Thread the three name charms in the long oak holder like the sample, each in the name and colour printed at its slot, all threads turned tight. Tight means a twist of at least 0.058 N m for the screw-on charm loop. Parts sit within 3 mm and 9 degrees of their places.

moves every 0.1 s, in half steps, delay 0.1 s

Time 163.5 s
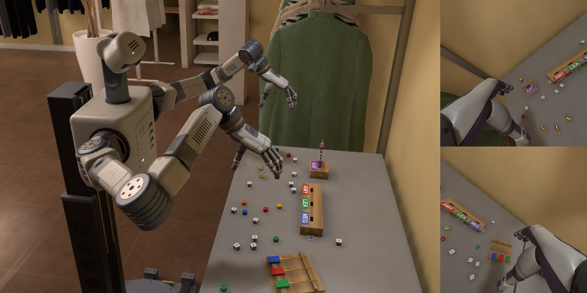C528 R518655503500600500598500482096t515488623i521606624m504606625r487607622l472604602e454638441 L547662628500600500402500518096t515512623i521394624m504394625r487393622l472396602e482660688

hold
R500496500 L500496500
R500488500e500488500 L500488500e500488500
R500474500e500474500 L500474500e500472500
R500460500e500460500 L500460500e500460500
R500450500e500454500 L498448500e502454498
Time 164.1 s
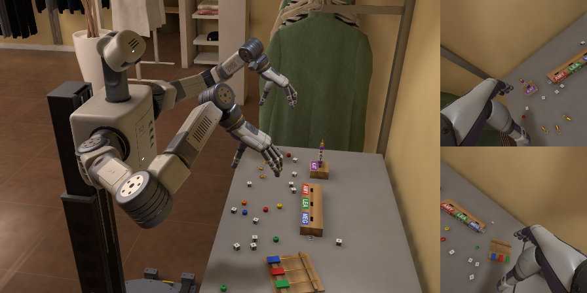C528 R518652503500600500598500482096t515488623i521606624m504606625r487607622l472604602e454634441 L547658628500600500402500518096t515512623i521394624m504394625r487393622l472396602e483656688

R500446500e502452502 L500446500e505454497
R500454500e500456500 L500454500e502458498
R500456500e500456500 L500458500e500458498
R500456500e500454500 L500456500e500454500
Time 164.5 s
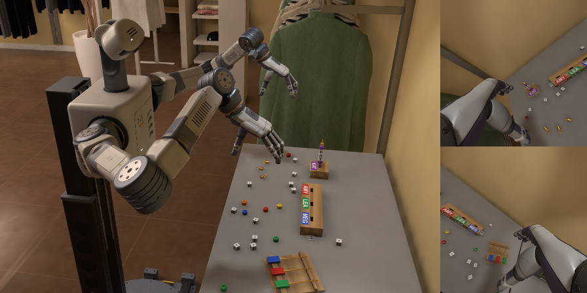C528 R518642503500600500598500482096t515488623i521606624m504606625r487607622l472604602e454624441 L547648628500600500402500518096t515512623i521394624m504394625r487393622l472396602e483647687

R500454500e500454500 L500454500e500454500
R498458500e500456500 L500458500e498456502
R500454500e500454500 L500454500e500454500
R500454500e500454500 L500454500e500454500
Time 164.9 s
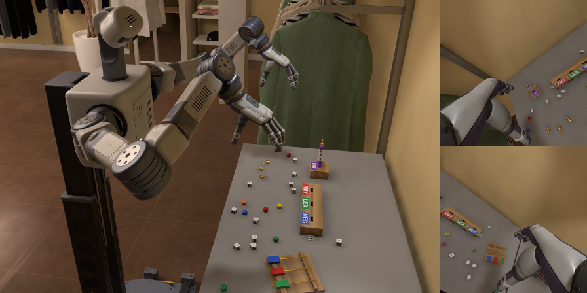C528 R518634503500600500598500482096t515488623i521606624m504606625r487607622l472604602e454617441 L547640628500600500402500518096t515512623i521394624m504394625r487393622l472396602e483640687

R500454500e500454500 L500454500e500454500
R500454500e500454500 L500454500e500454500
R500456500e500454500 L500456500e500454502
R500456500e500456500 L500456500e500454502
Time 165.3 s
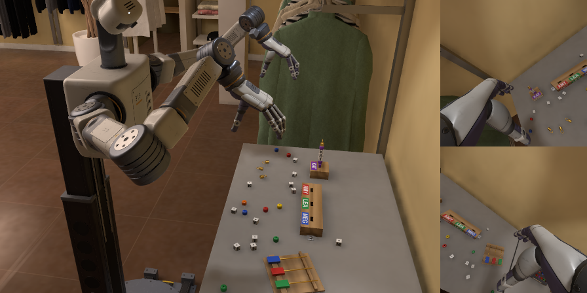C528 R518623503500600500598500482096t515488623i521606624m504606625r487607622l472604602e454606441 L547630628500600500402500518096t515512623i521394624m504394625r487393622l472396602e483628687

R500460500e500460500 L500458500e500458500
R500464500e500462500 L500464500e498462502
R500474500e498466498 L500474500e495466503
R500488500
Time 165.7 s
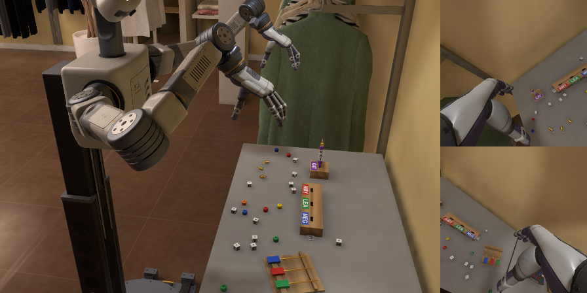C528 R518616503500600500598500482096t515488623i521606624m504606625r487607622l472604602e454600441 L547622628500600500402500518096t515512623i521394624m504394625r487393622l472396602e483622687

hold
hold
hold
hold
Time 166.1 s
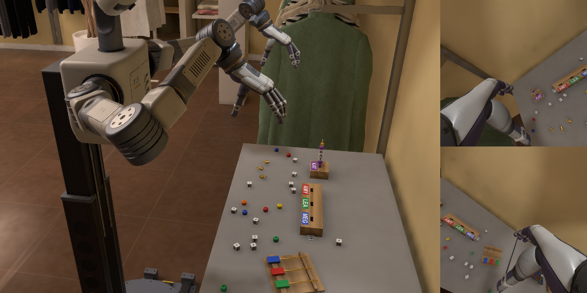C528 R518615503500600500598500482096t515488623i521606624m504606625r487607622l472604602e454598440 L547621628500600500402500518096t515512623i521394624m504394625r487393622l472396602e482620688

hold
B500497497
B500488489
B500475478
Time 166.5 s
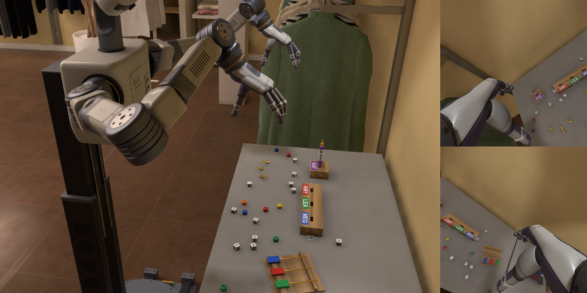C528 R518615502500600500598500482096t515488623i521606624m504606625r487607622l472604602e452598438 L547621627500600500402500518096t515512623i521394624m504394625r487393622l472396602e484620685

B500461467
B501450457
B504441450
B506437446
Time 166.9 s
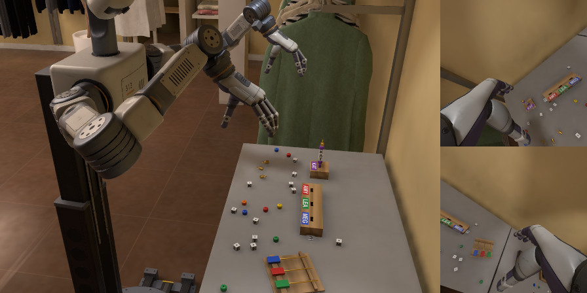C528 R507615473500600500596500472096t515488623i521606624m504606625r487607622l472604602e433598414 L549621595500600500404500528096t515512623i521394624m504394625r487393622l472396602e493620655

B508436445
B510439447
B512445451
B512453457
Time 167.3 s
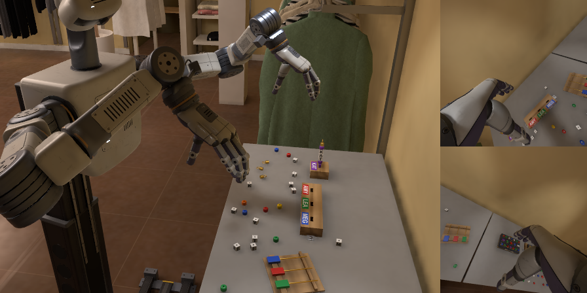C528 R488615430500600500590500457096t515488623i521606624m504606625r487607622l472604602e407598384 L549621543500600500410500543096t515512623i521394624m504394625r487393622l472396602e504620613

B511463466
B508476478
B504489490
hold
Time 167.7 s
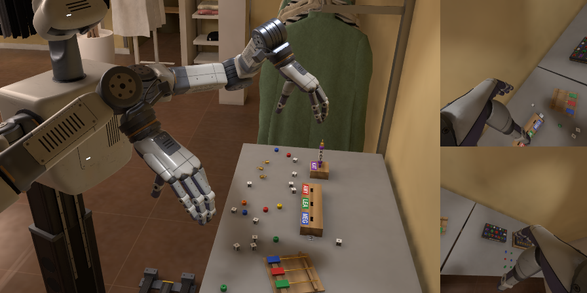C528 R477615406500600501586500449096t515488623i521606624m504606625r487607622l472604602e395598371 L547621513500600501414500551096t515512623i521394624m504394625r487393622l472396602e508620593

hold
hold
hold
hold
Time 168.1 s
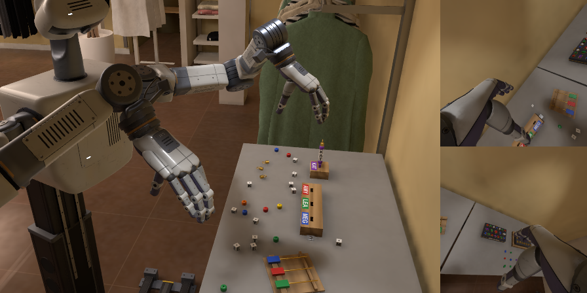C528 R477614409500600500586500449096t515488623i521606624m504606625r487607622l472604602e395598372 L548621517500600500414500551096t515512623i521394624m504394625r487393622l472396602e508620594

hold
hold
hold
hold
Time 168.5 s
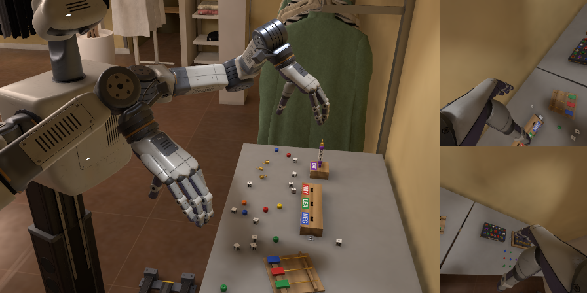C528 R477615408500600500586500449096t515488623i521606624m504606625r487607622l472604602e395598372 L547621515500600500414500551096t515512623i521394624m504394625r487393622l472396602e508620594

hold
hold
Li499500500m500504500
Li498500500m500524497r500516501l500505502
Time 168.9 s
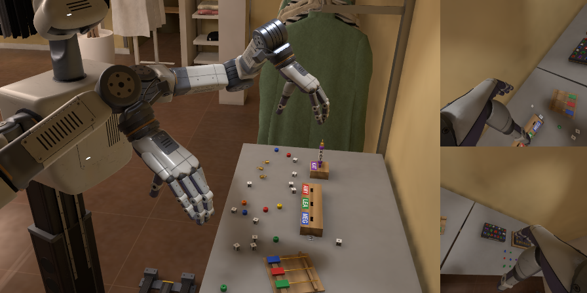C528 R477615408500600500586500449096t515488623i521606624m504606625r487607622l472604602e395598372 L547621515500600500414500551096t515512623i521394624m504394625r487393622l472396602e508620594

Li496500500m501550480r500543492l502529507
Li495500500m502555456r502562465l506558491
Lm502534457r503548448l507558463
Lm501512473l505533455
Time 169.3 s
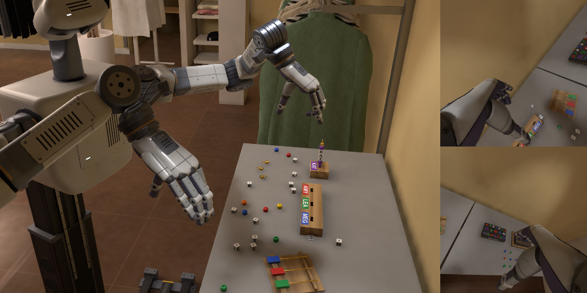C528 R477615408500600500586500449096t515488623i521606624m504606625r487607622l472604602e395598372 L548621515500600500414500551078t515512623i517394624m505444605r488438612l474428608e508620594

Lm500503492l501507467
Lm500501495r500500495l500500489
Lr500499495l500500495
L503502496500502502500
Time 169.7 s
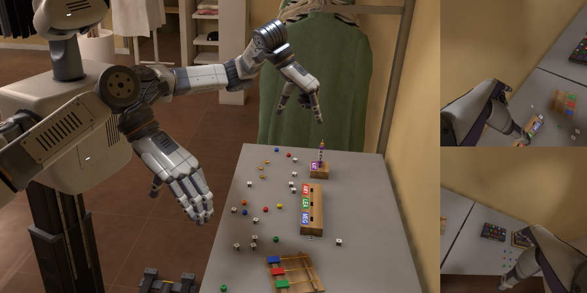C528 R477615408500600500586500449096t515488623i521606624m504606625r487607622l472604602e395598372 L547621515500600500414500551071t515512623i515396624m506456577r490461570l479461562e508620594

L505510487501508504500r500500498
L512522470500516508500r500500499e514520470
L518536451499526514500e520538453
L522554433498536520500e523552435
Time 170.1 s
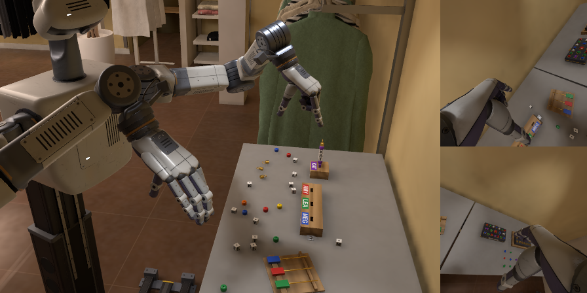C528 R477615408500600500586500449096t515488623i521606624m504606625r487607622l472604602e395597372 L549624512496600500418497557071t515512623i515396624m506456575r490460566l478461560e511623588

L522572421495546524500e522562421
L516590411491550527500e516574409
L507606405486552530500e507582404
L496620401481552531500e496588401
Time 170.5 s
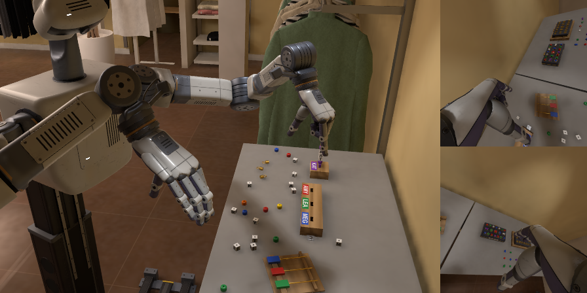C528 R477615408500600500586500449096t515488623i521606624m504606625r487607622l472604602e395597372 L552639495479598500441487580071t515512623i515396624m506456575r490460566l478461560e514637571

L485628405480548531500e485588403
L473626411476542528500e475584411
L465618421476536526500e469574422
L462600437477528522500e470560439
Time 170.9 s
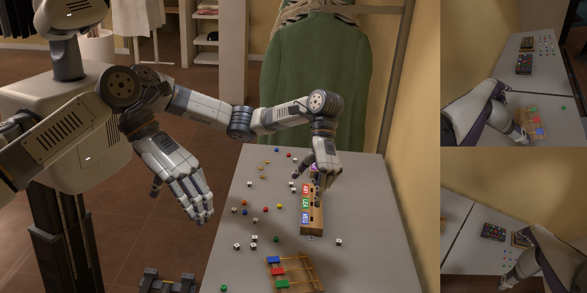C528 R477615408500600500586500449096t515488623i521606624m504606625r487607622l472604602e395597372 L547663477458591496472491596071t515512623i515396624m506456575r490460566l478461560e510653553

L465578452482520517500e473546454
L475550471488512510500e481530472
L487522485495506505500
L496506497
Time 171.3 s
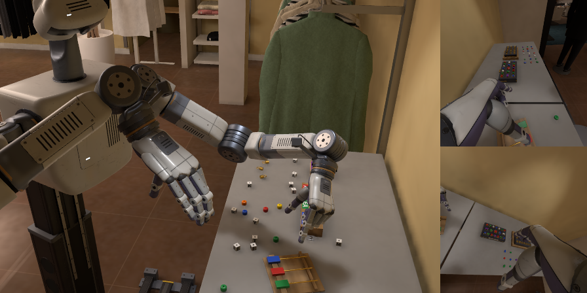C528 R477615408500600500586500449096t515488623i521606624m504606625r487607622l472604602e395598372 L541677468448585493486500599071t515512623i515396624m506456575r490460566l478461560e506660546

hold
hold
L500506500t500492501i500508501
L500514500t500488501i500512501
L500524500t500485501i500511500
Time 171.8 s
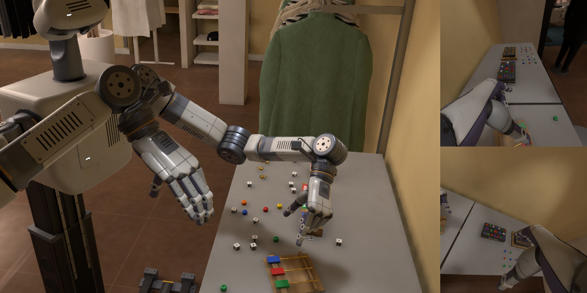C528 R477615408500600500586500449096t515488623i521606624m504606625r487607622l472604602e395598372 L541678468447585493486500599068t515510624i515399625m506456575r490460566l478461560e506660546

L500530500t500487500
L500536500t500487500i500508499
L500542500t500487500i500512500
L502546500t500488500i500513500
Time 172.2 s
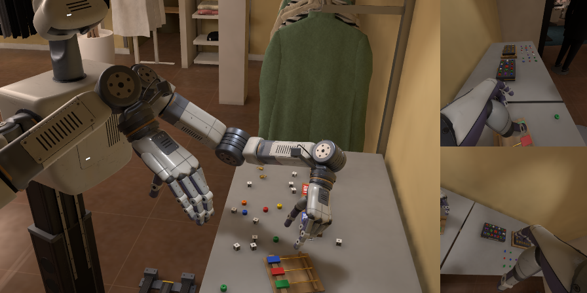C528 R477615408500600500586500449096t515488623i521606624m504606625r487607622l472604602e395598372 L541684468447585493486500599041t515491624i515414625m506456575r490460566l478461560e504663546

L502548500t500490500i500512500
L500548500t500491500i500511500
L500548500t500493500i500505500
L500548500t500498500i500504500
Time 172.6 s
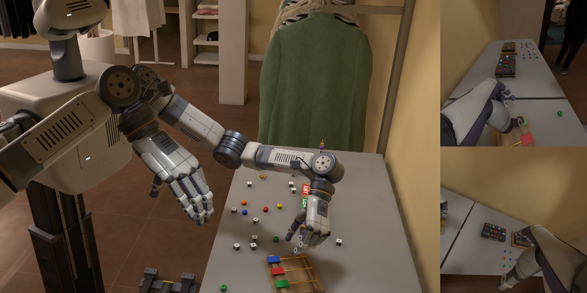C528 R477615408500600500586500449096t515488623i521606624m504606625r487607622l472604602e395598372 L541694468447585493486500599021t515478624i515429625m506456574r490460566l478461560e502665546

L500546500t500501500
L500548500t500495499i500508499m500500499r500500499l500499499
L500548500t500499500i500501500m500501500r500500501l501500500
L500546500t500493499i500506499m500500499r500500499l501500499
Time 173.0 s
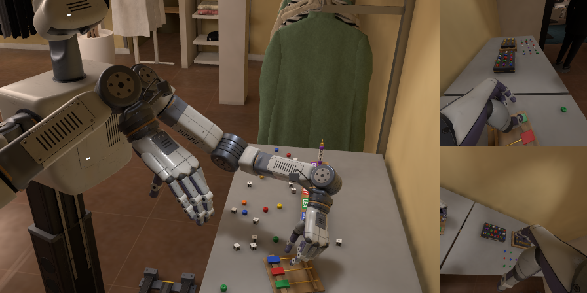C528 R477615408500600500586500449096t515488623i521606624m504606625r487607622l472604602e395598372 L541703468447585493486500599015t515475624i516434625m506456574r490460565l478461559e501667544

L500544500t500501500i500497500m500500501r500500501l500500501
L500540500
L500538500
L500532500498500498500
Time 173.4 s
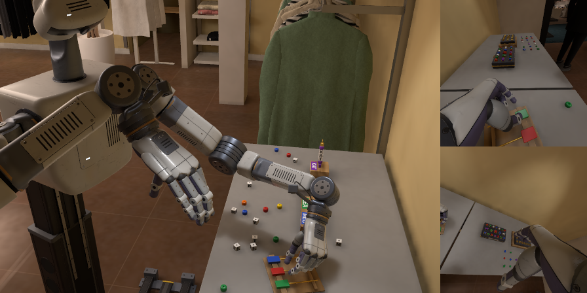C528 R477615408500600500586500449096t515488623i521606624m504606625r487607622l472604602e395598372 L541712468447585493486500599015t515475624i516432625m506456575r490460566l478461560e500668542

L502528500
L502524500i499500500
L500520500
L500516500
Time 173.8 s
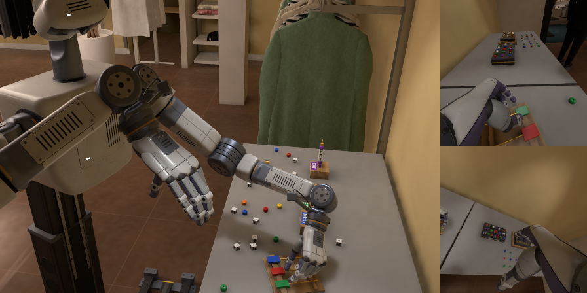C528 R477615408500600500586500449096t515488623i521606624m504606625r487607622l472604602e395598372 L541717468448585492486500599016t515475624i515431625m506456575r490460566l478461560e499668541

L500512500
L500508500
L500504500
L500502500
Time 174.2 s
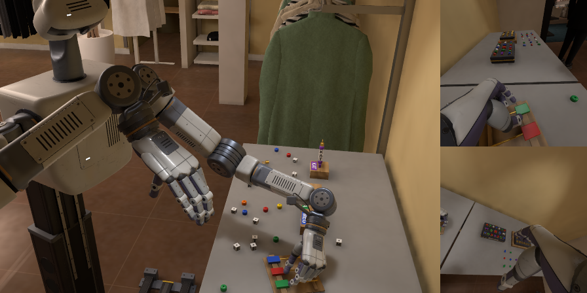C528 R477615408500600500586500449096t515488623i521606624m504606625r487607622l472604602e395598372 L541719468448585492486500599016t515475624i515431625m506456575r490460566l478461560e499668541

hold
hold
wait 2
L498514498
L498526498
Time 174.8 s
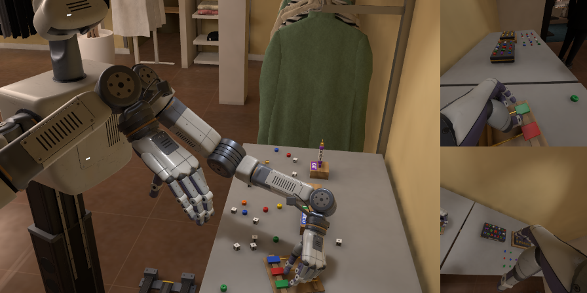C528 R477615408500600500586500449096t515488623i521606624m504606625r487607622l472604602e395598372 L541720468448585492486501599016t515475624i515431625m506456575r490460566l478461560e499668540

L498528498
L500520498
hold
hold
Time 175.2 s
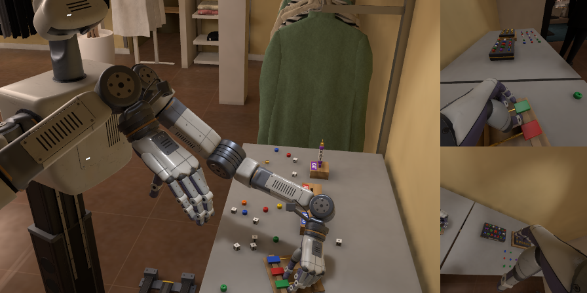C528 R477615408500600500586500449096t515488623i521606624m504606625r487607622l472604602e395598372 L541725467448585492486501599016t515475624i515432625m506456575r490460566l478461560e499668538

L500502500502500500500
Lt501494499i501505499m500500498r500500499l501500499
Lt501489498i502511498m500500497r500500497l501500497
Lt501485497i502514497m500500497
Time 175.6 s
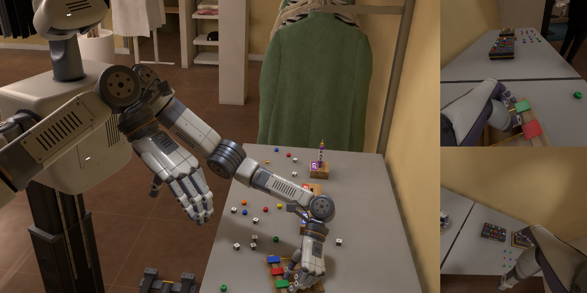C528 R477615408500600500586500449096t515488623i521606624m504606625r487607622l472604602e395598372 L541725467448585493486500599011t516471623i516435624m506456573r490460565l479461559e499668538

Lt500493499i501506499m500500497r500500497l501500497
Lt500493498i500507498m500500497r500500497l501500497
Lm500500497r500500497
Lt501491498i501509498m500500497r500500497l500500498
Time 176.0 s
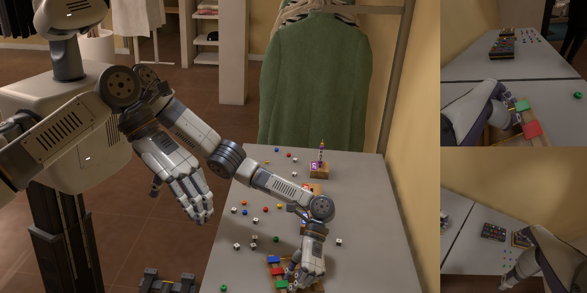C528 R477615408500600500586500449096t515488623i521606624m504606625r487607622l472604602e395598372 L541725467448585493486500599010t516471623i515436625m506456569r490460561l480461555e499668538

Lm500500497r500500497l500500498
Li501509498m500500497l500500498
L500498500t500489497i501511497m500500497r500499497l500499498
L501482504500500492500m500500497
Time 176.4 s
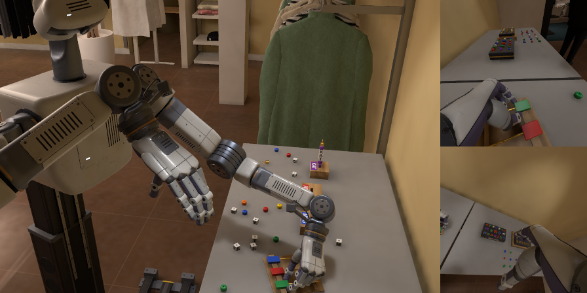C528 R477615408500600500586500449096t515488623i521606624m504606625r487607622l472604602e395598372 L541725467448585493486500599009t516470624i515436625m506456566r491460558l479460553e499668538

L502466511502502482500t501488497i502512497l500499499
L507456528504506472500m500499498r499499499l500499499
L509458547505508466500t501487497
L515466566504508462500r499499499l500499499
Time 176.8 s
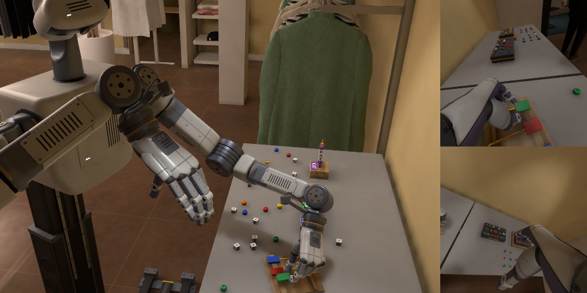C528 R477615408500600500586500449096t515488623i521606624m504606625r487607622l472604602e395598372 L543718472463593496489500599009t515470624i516436625m506455563r490459557l479459551e497671549

L519472577504508460500i501513496r500498499
L524476582504508460500t502486496i502515495
L522476582502508462500
L522480582502510462500t502485495i503516494
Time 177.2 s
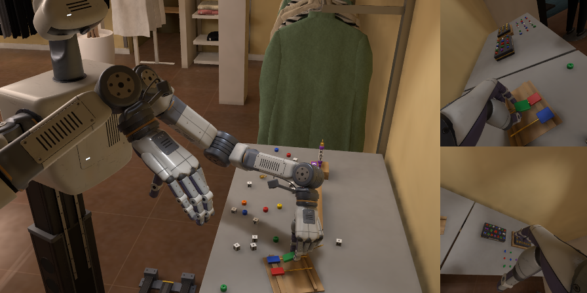C528 R477615408500600500586500449096t515488623i521606624m504606625r487607622l472604602e395598372 L548713488490599499494500600009t516470624i515436625m507455563r490457556l478458551e494672567

L522480582502510462500t501484495
L522482582502508462500i502515495
L522486582500508461500
L522490582500508459500
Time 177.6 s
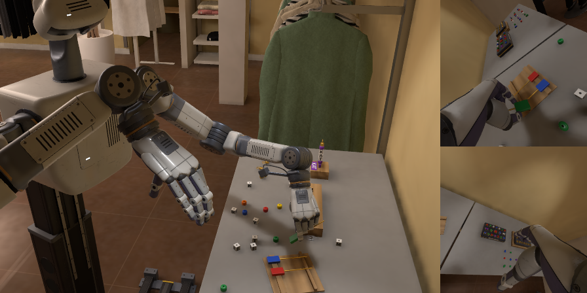C528 R477615408500600500586500449096t515488623i521606624m504606625r487607622l472604602e395598372 L553709505517599500500500600009t516470624i515437625m507455563r490457556l478458551e489670583

L524492584500508459500
L523494586500508461500
L523498586498508461500
L523500586498508459500
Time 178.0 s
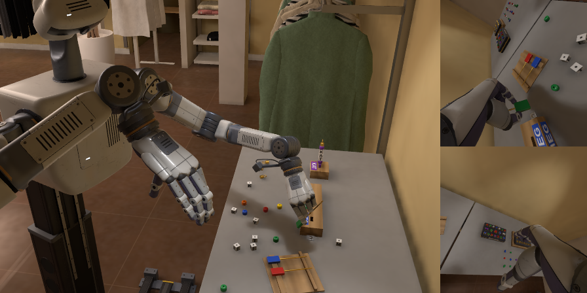C528 R477615408500600500586500449096t515488623i521606624m504606625r487607622l472604602e395598372 L559707522543590498506500600009t516470624i515437625m507455563r490457556l478458551e481666599

L524504584496508460500
L524504584496508460500
L525508587496508460500
L526508585496508460500
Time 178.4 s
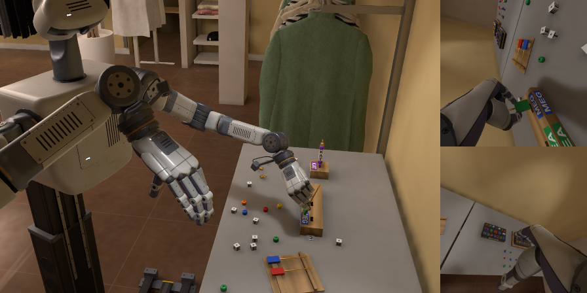C528 R477615408500600500586500449096t515488623i521606624m504606625r487607622l472604602e395598372 L564707536564577493511500599009t516470624i515437625m507455563r490457556l478458551e473663608

L524512580495508462500
L521516569497506467500
L517518555498506471500
L511516535498504479500
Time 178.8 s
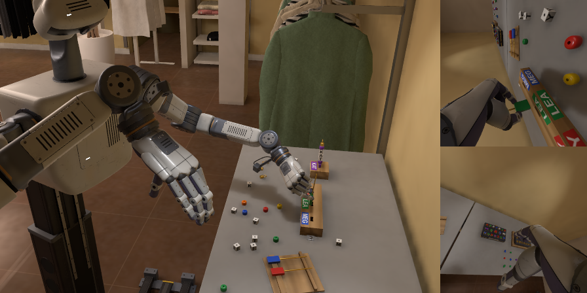C528 R477615408500600500586500449096t515488623i521606624m504606625r487607622l472604602e395598372 L569709551580559487515501599009t516470624i515437625m507455563r490457556l478458551e463666611

L507512518498502487500
L503508507
hold
hold
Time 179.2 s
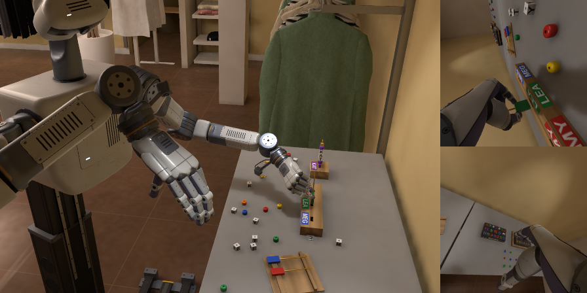C528 R477615408500600500586500449096t515488623i521606624m504606625r487607622l472604602e395598372 L570711555584553485517500599009t516470624i515437625m507455563r490457556l478458551e459672607

hold
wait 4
L500502500500502502500
L500506500499504504500
L500506500
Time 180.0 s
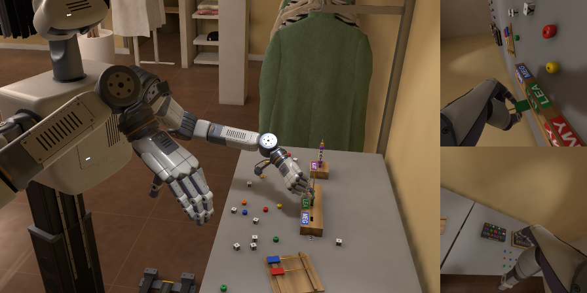C528 R477615408500600500586500449096t515488623i521606624m504606625r487607622l472604602e395598372 L570711555583553485518500598009t516470624i515437625m507455563r490457556l478458551e459672607

L500508500
L500510500
L500512500
L500510500
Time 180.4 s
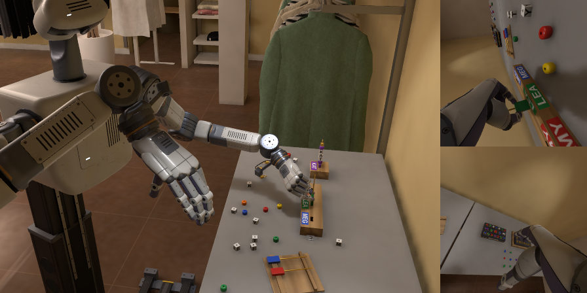C528 R477615408500600500586500449096t515488623i521606624m504606625r487607622l472604602e395598372 L570714555582554484519501598009t516470624i515437625m507455563r490457556l478458551e460673606

L500510500
L500512500
L500512500
L500512500
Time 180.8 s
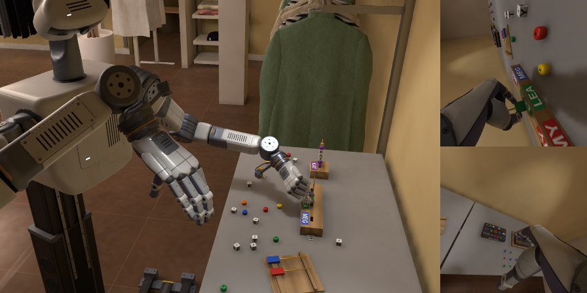C528 R477615408500600500586500449096t515488623i521606624m504606625r487607622l472604602e395598372 L570716555583554484519501598009t516470624i515437625m507455563r490457556l478458551e460674605

L500512500
L500512500
L500510500
hold
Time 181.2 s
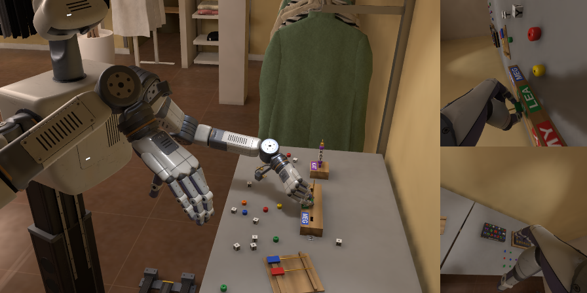C528 R477615408500600500586500449096t515488623i521606624m504606625r487607622l472604602e395598372 L570718555582554484519501598009t516470624i515437625m507455563r490457556l478458551e460675604

hold
hold
Lt500492498i501508498
Lt500501500i500501500
Lt500502500i500498500
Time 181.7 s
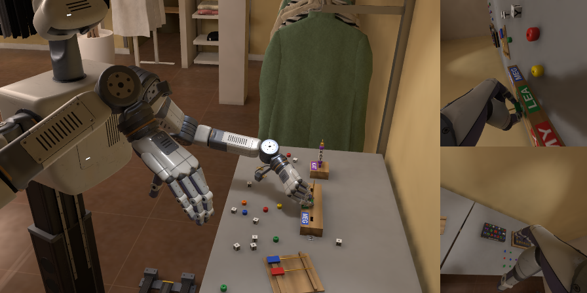C528 R477615408500600500586500449096t515488623i521606624m504606625r487607622l472604602e395598372 L570718555583554484519501598010t515471624i515436625m507455563r490457556l478458551e460675603

Lt500503500i500497500
hold
hold
Lt500501500i500499500m500501505r500501502l500501501
Lt500501500i500499500m500502507r500502506l501502505
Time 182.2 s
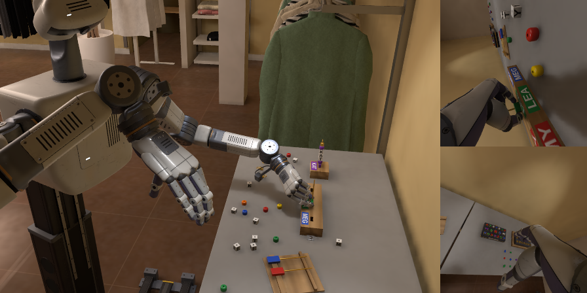C528 R477615408500600500586500449096t515488623i521606624m504606625r487607622l472604602e395598372 L570718555582554484519501598015t515474624i515433625m507455563r490457556l478458551e460675603

Li500499500m500501509r500501504l500501504
Lt500501500i500499500m500500504r500501503l500501503
Lm500499504r500502504l501502503
Lm500500502
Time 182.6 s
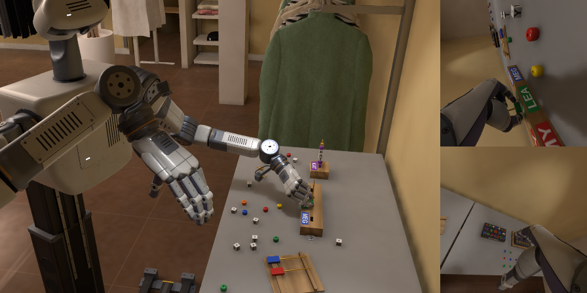C528 R477615408500600500586500449096t515488623i521606624m504606625r487607622l472604602e395598372 L570718555582554484519501598015t515474624i515431625m507457571r490459561l478460555e460675603

Ll501501502
L500498500500498500500m500500502r500500502l500500501
L491494502501494506500
L483486503503488515500l500499501
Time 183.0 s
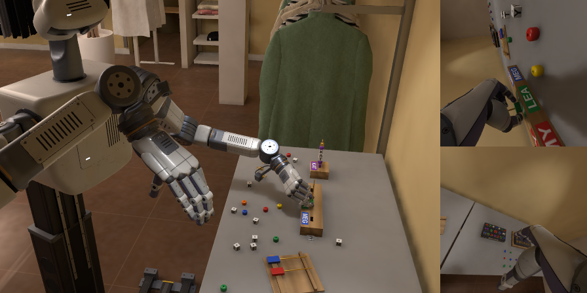C528 R477615408500600500586500449096t515488623i521606624m504606625r487607622l472604602e395598372 L570718555583554485518501598016t515475624i515431625m507457574r490461565l479462558e459674604

L475480503503482523500r500499501e503444556
L470476498502478529500l500499501
L468482485502476531500
L471490470500476533500l500500501
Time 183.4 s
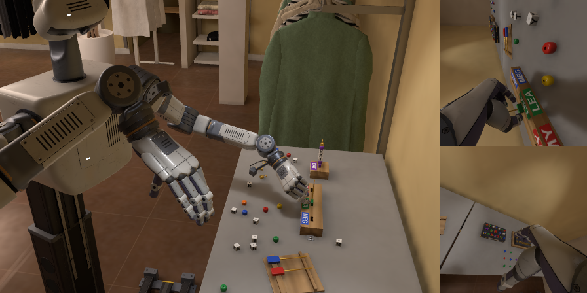C528 R477615408500600500586500449096t515488623i521606624m504606625r487607622l472604602e395598372 L566715555576565494507500600016t515475624i515431625m507457574r490460566l479461559e460666613

L475496460498476532500
L478498459498476532500
L478498459496476532500
L477498461496474532500
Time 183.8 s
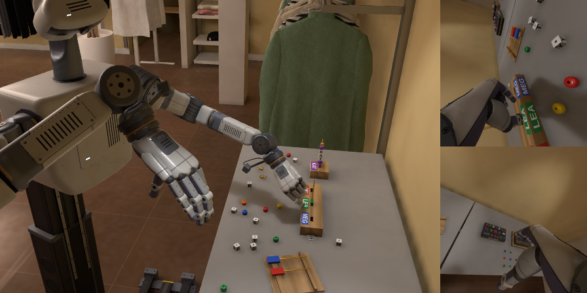C528 R477615408500600500586500449096t515488623i521606624m504606625r487607622l472604602e395598372 L559714548557582506489500599016t515475624i515431625m507457574r490460566l479461560e466660615

L479498461494474531500
L480498459492474531500
L479500461492474531500
L477502461490476531500
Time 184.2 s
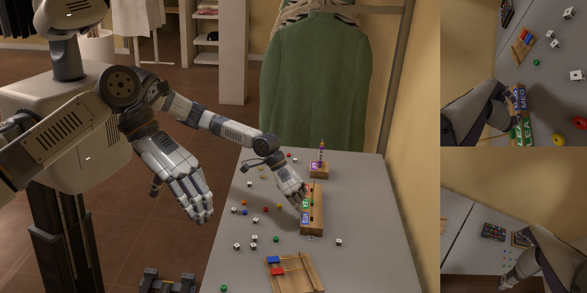C528 R477615408500600500586500449096t515488623i521606624m504606625r487607622l472604602e395598372 L554714540537592510471501596016t515475624i515431625m507457574r490460566l479461560e469665609

L479500461488476530500
L479500461488476530500
L479500463486476528500
L477502463486476528500
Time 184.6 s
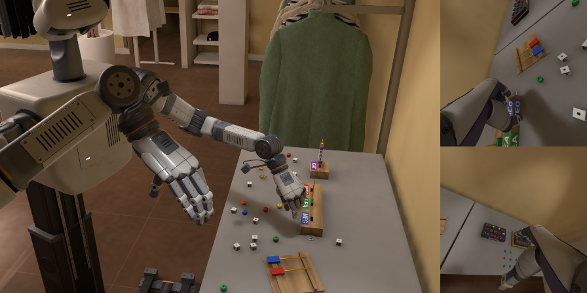C528 R477615408500600500586500449096t515488623i521606624m504606625r487607622l472604602e395598372 L549715533516598508456500590016t515475624i515431625m507457574r490460566l479461560e471669603

L477502463484476527500
L479502463482476527500
L479504465480474527500
L478506467481474525500
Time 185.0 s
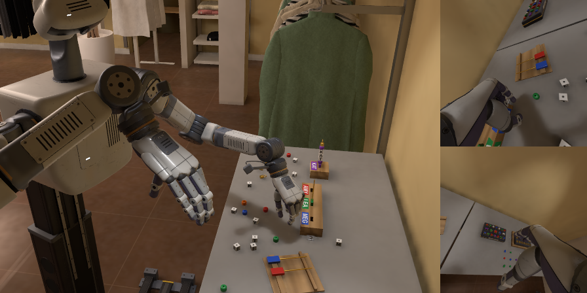C528 R477615408500600500586500449096t515488623i521606624m504606625r487607622l472604602e395598372 L545715526499600499443500582016t515475624i515431625m507457574r490460566l479461560e471673600

L479510471481476523500
L482518476481478523500
L485520483482480519500
L488520487485484513500
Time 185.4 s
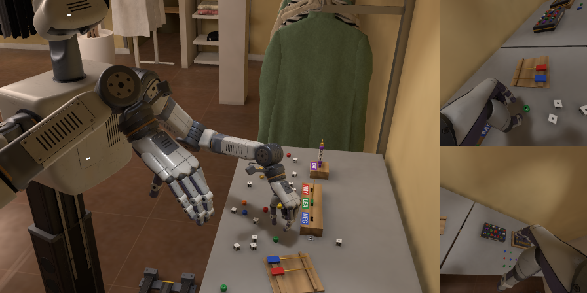C528 R477615408500600500586500449096t515488623i521606624m504606625r487607622l472604602e395598372 L540718519482597482429500570016t515475624i515431625m507457574r490460566l479461560e467678595

L493516493488488510500
L497512495
L498506498497496504500
hold
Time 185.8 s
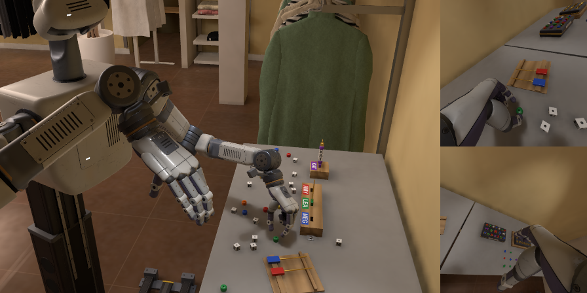C528 R477615408500600500586500449096t515488623i521606624m504606625r487607622l472604602e395598372 L538720517478594474424500565016t515475624i515431625m507457574r490460566l479461560e465680594

L500500500500500500500
hold
hold
L500516498
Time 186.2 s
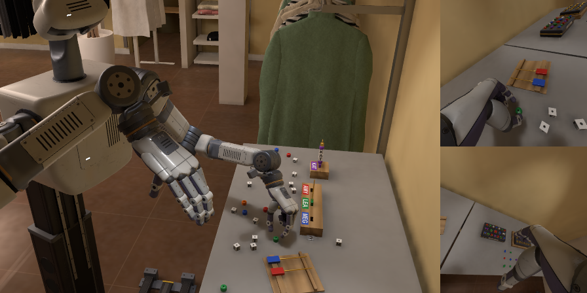C528 R477615408500600500586500449096t515488623i521606624m504606625r487607622l472604602e395598372 L538721517478594474424500565016t515475624i515431625m507457574r490460566l479461560e465680593

L500530498
L500534498
L502524500
L500512500
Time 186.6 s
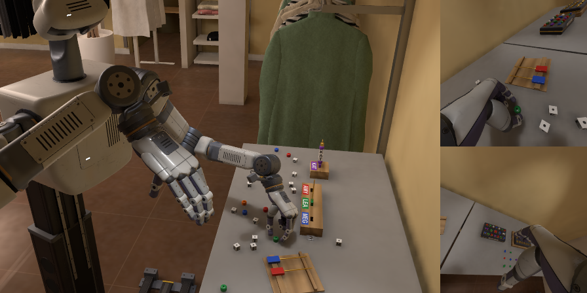C528 R477615408500600500586500449096t515488623i521606624m504606625r487607622l472604602e395598372 L538725517478594474424500565016t515475624i515431625m507457574r490460566l479461560e464681592

hold
hold
Lt500496500i500504500
hold
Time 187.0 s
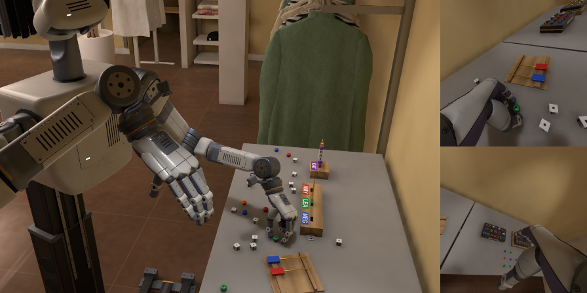C528 R477615408500600500586500449096t515488623i521606624m504606625r487607622l472604602e395598372 L538726517478594474424500565015t515474624i515432625m507457574r490460566l479461560e464682592

Lt500496500i500504500
Lt500496500i500504500
Li500504500
Lt500497500i500504500
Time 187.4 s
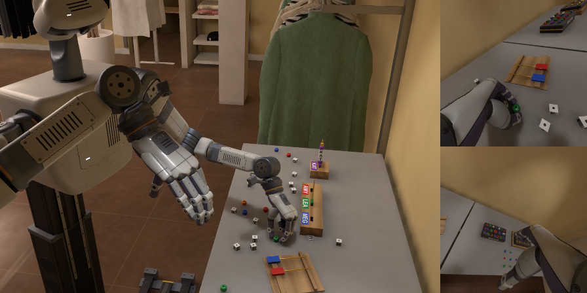C528 R477615408500600500586500449096t515488623i521606624m504606625r487607622l472604602e395598372 L538726517478594474424500565008t515470624i515436625m507457574r490460566l479461560e464682592

Lt500497500i500504500
Lt500499500i501505500
Lt500497499i500503499m500500499
Lt501493498i501507498m500500497r500500498l500500498
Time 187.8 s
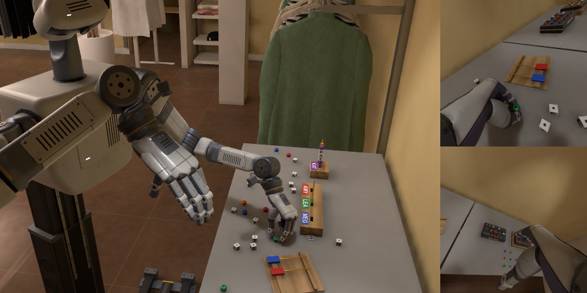C528 R477615408500600500586500449096t515488623i521606624m504606625r487607622l472604602e395598372 L538726517478594474424500565006t515469624i516440626m507457574r490460566l479461560e464682592

Lt501488496i501510496r500500497l501500497
Lt501489497m500500497
Lt501489497i502511497m500500497r500500497l501499497
Lm500500497r500500497
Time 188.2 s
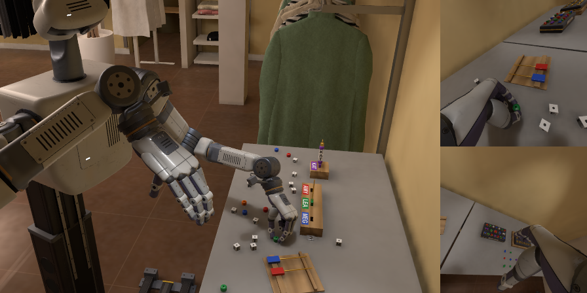C528 R477615408500600500586500449096t515488623i521606624m504606625r487607622l472604602e395598372 L538726517478594474424500565004t515467624i516440625m507456571r490460563l479461556e464682592

Lm500500497l500500498
Lm500500497r500500497l500500498
L502488502
L507462506m500500497r500500497l500499498e505494505
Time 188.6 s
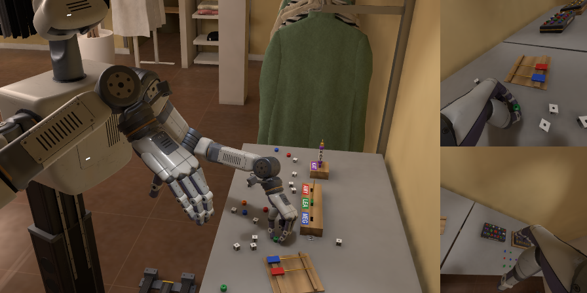C528 R477615408500600500586500449096t515488623i521606624m504606625r487607622l472604602e395598372 L538726517478594474424500565004t515467624i516440626m507456567r491460559l479460554e464681592

L517436518500498500500
L532418533m500500497r499499498l500499498
L544410546500498500500
L551410551500498500500
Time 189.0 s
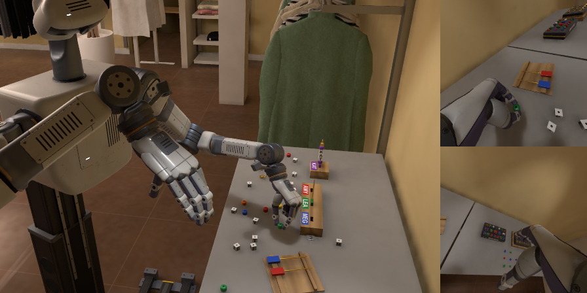C528 R477615408500600500586500449096t515488623i521606624m504606625r487607622l472604602e395598372 L544711522479594474423500564004t515467624i516440626m507456564r490459557l478459552e469677596

L554416556m500499499r500499499l500499499
L559420561500498500500
L562430566
L567442571500498500500t502489497r500498499
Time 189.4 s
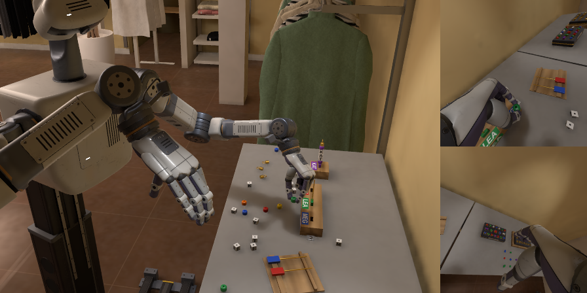C528 R477615408500600500586500449096t515488623i521606624m504606625r487607622l472604602e395598372 L554697532479594474422500563004t515467624i516440626m507455563r490458556l478458551e475671599

L572462576500496500500
L575482581
L569498573
L559508561502498500500
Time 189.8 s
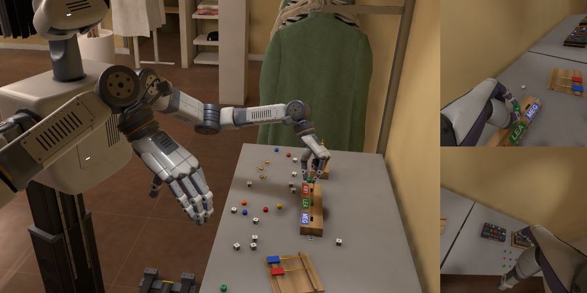C528 R477615408500600500586500449096t515488623i521606624m504606625r487607622l472604602e395598372 L570690549479594473421500561004t515467624i516440626m507455563r490457556l478458551e485662600

L544512546
L527514528
L512510513
hold
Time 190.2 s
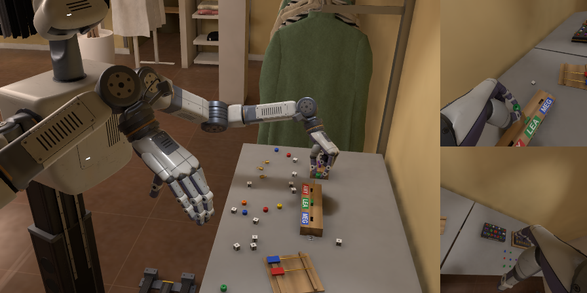C528 R477615408500600500586500449096t515488623i521606624m504606625r487607622l472604602e395598372 L576692556479594473421499561004t515467624i516440626m507455563r490457556l478458551e489659597

L502502500
hold
L500500500
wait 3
L498500500
L494500499
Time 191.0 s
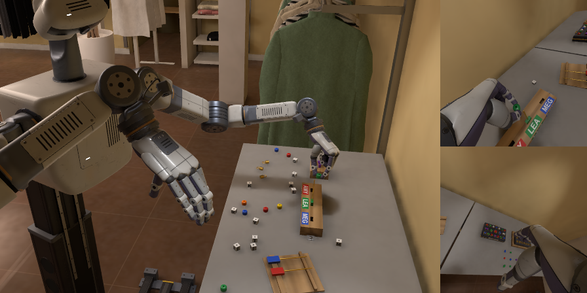C528 R477615408500600500586500449096t515488623i521606624m504606625r487607622l472604602e395598372 L576693556479594474421500561004t515467624i516440626m507455563r490457556l478458551e489659597

L491500496498500498500
L487500495
L487500495500500498500
L488500498500500498500
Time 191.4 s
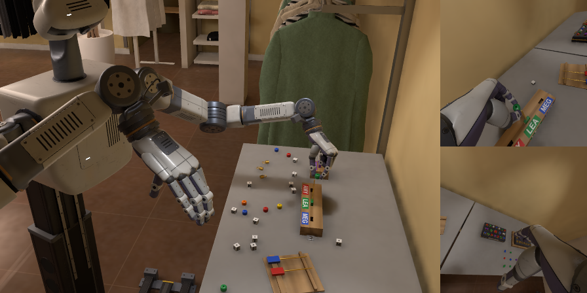C528 R477615408500600500586500449096t515488623i521606624m504606625r487607622l472604602e395598372 L574693555480594473421501561004t515467624i516440626m507455563r490457556l478458551e487660599

L490502498
hold
L498504498
L500506500
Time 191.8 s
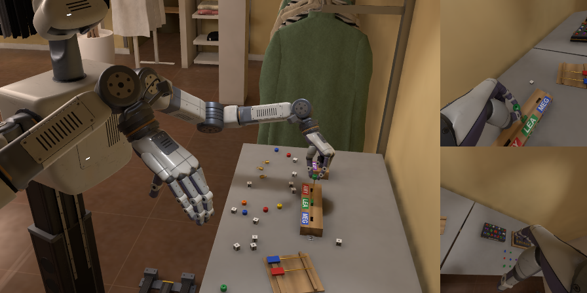C528 R477615408500600500586500449096t515488623i521606624m504606625r487607622l472604602e395598372 L573693555481594473421501561004t515467624i516440626m507455563r490457556l478458551e485661600

L500510500
L500510500
L500508500
L500506500
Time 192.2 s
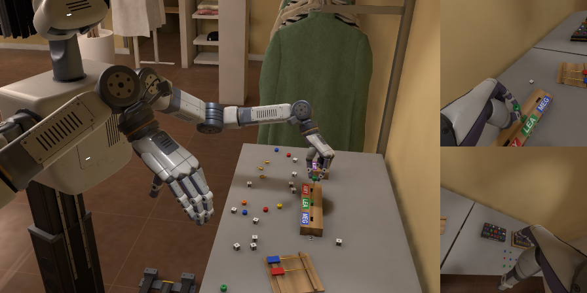C528 R477615408500600500586500449096t515488623i521606624m504606625r487607622l472604602e395598372 L573694555481594473420501561004t515467624i516440626m507455563r490457556l478458551e485662599

hold
hold
hold
L500518500
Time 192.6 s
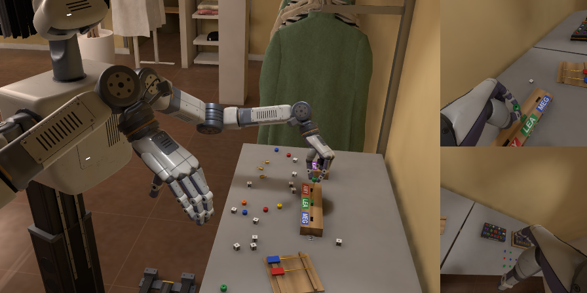C528 R477615408500600500586500449096t515488623i521606624m504606625r487607622l472604602e395598372 L573695555481594473421501561004t515467624i516440626m507455563r490457556l478458551e485662599

L500538500
L498554500
L500558500500500498500
L500562500
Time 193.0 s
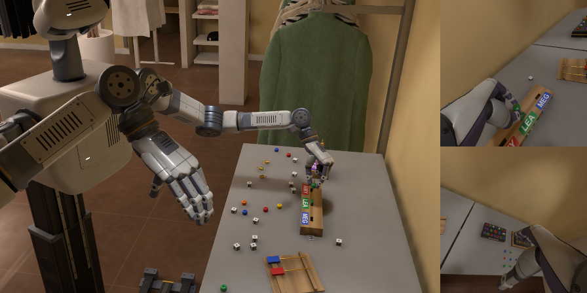C528 R477615408500600500586500449096t515488623i521606624m504606625r487607622l472604602e395598372 L572703555481594473421501561004t515467624i516440626m507455563r490457556l478458551e484664598

L500558500
L500546500
L500530500t502492498i501508497
L500514500t500497499i500503499
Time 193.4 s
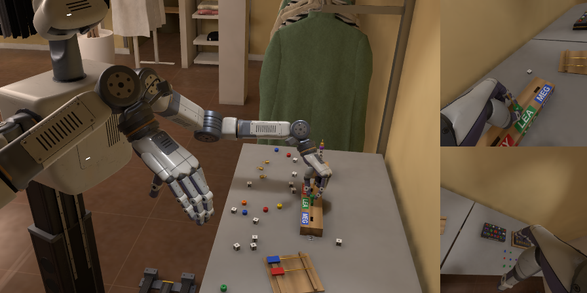C528 R477615408500600500586500449096t515488623i521606624m504606625r487607622l472604602e395598372 L572713555482595473421502561004t515467624i516440626m507455563r490457556l478458551e483667595

L500506500t500501500i500499500
Lt500503500i500497500
Lt500505500i500495500
Lt500508500i500491500m500501505r500502504l500502504
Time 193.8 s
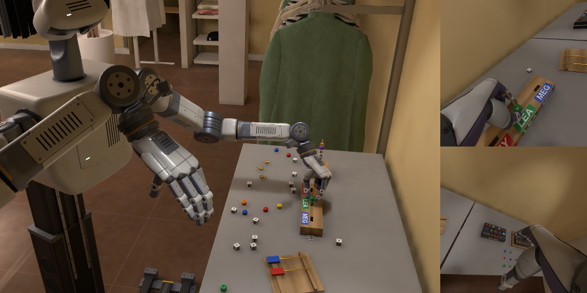C528 R477615408500600500586500449096t515488623i521606624m504606625r487607622l472604602e395598372 L572715555482595473421502561009t516470624i516437626m507455563r490457556l478458551e483668594

Lt499505500i499493500m500501504l500501503
Li499497500m499500506r500502507l501502506
Lm499500506r500500504l501501503
Lm500500506r500500502l500500503
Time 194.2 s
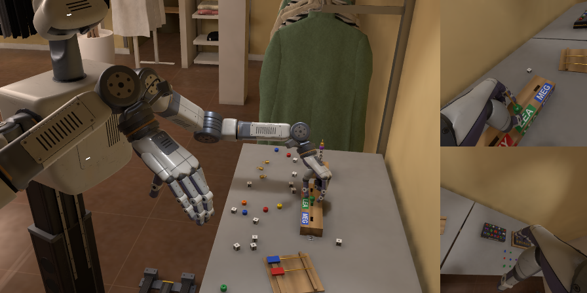C528 R477615408500600500586500449096t515488623i521606624m504606625r487607622l472604602e395598372 L572715555482595473421502561017t515475624i515431626m506456569r490459562l479461556e483668594

Lm500501504r500500502l500500502
Lm500500502
Lm500500501r500500502l500500502
Lr500500502
L506492509500496500500t500499500l501500501
L515482527500488500500r500501501
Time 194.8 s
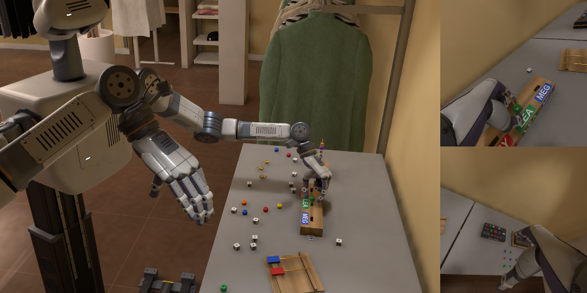C528 R477615408500600500586500449096t515488623i521606624m504606625r487607622l472604602e395598372 L572714555482595473421502561017t515475624i515431626m507457574r490459565l478460559e483668595

L515478548500480500500
L500486561500474502500
L481498576500470502500
L461510592500464502500
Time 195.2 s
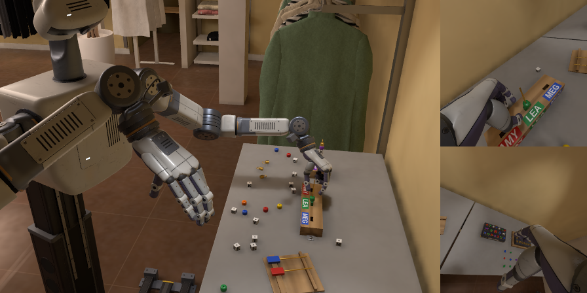C528 R477615408500600500586500449096t515488623i521606624m504606625r487607622l472604602e395598372 L574711564485595471413501549016t515474624i515431626m507457574r490460566l479460559e479666600

L450518604498462502500
L448522606498462502500
L454526597500464502500
L464530578500468502500
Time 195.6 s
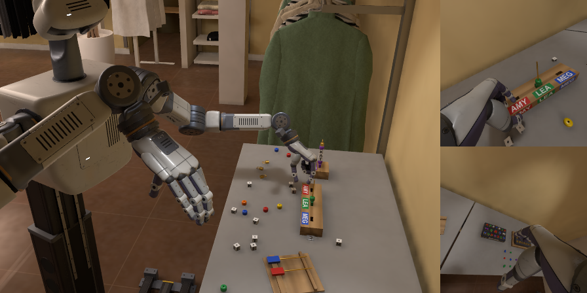C528 R477615408500600500586500449096t515488623i521606624m504606625r487607622l472604602e395598372 L565715585492594467403501525016t515474624i515431626m507457574r490460566l479460559e463668610

L475528554500476500500
L486524530500484500500
L495518513
hold
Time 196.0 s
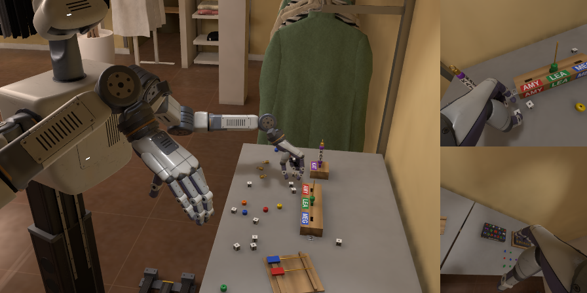C528 R477615408500600500586500449096t515488623i521606624m504606625r487607622l472604602e395598372 L561719594497594466401501510016t515474624i515431626m507457574r490460566l479460559e457669610

L500502500
hold
hold
hold
L500516500500498500500
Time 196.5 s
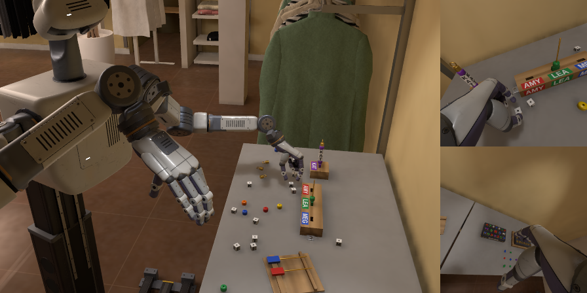C528 R477615408500600500586500449096t515488623i521606624m504606625r487607622l472604602e395598372 L560720595497594466400500509016t515474624i515431626m507457574r490460566l479460559e457670610

L500532500
L500536500
L500524500
L502512500
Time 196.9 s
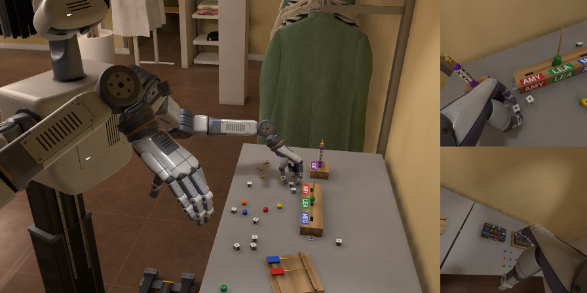C528 R477615408500600500586500449096t515488623i521606624m504606625r487607622l472604602e395598372 L561726595497594466400500508016t515474624i515431626m507457574r490460566l479460559e457671608

L500504500
hold
Lt500496501i500506500
hold
Lt500495500i500507500
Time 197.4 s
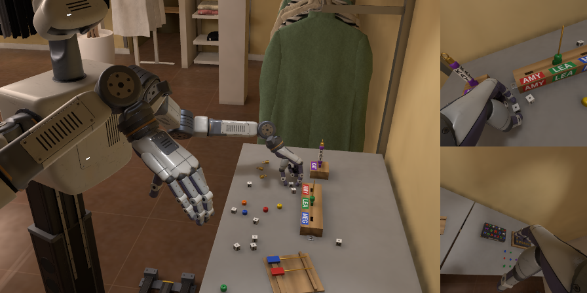C528 R477615408500600500586500449096t515488623i521606624m504606625r487607622l472604602e395598372 L561726595497594466400500508013t515473625i515434626m507457574r490460566l479460559e457672608

Lt500494500i501507500
Lt500494500i501507500
Lt500495500i501507500
Lt500496498i500505498
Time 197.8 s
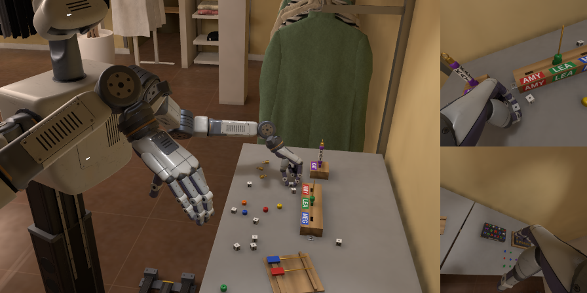C528 R477615408500600500586500449096t515488623i521606624m504606625r487607622l472604602e395598372 L561726595497594466400500508005t515469625i516440626m507457574r490460566l479460559e457672608

Lt500492497i501508497m500500499r500500499l500500499
Lt501490496i502509496m500500497r500500497l500500497
Lt501493498i501505498
Lm500500497r500500497
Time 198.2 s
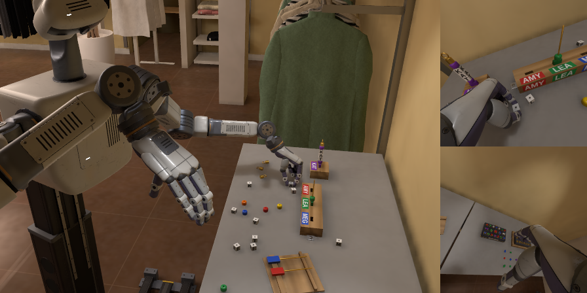C528 R477615408500600500586500449096t515488623i521606624m504606625r487607622l472604602e395598372 L561726595497594466400500508004t515468624i516441626m507457573r490460565l479460558e457672608

Lt501495499m500500497r500500497l500500498
Lm500500497
hold
L500488498m500500498r500499499l500499499
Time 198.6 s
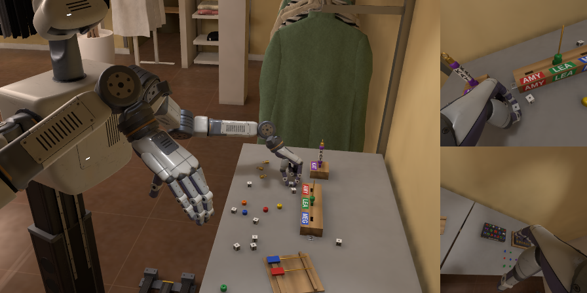C528 R477615408500600500586500449096t515488623i521606624m504606625r487607622l472604602e395598372 L561726595497594466400500508005t515468624i516441626m507456568r490460561l479460555e457672608

L501466494
L508440483
L513422464500502500500
L519416447
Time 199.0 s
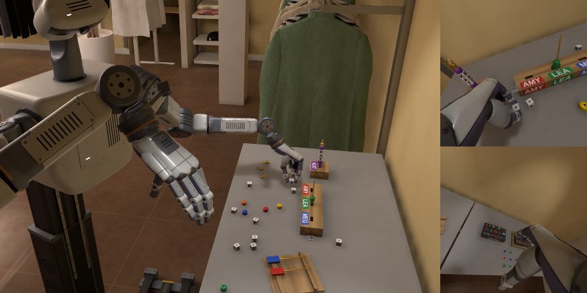C528 R477615408500600500586500449096t515488623i521606624m504606625r487607622l472604602e395598372 L561721593498594466400500508005t515468624i516441625m507456567r490459560l478459554e457670610

L523416437500504502500
L524420431t501493498i501507498r499499499l500500499
L527424426t501492498i501508498m500499499
L526436422500502500500t501494499i501505499
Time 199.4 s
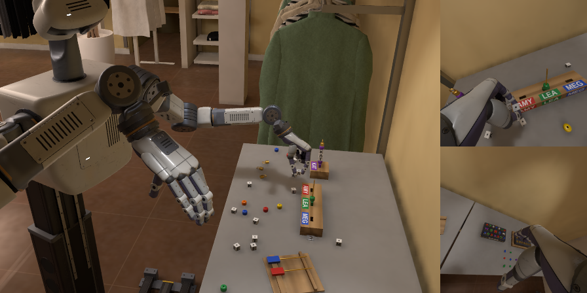C528 R477615408500600500586500449096t515488623i521606624m504606625r487607622l472604602e395598372 L565704582496594466401500510004t515468624i516441625m507456567r490459560l478459554e462666612

L528444420i501506498
L528460424498504500500
L524476433
L519492449i500505498m500501501
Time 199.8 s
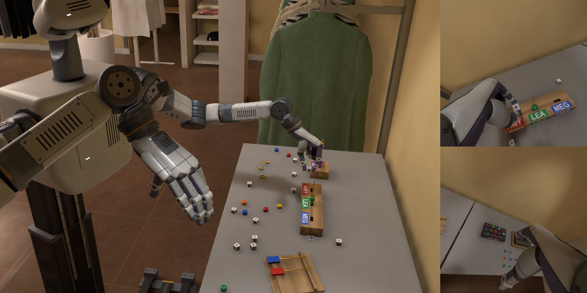C528 R477615408500600500586500449096t515488623i521606624m504606625r487607622l472604602e395598372 L571693566496594466401500512005t515468625i516441626m507455566r490458559l478459554e471663609

L511504467
L505508485
L501506496500500500500
hold
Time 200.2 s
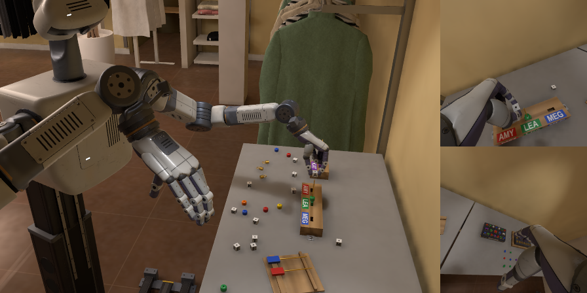C528 R477615408500600500586500449096t515488623i521606624m504606625r487607622l472604602e395598372 L573692559496594466401500512005t515468625i516441625m507456567r490458559l478459554e475663606

L500500500
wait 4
L500500498
L499500494502500502500
L498500489
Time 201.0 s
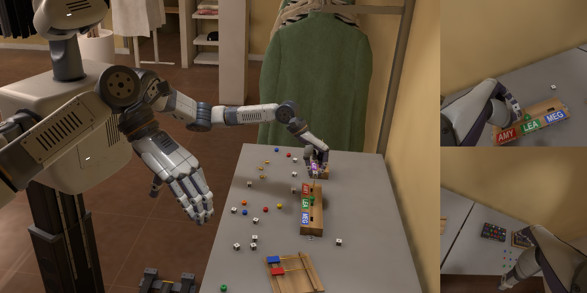C528 R477615408500600500586500449096t515488623i521606624m504606625r487607622l472604602e395598372 L573693558495594466401499512005t515468625i516441625m507456567r490458559l478459554e475663606

L498500487502500502500
L497502487
L496502489502500502500
L498502491
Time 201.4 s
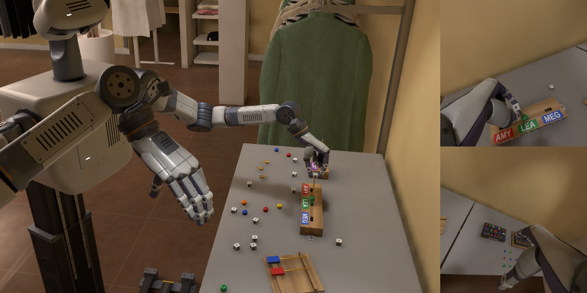C528 R477615408500600500586500449096t515488623i521606624m504606625r487607622l472604602e395598372 L573693556494594467401498512005t515468625i516441625m507456567r490458559l478459554e476663606

L499502494
L501504496
L500506498
L500508500
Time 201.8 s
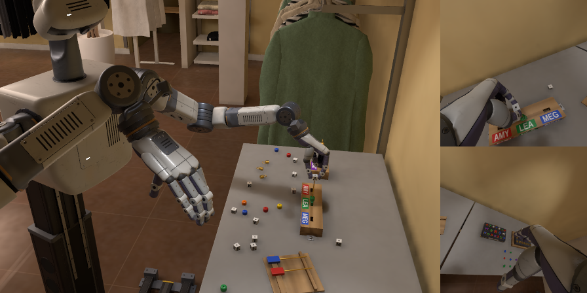C528 R477615408500600500586500449096t515488623i521606624m504606625r487607622l472604602e395598372 L573694555493594467401497512005t515468625i516441625m507456567r490458559l478459554e476664605

L500508500
L500508500
L500506500
hold
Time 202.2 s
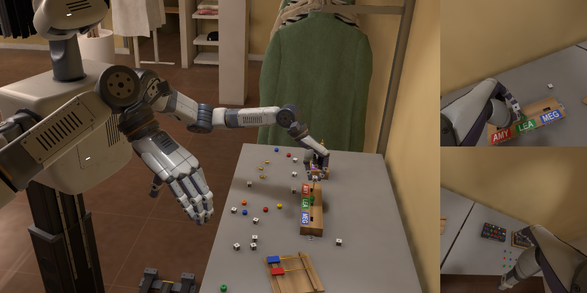C528 R477615408500600500586500449096t515488623i521606624m504606625r487607622l472604602e395598372 L572695555493594467401497512005t515468625i516441625m507456567r490458559l478459554e476664605

hold
hold
L500514500
L500530500
L500546502500502500500
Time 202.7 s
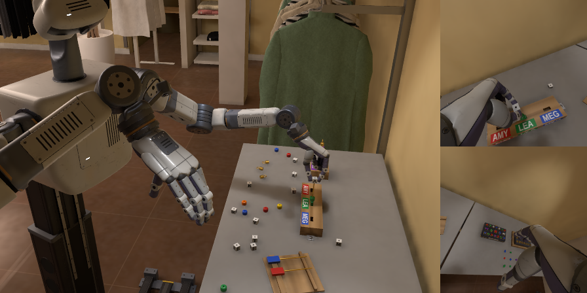C528 R477615408500600500586500449096t515488623i521606624m504606625r487607622l472604602e395598372 L572698555493594467401497512005t515468625i516441625m507456567r490458559l478459554e476665604

L500550502
L500552500
L500548500
L500536500
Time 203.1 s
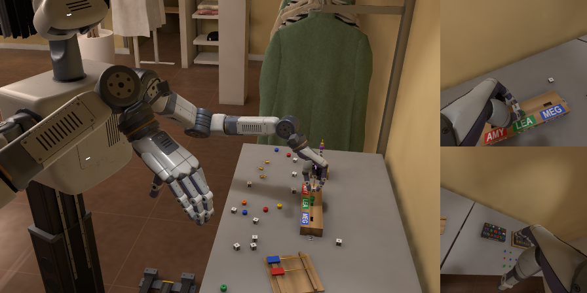C528 R477615408500600500586500449096t515488623i521606624m504606625r487607622l472604602e395598372 L573706555493594467401497513005t515468625i516441625m507456567r490458559l478459554e474668603

L498524500t500495498i500504499
L500510500t500498500i500501500
L500504500t500501500i500499500
Lt500504500i500497500
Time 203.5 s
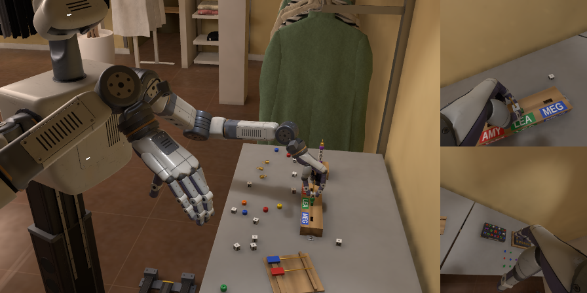C528 R477615408500600500586500449096t515488623i521606624m504606625r487607622l472604602e395598372 L572711555493594467401497513005t515468625i516440626m507456567r490458559l478459554e474669601

Lt500505500i499495500
Lt500507500i499492500m500500502r500500502l500501502
Lt500504500m500500505l501502503
Li500497500
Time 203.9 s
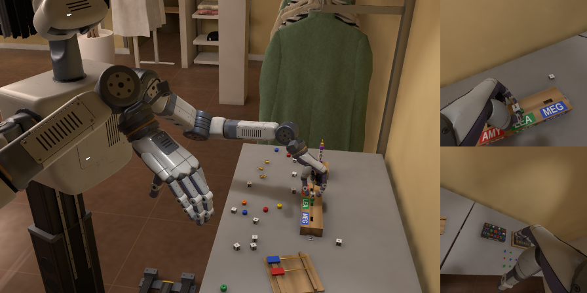C528 R477615408500600500586500449096t515488623i521606624m504606625r487607622l472604602e395598372 L572711555493594467401497513016t515475625i515433625m507456569r490459561l478460555e474669601

Li500499500m499500504r500500502l501501503
Lr500500502
Lm500500502r500500502
Lr500500502l500500502
Lm500500501r500500502
hold
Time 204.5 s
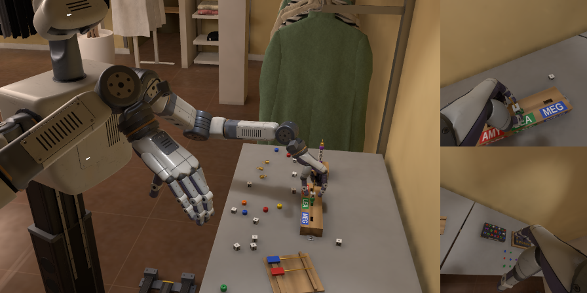C528 R477615408500600500586500449096t515488623i521606624m504606625r487607622l472604602e395598372 L572711555493594467401497513016t515475625i515431626m506457574r490459565l478462560e474669601

Lr500501501
Lr500501501
L500490508
L503474523
L504450529
L504428521
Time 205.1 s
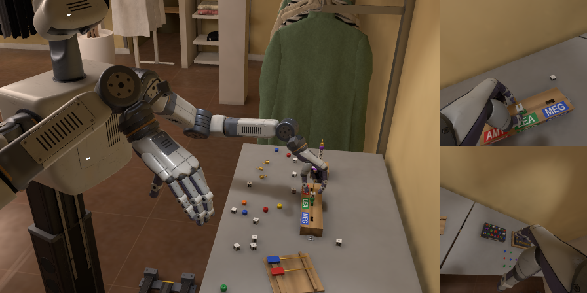C528 R477615408500600500586500449096t515488623i521606624m504606625r487607622l472604602e395598372 L573707558493594467401497513016t515475625i515431626m506457574r490460566l478462560e474668602

L500412508
L498404500
L489414492500498502500
L475438481500494502500
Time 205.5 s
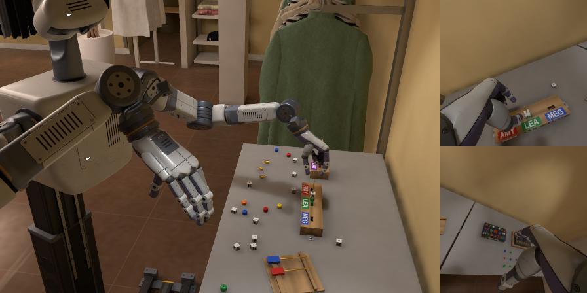C528 R477615408500600500586500449096t515488623i521606624m504606625r487607622l472604602e395598372 L572688559493594467401497513016t515475625i515431626m506457574r490460566l478462560e476661608

L456470467500488500500
L437498450500484500500
L421518439500480500500
L414526433500476500500
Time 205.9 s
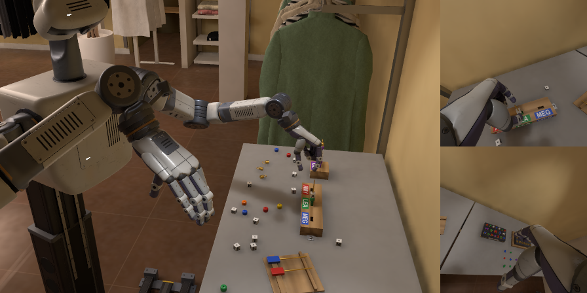C528 R477615408500600500586500449096t515488623i521606624m504606625r487607622l472604602e395598372 L563685552496594467400497504016t515475625i515431626m506457574r490460566l478462560e473662609

L410532431500474500500
L410536431500474500500
L414540433500476500500
L415544436500476500500
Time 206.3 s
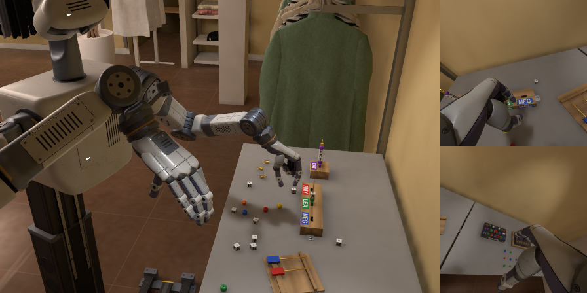C528 R477615408500600500586500449096t515488623i521606624m504606625r487607622l472604602e395598372 L544693537503594467401498485016t515475625i515431626m506457574r490460566l478462560e460674604

L415548434500476500500
L417550436500476498500
L417552436500476498500
L419554439500476500500
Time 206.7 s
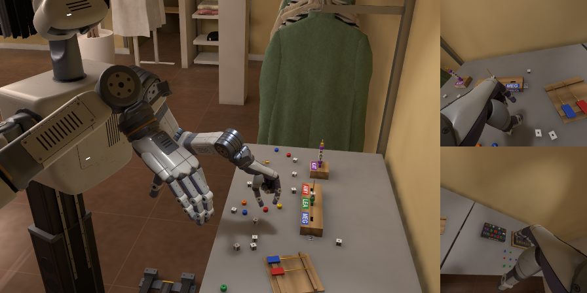C528 R477615408500600500586500449096t515488623i521606624m504606625r487607622l472604602e395598372 L527702524510594468405499468016t515475625i515431626m506457574r490460566l478462560e449685593

L419556439500476500500
L422558441500476500500
L431556447500478498500e438526443
L446552456500480498500e450516453
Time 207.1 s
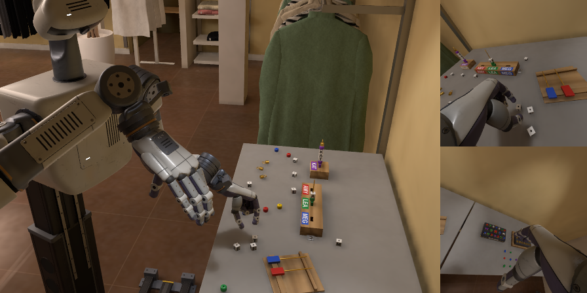C528 R477615408500600500586500449096t515488623i521606624m504606625r487607622l472604602e395598372 L512714512516594470412499453016t515475625i515431626m506457574r490460566l478462560e435693580

L463542472500486500500
L477530483500492500500
L489516494500496500500
L496508497
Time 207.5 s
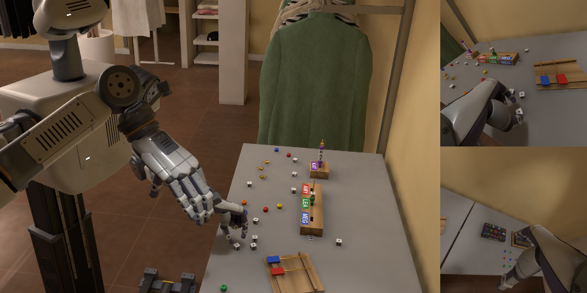C528 R477615408500600500586500449096t515488623i521606624m504606625r487607622l472604602e395597372 L506720508518594471416500446016t515475625i515431626m506457574r490460566l478462560e429694576

hold
hold
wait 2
L502516500500498500500
L502530500
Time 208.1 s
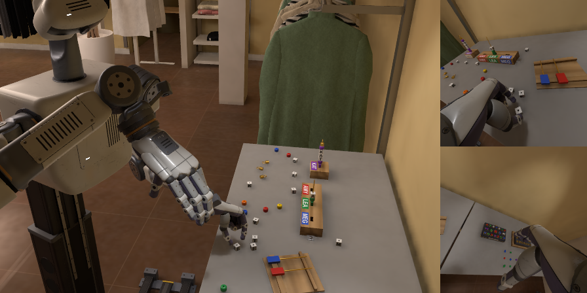C528 R477615408500600500586500449096t515488623i521606624m504606625r487607622l472604602e395598372 L506721508518594471416500446016t515475625i515431626m506457574r490460566l478462560e429694575

L502534500
L500524500500498500500
hold
L500504498
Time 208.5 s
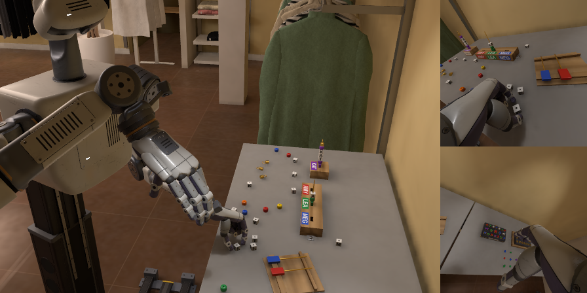C528 R477615408500600500586500449096t515488623i521606624m504606625r487607622l472604602e395598372 L506726508519594471417500445016t515475625i515431626m506457574r490460566l478462560e428694575

hold
Lt500494500i500506500
hold
Lt500494500i500506500
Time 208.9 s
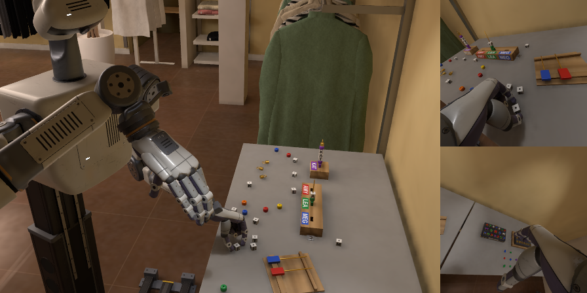C528 R477615408500600500586500449096t515488623i521606624m504606625r487607622l472604602e395598372 L507726508519594471417500445010t515471625i515435626m506457574r490460566l478462560e428694575

Lt500495500i501506500
Lt500495500i501506500
Lt500495500i501506500
Lt500496499i500504499
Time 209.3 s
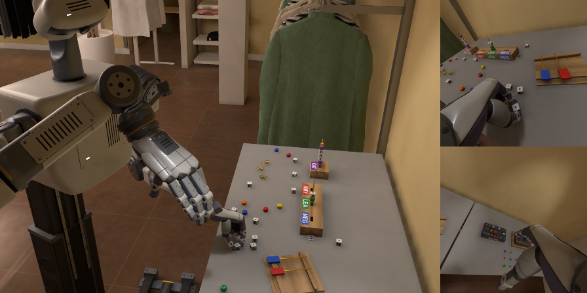C528 R477615408500600500586500449096t515488623i521606624m504606625r487607622l472604602e395597372 L507726508519594471417500445005t515468625i516440626m506457574r490460566l478462560e428694575

Lt500492497i501508497m500500498r500500498l500499498
Lt501488495i502512495m500500497r500500497l501500497
Lt501488496m500500497l501499497
Lt501487496i502512496m500500497r500500497l501499497
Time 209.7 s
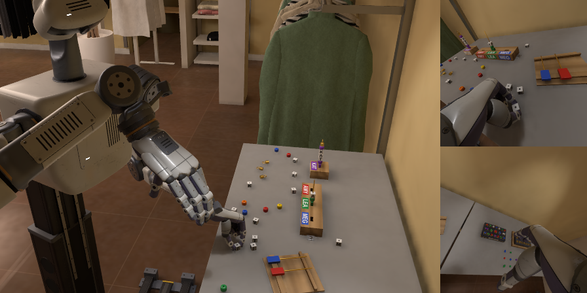C528 R477615408500600500586500449096t515488623i521606624m504606625r487607622l472604602e395598372 L507726508519594471417500445003t515467624i516441625m506456571r490460563l479461557e428694575

Lm500500497r500500497
Lm500500497l500500498
Lm500500497r500499497l500500498
hold
L500496502m500500497r500499497l500499498
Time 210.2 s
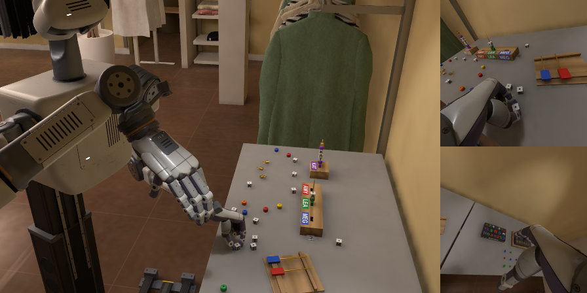C528 R477615408500600500586500449096t515488623i521606624m504606625r487607622l472604602e395598372 L507726508519594471417500445003t515467624i516441626m506456568r490459559l479460554e428694575

L505476505500492500500
L516452513500484500500t502487496m500500497r500499498l500499498e513508478
L539436528500476500500e539508479
L560436545502472500500e557506481
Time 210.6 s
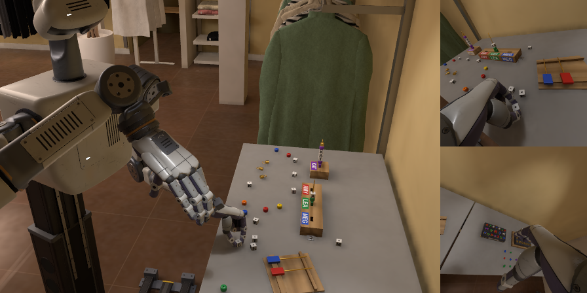C528 R477615408500600500586500449096t515488623i521606624m504606625r487607622l472604602e395598372 L509720510520594473421500439003t515467624i516441626m506456564r490458557l478459552e431695572

L576436556502468500500m500499499r500499499l500499499e564506476
L581438561500466500500e565504470
L585440564500466500500e569502471
L586444567500466500500e575498472
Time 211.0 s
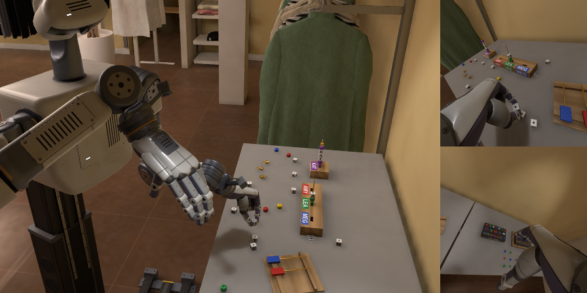C528 R477615408500600500586500449096t515488623i521606624m504606625r487607622l472604602e395597372 L524708521526594478436500423004t515467624i516441626m507455563r490457556l478458551e444696567

L588448567502466500500e579492473
L588452569502466500500e580486477
L590458569502466500500e581482482
L592464570500466500500e581478484
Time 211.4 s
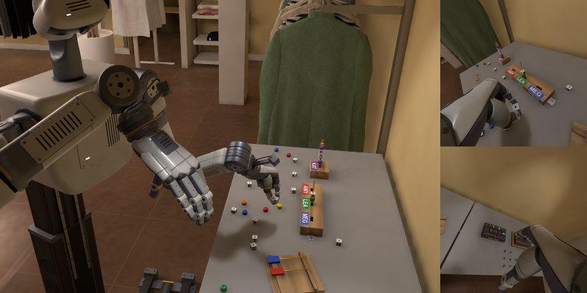C528 R477615408500600500586500449096t515488623i521606624m504606625r487607622l472604602e395597372 L541697535530594485455500411004t515467624i516441626m507455563r490457556l478458550e460693562

L592468570500468498500e580474486
L590474567502468498500e576468489
L581484561502470498500
L567492550500474500500
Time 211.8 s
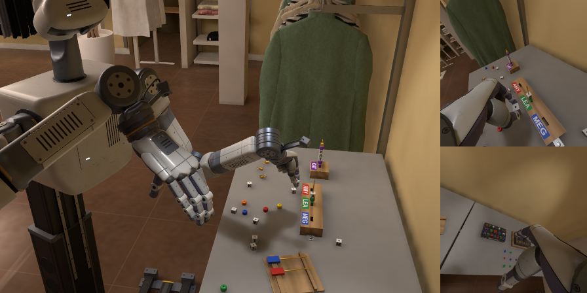C528 R477615408500600500586500449096t515488623i521606624m504606625r487607622l472604602e395597372 L560692549532594492476500403004t515467624i516441626m507455563r490457556l478458550e475687560

L544504533500484500500
L525506519500490498500
L509506508
hold
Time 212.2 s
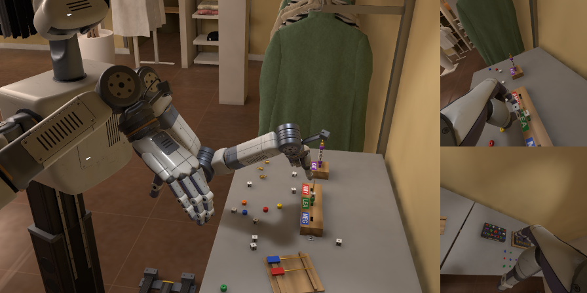C528 R477615408500600500586500449096t515488623i521606624m504606625r487607622l472604602e395597372 L568692555533594496487500401004t515467624i516441626m507455563r490457556l478458550e479685559

hold
L500502500
hold
hold
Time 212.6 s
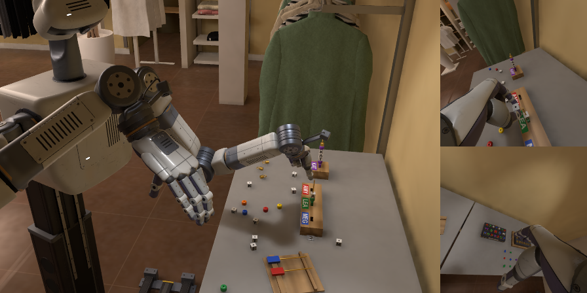C528 R477615408500600500586500449096t515488623i521606624m504606625r487607622l472604602e395597372 L568692555534594496487500401004t515467624i516441626m507455563r490457556l478458550e479685559

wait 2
L504500499
L511500498502500500500
L513500497
L513502497t503488497
L511502496502500500500
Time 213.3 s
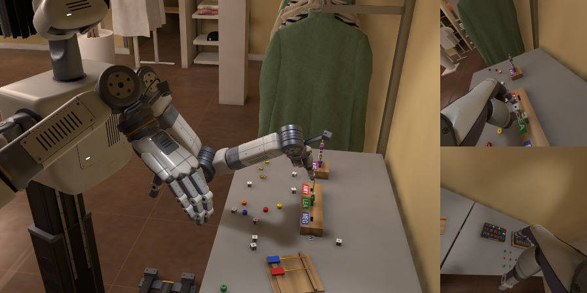C528 R477615408500600500586500449096t515488623i521606624m504606625r487607622l472604602e395597372 L570692555534594496487501401004t515467624i516441626m507455563r490457556l478458550e480684558

L509502498
L507502497
L502504498
L500506500
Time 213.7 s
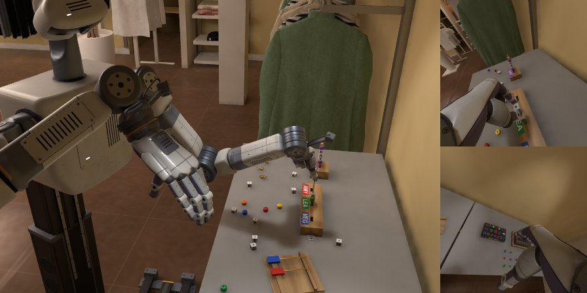C528 R477615408500600500586500449096t515488623i521606624m504606625r487607622l472604602e395597372 L571693554533594497487502401004t517467625i516441626m507455563r490457556l478458550e481684557

L500508502t500488496
L500508500
L500508500
L500506500
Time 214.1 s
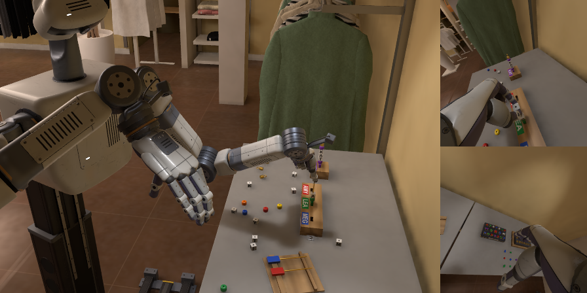C528 R477615408500600500586500449096t515488623i521606624m504606625r487607622l472604602e395597372 L571694554533594497487502401004t516467624i516441626m507455563r490457556l478458550e481684557

hold
hold
hold
L500516500500498500500
L500534500500496500500
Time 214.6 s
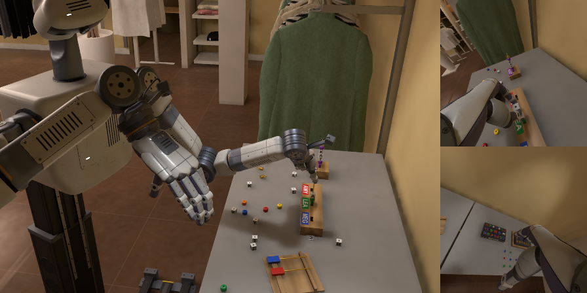C528 R477615408500600500586500449096t515488623i521606624m504606625r487607622l472604602e395597372 L571695555533594497487502401004t516467624i516441626m507455563r490457556l478458550e480685557

L498550500500494500500
L500550500
L500542500500496500500e491506502
L500528500t500491498i501510497
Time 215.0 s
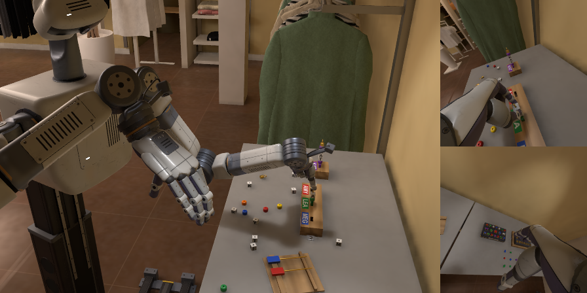C528 R477615408500600500586500449096t515488623i521606624m504606625r487607622l472604602e395597372 L571703555533594498490502401004t516467624i516441626m507455563r490457556l478458550e478686556

L500512500t500497499i500503499
Lt500501500i500499500
Lt500503500i500497500
Lt500505500i500495500
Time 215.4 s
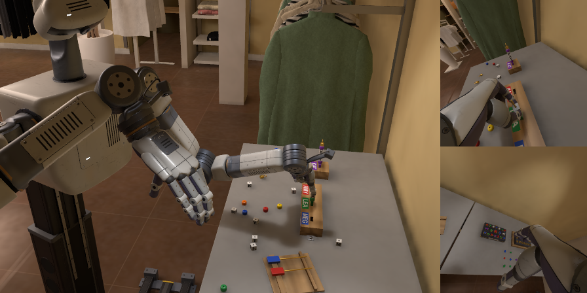C528 R477615408500600500586500449096t515488623i521606624m504606625r487607622l472604602e395598372 L571707555533594499491502400006t516468625i516439626m507455563r490457556l478458550e478686557

Lt500508500i500491500m500502503r500502504l501502504
Lt499505500i499494500m500503505r500501504l500501503
Lm500501507r500502507l501502506
Lm500500506l500501503
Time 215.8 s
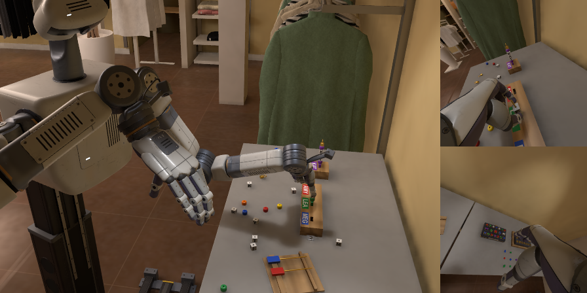C528 R477615408500600500586500449096t515488623i521606624m504606625r487607622l472604602e395598372 L571707555533594499491502400015t516475625i515432626m507457566r490459559l478459553e478686557

Lr500500504l500500502
Lm500499504r500500502l500500502
Lm500500502r500500502
Lm500499502
Lr500500501l500500501
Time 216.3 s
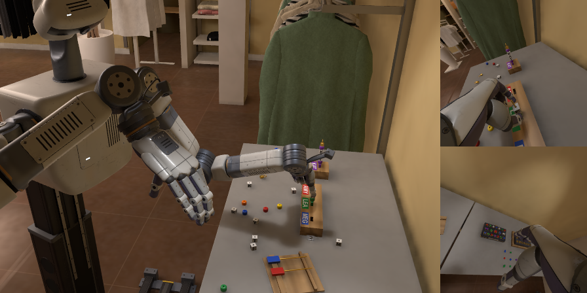C528 R477615408500600500586500449096t515488623i521606624m504606625r487607622l472604602e395598372 L571707555533594499491502400016t515475625i515431626m507457574r490460565l478460558e478686557

Ll500500501
hold
L489500502500498500500
L468500506500496500500
L458502516498492500500l501501501
L461508531498490500500
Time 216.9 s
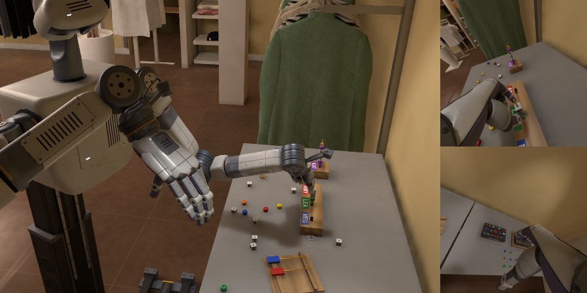C528 R477615408500600500586500449096t515488623i521606624m504606625r487607622l472604602e395598372 L568707555533594499493502400016t515475625i515431626m507456574r490459566l478460559e474688558

L473516552500490500500
L485526574500490500500
L490534590500488500500
L491538592498486500500e481500541
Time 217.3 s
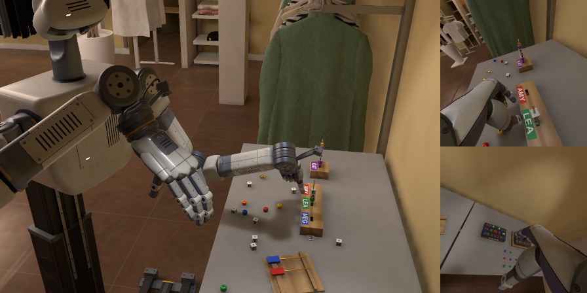C528 R477615408500600500586500449096t515488623i521606624m504606625r487607622l472604602e395598372 L563710567534594501500501400016t515475625i515431626m507456574r490460566l479461560e469690563

L492538582498488500500
L493536566500490500500
L492532541500492500500
L495524524
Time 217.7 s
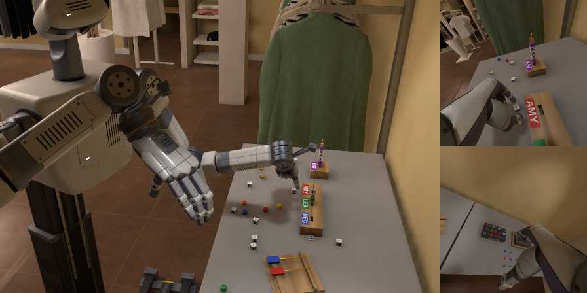C528 R477615408500600500586500449096t515488623i521606624m504606625r487607622l472604602e395597372 L561717581534594502507500400016t515475625i515431626m507456574r490460566l479461560e466690568

L496516509500498500500
L499506504
hold
hold
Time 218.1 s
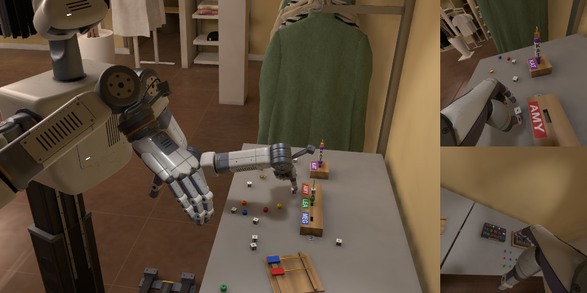C528 R477615408500600500586500449096t515488623i521606624m504606625r487607622l472604602e395598372 L561720584534594503509500400016t515475625i515431626m507456574r490460566l479461560e465690569

L500500500
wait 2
L500516500
L498530502
L498534502
L500524500
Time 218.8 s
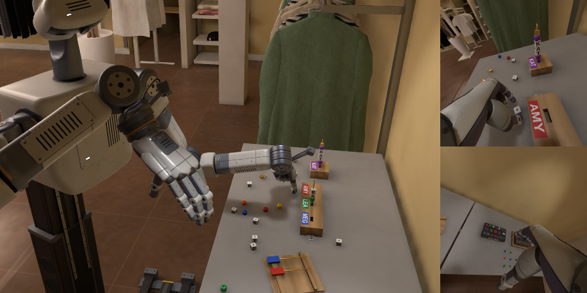C528 R477615408500600500586500449096t515488623i521606624m504606625r487607622l472604602e395597372 L560724584534594503509500400016t515475625i515431626m507456574r490460566l479461560e464691569

L500512500
hold
L500500500
Lt500494500i501506500
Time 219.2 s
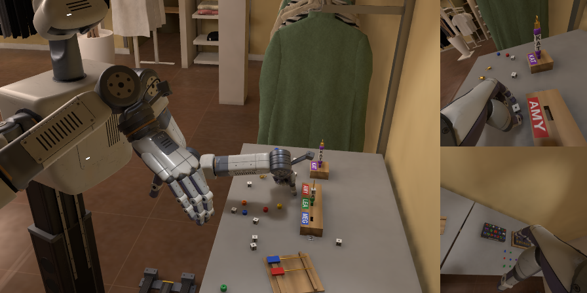C528 R477615408500600500586500449096t515488623i521606624m504606625r487607622l472604602e395597372 L560726584534594503509500400016t515475625i515431626m507456574r490460566l479461560e464691568

hold
Lt500494500i500507500
Lt500495500i500506500
Lt500495500i501506500
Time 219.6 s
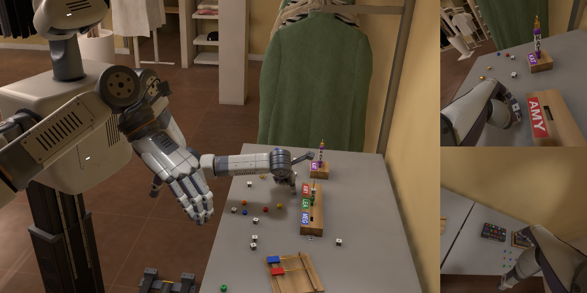C528 R477615408500600500586500449096t515488623i521606624m504606625r487607622l472604602e395597372 L561726584534594503509500400006t515468625i515439626m507456574r490460566l479461560e464691568

Lt500497500i501505500
Lt500496498i501506498
Lt500491497i501509496m500500497r500500498l500499498
Lt501487495i502512495r500500497l501500497
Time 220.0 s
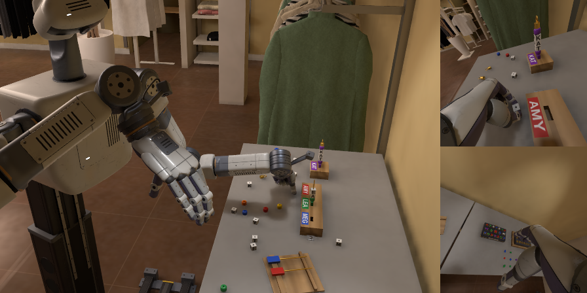C528 R477615408500600500586500449096t515488623i521606624m504606625r487607622l472604602e395597372 L561726584534594503509500400004t515468625i516441626m507456573r490460565l479461559e464691568

Lt501487496m500500497l501500497
Lm500500497r500500497l501500497
Lm500500497r500500497
Lm500500497l500500498
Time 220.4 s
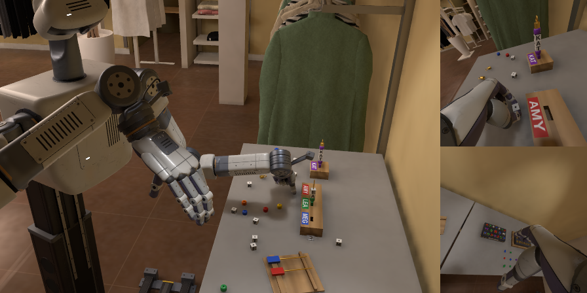C528 R477615408500600500586500449096t515488623i521606624m504606625r487607622l472604602e395597372 L561726584534594503509500400004t515467624i516441625m507456570r491460562l480461556e464691568

Lt502488497m500500497r499500497l500500498
hold
L500498500m500500497r500499497l500499498
L500490500500508500500
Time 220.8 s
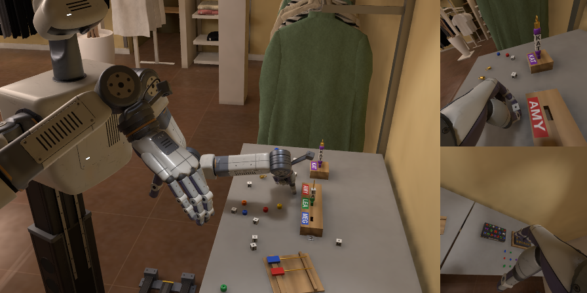C528 R477615408500600500586500449096t515488623i521606624m504606625r487607622l472604602e395597372 L561726584534594503509500400004t515467624i516441625m507456566r490460558l479460553e464691568

L500480500500520500500m500500497r500499498l500499498
L500470502500530500500
L500464500500538500500e476494548
L503462495500542500500m500499499r500499499l500499499e479492551
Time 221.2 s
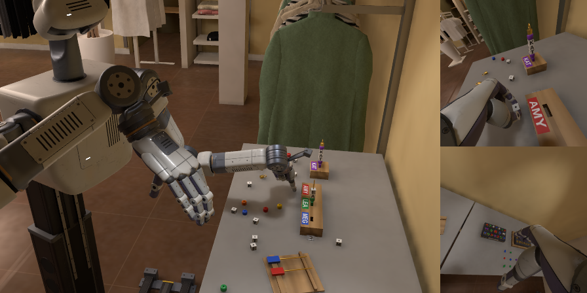C528 R477615408500600500586500449096t515488623i521606624m504606625r487607622l472604602e395597372 L561721584534594497491500400004t515467624i516441625m507456563r490459557l479459551e461690574

L507464487500542500500e485490546
L509464484500542500500
L511462484500542500500
L511464484500542500500
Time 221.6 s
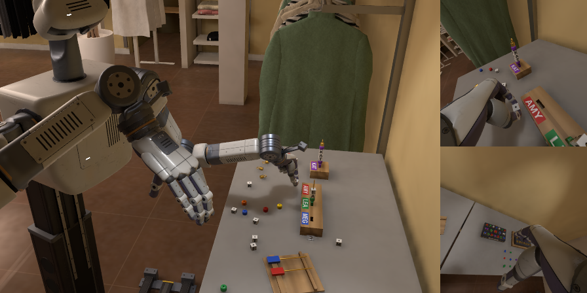C528 R477615408500600500586500449096t515488623i521606624m504606625r487607622l472604602e395598372 L562714581531594488463500407004t515467624i516441625m507455563r490458556l478459551e458688583

L511464484500542500500
L510466482500542500500
L510464482498542500500e501476543
L512466482498542500500e505474544
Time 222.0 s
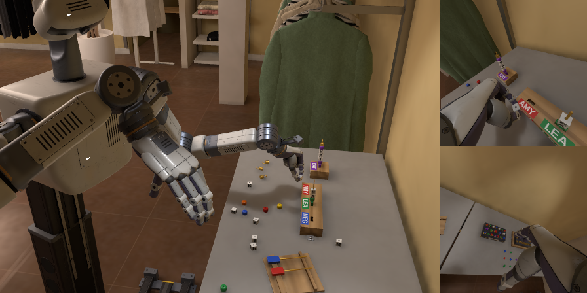C528 R477615408500600500586500449096t515488623i521606624m504606625r487607622l472604602e395598372 L564707577526594479438500422004t515467624i516441625m507455563r490458556l478459551e458684590

L512466482500542500500e508472540
L512468480500540500500t503488496r499499500e511474535
L513468478500540500500
L515468477500542500500
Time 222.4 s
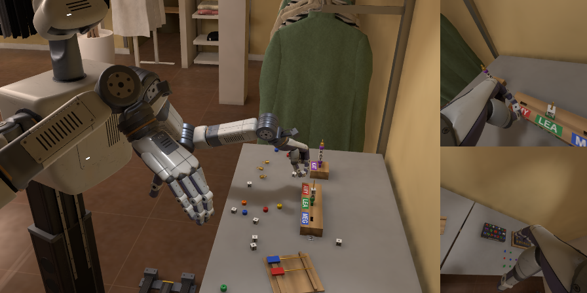C528 R477615408500600500586500449096t515488623i521606624m504606625r487607622l472604602e395598372 L566700573519594473418500442004t517467624i516441625m507455563r490457556l478459551e461679598

L515470477500542500500
L515472475498542500500
L516474473498542500500
L516476473500542500500
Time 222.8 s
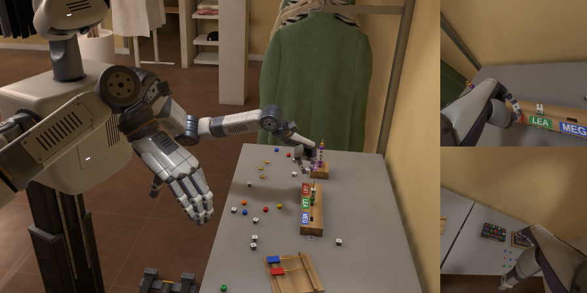C528 R477615408500600500586500449096t515488623i521606624m504606625r487607622l472604602e395598372 L569695567511594468405500468004t517467624i516441625m507455563r490457556l478459551e465673603

L516478471500542500500
L516484471500540500500
L516490473500540500500
L513500476500536500500
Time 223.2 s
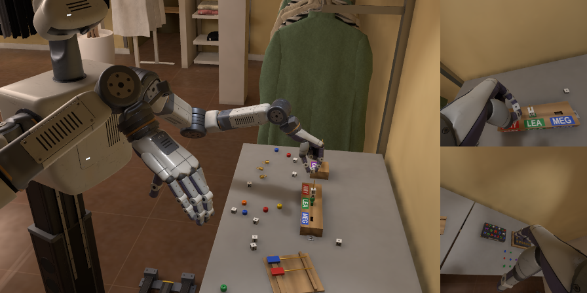C528 R477615408500600500586500449096t515488623i521606624m504606625r487607622l472604602e395598372 L572691562501594467400500496004t517467624i516441625m507455563r490457556l478459551e471667605

L512506482498528500500
L507508487498520500500
L504506493500512500500
hold
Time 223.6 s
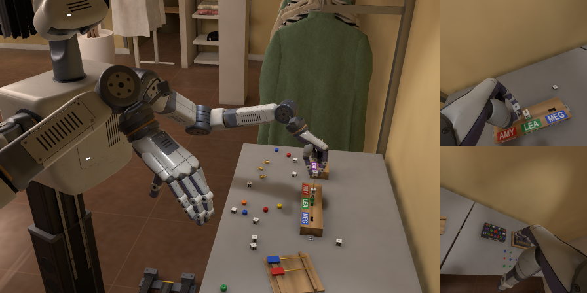C528 R477615408500600500586500449096t515488623i521606624m504606625r487607622l472604602e395598372 L573692559496594467401500512004t517467624i516441625m507455563r490457556l478459551e475666604

L500500498
Lt500488497
hold
hold
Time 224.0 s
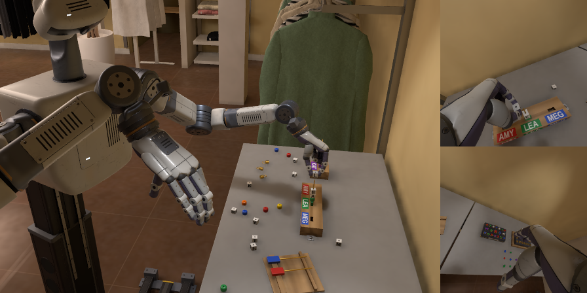C528 R477615408500600500586500449096t515488623i521606624m504606625r487607622l472604602e395598372 L573692559496594467401500512004t516467624i516441625m507455563r490457556l478459551e475666604

hold
hold
L500502498
L499502494
L498502489500500498500
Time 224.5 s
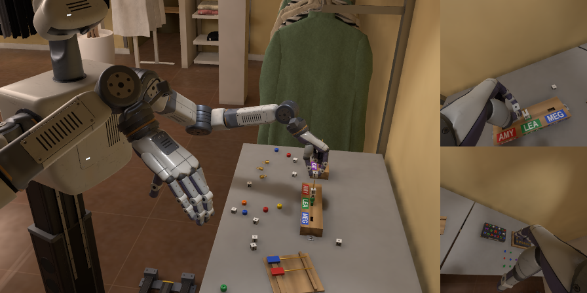C528 R477615408500600500586500449096t515488623i521606624m504606625r487607622l472604602e395598372 L573693558496594467401500512004t516467625i516441625m507455563r490457556l478459551e475666604

L497500487
L497502487
L496502489502500500500
L498504491
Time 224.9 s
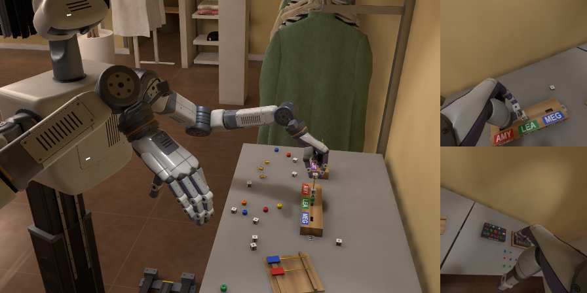C528 R477615408500600500586500449096t515488623i521606624m504606625r487607622l472604602e395598372 L572693556497594467401501512004t516467625i516441625m507455563r490457556l478459551e475667603

hold
L500504498
L500506500
L500508500
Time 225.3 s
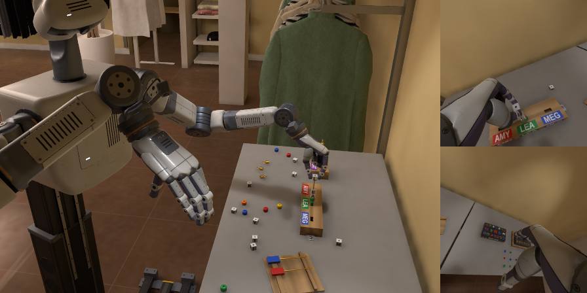C528 R477615408500600500586500449096t515488623i521606624m504606625r487607622l472604602e395598372 L572694555497595468401501512004t516467625i516441625m507455563r490457556l478459551e475667603

L500510500
L500508500
hold
hold
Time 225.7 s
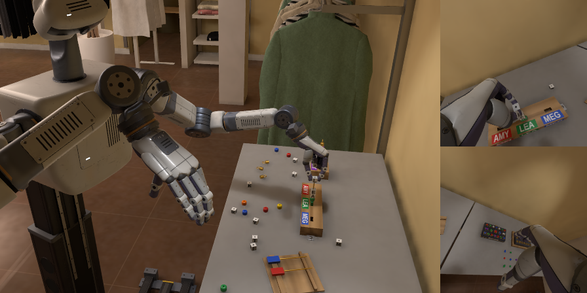C528 R477615408500600500586500449096t515488623i521606624m504606625r487607622l472604602e395598372 L572695555497595468401501512004t516467625i516441625m507455563r490457556l478459551e474667603

L500512500500502500500
L500524500
L500534500500502500500
L500534500500502500500
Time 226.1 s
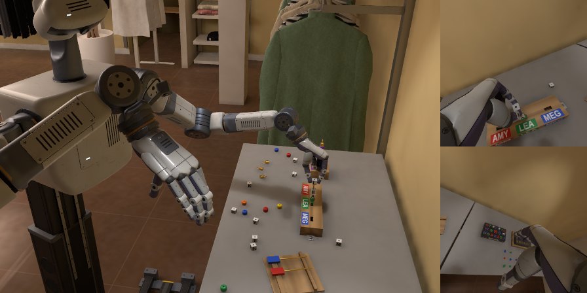C528 R477615408500600500586500449096t515488623i521606624m504606625r487607622l472604602e395598372 L572699555496595468401501513004t516467625i516441625m507455563r490457556l478459551e474668602

L500528502t501488496i501510497
L500516502500502500500t501491497i501508498
L500506500t500497499i500503499
Lt500502500i500500499
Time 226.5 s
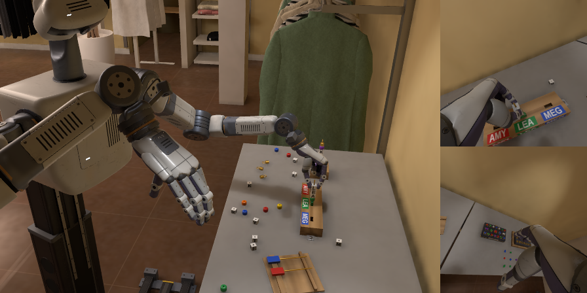C528 R477615408500600500586500449096t515488623i521606624m504606625r487607622l472604602e395598372 L572703555496595468401501514004t516467624i516440626m507455563r490457556l478459551e473669602

L500502500t500504500i500498499
Lt500505500i500495500
Lt500508500i500491500m500501505r500500503l500501504
Lt499505500i499494500m500501504r500501504l500501503
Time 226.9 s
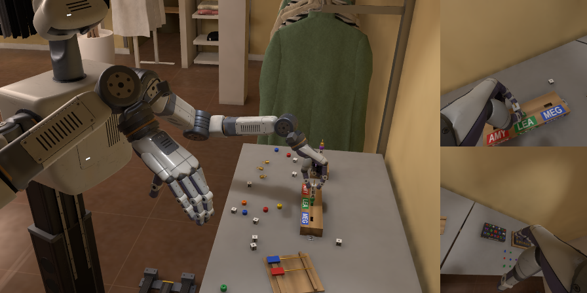C528 R477615408500600500586500449096t515488623i521606624m504606625r487607622l472604602e395598372 L572703555496595468401500515013t516473624i516435625m507455564r490457557l478459551e473670602

Lt499502500m499500506r500502507l501502506
Lm499500506l500500503
Lm500500503r500500503l500500503
Lm500500502r500500502l500500502
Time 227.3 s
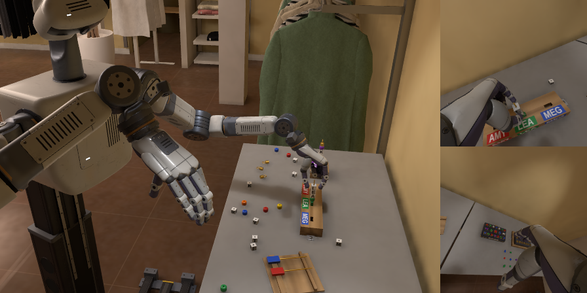C528 R477615408500600500586500449096t515488623i521606624m504606625r487607622l472604602e395598372 L572703555496595468401500514016t515475624i515432625m506456570r490459563l478460556e473670602

Lm500500502r500500502
hold
Lm500500502l501500501
L500490508i500499500m500500502r500501501
L503472523
L505448527
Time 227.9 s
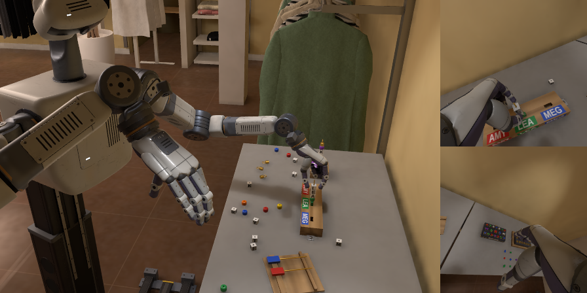C528 R477615408500600500586500449096t515488623i521606624m504606625r487607622l472604602e395598372 L572702556496595468401500514016t515475624i515431625m506456573r490460566l479460559e473668603

L502428521m500500501
L495422503500502500500i500501500l500501501
L488428487500504500500
L474450466500508500500
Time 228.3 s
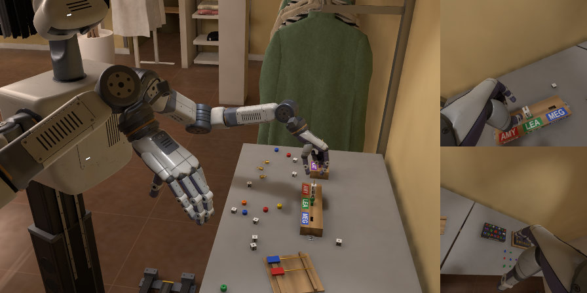C528 R477615408500600500586500449096t515488623i521606624m504606625r487607622l472604602e395598372 L572689559496595468401501515016t515475624i515431625m506457574r490460566l479461559e475663606

L458480447500514500500
L443502429500518500500
L433514417498520500500
L428520410498520502500
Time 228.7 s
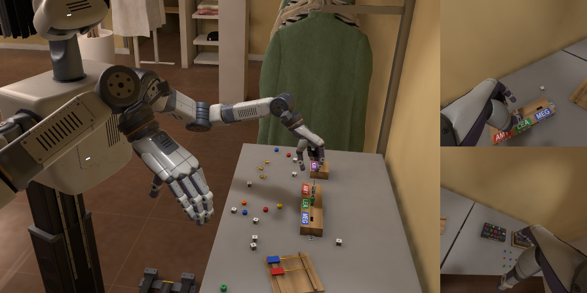C528 R477615408500600500586500449096t515488623i521606624m504606625r487607622l472604602e395598372 L563685548493595469403501524016t515475624i515431625m506457574r490460566l478461560e473665606

L427522408498522502500
L427524410500522502500
L428526410500522500500
L428528412500522500500
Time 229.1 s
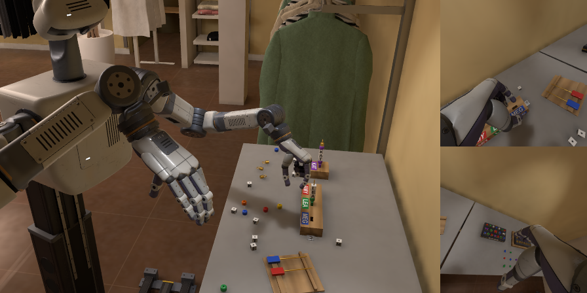C528 R477615408500600500586500449096t515488623i521606624m504606625r487607622l472604602e395598372 L548689530488595470408501538016t515475624i515431625m506457574r490460566l478461560e470670603

L430528412500522500500
L430530412498522502500
L430532410498522502500
L430534412500522502500
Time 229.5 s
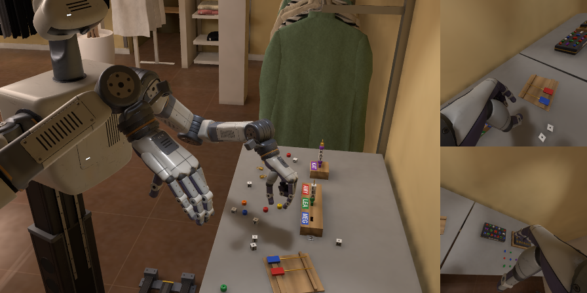C528 R477615408500600500586500449096t515488623i521606624m504606625r487607622l472604602e395598372 L534695512483594472415501552016t515475624i515431625m506457574r490460566l478461560e469675598

L432536413500522500500
L432538415500522500500
L432542415498522502500
L432542415498522502500
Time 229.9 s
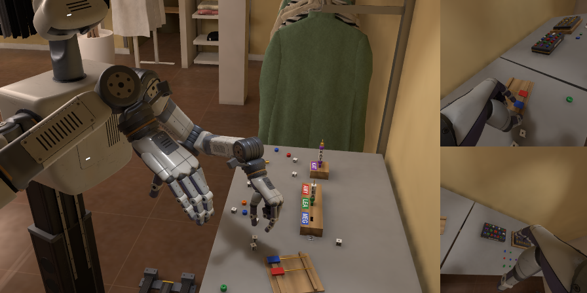C528 R477615408500600500586500449096t515488623i521606624m504606625r487607622l472604602e395598372 L520702495479594475423500564016t515475624i515431625m506457574r490460566l478461560e468681589

L432542415500520500500
L432544415500520500500
L433546417500522500500
L441546427500520500500
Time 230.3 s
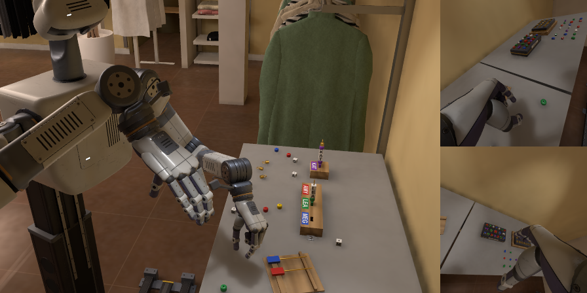C528 R477615408500600500586500449096t515488623i521606624m504606625r487607622l472604602e395598372 L506711478475594478434500575016t515475624i515431625m506457574r490460566l478461560e467687578

L453544439500516500500
L468538459500512502500
L480528478498508502500
L490516490498504500500
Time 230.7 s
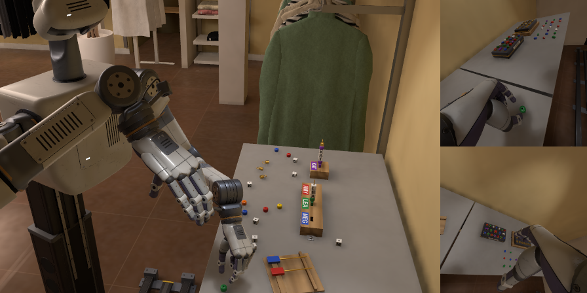C528 R477615408500600500586500449096t515488623i521606624m504606625r487607622l472604602e395598372 L497719467472594481442500582016t515475624i515431625m506457574r490460566l478461560e465690571

hold
L500502500
hold
L500500500
hold
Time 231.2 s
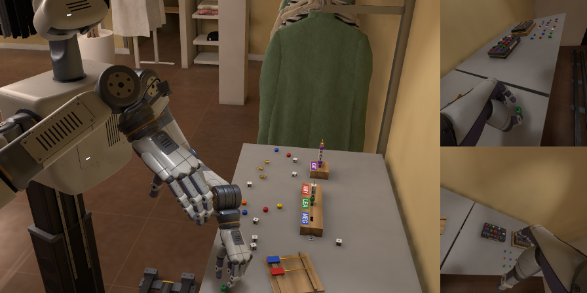C528 R477615408500600500586500449096t515488623i521606624m504606625r487607622l472604602e395598372 L497721466472594480443500582016t515475624i515431625m506457574r490460566l478461560e465690571

hold
L500516498
L503530496
L503532496
L501522496
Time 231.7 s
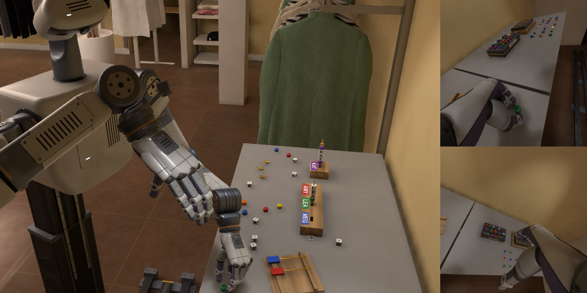C528 R477615408500600500586500449096t515488623i521606624m504606625r487607622l472604602e395598372 L497725466472594480443500582016t515475624i515431625m506457574r490460566l478461560e464690571

L500512498
hold
hold
Lt500495500i500504500
hold
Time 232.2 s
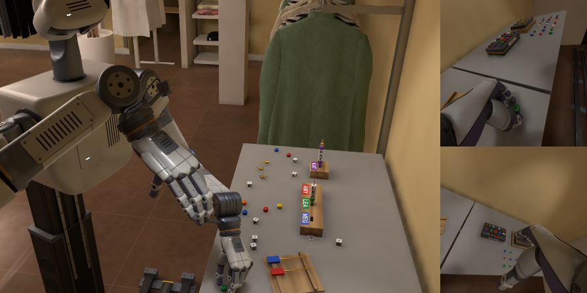C528 R477615408500600500586500449096t515488623i521606624m504606625r487607622l472604602e395598372 L497726466472594480443500582016t515475624i515431625m506457574r490460566l478461560e464691570

Lt500495500i500504500
Lt500495500i500504500
Li500504500
Lt499495500i500504500
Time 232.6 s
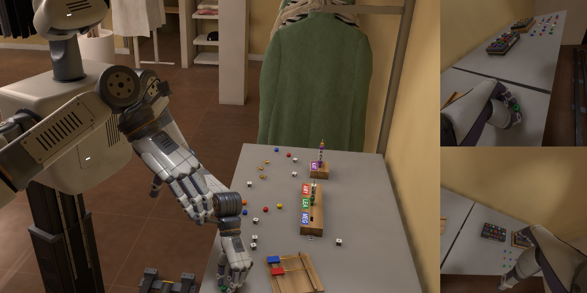C528 R477615408500600500586500449096t515488623i521606624m504606625r487607622l472604602e395598372 L497726466472594480443500582008t516469625i515436625m506457574r490460566l478461560e464691570

Lt499495500i500505500
Lt499496499i500503499
L500502500t500493497i501507497m500500498r500499498l501499498
Lt501489496i502511496m500500497r500500497
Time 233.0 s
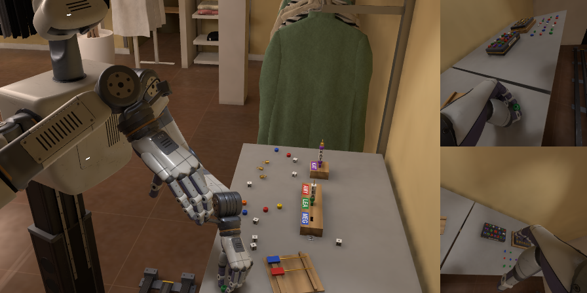C528 R477615408500600500586500449096t515488623i521606624m504606625r487607622l472604602e395598372 L497726466472594480443500582005t515467625i515438626m506456574r490460566l478461560e464691570

Lt500492497i501507498l501499497
Lt500494498i500504499m500500497r500500497
Lt500496499i500503499m500500497r500500497l500500498
Lm500500497r500500497l500500498
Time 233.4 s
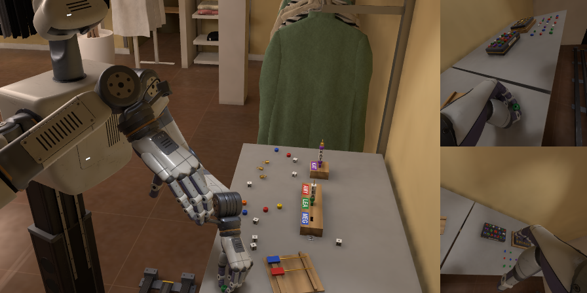C528 R477615408500600500586500449096t515488623i521606624m504606625r487607622l472604602e395598372 L497727466472594480443500582004t516467624i515438625m507456571r490460562l479460557e464691570

Lm500500497r500499498l500500498
Ll500499498
L502488502
L506468509
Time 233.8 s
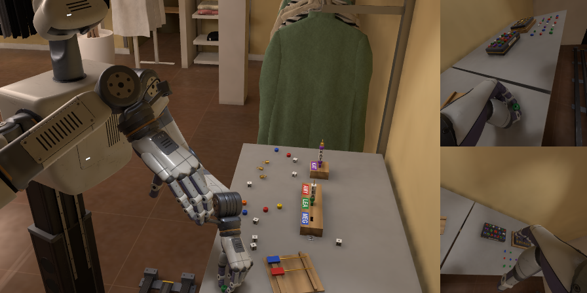C528 R477615408500600500586500449096t515488623i521606624m504606625r487607622l472604602e395598372 L497727466472594480443500582005t516467624i515438625m507456568r490459560l478460554e464691570

L522452523e516490513
L540450545
L557452563
L566456577
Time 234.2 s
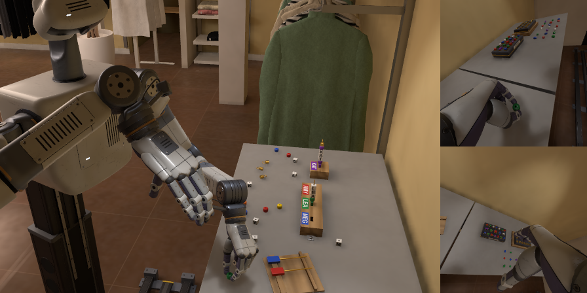C528 R477615408500600500586500449096t515488623i521606624m504606625r487607622l472604602e395598372 L502718472473594480443500582005t516467624i515438625m507456567r490459560l478459554e466689573

L572458580500498502500
L573460582
L574462580
L571462582
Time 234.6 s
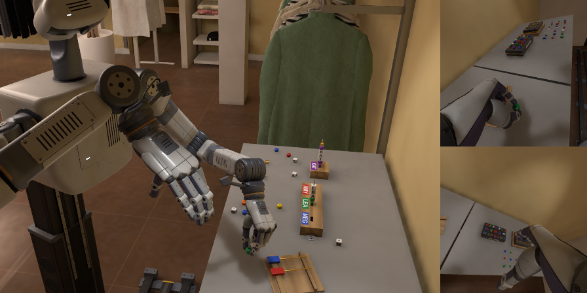C528 R477615408500600500586500449096t515488623i521606624m504606625r487607622l472604602e395598372 L518709490472594480442500581005t516467624i515438625m507456567r490459560l478459554e474679587

L573462582502498500500
L573466582e517462538
L573468582e516466532
L573470584
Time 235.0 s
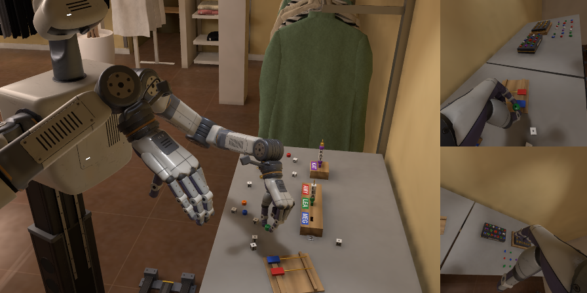C528 R477615408500600500586500449096t515488623i521606624m504606625r487607622l472604602e395598372 L531702504472594480441500581005t516467624i515438625m507456567r490459560l478459554e478672594

L575472585500498500500
L575474585
L577478585
L577478585
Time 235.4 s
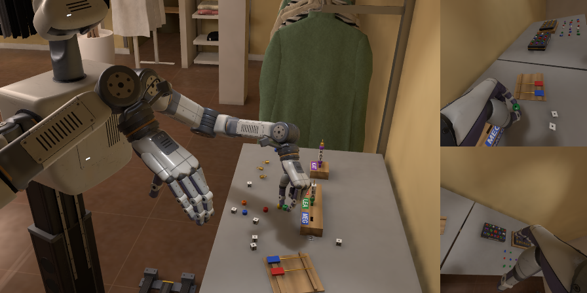C528 R477615408500600500586500449096t515488623i521606624m504606625r487607622l472604602e395598372 L548696523472594480441500580005t516467624i515438625m507456567r490459560l478459554e482664600

L575480585500498498500
L575482585t500495499i501505499m500500499r500499499
L575484585t500496499
L573486584
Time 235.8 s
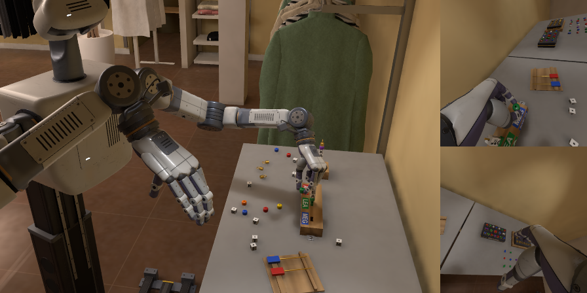C528 R477615408500600500586500449096t515488623i521606624m504606625r487607622l472604602e395598372 L563692540473594479440501580005t516467624i516438625m507456567r490458559l478459554e488659599

L566492575502498500500t501494498i501506498m500500499
L556498564t501493498i501507498m500500498r500500499l500500499
L541506547t501492498i501508498m500499498r500499498l500499498
L525510529t500493498i501506498m500499498
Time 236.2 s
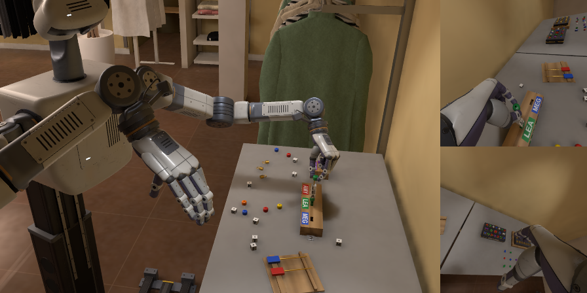C528 R477615408500600500586500449096t515488623i521606624m504606625r487607622l472604602e395598372 L573691552473594479439500579004t516467624i516439625m507456565r490458559l478459553e494655596

L512508513t500496499i500503499
L504504503m500500501r500500501l501501501
Li500504499m500501502r500501501
hold
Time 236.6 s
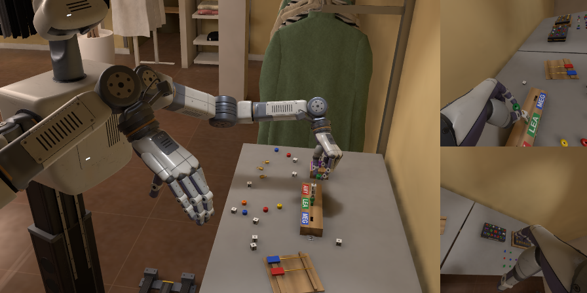C528 R477615408500600500586500449096t515488623i521606624m504606625r487607622l472604602e395598372 L576693555473594480439500579005t516467624i515438625m507455565r490457558l479459552e496653594

L500500500
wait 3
L498500500498500500500
L494500501
L489500502498500498500
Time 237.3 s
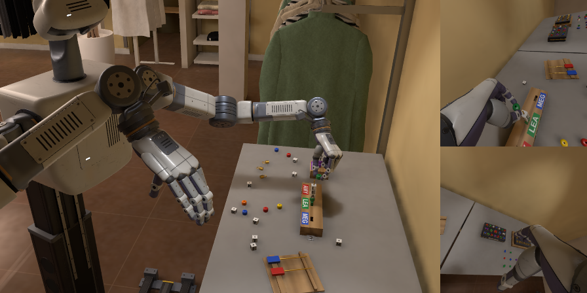C528 R477615408500600500586500449096t515488623i521606624m504606625r487607622l472604602e395598372 L575693555473594479439500579005t516467624i515438625m507456566r490458558l479459553e495654595

L487500502498500498500
L487500502
L489500502498500500500
L494502501
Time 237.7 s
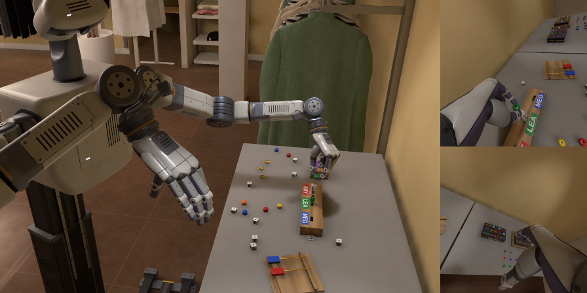C528 R477615408500600500586500449096t515488623i521606624m504606625r487607622l472604602e395598372 L573693555474594478439502579005t516467624i515438625m507456566r490458558l479459553e493654597

L496504499498500500500
L498506500
L500508500
L500508500
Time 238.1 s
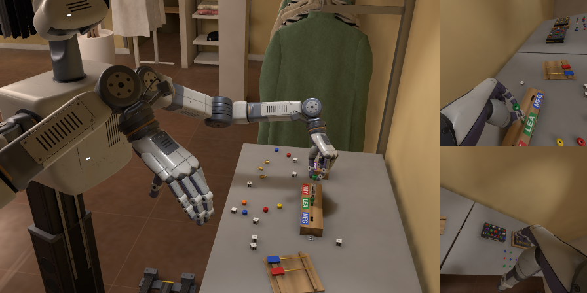C528 R477615408500600500586500449096t515488623i521606624m504606625r487607622l472604602e395598372 L572694555475594477439503579005t516467624i515438625m507456566r490458558l479459553e492655597

L500508500
L500508500
hold
hold
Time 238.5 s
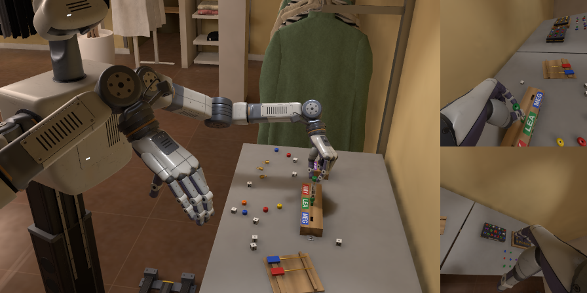C528 R477615408500600500586500449096t515488623i521606624m504606625r487607622l472604602e395598372 L572695555475594477439503579005t516467624i515438625m507456566r490458558l479459553e492656597

hold
L500510500
L500518500t499497499m500500501r500500501l500500501
L500520500
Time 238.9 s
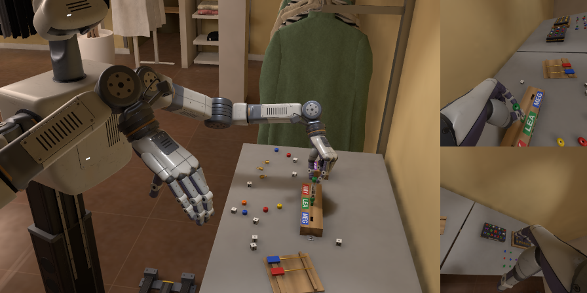C528 R477615408500600500586500449096t515488623i521606624m504606625r487607622l472604602e395598372 L572697555475594477439503579005t516467624i515438625m507456566r490458559l479459553e492656597

L500514500i500504499
Lt500499500i500501500
Lt501501500i500499500m500500499r500500499l500500499
L500500500t501503500i500497500
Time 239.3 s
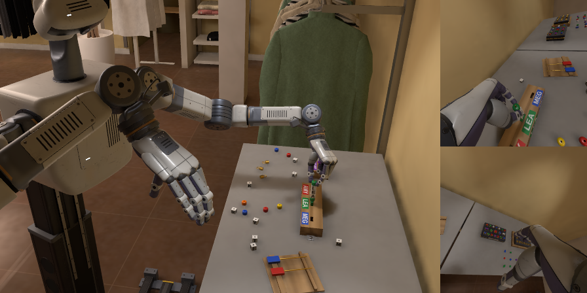C528 R477615408500600500586500449096t515488623i521606624m504606625r487607622l472604602e395598372 L572699555474594477439503579006t515468624i515437625m507456566r490458559l479459554e492657596

Lt501505500i500495500
Lt500507500i500494500m500501503r500500502l501501502
Lt499505500i500496500m500500505r500500504l501502503
Lm499500506l500501505
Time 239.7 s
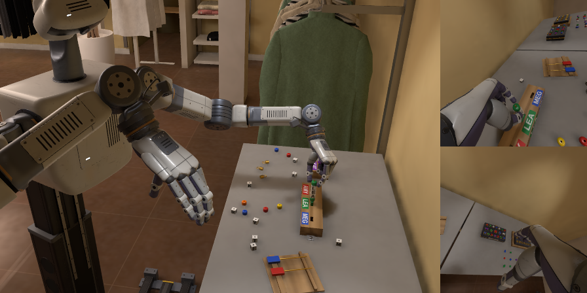C528 R477615408500600500586500449096t515488623i521606624m504606625r487607622l472604602e395598372 L572699555475594477439503579015t516474624i515432625m507457568r490459561l479461555e492657596

Lm499500505r499500503
Lm500500502l500500503
Lm500500502r500500502
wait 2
L498478498500504502500r500501501
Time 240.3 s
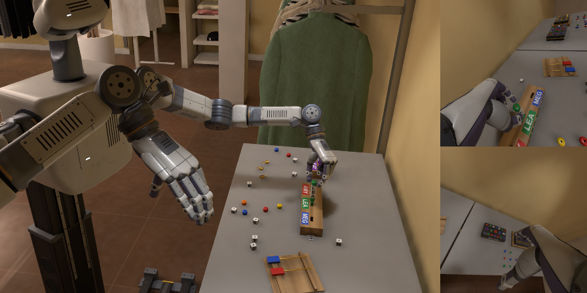C528 R477615408500600500586500449096t515488623i521606624m504606625r487607622l472604602e395598372 L572699555475594477439503579016t515475624i515431625m506457573r490458564l479461559e492657596

L498460491500508502500l500500501
L491460474497510504500r500501501
L479480453497512505500
L468500426497514505500
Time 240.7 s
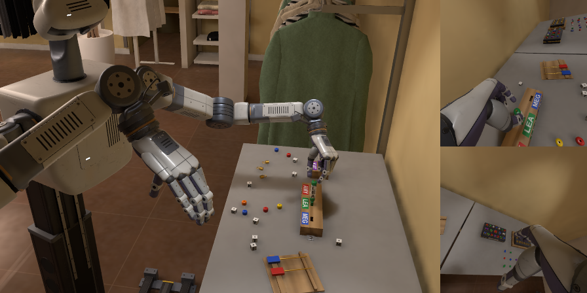C528 R477615408500600500586500449096t515488623i521606624m504606625r487607622l472604602e395598372 L572693553472594478443502582016t515475624i515431625m506457573r490459565l478461560e494655596

L460512406497516505500
L454520393496518507500
L453520388496518507500
L453524388498520508500
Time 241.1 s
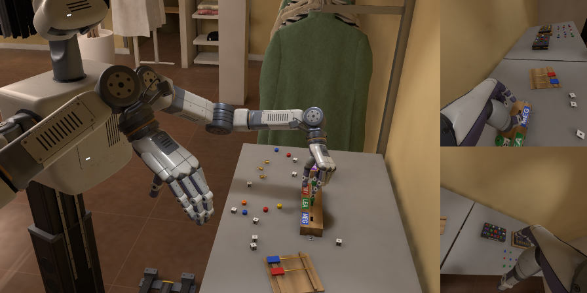C528 R477615408500600500586500449096t515488623i521606624m504606625r487607622l472604602e395598372 L563695533465591480453502588016t515475624i515431625m506457573r490460566l478461560e494661589

L454530393498518508500
L456534393496518507500
L456540395496518507500
L456544395498518508500
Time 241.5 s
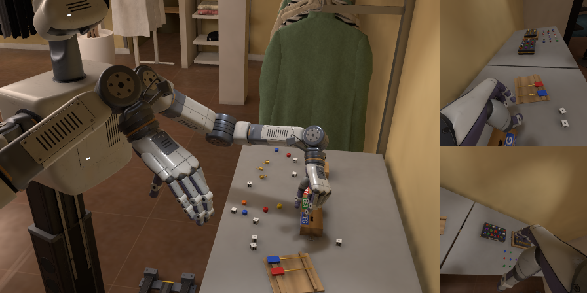C528 R477615408500600500586500449096t515488623i521606624m504606625r487607622l472604602e395598372 L553701512458589483465501594016t515475624i515431625m506457573r490460566l478461560e495667577

L456548397498518508500
L457550399498518508500
L460552404499518506500
L466550418499516506500
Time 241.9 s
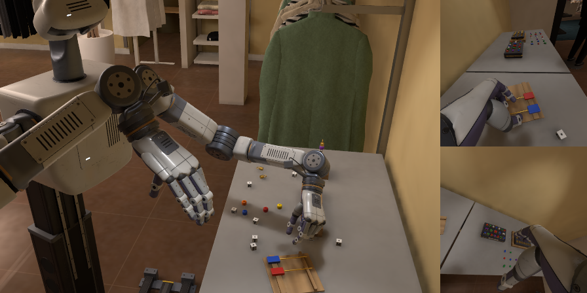C528 R477615408500600500586500449096t515488623i521606624m504606625r487607622l472604602e395598372 L544710492451586488477500597016t515475624i515431625m506457573r490460566l478461560e496671562

L474546438499512504500
L483534462499508504500
L490524478500506502500
L496512491
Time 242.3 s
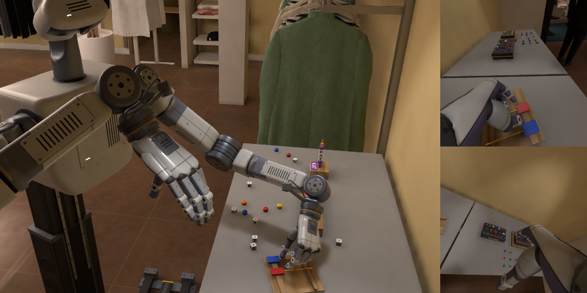C528 R477615408500600500586500449096t515488623i521606624m504606625r487607622l472604602e395598372 L540718481448585492485500599016t515475624i515431625m506457574r490460566l478461560e497672554

hold
hold
hold
hold
L500514500
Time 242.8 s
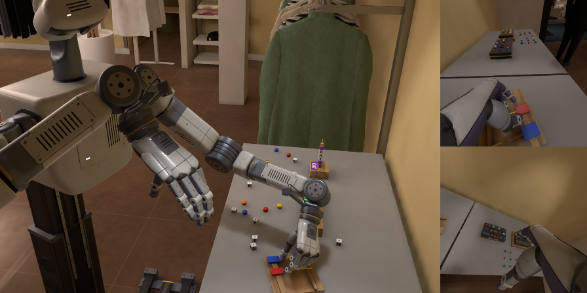C528 R477615408500600500586500449096t515488623i521606624m504606625r487607622l472604602e395598372 L539720480448585492486500599016t515475624i515431625m506457574r490460566l478461560e497672552

L500526500
L498528498
L500520498
hold
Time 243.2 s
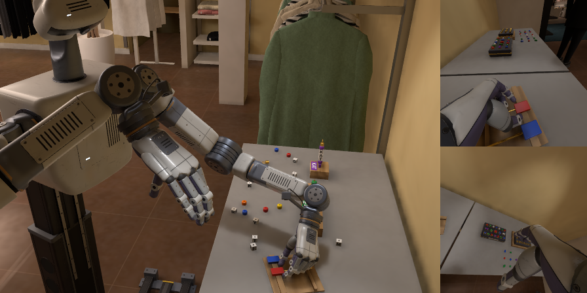C528 R477615408500600500586500449096t515488623i521606624m504606625r487607622l472604602e395598372 L539724479447585492486500599016t515475624i515431625m506457574r490460566l478461560e496672550

hold
hold
Lt500496500i500504500
hold
Lt500496500
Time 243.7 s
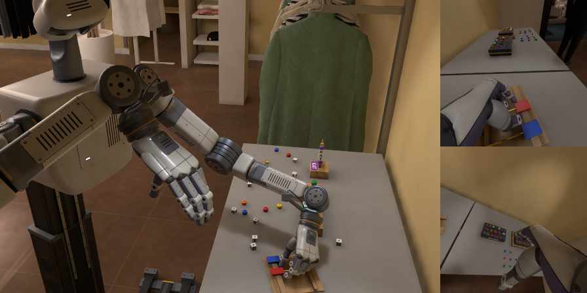C528 R477615408500600500586500449096t515488623i521606624m504606625r487607622l472604602e395598372 L539725479448585492486500599012t515472624i516433625m506457574r490460566l478461560e496672550

Lt500496500i500504500
Li500504500
Lt500498499i500502499
Lt500492497i501508497m500500499r500500498l501499498
Lt501485495i502514495m500500497r500500497
Lt501484495i502515495l501500497
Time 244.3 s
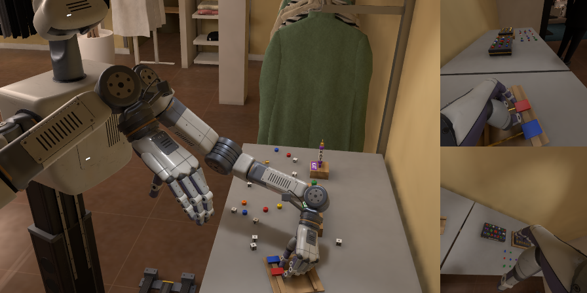C528 R477615408500600500586500449096t515488623i521606624m504606625r487607622l472604602e395598372 L539725479448585492486500599009t515470624i516436625m506457573r490460565l479461559e496672550

Lm500500497r500500497l501500497
Lm500500497r500500497
Lm500500497r500500497l500500498
Lm500500497r500500497l500500498
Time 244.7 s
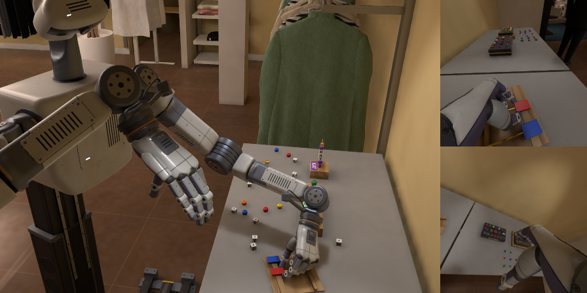C528 R477615408500600500586500449096t515488623i521606624m504606625r487607622l472604602e395598372 L539725479448585492486500599008t515470624i516436625m506457569r490460561l479461555e496672550

L500498500500500498500
L499482504502502492500m500500497r500499497l500499498
L500466512504504482500
L504456529503506474500e496498562
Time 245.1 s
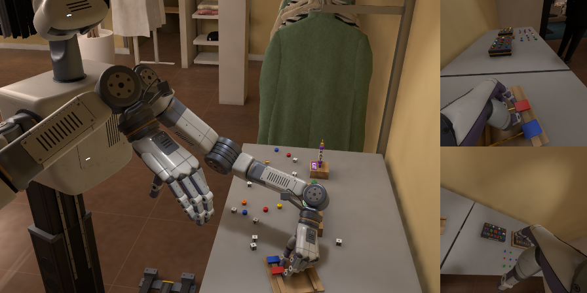C528 R477615408500600500586500449096t515488623i521606624m504606625r487607622l472604602e395598372 L539722480452588494487500599008t515470624i515436625m506457565r490459558l479460553e496673554

L510458551502506468500m500499498r499499499l500499498
L514466570503508464500
L518472583504508462500
L519474588504508462500t502485496m500499499r500499499
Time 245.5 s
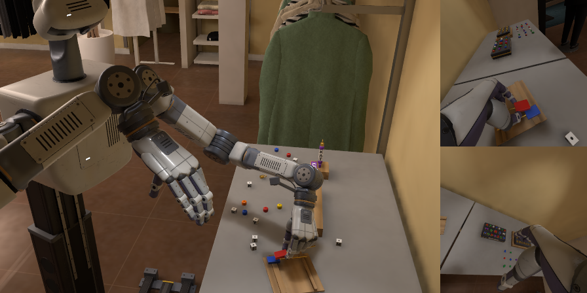C528 R477615408500600500586500449096t515488623i521606624m504606625r487607622l472604602e395598372 L543715493475597498492500600009t515470624i515436625m506456563r490458557l478459551e494671570

L521476590502508462500
L519478588502508462500
L519478588502508462500
L519480588502508462500
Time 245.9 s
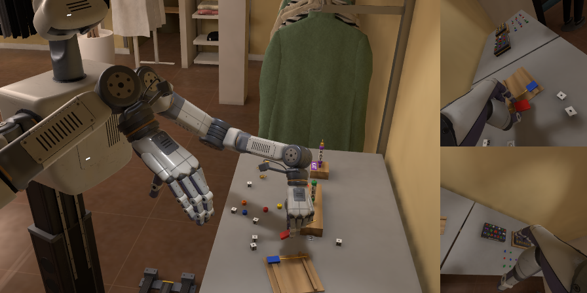C528 R477615408500600500586500449096t515488623i521606624m504606625r487607622l472604602e395598372 L548710511502600500497500600009t515470624i515436625m506455563r490458556l478459551e488668588

L519484589500508461500
L519486589500508461500
L518488591500508461500
L519490589499508463500
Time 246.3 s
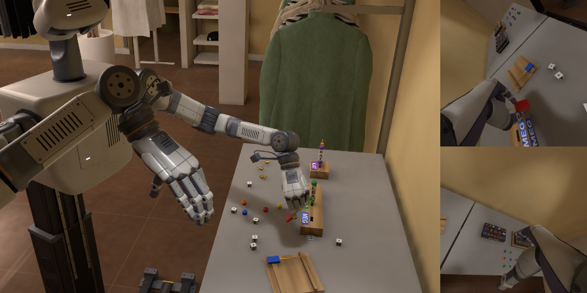C528 R477615408500600500586500449096t515488623i521606624m504606625r487607622l472604602e395598372 L553707528528596499503500600009t516470624i515436625m506455563r490458556l478459551e480662604

L520494592498508461500
L522496592498508461500e439486549
L520498592498508461500
L521500590498508461500
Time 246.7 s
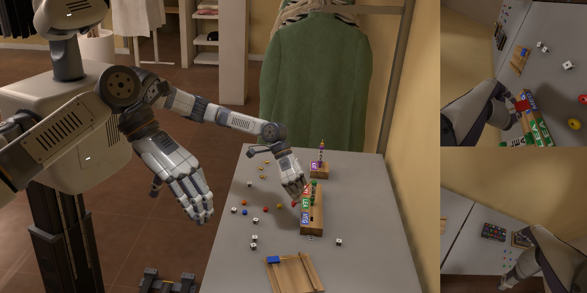C528 R477615408500600500586500449096t515488623i521606624m504606625r487607622l472604602e395598372 L558705547553585495509500600009t516470624i515436625m506455563r490458556l478459551e468658615

L520504592496508460500
L522504592496508460500
L524506593495508462500
L528508583497508465500
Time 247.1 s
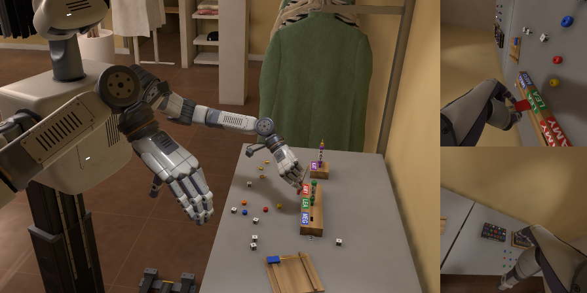C528 R477615408500600500586500449096t515488623i521606624m504606625r487607622l472604602e395598372 L563705565573568489514501599009t516470624i515436625m506455563r490458556l478459551e456664615

L533516570496506469500
L543522550497504475500
L549526528499504484500
L541522510500502492500
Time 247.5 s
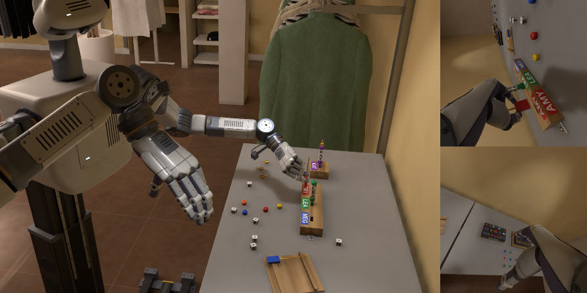C528 R477615408500600500586500449096t515488623i521606624m504606625r487607622l472604602e395598372 L571709575583554485518501598009t516470624i515436625m506455563r490458556l478459551e457671608

L528516502
hold
hold
L500500500
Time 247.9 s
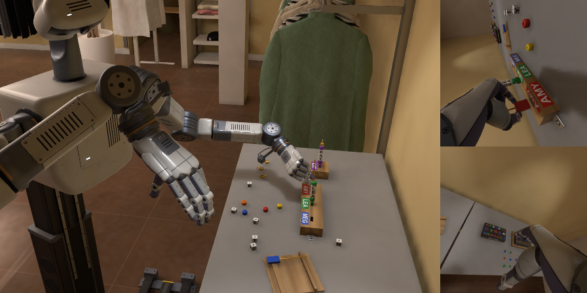C528 R477615408500600500586500449096t515488623i521606624m504606625r487607622l472604602e395598372 L574711576584553484518501598009t516470624i515436625m506455563r490458556l478459551e461672606

hold
hold
hold
hold
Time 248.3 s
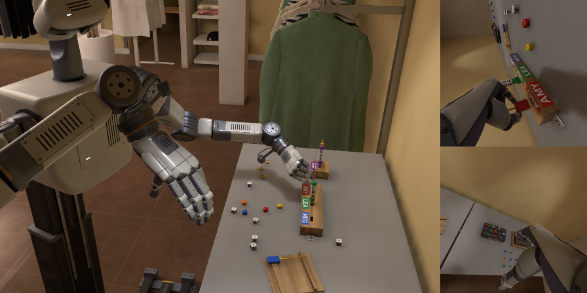C528 R477615408500600500586500449096t515488623i521606624m504606625r487607622l472604602e395598372 L575711576584553484518501598009t516470624i515436625m506455563r490458556l478459551e461672606

hold
L498502500
L498506500502502502500
L498508500
L500508500
L500508500
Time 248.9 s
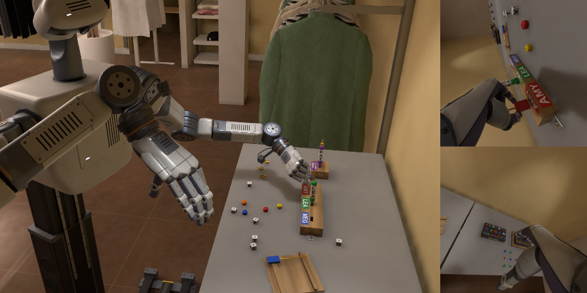C528 R477615408500600500586500449096t515488623i521606624m504606625r487607622l472604602e395598372 L574712576583554484519500598009t516470624i515436625m506455563r490458556l478459551e461672606

L500510500
L500510500
L500512500
L500512500
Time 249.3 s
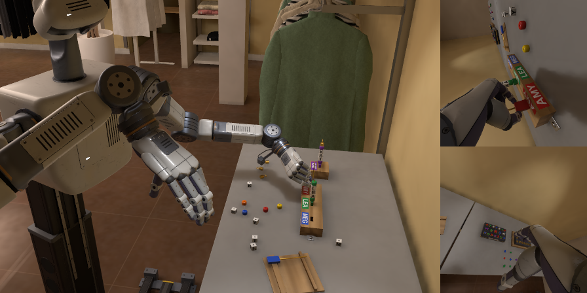C528 R477615408500600500586500449096t515488623i521606624m504606625r487607622l472604602e395598372 L574713576583554484519500598009t516470624i515436625m506455563r490458556l478459551e462673605

L500512500t500485496r500499500l500499500
L500512500
L500512500
L500512500
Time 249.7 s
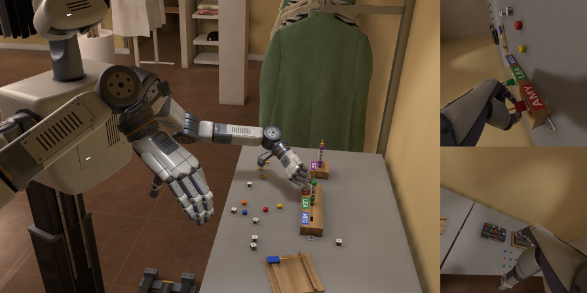C528 R477615408500600500586500449096t515488623i521606624m504606625r487607622l472604602e395598372 L574716576583554484519500598009t515469624i515436625m506455563r490457556l478458551e462674603

L500512500
L500508500
hold
hold
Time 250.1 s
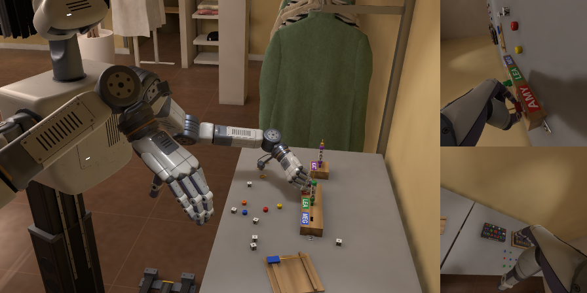C528 R477615408500600500586500449096t515488623i521606624m504606625r487607622l472604602e395598372 L574718575583554484519500598009t515469624i515436625m506455563r490457556l478458551e462674603

Lt501489497i502511497
Lt500496499i500504499
Lt500501500i500499500
Lt500503500i500497500
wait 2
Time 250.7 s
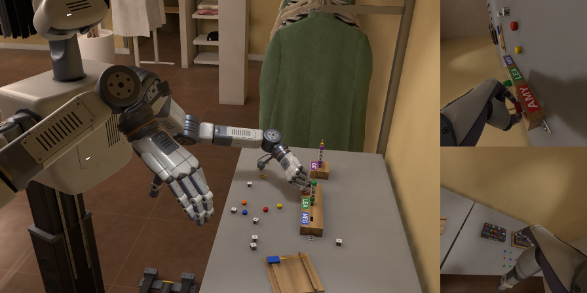C528 R477615408500600500586500449096t515488623i521606624m504606625r487607622l472604602e395598372 L574718576583554484519500598013t515472624i515433625m506455563r490457556l478458551e462674603

Lt500502500i500501500m500501502r500501502l500501501
L500502500t500502500i499500500m500501505r500500503l501502504
Li499499500m500502507r500502505l500501503
Lm500501507r500501503l501502505
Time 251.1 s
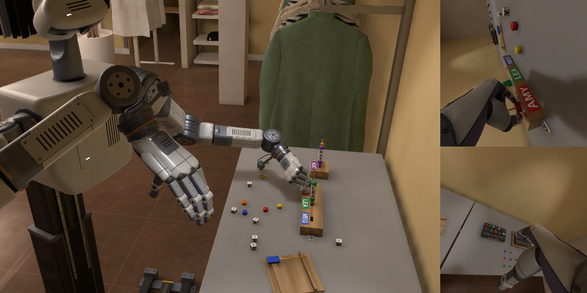C528 R477615408500600500586500449096t515488623i521606624m504606625r487607622l472604602e395598372 L574718576583554484519500598014t514474624i515433625m507456566r490457558l478459553e462675603

Lm500499504r500503504l500500503
Lm500499504r500502504l500500503
L496496501499496504500l500500502
L489492502500488510500r500500502
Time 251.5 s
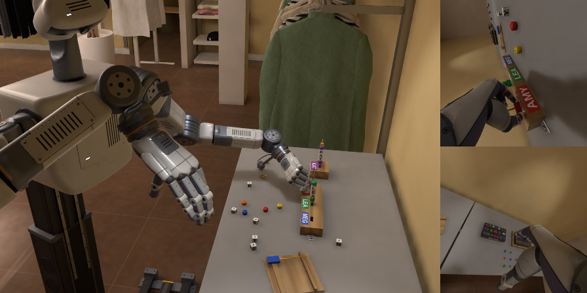C528 R477615408500600500586500449096t515488623i521606624m504606625r487607622l472604602e395598372 L574718575583554484519500598016t514474624i515431625m507456572r490461564l478460557e462674603

L483486503503480517500m500500502e476478536
L477480502503474523500r500499501l501500501e474466548
L474478499501470525500r500499501e477456552
L473482494499470526500e484454548
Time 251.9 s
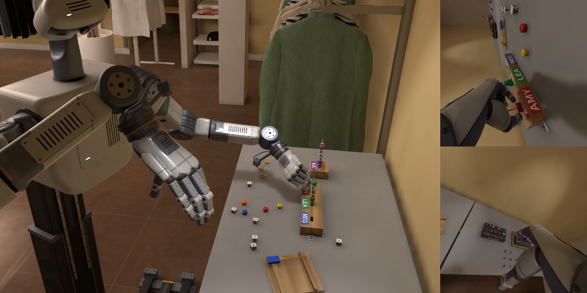C528 R477615408500600500586500449096t515488623i521606624m504606625r487607622l472604602e395598372 L571716576578562495507500600016t514474624i515431625m507457574r490460565l478460558e458671609

L472488488497470526500l500501501e494454542
L473494482496468528500e500458533
L474498478494468527500
L474498478494468527500
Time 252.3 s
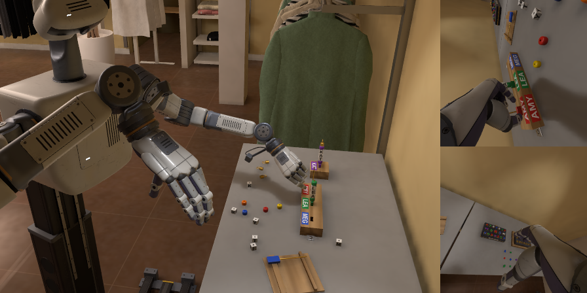C528 R477615408500600500586500449096t515488623i521606624m504606625r487607622l472604602e395597372 L565714574563577511483500599016t514474624i515431625m507456574r490460566l479461560e457660618

L474500478492468527500
L473500480491468527500
L473500480489468526500
L473500482489468524500
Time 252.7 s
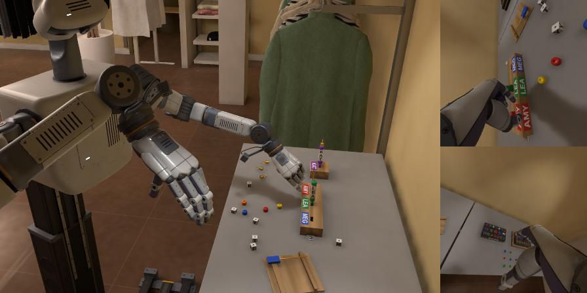C528 R477615408500600500586500449096t515488623i521606624m504606625r487607622l472604602e395598372 L558714571545588518462500593016t514474624i515431625m507456574r490460566l479461560e457660618

L473498480487468524500
L475500483485468523500
L475500483483468523500
L473500482483468521500
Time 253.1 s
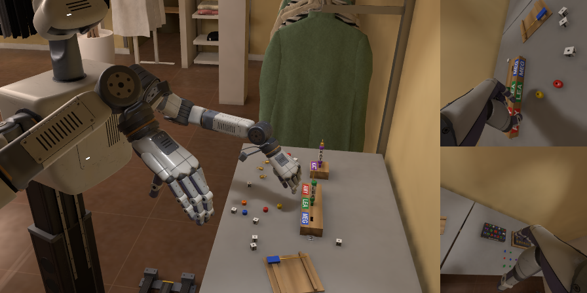C528 R477615408500600500586500449096t515488623i521606624m504606625r487607622l472604602e395597372 L553715567528594518445501583016t514474624i515431625m507456574r490460566l479461560e456663616

L473500482483468521500
L473500484482468521500
L473502484480468518500
L473502484480468518500
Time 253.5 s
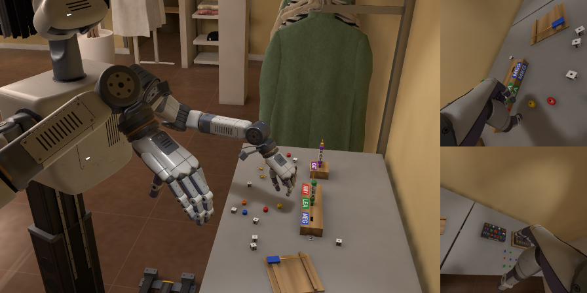C528 R477615408500600500586500449096t515488623i521606624m504606625r487607622l472604602e395597372 L546715563509599509426500567016t514474624i515431625m507456574r490460566l479461560e452668613

L473502484478468516500
L473500484476470516500
L472502486477470514500e464532476
L474506489477468514500
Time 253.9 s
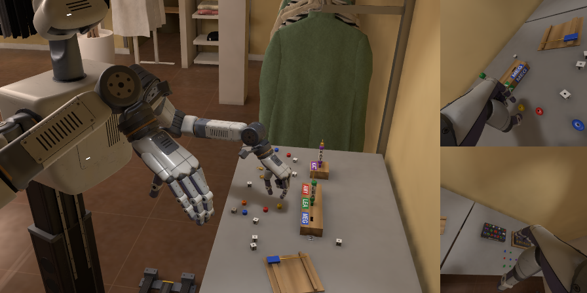C528 R477615408500600500586500449096t515488623i521606624m504606625r487607622l472604602e395598372 L540715560497600494413500550016t514474624i515431625m507456574r490460566l479461560e447673609

L474512489475468511500
L476516489476470509500
L481518494478472508500
L484520497480476506500
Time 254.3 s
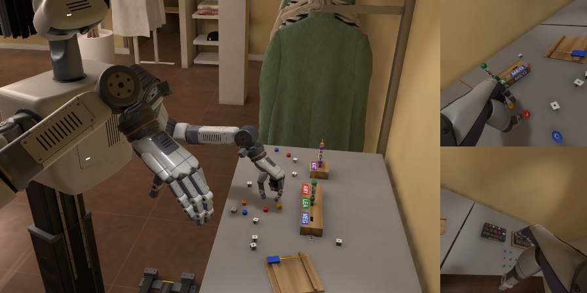C528 R477615408500600500586500449096t515488623i521606624m504606625r487607622l472604602e395598372 L535717557493597477405500530016t514474624i515431625m507456574r490460566l479461560e438679604

L490516498485482503500
L492512498489488502500
L496508499
L498504500498498502500
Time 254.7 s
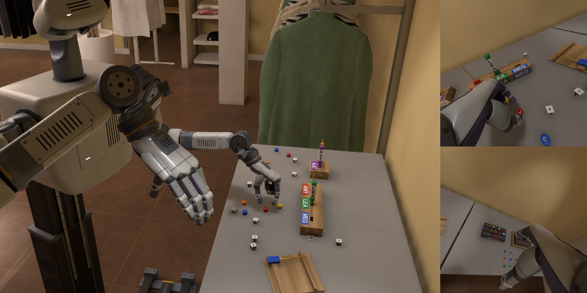C528 R477615408500600500586500449096t515488623i521606624m504606625r487607622l472604602e395598372 L533720556494594467402500519016t514474624i515431625m507456574r490460566l479461560e434682601

hold
hold
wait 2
L500516498
L502532498
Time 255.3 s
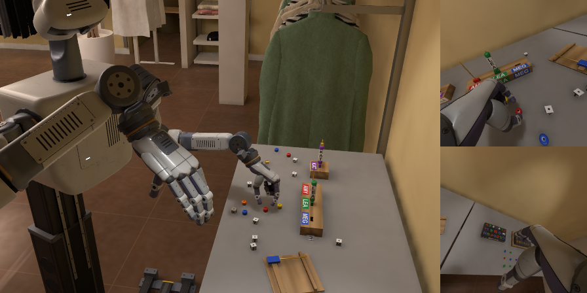C528 R477615408500600500586500449096t515488623i521606624m504606625r487607622l472604602e395598372 L533720556493594466402500518016t514474624i515431625m507456574r490460566l479461560e434682600

L502534498
L502524500500498498500
L500512500
hold
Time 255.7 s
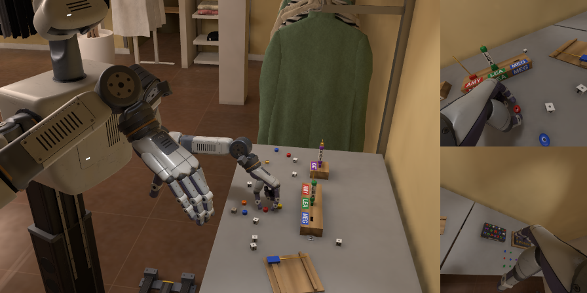C528 R477615408500600500586500449096t515488623i521606624m504606625r487607622l472604602e395598372 L534726556494594466402500518016t514474624i515431625m507456574r490460566l479461560e433683599

hold
Lt500496500i500503500
hold
Li500504500
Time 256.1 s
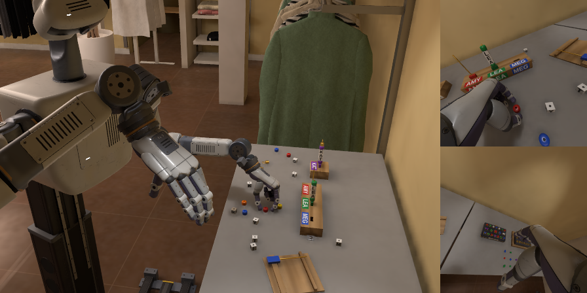C528 R477615408500600500586500449096t515488623i521606624m504606625r487607622l472604602e395598372 L533726556494594466402500517012t515472624i515433625m507456574r490460566l479461560e433683599

Lt500496500i500504500
hold
Lt500497500i500504500
Lt500496500i500504500
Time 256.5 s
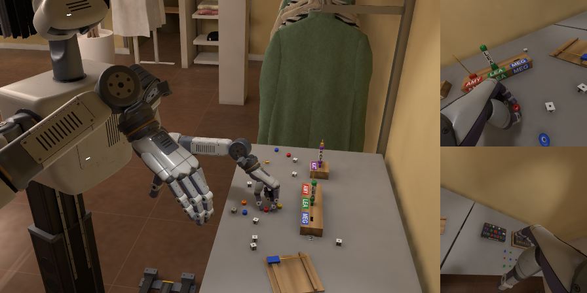C528 R477615408500600500586500449096t515488623i521606624m504606625r487607622l472604602e395598372 L533726556494594466402500517007t515468624i515437625m507456574r490460566l479461560e433683599

hold
Lt500499500i500501500
Lt501495498i501505498m500500498r500500499l500500499
Lt501491497i502510497m500500497r500500497l501500497
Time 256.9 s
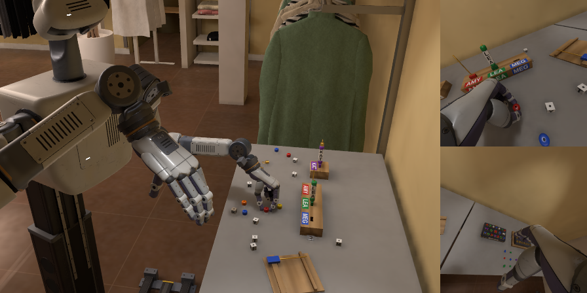C528 R477615408500600500586500449096t515488623i521606624m504606625r487607622l472604602e395598372 L533726556494594466402500517005t515468625i515438626m507456575r490460566l479461560e433683599

Lt501490497i502510497m500500497
Lt501489497m500500497r500500497l501499497
Li501510497m500500497r500500497l501500497
Lm500500497l500500498
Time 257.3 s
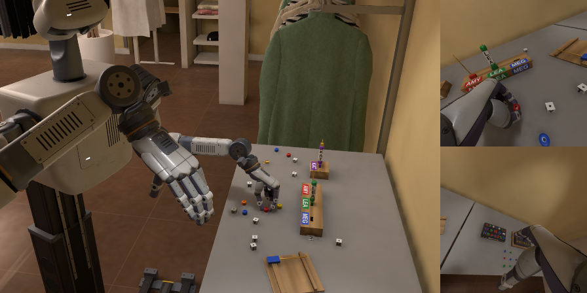C528 R477615408500600500586500449096t515488623i521606624m504606625r487607622l472604602e395598372 L533726556494594466402500517004t515466624i516439625m507456570r490460562l479461556e433683599

Lm500500497r500500497l500500498
hold
Lm500500497r500499497l500499498
L504486503
L509462506m500500497l500499498
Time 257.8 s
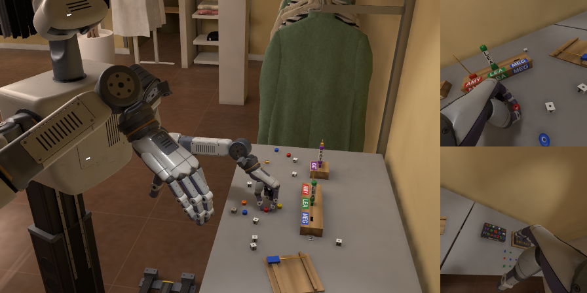C528 R477615408500600500586500449096t515488623i521606624m504606625r487607622l472604602e395598372 L533726556494594466402500517004t515466624i516440625m507456566r491459558l479460553e433683599

L526436513m500500497r499499498
L548420526500498500500
L566416536
L575418542500496502500m500499499r500498499l500499499
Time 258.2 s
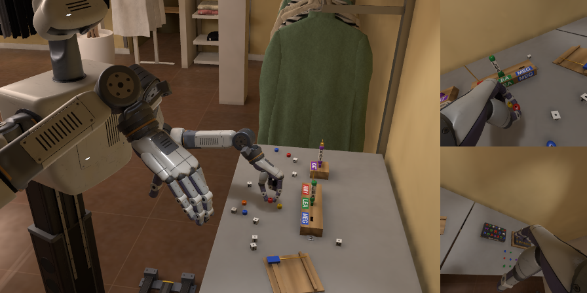C528 R477615408500600500586500449096t515488623i521606624m504606625r487607622l472604602e395598372 L540713559495594466401501517004t515466624i516439625m507456563r490458556l478459552e442679603

L579424545
L582430547500498500500
L588436550500498498500
L592446551500496500500
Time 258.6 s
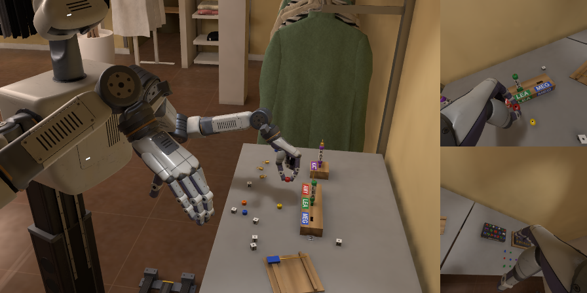C528 R477615408500600500586500449096t515488623i521606624m504606625r487607622l472604602e395598372 L556699568495594466401500515004t515466624i516439625m507455562r490457556l478458551e459672607

L586462548
L577478542
L557492532502498498500
L536502522
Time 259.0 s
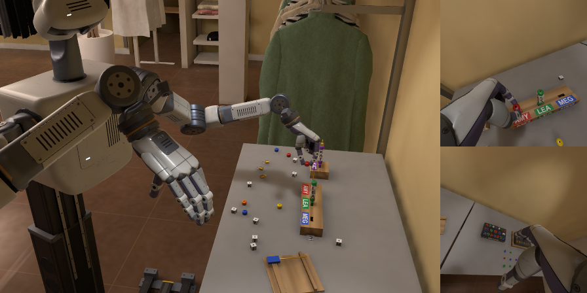C528 R477615408500600500586500449096t515488623i521606624m504606625r487607622l472604602e395598372 L572692577495594466401499514004t515466624i516439625m507455562r490457556l478458551e473664607

L516508509
hold
hold
L500500500
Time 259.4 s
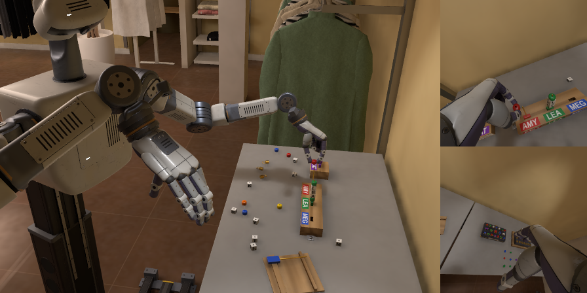C528 R477615408500600500586500449096t515488623i521606624m504606625r487607622l472604602e395598372 L576693579496594466401500513004t515466624i516439625m507455562r490457556l478458551e474664606

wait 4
L500500498
L499500494498500500500
L500500490
L498500487
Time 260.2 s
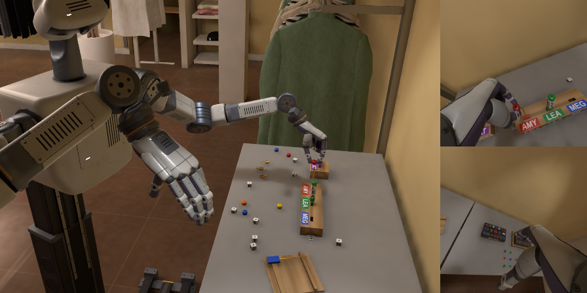C528 R477615408500600500586500449096t515488623i521606624m504606625r487607622l472604602e395598372 L576693579496594466401500513004t515466624i516439625m507455562r490457556l478458551e474664606

L500502488
L500502490
L500502492498500500500
L499504494
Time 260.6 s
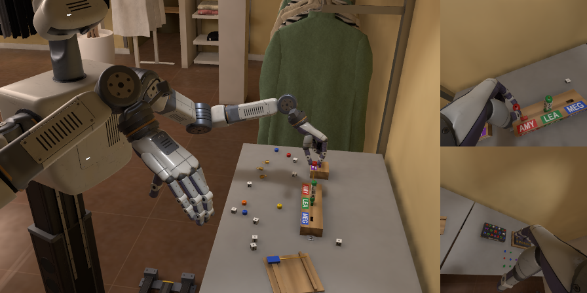C528 R477615408500600500586500449096t515488623i521606624m504606625r487607622l472604602e395598372 L576693576496594465401500513004t515466624i516439625m507455562r490457556l478458551e474665606

L500506498
L500508500
L500508500
L500508500
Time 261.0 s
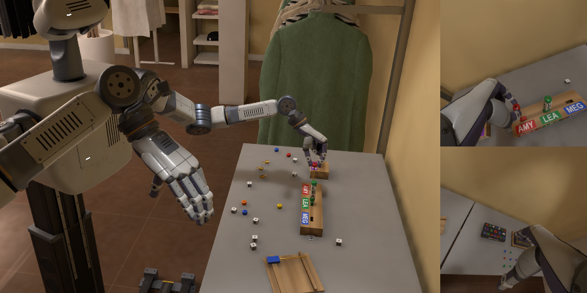C528 R477615408500600500586500449096t515488623i521606624m504606625r487607622l472604602e395598372 L576694576496594465401501513004t515466624i516439625m507455562r490457556l478458551e474666605

L500508500
hold
hold
hold
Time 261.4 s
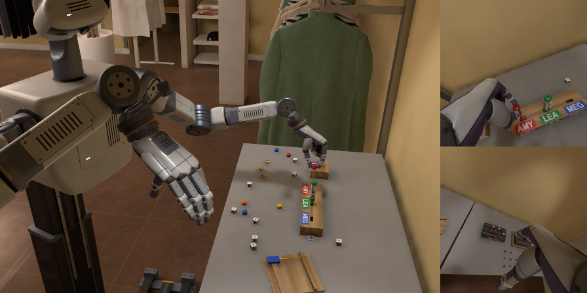C528 R477615408500600500586500449096t515488623i521606624m504606625r487607622l472604602e395598372 L576695576496594465401501513004t515466624i516439625m507455562r490457556l478458551e474666605

L500518500
L500538500
L500554500
L500558500
L500562500
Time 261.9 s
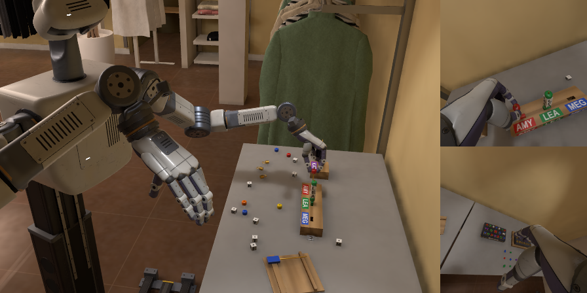C528 R477615408500600500586500449096t515488623i521606624m504606625r487607622l472604602e395598372 L576701576496594465401500513004t515466624i516439625m507455562r490457556l478458551e473668603

L500558500
L500546500
L500530500t500492498i501508498
L500516500t500497499i500503499
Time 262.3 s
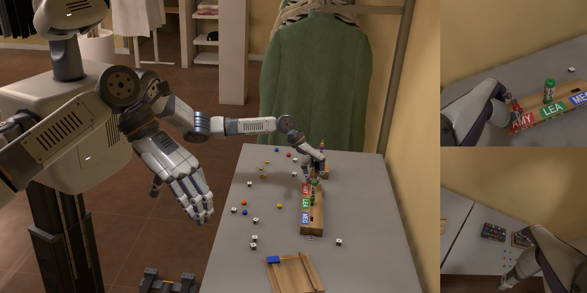C528 R477615408500600500586500449096t515488623i521606624m504606625r487607622l472604602e395598372 L576713576496594465401500513004t515466624i516439625m507455562r490457556l478458551e472671600

Lt500501500i500499500
Lt500503500i500497500
Lt500505500i500495500
Lt500508500i499493500m500501505r500502504l500501504
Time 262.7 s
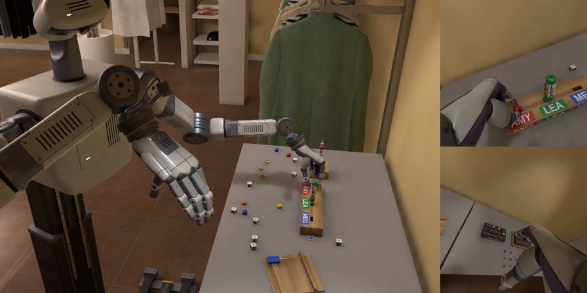C528 R477615408500600500586500449096t515488623i521606624m504606625r487607622l472604602e395598372 L576715576496594465401501513008t515469624i515437625m507455562r490457556l478458551e472672600

Lt500506500m499501506l500501503
Li500497500m499500506r500502507l501502506
Lm499500504r500500504l500501503
Lm500499504r500500504l500500503
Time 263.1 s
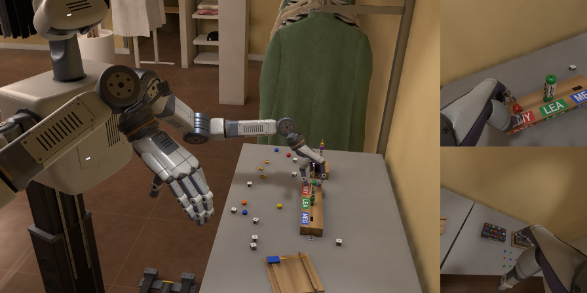C528 R477615408500600500586500449096t515488623i521606624m504606625r487607622l472604602e395598372 L576715576496594465401501513017t515475624i515431625m506456568r490459560l478460554e472672600

Lm500500502r500500502l500500502
Lm500500502r500500502
Lm500500502r500500502
Ll501500501
L500490508t500498500i500503500m500500502r500501501
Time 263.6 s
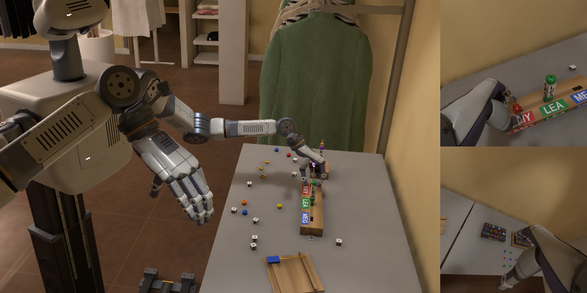C528 R477615408500600500586500449096t515488623i521606624m504606625r487607622l472604602e395598372 L576715576496594465401501513017t515475624i515431625m506456573r490459565l478460558e472672600

L503474525t501493499i501507499m500501500r500501499l501500499
L504450529t500498500i500502500m500501501r500501500l500500501
L502430521t500501500i499499500m500500501
L500410508r500500501
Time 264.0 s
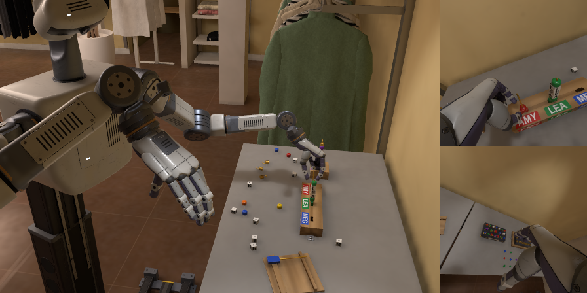C528 R477615408500600500586500449096t515488623i521606624m504606625r487607622l472604602e395598372 L576708580496594465401501513011t515472624i516434625m506457573r490460565l479461559e473669602

L500398502
L495404497i500499500
L487424491500502500500
L473458480500504500500
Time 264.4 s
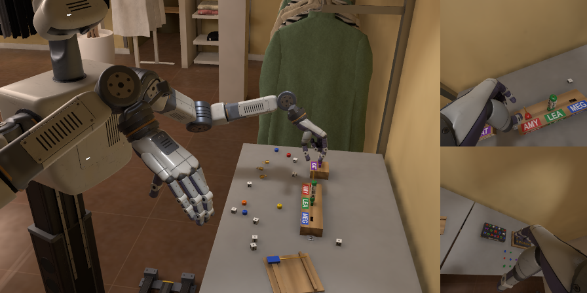C528 R477615408500600500586500449096t515488623i521606624m504606625r487607622l472604602e395598372 L575688580496594465401501513015t515474624i515432625m506456574r490460566l479460560e474663608

L460488467500508500500
L444520454500510500500
L430540443500514500500
L423552437500514500500
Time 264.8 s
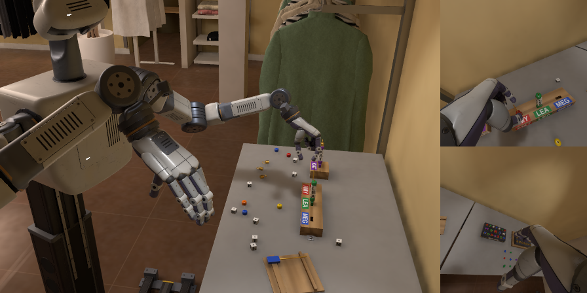C528 R477615408500600500586500449096t515488623i521606624m504606625r487607622l472604602e395598372 L565690572494594466402501519015t515474624i515432625m506456574r490460566l479460560e466667608

L421554437500514500500
L421554437500514502500
L421554437500514502500
L421554437500514502500
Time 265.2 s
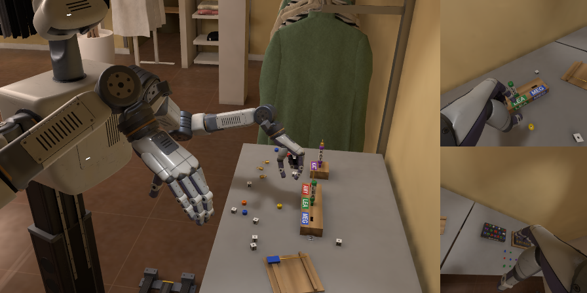C528 R477615408500600500586500449096t515488623i521606624m504606625r487607622l472604602e395598372 L549700559491594467404501529015t515474624i515432625m506456574r490460566l479460560e454674607

L419556437500514500500
L421556437500514500500
L423556439500514500500
L431554447500514500500
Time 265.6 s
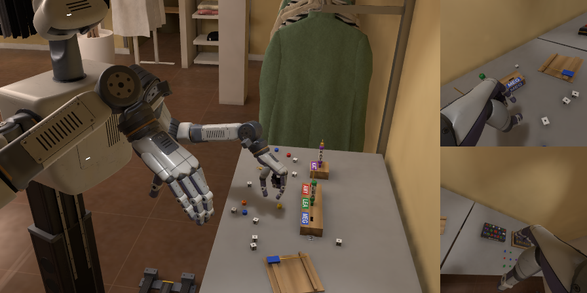C528 R477615408500600500586500449096t515488623i521606624m504606625r487607622l472604602e395598372 L535710548488594468407501537015t515474624i515432625m506456574r490460566l479460560e445678605

L445548458500512500500
L463540470500508502500
L477530483
L489518492500502500500
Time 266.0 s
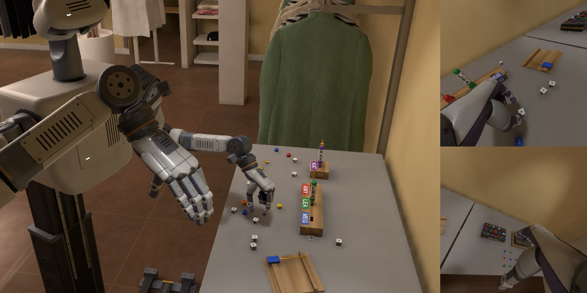C528 R477615408500600500586500449096t515488623i521606624m504606625r487607622l472604602e395598372 L524720540485594469410500543015t515474624i515432625m506456574r490460566l479460560e436681602

hold
hold
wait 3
L500516500500502500500e500506492
L502530498500504500500
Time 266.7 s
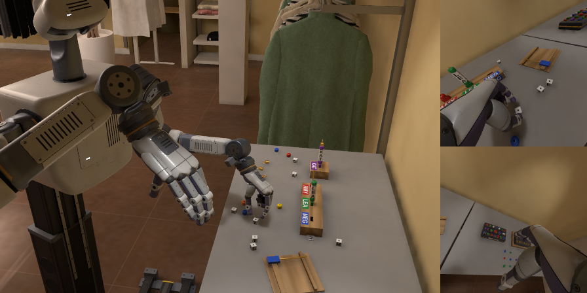C528 R477615408500600500586500449096t515488623i521606624m504606625r487607622l472604602e395598372 L524721540485594469410500544015t515474624i515432625m506456574r490460566l479460560e436681601

L500532498
L502522498
L500512500
hold
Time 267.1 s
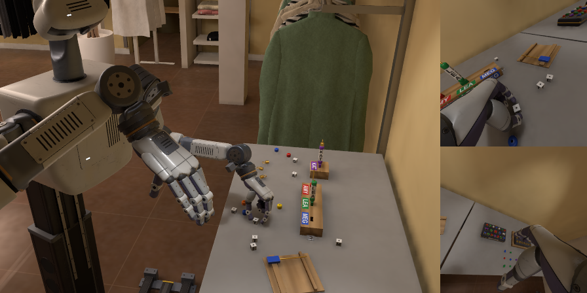C528 R477615408500600500586500449096t515488623i521606624m504606625r487607622l472604602e395598372 L524726540485594470411500545015t515474624i515432625m506456574r490460566l479460560e436682600

hold
Lt500496500i500504500
hold
Li500505500
Lt500497500i500505500
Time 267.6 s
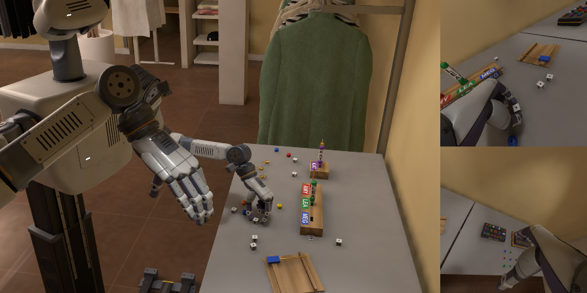C528 R477615408500600500586500449096t515488623i521606624m504606625r487607622l472604602e395598372 L524726540485594470411500545010t515471624i515435625m506456574r490460566l479460560e435682600

Lt500497500i500505500
Li500505500
Lt500497500i501505500
Lt500499500i500503499
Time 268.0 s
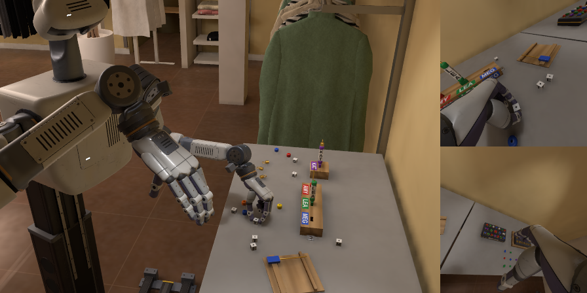C528 R477615408500600500586500449096t515488623i521606624m504606625r487607622l472604602e395598372 L524726540485594470411500545006t515469624i515439626m506456574r490460566l479460560e435682600

Lt501494499i501506498m500500498r500500498l500500499
Lt501490497i502509496m500500497r500500497l501500497
Lt501489496i502510496m500500497
Lt501488497i502511497m500500497r500500497
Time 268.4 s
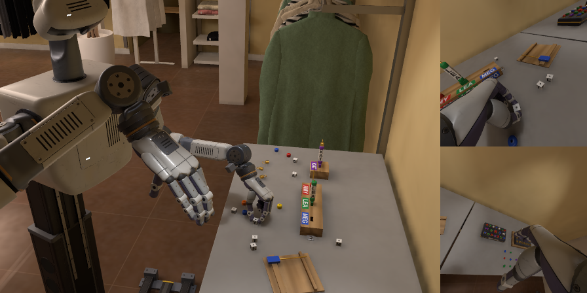C528 R477615408500600500586500449096t515488623i521606624m504606625r487607622l472604602e395598372 L524726540485594470411500545004t515468624i516441625m506456572r490460564l479460558e435682600

Lm500500497r500500497l500500498
Lt501489497i501511497m500500497l500500498
Lm500500497r500500497l500500498
Lm500500497l501499498
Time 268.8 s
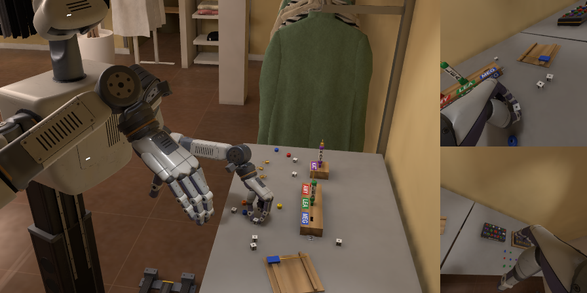C528 R477615408500600500586500449096t515488623i521606624m504606625r487607622l472604602e395598372 L524726540485594470411500545004t515467624i516441626m506456569r490460561l479460555e435682600

L502488502500498500500m500500497r500499497l500499498
L505466507500496500500
L516444520500492500500m500500497l500500498
L533432539500490500500r499499498l500499498
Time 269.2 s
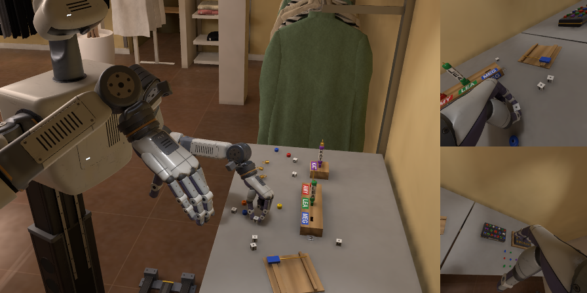C528 R477615408500600500586500449096t515488623i521606624m504606625r487607622l472604602e395598372 L525722541486594469410500544004t515467624i516441626m507456565r490459558l479459553e436681601

L546428554500488500500
L555430562500486502500
L563434564500486502500m500499499r500498499
L569442563500486500500
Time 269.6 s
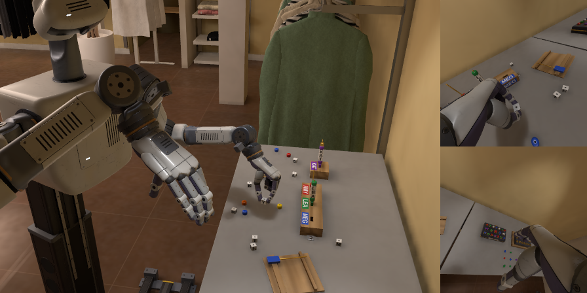C528 R477615408500600500586500449096t515488623i521606624m504606625r487607622l472604602e395598372 L532710550488594468407500537004t515467624i516441626m507456563r490459556l478458551e441678605

L577448563500486500500
L582456559500486500500
L588458557500488500500
L589466555502488500500
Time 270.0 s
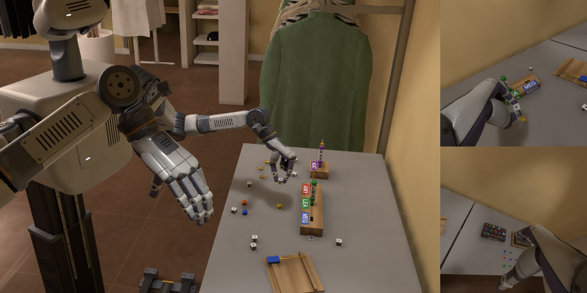C528 R477615408500600500586500449096t515488623i521606624m504606625r487607622l472604602e395598372 L550698563491594467404500526004t515467624i516441626m507455563r490457556l478458551e456672609

L589470553502486498500
L590474551500486498500
L582478547500488498500
L567490540500490500500
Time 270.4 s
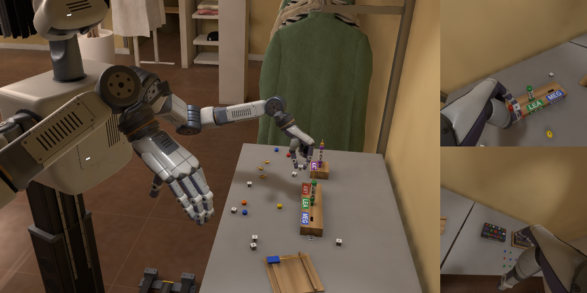C528 R477615408500600500586500449096t515488623i521606624m504606625r487607622l472604602e395598372 L568692574494594466402500518004t515467624i516441626m507455563r490457556l478458551e470665608

L549500530500492500500
L531506519500494500500
L514506509
L505504503
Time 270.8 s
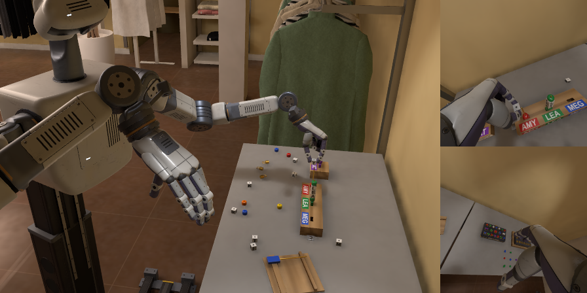C528 R477615408500600500586500449096t515488623i521606624m504606625r487607622l472604602e395598372 L577692579495594466401499513004t515467624i516441626m507455563r490457556l478458551e475663607

hold
hold
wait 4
L498500498
L497500493500500498500
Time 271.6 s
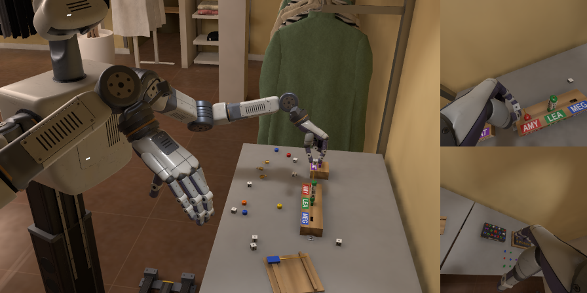C528 R477615408500600500586500449096t515488623i521606624m504606625r487607622l472604602e395598372 L577692579495594466401500513004t515467624i516441626m507455563r490457556l478458551e475663607

L496502489
L496502489498500500500
L496500489498500500500
L498500489
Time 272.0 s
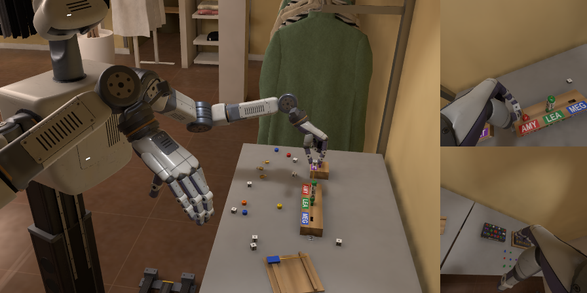C528 R477615408500600500586500449096t515488623i521606624m504606625r487607622l472604602e395598372 L576693578496594466401500513004t515467624i516441626m507455563r490457556l478458551e475664606

L498502491
L499504496
L500506500
L500508502
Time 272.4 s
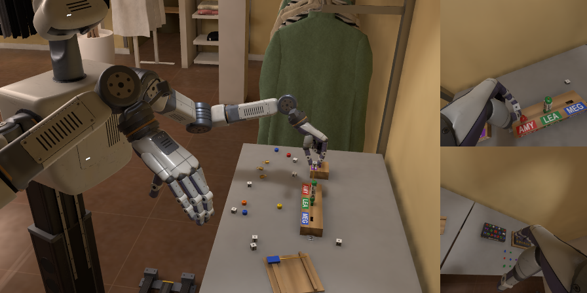C528 R477615408500600500586500449096t515488623i521606624m504606625r487607622l472604602e395598372 L576693576496594465401501513004t515467624i516441626m507455563r490457556l478458551e474664606

L500510500
L500510500
L500508500
hold
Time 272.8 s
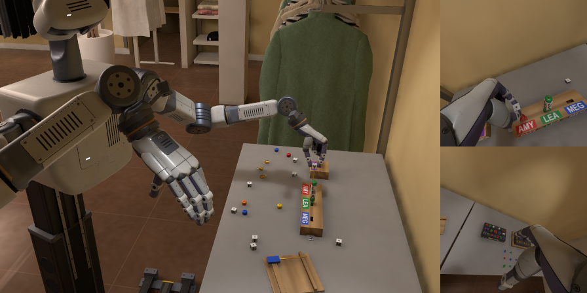C528 R477615408500600500586500449096t515488623i521606624m504606625r487607622l472604602e395598372 L576695576496594465401501513004t515467624i516441626m507455563r490457556l478458551e474665606

hold
hold
L500514500
L500530500
L500546500498498500500
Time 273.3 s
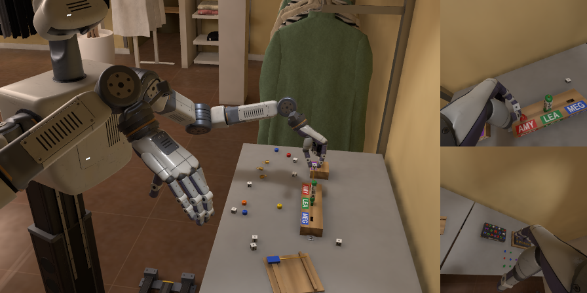C528 R477615408500600500586500449096t515488623i521606624m504606625r487607622l472604602e395598372 L576697576496594465401501513004t515467624i516441626m507455563r490457556l478458551e473666605

L500550500
L500552500
L500546500
L500534500
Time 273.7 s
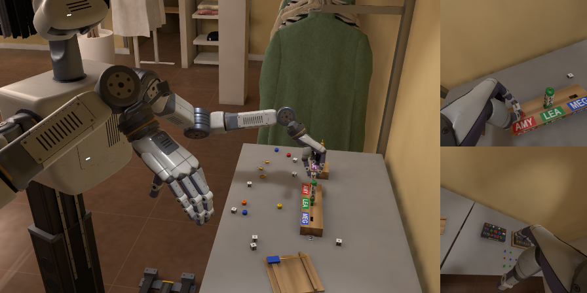C528 R477615408500600500586500449096t515488623i521606624m504606625r487607622l472604602e395598372 L576706576497593464401501512004t515467624i516441626m507455563r490457556l478458551e472669602

L500524500500498500500t501492497i501508497
L500512500t500497499i500503499
Lt500501500i500499500
Lt500503500i500497500
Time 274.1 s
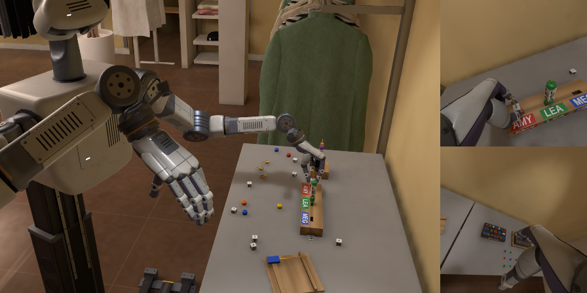C528 R477615408500600500586500449096t515488623i521606624m504606625r487607622l472604602e395598372 L576711576497593464401501511005t515468624i516441625m507455563r490457556l478458551e472670602

Lt500505500i499495500
Lt500508500i499490500m500502503r500502504l501502502
Lt500504500i499493500m500503505r500501504l501503503
Li500496500m500500506r500502507l500501504
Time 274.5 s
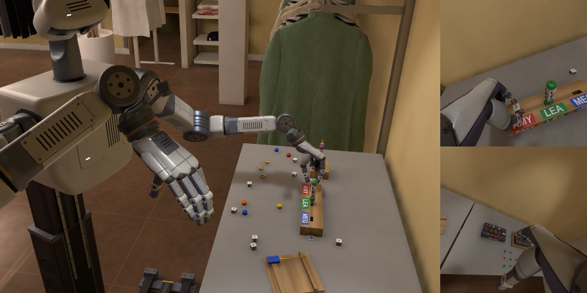C528 R477615408500600500586500449096t515488623i521606624m504606625r487607622l472604602e395598372 L576711576497593464401501511015t515475624i515433626m507456564r490458558l479460552e472670602

Lm500500504l500501503
Lr500500504
Lm500500502r500500502l500500502
Lm500500502r500500502
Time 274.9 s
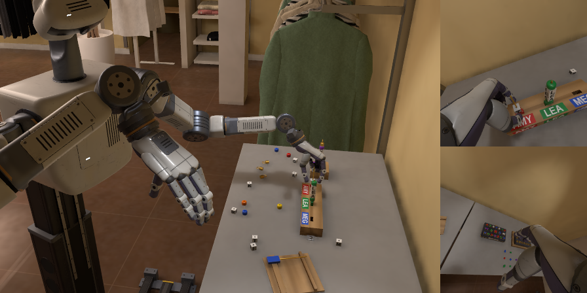C528 R477615408500600500586500449096t515488623i521606624m504606625r487607622l472604602e395598372 L576711576497593464401501511016t515475624i515431626m507457570r490459564l478461557e472670602

Lr500500502l501500502
Lm500500502r500500502l501500502
L501488506m500500502
L502468519500502500500m499500502l500500502
L504446531500504500500m499500502l500500501
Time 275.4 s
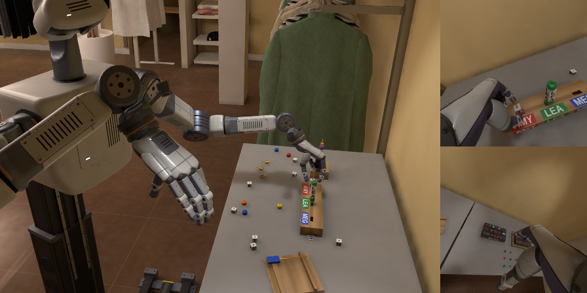C528 R477615408500600500586500449096t515488623i521606624m504606625r487607622l472604602e395598372 L576708578497593464401501512016t515475624i515431626m507457572r490459566l479461559e472669603

L503428535500506500500
L503426525
L503438505502504500500
L507454475502504500500
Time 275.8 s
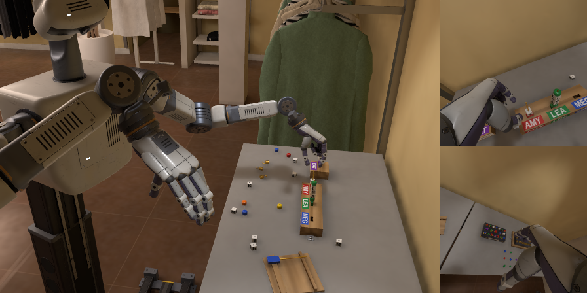C528 R477615408500600500586500449096t515488623i521606624m504606625r487607622l472604602e395598372 L577696583496593464401501514016t515475624i515431626m506457573r490459566l479461560e474664606

L512466443500506500500
L517478416500506500500
L521488396500506500500
L525494389500506500500
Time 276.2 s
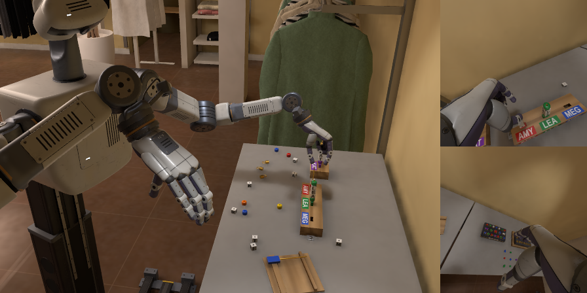C528 R477615408500600500586500449096t515488623i521606624m504606625r487607622l472604602e395598372 L579690571495594466402501518016t515475624i515431626m506457573r490459566l479461560e478662605

L523500386500506500500
L523500388500506500500
L523500386500506500500
L522500390500506500500
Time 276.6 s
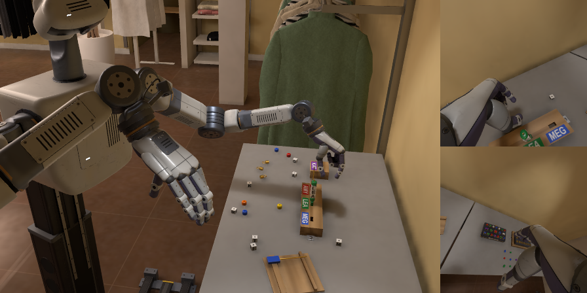C528 R477615408500600500586500449096t515488623i521606624m504606625r487607622l472604602e395598372 L584689545493594466403501523016t515475624i515431626m506457573r490459566l479461560e488664593

L521502394500506500500
L519502406500504500500
L516504424500504500500
L511510447
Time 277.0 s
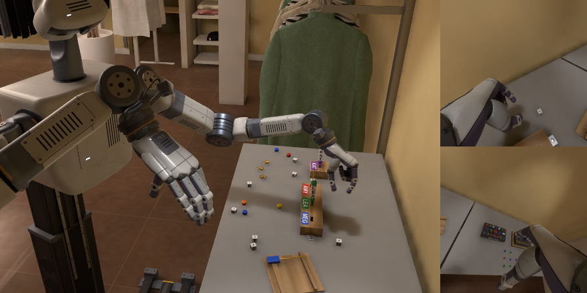C528 R477615408500600500586500449096t515488623i521606624m504606625r487607622l472604602e395598372 L588690526491594467404500526016t515475624i515431626m506457573r490459566l479461560e495665580

L506518471500502500500
L500536480
L496564481
L491588472
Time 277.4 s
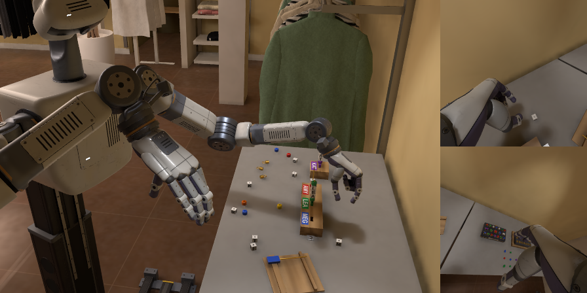C528 R477615408500600500586500449096t515488623i521606624m504606625r487607622l472604602e395598372 L589697521491594467404500527016t515475624i515431626m506457573r490459566l479461560e496667576

L490598467
L490594467
L491580472
L494558480
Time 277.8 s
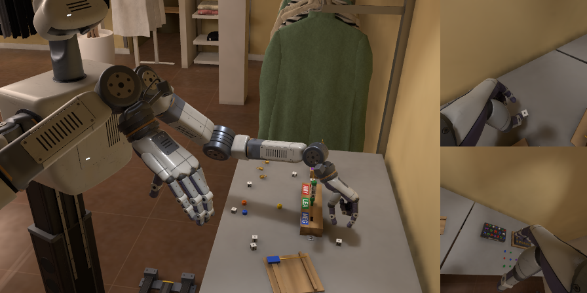C528 R477615408500600500586500449096t515488623i521606624m504606625r487607622l472604602e395598372 L587715515491594467404500527016t515475624i515431626m506457573r490459566l479461560e493673570

L495538487
L497522493
hold
hold
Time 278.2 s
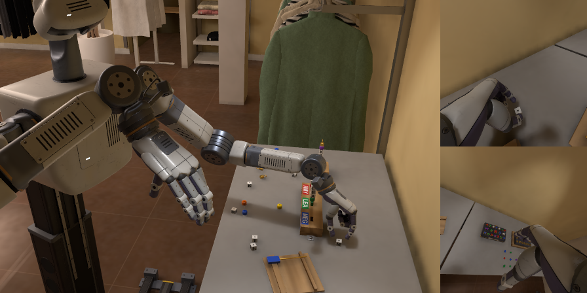C528 R477615408500600500586500449096t515488623i521606624m504606625r487607622l472604602e395598372 L586720513491594467404500527016t515475624i515431626m506457573r490459566l479461560e492674568

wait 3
L502516500
L504530501
L502534500
L502524500
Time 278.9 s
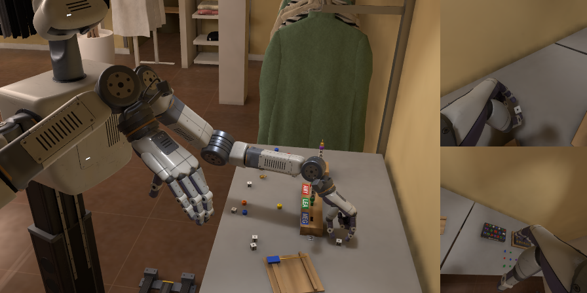C528 R477615408500600500586500449096t515488623i521606624m504606625r487607622l472604602e395598372 L587724513491594467404500527016t515475624i515431626m506457573r490459566l479461560e492674567

hold
hold
hold
Lt500496501i500506500
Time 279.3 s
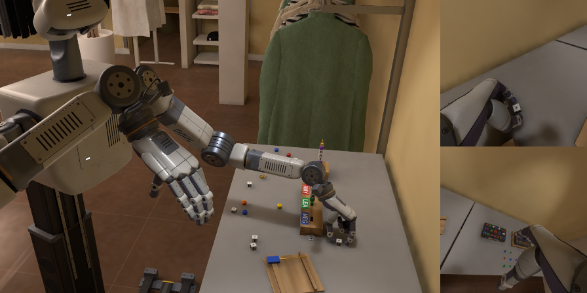C528 R477615408500600500586500449096t515488623i521606624m504606625r487607622l472604602e395598372 L587726513491594467404500527016t515475624i515431626m506457573r490459566l479461560e492674566

hold
Lt500496500i500506500
Lt500494500i501507500
Lt500494500i501507500
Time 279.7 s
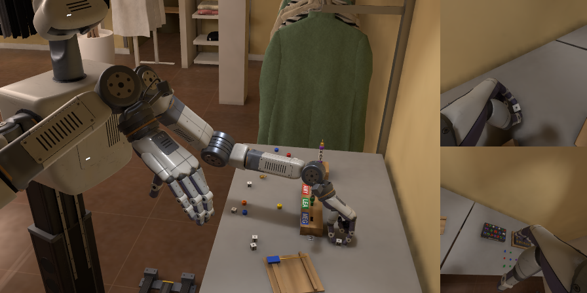C528 R477615408500600500586500449096t515488623i521606624m504606625r487607622l472604602e395598372 L587726513491594467404500527009t515471625i515437626m506457574r490459566l479461560e492675566

Lt500495500i501507500
Lt500497499i500504499
Lt501493497i501508497m500500499r500500498l500500499
Lt501488496i502511495m501500497r500500497l501500497
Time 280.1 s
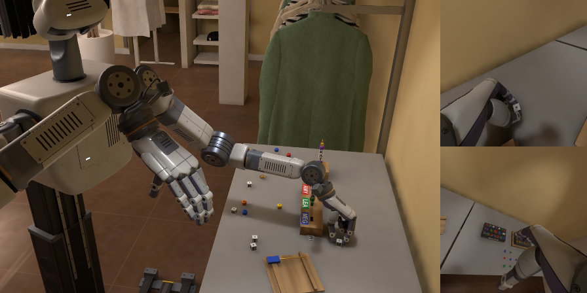C528 R477615408500600500586500449096t515488623i521606624m504606625r487607622l472604602e395598372 L587726513491594467404500527005t515469625i516441626m506457574r490459566l479461560e492674566

Lt501487496i502512496
Lm500500497r500500497l501499497
Li501511496m500500497r500500497l501500497
Lm500500497r500500497
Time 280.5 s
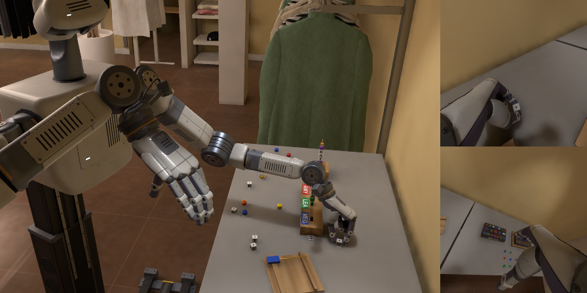C528 R477615408500600500586500449096t515488623i521606624m504606625r487607622l472604602e395598372 L587726513491594467404500527004t515468624i516442626m506457570r490459562l479460556e492674566

Lm500500497r500500497l500500498
hold
L500496500m500500497r500499497l500500498
L499476504
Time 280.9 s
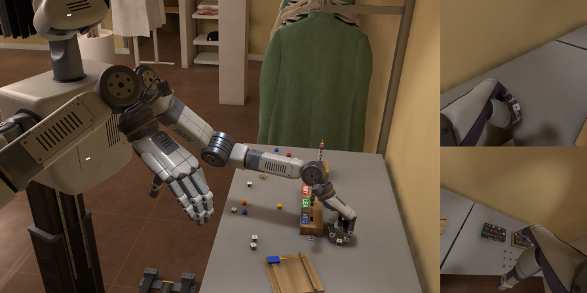C528 R477615408500600500586500449096t515488623i521606624m504606625r487607622l472604602e395598372 L587726513491594467404500527004t515468624i516442625m507456567r491459559l479460553e492674566

L497452514502498500500m500500497l500499498
L494430538500496500500m500499498r499499498
L494422560500494500500
L493418576500494500500
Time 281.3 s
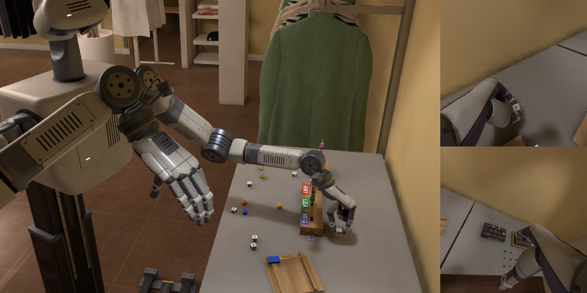C528 R477615408500600500586500449096t515488623i521606624m504606625r487607622l472604602e395598372 L586714519492594467403500525004t515468624i516442625m507456564r490458557l479459551e491673574

L492420580500496500500m500499499r500498499l500499499
L489424584500496500500
L491428586500494502500
L490438592500494502500
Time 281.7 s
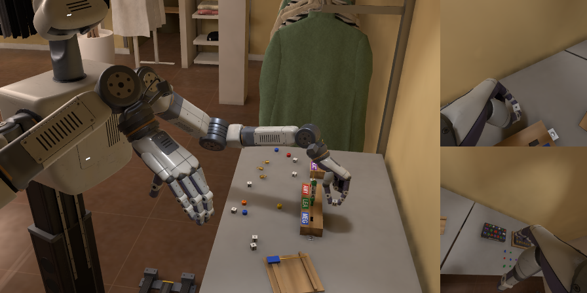C528 R477615408500600500586500449096t515488623i521606624m504606625r487607622l472604602e395598372 L584699536493594467402501521005t515468624i516442625m507455563r490457556l478458550e488668587

L490446598500494500500
L489460606500494500500
L488474608
L488488608500496502500
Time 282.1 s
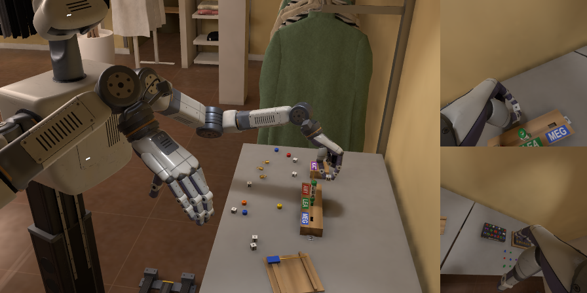C528 R477615408500600500586500449096t515488623i521606624m504606625r487607622l472604602e395598372 L582690554495594466401501517005t515468624i516442625m507455563r490457556l478458550e485664597

L489498604500494500500
L490508590500494500500
L492512572
L496514548502498500500
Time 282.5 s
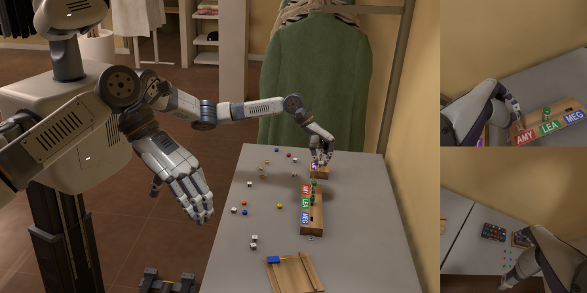C528 R477615408500600500586500449096t515488623i521606624m504606625r487607622l472604602e395598372 L580690573496594466401501514005t515468624i516442625m507455563r490457556l478458550e479661605

L498512528
hold
hold
hold
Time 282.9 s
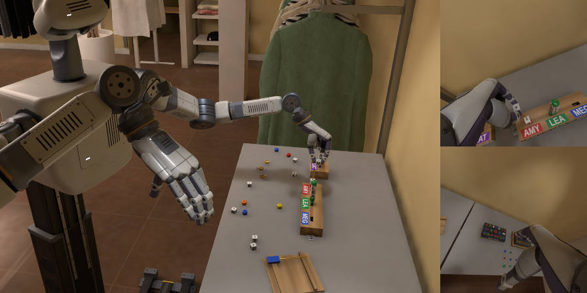C528 R477615408500600500586500449096t515488623i521606624m504606625r487607622l472604602e395598372 L580692578496594467401500513005t515468624i516442625m507455563r490457556l478458550e477661607

L500500500
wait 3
L496500497
L493502496498500500500
L491502494
L491502494496500501500
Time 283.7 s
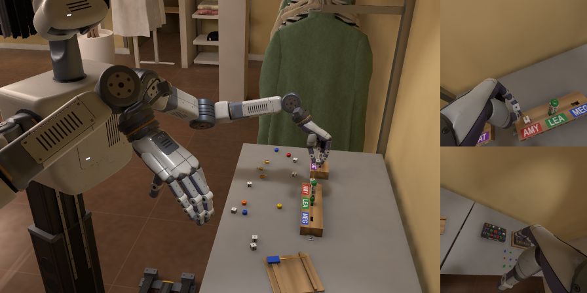C528 R477615408500600500586500449096t515488623i521606624m504606625r487607622l472604602e395598372 L579692578496594466401501513005t515468624i516442625m507455563r490457556l478458550e476661607

L489502494
L489502494
L491502494498500500500
L495502497
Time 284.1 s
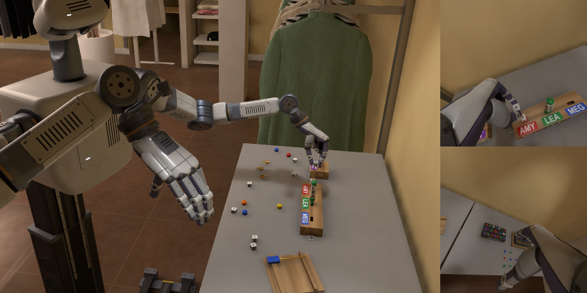C528 R477615408500600500586500449096t515488623i521606624m504606625r487607622l472604602e395598372 L577693576495593465401500513005t515468624i516442625m507455563r490457556l478458550e475663607

L496504499
L498506500
L500508500
L500510500
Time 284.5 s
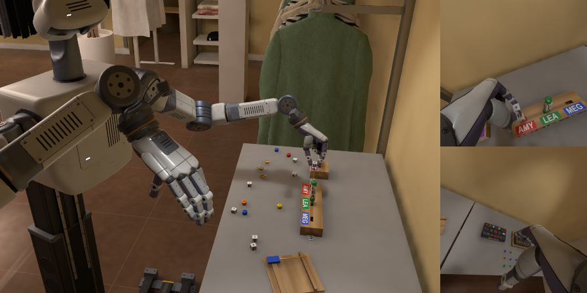C528 R477615408500600500586500449096t515488623i521606624m504606625r487607622l472604602e395598372 L576694576496593464401501513005t515468624i516442625m507455563r490457556l478458550e474663607

L500508500
L500508500
L500504500
hold
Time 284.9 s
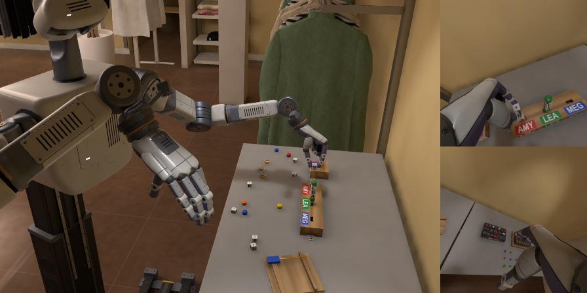C528 R477615408500600500586500449096t515488623i521606624m504606625r487607622l472604602e395598372 L576695576496593464401500513005t515468624i516442625m507455563r490457556l478458550e474664607

hold
L500516500500498500500
L500534500
L500548500500496500500
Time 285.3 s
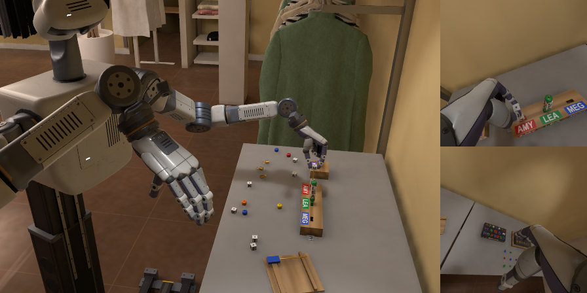C528 R477615408500600500586500449096t515488623i521606624m504606625r487607622l472604602e395598372 L576698576496593464401500513005t515468624i516442625m507455563r490457556l478458550e473665606

L500548500
L500540500500496498500
L500528502t502491497i501508497
Lt500497499i500503499
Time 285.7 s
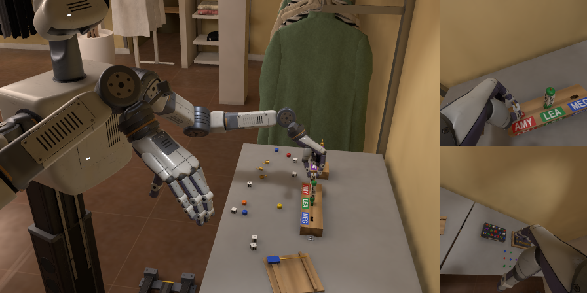C528 R477615408500600500586500449096t515488623i521606624m504606625r487607622l472604602e395598372 L576706576497593464401501510005t515468624i516442625m507455563r490457556l478458550e472668604

L500504500t500501500i500499500
Lt500503500i500497500
Lt500505500i500495500
Lt500508500i499491500m500502503r500502504l501502502
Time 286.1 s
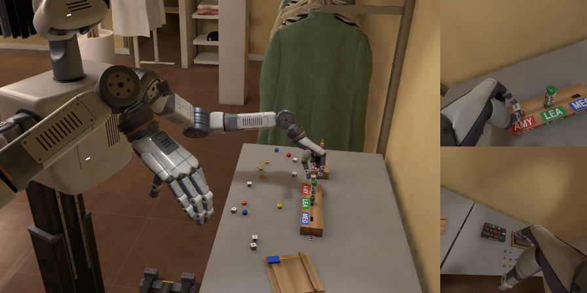C528 R477615408500600500586500449096t515488623i521606624m504606625r487607622l472604602e395598372 L576707576497593464401501510009t515471624i516438625m507455563r490457556l478458550e472668604

L500500500t500505500i499493500m500501504r500501503l500502505
Lt500502500m500501507r500502507l500501504
Lm500500504r500501504l500501506
Lt500499500m500502504r500500504
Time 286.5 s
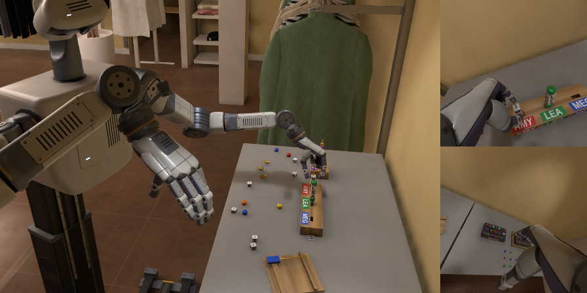C528 R477615408500600500586500449096t515488623i521606624m504606625r487607622l472604602e395598372 L576707576497593464401501510017t515475624i515431625m507456569r490459562l478460556e472668604

Lm500501504r500500502l501500504
Lr500500502l501500502
hold
Lm499499502r500501501
L498502510502504500500r500501501
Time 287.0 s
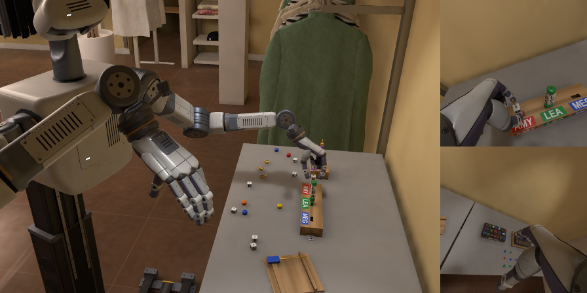C528 R477615408500600500586500449096t515488623i521606624m504606625r487607622l472604602e395598372 L576707576497593464401501510016t515475624i515431625m507457573r490459565l479461559e472668604

L492508529504510501500r500501501
L485514554506520499500
L481520576508528500500i500501500
L478522587511534498500
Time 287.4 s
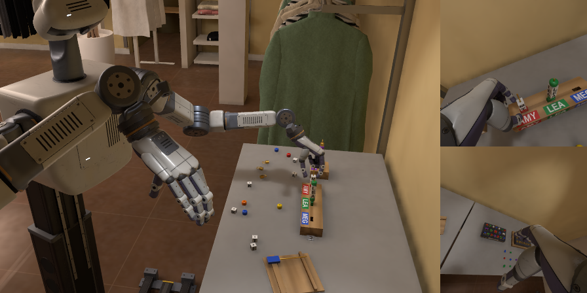C528 R477615408500600500586500449096t515488623i521606624m504606625r487607622l472604602e395598372 L574709583494594467402501520016t515475624i515431626m506457574r490460566l479461560e472665606

L476524589511534498500
L476526587511534496500
L477528581511534496500
L482528570509532496500
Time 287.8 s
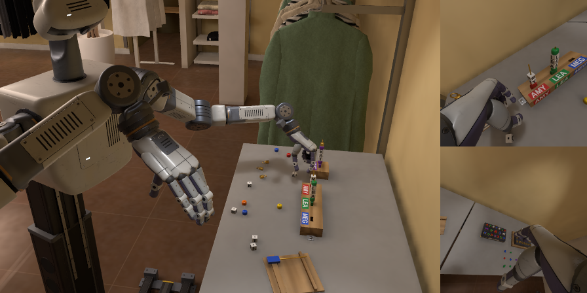C528 R477615408500600500586500449096t515488623i521606624m504606625r487607622l472604602e395598372 L570713599490596475408500539016t515475624i515431626m506457574r490460566l479461560e474662608

L485530554507526497500
L489526536507518497500
L494520521504512499500
L496512509
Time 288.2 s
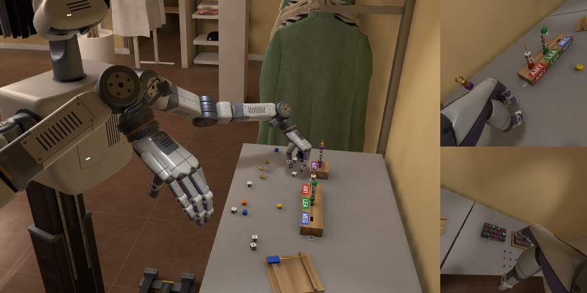C528 R477615408500600500586500449096t515488623i521606624m504606625r487607622l472604602e395598372 L567719611488598482417500556016t515475624i515431626m506457574r490460566l479461560e480658607

L499506504502502500500
hold
hold
hold
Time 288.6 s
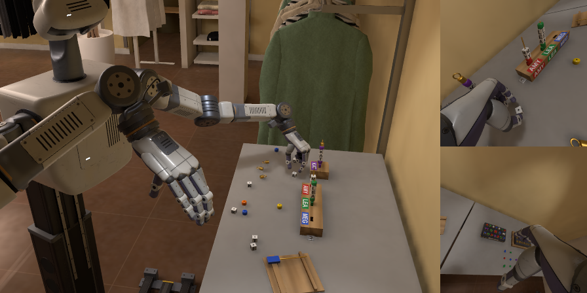C528 R477615408500600500586500449096t515488623i521606624m504606625r487607622l472604602e395598372 L566720612488598483418500557016t515475624i515431626m506457574r490460566l479461560e481658607

hold
L502516498
L502530498
L502534498
L502524500
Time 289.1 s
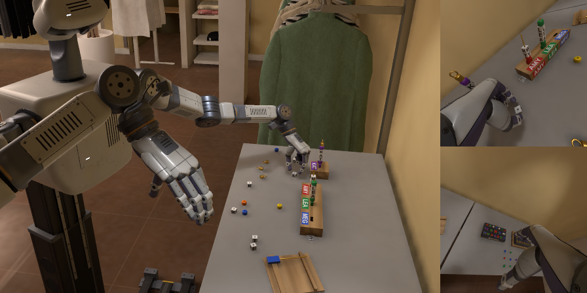C528 R477615408500600500586500449096t515488623i521606624m504606625r487607622l472604602e395598372 L566724612488598483418500557016t515475624i515431626m506457574r490460566l479461560e483658604

L500512500
hold
hold
Lt500495500i500506500
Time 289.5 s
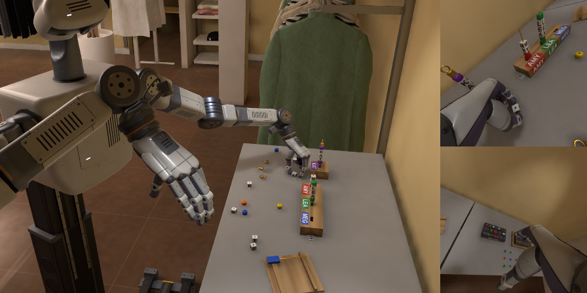C528 R477615408500600500586500449096t515488623i521606624m504606625r487607622l472604602e395598372 L566726612488598483418500557016t515475624i515431626m506457574r490460566l479461560e484658603

hold
Li500506500
Lt500496500i501506500
Lt500496500i501506500
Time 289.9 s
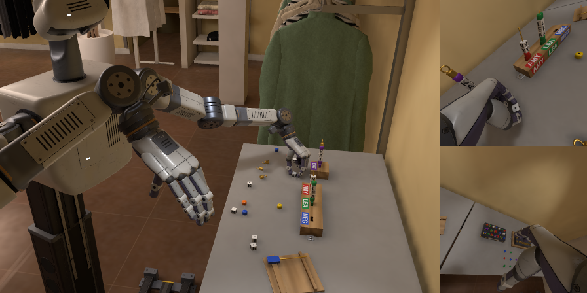C528 R477615408500600500586500449096t515488623i521606624m504606625r487607622l472604602e395598372 L567726612488598483418500557009t515470624i515437626m506457574r490460566l479461560e484658603

Lt500496500i501506500
Lt500499500i500503499
Lt501494498i501507497m500500499r500500499l500500499
Lt501489497i501510496m500500497r500500497l500500497
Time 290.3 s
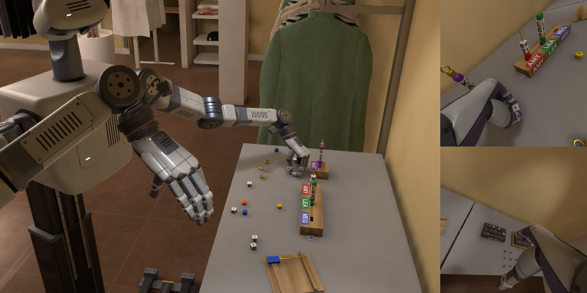C528 R477615408500600500586500449096t515488623i521606624m504606625r487607622l472604602e395598372 L566726612488598483418500557005t515469625i516441626m506457574r490460566l479461560e484658603

Lt501488496i501511496l501500497
Lt501488496m500500497r500500497
Lm500500497r500500497l501499497
Lm500500497
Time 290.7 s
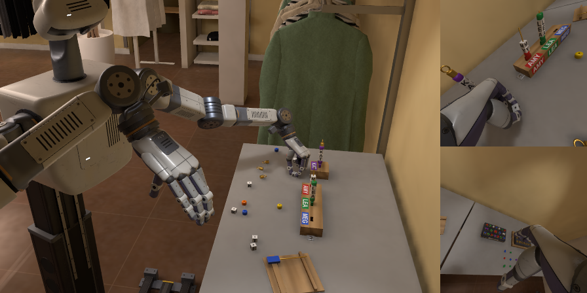C528 R477615408500600500586500449096t515488623i521606624m504606625r487607622l472604602e395598372 L566726612488598483418500557004t515468624i516442625m506456571r490460563l479461557e484658604

Lm500500497r500500497l500500498
Lm500500497r500499497l500500498
hold
L500488500500498500500m500500497r500499498l500499498
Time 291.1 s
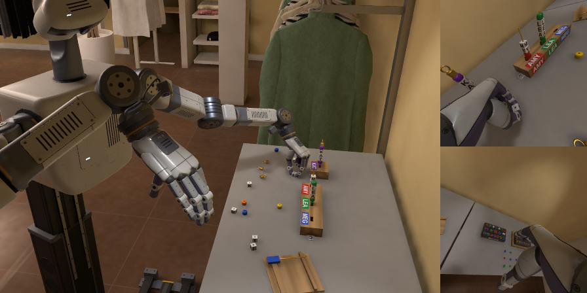C528 R477615408500600500586500449096t515488623i521606624m504606625r487607622l472604602e395598372 L567726612488598483418500557004t515468624i516442625m506456567r491460559l479460553e484658603

L502466502500492500500
L503436495500486498500m500500497r499499499
L506414483498478500500
L510406463498476500500m500499498r499499499l500499499
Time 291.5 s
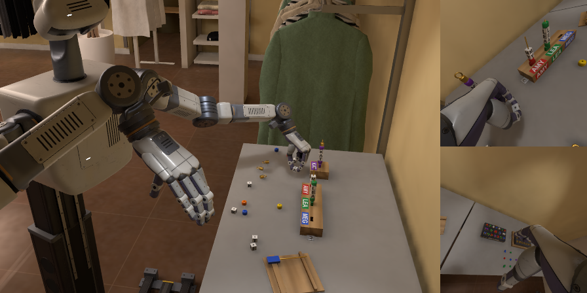C528 R477615408500600500586500449096t515488623i521606624m504606625r487607622l472604602e395598372 L567716611490598482413500550004t515468624i516442625m506456564r490459557l479460552e476659609

L517410446500474500500
L522420431500474500500
L526426422498474500500
L527436418498474500500
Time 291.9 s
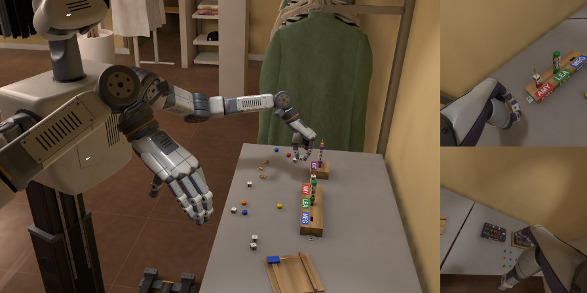C528 R477615408500600500586500449096t515488623i521606624m504606625r487607622l472604602e395598372 L571699598493598481406500534005t515468624i516442625m506455563r490458556l478459551e472657613

L527448416498474500500
L527466418498476500500
L525484428498480500500
L519498447498484500500
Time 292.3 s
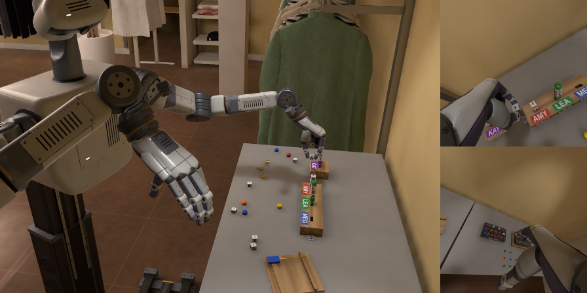C528 R477615408500600500586500449096t515488623i521606624m504606625r487607622l472604602e395598372 L576691584496598479402500519005t515468624i516442625m506455563r490458556l478459551e474657613

L513506468498490500500
L506508483500494500500
hold
hold
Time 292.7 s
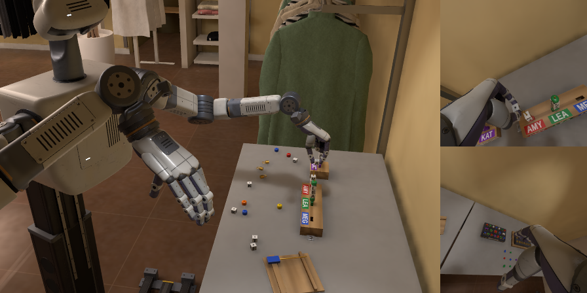C528 R477615408500600500586500449096t515488623i521606624m504606625r487607622l472604602e395598372 L578692578498598479401501513005t515468624i516442625m506455563r490458556l478459551e476658610

hold
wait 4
L498502500
L495502495500500502500
L493502493
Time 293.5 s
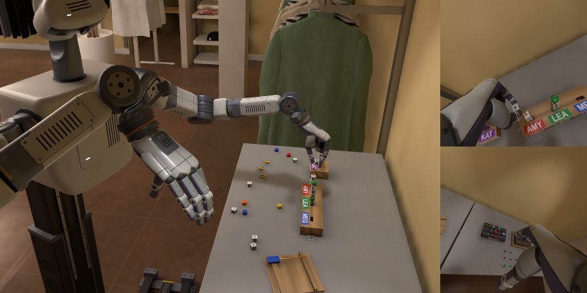C528 R477615408500600500586500449096t515488623i521606624m504606625r487607622l472604602e395598372 L578693578498598479401501513005t515468624i516442625m506455563r490458556l478459551e476658610

L491502492
L491502492
L493502493
L497502495
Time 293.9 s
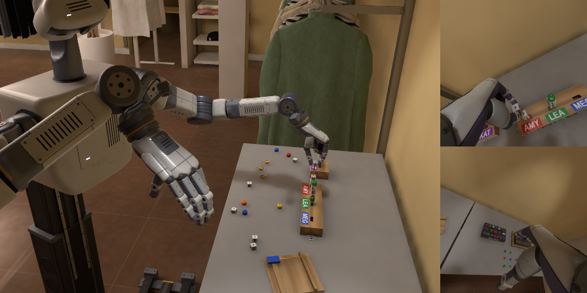C528 R477615408500600500586500449096t515488623i521606624m504606625r487607622l472604602e395598372 L576693576497598479401500513005t515468624i516442625m506455563r490458556l478459551e475659610

L498504498
L500506500
L500508500
L500510500
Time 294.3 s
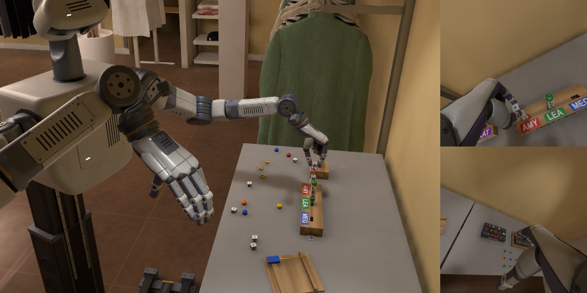C528 R477615408500600500586500449096t515488623i521606624m504606625r487607622l472604602e395598372 L576694576497598479401500513005t515468624i516442625m506455563r490458556l478459551e475659610

L500508500
L500506500
hold
hold
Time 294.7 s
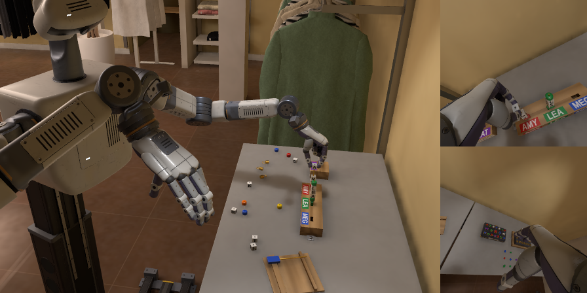C528 R477615408500600500586500449096t515488623i521606624m504606625r487607622l472604602e395598372 L576695576497598479401500513005t515468624i516442625m506455563r490458556l478459551e475660610

hold
L500512500
L500524500
L500532500
L500532500500498500500
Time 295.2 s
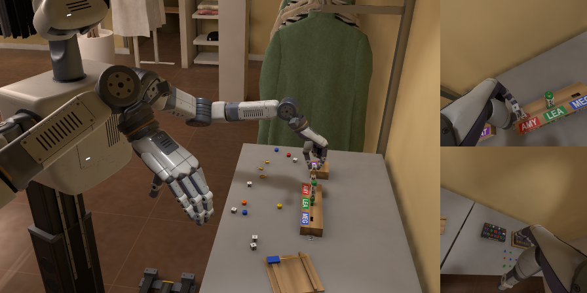C528 R477615408500600500586500449096t515488623i521606624m504606625r487607622l472604602e395598372 L576698576497598479401500513005t515468624i516442625m506455563r490458556l478459551e474661609

L500526500
L500518500t500491498i501508498r500499500
L500506500t500497499i500503499
Lt500501500i500499500r500501500
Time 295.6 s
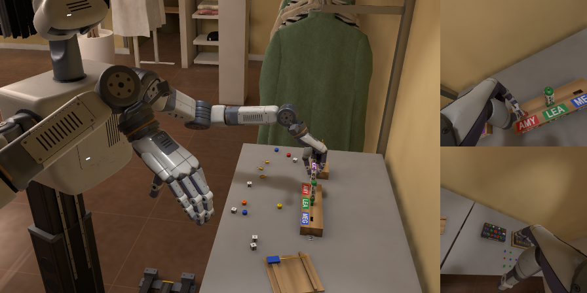C528 R477615408500600500586500449096t515488623i521606624m504606625r487607622l472604602e395598372 L576703576497598479401500512005t515468624i516441625m506455563r490458556l478459551e474663608

Lt501503500i500497500r500501500
Lt500505500i499495500
Lt500508500i499491499m500502503r500500503l500500503
Lt500504500i500493500m500501503r500501504l500501503
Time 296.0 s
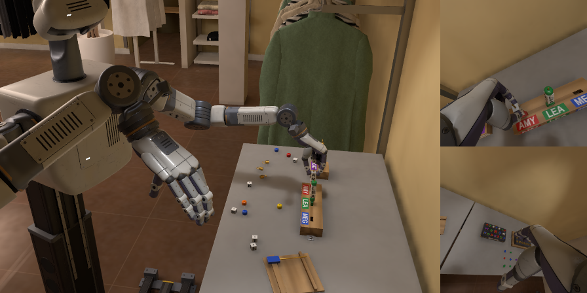C528 R477615408500600500586500449096t515488623i521606624m504606625r487607622l472604602e395598372 L576703576497598479401500512011t515472624i515437626m506455563r490459556l478459551e474663608

Li500496500m500501507r500501507l501502506
hold
Lr500500504l500500503
Lm500500502r500500502l500500502
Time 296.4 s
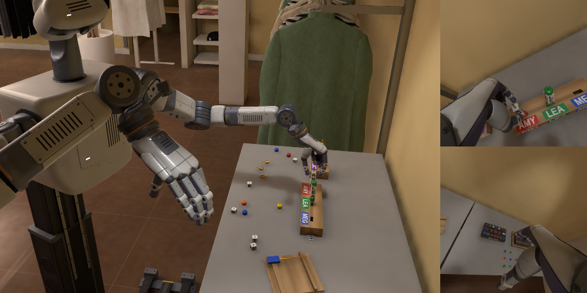C528 R477615408500600500586500449096t515488623i521606624m504606625r487607622l472604602e395598372 L576703576497598479401500512016t515475624i515431625m506457570r490460563l479461557e474663608

Lm500500502r500500502l500500502
Lm500500502
Lm500500502
L497502514500494500500m500500502
L495506536498486500500m500500502
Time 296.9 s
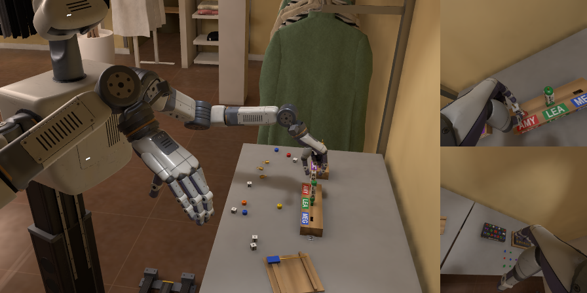C528 R477615408500600500586500449096t515488623i521606624m504606625r487607622l472604602e395598372 L576703576497598479401500512016t515475624i515431625m506457572r490460566l478461559e474663608

L491512565498476502500
L486516589496470501500
L483518605496464499500
L482520609494462499500
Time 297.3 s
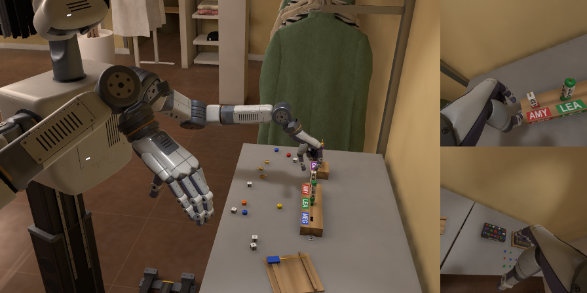C528 R477615408500600500586500449096t515488623i521606624m504606625r487607622l472604602e395598372 L574706592502597476400500491016t515475624i515431625m506457574r490460566l478461559e467664611

L484520611496460499500
L484518609496460499500
L484520607496460499500
L482520607496462497500
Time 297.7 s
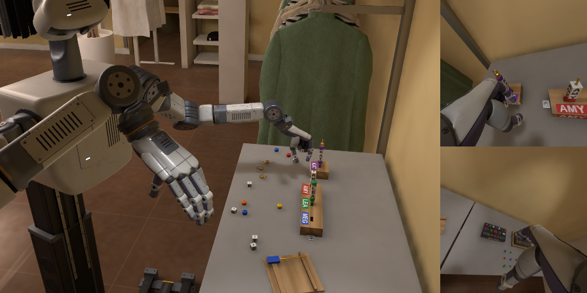C528 R477615408500600500586500449096t515488623i521606624m504606625r487607622l472604602e395598372 L571709611508596474405499468016t515475624i515431625m506457574r490460566l478461559e462665613

L484520609496462497500
L482520609496460497500
L483520605496460497500
L484524601498462498500
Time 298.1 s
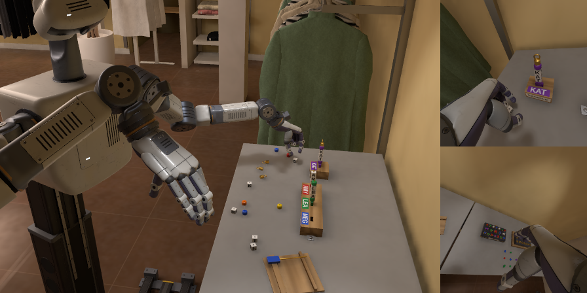C528 R477615408500600500586500449096t515488623i521606624m504606625r487607622l472604602e395598372 L568713636518595474419499441016t515475624i515431625m506457574r490460566l478461559e459666613

L486526587498466498500
L490528569498470498500
L495526546498478498500
L497522526500486498500
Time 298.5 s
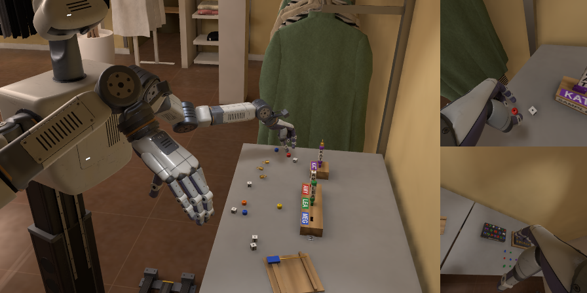C528 R477615408500600500586500449096t515488623i521606624m504606625r487607622l472604602e395598372 L566719650525594477433499426016t515475624i515431625m506457574r490460566l478461559e461666612

L498514512
L499506504
L500502502500498500500
L500500500
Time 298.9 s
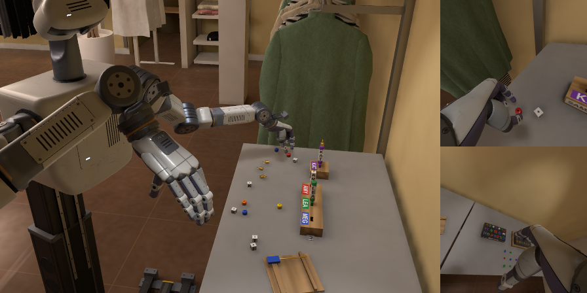C528 R477615408500600500586500449096t515488623i521606624m504606625r487607622l472604602e395598372 L565721652526594478435500424016t515475624i515431625m506457574r490460566l478461559e461667611

hold
hold
hold
L500516500
L502530500
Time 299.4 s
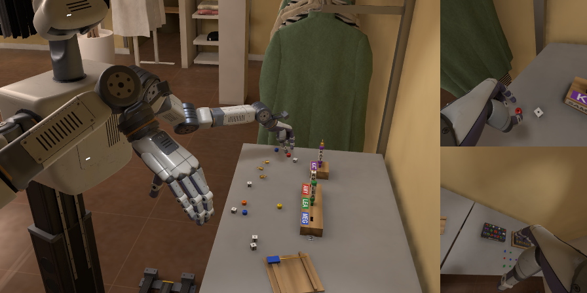C528 R477615408500600500586500449096t515488623i521606624m504606625r487607622l472604602e395598372 L565721652526594478436500423016t515475624i515431625m506457574r490460566l478461559e461667611

L502534500
L500524500
L498514500
hold
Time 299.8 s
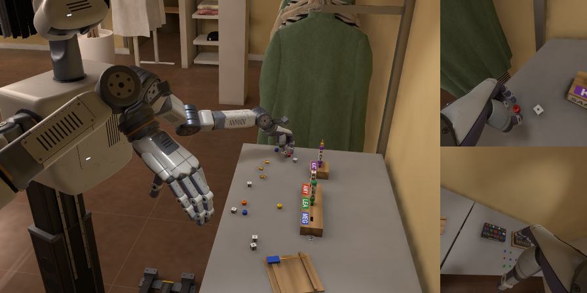C528 R477615408500600500586500449096t515488623i521606624m504606625r487607622l472604602e395598372 L565727652526594478436500423016t515475624i515431625m506457574r490460566l478461559e463668609

L500500500
Lt500496500i500505500
hold
Lt500496500i500505500
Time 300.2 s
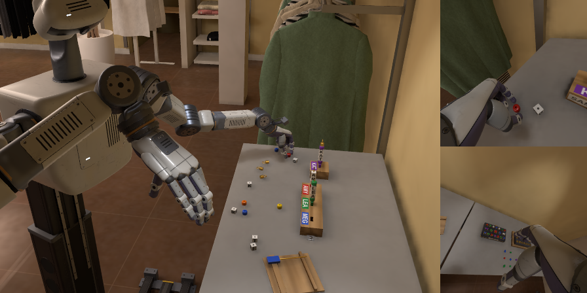C528 R477615408500600500586500449096t515488623i521606624m504606625r487607622l472604602e395598372 L565727652526594478436500423011t515472624i515435626m506457574r490460566l478461559e463668609

Lt500497500i500505500
Lt500497500i500505500
Lt500497500i501506500
Lt500501500i500502499
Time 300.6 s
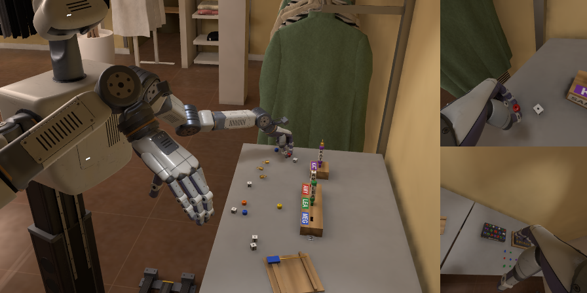C528 R477615408500600500586500449096t515488623i521606624m504606625r487607622l472604602e395598372 L565726652526594478436500423007t515470624i515439626m506457574r490460566l478461559e463668609

Lt500496499i501505498m500500499
Lt501491498i501508497m500500497r500500497l501500498
Lt501488497i501510497
Lm500500497r500500497l501500497
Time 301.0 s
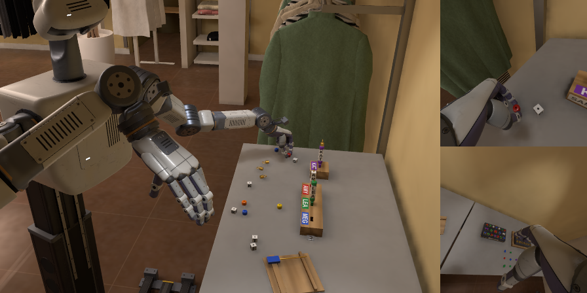C528 R477615408500600500586500449096t515488623i521606624m504606625r487607622l472604602e395598372 L565727652526594478436500423005t515469624i516441625m506457572r490460564l479461558e463668609

Lt501489497m500500497r500500497
Li502510497m500500497l501500498
Lm500500497r500500497l500500498
Lt502489497m500500497l500500498
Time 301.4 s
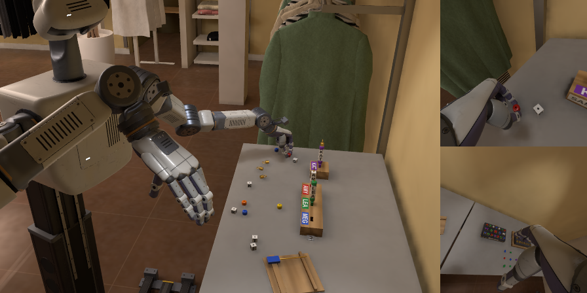C528 R477615408500600500586500449096t515488623i521606624m504606625r487607622l472604602e395598372 L565727652526594478436500423005t515468624i516441625m506457568r490460561l479461555e463668609

Lm500500497r500499497l500500498
L501486496500506500500
L502464488500514500500m500500497r500499498l500499498
L506442469500524500500
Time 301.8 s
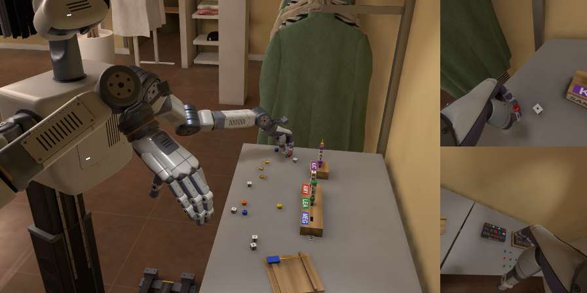C528 R477615408500600500586500449096t515488623i521606624m504606625r487607622l472604602e395598372 L566724651525594477433500426005t515468624i516441625m507456565r490459558l479460553e462667610

L512436443500532500500e481482523
L516434420500536500500t503489497m500499499r500499499l500499499
L518436404500538500500
L519440398500540500500
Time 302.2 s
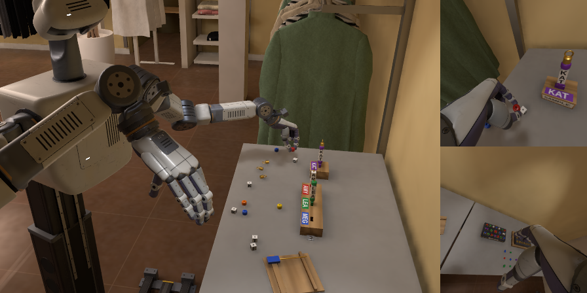C528 R477615408500600500586500449096t515488623i521606624m504606625r487607622l472604602e395598372 L568712639520594473420500441005t515468624i516441625m507456563r490458557l478459552e459665613

L521442396500540500500r499499499l500499499
L521446394500540502500
L520450392498540502500
L520456390498540500500
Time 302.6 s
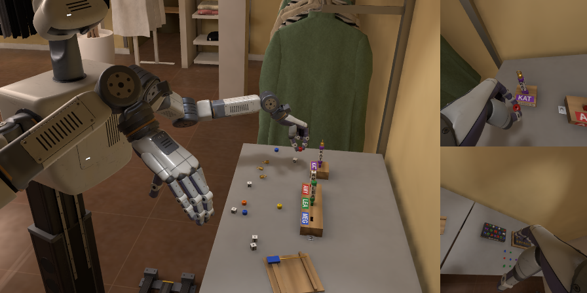C528 R477615408500600500586500449096t515488623i521606624m504606625r487607622l472604602e395598372 L572700615510594469405500468005t516468624i516441625m507455563r490457556l478458551e462662615

L520460390498540500500
L523466388500540500500
L523470388500538500500
L521480398498534500500
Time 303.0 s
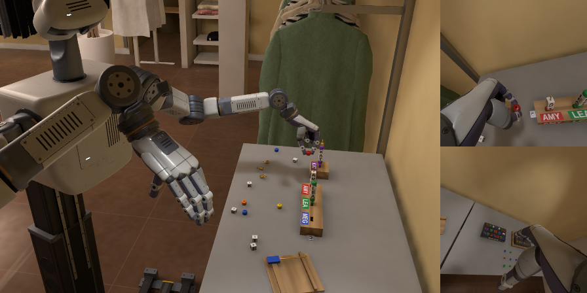C528 R477615408500600500586500449096t515488623i521606624m504606625r487607622l472604602e395598372 L575694596503594467400500491005t516468624i516441625m507455563r490457556l478458551e467660614

L516488411498530500500
L511500435498524500500
L508506459500516500500
L504508480500508500500
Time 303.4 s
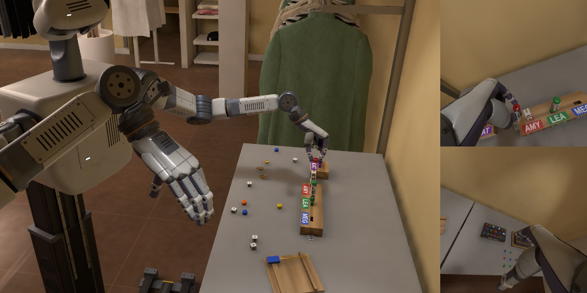C528 R477615408500600500586500449096t515488623i521606624m504606625r487607622l472604602e395598372 L578692579496594467401500512005t516468624i516441625m507455563r490457556l478458551e475659610

hold
hold
L500500500
hold
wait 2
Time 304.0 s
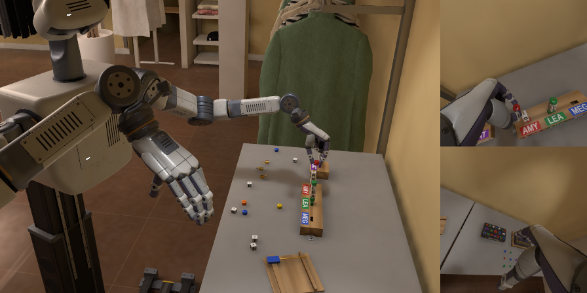C528 R477615408500600500586500449096t515488623i521606624m504606625r487607622l472604602e395598372 L578693578496594467401500513005t516468624i516441625m507455563r490457556l478458551e476659610

hold
L498500500
L495502495500502502500
L491502492
L492500490498500502500
L493500493
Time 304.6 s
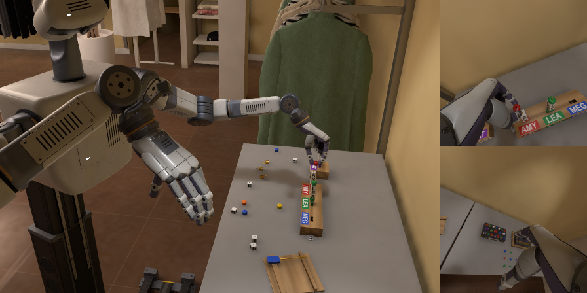C528 R477615408500600500586500449096t515488623i521606624m504606625r487607622l472604602e395598372 L577693577495594467401499513005t516468624i516441625m507455563r490457556l478458551e476659610

L495502495
L496504497
L498504500
L500506500
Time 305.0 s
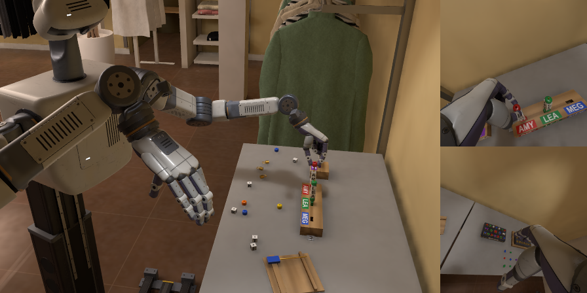C528 R477615408500600500586500449096t515488623i521606624m504606625r487607622l472604602e395598372 L576693576495594466401499513005t516468624i516441625m507455563r490457556l478458551e475660610

L500508500
L500510500
L500508500
hold
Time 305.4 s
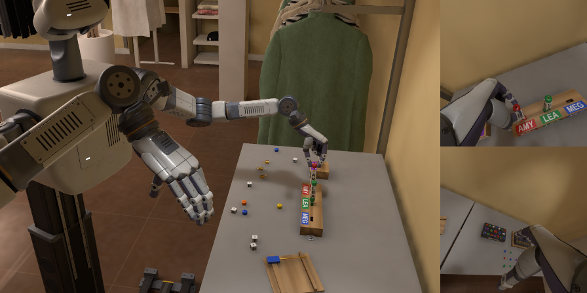C528 R477615408500600500586500449096t515488623i521606624m504606625r487607622l472604602e395598372 L576695576495594466401499513005t516468624i516441625m507455563r490457556l478458551e474660609

hold
L500500500
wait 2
L500510500
L500518500
L500520500
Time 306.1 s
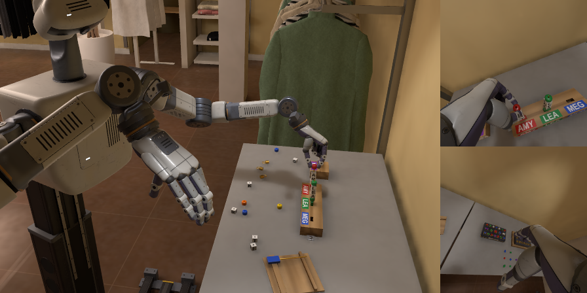C528 R477615408500600500586500449096t515488623i521606624m504606625r487607622l472604602e395598372 L576696576495594466401499513005t516468624i516441625m507455563r490457556l478458551e474661609

L500514500t502492498i500507498
L500508500t501497499i500503499
L500504500t500501500i500499500
Lt500503500i501497500
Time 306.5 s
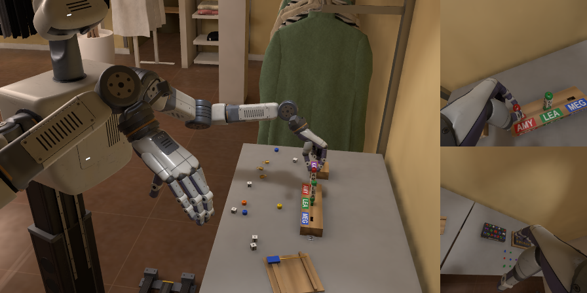C528 R477615408500600500586500449096t515488623i521606624m504606625r487607622l472604602e395598372 L576699576495594466401499513006t516469624i516440626m507455563r490457556l478458551e474662608

Lt500505500i500495500
Lt499508500i499491500m500499503r500500503l501502503
Lt499504500i499493500m500501504r500501504l501503505
Li499496500m500502508r500502507l500501503
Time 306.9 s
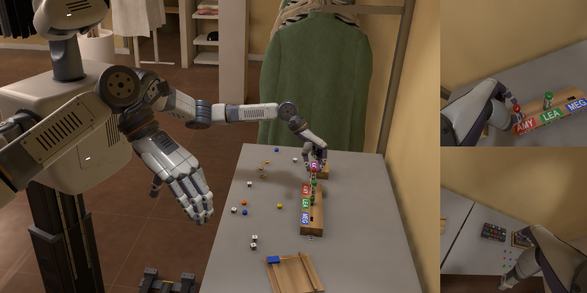C528 R477615408500600500586500449096t515488623i521606624m504606625r487607622l472604602e395598372 L576699576495594466401499513016t516475624i516433626m507455565r490458557l478459552e474662608

Lm500501508r500501504l500501505
Lr500499503
Lm500500502r500500502l501501504
Lm500500502r500500502l501500502
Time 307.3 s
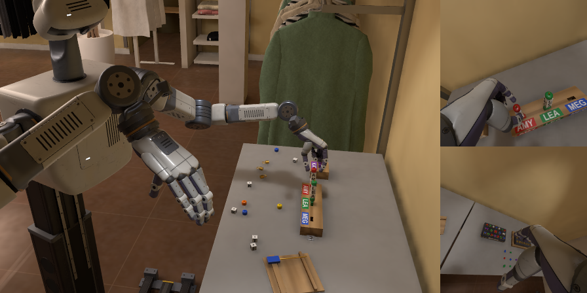C528 R477615408500600500586500449096t515488623i521606624m504606625r487607622l472604602e395598372 L576699576495594466401499513017t515475624i515431626m507457573r490458563l478461558e474662608

hold
Lr500500501
L500488500500504500500r500501501
L498470498498510502500
L491460492498518502500r500501501
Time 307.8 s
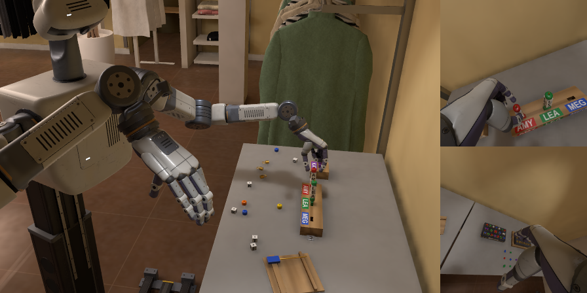C528 R477615408500600500586500449096t515488623i521606624m504606625r487607622l472604602e395598372 L576698576494594466401499515017t515475624i515431626m507457574r490459565l479461559e475661609

L478468479496522501500
L461482461496526499500
L440496443496530501500e476508509
L426504430495534503500e470512508
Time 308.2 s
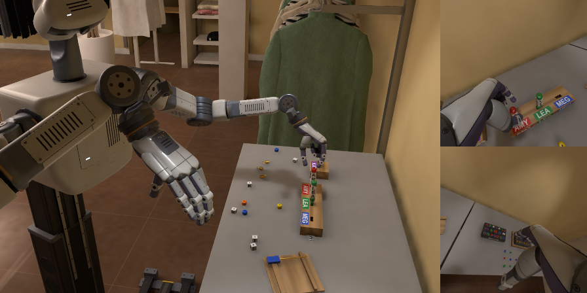C528 R477615408500600500586500449096t515488623i521606624m504606625r487607622l472604602e395598372 L570692571488593465405499530017t515475624i515431626m507457574r490460566l479461559e473660610

L417508424493536503500e471516504
L418510420493536503500
L421512419493538503500
L428514414493538505500
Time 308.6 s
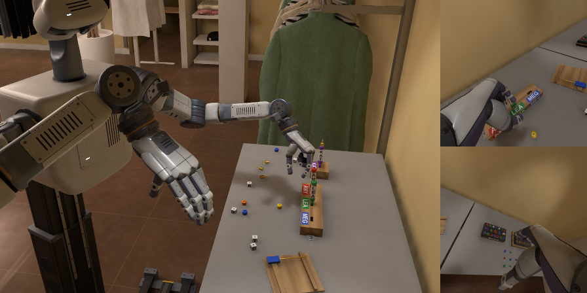C528 R477615408500600500586500449096t515488623i521606624m504606625r487607622l472604602e395598372 L554694555478592466415499552017t515475624i515431626m507457574r490460566l479461559e468664611

L433518409493540505500
L444522405495540505500
L455526401495540505500
L467532399495540505500
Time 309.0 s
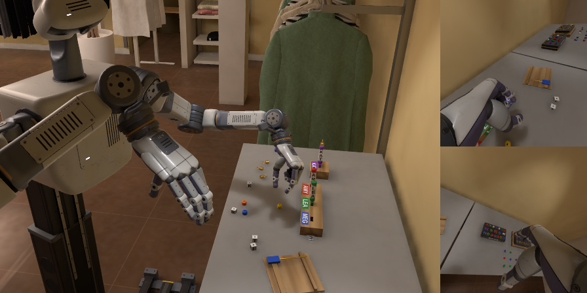C528 R477615408500600500586500449096t515488623i521606624m504606625r487607622l472604602e395598372 L541697537467590470432499573017t515475624i515431626m507457574r490460566l479461559e470668605

L480538396495540505500
L492542390497540505500
L502544390497538505500
L508546391497536505500
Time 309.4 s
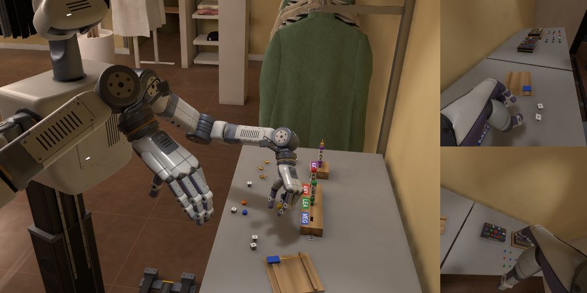C528 R477615408500600500586500449096t515488623i521606624m504606625r487607622l472604602e395597372 L537704519458588477452500588017t515475624i515431626m507457574r490460566l479461559e478671595

L507548395497536505500
L505548407497532504500
L501546425499528504500
L499540447500522502500
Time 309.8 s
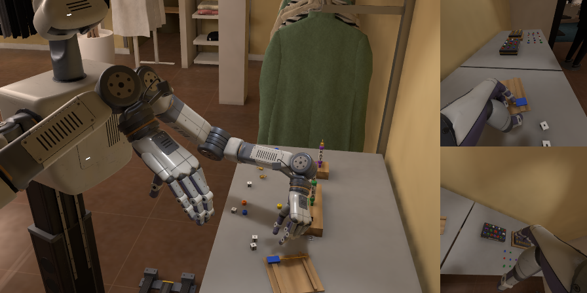C528 R477615408500600500586500449096t515488623i521606624m504606625r487607622l472604602e395597372 L538713499450585487475500597017t515475624i515431626m507457574r490460566l479461559e490674573

L498526471500514500500
L497516487500506500500
hold
hold
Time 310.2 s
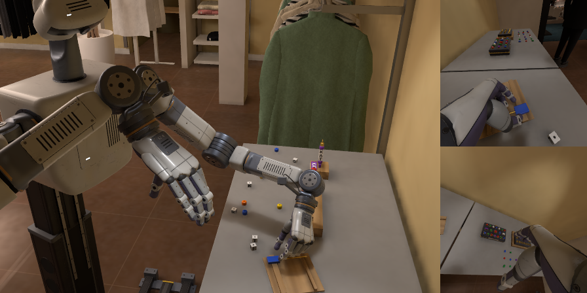C528 R477615408500600500586500449096t515488623i521606624m504606625r487607622l472604602e395597372 L537719492447585493486500599017t515475624i515431626m507457574r490460566l479461559e494674562

hold
hold
hold
L502514498
L503528496
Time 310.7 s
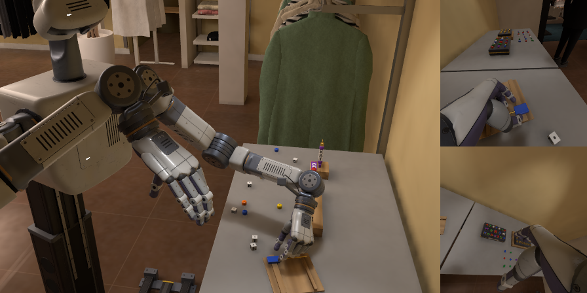C528 R477615408500600500586500449096t515488623i521606624m504606625r487607622l472604602e395598372 L537720492447585493486500599017t515475624i515431626m507457574r490460566l479461559e493674562

L501530496
L500520498
L502510500
L500504500
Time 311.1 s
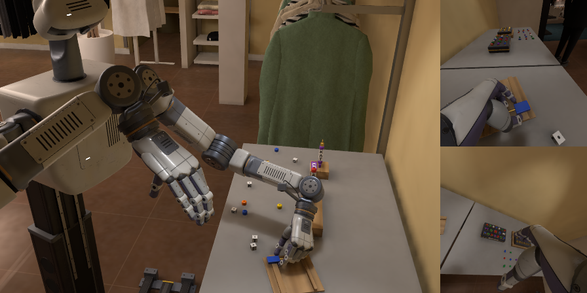C528 R477615408500600500586500449096t515488623i521606624m504606625r487607622l472604602e395598372 L537724491447585493486500599017t515475624i515431626m507457574r490460566l479461559e493674560

hold
Lt500496500i500506500
hold
L500502500498500500500t500496500i500506500
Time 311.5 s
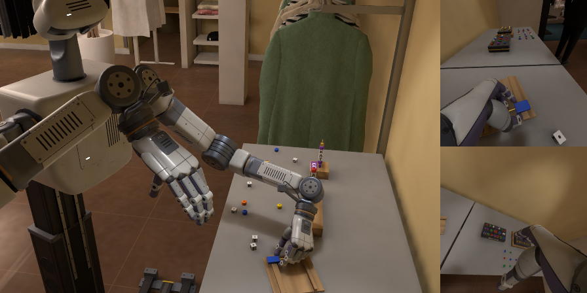C528 R477615408500600500586500449096t515488623i521606624m504606625r487607622l472604602e395598372 L537725491447585493486500599013t515474624i515435626m507457574r490460566l479461559e493674560

Lt500496500i501506500
Lt500498500i501504499
Lt500491498i501509497m500500498r500500498l500500499
Lt501484495i502515494m500500497r500500497l500500497
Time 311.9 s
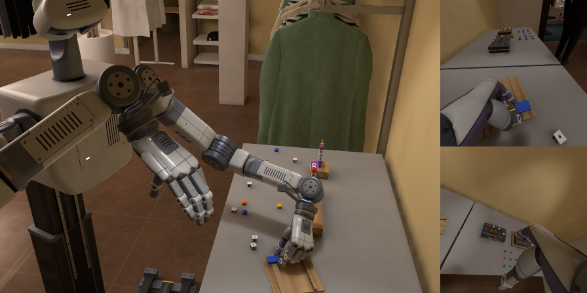C528 R477615408500600500586500449096t515488623i521606624m504606625r487607622l472604602e395598372 L538725491447585492486500599011t516473625i516438625m507457574r490460566l479461559e493674560

Lt501482494i502516494m500500497l501500497
Lt501481495i503516495m500500497r500500497
Lt501482495m500500497r500500497l501499498
Lm500500497l501500498
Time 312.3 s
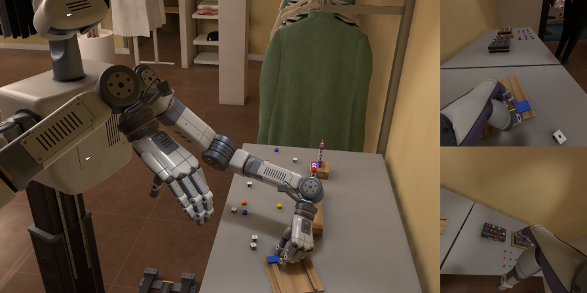C528 R477615408500600500586500449096t515488623i521606624m504606625r487607622l472604602e395598372 L537725491447585492486500599010t516472624i516438625m507456570r490460562l479460556e493674560

Li502517494m500500497r500500497l500500498
Lm500500497l500500498
hold
L498494500501502494500m500500497r500499498l500499498
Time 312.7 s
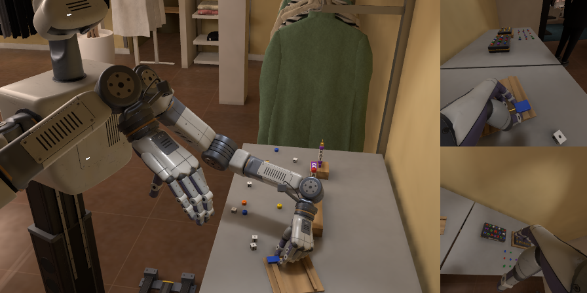C528 R477615408500600500586500449096t515488623i521606624m504606625r487607622l472604602e395598372 L537725491447585492486500599010t516472624i515438625m507456567r490460559l479460553e493674560

L498480500503504486500
L499468504503504476500
L504460509502506468500m500499498r500499499l500499499
L508460520503508464500
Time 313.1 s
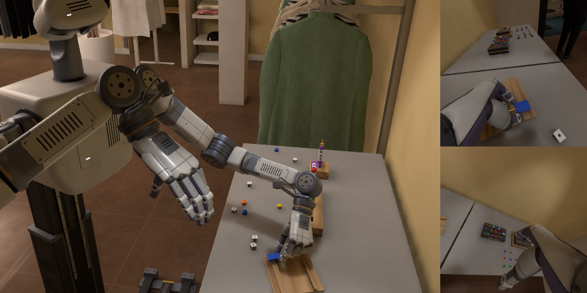C528 R477615408500600500586500449096t515488623i521606624m504606625r487607622l472604602e395598372 L538720492460592495489500599010t515472624i515438625m507456564r490459557l478459552e492675566

L516464530504508462500
L521472537504508462500r500499499
L525474540502508460500
L523478539502508460500
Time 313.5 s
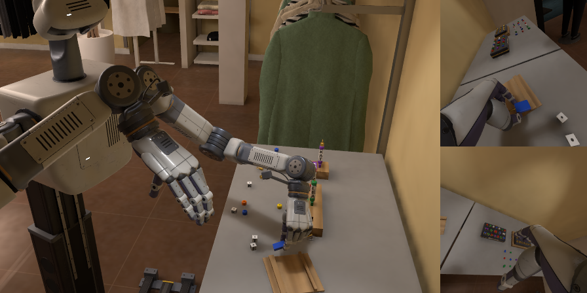C528 R477615408500600500586500449096t515488623i521606624m504606625r487607622l472604602e395598372 L542714498482598499494500600010t515472624i515438625m507455563r490458557l478459551e491673573

L522478541500508459500r499499499
L522480541500508461500
L522482541500508461500
L522486541500508461500
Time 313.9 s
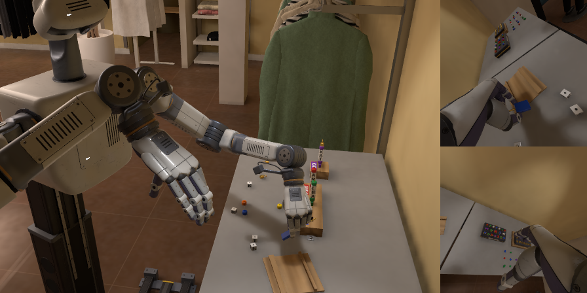C528 R477615408500600500586500449096t515488623i521606624m504606625r487607622l472604602e395598372 L548710507514599499500501600010t515472624i515438625m507455563r490457556l478458551e486671586

L524488542500508461500
L526492544500508461500
L526494544498508459500
L526498544498508459500
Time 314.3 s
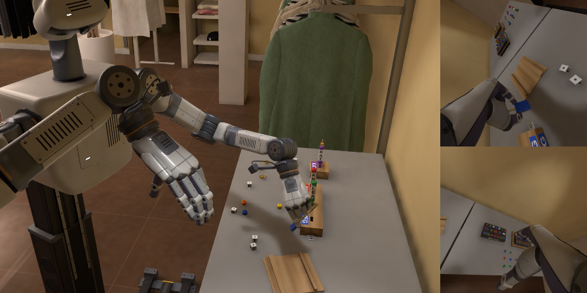C528 R477615408500600500586500449096t515488623i521606624m504606625r487607622l472604602e395598372 L554707515540592497506500600010t515472624i515438625m507455563r490457556l478458551e481668596

L526500544498508461500
L525504546496508460500
L527506546496508460500e459498532
L526508544496510460500e460502527
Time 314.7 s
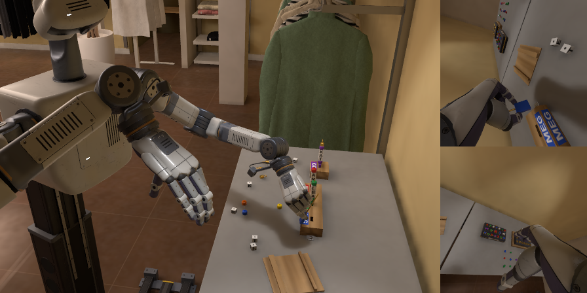C528 R477615408500600500586500449096t515488623i521606624m504606625r487607622l472604602e395598372 L560707524563577492512500599010t515472624i515438625m507455563r490457556l478458551e473667604

L526512542494510460500e465502521
L523516539495508464500
L518518532496506471500
L514516521497504477500
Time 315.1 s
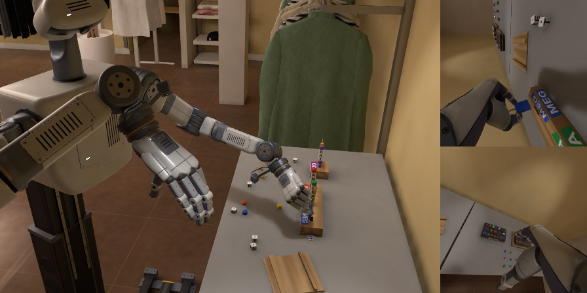C528 R477615408500600500586500449096t515488623i521606624m504606625r487607622l472604602e395598372 L565709531578561486517500599010t515472624i515438625m507455563r490457556l478458551e468667607

L507512514497502485500
L505506507500500492500
L502502502501500496500
hold
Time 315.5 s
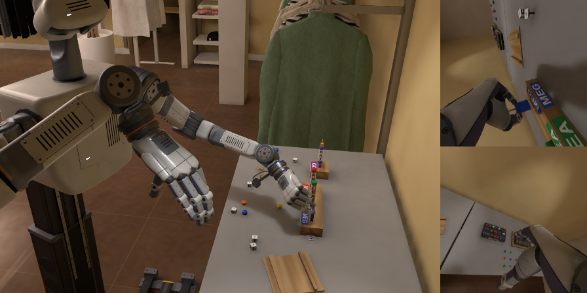C528 R477615408500600500586500449096t515488623i521606624m504606625r487607622l472604602e395598372 L567711533583553485518500598010t515472624i515438625m507455563r490457556l478458551e465670606

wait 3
L500500500
hold
hold
L500502500
L498508500
L498510498
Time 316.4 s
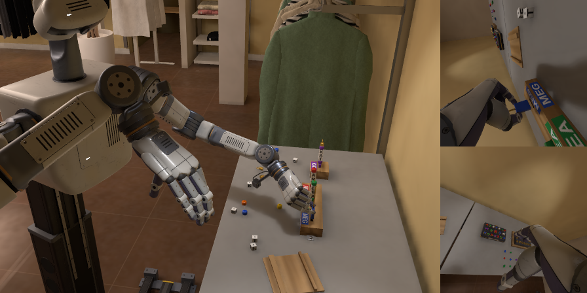C528 R477615408500600500586500449096t515488623i521606624m504606625r487607622l472604602e395598372 L567711533583553485518500598010t515472624i515438625m507455563r490457556l478458551e465670606

L498508498
L500506500
L500510500
L500512500500500502500
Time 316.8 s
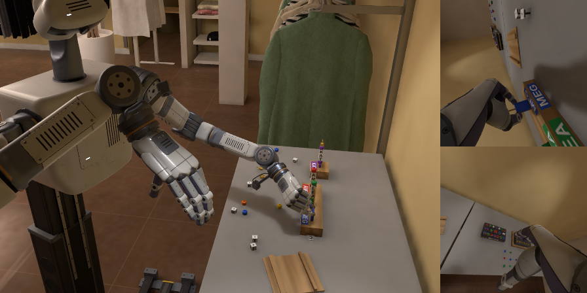C528 R477615408500600500586500449096t515488623i521606624m504606625r487607622l472604602e395598372 L567713533583553485518500598010t515472624i515438625m507455563r490457556l478458551e464671605

L500512500
L500510500
L500512500
L500512500
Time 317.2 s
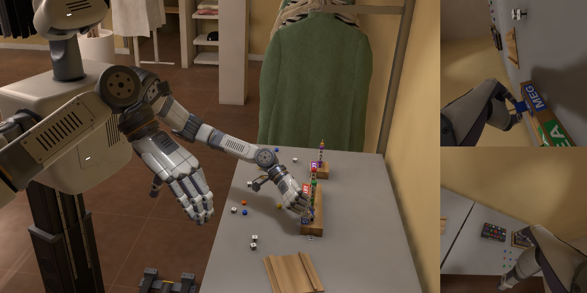C528 R477615408500600500586500449096t515488623i521606624m504606625r487607622l472604602e395598372 L567715533583554484518500598010t515472624i515438625m507455563r490457556l478458551e464673604

L500512500
L500512500
L500512500
L500510500
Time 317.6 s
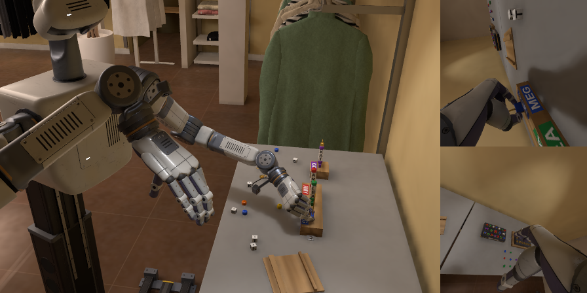C528 R477615408500600500586500449096t515488623i521606624m504606625r487607622l472604602e395598372 L567718533583554484518500598010t515472624i515438625m507455563r490457556l478458551e463674603

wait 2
Lt501487496i502512496
Lt501495499i501504499
Lt500501500i500499500
Lt500503500i500497500
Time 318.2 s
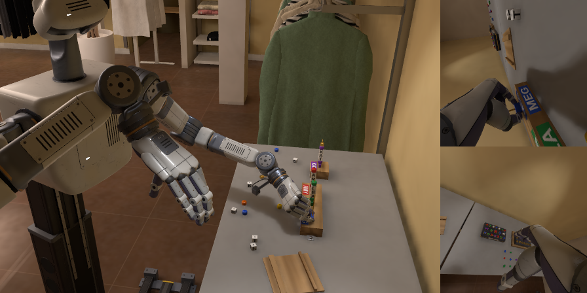C528 R477615408500600500586500449096t515488623i521606624m504606625r487607622l472604602e395598372 L567718533583554484518500598012t515473624i515437626m507455563r490457556l478458551e463674602

Lt500505500i500496500
hold
Lt500501500i500496500m500501503r500501502l500501502
Lt500499500m500500506r501503503l500501504
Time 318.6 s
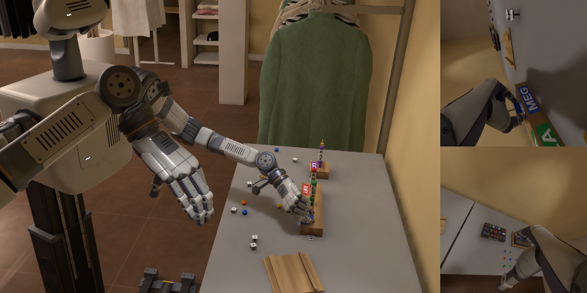C528 R477615408500600500586500449096t515488623i521606624m504606625r487607622l472604602e395598372 L567718533583554484518500598018t515477624i515433626m507456564r490458556l478459552e463674602

Lm499500506r500502506l500501503
Lt500499500m499500506r500501504l501501505
Lm499501505r500500503
Lm500501504r500500502l501501504
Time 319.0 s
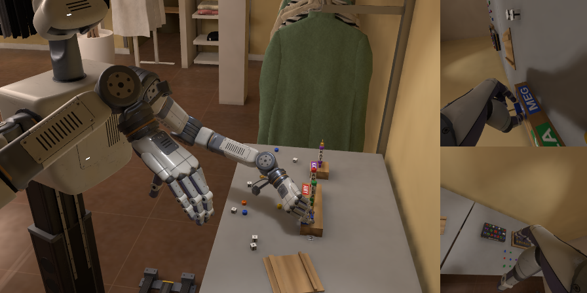C528 R477615408500600500586500449096t515488623i521606624m504606625r487607622l472604602e395598372 L567718533583554484518500598017t515476624i515431626m506456571r490460562l478460556e463674602

Lm500500502r500500502l500500502
Lm500500502r500500502
L493498503499498504500r500500502l500500501
L483496505502494511500r500500502
L468494508502488519500
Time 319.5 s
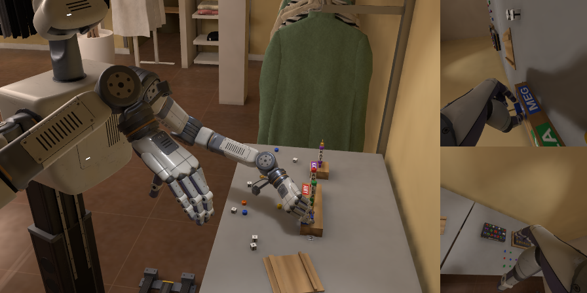C528 R477615408500600500586500449096t515488623i521606624m504606625r487607622l472604602e395598372 L566718533582554485518501598017t515476624i515431626m506457574r490460564l478461559e463674603

L457490510503482527500
L449488510501478533500
L449486510501478535500
L451488512501476535500
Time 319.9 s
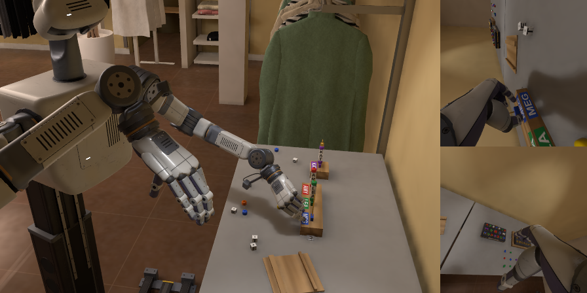C528 R477615408500600500586500449096t515488623i521606624m504606625r487607622l472604602e395598372 L557717536572570496505501600017t515476624i515431626m506457574r490460566l478461560e462667610

L452490515501476535500
L450492516499476535500
L450492514495478534500
L450492514495478534500
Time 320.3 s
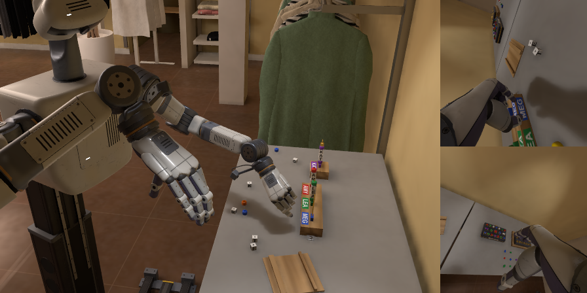C528 R477615408500600500586500449096t515488623i521606624m504606625r487607622l472604602e395598372 L546715539553585505489500599017t515476624i515431626m506457574r490460566l478461560e457668612

L452492517495478536500
L452492517493478535500
L453496519491478533500
L453496519489478533500
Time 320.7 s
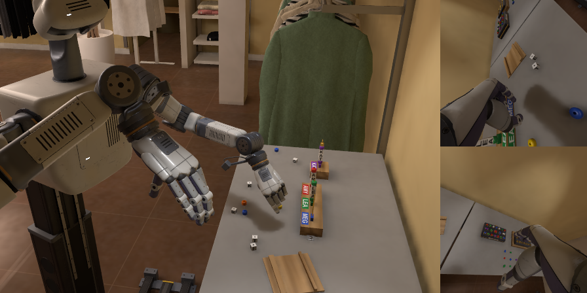C528 R477615408500600500586500449096t515488623i521606624m504606625r487607622l472604602e395598372 L536714542531595508474501597017t515476624i515431626m506457574r490460566l478461560e454666614

L453500521489478533500
L454502523487480532500
L456506526487480532500e464502507
L458512526486478530500e463504503
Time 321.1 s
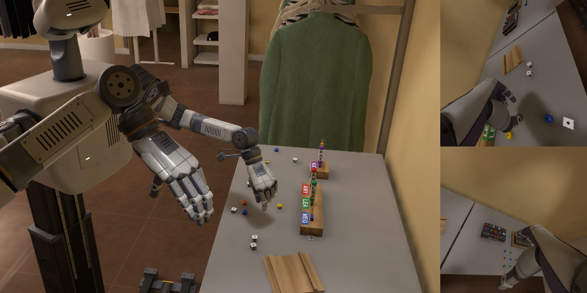C528 R477615408500600500586500449096t515488623i521606624m504606625r487607622l472604602e395598372 L525714547508600503460501592017t515476624i515431626m506457574r490460566l478461560e448665616

L460518525486478530500e463506501
L467522522486480528500
L474524515487484522500
L484520509491488516500
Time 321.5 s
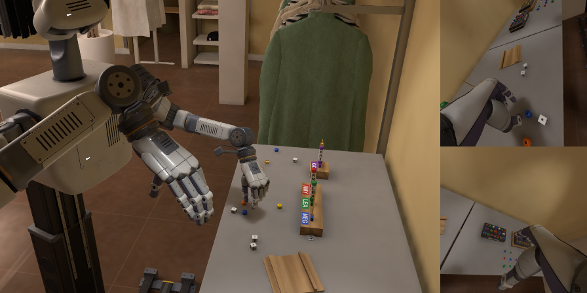C528 R477615408500600500586500449096t515488623i521606624m504606625r487607622l472604602e395598372 L518717550491599494448501586017t515476624i515431626m506457574r490460566l478461560e442666617

L491516506494492511500
L495510503497496505500
hold
hold
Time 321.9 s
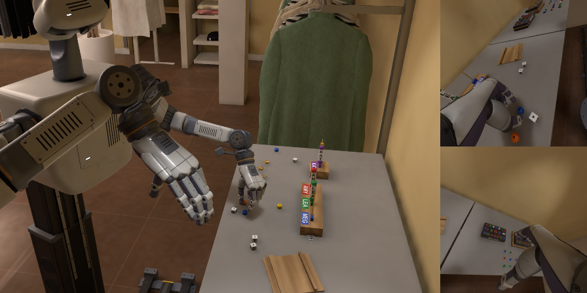C528 R477615408500600500586500449096t515488623i521606624m504606625r487607622l472604602e395598372 L515721552483598488443500582017t515476624i515431626m506457574r490460566l478461560e440667616

hold
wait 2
L500514498
L501528496
L501532496
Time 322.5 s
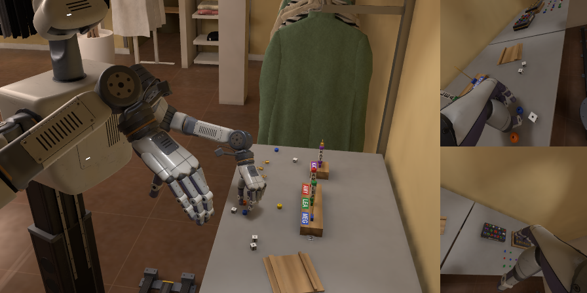C528 R477615408500600500586500449096t515488623i521606624m504606625r487607622l472604602e395598372 L515722551483598488443500582017t515476624i515431626m506457574r490460566l478461560e440668616

L500524498
L500512500
hold
hold
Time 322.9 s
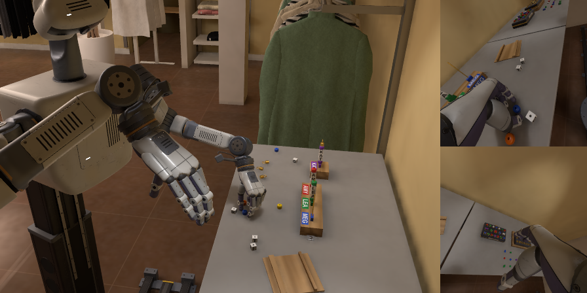C528 R477615408500600500586500449096t515488623i521606624m504606625r487607622l472604602e395598372 L515726551483598488443500582017t515476624i515431626m506457574r490460566l478461560e440669614

Lt500495500i500505500
hold
Li500506500
Lt500496500i500506500
Li500506500
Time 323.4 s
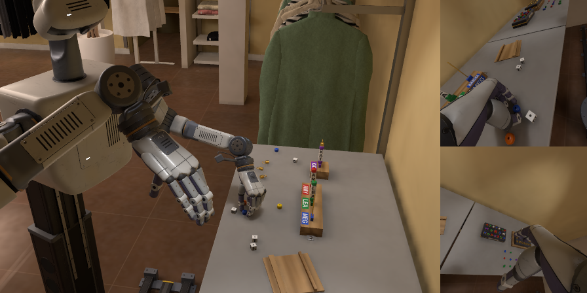C528 R477615408500600500586500449096t515488623i521606624m504606625r487607622l472604602e395598372 L515726551483598488443500582009t515471624i516436626m506457574r490460566l478461560e440669614

Lt500496500i501506500
Lt500501500i500502499
Lt500496499i501505498m500500499l501500499
Lt500491498i501509497m500500497r500500498l501500497
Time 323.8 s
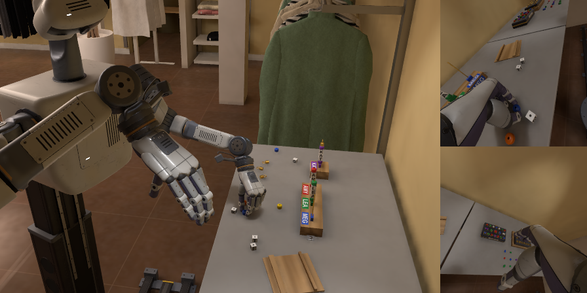C528 R477615408500600500586500449096t515488623i521606624m504606625r487607622l472604602e395598372 L515726551483598488443500582006t515470625i516440626m506457575r490460566l478461560e440669614

Lt501487496i502511496r500500497
Li501510497m500500497
Li502511496m500500497r500500497l501500498
Lm500500497r500500497l501500498
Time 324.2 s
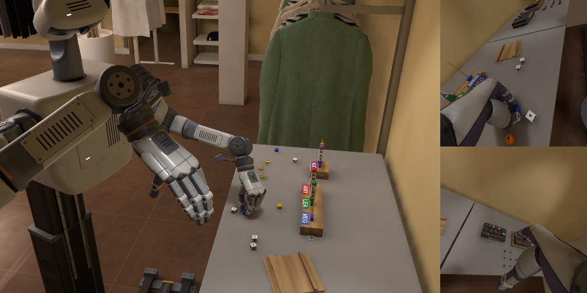C528 R477615408500600500586500449096t515488623i521606624m504606625r487607622l472604602e395598372 L515726551483598488443500582004t515468624i516441625m506457572r490460563l479461557e440669614

Lm500500497l500500498
Lm500500497r500500497l500500498
hold
L504488499500496500500i501511497m500500497r500499497l500499498
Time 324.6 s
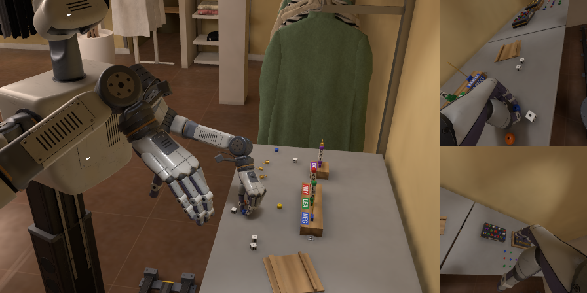C528 R477615408500600500586500449096t515488623i521606624m504606625r487607622l472604602e395598372 L515726551483598488443500582004t515468624i516442625m506456567r490460559l479461554e440669614

L511464498500490500500
L528442493500484500500m500500497l500499498
L549430488500480502500
L571426482500476500500m500499498r500499499l500499499
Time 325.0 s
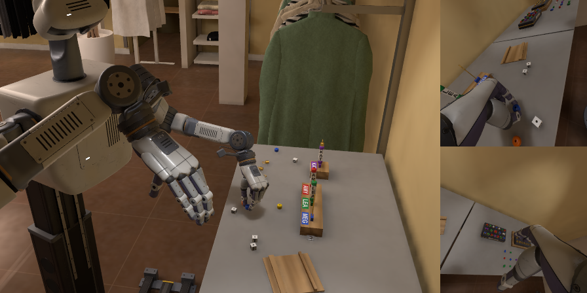C528 R477615408500600500586500449096t515488623i521606624m504606625r487607622l472604602e395598372 L519719550484598487437500578004t515468624i516441626m506456564r490459557l479459552e440668615

L582428478500474500500
L589432475500474500500
L591436476500474500500t501489497r499498499
L593440474500474500500
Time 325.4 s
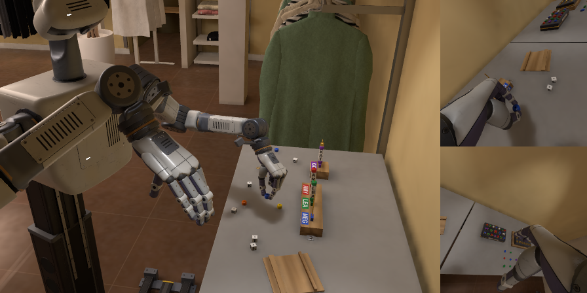C528 R477615408500600500586500449096t515488623i521606624m504606625r487607622l472604602e395598372 L535705546486598484425500566005t515468624i516441626m506455563r490459557l478459551e453667613

L597446473500474500500
L599454473500474500500
L599462473500474498500
L593472474500476498500
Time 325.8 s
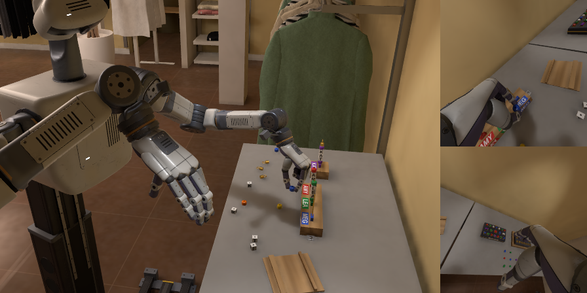C528 R477615408500600500586500449096t515488623i521606624m504606625r487607622l472604602e395597372 L557693540489598482413500549005t516468624i516441626m506455563r490457556l478459551e475665605

L578486477500480498500
L558498483500484500500
L537506491500490500500
L517506495
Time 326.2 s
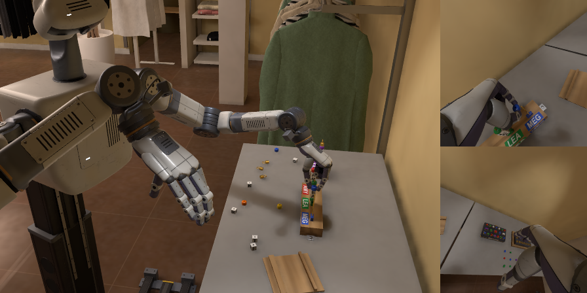C528 R477615408500600500586500449096t515488623i521606624m504606625r487607622l472604602e395597372 L569692536491598481408499539005t516468624i516441626m506455563r490457556l478459551e483665598

L506504499500498498500
hold
hold
hold
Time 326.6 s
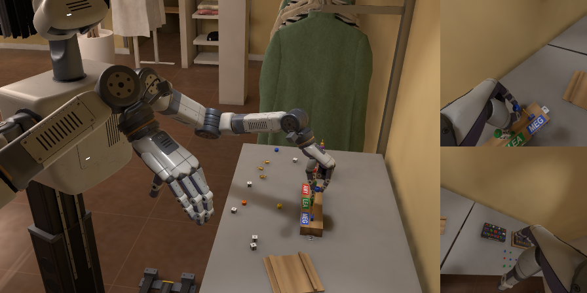C528 R477615408500600500586500449096t515488623i521606624m504606625r487607622l472604602e395598372 L571693536492598481408500538005t516468624i516441626m506455563r490457556l478459551e484665596

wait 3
L496500497
L495500493498500500500
L492502490498500498500
L492502490498500498500
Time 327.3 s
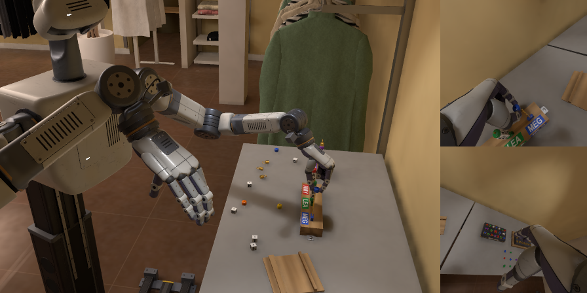C528 R477615408500600500586500449096t515488623i521606624m504606625r487607622l472604602e395598372 L570693535493598480408501538005t516468624i516441626m506455563r490457556l478459551e483666596

L491502492498500498500
L493502493
hold
L498504498
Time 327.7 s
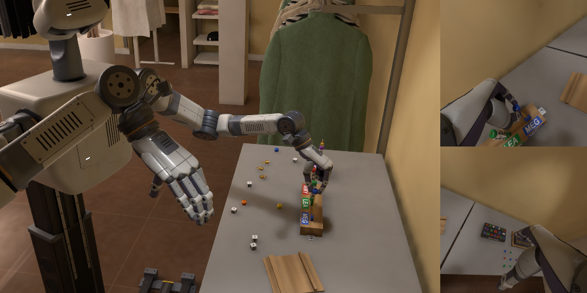C528 R477615408500600500586500449096t515488623i521606624m504606625r487607622l472604602e395598372 L569693533494598479408502538005t516468624i516441626m506455563r490457556l478459551e482667596

L500506500
L500508500
L500508500
L500508500
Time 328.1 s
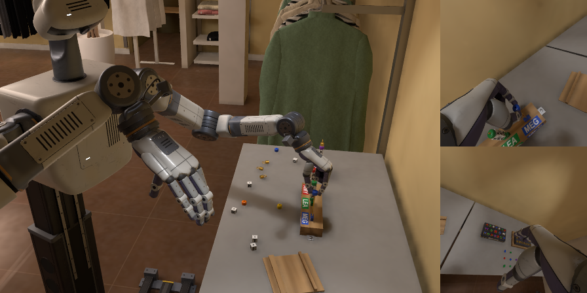C528 R477615408500600500586500449096t515488623i521606624m504606625r487607622l472604602e395598372 L569694533494598479408502538005t516468624i516441626m506455563r490457556l478459551e482667596

L500506500
hold
hold
L500504500
L500520500
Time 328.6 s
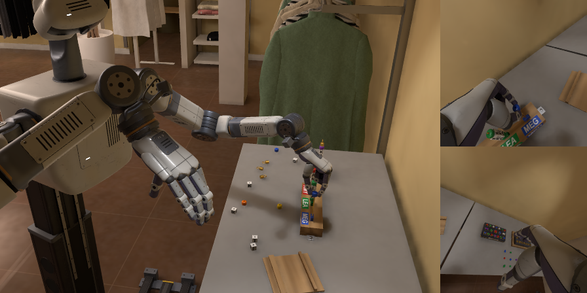C528 R477615408500600500586500449096t515488623i521606624m504606625r487607622l472604602e395598372 L569695533494598479408502538005t516468624i516441626m506455563r490457556l478459551e482667596

L500538500
L500552500
L500560502
L500562500
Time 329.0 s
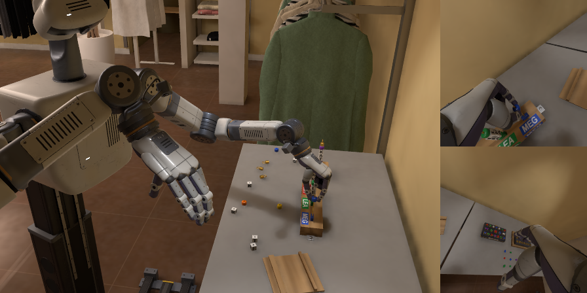C528 R477615408500600500586500449096t515488623i521606624m504606625r487607622l472604602e395598372 L569701533494598480408502538005t516468624i516441626m506455563r490457556l478459551e480669595

L500558500
L500546500
L500532502t501492498i502509497
L500516500t500497499i500503499
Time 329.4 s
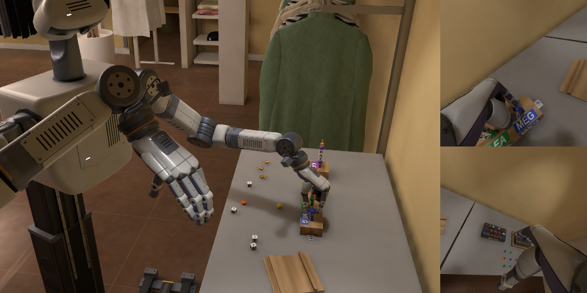C528 R477615408500600500586500449096t515488623i521606624m504606625r487607622l472604602e395598372 L569713533494598479408502538005t516468624i516441626m506455563r490457556l478459551e478673593

Lt500501500i500499500
Lt500503500i499497500
Lt500505500i499495500
Lt500509500i499489499m500500502r500502504l500501502
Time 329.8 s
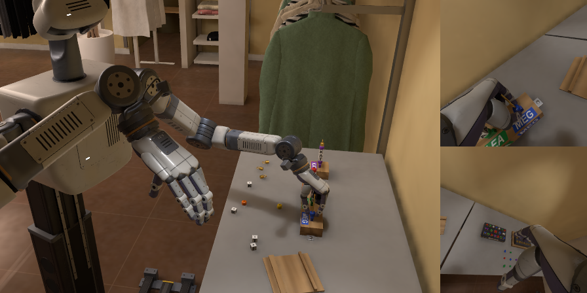C528 R477615408500600500586500449096t515488623i521606624m504606625r487607622l472604602e395598372 L569715533494598479408502538009t515471624i515439626m506455563r490457556l478459551e478673593

Lt500505500i500492499m500501507r500501504l501502505
Lt500501500i500496500m500501505r500502507l500501504
hold
Lm500501504r500500503l500500502
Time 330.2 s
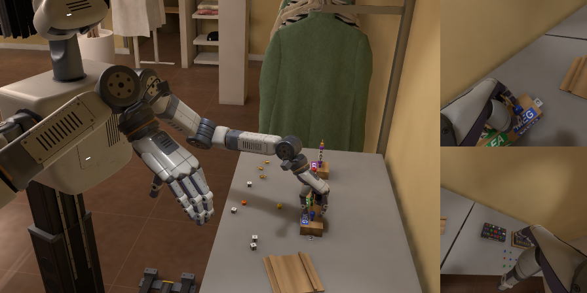C528 R477615408500600500586500449096t515488623i521606624m504606625r487607622l472604602e395598372 L569715533494598480408502538018t515476624i515430625m506456568r490459562l478460555e478673593

Lr500500502
Lr500500502
Lm500500502r500500502l501500502
hold
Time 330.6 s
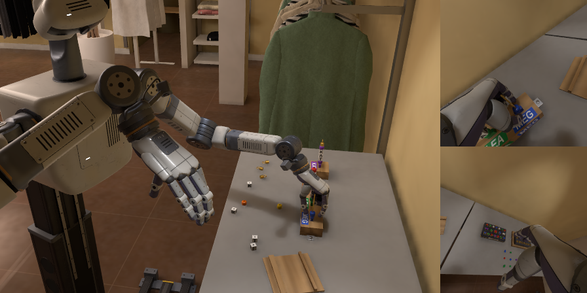C528 R477615408500600500586500449096t515488623i521606624m504606625r487607622l472604602e395598372 L569715533494598479408502538016t516475624i515431626m507458572r490459565l478460558e478673593

L500486502i500501500m500499502r500500501l501501502
L502462502
L502436502e511486508
L502420502
L501416506
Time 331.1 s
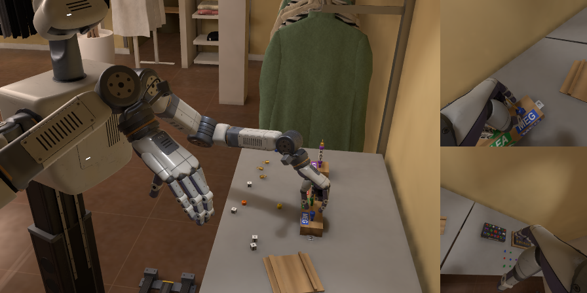C528 R477615408500600500586500449096t515488623i521606624m504606625r487607622l472604602e395598372 L569708534494598480408502538016t516475624i515431626m507457574r490460566l479461559e479672594

L500418510500498500500
L498432522500492500500
L492454541500486500500
L486476567500476502500
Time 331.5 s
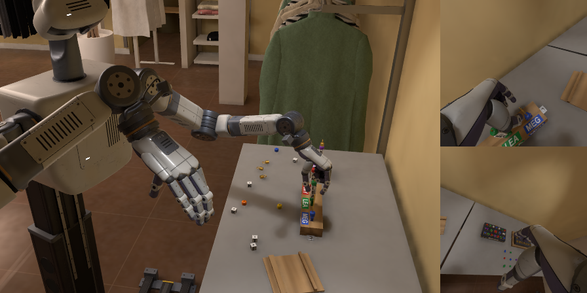C528 R477615408500600500586500449096t515488623i521606624m504606625r487607622l472604602e395598372 L569692536495598479407502536016t516475624i515431626m507457574r490460566l479461559e481667597

L480492590500468502500
L477498605500462500500
L473500611500460500500
L475502611500458502500
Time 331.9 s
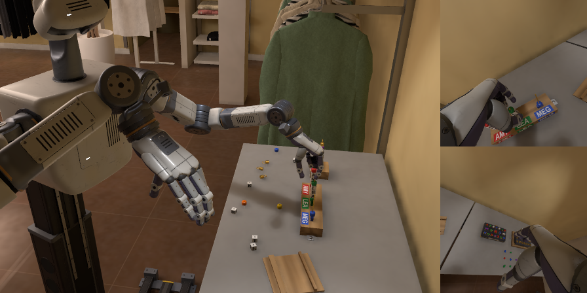C528 R477615408500600500586500449096t515488623i521606624m504606625r487607622l472604602e395598372 L565689555499598478401502513016t516475624i515431626m507457574r490460566l479461559e469665608

L480506610502458502500
L484512607502458502500
L489516606502458500500
L493522605500458500500
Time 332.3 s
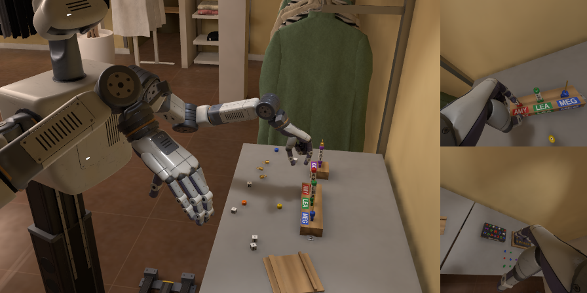C528 R477615408500600500586500449096t515488623i521606624m504606625r487607622l472604602e395598372 L561690574504598479401501488016t516475624i515431626m507457574r490460566l479461559e461667611

L499526604500458500500
L504532603502458502500
L510536600502460502500
L515542599502460500500
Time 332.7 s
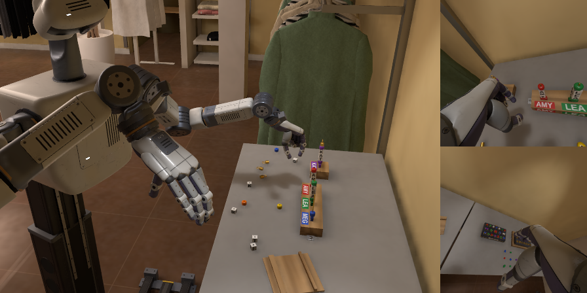C528 R477615408500600500586500449096t515488623i521606624m504606625r487607622l472604602e395598372 L561696597510598481410501457016t516475624i515431626m507457574r490460566l479461559e455670610

L519546598500458500500
L521548596500458500500
L526550595500458500500
L526552595502460500500
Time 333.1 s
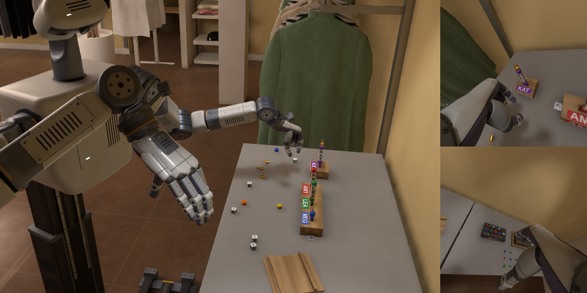C528 R477615408500600500586500449096t515488623i521606624m504606625r487607622l472604602e395598372 L565705617515598484426500433016t516475624i515431626m507457574r490460566l479461559e458672607

L524554591502460500500
L521552580502462500500
L517548567500468500500
L511538545502476500500
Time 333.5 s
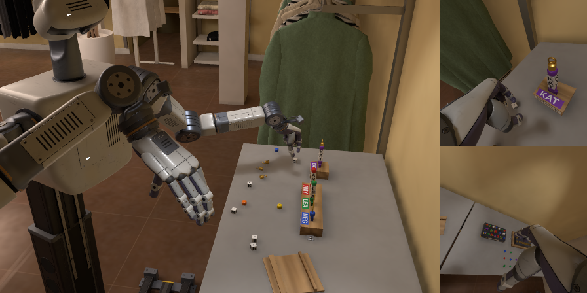C528 R477615408500600500586500449096t515488623i521606624m504606625r487607622l472604602e395598372 L569714633517598487444499417016t516475624i515431626m507457574r490460566l479461559e464672604

L505528527502484500500
L502516513
hold
L500502500500498500500
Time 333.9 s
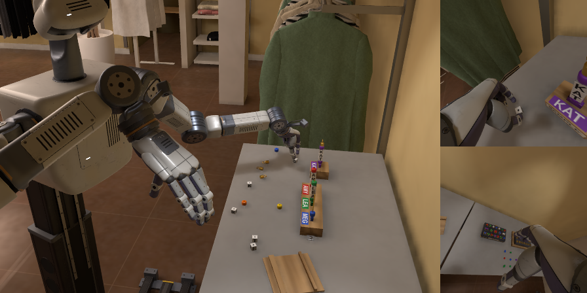C528 R477615408500600500586500449096t515488623i521606624m504606625r487607622l472604602e395597372 L571721640518598490454500411016t516475624i515431626m507457574r490460566l479461559e469672602

L500500500
hold
hold
L500514500
L500528500
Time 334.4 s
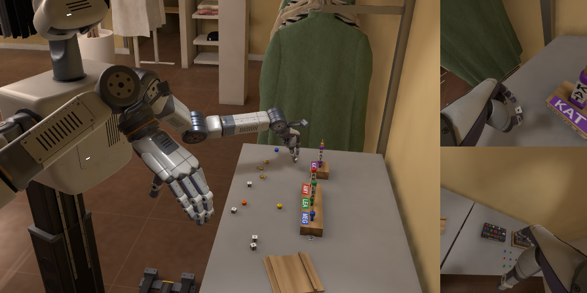C528 R477615408500600500586500449096t515488623i521606624m504606625r487607622l472604602e395597372 L571721640518598490455499411016t516475624i515431626m507457574r490460566l479461559e469672602

L500532500
L502522500
L500512500
hold
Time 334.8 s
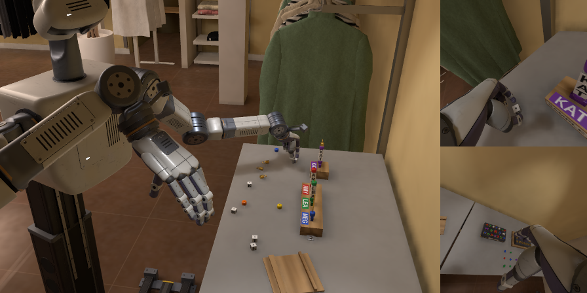C528 R477615408500600500586500449096t515488623i521606624m504606625r487607622l472604602e395598372 L571726640518598490455499411016t516475624i515431626m507457574r490460566l479461559e470672600

hold
Lt499496501i500506500
hold
Lt499496500i500507500
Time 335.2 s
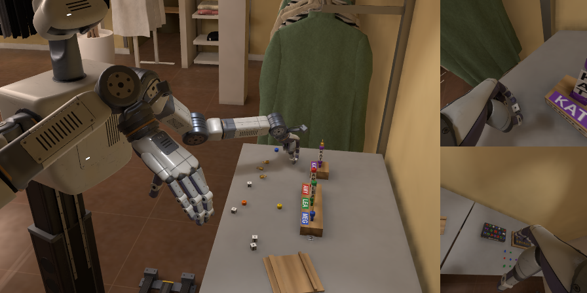C528 R477615408500600500586500449096t515488623i521606624m504606625r487607622l472604602e395598372 L571726640519598490455500411013t515473625i515434626m507457574r490460566l479461559e470672600

Lt500494500i501507500
Lt500494500i501506500
Lt500495500i501507500
Lt501497499i501505499
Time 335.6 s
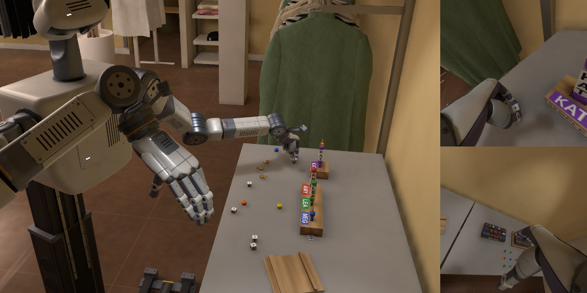C528 R477615408500600500586500449096t515488623i521606624m504606625r487607622l472604602e395597372 L571726640518598490455499411005t515469625i516440626m507457574r490460566l479461559e470672600

Lt501493497i501509496m500500498r500500498l500499499
Lt502488496i502512495m500500497r500500497l501500497
Lt501487496m500500497
Lt501487496m500500497r500500497l501500497
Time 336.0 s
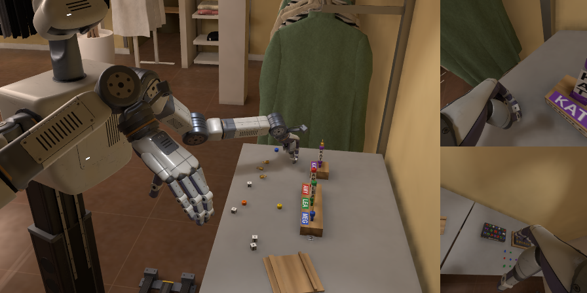C528 R477615408500600500586500449096t515488623i521606624m504606625r487607622l472604602e395598372 L571726640518598490455499411004t515469624i516443625m507456572r490460564l479461557e470672600

Lm500500497r500500497
Lm500500497l500500498
Li502512496m500500497r500500497l500500498
hold
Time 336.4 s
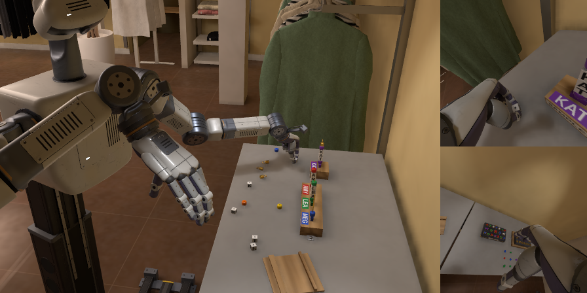C528 R477615408500600500586500449096t515488623i521606624m504606625r487607622l472604602e395598372 L571726640518598490455499411004t515468624i516442626m507456568r490460561l479461555e470672600

Lm500500497r500499497l500499498
L501486496502504500500
L500464490502510500500t502488497m500500497r500499498l500499498e486492520
L500442469500520500500
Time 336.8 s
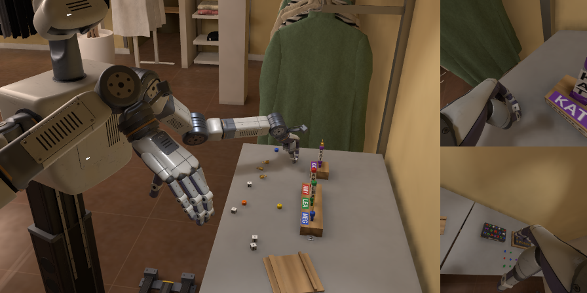C528 R477615408500600500586500449096t515488623i521606624m504606625r487607622l472604602e395598372 L571726640518598490454500411004t515468624i517442626m507456565r490459558l479460553e470672600

L502434441498528500500
L501432416500532500500m500499499r500499499l500499499
L501436404500532500500
L502436398500534500500
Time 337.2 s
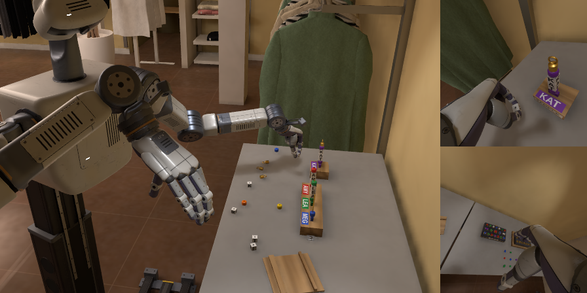C528 R477615408500600500586500449096t515488623i521606624m504606625r487607622l472604602e395598372 L571714630517598488440500420004t515468624i517442626m507456564r490459557l478459551e465672604

L502438398498534500500r499499499
L502440398498534500500
L501442396498534500500e509488508
L501446392500534500500
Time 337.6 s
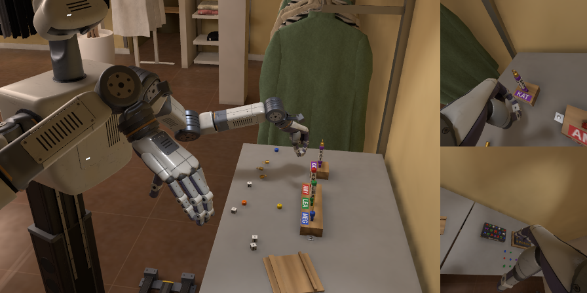C528 R477615408500600500586500449096t515488623i521606624m504606625r487607622l472604602e395598372 L571701609514598484423500436004t515468624i517442626m507455563r490457556l478458551e463672605

L502452390500536502500
L502458388500536502500
L502464388498534500500
L501472384498534500500
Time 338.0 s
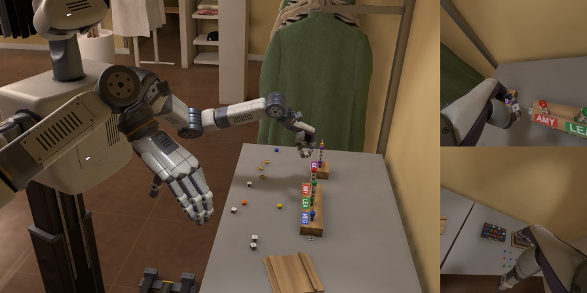C528 R477615408500600500586500449096t515488623i521606624m504606625r487607622l472604602e395598372 L571690585509598482409500458004t515468624i517442626m507455563r490457556l478458551e468669605

L501478384498534500500
L501484384500534500500
L503490382500534500500
L503494382500534500500t503488497i501512496
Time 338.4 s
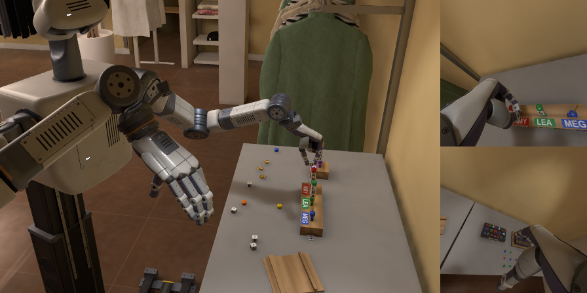C528 R477615408500600500586500449096t515488623i521606624m504606625r487607622l472604602e395598372 L571686562504598480402500481004t515468624i517442626m507455563r490457556l478458551e476669601

L503500384498534500500
L500510400498532500500
L501526425498528500500
L501532457500522500500
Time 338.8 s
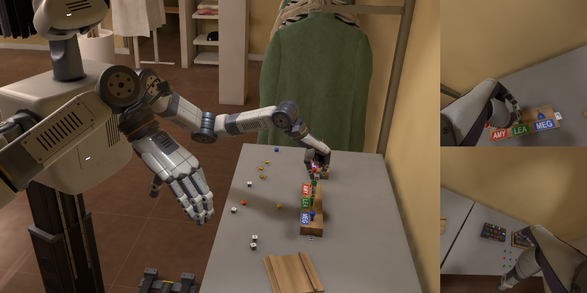C528 R477615408500600500586500449096t515488623i521606624m504606625r487607622l472604602e395598372 L571687540500598480400500503004t516468625i516442626m507455563r490457556l478458551e482670593

L500532482498514502500
L499520496498508500500
L500510500
hold
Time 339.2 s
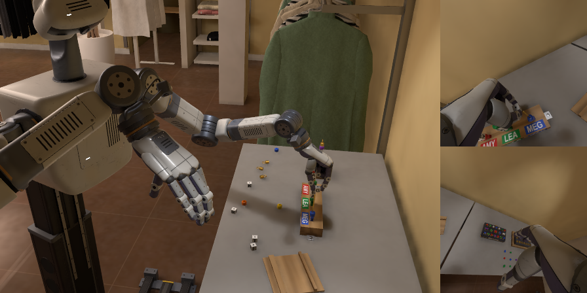C528 R477615408500600500586500449096t515488623i521606624m504606625r487607622l472604602e395598372 L571692536498598479401500513004t517468625i516442626m507455563r490457556l478458551e481671593

hold
Lt500488496
hold
hold
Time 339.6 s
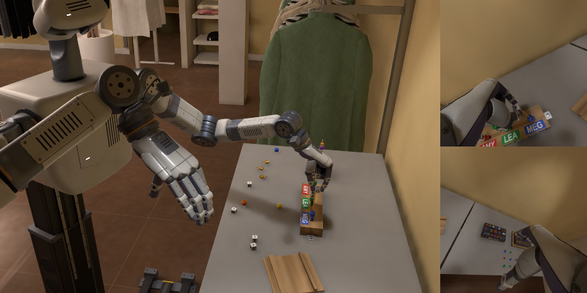C528 R477615408500600500586500449096t515488623i521606624m504606625r487607622l472604602e395598372 L571693536498598479401501513004t516468624i516442626m507455563r490457556l478458551e481671593

hold
L498500498
L495500495
L491500492502500498500
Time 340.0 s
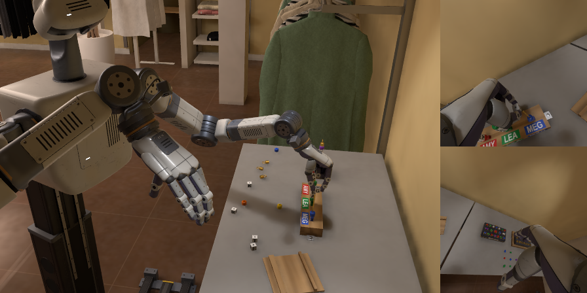C528 R477615408500600500586500449096t515488623i521606624m504606625r487607622l472604602e395598372 L571692536498598479401501512004t516468624i516442626m507455563r490457556l478458551e481671593

L489500492
L491502492
L493502494500500498500
L496502497
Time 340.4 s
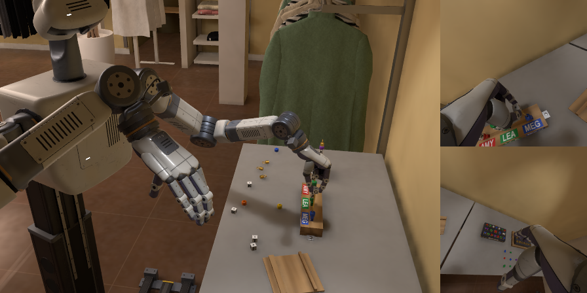C528 R477615408500600500586500449096t515488623i521606624m504606625r487607622l472604602e395598372 L569693534499598480401501512004t516468624i516442626m507455563r490457556l478458551e480672592

L498504498
L500506500
L500508500
L500508500
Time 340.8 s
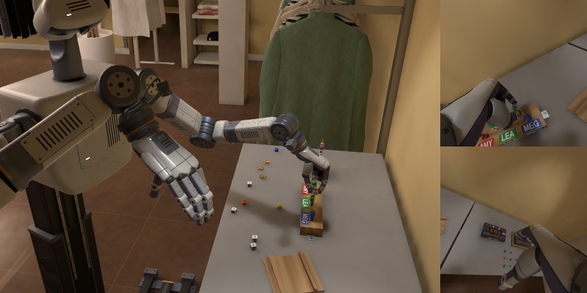C528 R477615408500600500586500449096t515488623i521606624m504606625r487607622l472604602e395598372 L569694534499598480401502513004t516468624i516442626m507455563r490457556l478458551e480672592

L500510500
hold
hold
hold
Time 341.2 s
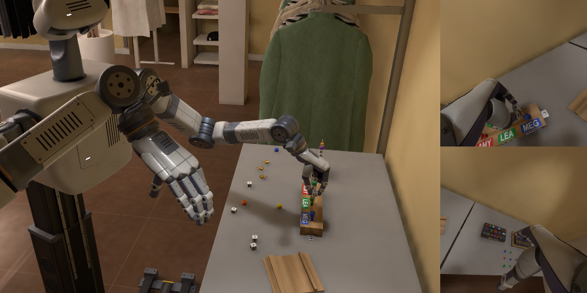C528 R477615408500600500586500449096t515488623i521606624m504606625r487607622l472604602e395598372 L569695534499598480401502513004t516468624i516442626m507455563r490457556l478458551e479672592

L500516500500502500500
L500532500t500489497
L500546500500504500500
L500548500500504500500
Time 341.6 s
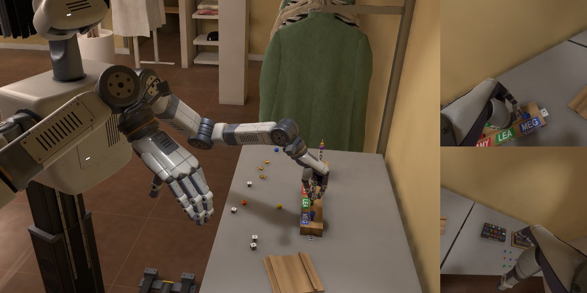C528 R477615408500600500586500449096t515488623i521606624m504606625r487607622l472604602e395598372 L569699534499598480401502514004t515468624i516442626m507455563r490457556l478458551e479673592

L500550500500504500500
L500548500500504500500
L500536500
L500524502t501491498i502510497
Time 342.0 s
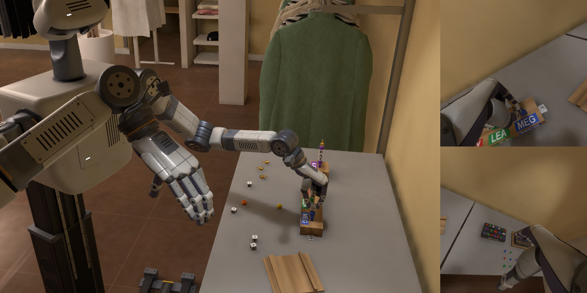C528 R477615408500600500586500449096t515488623i521606624m504606625r487607622l472604602e395598372 L569709534498598480401502517004t515468624i516442626m507455563r490457556l478458551e476676591

Lt500497499i500503499
L500504500t500501500i500499500
Lt500503500i499497500
Lt500505500i499495500
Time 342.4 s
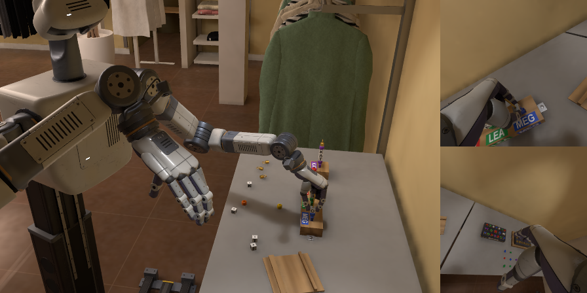C528 R477615408500600500586500449096t515488623i521606624m504606625r487607622l472604602e395598372 L569711534499598480401502517007t515470625i516440626m507455563r490457556l478458551e475676591

Lt500509499i499489499m500500502r500500503l500501504
Lt500504500i499492500m500501507r500501504l500501503
Li500496500m500501505r500502507l501502506
Lm500502505r500501504l500500503
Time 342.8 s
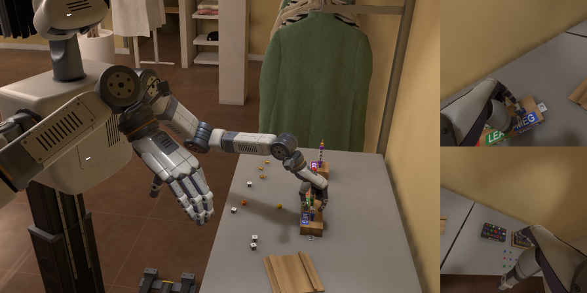C528 R477615408500600500586500449096t515488623i521606624m504606625r487607622l472604602e395598372 L569711534499598480401502517017t515476624i515431626m507456568r490459560l478460554e475676591

Lm500501504r500499503l500499503
Lr500500502l500500502
Lr500500502l501500502
Lm499500502
Lm499499502r500500501l501500501
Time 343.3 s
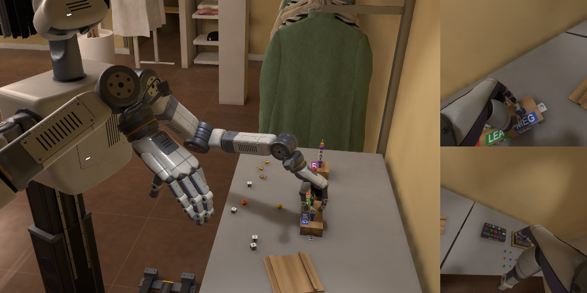C528 R477615408500600500586500449096t515488623i521606624m504606625r487607622l472604602e395598372 L569711534499598480401502517016t515475625i515431626m506458573r490459565l478460558e475676591

L500486500r500501501
L500462502l500501501
L500434502r500501501
L500418500
L493420496
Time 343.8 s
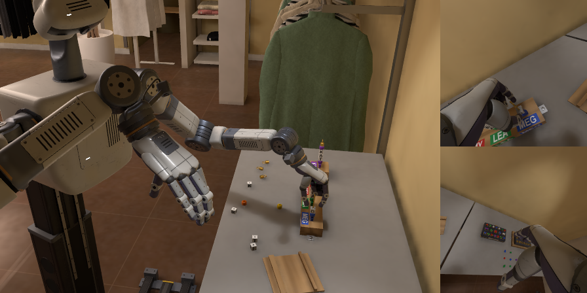C528 R477615408500600500586500449096t515488623i521606624m504606625r487607622l472604602e395598372 L569702534499598480401502517016t515475625i515431626m506457574r490460566l478461559e478673593

L483432494500498500500
L459452490500494500500
L430474482500488502500
L406492473500484502500
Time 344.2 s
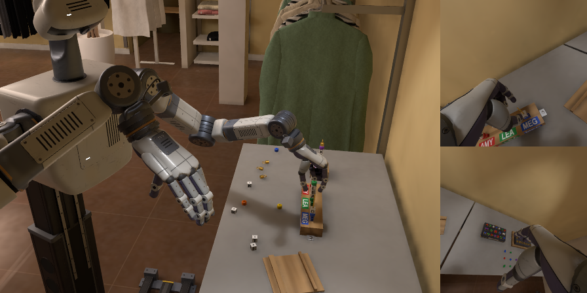C528 R477615408500600500586500449096t515488623i521606624m504606625r487607622l472604602e395598372 L563690533500598480401502514016t515475625i515431626m506457574r490460566l478461559e477672595

L392502468500480502500e449526508
L387512463500480502500
L390528457500478502500
L404548452500478502500
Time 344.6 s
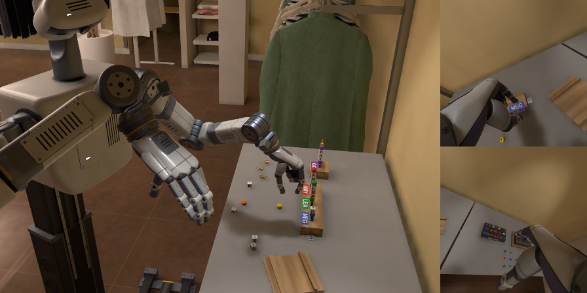C528 R477615408500600500586500449096t515488623i521606624m504606625r487607622l472604602e395597372 L542691526502598480400502500016t515475625i515431626m506457574r490460566l478461559e466678595

L419568447500478502500
L434584444500478502500
L448592445500480502500
L457590450500482502500
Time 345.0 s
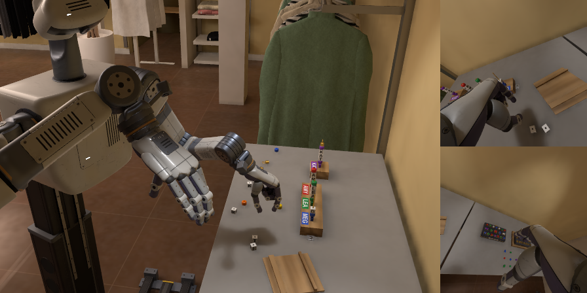C528 R477615408500600500586500449096t515488623i521606624m504606625r487607622l472604602e395597372 L528702517504598480401501486016t515475625i515431626m506457574r490460566l478461559e458686588

L465578462500484502500
L473560474500488500500e468516477
L480538486500492500500
L489520494
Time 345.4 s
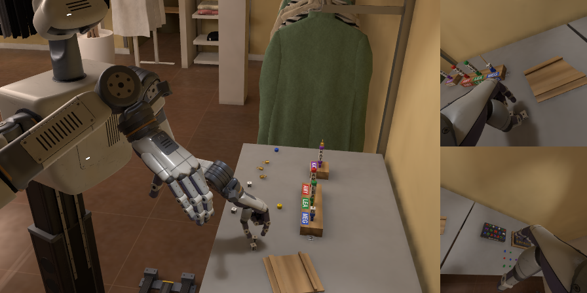C528 R477615408500600500586500449096t515488623i521606624m504606625r487607622l472604602e395597372 L520719509505598480403500475016t515475625i515431626m506457574r490460566l478461559e448692580

L496510497
hold
hold
L500498500
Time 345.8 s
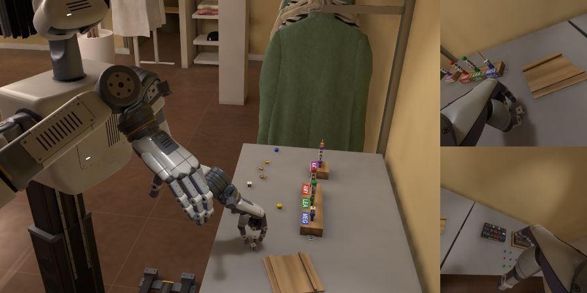C528 R477615408500600500586500449096t515488623i521606624m504606625r487607622l472604602e395597372 L519721508505598480403500474016t515475625i515431626m506457574r490460566l478461559e447692579

hold
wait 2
L502516500
L502530500500498500500
L500534500
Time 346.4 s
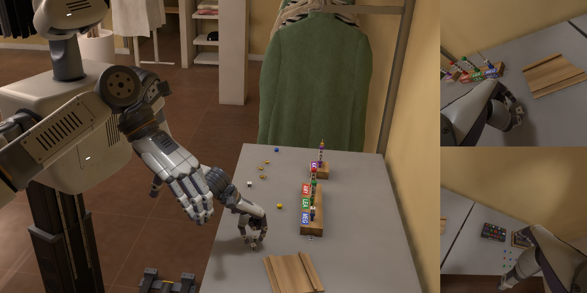C528 R477615408500600500586500449096t515488623i521606624m504606625r487607622l472604602e395597372 L520721508505598480403500474016t515475625i515431626m506457574r490460566l478461559e447692579

L500524500
L500512500
hold
L500500500
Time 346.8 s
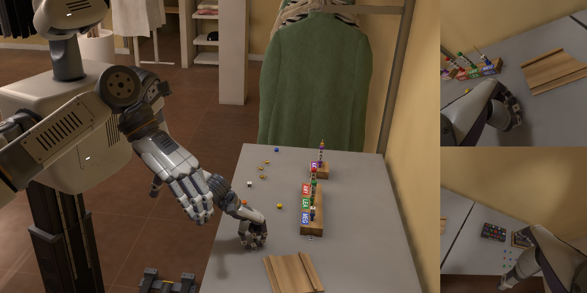C528 R477615408500600500586500449096t515488623i521606624m504606625r487607622l472604602e395597372 L520726508505598480404500473016t515475625i515431626m506457574r490460566l478461559e445692579

Lt500494500i500506500
hold
Lt500494500i500507500
Lt500495500i500507500
Lt500495500i501507500
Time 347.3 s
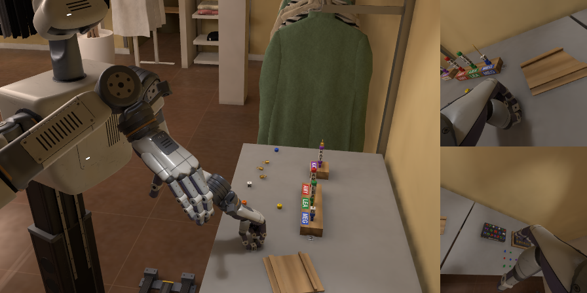C528 R477615408500600500586500449096t515488623i521606624m504606625r487607622l472604602e395597372 L520726508505598480404500473007t515469625i515438626m506457574r490460566l478461559e445692579

Lt500497500
Lt501495499i501506498
Lt501491497i501510496m500500497r500499498l501500498
Lt502487495i502512495r500500497
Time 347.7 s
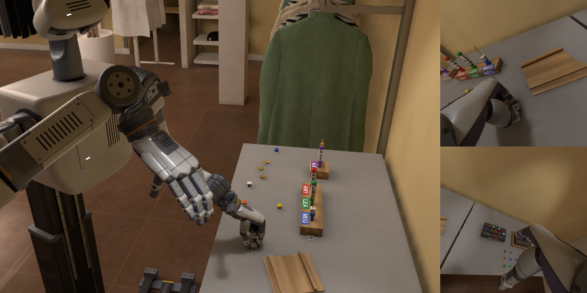C528 R477615408500600500586500449096t515488623i521606624m504606625r487607622l472604602e395597372 L520726508506598480404500473005t515468625i516441626m506457574r490460566l478461559e445692579

Lm500500497l501499497
Lm500500497r500500497
Lt501489497m500500497r500500497l501500498
Lm500500497l500500498
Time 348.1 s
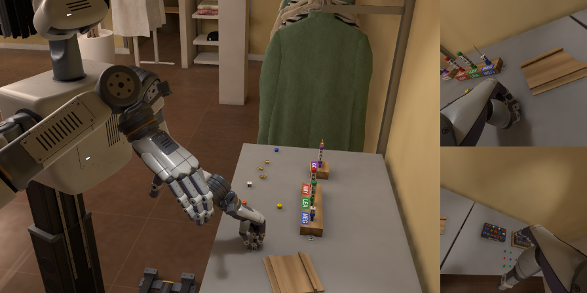C528 R477615408500600500586500449096t515488623i521606624m504606625r487607622l472604602e395597372 L520726508506598480404500473004t515467624i516441626m506456570r490460562l479460556e445692579

Lm500500497r500500497l500500498
L500486500500502500500
L502460500500506500500t501488496m500500497r500499497l500499498
L511432506500510500500
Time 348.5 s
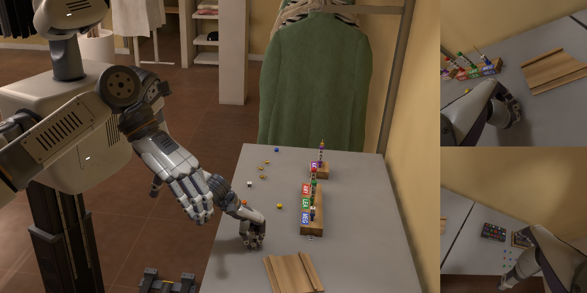C528 R477615408500600500586500449096t515488623i521606624m504606625r487607622l472604602e395597372 L519725508505598480403500474004t515468624i516442625m506456567r490460559l479460554e446692579

L526418513500514500500m500500497r500499498l500499498e549484522
L548420526500516500500
L572424539500518500500
L587432546500518500500t502489497m500499499r500499499l500499499
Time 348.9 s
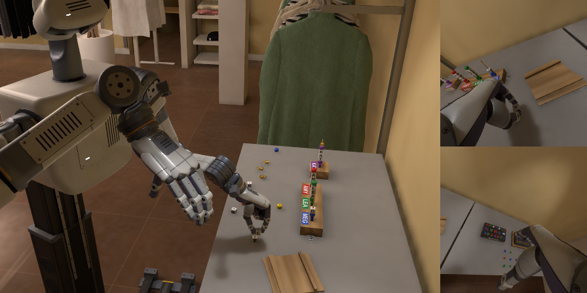C528 R477615408500600500586500449096t515488623i521606624m504606625r487607622l472604602e395598372 L524711511504598480402500482004t515468624i516442625m506456564r490459557l478459552e454689583

L592436549500518500500
L596442552500518500500
L597448554500518500500t501488497r499499499
L601458555500518500500
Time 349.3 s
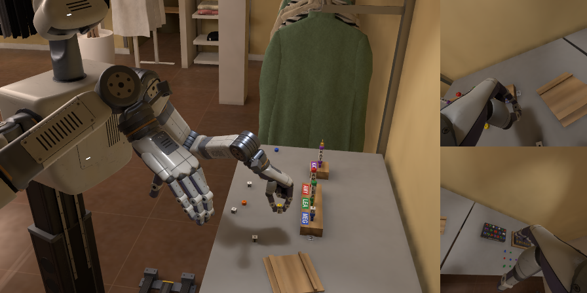C528 R477615408500600500586500449096t515488623i521606624m504606625r487607622l472604602e395598372 L542698520501598480400500494004t515468624i516442625m506455563r490458556l478458551e467682589

L603468556500518500500
L596480552500518500500
L583490545498514500500
L561500533498510498500
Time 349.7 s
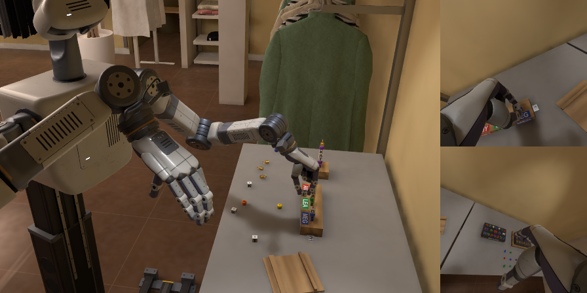C528 R477615408500600500586500449096t515488623i521606624m504606625r487607622l472604602e395598372 L564691532498598480400499509004t515468624i516442625m506455563r489457556l478458551e480671593

L539508520500506498500
L518510510
L505506503500502500500
hold
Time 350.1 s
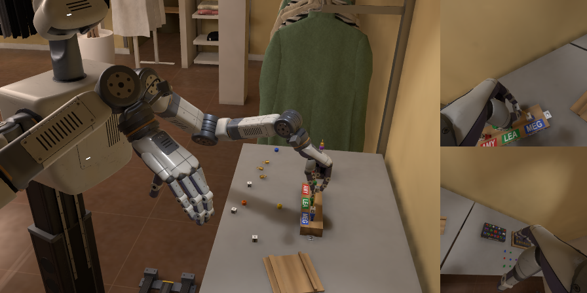C528 R477615408500600500586500449096t515488623i521606624m504606625r487607622l472604602e395598372 L571692536497598480401500512004t515468624i516442625m506455563r489457556l478458551e482670593

hold
hold
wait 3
L498500498
L495500495
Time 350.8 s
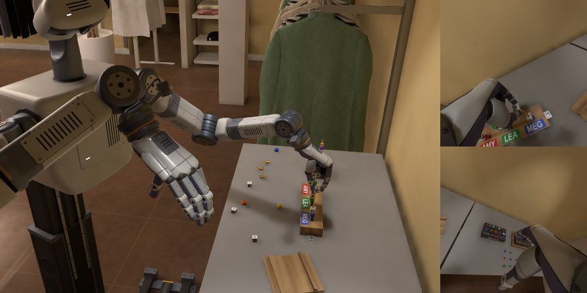C528 R477615408500600500586500449096t515488623i521606624m504606625r487607622l472604602e395598372 L571692536497598479401500513004t515468624i516442625m506455563r489457556l478458551e482670593

L491502492502500498500
L492502490
L491502492
L495502495t502488496
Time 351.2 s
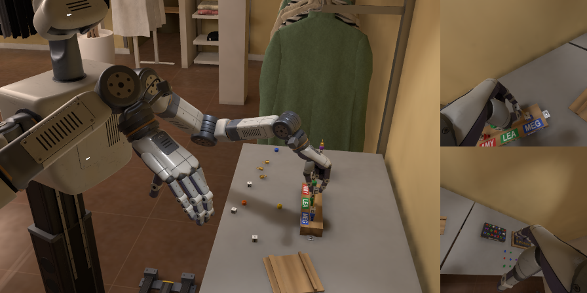C528 R477615408500600500586500449096t515488623i521606624m504606625r487607622l472604602e395598372 L569693534498598480401501513004t515468624i516442625m506455563r489457556l478458551e481671593

L496504497
L498504498
L500506498
L500508500
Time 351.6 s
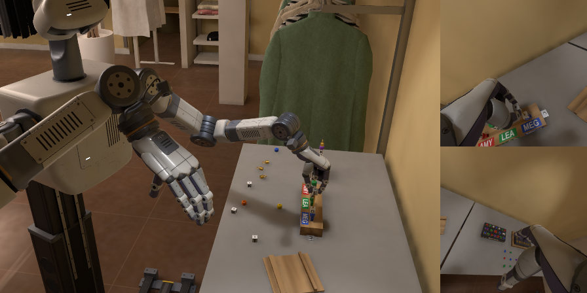C528 R477615408500600500586500449096t515488623i521606624m504606625r487607622l472604602e395598372 L569694534498598480401500513004t516467624i516442625m506455563r489457556l478458551e481671593

L500508500
L500508500
hold
hold
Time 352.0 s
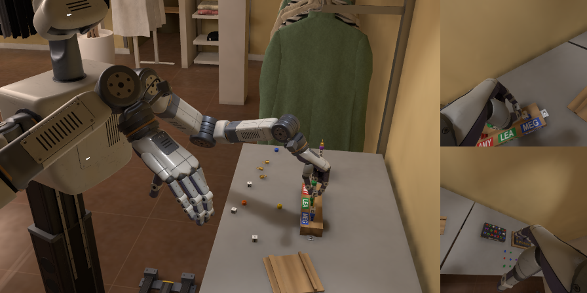C528 R477615408500600500586500449096t515488623i521606624m504606625r487607622l472604602e395598372 L569695534498598480401500513004t516467624i516442625m506455563r489457556l478458551e480671593

hold
L500518500500498500500
L500536502
L498550502502496500500
L500550502
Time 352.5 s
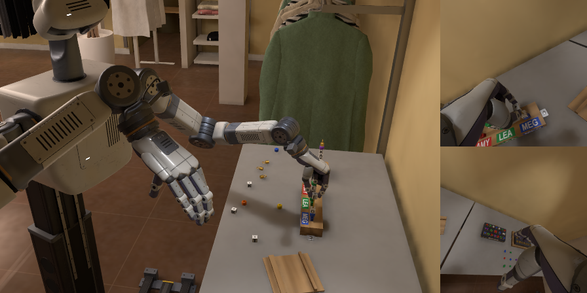C528 R477615408500600500586500449096t515488623i521606624m504606625r487607622l472604602e395598372 L569699534498598481401500512004t516467624i516442625m506455563r489457556l478458551e479673592

L498540500500496498500
L500526500t502491498i501508498
L500514500500498500500t500497499i500503499
Lt500501500i500499500
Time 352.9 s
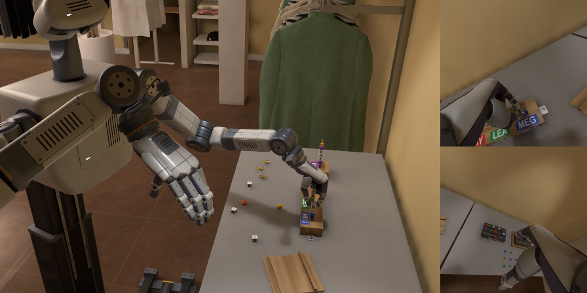C528 R477615408500600500586500449096t515488623i521606624m504606625r487607622l472604602e395598372 L569706534499598481400501510004t516467624i516441626m506455563r489457556l478458551e477675591

Lt500503500i500497500
Lt500505500i500495500
Lt499508500i499491499m500501505r500500503l501502503
Lt499505500i499493499m500501504r500501504l500501503
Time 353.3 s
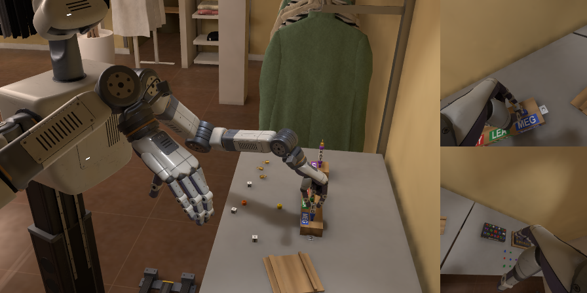C528 R477615408500600500586500449096t515488623i521606624m504606625r487607622l472604602e395598372 L569707534499598481400501510011t516472624i516437626m506455563r489457556l478458551e477675591

Li499496500m500501507r501502507l500501504
Lt500499500r500500504l500501502
Lm500499504r500500504l501502504
Lm500499503r500500502
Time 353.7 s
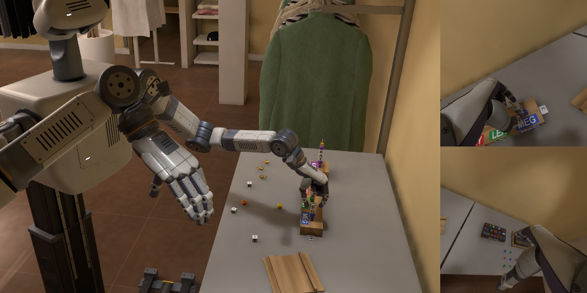C528 R477615408500600500586500449096t515488623i521606624m504606625r487607622l472604602e395598372 L569707534499598481400501510016t515475624i515431626m506457570r490459562l478460555e477675591

Lm500500502r500500502l501501503
Lm500500502r500500502
Lm500500502l500500502
L500486502500502500500m500500502r500501501
L501462506500504500500
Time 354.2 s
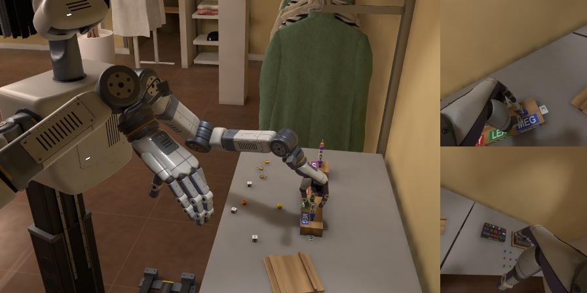C528 R477615408500600500586500449096t515488623i521606624m504606625r487607622l472604602e395598372 L569707534499598481400501510016t515474624i515431626m506456573r490459566l479461559e477675591

L500440508498506500500
L501434506498508500500
L490440508500508500500e513472525
L473452513500508500500
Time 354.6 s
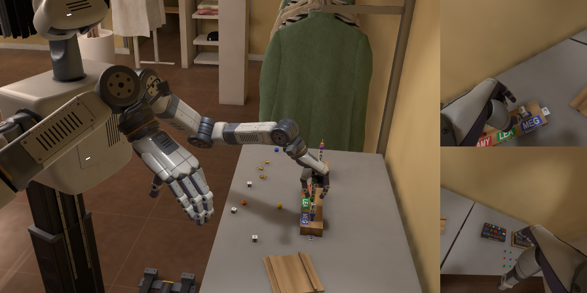C528 R477615408500600500586500449096t515488623i521606624m504606625r487607622l472604602e395598372 L569696535498598480401501514016t515474624i515431626m506456574r490460566l478461560e480670595

L445468521500510502500
L418482532500512502500
L400492541500514502500
L393500544500514500500
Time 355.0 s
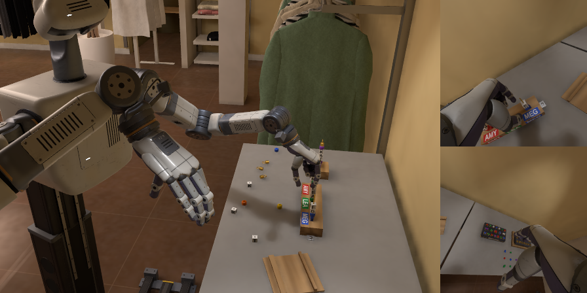C528 R477615408500600500586500449096t515488623i521606624m504606625r487607622l472604602e395598372 L557690540497598481402501521016t515474624i515431626m506456574r490460566l478461560e470668606

L391504543500514502500
L394504542500512502500
L393504544498512502500
L393504544498514502500
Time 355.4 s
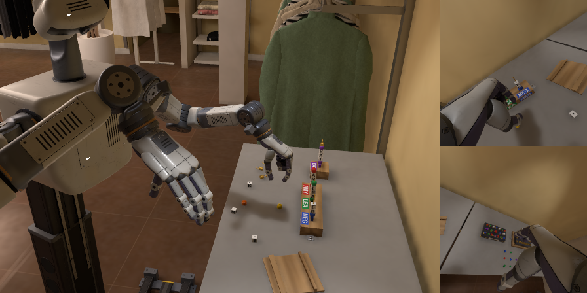C528 R477615408500600500586500449096t515488623i521606624m504606625r487607622l472604602e395598372 L535690549495598481404501530016t515474624i515431626m506456574r490460566l478461560e449667615

L396508542500514502500
L401516537500512502500
L415534528500510502500
L436556514
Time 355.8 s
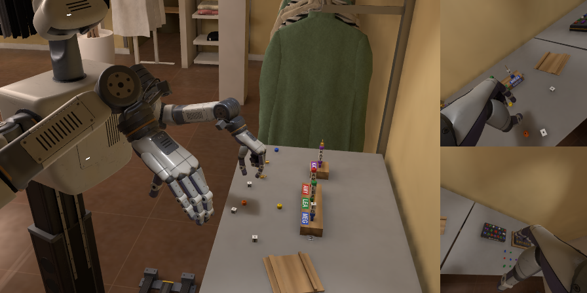C528 R477615408500600500586500449096t515488623i521606624m504606625r487607622l472604602e395598372 L515692557493598481407501538016t515474624i515431626m506456574r490460566l478461560e425666616

L459578500500504500500
L478596487
L489596483
L493584484
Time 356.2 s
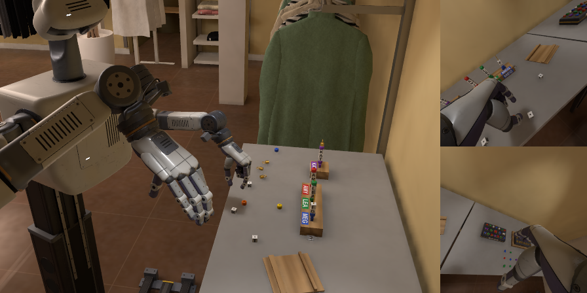C528 R477615408500600500586500449096t515488623i521606624m504606625r487607622l472604602e395598372 L507708556492598481408501540016t515474624i515431626m506456574r490460566l478461560e415669611

L494564489
L496542491
L497522493
hold
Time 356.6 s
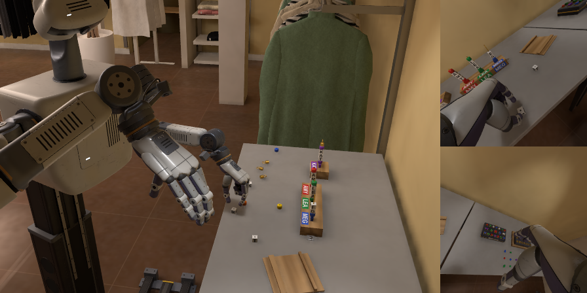C528 R477615408500600500586500449096t515488623i521606624m504606625r487607622l472604602e395598372 L506719554492598481408500540016t515474624i515431626m506456574r490460566l478461560e413671609

L500502500
hold
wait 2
L500516500
L502532500502500502500
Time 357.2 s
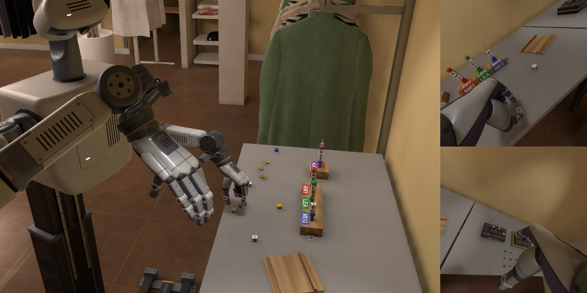C528 R477615408500600500586500449096t515488623i521606624m504606625r487607622l472604602e395598372 L506720554492598481408501540016t515474624i515431626m506456574r490460566l478461560e413672608

L502534500
L502522498
L500512498
L500504500
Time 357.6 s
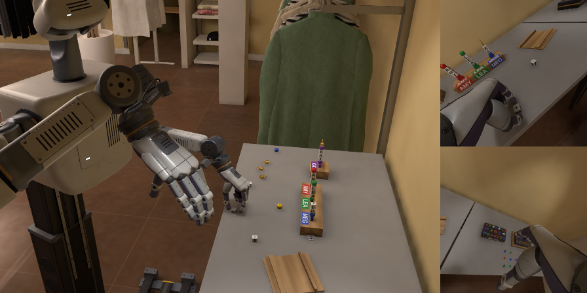C528 R477615408500600500586500449096t515488623i521606624m504606625r487607622l472604602e395598372 L506726554491598481408499540016t515474624i515431626m506456574r490460566l478461560e414673607

hold
Lt500496500i500506500
hold
Lt500496500i500506500
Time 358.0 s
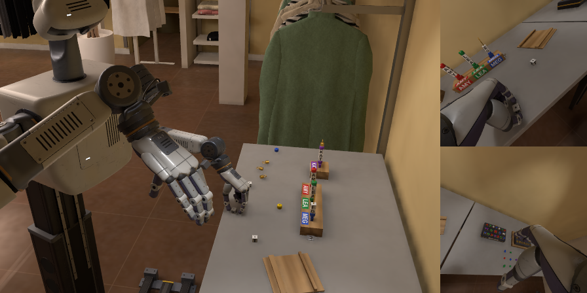C528 R477615408500600500586500449096t515488623i521606624m504606625r487607622l472604602e395598372 L506726554491598481408499540013t515473624i515434626m506456574r490460566l478461560e414673607

Lt500496500i501506500
Li501506500
Lt500496500i501506500
Lt500499500i500503499
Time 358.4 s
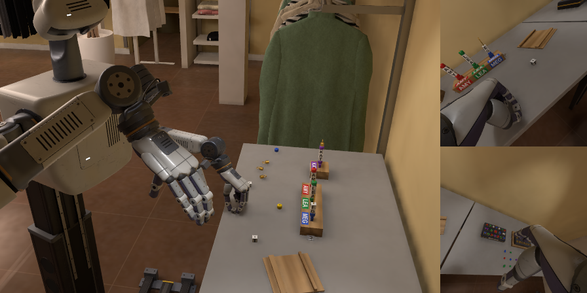C528 R477615408500600500586500449096t515488623i521606624m504606625r487607622l472604602e395598372 L506726554491598481408499540006t515469625i516441626m506456574r490460566l478461560e414673607

Lt500494498i500506497m500500499r500500499l501500499
Lt501490497i502510496m500500497r500500497l501500497
Lt501488496i502511496
Lm500500497r500500497l501500497
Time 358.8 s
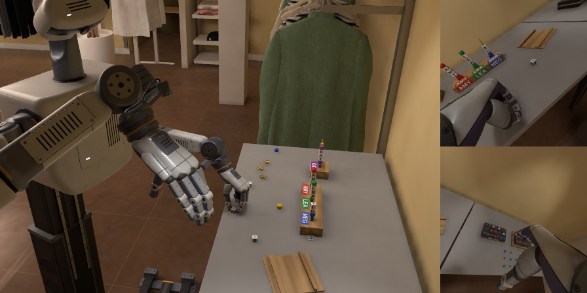C528 R477615408500600500586500449096t515488623i521606624m504606625r487607622l472604602e395598372 L506726554491598481408499540004t515468624i516442625m506456572r490460563l479461558e414673607

Lm500500497r500500497l501499497
Lm500500497
Lm500500497r500500497l500500498
Lm500500497r500499497l500500498
hold
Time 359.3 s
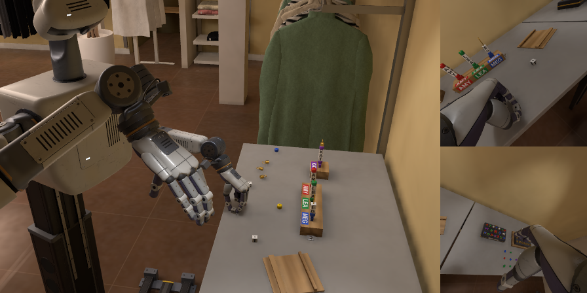C528 R477615408500600500586500449096t515488623i521606624m504606625r487607622l472604602e395598372 L506726554491598481408499540004t515468624i516442625m506456569r490460560l479460555e414673607

L502488498500498500500m500500497r500499498l500499498e497504493
L509466498500496500500
L526446493500494500500m500500497r500499498
L550436486500492500500
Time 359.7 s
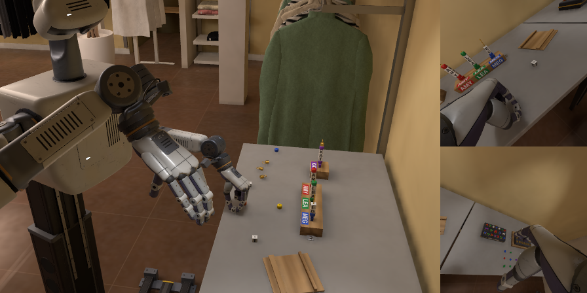C528 R477615408500600500586500449096t515488623i521606624m504606625r487607622l472604602e395597372 L507724554492598481408499539004t515468624i516442625m507456565r490459558l479460552e414674606

L573434480500490500500m500499498l500499499
L584436476500488500500r499499499
L591440476500488500500
L591440474500488500500
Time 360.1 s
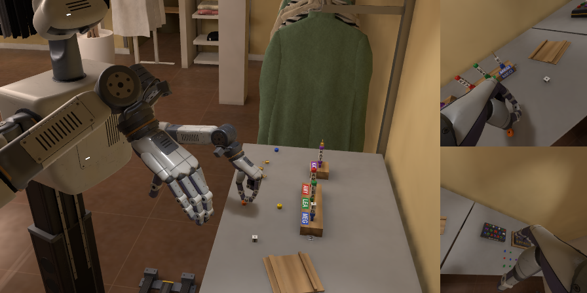C528 R477615408500600500586500449096t515488623i521606624m504606625r487607622l472604602e395597372 L521710550493598481405499532005t515468624i516442625m507455563r490458556l478459551e433678605

L593444474500490498500
L595448474500490498500
L597454473500488500500
L600460471500488500500
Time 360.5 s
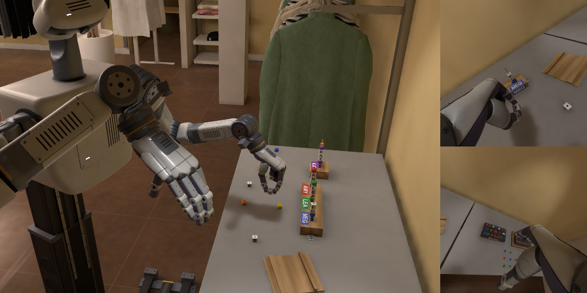C528 R477615408500600500586500449096t515488623i521606624m504606625r487607622l472604602e395597372 L540699545495598480403500525005t515468624i516442625m507455563r490457556l478459551e455679601

L602466472500488498500
L599472473500490498500
L589480475500490500500
L576490479500492500500
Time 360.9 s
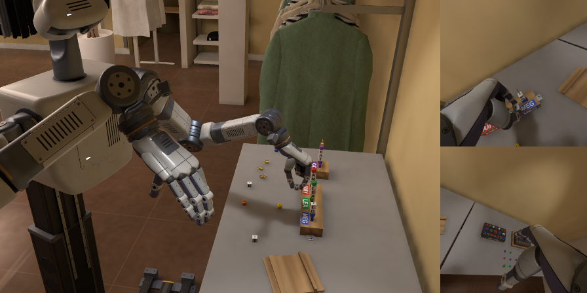C528 R477615408500600500586500449096t515488623i521606624m504606625r487607622l472604602e395597372 L558693540496598480402500518005t515468624i516442625m507455563r490457556l478459551e470677594

L554500484500494498500
L535506491500496498500
L515508495
hold
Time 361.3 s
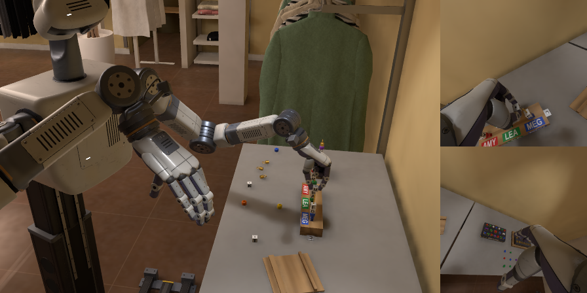C528 R477615408500600500586500449096t515488623i521606624m504606625r487607622l472604602e395597372 L570692536497598480401500513005t515468624i516442625m507455563r490457556l478459551e480675587

hold
hold
hold
hold
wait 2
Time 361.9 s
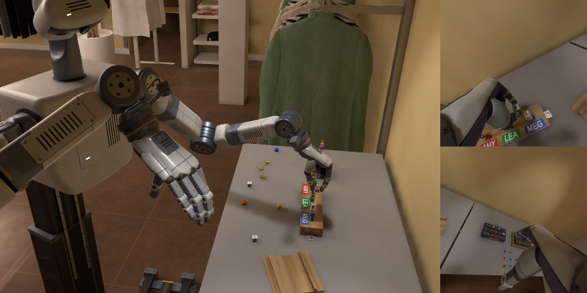C528 R477615408500600500586500449096t515488623i521606624m504606625r487607622l472604602e395597372 L571693536497598480401500513005t515468624i516442625m507455563r490457556l478459551e480675587

L498500498
L497500495
L494500491
L492500490
L491502492
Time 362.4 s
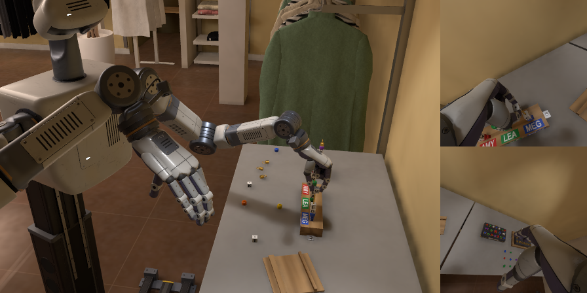C528 R477615408500600500586500449096t515488623i521606624m504606625r487607622l472604602e395597372 L570693535497598480401500513005t515468624i516442625m507455563r490457556l478459551e480675587

L495502495
L496504497
L500504498t502489497
L500508500
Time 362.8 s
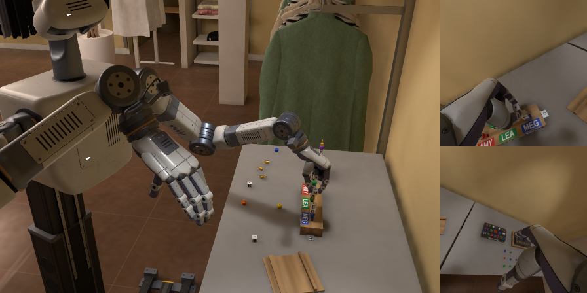C528 R477615408500600500586500449096t515488623i521606624m504606625r487607622l472604602e395597372 L569693534497598480401500513005t515468624i516442625m507455563r490457556l478459551e479676587

L500508500
L500508500
L500508500
hold
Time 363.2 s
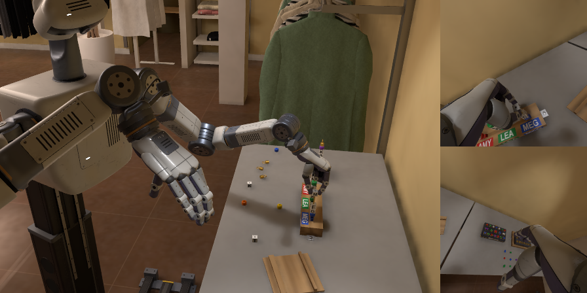C528 R477615408500600500586500449096t515488623i521606624m504606625r487607622l472604602e395597372 L569695534497598480401500513005t516468624i516442625m507455563r490457556l478459551e479676587

hold
hold
L500512500500498502500
L500524500500496502500
L500532500
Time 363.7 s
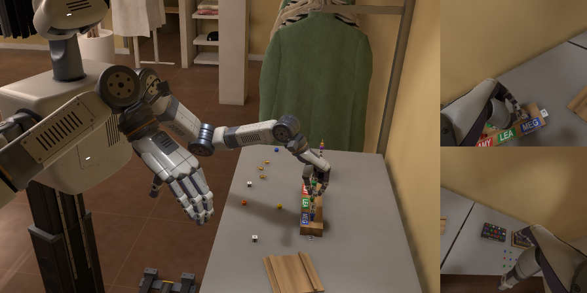C528 R477615408500600500586500449096t515488623i521606624m504606625r487607622l472604602e395597372 L569696534497598480401499512005t516468624i516442625m507455563r490457556l478459551e478677586

L500532500500496500500
L500526500
L498518500t501492498i501508498
L500508500t500497499i500503499
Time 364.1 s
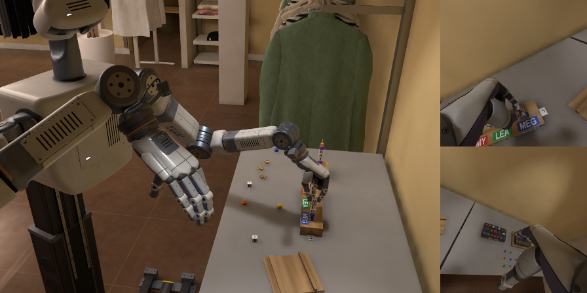C528 R477615408500600500586500449096t515488623i521606624m504606625r487607622l472604602e395597372 L569702534497598480401499510005t516468624i516442625m507455563r490457556l478459551e477678585

Lt500501500i500499500
Lt500503500i500497500
Lt500505500i500495500
Lt500507500i500491500m500501505r500500503l500500503
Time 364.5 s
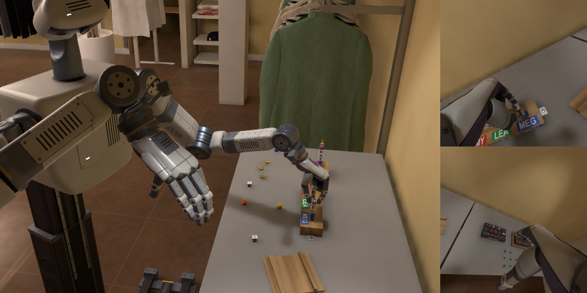C528 R477615408500600500586500449096t515488623i521606624m504606625r487607622l472604602e395597372 L569703534497598480401499510007t516470624i516440625m507455563r490457556l478459551e476678585

Lt499504500i499493500m500501504r500501504l500501503
Li499496500m500501507r500502507l501502506
Lm500500506r500501504
Lm500500503r500499504l500500503
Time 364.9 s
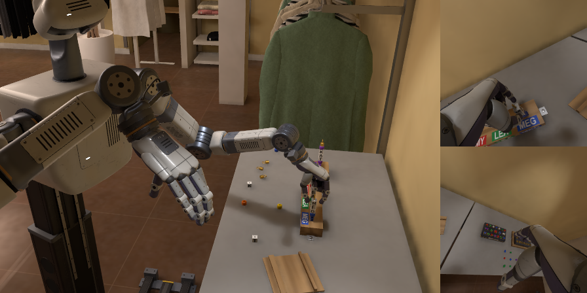C528 R477615408500600500586500449096t515488623i521606624m504606625r487607622l472604602e395597372 L569703534497598480401499510016t515475624i515432625m507456569r490459562l478460556e476678585

Lm500500502r500500502l500500502
Lm499500502r500500502
Lm499500503
Lr500501501l501500501
L501488506500496500500m500500502r500501501
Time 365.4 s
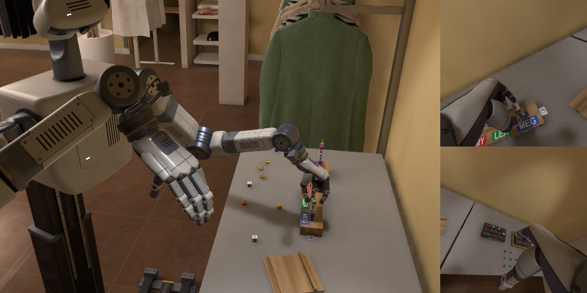C528 R477615408500600500586500449096t515488623i521606624m504606625r487607622l472604602e395597372 L569703534497598480401499510016t515475624i515431625m506456573r490459565l478461559e476678585

L501464516498492500500
L500446529498488500500r500500501
L499440543498486500500
L496452560498484500500
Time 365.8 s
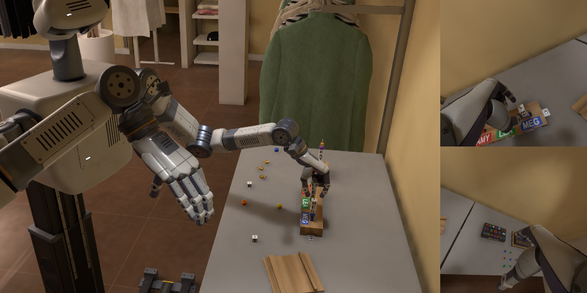C528 R477615408500600500586500449096t515488623i521606624m504606625r487607622l472604602e395597372 L569696538498598479400499504016t515475624i515431625m506457574r490460566l479461559e477677588

L492470582498482500500
L488484600498482502500
L486488611496480501500
L485488615496480499500e458498536
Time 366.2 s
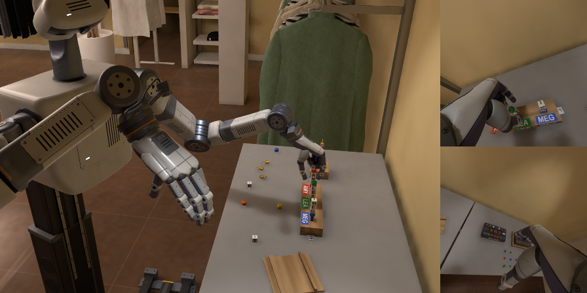C528 R477615408500600500586500449096t515488623i521606624m504606625r487607622l472604602e395597372 L568690551501597477400499494016t515475624i515431625m506457574r490460566l479461559e473675594

L484490617498478500500
L484492617498478500500
L485494615498478500500
L485500615498480500500
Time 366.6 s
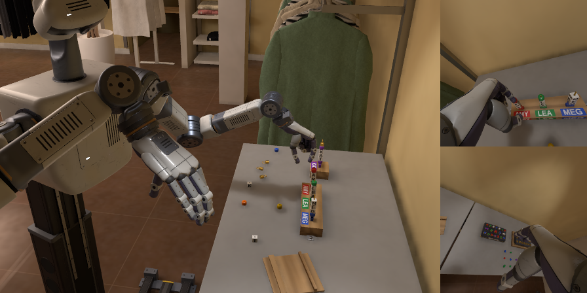C528 R477615408500600500586500449096t515488623i521606624m504606625r487607622l472604602e395598372 L565688575505597475402500479016t515475624i515431625m506457574r490460566l479461559e465675601

L484506617498478500500
L485510615498478500500
L485514615498478500500
L485518615498478498500
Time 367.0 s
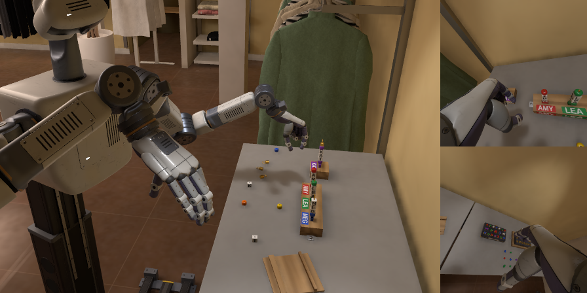C528 R477615408500600500586500449096t515488623i521606624m504606625r487607622l472604602e395598372 L562688598509596474406499465016t515475624i515431625m506457574r490460566l479461559e458674604

L483526613498478498500
L484530611498478498500
L486534611498478500500
L486538609498478500500
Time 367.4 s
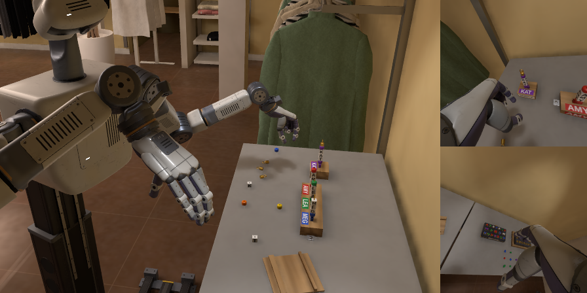C528 R477615408500600500586500449096t515488623i521606624m504606625r487607622l472604602e395598372 L559694623515595474413500450016t515475624i515431625m506457574r490460566l479461559e454674607

L486540609498478498500
L484542607498480498500
L484542609498480498500
L486546601498478498500
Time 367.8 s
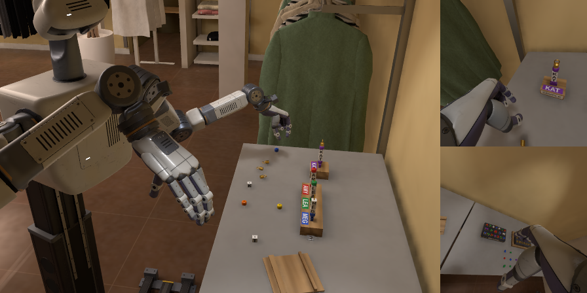C528 R477615408500600500586500449096t515488623i521606624m504606625r487607622l472604602e395598372 L556702645519595474421499438016t515475624i515431625m506457574r490460566l479461559e454672608

L488558591498476498500
L492568570500478498500
L495570544500482498500
L498560520500486498500
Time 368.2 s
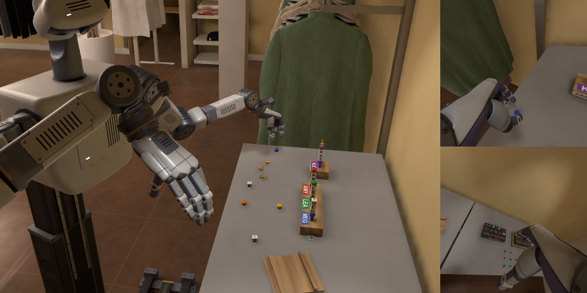C528 R477615408500600500586500449096t515488623i521606624m504606625r487607622l472604602e395598372 L554713662524594476431499427016t515475624i515431625m506457574r490460566l479461559e458671608

L499542506500490498500
L502522500
hold
hold
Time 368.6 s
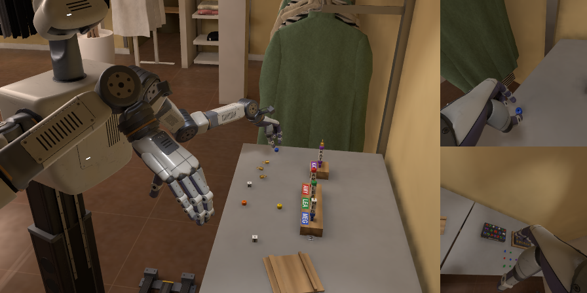C528 R477615408500600500586500449096t515488623i521606624m504606625r487607622l472604602e395598372 L554721663527594477436500424016t515475624i515431625m506457574r490460566l479461559e459672607

hold
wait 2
L500516500
L502530500
L502532500
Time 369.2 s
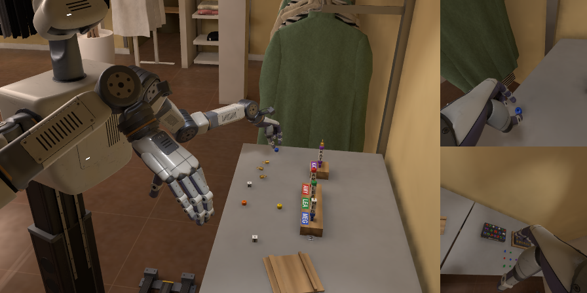C528 R477615408500600500586500449096t515488623i521606624m504606625r487607622l472604602e395598372 L554723663526594478436500423016t515475624i515431625m506457574r490460566l479461559e459673606

L502522500
hold
L500504500
hold
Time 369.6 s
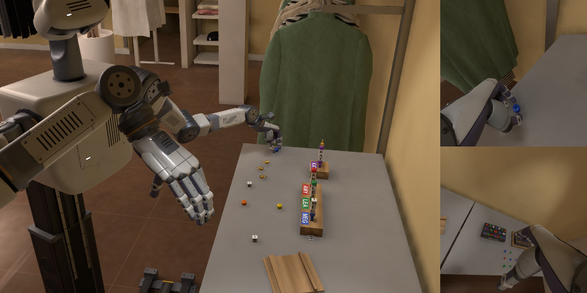C528 R477615408500600500586500449096t515488623i521606624m504606625r487607622l472604602e395598372 L554727663527594478436500424016t515475624i515431625m506457574r490460566l479461559e460673606

Lt500496500i500505500
hold
Li500506500
Lt500497501i500506500
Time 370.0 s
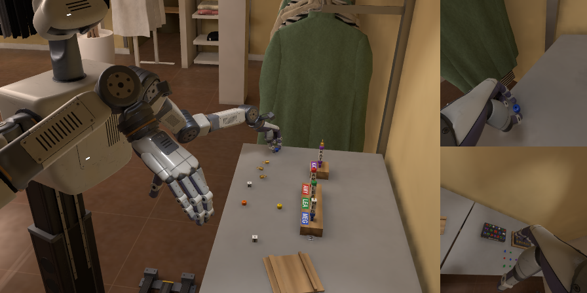C528 R477615408500600500586500449096t515488623i521606624m504606625r487607622l472604602e395598372 L554727664527594478436500424011t515472624i515435626m506457574r490460566l479461559e460673606

Lt500497501i500506500
Lt500496500i501506500
Lt500494500i501506500
Lt500496499i501504499
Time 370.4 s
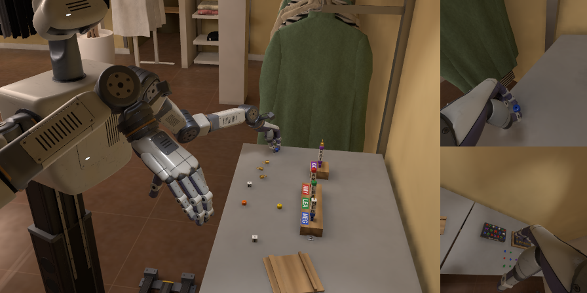C528 R477615408500600500586500449096t515488623i521606624m504606625r487607622l472604602e395598372 L554726663527594478436500424006t515470625i516440626m506456574r490460566l479461559e460673606

Lt501492497i501507497m500500498r500500498l500500499
Lt501487496i502511495m500500497r500500497l500500497
Li502511496m500500497l501500497
Lt500491498i501508498m500500497r500500497
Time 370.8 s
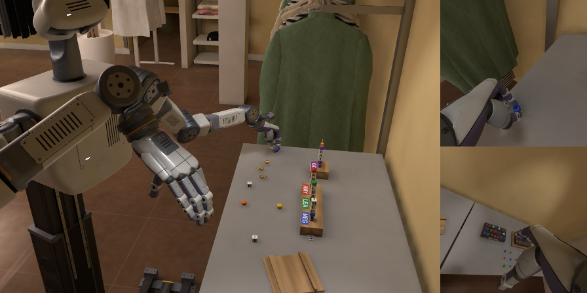C528 R477615408500600500586500449096t515488623i521606624m504606625r487607622l472604602e395598372 L554727663526594478436500424005t515469624i516442625m506456572r490460564l479461558e460673606

Lt500492498i500506498m500500497r500500497l501499498
Lt500494498i500505498m500500497l500500498
Lm500500497r500499497l500500498
L500498500m500500497l500499498
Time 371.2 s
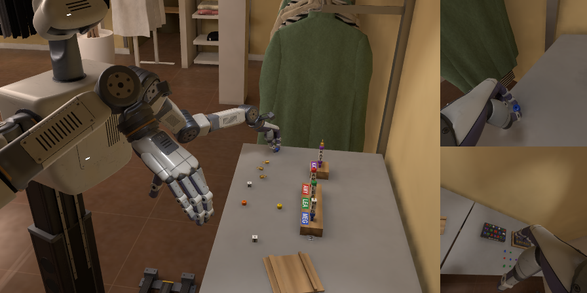C528 R477615408500600500586500449096t515488623i521606624m504606625r487607622l472604602e395598372 L554727663526594478436500424005t515469624i516441625m506456569r490460561l479460555e460673606

L501480494500506500500l500499499
L504458482500514500500
L506442458502522500500
L510442433500526500500
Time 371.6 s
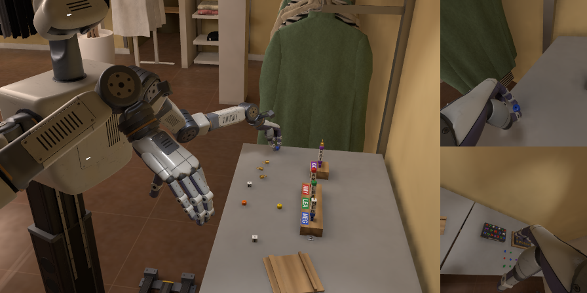C528 R477615408500600500586500449096t515488623i521606624m504606625r487607622l472604602e395598372 L554723662525594477432500426005t515469624i516441625m506456567r490459559l478459554e459672606

L512446413500528500500t501494499i501506499
L514448403500528500500t501493498i501508498
L514450399500530500500t501492498i501509497m500500499r500499499l500500499
L514452399498530502500t501490498i502510497m500499498r500499498l500499498
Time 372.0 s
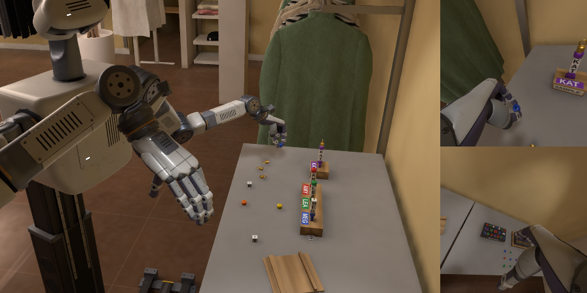C528 R477615408500600500586500449096t515488623i521606624m504606625r487607622l472604602e395597372 L556712646521594473420501440005t515468624i516441626m506456566r490459559l478459554e454675606

L517452397498530502500t501489497i502511496m500499497
L517452397498530500500t501488497i502511496r500499498
L517456397498530500500l500500499
L515458395498530500500m500500499
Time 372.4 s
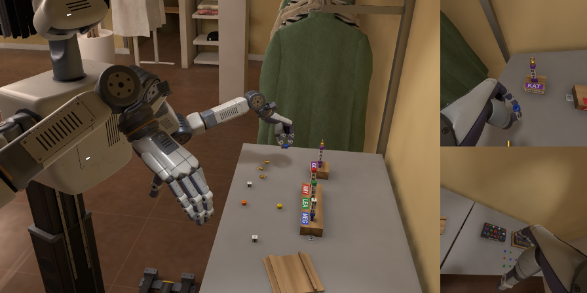C528 R477615408500600500586500449096t515488623i521606624m504606625r487607622l472604602e395597372 L559702626514594470410500457005t515468624i516442625m506455564r490458557l478458552e454676605

L516464393498530500500
L516468393498530500500
L516472391500530500500
L516476389500530500500
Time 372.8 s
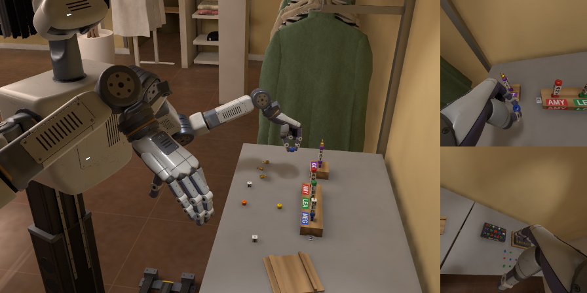C528 R477615408500600500586500449096t515488623i521606624m504606625r487607622l472604602e395597372 L562694602507594467402500479005t515468624i516442625m506455563r490457556l478459551e458675603

L514482389498530502500
L517486387498530502500
L516490389498530500500
L517494387500530500500t502491498i501507498
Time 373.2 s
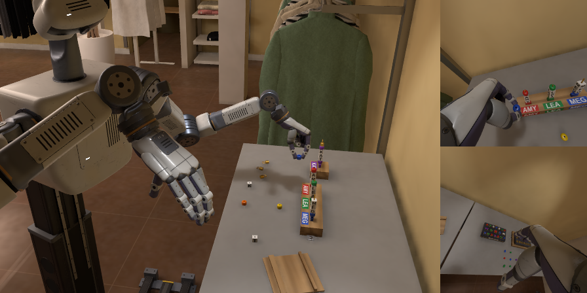C528 R477615408500600500586500449096t515488623i521606624m504606625r487607622l472604602e395597372 L564691582500594466400499497005t515468624i516442625m506455563r490457556l478459551e463675602

L515498387500530500500t502490497i501509497
L517498387500530500500t501494498i500505498
L516500389498530500500m500501502r500500501l501500501
L515502395498528500500
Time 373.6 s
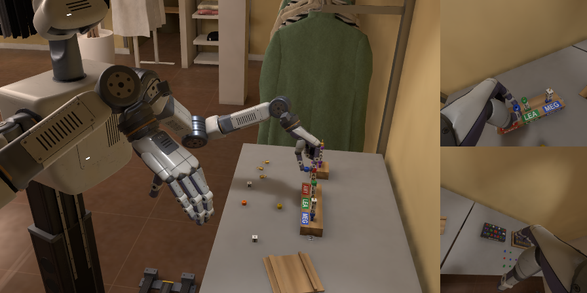C528 R477615408500600500586500449096t515488623i521606624m504606625r487607622l472604602e395597372 L568690557492594467402499520006t516469624i516441625m506455563r490457556l478459551e474674595

L512508409498524500500t500493498i501507498
L511512427498520500500t500492498i501509498
L506514452500514500500t500495499i501506499
L504512472500508500500m500500501r500501501l500501501
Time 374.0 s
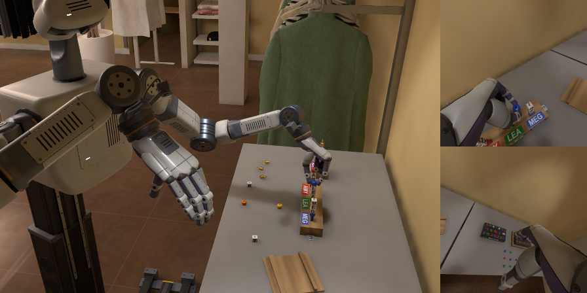C528 R477615408500600500586500449096t515488623i521606624m504606625r487607622l472604602e395597372 L570692540487594468407499536005t515468624i516441626m506456565r490457557l478459552e481674589

hold
Lt501494499m500500502r500501501l500501501
hold
hold
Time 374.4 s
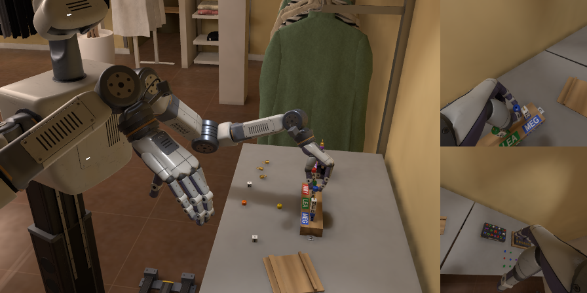C528 R477615408500600500586500449096t515488623i521606624m504606625r487607622l472604602e395597372 L570693538486594468407499538005t515469624i516441626m506456566r490458558l478460553e481674588

hold
hold
hold
L498500498
L497500493498500498500
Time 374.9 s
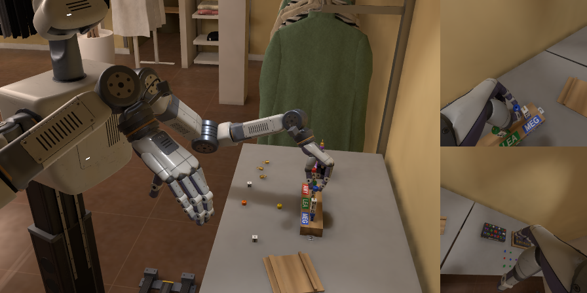C528 R477615408500600500586500449096t515488623i521606624m504606625r487607622l472604602e395598372 L570693538486594468407499538005t516469625i516441626m506456567r490459559l478460553e481674588

L496500489
L497500487498500498500
L497498487498500500500
L496500489496500499500
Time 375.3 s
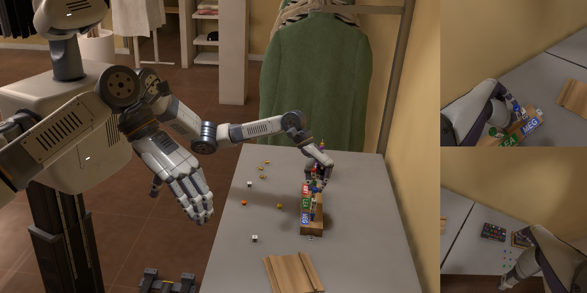C528 R477615408500600500586500449096t515488623i521606624m504606625r487607622l472604602e395598372 L569693536488594467407501538005t516469625i516441626m506456567r490459559l478460553e480675587

L498500491
L499504494
hold
L498506500
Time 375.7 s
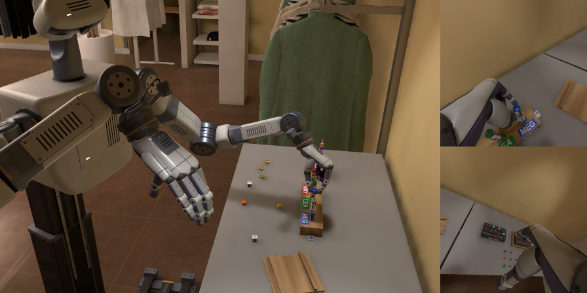C528 R477615408500600500586500449096t515488623i521606624m504606625r487607622l472604602e395598372 L569693534488593466407502538005t516469625i516441626m506456567r490459559l478460553e480676587

L500508500
L500510500
L500510500
hold
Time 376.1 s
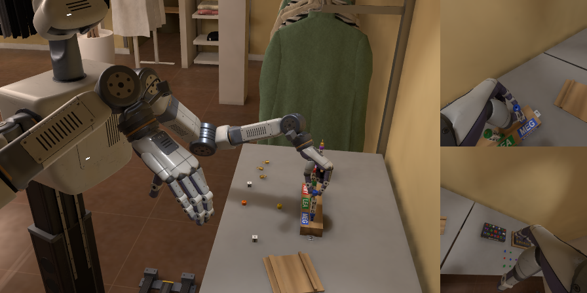C528 R477615408500600500586500449096t515488623i521606624m504606625r487607622l472604602e395598372 L569695534488593466407502538005t516469625i516441626m506456567r490459559l478460553e479676586

hold
hold
L500510500
L500520500500500498500
L500522500
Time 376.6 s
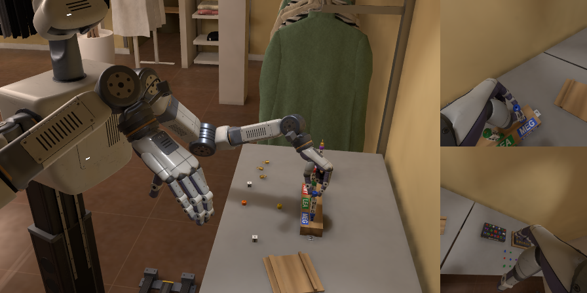C528 R477615408500600500586500449096t515488623i521606624m504606625r487607622l472604602e395598372 L569696534488593466407502538005t516469625i516441626m506456567r490459559l478460553e479676586

L500514502t500496499i501505499r500500501
L500506502t500499500i500502500r500500501
L500502500t500501500i500499500r500500499
Lt500503500i499497500r500500499
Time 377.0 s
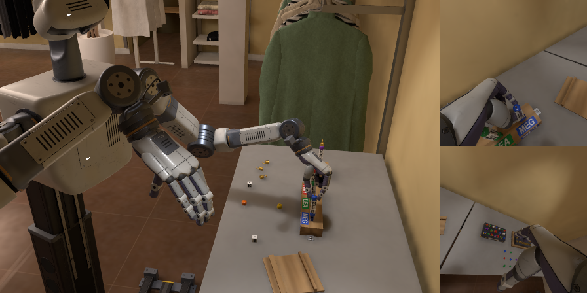C528 R477615408500600500586500449096t515488623i521606624m504606625r487607622l472604602e395598372 L569699534489593466407502538006t516469625i516441626m506456567r490459559l478460553e478677586

Lt500505500i499495500
Lt500508499i499490499m500500502r500501503l500500502
Lt500504500i500492499m500499503r500501504
Lm500499504
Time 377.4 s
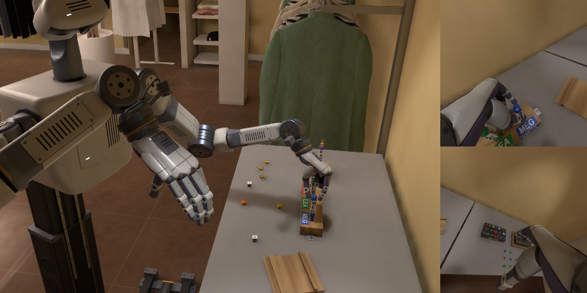C528 R477615408500600500586500449096t515488623i521606624m504606625r487607622l472604602e395598372 L569699534489593466407502538013t515474625i515436626m506456567r490459559l478460554e478677586

Li500499500m500500502r499499503l500500502
Lm500500502r499500503
Lm500500502r500500502
Lr500500502l500500502
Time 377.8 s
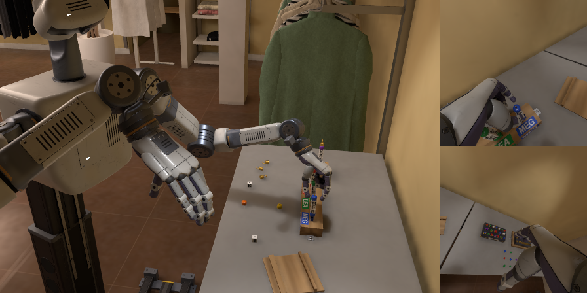C528 R477615408500600500586500449096t515488623i521606624m504606625r487607622l472604602e395598372 L569699534489593466407502538018t515476625i515431625m507455572r490459564l478460557e478677586

Lm500500502r500500502
hold
L500490500m500501501l501500501
L500472500m500501501
L500460500l501501501
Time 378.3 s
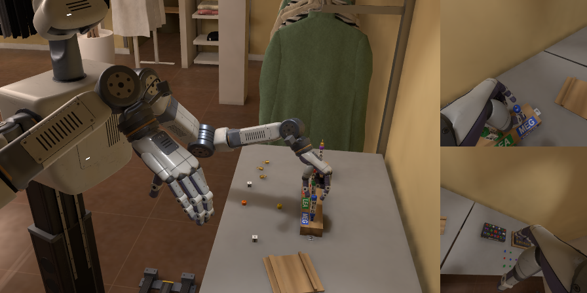C528 R477615408500600500586500449096t515488623i521606624m504606625r487607622l472604602e395598372 L569697534489593466407503538017t515476625i515431625m507456574r490459566l478460559e478677586

L500464500
L500476500
hold
hold
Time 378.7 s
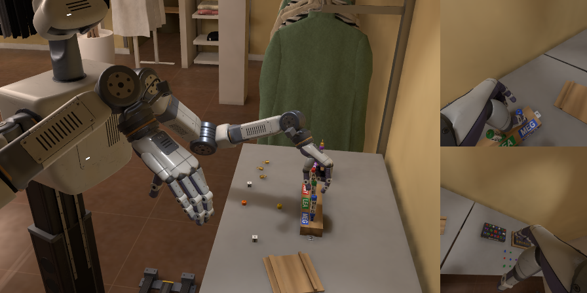C528 R477615408500600500586500449096t515488623i521606624m504606625r487607622l472604602e395598372 L569691534489593466407502538017t515476625i515431625m507457574r490459566l479461559e480675587

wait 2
Lt499503500i499495501
Lt499514502i499483502
Lt500527500i500473500
Lt501530498i501473498
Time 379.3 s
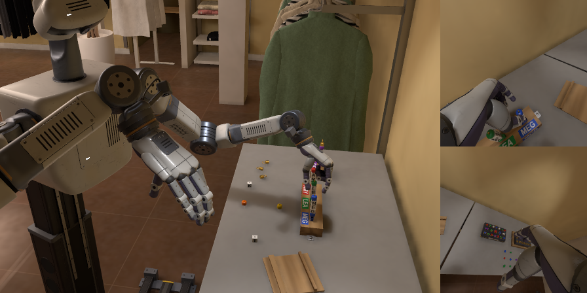C528 R477615408500600500586500449096t515488623i521606624m504606625r487607622l472604602e395598372 L569691534489593466407502538025t515480625i515424627m507457574r490459566l479461559e480675587

Lt501523497i501480497
hold
hold
hold
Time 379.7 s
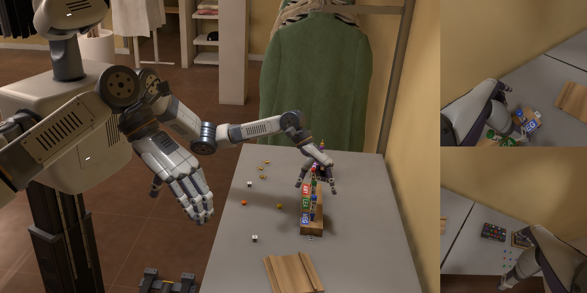C528 R477615408500600500586500449096t515488623i521606624m504606625r487607622l472604602e395598372 L569691534489593466407502538071t516512623i515396624m507457574r490459566l479461559e480675587

hold
L494500511500502500500t500495501i500505501
L489500526500506500500t500489501i500512501
L481500543502510500500t500486501i500512501
L475500554502514500500t500488497i500507499
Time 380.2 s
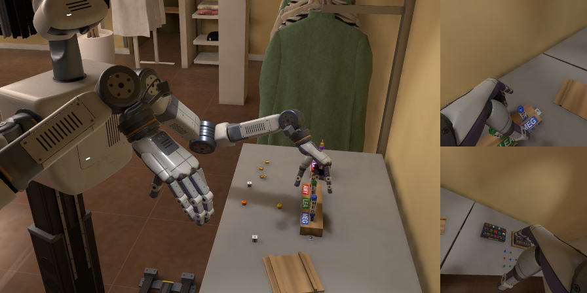C528 R477615408500600500586500449096t515488623i521606624m504606625r487607622l472604602e395598372 L567691538487594467409502541054t516502624i515408626m507457574r490459566l479461559e478675590

L471502563502516500500t499489492i499508490
L468504567502516500500t500487483i500510485
L468506567502516498500t500490485i501510483
L470508567502518498500t501489490i502509490
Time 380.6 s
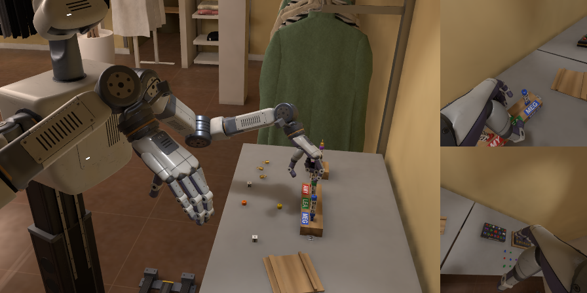C528 R477615408500600500586500449096t515488623i521606624m504606625r487607622l472604602e395598372 L561692551485594470414502551032t516485610i516421612m507457574r490459566l479461559e473673598

L470512567502518500500t501490496i501510496
L470514565502518500500t501494499i500502499
L468516565504518501500t500498499i500502499m500500499r500500498l500500499
L470518565504518499500i501504500m499500500r500500499l500500501
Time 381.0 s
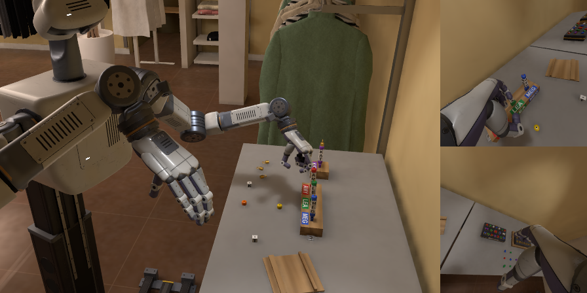C528 R477615408500600500586500449096t515488623i521606624m504606625r487607622l472604602e395598372 L554695565481595473421502561020t517477606i517427607m507457574r490460566l479461559e468671604

L470522565502518498500t500499500i501505500
L471524563502516498500t500497501m500500501r500500501l500500501
L471528561502516500500t500500501i499500500
L472532560502518500500t500498499i500502499m500500499r500500499l500500499
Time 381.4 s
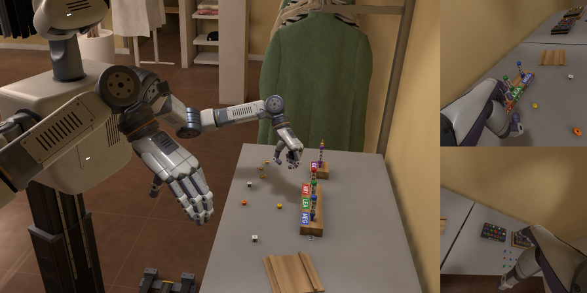C528 R477615408500600500586500449096t515488623i521606624m504606625r487607622l472604602e395598372 L548699578480595477428501570017t517476607i517432607m506457574r490460566l478461560e463669608

L472536558502518498500t501498500i500501501m500499500r500501500
L474540556502516498500t500499499i500502500m500500499r500500499
L474544556502516498500t500500501i500499500m500500501r500500501l501500500
L475544554502518498500t500499500i500499500
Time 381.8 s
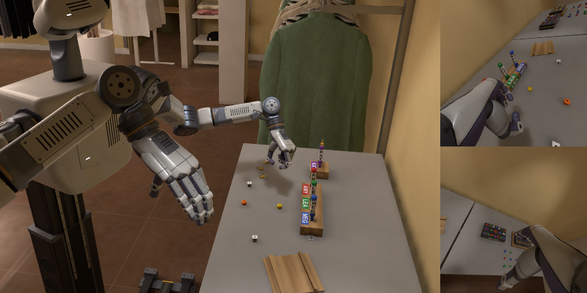C528 R477615408500600500586500449096t515488623i521606624m504606625r487607622l472604602e395598372 L543707589478596481437501578015t517475606i517433607m506456574r490460565l478461559e461668610

L475544554502518498500t500499500
L475546552502516498500
L477546551502516498500i500501500
L478544547502516498500
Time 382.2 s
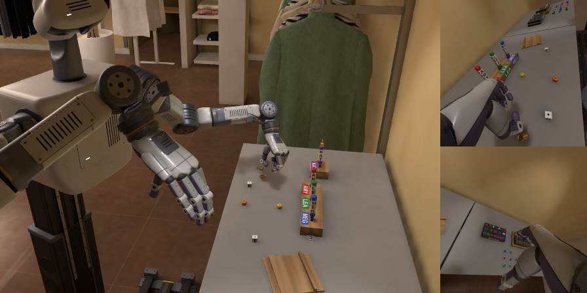C528 R477615408500600500586500449096t515488623i521606624m504606625r487607622l472604602e395598372 L538716600477596485447501585014t517473606i517432608m506456574r490460566l479461559e461667611

L482538539502514500500
L483534533502510500500
L487530524502508498500
L490524518502508498500
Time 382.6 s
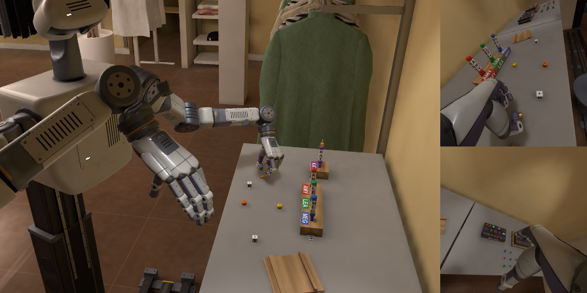C528 R477615408500600500586500449096t515488623i521606624m504606625r487607622l472604602e395598372 L535723607477596487453500588014t517473606i517433608m506457574r490460566l479461559e462666611

L496518511
L498510508
L500506502500502500500
hold
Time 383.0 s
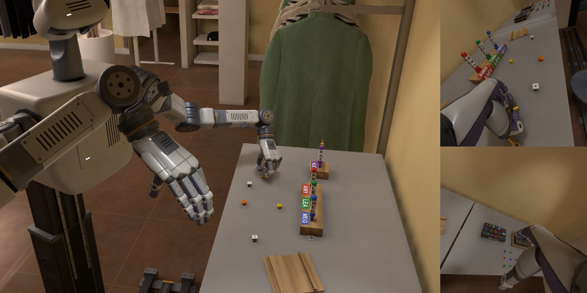C528 R477615408500600500586500449096t515488623i521606624m504606625r487607622l472604602e395598372 L534726609477597488456500590014t517473606i517433608m506457574r490460566l479461559e463666611

hold
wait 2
L500514500
L500526498
L500528498500498500500
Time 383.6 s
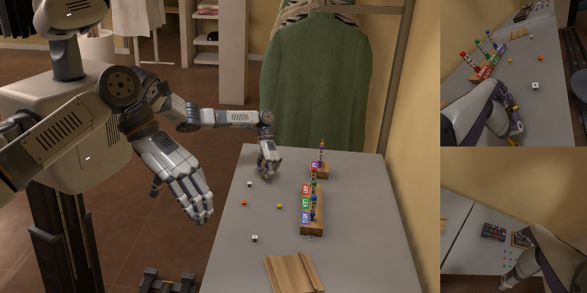C528 R477615408500600500586500449096t515488623i521606624m504606625r487607622l472604602e395598372 L534729609477597488456500590014t517473606i517433608m506457574r490460566l479461559e464666610

L500520498
L500512500
hold
hold
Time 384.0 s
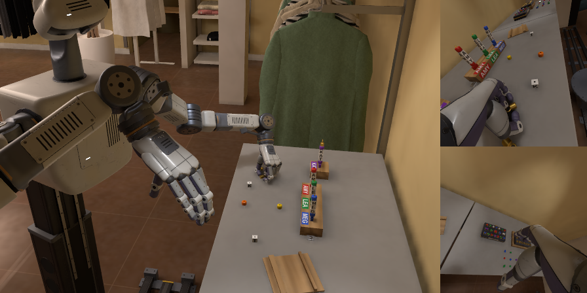C528 R477615408500600500586500449096t515488623i521606624m504606625r487607622l472604602e395598372 L534731608477597488455500590014t517473606i517433608m506457574r490460566l479461559e465667609

Lt500496500i500505500
hold
Lt500496500i500505500
Lt500497500i500505500
Li500505500
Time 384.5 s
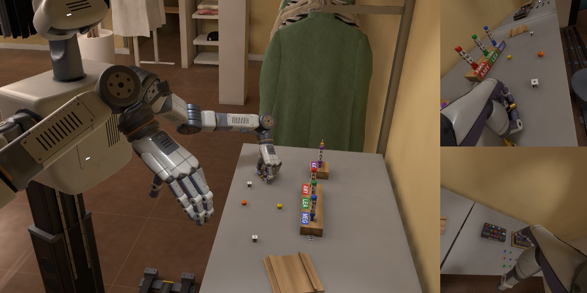C528 R477615408500600500586500449096t515488623i521606624m504606625r487607622l472604602e395598372 L534731609477597488456500590008t517470606i518437608m506457574r490460566l479461559e465667609

Lt500498500i500505500
Lt500497500i500505500
Lt500501500i500501499
Lt501499499i501503498m500500498r500500498l500500499
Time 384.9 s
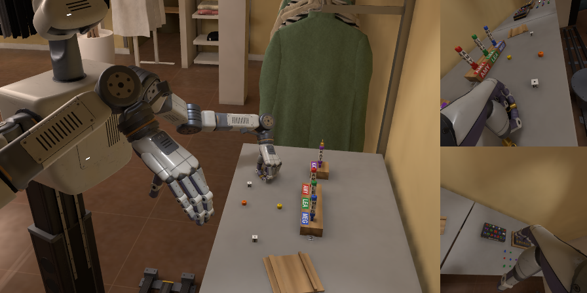C528 R477615408500600500586500449096t515488623i521606624m504606625r487607622l472604602e395598372 L534731608477597488456500590004t517468606i518442608m506457574r490460566l479461559e465667609

Lt501497498i501504497m500500497r500500497l500500497
Lm500500497
Lt500495498i500504498m500500497r500500497l501500497
Li501505498m500500497r500500497
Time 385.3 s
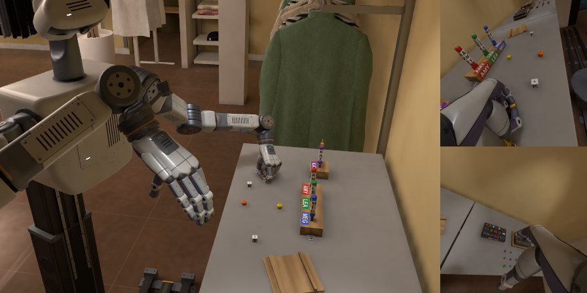C528 R477615408500600500586500449096t515488623i521606624m504606625r487607622l472604602e395598372 L534731609477597488456500590003t518467606i519442607m506456572r490460564l479461557e465667609

Lt500498499i501503499m500500497l501499498
Lt500499499m500500497r500499497l500499498
Li500503499r500499498
L500492498503502496500r500499499
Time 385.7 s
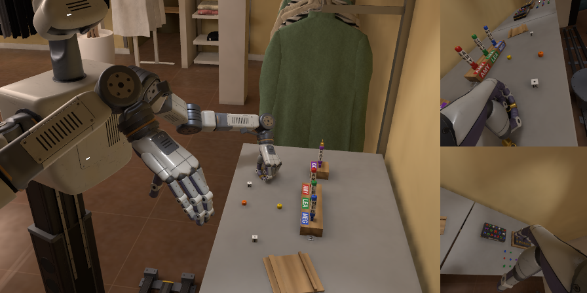C528 R477615408500600500586500449096t515488623i521606624m504606625r487607622l472604602e395598372 L534731608477597488456500590002t518467606i519442608m506456568r490459560l479460554e465667609

L498478498506504489500l500500501
L501464494511506478500
L508454489512506470500
L516450481515506464500
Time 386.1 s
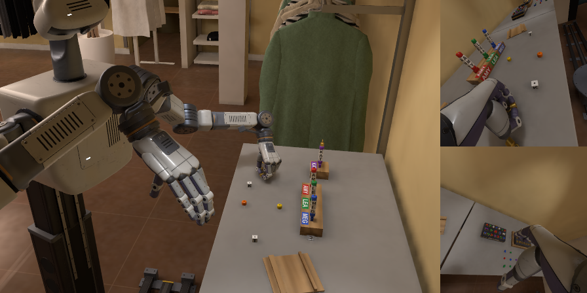C528 R477615408500600500586500449096t515488623i521606624m504606625r487607622l472604602e395598372 L535727608487599494458500591003t518467606i518442608m506456567r490459560l478460555e457668612

L526452473515508464500
L531456469515508464500
L535458468513508464500
L533460470514508462500
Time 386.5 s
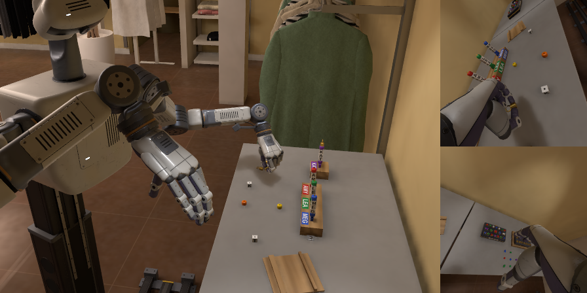C528 R477615408500600500586500449096t515488623i521606624m504606625r487607622l472604602e395598372 L541717603511599505463500593003t518467606i518442608m506456567r490459560l478460555e450670612

L533460470514508462500
L531462469512508462500
L533462468512508462500
L535464468512510462500
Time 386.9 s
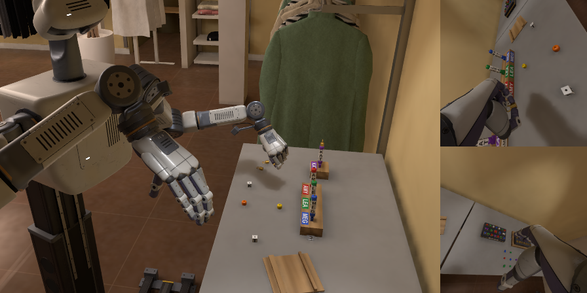C528 R477615408500600500586500449096t515488623i521606624m504606625r487607622l472604602e395598372 L548709597537592512468500595003t518467606i518442608m506456567r490459560l478460555e446674609

L537466469512508462500
L537470467510508461500
L539472467510508461500
L539474467510508461500
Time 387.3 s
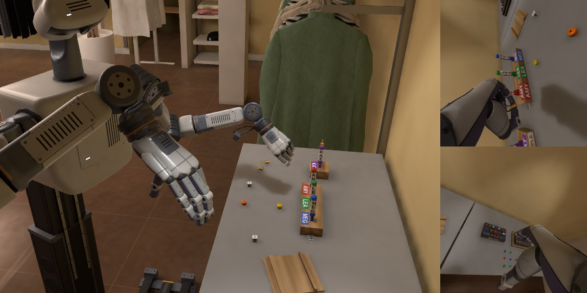C528 R477615408500600500586500449096t515488623i521606624m504606625r487607622l472604602e395598372 L556703592558580516473500596003t518467606i518442608m506456567r490459560l478460555e445676606

L542476466510508461500
L542480464508508461500
L544480464508510461500
L542484466508508461500
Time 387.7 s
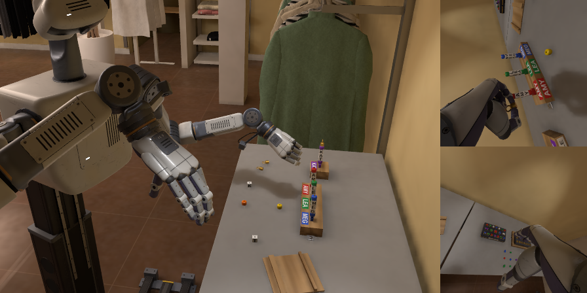C528 R477615408500600500586500449096t515488623i521606624m504606625r487607622l472604602e395597372 L566696584580558517479500598003t518467606i518442608m506456567r490459560l478460555e445682600

L541488468508508461500
L537496471505508464500
L531504476504506470500
L522510482502504478500
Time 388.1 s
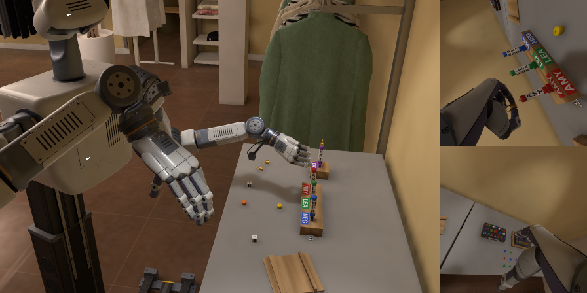C528 R477615408500600500586500449096t515488623i521606624m504606625r487607622l472604602e395597372 L573693578591538515484500599003t518467606i518442608m506456567r490459560l478460555e447685595

L514510491503502484500
L507506495502502492500
L502504498501502496500
hold
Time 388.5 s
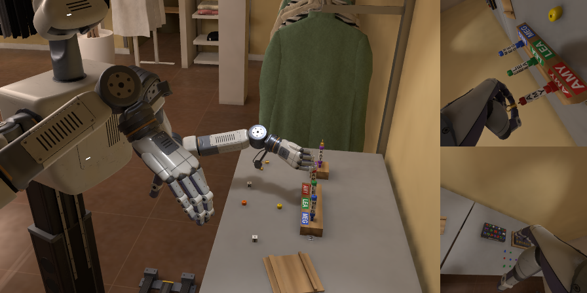C528 R477615408500600500586500449096t515488623i521606624m504606625r487607622l472604602e395597372 L577695576596526513486500599003t518467606i518442608m506456567r490459560l478460555e448687590

L500500500
hold
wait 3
L502500500
L506498499498500498500
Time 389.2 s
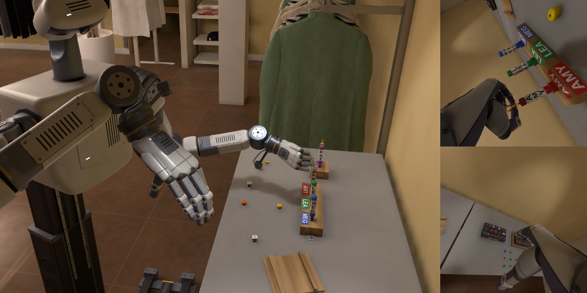C528 R477615408500600500586500449096t515488623i521606624m504606625r487607622l472604602e395598372 L577695576596526513487500599003t518467606i518442608m506456567r490459560l478460555e448687590

L507498497497500495500
L507500497
L502504498
L502504500
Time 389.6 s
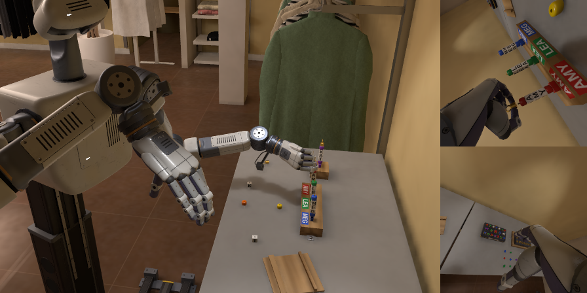C528 R477615408500600500586500449096t515488623i521606624m504606625r487607622l472604602e395598372 L578695575596524512487502599003t518467606i518442608m506456567r490459560l478460555e449688588

L500506500
L500506500
L500506500
L500506500
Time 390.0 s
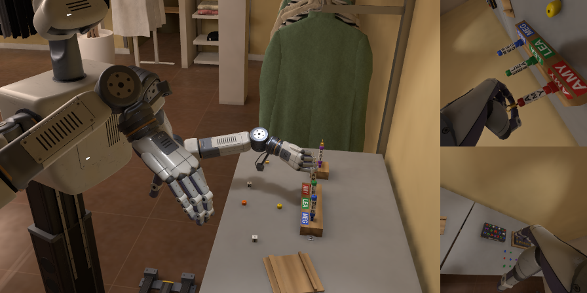C528 R477615408500600500586500449096t515488623i521606624m504606625r487607622l472604602e395598372 L578696575596524512487502599003t518467606i518442608m506456567r490459560l478460555e449688588

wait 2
L500502500
Lt499499500i501504498
hold
L500500500i501503498
Lt500500499i500501500
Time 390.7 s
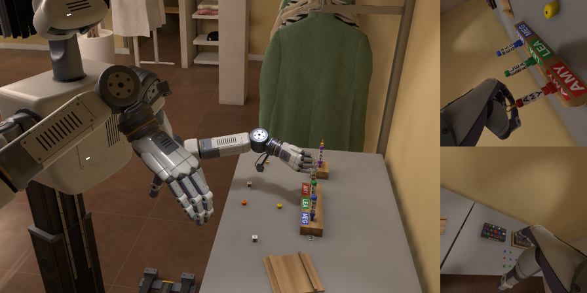C528 R477615408500600500586500449096t515488623i521606624m504606625r487607622l472604602e395598372 L578696575596524512487502599003t517467606i519442608m506456567r490459560l478460555e449688587

L500500500t501501499i500499500
Lt501503500i499497500
Lt500505501i499495500
Lt500508501i499490499m500500503r500500502l500500502
Lt499504500i499493499m500500505r500501504
Lm500500506r500501505
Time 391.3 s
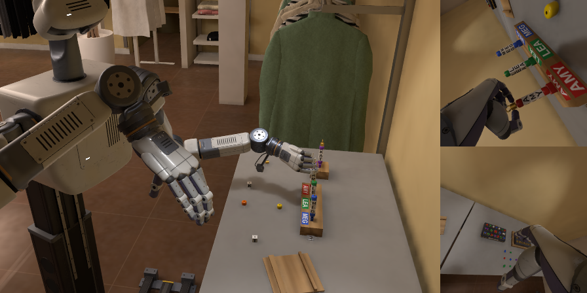C528 R477615408500600500586500449096t515488623i521606624m504606625r487607622l472604602e395598372 L578697575596524512487502599014t517474607i517434608m506457569r490459561l478460556e449688587

Lr500501503l500500502
Lr500500502
Lm500500501
Lr500500501l500500501
hold
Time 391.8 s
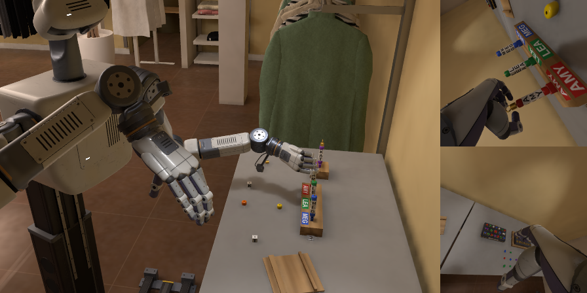C528 R477615408500600500586500449096t515488623i521606624m504606625r487607622l472604602e395598372 L578696575596524512487502599015t517474606i517432607m506457574r490460566l478460559e449688587

Ll501501501
L488500498499500504500l501501501
L468498496498500512500
L453500503498500520500
L450504516497500524500
L455512540496498528500i500501500
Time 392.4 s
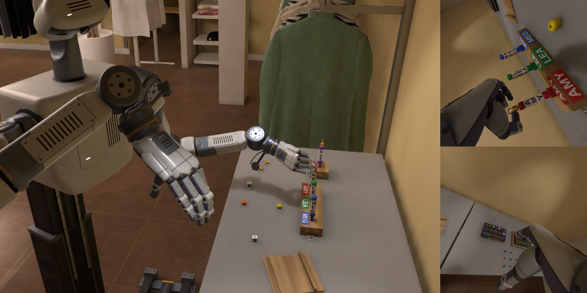C528 R477615408500600500586500449096t515488623i521606624m504606625r487607622l472604602e395598372 L573697575594531512487502599015t517474606i517432607m506457574r490460566l479461559e445687591

L463522564496498532500
L467530583495500536500
L467532593494500538500
L466532595494500538500
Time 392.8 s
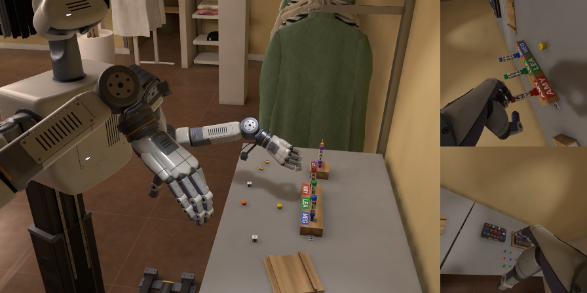C528 R477615408500600500586500449096t515488623i521606624m504606625r487607622l472604602e395598372 L564702588584553511486502599014t517474606i517433607m506457574r490460566l479461559e442680603

L465532593496498538500
L465534593496498540500
L464534595496498540500
L466534595494498540500
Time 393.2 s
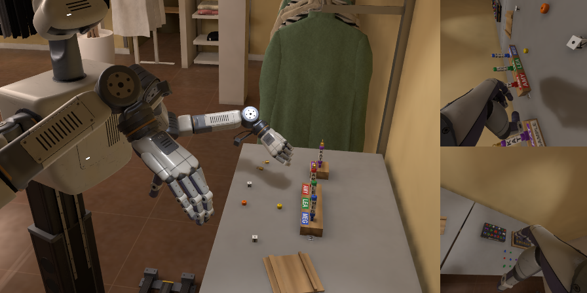C528 R477615408500600500586500449096t515488623i521606624m504606625r487607622l472604602e395598372 L556710607567574510484501599014t517474606i517433607m506457574r490460566l479461559e445671612

L466536595494498540500
L467536591494498540500
L468538587494498538500
L472538576497500534500
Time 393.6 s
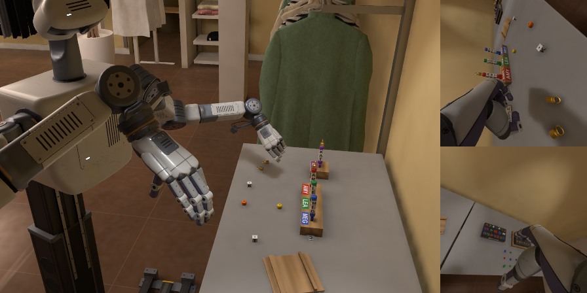C528 R477615408500600500586500449096t515488623i521606624m504606625r487607622l472604602e395598372 L548717625545589507483501599014t517474606i517433607m506457574r490460566l479461559e454662617

L479538561498500530500
L485532542497498524500
L491524525499498516500
L493514513
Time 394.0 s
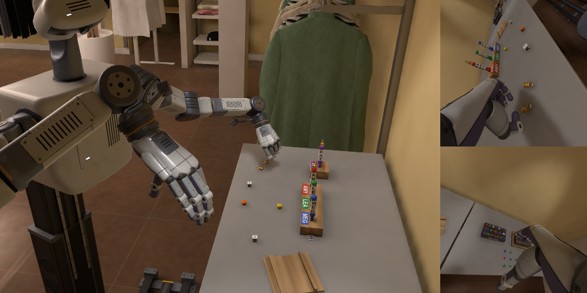C528 R477615408500600500586500449096t515488623i521606624m504606625r487607622l472604602e395598372 L544724636529596504483501598014t517474606i517433607m506457574r490460566l479461559e464657617

hold
L498502502
hold
hold
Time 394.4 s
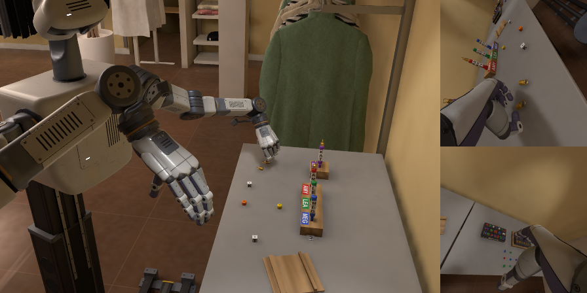C528 R477615408500600500586500449096t515488623i521606624m504606625r487607622l472604602e395598372 L543726638526597505482500598014t517474606i517433607m506457574r490460566l479461559e467656617

hold
L500514498
L499528496500502500500
L499530496
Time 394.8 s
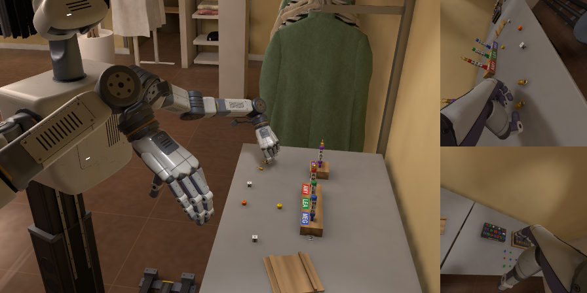C528 R477615408500600500586500449096t515488623i521606624m504606625r487607622l472604602e395598372 L543728637526597504483500599014t517474606i517433607m506457574r490460566l479461559e468657615

L500522498500502500500
L500512500
hold
hold
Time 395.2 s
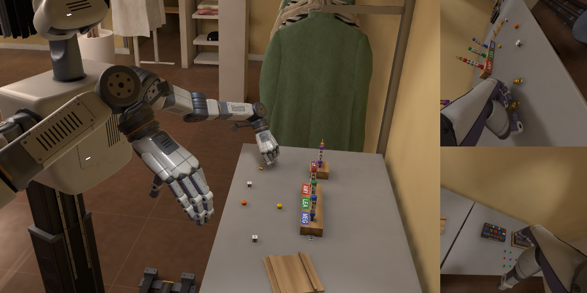C528 R477615408500600500586500449096t515488623i521606624m504606625r487607622l472604602e395597372 L543731637526597504484500599014t517474606i517433607m506457574r490460566l479461559e470657614

Lt501495500i501504501
hold
Li500504501
Lt500498500i500504501
Li500505500
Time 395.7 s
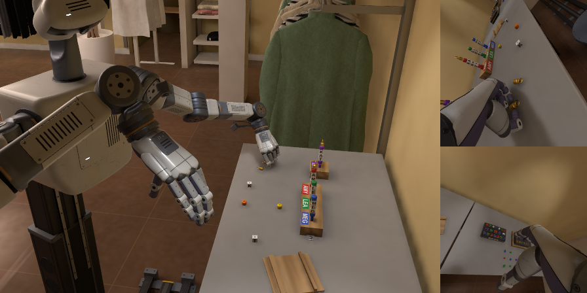C528 R477615408500600500586500449096t515488623i521606624m504606625r487607622l472604602e395598372 L543731637526597504484500599008t518469606i518437607m506457574r490460566l479461559e470657614

Lt500498500
Lt500497500i501505500
Lt500497500i500504501
Lt500500499i500501500
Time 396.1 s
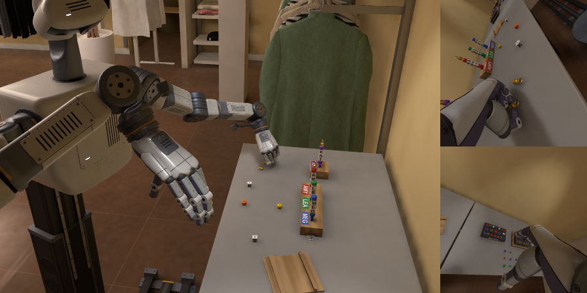C528 R477615408500600500586500449096t515488623i521606624m504606625r487607622l472604602e395598372 L543731637526597504484500599004t517467607i518441607m506457574r490460566l479461559e470657614

Lt500498498i500502498m500500498r500499498l500500499
Lt501497498i501503498m500500497r500500497l500500497
Lm500500497l501500497
Lt501496498i501504499m500500497r500500497
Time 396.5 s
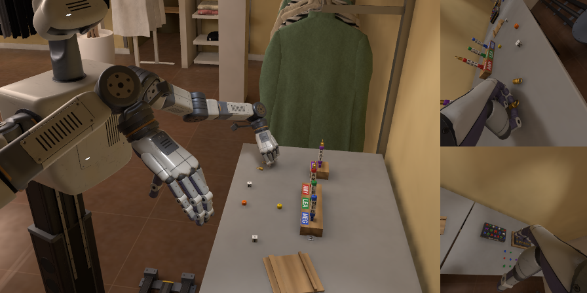C528 R477615408500600500586500449096t515488623i521606624m504606625r487607622l472604602e395598372 L543731637526597504484500599003t518467606i519442607m506457572r490460564l479461558e470657614

Lm500500497r500500497l501499498
Lm500500497l500500498
Lm500500497r500500497l500500498
L500490500500498502500t500497499m500500497l500500498
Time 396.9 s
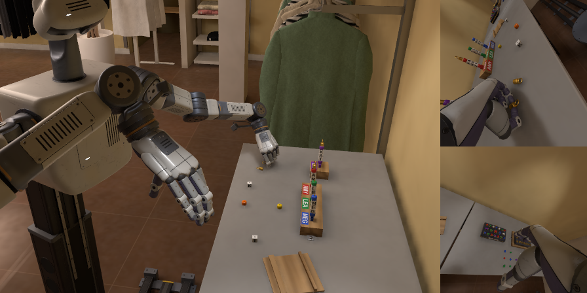C528 R477615408500600500586500449096t515488623i521606624m504606625r487607622l472604602e395598372 L543731637526597504484500599002t518466606i519442607m506457568r491460561l479460555e470657614

L501470496499496504500m500500497r500499497l500499498
L501454486498492508500m500500497l500499498
L499454473498484512500t500499500i500503499m500499499r499499499
L498460461495476515500i500502499m500499501r499499501l500500501
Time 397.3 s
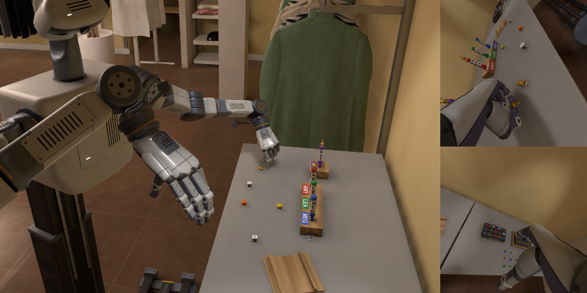C528 R477615408500600500586500449096t515488623i521606624m504606625r487607622l472604602e395598372 L543725635522597505480500598002t518466606i519442607m506456564r491459558l479459552e464657617

L499466453494470519500m500500503
L500468449491468523500r500499502l500500502
L500470449489468524500
L500470451487468522500
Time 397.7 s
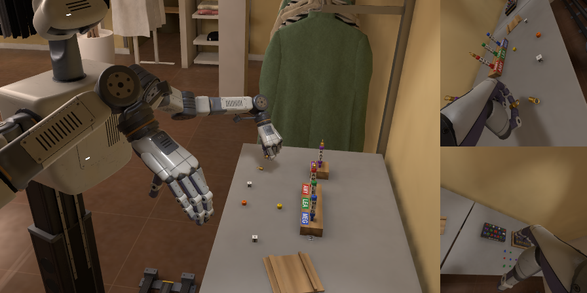C528 R477615408500600500586500449096t515488623i521606624m504606625r487607622l472604602e395598372 L542718626507600503461500592003t518467607i518441608m506456567r490458559l478459554e458658619

L498468451487468522500
L498468451488468520500
L498468451486468520500e484498507
L498470451484468519500
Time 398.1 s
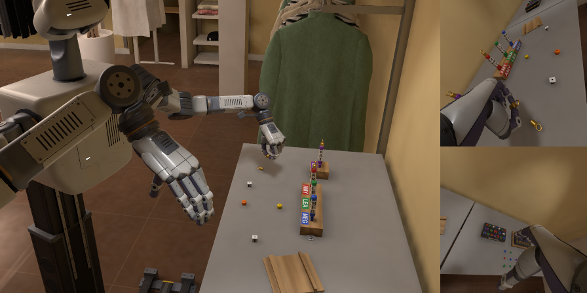C528 R477615408500600500586500449096t515488623i521606624m504606625r487607622l472604602e395597372 L541713617494600496444500583003t518467607i518441608m506456567r490458560l478459554e456658620

L499470453482468519500
L501470453482466519500
L503472454482466517500
L505472454481468514500
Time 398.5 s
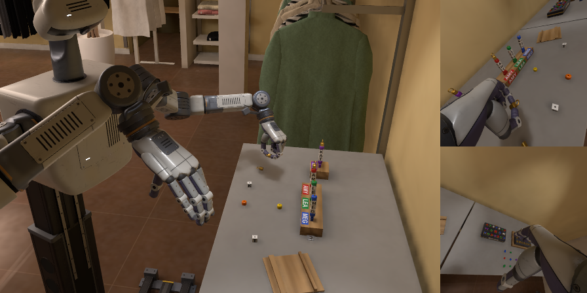C528 R477615408500600500586500449096t515488623i521606624m504606625r487607622l472604602e395598372 L541706606483597481425500566003t518467607i518441608m506456567r490458560l478459554e453659620

L507474455479468514500
L509474455477468514500
L509476457477468512500
L513476458478468510500
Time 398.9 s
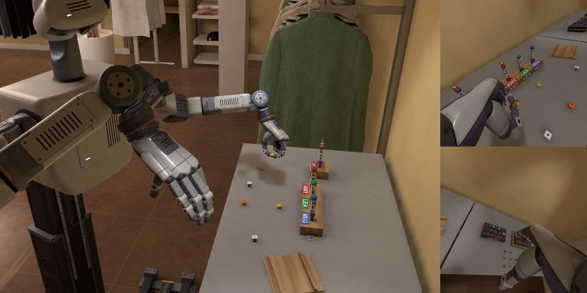C528 R477615408500600500586500449096t515488623i521606624m504606625r487607622l472604602e395598372 L542701596480591463412500548003t518467607i518441608m506456567r490458560l478459554e451662619

L515476458478468510500
L517476458476468509500
L519478459476468507500
L521482459476468505500
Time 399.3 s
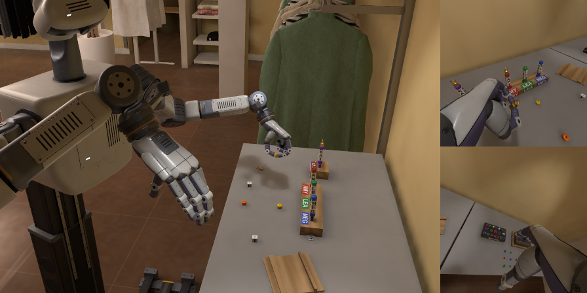C528 R477615408500600500586500449096t515488623i521606624m504606625r487607622l472604602e395598372 L545695587484582445404500527003t518467607i518441608m506456567r490458560l478459554e449666616

L522482460477468503500
L524482460475468503500
L528482461475466501500e489522482
L530482461476466499500
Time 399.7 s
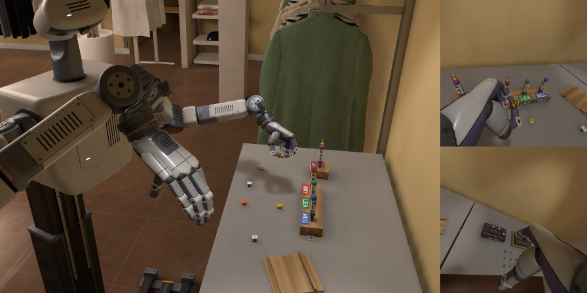C528 R477615408500600500586500449096t515488623i521606624m504606625r487607622l472604602e395598372 L550691578496572430400500505003t518467607i518441608m506456567r490458560l478459554e447671612

L532484462476468499500
L534484462476468497500
L536486462476468495500
L536486462476468495500
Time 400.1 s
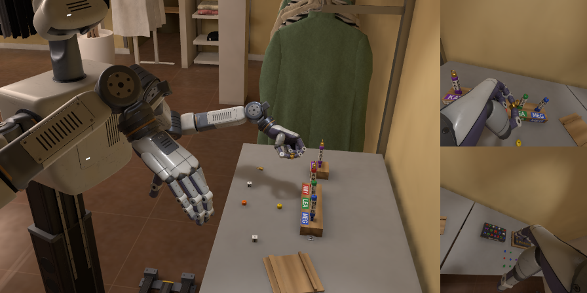C528 R477615408500600500586500449096t515488623i521606624m504606625r487607622l472604602e395598372 L558687570514559421402500483003t518467607i518441608m506456567r490458560l478459554e446676607

L539486461475468493500
L539488461477468491500
L539488461477468491500
L537490460478468489500
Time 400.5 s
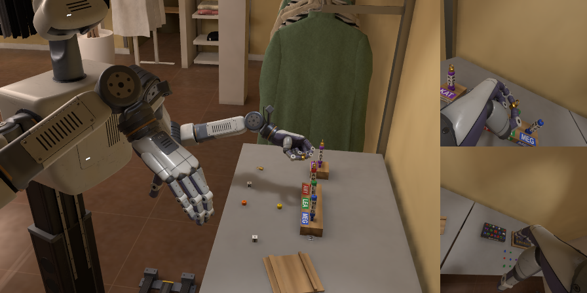C528 R477615408500600500586500449096t515488623i521606624m504606625r487607622l472604602e395598372 L566684563534545417408500462003t518467607i518441608m506456567r490458560l478459554e447684596

L534492462480468490500
L531504466484472491500
L526520473486478491500
L518542479489484492500
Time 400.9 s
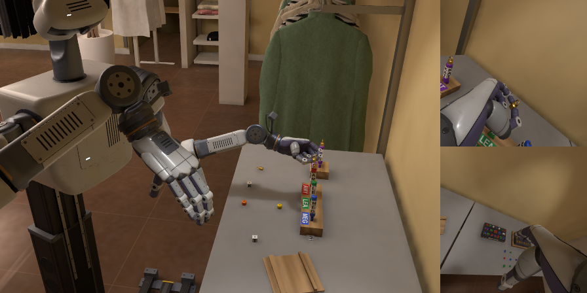C528 R477615408500600500586500449096t515488623i521606624m504606625r487607622l472604602e395598372 L574683556553531421417500444003t518467607i518441608m506456567r490458560l478459554e448692579

L511560488495490495500
L505560495
L500544500500498500500
L500524502
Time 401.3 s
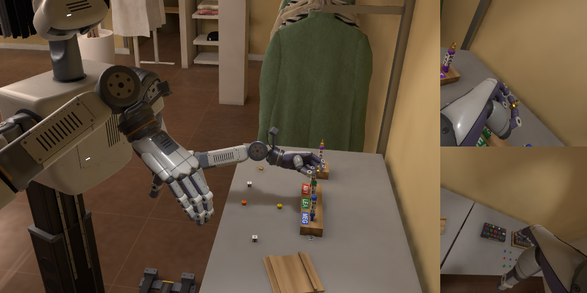C528 R477615408500600500586500449096t515488623i521606624m504606625r487607622l472604602e395598372 L576693553559526423421500439003t518467607i518441608m506456567r490458560l478459554e446694575

L498510500
hold
hold
hold
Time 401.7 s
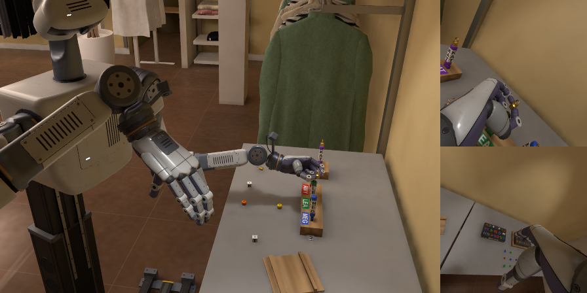C528 R477615408500600500586500449096t515488623i521606624m504606625r487607622l472604602e395598372 L576695553559526424421500439003t518467607i518441608m506456567r490458560l478459554e446694575

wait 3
L498502500
L494502499
L490504498
L490504498498500500500
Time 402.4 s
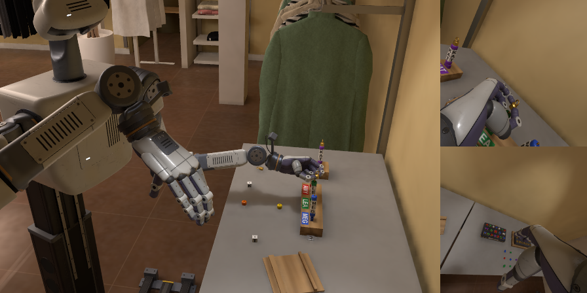C528 R477615408500600500586500449096t515488623i521606624m504606625r487607622l472604602e395598372 L575696553559526424421500439003t518467607i518441608m506456567r490458560l478459554e445694575

L492504498
hold
L498504500
L500506500
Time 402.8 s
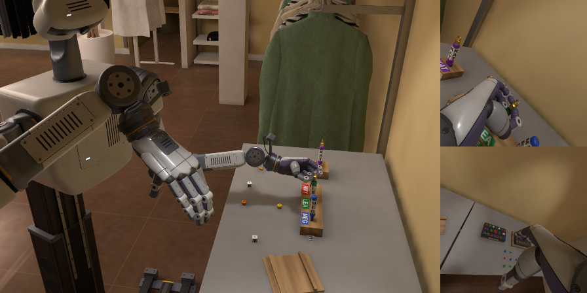C528 R477615408500600500586500449096t515488623i521606624m504606625r487607622l472604602e395598372 L574696553559526423421499439003t518467607i518441608m506456567r490458560l478459554e444694576

L500510500
L500508500
hold
hold
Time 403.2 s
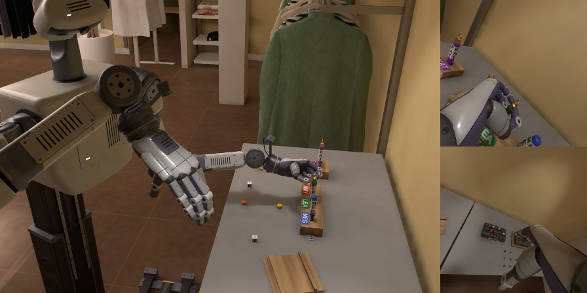C528 R477615408500600500586500449096t515488623i521606624m504606625r487607622l472604602e395598372 L574698553559526423421500439003t518467607i518441608m506456567r490458560l478459554e444694576

Lt500499499m500500501
Lt500499500i500501500m500500501
Lt500502500i500498500m500500499
Lt500504501i500496500m500500499
Lt500506501i499492500m500500501r500500501
Lt500506500i499493500m500500504r500500502l500500502
Lt499503499m500500505
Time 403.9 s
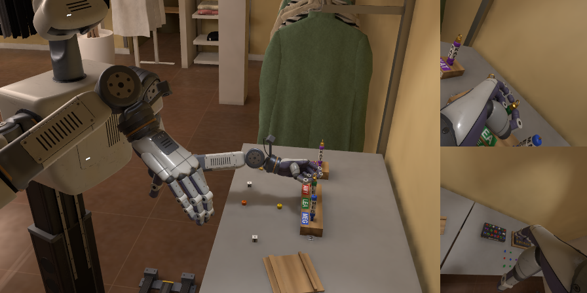C528 R477615408500600500586500449096t515488623i521606624m504606625r487607622l472604602e395598372 L574698553559526423421499439011t518472607i518435608m506456568r490458560l478459554e444694576

Lm500500505r500500502
Lr500500502l500500502
Lm500500502r500500502
Lr500500502
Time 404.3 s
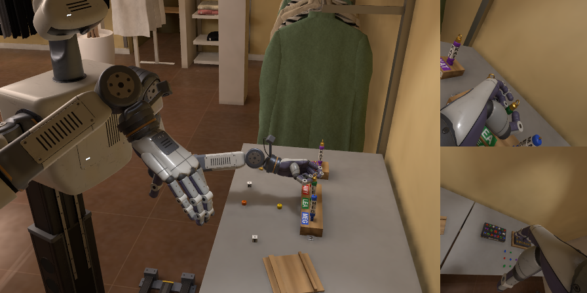C528 R477615408500600500586500449096t515488623i521606624m504606625r487607622l472604602e395598372 L574698553559526423421499439014t517474606i517433608m506457573r490458563l478459558e444694576

Lm500500501
Lr500501501l501501501
Lr500501501
L498484500504498503500
L496464499509496506500r500501501l500501501
L486456507514492511500e497510463
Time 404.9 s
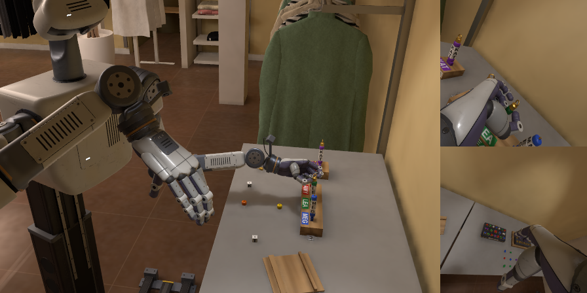C528 R477615408500600500586500449096t515488623i521606624m504606625r487607622l472604602e395598372 L573696553559527424421499438014t517474606i517433608m506457574r490459565l479460559e444695572

L472462519516492513500e486504489
L450476537517490516500e464498515
L429484549521488518500e445492538
L415490558522486521500e435490540
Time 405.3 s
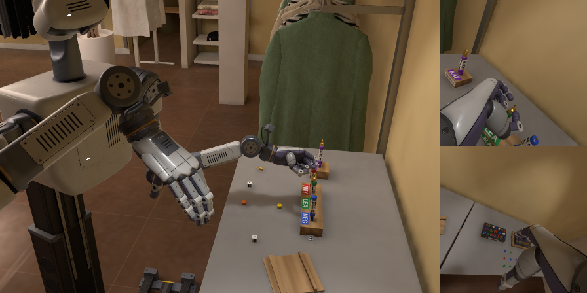C528 R477615408500600500586500449096t515488623i521606624m504606625r487607622l472604602e395598372 L566690558560541432425499433014t517474606i517433608m506457574r490460566l478461559e438695573

L410490561524486523500e434486542
L411492566523486525500e438482543
L417494567525486526500e446478544
L426500575525486528500e457478542
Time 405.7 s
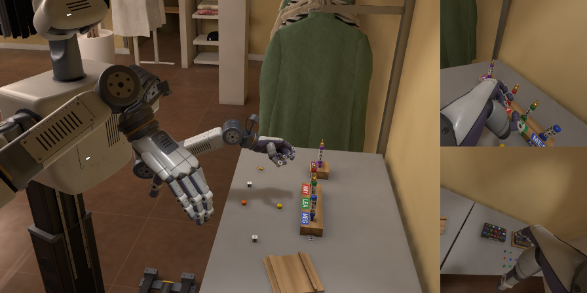C528 R477615408500600500586500449096t515488623i521606624m504606625r487607622l472604602e395598372 L549689571559561447433499426014t517474606i517433608m506457574r490460566l478461559e425691582

L437506581523486527500
L450510588523486529500
L463516592523486529500
L478520598520486531500
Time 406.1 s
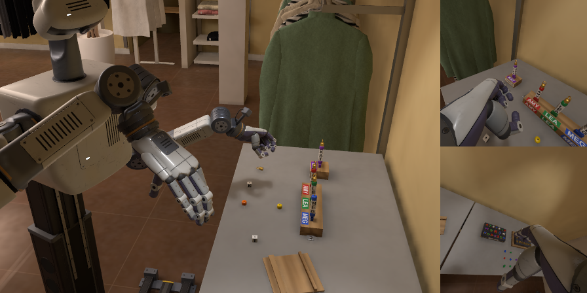C528 R477615408500600500586500449096t515488623i521606624m504606625r487607622l472604602e395598372 L536691588550579464441500419014t517474606i517433608m506457574r490460566l478461559e421687590

L491526602518486530500
L501530604518486530500e534472552
L507534606519486528500e537472550
L508546591515486526500e533478537
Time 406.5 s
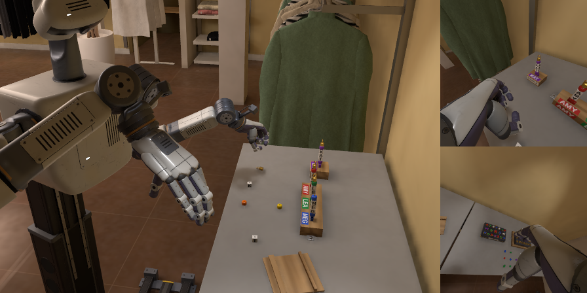C528 R477615408500600500586500449096t515488623i521606624m504606625r487607622l472604602e395597372 L534696607537590477448499415014t517474606i517433608m506457574r490460566l478461559e425683597

L507560577512488521500
L504578550509492514500
L503594527506496509500
L500594510
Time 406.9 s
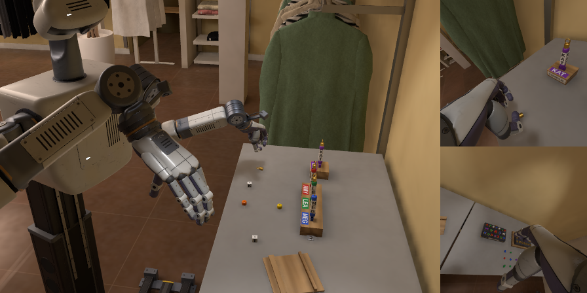C528 R477615408500600500586500449096t515488623i521606624m504606625r487607622l472604602e395598372 L535710623524596488455500411014t517474606i517433608m506457574r490460566l478461559e430681601

L500582502
L500558500e494508489
L500538500
L500518500
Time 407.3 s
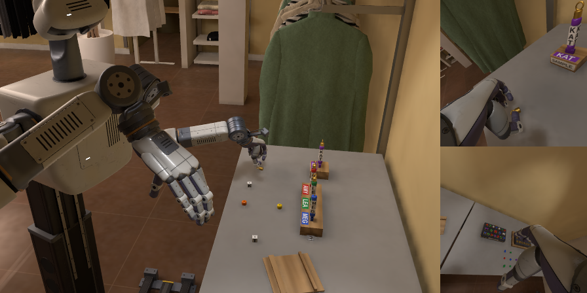C528 R477615408500600500586500449096t515488623i521606624m504606625r487607622l472604602e395598372 L535724624523597488455500410014t517474606i517433608m506457574r490460566l478461559e429683598

hold
L498500500
hold
hold
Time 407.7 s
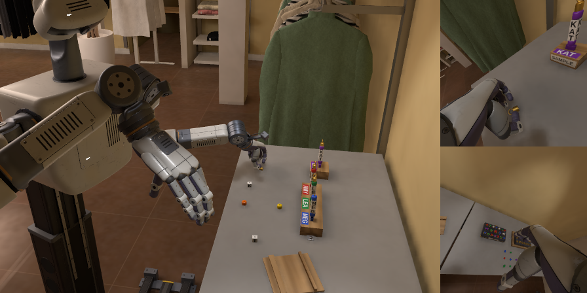C528 R477615408500600500586500449096t515488623i521606624m504606625r487607622l472604602e395598372 L535726624523597489455500410014t517474606i517433608m506457574r490460566l478461559e429684598

hold
L500516500
L500530502
L500532502500502500500
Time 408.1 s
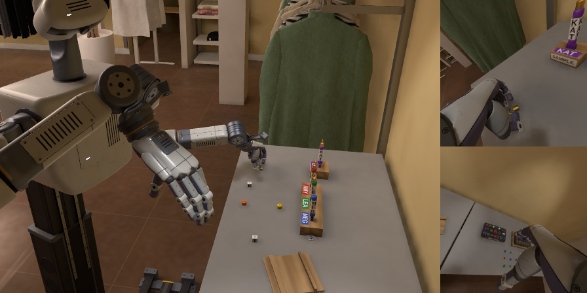C528 R477615408500600500586500449096t515488623i521606624m504606625r487607622l472604602e395598372 L534729624523597488456500410014t517474606i517433608m506457574r490460566l478461559e429684597

L500520500
L500510500
hold
L500502500
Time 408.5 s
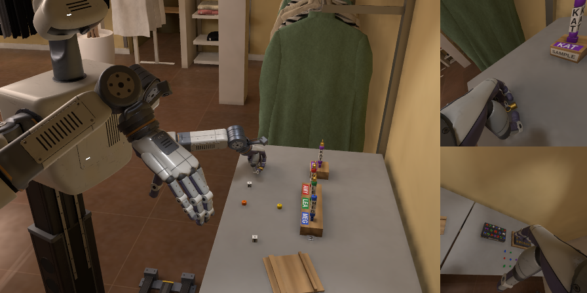C528 R477615408500600500586500449096t515488623i521606624m504606625r487607622l472604602e395598372 L534731624523597488455500411014t517474606i517433608m506457574r490460566l478461559e429684596

Lt500495500i500505500
hold
Li500505500
Li500505500
Li500505500
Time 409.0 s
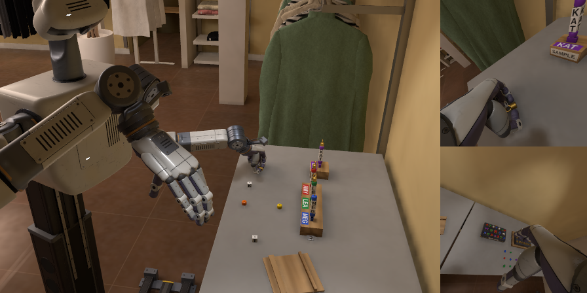C528 R477615408500600500586500449096t515488623i521606624m504606625r487607622l472604602e395598372 L534731624523597488455500411007t517469606i518438608m506457574r490460566l478461559e429684596

Lt500498500i500505500
Lt500497500i500505500
Lt500498500i500501500
Lt500499499i500502498m500500499
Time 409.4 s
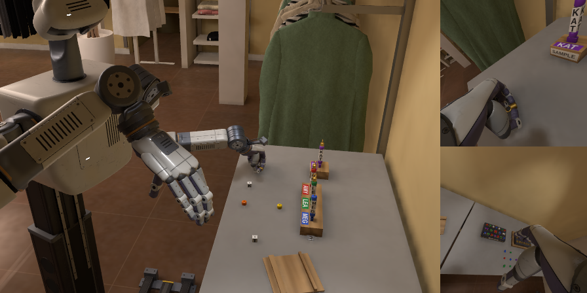C528 R477615408500600500586500449096t515488623i521606624m504606625r487607622l472604602e395598372 L534731624523597488455500411004t517468606i518442608m506457574r490460566l478461559e429684596

Lt501497498i501504497m500500497r500500497l501499497
hold
Lt501496498i501505498m500500497r500500497
Lt500498499i501504499m500500497r500500497l500500498
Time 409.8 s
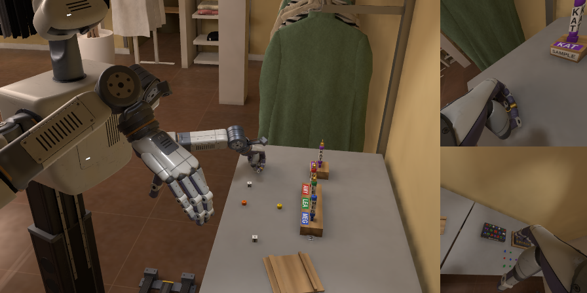C528 R477615408500600500586500449096t515488623i521606624m504606625r487607622l472604602e395598372 L534732624523597488455500411002t518467606i519442607m507456571r490460563l479460557e429684596

Lt499500500i500502500m500500497l500500498
Lm500500497r500499498
Li500503499l500499499
L500492498502502502500t500499499
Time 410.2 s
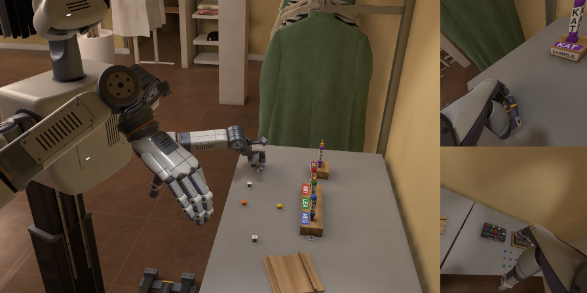C528 R477615408500600500586500449096t515488623i521606624m504606625r487607622l472604602e395598372 L534731624523597488455500411003t518467606i518442608m507456568r490460561l479460555e429684596

L501476496504508509500
L503460486509516516500
L502454470512524521500
L502454449516528524500
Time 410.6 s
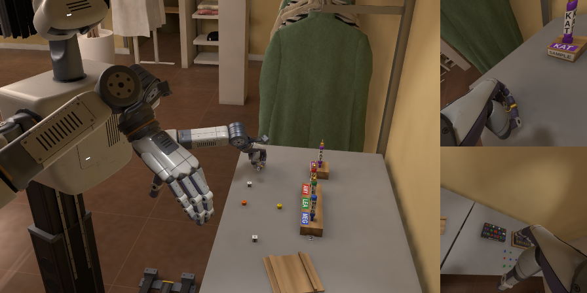C528 R477615408500600500586500449096t515488623i521606624m504606625r487607622l472604602e395598372 L534726623515598491448500414003t518467606i518442608m507456567r490459560l478459554e431682601

L501458435518528524500e522476531
L498462430518528524500
L498466428518528522500t500498499
L499466426520528522500i501504498r500499499
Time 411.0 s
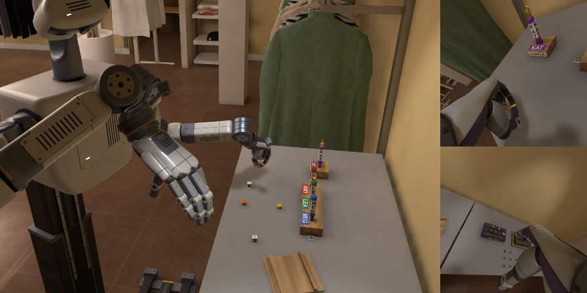C528 R477615408500600500586500449096t515488623i521606624m504606625r487607622l472604602e395597372 L534719612500600500435501424003t518467606i518442608m507456567r490459560l478459554e435678605

L499466426520528520500t500497499m500499499r500499498l500500499
L501464427523528519500i501505497m500499498l500499498
L503468427523528519500t500497498m500500497r499499498
L507468426523528517500m500500497r499499498l500499498
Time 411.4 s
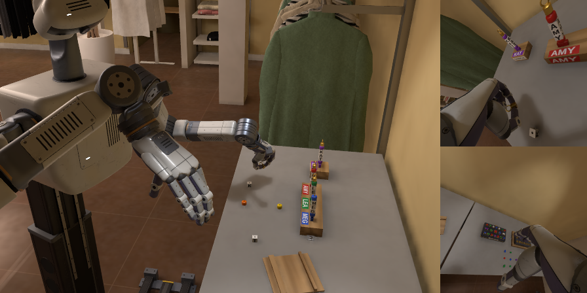C528 R477615408500600500586500449096t515488623i521606624m504606625r487607622l472604602e395597372 L533711596487597519420501440003t517467606i519442608m507455566r490458558l478459553e446675608

L508472428523528517500i501505498e569482502
L512474431525528515500
L517474434526528513500
L522476433526528511500
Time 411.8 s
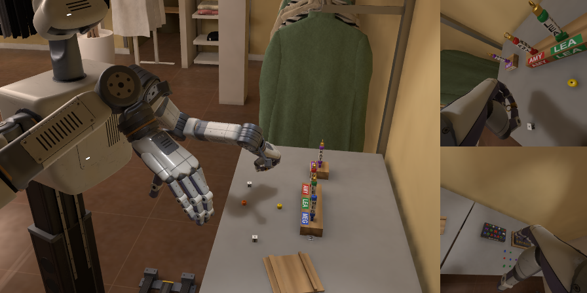C528 R477615408500600500586500449096t515488623i521606624m504606625r487607622l472604602e395597372 L535705583482591538410500457003t518466606i519442608m507456563r490457557l478458552e459672607

L526478434526528511500
L530480435527528509500t500498499i500504498r500499499
L533480437527528508500t500499500i500503499m500500501r501500500
L535482440529528506500m500500502r500501502l501501502
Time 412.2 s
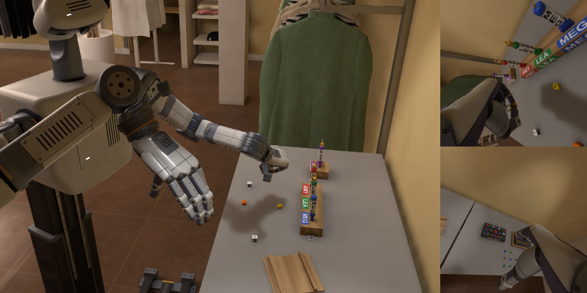C528 R477615408500600500586500449096t515488623i521606624m504606625r487607622l472604602e395597372 L539701572485582556404500473003t518466606i518442608m507456563r490457557l478458552e470671602

L539484439529528506500t500499499m500500503r500501503
L545488440528528504500m500500503l501501502
L548490442528528502500
L552490445529528500500
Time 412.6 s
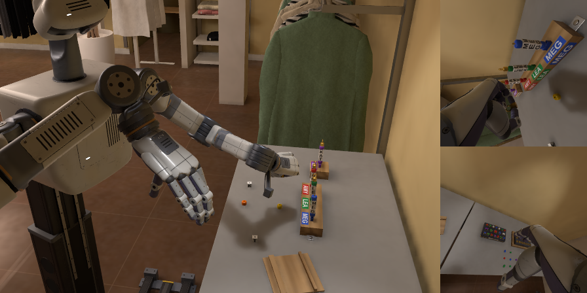C528 R477615408500600500586500449096t515488623i521606624m504606625r487607622l472604602e395597372 L549697560496566575400500494003t518467606i518442608m507456567r490458559l479459554e483671590

L552490445529528500500
L552490445529528498500
L552492445529528496500
L552494447528530493500
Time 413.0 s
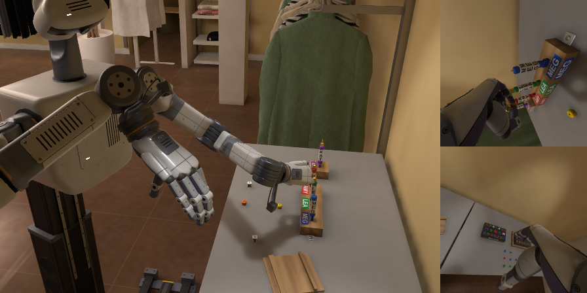C528 R477615408500600500586500449096t515488623i521606624m504606625r487607622l472604602e395597372 L560694549511549586401500513003t518467606i518442608m507456567r490458559l479459554e490670581

L549496449526528493500i501504498
L540500453524526493500t500498499
L532506462522522494500m500500499r500500499e515494478
L520512471515518495500l500500499e511496488
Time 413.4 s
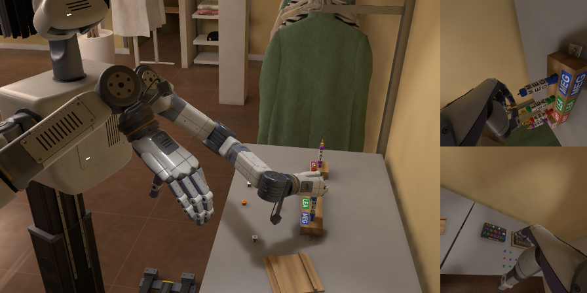C528 R477615408500600500586500449096t515488623i521606624m504606625r487607622l472604602e395597372 L569693539530532590405500531003t518467606i519442608m507456567r490458559l479459554e494669575

L512512482509512496500t500499499i500503498
L504508491m500500501r500500501l500500501
hold
L500500500500500500500
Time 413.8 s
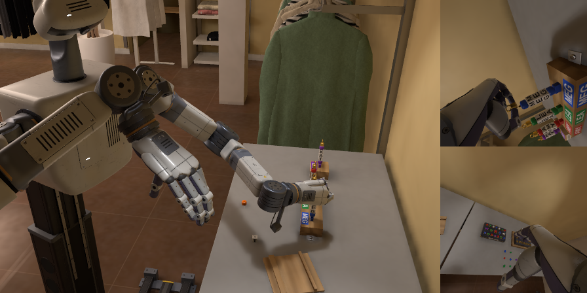C528 R477615408500600500586500449096t515488623i521606624m504606625r487607622l472604602e395598372 L572695536536526589407500538003t518467606i518442608m507456566r490458559l478459553e494669574

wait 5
L498500500
L494500501500500498500
L490500500501500496500
L487500502501500496500
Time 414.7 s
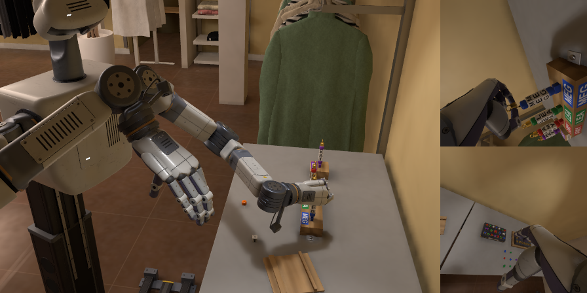C528 R477615408500600500586500449096t515488623i521606624m504606625r487607622l472604602e395598372 L571695536537526589407500538003t518467606i518442608m507456567r490458560l478459554e494670574

L490500500501500496500
L494502501
L498504500
L500506500
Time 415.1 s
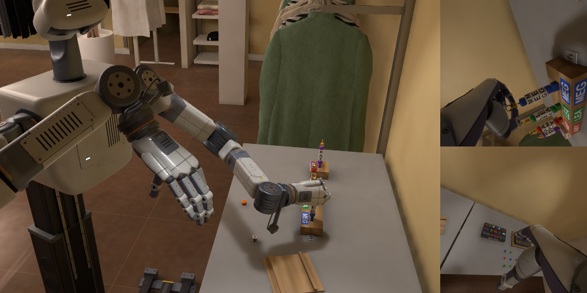C528 R477615408500600500586500449096t515488623i521606624m504606625r487607622l472604602e395598372 L569695536537525590407502538003t518467606i518442608m507456567r490458560l478459554e493670575

L500510500
L500510500
hold
hold
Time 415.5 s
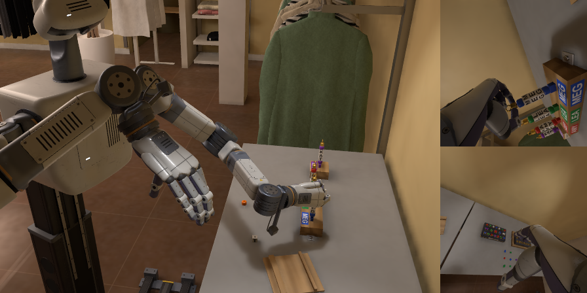C528 R477615408500600500586500449096t515488623i521606624m504606625r487607622l472604602e395598372 L570696536537524590407502538003t517467606i518442608m507456567r490458560l478459554e493671575

hold
Li500502499m500500501
Li500501500m500500501
Lt500501500i500499500m500500499
Lt500504502i500497500m500500499
Lt500506501i499495499
Lt500508501i499491500m500500503r500500502l500500502
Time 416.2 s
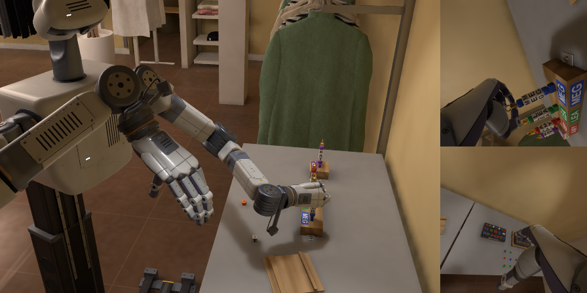C528 R477615408500600500586500449096t515488623i521606624m504606625r487607622l472604602e395598372 L569697536537525590407502538007t517469607i518439608m507456567r490458560l478459554e493671575

Lt500504499i499494500m500501505
Lt500501499m500500505
Lm500500504r500500502l500500502
hold
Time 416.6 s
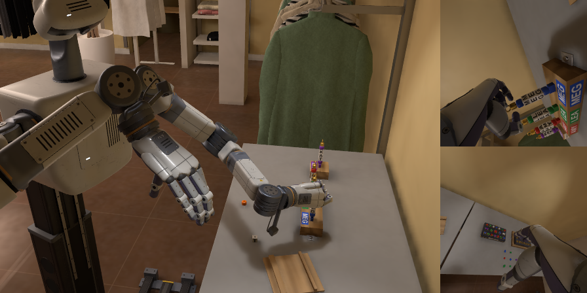C528 R477615408500600500586500449096t515488623i521606624m504606625r487607622l472604602e395598372 L569697536537525590407502538015t517474607i517433608m507456572r490458562l478459556e493671575

Lr500500502
Lm500500501
Lr500501501l501501501
Lr500501501
L497492493r500501501
L493478484r500501501l500501501
L490468478r500501501
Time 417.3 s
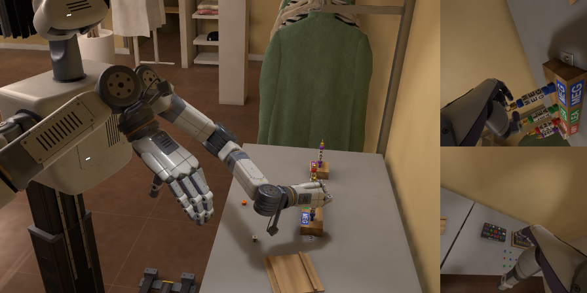C528 R477615408500600500586500449096t515488623i521606624m504606625r487607622l472604602e395598372 L569696535537525590407502538014t517474606i517433608m507456574r490459565l479460559e493670574

L492472480
L495482487
L497492493
hold
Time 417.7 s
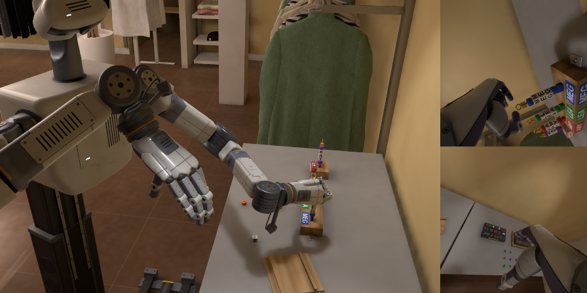C528 R477615408500600500586500449096t515488623i521606624m504606625r487607622l472604602e395598372 L568691532537525590407502538014t517474606i517433608m507456574r490460566l478461560e494670572

hold
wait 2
Lt500502504i499496505
Lt501512514i498485515
Lt500526517i498471516
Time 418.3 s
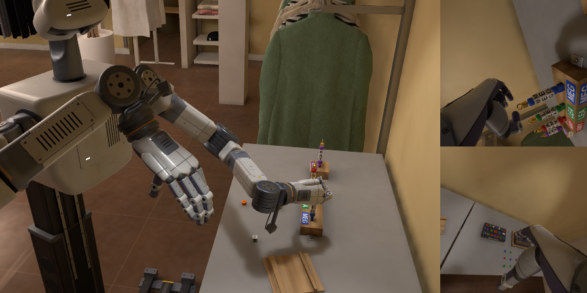C528 R477615408500600500586500449096t515488623i521606624m504606625r487607622l472604602e395598372 L568691532537525590407502538015t517474607i517432609m507456574r490460566l478461560e494670572

Lt499532512i500468509
Lt499525504
Lt498513499
Lt498506499
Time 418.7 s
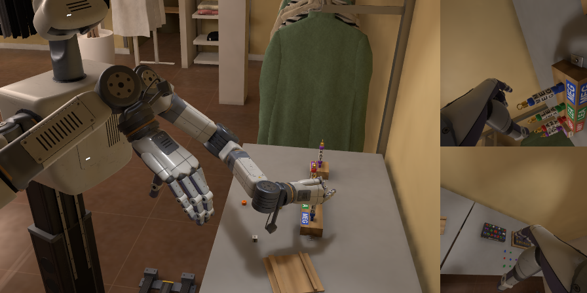C528 R477615408500600500586500449096t515488623i521606624m504606625r487607622l472604602e395598372 L568691532537525590407502538066t517507624i515396624m507456574r490460566l478461560e494670572

hold
hold
L500498500493502503500t500495501i499505501
L500494502484502507500t500485501i499512501
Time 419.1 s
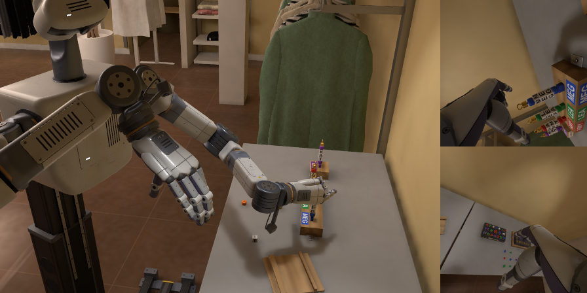C528 R477615408500600500586500449096t515488623i521606624m504606625r487607622l472604602e395598372 L568691532537525589407502538071t515512623i516397625m507456574r490460566l478461560e494670572

L501492504475504511500t500484501i499512500
L501492504469504514500t500487500i500507499
L501492504466504516500t500488500i500508499
L501490504464504517500t500486500i500512500
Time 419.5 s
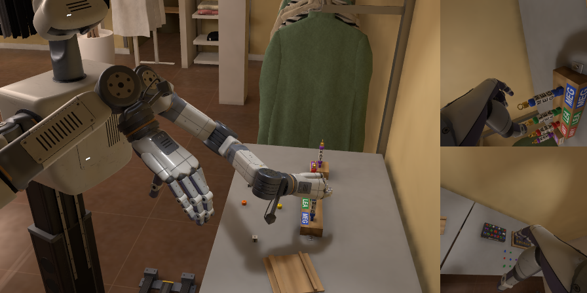C528 R477615408500600500586500449096t515488623i521606624m504606625r487607622l472604602e395598372 L568690532536546581408502540044t515493624i515411625m507456574r490460566l478461560e493669577

L501490504464504517500t500487500i500512500
L501492506466504516500t500490500i500512500e498484532
L501492504466506516500t500491500i500512500e496484532
L503492507466506518500t500492500i500507500
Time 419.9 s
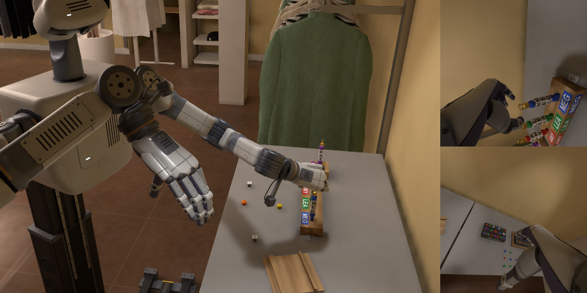C528 R477615408500600500586500449096t515488623i521606624m504606625r487607622l472604602e395597372 L568689532532567566410501543022t515479624i515427625m507456574r490460566l478461560e492667583

L503492507466504518500t500498500i500505500
L503492507466504518500t500497500i500503500
L503492505466504518500t500498499i500504499
L503494507466504518500t500493498i501508498m500500497r500499498l501499498
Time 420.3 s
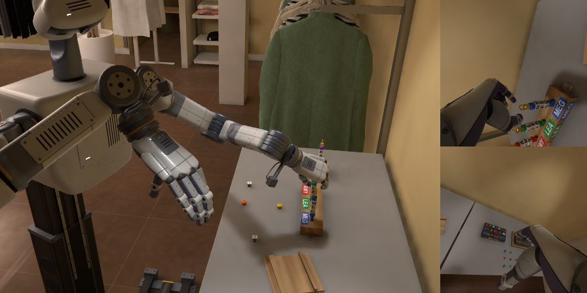C528 R477615408500600500586500449096t515488623i521606624m504606625r487607622l472604602e395597372 L568688533526583550411501545016t515475624i515432625m507456574r490460566l478461560e491665587

L503494507466504518500t500499500i500502500m499500500r500499500l501500500
L503494507465504520500t500496499i500504499m499500499r500500499l501500499
L503494507465504520500t501495499i501505499m500500497r500500497l500500497
L503494507468504518500t500501501i500497501m500500501r500500501l500500501
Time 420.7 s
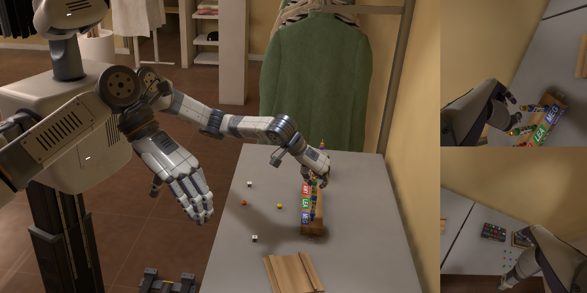C528 R477615408500600500586500449096t515488623i521606624m504606625r487607622l472604602e395597372 L568687533514596525412500548007t515469623i516439624m506456572r490460564l479461558e489663593

L505494507470504518500
L505496505470504516500i499495501m500500502r500500502l500500502
L503502505475502513500m500500501r500500501
L502508502482502511500m500500501
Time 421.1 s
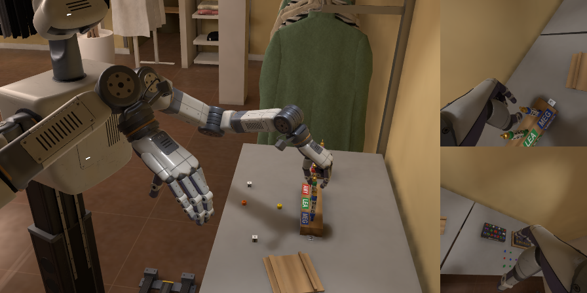C528 R477615408500600500586500449096t515488623i521606624m504606625r487607622l472604602e395597372 L569687533504600507413500550012t515472625i515434625m506456573r490460566l479461559e488663595

L500522502491502506500
L500534500495500503500
L500536500498500502500
L502528500
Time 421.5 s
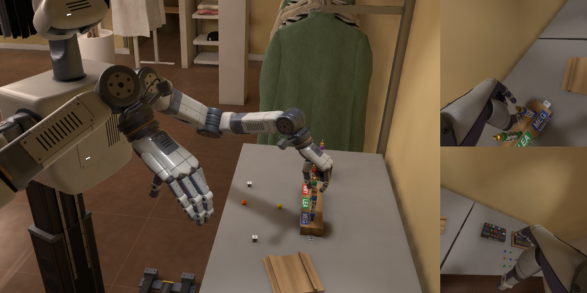C528 R477615408500600500586500449096t515488623i521606624m504606625r487607622l472604602e395597372 L568692533500600500414500550012t515473625i515434625m506456574r490460566l479461559e486665595

L500518502
hold
hold
hold
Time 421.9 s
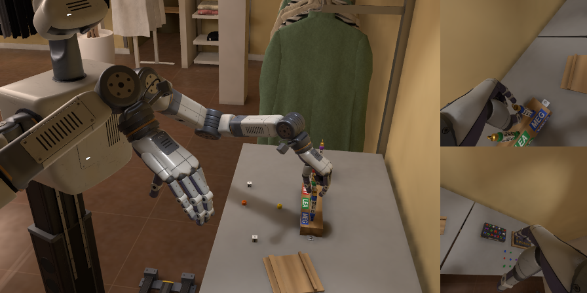C528 R477615408500600500586500449096t515488623i521606624m504606625r487607622l472604602e395597372 L568694534500600500414500551012t515473625i515434625m506456574r490460566l479461559e485665595

Lt500494500i500504500
hold
Lt500494500i500504500
Lt500495500i500505500
Lt500495500
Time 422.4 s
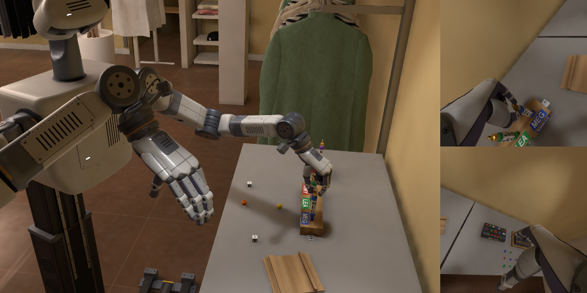C528 R477615408500600500586500449096t515488623i521606624m504606625r487607622l472604602e395597372 L568694533500600500414500551004t515466625i515438625m506456574r490460566l479461559e485665595

Lt500497500
Lt501495498i501504498m500500499r500500499
Lt501491497i501508497m500500497r500500497l500500498
Ll501500497
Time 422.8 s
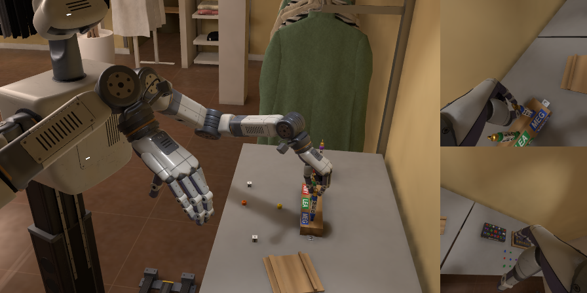C528 R477615408500600500586500449096t515488623i521606624m504606625r487607622l472604602e395597372 L568694533500600500414500551002t515465625i516440625m506456573r490460565l479461559e485665595

Li501508498m500500497r500500497
Lm500500497r500500497l501499497
Lm500500497
Lm500500497r500500497l500500498
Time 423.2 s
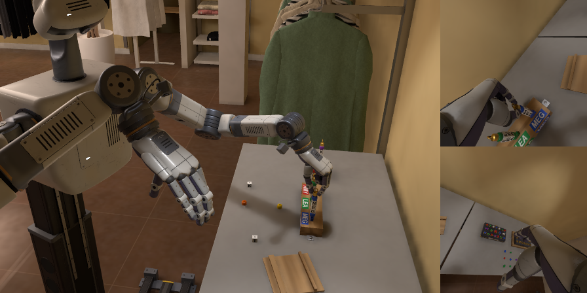C528 R477615408500600500586500449096t515488623i521606624m504606625r487607622l472604602e395597372 L568694533500600500414500550002t515465625i516440625m506456570r490460561l479460555e485665595

Lm500500497r500500497l500500498
hold
Lm500500497r500499497l500499498
hold
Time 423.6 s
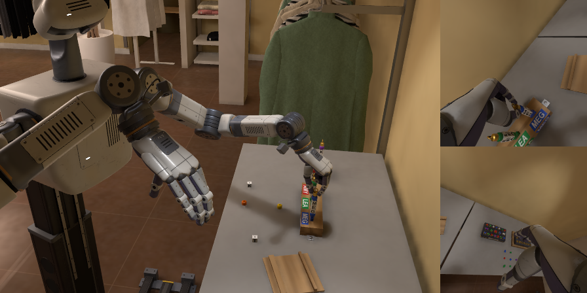C528 R477615408500600500586500449096t515488623i521606624m504606625r487607622l472604602e395597372 L568694533500600500414500551002t515465625i516440625m507456566r491460558l479460553e485665595

Lm500500497
Lr499499499l500499499
hold
Lm500499499r499499499
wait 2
Lt501496499i501504499m500501502r500500501l500500501
Lt500504500i500496500m500501503r500501502l500501502
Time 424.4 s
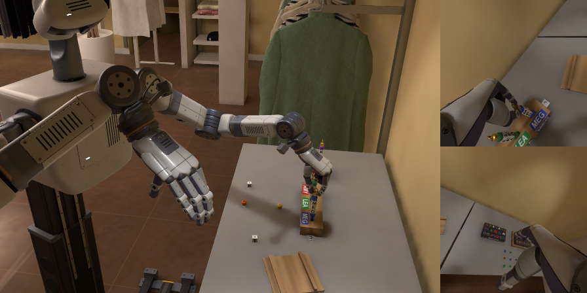C528 R477615408500600500586500449096t515488623i521606624m504606625r487607622l472604602e395597372 L568694533500600500414500551002t515465625i516440625m507455563r490458556l478458551e485665595

Lt500505500i500495500m500501503r500501503
Lm500500503l501501502
Lt501502500i499498500r500500502l501500502
Lm500500502r500500502
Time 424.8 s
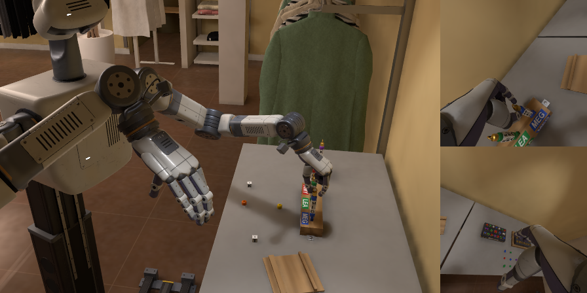C528 R477615408500600500586500449096t515488623i521606624m504606625r487607622l472604602e395597372 L568694533500600500414500551009t516469625i515435625m507456568r490459560l478459554e485665595

Lt501499500i499501500
Lt501495499i501505499r500500501l500500501
Lt501490498i502511498m500500501r500500501
Lt500487497i502513497
Lt498489498i502511498m500500501
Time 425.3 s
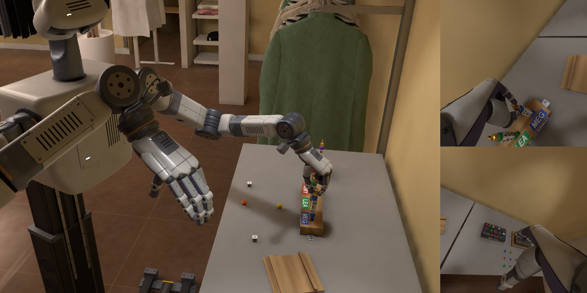C528 R477615408500600500586500449096t515488623i521606624m504606625r487607622l472604602e395597372 L568694533500600500414500551002t517465624i516440625m507456569r490459561l478459555e485665595

Lt497490498m500500501l501500501
Lr500500501
Lt498489497i502511496
Li503511496
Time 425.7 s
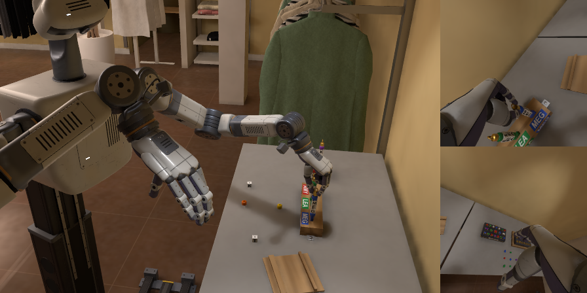C528 R477615408500600500586500449096t515488623i521606624m504606625r487607622l472604602e395597372 L568694533500600500414500550001t513464625i517441626m507456570r490459562l479459556e485665595

Lt499488497i504511496m500500501
Lt499487498i503511497
Lt500487498i502511497
Lt502488498i500511497
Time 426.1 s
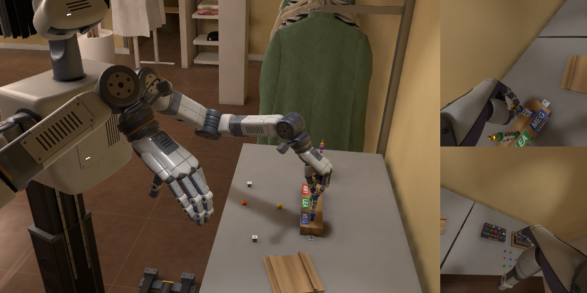C528 R477615408500600500586500449096t515488623i521606624m504606625r487607622l472604602e395597372 L568694533500600500414500550000t507461625i523443625m507456570r490459562l479459556e485665595

Lt498500500i503501500
Lt496503500i504497500
hold
Lt500505500i500495500
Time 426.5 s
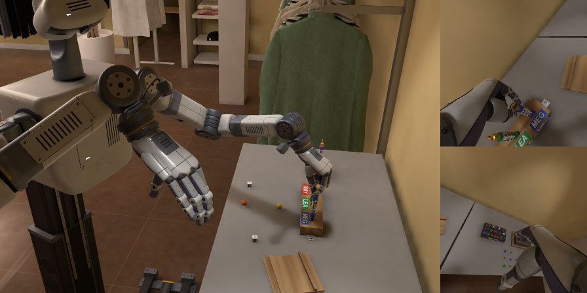C528 R477615408500600500586500449096t515488623i521606624m504606625r487607622l472604602e395597372 L568694533500600500414500550000t504461625i526443625m507456570r490459562l479459556e485665595

Lt506506500i495494500
Lt511507500i490494500
Lt511505500i490496500
Lt507499500i493501500
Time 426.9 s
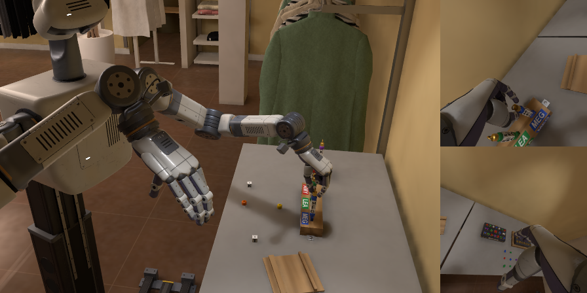C528 R477615408500600500586500449096t515488623i521606624m504606625r487607622l472604602e395597372 L568694533500600500414500550008t513469625i518436625m507456570r490459562l479459556e485665595

Lt503492499i498508499
Lt501487498i501512498
Lt498489497i502512497
Lt498490497
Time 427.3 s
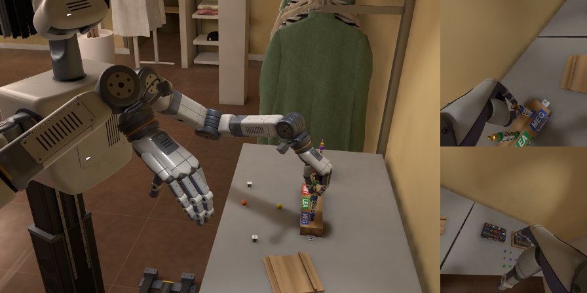C528 R477615408500600500586500449096t515488623i521606624m504606625r487607622l472604602e395597372 L568694533500600500414500550001t515464625i516440625m507456570r490459562l479459556e485665595

Lt498490497
Li503511497
Lt499489497i504511497
Lt498488497
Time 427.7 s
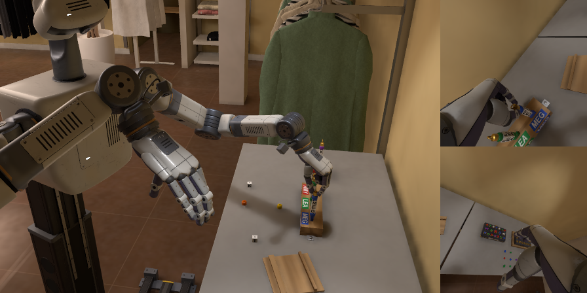C528 R477615408500600500586500449096t515488623i521606624m504606625r487607622l472604602e395597372 L568694533500600500414500550001t513464625i517440626m507456570r490459562l479459556e485665595

Lt499487497i503511496
Lt500487498i502512497
hold
Lt497498500i502502500
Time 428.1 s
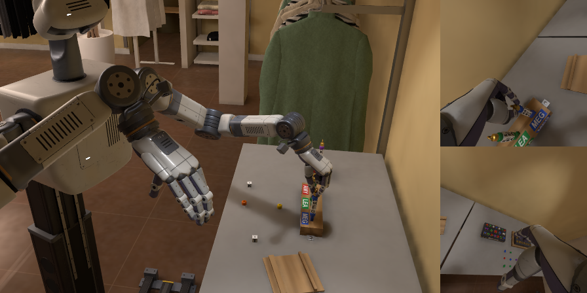C528 R477615408500600500586500449096t515488623i521606624m504606625r487607622l472604602e395597372 L568694533500600500414500550000t508461625i523443626m507456570r490459562l479459556e485665595

Lt496500500i503500500
Lt496502500i505498500
Lt498503500i502497500
Lt503506500i497494500
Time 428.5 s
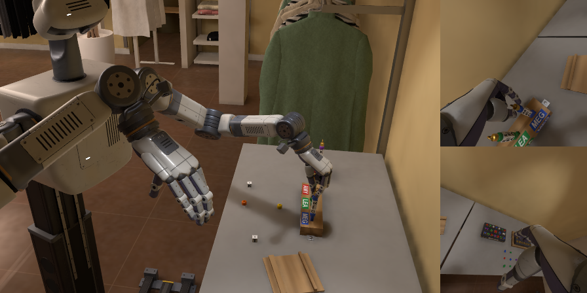C528 R477615408500600500586500449096t515488623i521606624m504606625r487607622l472604602e395597372 L568694533500600500414500550000t503462625i527442626m507456570r490459562l479459556e485665595

Lt509507500i491494500
Lt512505500i489495500
Lt510501499i492499499
Lt505495499i497505499
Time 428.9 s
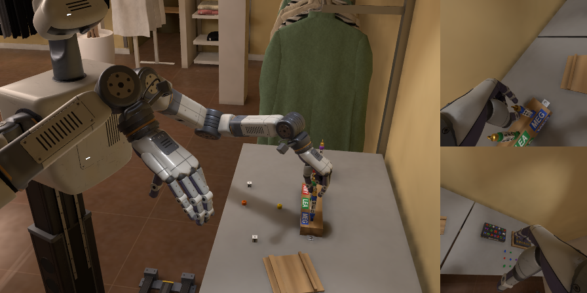C528 R477615408500600500586500449096t515488623i521606624m504606625r487607622l472604602e395597372 L568694533500600500414500550007t515468625i516436626m507456570r490459562l479459556e485665595

Lt502489498i501511498
Lt501488497i502513497
Lt498490497
hold
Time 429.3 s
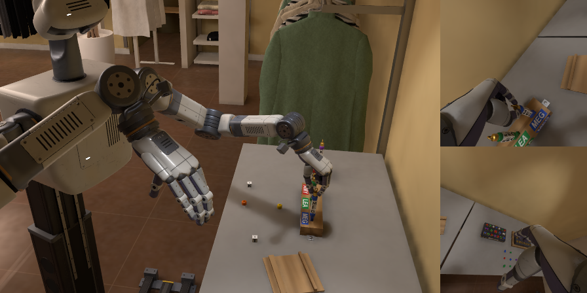C528 R477615408500600500586500449096t515488623i521606624m504606625r487607622l472604602e395597372 L568694533500600500414500550001t516464624i516440625m507456570r490459562l479459556e485665595

Lt497490498i502511497
Lt498489497i503511496
Lt498488497i504511496
Lt499487497
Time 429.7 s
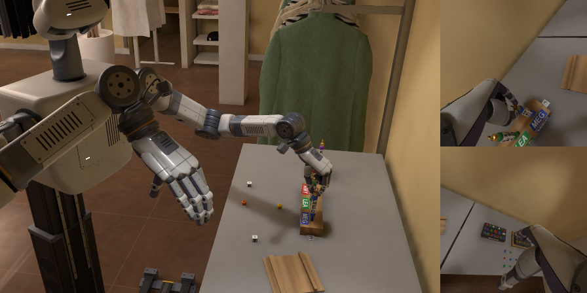C528 R477615408500600500586500449096t515488623i521606624m504606625r487607622l472604602e395597372 L568694533500600500414500550000t512464625i518441625m507456570r490459562l479459556e485665595

Li502511497
Lt501487498i501511497
hold
Lt497500500i503501500
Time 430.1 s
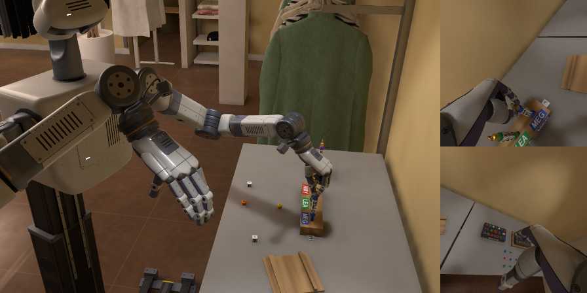C528 R477615408500600500586500449096t515488623i521606624m504606625r487607622l472604602e395597372 L568694533500600500414500550000t507460625i523444625m507456570r490459562l479459556e485665595

Lt496503500i505498500
Li504497500
Lt501505500i499495500
Lt507507500i493494500
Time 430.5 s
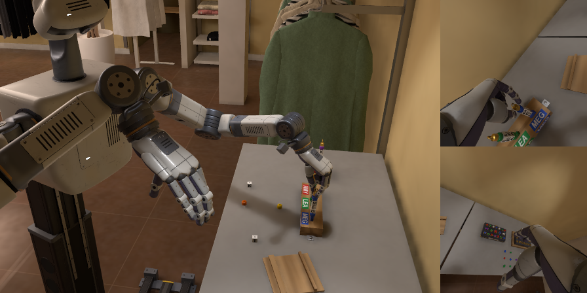C528 R477615408500600500586500449096t515488623i521606624m504606625r487607622l472604602e395597372 L568694533500600500414500550000t503462625i527442625m507456570r490459562l479459556e485665595

Lt512506500i489494500
Lt511503500i491497500
Lt507498499i495502499
Lt503491498i500509498
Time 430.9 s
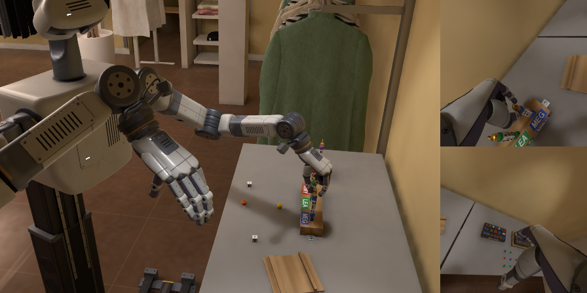C528 R477615408500600500586500449096t515488623i521606624m504606625r487607622l472604602e395597372 L568694533500600500414500550007t515468625i516436625m507456570r490459562l479459556e485665595

Lt501488498i501513498
Lt498489498i502511498
hold
Lt497490497i502510497
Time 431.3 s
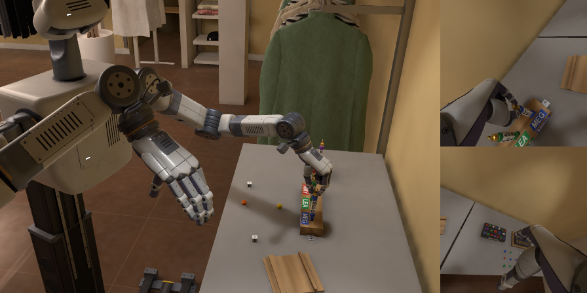C528 R477615408500600500586500449096t515488623i521606624m504606625r487607622l472604602e395597372 L568694533500600500414500551001t515464625i516440626m507456570r490459562l479459556e485665595

Lt498489497i502511497
Lt498489497i503511496
Lt499488497i503511496
Lt500487498i503511497
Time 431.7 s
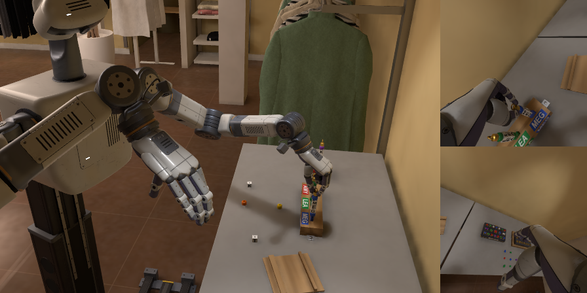C528 R477615408500600500586500449096t515488623i521606624m504606625r487607622l472604602e395597372 L568694533500600500414500550000t510464625i520442625m507456570r490459562l479459556e485665595

Lt501487498i502511497
hold
Lt498499500i503502500
Lt496502500i504499500
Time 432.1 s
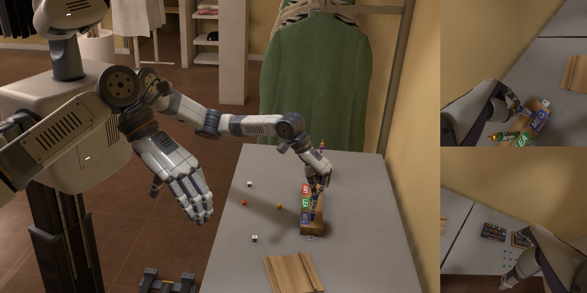C528 R477615408500600500586500449096t515488623i521606624m504606625r487607622l472604602e395597372 L568694533500600500414500550000t506460625i524444626m507456570r490459562l479459556e485665595

Lt496503500i505498500
Lt499504500i501496500
Lt505506500i496494500
Lt510506500i490494500
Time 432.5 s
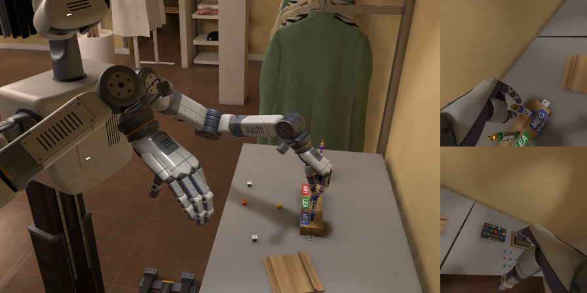C528 R477615408500600500586500449096t515488623i521606624m504606625r487607622l472604602e395597372 L568694533500600500414500550002t504465625i526440626m507456570r490459562l479459556e485665595

Lt512505500i489495500
Lt509500499i493500499
Lt504494499i497506499
Lt501488498i501512498
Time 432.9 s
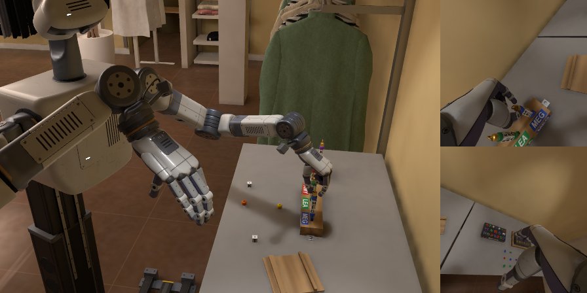C528 R477615408500600500586500449096t515488623i521606624m504606625r487607622l472604602e395597372 L568694533500600500414500550005t516467624i516438625m507456570r490459562l479459556e485665595

Lt500488498i501512498
Lt498490497i502511497
hold
Lt497490497i503511497
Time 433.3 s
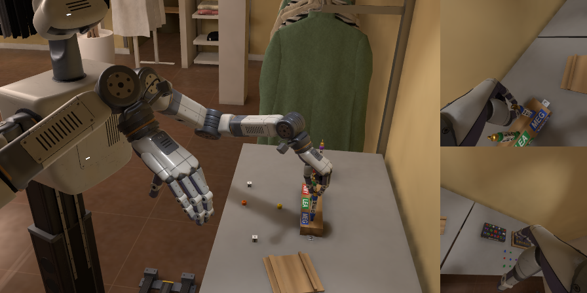C528 R477615408500600500586500449096t515488623i521606624m504606625r487607622l472604602e395597372 L568694533500600500414500551001t515464625i516440626m507456570r490459562l479459556e485665595

Lt497489497i503511496
Lt498488497i504511496
Lt499487498
Li503511497
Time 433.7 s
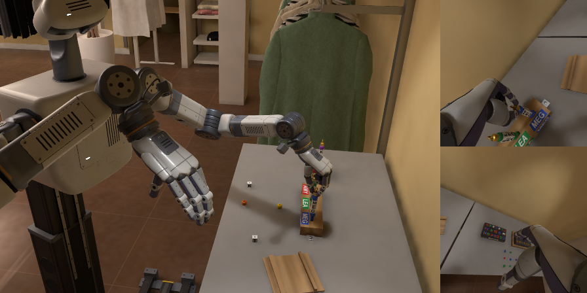C528 R477615408500600500586500449096t515488623i521606624m504606625r487607622l472604602e395597372 L568694533500600500414500550000t509463625i521442625m507456570r490459562l479459556e485665595

Lt502487498
Li500511497
Lt497501500i503499500
Lt495503500i504497500
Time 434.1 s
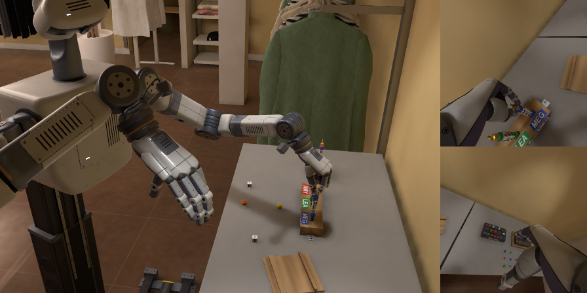C528 R477615408500600500586500449096t515488623i521606624m504606625r487607622l472604602e395597372 L568694533500600500414500550000t506459625i524445625m507456570r490459562l479459556e485665595

Lt497504500i503495500
Lt502506500i498494500
Lt508507500i492494500
Lt512506500i489495500
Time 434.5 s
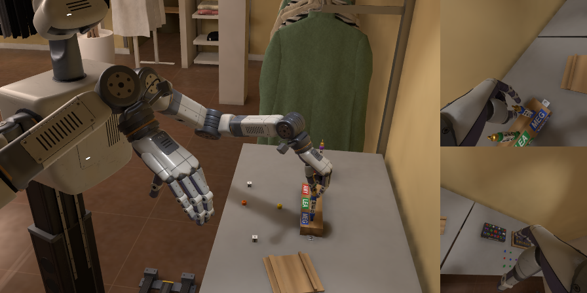C528 R477615408500600500586500449096t515488623i521606624m504606625r487607622l472604602e395597372 L568694533500600500414500550002t505464625i525439625m507456570r490459562l479459556e485665595

Lt510502500i491498500
Lt506497499i496504499
Lt502490498i500510498
Lt501487497i502513498
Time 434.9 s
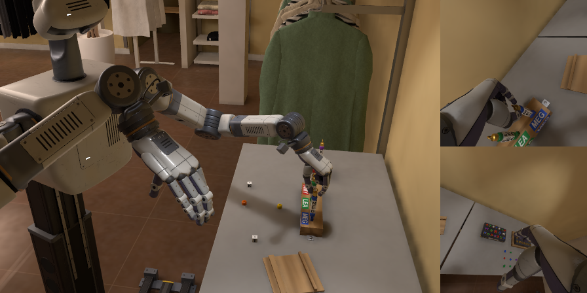C528 R477615408500600500586500449096t515488623i521606624m504606625r487607622l472604602e395597372 L568694533500600500414500550004t516466624i516438625m507456570r490459562l479459556e485665595

Lt498489498
hold
Lt498490497i502511496
Lt498489497i503511496
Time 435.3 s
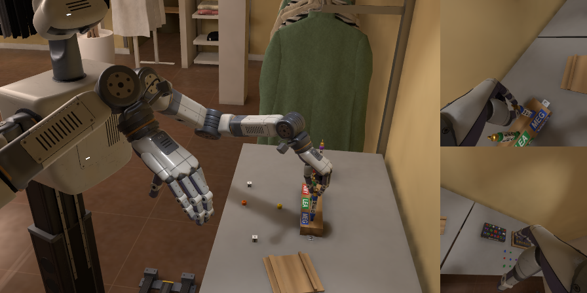C528 R477615408500600500586500449096t515488623i521606624m504606625r487607622l472604602e395597372 L568694533500600500414500550001t514464625i516440626m507456570r490459562l479459556e485665595

Lt498488497
Li504511497
Lt500487497i503511497
Lt501487498i502511497
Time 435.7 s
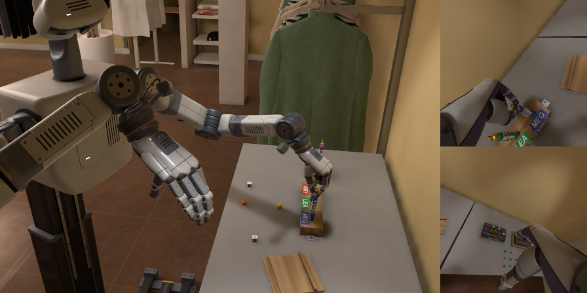C528 R477615408500600500586500449096t515488623i521606624m504606625r487607622l472604602e395597372 L568694533500600500414500550000t509463625i521442625m507456570r490459562l479459556e485665595

Li500511497
Lt497499500i502501500
Lt496502500i504498500
Lt496503500i504497500
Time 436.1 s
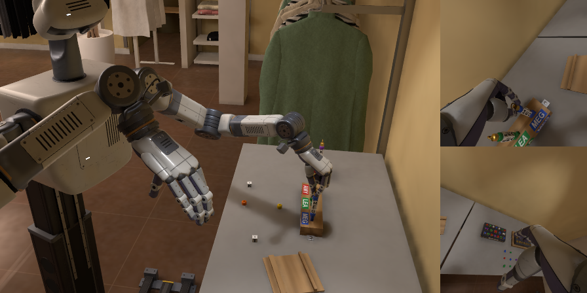C528 R477615408500600500586500449096t515488623i521606624m504606625r487607622l472604602e395597372 L568694533500600500414500550000t504461625i525443626m507456570r490459562l479459556e485665595

Lt500505500i501495500
Lt506506500i495494500
Lt511506500i489494500
L500500498t512505500i490496500
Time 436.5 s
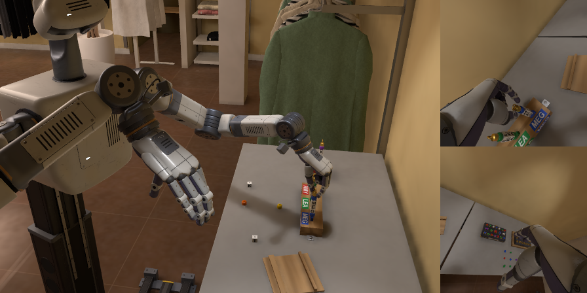C528 R477615408500600500586500449096t515488623i521606624m504606625r487607622l472604602e395597372 L568694534500600500414500550005t509467625i522437626m507456570r490459562l479459556e485665595

Lt508499499i494502499
Lt504493498i499508498
Lt501488498i501513498
Lt498489498i501512498
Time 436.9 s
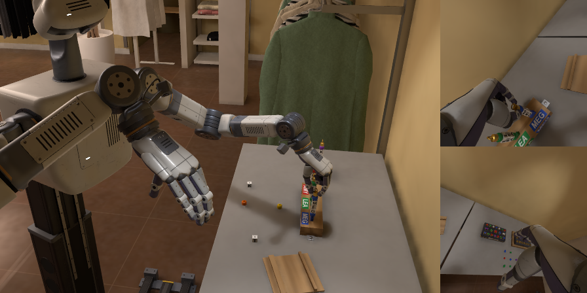C528 R477615408500600500586500449096t515488623i521606624m504606625r487607622l472604602e395597372 L569694533500600500414500550002t516465624i516440625m507456570r490459562l479459556e485665595

hold
Lt498490497i502510497
Lt498489497i503510496
Li504511496
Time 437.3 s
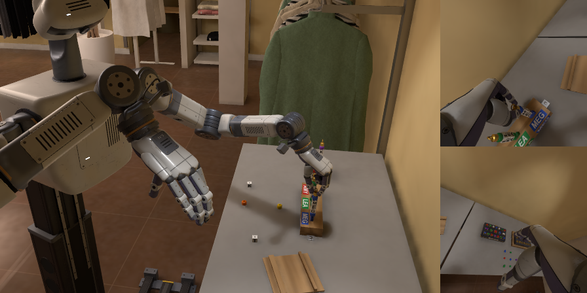C528 R477615408500600500586500449096t515488623i521606624m504606625r487607622l472604602e395597372 L568694533500600500414500550001t514464625i517441626m507456570r490459562l479459556e485665595

Lt498488497
Lt499487498i503511497
Li502511497
Lt501488498
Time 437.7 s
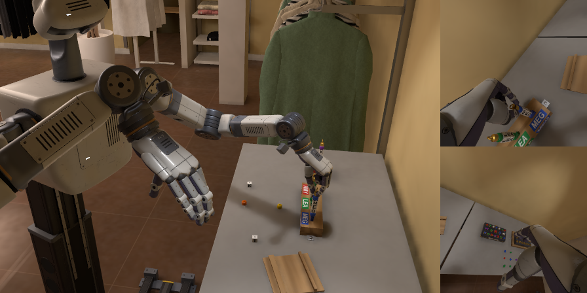C528 R477615408500600500586500449096t515488623i521606624m504606625r487607622l472604602e395597372 L568694533500600500414500551000t508460625i522445625m507456570r490459562l479459556e485665595

Lt498499500i503500501
Lt495503500i505493502
Lt494505500i506492502
Lt497504500i503494500
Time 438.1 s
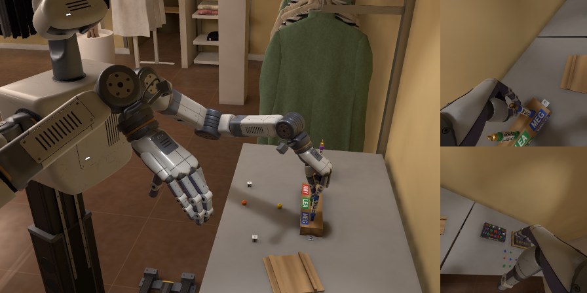C528 R477615408500600500586500449096t515488623i521606624m504606625r487607622l472604602e395597372 L568694533500600500414500550000t505461625i525445625m507456570r490459562l479459556e485665595

Lt503506500i497494500
Lt509507500i491493500
Lt512506500i488495500
Lt510501500i492499500
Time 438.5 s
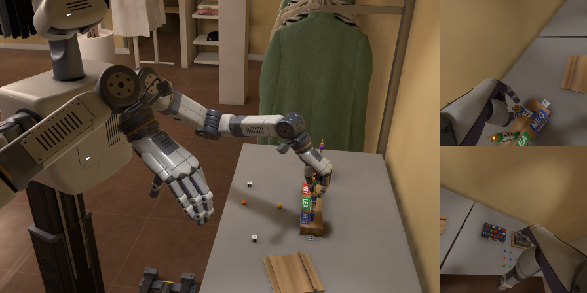C528 R477615408500600500586500449096t515488623i521606624m504606625r487607622l472604602e395597372 L568694533500600500414500550007t511468625i519436625m507456570r490459562l479459556e485665595

Lt505495499i497505499
Lt502489498i501511498
Lt501487497i502513497
Lt498490498
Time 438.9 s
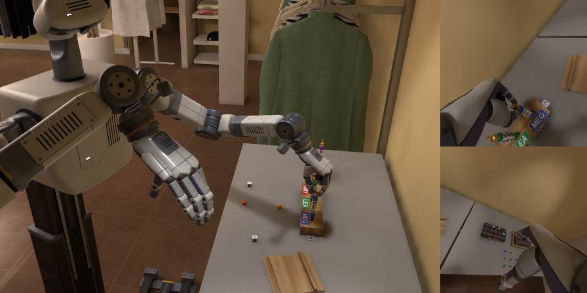C528 R477615408500600500586500449096t515488623i521606624m504606625r487607622l472604602e395597372 L569694533500600500414500551002t516464624i516440625m507456570r490459562l479459556e485665595

hold
Lt497490497i502510497
Lt498489497i503511497
Lt498488497i504511497
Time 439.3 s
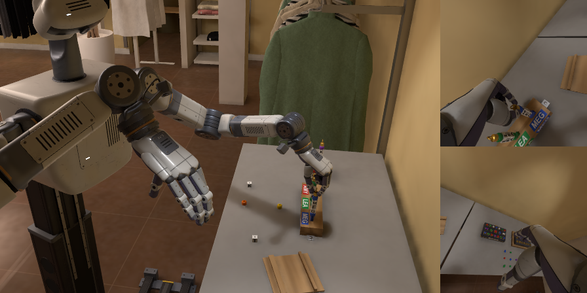C528 R477615408500600500586500449096t515488623i521606624m504606625r487607622l472604602e395597372 L568694533500600500414500550000t513464625i517441625m507456570r490459562l479459556e485665595

Li503511497
Lt499488498i502511497
Lt501488498i501511497
hold
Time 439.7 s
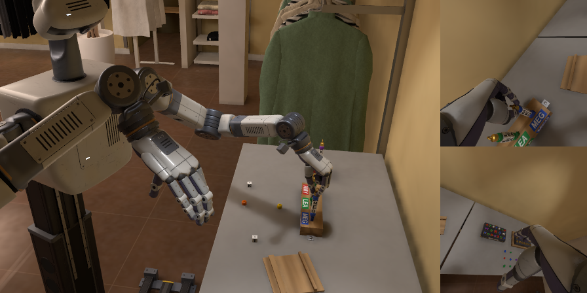C528 R477615408500600500586500449096t515488623i521606624m504606625r487607622l472604602e395597372 L568694533500600500414500550000t508461625i522444625m507456570r490459562l479459556e485665595

Lt497500500i504499500
Lt495504500i506494501
Lt495505500i505492501
Lt500506500i500493501
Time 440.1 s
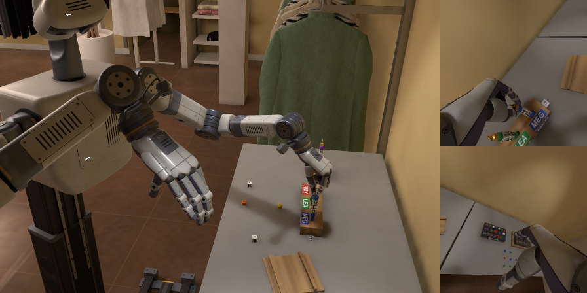C528 R477615408500600500586500449096t515488623i521606624m504606625r487607622l472604602e395597372 L568694533500600500414500550000t503462625i527443625m507456570r490459562l479459556e485665595

Lt507507500i493493500
Lt512506500i489494500
Lt511503500i490498500
Lt507498499i495503499
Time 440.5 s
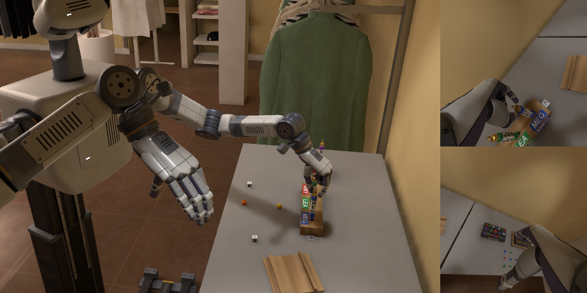C528 R477615408500600500586500449096t515488623i521606624m504606625r487607622l472604602e395597372 L568694533500600500414500550008t514468625i517436625m507456570r490459562l479459556e485665595

Lt502491498i499509498
Lt501487498i502512498
Lt498489498i502511498
hold
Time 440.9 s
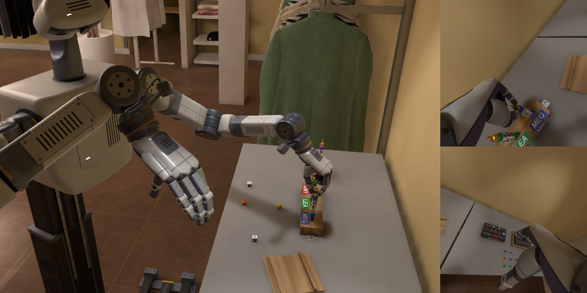C528 R477615408500600500586500449096t515488623i521606624m504606625r487607622l472604602e395597372 L569694533500600500414500551001t516464624i516440625m507456570r490459562l479459556e485665595

Lt498490497
Lt498489497i502511497
Lt498489497i503511496
Lt498488497i504511496
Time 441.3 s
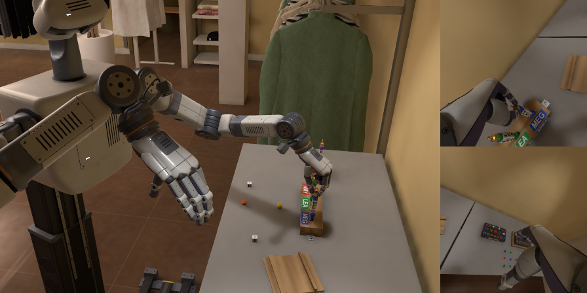C528 R477615408500600500586500449096t515488623i521606624m504606625r487607622l472604602e395597372 L568694533500600500414500550000t512464625i518441626m507456570r490459562l479459556e485665595

Lt499487497
Lt500487498i502511497
hold
Lt498499500i503501500
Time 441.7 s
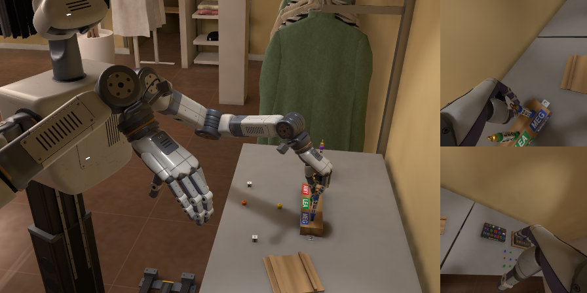C528 R477615408500600500586500449096t515488623i521606624m504606625r487607622l472604602e395597372 L568694533500600500414500550000t507459624i523447624m507456570r490459562l479459556e485665595

Lt496503500i505495501
Lt495505500i506492502
Lt498505500i502493501
Lt504506500i495493500
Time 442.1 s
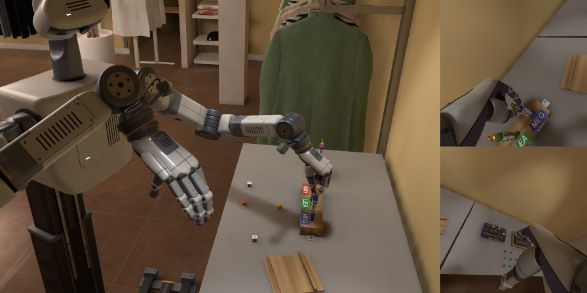C528 R477615408500600500586500449096t515488623i521606624m504606625r487607622l472604602e395597372 L569694533500600500414500550000t503462624i528443625m507456570r490459562l479459556e485665595

Lt510507500i490494500
Lt512505500i489496500
Lt509500500i493500500
Lt505494499i498506499
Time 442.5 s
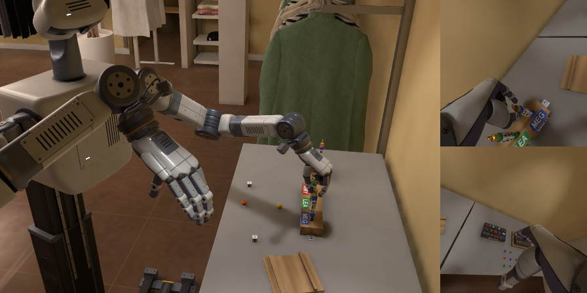C528 R477615408500600500586500449096t515488623i521606624m504606625r487607622l472604602e395597372 L568694533500600500414500550008t515468625i516436625m507456570r490459562l479459556e485665595

Lt501488498i501512498
Lt500488497i501512497
Lt498490498
Lt497490497i502510497
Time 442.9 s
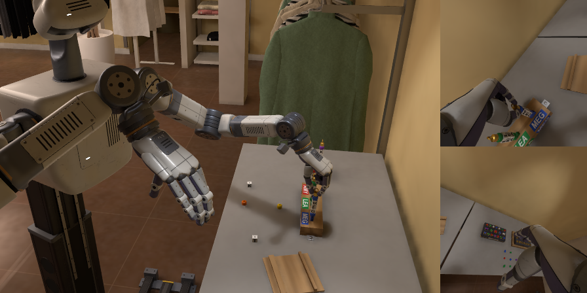C528 R477615408500600500586500449096t515488623i521606624m504606625r487607622l472604602e395597372 L568694533500600500414500551001t516464624i516440625m507456570r490459562l479459556e485665595

Li503511497
Lt498489497i504511497
Lt499488498i504511497
Lt499488498i503511497
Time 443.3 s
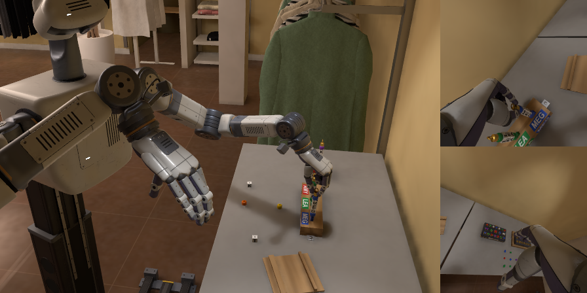C528 R477615408500600500586500449096t515488623i521606624m504606625r487607622l472604602e395597372 L569694533500600500414500550000t512464624i519441626m507456570r490459562l479459556e485665595

Lt500488498i502511497
Lt501488498i501511497
hold
Lt496501500i503498500
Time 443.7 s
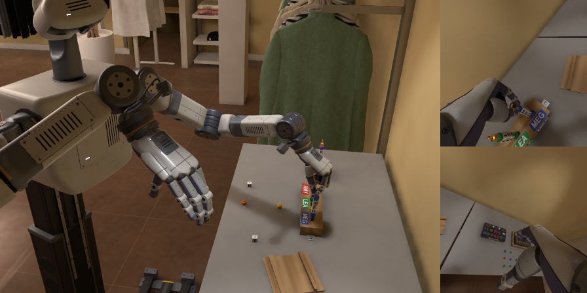C528 R477615408500600500586500449096t515488623i521606624m504606625r487607622l472604602e395597372 L568694533500600500414500550000t507458625i523448624m507456570r490459562l479459556e485665595

L502502500t494505500i506491502
Lt496507500i505490502
Lt501507500i499491501
Lt508507500i492493500
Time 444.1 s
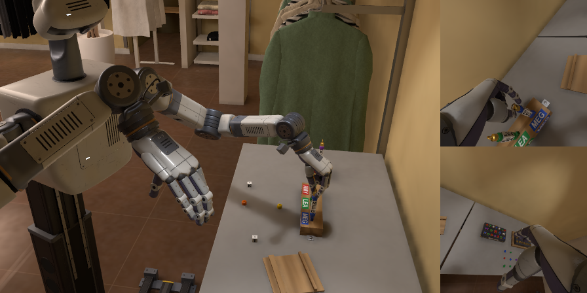C528 R477615408500600500586500449096t515488623i521606624m504606625r487607622l472604602e395597372 L569695533500600500414500550000t504463625i527441625m507456570r490459562l479459556e485665595

Lt512506500i489495500
Lt510502500i491499500
Lt506497499i496504499
Lt502490498i500510498
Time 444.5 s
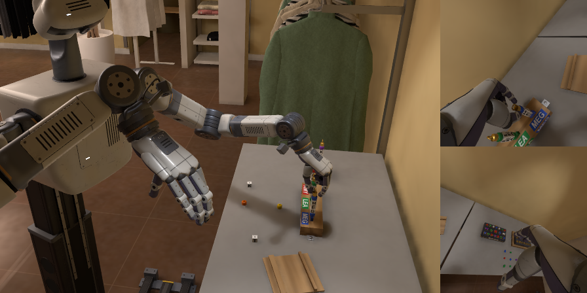C528 R477615408500600500586500449096t515488623i521606624m504606625r487607622l472604602e395597372 L568695533500600500414500550006t516468625i516437625m507456570r490459562l479459556e485665595

Lt501487497i501512497
Lt498489498i501511498
hold
Lt498490497i503511497
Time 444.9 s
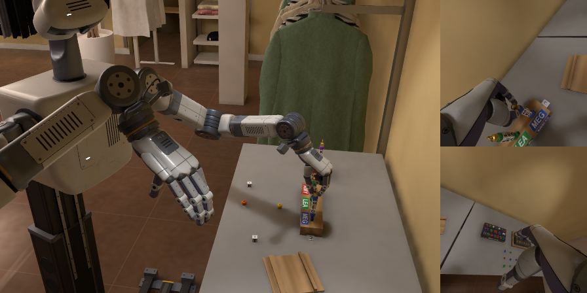C528 R477615408500600500586500449096t515488623i521606624m504606625r487607622l472604602e395597372 L568694533500600500414500551001t514464625i516440626m507456570r490459562l479459556e485665595

Lt498489497
Lt498488497i504511496
Lt499488497
Lt500487498i503511497
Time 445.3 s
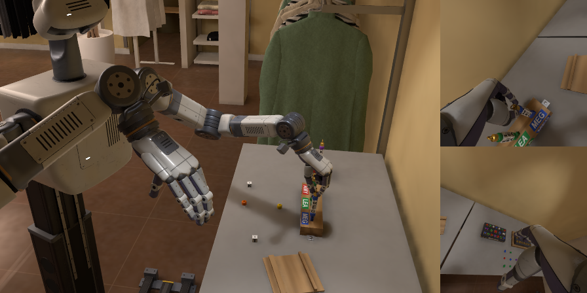C528 R477615408500600500586500449096t515488623i521606624m504606625r487607622l472604602e395597372 L569694533500600500414500550000t510463625i520442625m507456570r490459562l479459556e485665595

Li502511497
Lt502487498i501511497
Lt497499500i502501500
Lt496502500i504498500
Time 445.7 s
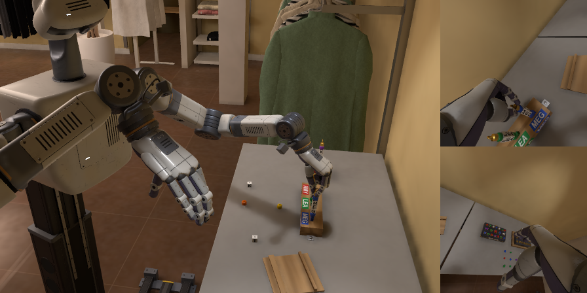C528 R477615408500600500586500449096t515488623i521606624m504606625r487607622l472604602e395597372 L568694533500600500414500550000t506460625i524444626m507456570r490459562l479459556e485665595

Lt496503500i504497500
Lt500505500i501495500
Lt506507500i495494500
Lt511506500i489494500
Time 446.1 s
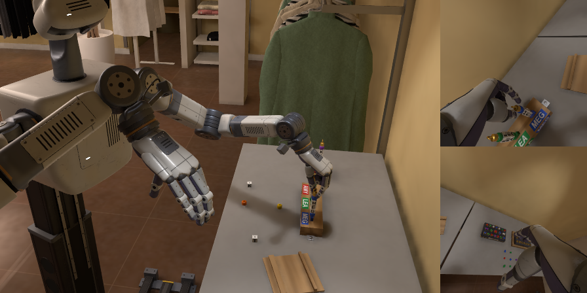C528 R477615408500600500586500449096t515488623i521606624m504606625r487607622l472604602e395597372 L569695533500600500414500550002t505465625i525439626m507456570r490459562l479459556e485665595

Lt512505500i490496500
Lt508499499i494502499
Lt504493498i499508498
Lt501487497i501513497
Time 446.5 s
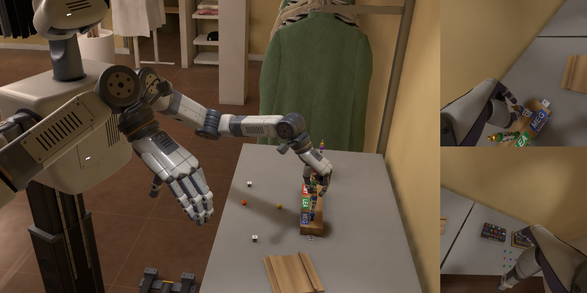C528 R477615408500600500586500449096t515488623i521606624m504606625r487607622l472604602e395597372 L568695533500600500414500550006t516467625i516437625m507456570r490459562l479459556e485665595

Lt498489498i502512498
hold
Lt498490497
Lt498489497i502510497
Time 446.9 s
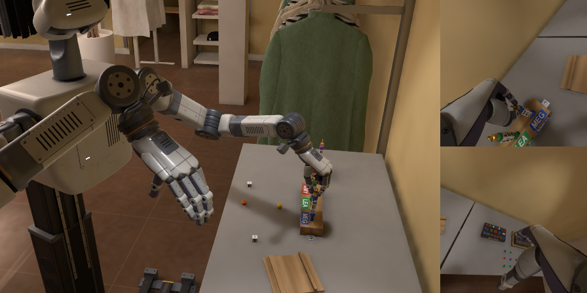C528 R477615408500600500586500449096t515488623i521606624m504606625r487607622l472604602e395597372 L568694533500600500414500550001t514464625i517441626m507456570r490459562l479459556e485665595

Lt498488497i503510496
Li503511496
Lt499487497i503511496
Li502511497
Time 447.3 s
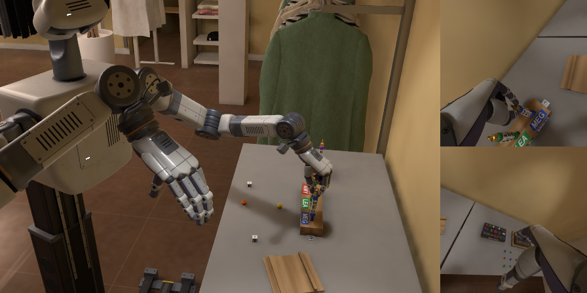C528 R477615408500600500586500449096t515488623i521606624m504606625r487607622l472604602e395597372 L568694533500600500414500550000t510463625i520442625m507456570r490459562l479459556e485665595

Lt501488498i501511497
Lt498499500i502501500
Lt497501500i504498500
Lt496503500i505497500
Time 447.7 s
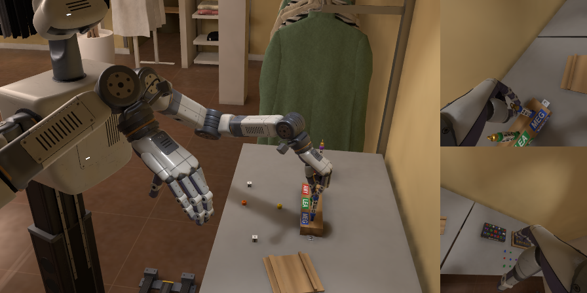C528 R477615408500600500586500449096t515488623i521606624m504606625r487607622l472604602e395597372 L568694533500600500414500550000t506461624i524444625m507456570r490459562l479459556e485665595

Lt498503500i502496500
Lt503506500i497494500
Lt509506500i491494500
Lt512505500i489495500
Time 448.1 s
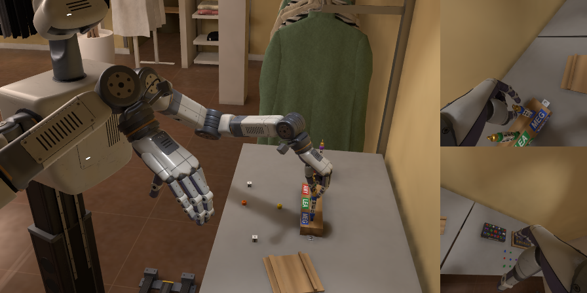C528 R477615408500600500586500449096t515488623i521606624m504606625r487607622l472604602e395597372 L569695533500600500414500550004t507466624i523438625m507456570r490459562l479459556e485665595

Lt509501500i492499500
Lt505495499i497505499
Lt502490498i500511498
Lt501488498i501513498
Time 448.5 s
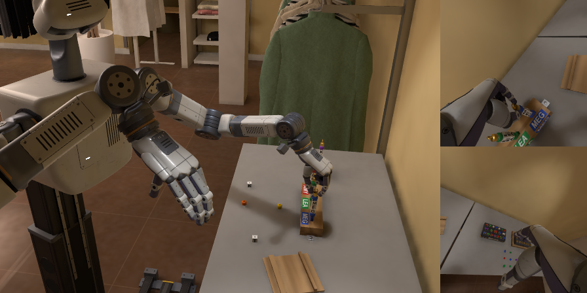C528 R477615408500600500586500449096t515488623i521606624m504606625r487607622l472604602e395597372 L569695533500600500414500550002t516465624i516439625m507456570r490459562l479459556e485665595

Lt498490498
Li502510497
Lt498489497i503510496
Lt498489497i503511496
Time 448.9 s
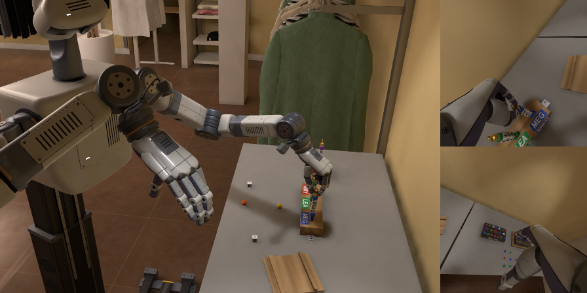C528 R477615408500600500586500449096t515488623i521606624m504606625r487607622l472604602e395597372 L568694533500600500414500551001t514464625i516441626m507456570r490459562l479459556e485665595

Lt498488497i504511497
Lt498487497
Li503512497
Lt501488498
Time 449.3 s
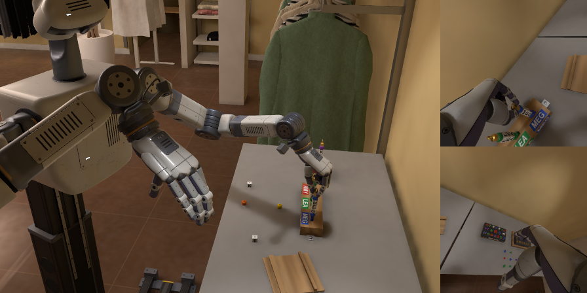C528 R477615408500600500586500449096t515488623i521606624m504606625r487607622l472604602e395597372 L568694533500600500414500550000t508462624i522442626m507456570r490459562l479459556e485665595

Lt503488498
Lt498500500i503500500
Lt496502500i505497500
Lt497504500
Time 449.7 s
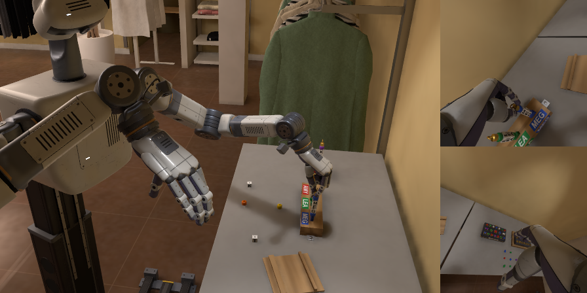C528 R477615408500600500586500449096t515488623i521606624m504606625r487607622l472604602e395597372 L568694533500600500414500550000t504461625i526444626m507456570r490459562l479459556e485665595

Lt501505500i499495500
Lt507507500i493494500
Lt512506500i489494500
Lt511503500i491497500
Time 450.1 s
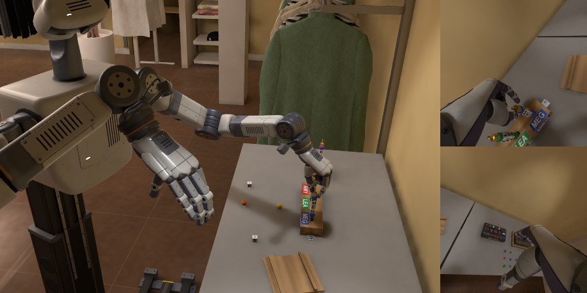C528 R477615408500600500586500449096t515488623i521606624m504606625r487607622l472604602e395597372 L569695533500600500414500550005t508466625i523438626m507456570r490459562l479459556e485665595

Lt507498499i495503499
Lt503491498i499509498
Lt501487498i501513498
Lt498489498i502511498
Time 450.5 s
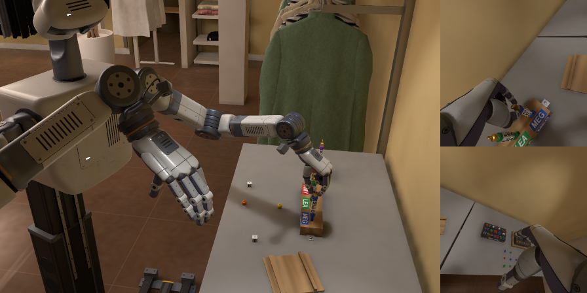C528 R477615408500600500586500449096t515488623i521606624m504606625r487607622l472604602e395597372 L569695533500600500414500550002t516465624i516440625m507456570r490459562l479459556e485665595

hold
Lt497490497
Lt498489497i503511496
Lt498488497
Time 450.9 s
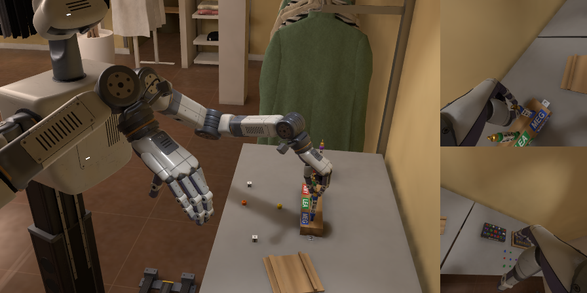C528 R477615408500600500586500449096t515488623i521606624m504606625r487607622l472604602e395597372 L568694533500600500414500550001t513464625i517440626m507456570r490459562l479459556e485665595

Lt498488497i503511496
Lt499487498i502511497
Li502511497
Lt502488498i501511497
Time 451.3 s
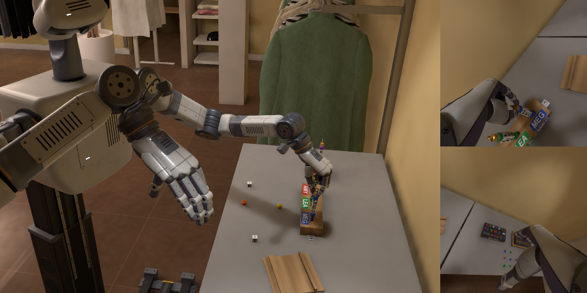C528 R477615408500600500586500449096t515488623i521606624m504606625r487607622l472604602e395597372 L568694533500600500414500550000t507461625i522443626m507456570r490459562l479459556e485665595

Lt498499500i503501500
Lt497502500i504498500
Lt496503500i504497500
Lt499504500i501496500
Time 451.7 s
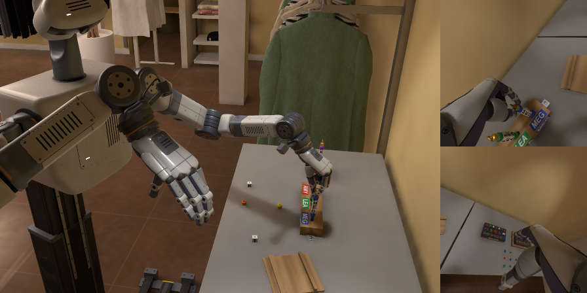C528 R477615408500600500586500449096t515488623i521606624m504606625r487607622l472604602e395597372 L568695533500600500414500550000t503462625i527443625m507456570r490459562l479459556e485665595

Lt505506500i496494500
Lt511507500i491494500
Lt512505500i489495500
Lt508500500i493500500
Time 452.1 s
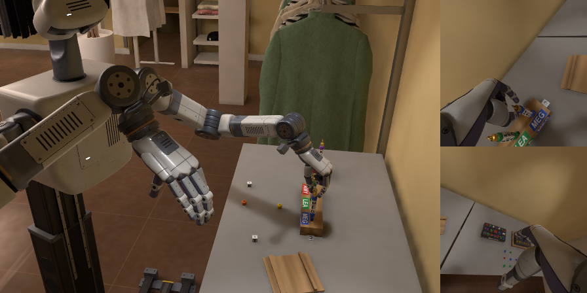C528 R477615408500600500586500449096t515488623i521606624m504606625r487607622l472604602e395597372 L568695533500600500414500550007t513468625i519436625m507456570r490459562l479459556e485665595

Lt504494499i498506499
Lt501488498i501512498
Lt501488497i502512497
Lt498490497i501511497
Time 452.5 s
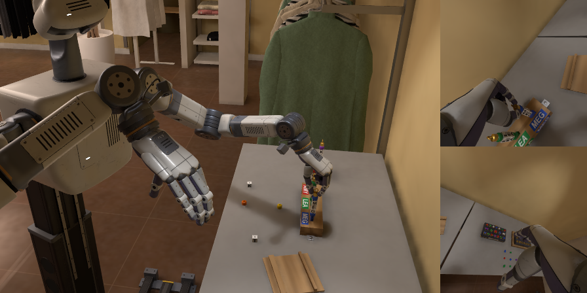C528 R477615408500600500586500449096t515488623i521606624m504606625r487607622l472604602e395597372 L569695533500600500414500551001t516464625i516440625m507456570r490459562l479459556e485665595

hold
Lt497490497i502511497
Lt498489497i504511497
Lt498488497
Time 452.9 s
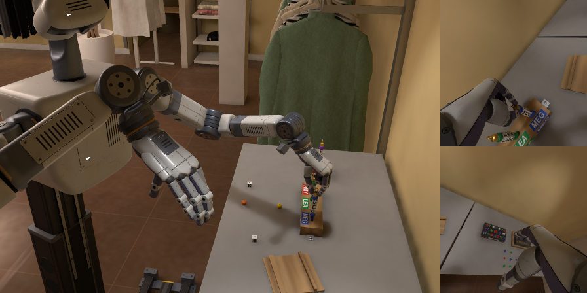C528 R477615408500600500586500449096t515488623i521606624m504606625r487607622l472604602e395597372 L569695533500600500414500550001t513464625i518441626m507456570r490459562l479459556e485665595

Li503511496
Lt500487498i502511497
Li501511497
Lt502488498i500511497
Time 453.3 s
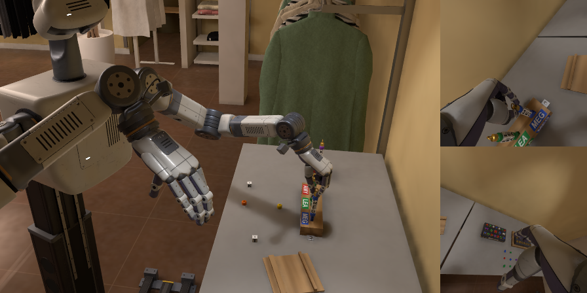C528 R477615408500600500586500449096t515488623i521606624m504606625r487607622l472604602e395597372 L568694533500600500414500550000t507461625i523443626m507456570r490459562l479459556e485665595

Lt497500500i504500500
Lt495502500i505498500
Lt497504500i504496500
Lt502505500i498494500
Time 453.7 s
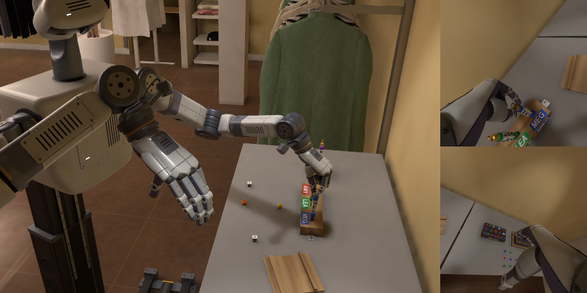C528 R477615408500600500586500449096t515488623i521606624m504606625r487607622l472604602e395597372 L568695533500600500414500550000t503462625i527443626m507456570r490459562l479459556e485665595

Lt508507500i492494500
Lt512506500i489495500
Lt510502500i491498500
Lt506496499i496504499
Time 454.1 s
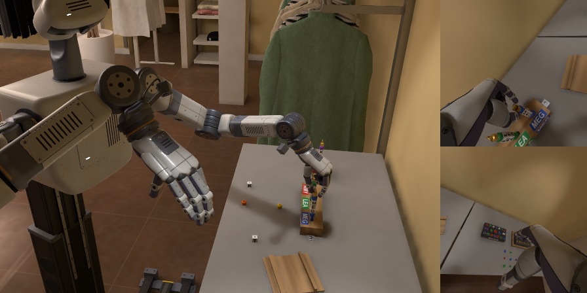C528 R477615408500600500586500449096t515488623i521606624m504606625r487607622l472604602e395597372 L568695533500600500414500550008t514468625i517436626m507456570r490459562l479459556e485665595

Lt502490498i500510498
Lt501487497i502513497
Lt498490497
Li502510497
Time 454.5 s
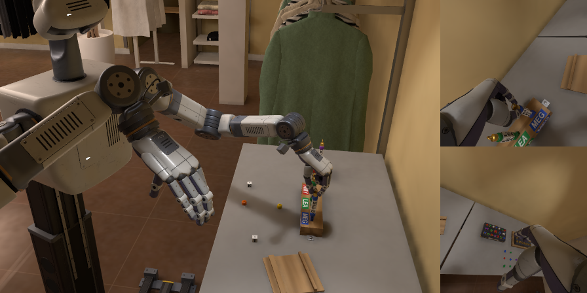C528 R477615408500600500586500449096t515488623i521606624m504606625r487607622l472604602e395597372 L569695533500600500414500550001t516464624i516440625m507456570r490459562l479459556e485665595

Lt498490497i502511497
Lt498489498i503511497
hold
Lt498488497i503511496
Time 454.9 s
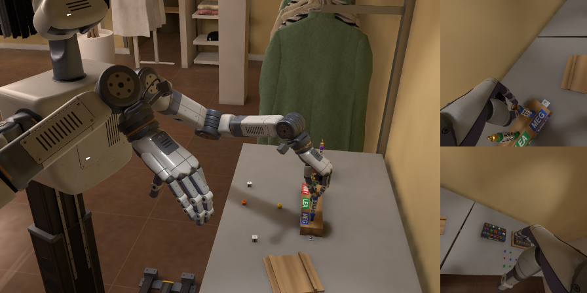C528 R477615408500600500586500449096t515488623i521606624m504606625r487607622l472604602e395597372 L569694533500600500414500550000t512464625i518441626m507456570r490459562l479459556e485665595

Lt499487497i502512496
Li502512497
Lt502488498
Lt498499500i503501500
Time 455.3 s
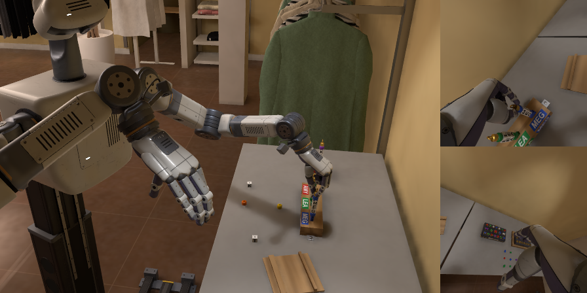C528 R477615408500600500586500449096t515488623i521606624m504606625r487607622l472604602e395597372 L568694533500600500414500550000t507460624i523444626m507456570r490459562l479459556e485665595

Lt496502500i504498500
Lt496503500i504497500
Lt500505500i501495500
Lt506506500i495494500
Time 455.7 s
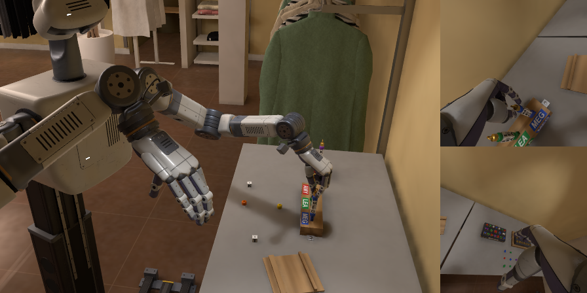C528 R477615408500600500586500449096t515488623i521606624m504606625r487607622l472604602e395597372 L569695533500600500414500550000t503463625i527441626m507456570r490459562l479459556e485665595

Lt511506500i489494500
Lt511504500i489496500
Lt508499499i494501499
Lt504493499i499508499
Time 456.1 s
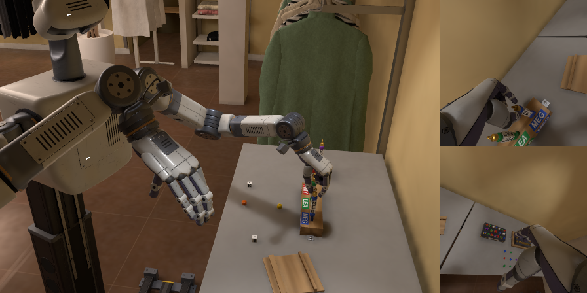C528 R477615408500600500586500449096t515488623i521606624m504606625r487607622l472604602e395597372 L568695533500600500414500550007t515468624i516436625m507456570r490459562l479459556e485665595

Lt501488498i501512498
Lt498489498i501512498
hold
Lt498490497i502511496
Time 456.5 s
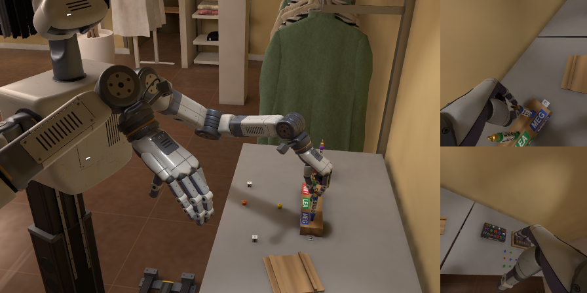C528 R477615408500600500586500449096t515488623i521606624m504606625r487607622l472604602e395597372 L568694533500600500414500551001t515464625i515440626m507456570r490459562l479459556e485665595

Lt498489497i503511496
Li504511496
Lt498488497i504511497
Lt499487498i503511497
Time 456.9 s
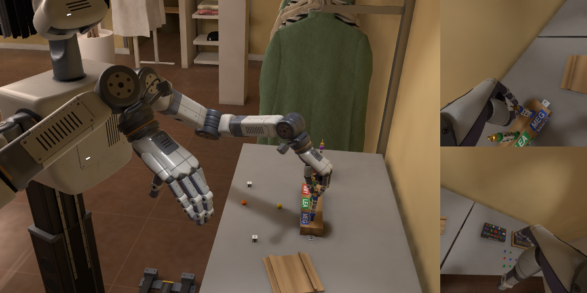C528 R477615408500600500586500449096t515488623i521606624m504606625r487607622l472604602e395597372 L568694533500600500414500550000t511463625i519441626m507456570r490459562l479459556e485665595

Lt500487498i502511497
Li501511497
Lt498498500i503502500
Lt497501500i504499500
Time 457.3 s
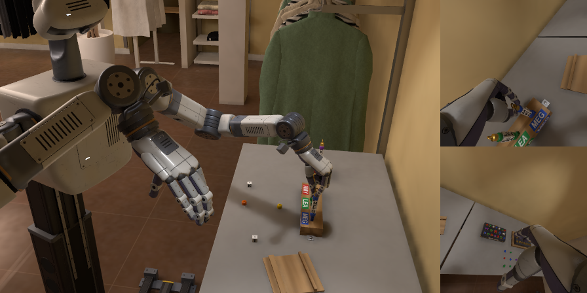C528 R477615408500600500586500449096t515488623i521606624m504606625r487607622l472604602e395597372 L568694533500600500414500550000t506460625i523444626m507456570r490459562l479459556e485665595

Lt496503500i505497500
Lt498503500i502496500
Lt503506500i496494500
Lt509506500i490494500
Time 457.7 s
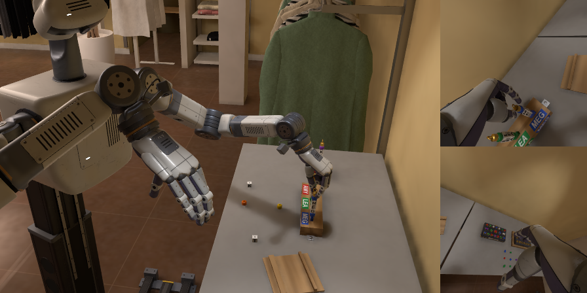C528 R477615408500600500586500449096t515488623i521606624m504606625r487607622l472604602e395597372 L569695533500600500414500550001t504464625i526440626m507456570r490459562l479459556e485665595

Lt512506500i488495500
Lt509502499i492499499
Lt505495499i497505499
Lt502489498i501511498
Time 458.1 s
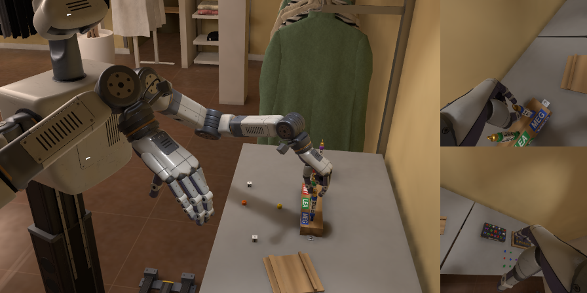C528 R477615408500600500586500449096t515488623i521606624m504606625r487607622l472604602e395597372 L568695533500600500414500550007t515468625i515436625m507456570r490459562l479459556e485665595

Lt501487498i502513498
Lt498490497i502511497
Lt498490497
L500502500t498490497i503511496
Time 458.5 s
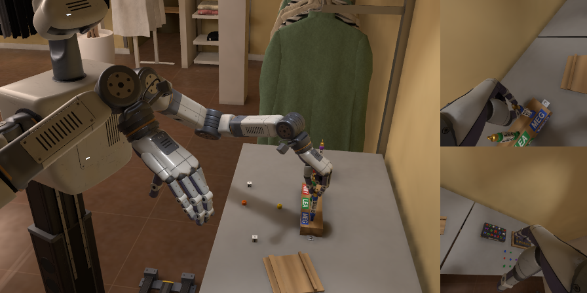C528 R477615408500600500586500449096t515488623i521606624m504606625r487607622l472604602e395597372 L568694533500600500414500551001t515464625i516440626m507456570r490459562l479459556e485665595

Lt498489497
Lt498488497i503511497
Lt499487497i503511497
Lt500487498i503511497
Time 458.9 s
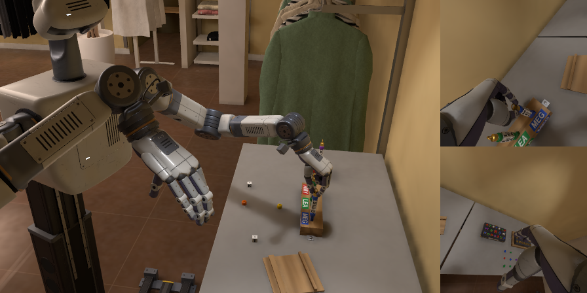C528 R477615408500600500586500449096t515488623i521606624m504606625r487607622l472604602e395597372 L568695533500600500414500550000t510463625i519441626m507456570r490459562l479459556e485665595

Lt501487498i502511497
Li500511497
Lt497500500i502501500
Lt496503500i504498500
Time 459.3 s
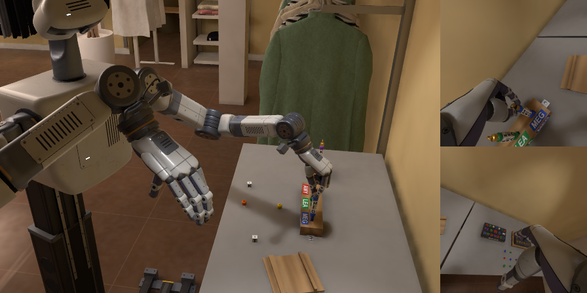C528 R477615408500600500586500449096t515488623i521606624m504606625r487607622l472604602e395597372 L568694533500600500414500550000t505460625i524444626m507456570r490459562l479459556e485665595

Lt497504500i504497500
Lt501505500i500494500
Lt507506500i493493500
Lt512506500i489494500
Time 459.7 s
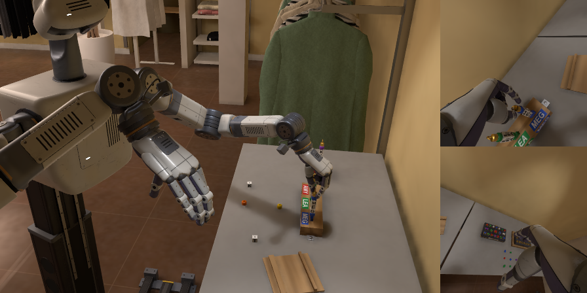C528 R477615408500600500586500449096t515488623i521606624m504606625r487607622l472604602e395597372 L569695533500600500414500550003t505465625i525438626m507456570r490459562l479459556e485666595

Lt511503500i490498500
Lt507498499i495503499
Lt503492498i500509498
Lt501488497i502513497
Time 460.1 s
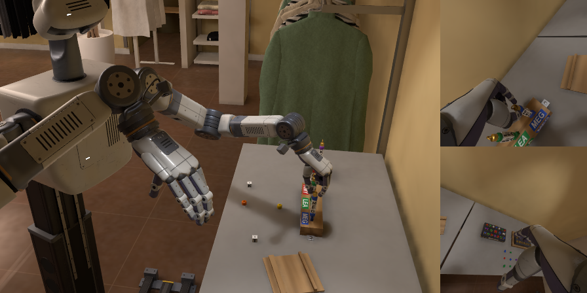C528 R477615408500600500586500449096t515488623i521606624m504606625r487607622l472604602e395597372 L568695533500600500414500550003t516466624i516439625m507456570r490459562l479459556e485666595

Lt498489498i502511498
Li501510497
Lt498490498i502510497
Lt498489497
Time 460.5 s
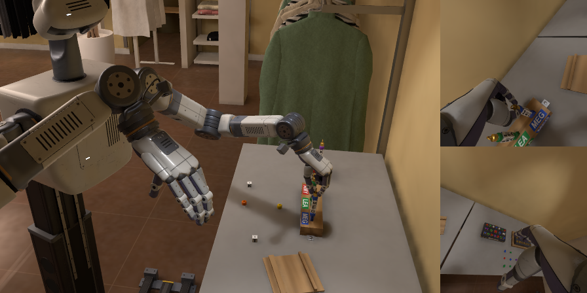C528 R477615408500600500586500449096t515488623i521606624m504606625r487607622l472604602e395597372 L568695533500600500414500551001t514464625i516440625m507456570r490459562l479459556e485665595

Lt498488497i504511497
Lt498488497
Lt499488497i503512496
Lt501488498
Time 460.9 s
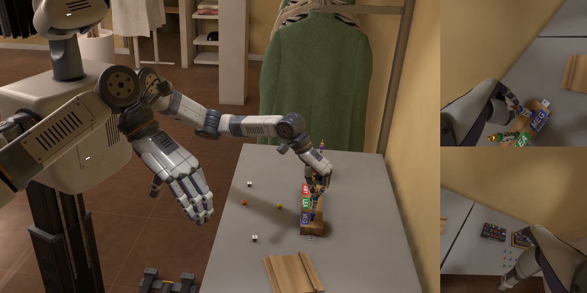C528 R477615408500600500586500449096t515488623i521606624m504606625r487607622l472604602e395597372 L568695533500600500414500550000t509462624i521442626m507456570r490459562l479459556e485665595

Lt502488498i501511497
Lt497498500i502502500
Lt496501500i504499500
Lt496503500i504497500
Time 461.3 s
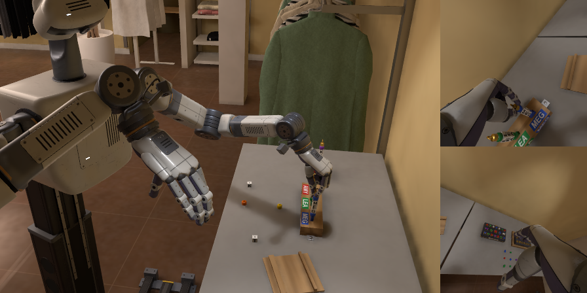C528 R477615408500600500586500449096t515488623i521606624m504606625r487607622l472604602e395597372 L568695533500600500414500550000t505461625i525444626m507456570r490459562l479459556e485665595

Lt499504500i501496500
Lt505506500i496494500
Lt510507500i490494500
Lt512505500i489495500
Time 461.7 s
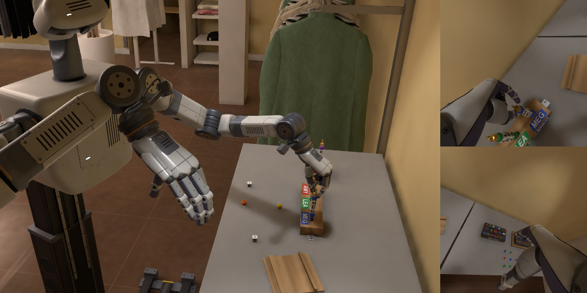C528 R477615408500600500586500449096t515488623i521606624m504606625r487607622l472604602e395597372 L569695533500600500414500550003t506465625i524439625m507456570r490459562l479459556e485666595

Lt508500500i493500500
Lt504494499i498507499
Lt501488498i501512498
Lt501488497i502512497
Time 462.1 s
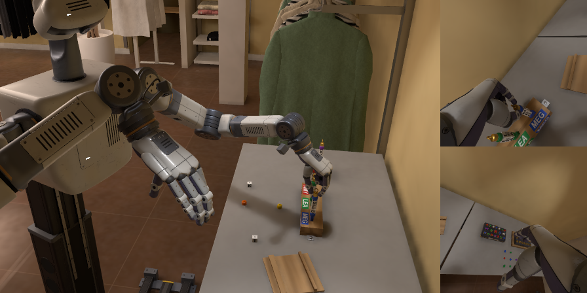C528 R477615408500600500586500449096t515488623i521606624m504606625r487607622l472604602e395597372 L568695533500600500414500550003t516465624i516439625m507456570r490459562l479459556e485666595

Lt498490497i502511497
Lt498490497
Lt498490497i503511497
Lt498489497
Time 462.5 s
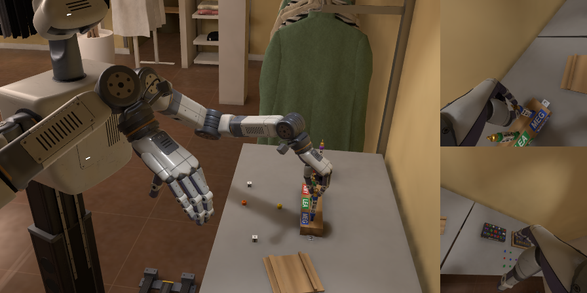C528 R477615408500600500586500449096t515488623i521606624m504606625r487607622l472604602e395597372 L568695533500600500414500551001t514464625i516440626m507456570r490459562l479459556e485666595

Lt498488497i503511496
Lt499487497i503511496
Lt500487498i503512497
hold
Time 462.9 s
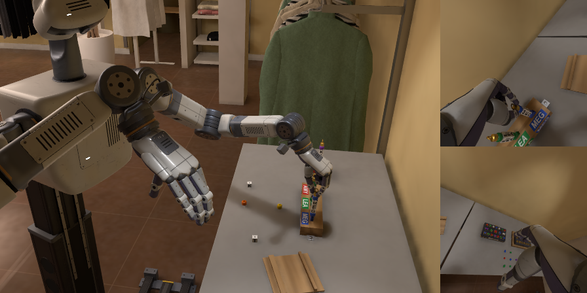C528 R477615408500600500586500449096t515488623i521606624m504606625r487607622l472604602e395597372 L568695533500600500414500550000t508462625i522442625m507456570r490459562l479459556e485666595

hold
Lt497500500i503500500
Lt495503500i504497500
Lt497504500i503496500
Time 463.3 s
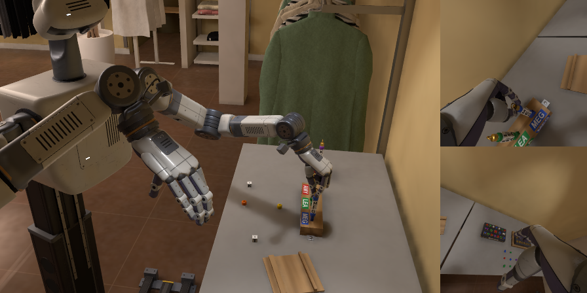C528 R477615408500600500586500449096t515488623i521606624m504606625r487607622l472604602e395597372 L568695533500600500414500550000t504461625i526444626m507456570r490459562l479459556e485666595

Lt502506500i498494500
Lt508507500i492494500
Lt512506500i489495500
Lt510502500i491498500
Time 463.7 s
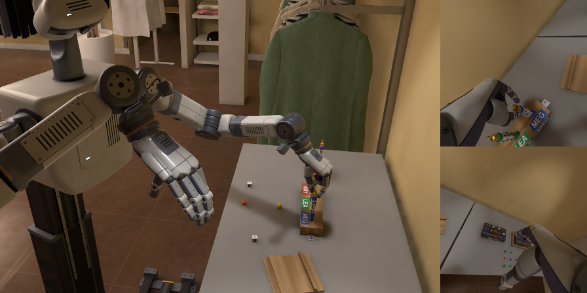C528 R477615408500600500586500449096t515488623i521606624m504606625r487607622l472604602e395597372 L568695533500600500414500550005t508467625i522437626m507456570r490459562l479459556e485666595

Lt506496499i496504499
Lt502490498i500510498
Lt501487497i502513497
Lt498489498
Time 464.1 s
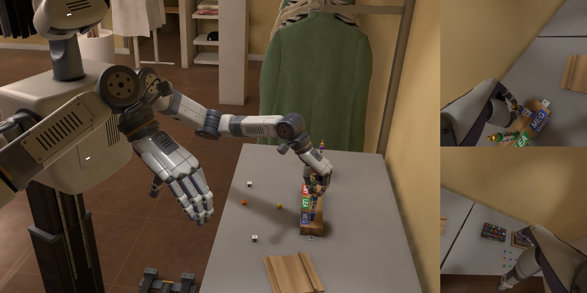C528 R477615408500600500586500449096t515488623i521606624m504606625r487607622l472604602e395597372 L568695533500600500414500550001t516464624i516440625m507456570r490459562l479459556e485666595

Li502510497
Lt497490497
Lt498489497i503511497
Lt498489497
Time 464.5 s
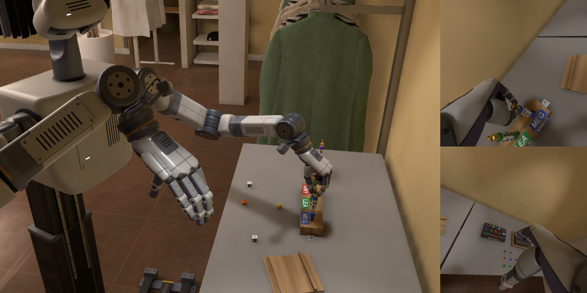C528 R477615408500600500586500449096t515488623i521606624m504606625r487607622l472604602e395597372 L568695533500600500414500550000t513464625i517440626m507456570r490459562l479459556e485665595

Lt499488497i504512496
Lt499488497
Lt501487498i502512497
Lt502488498i500511497
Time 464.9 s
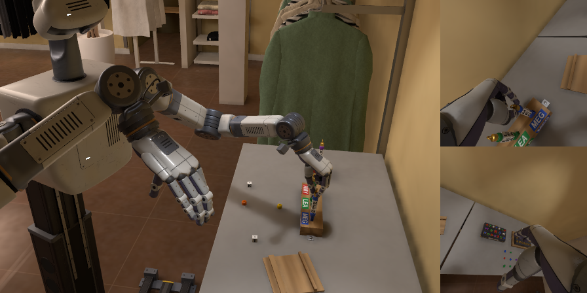C528 R477615408500600500586500449096t515488623i521606624m504606625r487607622l472604602e395597372 L568695533500600500414500550000t508461624i522443625m507456570r490459562l479459556e485666595

Lt497499500i502501500
Lt496502500i504498500
Lt496503500i504497500
Lt500505500i501495500
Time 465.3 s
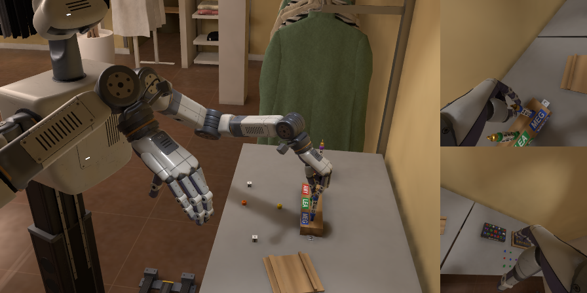C528 R477615408500600500586500449096t515488623i521606624m504606625r487607622l472604602e395597372 L568695533500600500414500550000t503462625i527443626m507456570r490459562l479459556e485666595

Lt506507500i494494500
Lt511506500i489494500
Lt512504500i490496500
Lt508499499i494501499
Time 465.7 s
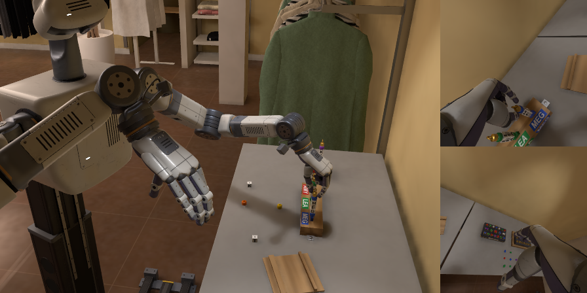C528 R477615408500600500586500449096t515488623i521606624m504606625r487607622l472604602e395597372 L568695533500600500414500550007t513468625i517436626m507456570r490459562l479459556e485666595

Lt504493499i499508499
Lt501488498i501512498
Lt498489498i502512498
hold
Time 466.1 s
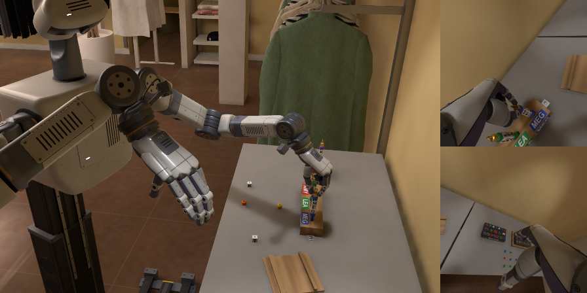C528 R477615408500600500586500449096t515488623i521606624m504606625r487607622l472604602e395597372 L568695533500600500414500551001t516464625i516440626m507456570r490459562l479459556e485665595

Lt498490497i502510497
Lt498489497i502510496
Lt498488497i503511496
Lt498488497
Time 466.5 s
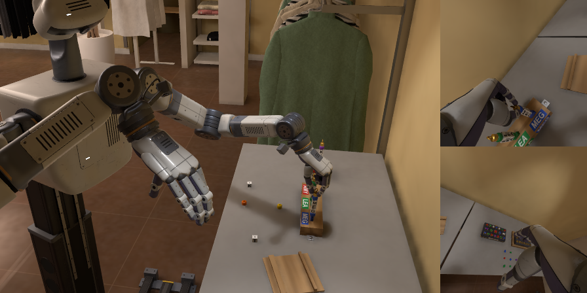C528 R477615408500600500586500449096t515488623i521606624m504606625r487607622l472604602e395597372 L568695533500600500414500550001t514464625i517441625m507456570r490459562l479459556e485665595

Lt498487497i503511497
Li503512497
Lt501488498
Lt497499500i503500500
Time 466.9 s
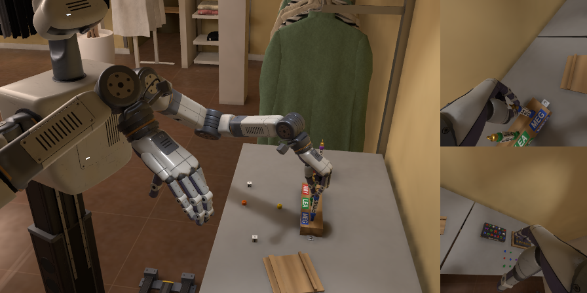C528 R477615408500600500586500449096t515488623i521606624m504606625r487607622l472604602e395597372 L568695533500600500414500550000t509458624i522450623m507456570r490459562l479459556e485666595

Lt495504501i504492502
Lt493505500i505490502
Lt497505500i503493501
Lt503506500i497494500
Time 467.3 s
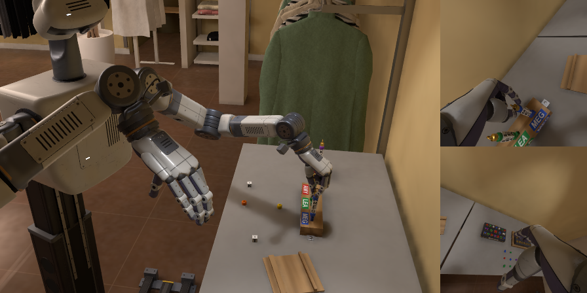C528 R477615408500600500586500449096t515488623i521606624m504606625r487607622l472604602e395597372 L569695533500600500414500550000t503462624i527441625m507456570r490459562l479459556e485666595

Lt509507500i491494500
Lt512505500i489495500
L500500500t509501500i492499500
Lt505495499i497505499
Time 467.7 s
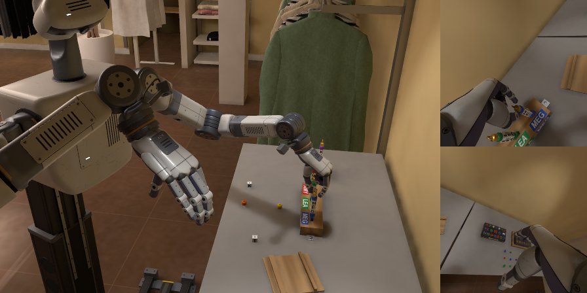C528 R477615408500600500586500449096t515488623i521606624m504606625r487607622l472604602e395597372 L568695533500600500414500550008t513468625i517436625m507456570r490459562l479459556e485666595

Lt502489498i500511498
Lt501487497i502513497
Lt498490498
hold
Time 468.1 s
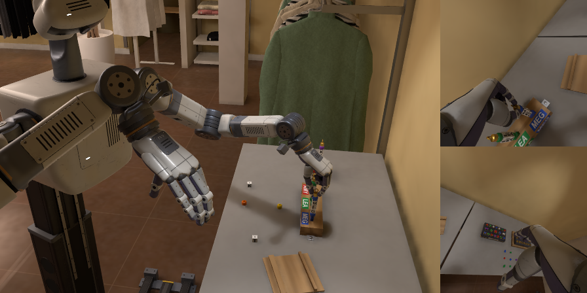C528 R477615408500600500586500449096t515488623i521606624m504606625r487607622l472604602e395597372 L569695533500600500414500551001t515464625i516440625m507456570r490459562l479459556e485666595

Lt498490497i503511497
Lt498489497
Lt498488497i504511497
hold
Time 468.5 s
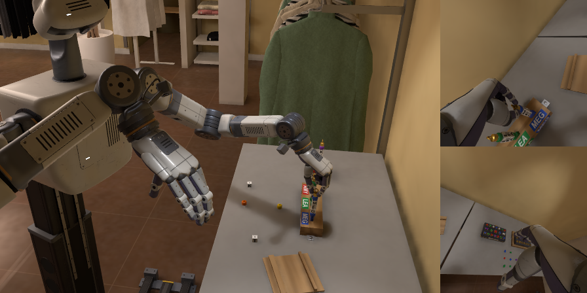C528 R477615408500600500586500449096t515488623i521606624m504606625r487607622l472604602e395597372 L569695533500600500414500550000t513464625i518441625m507456570r490459562l479459556e485666595

Lt499487498i502512497
Li501512497
Lt501488498
Lt496501500i503498500
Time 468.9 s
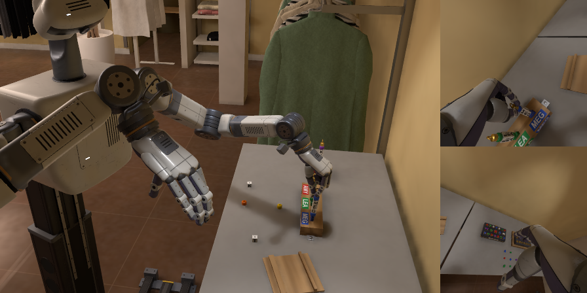C528 R477615408500600500586500449096t515488623i521606624m504606625r487607622l472604602e395597372 L568695533500600500414500550000t508459625i522449624m507456570r490459562l479459556e485666595

Lt494505500i506491502
Lt494506500i505490502
Lt500506500i500492501
Lt507507500i494493500
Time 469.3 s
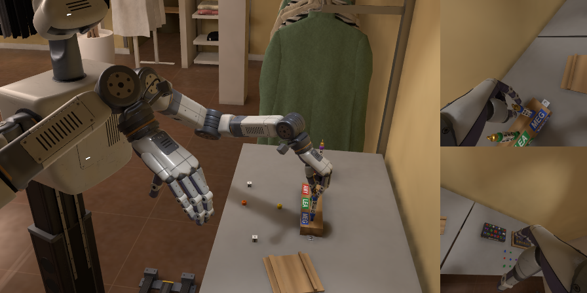C528 R477615408500600500586500449096t515488623i521606624m504606625r487607622l472604602e395597372 L569695533500600500414500550000t503463625i527442625m507456570r490459562l479459556e485666595

Lt511506500i489494500
Lt511503500i491497500
Lt507498499i495503499
Lt503491498i499509498
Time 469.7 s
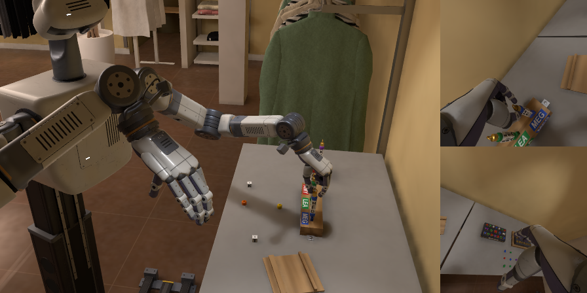C528 R477615408500600500586500449096t515488623i521606624m504606625r487607622l472604602e395597372 L568695533500600500414500550007t516468625i516436625m507456570r490459562l479459556e485666595

Lt501487498i501513498
Lt498489498
Li502510498
Lt498490497i503511497
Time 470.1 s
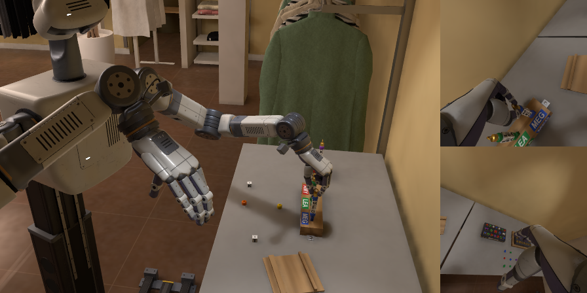C528 R477615408500600500586500449096t515488623i521606624m504606625r487607622l472604602e395597372 L568695533500600500414500550001t515464625i516440626m507456570r490459562l479459556e485665595

Lt498489497i503511496
Lt497488497i503511496
Li503511496
Lt499487497i503511497
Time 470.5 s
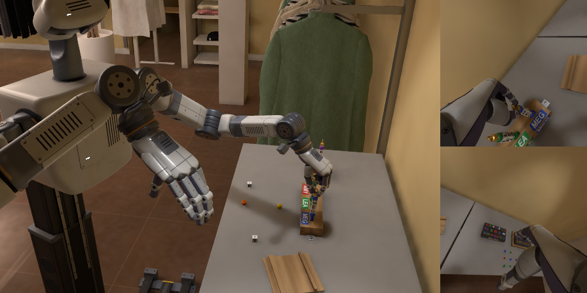C528 R477615408500600500586500449096t515488623i521606624m504606625r487607622l472604602e395597372 L568695533500600500414500550000t511464625i519441625m507456570r490459562l479459556e485665595

Lt500487497i502511497
Lt501488498i501511497
Lt503493499i501505498
Lt499499500i502497501
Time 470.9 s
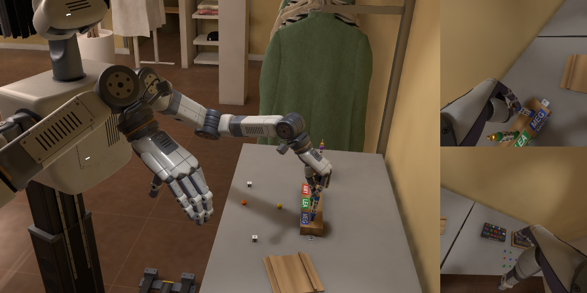C528 R477615408500600500586500449096t515488623i521606624m504606625r487607622l472604602e395597372 L568695534500600500414500550000t509457624i522452623m507456570r490459562l479459556e485665595

Lt494504500i505491502
Lt492506500i505490502
Lt497507500i502491502
Lt504507500i495492501
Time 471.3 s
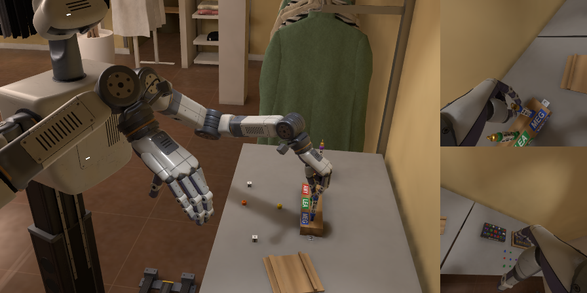C528 R477615408500600500586500449096t515488623i521606624m504606625r487607622l472604602e395597372 L569695533500600500414500550000t503463624i527442625m507456570r490459562l479459556e485666595

Lt510506500i491494500
Lt510505500i490496500
Lt499500500i500501500
Lt502502500i497500500m499500503r500500502l500500501
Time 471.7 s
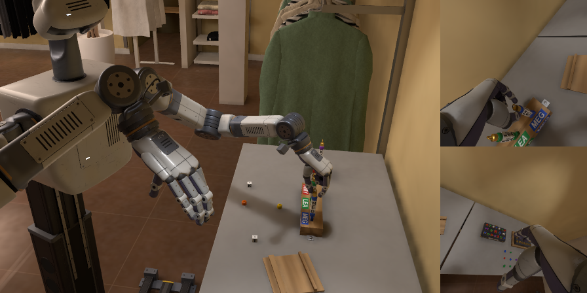C528 R477615408500600500586500449096t515488623i521606624m504606625r487607622l472604602e395597372 L568695533500600500414500550008t513469625i517436625m507456570r490459562l479459556e485666595

Lt502502500m499500504r500501503l500502503
Lt505503500i497498500r500501503
L500500500500492500500i499499500r500500502
L500498500500484500500i499500500r500500501
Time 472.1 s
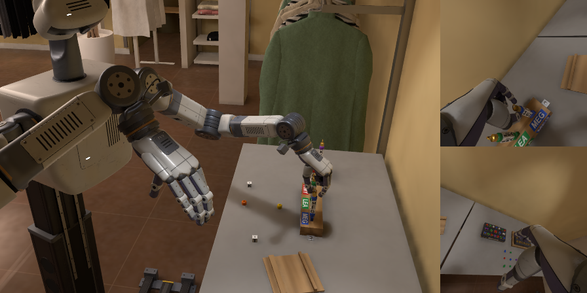C528 R477615408500600500586500449096t515488623i521606624m504606625r487607622l472604602e395597372 L569695533500600500414500550010t515471625i516435625m506456574r490460565l478461559e485666595

L500496500500474500500i499500500
L500494500500468500500
L500492500500464500500
L500494500500462500500
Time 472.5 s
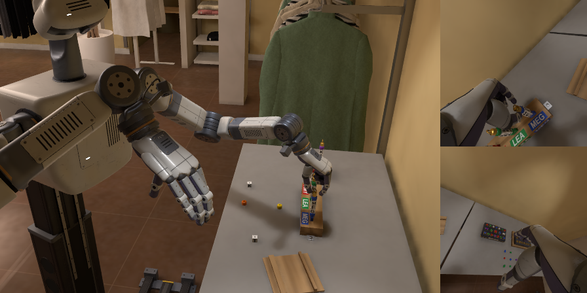C528 R477615408500600500586500449096t515488623i521606624m504606625r487607622l472604602e395597372 L569694533500600500405500530010t515471625i515435625m506456574r490460566l478461559e484668593

L500494500500462500500
L498496500500464500500
L498496500502470500500
L500496498502476500500
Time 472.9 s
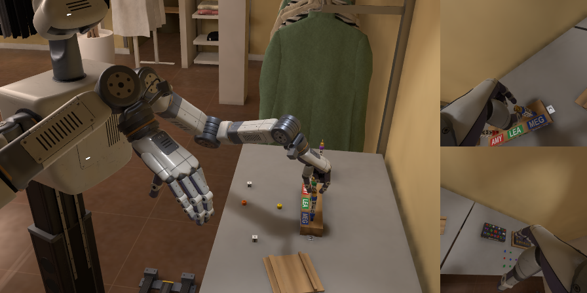C528 R477615408500600500586500449096t515488623i521606624m504606625r487607622l472604602e395597372 L568693533500600500400500508010t515471625i515435625m506456574r490460566l478461559e485670589

L500496498500484500500
L500500500500490500500t500494500i500505500
hold
L500500500500502500500t500494500i500505500
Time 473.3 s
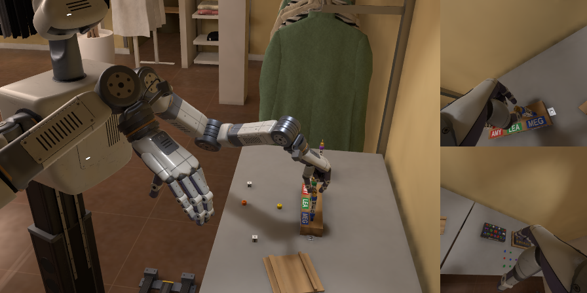C528 R477615408500600500586500449096t515488623i521606624m504606625r487607622l472604602e395597372 L568692533500600500400500498005t515467625i515438626m506456574r490460566l478461559e486671586

L500500500500506500500t500495500i501505500
L500500500500506500500t500495500i501505500
L500500500500506500500t500495500i501506500
L500500500500508500500t500498499i500502499
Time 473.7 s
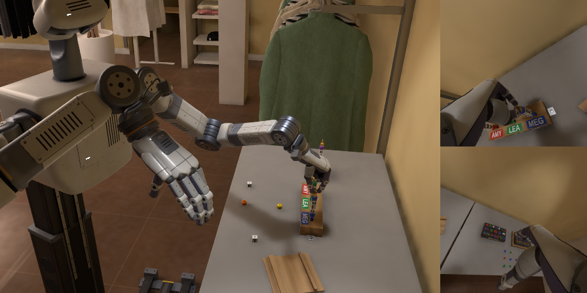C528 R477615408500600500586500449096t515488623i521606624m504606625r487607622l472604602e395597372 L568692533500600500400500502000t515463625i516443626m506456574r490460566l478461559e485671587

L500500502500512500500t500493497i501507497m500500499r500500499l500499499
L500500502500516500500t501487495i502512495m500500497r500500497l501499497
L500500500500524500500t501485495i502514495
L500500500500534500500t500487495m500500497r500500497l501499497
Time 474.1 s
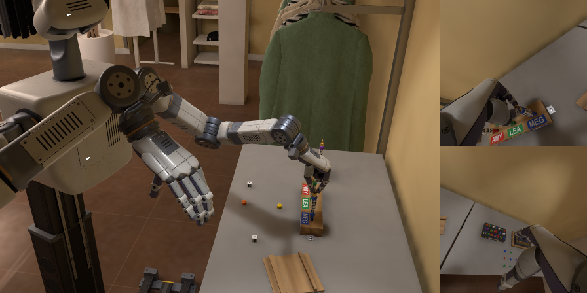C528 R477615408500600500586500449096t515488623i521606624m504606625r487607622l472604602e395597372 L568692533500600500401500510000t516461624i516445625m506456573r490460564l479461557e485670588

L500498500500540500500m500500497r500500497l501500498
L500498500500542500500m500500497l500500498
L500500500500542500500m500500497r500500497l500500498
L500500500500542500500
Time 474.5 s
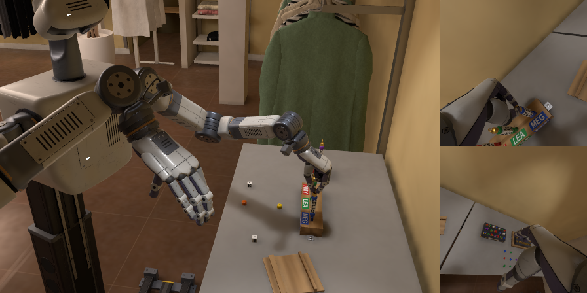C528 R477615408500600500586500449096t515488623i521606624m504606625r487607622l472604602e395597372 L568692533500600501408500540000t516460624i516446625m506456569r490460560l479460554e485666594

L500500500498542500500i502512495m500500497r500499497l500499498
L500500500498542500500
L500500500500542500500m500500497r500499498l500499498
L500498500500542500500
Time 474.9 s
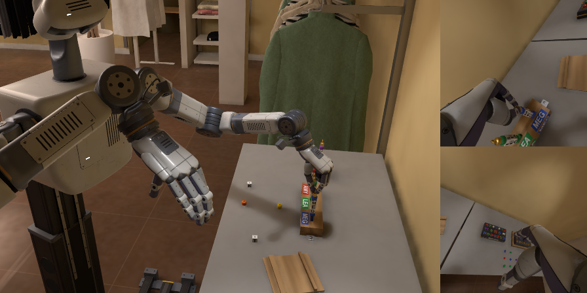C528 R477615408500600500586500449096t515488623i521606624m504606625r487607622l472604602e395597372 L568692533500600500421500562000t516460624i516446625m506456566r490459558l478459552e486664596

L500500500500542500500m500500497r500499499l500499499
L500500500500542500500
L500500500500542500500
L500500500500542500500m500499499r499499499
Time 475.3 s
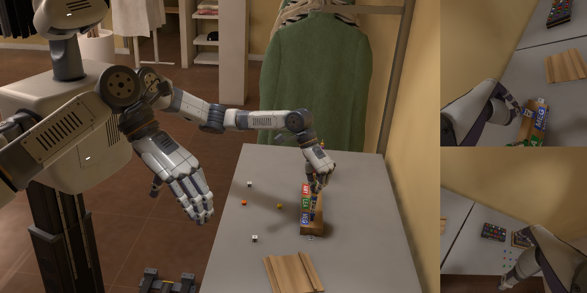C528 R477615408500600500586500449096t515488623i521606624m504606625r487607622l472604602e395597372 L568692533500600500445500584000t517461624i516445625m506456563r490458557l478458551e489660596

L500500500500542500500
L500500500500542500500
L500500500500542502500
L500500500500542500500
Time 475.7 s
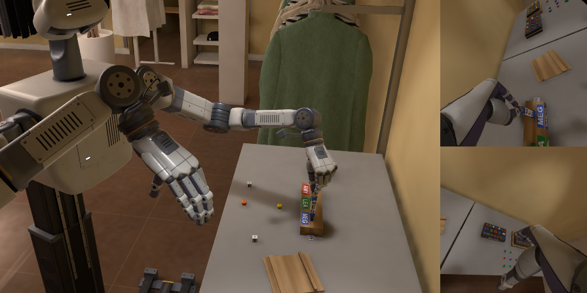C528 R477615408500600500586500449096t515488623i521606624m504606625r487607622l472604602e395597372 L568692533500600500468500595000t518460624i516445625m506455563r490458556l478458551e492659594

L500500500500542500500
L500500500500542500500t496487496
L500500500500542500500
L500500500500540500500
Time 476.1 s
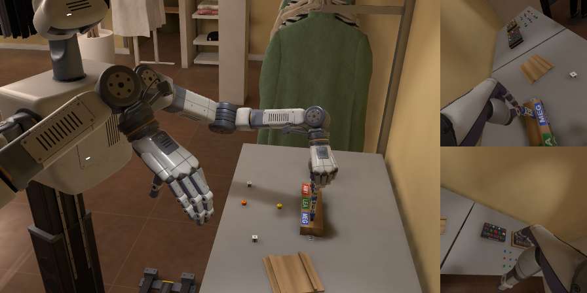C528 R477615408500600500586500449096t515488623i521606624m504606625r487607622l472604602e395597372 L568692533500600500496500600000t518460624i516445625m506455563r490458556l478458551e497657589

L500500500502528500500
hold
Lt495488495i503514494
hold
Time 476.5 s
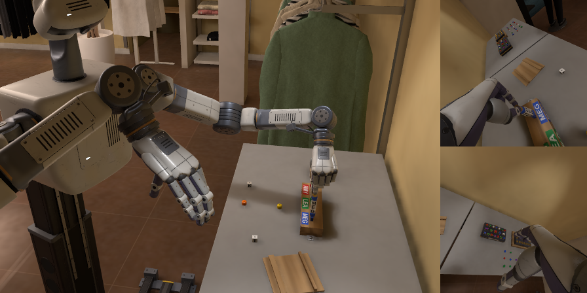C528 R477615408500600500586500449096t515488623i521606624m504606625r487607622l472604602e395597372 L568692533500600500512500599000t518460624i516444625m506455563r490458556l478458551e500655585

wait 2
Lt495490496i501512496
Lt498496499i500504499
Lt500501500i500499500
Lt500503500i501497500
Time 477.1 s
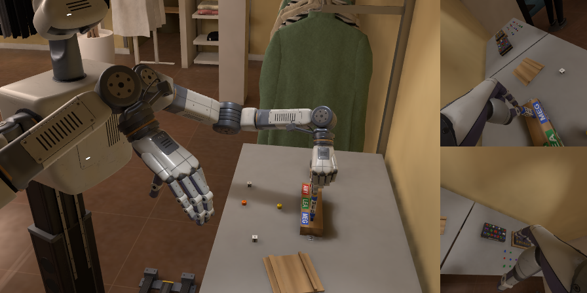C528 R477615408500600500586500449096t515488623i521606624m504606625r487607622l472604602e395597372 L568692533500600500511500599000t518461624i516444625m506455562r490458556l478458551e500655585

L500500500t500505500i501495500
Lt497511500i499491500m500500502r500502503l500500502
Lm500502507r500502506l501502505
Lt497506500i498496500m500503507r500502506l500501503
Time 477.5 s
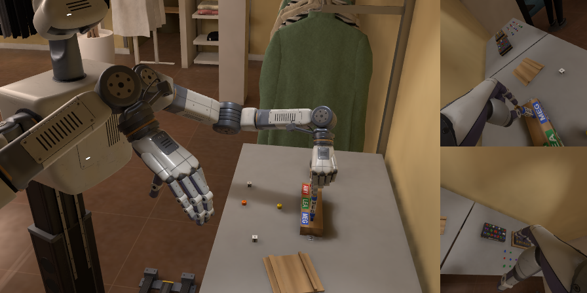C528 R477615408500600500586500449096t515488623i521606624m504606625r487607622l472604602e395597372 L568692533500600500512500599008t517468624i516436625m506455564r490459558l478458552e500655585

Li499500500m500500505r500500503l501502505
Lt499500500m500499504r500500502
Lm500499505r500500502
Lm500501503r500500502l500500502
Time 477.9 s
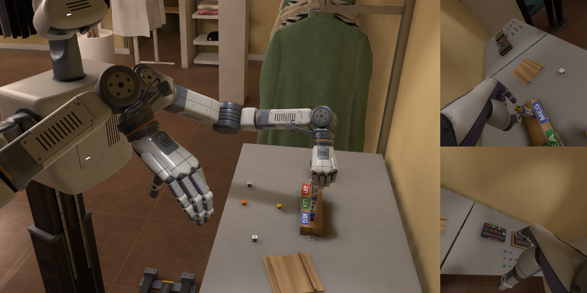C528 R477615408500600500586500449096t515488623i521606624m504606625r487607622l472604602e395597372 L568692533500600500512500599012t515472624i515434626m506456570r490460562l479461557e500655585

Lm500500502r500500502
Lm500500501r500500502
L500496500500496500500t500501500i500499500
L502490500500488500500
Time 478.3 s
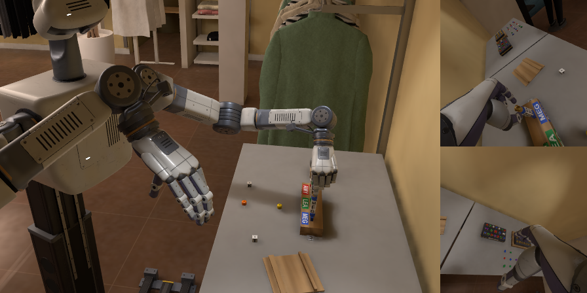C528 R477615408500600500586500449096t515488623i521606624m504606625r487607622l472604602e395597372 L568692533500600500511500599012t515472624i515434626m506457574r490460566l478461559e500655585

L504482501500476500500
L504476499500466500500
L504472499498460500500
L506470499498460500500
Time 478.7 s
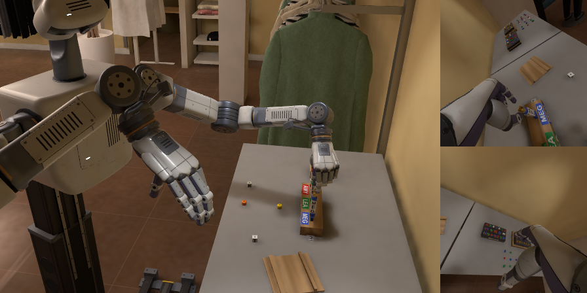C528 R477615408500600500586500449096t515488623i521606624m504606625r487607622l472604602e395597372 L569688533500600500490500600013t515473624i515434626m506457574r490460566l478461559e498655589

L506470499500458500500
L506470499500458500500
L504472501500460500500
L499476506500460500500
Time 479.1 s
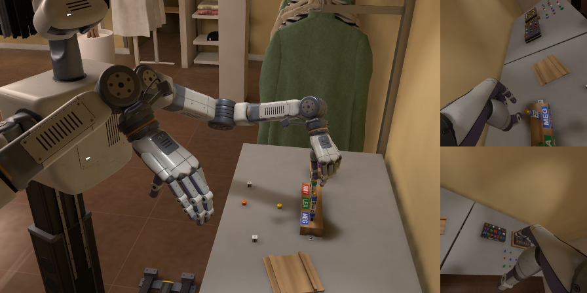C528 R477615408500600500586500449096t515488623i521606624m504606625r487607622l472604602e395597372 L570682533500600500462500593013t515473624i515434626m506457574r490460566l478461559e495655594

L494484511500458500500
L486492518500458500500
L481498523500458500500
L481498525500460500500
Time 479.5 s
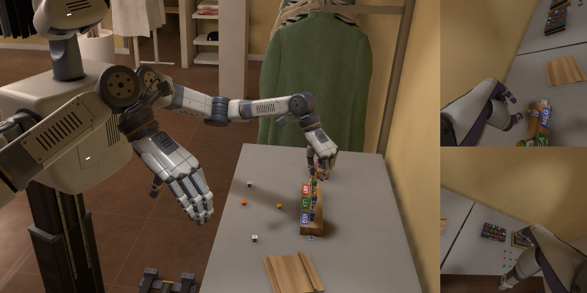C528 R477615408500600500586500449096t515488623i521606624m504606625r487607622l472604602e395597372 L568680536500600500438500578013t515473624i515434626m506457574r490460566l478461559e490655600

L481500523500458500500
L481500523500458500500
L483500523500458500500
L487502524500460500500
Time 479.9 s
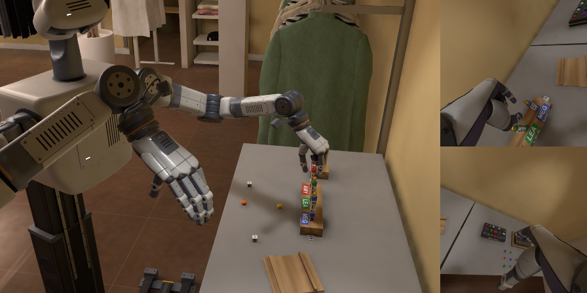C528 R477615408500600500586500449096t515488623i521606624m504606625r487607622l472604602e395597372 L564679541500600500418500557013t515473624i515434626m506457574r490460566l478461559e485655606

L493504523500458502500
L500506522500458502500
L504508521500458500500
L508510520500460500500
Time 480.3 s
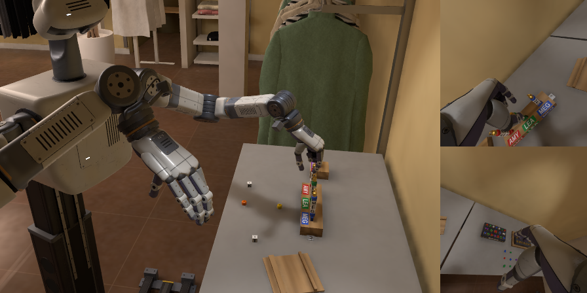C528 R477615408500600500586500449096t515488623i521606624m504606625r487607622l472604602e395597372 L564680545500600500405500531013t515473624i515434626m506457574r490460566l478461559e482656607

L512510519500460500500
L516512520502460500500
L519514518502458500500
L521514518500458500500
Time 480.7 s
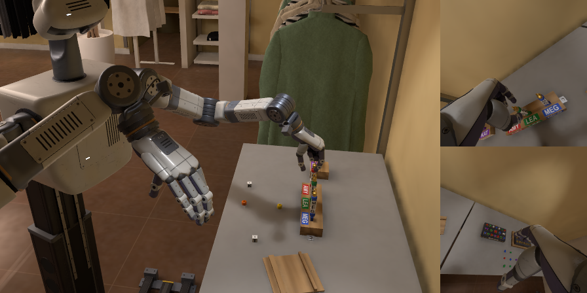C528 R477615408500600500586500449096t515488623i521606624m504606625r487607622l472604602e395597372 L566682549500600500400500508013t515473624i515434626m506457574r490460566l478461559e482658605

L521514518500458500500
L519512518500462500500
L517514516502464500500
L516512513502470500500
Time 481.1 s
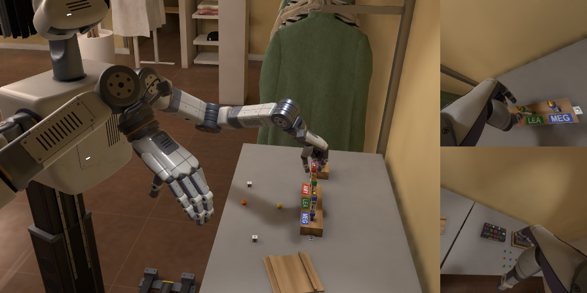C528 R477615408500600500586500449096t515488623i521606624m504606625r487607622l472604602e395597372 L571685553500600499403500477013t515473624i515434626m506457574r490460566l478461559e485662599

L510520510502478500500
L507530507500488500500
L501540504500494500500
L500538502
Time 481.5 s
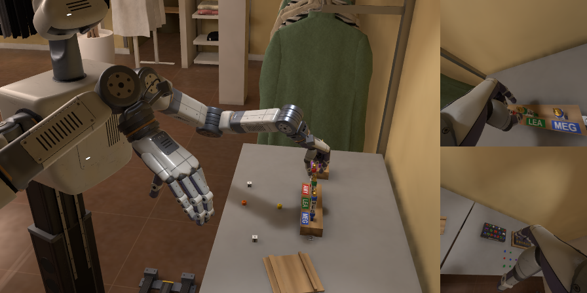C528 R477615408500600500586500449096t515488623i521606624m504606625r487607622l472604602e395597372 L572690554499600500406499467013t515473624i515434626m506457574r490460566l478461559e486664596

L500526500
L500514500
hold
hold
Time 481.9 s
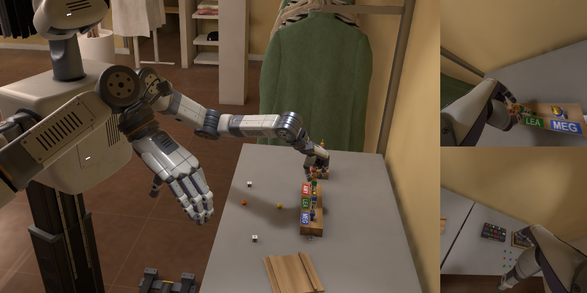C528 R477615408500600500586500449096t515488623i521606624m504606625r487607622l472604602e395597372 L572695555500600500406500466013t515473624i515434626m506457574r490460566l478461559e484666596

hold
Lt500495500i500505500
hold
Lt500495500i500506500
Lt500495500i501506500
Lt500496500i501506500
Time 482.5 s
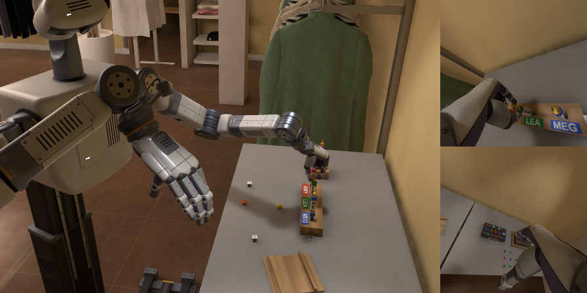C528 R477615408500600500586500449096t515488623i521606624m504606625r487607622l472604602e395597372 L572694555500600500406500466005t515468624i515439626m506457574r490460566l478461559e484666596

Lt500498500
Lt500496498i500505498
Lt501491497i501508497m500500497r500499498l501500498
Lt501488496i502511496r500500497
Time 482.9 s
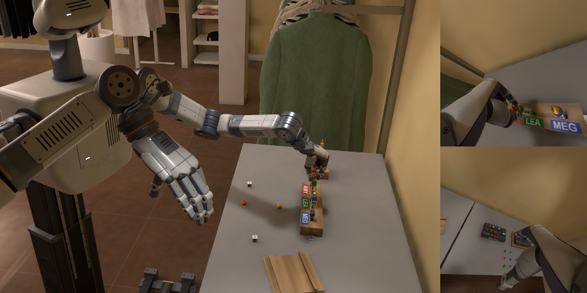C528 R477615408500600500586500449096t515488623i521606624m504606625r487607622l472604602e395597372 L572694555500600500406500466003t515467624i516442626m506457574r490460566l478461559e484666596

Lm500500497l501500497
Lt501488496i502511496m500500497r500500497
Lm500500497r500500497l501500498
Lm500500497l500500498
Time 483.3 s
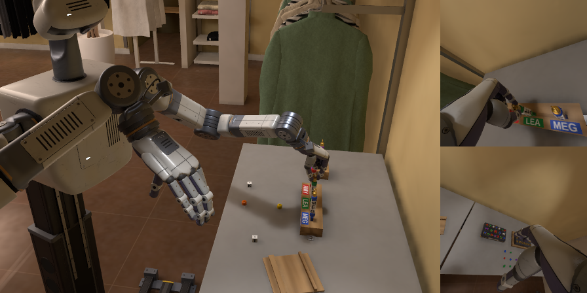C528 R477615408500600500586500449096t515488623i521606624m504606625r487607622l472604602e395597372 L572695555500600500406500466002t516466624i516442626m506456570r490460562l479461556e484666596

Lt501489497m500500497r500500497l500500498
hold
Lm500500497r500499497l500499498
hold
Lm500500497r500499498l500499498
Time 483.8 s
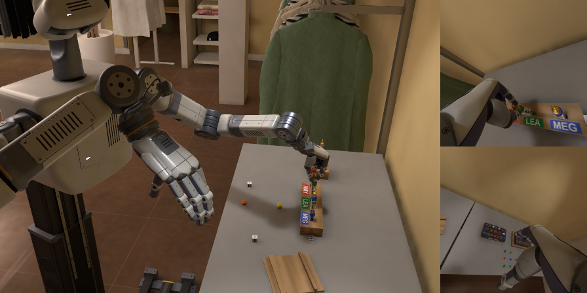C528 R477615408500600500586500449096t515488623i521606624m504606625r487607622l472604602e395597372 L572695555500600500406500466002t515466624i516442625m506456566r490459558l479460553e484666596

hold
hold
Lm500499499r500499499l500499499
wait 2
Lt501493498i501507498m500501501r500501501l500501501
Lt500504500i500496500m500501503r500501502l500501502
Lt500505500i500495500r500501503l501501503
Li499496500m500500503r500500503
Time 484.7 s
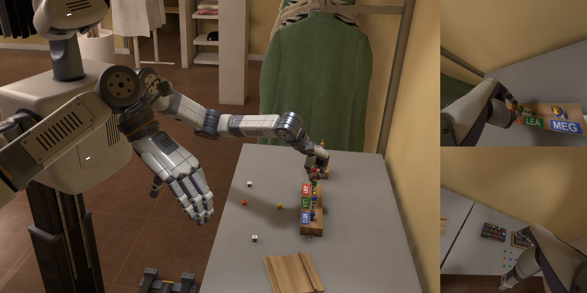C528 R477615408500600500586500449096t515488623i521606624m504606625r487607622l472604602e395597372 L572695555500600500406500466005t516468624i517440626m507456565r490459558l478459552e484666596

Lt502502500m500500502
Lm500500502r500500502l500500501
Lt502499500i499501500m500500502l500500501
Lt501495499i500506499l500500501
Lt500488498i501512498r500500501l500500501
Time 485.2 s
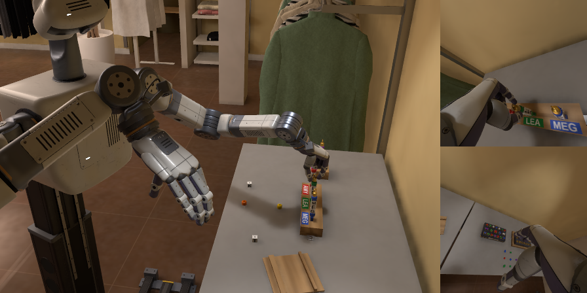C528 R477615408500600500586500449096t515488623i521606624m504606625r487607622l472604602e395597372 L572694555500600500406500466008t517470624i515438626m507456568r490459561l478460555e484666596

Lt500484496i503516496m500500501
Lt497487497r500500501
Li502514495
Lt497487496i502514495m500500501l501500501
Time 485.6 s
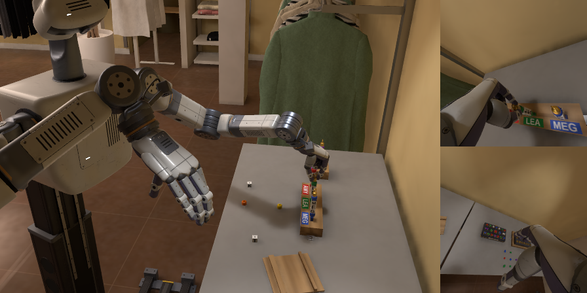C528 R477615408500600500586500449096t515488623i521606624m504606625r487607622l472604602e395597372 L572694555500600500406500466002t516466624i517442626m507456569r490459562l478460556e484666596

Lt498486496i503514495
Lt499485496i504514495
Lt500485496r500500501
Lt501485497i502515495
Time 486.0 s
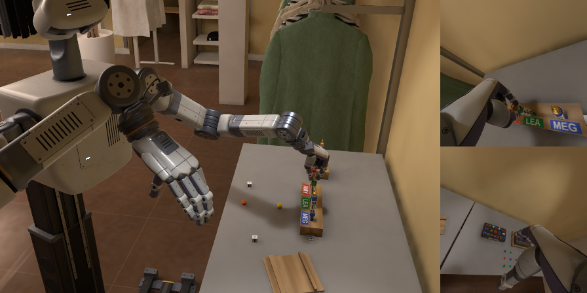C528 R477615408500600500586500449096t515488623i521606624m504606625r487607622l472604602e395597372 L572694554500600500406500466000t512465624i520443626m507456570r490459562l479460556e484666596

Lt502485497
hold
Lt498499500i503502500
Lt496502500i504499500
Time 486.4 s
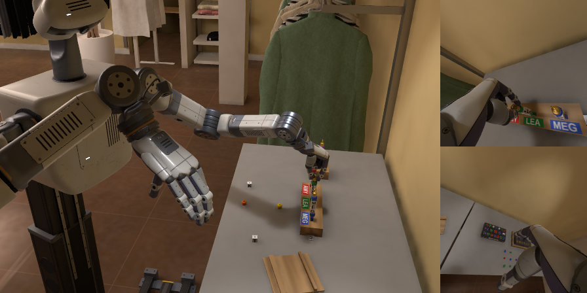C528 R477615408500600500586500449096t515488623i521606624m504606625r487607622l472604602e395597372 L572694554500600500406500466000t507462624i524445626m507456570r490459563l479460557e484666596

Lt496503500i504498500
Lt500505500i501496500
Lt506507500i495494500
Lt511507500i489494500
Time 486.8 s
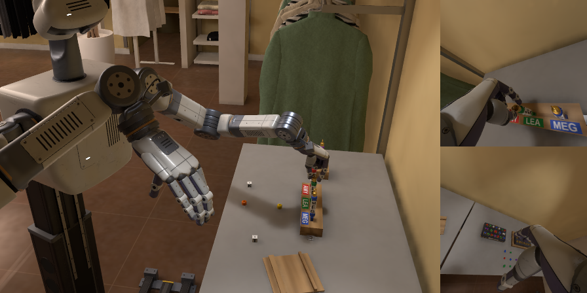C528 R477615408500600500586500449096t515488623i521606624m504606625r487607622l472604602e395597372 L572695555500600500406500466000t504465624i527443626m507456570r490459563l479460557e484666596

Lt512505500i489495500
Lt508499499i493501499
Lt504491498i499509498
Lt501485497i502515497
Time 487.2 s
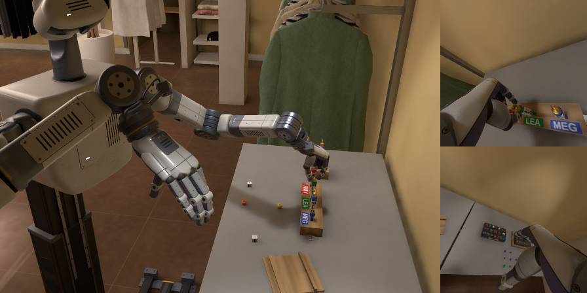C528 R477615408500600500586500449096t515488623i521606624m504606625r487607622l472604602e395597372 L572694555500600500406500466008t516470624i516438626m507456570r490459563l479460557e484666596

Lt497486497i502515496
hold
Lt498487496i503514495
Lt499486496
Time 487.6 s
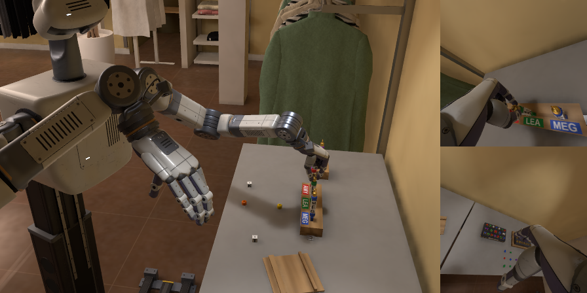C528 R477615408500600500586500449096t515488623i521606624m504606625r487607622l472604602e395597372 L572694554500600500406500466002t515466624i516442626m507456570r490459563l479460557e484666596

Li504514495
Lt500485496
Lt500484497i502515495
Li501515495
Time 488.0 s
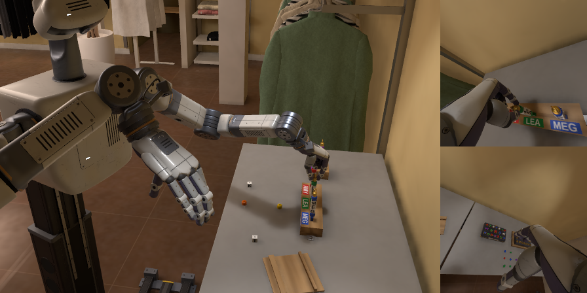C528 R477615408500600500586500449096t515488623i521606624m504606625r487607622l472604602e395597372 L572694554500600500406500466000t510464624i521443626m507456570r490459563l479460557e484666596

Lt503485497
Lt498498500i502502500
Lt497501500i503499500
Lt496503500i504498500
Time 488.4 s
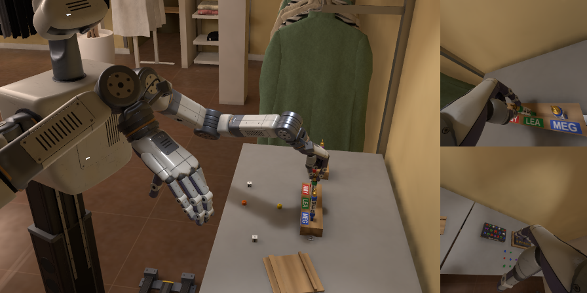C528 R477615408500600500586500449096t515488623i521606624m504606625r487607622l472604602e395597372 L572694554500600500406500466000t506461624i524446626m507456570r490459563l479460557e484666596

Lt499504500i503497499
Lt503506500i497494500
Lt510507500i491493500
Lt513506500i488495500
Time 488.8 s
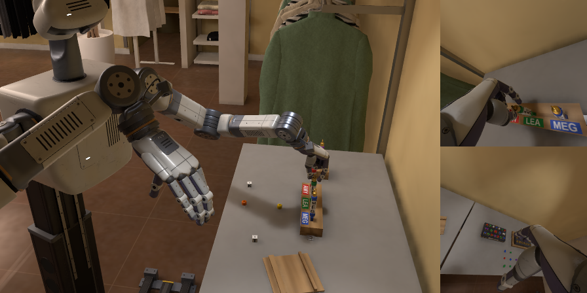C528 R477615408500600500586500449096t515488623i521606624m504606625r487607622l472604602e395597372 L572695555500600500406500466002t505466624i526441625m507456570r490459563l479460557e484666596

Lt511502500i492499500
Lt506495499i497506499
Lt502488497i501513497
Lt500485496i502515496
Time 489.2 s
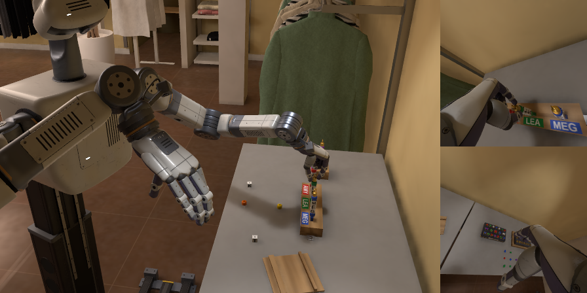C528 R477615408500600500586500449096t515488623i521606624m504606625r487607622l472604602e395597372 L572694555500600500406500466004t518467624i516441625m507456570r490459563l479460557e484666596

Lt497487497i502514496
hold
Lt497487496i503514495
Lt498486496
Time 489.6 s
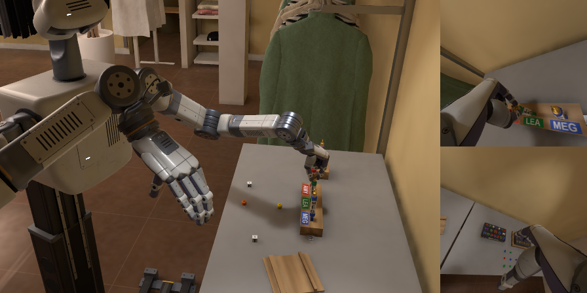C528 R477615408500600500586500449096t515488623i521606624m504606625r487607622l472604602e395597372 L572694554500600500406500466002t516466624i516443626m507456570r490459563l479460557e484666596

Lt499485496i503514495
Lt500484496i503514495
hold
Lt503484497i501514495
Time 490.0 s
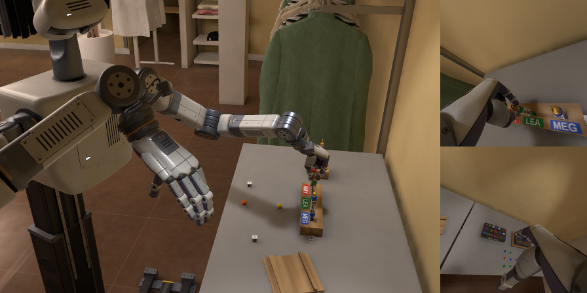C528 R477615408500600500586500449096t515488623i521606624m504606625r487607622l472604602e395597372 L572694554500600500406500466000t510465624i520443626m507456570r490459563l479460557e484666596

Li499514495
Lt498500500i503501500
Lt496503500i505498500
Lt495507501i505493502
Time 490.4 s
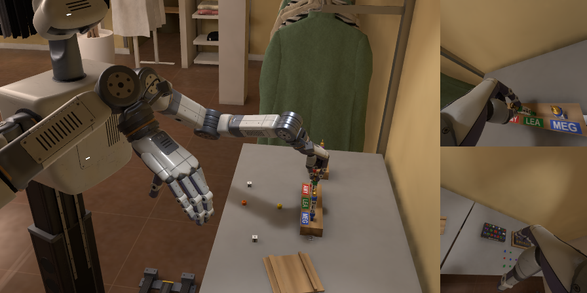C528 R477615408500600500586500449096t515488623i521606624m504606625r487607622l472604602e395597372 L572694554500600500406500466000t507459624i524450624m507456570r490459563l479460557e484666596

Lt499507501i500493501
Lt506507500i493493500
Lt512506500i488494500
Lt512504500i490496500
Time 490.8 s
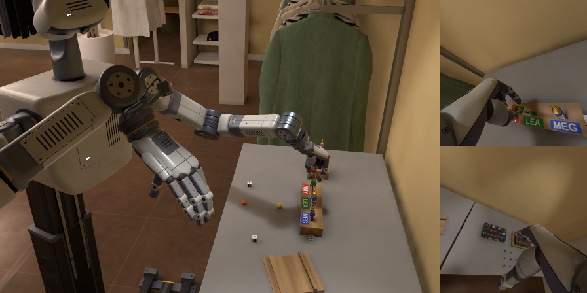C528 R477615408500600500586500449096t515488623i521606624m504606625r487607622l472604602e395597372 L572695555500600500406500466004t508467624i523440626m507456570r490459563l479460557e484666596

Lt508498499i495502499
Lt503490498i500510498
Lt501485496i502515496
Lt497487497i502514497
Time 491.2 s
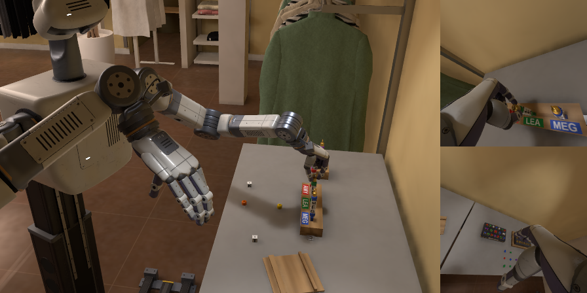C528 R477615408500600500586500449096t515488623i521606624m504606625r487607622l472604602e395597372 L572694555500600500406500466003t517466624i516441625m507456570r490459563l479460557e484666596

Li502514496
Lt497487496
Li503514495
Lt499485496
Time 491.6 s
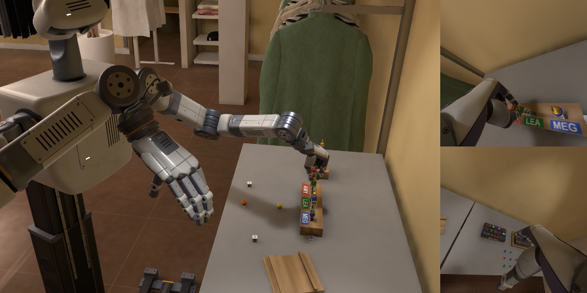C528 R477615408500600500586500449096t515488623i521606624m504606625r487607622l472604602e395597372 L572694554500600500406500466002t513466624i517443626m507456570r490459563l479460557e484666596

Lt500485496i503514495
Lt502484497
Li501514495
Lt504485497
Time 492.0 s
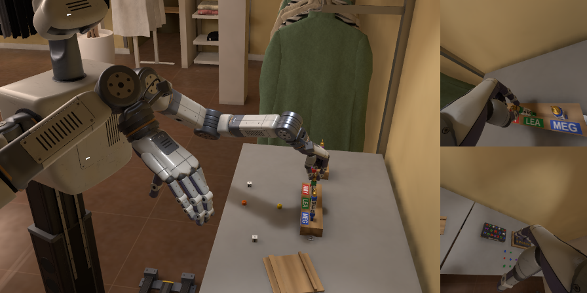C528 R477615408500600500586500449096t515488623i521606624m504606625r487607622l472604602e395597372 L572694554500600500406500466000t509463624i522445626m507456570r490459563l479460557e484666596

Lt498498500i503501500
Lt496501500i504498500
Lt496503500i505497500
Lt499504500i502496500
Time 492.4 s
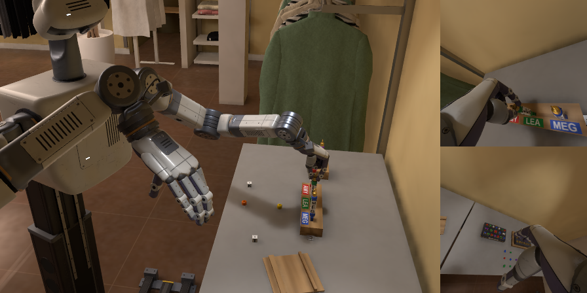C528 R477615408500600500586500449096t515488623i521606624m504606625r487607622l472604602e395597372 L572694555500600500406500466000t505462624i526446625m507456570r490459563l479460557e484666596

Lt504507500i496494500
Lt511507500i490493500
Lt513505500i488495500
Lt510501500i493500500
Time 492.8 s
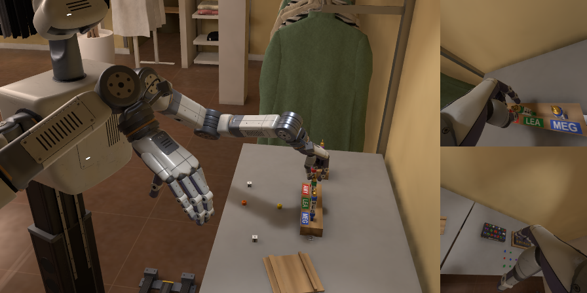C528 R477615408500600500586500449096t515488623i521606624m504606625r487607622l472604602e395597372 L572695555500600500406500466007t511469624i521439625m507456570r490459563l479460557e484666596

Lt505493499i498507499
Lt501487497i501514497
Lt500485496i502515496
Lt497487496
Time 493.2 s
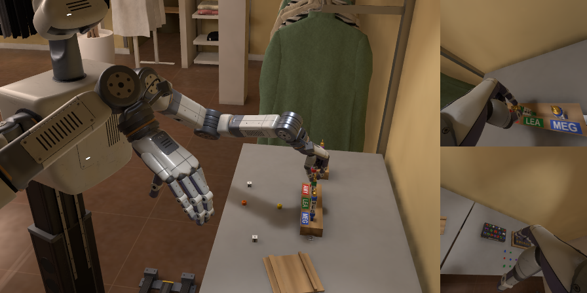C528 R477615408500600500586500449096t515488623i521606624m504606625r487607622l472604602e395597372 L572694555500600500406500466002t517466624i516442625m507456570r490459563l479460557e484666596

hold
Lt497487496i503514495
Lt498486496
Lt499485496i504514495
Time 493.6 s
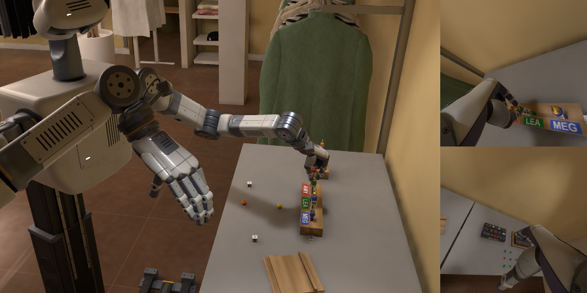C528 R477615408500600500586500449096t515488623i521606624m504606625r487607622l472604602e395597372 L572694554500600500406500466002t514466624i517443626m507456570r490459563l479460557e484666596

Lt500484496
Lt502484497i502514495
Lt503485497i499514495
Li498514495
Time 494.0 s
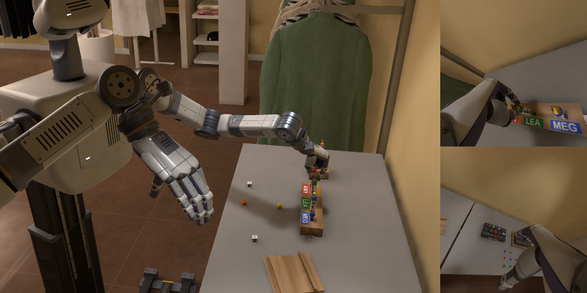C528 R477615408500600500586500449096t515488623i521606624m504606625r487607622l472604602e395597372 L572694554500600500406500466000t508462624i524445625m507456570r490459563l479460557e484666596

Lt497501500i502500500
Lt496503500i505498500
Lt497504500i504496500
Lt502506500i499494500
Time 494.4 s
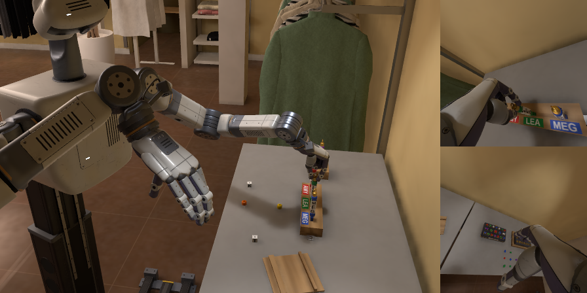C528 R477615408500600500586500449096t515488623i521606624m504606625r487607622l472604602e395597372 L572694554500600500406500466000t505462624i526446625m507456570r490459563l479460557e484666596

Lt508507500i492493500
Lt513507500i488494500
Lt511503500i490498500
Lt507496499i496504499
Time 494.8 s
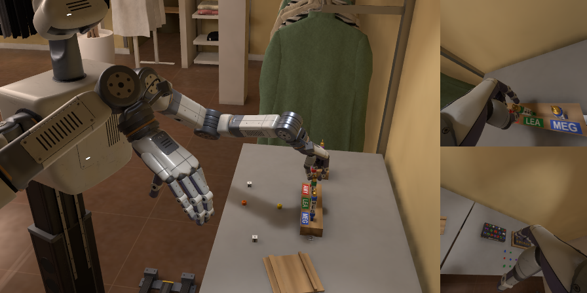C528 R477615408500600500586500449096t515488623i521606624m504606625r487607622l472604602e395597372 L572694555500600500406500466008t514470624i518438625m507456570r490459563l479460557e484666596

Lt502489498i500512498
Lt500485497i502516497
Lt497487497i502514496
hold
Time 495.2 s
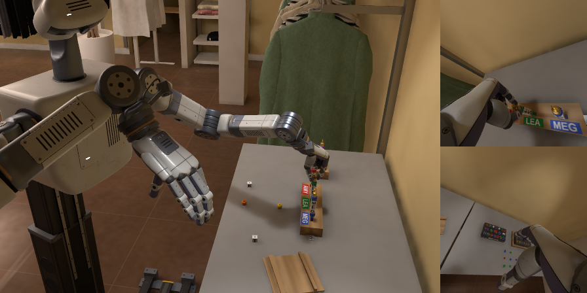C528 R477615408500600500586500449096t515488623i521606624m504606625r487607622l472604602e395597372 L572694555500600500406500466002t517466624i516442626m507456570r490459563l479460557e484666596

Lt497487496i503514495
Lt498486496
Lt499485496i503514495
Lt500484496i503514495
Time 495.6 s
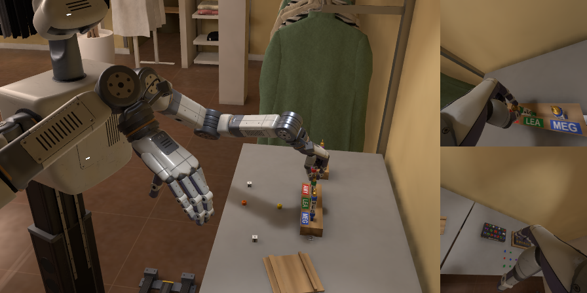C528 R477615408500600500586500449096t515488623i521606624m504606625r487607622l472604602e395597372 L572694554500600500406500466001t512466624i517443626m507456570r490459563l479460557e484666596

Li503514495
Lt503484497
Li500514495
Lt498499500i503501500
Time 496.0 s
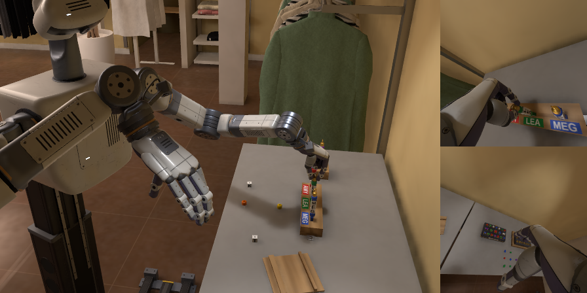C528 R477615408500600500586500449096t515488623i521606624m504606625r487607622l472604602e395597372 L572694554500600500406500466000t508462624i523445625m507456570r490459563l479460557e484666596

Lt496502500i504499500
Lt496504500i504497500
Lt500505500i501495500
Lt506507500i495493500
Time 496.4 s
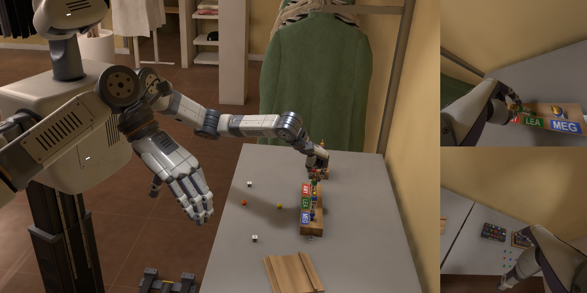C528 R477615408500600500586500449096t515488623i521606624m504606625r487607622l472604602e395597372 L572694555500600500406500466000t503463624i528444625m507456570r490459563l479460557e484666596

Lt511507500i489494500
L500500498t512505500i489496500
Lt508499500i493502500
Lt504492498i499509498
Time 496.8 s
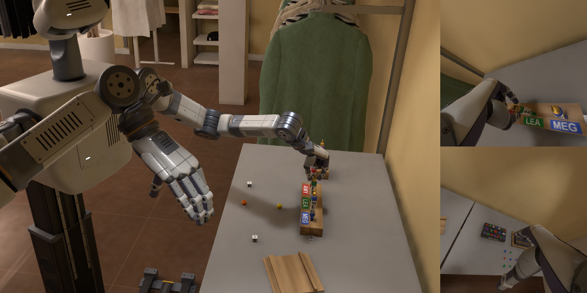C528 R477615408500600500586500449096t515488623i521606624m504606625r487607622l472604602e395597372 L572695554500600500406500466008t515470624i517438625m507456570r490459563l479460557e484666596

Lt501485497i502515497
Lt497486497i502515496
hold
Li502513495
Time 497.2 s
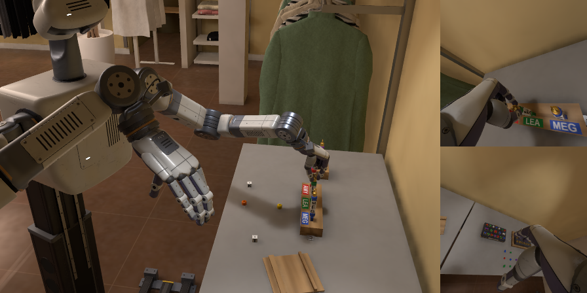C528 R477615408500600500586500449096t515488623i521606624m504606625r487607622l472604602e395597372 L572694554500600500406500466002t516466624i516443626m507456570r490459563l479460557e484666596

Lt499486496i503513495
Li504514495
Lt500485496
Lt501485496i503514495
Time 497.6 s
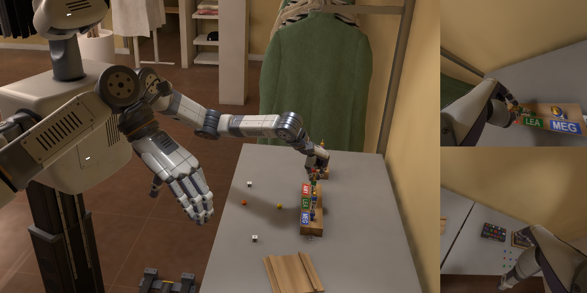C528 R477615408500600500586500449096t515488623i521606624m504606625r487607622l472604602e395597372 L572694554500600500406500466000t512465624i519444626m507456570r490459563l479460557e484666596

Lt502485497
hold
Lt494504501i504493503
Lt492506501i505491503
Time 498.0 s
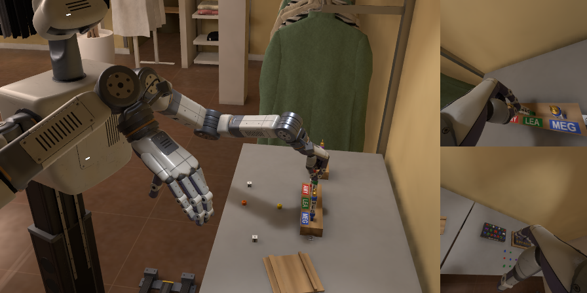C528 R477615408500600500586500449096t515488623i521606624m504606625r487607622l472604602e395597372 L572695554500600500406500466000t512456623i522454622m507456570r490459563l479460557e484666596

Lt491507501i506491503
Lt496506500i503493501
Lt503507500i498493500
L500500500t509507500i491493500
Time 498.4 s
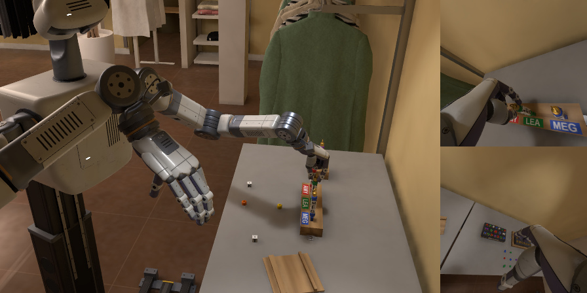C528 R477615408500600500586500449096t515488623i521606624m504606625r487607622l472604602e395597372 L572695554500600500406500466000t504464624i528443625m507456570r490459563l479460557e484666596

Lt513506500i489495500
Lt510502500i491499500
Lt506495499i497506499
Lt502488498i501513498
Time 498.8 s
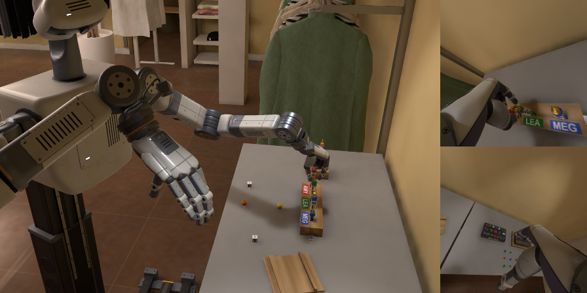C528 R477615408500600500586500449096t515488623i521606624m504606625r487607622l472604602e395597372 L572695554500600500406500466008t517470624i516438625m507456570r490459563l479460557e484666596

Lt500485496i502516496
Lt497487497
hold
Lt497486496i503513495
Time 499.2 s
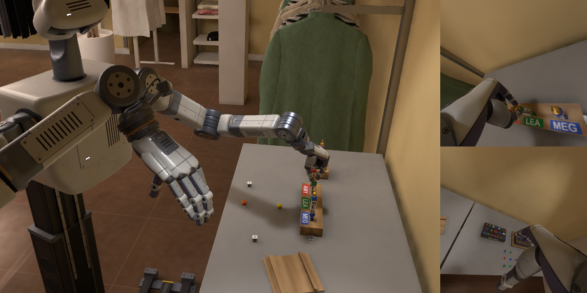C528 R477615408500600500586500449096t515488623i521606624m504606625r487607622l472604602e395597372 L572695554500600500406500466002t516466624i516443625m507456570r490459563l479460557e484666596

hold
Lt499485496i504514495
Lt500484496
Li502514495
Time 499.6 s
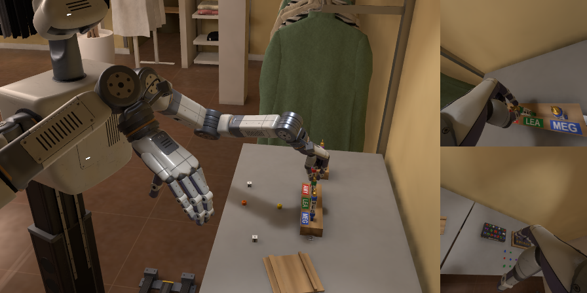C528 R477615408500600500586500449096t515488623i521606624m504606625r487607622l472604602e395597372 L572695554500600500406500466000t511465624i520443626m507456570r490459563l479460557e484666596

Lt503485497i501514496
hold
Lt497500500i503501500
Lt493507501i506492502
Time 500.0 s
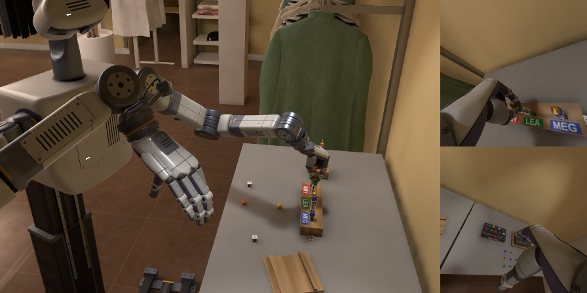C528 R477615408500600500586500449096t515488623i521606624m504606625r487607622l472604602e395597372 L572695554500600500406499466000t510456623i523454623m507456570r490459563l479460557e484666596

Lt493508501i506490502
Lt499508501i501492501
Lt507508500i494493500
Lt512507500i488494500
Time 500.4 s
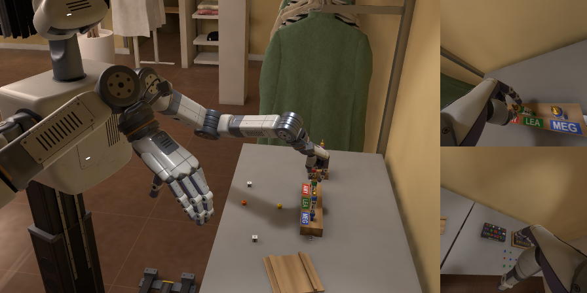C528 R477615408500600500586500449096t515488623i521606624m504606625r487607622l472604602e395597372 L572695554500600500406500466001t504466624i527443625m507456570r490459563l479460557e484666596

Lt512504500i490496500
Lt507497499i494502499
Lt503490498i499510498
Lt501485497i502515497
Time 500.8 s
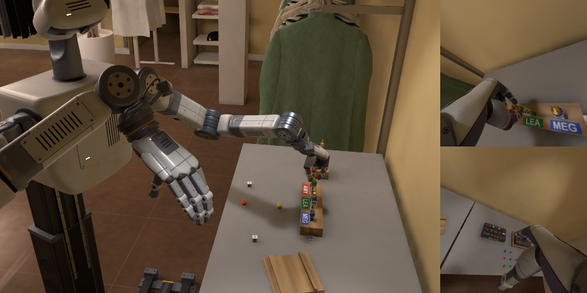C528 R477615408500600500586500449096t515488623i521606624m504606625r487607622l472604602e395597372 L572695554500600500406500466006t517469624i516439625m507456570r490459563l479460557e484666596

Lt497487497i502514497
hold
Lt497487496i502513495
Lt498486496i503514495
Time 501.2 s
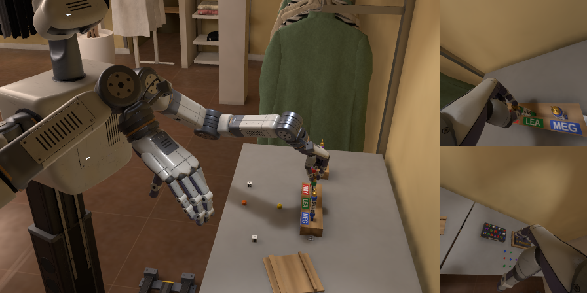C528 R477615408500600500586500449096t515488623i521606624m504606625r487607622l472604602e395597372 L572694554500600500406500466002t515466624i516443626m507456570r490459563l479460557e484666596

Lt499485496i504514495
Lt500484496
Li503514495
Lt502485496i501514495
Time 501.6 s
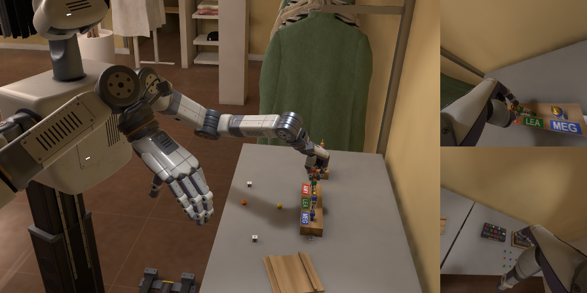C528 R477615408500600500586500449096t515488623i521606624m504606625r487607622l472604602e395597372 L572694554500600500406500466000t511465624i520444626m507456570r490459563l479460557e484666596

Lt503486497
Lt497500501i503500501
Lt493506502i506491503
Lt492508501i507490503
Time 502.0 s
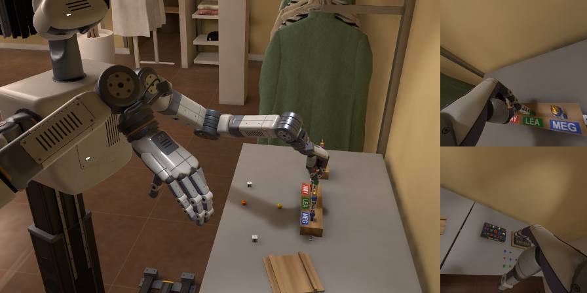C528 R477615408500600500586500449096t515488623i521606624m504606625r487607622l472604602e395597372 L572695554500600500406499466000t510456623i522454623m507456570r490459563l479460557e484666596

Lt497507500i503492501
Lt504507500i496493500
Lt511507500i490494500
Lt513505500i489495500
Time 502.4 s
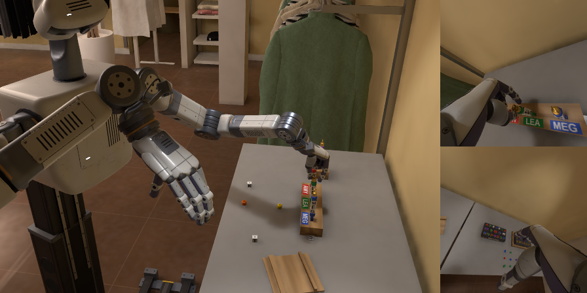C528 R477615408500600500586500449096t515488623i521606624m504606625r487607622l472604602e395597372 L572695554500600500406500466003t506467624i525441626m507456570r490459563l479460557e484666596

Lt510501500i493500500
Lt504493498i497507498
Lt501486497i501514497
Lt500485496i502515496
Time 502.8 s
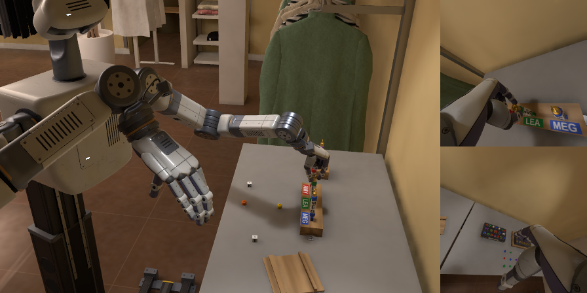C528 R477615408500600500586500449096t515488623i521606624m504606625r487607622l472604602e395597372 L572695554500600500406500466003t517467624i516441625m507456570r490459563l479460557e484666596

Lt497487497
hold
Lt497487496i503514495
Lt499486496
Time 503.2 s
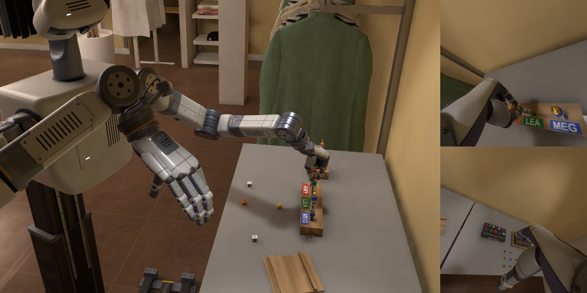C528 R477615408500600500586500449096t515488623i521606624m504606625r487607622l472604602e395597372 L572694554500600500406500466002t515466624i516442626m507456570r490459563l479460557e484666596

Lt500485496i504514495
Lt500485496i503514495
Lt501484496
Lt502485497i500514495
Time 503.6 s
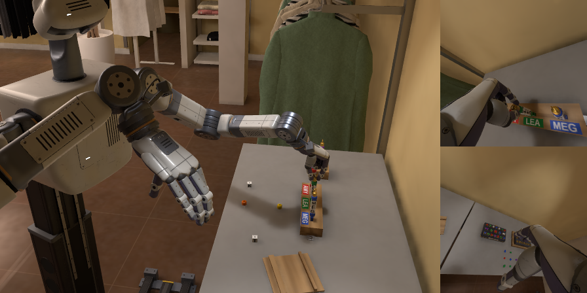C528 R477615408500600500586500449096t515488623i521606624m504606625r487607622l472604602e395597372 L572694554500600500406500466000t509463624i521444626m507456570r490459563l479460557e484666596

Li499514495
Lt497500500i504501500
Lt495505500i506495501
Lt495508501i506490502
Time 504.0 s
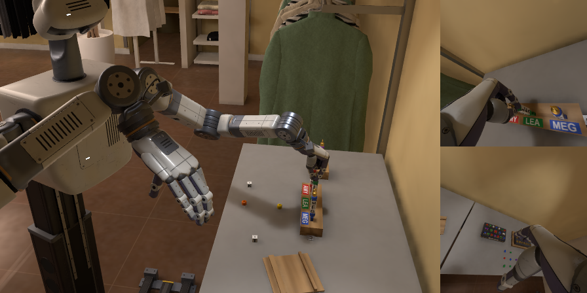C528 R477615408500600500586500449096t515488623i521606624m504606625r487607622l472604602e395597372 L572695554500600500406500466000t507458623i524451624m507456570r490459563l479460557e484666596

Lt501508501i500492501
Lt508508500i492493500
Lt513506500i488494500
Lt511502500i491498500
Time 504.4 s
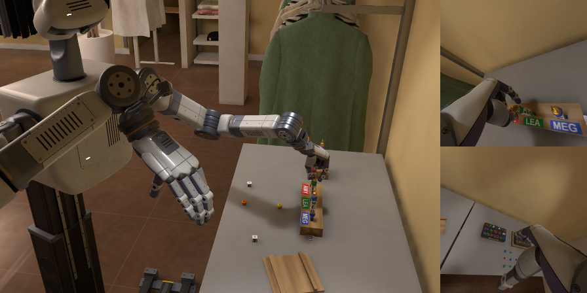C528 R477615408500600500586500449096t515488623i521606624m504606625r487607622l472604602e395597372 L572695554500600500406500466005t509468624i522439625m507456570r490459563l479460557e484666596

Lt506496499i496504499
Lt502489498i500512498
Lt501485496i502516496
Lt497487497
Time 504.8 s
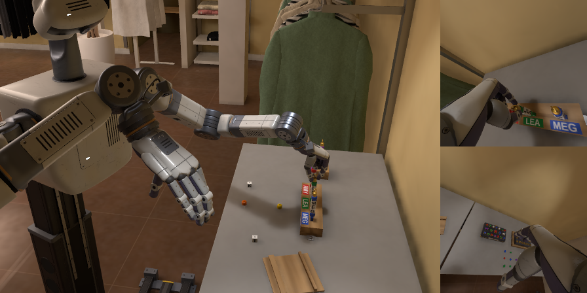C528 R477615408500600500586500449096t515488623i521606624m504606625r487607622l472604602e395597372 L572695554500600500406500466002t517466624i516442625m507456570r490459563l479460557e484666596

Li502513496
Lt497487496
Lt498486496i503514495
Lt499485496i504514495
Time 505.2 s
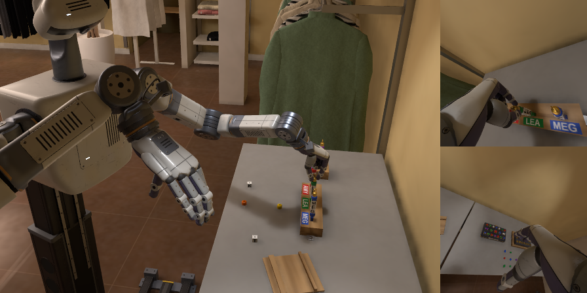C528 R477615408500600500586500449096t515488623i521606624m504606625r487607622l472604602e395597372 L572694554500600500406500466002t514466624i516442626m507456570r490459563l479460557e484666596

Li504514495
Lt501484496i503514495
Li501514495
Lt503486497i499514495
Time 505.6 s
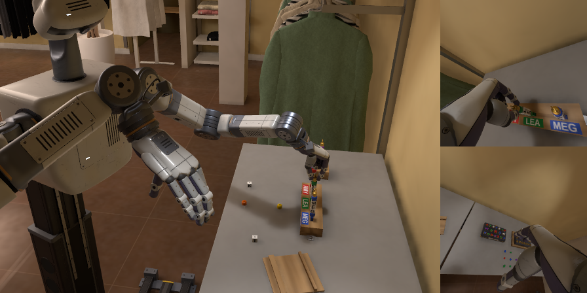C528 R477615408500600500586500449096t515488623i521606624m504606625r487607622l472604602e395597372 L572694554500600500406500466000t509463624i522444626m507456570r490459563l479460557e484666596

Lt498500500i502501500
Lt496503501i504498500
Li504497500
Lt500505500i501495500
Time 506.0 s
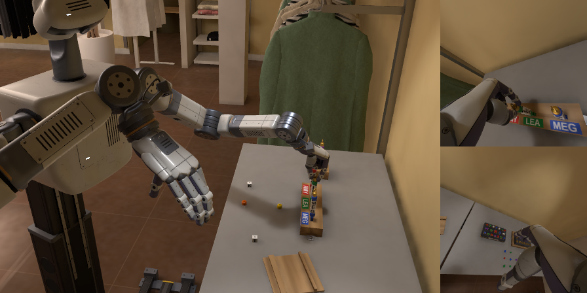C528 R477615408500600500586500449096t515488623i521606624m504606625r487607622l472604602e395597372 L572695554500600500406500466000t504463624i527445625m507456570r490459563l479460557e484666596

Lt506506500i495494500
Lt511507500i489494500
Lt512505500i489496500
Lt508499500i493501500
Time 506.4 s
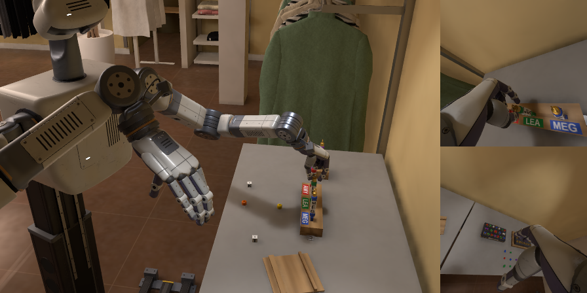C528 R477615408500600500586500449096t515488623i521606624m504606625r487607622l472604602e395597372 L572695554500600500406500466007t512469624i520438625m507456570r490459563l479460557e484666596

Lt504492498i499509498
Lt501486497i502515497
Lt497486496i502515496
hold
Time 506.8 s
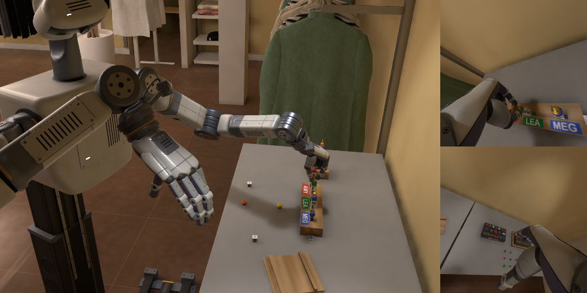C528 R477615408500600500586500449096t515488623i521606624m504606625r487607622l472604602e395597372 L572695554500600500406500466003t517467624i516442625m507456570r490459563l479460557e484666596

Li503513495
Lt499486496i503513495
Lt500485496i504514495
hold
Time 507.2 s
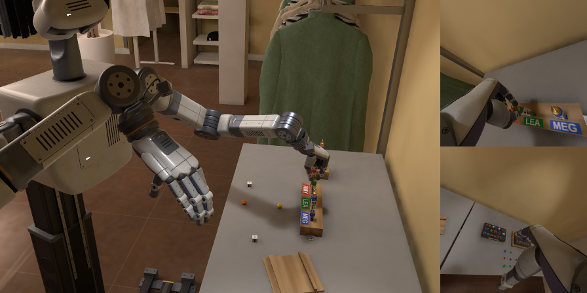C528 R477615408500600500586500449096t515488623i521606624m504606625r487607622l472604602e395597372 L572695554500600500406500466001t512466624i518443625m507456570r490459563l479460557e484666596

Lt501484496
Lt502484497i500514496
hold
Lt498498500i503502500
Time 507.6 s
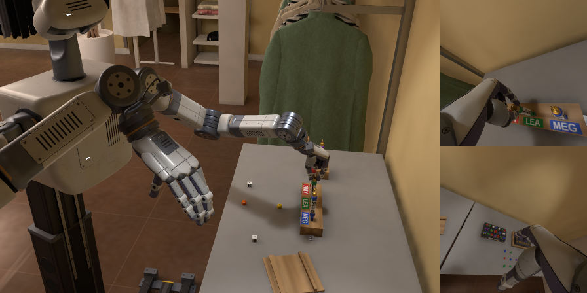C528 R477615408500600500586500449096t515488623i521606624m504606625r487607622l472604602e395597372 L572694554500600500406500466000t507463624i522445626m507456570r490459563l479460557e484666596

Lt497500500i504500499
Lt496502500i506498499
Lt498503500i503497500
Lt504506500i498494500
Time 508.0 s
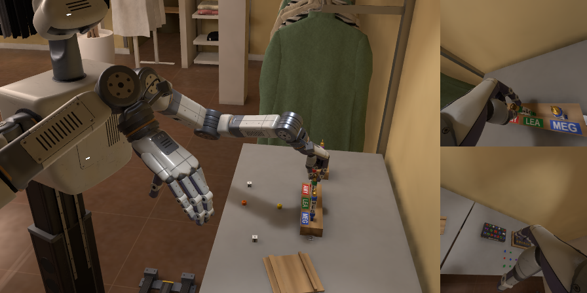C528 R477615408500600500586500449096t515488623i521606624m504606625r487607622l472604602e395597372 L572695554500600500406500466000t503463624i527445625m507456570r490459563l479460557e484666596

Lt510507500i491493500
Lt513506500i488495500
Lt510502500i491499500
Lt505495499i496506499
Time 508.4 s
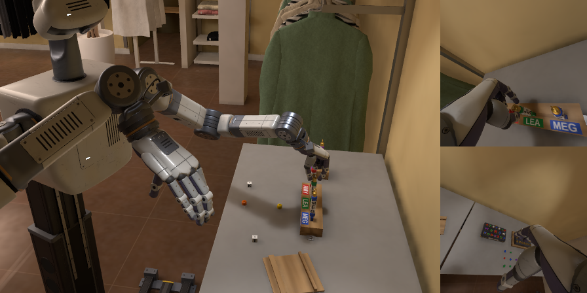C528 R477615408500600500586500449096t515488623i521606624m504606625r487607622l472604602e395597372 L572695554500600500406500466008t515470624i518438625m507456570r490459563l479460557e484666596

Lt502487497i501513497
Lt500484496i502515496
Lt497487497
Li502513496
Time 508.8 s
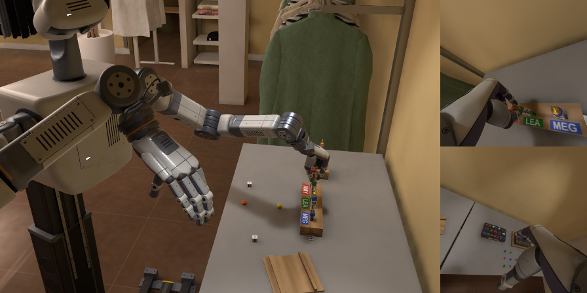C528 R477615408500600500586500449096t515488623i521606624m504606625r487607622l472604602e395597372 L572695554500600500406500466002t517466624i516442625m507456570r490459563l479460557e484666596

Lt497487496i503514495
L500502500t498486496
Lt499485496i504514495
hold
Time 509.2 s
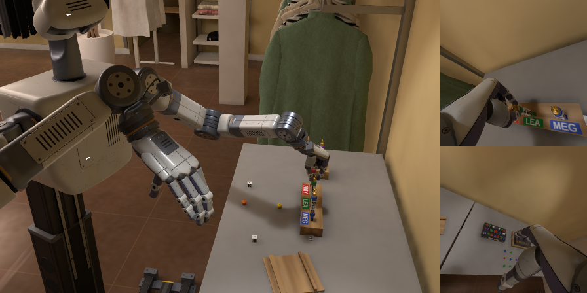C528 R477615408500600500586500449096t515488623i521606624m504606625r487607622l472604602e395597372 L572694554500600500406500466001t512465624i517443626m507456570r490459563l479460557e484666596

Lt501485496i502514495
Lt503485497i501514496
Li500514495
Lt496502501i504498501
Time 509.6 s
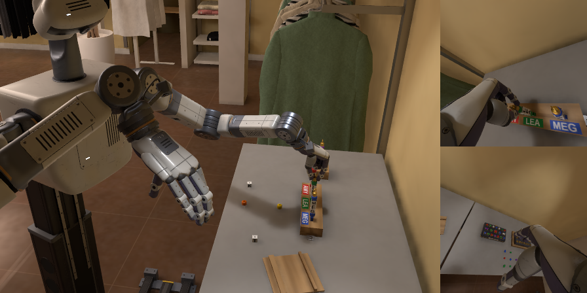C528 R477615408500600500586500449096t515488623i521606624m504606625r487607622l472604602e395597372 L572695554500600500406499466000t510457623i522452623m507456570r490459563l479460557e484666596

Lt492507501i506491502
Lt493508500i506491502
Lt499507500i501492501
Lt507508500i494493500
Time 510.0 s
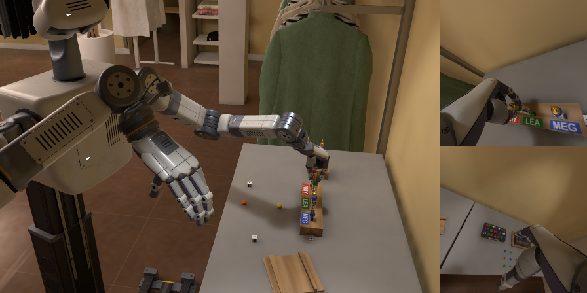C528 R477615408500600500586500449096t515488623i521606624m504606625r487607622l472604602e395597372 L572695554500600500406500466000t504463624i528444625m507456570r490459563l479460557e484666596

Lt512507500i489494500
Lt512504500i490496500
Lt507497500i494503500
Lt503490498i499510498
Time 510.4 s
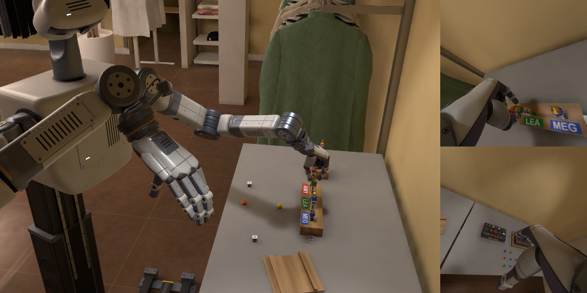C528 R477615408500600500586500449096t515488623i521606624m504606625r487607622l472604602e395597372 L572695554500600500406500466008t515470624i518438625m507456570r490459563l479460557e484666596

Lt501485497i502516497
Lt497487497i502514496
hold
Lt497487496i503513495
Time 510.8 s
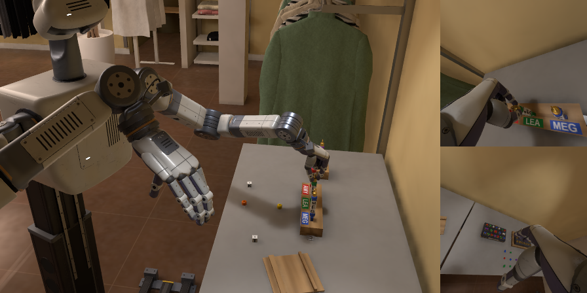C528 R477615408500600500586500449096t515488623i521606624m504606625r487607622l472604602e395597372 L572695554500600500406500466002t516466624i516443626m507456570r490459563l479460557e484666596

Lt498486496i503514495
Lt499485496i503514495
Li503514495
Lt502484496
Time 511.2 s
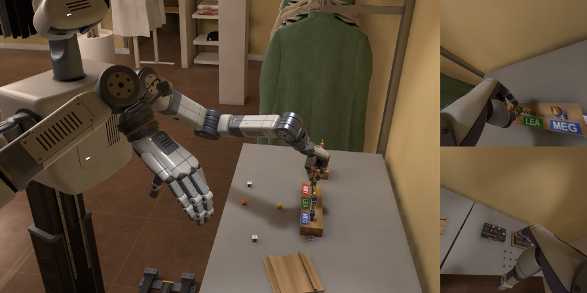C528 R477615408500600500586500449096t515488623i521606624m504606625r487607622l472604602e395597372 L572695554500600500406500466001t511466624i518443626m507456570r490459563l479460557e484666596

Li502514495
Lt504485497
Lt498499500i503501500
Lt496503501i504498501
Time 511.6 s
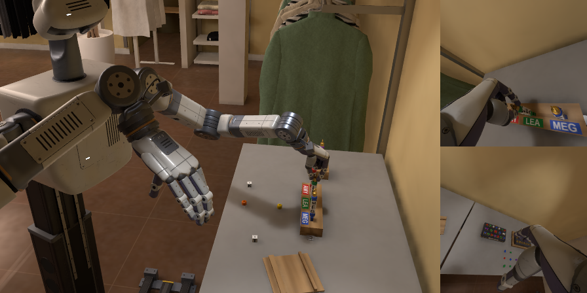C528 R477615408500600500586500449096t515488623i521606624m504606625r487607622l472604602e395597372 L572695554500600500406500466000t508460623i524447625m507456570r490459563l479460557e484666596

Lt493507501i506491502
Lt497507501i503493501
Lt504507500i496493500
Lt510507500i490493500
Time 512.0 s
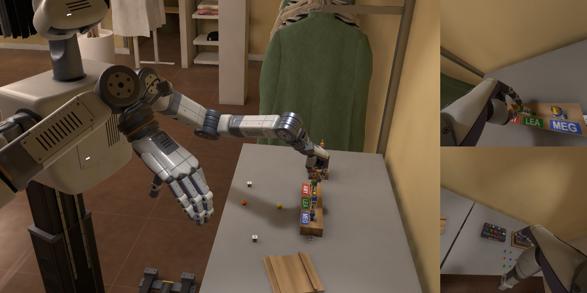C528 R477615408500600500586500449096t515488623i521606624m504606625r487607622l472604602e395597372 L572695554500600500406500466000t504465624i528443625m507456570r490459563l479460557e484666596

Lt513505500i488495500
Lt509501500i492500500
Lt505493499i498507499
Lt501486497i501514497
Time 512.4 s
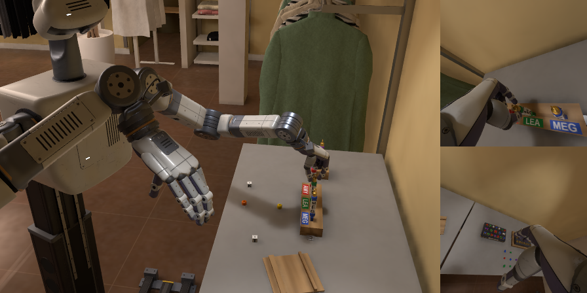C528 R477615408500600500586500449096t515488623i521606624m504606625r487607622l472604602e395597372 L572695554500600500406500466008t516470624i516437625m507456570r490459563l479460557e484666596

Lt500485496i502515496
Lt497488496i502514496
Lt497488496
Lt497487496i503514495
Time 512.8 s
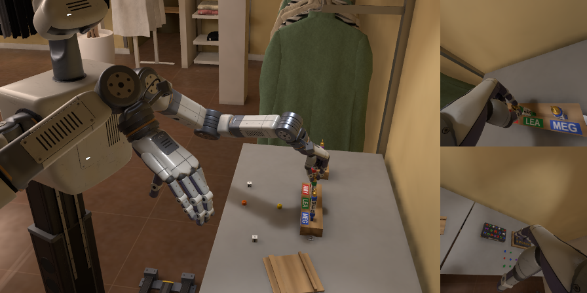C528 R477615408500600500586500449096t515488623i521606624m504606625r487607622l472604602e395597372 L572695554500600500406500466002t516466624i516442626m507456570r490459563l479460557e484666596

Lt498486496
Lt499485496i504514495
Lt500484496
hold
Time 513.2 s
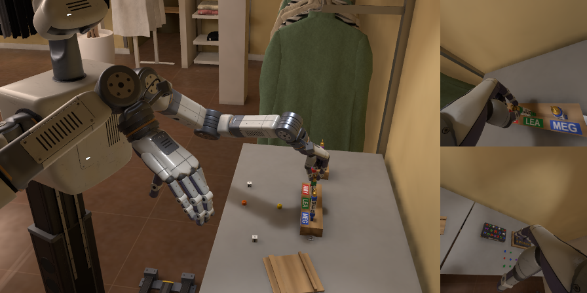C528 R477615408500600500586500449096t515488623i521606624m504606625r487607622l472604602e395597372 L572695554500600500406500466000t511465624i518443626m507456570r490459563l479460557e484666596

Lt503485497i501514495
hold
Lt496503501i505497501
Lt492508501i507490503
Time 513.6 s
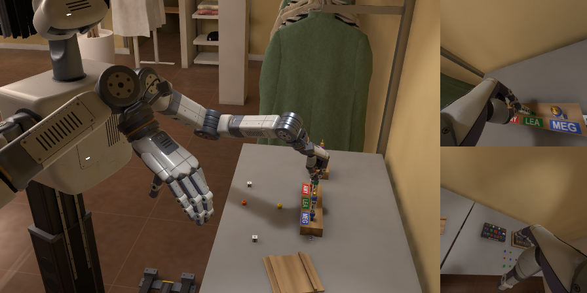C528 R477615408500600500586500449096t515488623i521606624m504606625r487607622l472604602e395597372 L572695554500600500406499466000t511456623i523454622m507456570r490459563l479460557e484666596

Lt493509501i505490503
Lt500508500i499492501
Lt508508500i492493500
Lt513506500i488494500
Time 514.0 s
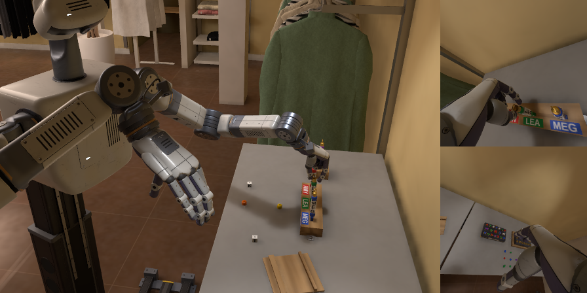C528 R477615408500600500586500449096t515488623i521606624m504606625r487607622l472604602e395597372 L572695554500600500406500466002t505466624i526442625m507456570r490459563l479460557e484666596

Lt511502500i491498500
Lt506496499i496504499
Lt502489498i500511498
Lt501485497i502515497
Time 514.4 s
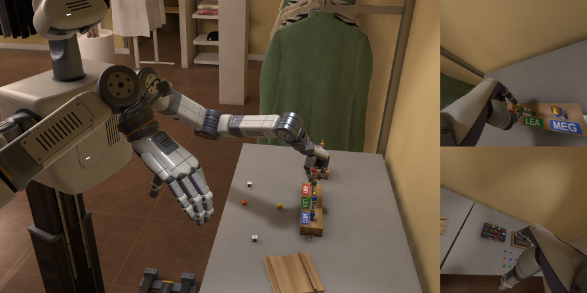C528 R477615408500600500586500449096t515488623i521606624m504606625r487607622l472604602e395597372 L572695554500600500406500466005t517468624i516440625m507456570r490459563l479460557e484666596

Lt497487497i502514496
hold
Lt497487496
Lt499486496i503514495
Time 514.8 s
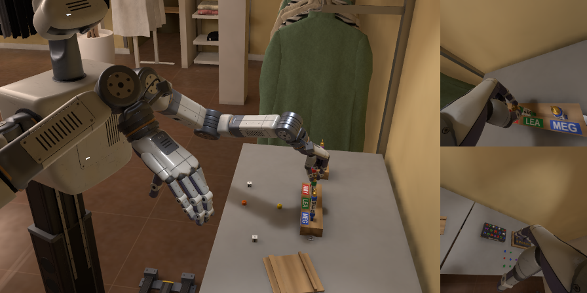C528 R477615408500600500586500449096t515488623i521606624m504606625r487607622l472604602e395597372 L572695554500600500406500466002t515466624i516443626m507456570r490459563l479460557e484666596

Lt499485496
Li503514495
Lt501484496i502514495
Lt503485497
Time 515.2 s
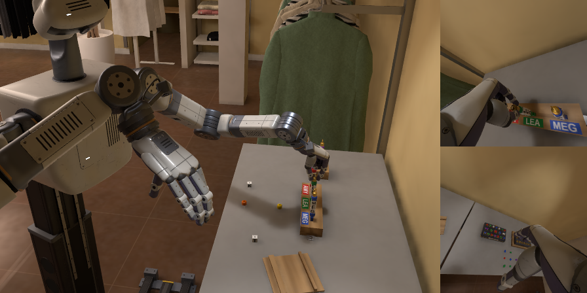C528 R477615408500600500586500449096t515488623i521606624m504606625r487607622l472604602e395597372 L572695554500600500406500466000t510464624i520444626m507456570r490459563l479460557e484666596

Lt504485497i500514495
Lt498499500i503501500
Lt496502500i505498500
Lt494507501i506492502
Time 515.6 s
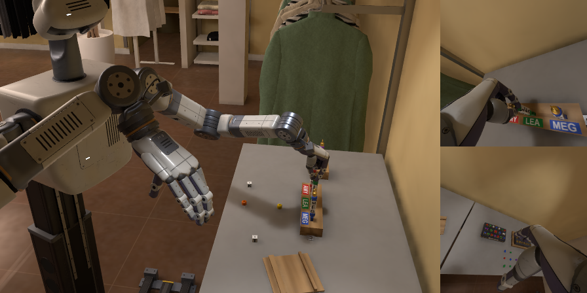C528 R477615408500600500586500449096t515488623i521606624m504606625r487607622l472604602e395597372 L572695554500600500406500466000t508458624i524450624m507456570r490459563l479460557e484666596

Lt498507501i502493501
Lt505508500i495493500
Lt511507500i489494500
Lt513505499i489496500
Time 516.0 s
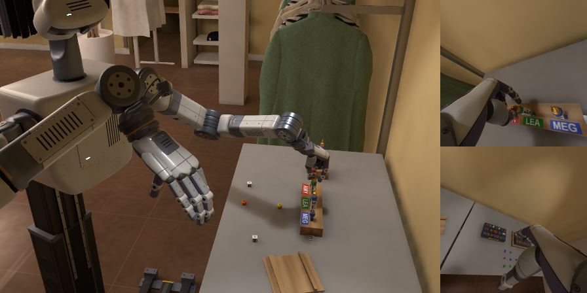C528 R477615408500600500586500449096t515488623i521606624m504606625r487607622l472604602e395597372 L572695554500600500406500466002t505466625i526442625m507456570r490459563l479460557e484666596

Lt509499499i494501500
Lt504491498i499509498
Lt501486497i502515496
Lt497486497i502514496
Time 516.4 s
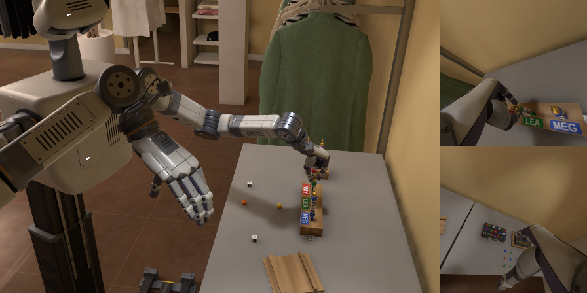C528 R477615408500600500586500449096t515488623i521606624m504606625r487607622l472604602e395597372 L572695554500600500406500466003t518467623i516442625m507456570r490459563l479460557e484666596

Li502513496
Li502513496
Lt498487496i502514495
Lt499486496i503514495
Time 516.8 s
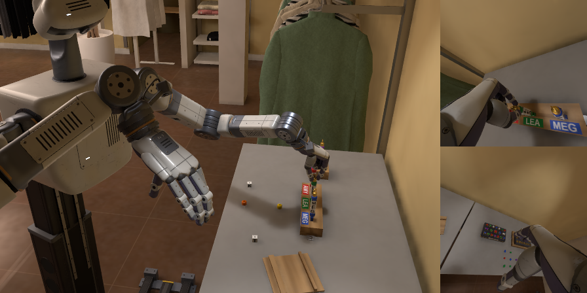C528 R477615408500600500586500449096t515488623i521606624m504606625r487607622l472604602e395597372 L572695554500600500406500466001t514466624i517443626m507456570r490459563l479460557e484666596

Lt500485496
Li503514495
Lt502485497i501514495
Li500513496
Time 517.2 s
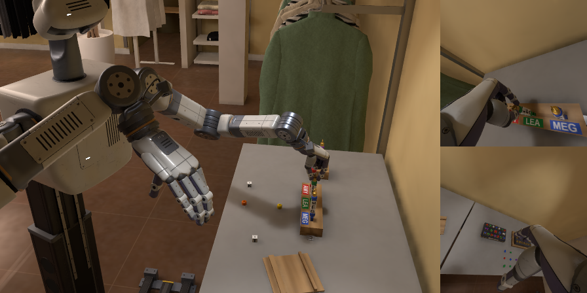C528 R477615408500600500586500449096t515488623i521606624m504606625r487607622l472604602e395597372 L572695554500600500406500466000t511459623i522450623m507456570r490459563l479460557e484666596

Lt495503502i503494503
Lt493506501i505493502
Lt492507501i506492502
Lt496506500i503494501
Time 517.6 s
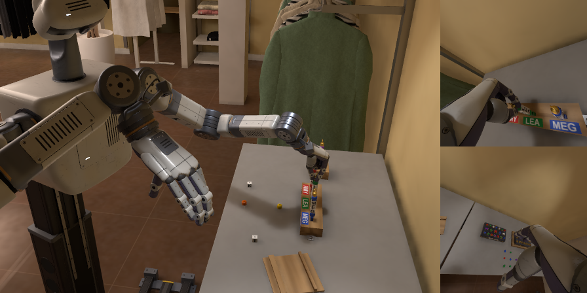C528 R477615408500600500586500449096t515488623i521606624m504606625r487607622l472604602e395597372 L572695554500600500406500466000t506461624i526448625m507456570r490459563l479460557e484666596

Lt502507500i497493500
Lt509507500i491493500
Lt513506500i488495500
Lt511501500i492499500
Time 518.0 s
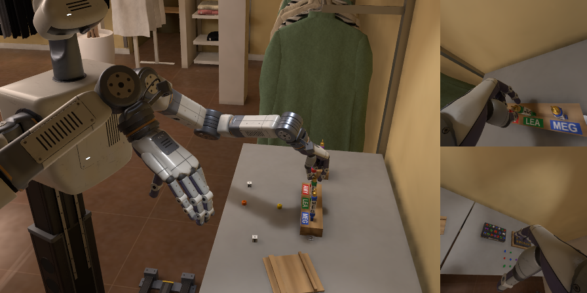C528 R477615408500600500586500449096t515488623i521606624m504606625r487607622l472604602e395597372 L572695554500600500406500466006t510469624i522439625m507456570r490459563l479460557e484666596

Lt506494499i497506499
Lt502487497i501513497
Lt500485496i502515496
Lt497487496i502514496
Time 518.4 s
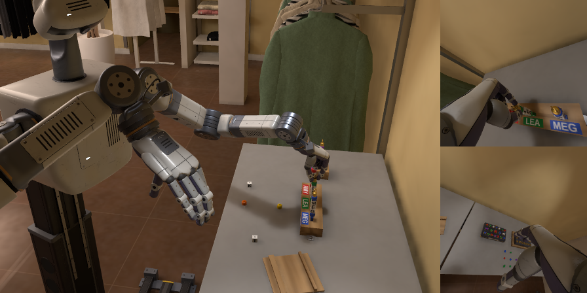C528 R477615408500600500586500449096t515488623i521606624m504606625r487607622l472604602e395597372 L572695554500600500406500466002t518466624i516442625m507456570r490459563l479460557e484666596

hold
Lt497487496i503513495
Lt498486496i503514495
Lt499485496i504514495
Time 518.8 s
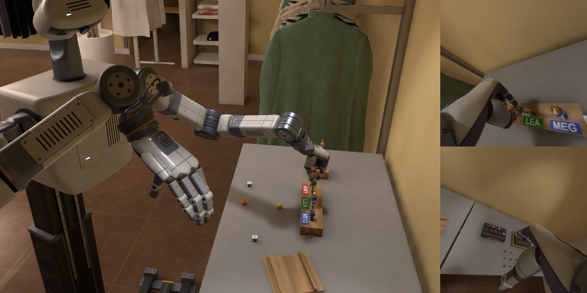C528 R477615408500600500586500449096t515488623i521606624m504606625r487607622l472604602e395597372 L572695554500600500406500466001t514466624i517443625m507456570r490459563l479460557e484666596

Lt500484496
Lt501484497
Li500514495
hold
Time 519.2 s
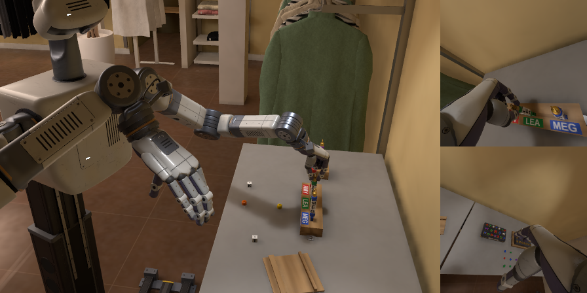C528 R477615408500600500586500449096t515488623i521606624m504606625r487607622l472604602e395597372 L572695554500600500406500466000t509461624i522447625m507456570r490459563l479460557e484666596

Lt496504501i505494503
Lt493507501i507490503
Lt493508501
Lt499508500i501492500
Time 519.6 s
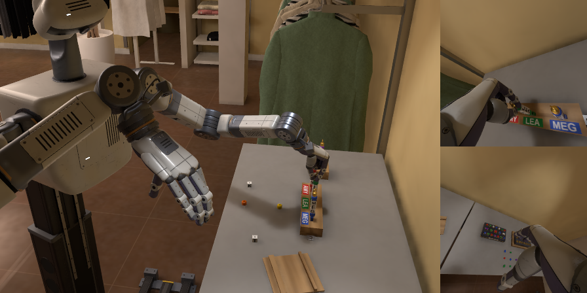C528 R477615408500600500586500449096t515488623i521606624m504606625r487607622l472604602e395597372 L572695554500600500406500466000t507460624i525448625m507456570r490459563l479460557e484666596

Lt506508500i493493500
Lt512507500i489494500
Lt512504500i490496501
Lt508497500i495503500
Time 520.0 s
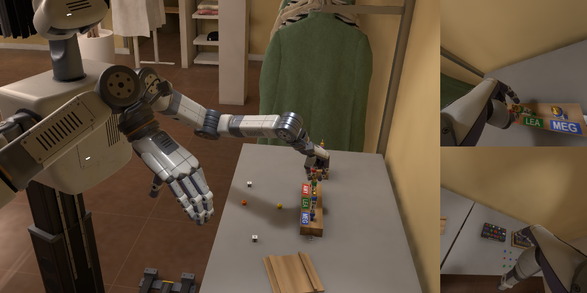C528 R477615408500600500586500449096t515488623i521606624m504606625r487607622l472604602e395597372 L572695554500600500406500466008t513470624i519438625m507456570r490459563l479460557e484666596

L500502500t503490498i499510498
Lt500485497i501516496
Lt497487496i502514496
hold
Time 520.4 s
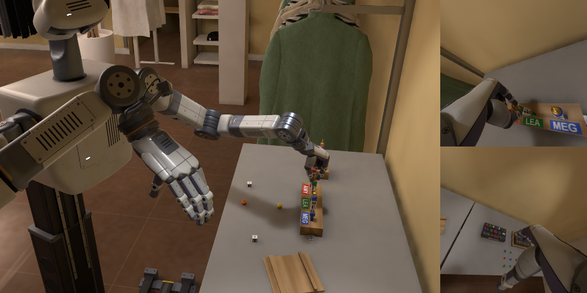C528 R477615408500600500586500449096t515488623i521606624m504606625r487607622l472604602e395597372 L572695554500600500406500466002t517466624i516442625m507456570r490459563l479460557e484666596

Lt498487496i503513495
Lt498486496i503514495
Li503514495
Lt500485496i503514495
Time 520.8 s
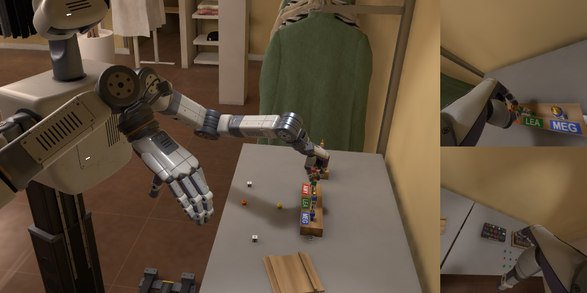C528 R477615408500600500586500449096t515488623i521606624m504606625r487607622l472604602e395597372 L572695554500600500406500466001t513466624i518443626m507456570r490459563l479460557e484666596

Lt501484496
Lt502485497
Lt503485497i499514495
Lt496503501i504495502
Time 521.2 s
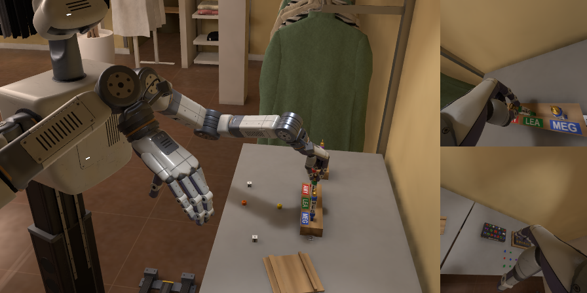C528 R477615408500600500586500449096t515488623i521606624m504606625r487607622l472604602e395597372 L572695554500600500406499466000t510457623i521453622m507456570r490459563l479460557e484666596

Lt493506501i506492503
Lt493507501i507491503
Lt497507500i503493501
Lt504507500i496493500
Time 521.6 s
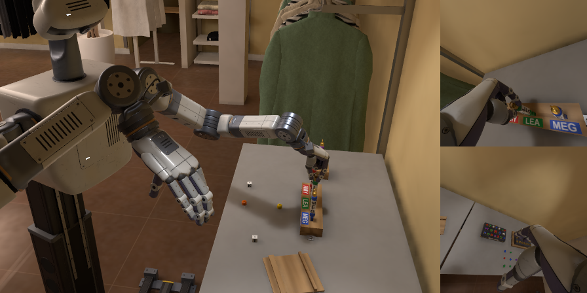C528 R477615408500600500586500449096t515488623i521606624m504606625r487607622l472604602e395597372 L572695554500600500406500466000t504463624i528445626m507456570r490459563l479460557e484666596

Lt510507500i490493500
Lt513505500i489495500
Lt510501500i493500500
Lt505493499i498507499
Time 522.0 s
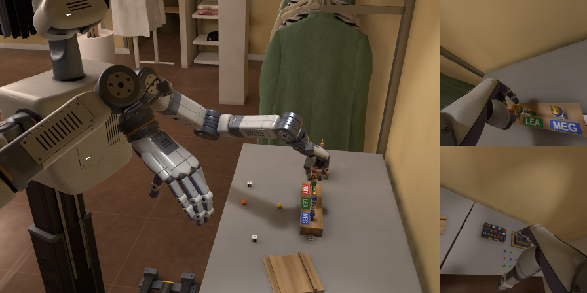C528 R477615408500600500586500449096t515488623i521606624m504606625r487607622l472604602e395597372 L572695554500600500406500466008t515470624i517438625m507456570r490459563l479460557e484666596

Lt501487497i501514497
Lt500485496i502515496
Lt497488497i502514496
Lt497487497
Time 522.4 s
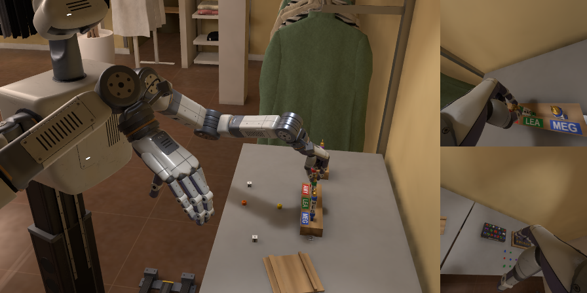C528 R477615408500600500586500449096t515488623i521606624m504606625r487607622l472604602e395597372 L572695554500600500406500466001t517466624i516442626m507456570r490459563l479460557e484666596

hold
Lt499486496i503514495
Lt499485496
Lt500485496i503514495
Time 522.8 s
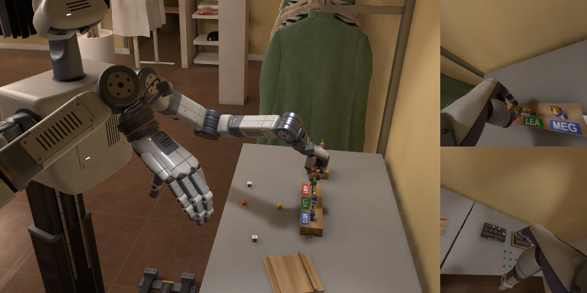C528 R477615408500600500586500449096t515488623i521606624m504606625r487607622l472604602e395597372 L572695554500600500406500466000t513465624i519443626m507456570r490459563l479460557e484666596

Lt501485497i502514495
hold
hold
Lt493505501i504493503
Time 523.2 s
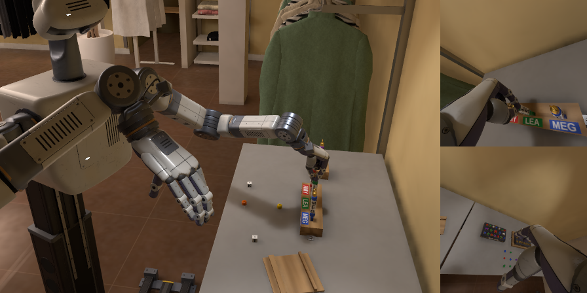C528 R477615408500600500586500449096t515488623i521606624m504606625r487607622l472604602e395597372 L572695554500600500406500466000t511457623i522453623m507456570r490459563l479460557e484666595

Lt491507501i506491503
Lt492507500i505491502
Lt500508500i500492500
Lt508508500i493493500
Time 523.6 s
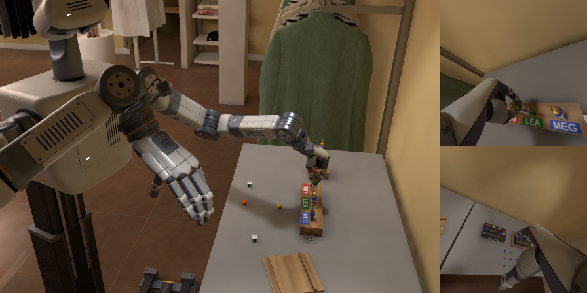C528 R477615408500600500586500449096t515488623i521606624m504606625r487607622l472604602e395597372 L572695554500600500406500466000t504463624i527445626m507456570r490459563l479460557e484666596

Lt513506500i488494500
Lt511502500i490498500
Lt506496499i495504499
Lt502489498i500511498
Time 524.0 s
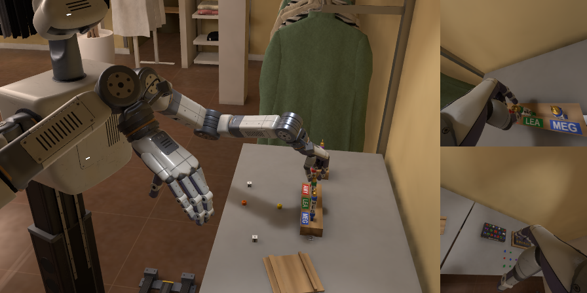C528 R477615408500600500586500449096t515488623i521606624m504606625r487607622l472604602e395597372 L572695554500600500406500466007t516470624i516438625m507456570r490459563l479460557e484666596

Lt501485497i503515497
Lt497487497i502514496
hold
Lt497487496i502514495
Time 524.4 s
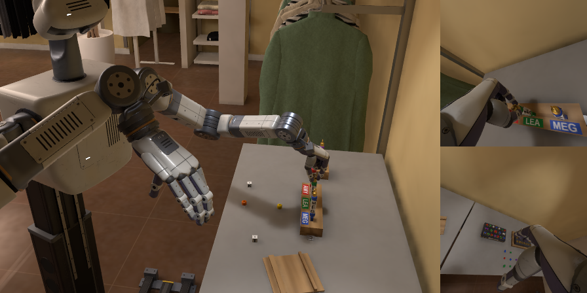C528 R477615408500600500586500449096t515488623i521606624m504606625r487607622l472604602e395597372 L572695554500600500406500466002t517466624i516442626m507456570r490459563l479460557e484666596

Lt499486496i504514495
Lt499485496
Li503514495
Lt501485496i501515495
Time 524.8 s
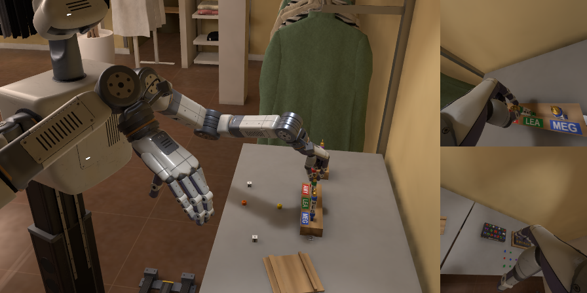C528 R477615408500600500586500449096t515488623i521606624m504606625r487607622l472604602e395597372 L572695554500600500406500466000t512465624i519443626m507456570r490459563l479460557e484666596

Lt503485497
Li500514495
Lt498499500i503501500
Lt495504500i505495501
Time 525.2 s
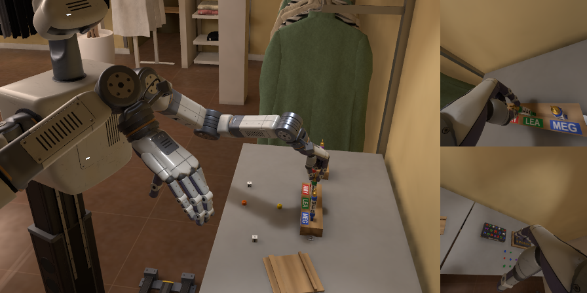C528 R477615408500600500586500449096t515488623i521606624m504606625r487607622l472604602e395597372 L572695554500600500406500466000t508459624i522449624m507456570r490459563l479460557e484666596

Lt493507501i506491502
Lt498507501i502493501
Lt505507500i495493500
Lt512507500i489493500
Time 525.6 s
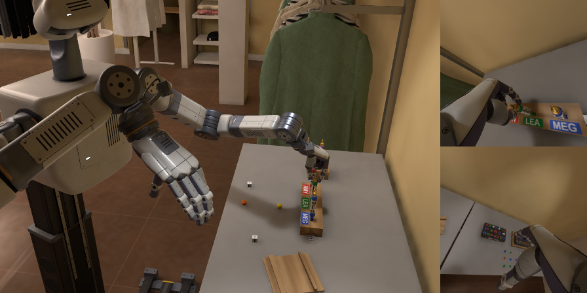C528 R477615408500600500586500449096t515488623i521606624m504606625r487607622l472604602e395597372 L572695554500600500406500466000t504465624i527443625m507456570r490459563l479460557e484666596

Lt513505500i489495500
Lt509499500i494501500
Lt504492498i499509498
Lt501485497i502515497
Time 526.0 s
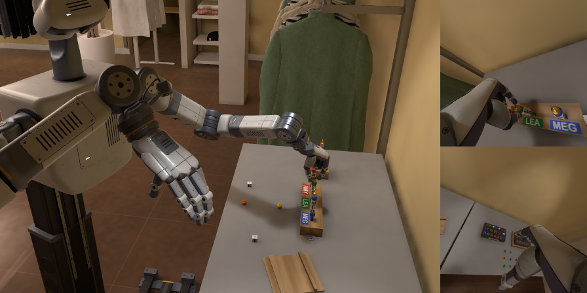C528 R477615408500600500586500449096t515488623i521606624m504606625r487607622l472604602e395597372 L572695554500600500406500466008t517470624i516438625m507456570r490459563l479460557e484666596

Lt497486496i502515496
hold
hold
Lt498487496i503514495
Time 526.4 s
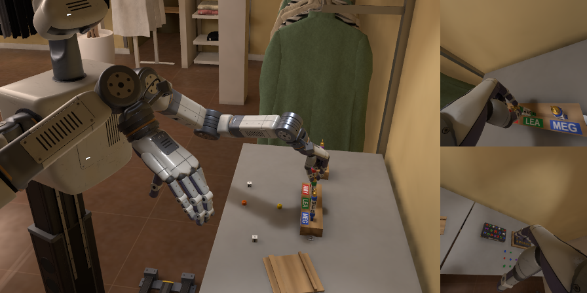C528 R477615408500600500586500449096t515488623i521606624m504606625r487607622l472604602e395597372 L572695554500600500406500466001t515466624i516443626m507456570r490459563l479460557e484666596

Lt499486496
Lt499485496i503514495
Lt500484496i502514495
Lt502484497i502514496
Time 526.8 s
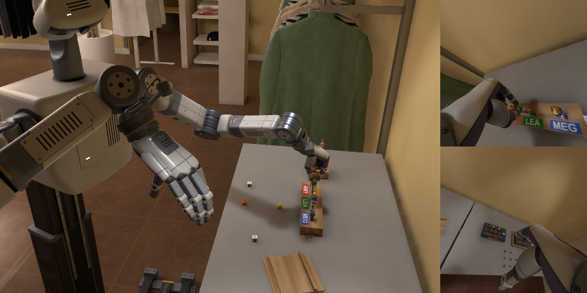C528 R477615408500600500586500449096t515488623i521606624m504606625r487607622l472604602e395597372 L572695554500600500406500466000t511465624i519443626m507456570r490459563l479460557e484666596

hold
Lt498499500i504502500
Lt494506501i505493502
Lt492508501i507491502
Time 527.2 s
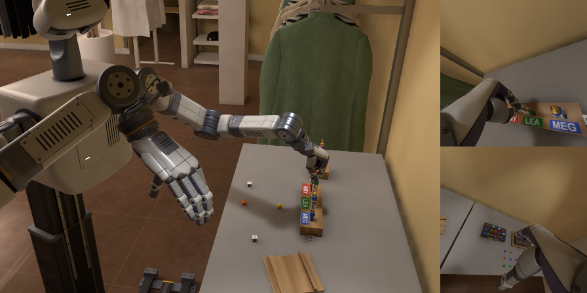C528 R477615408500600500586500449096t515488623i521606624m504606625r487607622l472604602e395597372 L572695554500600500406499466000t510456623i522453623m507456570r490459563l479460557e484666596

Lt496506501i504493501
Lt503507500i498493500
Lt509507500i491493500
Lt513506500i488495500
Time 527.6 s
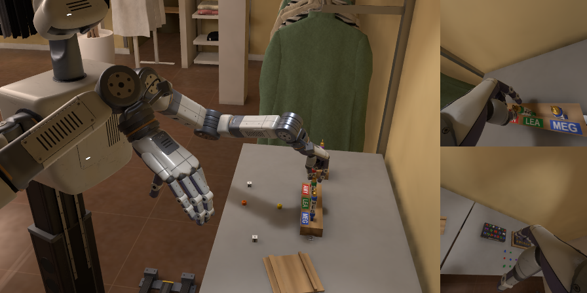C528 R477615408500600500586500449096t515488623i521606624m504606625r487607622l472604602e395597372 L572695554500600500406500466003t506466624i526441625m507456570r490459563l479460557e484666596

Lt510502500i491499500
Lt505495499i496506499
Lt502487497i501513497
Lt500484496i502515496
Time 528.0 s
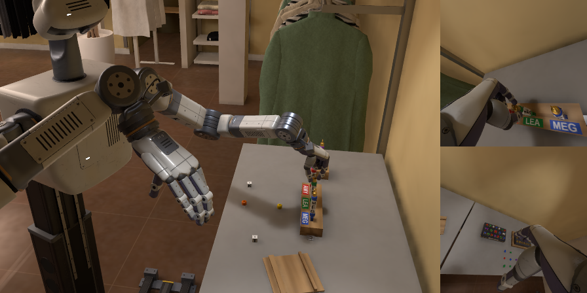C528 R477615408500600500586500449096t515488623i521606624m504606625r487607622l472604602e395597372 L572695554500600500406500466004t517468624i516441625m507456570r490459563l479460557e484666596

Lt497487497i502513496
Li502513496
Lt497487496i503514495
Lt499486496
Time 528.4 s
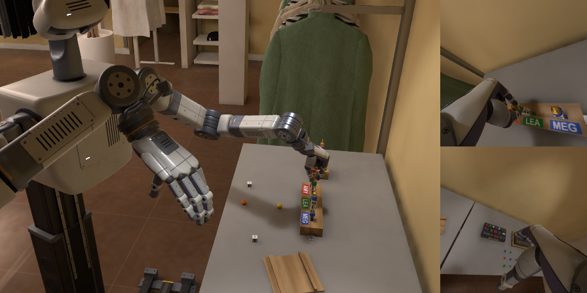C528 R477615408500600500586500449096t515488623i521606624m504606625r487607622l472604602e395597372 L572695554500600500406500466002t514466624i516443626m507456570r490459563l479460557e484666596

Lt500485496i504514495
Lt500484496
Li503514495
Lt502485497i500515495
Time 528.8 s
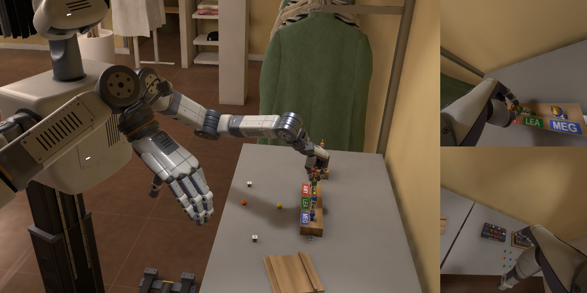C528 R477615408500600500586500449096t515488623i521606624m504606625r487607622l472604602e395597372 L572695554500600500406500466000t510463624i521444626m507456570r490459563l479460557e484666596

hold
Lt496503501i503496502
Lt493508501i507490503
Li507490503
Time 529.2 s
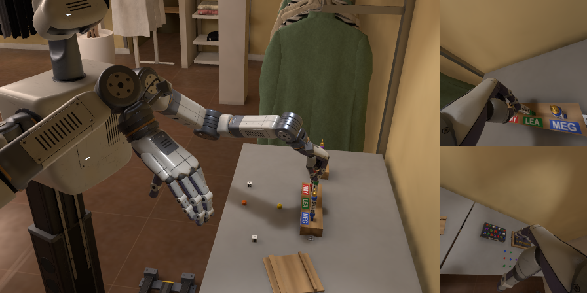C528 R477615408500600500586500449096t515488623i521606624m504606625r487607622l472604602e395597372 L572695554500600500406500466000t508458623i523452624m507456570r490459563l479460557e484666596

Lt499508500i501491501
Lt507508500i494493500
Lt512507500i488494500
Lt512504500i490496500
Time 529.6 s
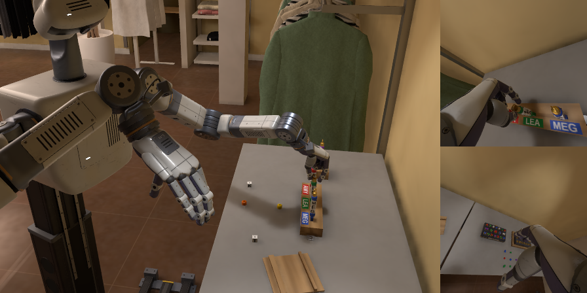C528 R477615408500600500586500449096t515488623i521606624m504606625r487607622l472604602e395597372 L572695554500600500406500466003t506466624i525441625m507456570r490459563l479460557e484666596

Lt507498499i494502499
Lt503490498i500510498
Lt501485497i502515497
Lt497487497i502514496
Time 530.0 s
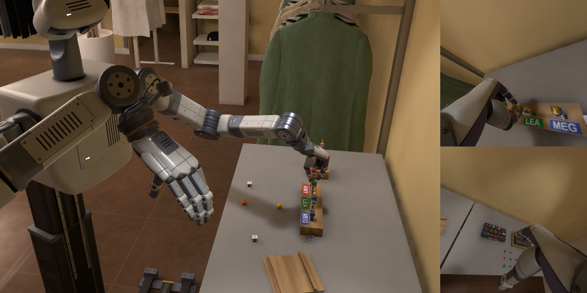C528 R477615408500600500586500449096t515488623i521606624m504606625r487607622l472604602e395597372 L572695554500600500406500466004t517467623i516441625m507456570r490459563l479460557e484666596

Lt497488497
Lt497487496i502513495
Lt499486496i503514495
Li504514495
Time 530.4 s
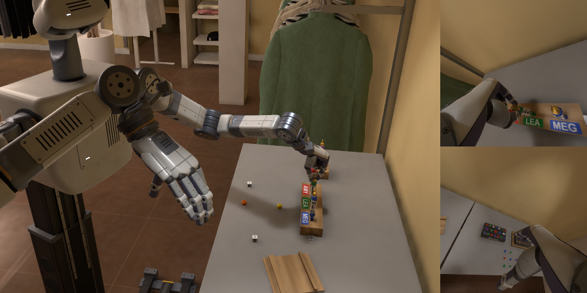C528 R477615408500600500586500449096t515488623i521606624m504606625r487607622l472604602e395597372 L572695554500600500406500466002t513466624i516443625m507456570r490459563l479460557e484666596

Lt500485496
Lt501484496i503514495
Lt501484497i501514495
Lt503485497
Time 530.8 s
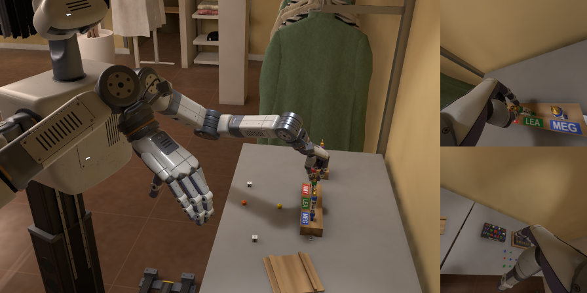C528 R477615408500600500586500449096t515488623i521606624m504606625r487607622l472604602e395597372 L572695554500600500406500466000t509463624i522445625m507456570r490459563l479460557e484666596

Lt497500501i502501501
Lt494506501i506492503
Lt493507501i507492502
Lt497506500i503493500
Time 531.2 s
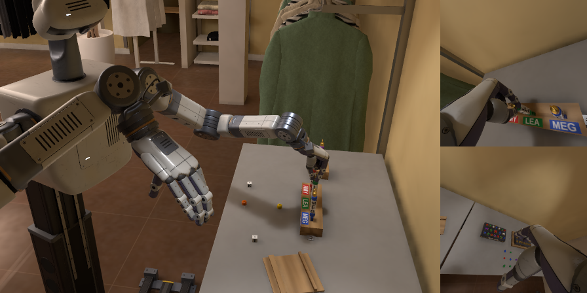C528 R477615408500600500586500449096t515488623i521606624m504606625r487607622l472604602e395597372 L572695554500600500406500466000t507460624i524449625m507456570r490459563l479460557e484666596

Lt504507500i496493500
Lt511507500i490493500
Lt513506500i488495500
Lt509501500i492500500
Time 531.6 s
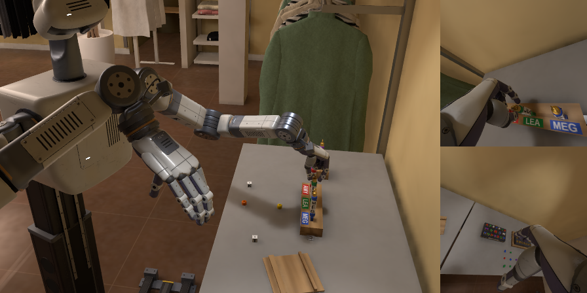C528 R477615408500600500586500449096t515488623i521606624m504606625r487607622l472604602e395597372 L572695554500600500406500466006t511469624i521439625m507456570r490459563l479460557e484666596

Lt505493499i498507499
Lt501486497i501514497
Lt500485496i502515496
Lt497488496i502514496
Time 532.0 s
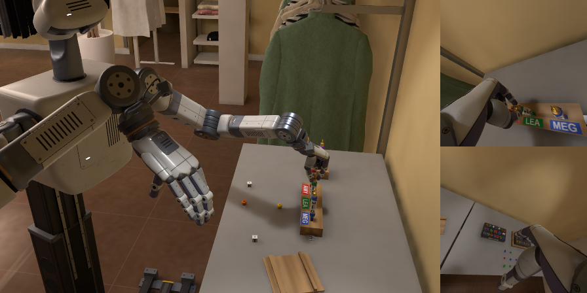C528 R477615408500600500586500449096t515488623i521606624m504606625r487607622l472604602e395597372 L572695554500600500406500466002t517466624i516441625m507456570r490459563l479460557e484666596

Lt497488496
Lt497487496i503514495
Lt499486496i504514495
Lt499485496
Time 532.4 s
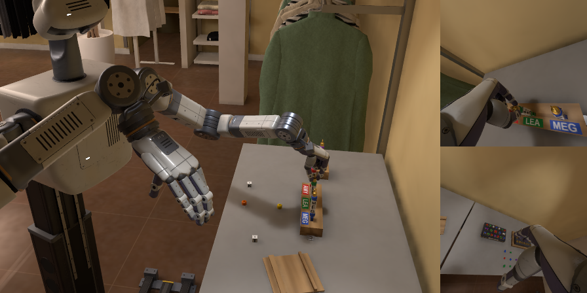C528 R477615408500600500586500449096t515488623i521606624m504606625r487607622l472604602e395597372 L572695554500600500406500466002t514466624i516443626m507456570r490459563l479460557e484666596

Lt500484496i503514495
Lt501484497i501514495
Li500514495
Li499514495
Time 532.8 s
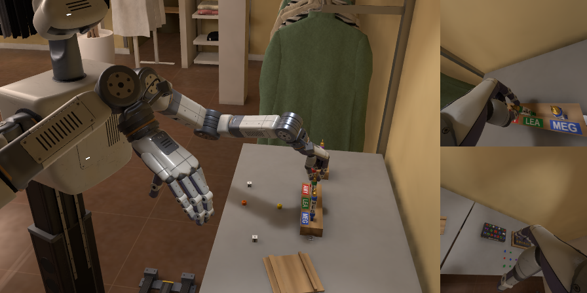C528 R477615408500600500586500449096t515488623i521606624m504606625r487607622l472604602e395597372 L572695554500600500406500466000t509463624i522445625m507456570r490459563l479460557e484666596

Lt497501500i503500500
Lt493507501i506492502
Lt494508501i506489503
Lt501508500i500491501
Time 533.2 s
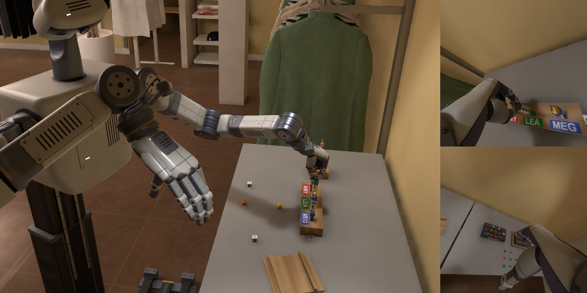C528 R477615408500600500586500449096t515488623i521606624m504606625r487607622l472604602e395597372 L572695554500600500406500466000t504462624i527447625m507456570r490459563l479460557e484666596

Lt508507500i492493500
Lt513506500i488494500
Lt511503500i491498500
Lt507497499i496504499
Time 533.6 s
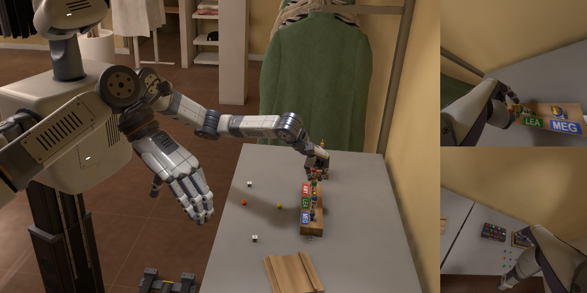C528 R477615408500600500586500449096t515488623i521606624m504606625r487607622l472604602e395597372 L572695554500600500406500466007t514469624i518438625m507456570r490459563l479460557e484666596

Lt502489498i500512498
Lt500485497i502515497
Lt497487497i502514496
L500502500
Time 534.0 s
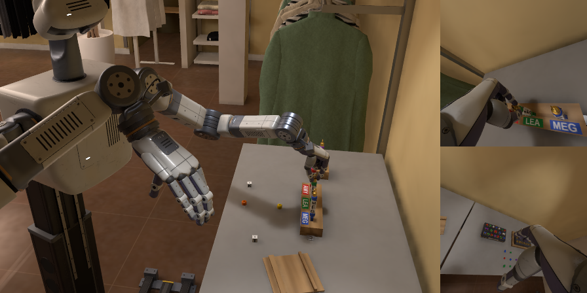C528 R477615408500600500586500449096t515488623i521606624m504606625r487607622l472604602e395597372 L572695554500600500406500466002t517466624i516442626m507456570r490459563l479460557e484666596

Lt497487496
Lt498486496i503513495
hold
Lt499485496i504514495
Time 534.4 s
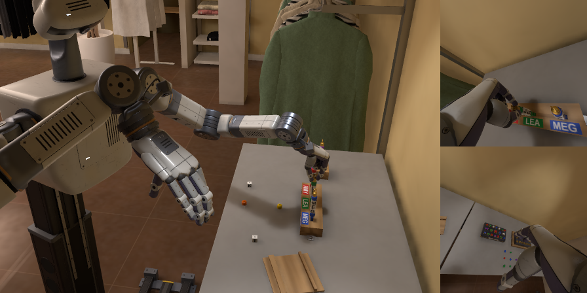C528 R477615408500600500586500449096t515488623i521606624m504606625r487607622l472604602e395597372 L572695554500600500406500466001t514466624i517443626m507456570r490459563l479460557e484666596

Lt500484496
hold
Lt501490498i500507498
Lt502495499i501502500
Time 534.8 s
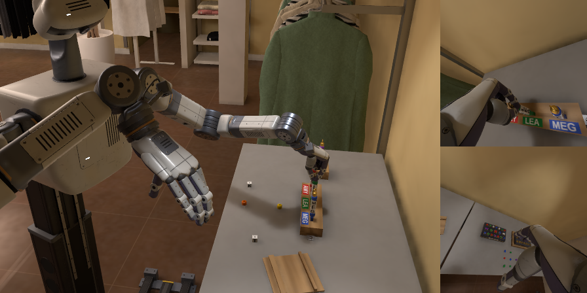C528 R477615408500600500586500449096t515488623i521606624m504606625r487607622l472604602e395597372 L572695554499600500406499466000t512458623i521452623m507456570r490459563l479460557e484666595

Lt498501500i503497501
L502500502t493507501i505491502
Lt492508501i505491502
Lt496508500i501491501
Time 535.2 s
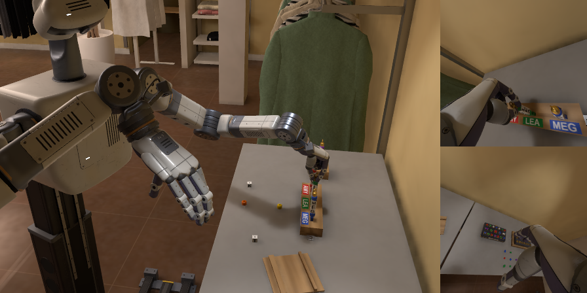C528 R477615408500600500586500449096t515488623i521606624m504606625r487607622l472604602e395597372 L572695554500600500406500466000t508461624i525447625m507456570r490459563l479460557e484666596

Lt504507500i496493500
Lt509506500i492495500
Lt509504500i492497500
Lt499499500i499500500m500500501
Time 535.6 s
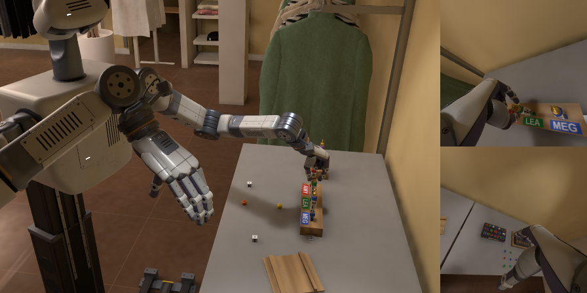C528 R477615408500600500586500449096t515488623i521606624m504606625r487607622l472604602e395597372 L572695554500600500406500466008t512470624i521438625m507456570r490459563l479460557e484666596

Lt501500500i497498500m500500504r500500502l500500502
Lt502500500i497498500l500501503
Lt504494500i496502500r500500503
Lt502495500
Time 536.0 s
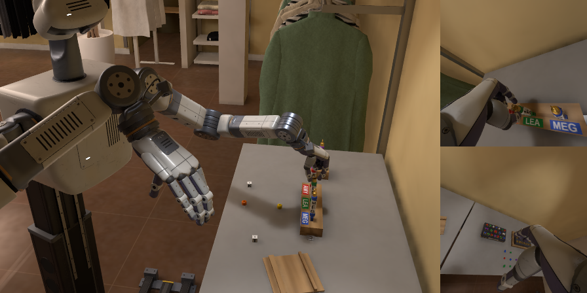C528 R477615408500600500586500449096t515488623i521606624m504606625r487607622l472604602e395597372 L572695554500600500406500466007t515469624i516437625m507456574r491459565l479461559e484666596

Li500504500
Lt500498500
Lt500496499i500504499r500500499
Lt501492497i501508497m500500498r499500497l500500498
Lt501489496i501511496m500500497
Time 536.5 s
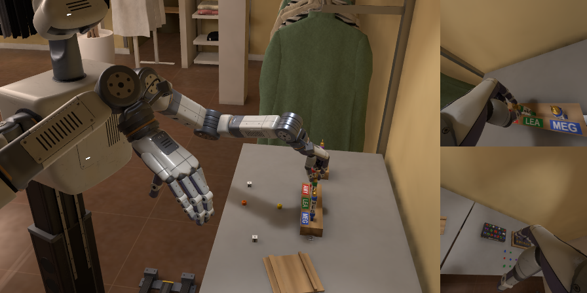C528 R477615408500600500586500449096t515488623i521606624m504606625r487607622l472604602e395597372 L572695554500600500406500466002t515465624i516440625m507456573r490459565l479461559e484666596

Lm500500497r500500497l501500497
Lt501489497m500500497r500500497
Lm500500497l501499498
Lm500500497r500500497l500500498
hold
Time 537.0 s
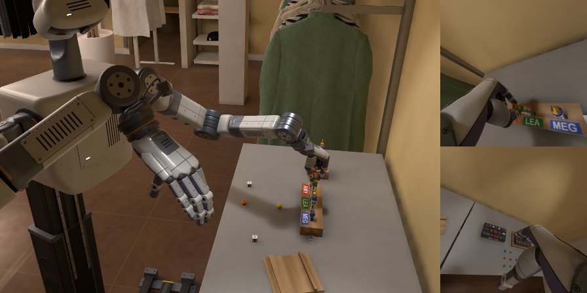C528 R477615408500600500586500449096t515488623i521606624m504606625r487607622l472604602e395597372 L572695554500600500406500466001t515464624i516441625m507456569r490460561l479460555e484666596

Lm500500497r500499497l500500498
hold
Lm500500497r500499497l500499498
hold
Lm500499497r500499498l500499498
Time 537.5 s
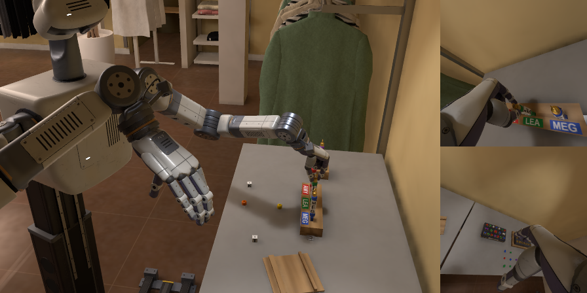C528 R477615408500600500586500449096t515488623i521606624m504606625r487607622l472604602e395597372 L572695554500600500406500466001t515464624i516441625m507456565r490459558l478460553e484666596

hold
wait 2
Lt501494498i501505498m500500501r500500501l500500501
Lt500504500i500496500m500500503r500501502l500501502
Lt500505500i500495500r500501503
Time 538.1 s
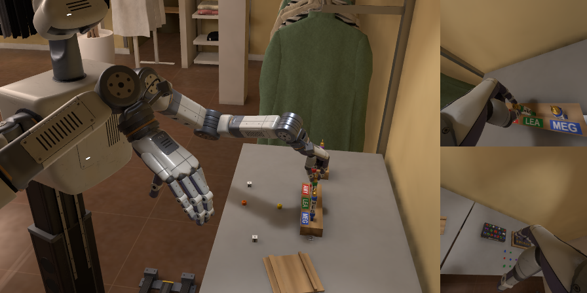C528 R477615408500600500586500449096t515488623i521606624m504606625r487607622l472604602e395597372 L572695554500600500406500466002t515465624i516440625m507455563r490458557l478459552e484666596

Lm500500503l501501502
Lt501502500i499498500r500500502l501500502
Lm500501502r500500502
Lt501499500i500502500
Lt501494499i501506499m500500502l500500501
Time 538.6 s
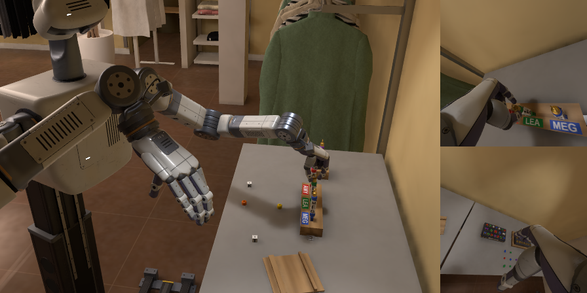C528 R477615408500600500586500449096t515488623i521606624m504606625r487607622l472604602e395597372 L572695554500600500406500466009t516469624i515435625m507456567r490459560l479460555e484666596

Lt501488498i502512498r500500501
Lt500484496i502515496l500500501
Lt497487496i502514496
Lr500500501
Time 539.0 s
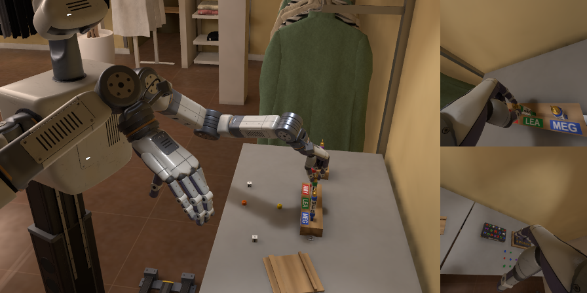C528 R477615408500600500586500449096t515488623i521606624m504606625r487607622l472604602e395597372 L572695554500600500406500466002t516464624i516440625m507455569r490459561l478460556e484666596

Lt498487496m500500501
Li503514495
Lt499486496
Li503514495l500500501
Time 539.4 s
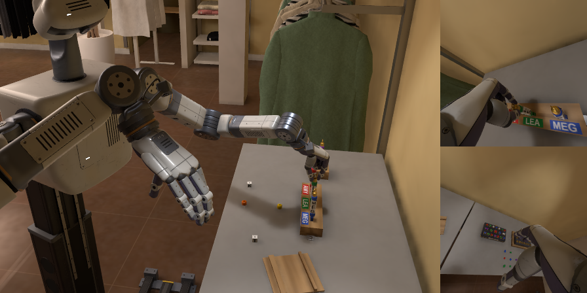C528 R477615408500600500586500449096t515488623i521606624m504606625r487607622l472604602e395597372 L572695554500600500406500466001t513464624i516441625m507455569r491459562l478460556e484666596

Lt500485496i503514495
hold
hold
Lt503489497i500511496
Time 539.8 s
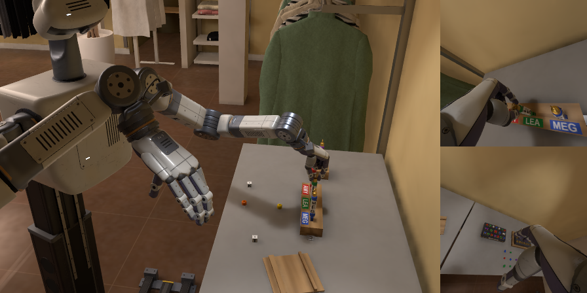C528 R477615408500600500586500449096t515488623i521606624m504606625r487607622l472604602e395597372 L572695554500600500406500466000t511463624i520441625m507455570r490459562l478460557e484666596

Lt500496499i501504498
Lt497503500i503498500
Lt496504500i503497500
Lt499504500i500497500
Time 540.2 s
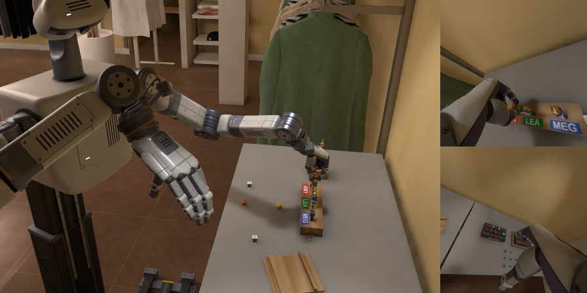C528 R477615408500600500586500449096t515488623i521606624m504606625r487607622l472604602e395597372 L572695554500600500406500466002t509465624i522440625m507455570r490459562l478460557e484666596

Lt503504500i496497500
Lt506503500i494498500
Lt501500500i499500500
Lt500499500i499500500m500500501
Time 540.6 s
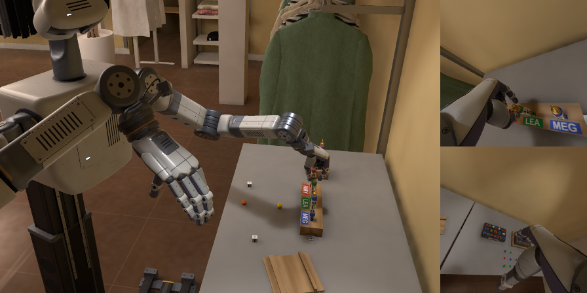C528 R477615408500600500586500449096t515488623i521606624m504606625r487607622l472604602e395597372 L572695554500600500406500466008t511469624i519437625m507455570r490459562l478460557e484666596

Lt502501500i497500500m499501504r500500502l500500501
Lt504502500i497500501m499501504l500500502
L500500500500498500500t503503500i497499500m499501503
L500496500500490500500i499499500r499500502
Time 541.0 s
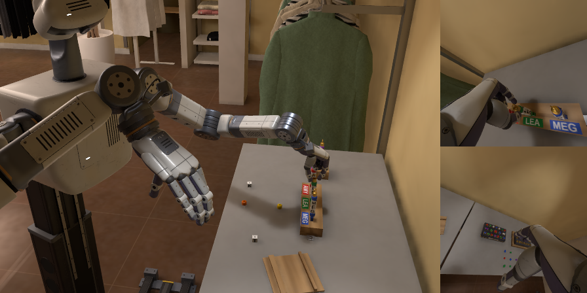C528 R477615408500600500586500449096t515488623i521606624m504606625r487607622l472604602e395597372 L572695554500600500406500466009t515470625i516436626m506457573r490459564l478460559e484666595

L500494500500480500500m500500501r500501502l501501501
L500492500500468498500
L500490500500464498500
L500490500500466500500
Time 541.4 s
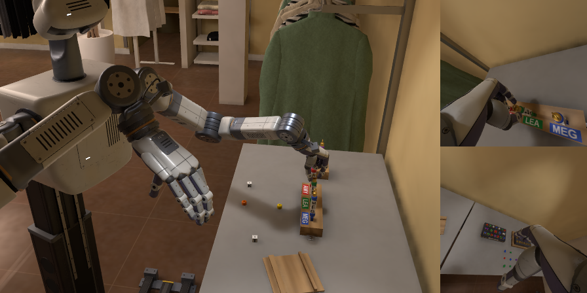C528 R477615408500600500586500449096t515488623i521606624m504606625r487607622l472604602e395597372 L572694554500600500412500452010t515471624i515436625m506457574r490460566l479461560e485667593

L500492500500472500500
L500496500500480500500
L500498500502488500500t500494500i500505500
hold
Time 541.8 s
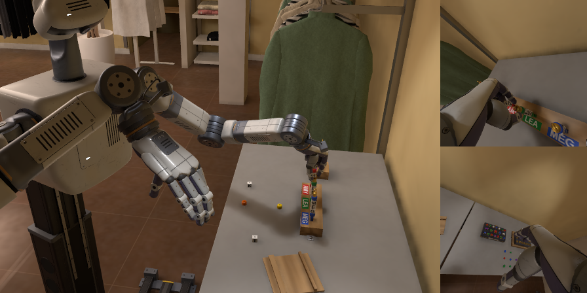C528 R477615408500600500586500449096t515488623i521606624m504606625r487607622l472604602e395597372 L572692555501600500423500437009t515470625i515436625m506457574r490460566l479461560e488669587

L500500500500502500500i500505500
L500500500500506500500t500495500i501505500
L500500500500506500500t500495500i501505500
L500498500500506500500t500495500i501505500
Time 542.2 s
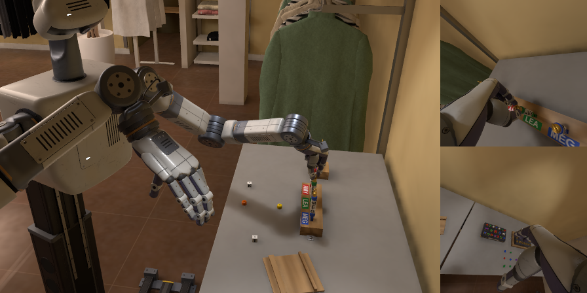C528 R477615408500600500586500449096t515488623i521606624m504606625r487607622l472604602e395597372 L572692554500600500421500438000t515464625i516442626m506457574r490460566l479461560e488668587

L500500500500508500500t500497499i500503499
L500500500500512500500t501492497i501508497m500500498r500500498l500500499
L500500500500518500500t501487495i502513495m500500497r500500497l500500497
L500500500500528500500t501486494i503514494m500500497l501500497
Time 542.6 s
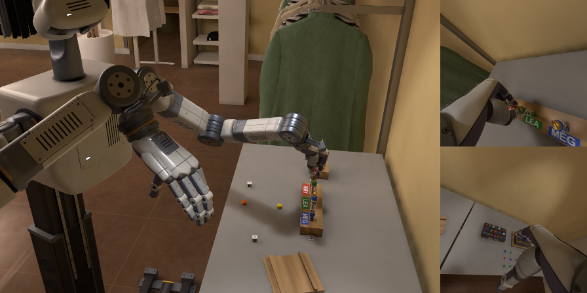C528 R477615408500600500586500449096t515488623i521606624m504606625r487607622l472604602e395597372 L572692554500600500417500445000t516461624i516444625m506456573r491460565l479461558e487668589

L500500502500536500500t500487495i502514494m500500497r500500497
L500498502500542500500i502513495m500500497r500500497l501499498
L500498500500542500500m500500497l500500498
L500498500500542500500m500500497r499500497l500500498
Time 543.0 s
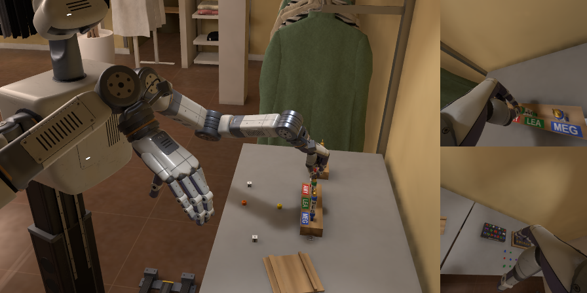C528 R477615408500600500586500449096t515488623i521606624m504606625r487607622l472604602e395597372 L572692555500600500405500469000t516461624i516445625m506456569r491460561l479460555e484665596

L500498500498542500500m500500497l500500498e488476538
L500498500498542500500m500500497r500500497l500499498
L500500500500542500500
L500500500500542500500m500500497r500499498l500499498
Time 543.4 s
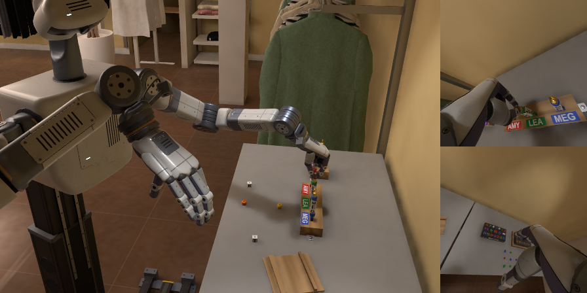C528 R477615408500600500586500449096t515488623i521606624m504606625r487607622l472604602e395598372 L572692554500600500400500497000t516461624i516446625m506456566r490460558l479460553e482661603

L500500500500542500500
L500500500500542500500
L500500500500542500500t498488496m500499498r500499499l500499499
L500500500498542500500
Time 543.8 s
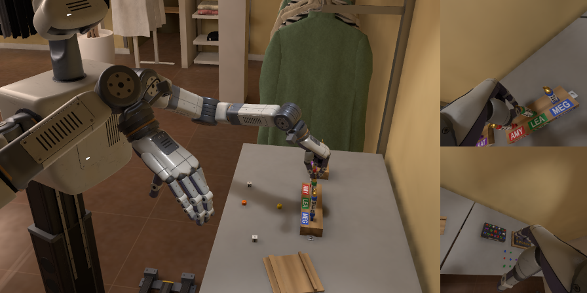C528 R477615408500600500586500449096t515488623i521606624m504606625r487607622l472604602e395598372 L572692554500600501403500526000t517461624i516445625m506456563r490459557l478459551e481657607

L500500500498544500500
L500500500500544500500r499498499
L500500500500542500500
L500500500500542500500
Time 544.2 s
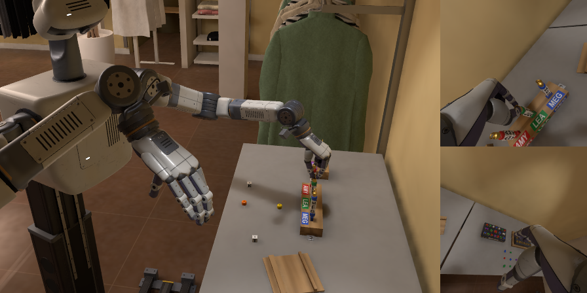C528 R477615408500600500586500449096t515488623i521606624m504606625r487607622l472604602e395597372 L572692554500600500413500550000t517461624i516445625m506455562r490458556l478458551e481654609

L500500500500542500500
L500500500500542500500
L500500500500540500500t496487495
L498500500500526500500
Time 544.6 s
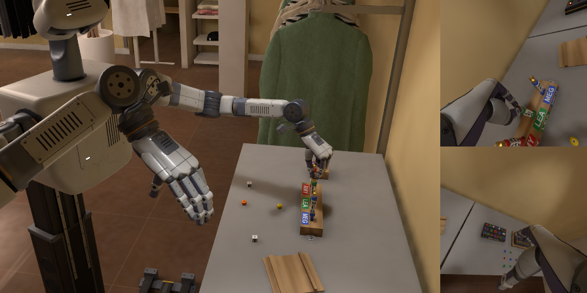C528 R477615408500600500586500449096t515488623i521606624m504606625r487607622l472604602e395597372 L572692554500600500433500574000t519461624i516445625m506455562r490457556l478458551e484652608

hold
Lt494488495i503514494
hold
hold
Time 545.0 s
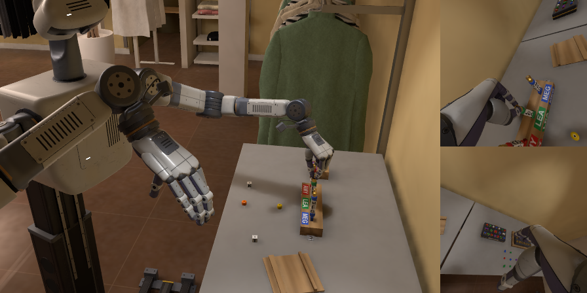C528 R477615408500600500586500449096t515488623i521606624m504606625r487607622l472604602e395597372 L572692554500600500436500577000t518461624i517445625m506455562r490457556l478458551e485652608

Li502514495
Lt497494498i501507498
Lt500501500i499500500
Lt500503500i500498500
Lt500504500i500496500
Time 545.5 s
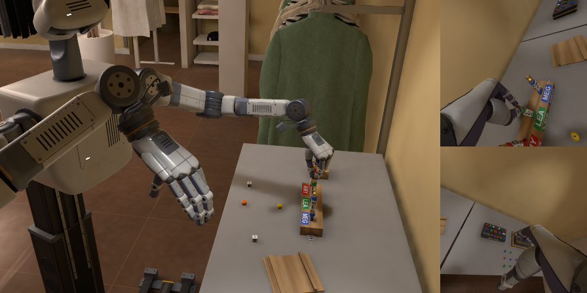C528 R477615408500600500586500449096t515488623i521606624m504606625r487607622l472604602e395597372 L572692554501600500436500577000t519462624i516443626m506455562r490457556l478458551e485652608

Lt498509500i500492499m500501503r500502502l500501502
Lt497509500i499492499m500501504r500501504l501502503
Lt497506500i499495500m500501508r501503505l501502506
Lm500500505r500501506l500501503
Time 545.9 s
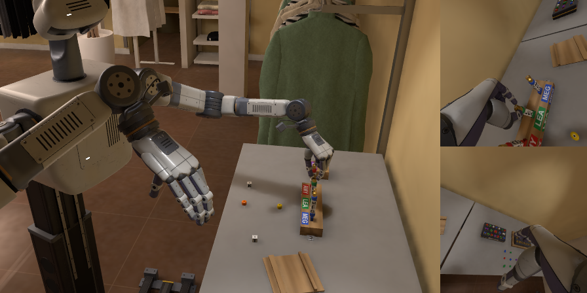C528 R477615408500600500586500449096t515488623i521606624m504606625r487607622l472604602e395597372 L572692554500600500436500577008t518470624i516437625m506456565r490459558l478459553e485652608

Lm500500503r500500504
Lt499500500i499500500m500500502r500499503l500500502
Lm500500502r500500502
Lm500500502r500500502
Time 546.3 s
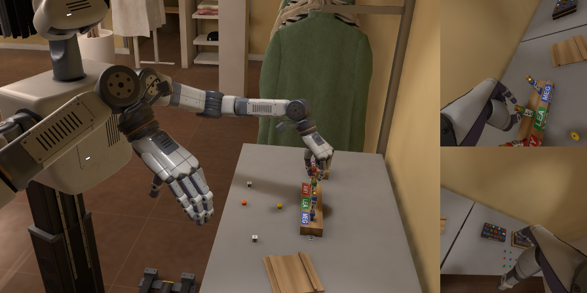C528 R477615408500600500586500449096t515488623i521606624m504606625r487607622l472604602e395597372 L572692554500600500436500577012t515472624i515434625m507456571r490459564l478460558e485652608

Lm500500502l501500502
L502494500t500501500i500499500m500500502r500500501
L505474503m500500502
L507452506m500500502
L506440509500498500500
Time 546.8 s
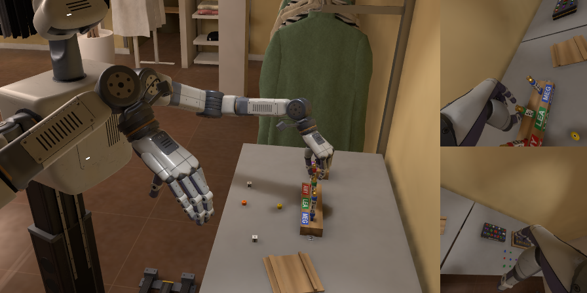C528 R477615408500600500586500449096t515488623i521606624m504606625r487607622l472604602e395598372 L572691555500600500436500577013t515472624i515433625m507457573r490460566l479460559e485651608

L502446513500496500500
L494462517500488500500
L483484523500480502500
L473496531500470502500
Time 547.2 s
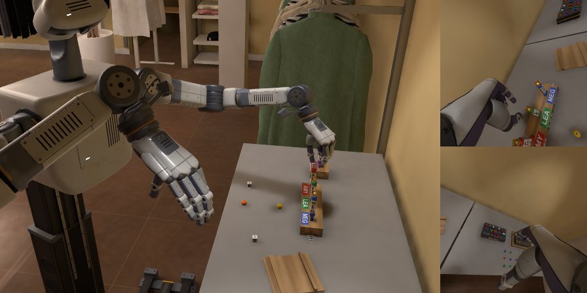C528 R477615408500600500586500449096t515488623i521606624m504606625r487607622l472604602e395597372 L573680557501600500434500575013t515473624i515433625m507457574r490460566l479460559e486647610

L470500535500464500500
L480504537500462500500
L494508538500462500500
L511514537500462500500
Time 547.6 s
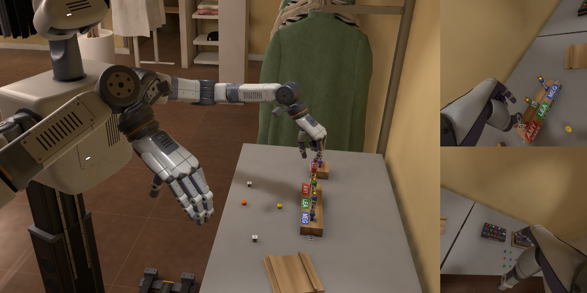C528 R477615408500600500586500449096t515488623i521606624m504606625r487607622l472604602e395598372 L568680564500600500418500558013t515473624i515433625m507457574r490460566l479460559e478644617

L523520535502460500500
L530522535502462500500
L532522533500466500500
L527520526500472500500
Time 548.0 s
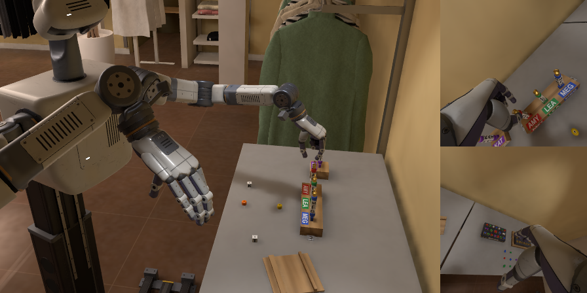C528 R477615408500600500586500449096t515488623i521606624m504606625r487607622l472604602e395598372 L572684572500600500405500531013t515473624i515433625m507457574r490460566l479460559e477646617

L520524520500478500500
L512532513500486500500
L505540505
L502538500
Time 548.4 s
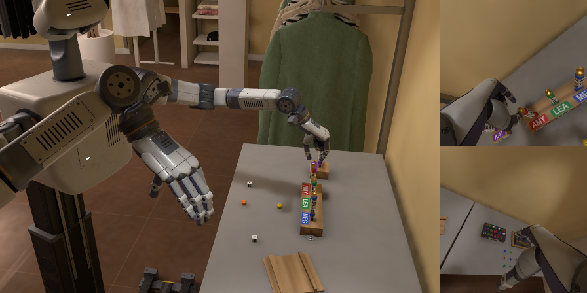C528 R477615408500600500586500449096t515488623i521606624m504606625r487607622l472604602e395597372 L576689575500600500402500518013t515473624i515433625m507457574r490460566l479460559e478649615

L500528500
L500516500
hold
L500500500
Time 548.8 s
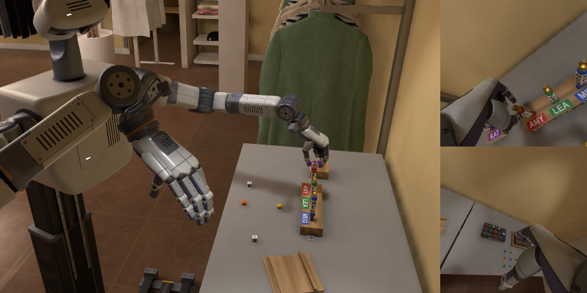C528 R477615408500600500586500449096t515488623i521606624m504606625r487607622l472604602e395597372 L576694575500600500402500518013t515473624i515433625m507457574r490460566l479460559e477651614

hold
Li500501500
Lt500496500i500505500
hold
Lt500496500i501505500
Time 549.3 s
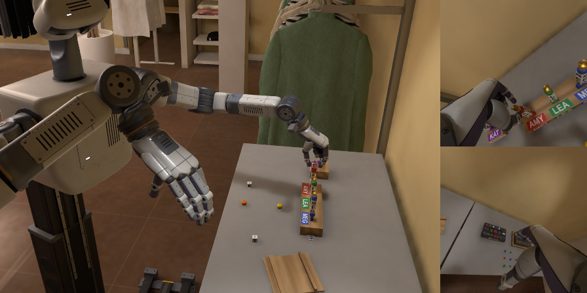C528 R477615408500600500586500449096t515488623i521606624m504606625r487607622l472604602e395597372 L576694575500600500402500518010t515471624i515436626m507457574r490460566l479460559e477651614

Lt500497500i501505500
Lt500497500i501505500
Lt500497500i500505500
Lt500501500i500501500
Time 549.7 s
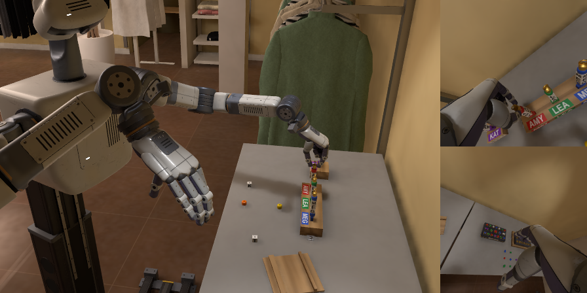C528 R477615408500600500586500449096t515488623i521606624m504606625r487607622l472604602e395597372 L576694575500600500402500518004t515468624i516441626m507457574r490460566l479460559e477651614

Lt500496499i500505498m500500499
Lt501491497i502509496m500500497r500500497l500500498
Lt501488496i502510496
Lm500500497r500500497l501500497
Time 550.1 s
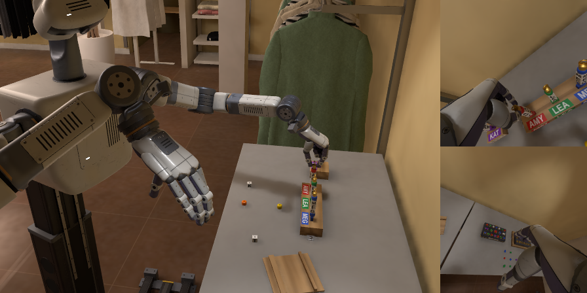C528 R477615408500600500586500449096t515488623i521606624m504606625r487607622l472604602e395598372 L576694575500600500402500518002t515467624i516443625m507457572r490460564l479460558e477651614

Li501510497m500500497r500500497
Lt501490497m500500497l501499498
Lm500500497r500500497l500500498
hold
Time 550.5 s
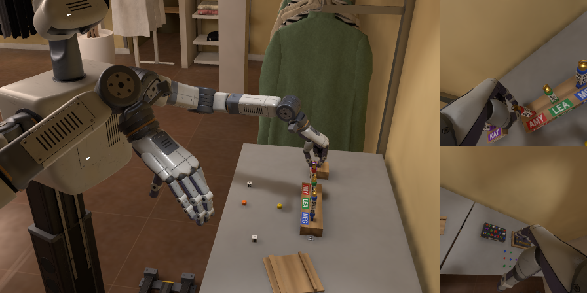C528 R477615408500600500586500449096t515488623i521606624m504606625r487607622l472604602e395597372 L576694575500600500402500518002t515467624i516443625m507456568r490460560l479460555e477651614

Lm500500497r500499497l500500498
hold
Lm500500497r500499497l500499498
hold
Lm500499498r499499498l500499498
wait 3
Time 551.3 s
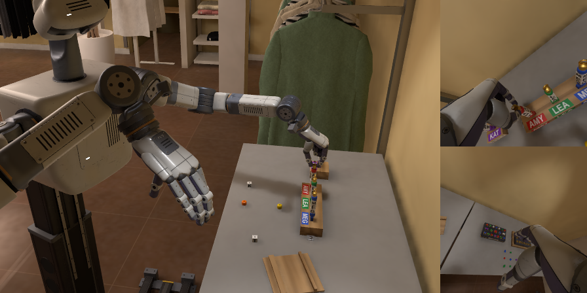C528 R477615408500600500586500449096t515488623i521606624m504606625r487607622l472604602e395597372 L576694575500600500402500518003t515467624i516443625m507455564r490458556l478459551e477651614

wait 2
Lm500500501r500500501l500500501
Lt500501499i500499499m500500502
Lt500505500i500495500m500500503r500501502l500501502
Lr500501502
Lt501503500m500500502r500501503l501501502
Li499499500m500500502
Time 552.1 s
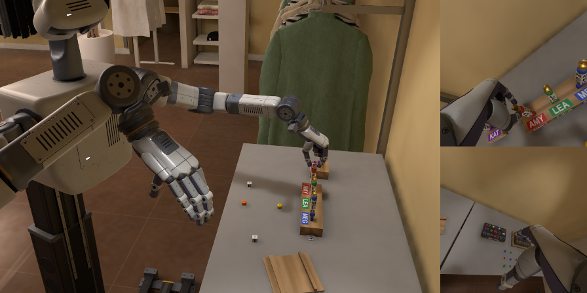C528 R477615408500600500586500449096t515488623i521606624m504606625r487607622l472604602e395597372 L576694575500600500402500518009t515471624i516438625m507455567r490459558l478460553e477651614

Lr500500502l501500502
Lt501496500i500504500m500500502
Lt501490498i502510498r500500501
Lt501485497i503515497
Lt497486497i502514496r500500501
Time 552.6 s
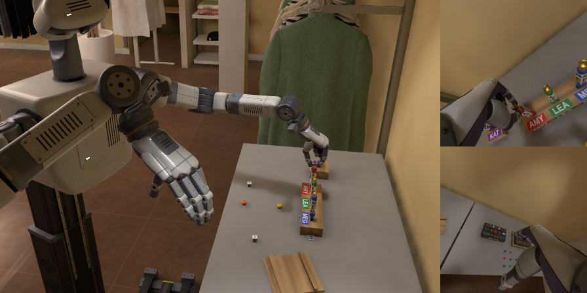C528 R477615408500600500586500449096t515488623i521606624m504606625r487607622l472604602e395597372 L576694575500600500402500518003t517467623i517442625m507455569r490459561l479460555e477651614

Lm500500501
Li502514495l500500501
Lt499486496i503514495
Li504514495
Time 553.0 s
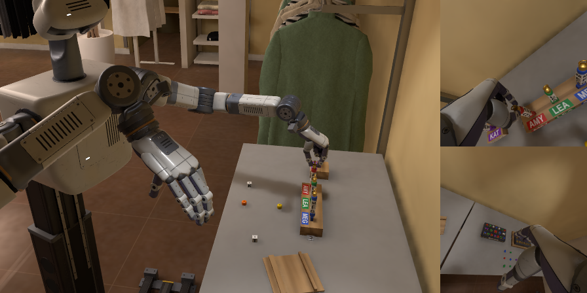C528 R477615408500600500586500449096t515488623i521606624m504606625r487607622l472604602e395597372 L576694575500600500402500518002t512466624i517443626m507455570r490459562l478460556e477651614

Lt500485496i503514495
Lt501485496
Lt502485497i500515495
Li500515495
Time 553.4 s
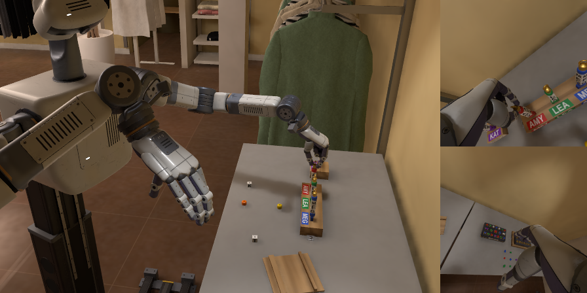C528 R477615408500600500586500449096t515488623i521606624m504606625r487607622l472604602e395597372 L576694575500600500402500518000t507463623i521445626m507455570r490459562l478460556e477651614

Lt498498500i503502499
Lt497501500i504500500
Lt497503500i505498500
Lt499504500i502497500
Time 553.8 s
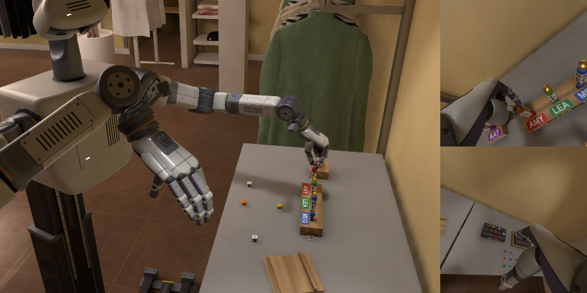C528 R477615408500600500586500449096t515488623i521606624m504606625r487607622l472604602e395598372 L576694575500600500402500518000t504463624i526445626m507455570r490459562l478460556e477651614

Lt504506500i497494500
Lt509506500i491494500
Lt512505500i489495500
Lt509501500i492499500
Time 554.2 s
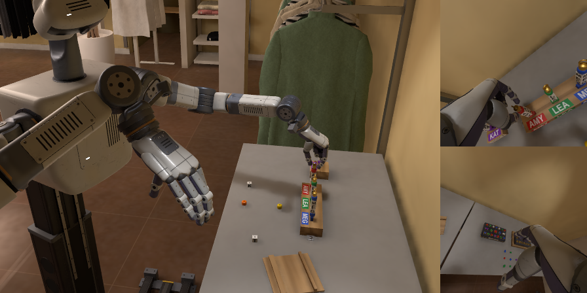C528 R477615408500600500586500449096t515488623i521606624m504606625r487607622l472604602e395597372 L576694575500600500402500518008t512470624i519439626m507455570r490459562l478460556e477651614

Lt505494499i497506499
Lt502487497i501513497
Lt501485497i502516496
Lt497487497
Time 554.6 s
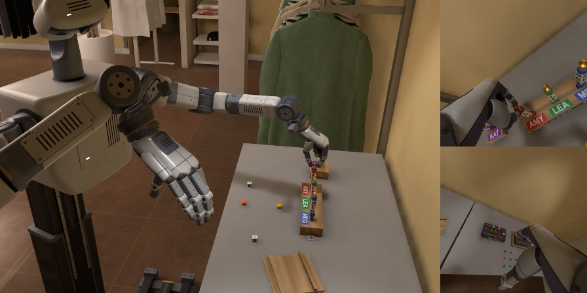C528 R477615408500600500586500449096t515488623i521606624m504606625r487607622l472604602e395597372 L576694575500600500402500518003t516466623i516442625m507455570r490459562l478460556e477651614

Li503514495
Lt498487496
Lt499486495
Lt500485496i503514495
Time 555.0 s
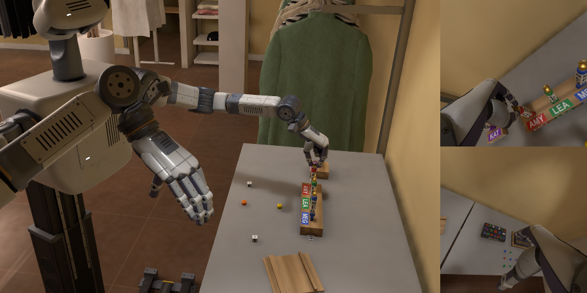C528 R477615408500600500586500449096t515488623i521606624m504606625r487607622l472604602e395597372 L576694575500600500402500518002t512466624i518444625m507455570r490459562l478460556e477651614

Lt501484496
Li502514495
Lt503485497i500514495
hold
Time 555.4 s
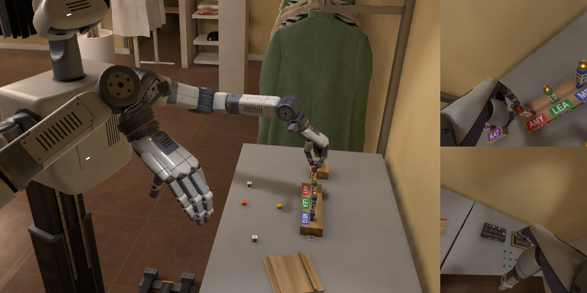C528 R477615408500600500586500449096t515488623i521606624m504606625r487607622l472604602e395597372 L576694575500600500402500518000t507462623i522445626m507455570r490459562l478460556e477651614

Lt498500500i503501500
Lt496503500i505498500
Lt497504500i504497500
Lt501505500i500495500
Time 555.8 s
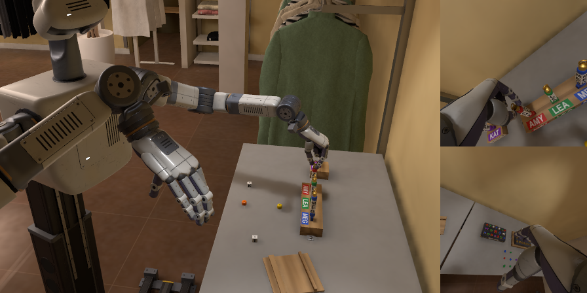C528 R477615408500600500586500449096t515488623i521606624m504606625r487607622l472604602e395597372 L576694575500600500402500518000t504463624i526445626m507455570r490459562l478460556e477651614

Lt507507500i494494500
Lt511506500i489495500
L500500500t511503500
Lt507497499i495503499
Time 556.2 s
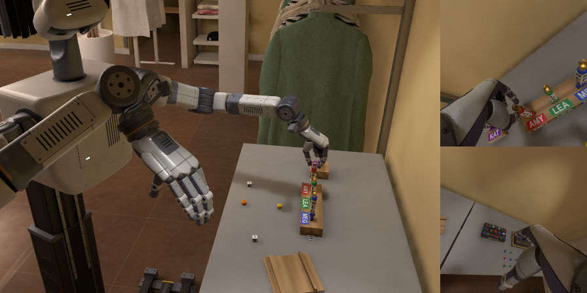C528 R477615408500600500586500449096t515488623i521606624m504606625r487607622l472604602e395597372 L576694575500600500402500518009t514470624i517438626m507455570r490459562l478460556e477651614

Lt503490498i500510498
Lt501485497i502515496
Lt498487497i502514496
hold
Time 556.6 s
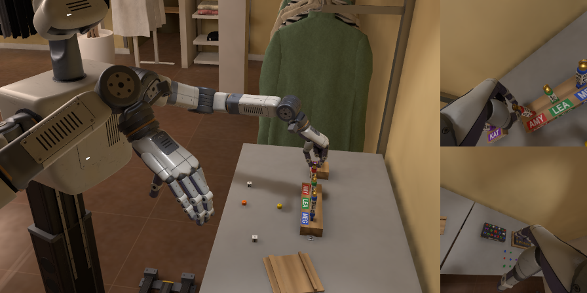C528 R477615408500600500586500449096t515488623i521606624m504606625r487607622l472604602e395597372 L576694575500600500402500518003t516466623i517442625m507455570r490459562l478460556e477651614

Lt498487496i502514495
Lt499486496i503514495
hold
Lt500485496i503514495
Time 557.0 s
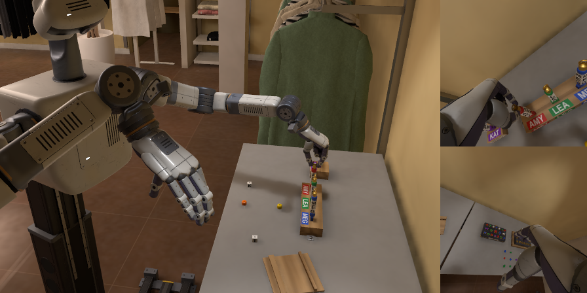C528 R477615408500600500586500449096t515488623i521606624m504606625r487607622l472604602e395597372 L576694575500600500402500518002t512466624i518443626m507455570r490459562l478460556e477651614

Lt501485496i502515495
Lt502485497
hold
Lt498498500i503502499
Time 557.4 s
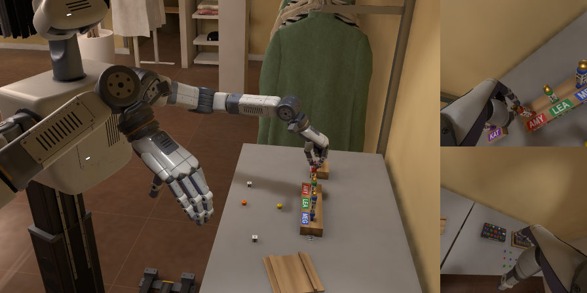C528 R477615408500600500586500449096t515488623i521606624m504606625r487607622l472604602e395597372 L576694575500600500402500518000t507463624i522445626m507455570r490459562l478460556e477651614

Lt496501500i504499500
Lt496502500i505498500
Lt499504500i501496500
Lt505506500i496495500
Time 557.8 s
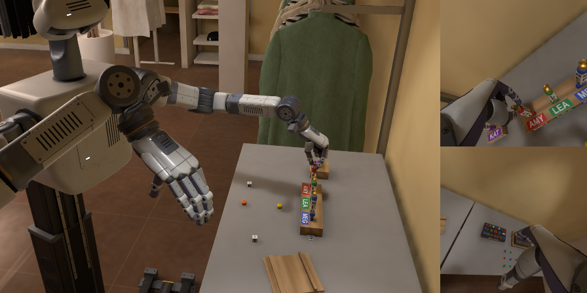C528 R477615408500600500586500449096t515488623i521606624m504606625r487607622l472604602e395598372 L576694575500600500402500518000t503465624i527444625m507455570r490459562l478460556e477651614

Lt510507500i490494500
Lt512505500i490496500
Lt508500499i493501499
Lt504492498i498508498
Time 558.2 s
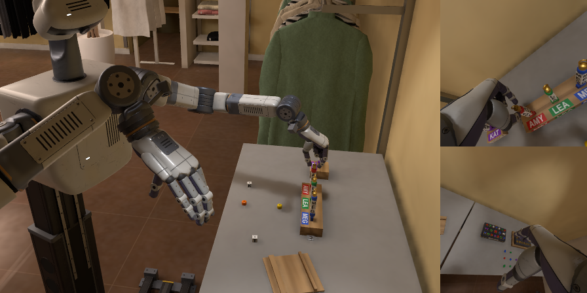C528 R477615408500600500586500449096t515488623i521606624m504606625r487607622l472604602e395597372 L576694575500600500402500518009t515471624i516439625m507455570r490459562l478460556e477651614

Lt501486497i501514497
Lt501485497i502514497
Lt498487497i502514496
Li503514495
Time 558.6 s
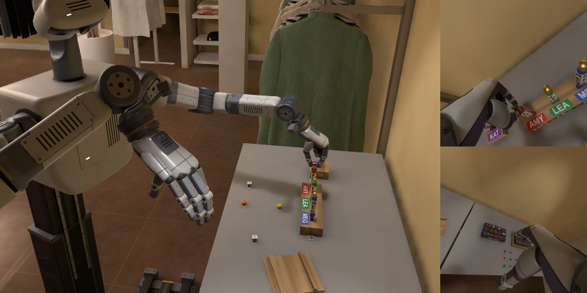C528 R477615408500600500586500449096t515488623i521606624m504606625r487607622l472604602e395597372 L576694575500600500402500518003t516466624i516442626m507455570r490459562l478460556e477651614

Lt498487496
Lt499486496i504514495
Lt499485496
Lt500484496i502514495
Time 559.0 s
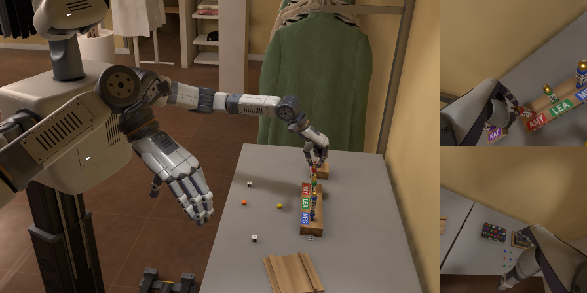C528 R477615408500600500586500449096t515488623i521606624m504606625r487607622l472604602e395597372 L576694575500600500402500518001t511465624i520444626m507455570r490459562l478460556e477651614

Li501514495
Lt503485497i500514495
Li499514495
Lt498501501i503500500
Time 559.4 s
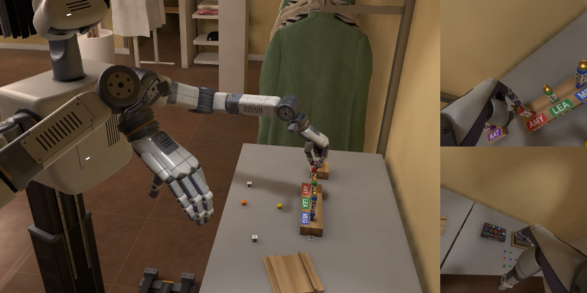C528 R477615408500600500586500449096t515488623i521606624m504606625r487607622l472604602e395597372 L576694575500600500402500518000t506461623i524447625m507455570r490459562l478460556e477651614

Lt496504500i504497500
Lt498505500i503496500
Lt502506500i498494500
Lt508507500i492494500
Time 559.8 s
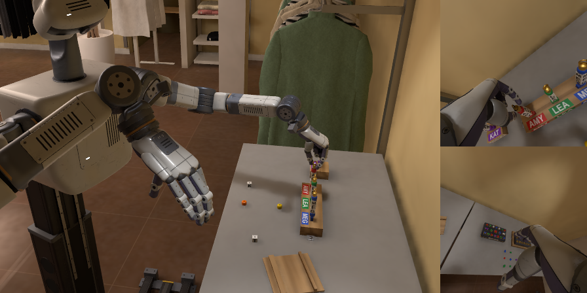C528 R477615408500600500586500449096t515488623i521606624m504606625r487607622l472604602e395598372 L576694575500600500402500518002t503466623i527443625m507455570r490459562l478460556e477651614

Lt512506500i489495500
Lt510502500i491499500
Lt506496499i496505499
Lt503488497i501512497
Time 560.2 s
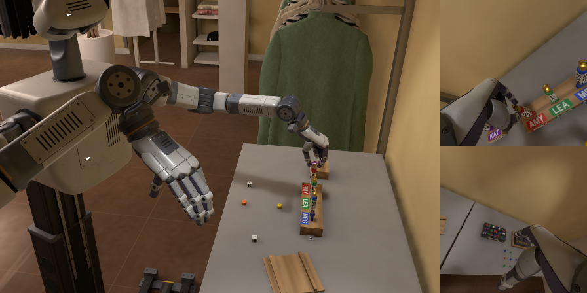C528 R477615408500600500586500449096t515488623i521606624m504606625r487607622l472604602e395597372 L576694575500600500402500518007t516469623i516440625m507455570r490459562l478460556e477651614

Lt501485496i502515496
Lt498487497i502514496
Lt498487497
Li503513495
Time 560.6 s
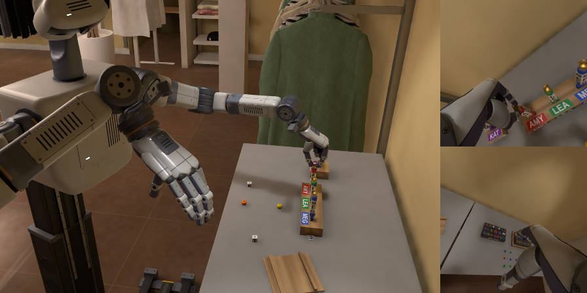C528 R477615408500600500586500449096t515488623i521606624m504606625r487607622l472604602e395597372 L576694575500600500402500518003t514467624i516443625m507455570r490459562l478460556e477651614

Lt499486496i503514495
Lt500485496i504514495
Lt500484496
Li502514495
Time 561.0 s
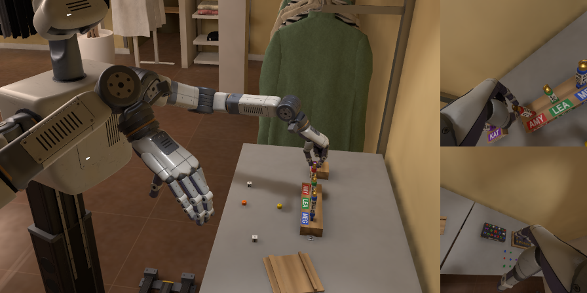C528 R477615408500600500586500449096t515488623i521606624m504606625r487607622l472604602e395597372 L576694575500600500402500518001t510466624i520444626m507455570r490459562l478460556e477651614

Lt503485497i500514495
Li499514495
Lt498499500i503501500
Lt496502500i504499500
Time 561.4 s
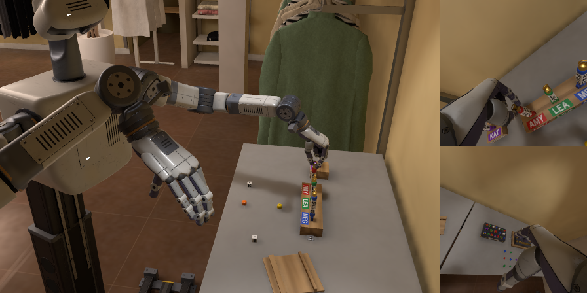C528 R477615408500600500586500449096t515488623i521606624m504606625r487607622l472604602e395597372 L576694575500600500402500518000t506462624i524446626m507455570r490459562l478460556e477651614

Lt496503500i504498500
Lt500505500i500496500
Lt506506500i495494500
Lt511506500i490494500
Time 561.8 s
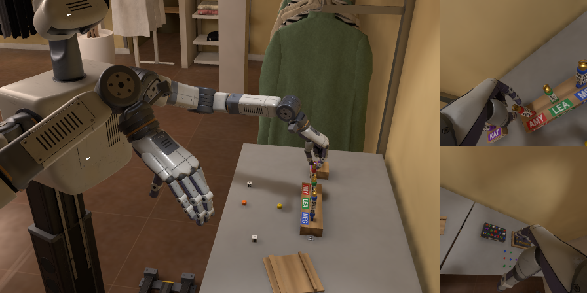C528 R477615408500600500586500449096t515488623i521606624m504606625r487607622l472604602e395598372 L576694575500600500402500518004t505467624i525442626m507455570r490459562l478460556e477651614

Lt511504500i490496500
Lt507499499i494502499
Lt504491498i499509498
Lt502485497i502515497
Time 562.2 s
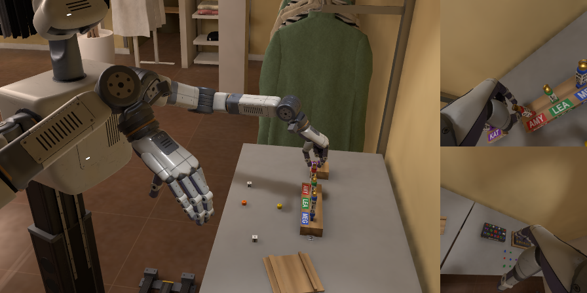C528 R477615408500600500586500449096t515488623i521606624m504606625r487607622l472604602e395597372 L576694575500600500402500518005t516468623i516441625m507455570r490459562l478460556e477651614

Lt498486497i502514496
hold
L500502500t498487496i502514495
Li503514495
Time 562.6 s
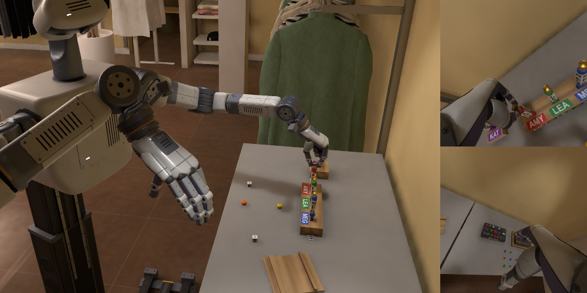C528 R477615408500600500586500449096t515488623i521606624m504606625r487607622l472604602e395597372 L576694575500600500402500518002t514466624i516443625m507455570r490459562l478460556e477651614

Lt499486496
Lt500485496i504514495
Lt501484496
Li501514495
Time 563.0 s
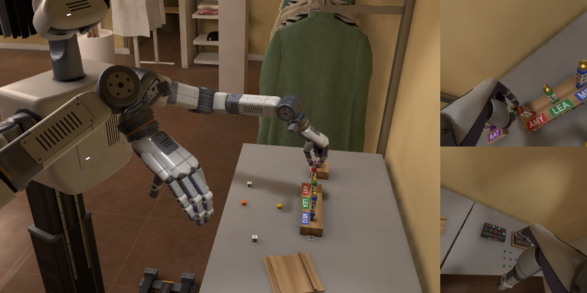C528 R477615408500600500586500449096t515488623i521606624m504606625r487607622l472604602e395597372 L576694575500600500402500518000t509464623i522444626m507455570r490459562l478460556e477651614

Lt503486497i499515495
Lt498499501i502502500
Lt497501501i504500500
Lt496503500i504498499
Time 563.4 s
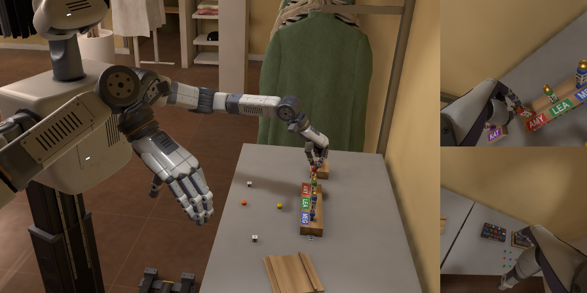C528 R477615408500600500586500449096t515488623i521606624m504606625r487607622l472604602e395597372 L576694575500600500402500518000t505463624i525446626m507455570r490459562l478460556e477651614

Lt499503500i502497500
Lt504506500i497494500
Lt509507500i491493500
Lt512505500i489495500
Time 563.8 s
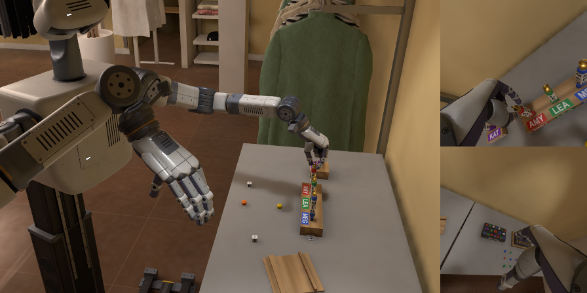C528 R477615408500600500586500449096t515488623i521606624m504606625r487607622l472604602e395598372 L576695575500600500402500518006t508468624i523440625m507455570r490459562l478460556e477651614

Lt509501500i492499500
Lt505494499i497506499
Lt502487497i501513497
Lt501485496i502515496
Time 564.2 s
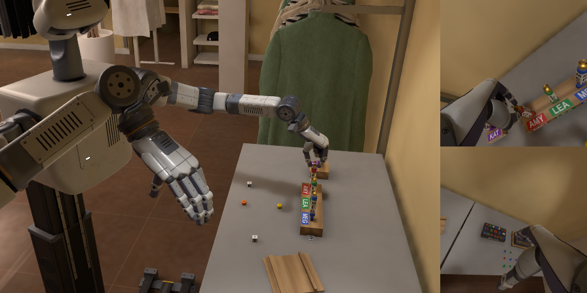C528 R477615408500600500586500449096t515488623i521606624m504606625r487607622l472604602e395597372 L576694575500600500402500518005t516468624i516441625m507455570r490459562l478460556e477651614

Lt497487496i502514496
hold
Lt498487496i503514495
Lt499486496
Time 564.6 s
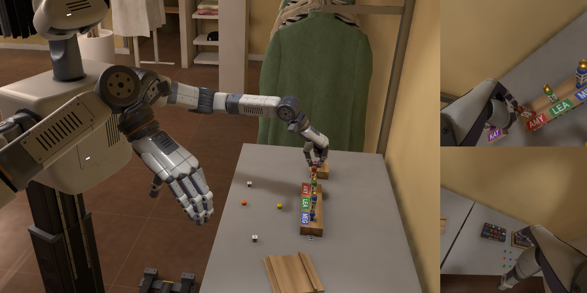C528 R477615408500600500586500449096t515488623i521606624m504606625r487607622l472604602e395597372 L576694575500600500402500518002t513466624i516443626m507455570r490459562l478460556e477651614

Lt500485496i504514495
hold
Lt501484496i502514495
Lt502485497i500514495
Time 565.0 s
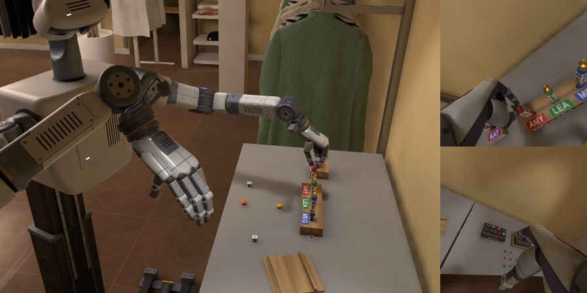C528 R477615408500600500586500449096t515488623i521606624m504606625r487607622l472604602e395597372 L576694575500600500402500518000t509464623i521444626m507455570r490459562l478460556e477651614

Li499514495
Lt498500500i504501500
Lt496502500i505498500
Lt497503500i504497500
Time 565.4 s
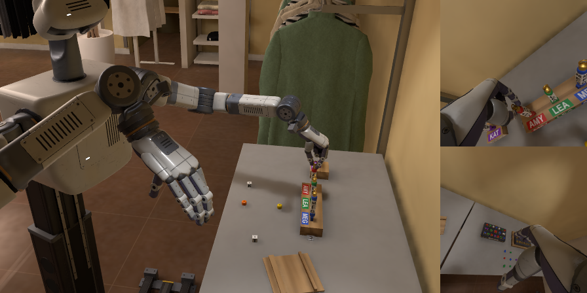C528 R477615408500600500586500449096t515488623i521606624m504606625r487607622l472604602e395597372 L576694575500600500402500518000t505463624i526446625m507455570r490459562l478460556e477651614

Lt501505500i500495500
Lt507507500i494494500
Lt511506500i489495500
Lt511503500
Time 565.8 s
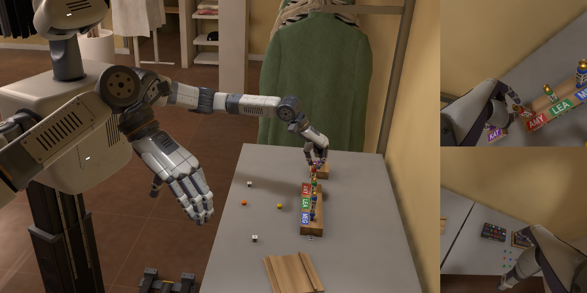C528 R477615408500600500586500449096t515488623i521606624m504606625r487607622l472604602e395597372 L576695575500600500402500518007t510470624i521439625m507455570r490459562l478460556e477651614

Lt507497499i495503499
Lt503490498i500510498
Lt501485496i502515496
Lt498487497i502514496
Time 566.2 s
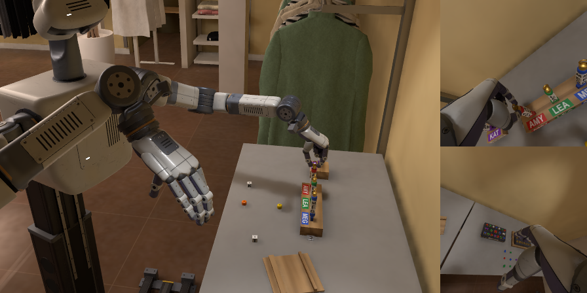C528 R477615408500600500586500449096t515488623i521606624m504606625r487607622l472604602e395597372 L576694575500600500402500518003t516467623i517442625m507455570r490459562l478460556e477651614

hold
Lt498487496i502514495
Lt499486496i503514495
Lt499485496
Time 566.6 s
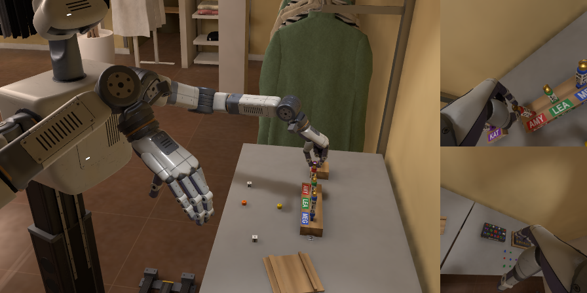C528 R477615408500600500586500449096t515488623i521606624m504606625r487607622l472604602e395597372 L576694575500600500402500518002t513466623i517443625m507455570r490459562l478460556e477651614

Li503514495
Lt501485496
Lt503485497i501514495
Li499514495
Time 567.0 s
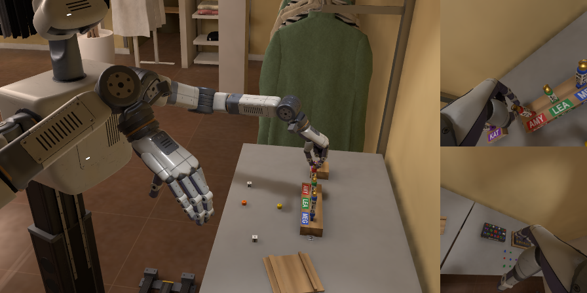C528 R477615408500600500586500449096t515488623i521606624m504606625r487607622l472604602e395597372 L576694575500600500402500518000t508464623i522445625m507455570r490459562l478460556e477651614

Lt497499500i502502500
Lt496502500i504499500
Lt496503500i505498500
Lt499504500i501496500
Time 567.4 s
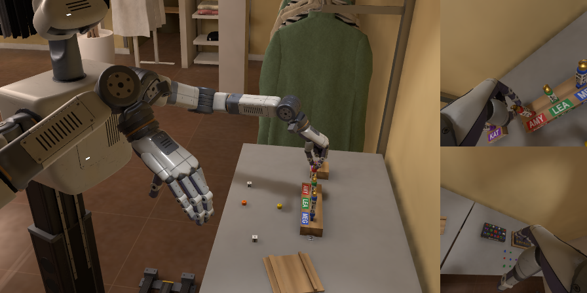C528 R477615408500600500586500449096t515488623i521606624m504606625r487607622l472604602e395597372 L576694575500600500402500518000t504463623i526446625m507455570r490459562l478460556e477651614

Lt505506500i496494500
Lt510506500i490494500
Lt512505500i489496500
Lt508500500i493501500
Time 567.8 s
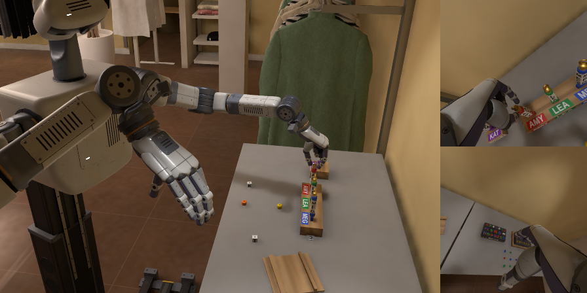C528 R477615408500600500586500449096t515488623i521606624m504606625r487607622l472604602e395597372 L576694575500600500402500518008t512470624i518438625m507455570r490459562l478460556e477651614

Lt504493498i498508498
Lt502486497i502514497
Lt501485497i502514496
Lt498487497i502513496
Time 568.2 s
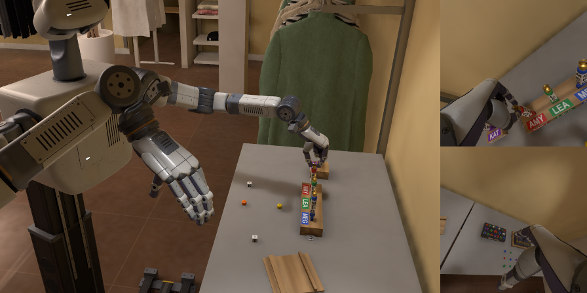C528 R477615408500600500586500449096t515488623i521606624m504606625r487607622l472604602e395597372 L576694575500600500402500518003t516466623i516443625m507455570r490459562l478460556e477651614

Li502514495
Lt498487496i503514495
Lt499486496i504514495
Lt499485496
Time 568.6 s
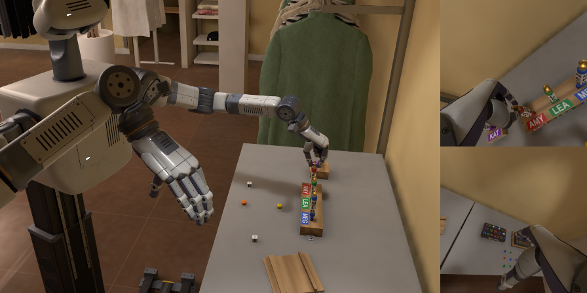C528 R477615408500600500586500449096t515488623i521606624m504606625r487607622l472604602e395597372 L576694575500600500402500518002t512466624i518443626m507455570r490459562l478460556e477651614

Lt500485496i502515495
Lt502485497i501515495
hold
hold
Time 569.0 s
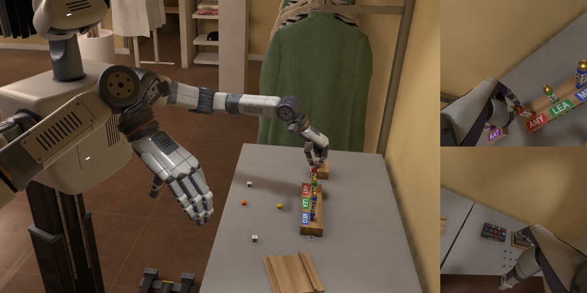C528 R477615408500600500586500449096t515488623i521606624m504606625r487607622l472604602e395597372 L576694575500600500402500518000t508463624i523445626m507455570r490459562l478460556e477651614

Lt497500500i503500500
Lt496503500i505498500
Lt497504500i503496500
Lt502506500i498495500
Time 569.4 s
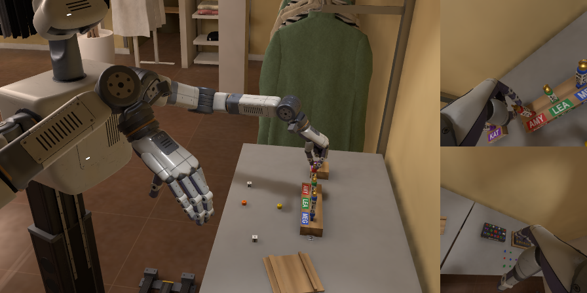C528 R477615408500600500586500449096t515488623i521606624m504606625r487607622l472604602e395597372 L576694575500600500402500518000t504463624i527445626m507455570r490459562l478460556e477651614

Lt508507500i492494500
Lt512506500i489495500
Lt510502500i491498500
Lt506495499i496505499
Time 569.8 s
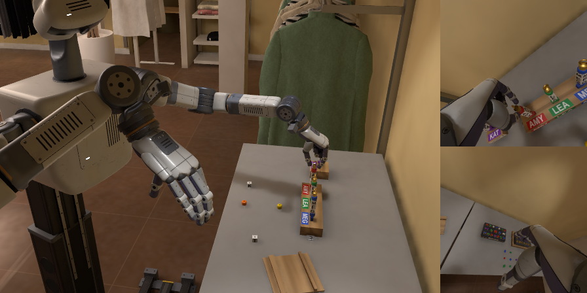C528 R477615408500600500586500449096t515488623i521606624m504606625r487607622l472604602e395597372 L576694575500600500402500518009t514471624i517438626m507455570r490459562l478460556e477651614

Lt502488497i500512497
Lt501485497i502515496
Lt498487497i503514496
hold
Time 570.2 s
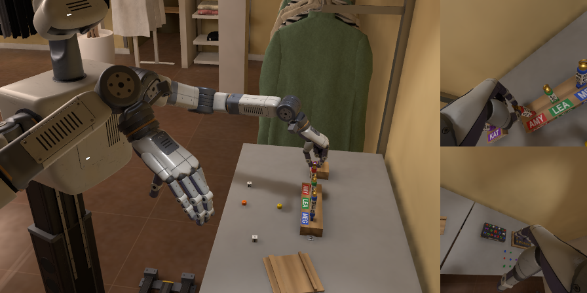C528 R477615408500600500586500449096t515488623i521606624m504606625r487607622l472604602e395597372 L576694575500600500402500518003t516466624i516443626m507455570r490459562l478460556e477651614

Lt498487496i503514495
Lt499486496
Lt500485496i502514495
Lt501485496i502514495
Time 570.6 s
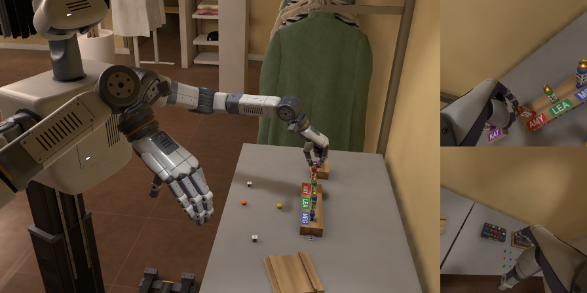C528 R477615408500600500586500449096t515488623i521606624m504606625r487607622l472604602e395597372 L576694575500600500402500518001t511466624i519443626m507455570r490459562l478460556e477651614

Lt502485496
Lt502485497i500514495
Li499514495
Lt497498500i503502500
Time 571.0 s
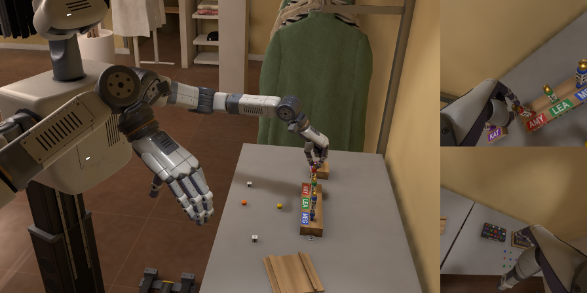C528 R477615408500600500586500449096t515488623i521606624m504606625r487607622l472604602e395597372 L576694575500600500402500518000t507463624i522445626m507455570r490459562l478460556e477651614

Lt496501500i505499500
Lt497503500i505498500
Lt500505500i501496500
Lt506507500i495494500
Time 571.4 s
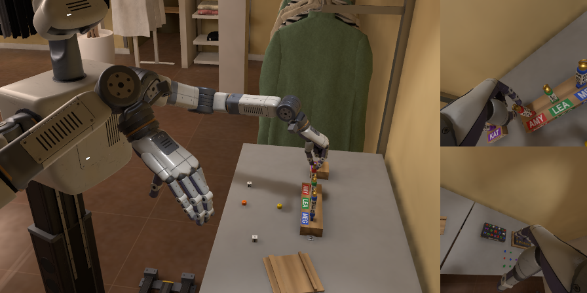C528 R477615408500600500586500449096t515488623i521606624m504606625r487607622l472604602e395598372 L576695575500600500402500518001t503465624i527444626m507455570r490459562l478460556e477651614

Lt511506500i490494500
Lt512504500i490496500
Lt507498499i494502499
Lt503491498i498509498
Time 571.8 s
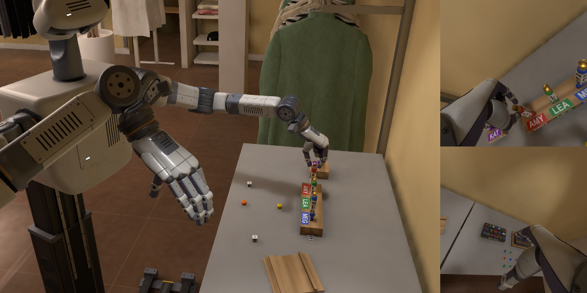C528 R477615408500600500586500449096t515488623i521606624m504606625r487607622l472604602e395597372 L576694575500600500402500518008t516470624i516439626m507455570r490459562l478460556e477651614

Lt501485497i501515496
Lt498486497i502514496
hold
Lt498487496i503514495
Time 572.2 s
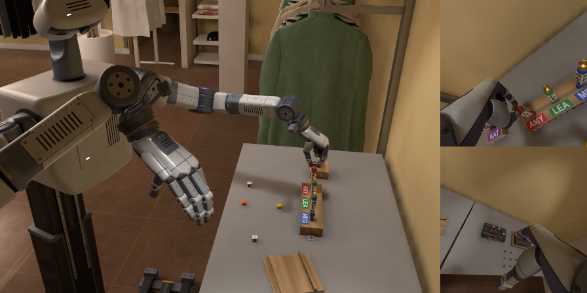C528 R477615408500600500586500449096t515488623i521606624m504606625r487607622l472604602e395597372 L576694575500600500402500518002t515466624i516442625m507455570r490459562l478460556e477651614

L500502500
Lt499486496i503514495
Lt500485496i503514495
Li503515495
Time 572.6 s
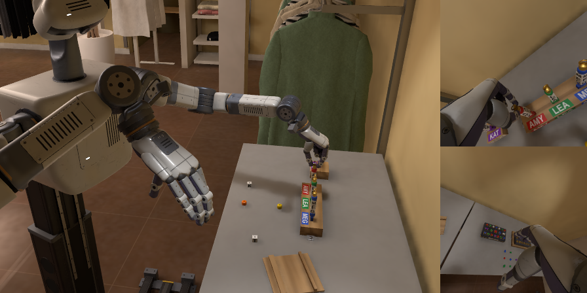C528 R477615408500600500586500449096t515488623i521606624m504606625r487607622l472604602e395597372 L576694575500600500402500518001t511465624i518443626m507455570r490459562l478460556e477651614

Lt502485496
Lt503485497
Lt498498500i502502499
Lt497501500i504500500
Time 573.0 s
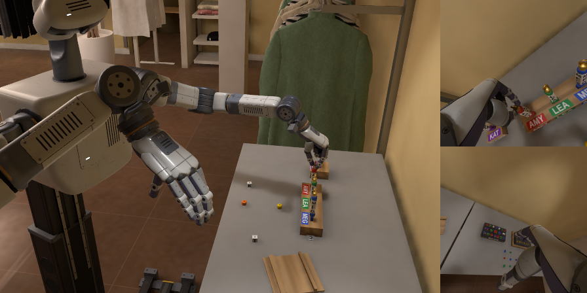C528 R477615408500600500586500449096t515488623i521606624m504606625r487607622l472604602e395597372 L576694575500600500402500518000t506462623i523446625m507455570r490459562l478460556e477651614

Lt496503500i505498500
Lt498504500i502497500
Lt503506500i497494500
Lt509506500i491494500
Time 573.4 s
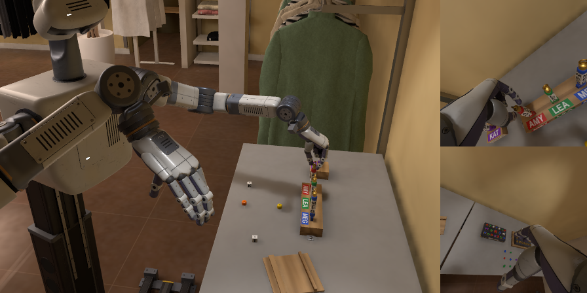C528 R477615408500600500586500449096t515488623i521606624m504606625r487607622l472604602e395598372 L576695575500600500402500518003t504466624i526442625m507455570r490459562l478460556e477651614

Lt513505500i489495500
Lt509501500i492500500
Lt505494499i497506499
Lt502487497i501513497
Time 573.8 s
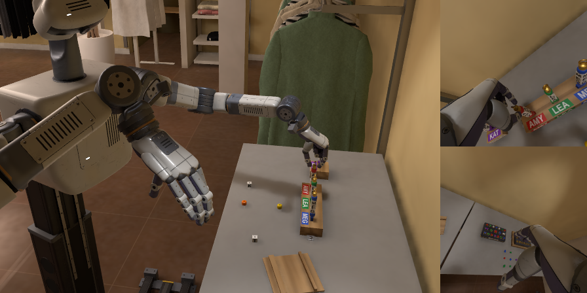C528 R477615408500600500586500449096t515488623i521606624m504606625r487607622l472604602e395597372 L576695575500600500402500518006t516469623i516440625m507455570r490459562l478460556e477651614

Lt501485496i502515496
Lt498487497i502514496
hold
Lt498487496i503514495
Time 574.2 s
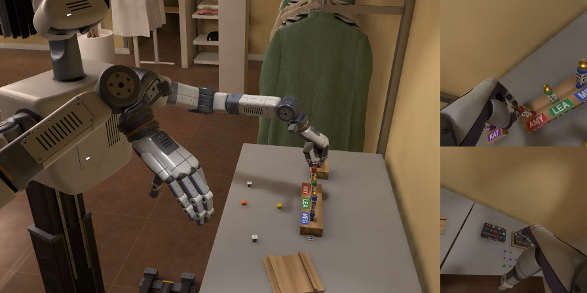C528 R477615408500600500586500449096t515488623i521606624m504606625r487607622l472604602e395597372 L576694575500600500402500518003t514466624i516443626m507455570r490459562l478460556e477651614

Lt499486496
Lt500485496i504514495
Lt500485496
Lt501484496i502515495
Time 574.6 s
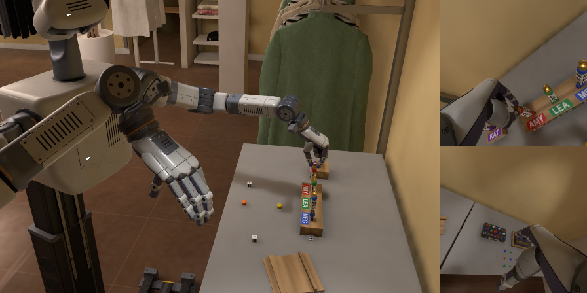C528 R477615408500600500586500449096t515488623i521606624m504606625r487607622l472604602e395597372 L576694575500600500402500518000t510465624i520443626m507455570r490459562l478460556e477651614

Lt502485497
Li500514495
Lt497499500i504501499
Lt495502500i505499500
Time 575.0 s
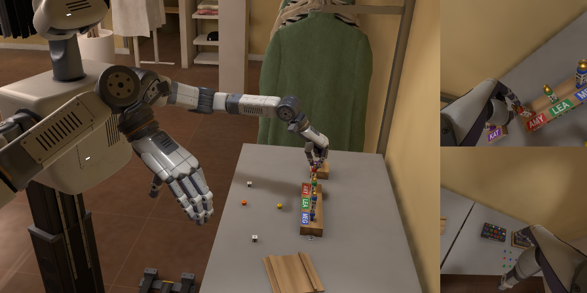C528 R477615408500600500586500449096t515488623i521606624m504606625r487607622l472604602e395597372 L576694575500600500402500518000t506462624i525446625m507455570r490459562l478460556e477651614

Lt497504500i503497500
Lt501506500i499495500
Lt507507500i493494500
Lt511506500i489494500
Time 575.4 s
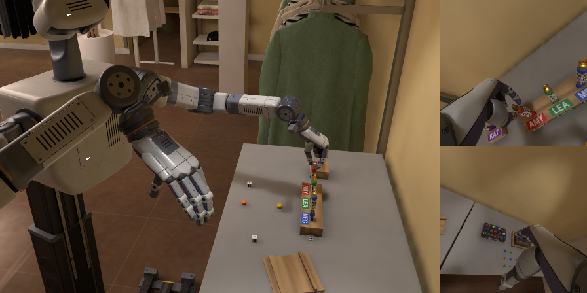C528 R477615408500600500586500449096t515488623i521606624m504606625r487607622l472604602e395597372 L576695575500600500402500518004t506467624i525441625m507455570r490459562l478460556e477651614

Lt511503500i491498500
Lt507497499i495503499
Lt503490498i500511498
Lt501485496i502515496
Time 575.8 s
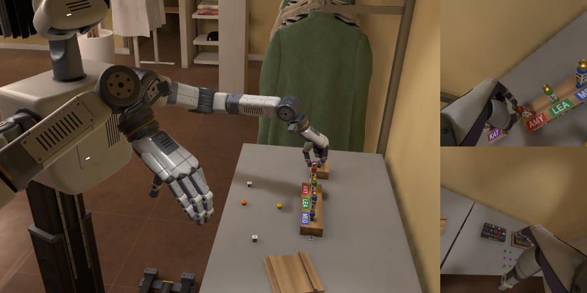C528 R477615408500600500586500449096t515488623i521606624m504606625r487607622l472604602e395597372 L576695575500600500402500518004t516468623i516442625m507455570r490459562l478460556e477651614

Lt498487497i502514496
Lt498487497
Lt498487496i503513495
Lt499486496i503514495
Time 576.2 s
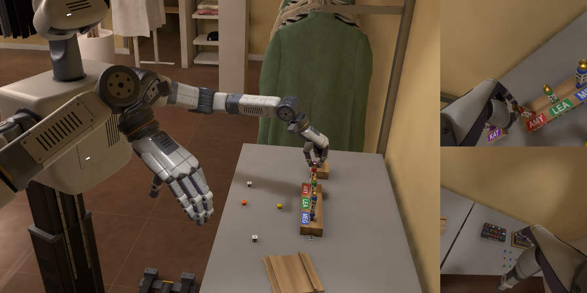C528 R477615408500600500586500449096t515488623i521606624m504606625r487607622l472604602e395597372 L576694575500600500402500518002t514466624i516443625m507455570r490459562l478460556e477651614

Lt499485496i503514495
Li503514495
Lt501484496
Li502514495
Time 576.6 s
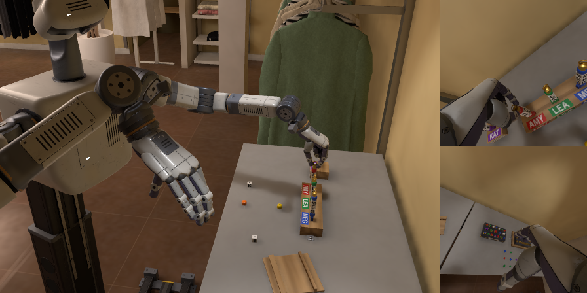C528 R477615408500600500586500449096t515488623i521606624m504606625r487607622l472604602e395597372 L576694575500600500402500518000t510465624i520444625m507455570r490459562l478460556e477651614

Lt504485497i500514495
Lt498499500i503502500
Lt497502500i504499500
Lt496503500i504498500
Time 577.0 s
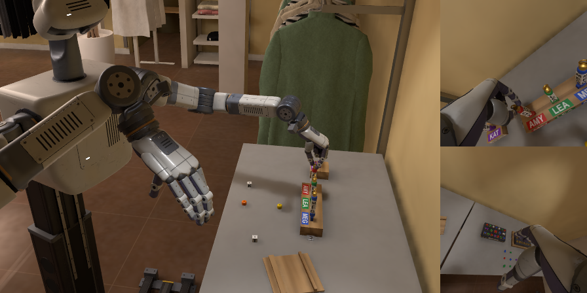C528 R477615408500600500586500449096t515488623i521606624m504606625r487607622l472604602e395597372 L576694575500600500402500518000t505462623i526446626m507455570r490459562l478460556e477651614

Lt499504500i501496500
Lt504506500i495494500
Lt510507500i490494500
Lt512505500i489496500
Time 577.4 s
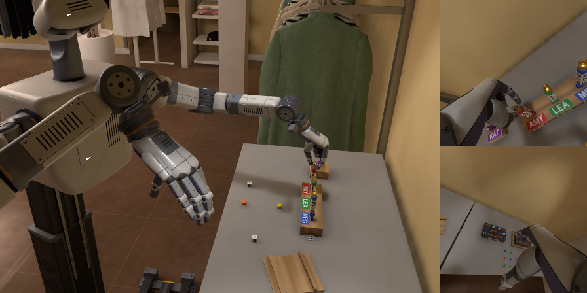C528 R477615408500600500586500449096t515488623i521606624m504606625r487607622l472604602e395597372 L576695575500600500402500518006t508468623i523440625m507455570r490459562l478460556e477651614

Lt508500500i493501500
Lt504493499i498508499
Lt502486497i502514496
Lt501485497i502515496
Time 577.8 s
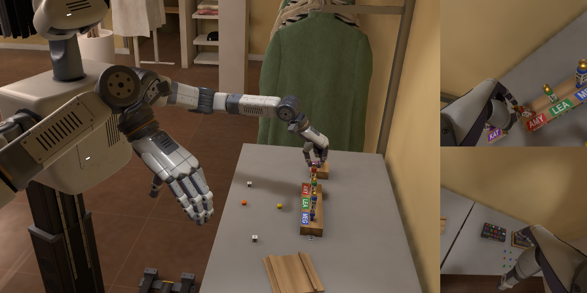C528 R477615408500600500586500449096t515488623i521606624m504606625r487607622l472604602e395597372 L576695575500600500402500518003t516467623i516442625m507455570r490459562l478460556e477651614

Lt498487496
Li502514495
Lt498487496i503514495
Lt499486496i504514494
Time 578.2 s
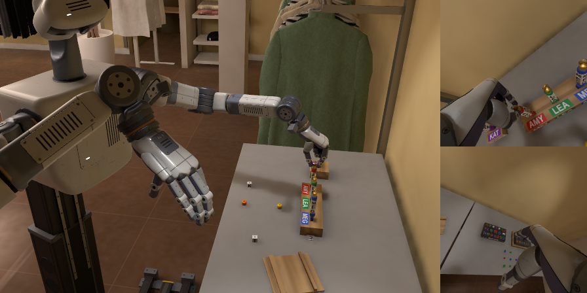C528 R477615408500600500586500449096t515488623i521606624m504606625r487607622l472604602e395597372 L576695575500600500402500518003t514467624i516443626m507455570r490459562l478460556e477651614

Lt499485496i504514495
Lt501484496
Li501514495
Lt503485497
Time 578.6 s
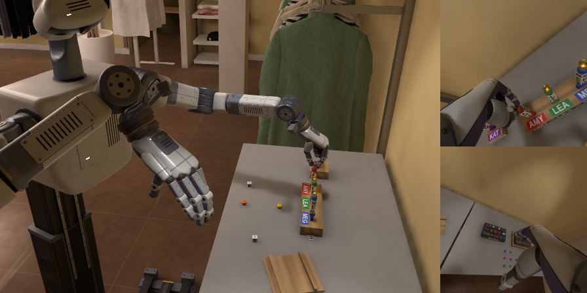C528 R477615408500600500586500449096t515488623i521606624m504606625r487607622l472604602e395597372 L576695575500600500402500518000t508464623i522445626m507455570r490459562l478460556e477651614

Li499514495
Lt497501500i503500500
Lt496504500i504498500
Lt498505500i503496500
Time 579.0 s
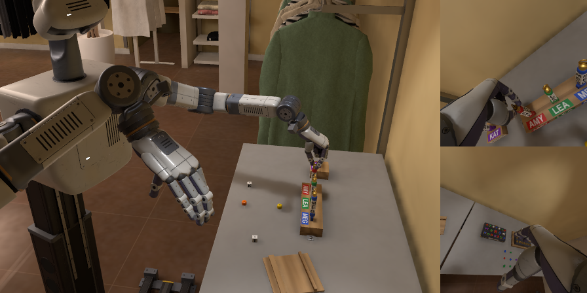C528 R477615408500600500586500449096t515488623i521606624m504606625r487607622l472604602e395597372 L576695575500600500402500518000t504463623i526446625m507455570r490459562l478460556e477651614

Lt502506500i498494500
Lt508506500i492493500
Lt512506500i489495500
Lt510502500i491499500
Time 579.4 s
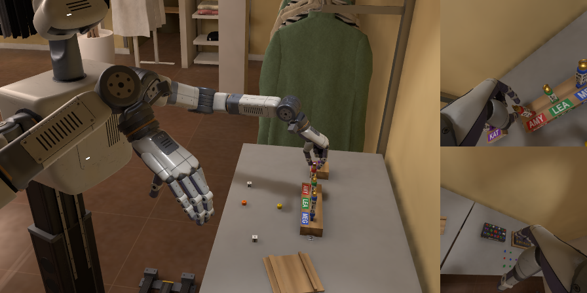C528 R477615408500600500586500449096t515488623i521606624m504606625r487607622l472604602e395597372 L576695575500600500402500518008t511470623i520439625m507455570r490459562l478460556e477651614

Lt506496499i496505499
Lt502488498i500512497
Lt501485497i502515496
Lt498487497i503514496
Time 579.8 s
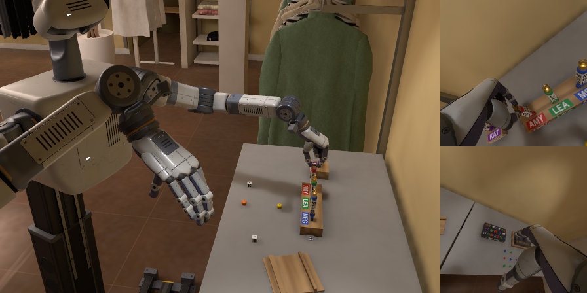C528 R477615408500600500586500449096t515488623i521606624m504606625r487607622l472604602e395597372 L576695575500600500402500518003t516467623i516442625m507455570r490459562l478460556e477651614

hold
Lt498487496
Lt499486496i502514495
Lt499485496i502514495
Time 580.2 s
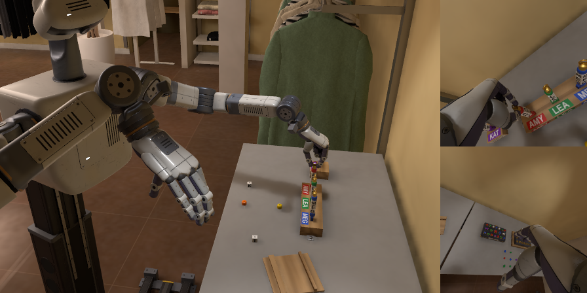C528 R477615408500600500586500449096t515488623i521606624m504606625r487607622l472604602e395597372 L576694575500600500402500518002t513466624i518443625m507455570r490459562l478460556e477651614

Lt500485496i502514495
Lt502484496i502514495
Li501514495
Lt504486497
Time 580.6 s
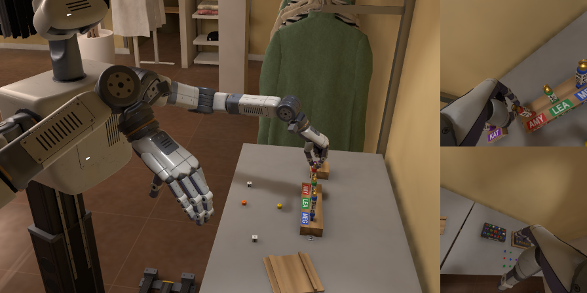C528 R477615408500600500586500449096t515488623i521606624m504606625r487607622l472604602e395597372 L576694575500600500402500518000t508462623i523445625m507455570r490459562l478460556e477651614

Lt498500501i502501500
Lt496503501i503498500
Lt497504500i504497500
Lt500505500i500495500
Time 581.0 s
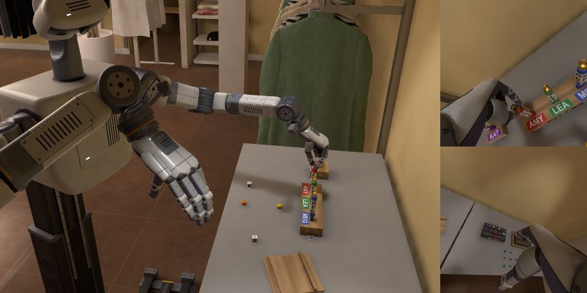C528 R477615408500600500586500449096t515488623i521606624m504606625r487607622l472604602e395598372 L576695575500600500402500518000t504464624i527445625m507455570r490459562l478460556e477651614

Lt506506500i495494500
L500500500t511506500i490494500
Lt512504500i490496500
Lt507499499i494502499
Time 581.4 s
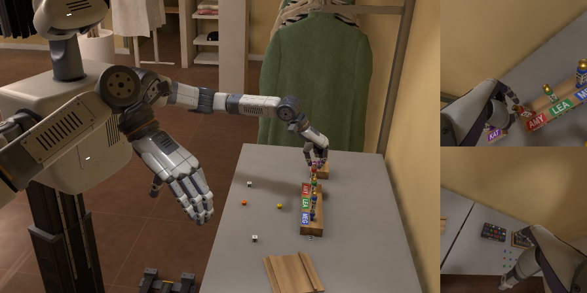C528 R477615408500600500586500449096t515488623i521606624m504606625r487607622l472604602e395597372 L576695575500600500402500518009t514470624i518438625m507455570r490459562l478460556e477651614

Lt503491498i498509498
Lt501485497i501515497
Lt498486497i502514497
hold
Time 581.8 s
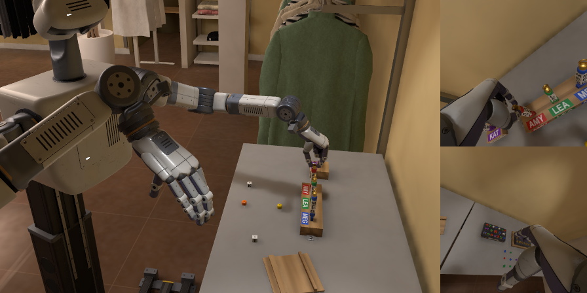C528 R477615408500600500586500449096t515488623i521606624m504606625r487607622l472604602e395597372 L576695575500600500402500518003t516466623i516442625m507455570r490459562l478460556e477651614

Lt498487496i503514495
hold
Lt499486496i503514495
Lt500485496i503514495
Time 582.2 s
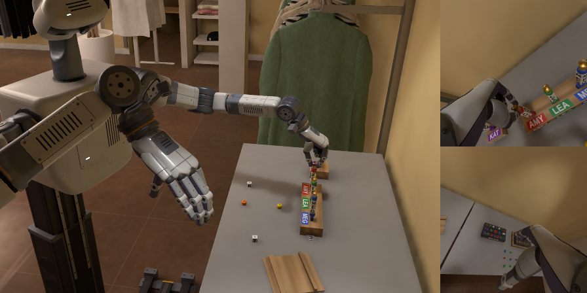C528 R477615408500600500586500449096t515488623i521606624m504606625r487607622l472604602e395597372 L576694575500600500402500518002t512466624i518443626m507455570r490459562l478460556e477651614

Lt501484496
Li501514495
Li500514495
Lt498498500i503502499
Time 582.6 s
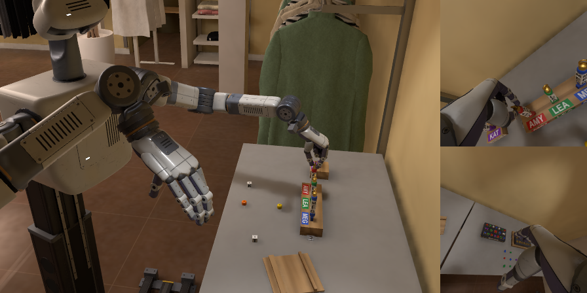C528 R477615408500600500586500449096t515488623i521606624m504606625r487607622l472604602e395597372 L576694575500600500402500518000t508463623i522445626m507455570r490459562l478460556e477651614

Lt496500500i504500499
Lt495502501i504498500
Lt498503500i502497500
Lt503506500i497494500
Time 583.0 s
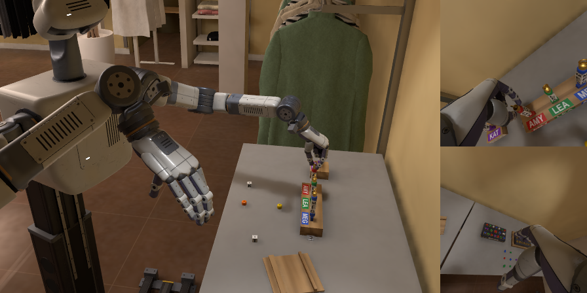C528 R477615408500600500586500449096t515488623i521606624m504606625r487607622l472604602e395598372 L576695575500600500402500518000t503464624i527445625m507455570r490459562l478460556e477651614

Lt509506500i491494500
Lt512505500i489495500
Lt509501500i492500500
Lt505494499i497506499
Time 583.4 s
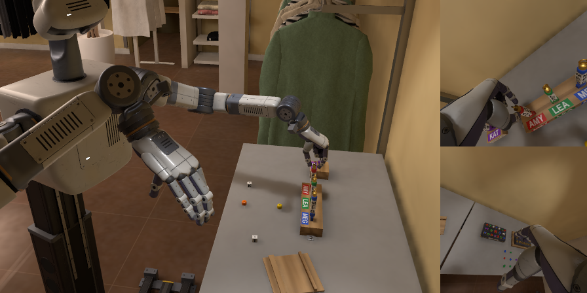C528 R477615408500600500586500449096t515488623i521606624m504606625r487607622l472604602e395597372 L576695575500600500402500518009t515470624i516438625m507455570r490459562l478460556e477651614

Lt502487497i501513497
Lt501485496i502515496
Lt498487496
Li503514495
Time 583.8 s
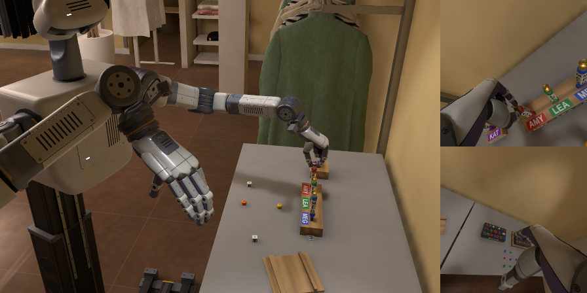C528 R477615408500600500586500449096t515488623i521606624m504606625r487607622l472604602e395597372 L576695575500600500402500518003t516466624i516442625m507455570r490459562l478460556e477651614

Lt498487496
Lt499486496
Lt500485496i503514495
Lt501484496
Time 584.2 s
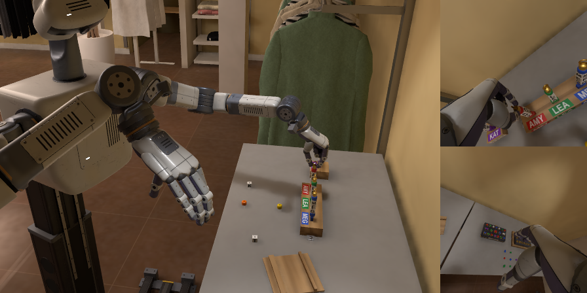C528 R477615408500600500586500449096t515488623i521606624m504606625r487607622l472604602e395597372 L576695575500600500402500518002t511466624i518443625m507455570r490459562l478460556e477651614

hold
Lt503485497i500514496
hold
Lt497499500i504501500
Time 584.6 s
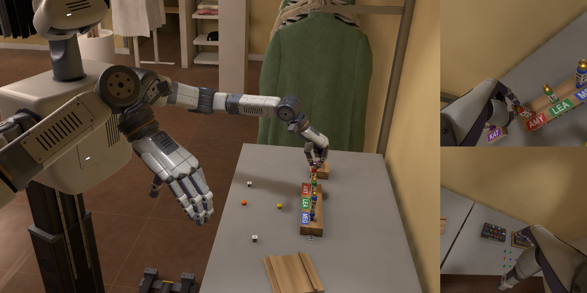C528 R477615408500600500586500449096t515488623i521606624m504606625r487607622l472604602e395597372 L576694575500600500402500518000t507463624i522445626m507455570r490459562l478460556e477651614

Lt496502500i506499499
Li505498499
Lt501505500i500495500
Lt507506500i493493500
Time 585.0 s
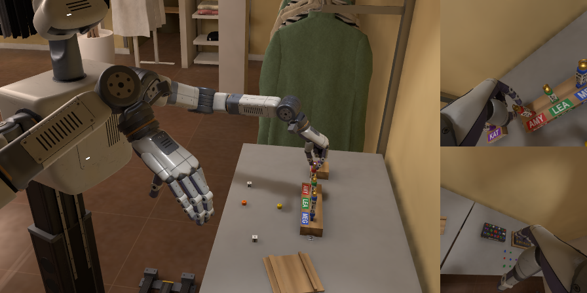C528 R477615408500600500586500449096t515488623i521606624m504606625r487607622l472604602e395598372 L576695575500600500402500518001t504465624i527444625m507455570r490459562l478460556e477651614

Lt511506500i489494500
Lt510503500i490498500
Lt506497499i495504499
Lt503490498i500511498
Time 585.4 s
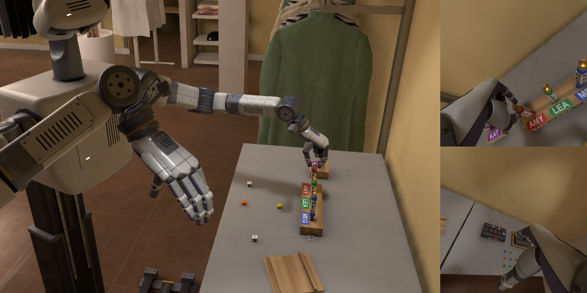C528 R477615408500600500586500449096t515488623i521606624m504606625r487607622l472604602e395597372 L576695575500600500402500518007t515470624i516439625m507455570r490459562l478460556e477651614

Lt501485496i502515496
Lt498487496i502514496
hold
Lt499487496i503513495
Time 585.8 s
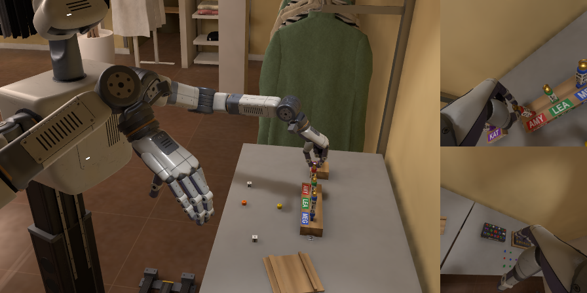C528 R477615408500600500586500449096t515488623i521606624m504606625r487607622l472604602e395597372 L576695575500600500402500518003t515467623i516443625m507455570r490459562l478460556e477651614

Lt499486496i503514495
Lt500485496i504514495
hold
Lt501484496
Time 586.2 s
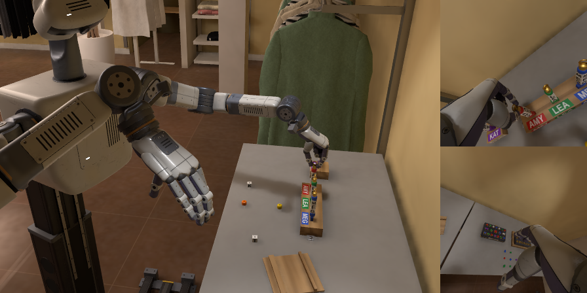C528 R477615408500600500586500449096t515488623i521606624m504606625r487607622l472604602e395597372 L576695575500600500402500518000t510465623i521444625m507455570r490459562l478460556e477651614

Lt502485497i500514495
Lt503485497
Lt498498500i503502500
Lt496501500i504499500
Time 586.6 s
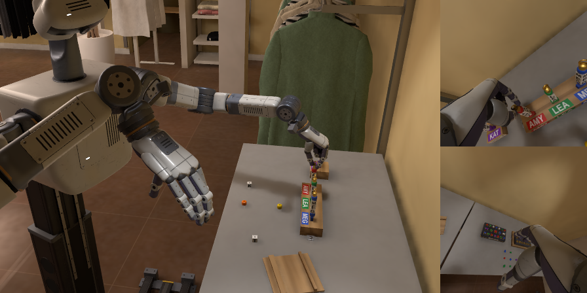C528 R477615408500600500586500449096t515488623i521606624m504606625r487607622l472604602e395597372 L576695575500600500402500518000t506462623i524446625m507455570r490459562l478460556e477651614

Lt497503500i505498500
Lt499504500i501496500
Lt505506500i496494500
Lt510507500i490494500
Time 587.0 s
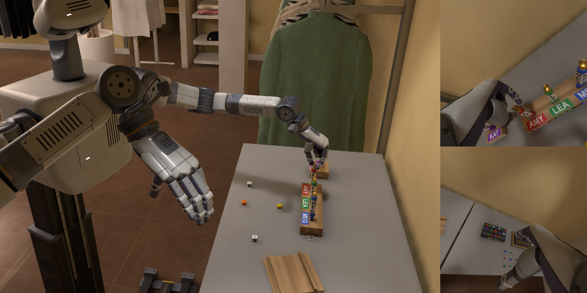C528 R477615408500600500586500449096t515488623i521606624m504606625r487607622l472604602e395598372 L576695575500600500402500518003t505466624i526442625m507455570r490459562l478460556e477651614

Lt512505500i489496500
Lt508500500i493501500
Lt504492498i498508498
Lt502486497i502514497
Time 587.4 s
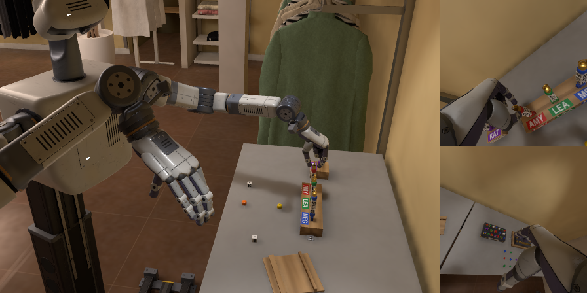C528 R477615408500600500586500449096t515488623i521606624m504606625r487607622l472604602e395597372 L576695575500600500402500518005t516468623i516441625m507455570r490459562l478460556e477651614

Lt501485496i502515496
Lt498487497
Li502514495
Lt498487496i503514495
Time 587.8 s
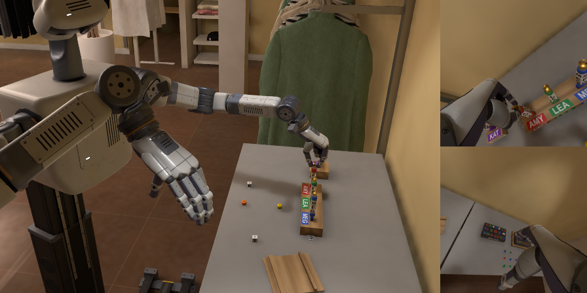C528 R477615408500600500586500449096t515488623i521606624m504606625r487607622l472604602e395597372 L576695575500600500402500518002t515466624i516443626m507455570r490459562l478460556e477651614

Lt499486496i504514495
Lt499485496
Li503515495
Lt502485497
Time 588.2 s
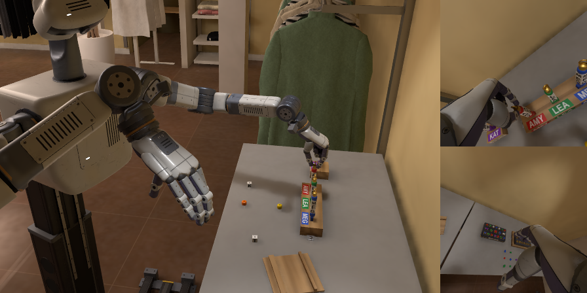C528 R477615408500600500586500449096t515488623i521606624m504606625r487607622l472604602e395597372 L576695575500600500402500518000t509464623i521444626m507455570r490459562l478460556e477651614

hold
Lt504486497i498514495
Lt497500500i503500500
Lt496503500i505498499
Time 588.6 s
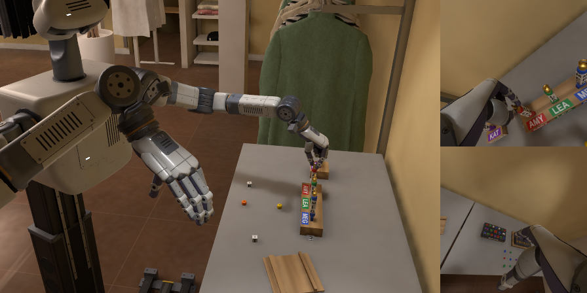C528 R477615408500600500586500449096t515488623i521606624m504606625r487607622l472604602e395597372 L576694575500600500402500518000t506461623i524446626m507455570r490459562l478460556e477651614

Lt498505500i503496499
Lt502506500i498495500
Lt508507500i492494500
L500500500t512506500i489495500
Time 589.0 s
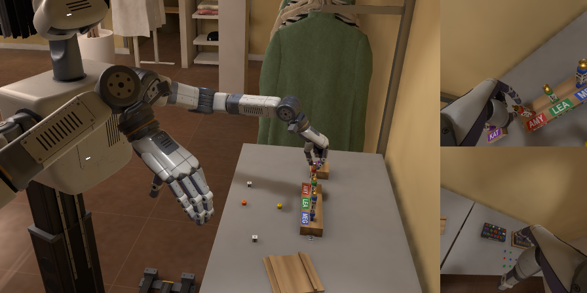C528 R477615408500600500586500449096t515488623i521606624m504606625r487607622l472604602e395598372 L576695575500600500402500518005t507468624i524441625m507455570r490459562l478460556e477651614

Lt510502500i492498500
Lt506496499i496504499
Lt502488498i500512498
Lt501485497i502515497
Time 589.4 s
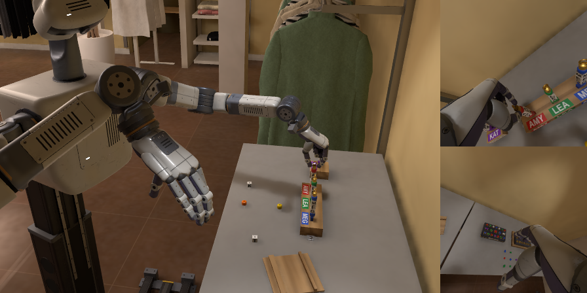C528 R477615408500600500586500449096t515488623i521606624m504606625r487607622l472604602e395597372 L576695575500600500402500518005t516468623i516441625m507455570r490459562l478460556e477651614

Lt497487497i502514496
hold
Lt498487496i503514495
Lt499486496
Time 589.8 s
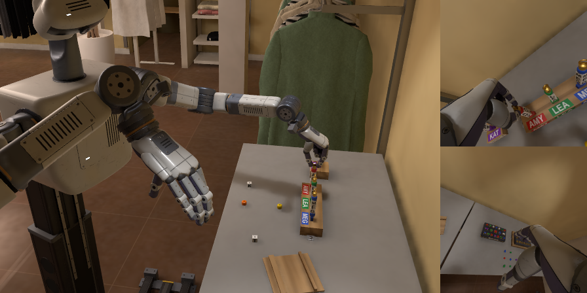C528 R477615408500600500586500449096t515488623i521606624m504606625r487607622l472604602e395597372 L576695575500600500402500518002t513466624i516443625m507455570r490459562l478460556e477651614

Lt500485496i504514495
Lt501485496
Lt502485496i502514495
Lt503485497i500514495
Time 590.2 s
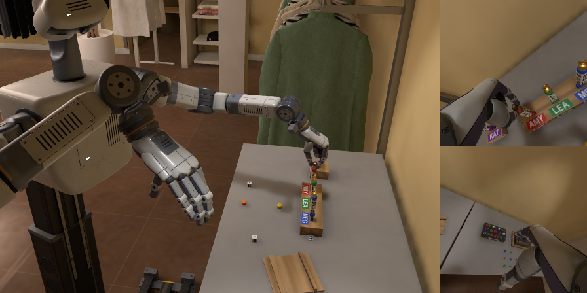C528 R477615408500600500586500449096t515488623i521606624m504606625r487607622l472604602e395597372 L576695575500600500402500518000t509464623i522444626m507455570r490459562l478460556e477651614

Lt503486497
Lt497500500i502501500
Lt496503500i504498500
Lt496504500i504497500
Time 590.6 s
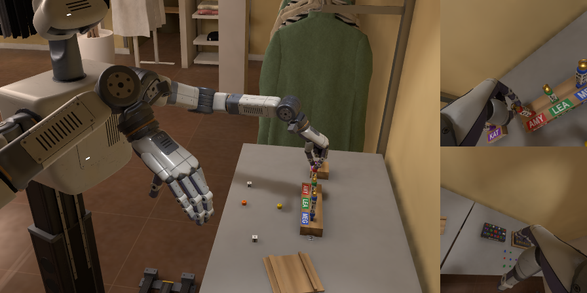C528 R477615408500600500586500449096t515488623i521606624m504606625r487607622l472604602e395597372 L576695575500600500402500518000t505462623i526446625m507455570r490459562l478460556e477651614

Lt500505500i500495500
Lt505507500i494494500
Lt511507500i490494500
Lt512505500i490496500
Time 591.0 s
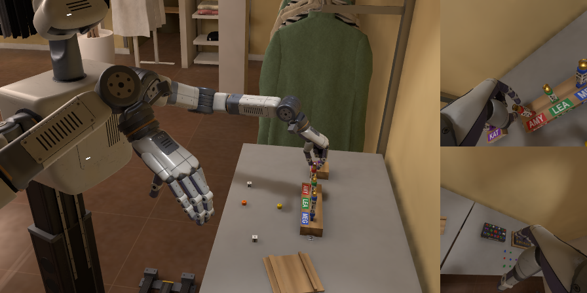C528 R477615408500600500586500449096t515488623i521606624m504606625r487607622l472604602e395597372 L576695575500600500402500518007t509469623i522440625m507455570r490459562l478460556e477651614

Lt508498500i494502500
Lt503491498i498509498
Lt501485497i502515496
Lt498486497i503514496
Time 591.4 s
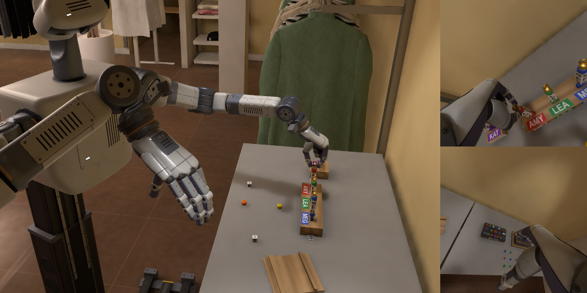C528 R477615408500600500586500449096t515488623i521606624m504606625r487607622l472604602e395597372 L576695575500600500402500518004t516467623i516442625m507455570r490459562l478460556e477651614

hold
Lt498487496i502514495
Lt499487496i502514495
Lt499486496
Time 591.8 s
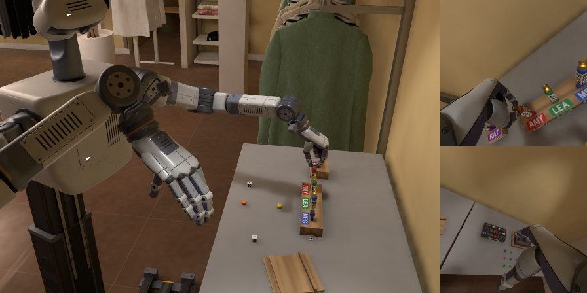C528 R477615408500600500586500449096t515488623i521606624m504606625r487607622l472604602e395597372 L576695575500600500402500518002t513466624i517443626m507455570r490459562l478460556e477651614

Lt500485496i503514495
Li502514495
Lt501485496i501515495
Lt502485497
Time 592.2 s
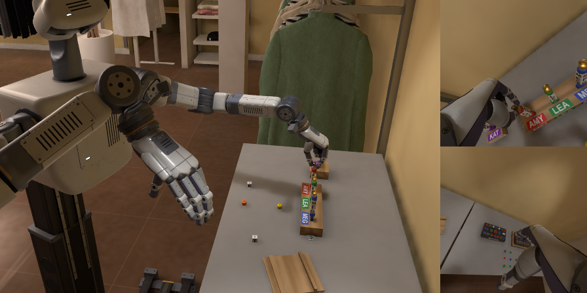C528 R477615408500600500586500449096t515488623i521606624m504606625r487607622l472604602e395597372 L576695575500600500402500518000t509464623i522444626m507455570r490459562l478460556e477651614

Lt504489498i499511496
Lt502493499i501507497
Lt497499499i504501499
Lt494502500i504498500
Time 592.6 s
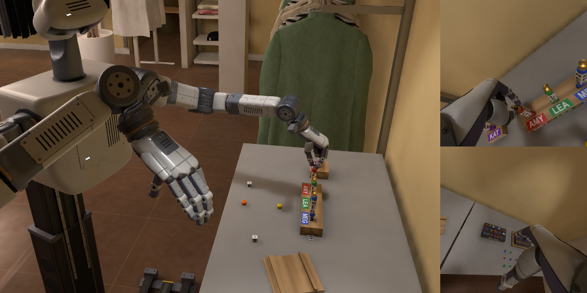C528 R477615408500600500586500449096t515488623i521606624m504606625r487607622l472604602e395597372 L576695575500600500402500518000t507462624i525447625m507455570r490459562l478460556e477651614

Lt497505500i501495500
Lt503507500i497493500
Lt509507500i492494500
Lt511505500i490496500
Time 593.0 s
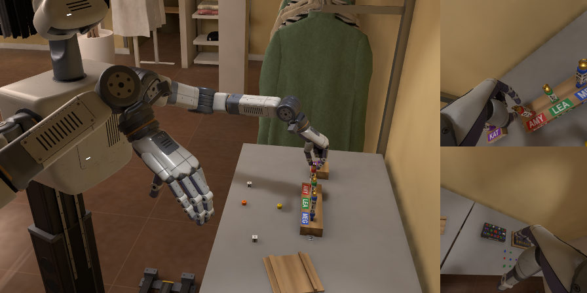C528 R477615408500600500586500449096t515488623i521606624m504606625r487607622l472604602e395597372 L576695575500600500402500518006t508468624i523440625m507455570r490459562l478460556e477651614

Lt499499500i501500500
Lt501499500i497498500m499501503r500500502l500500501
Lt502500500i497498500m499501504r500501503l501501503
Lr500501503
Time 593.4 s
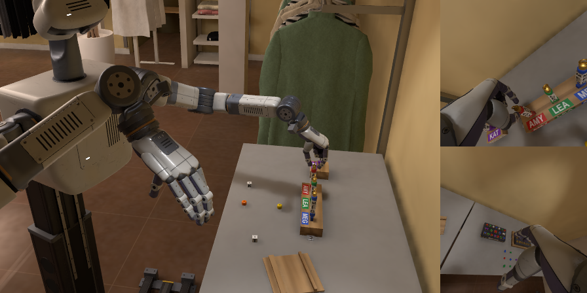C528 R477615408500600500586500449096t515488623i521606624m504606625r487607622l472604602e395597372 L576695575500600500402500518008t512469624i518437625m506456573r490460563l478460557e477651614

L502486509i497499500r500500502l501501502
L504468519r500500502
L503452517
L500446502
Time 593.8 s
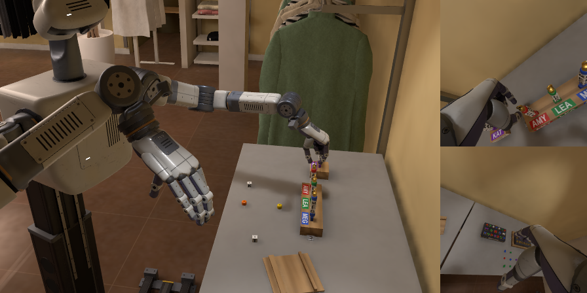C528 R477615408500600500586500449096t515488623i521606624m504606625r487607622l472604602e395597372 L577691578500600500402500518009t514470624i515436625m506456574r490460566l479461559e477649615

L498452489
L497464483
L498480487
hold
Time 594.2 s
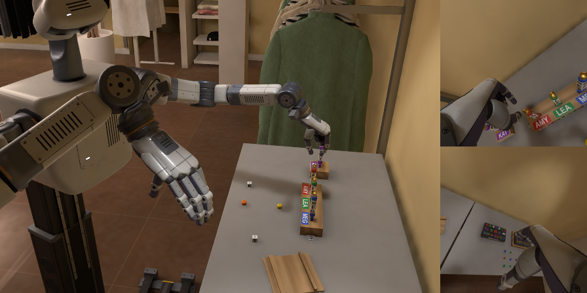C528 R477615408500600500586500449096t515488623i521606624m504606625r487607622l472604602e395597372 L576682576500600500402500518009t514470624i515436625m506456574r490460566l479461559e479645616

L500500500500498500500
hold
hold
B499501500
B497507497
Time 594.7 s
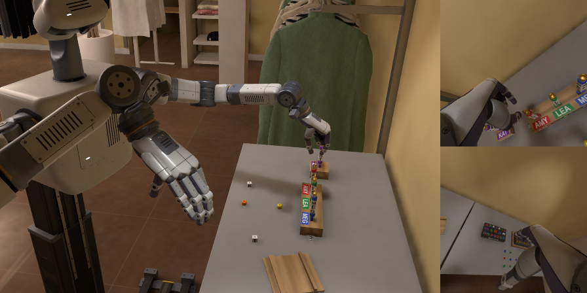C528 R477615408500600500586500449096t515488623i521606624m504606625r487607622l472604602e395597372 L576682575500600500402500517009t514470624i515436625m506456574r490460566l479461559e479645616

B494518494
B489530490
B484540486
B481549483
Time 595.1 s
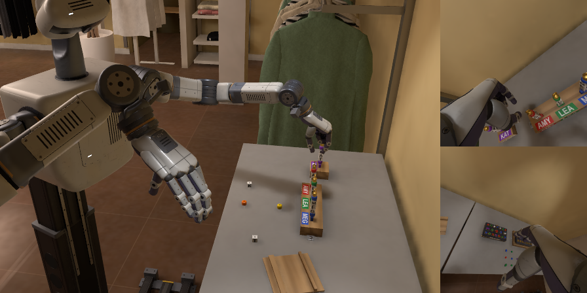C528 R476615414500600501585500447096t515488623i521606624m504606625r487607622l472604602e393598384 L579682580500600500402500519009t514470624i515436625m506456574r490460566l479461559e484645625

B478555481
B475559479
B474560478
B473560478
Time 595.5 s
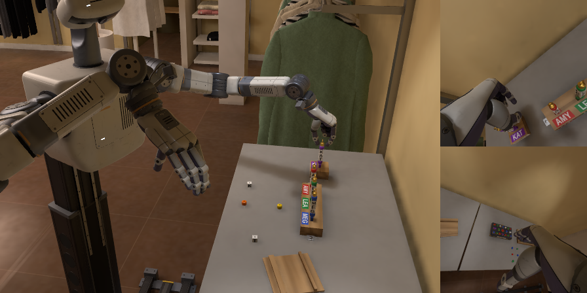C528 R475615433500600500582500443096t515488623i521606624m504606625r487607622l472604602e391598403 L586682593500600500403500524009t514470624i515436625m506456574r490460566l479461559e491645640

B473557479
B473553480
B476547483
B480539486
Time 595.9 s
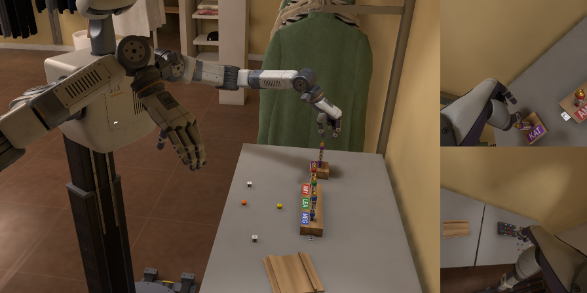C528 R473615458500600500578500438096t515488623i521606624m504606625r487607622l472604602e386598436 L594682610500600500405500531009t514470624i515436625m506456574r490460566l479461559e504645665

B484529489
B489519492
B495508497
hold
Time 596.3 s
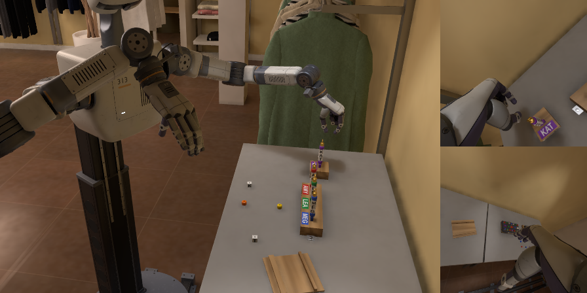C528 R472614469500600500576500435096t515488623i521606624m504606625r487607622l472604602e385597446 L598682617500600499406500534009t514470624i515436625m506456574r490460566l479461559e508645673

hold
hold
hold
hold
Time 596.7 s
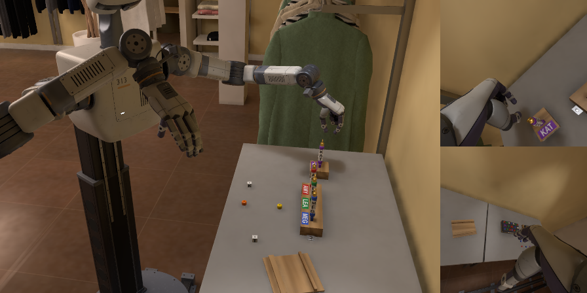C528 R471615467500600500576500435096t515488623i521606624m504606625r487607622l472604602e385597446 L597682615500600500406500534009t514470624i515436625m506456574r490460566l479461559e508645672

hold
hold
hold
hold
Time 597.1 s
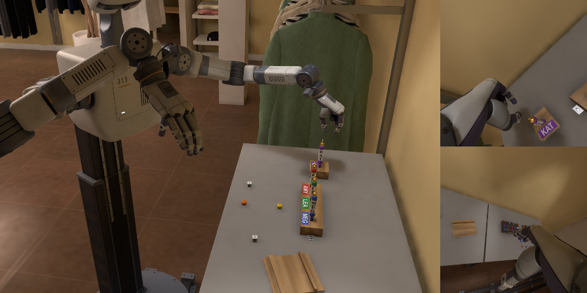C528 R472615468500600500576500435096t515488623i521606624m504606625r487607622l472604602e385597446 L597682616500600500406500534009t514470624i515436625m506456574r490460566l479461559e508645673

hold
L498476498500504500500t501503500i500498500
L496454491500508500500
L486442471500512500500
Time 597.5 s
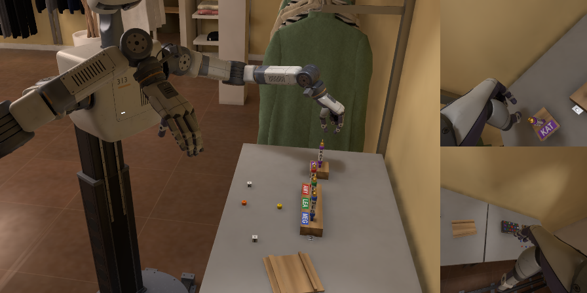C528 R472615468500600500576500435096t515488623i521606624m504606625r487607622l472604602e385597446 L597679616500600500406500535011t515472624i515435625m506456574r490460566l479461559e509643673

L472452449500514500500
L459462422500518500500
L452474407500520500500
L449502400500522500500
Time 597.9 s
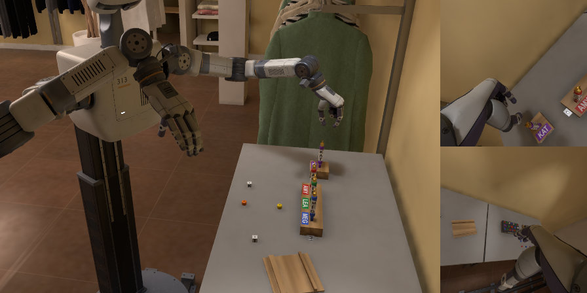C528 R472615468500600500576500435096t515488623i521606624m504606625r487607622l472604602e385597446 L592671607500600500410500543013t515473624i516435625m506456574r490460566l479461559e511641672

L449530402500522500500
L451558408500522502500
L458570416500520502500
L465572432500518500500
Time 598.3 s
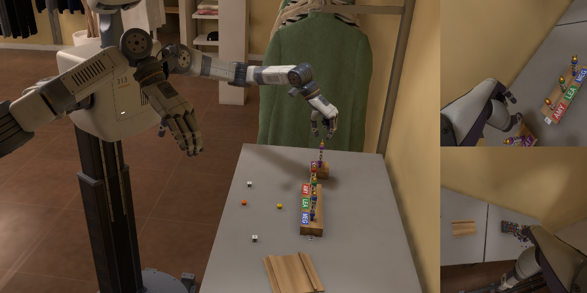C528 R472615468500600500576500435096t515488623i521606624m504606625r487607622l472604602e385597446 L581677585500600500418500558013t515473624i516435625m506456574r490460566l479461559e514649664

L472564445498514500500
L482556468498508500500
L491552484
L497544495
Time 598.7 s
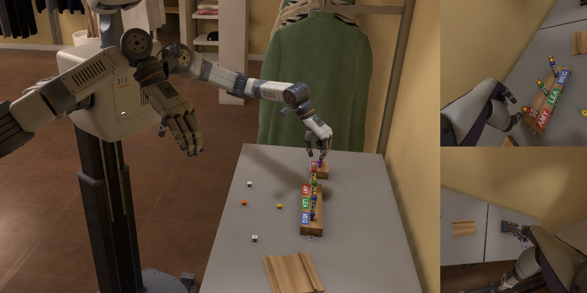C528 R472615468500600500576500435096t515488623i521606624m504606625r487607622l472604602e385597446 L576689576500600500423500564013t515473624i516435625m506456574r490460566l479461559e513656660

L498534500
L500518500
hold
hold
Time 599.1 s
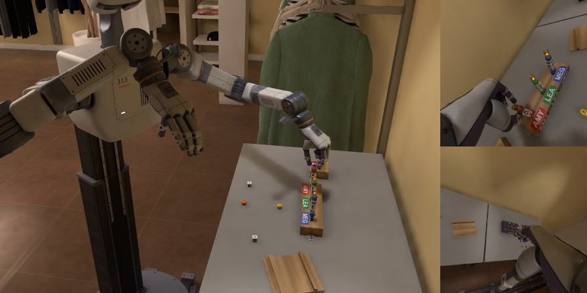C528 R472615468500600500576500435096t515488623i521606624m504606625r487607622l472604602e385597446 L576695575500600500423500564013t515473624i516435625m506456574r490460566l479461559e512657659

L500500500
hold
L500500500505500497500t500499500i500501500
L498496498509500494500t500494499i500506498m500500498r500499498l500500499
L497492495515500489500t500499500i500501500m500501500r500500499l500500501
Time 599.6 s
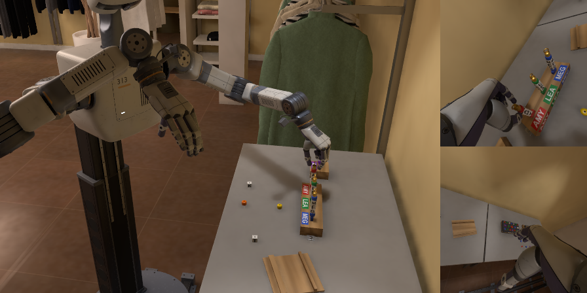C528 R472615468500600500576500435096t515488623i521606624m504606625r487607622l472604602e385598446 L576695575502600503423500564010t515471624i516436625m506456574r490460566l479461559e512657659

L497490493520500484500t500494499i500505499m500500499r500500498l500500499
L497490495522500482500t500501500i500499500m500500501r500500501l500500501
L497492495520500484500t500495499i500505499m500500499r500500499l500500499
L496494497515500489500t499503501i499496501m500500501r500500501l500500501
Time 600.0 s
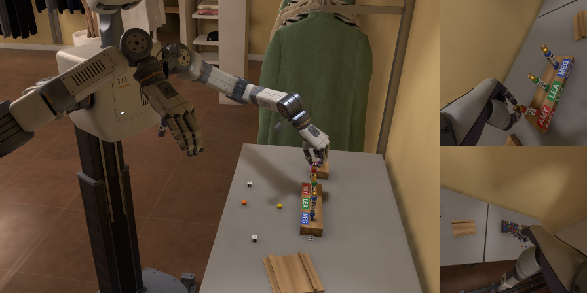C528 R472615468500600500576500435096t515488623i521606624m504606625r487607622l472604602e385597446 L576693575513598516423500564006t515468623i516439624m506456574r490460565l478461559e514658656

L498496498508500491500
L498498500505500497500t500499501i500501501
L500500500502502498500
L500500500500504500500t500496500
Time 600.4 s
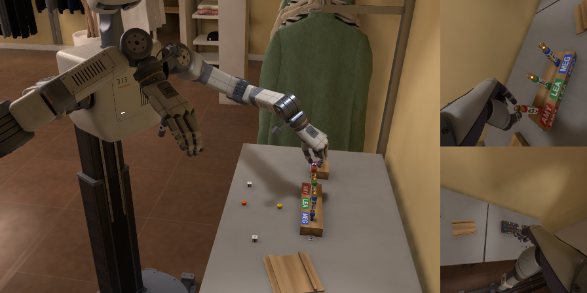C528 R472615468500600500576500435096t515488623i521606624m504606625r487607622l472604602e385597446 L576692575517597520423500564005t515468624i516439625m506456574r490460566l478461560e514658655

L500500500500506500500t500496500i501505500
L500500500500506500500t500496500
L500500500500506500500i500505500
L500500500500508500500t500496500i500505500
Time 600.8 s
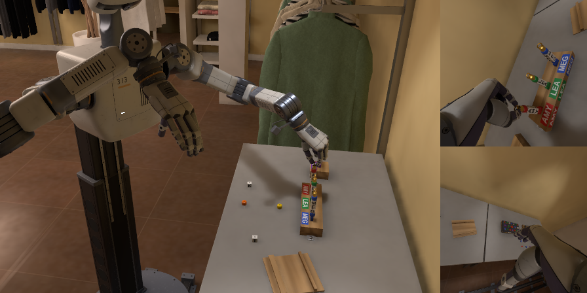C528 R472615468500600500576500435096t515488623i521606624m504606625r487607622l472604602e385597446 L576692575517597519426500567000t515464624i516443625m506456574r490460566l478461560e514657656

L500500502500514500500i500505500
L500500502500522500500t499500500i501503500
L500500502500530500500t500495498i501506497m500500499r500500499l501500499
L500500502500536500500t501489496i502511495m500500497r500500497l501500497
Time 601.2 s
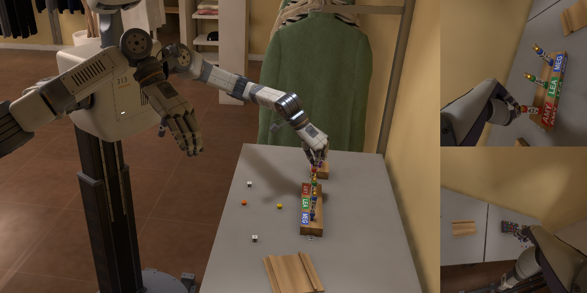C528 R472615468500600500576500435096t515488623i521606624m504606625r487607622l472604602e385598446 L576692575520597517436500577000t515463624i516446626m506456574r490460566l479461560e514654659

L500500502500540500500t501485495i502514494
L498500502500540502500t500487495m500500497r500500497l501500497
L498500502500540502500m500500497r500500497l501500497
L500500502500540500500m500500497
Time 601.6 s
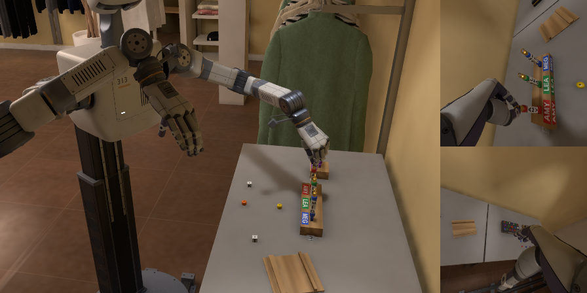C528 R472615468500600500576500435096t515488623i521606624m504606625r487607622l472604602e385598446 L576692575523597512456499590000t516461624i516447625m506456571r490460562l479461556e515650662

L500500502498540500500m500500497r500500497l500500498
L500500502498540500500m500500497r500500497l500500498
L500500502500540500500
L500498502500540500500m500500497r500499498l500499498
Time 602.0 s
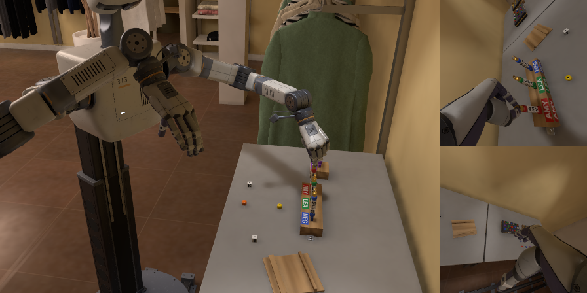C528 R472615468500600500576500435096t515488623i521606624m504606625r487607622l472604602e385598446 L576693575526597504486500599000t516461623i516447625m506456567r490460559l479461553e515646664

L500498502500542500500
L502500502500542500500
L502500502500540500500m500499498r499499499l500499499
L500500502500540500500
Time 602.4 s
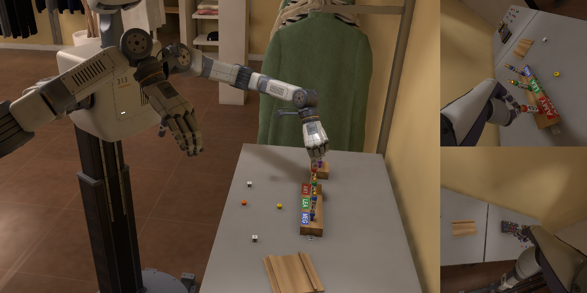C528 R472615468500600500576500435096t515488623i521606624m504606625r487607622l472604602e385598446 L576692575526597497510500599000t516461624i516447625m506456565r491459557l479460552e516646663

L500500502500540500500
L500500502502540500500t499488496r500498499l500499499
L502500502500540500500
L502500500500542500500
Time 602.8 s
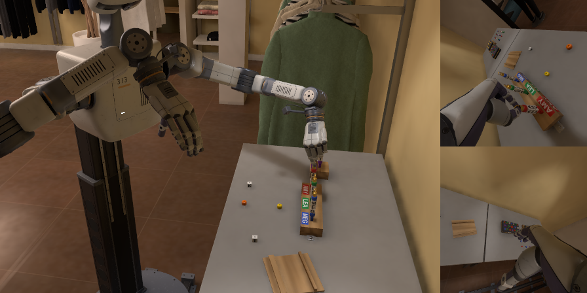C528 R472615468500600500576500435096t515488623i521606624m504606625r487607622l472604602e385597446 L576692575524597490540500592000t517461624i516447625m506455563r490457556l478458551e519649657

L502500500500542500500
L500500500502540500500
L500500502502540500500
L502500502500540500500
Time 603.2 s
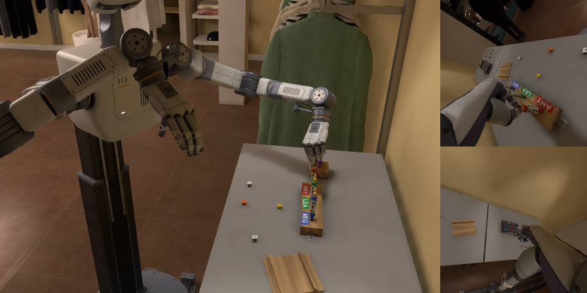C528 R472615468500600500576500435096t515488623i521606624m504606625r487607622l472604602e385597446 L576692575520597484563500577000t518461624i516446626m506455563r490457556l478458551e522650650

L502500502500540500500t497488496i503515494
L502500502500540500500
L502500500502540500500
L502500500502532500500t495488496
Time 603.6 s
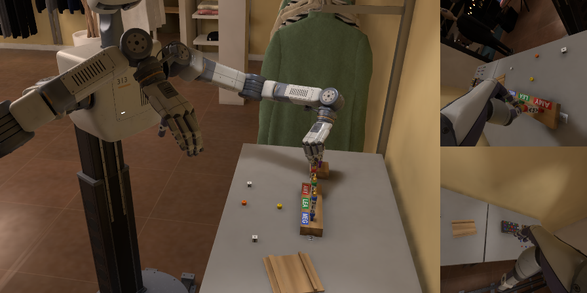C528 R472615468500600500576500435096t515488623i521606624m504606625r487607622l472604602e385597446 L576692575515596478582500557000t519461624i517446626m506455563r490457556l478458551e526650643

L500500500500518500500
hold
hold
hold
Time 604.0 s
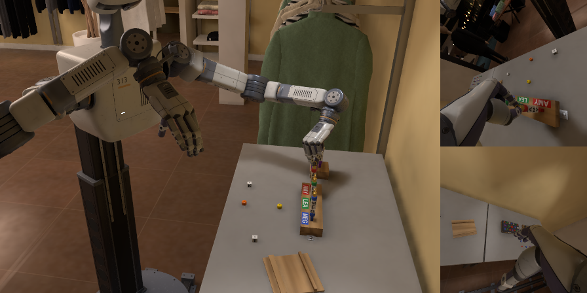C528 R472615468500600500576500435096t515488623i521606624m504606625r487607622l472604602e385597446 L576692575513596477586500550000t518461624i517446626m506455563r490457556l478458551e527649641

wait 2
Lt497494498i501508497
Lt500499500i500500501
L500500500t500502500i500498500
Lt500505500i500497499
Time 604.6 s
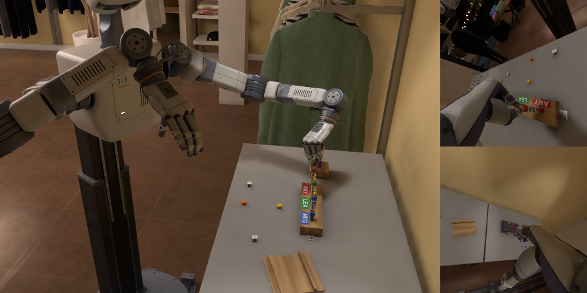C528 R472615468500600500576500435096t515488623i521606624m504606625r487607622l472604602e385597446 L576692575513596477586500551000t519462624i517444627m506455563r490457556l478458551e527649641

Lt499511500i499488499m500501503r500501502l500501501
Lt497511500i498484499m500500506r500503503l501502505
Lt497506500i498490499m500501506r500502506l500501504
Lt497501500i499499499m500500503r500501504l501502504
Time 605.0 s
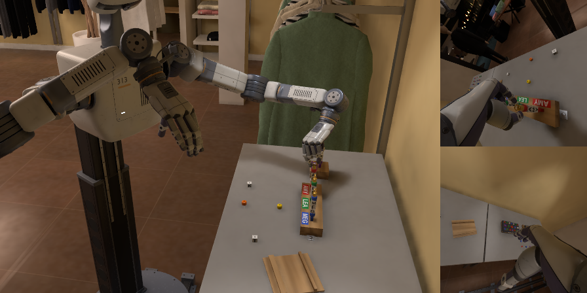C528 R472615468500600500576500435096t515488623i521606624m504606625r487607622l472604602e385598446 L576692575513596477586500550015t517473624i516431626m506456568r490460559l478460554e527649640

Li499504500m500500502l501501504
Li500503500m500500502r500500502l501501504
Lr500500502
Lm500500502r500500502
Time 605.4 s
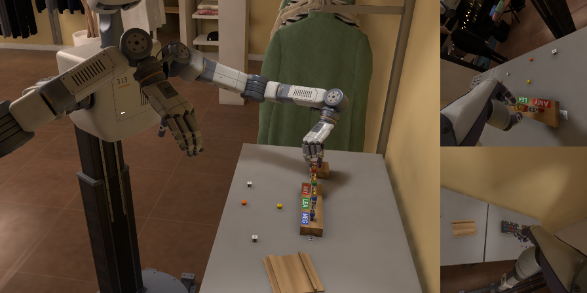C528 R472615468500600500576500435096t515488623i521606624m504606625r487607622l472604602e385597446 L576692575513596477586500550012t515472624i515434625m506456571r490460564l479461559e527649640

Lm500500502r500500502l500500501
L500500502502498500500m500500502r500500502
L493500513502490500500m500500502r500500502
L484500527502482500500m500500502
L472496537502472502500
L463488540504464503500
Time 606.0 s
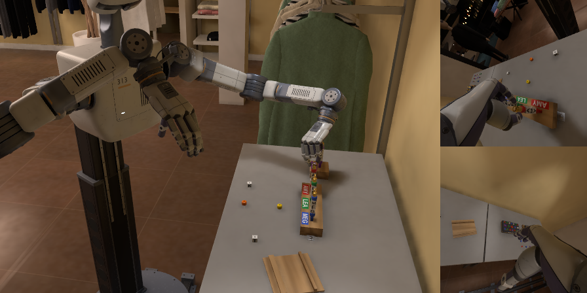C528 R472615467500600500576500435096t515488623i521606624m504606625r487607622l472604602e385598446 L574692579515597480582500557012t515472624i515434625m506457574r490460566l479461559e524649648

L458476528504460503500e466468587
L452464515504460503500t500506500i500494500e469454581
L448458504501460504500t500518500i500482500
L449456502501458504500t500529500i500471500
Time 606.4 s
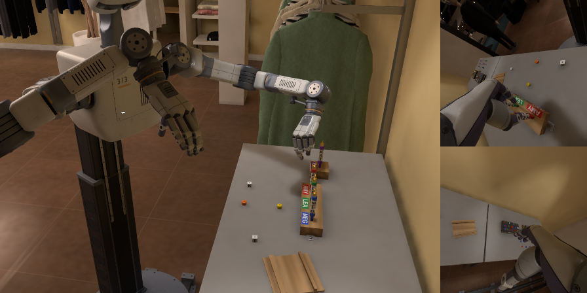C528 R472615468500600500576500435096t515488623i521606624m504606625r487607622l472604602e385597446 L565687584518598487563499577016t515475625i515431625m506456574r490460566l479461559e517641665

L449456502501458504500t500533498i500467498
L450456504501460504500t500524498
L450456504501462506500i500489498
Re500500500 L453458501501464506500e489318522
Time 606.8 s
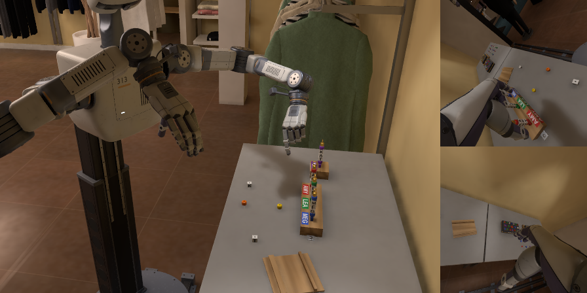C528 R472615468500600500576500435096t515488623i521606624m504606625r487607622l472604602e385597446 L555678585518598493539499592069t515510623i515396624m506456574r490460566l479461559e513620676

L457462499501466504500e487332503
L465468501500468502500e480374496
L473476503500476502500e480418498
L483484505500484502500e487452495
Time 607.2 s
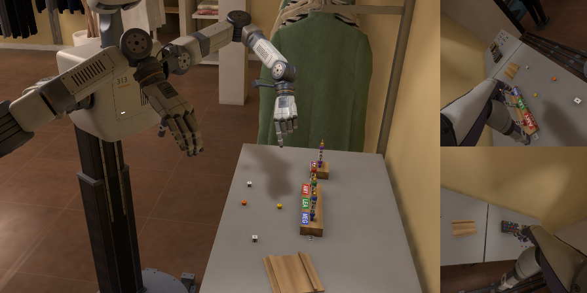C528 R471615467500600500576500435096t515488623i521606624m504606625r487607622l472604602e385597446 L547672585517599497520499598072t515512623i515394624m506456574r490460566l479461559e511596677

L491492504500492502500e492474498
hold
L500500500
hold
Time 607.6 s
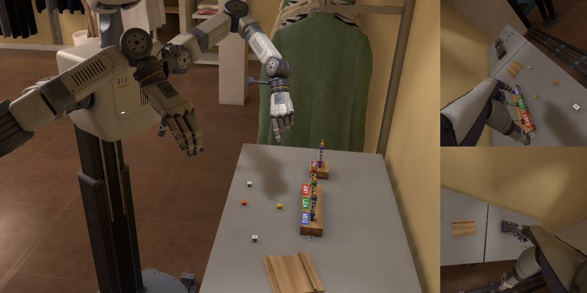C528 R472615468500600500576500435096t515488623i521606624m504606625r487607622l472604602e385597446 L545670586516599498512500599072t515512623i515394624m506456574r490460566l479461559e509589676

hold
hold
hold
hold
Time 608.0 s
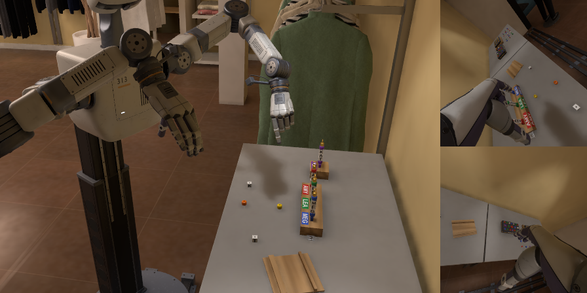C528 R472615468500600500576500435096t515488623i521606624m504606625r487607622l472604602e385597446 L545670585516599498513500599072t515512623i515394624m506456574r490460566l479461559e509589676

hold
hold
hold
hold
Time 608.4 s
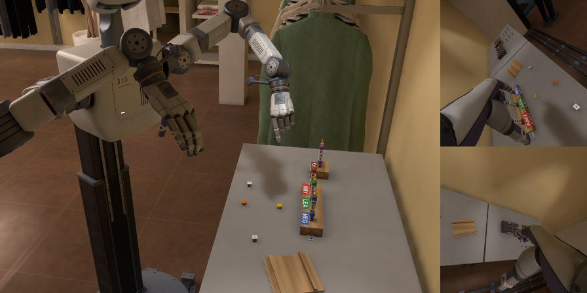C528 R472615468500600500576500435096t515488623i521606624m504606625r487607622l472604602e385597446 L545670585516599498513500599072t515512623i515394624m506456574r490460566l479461559e509589676

hold
hold
hold
hold
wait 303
done
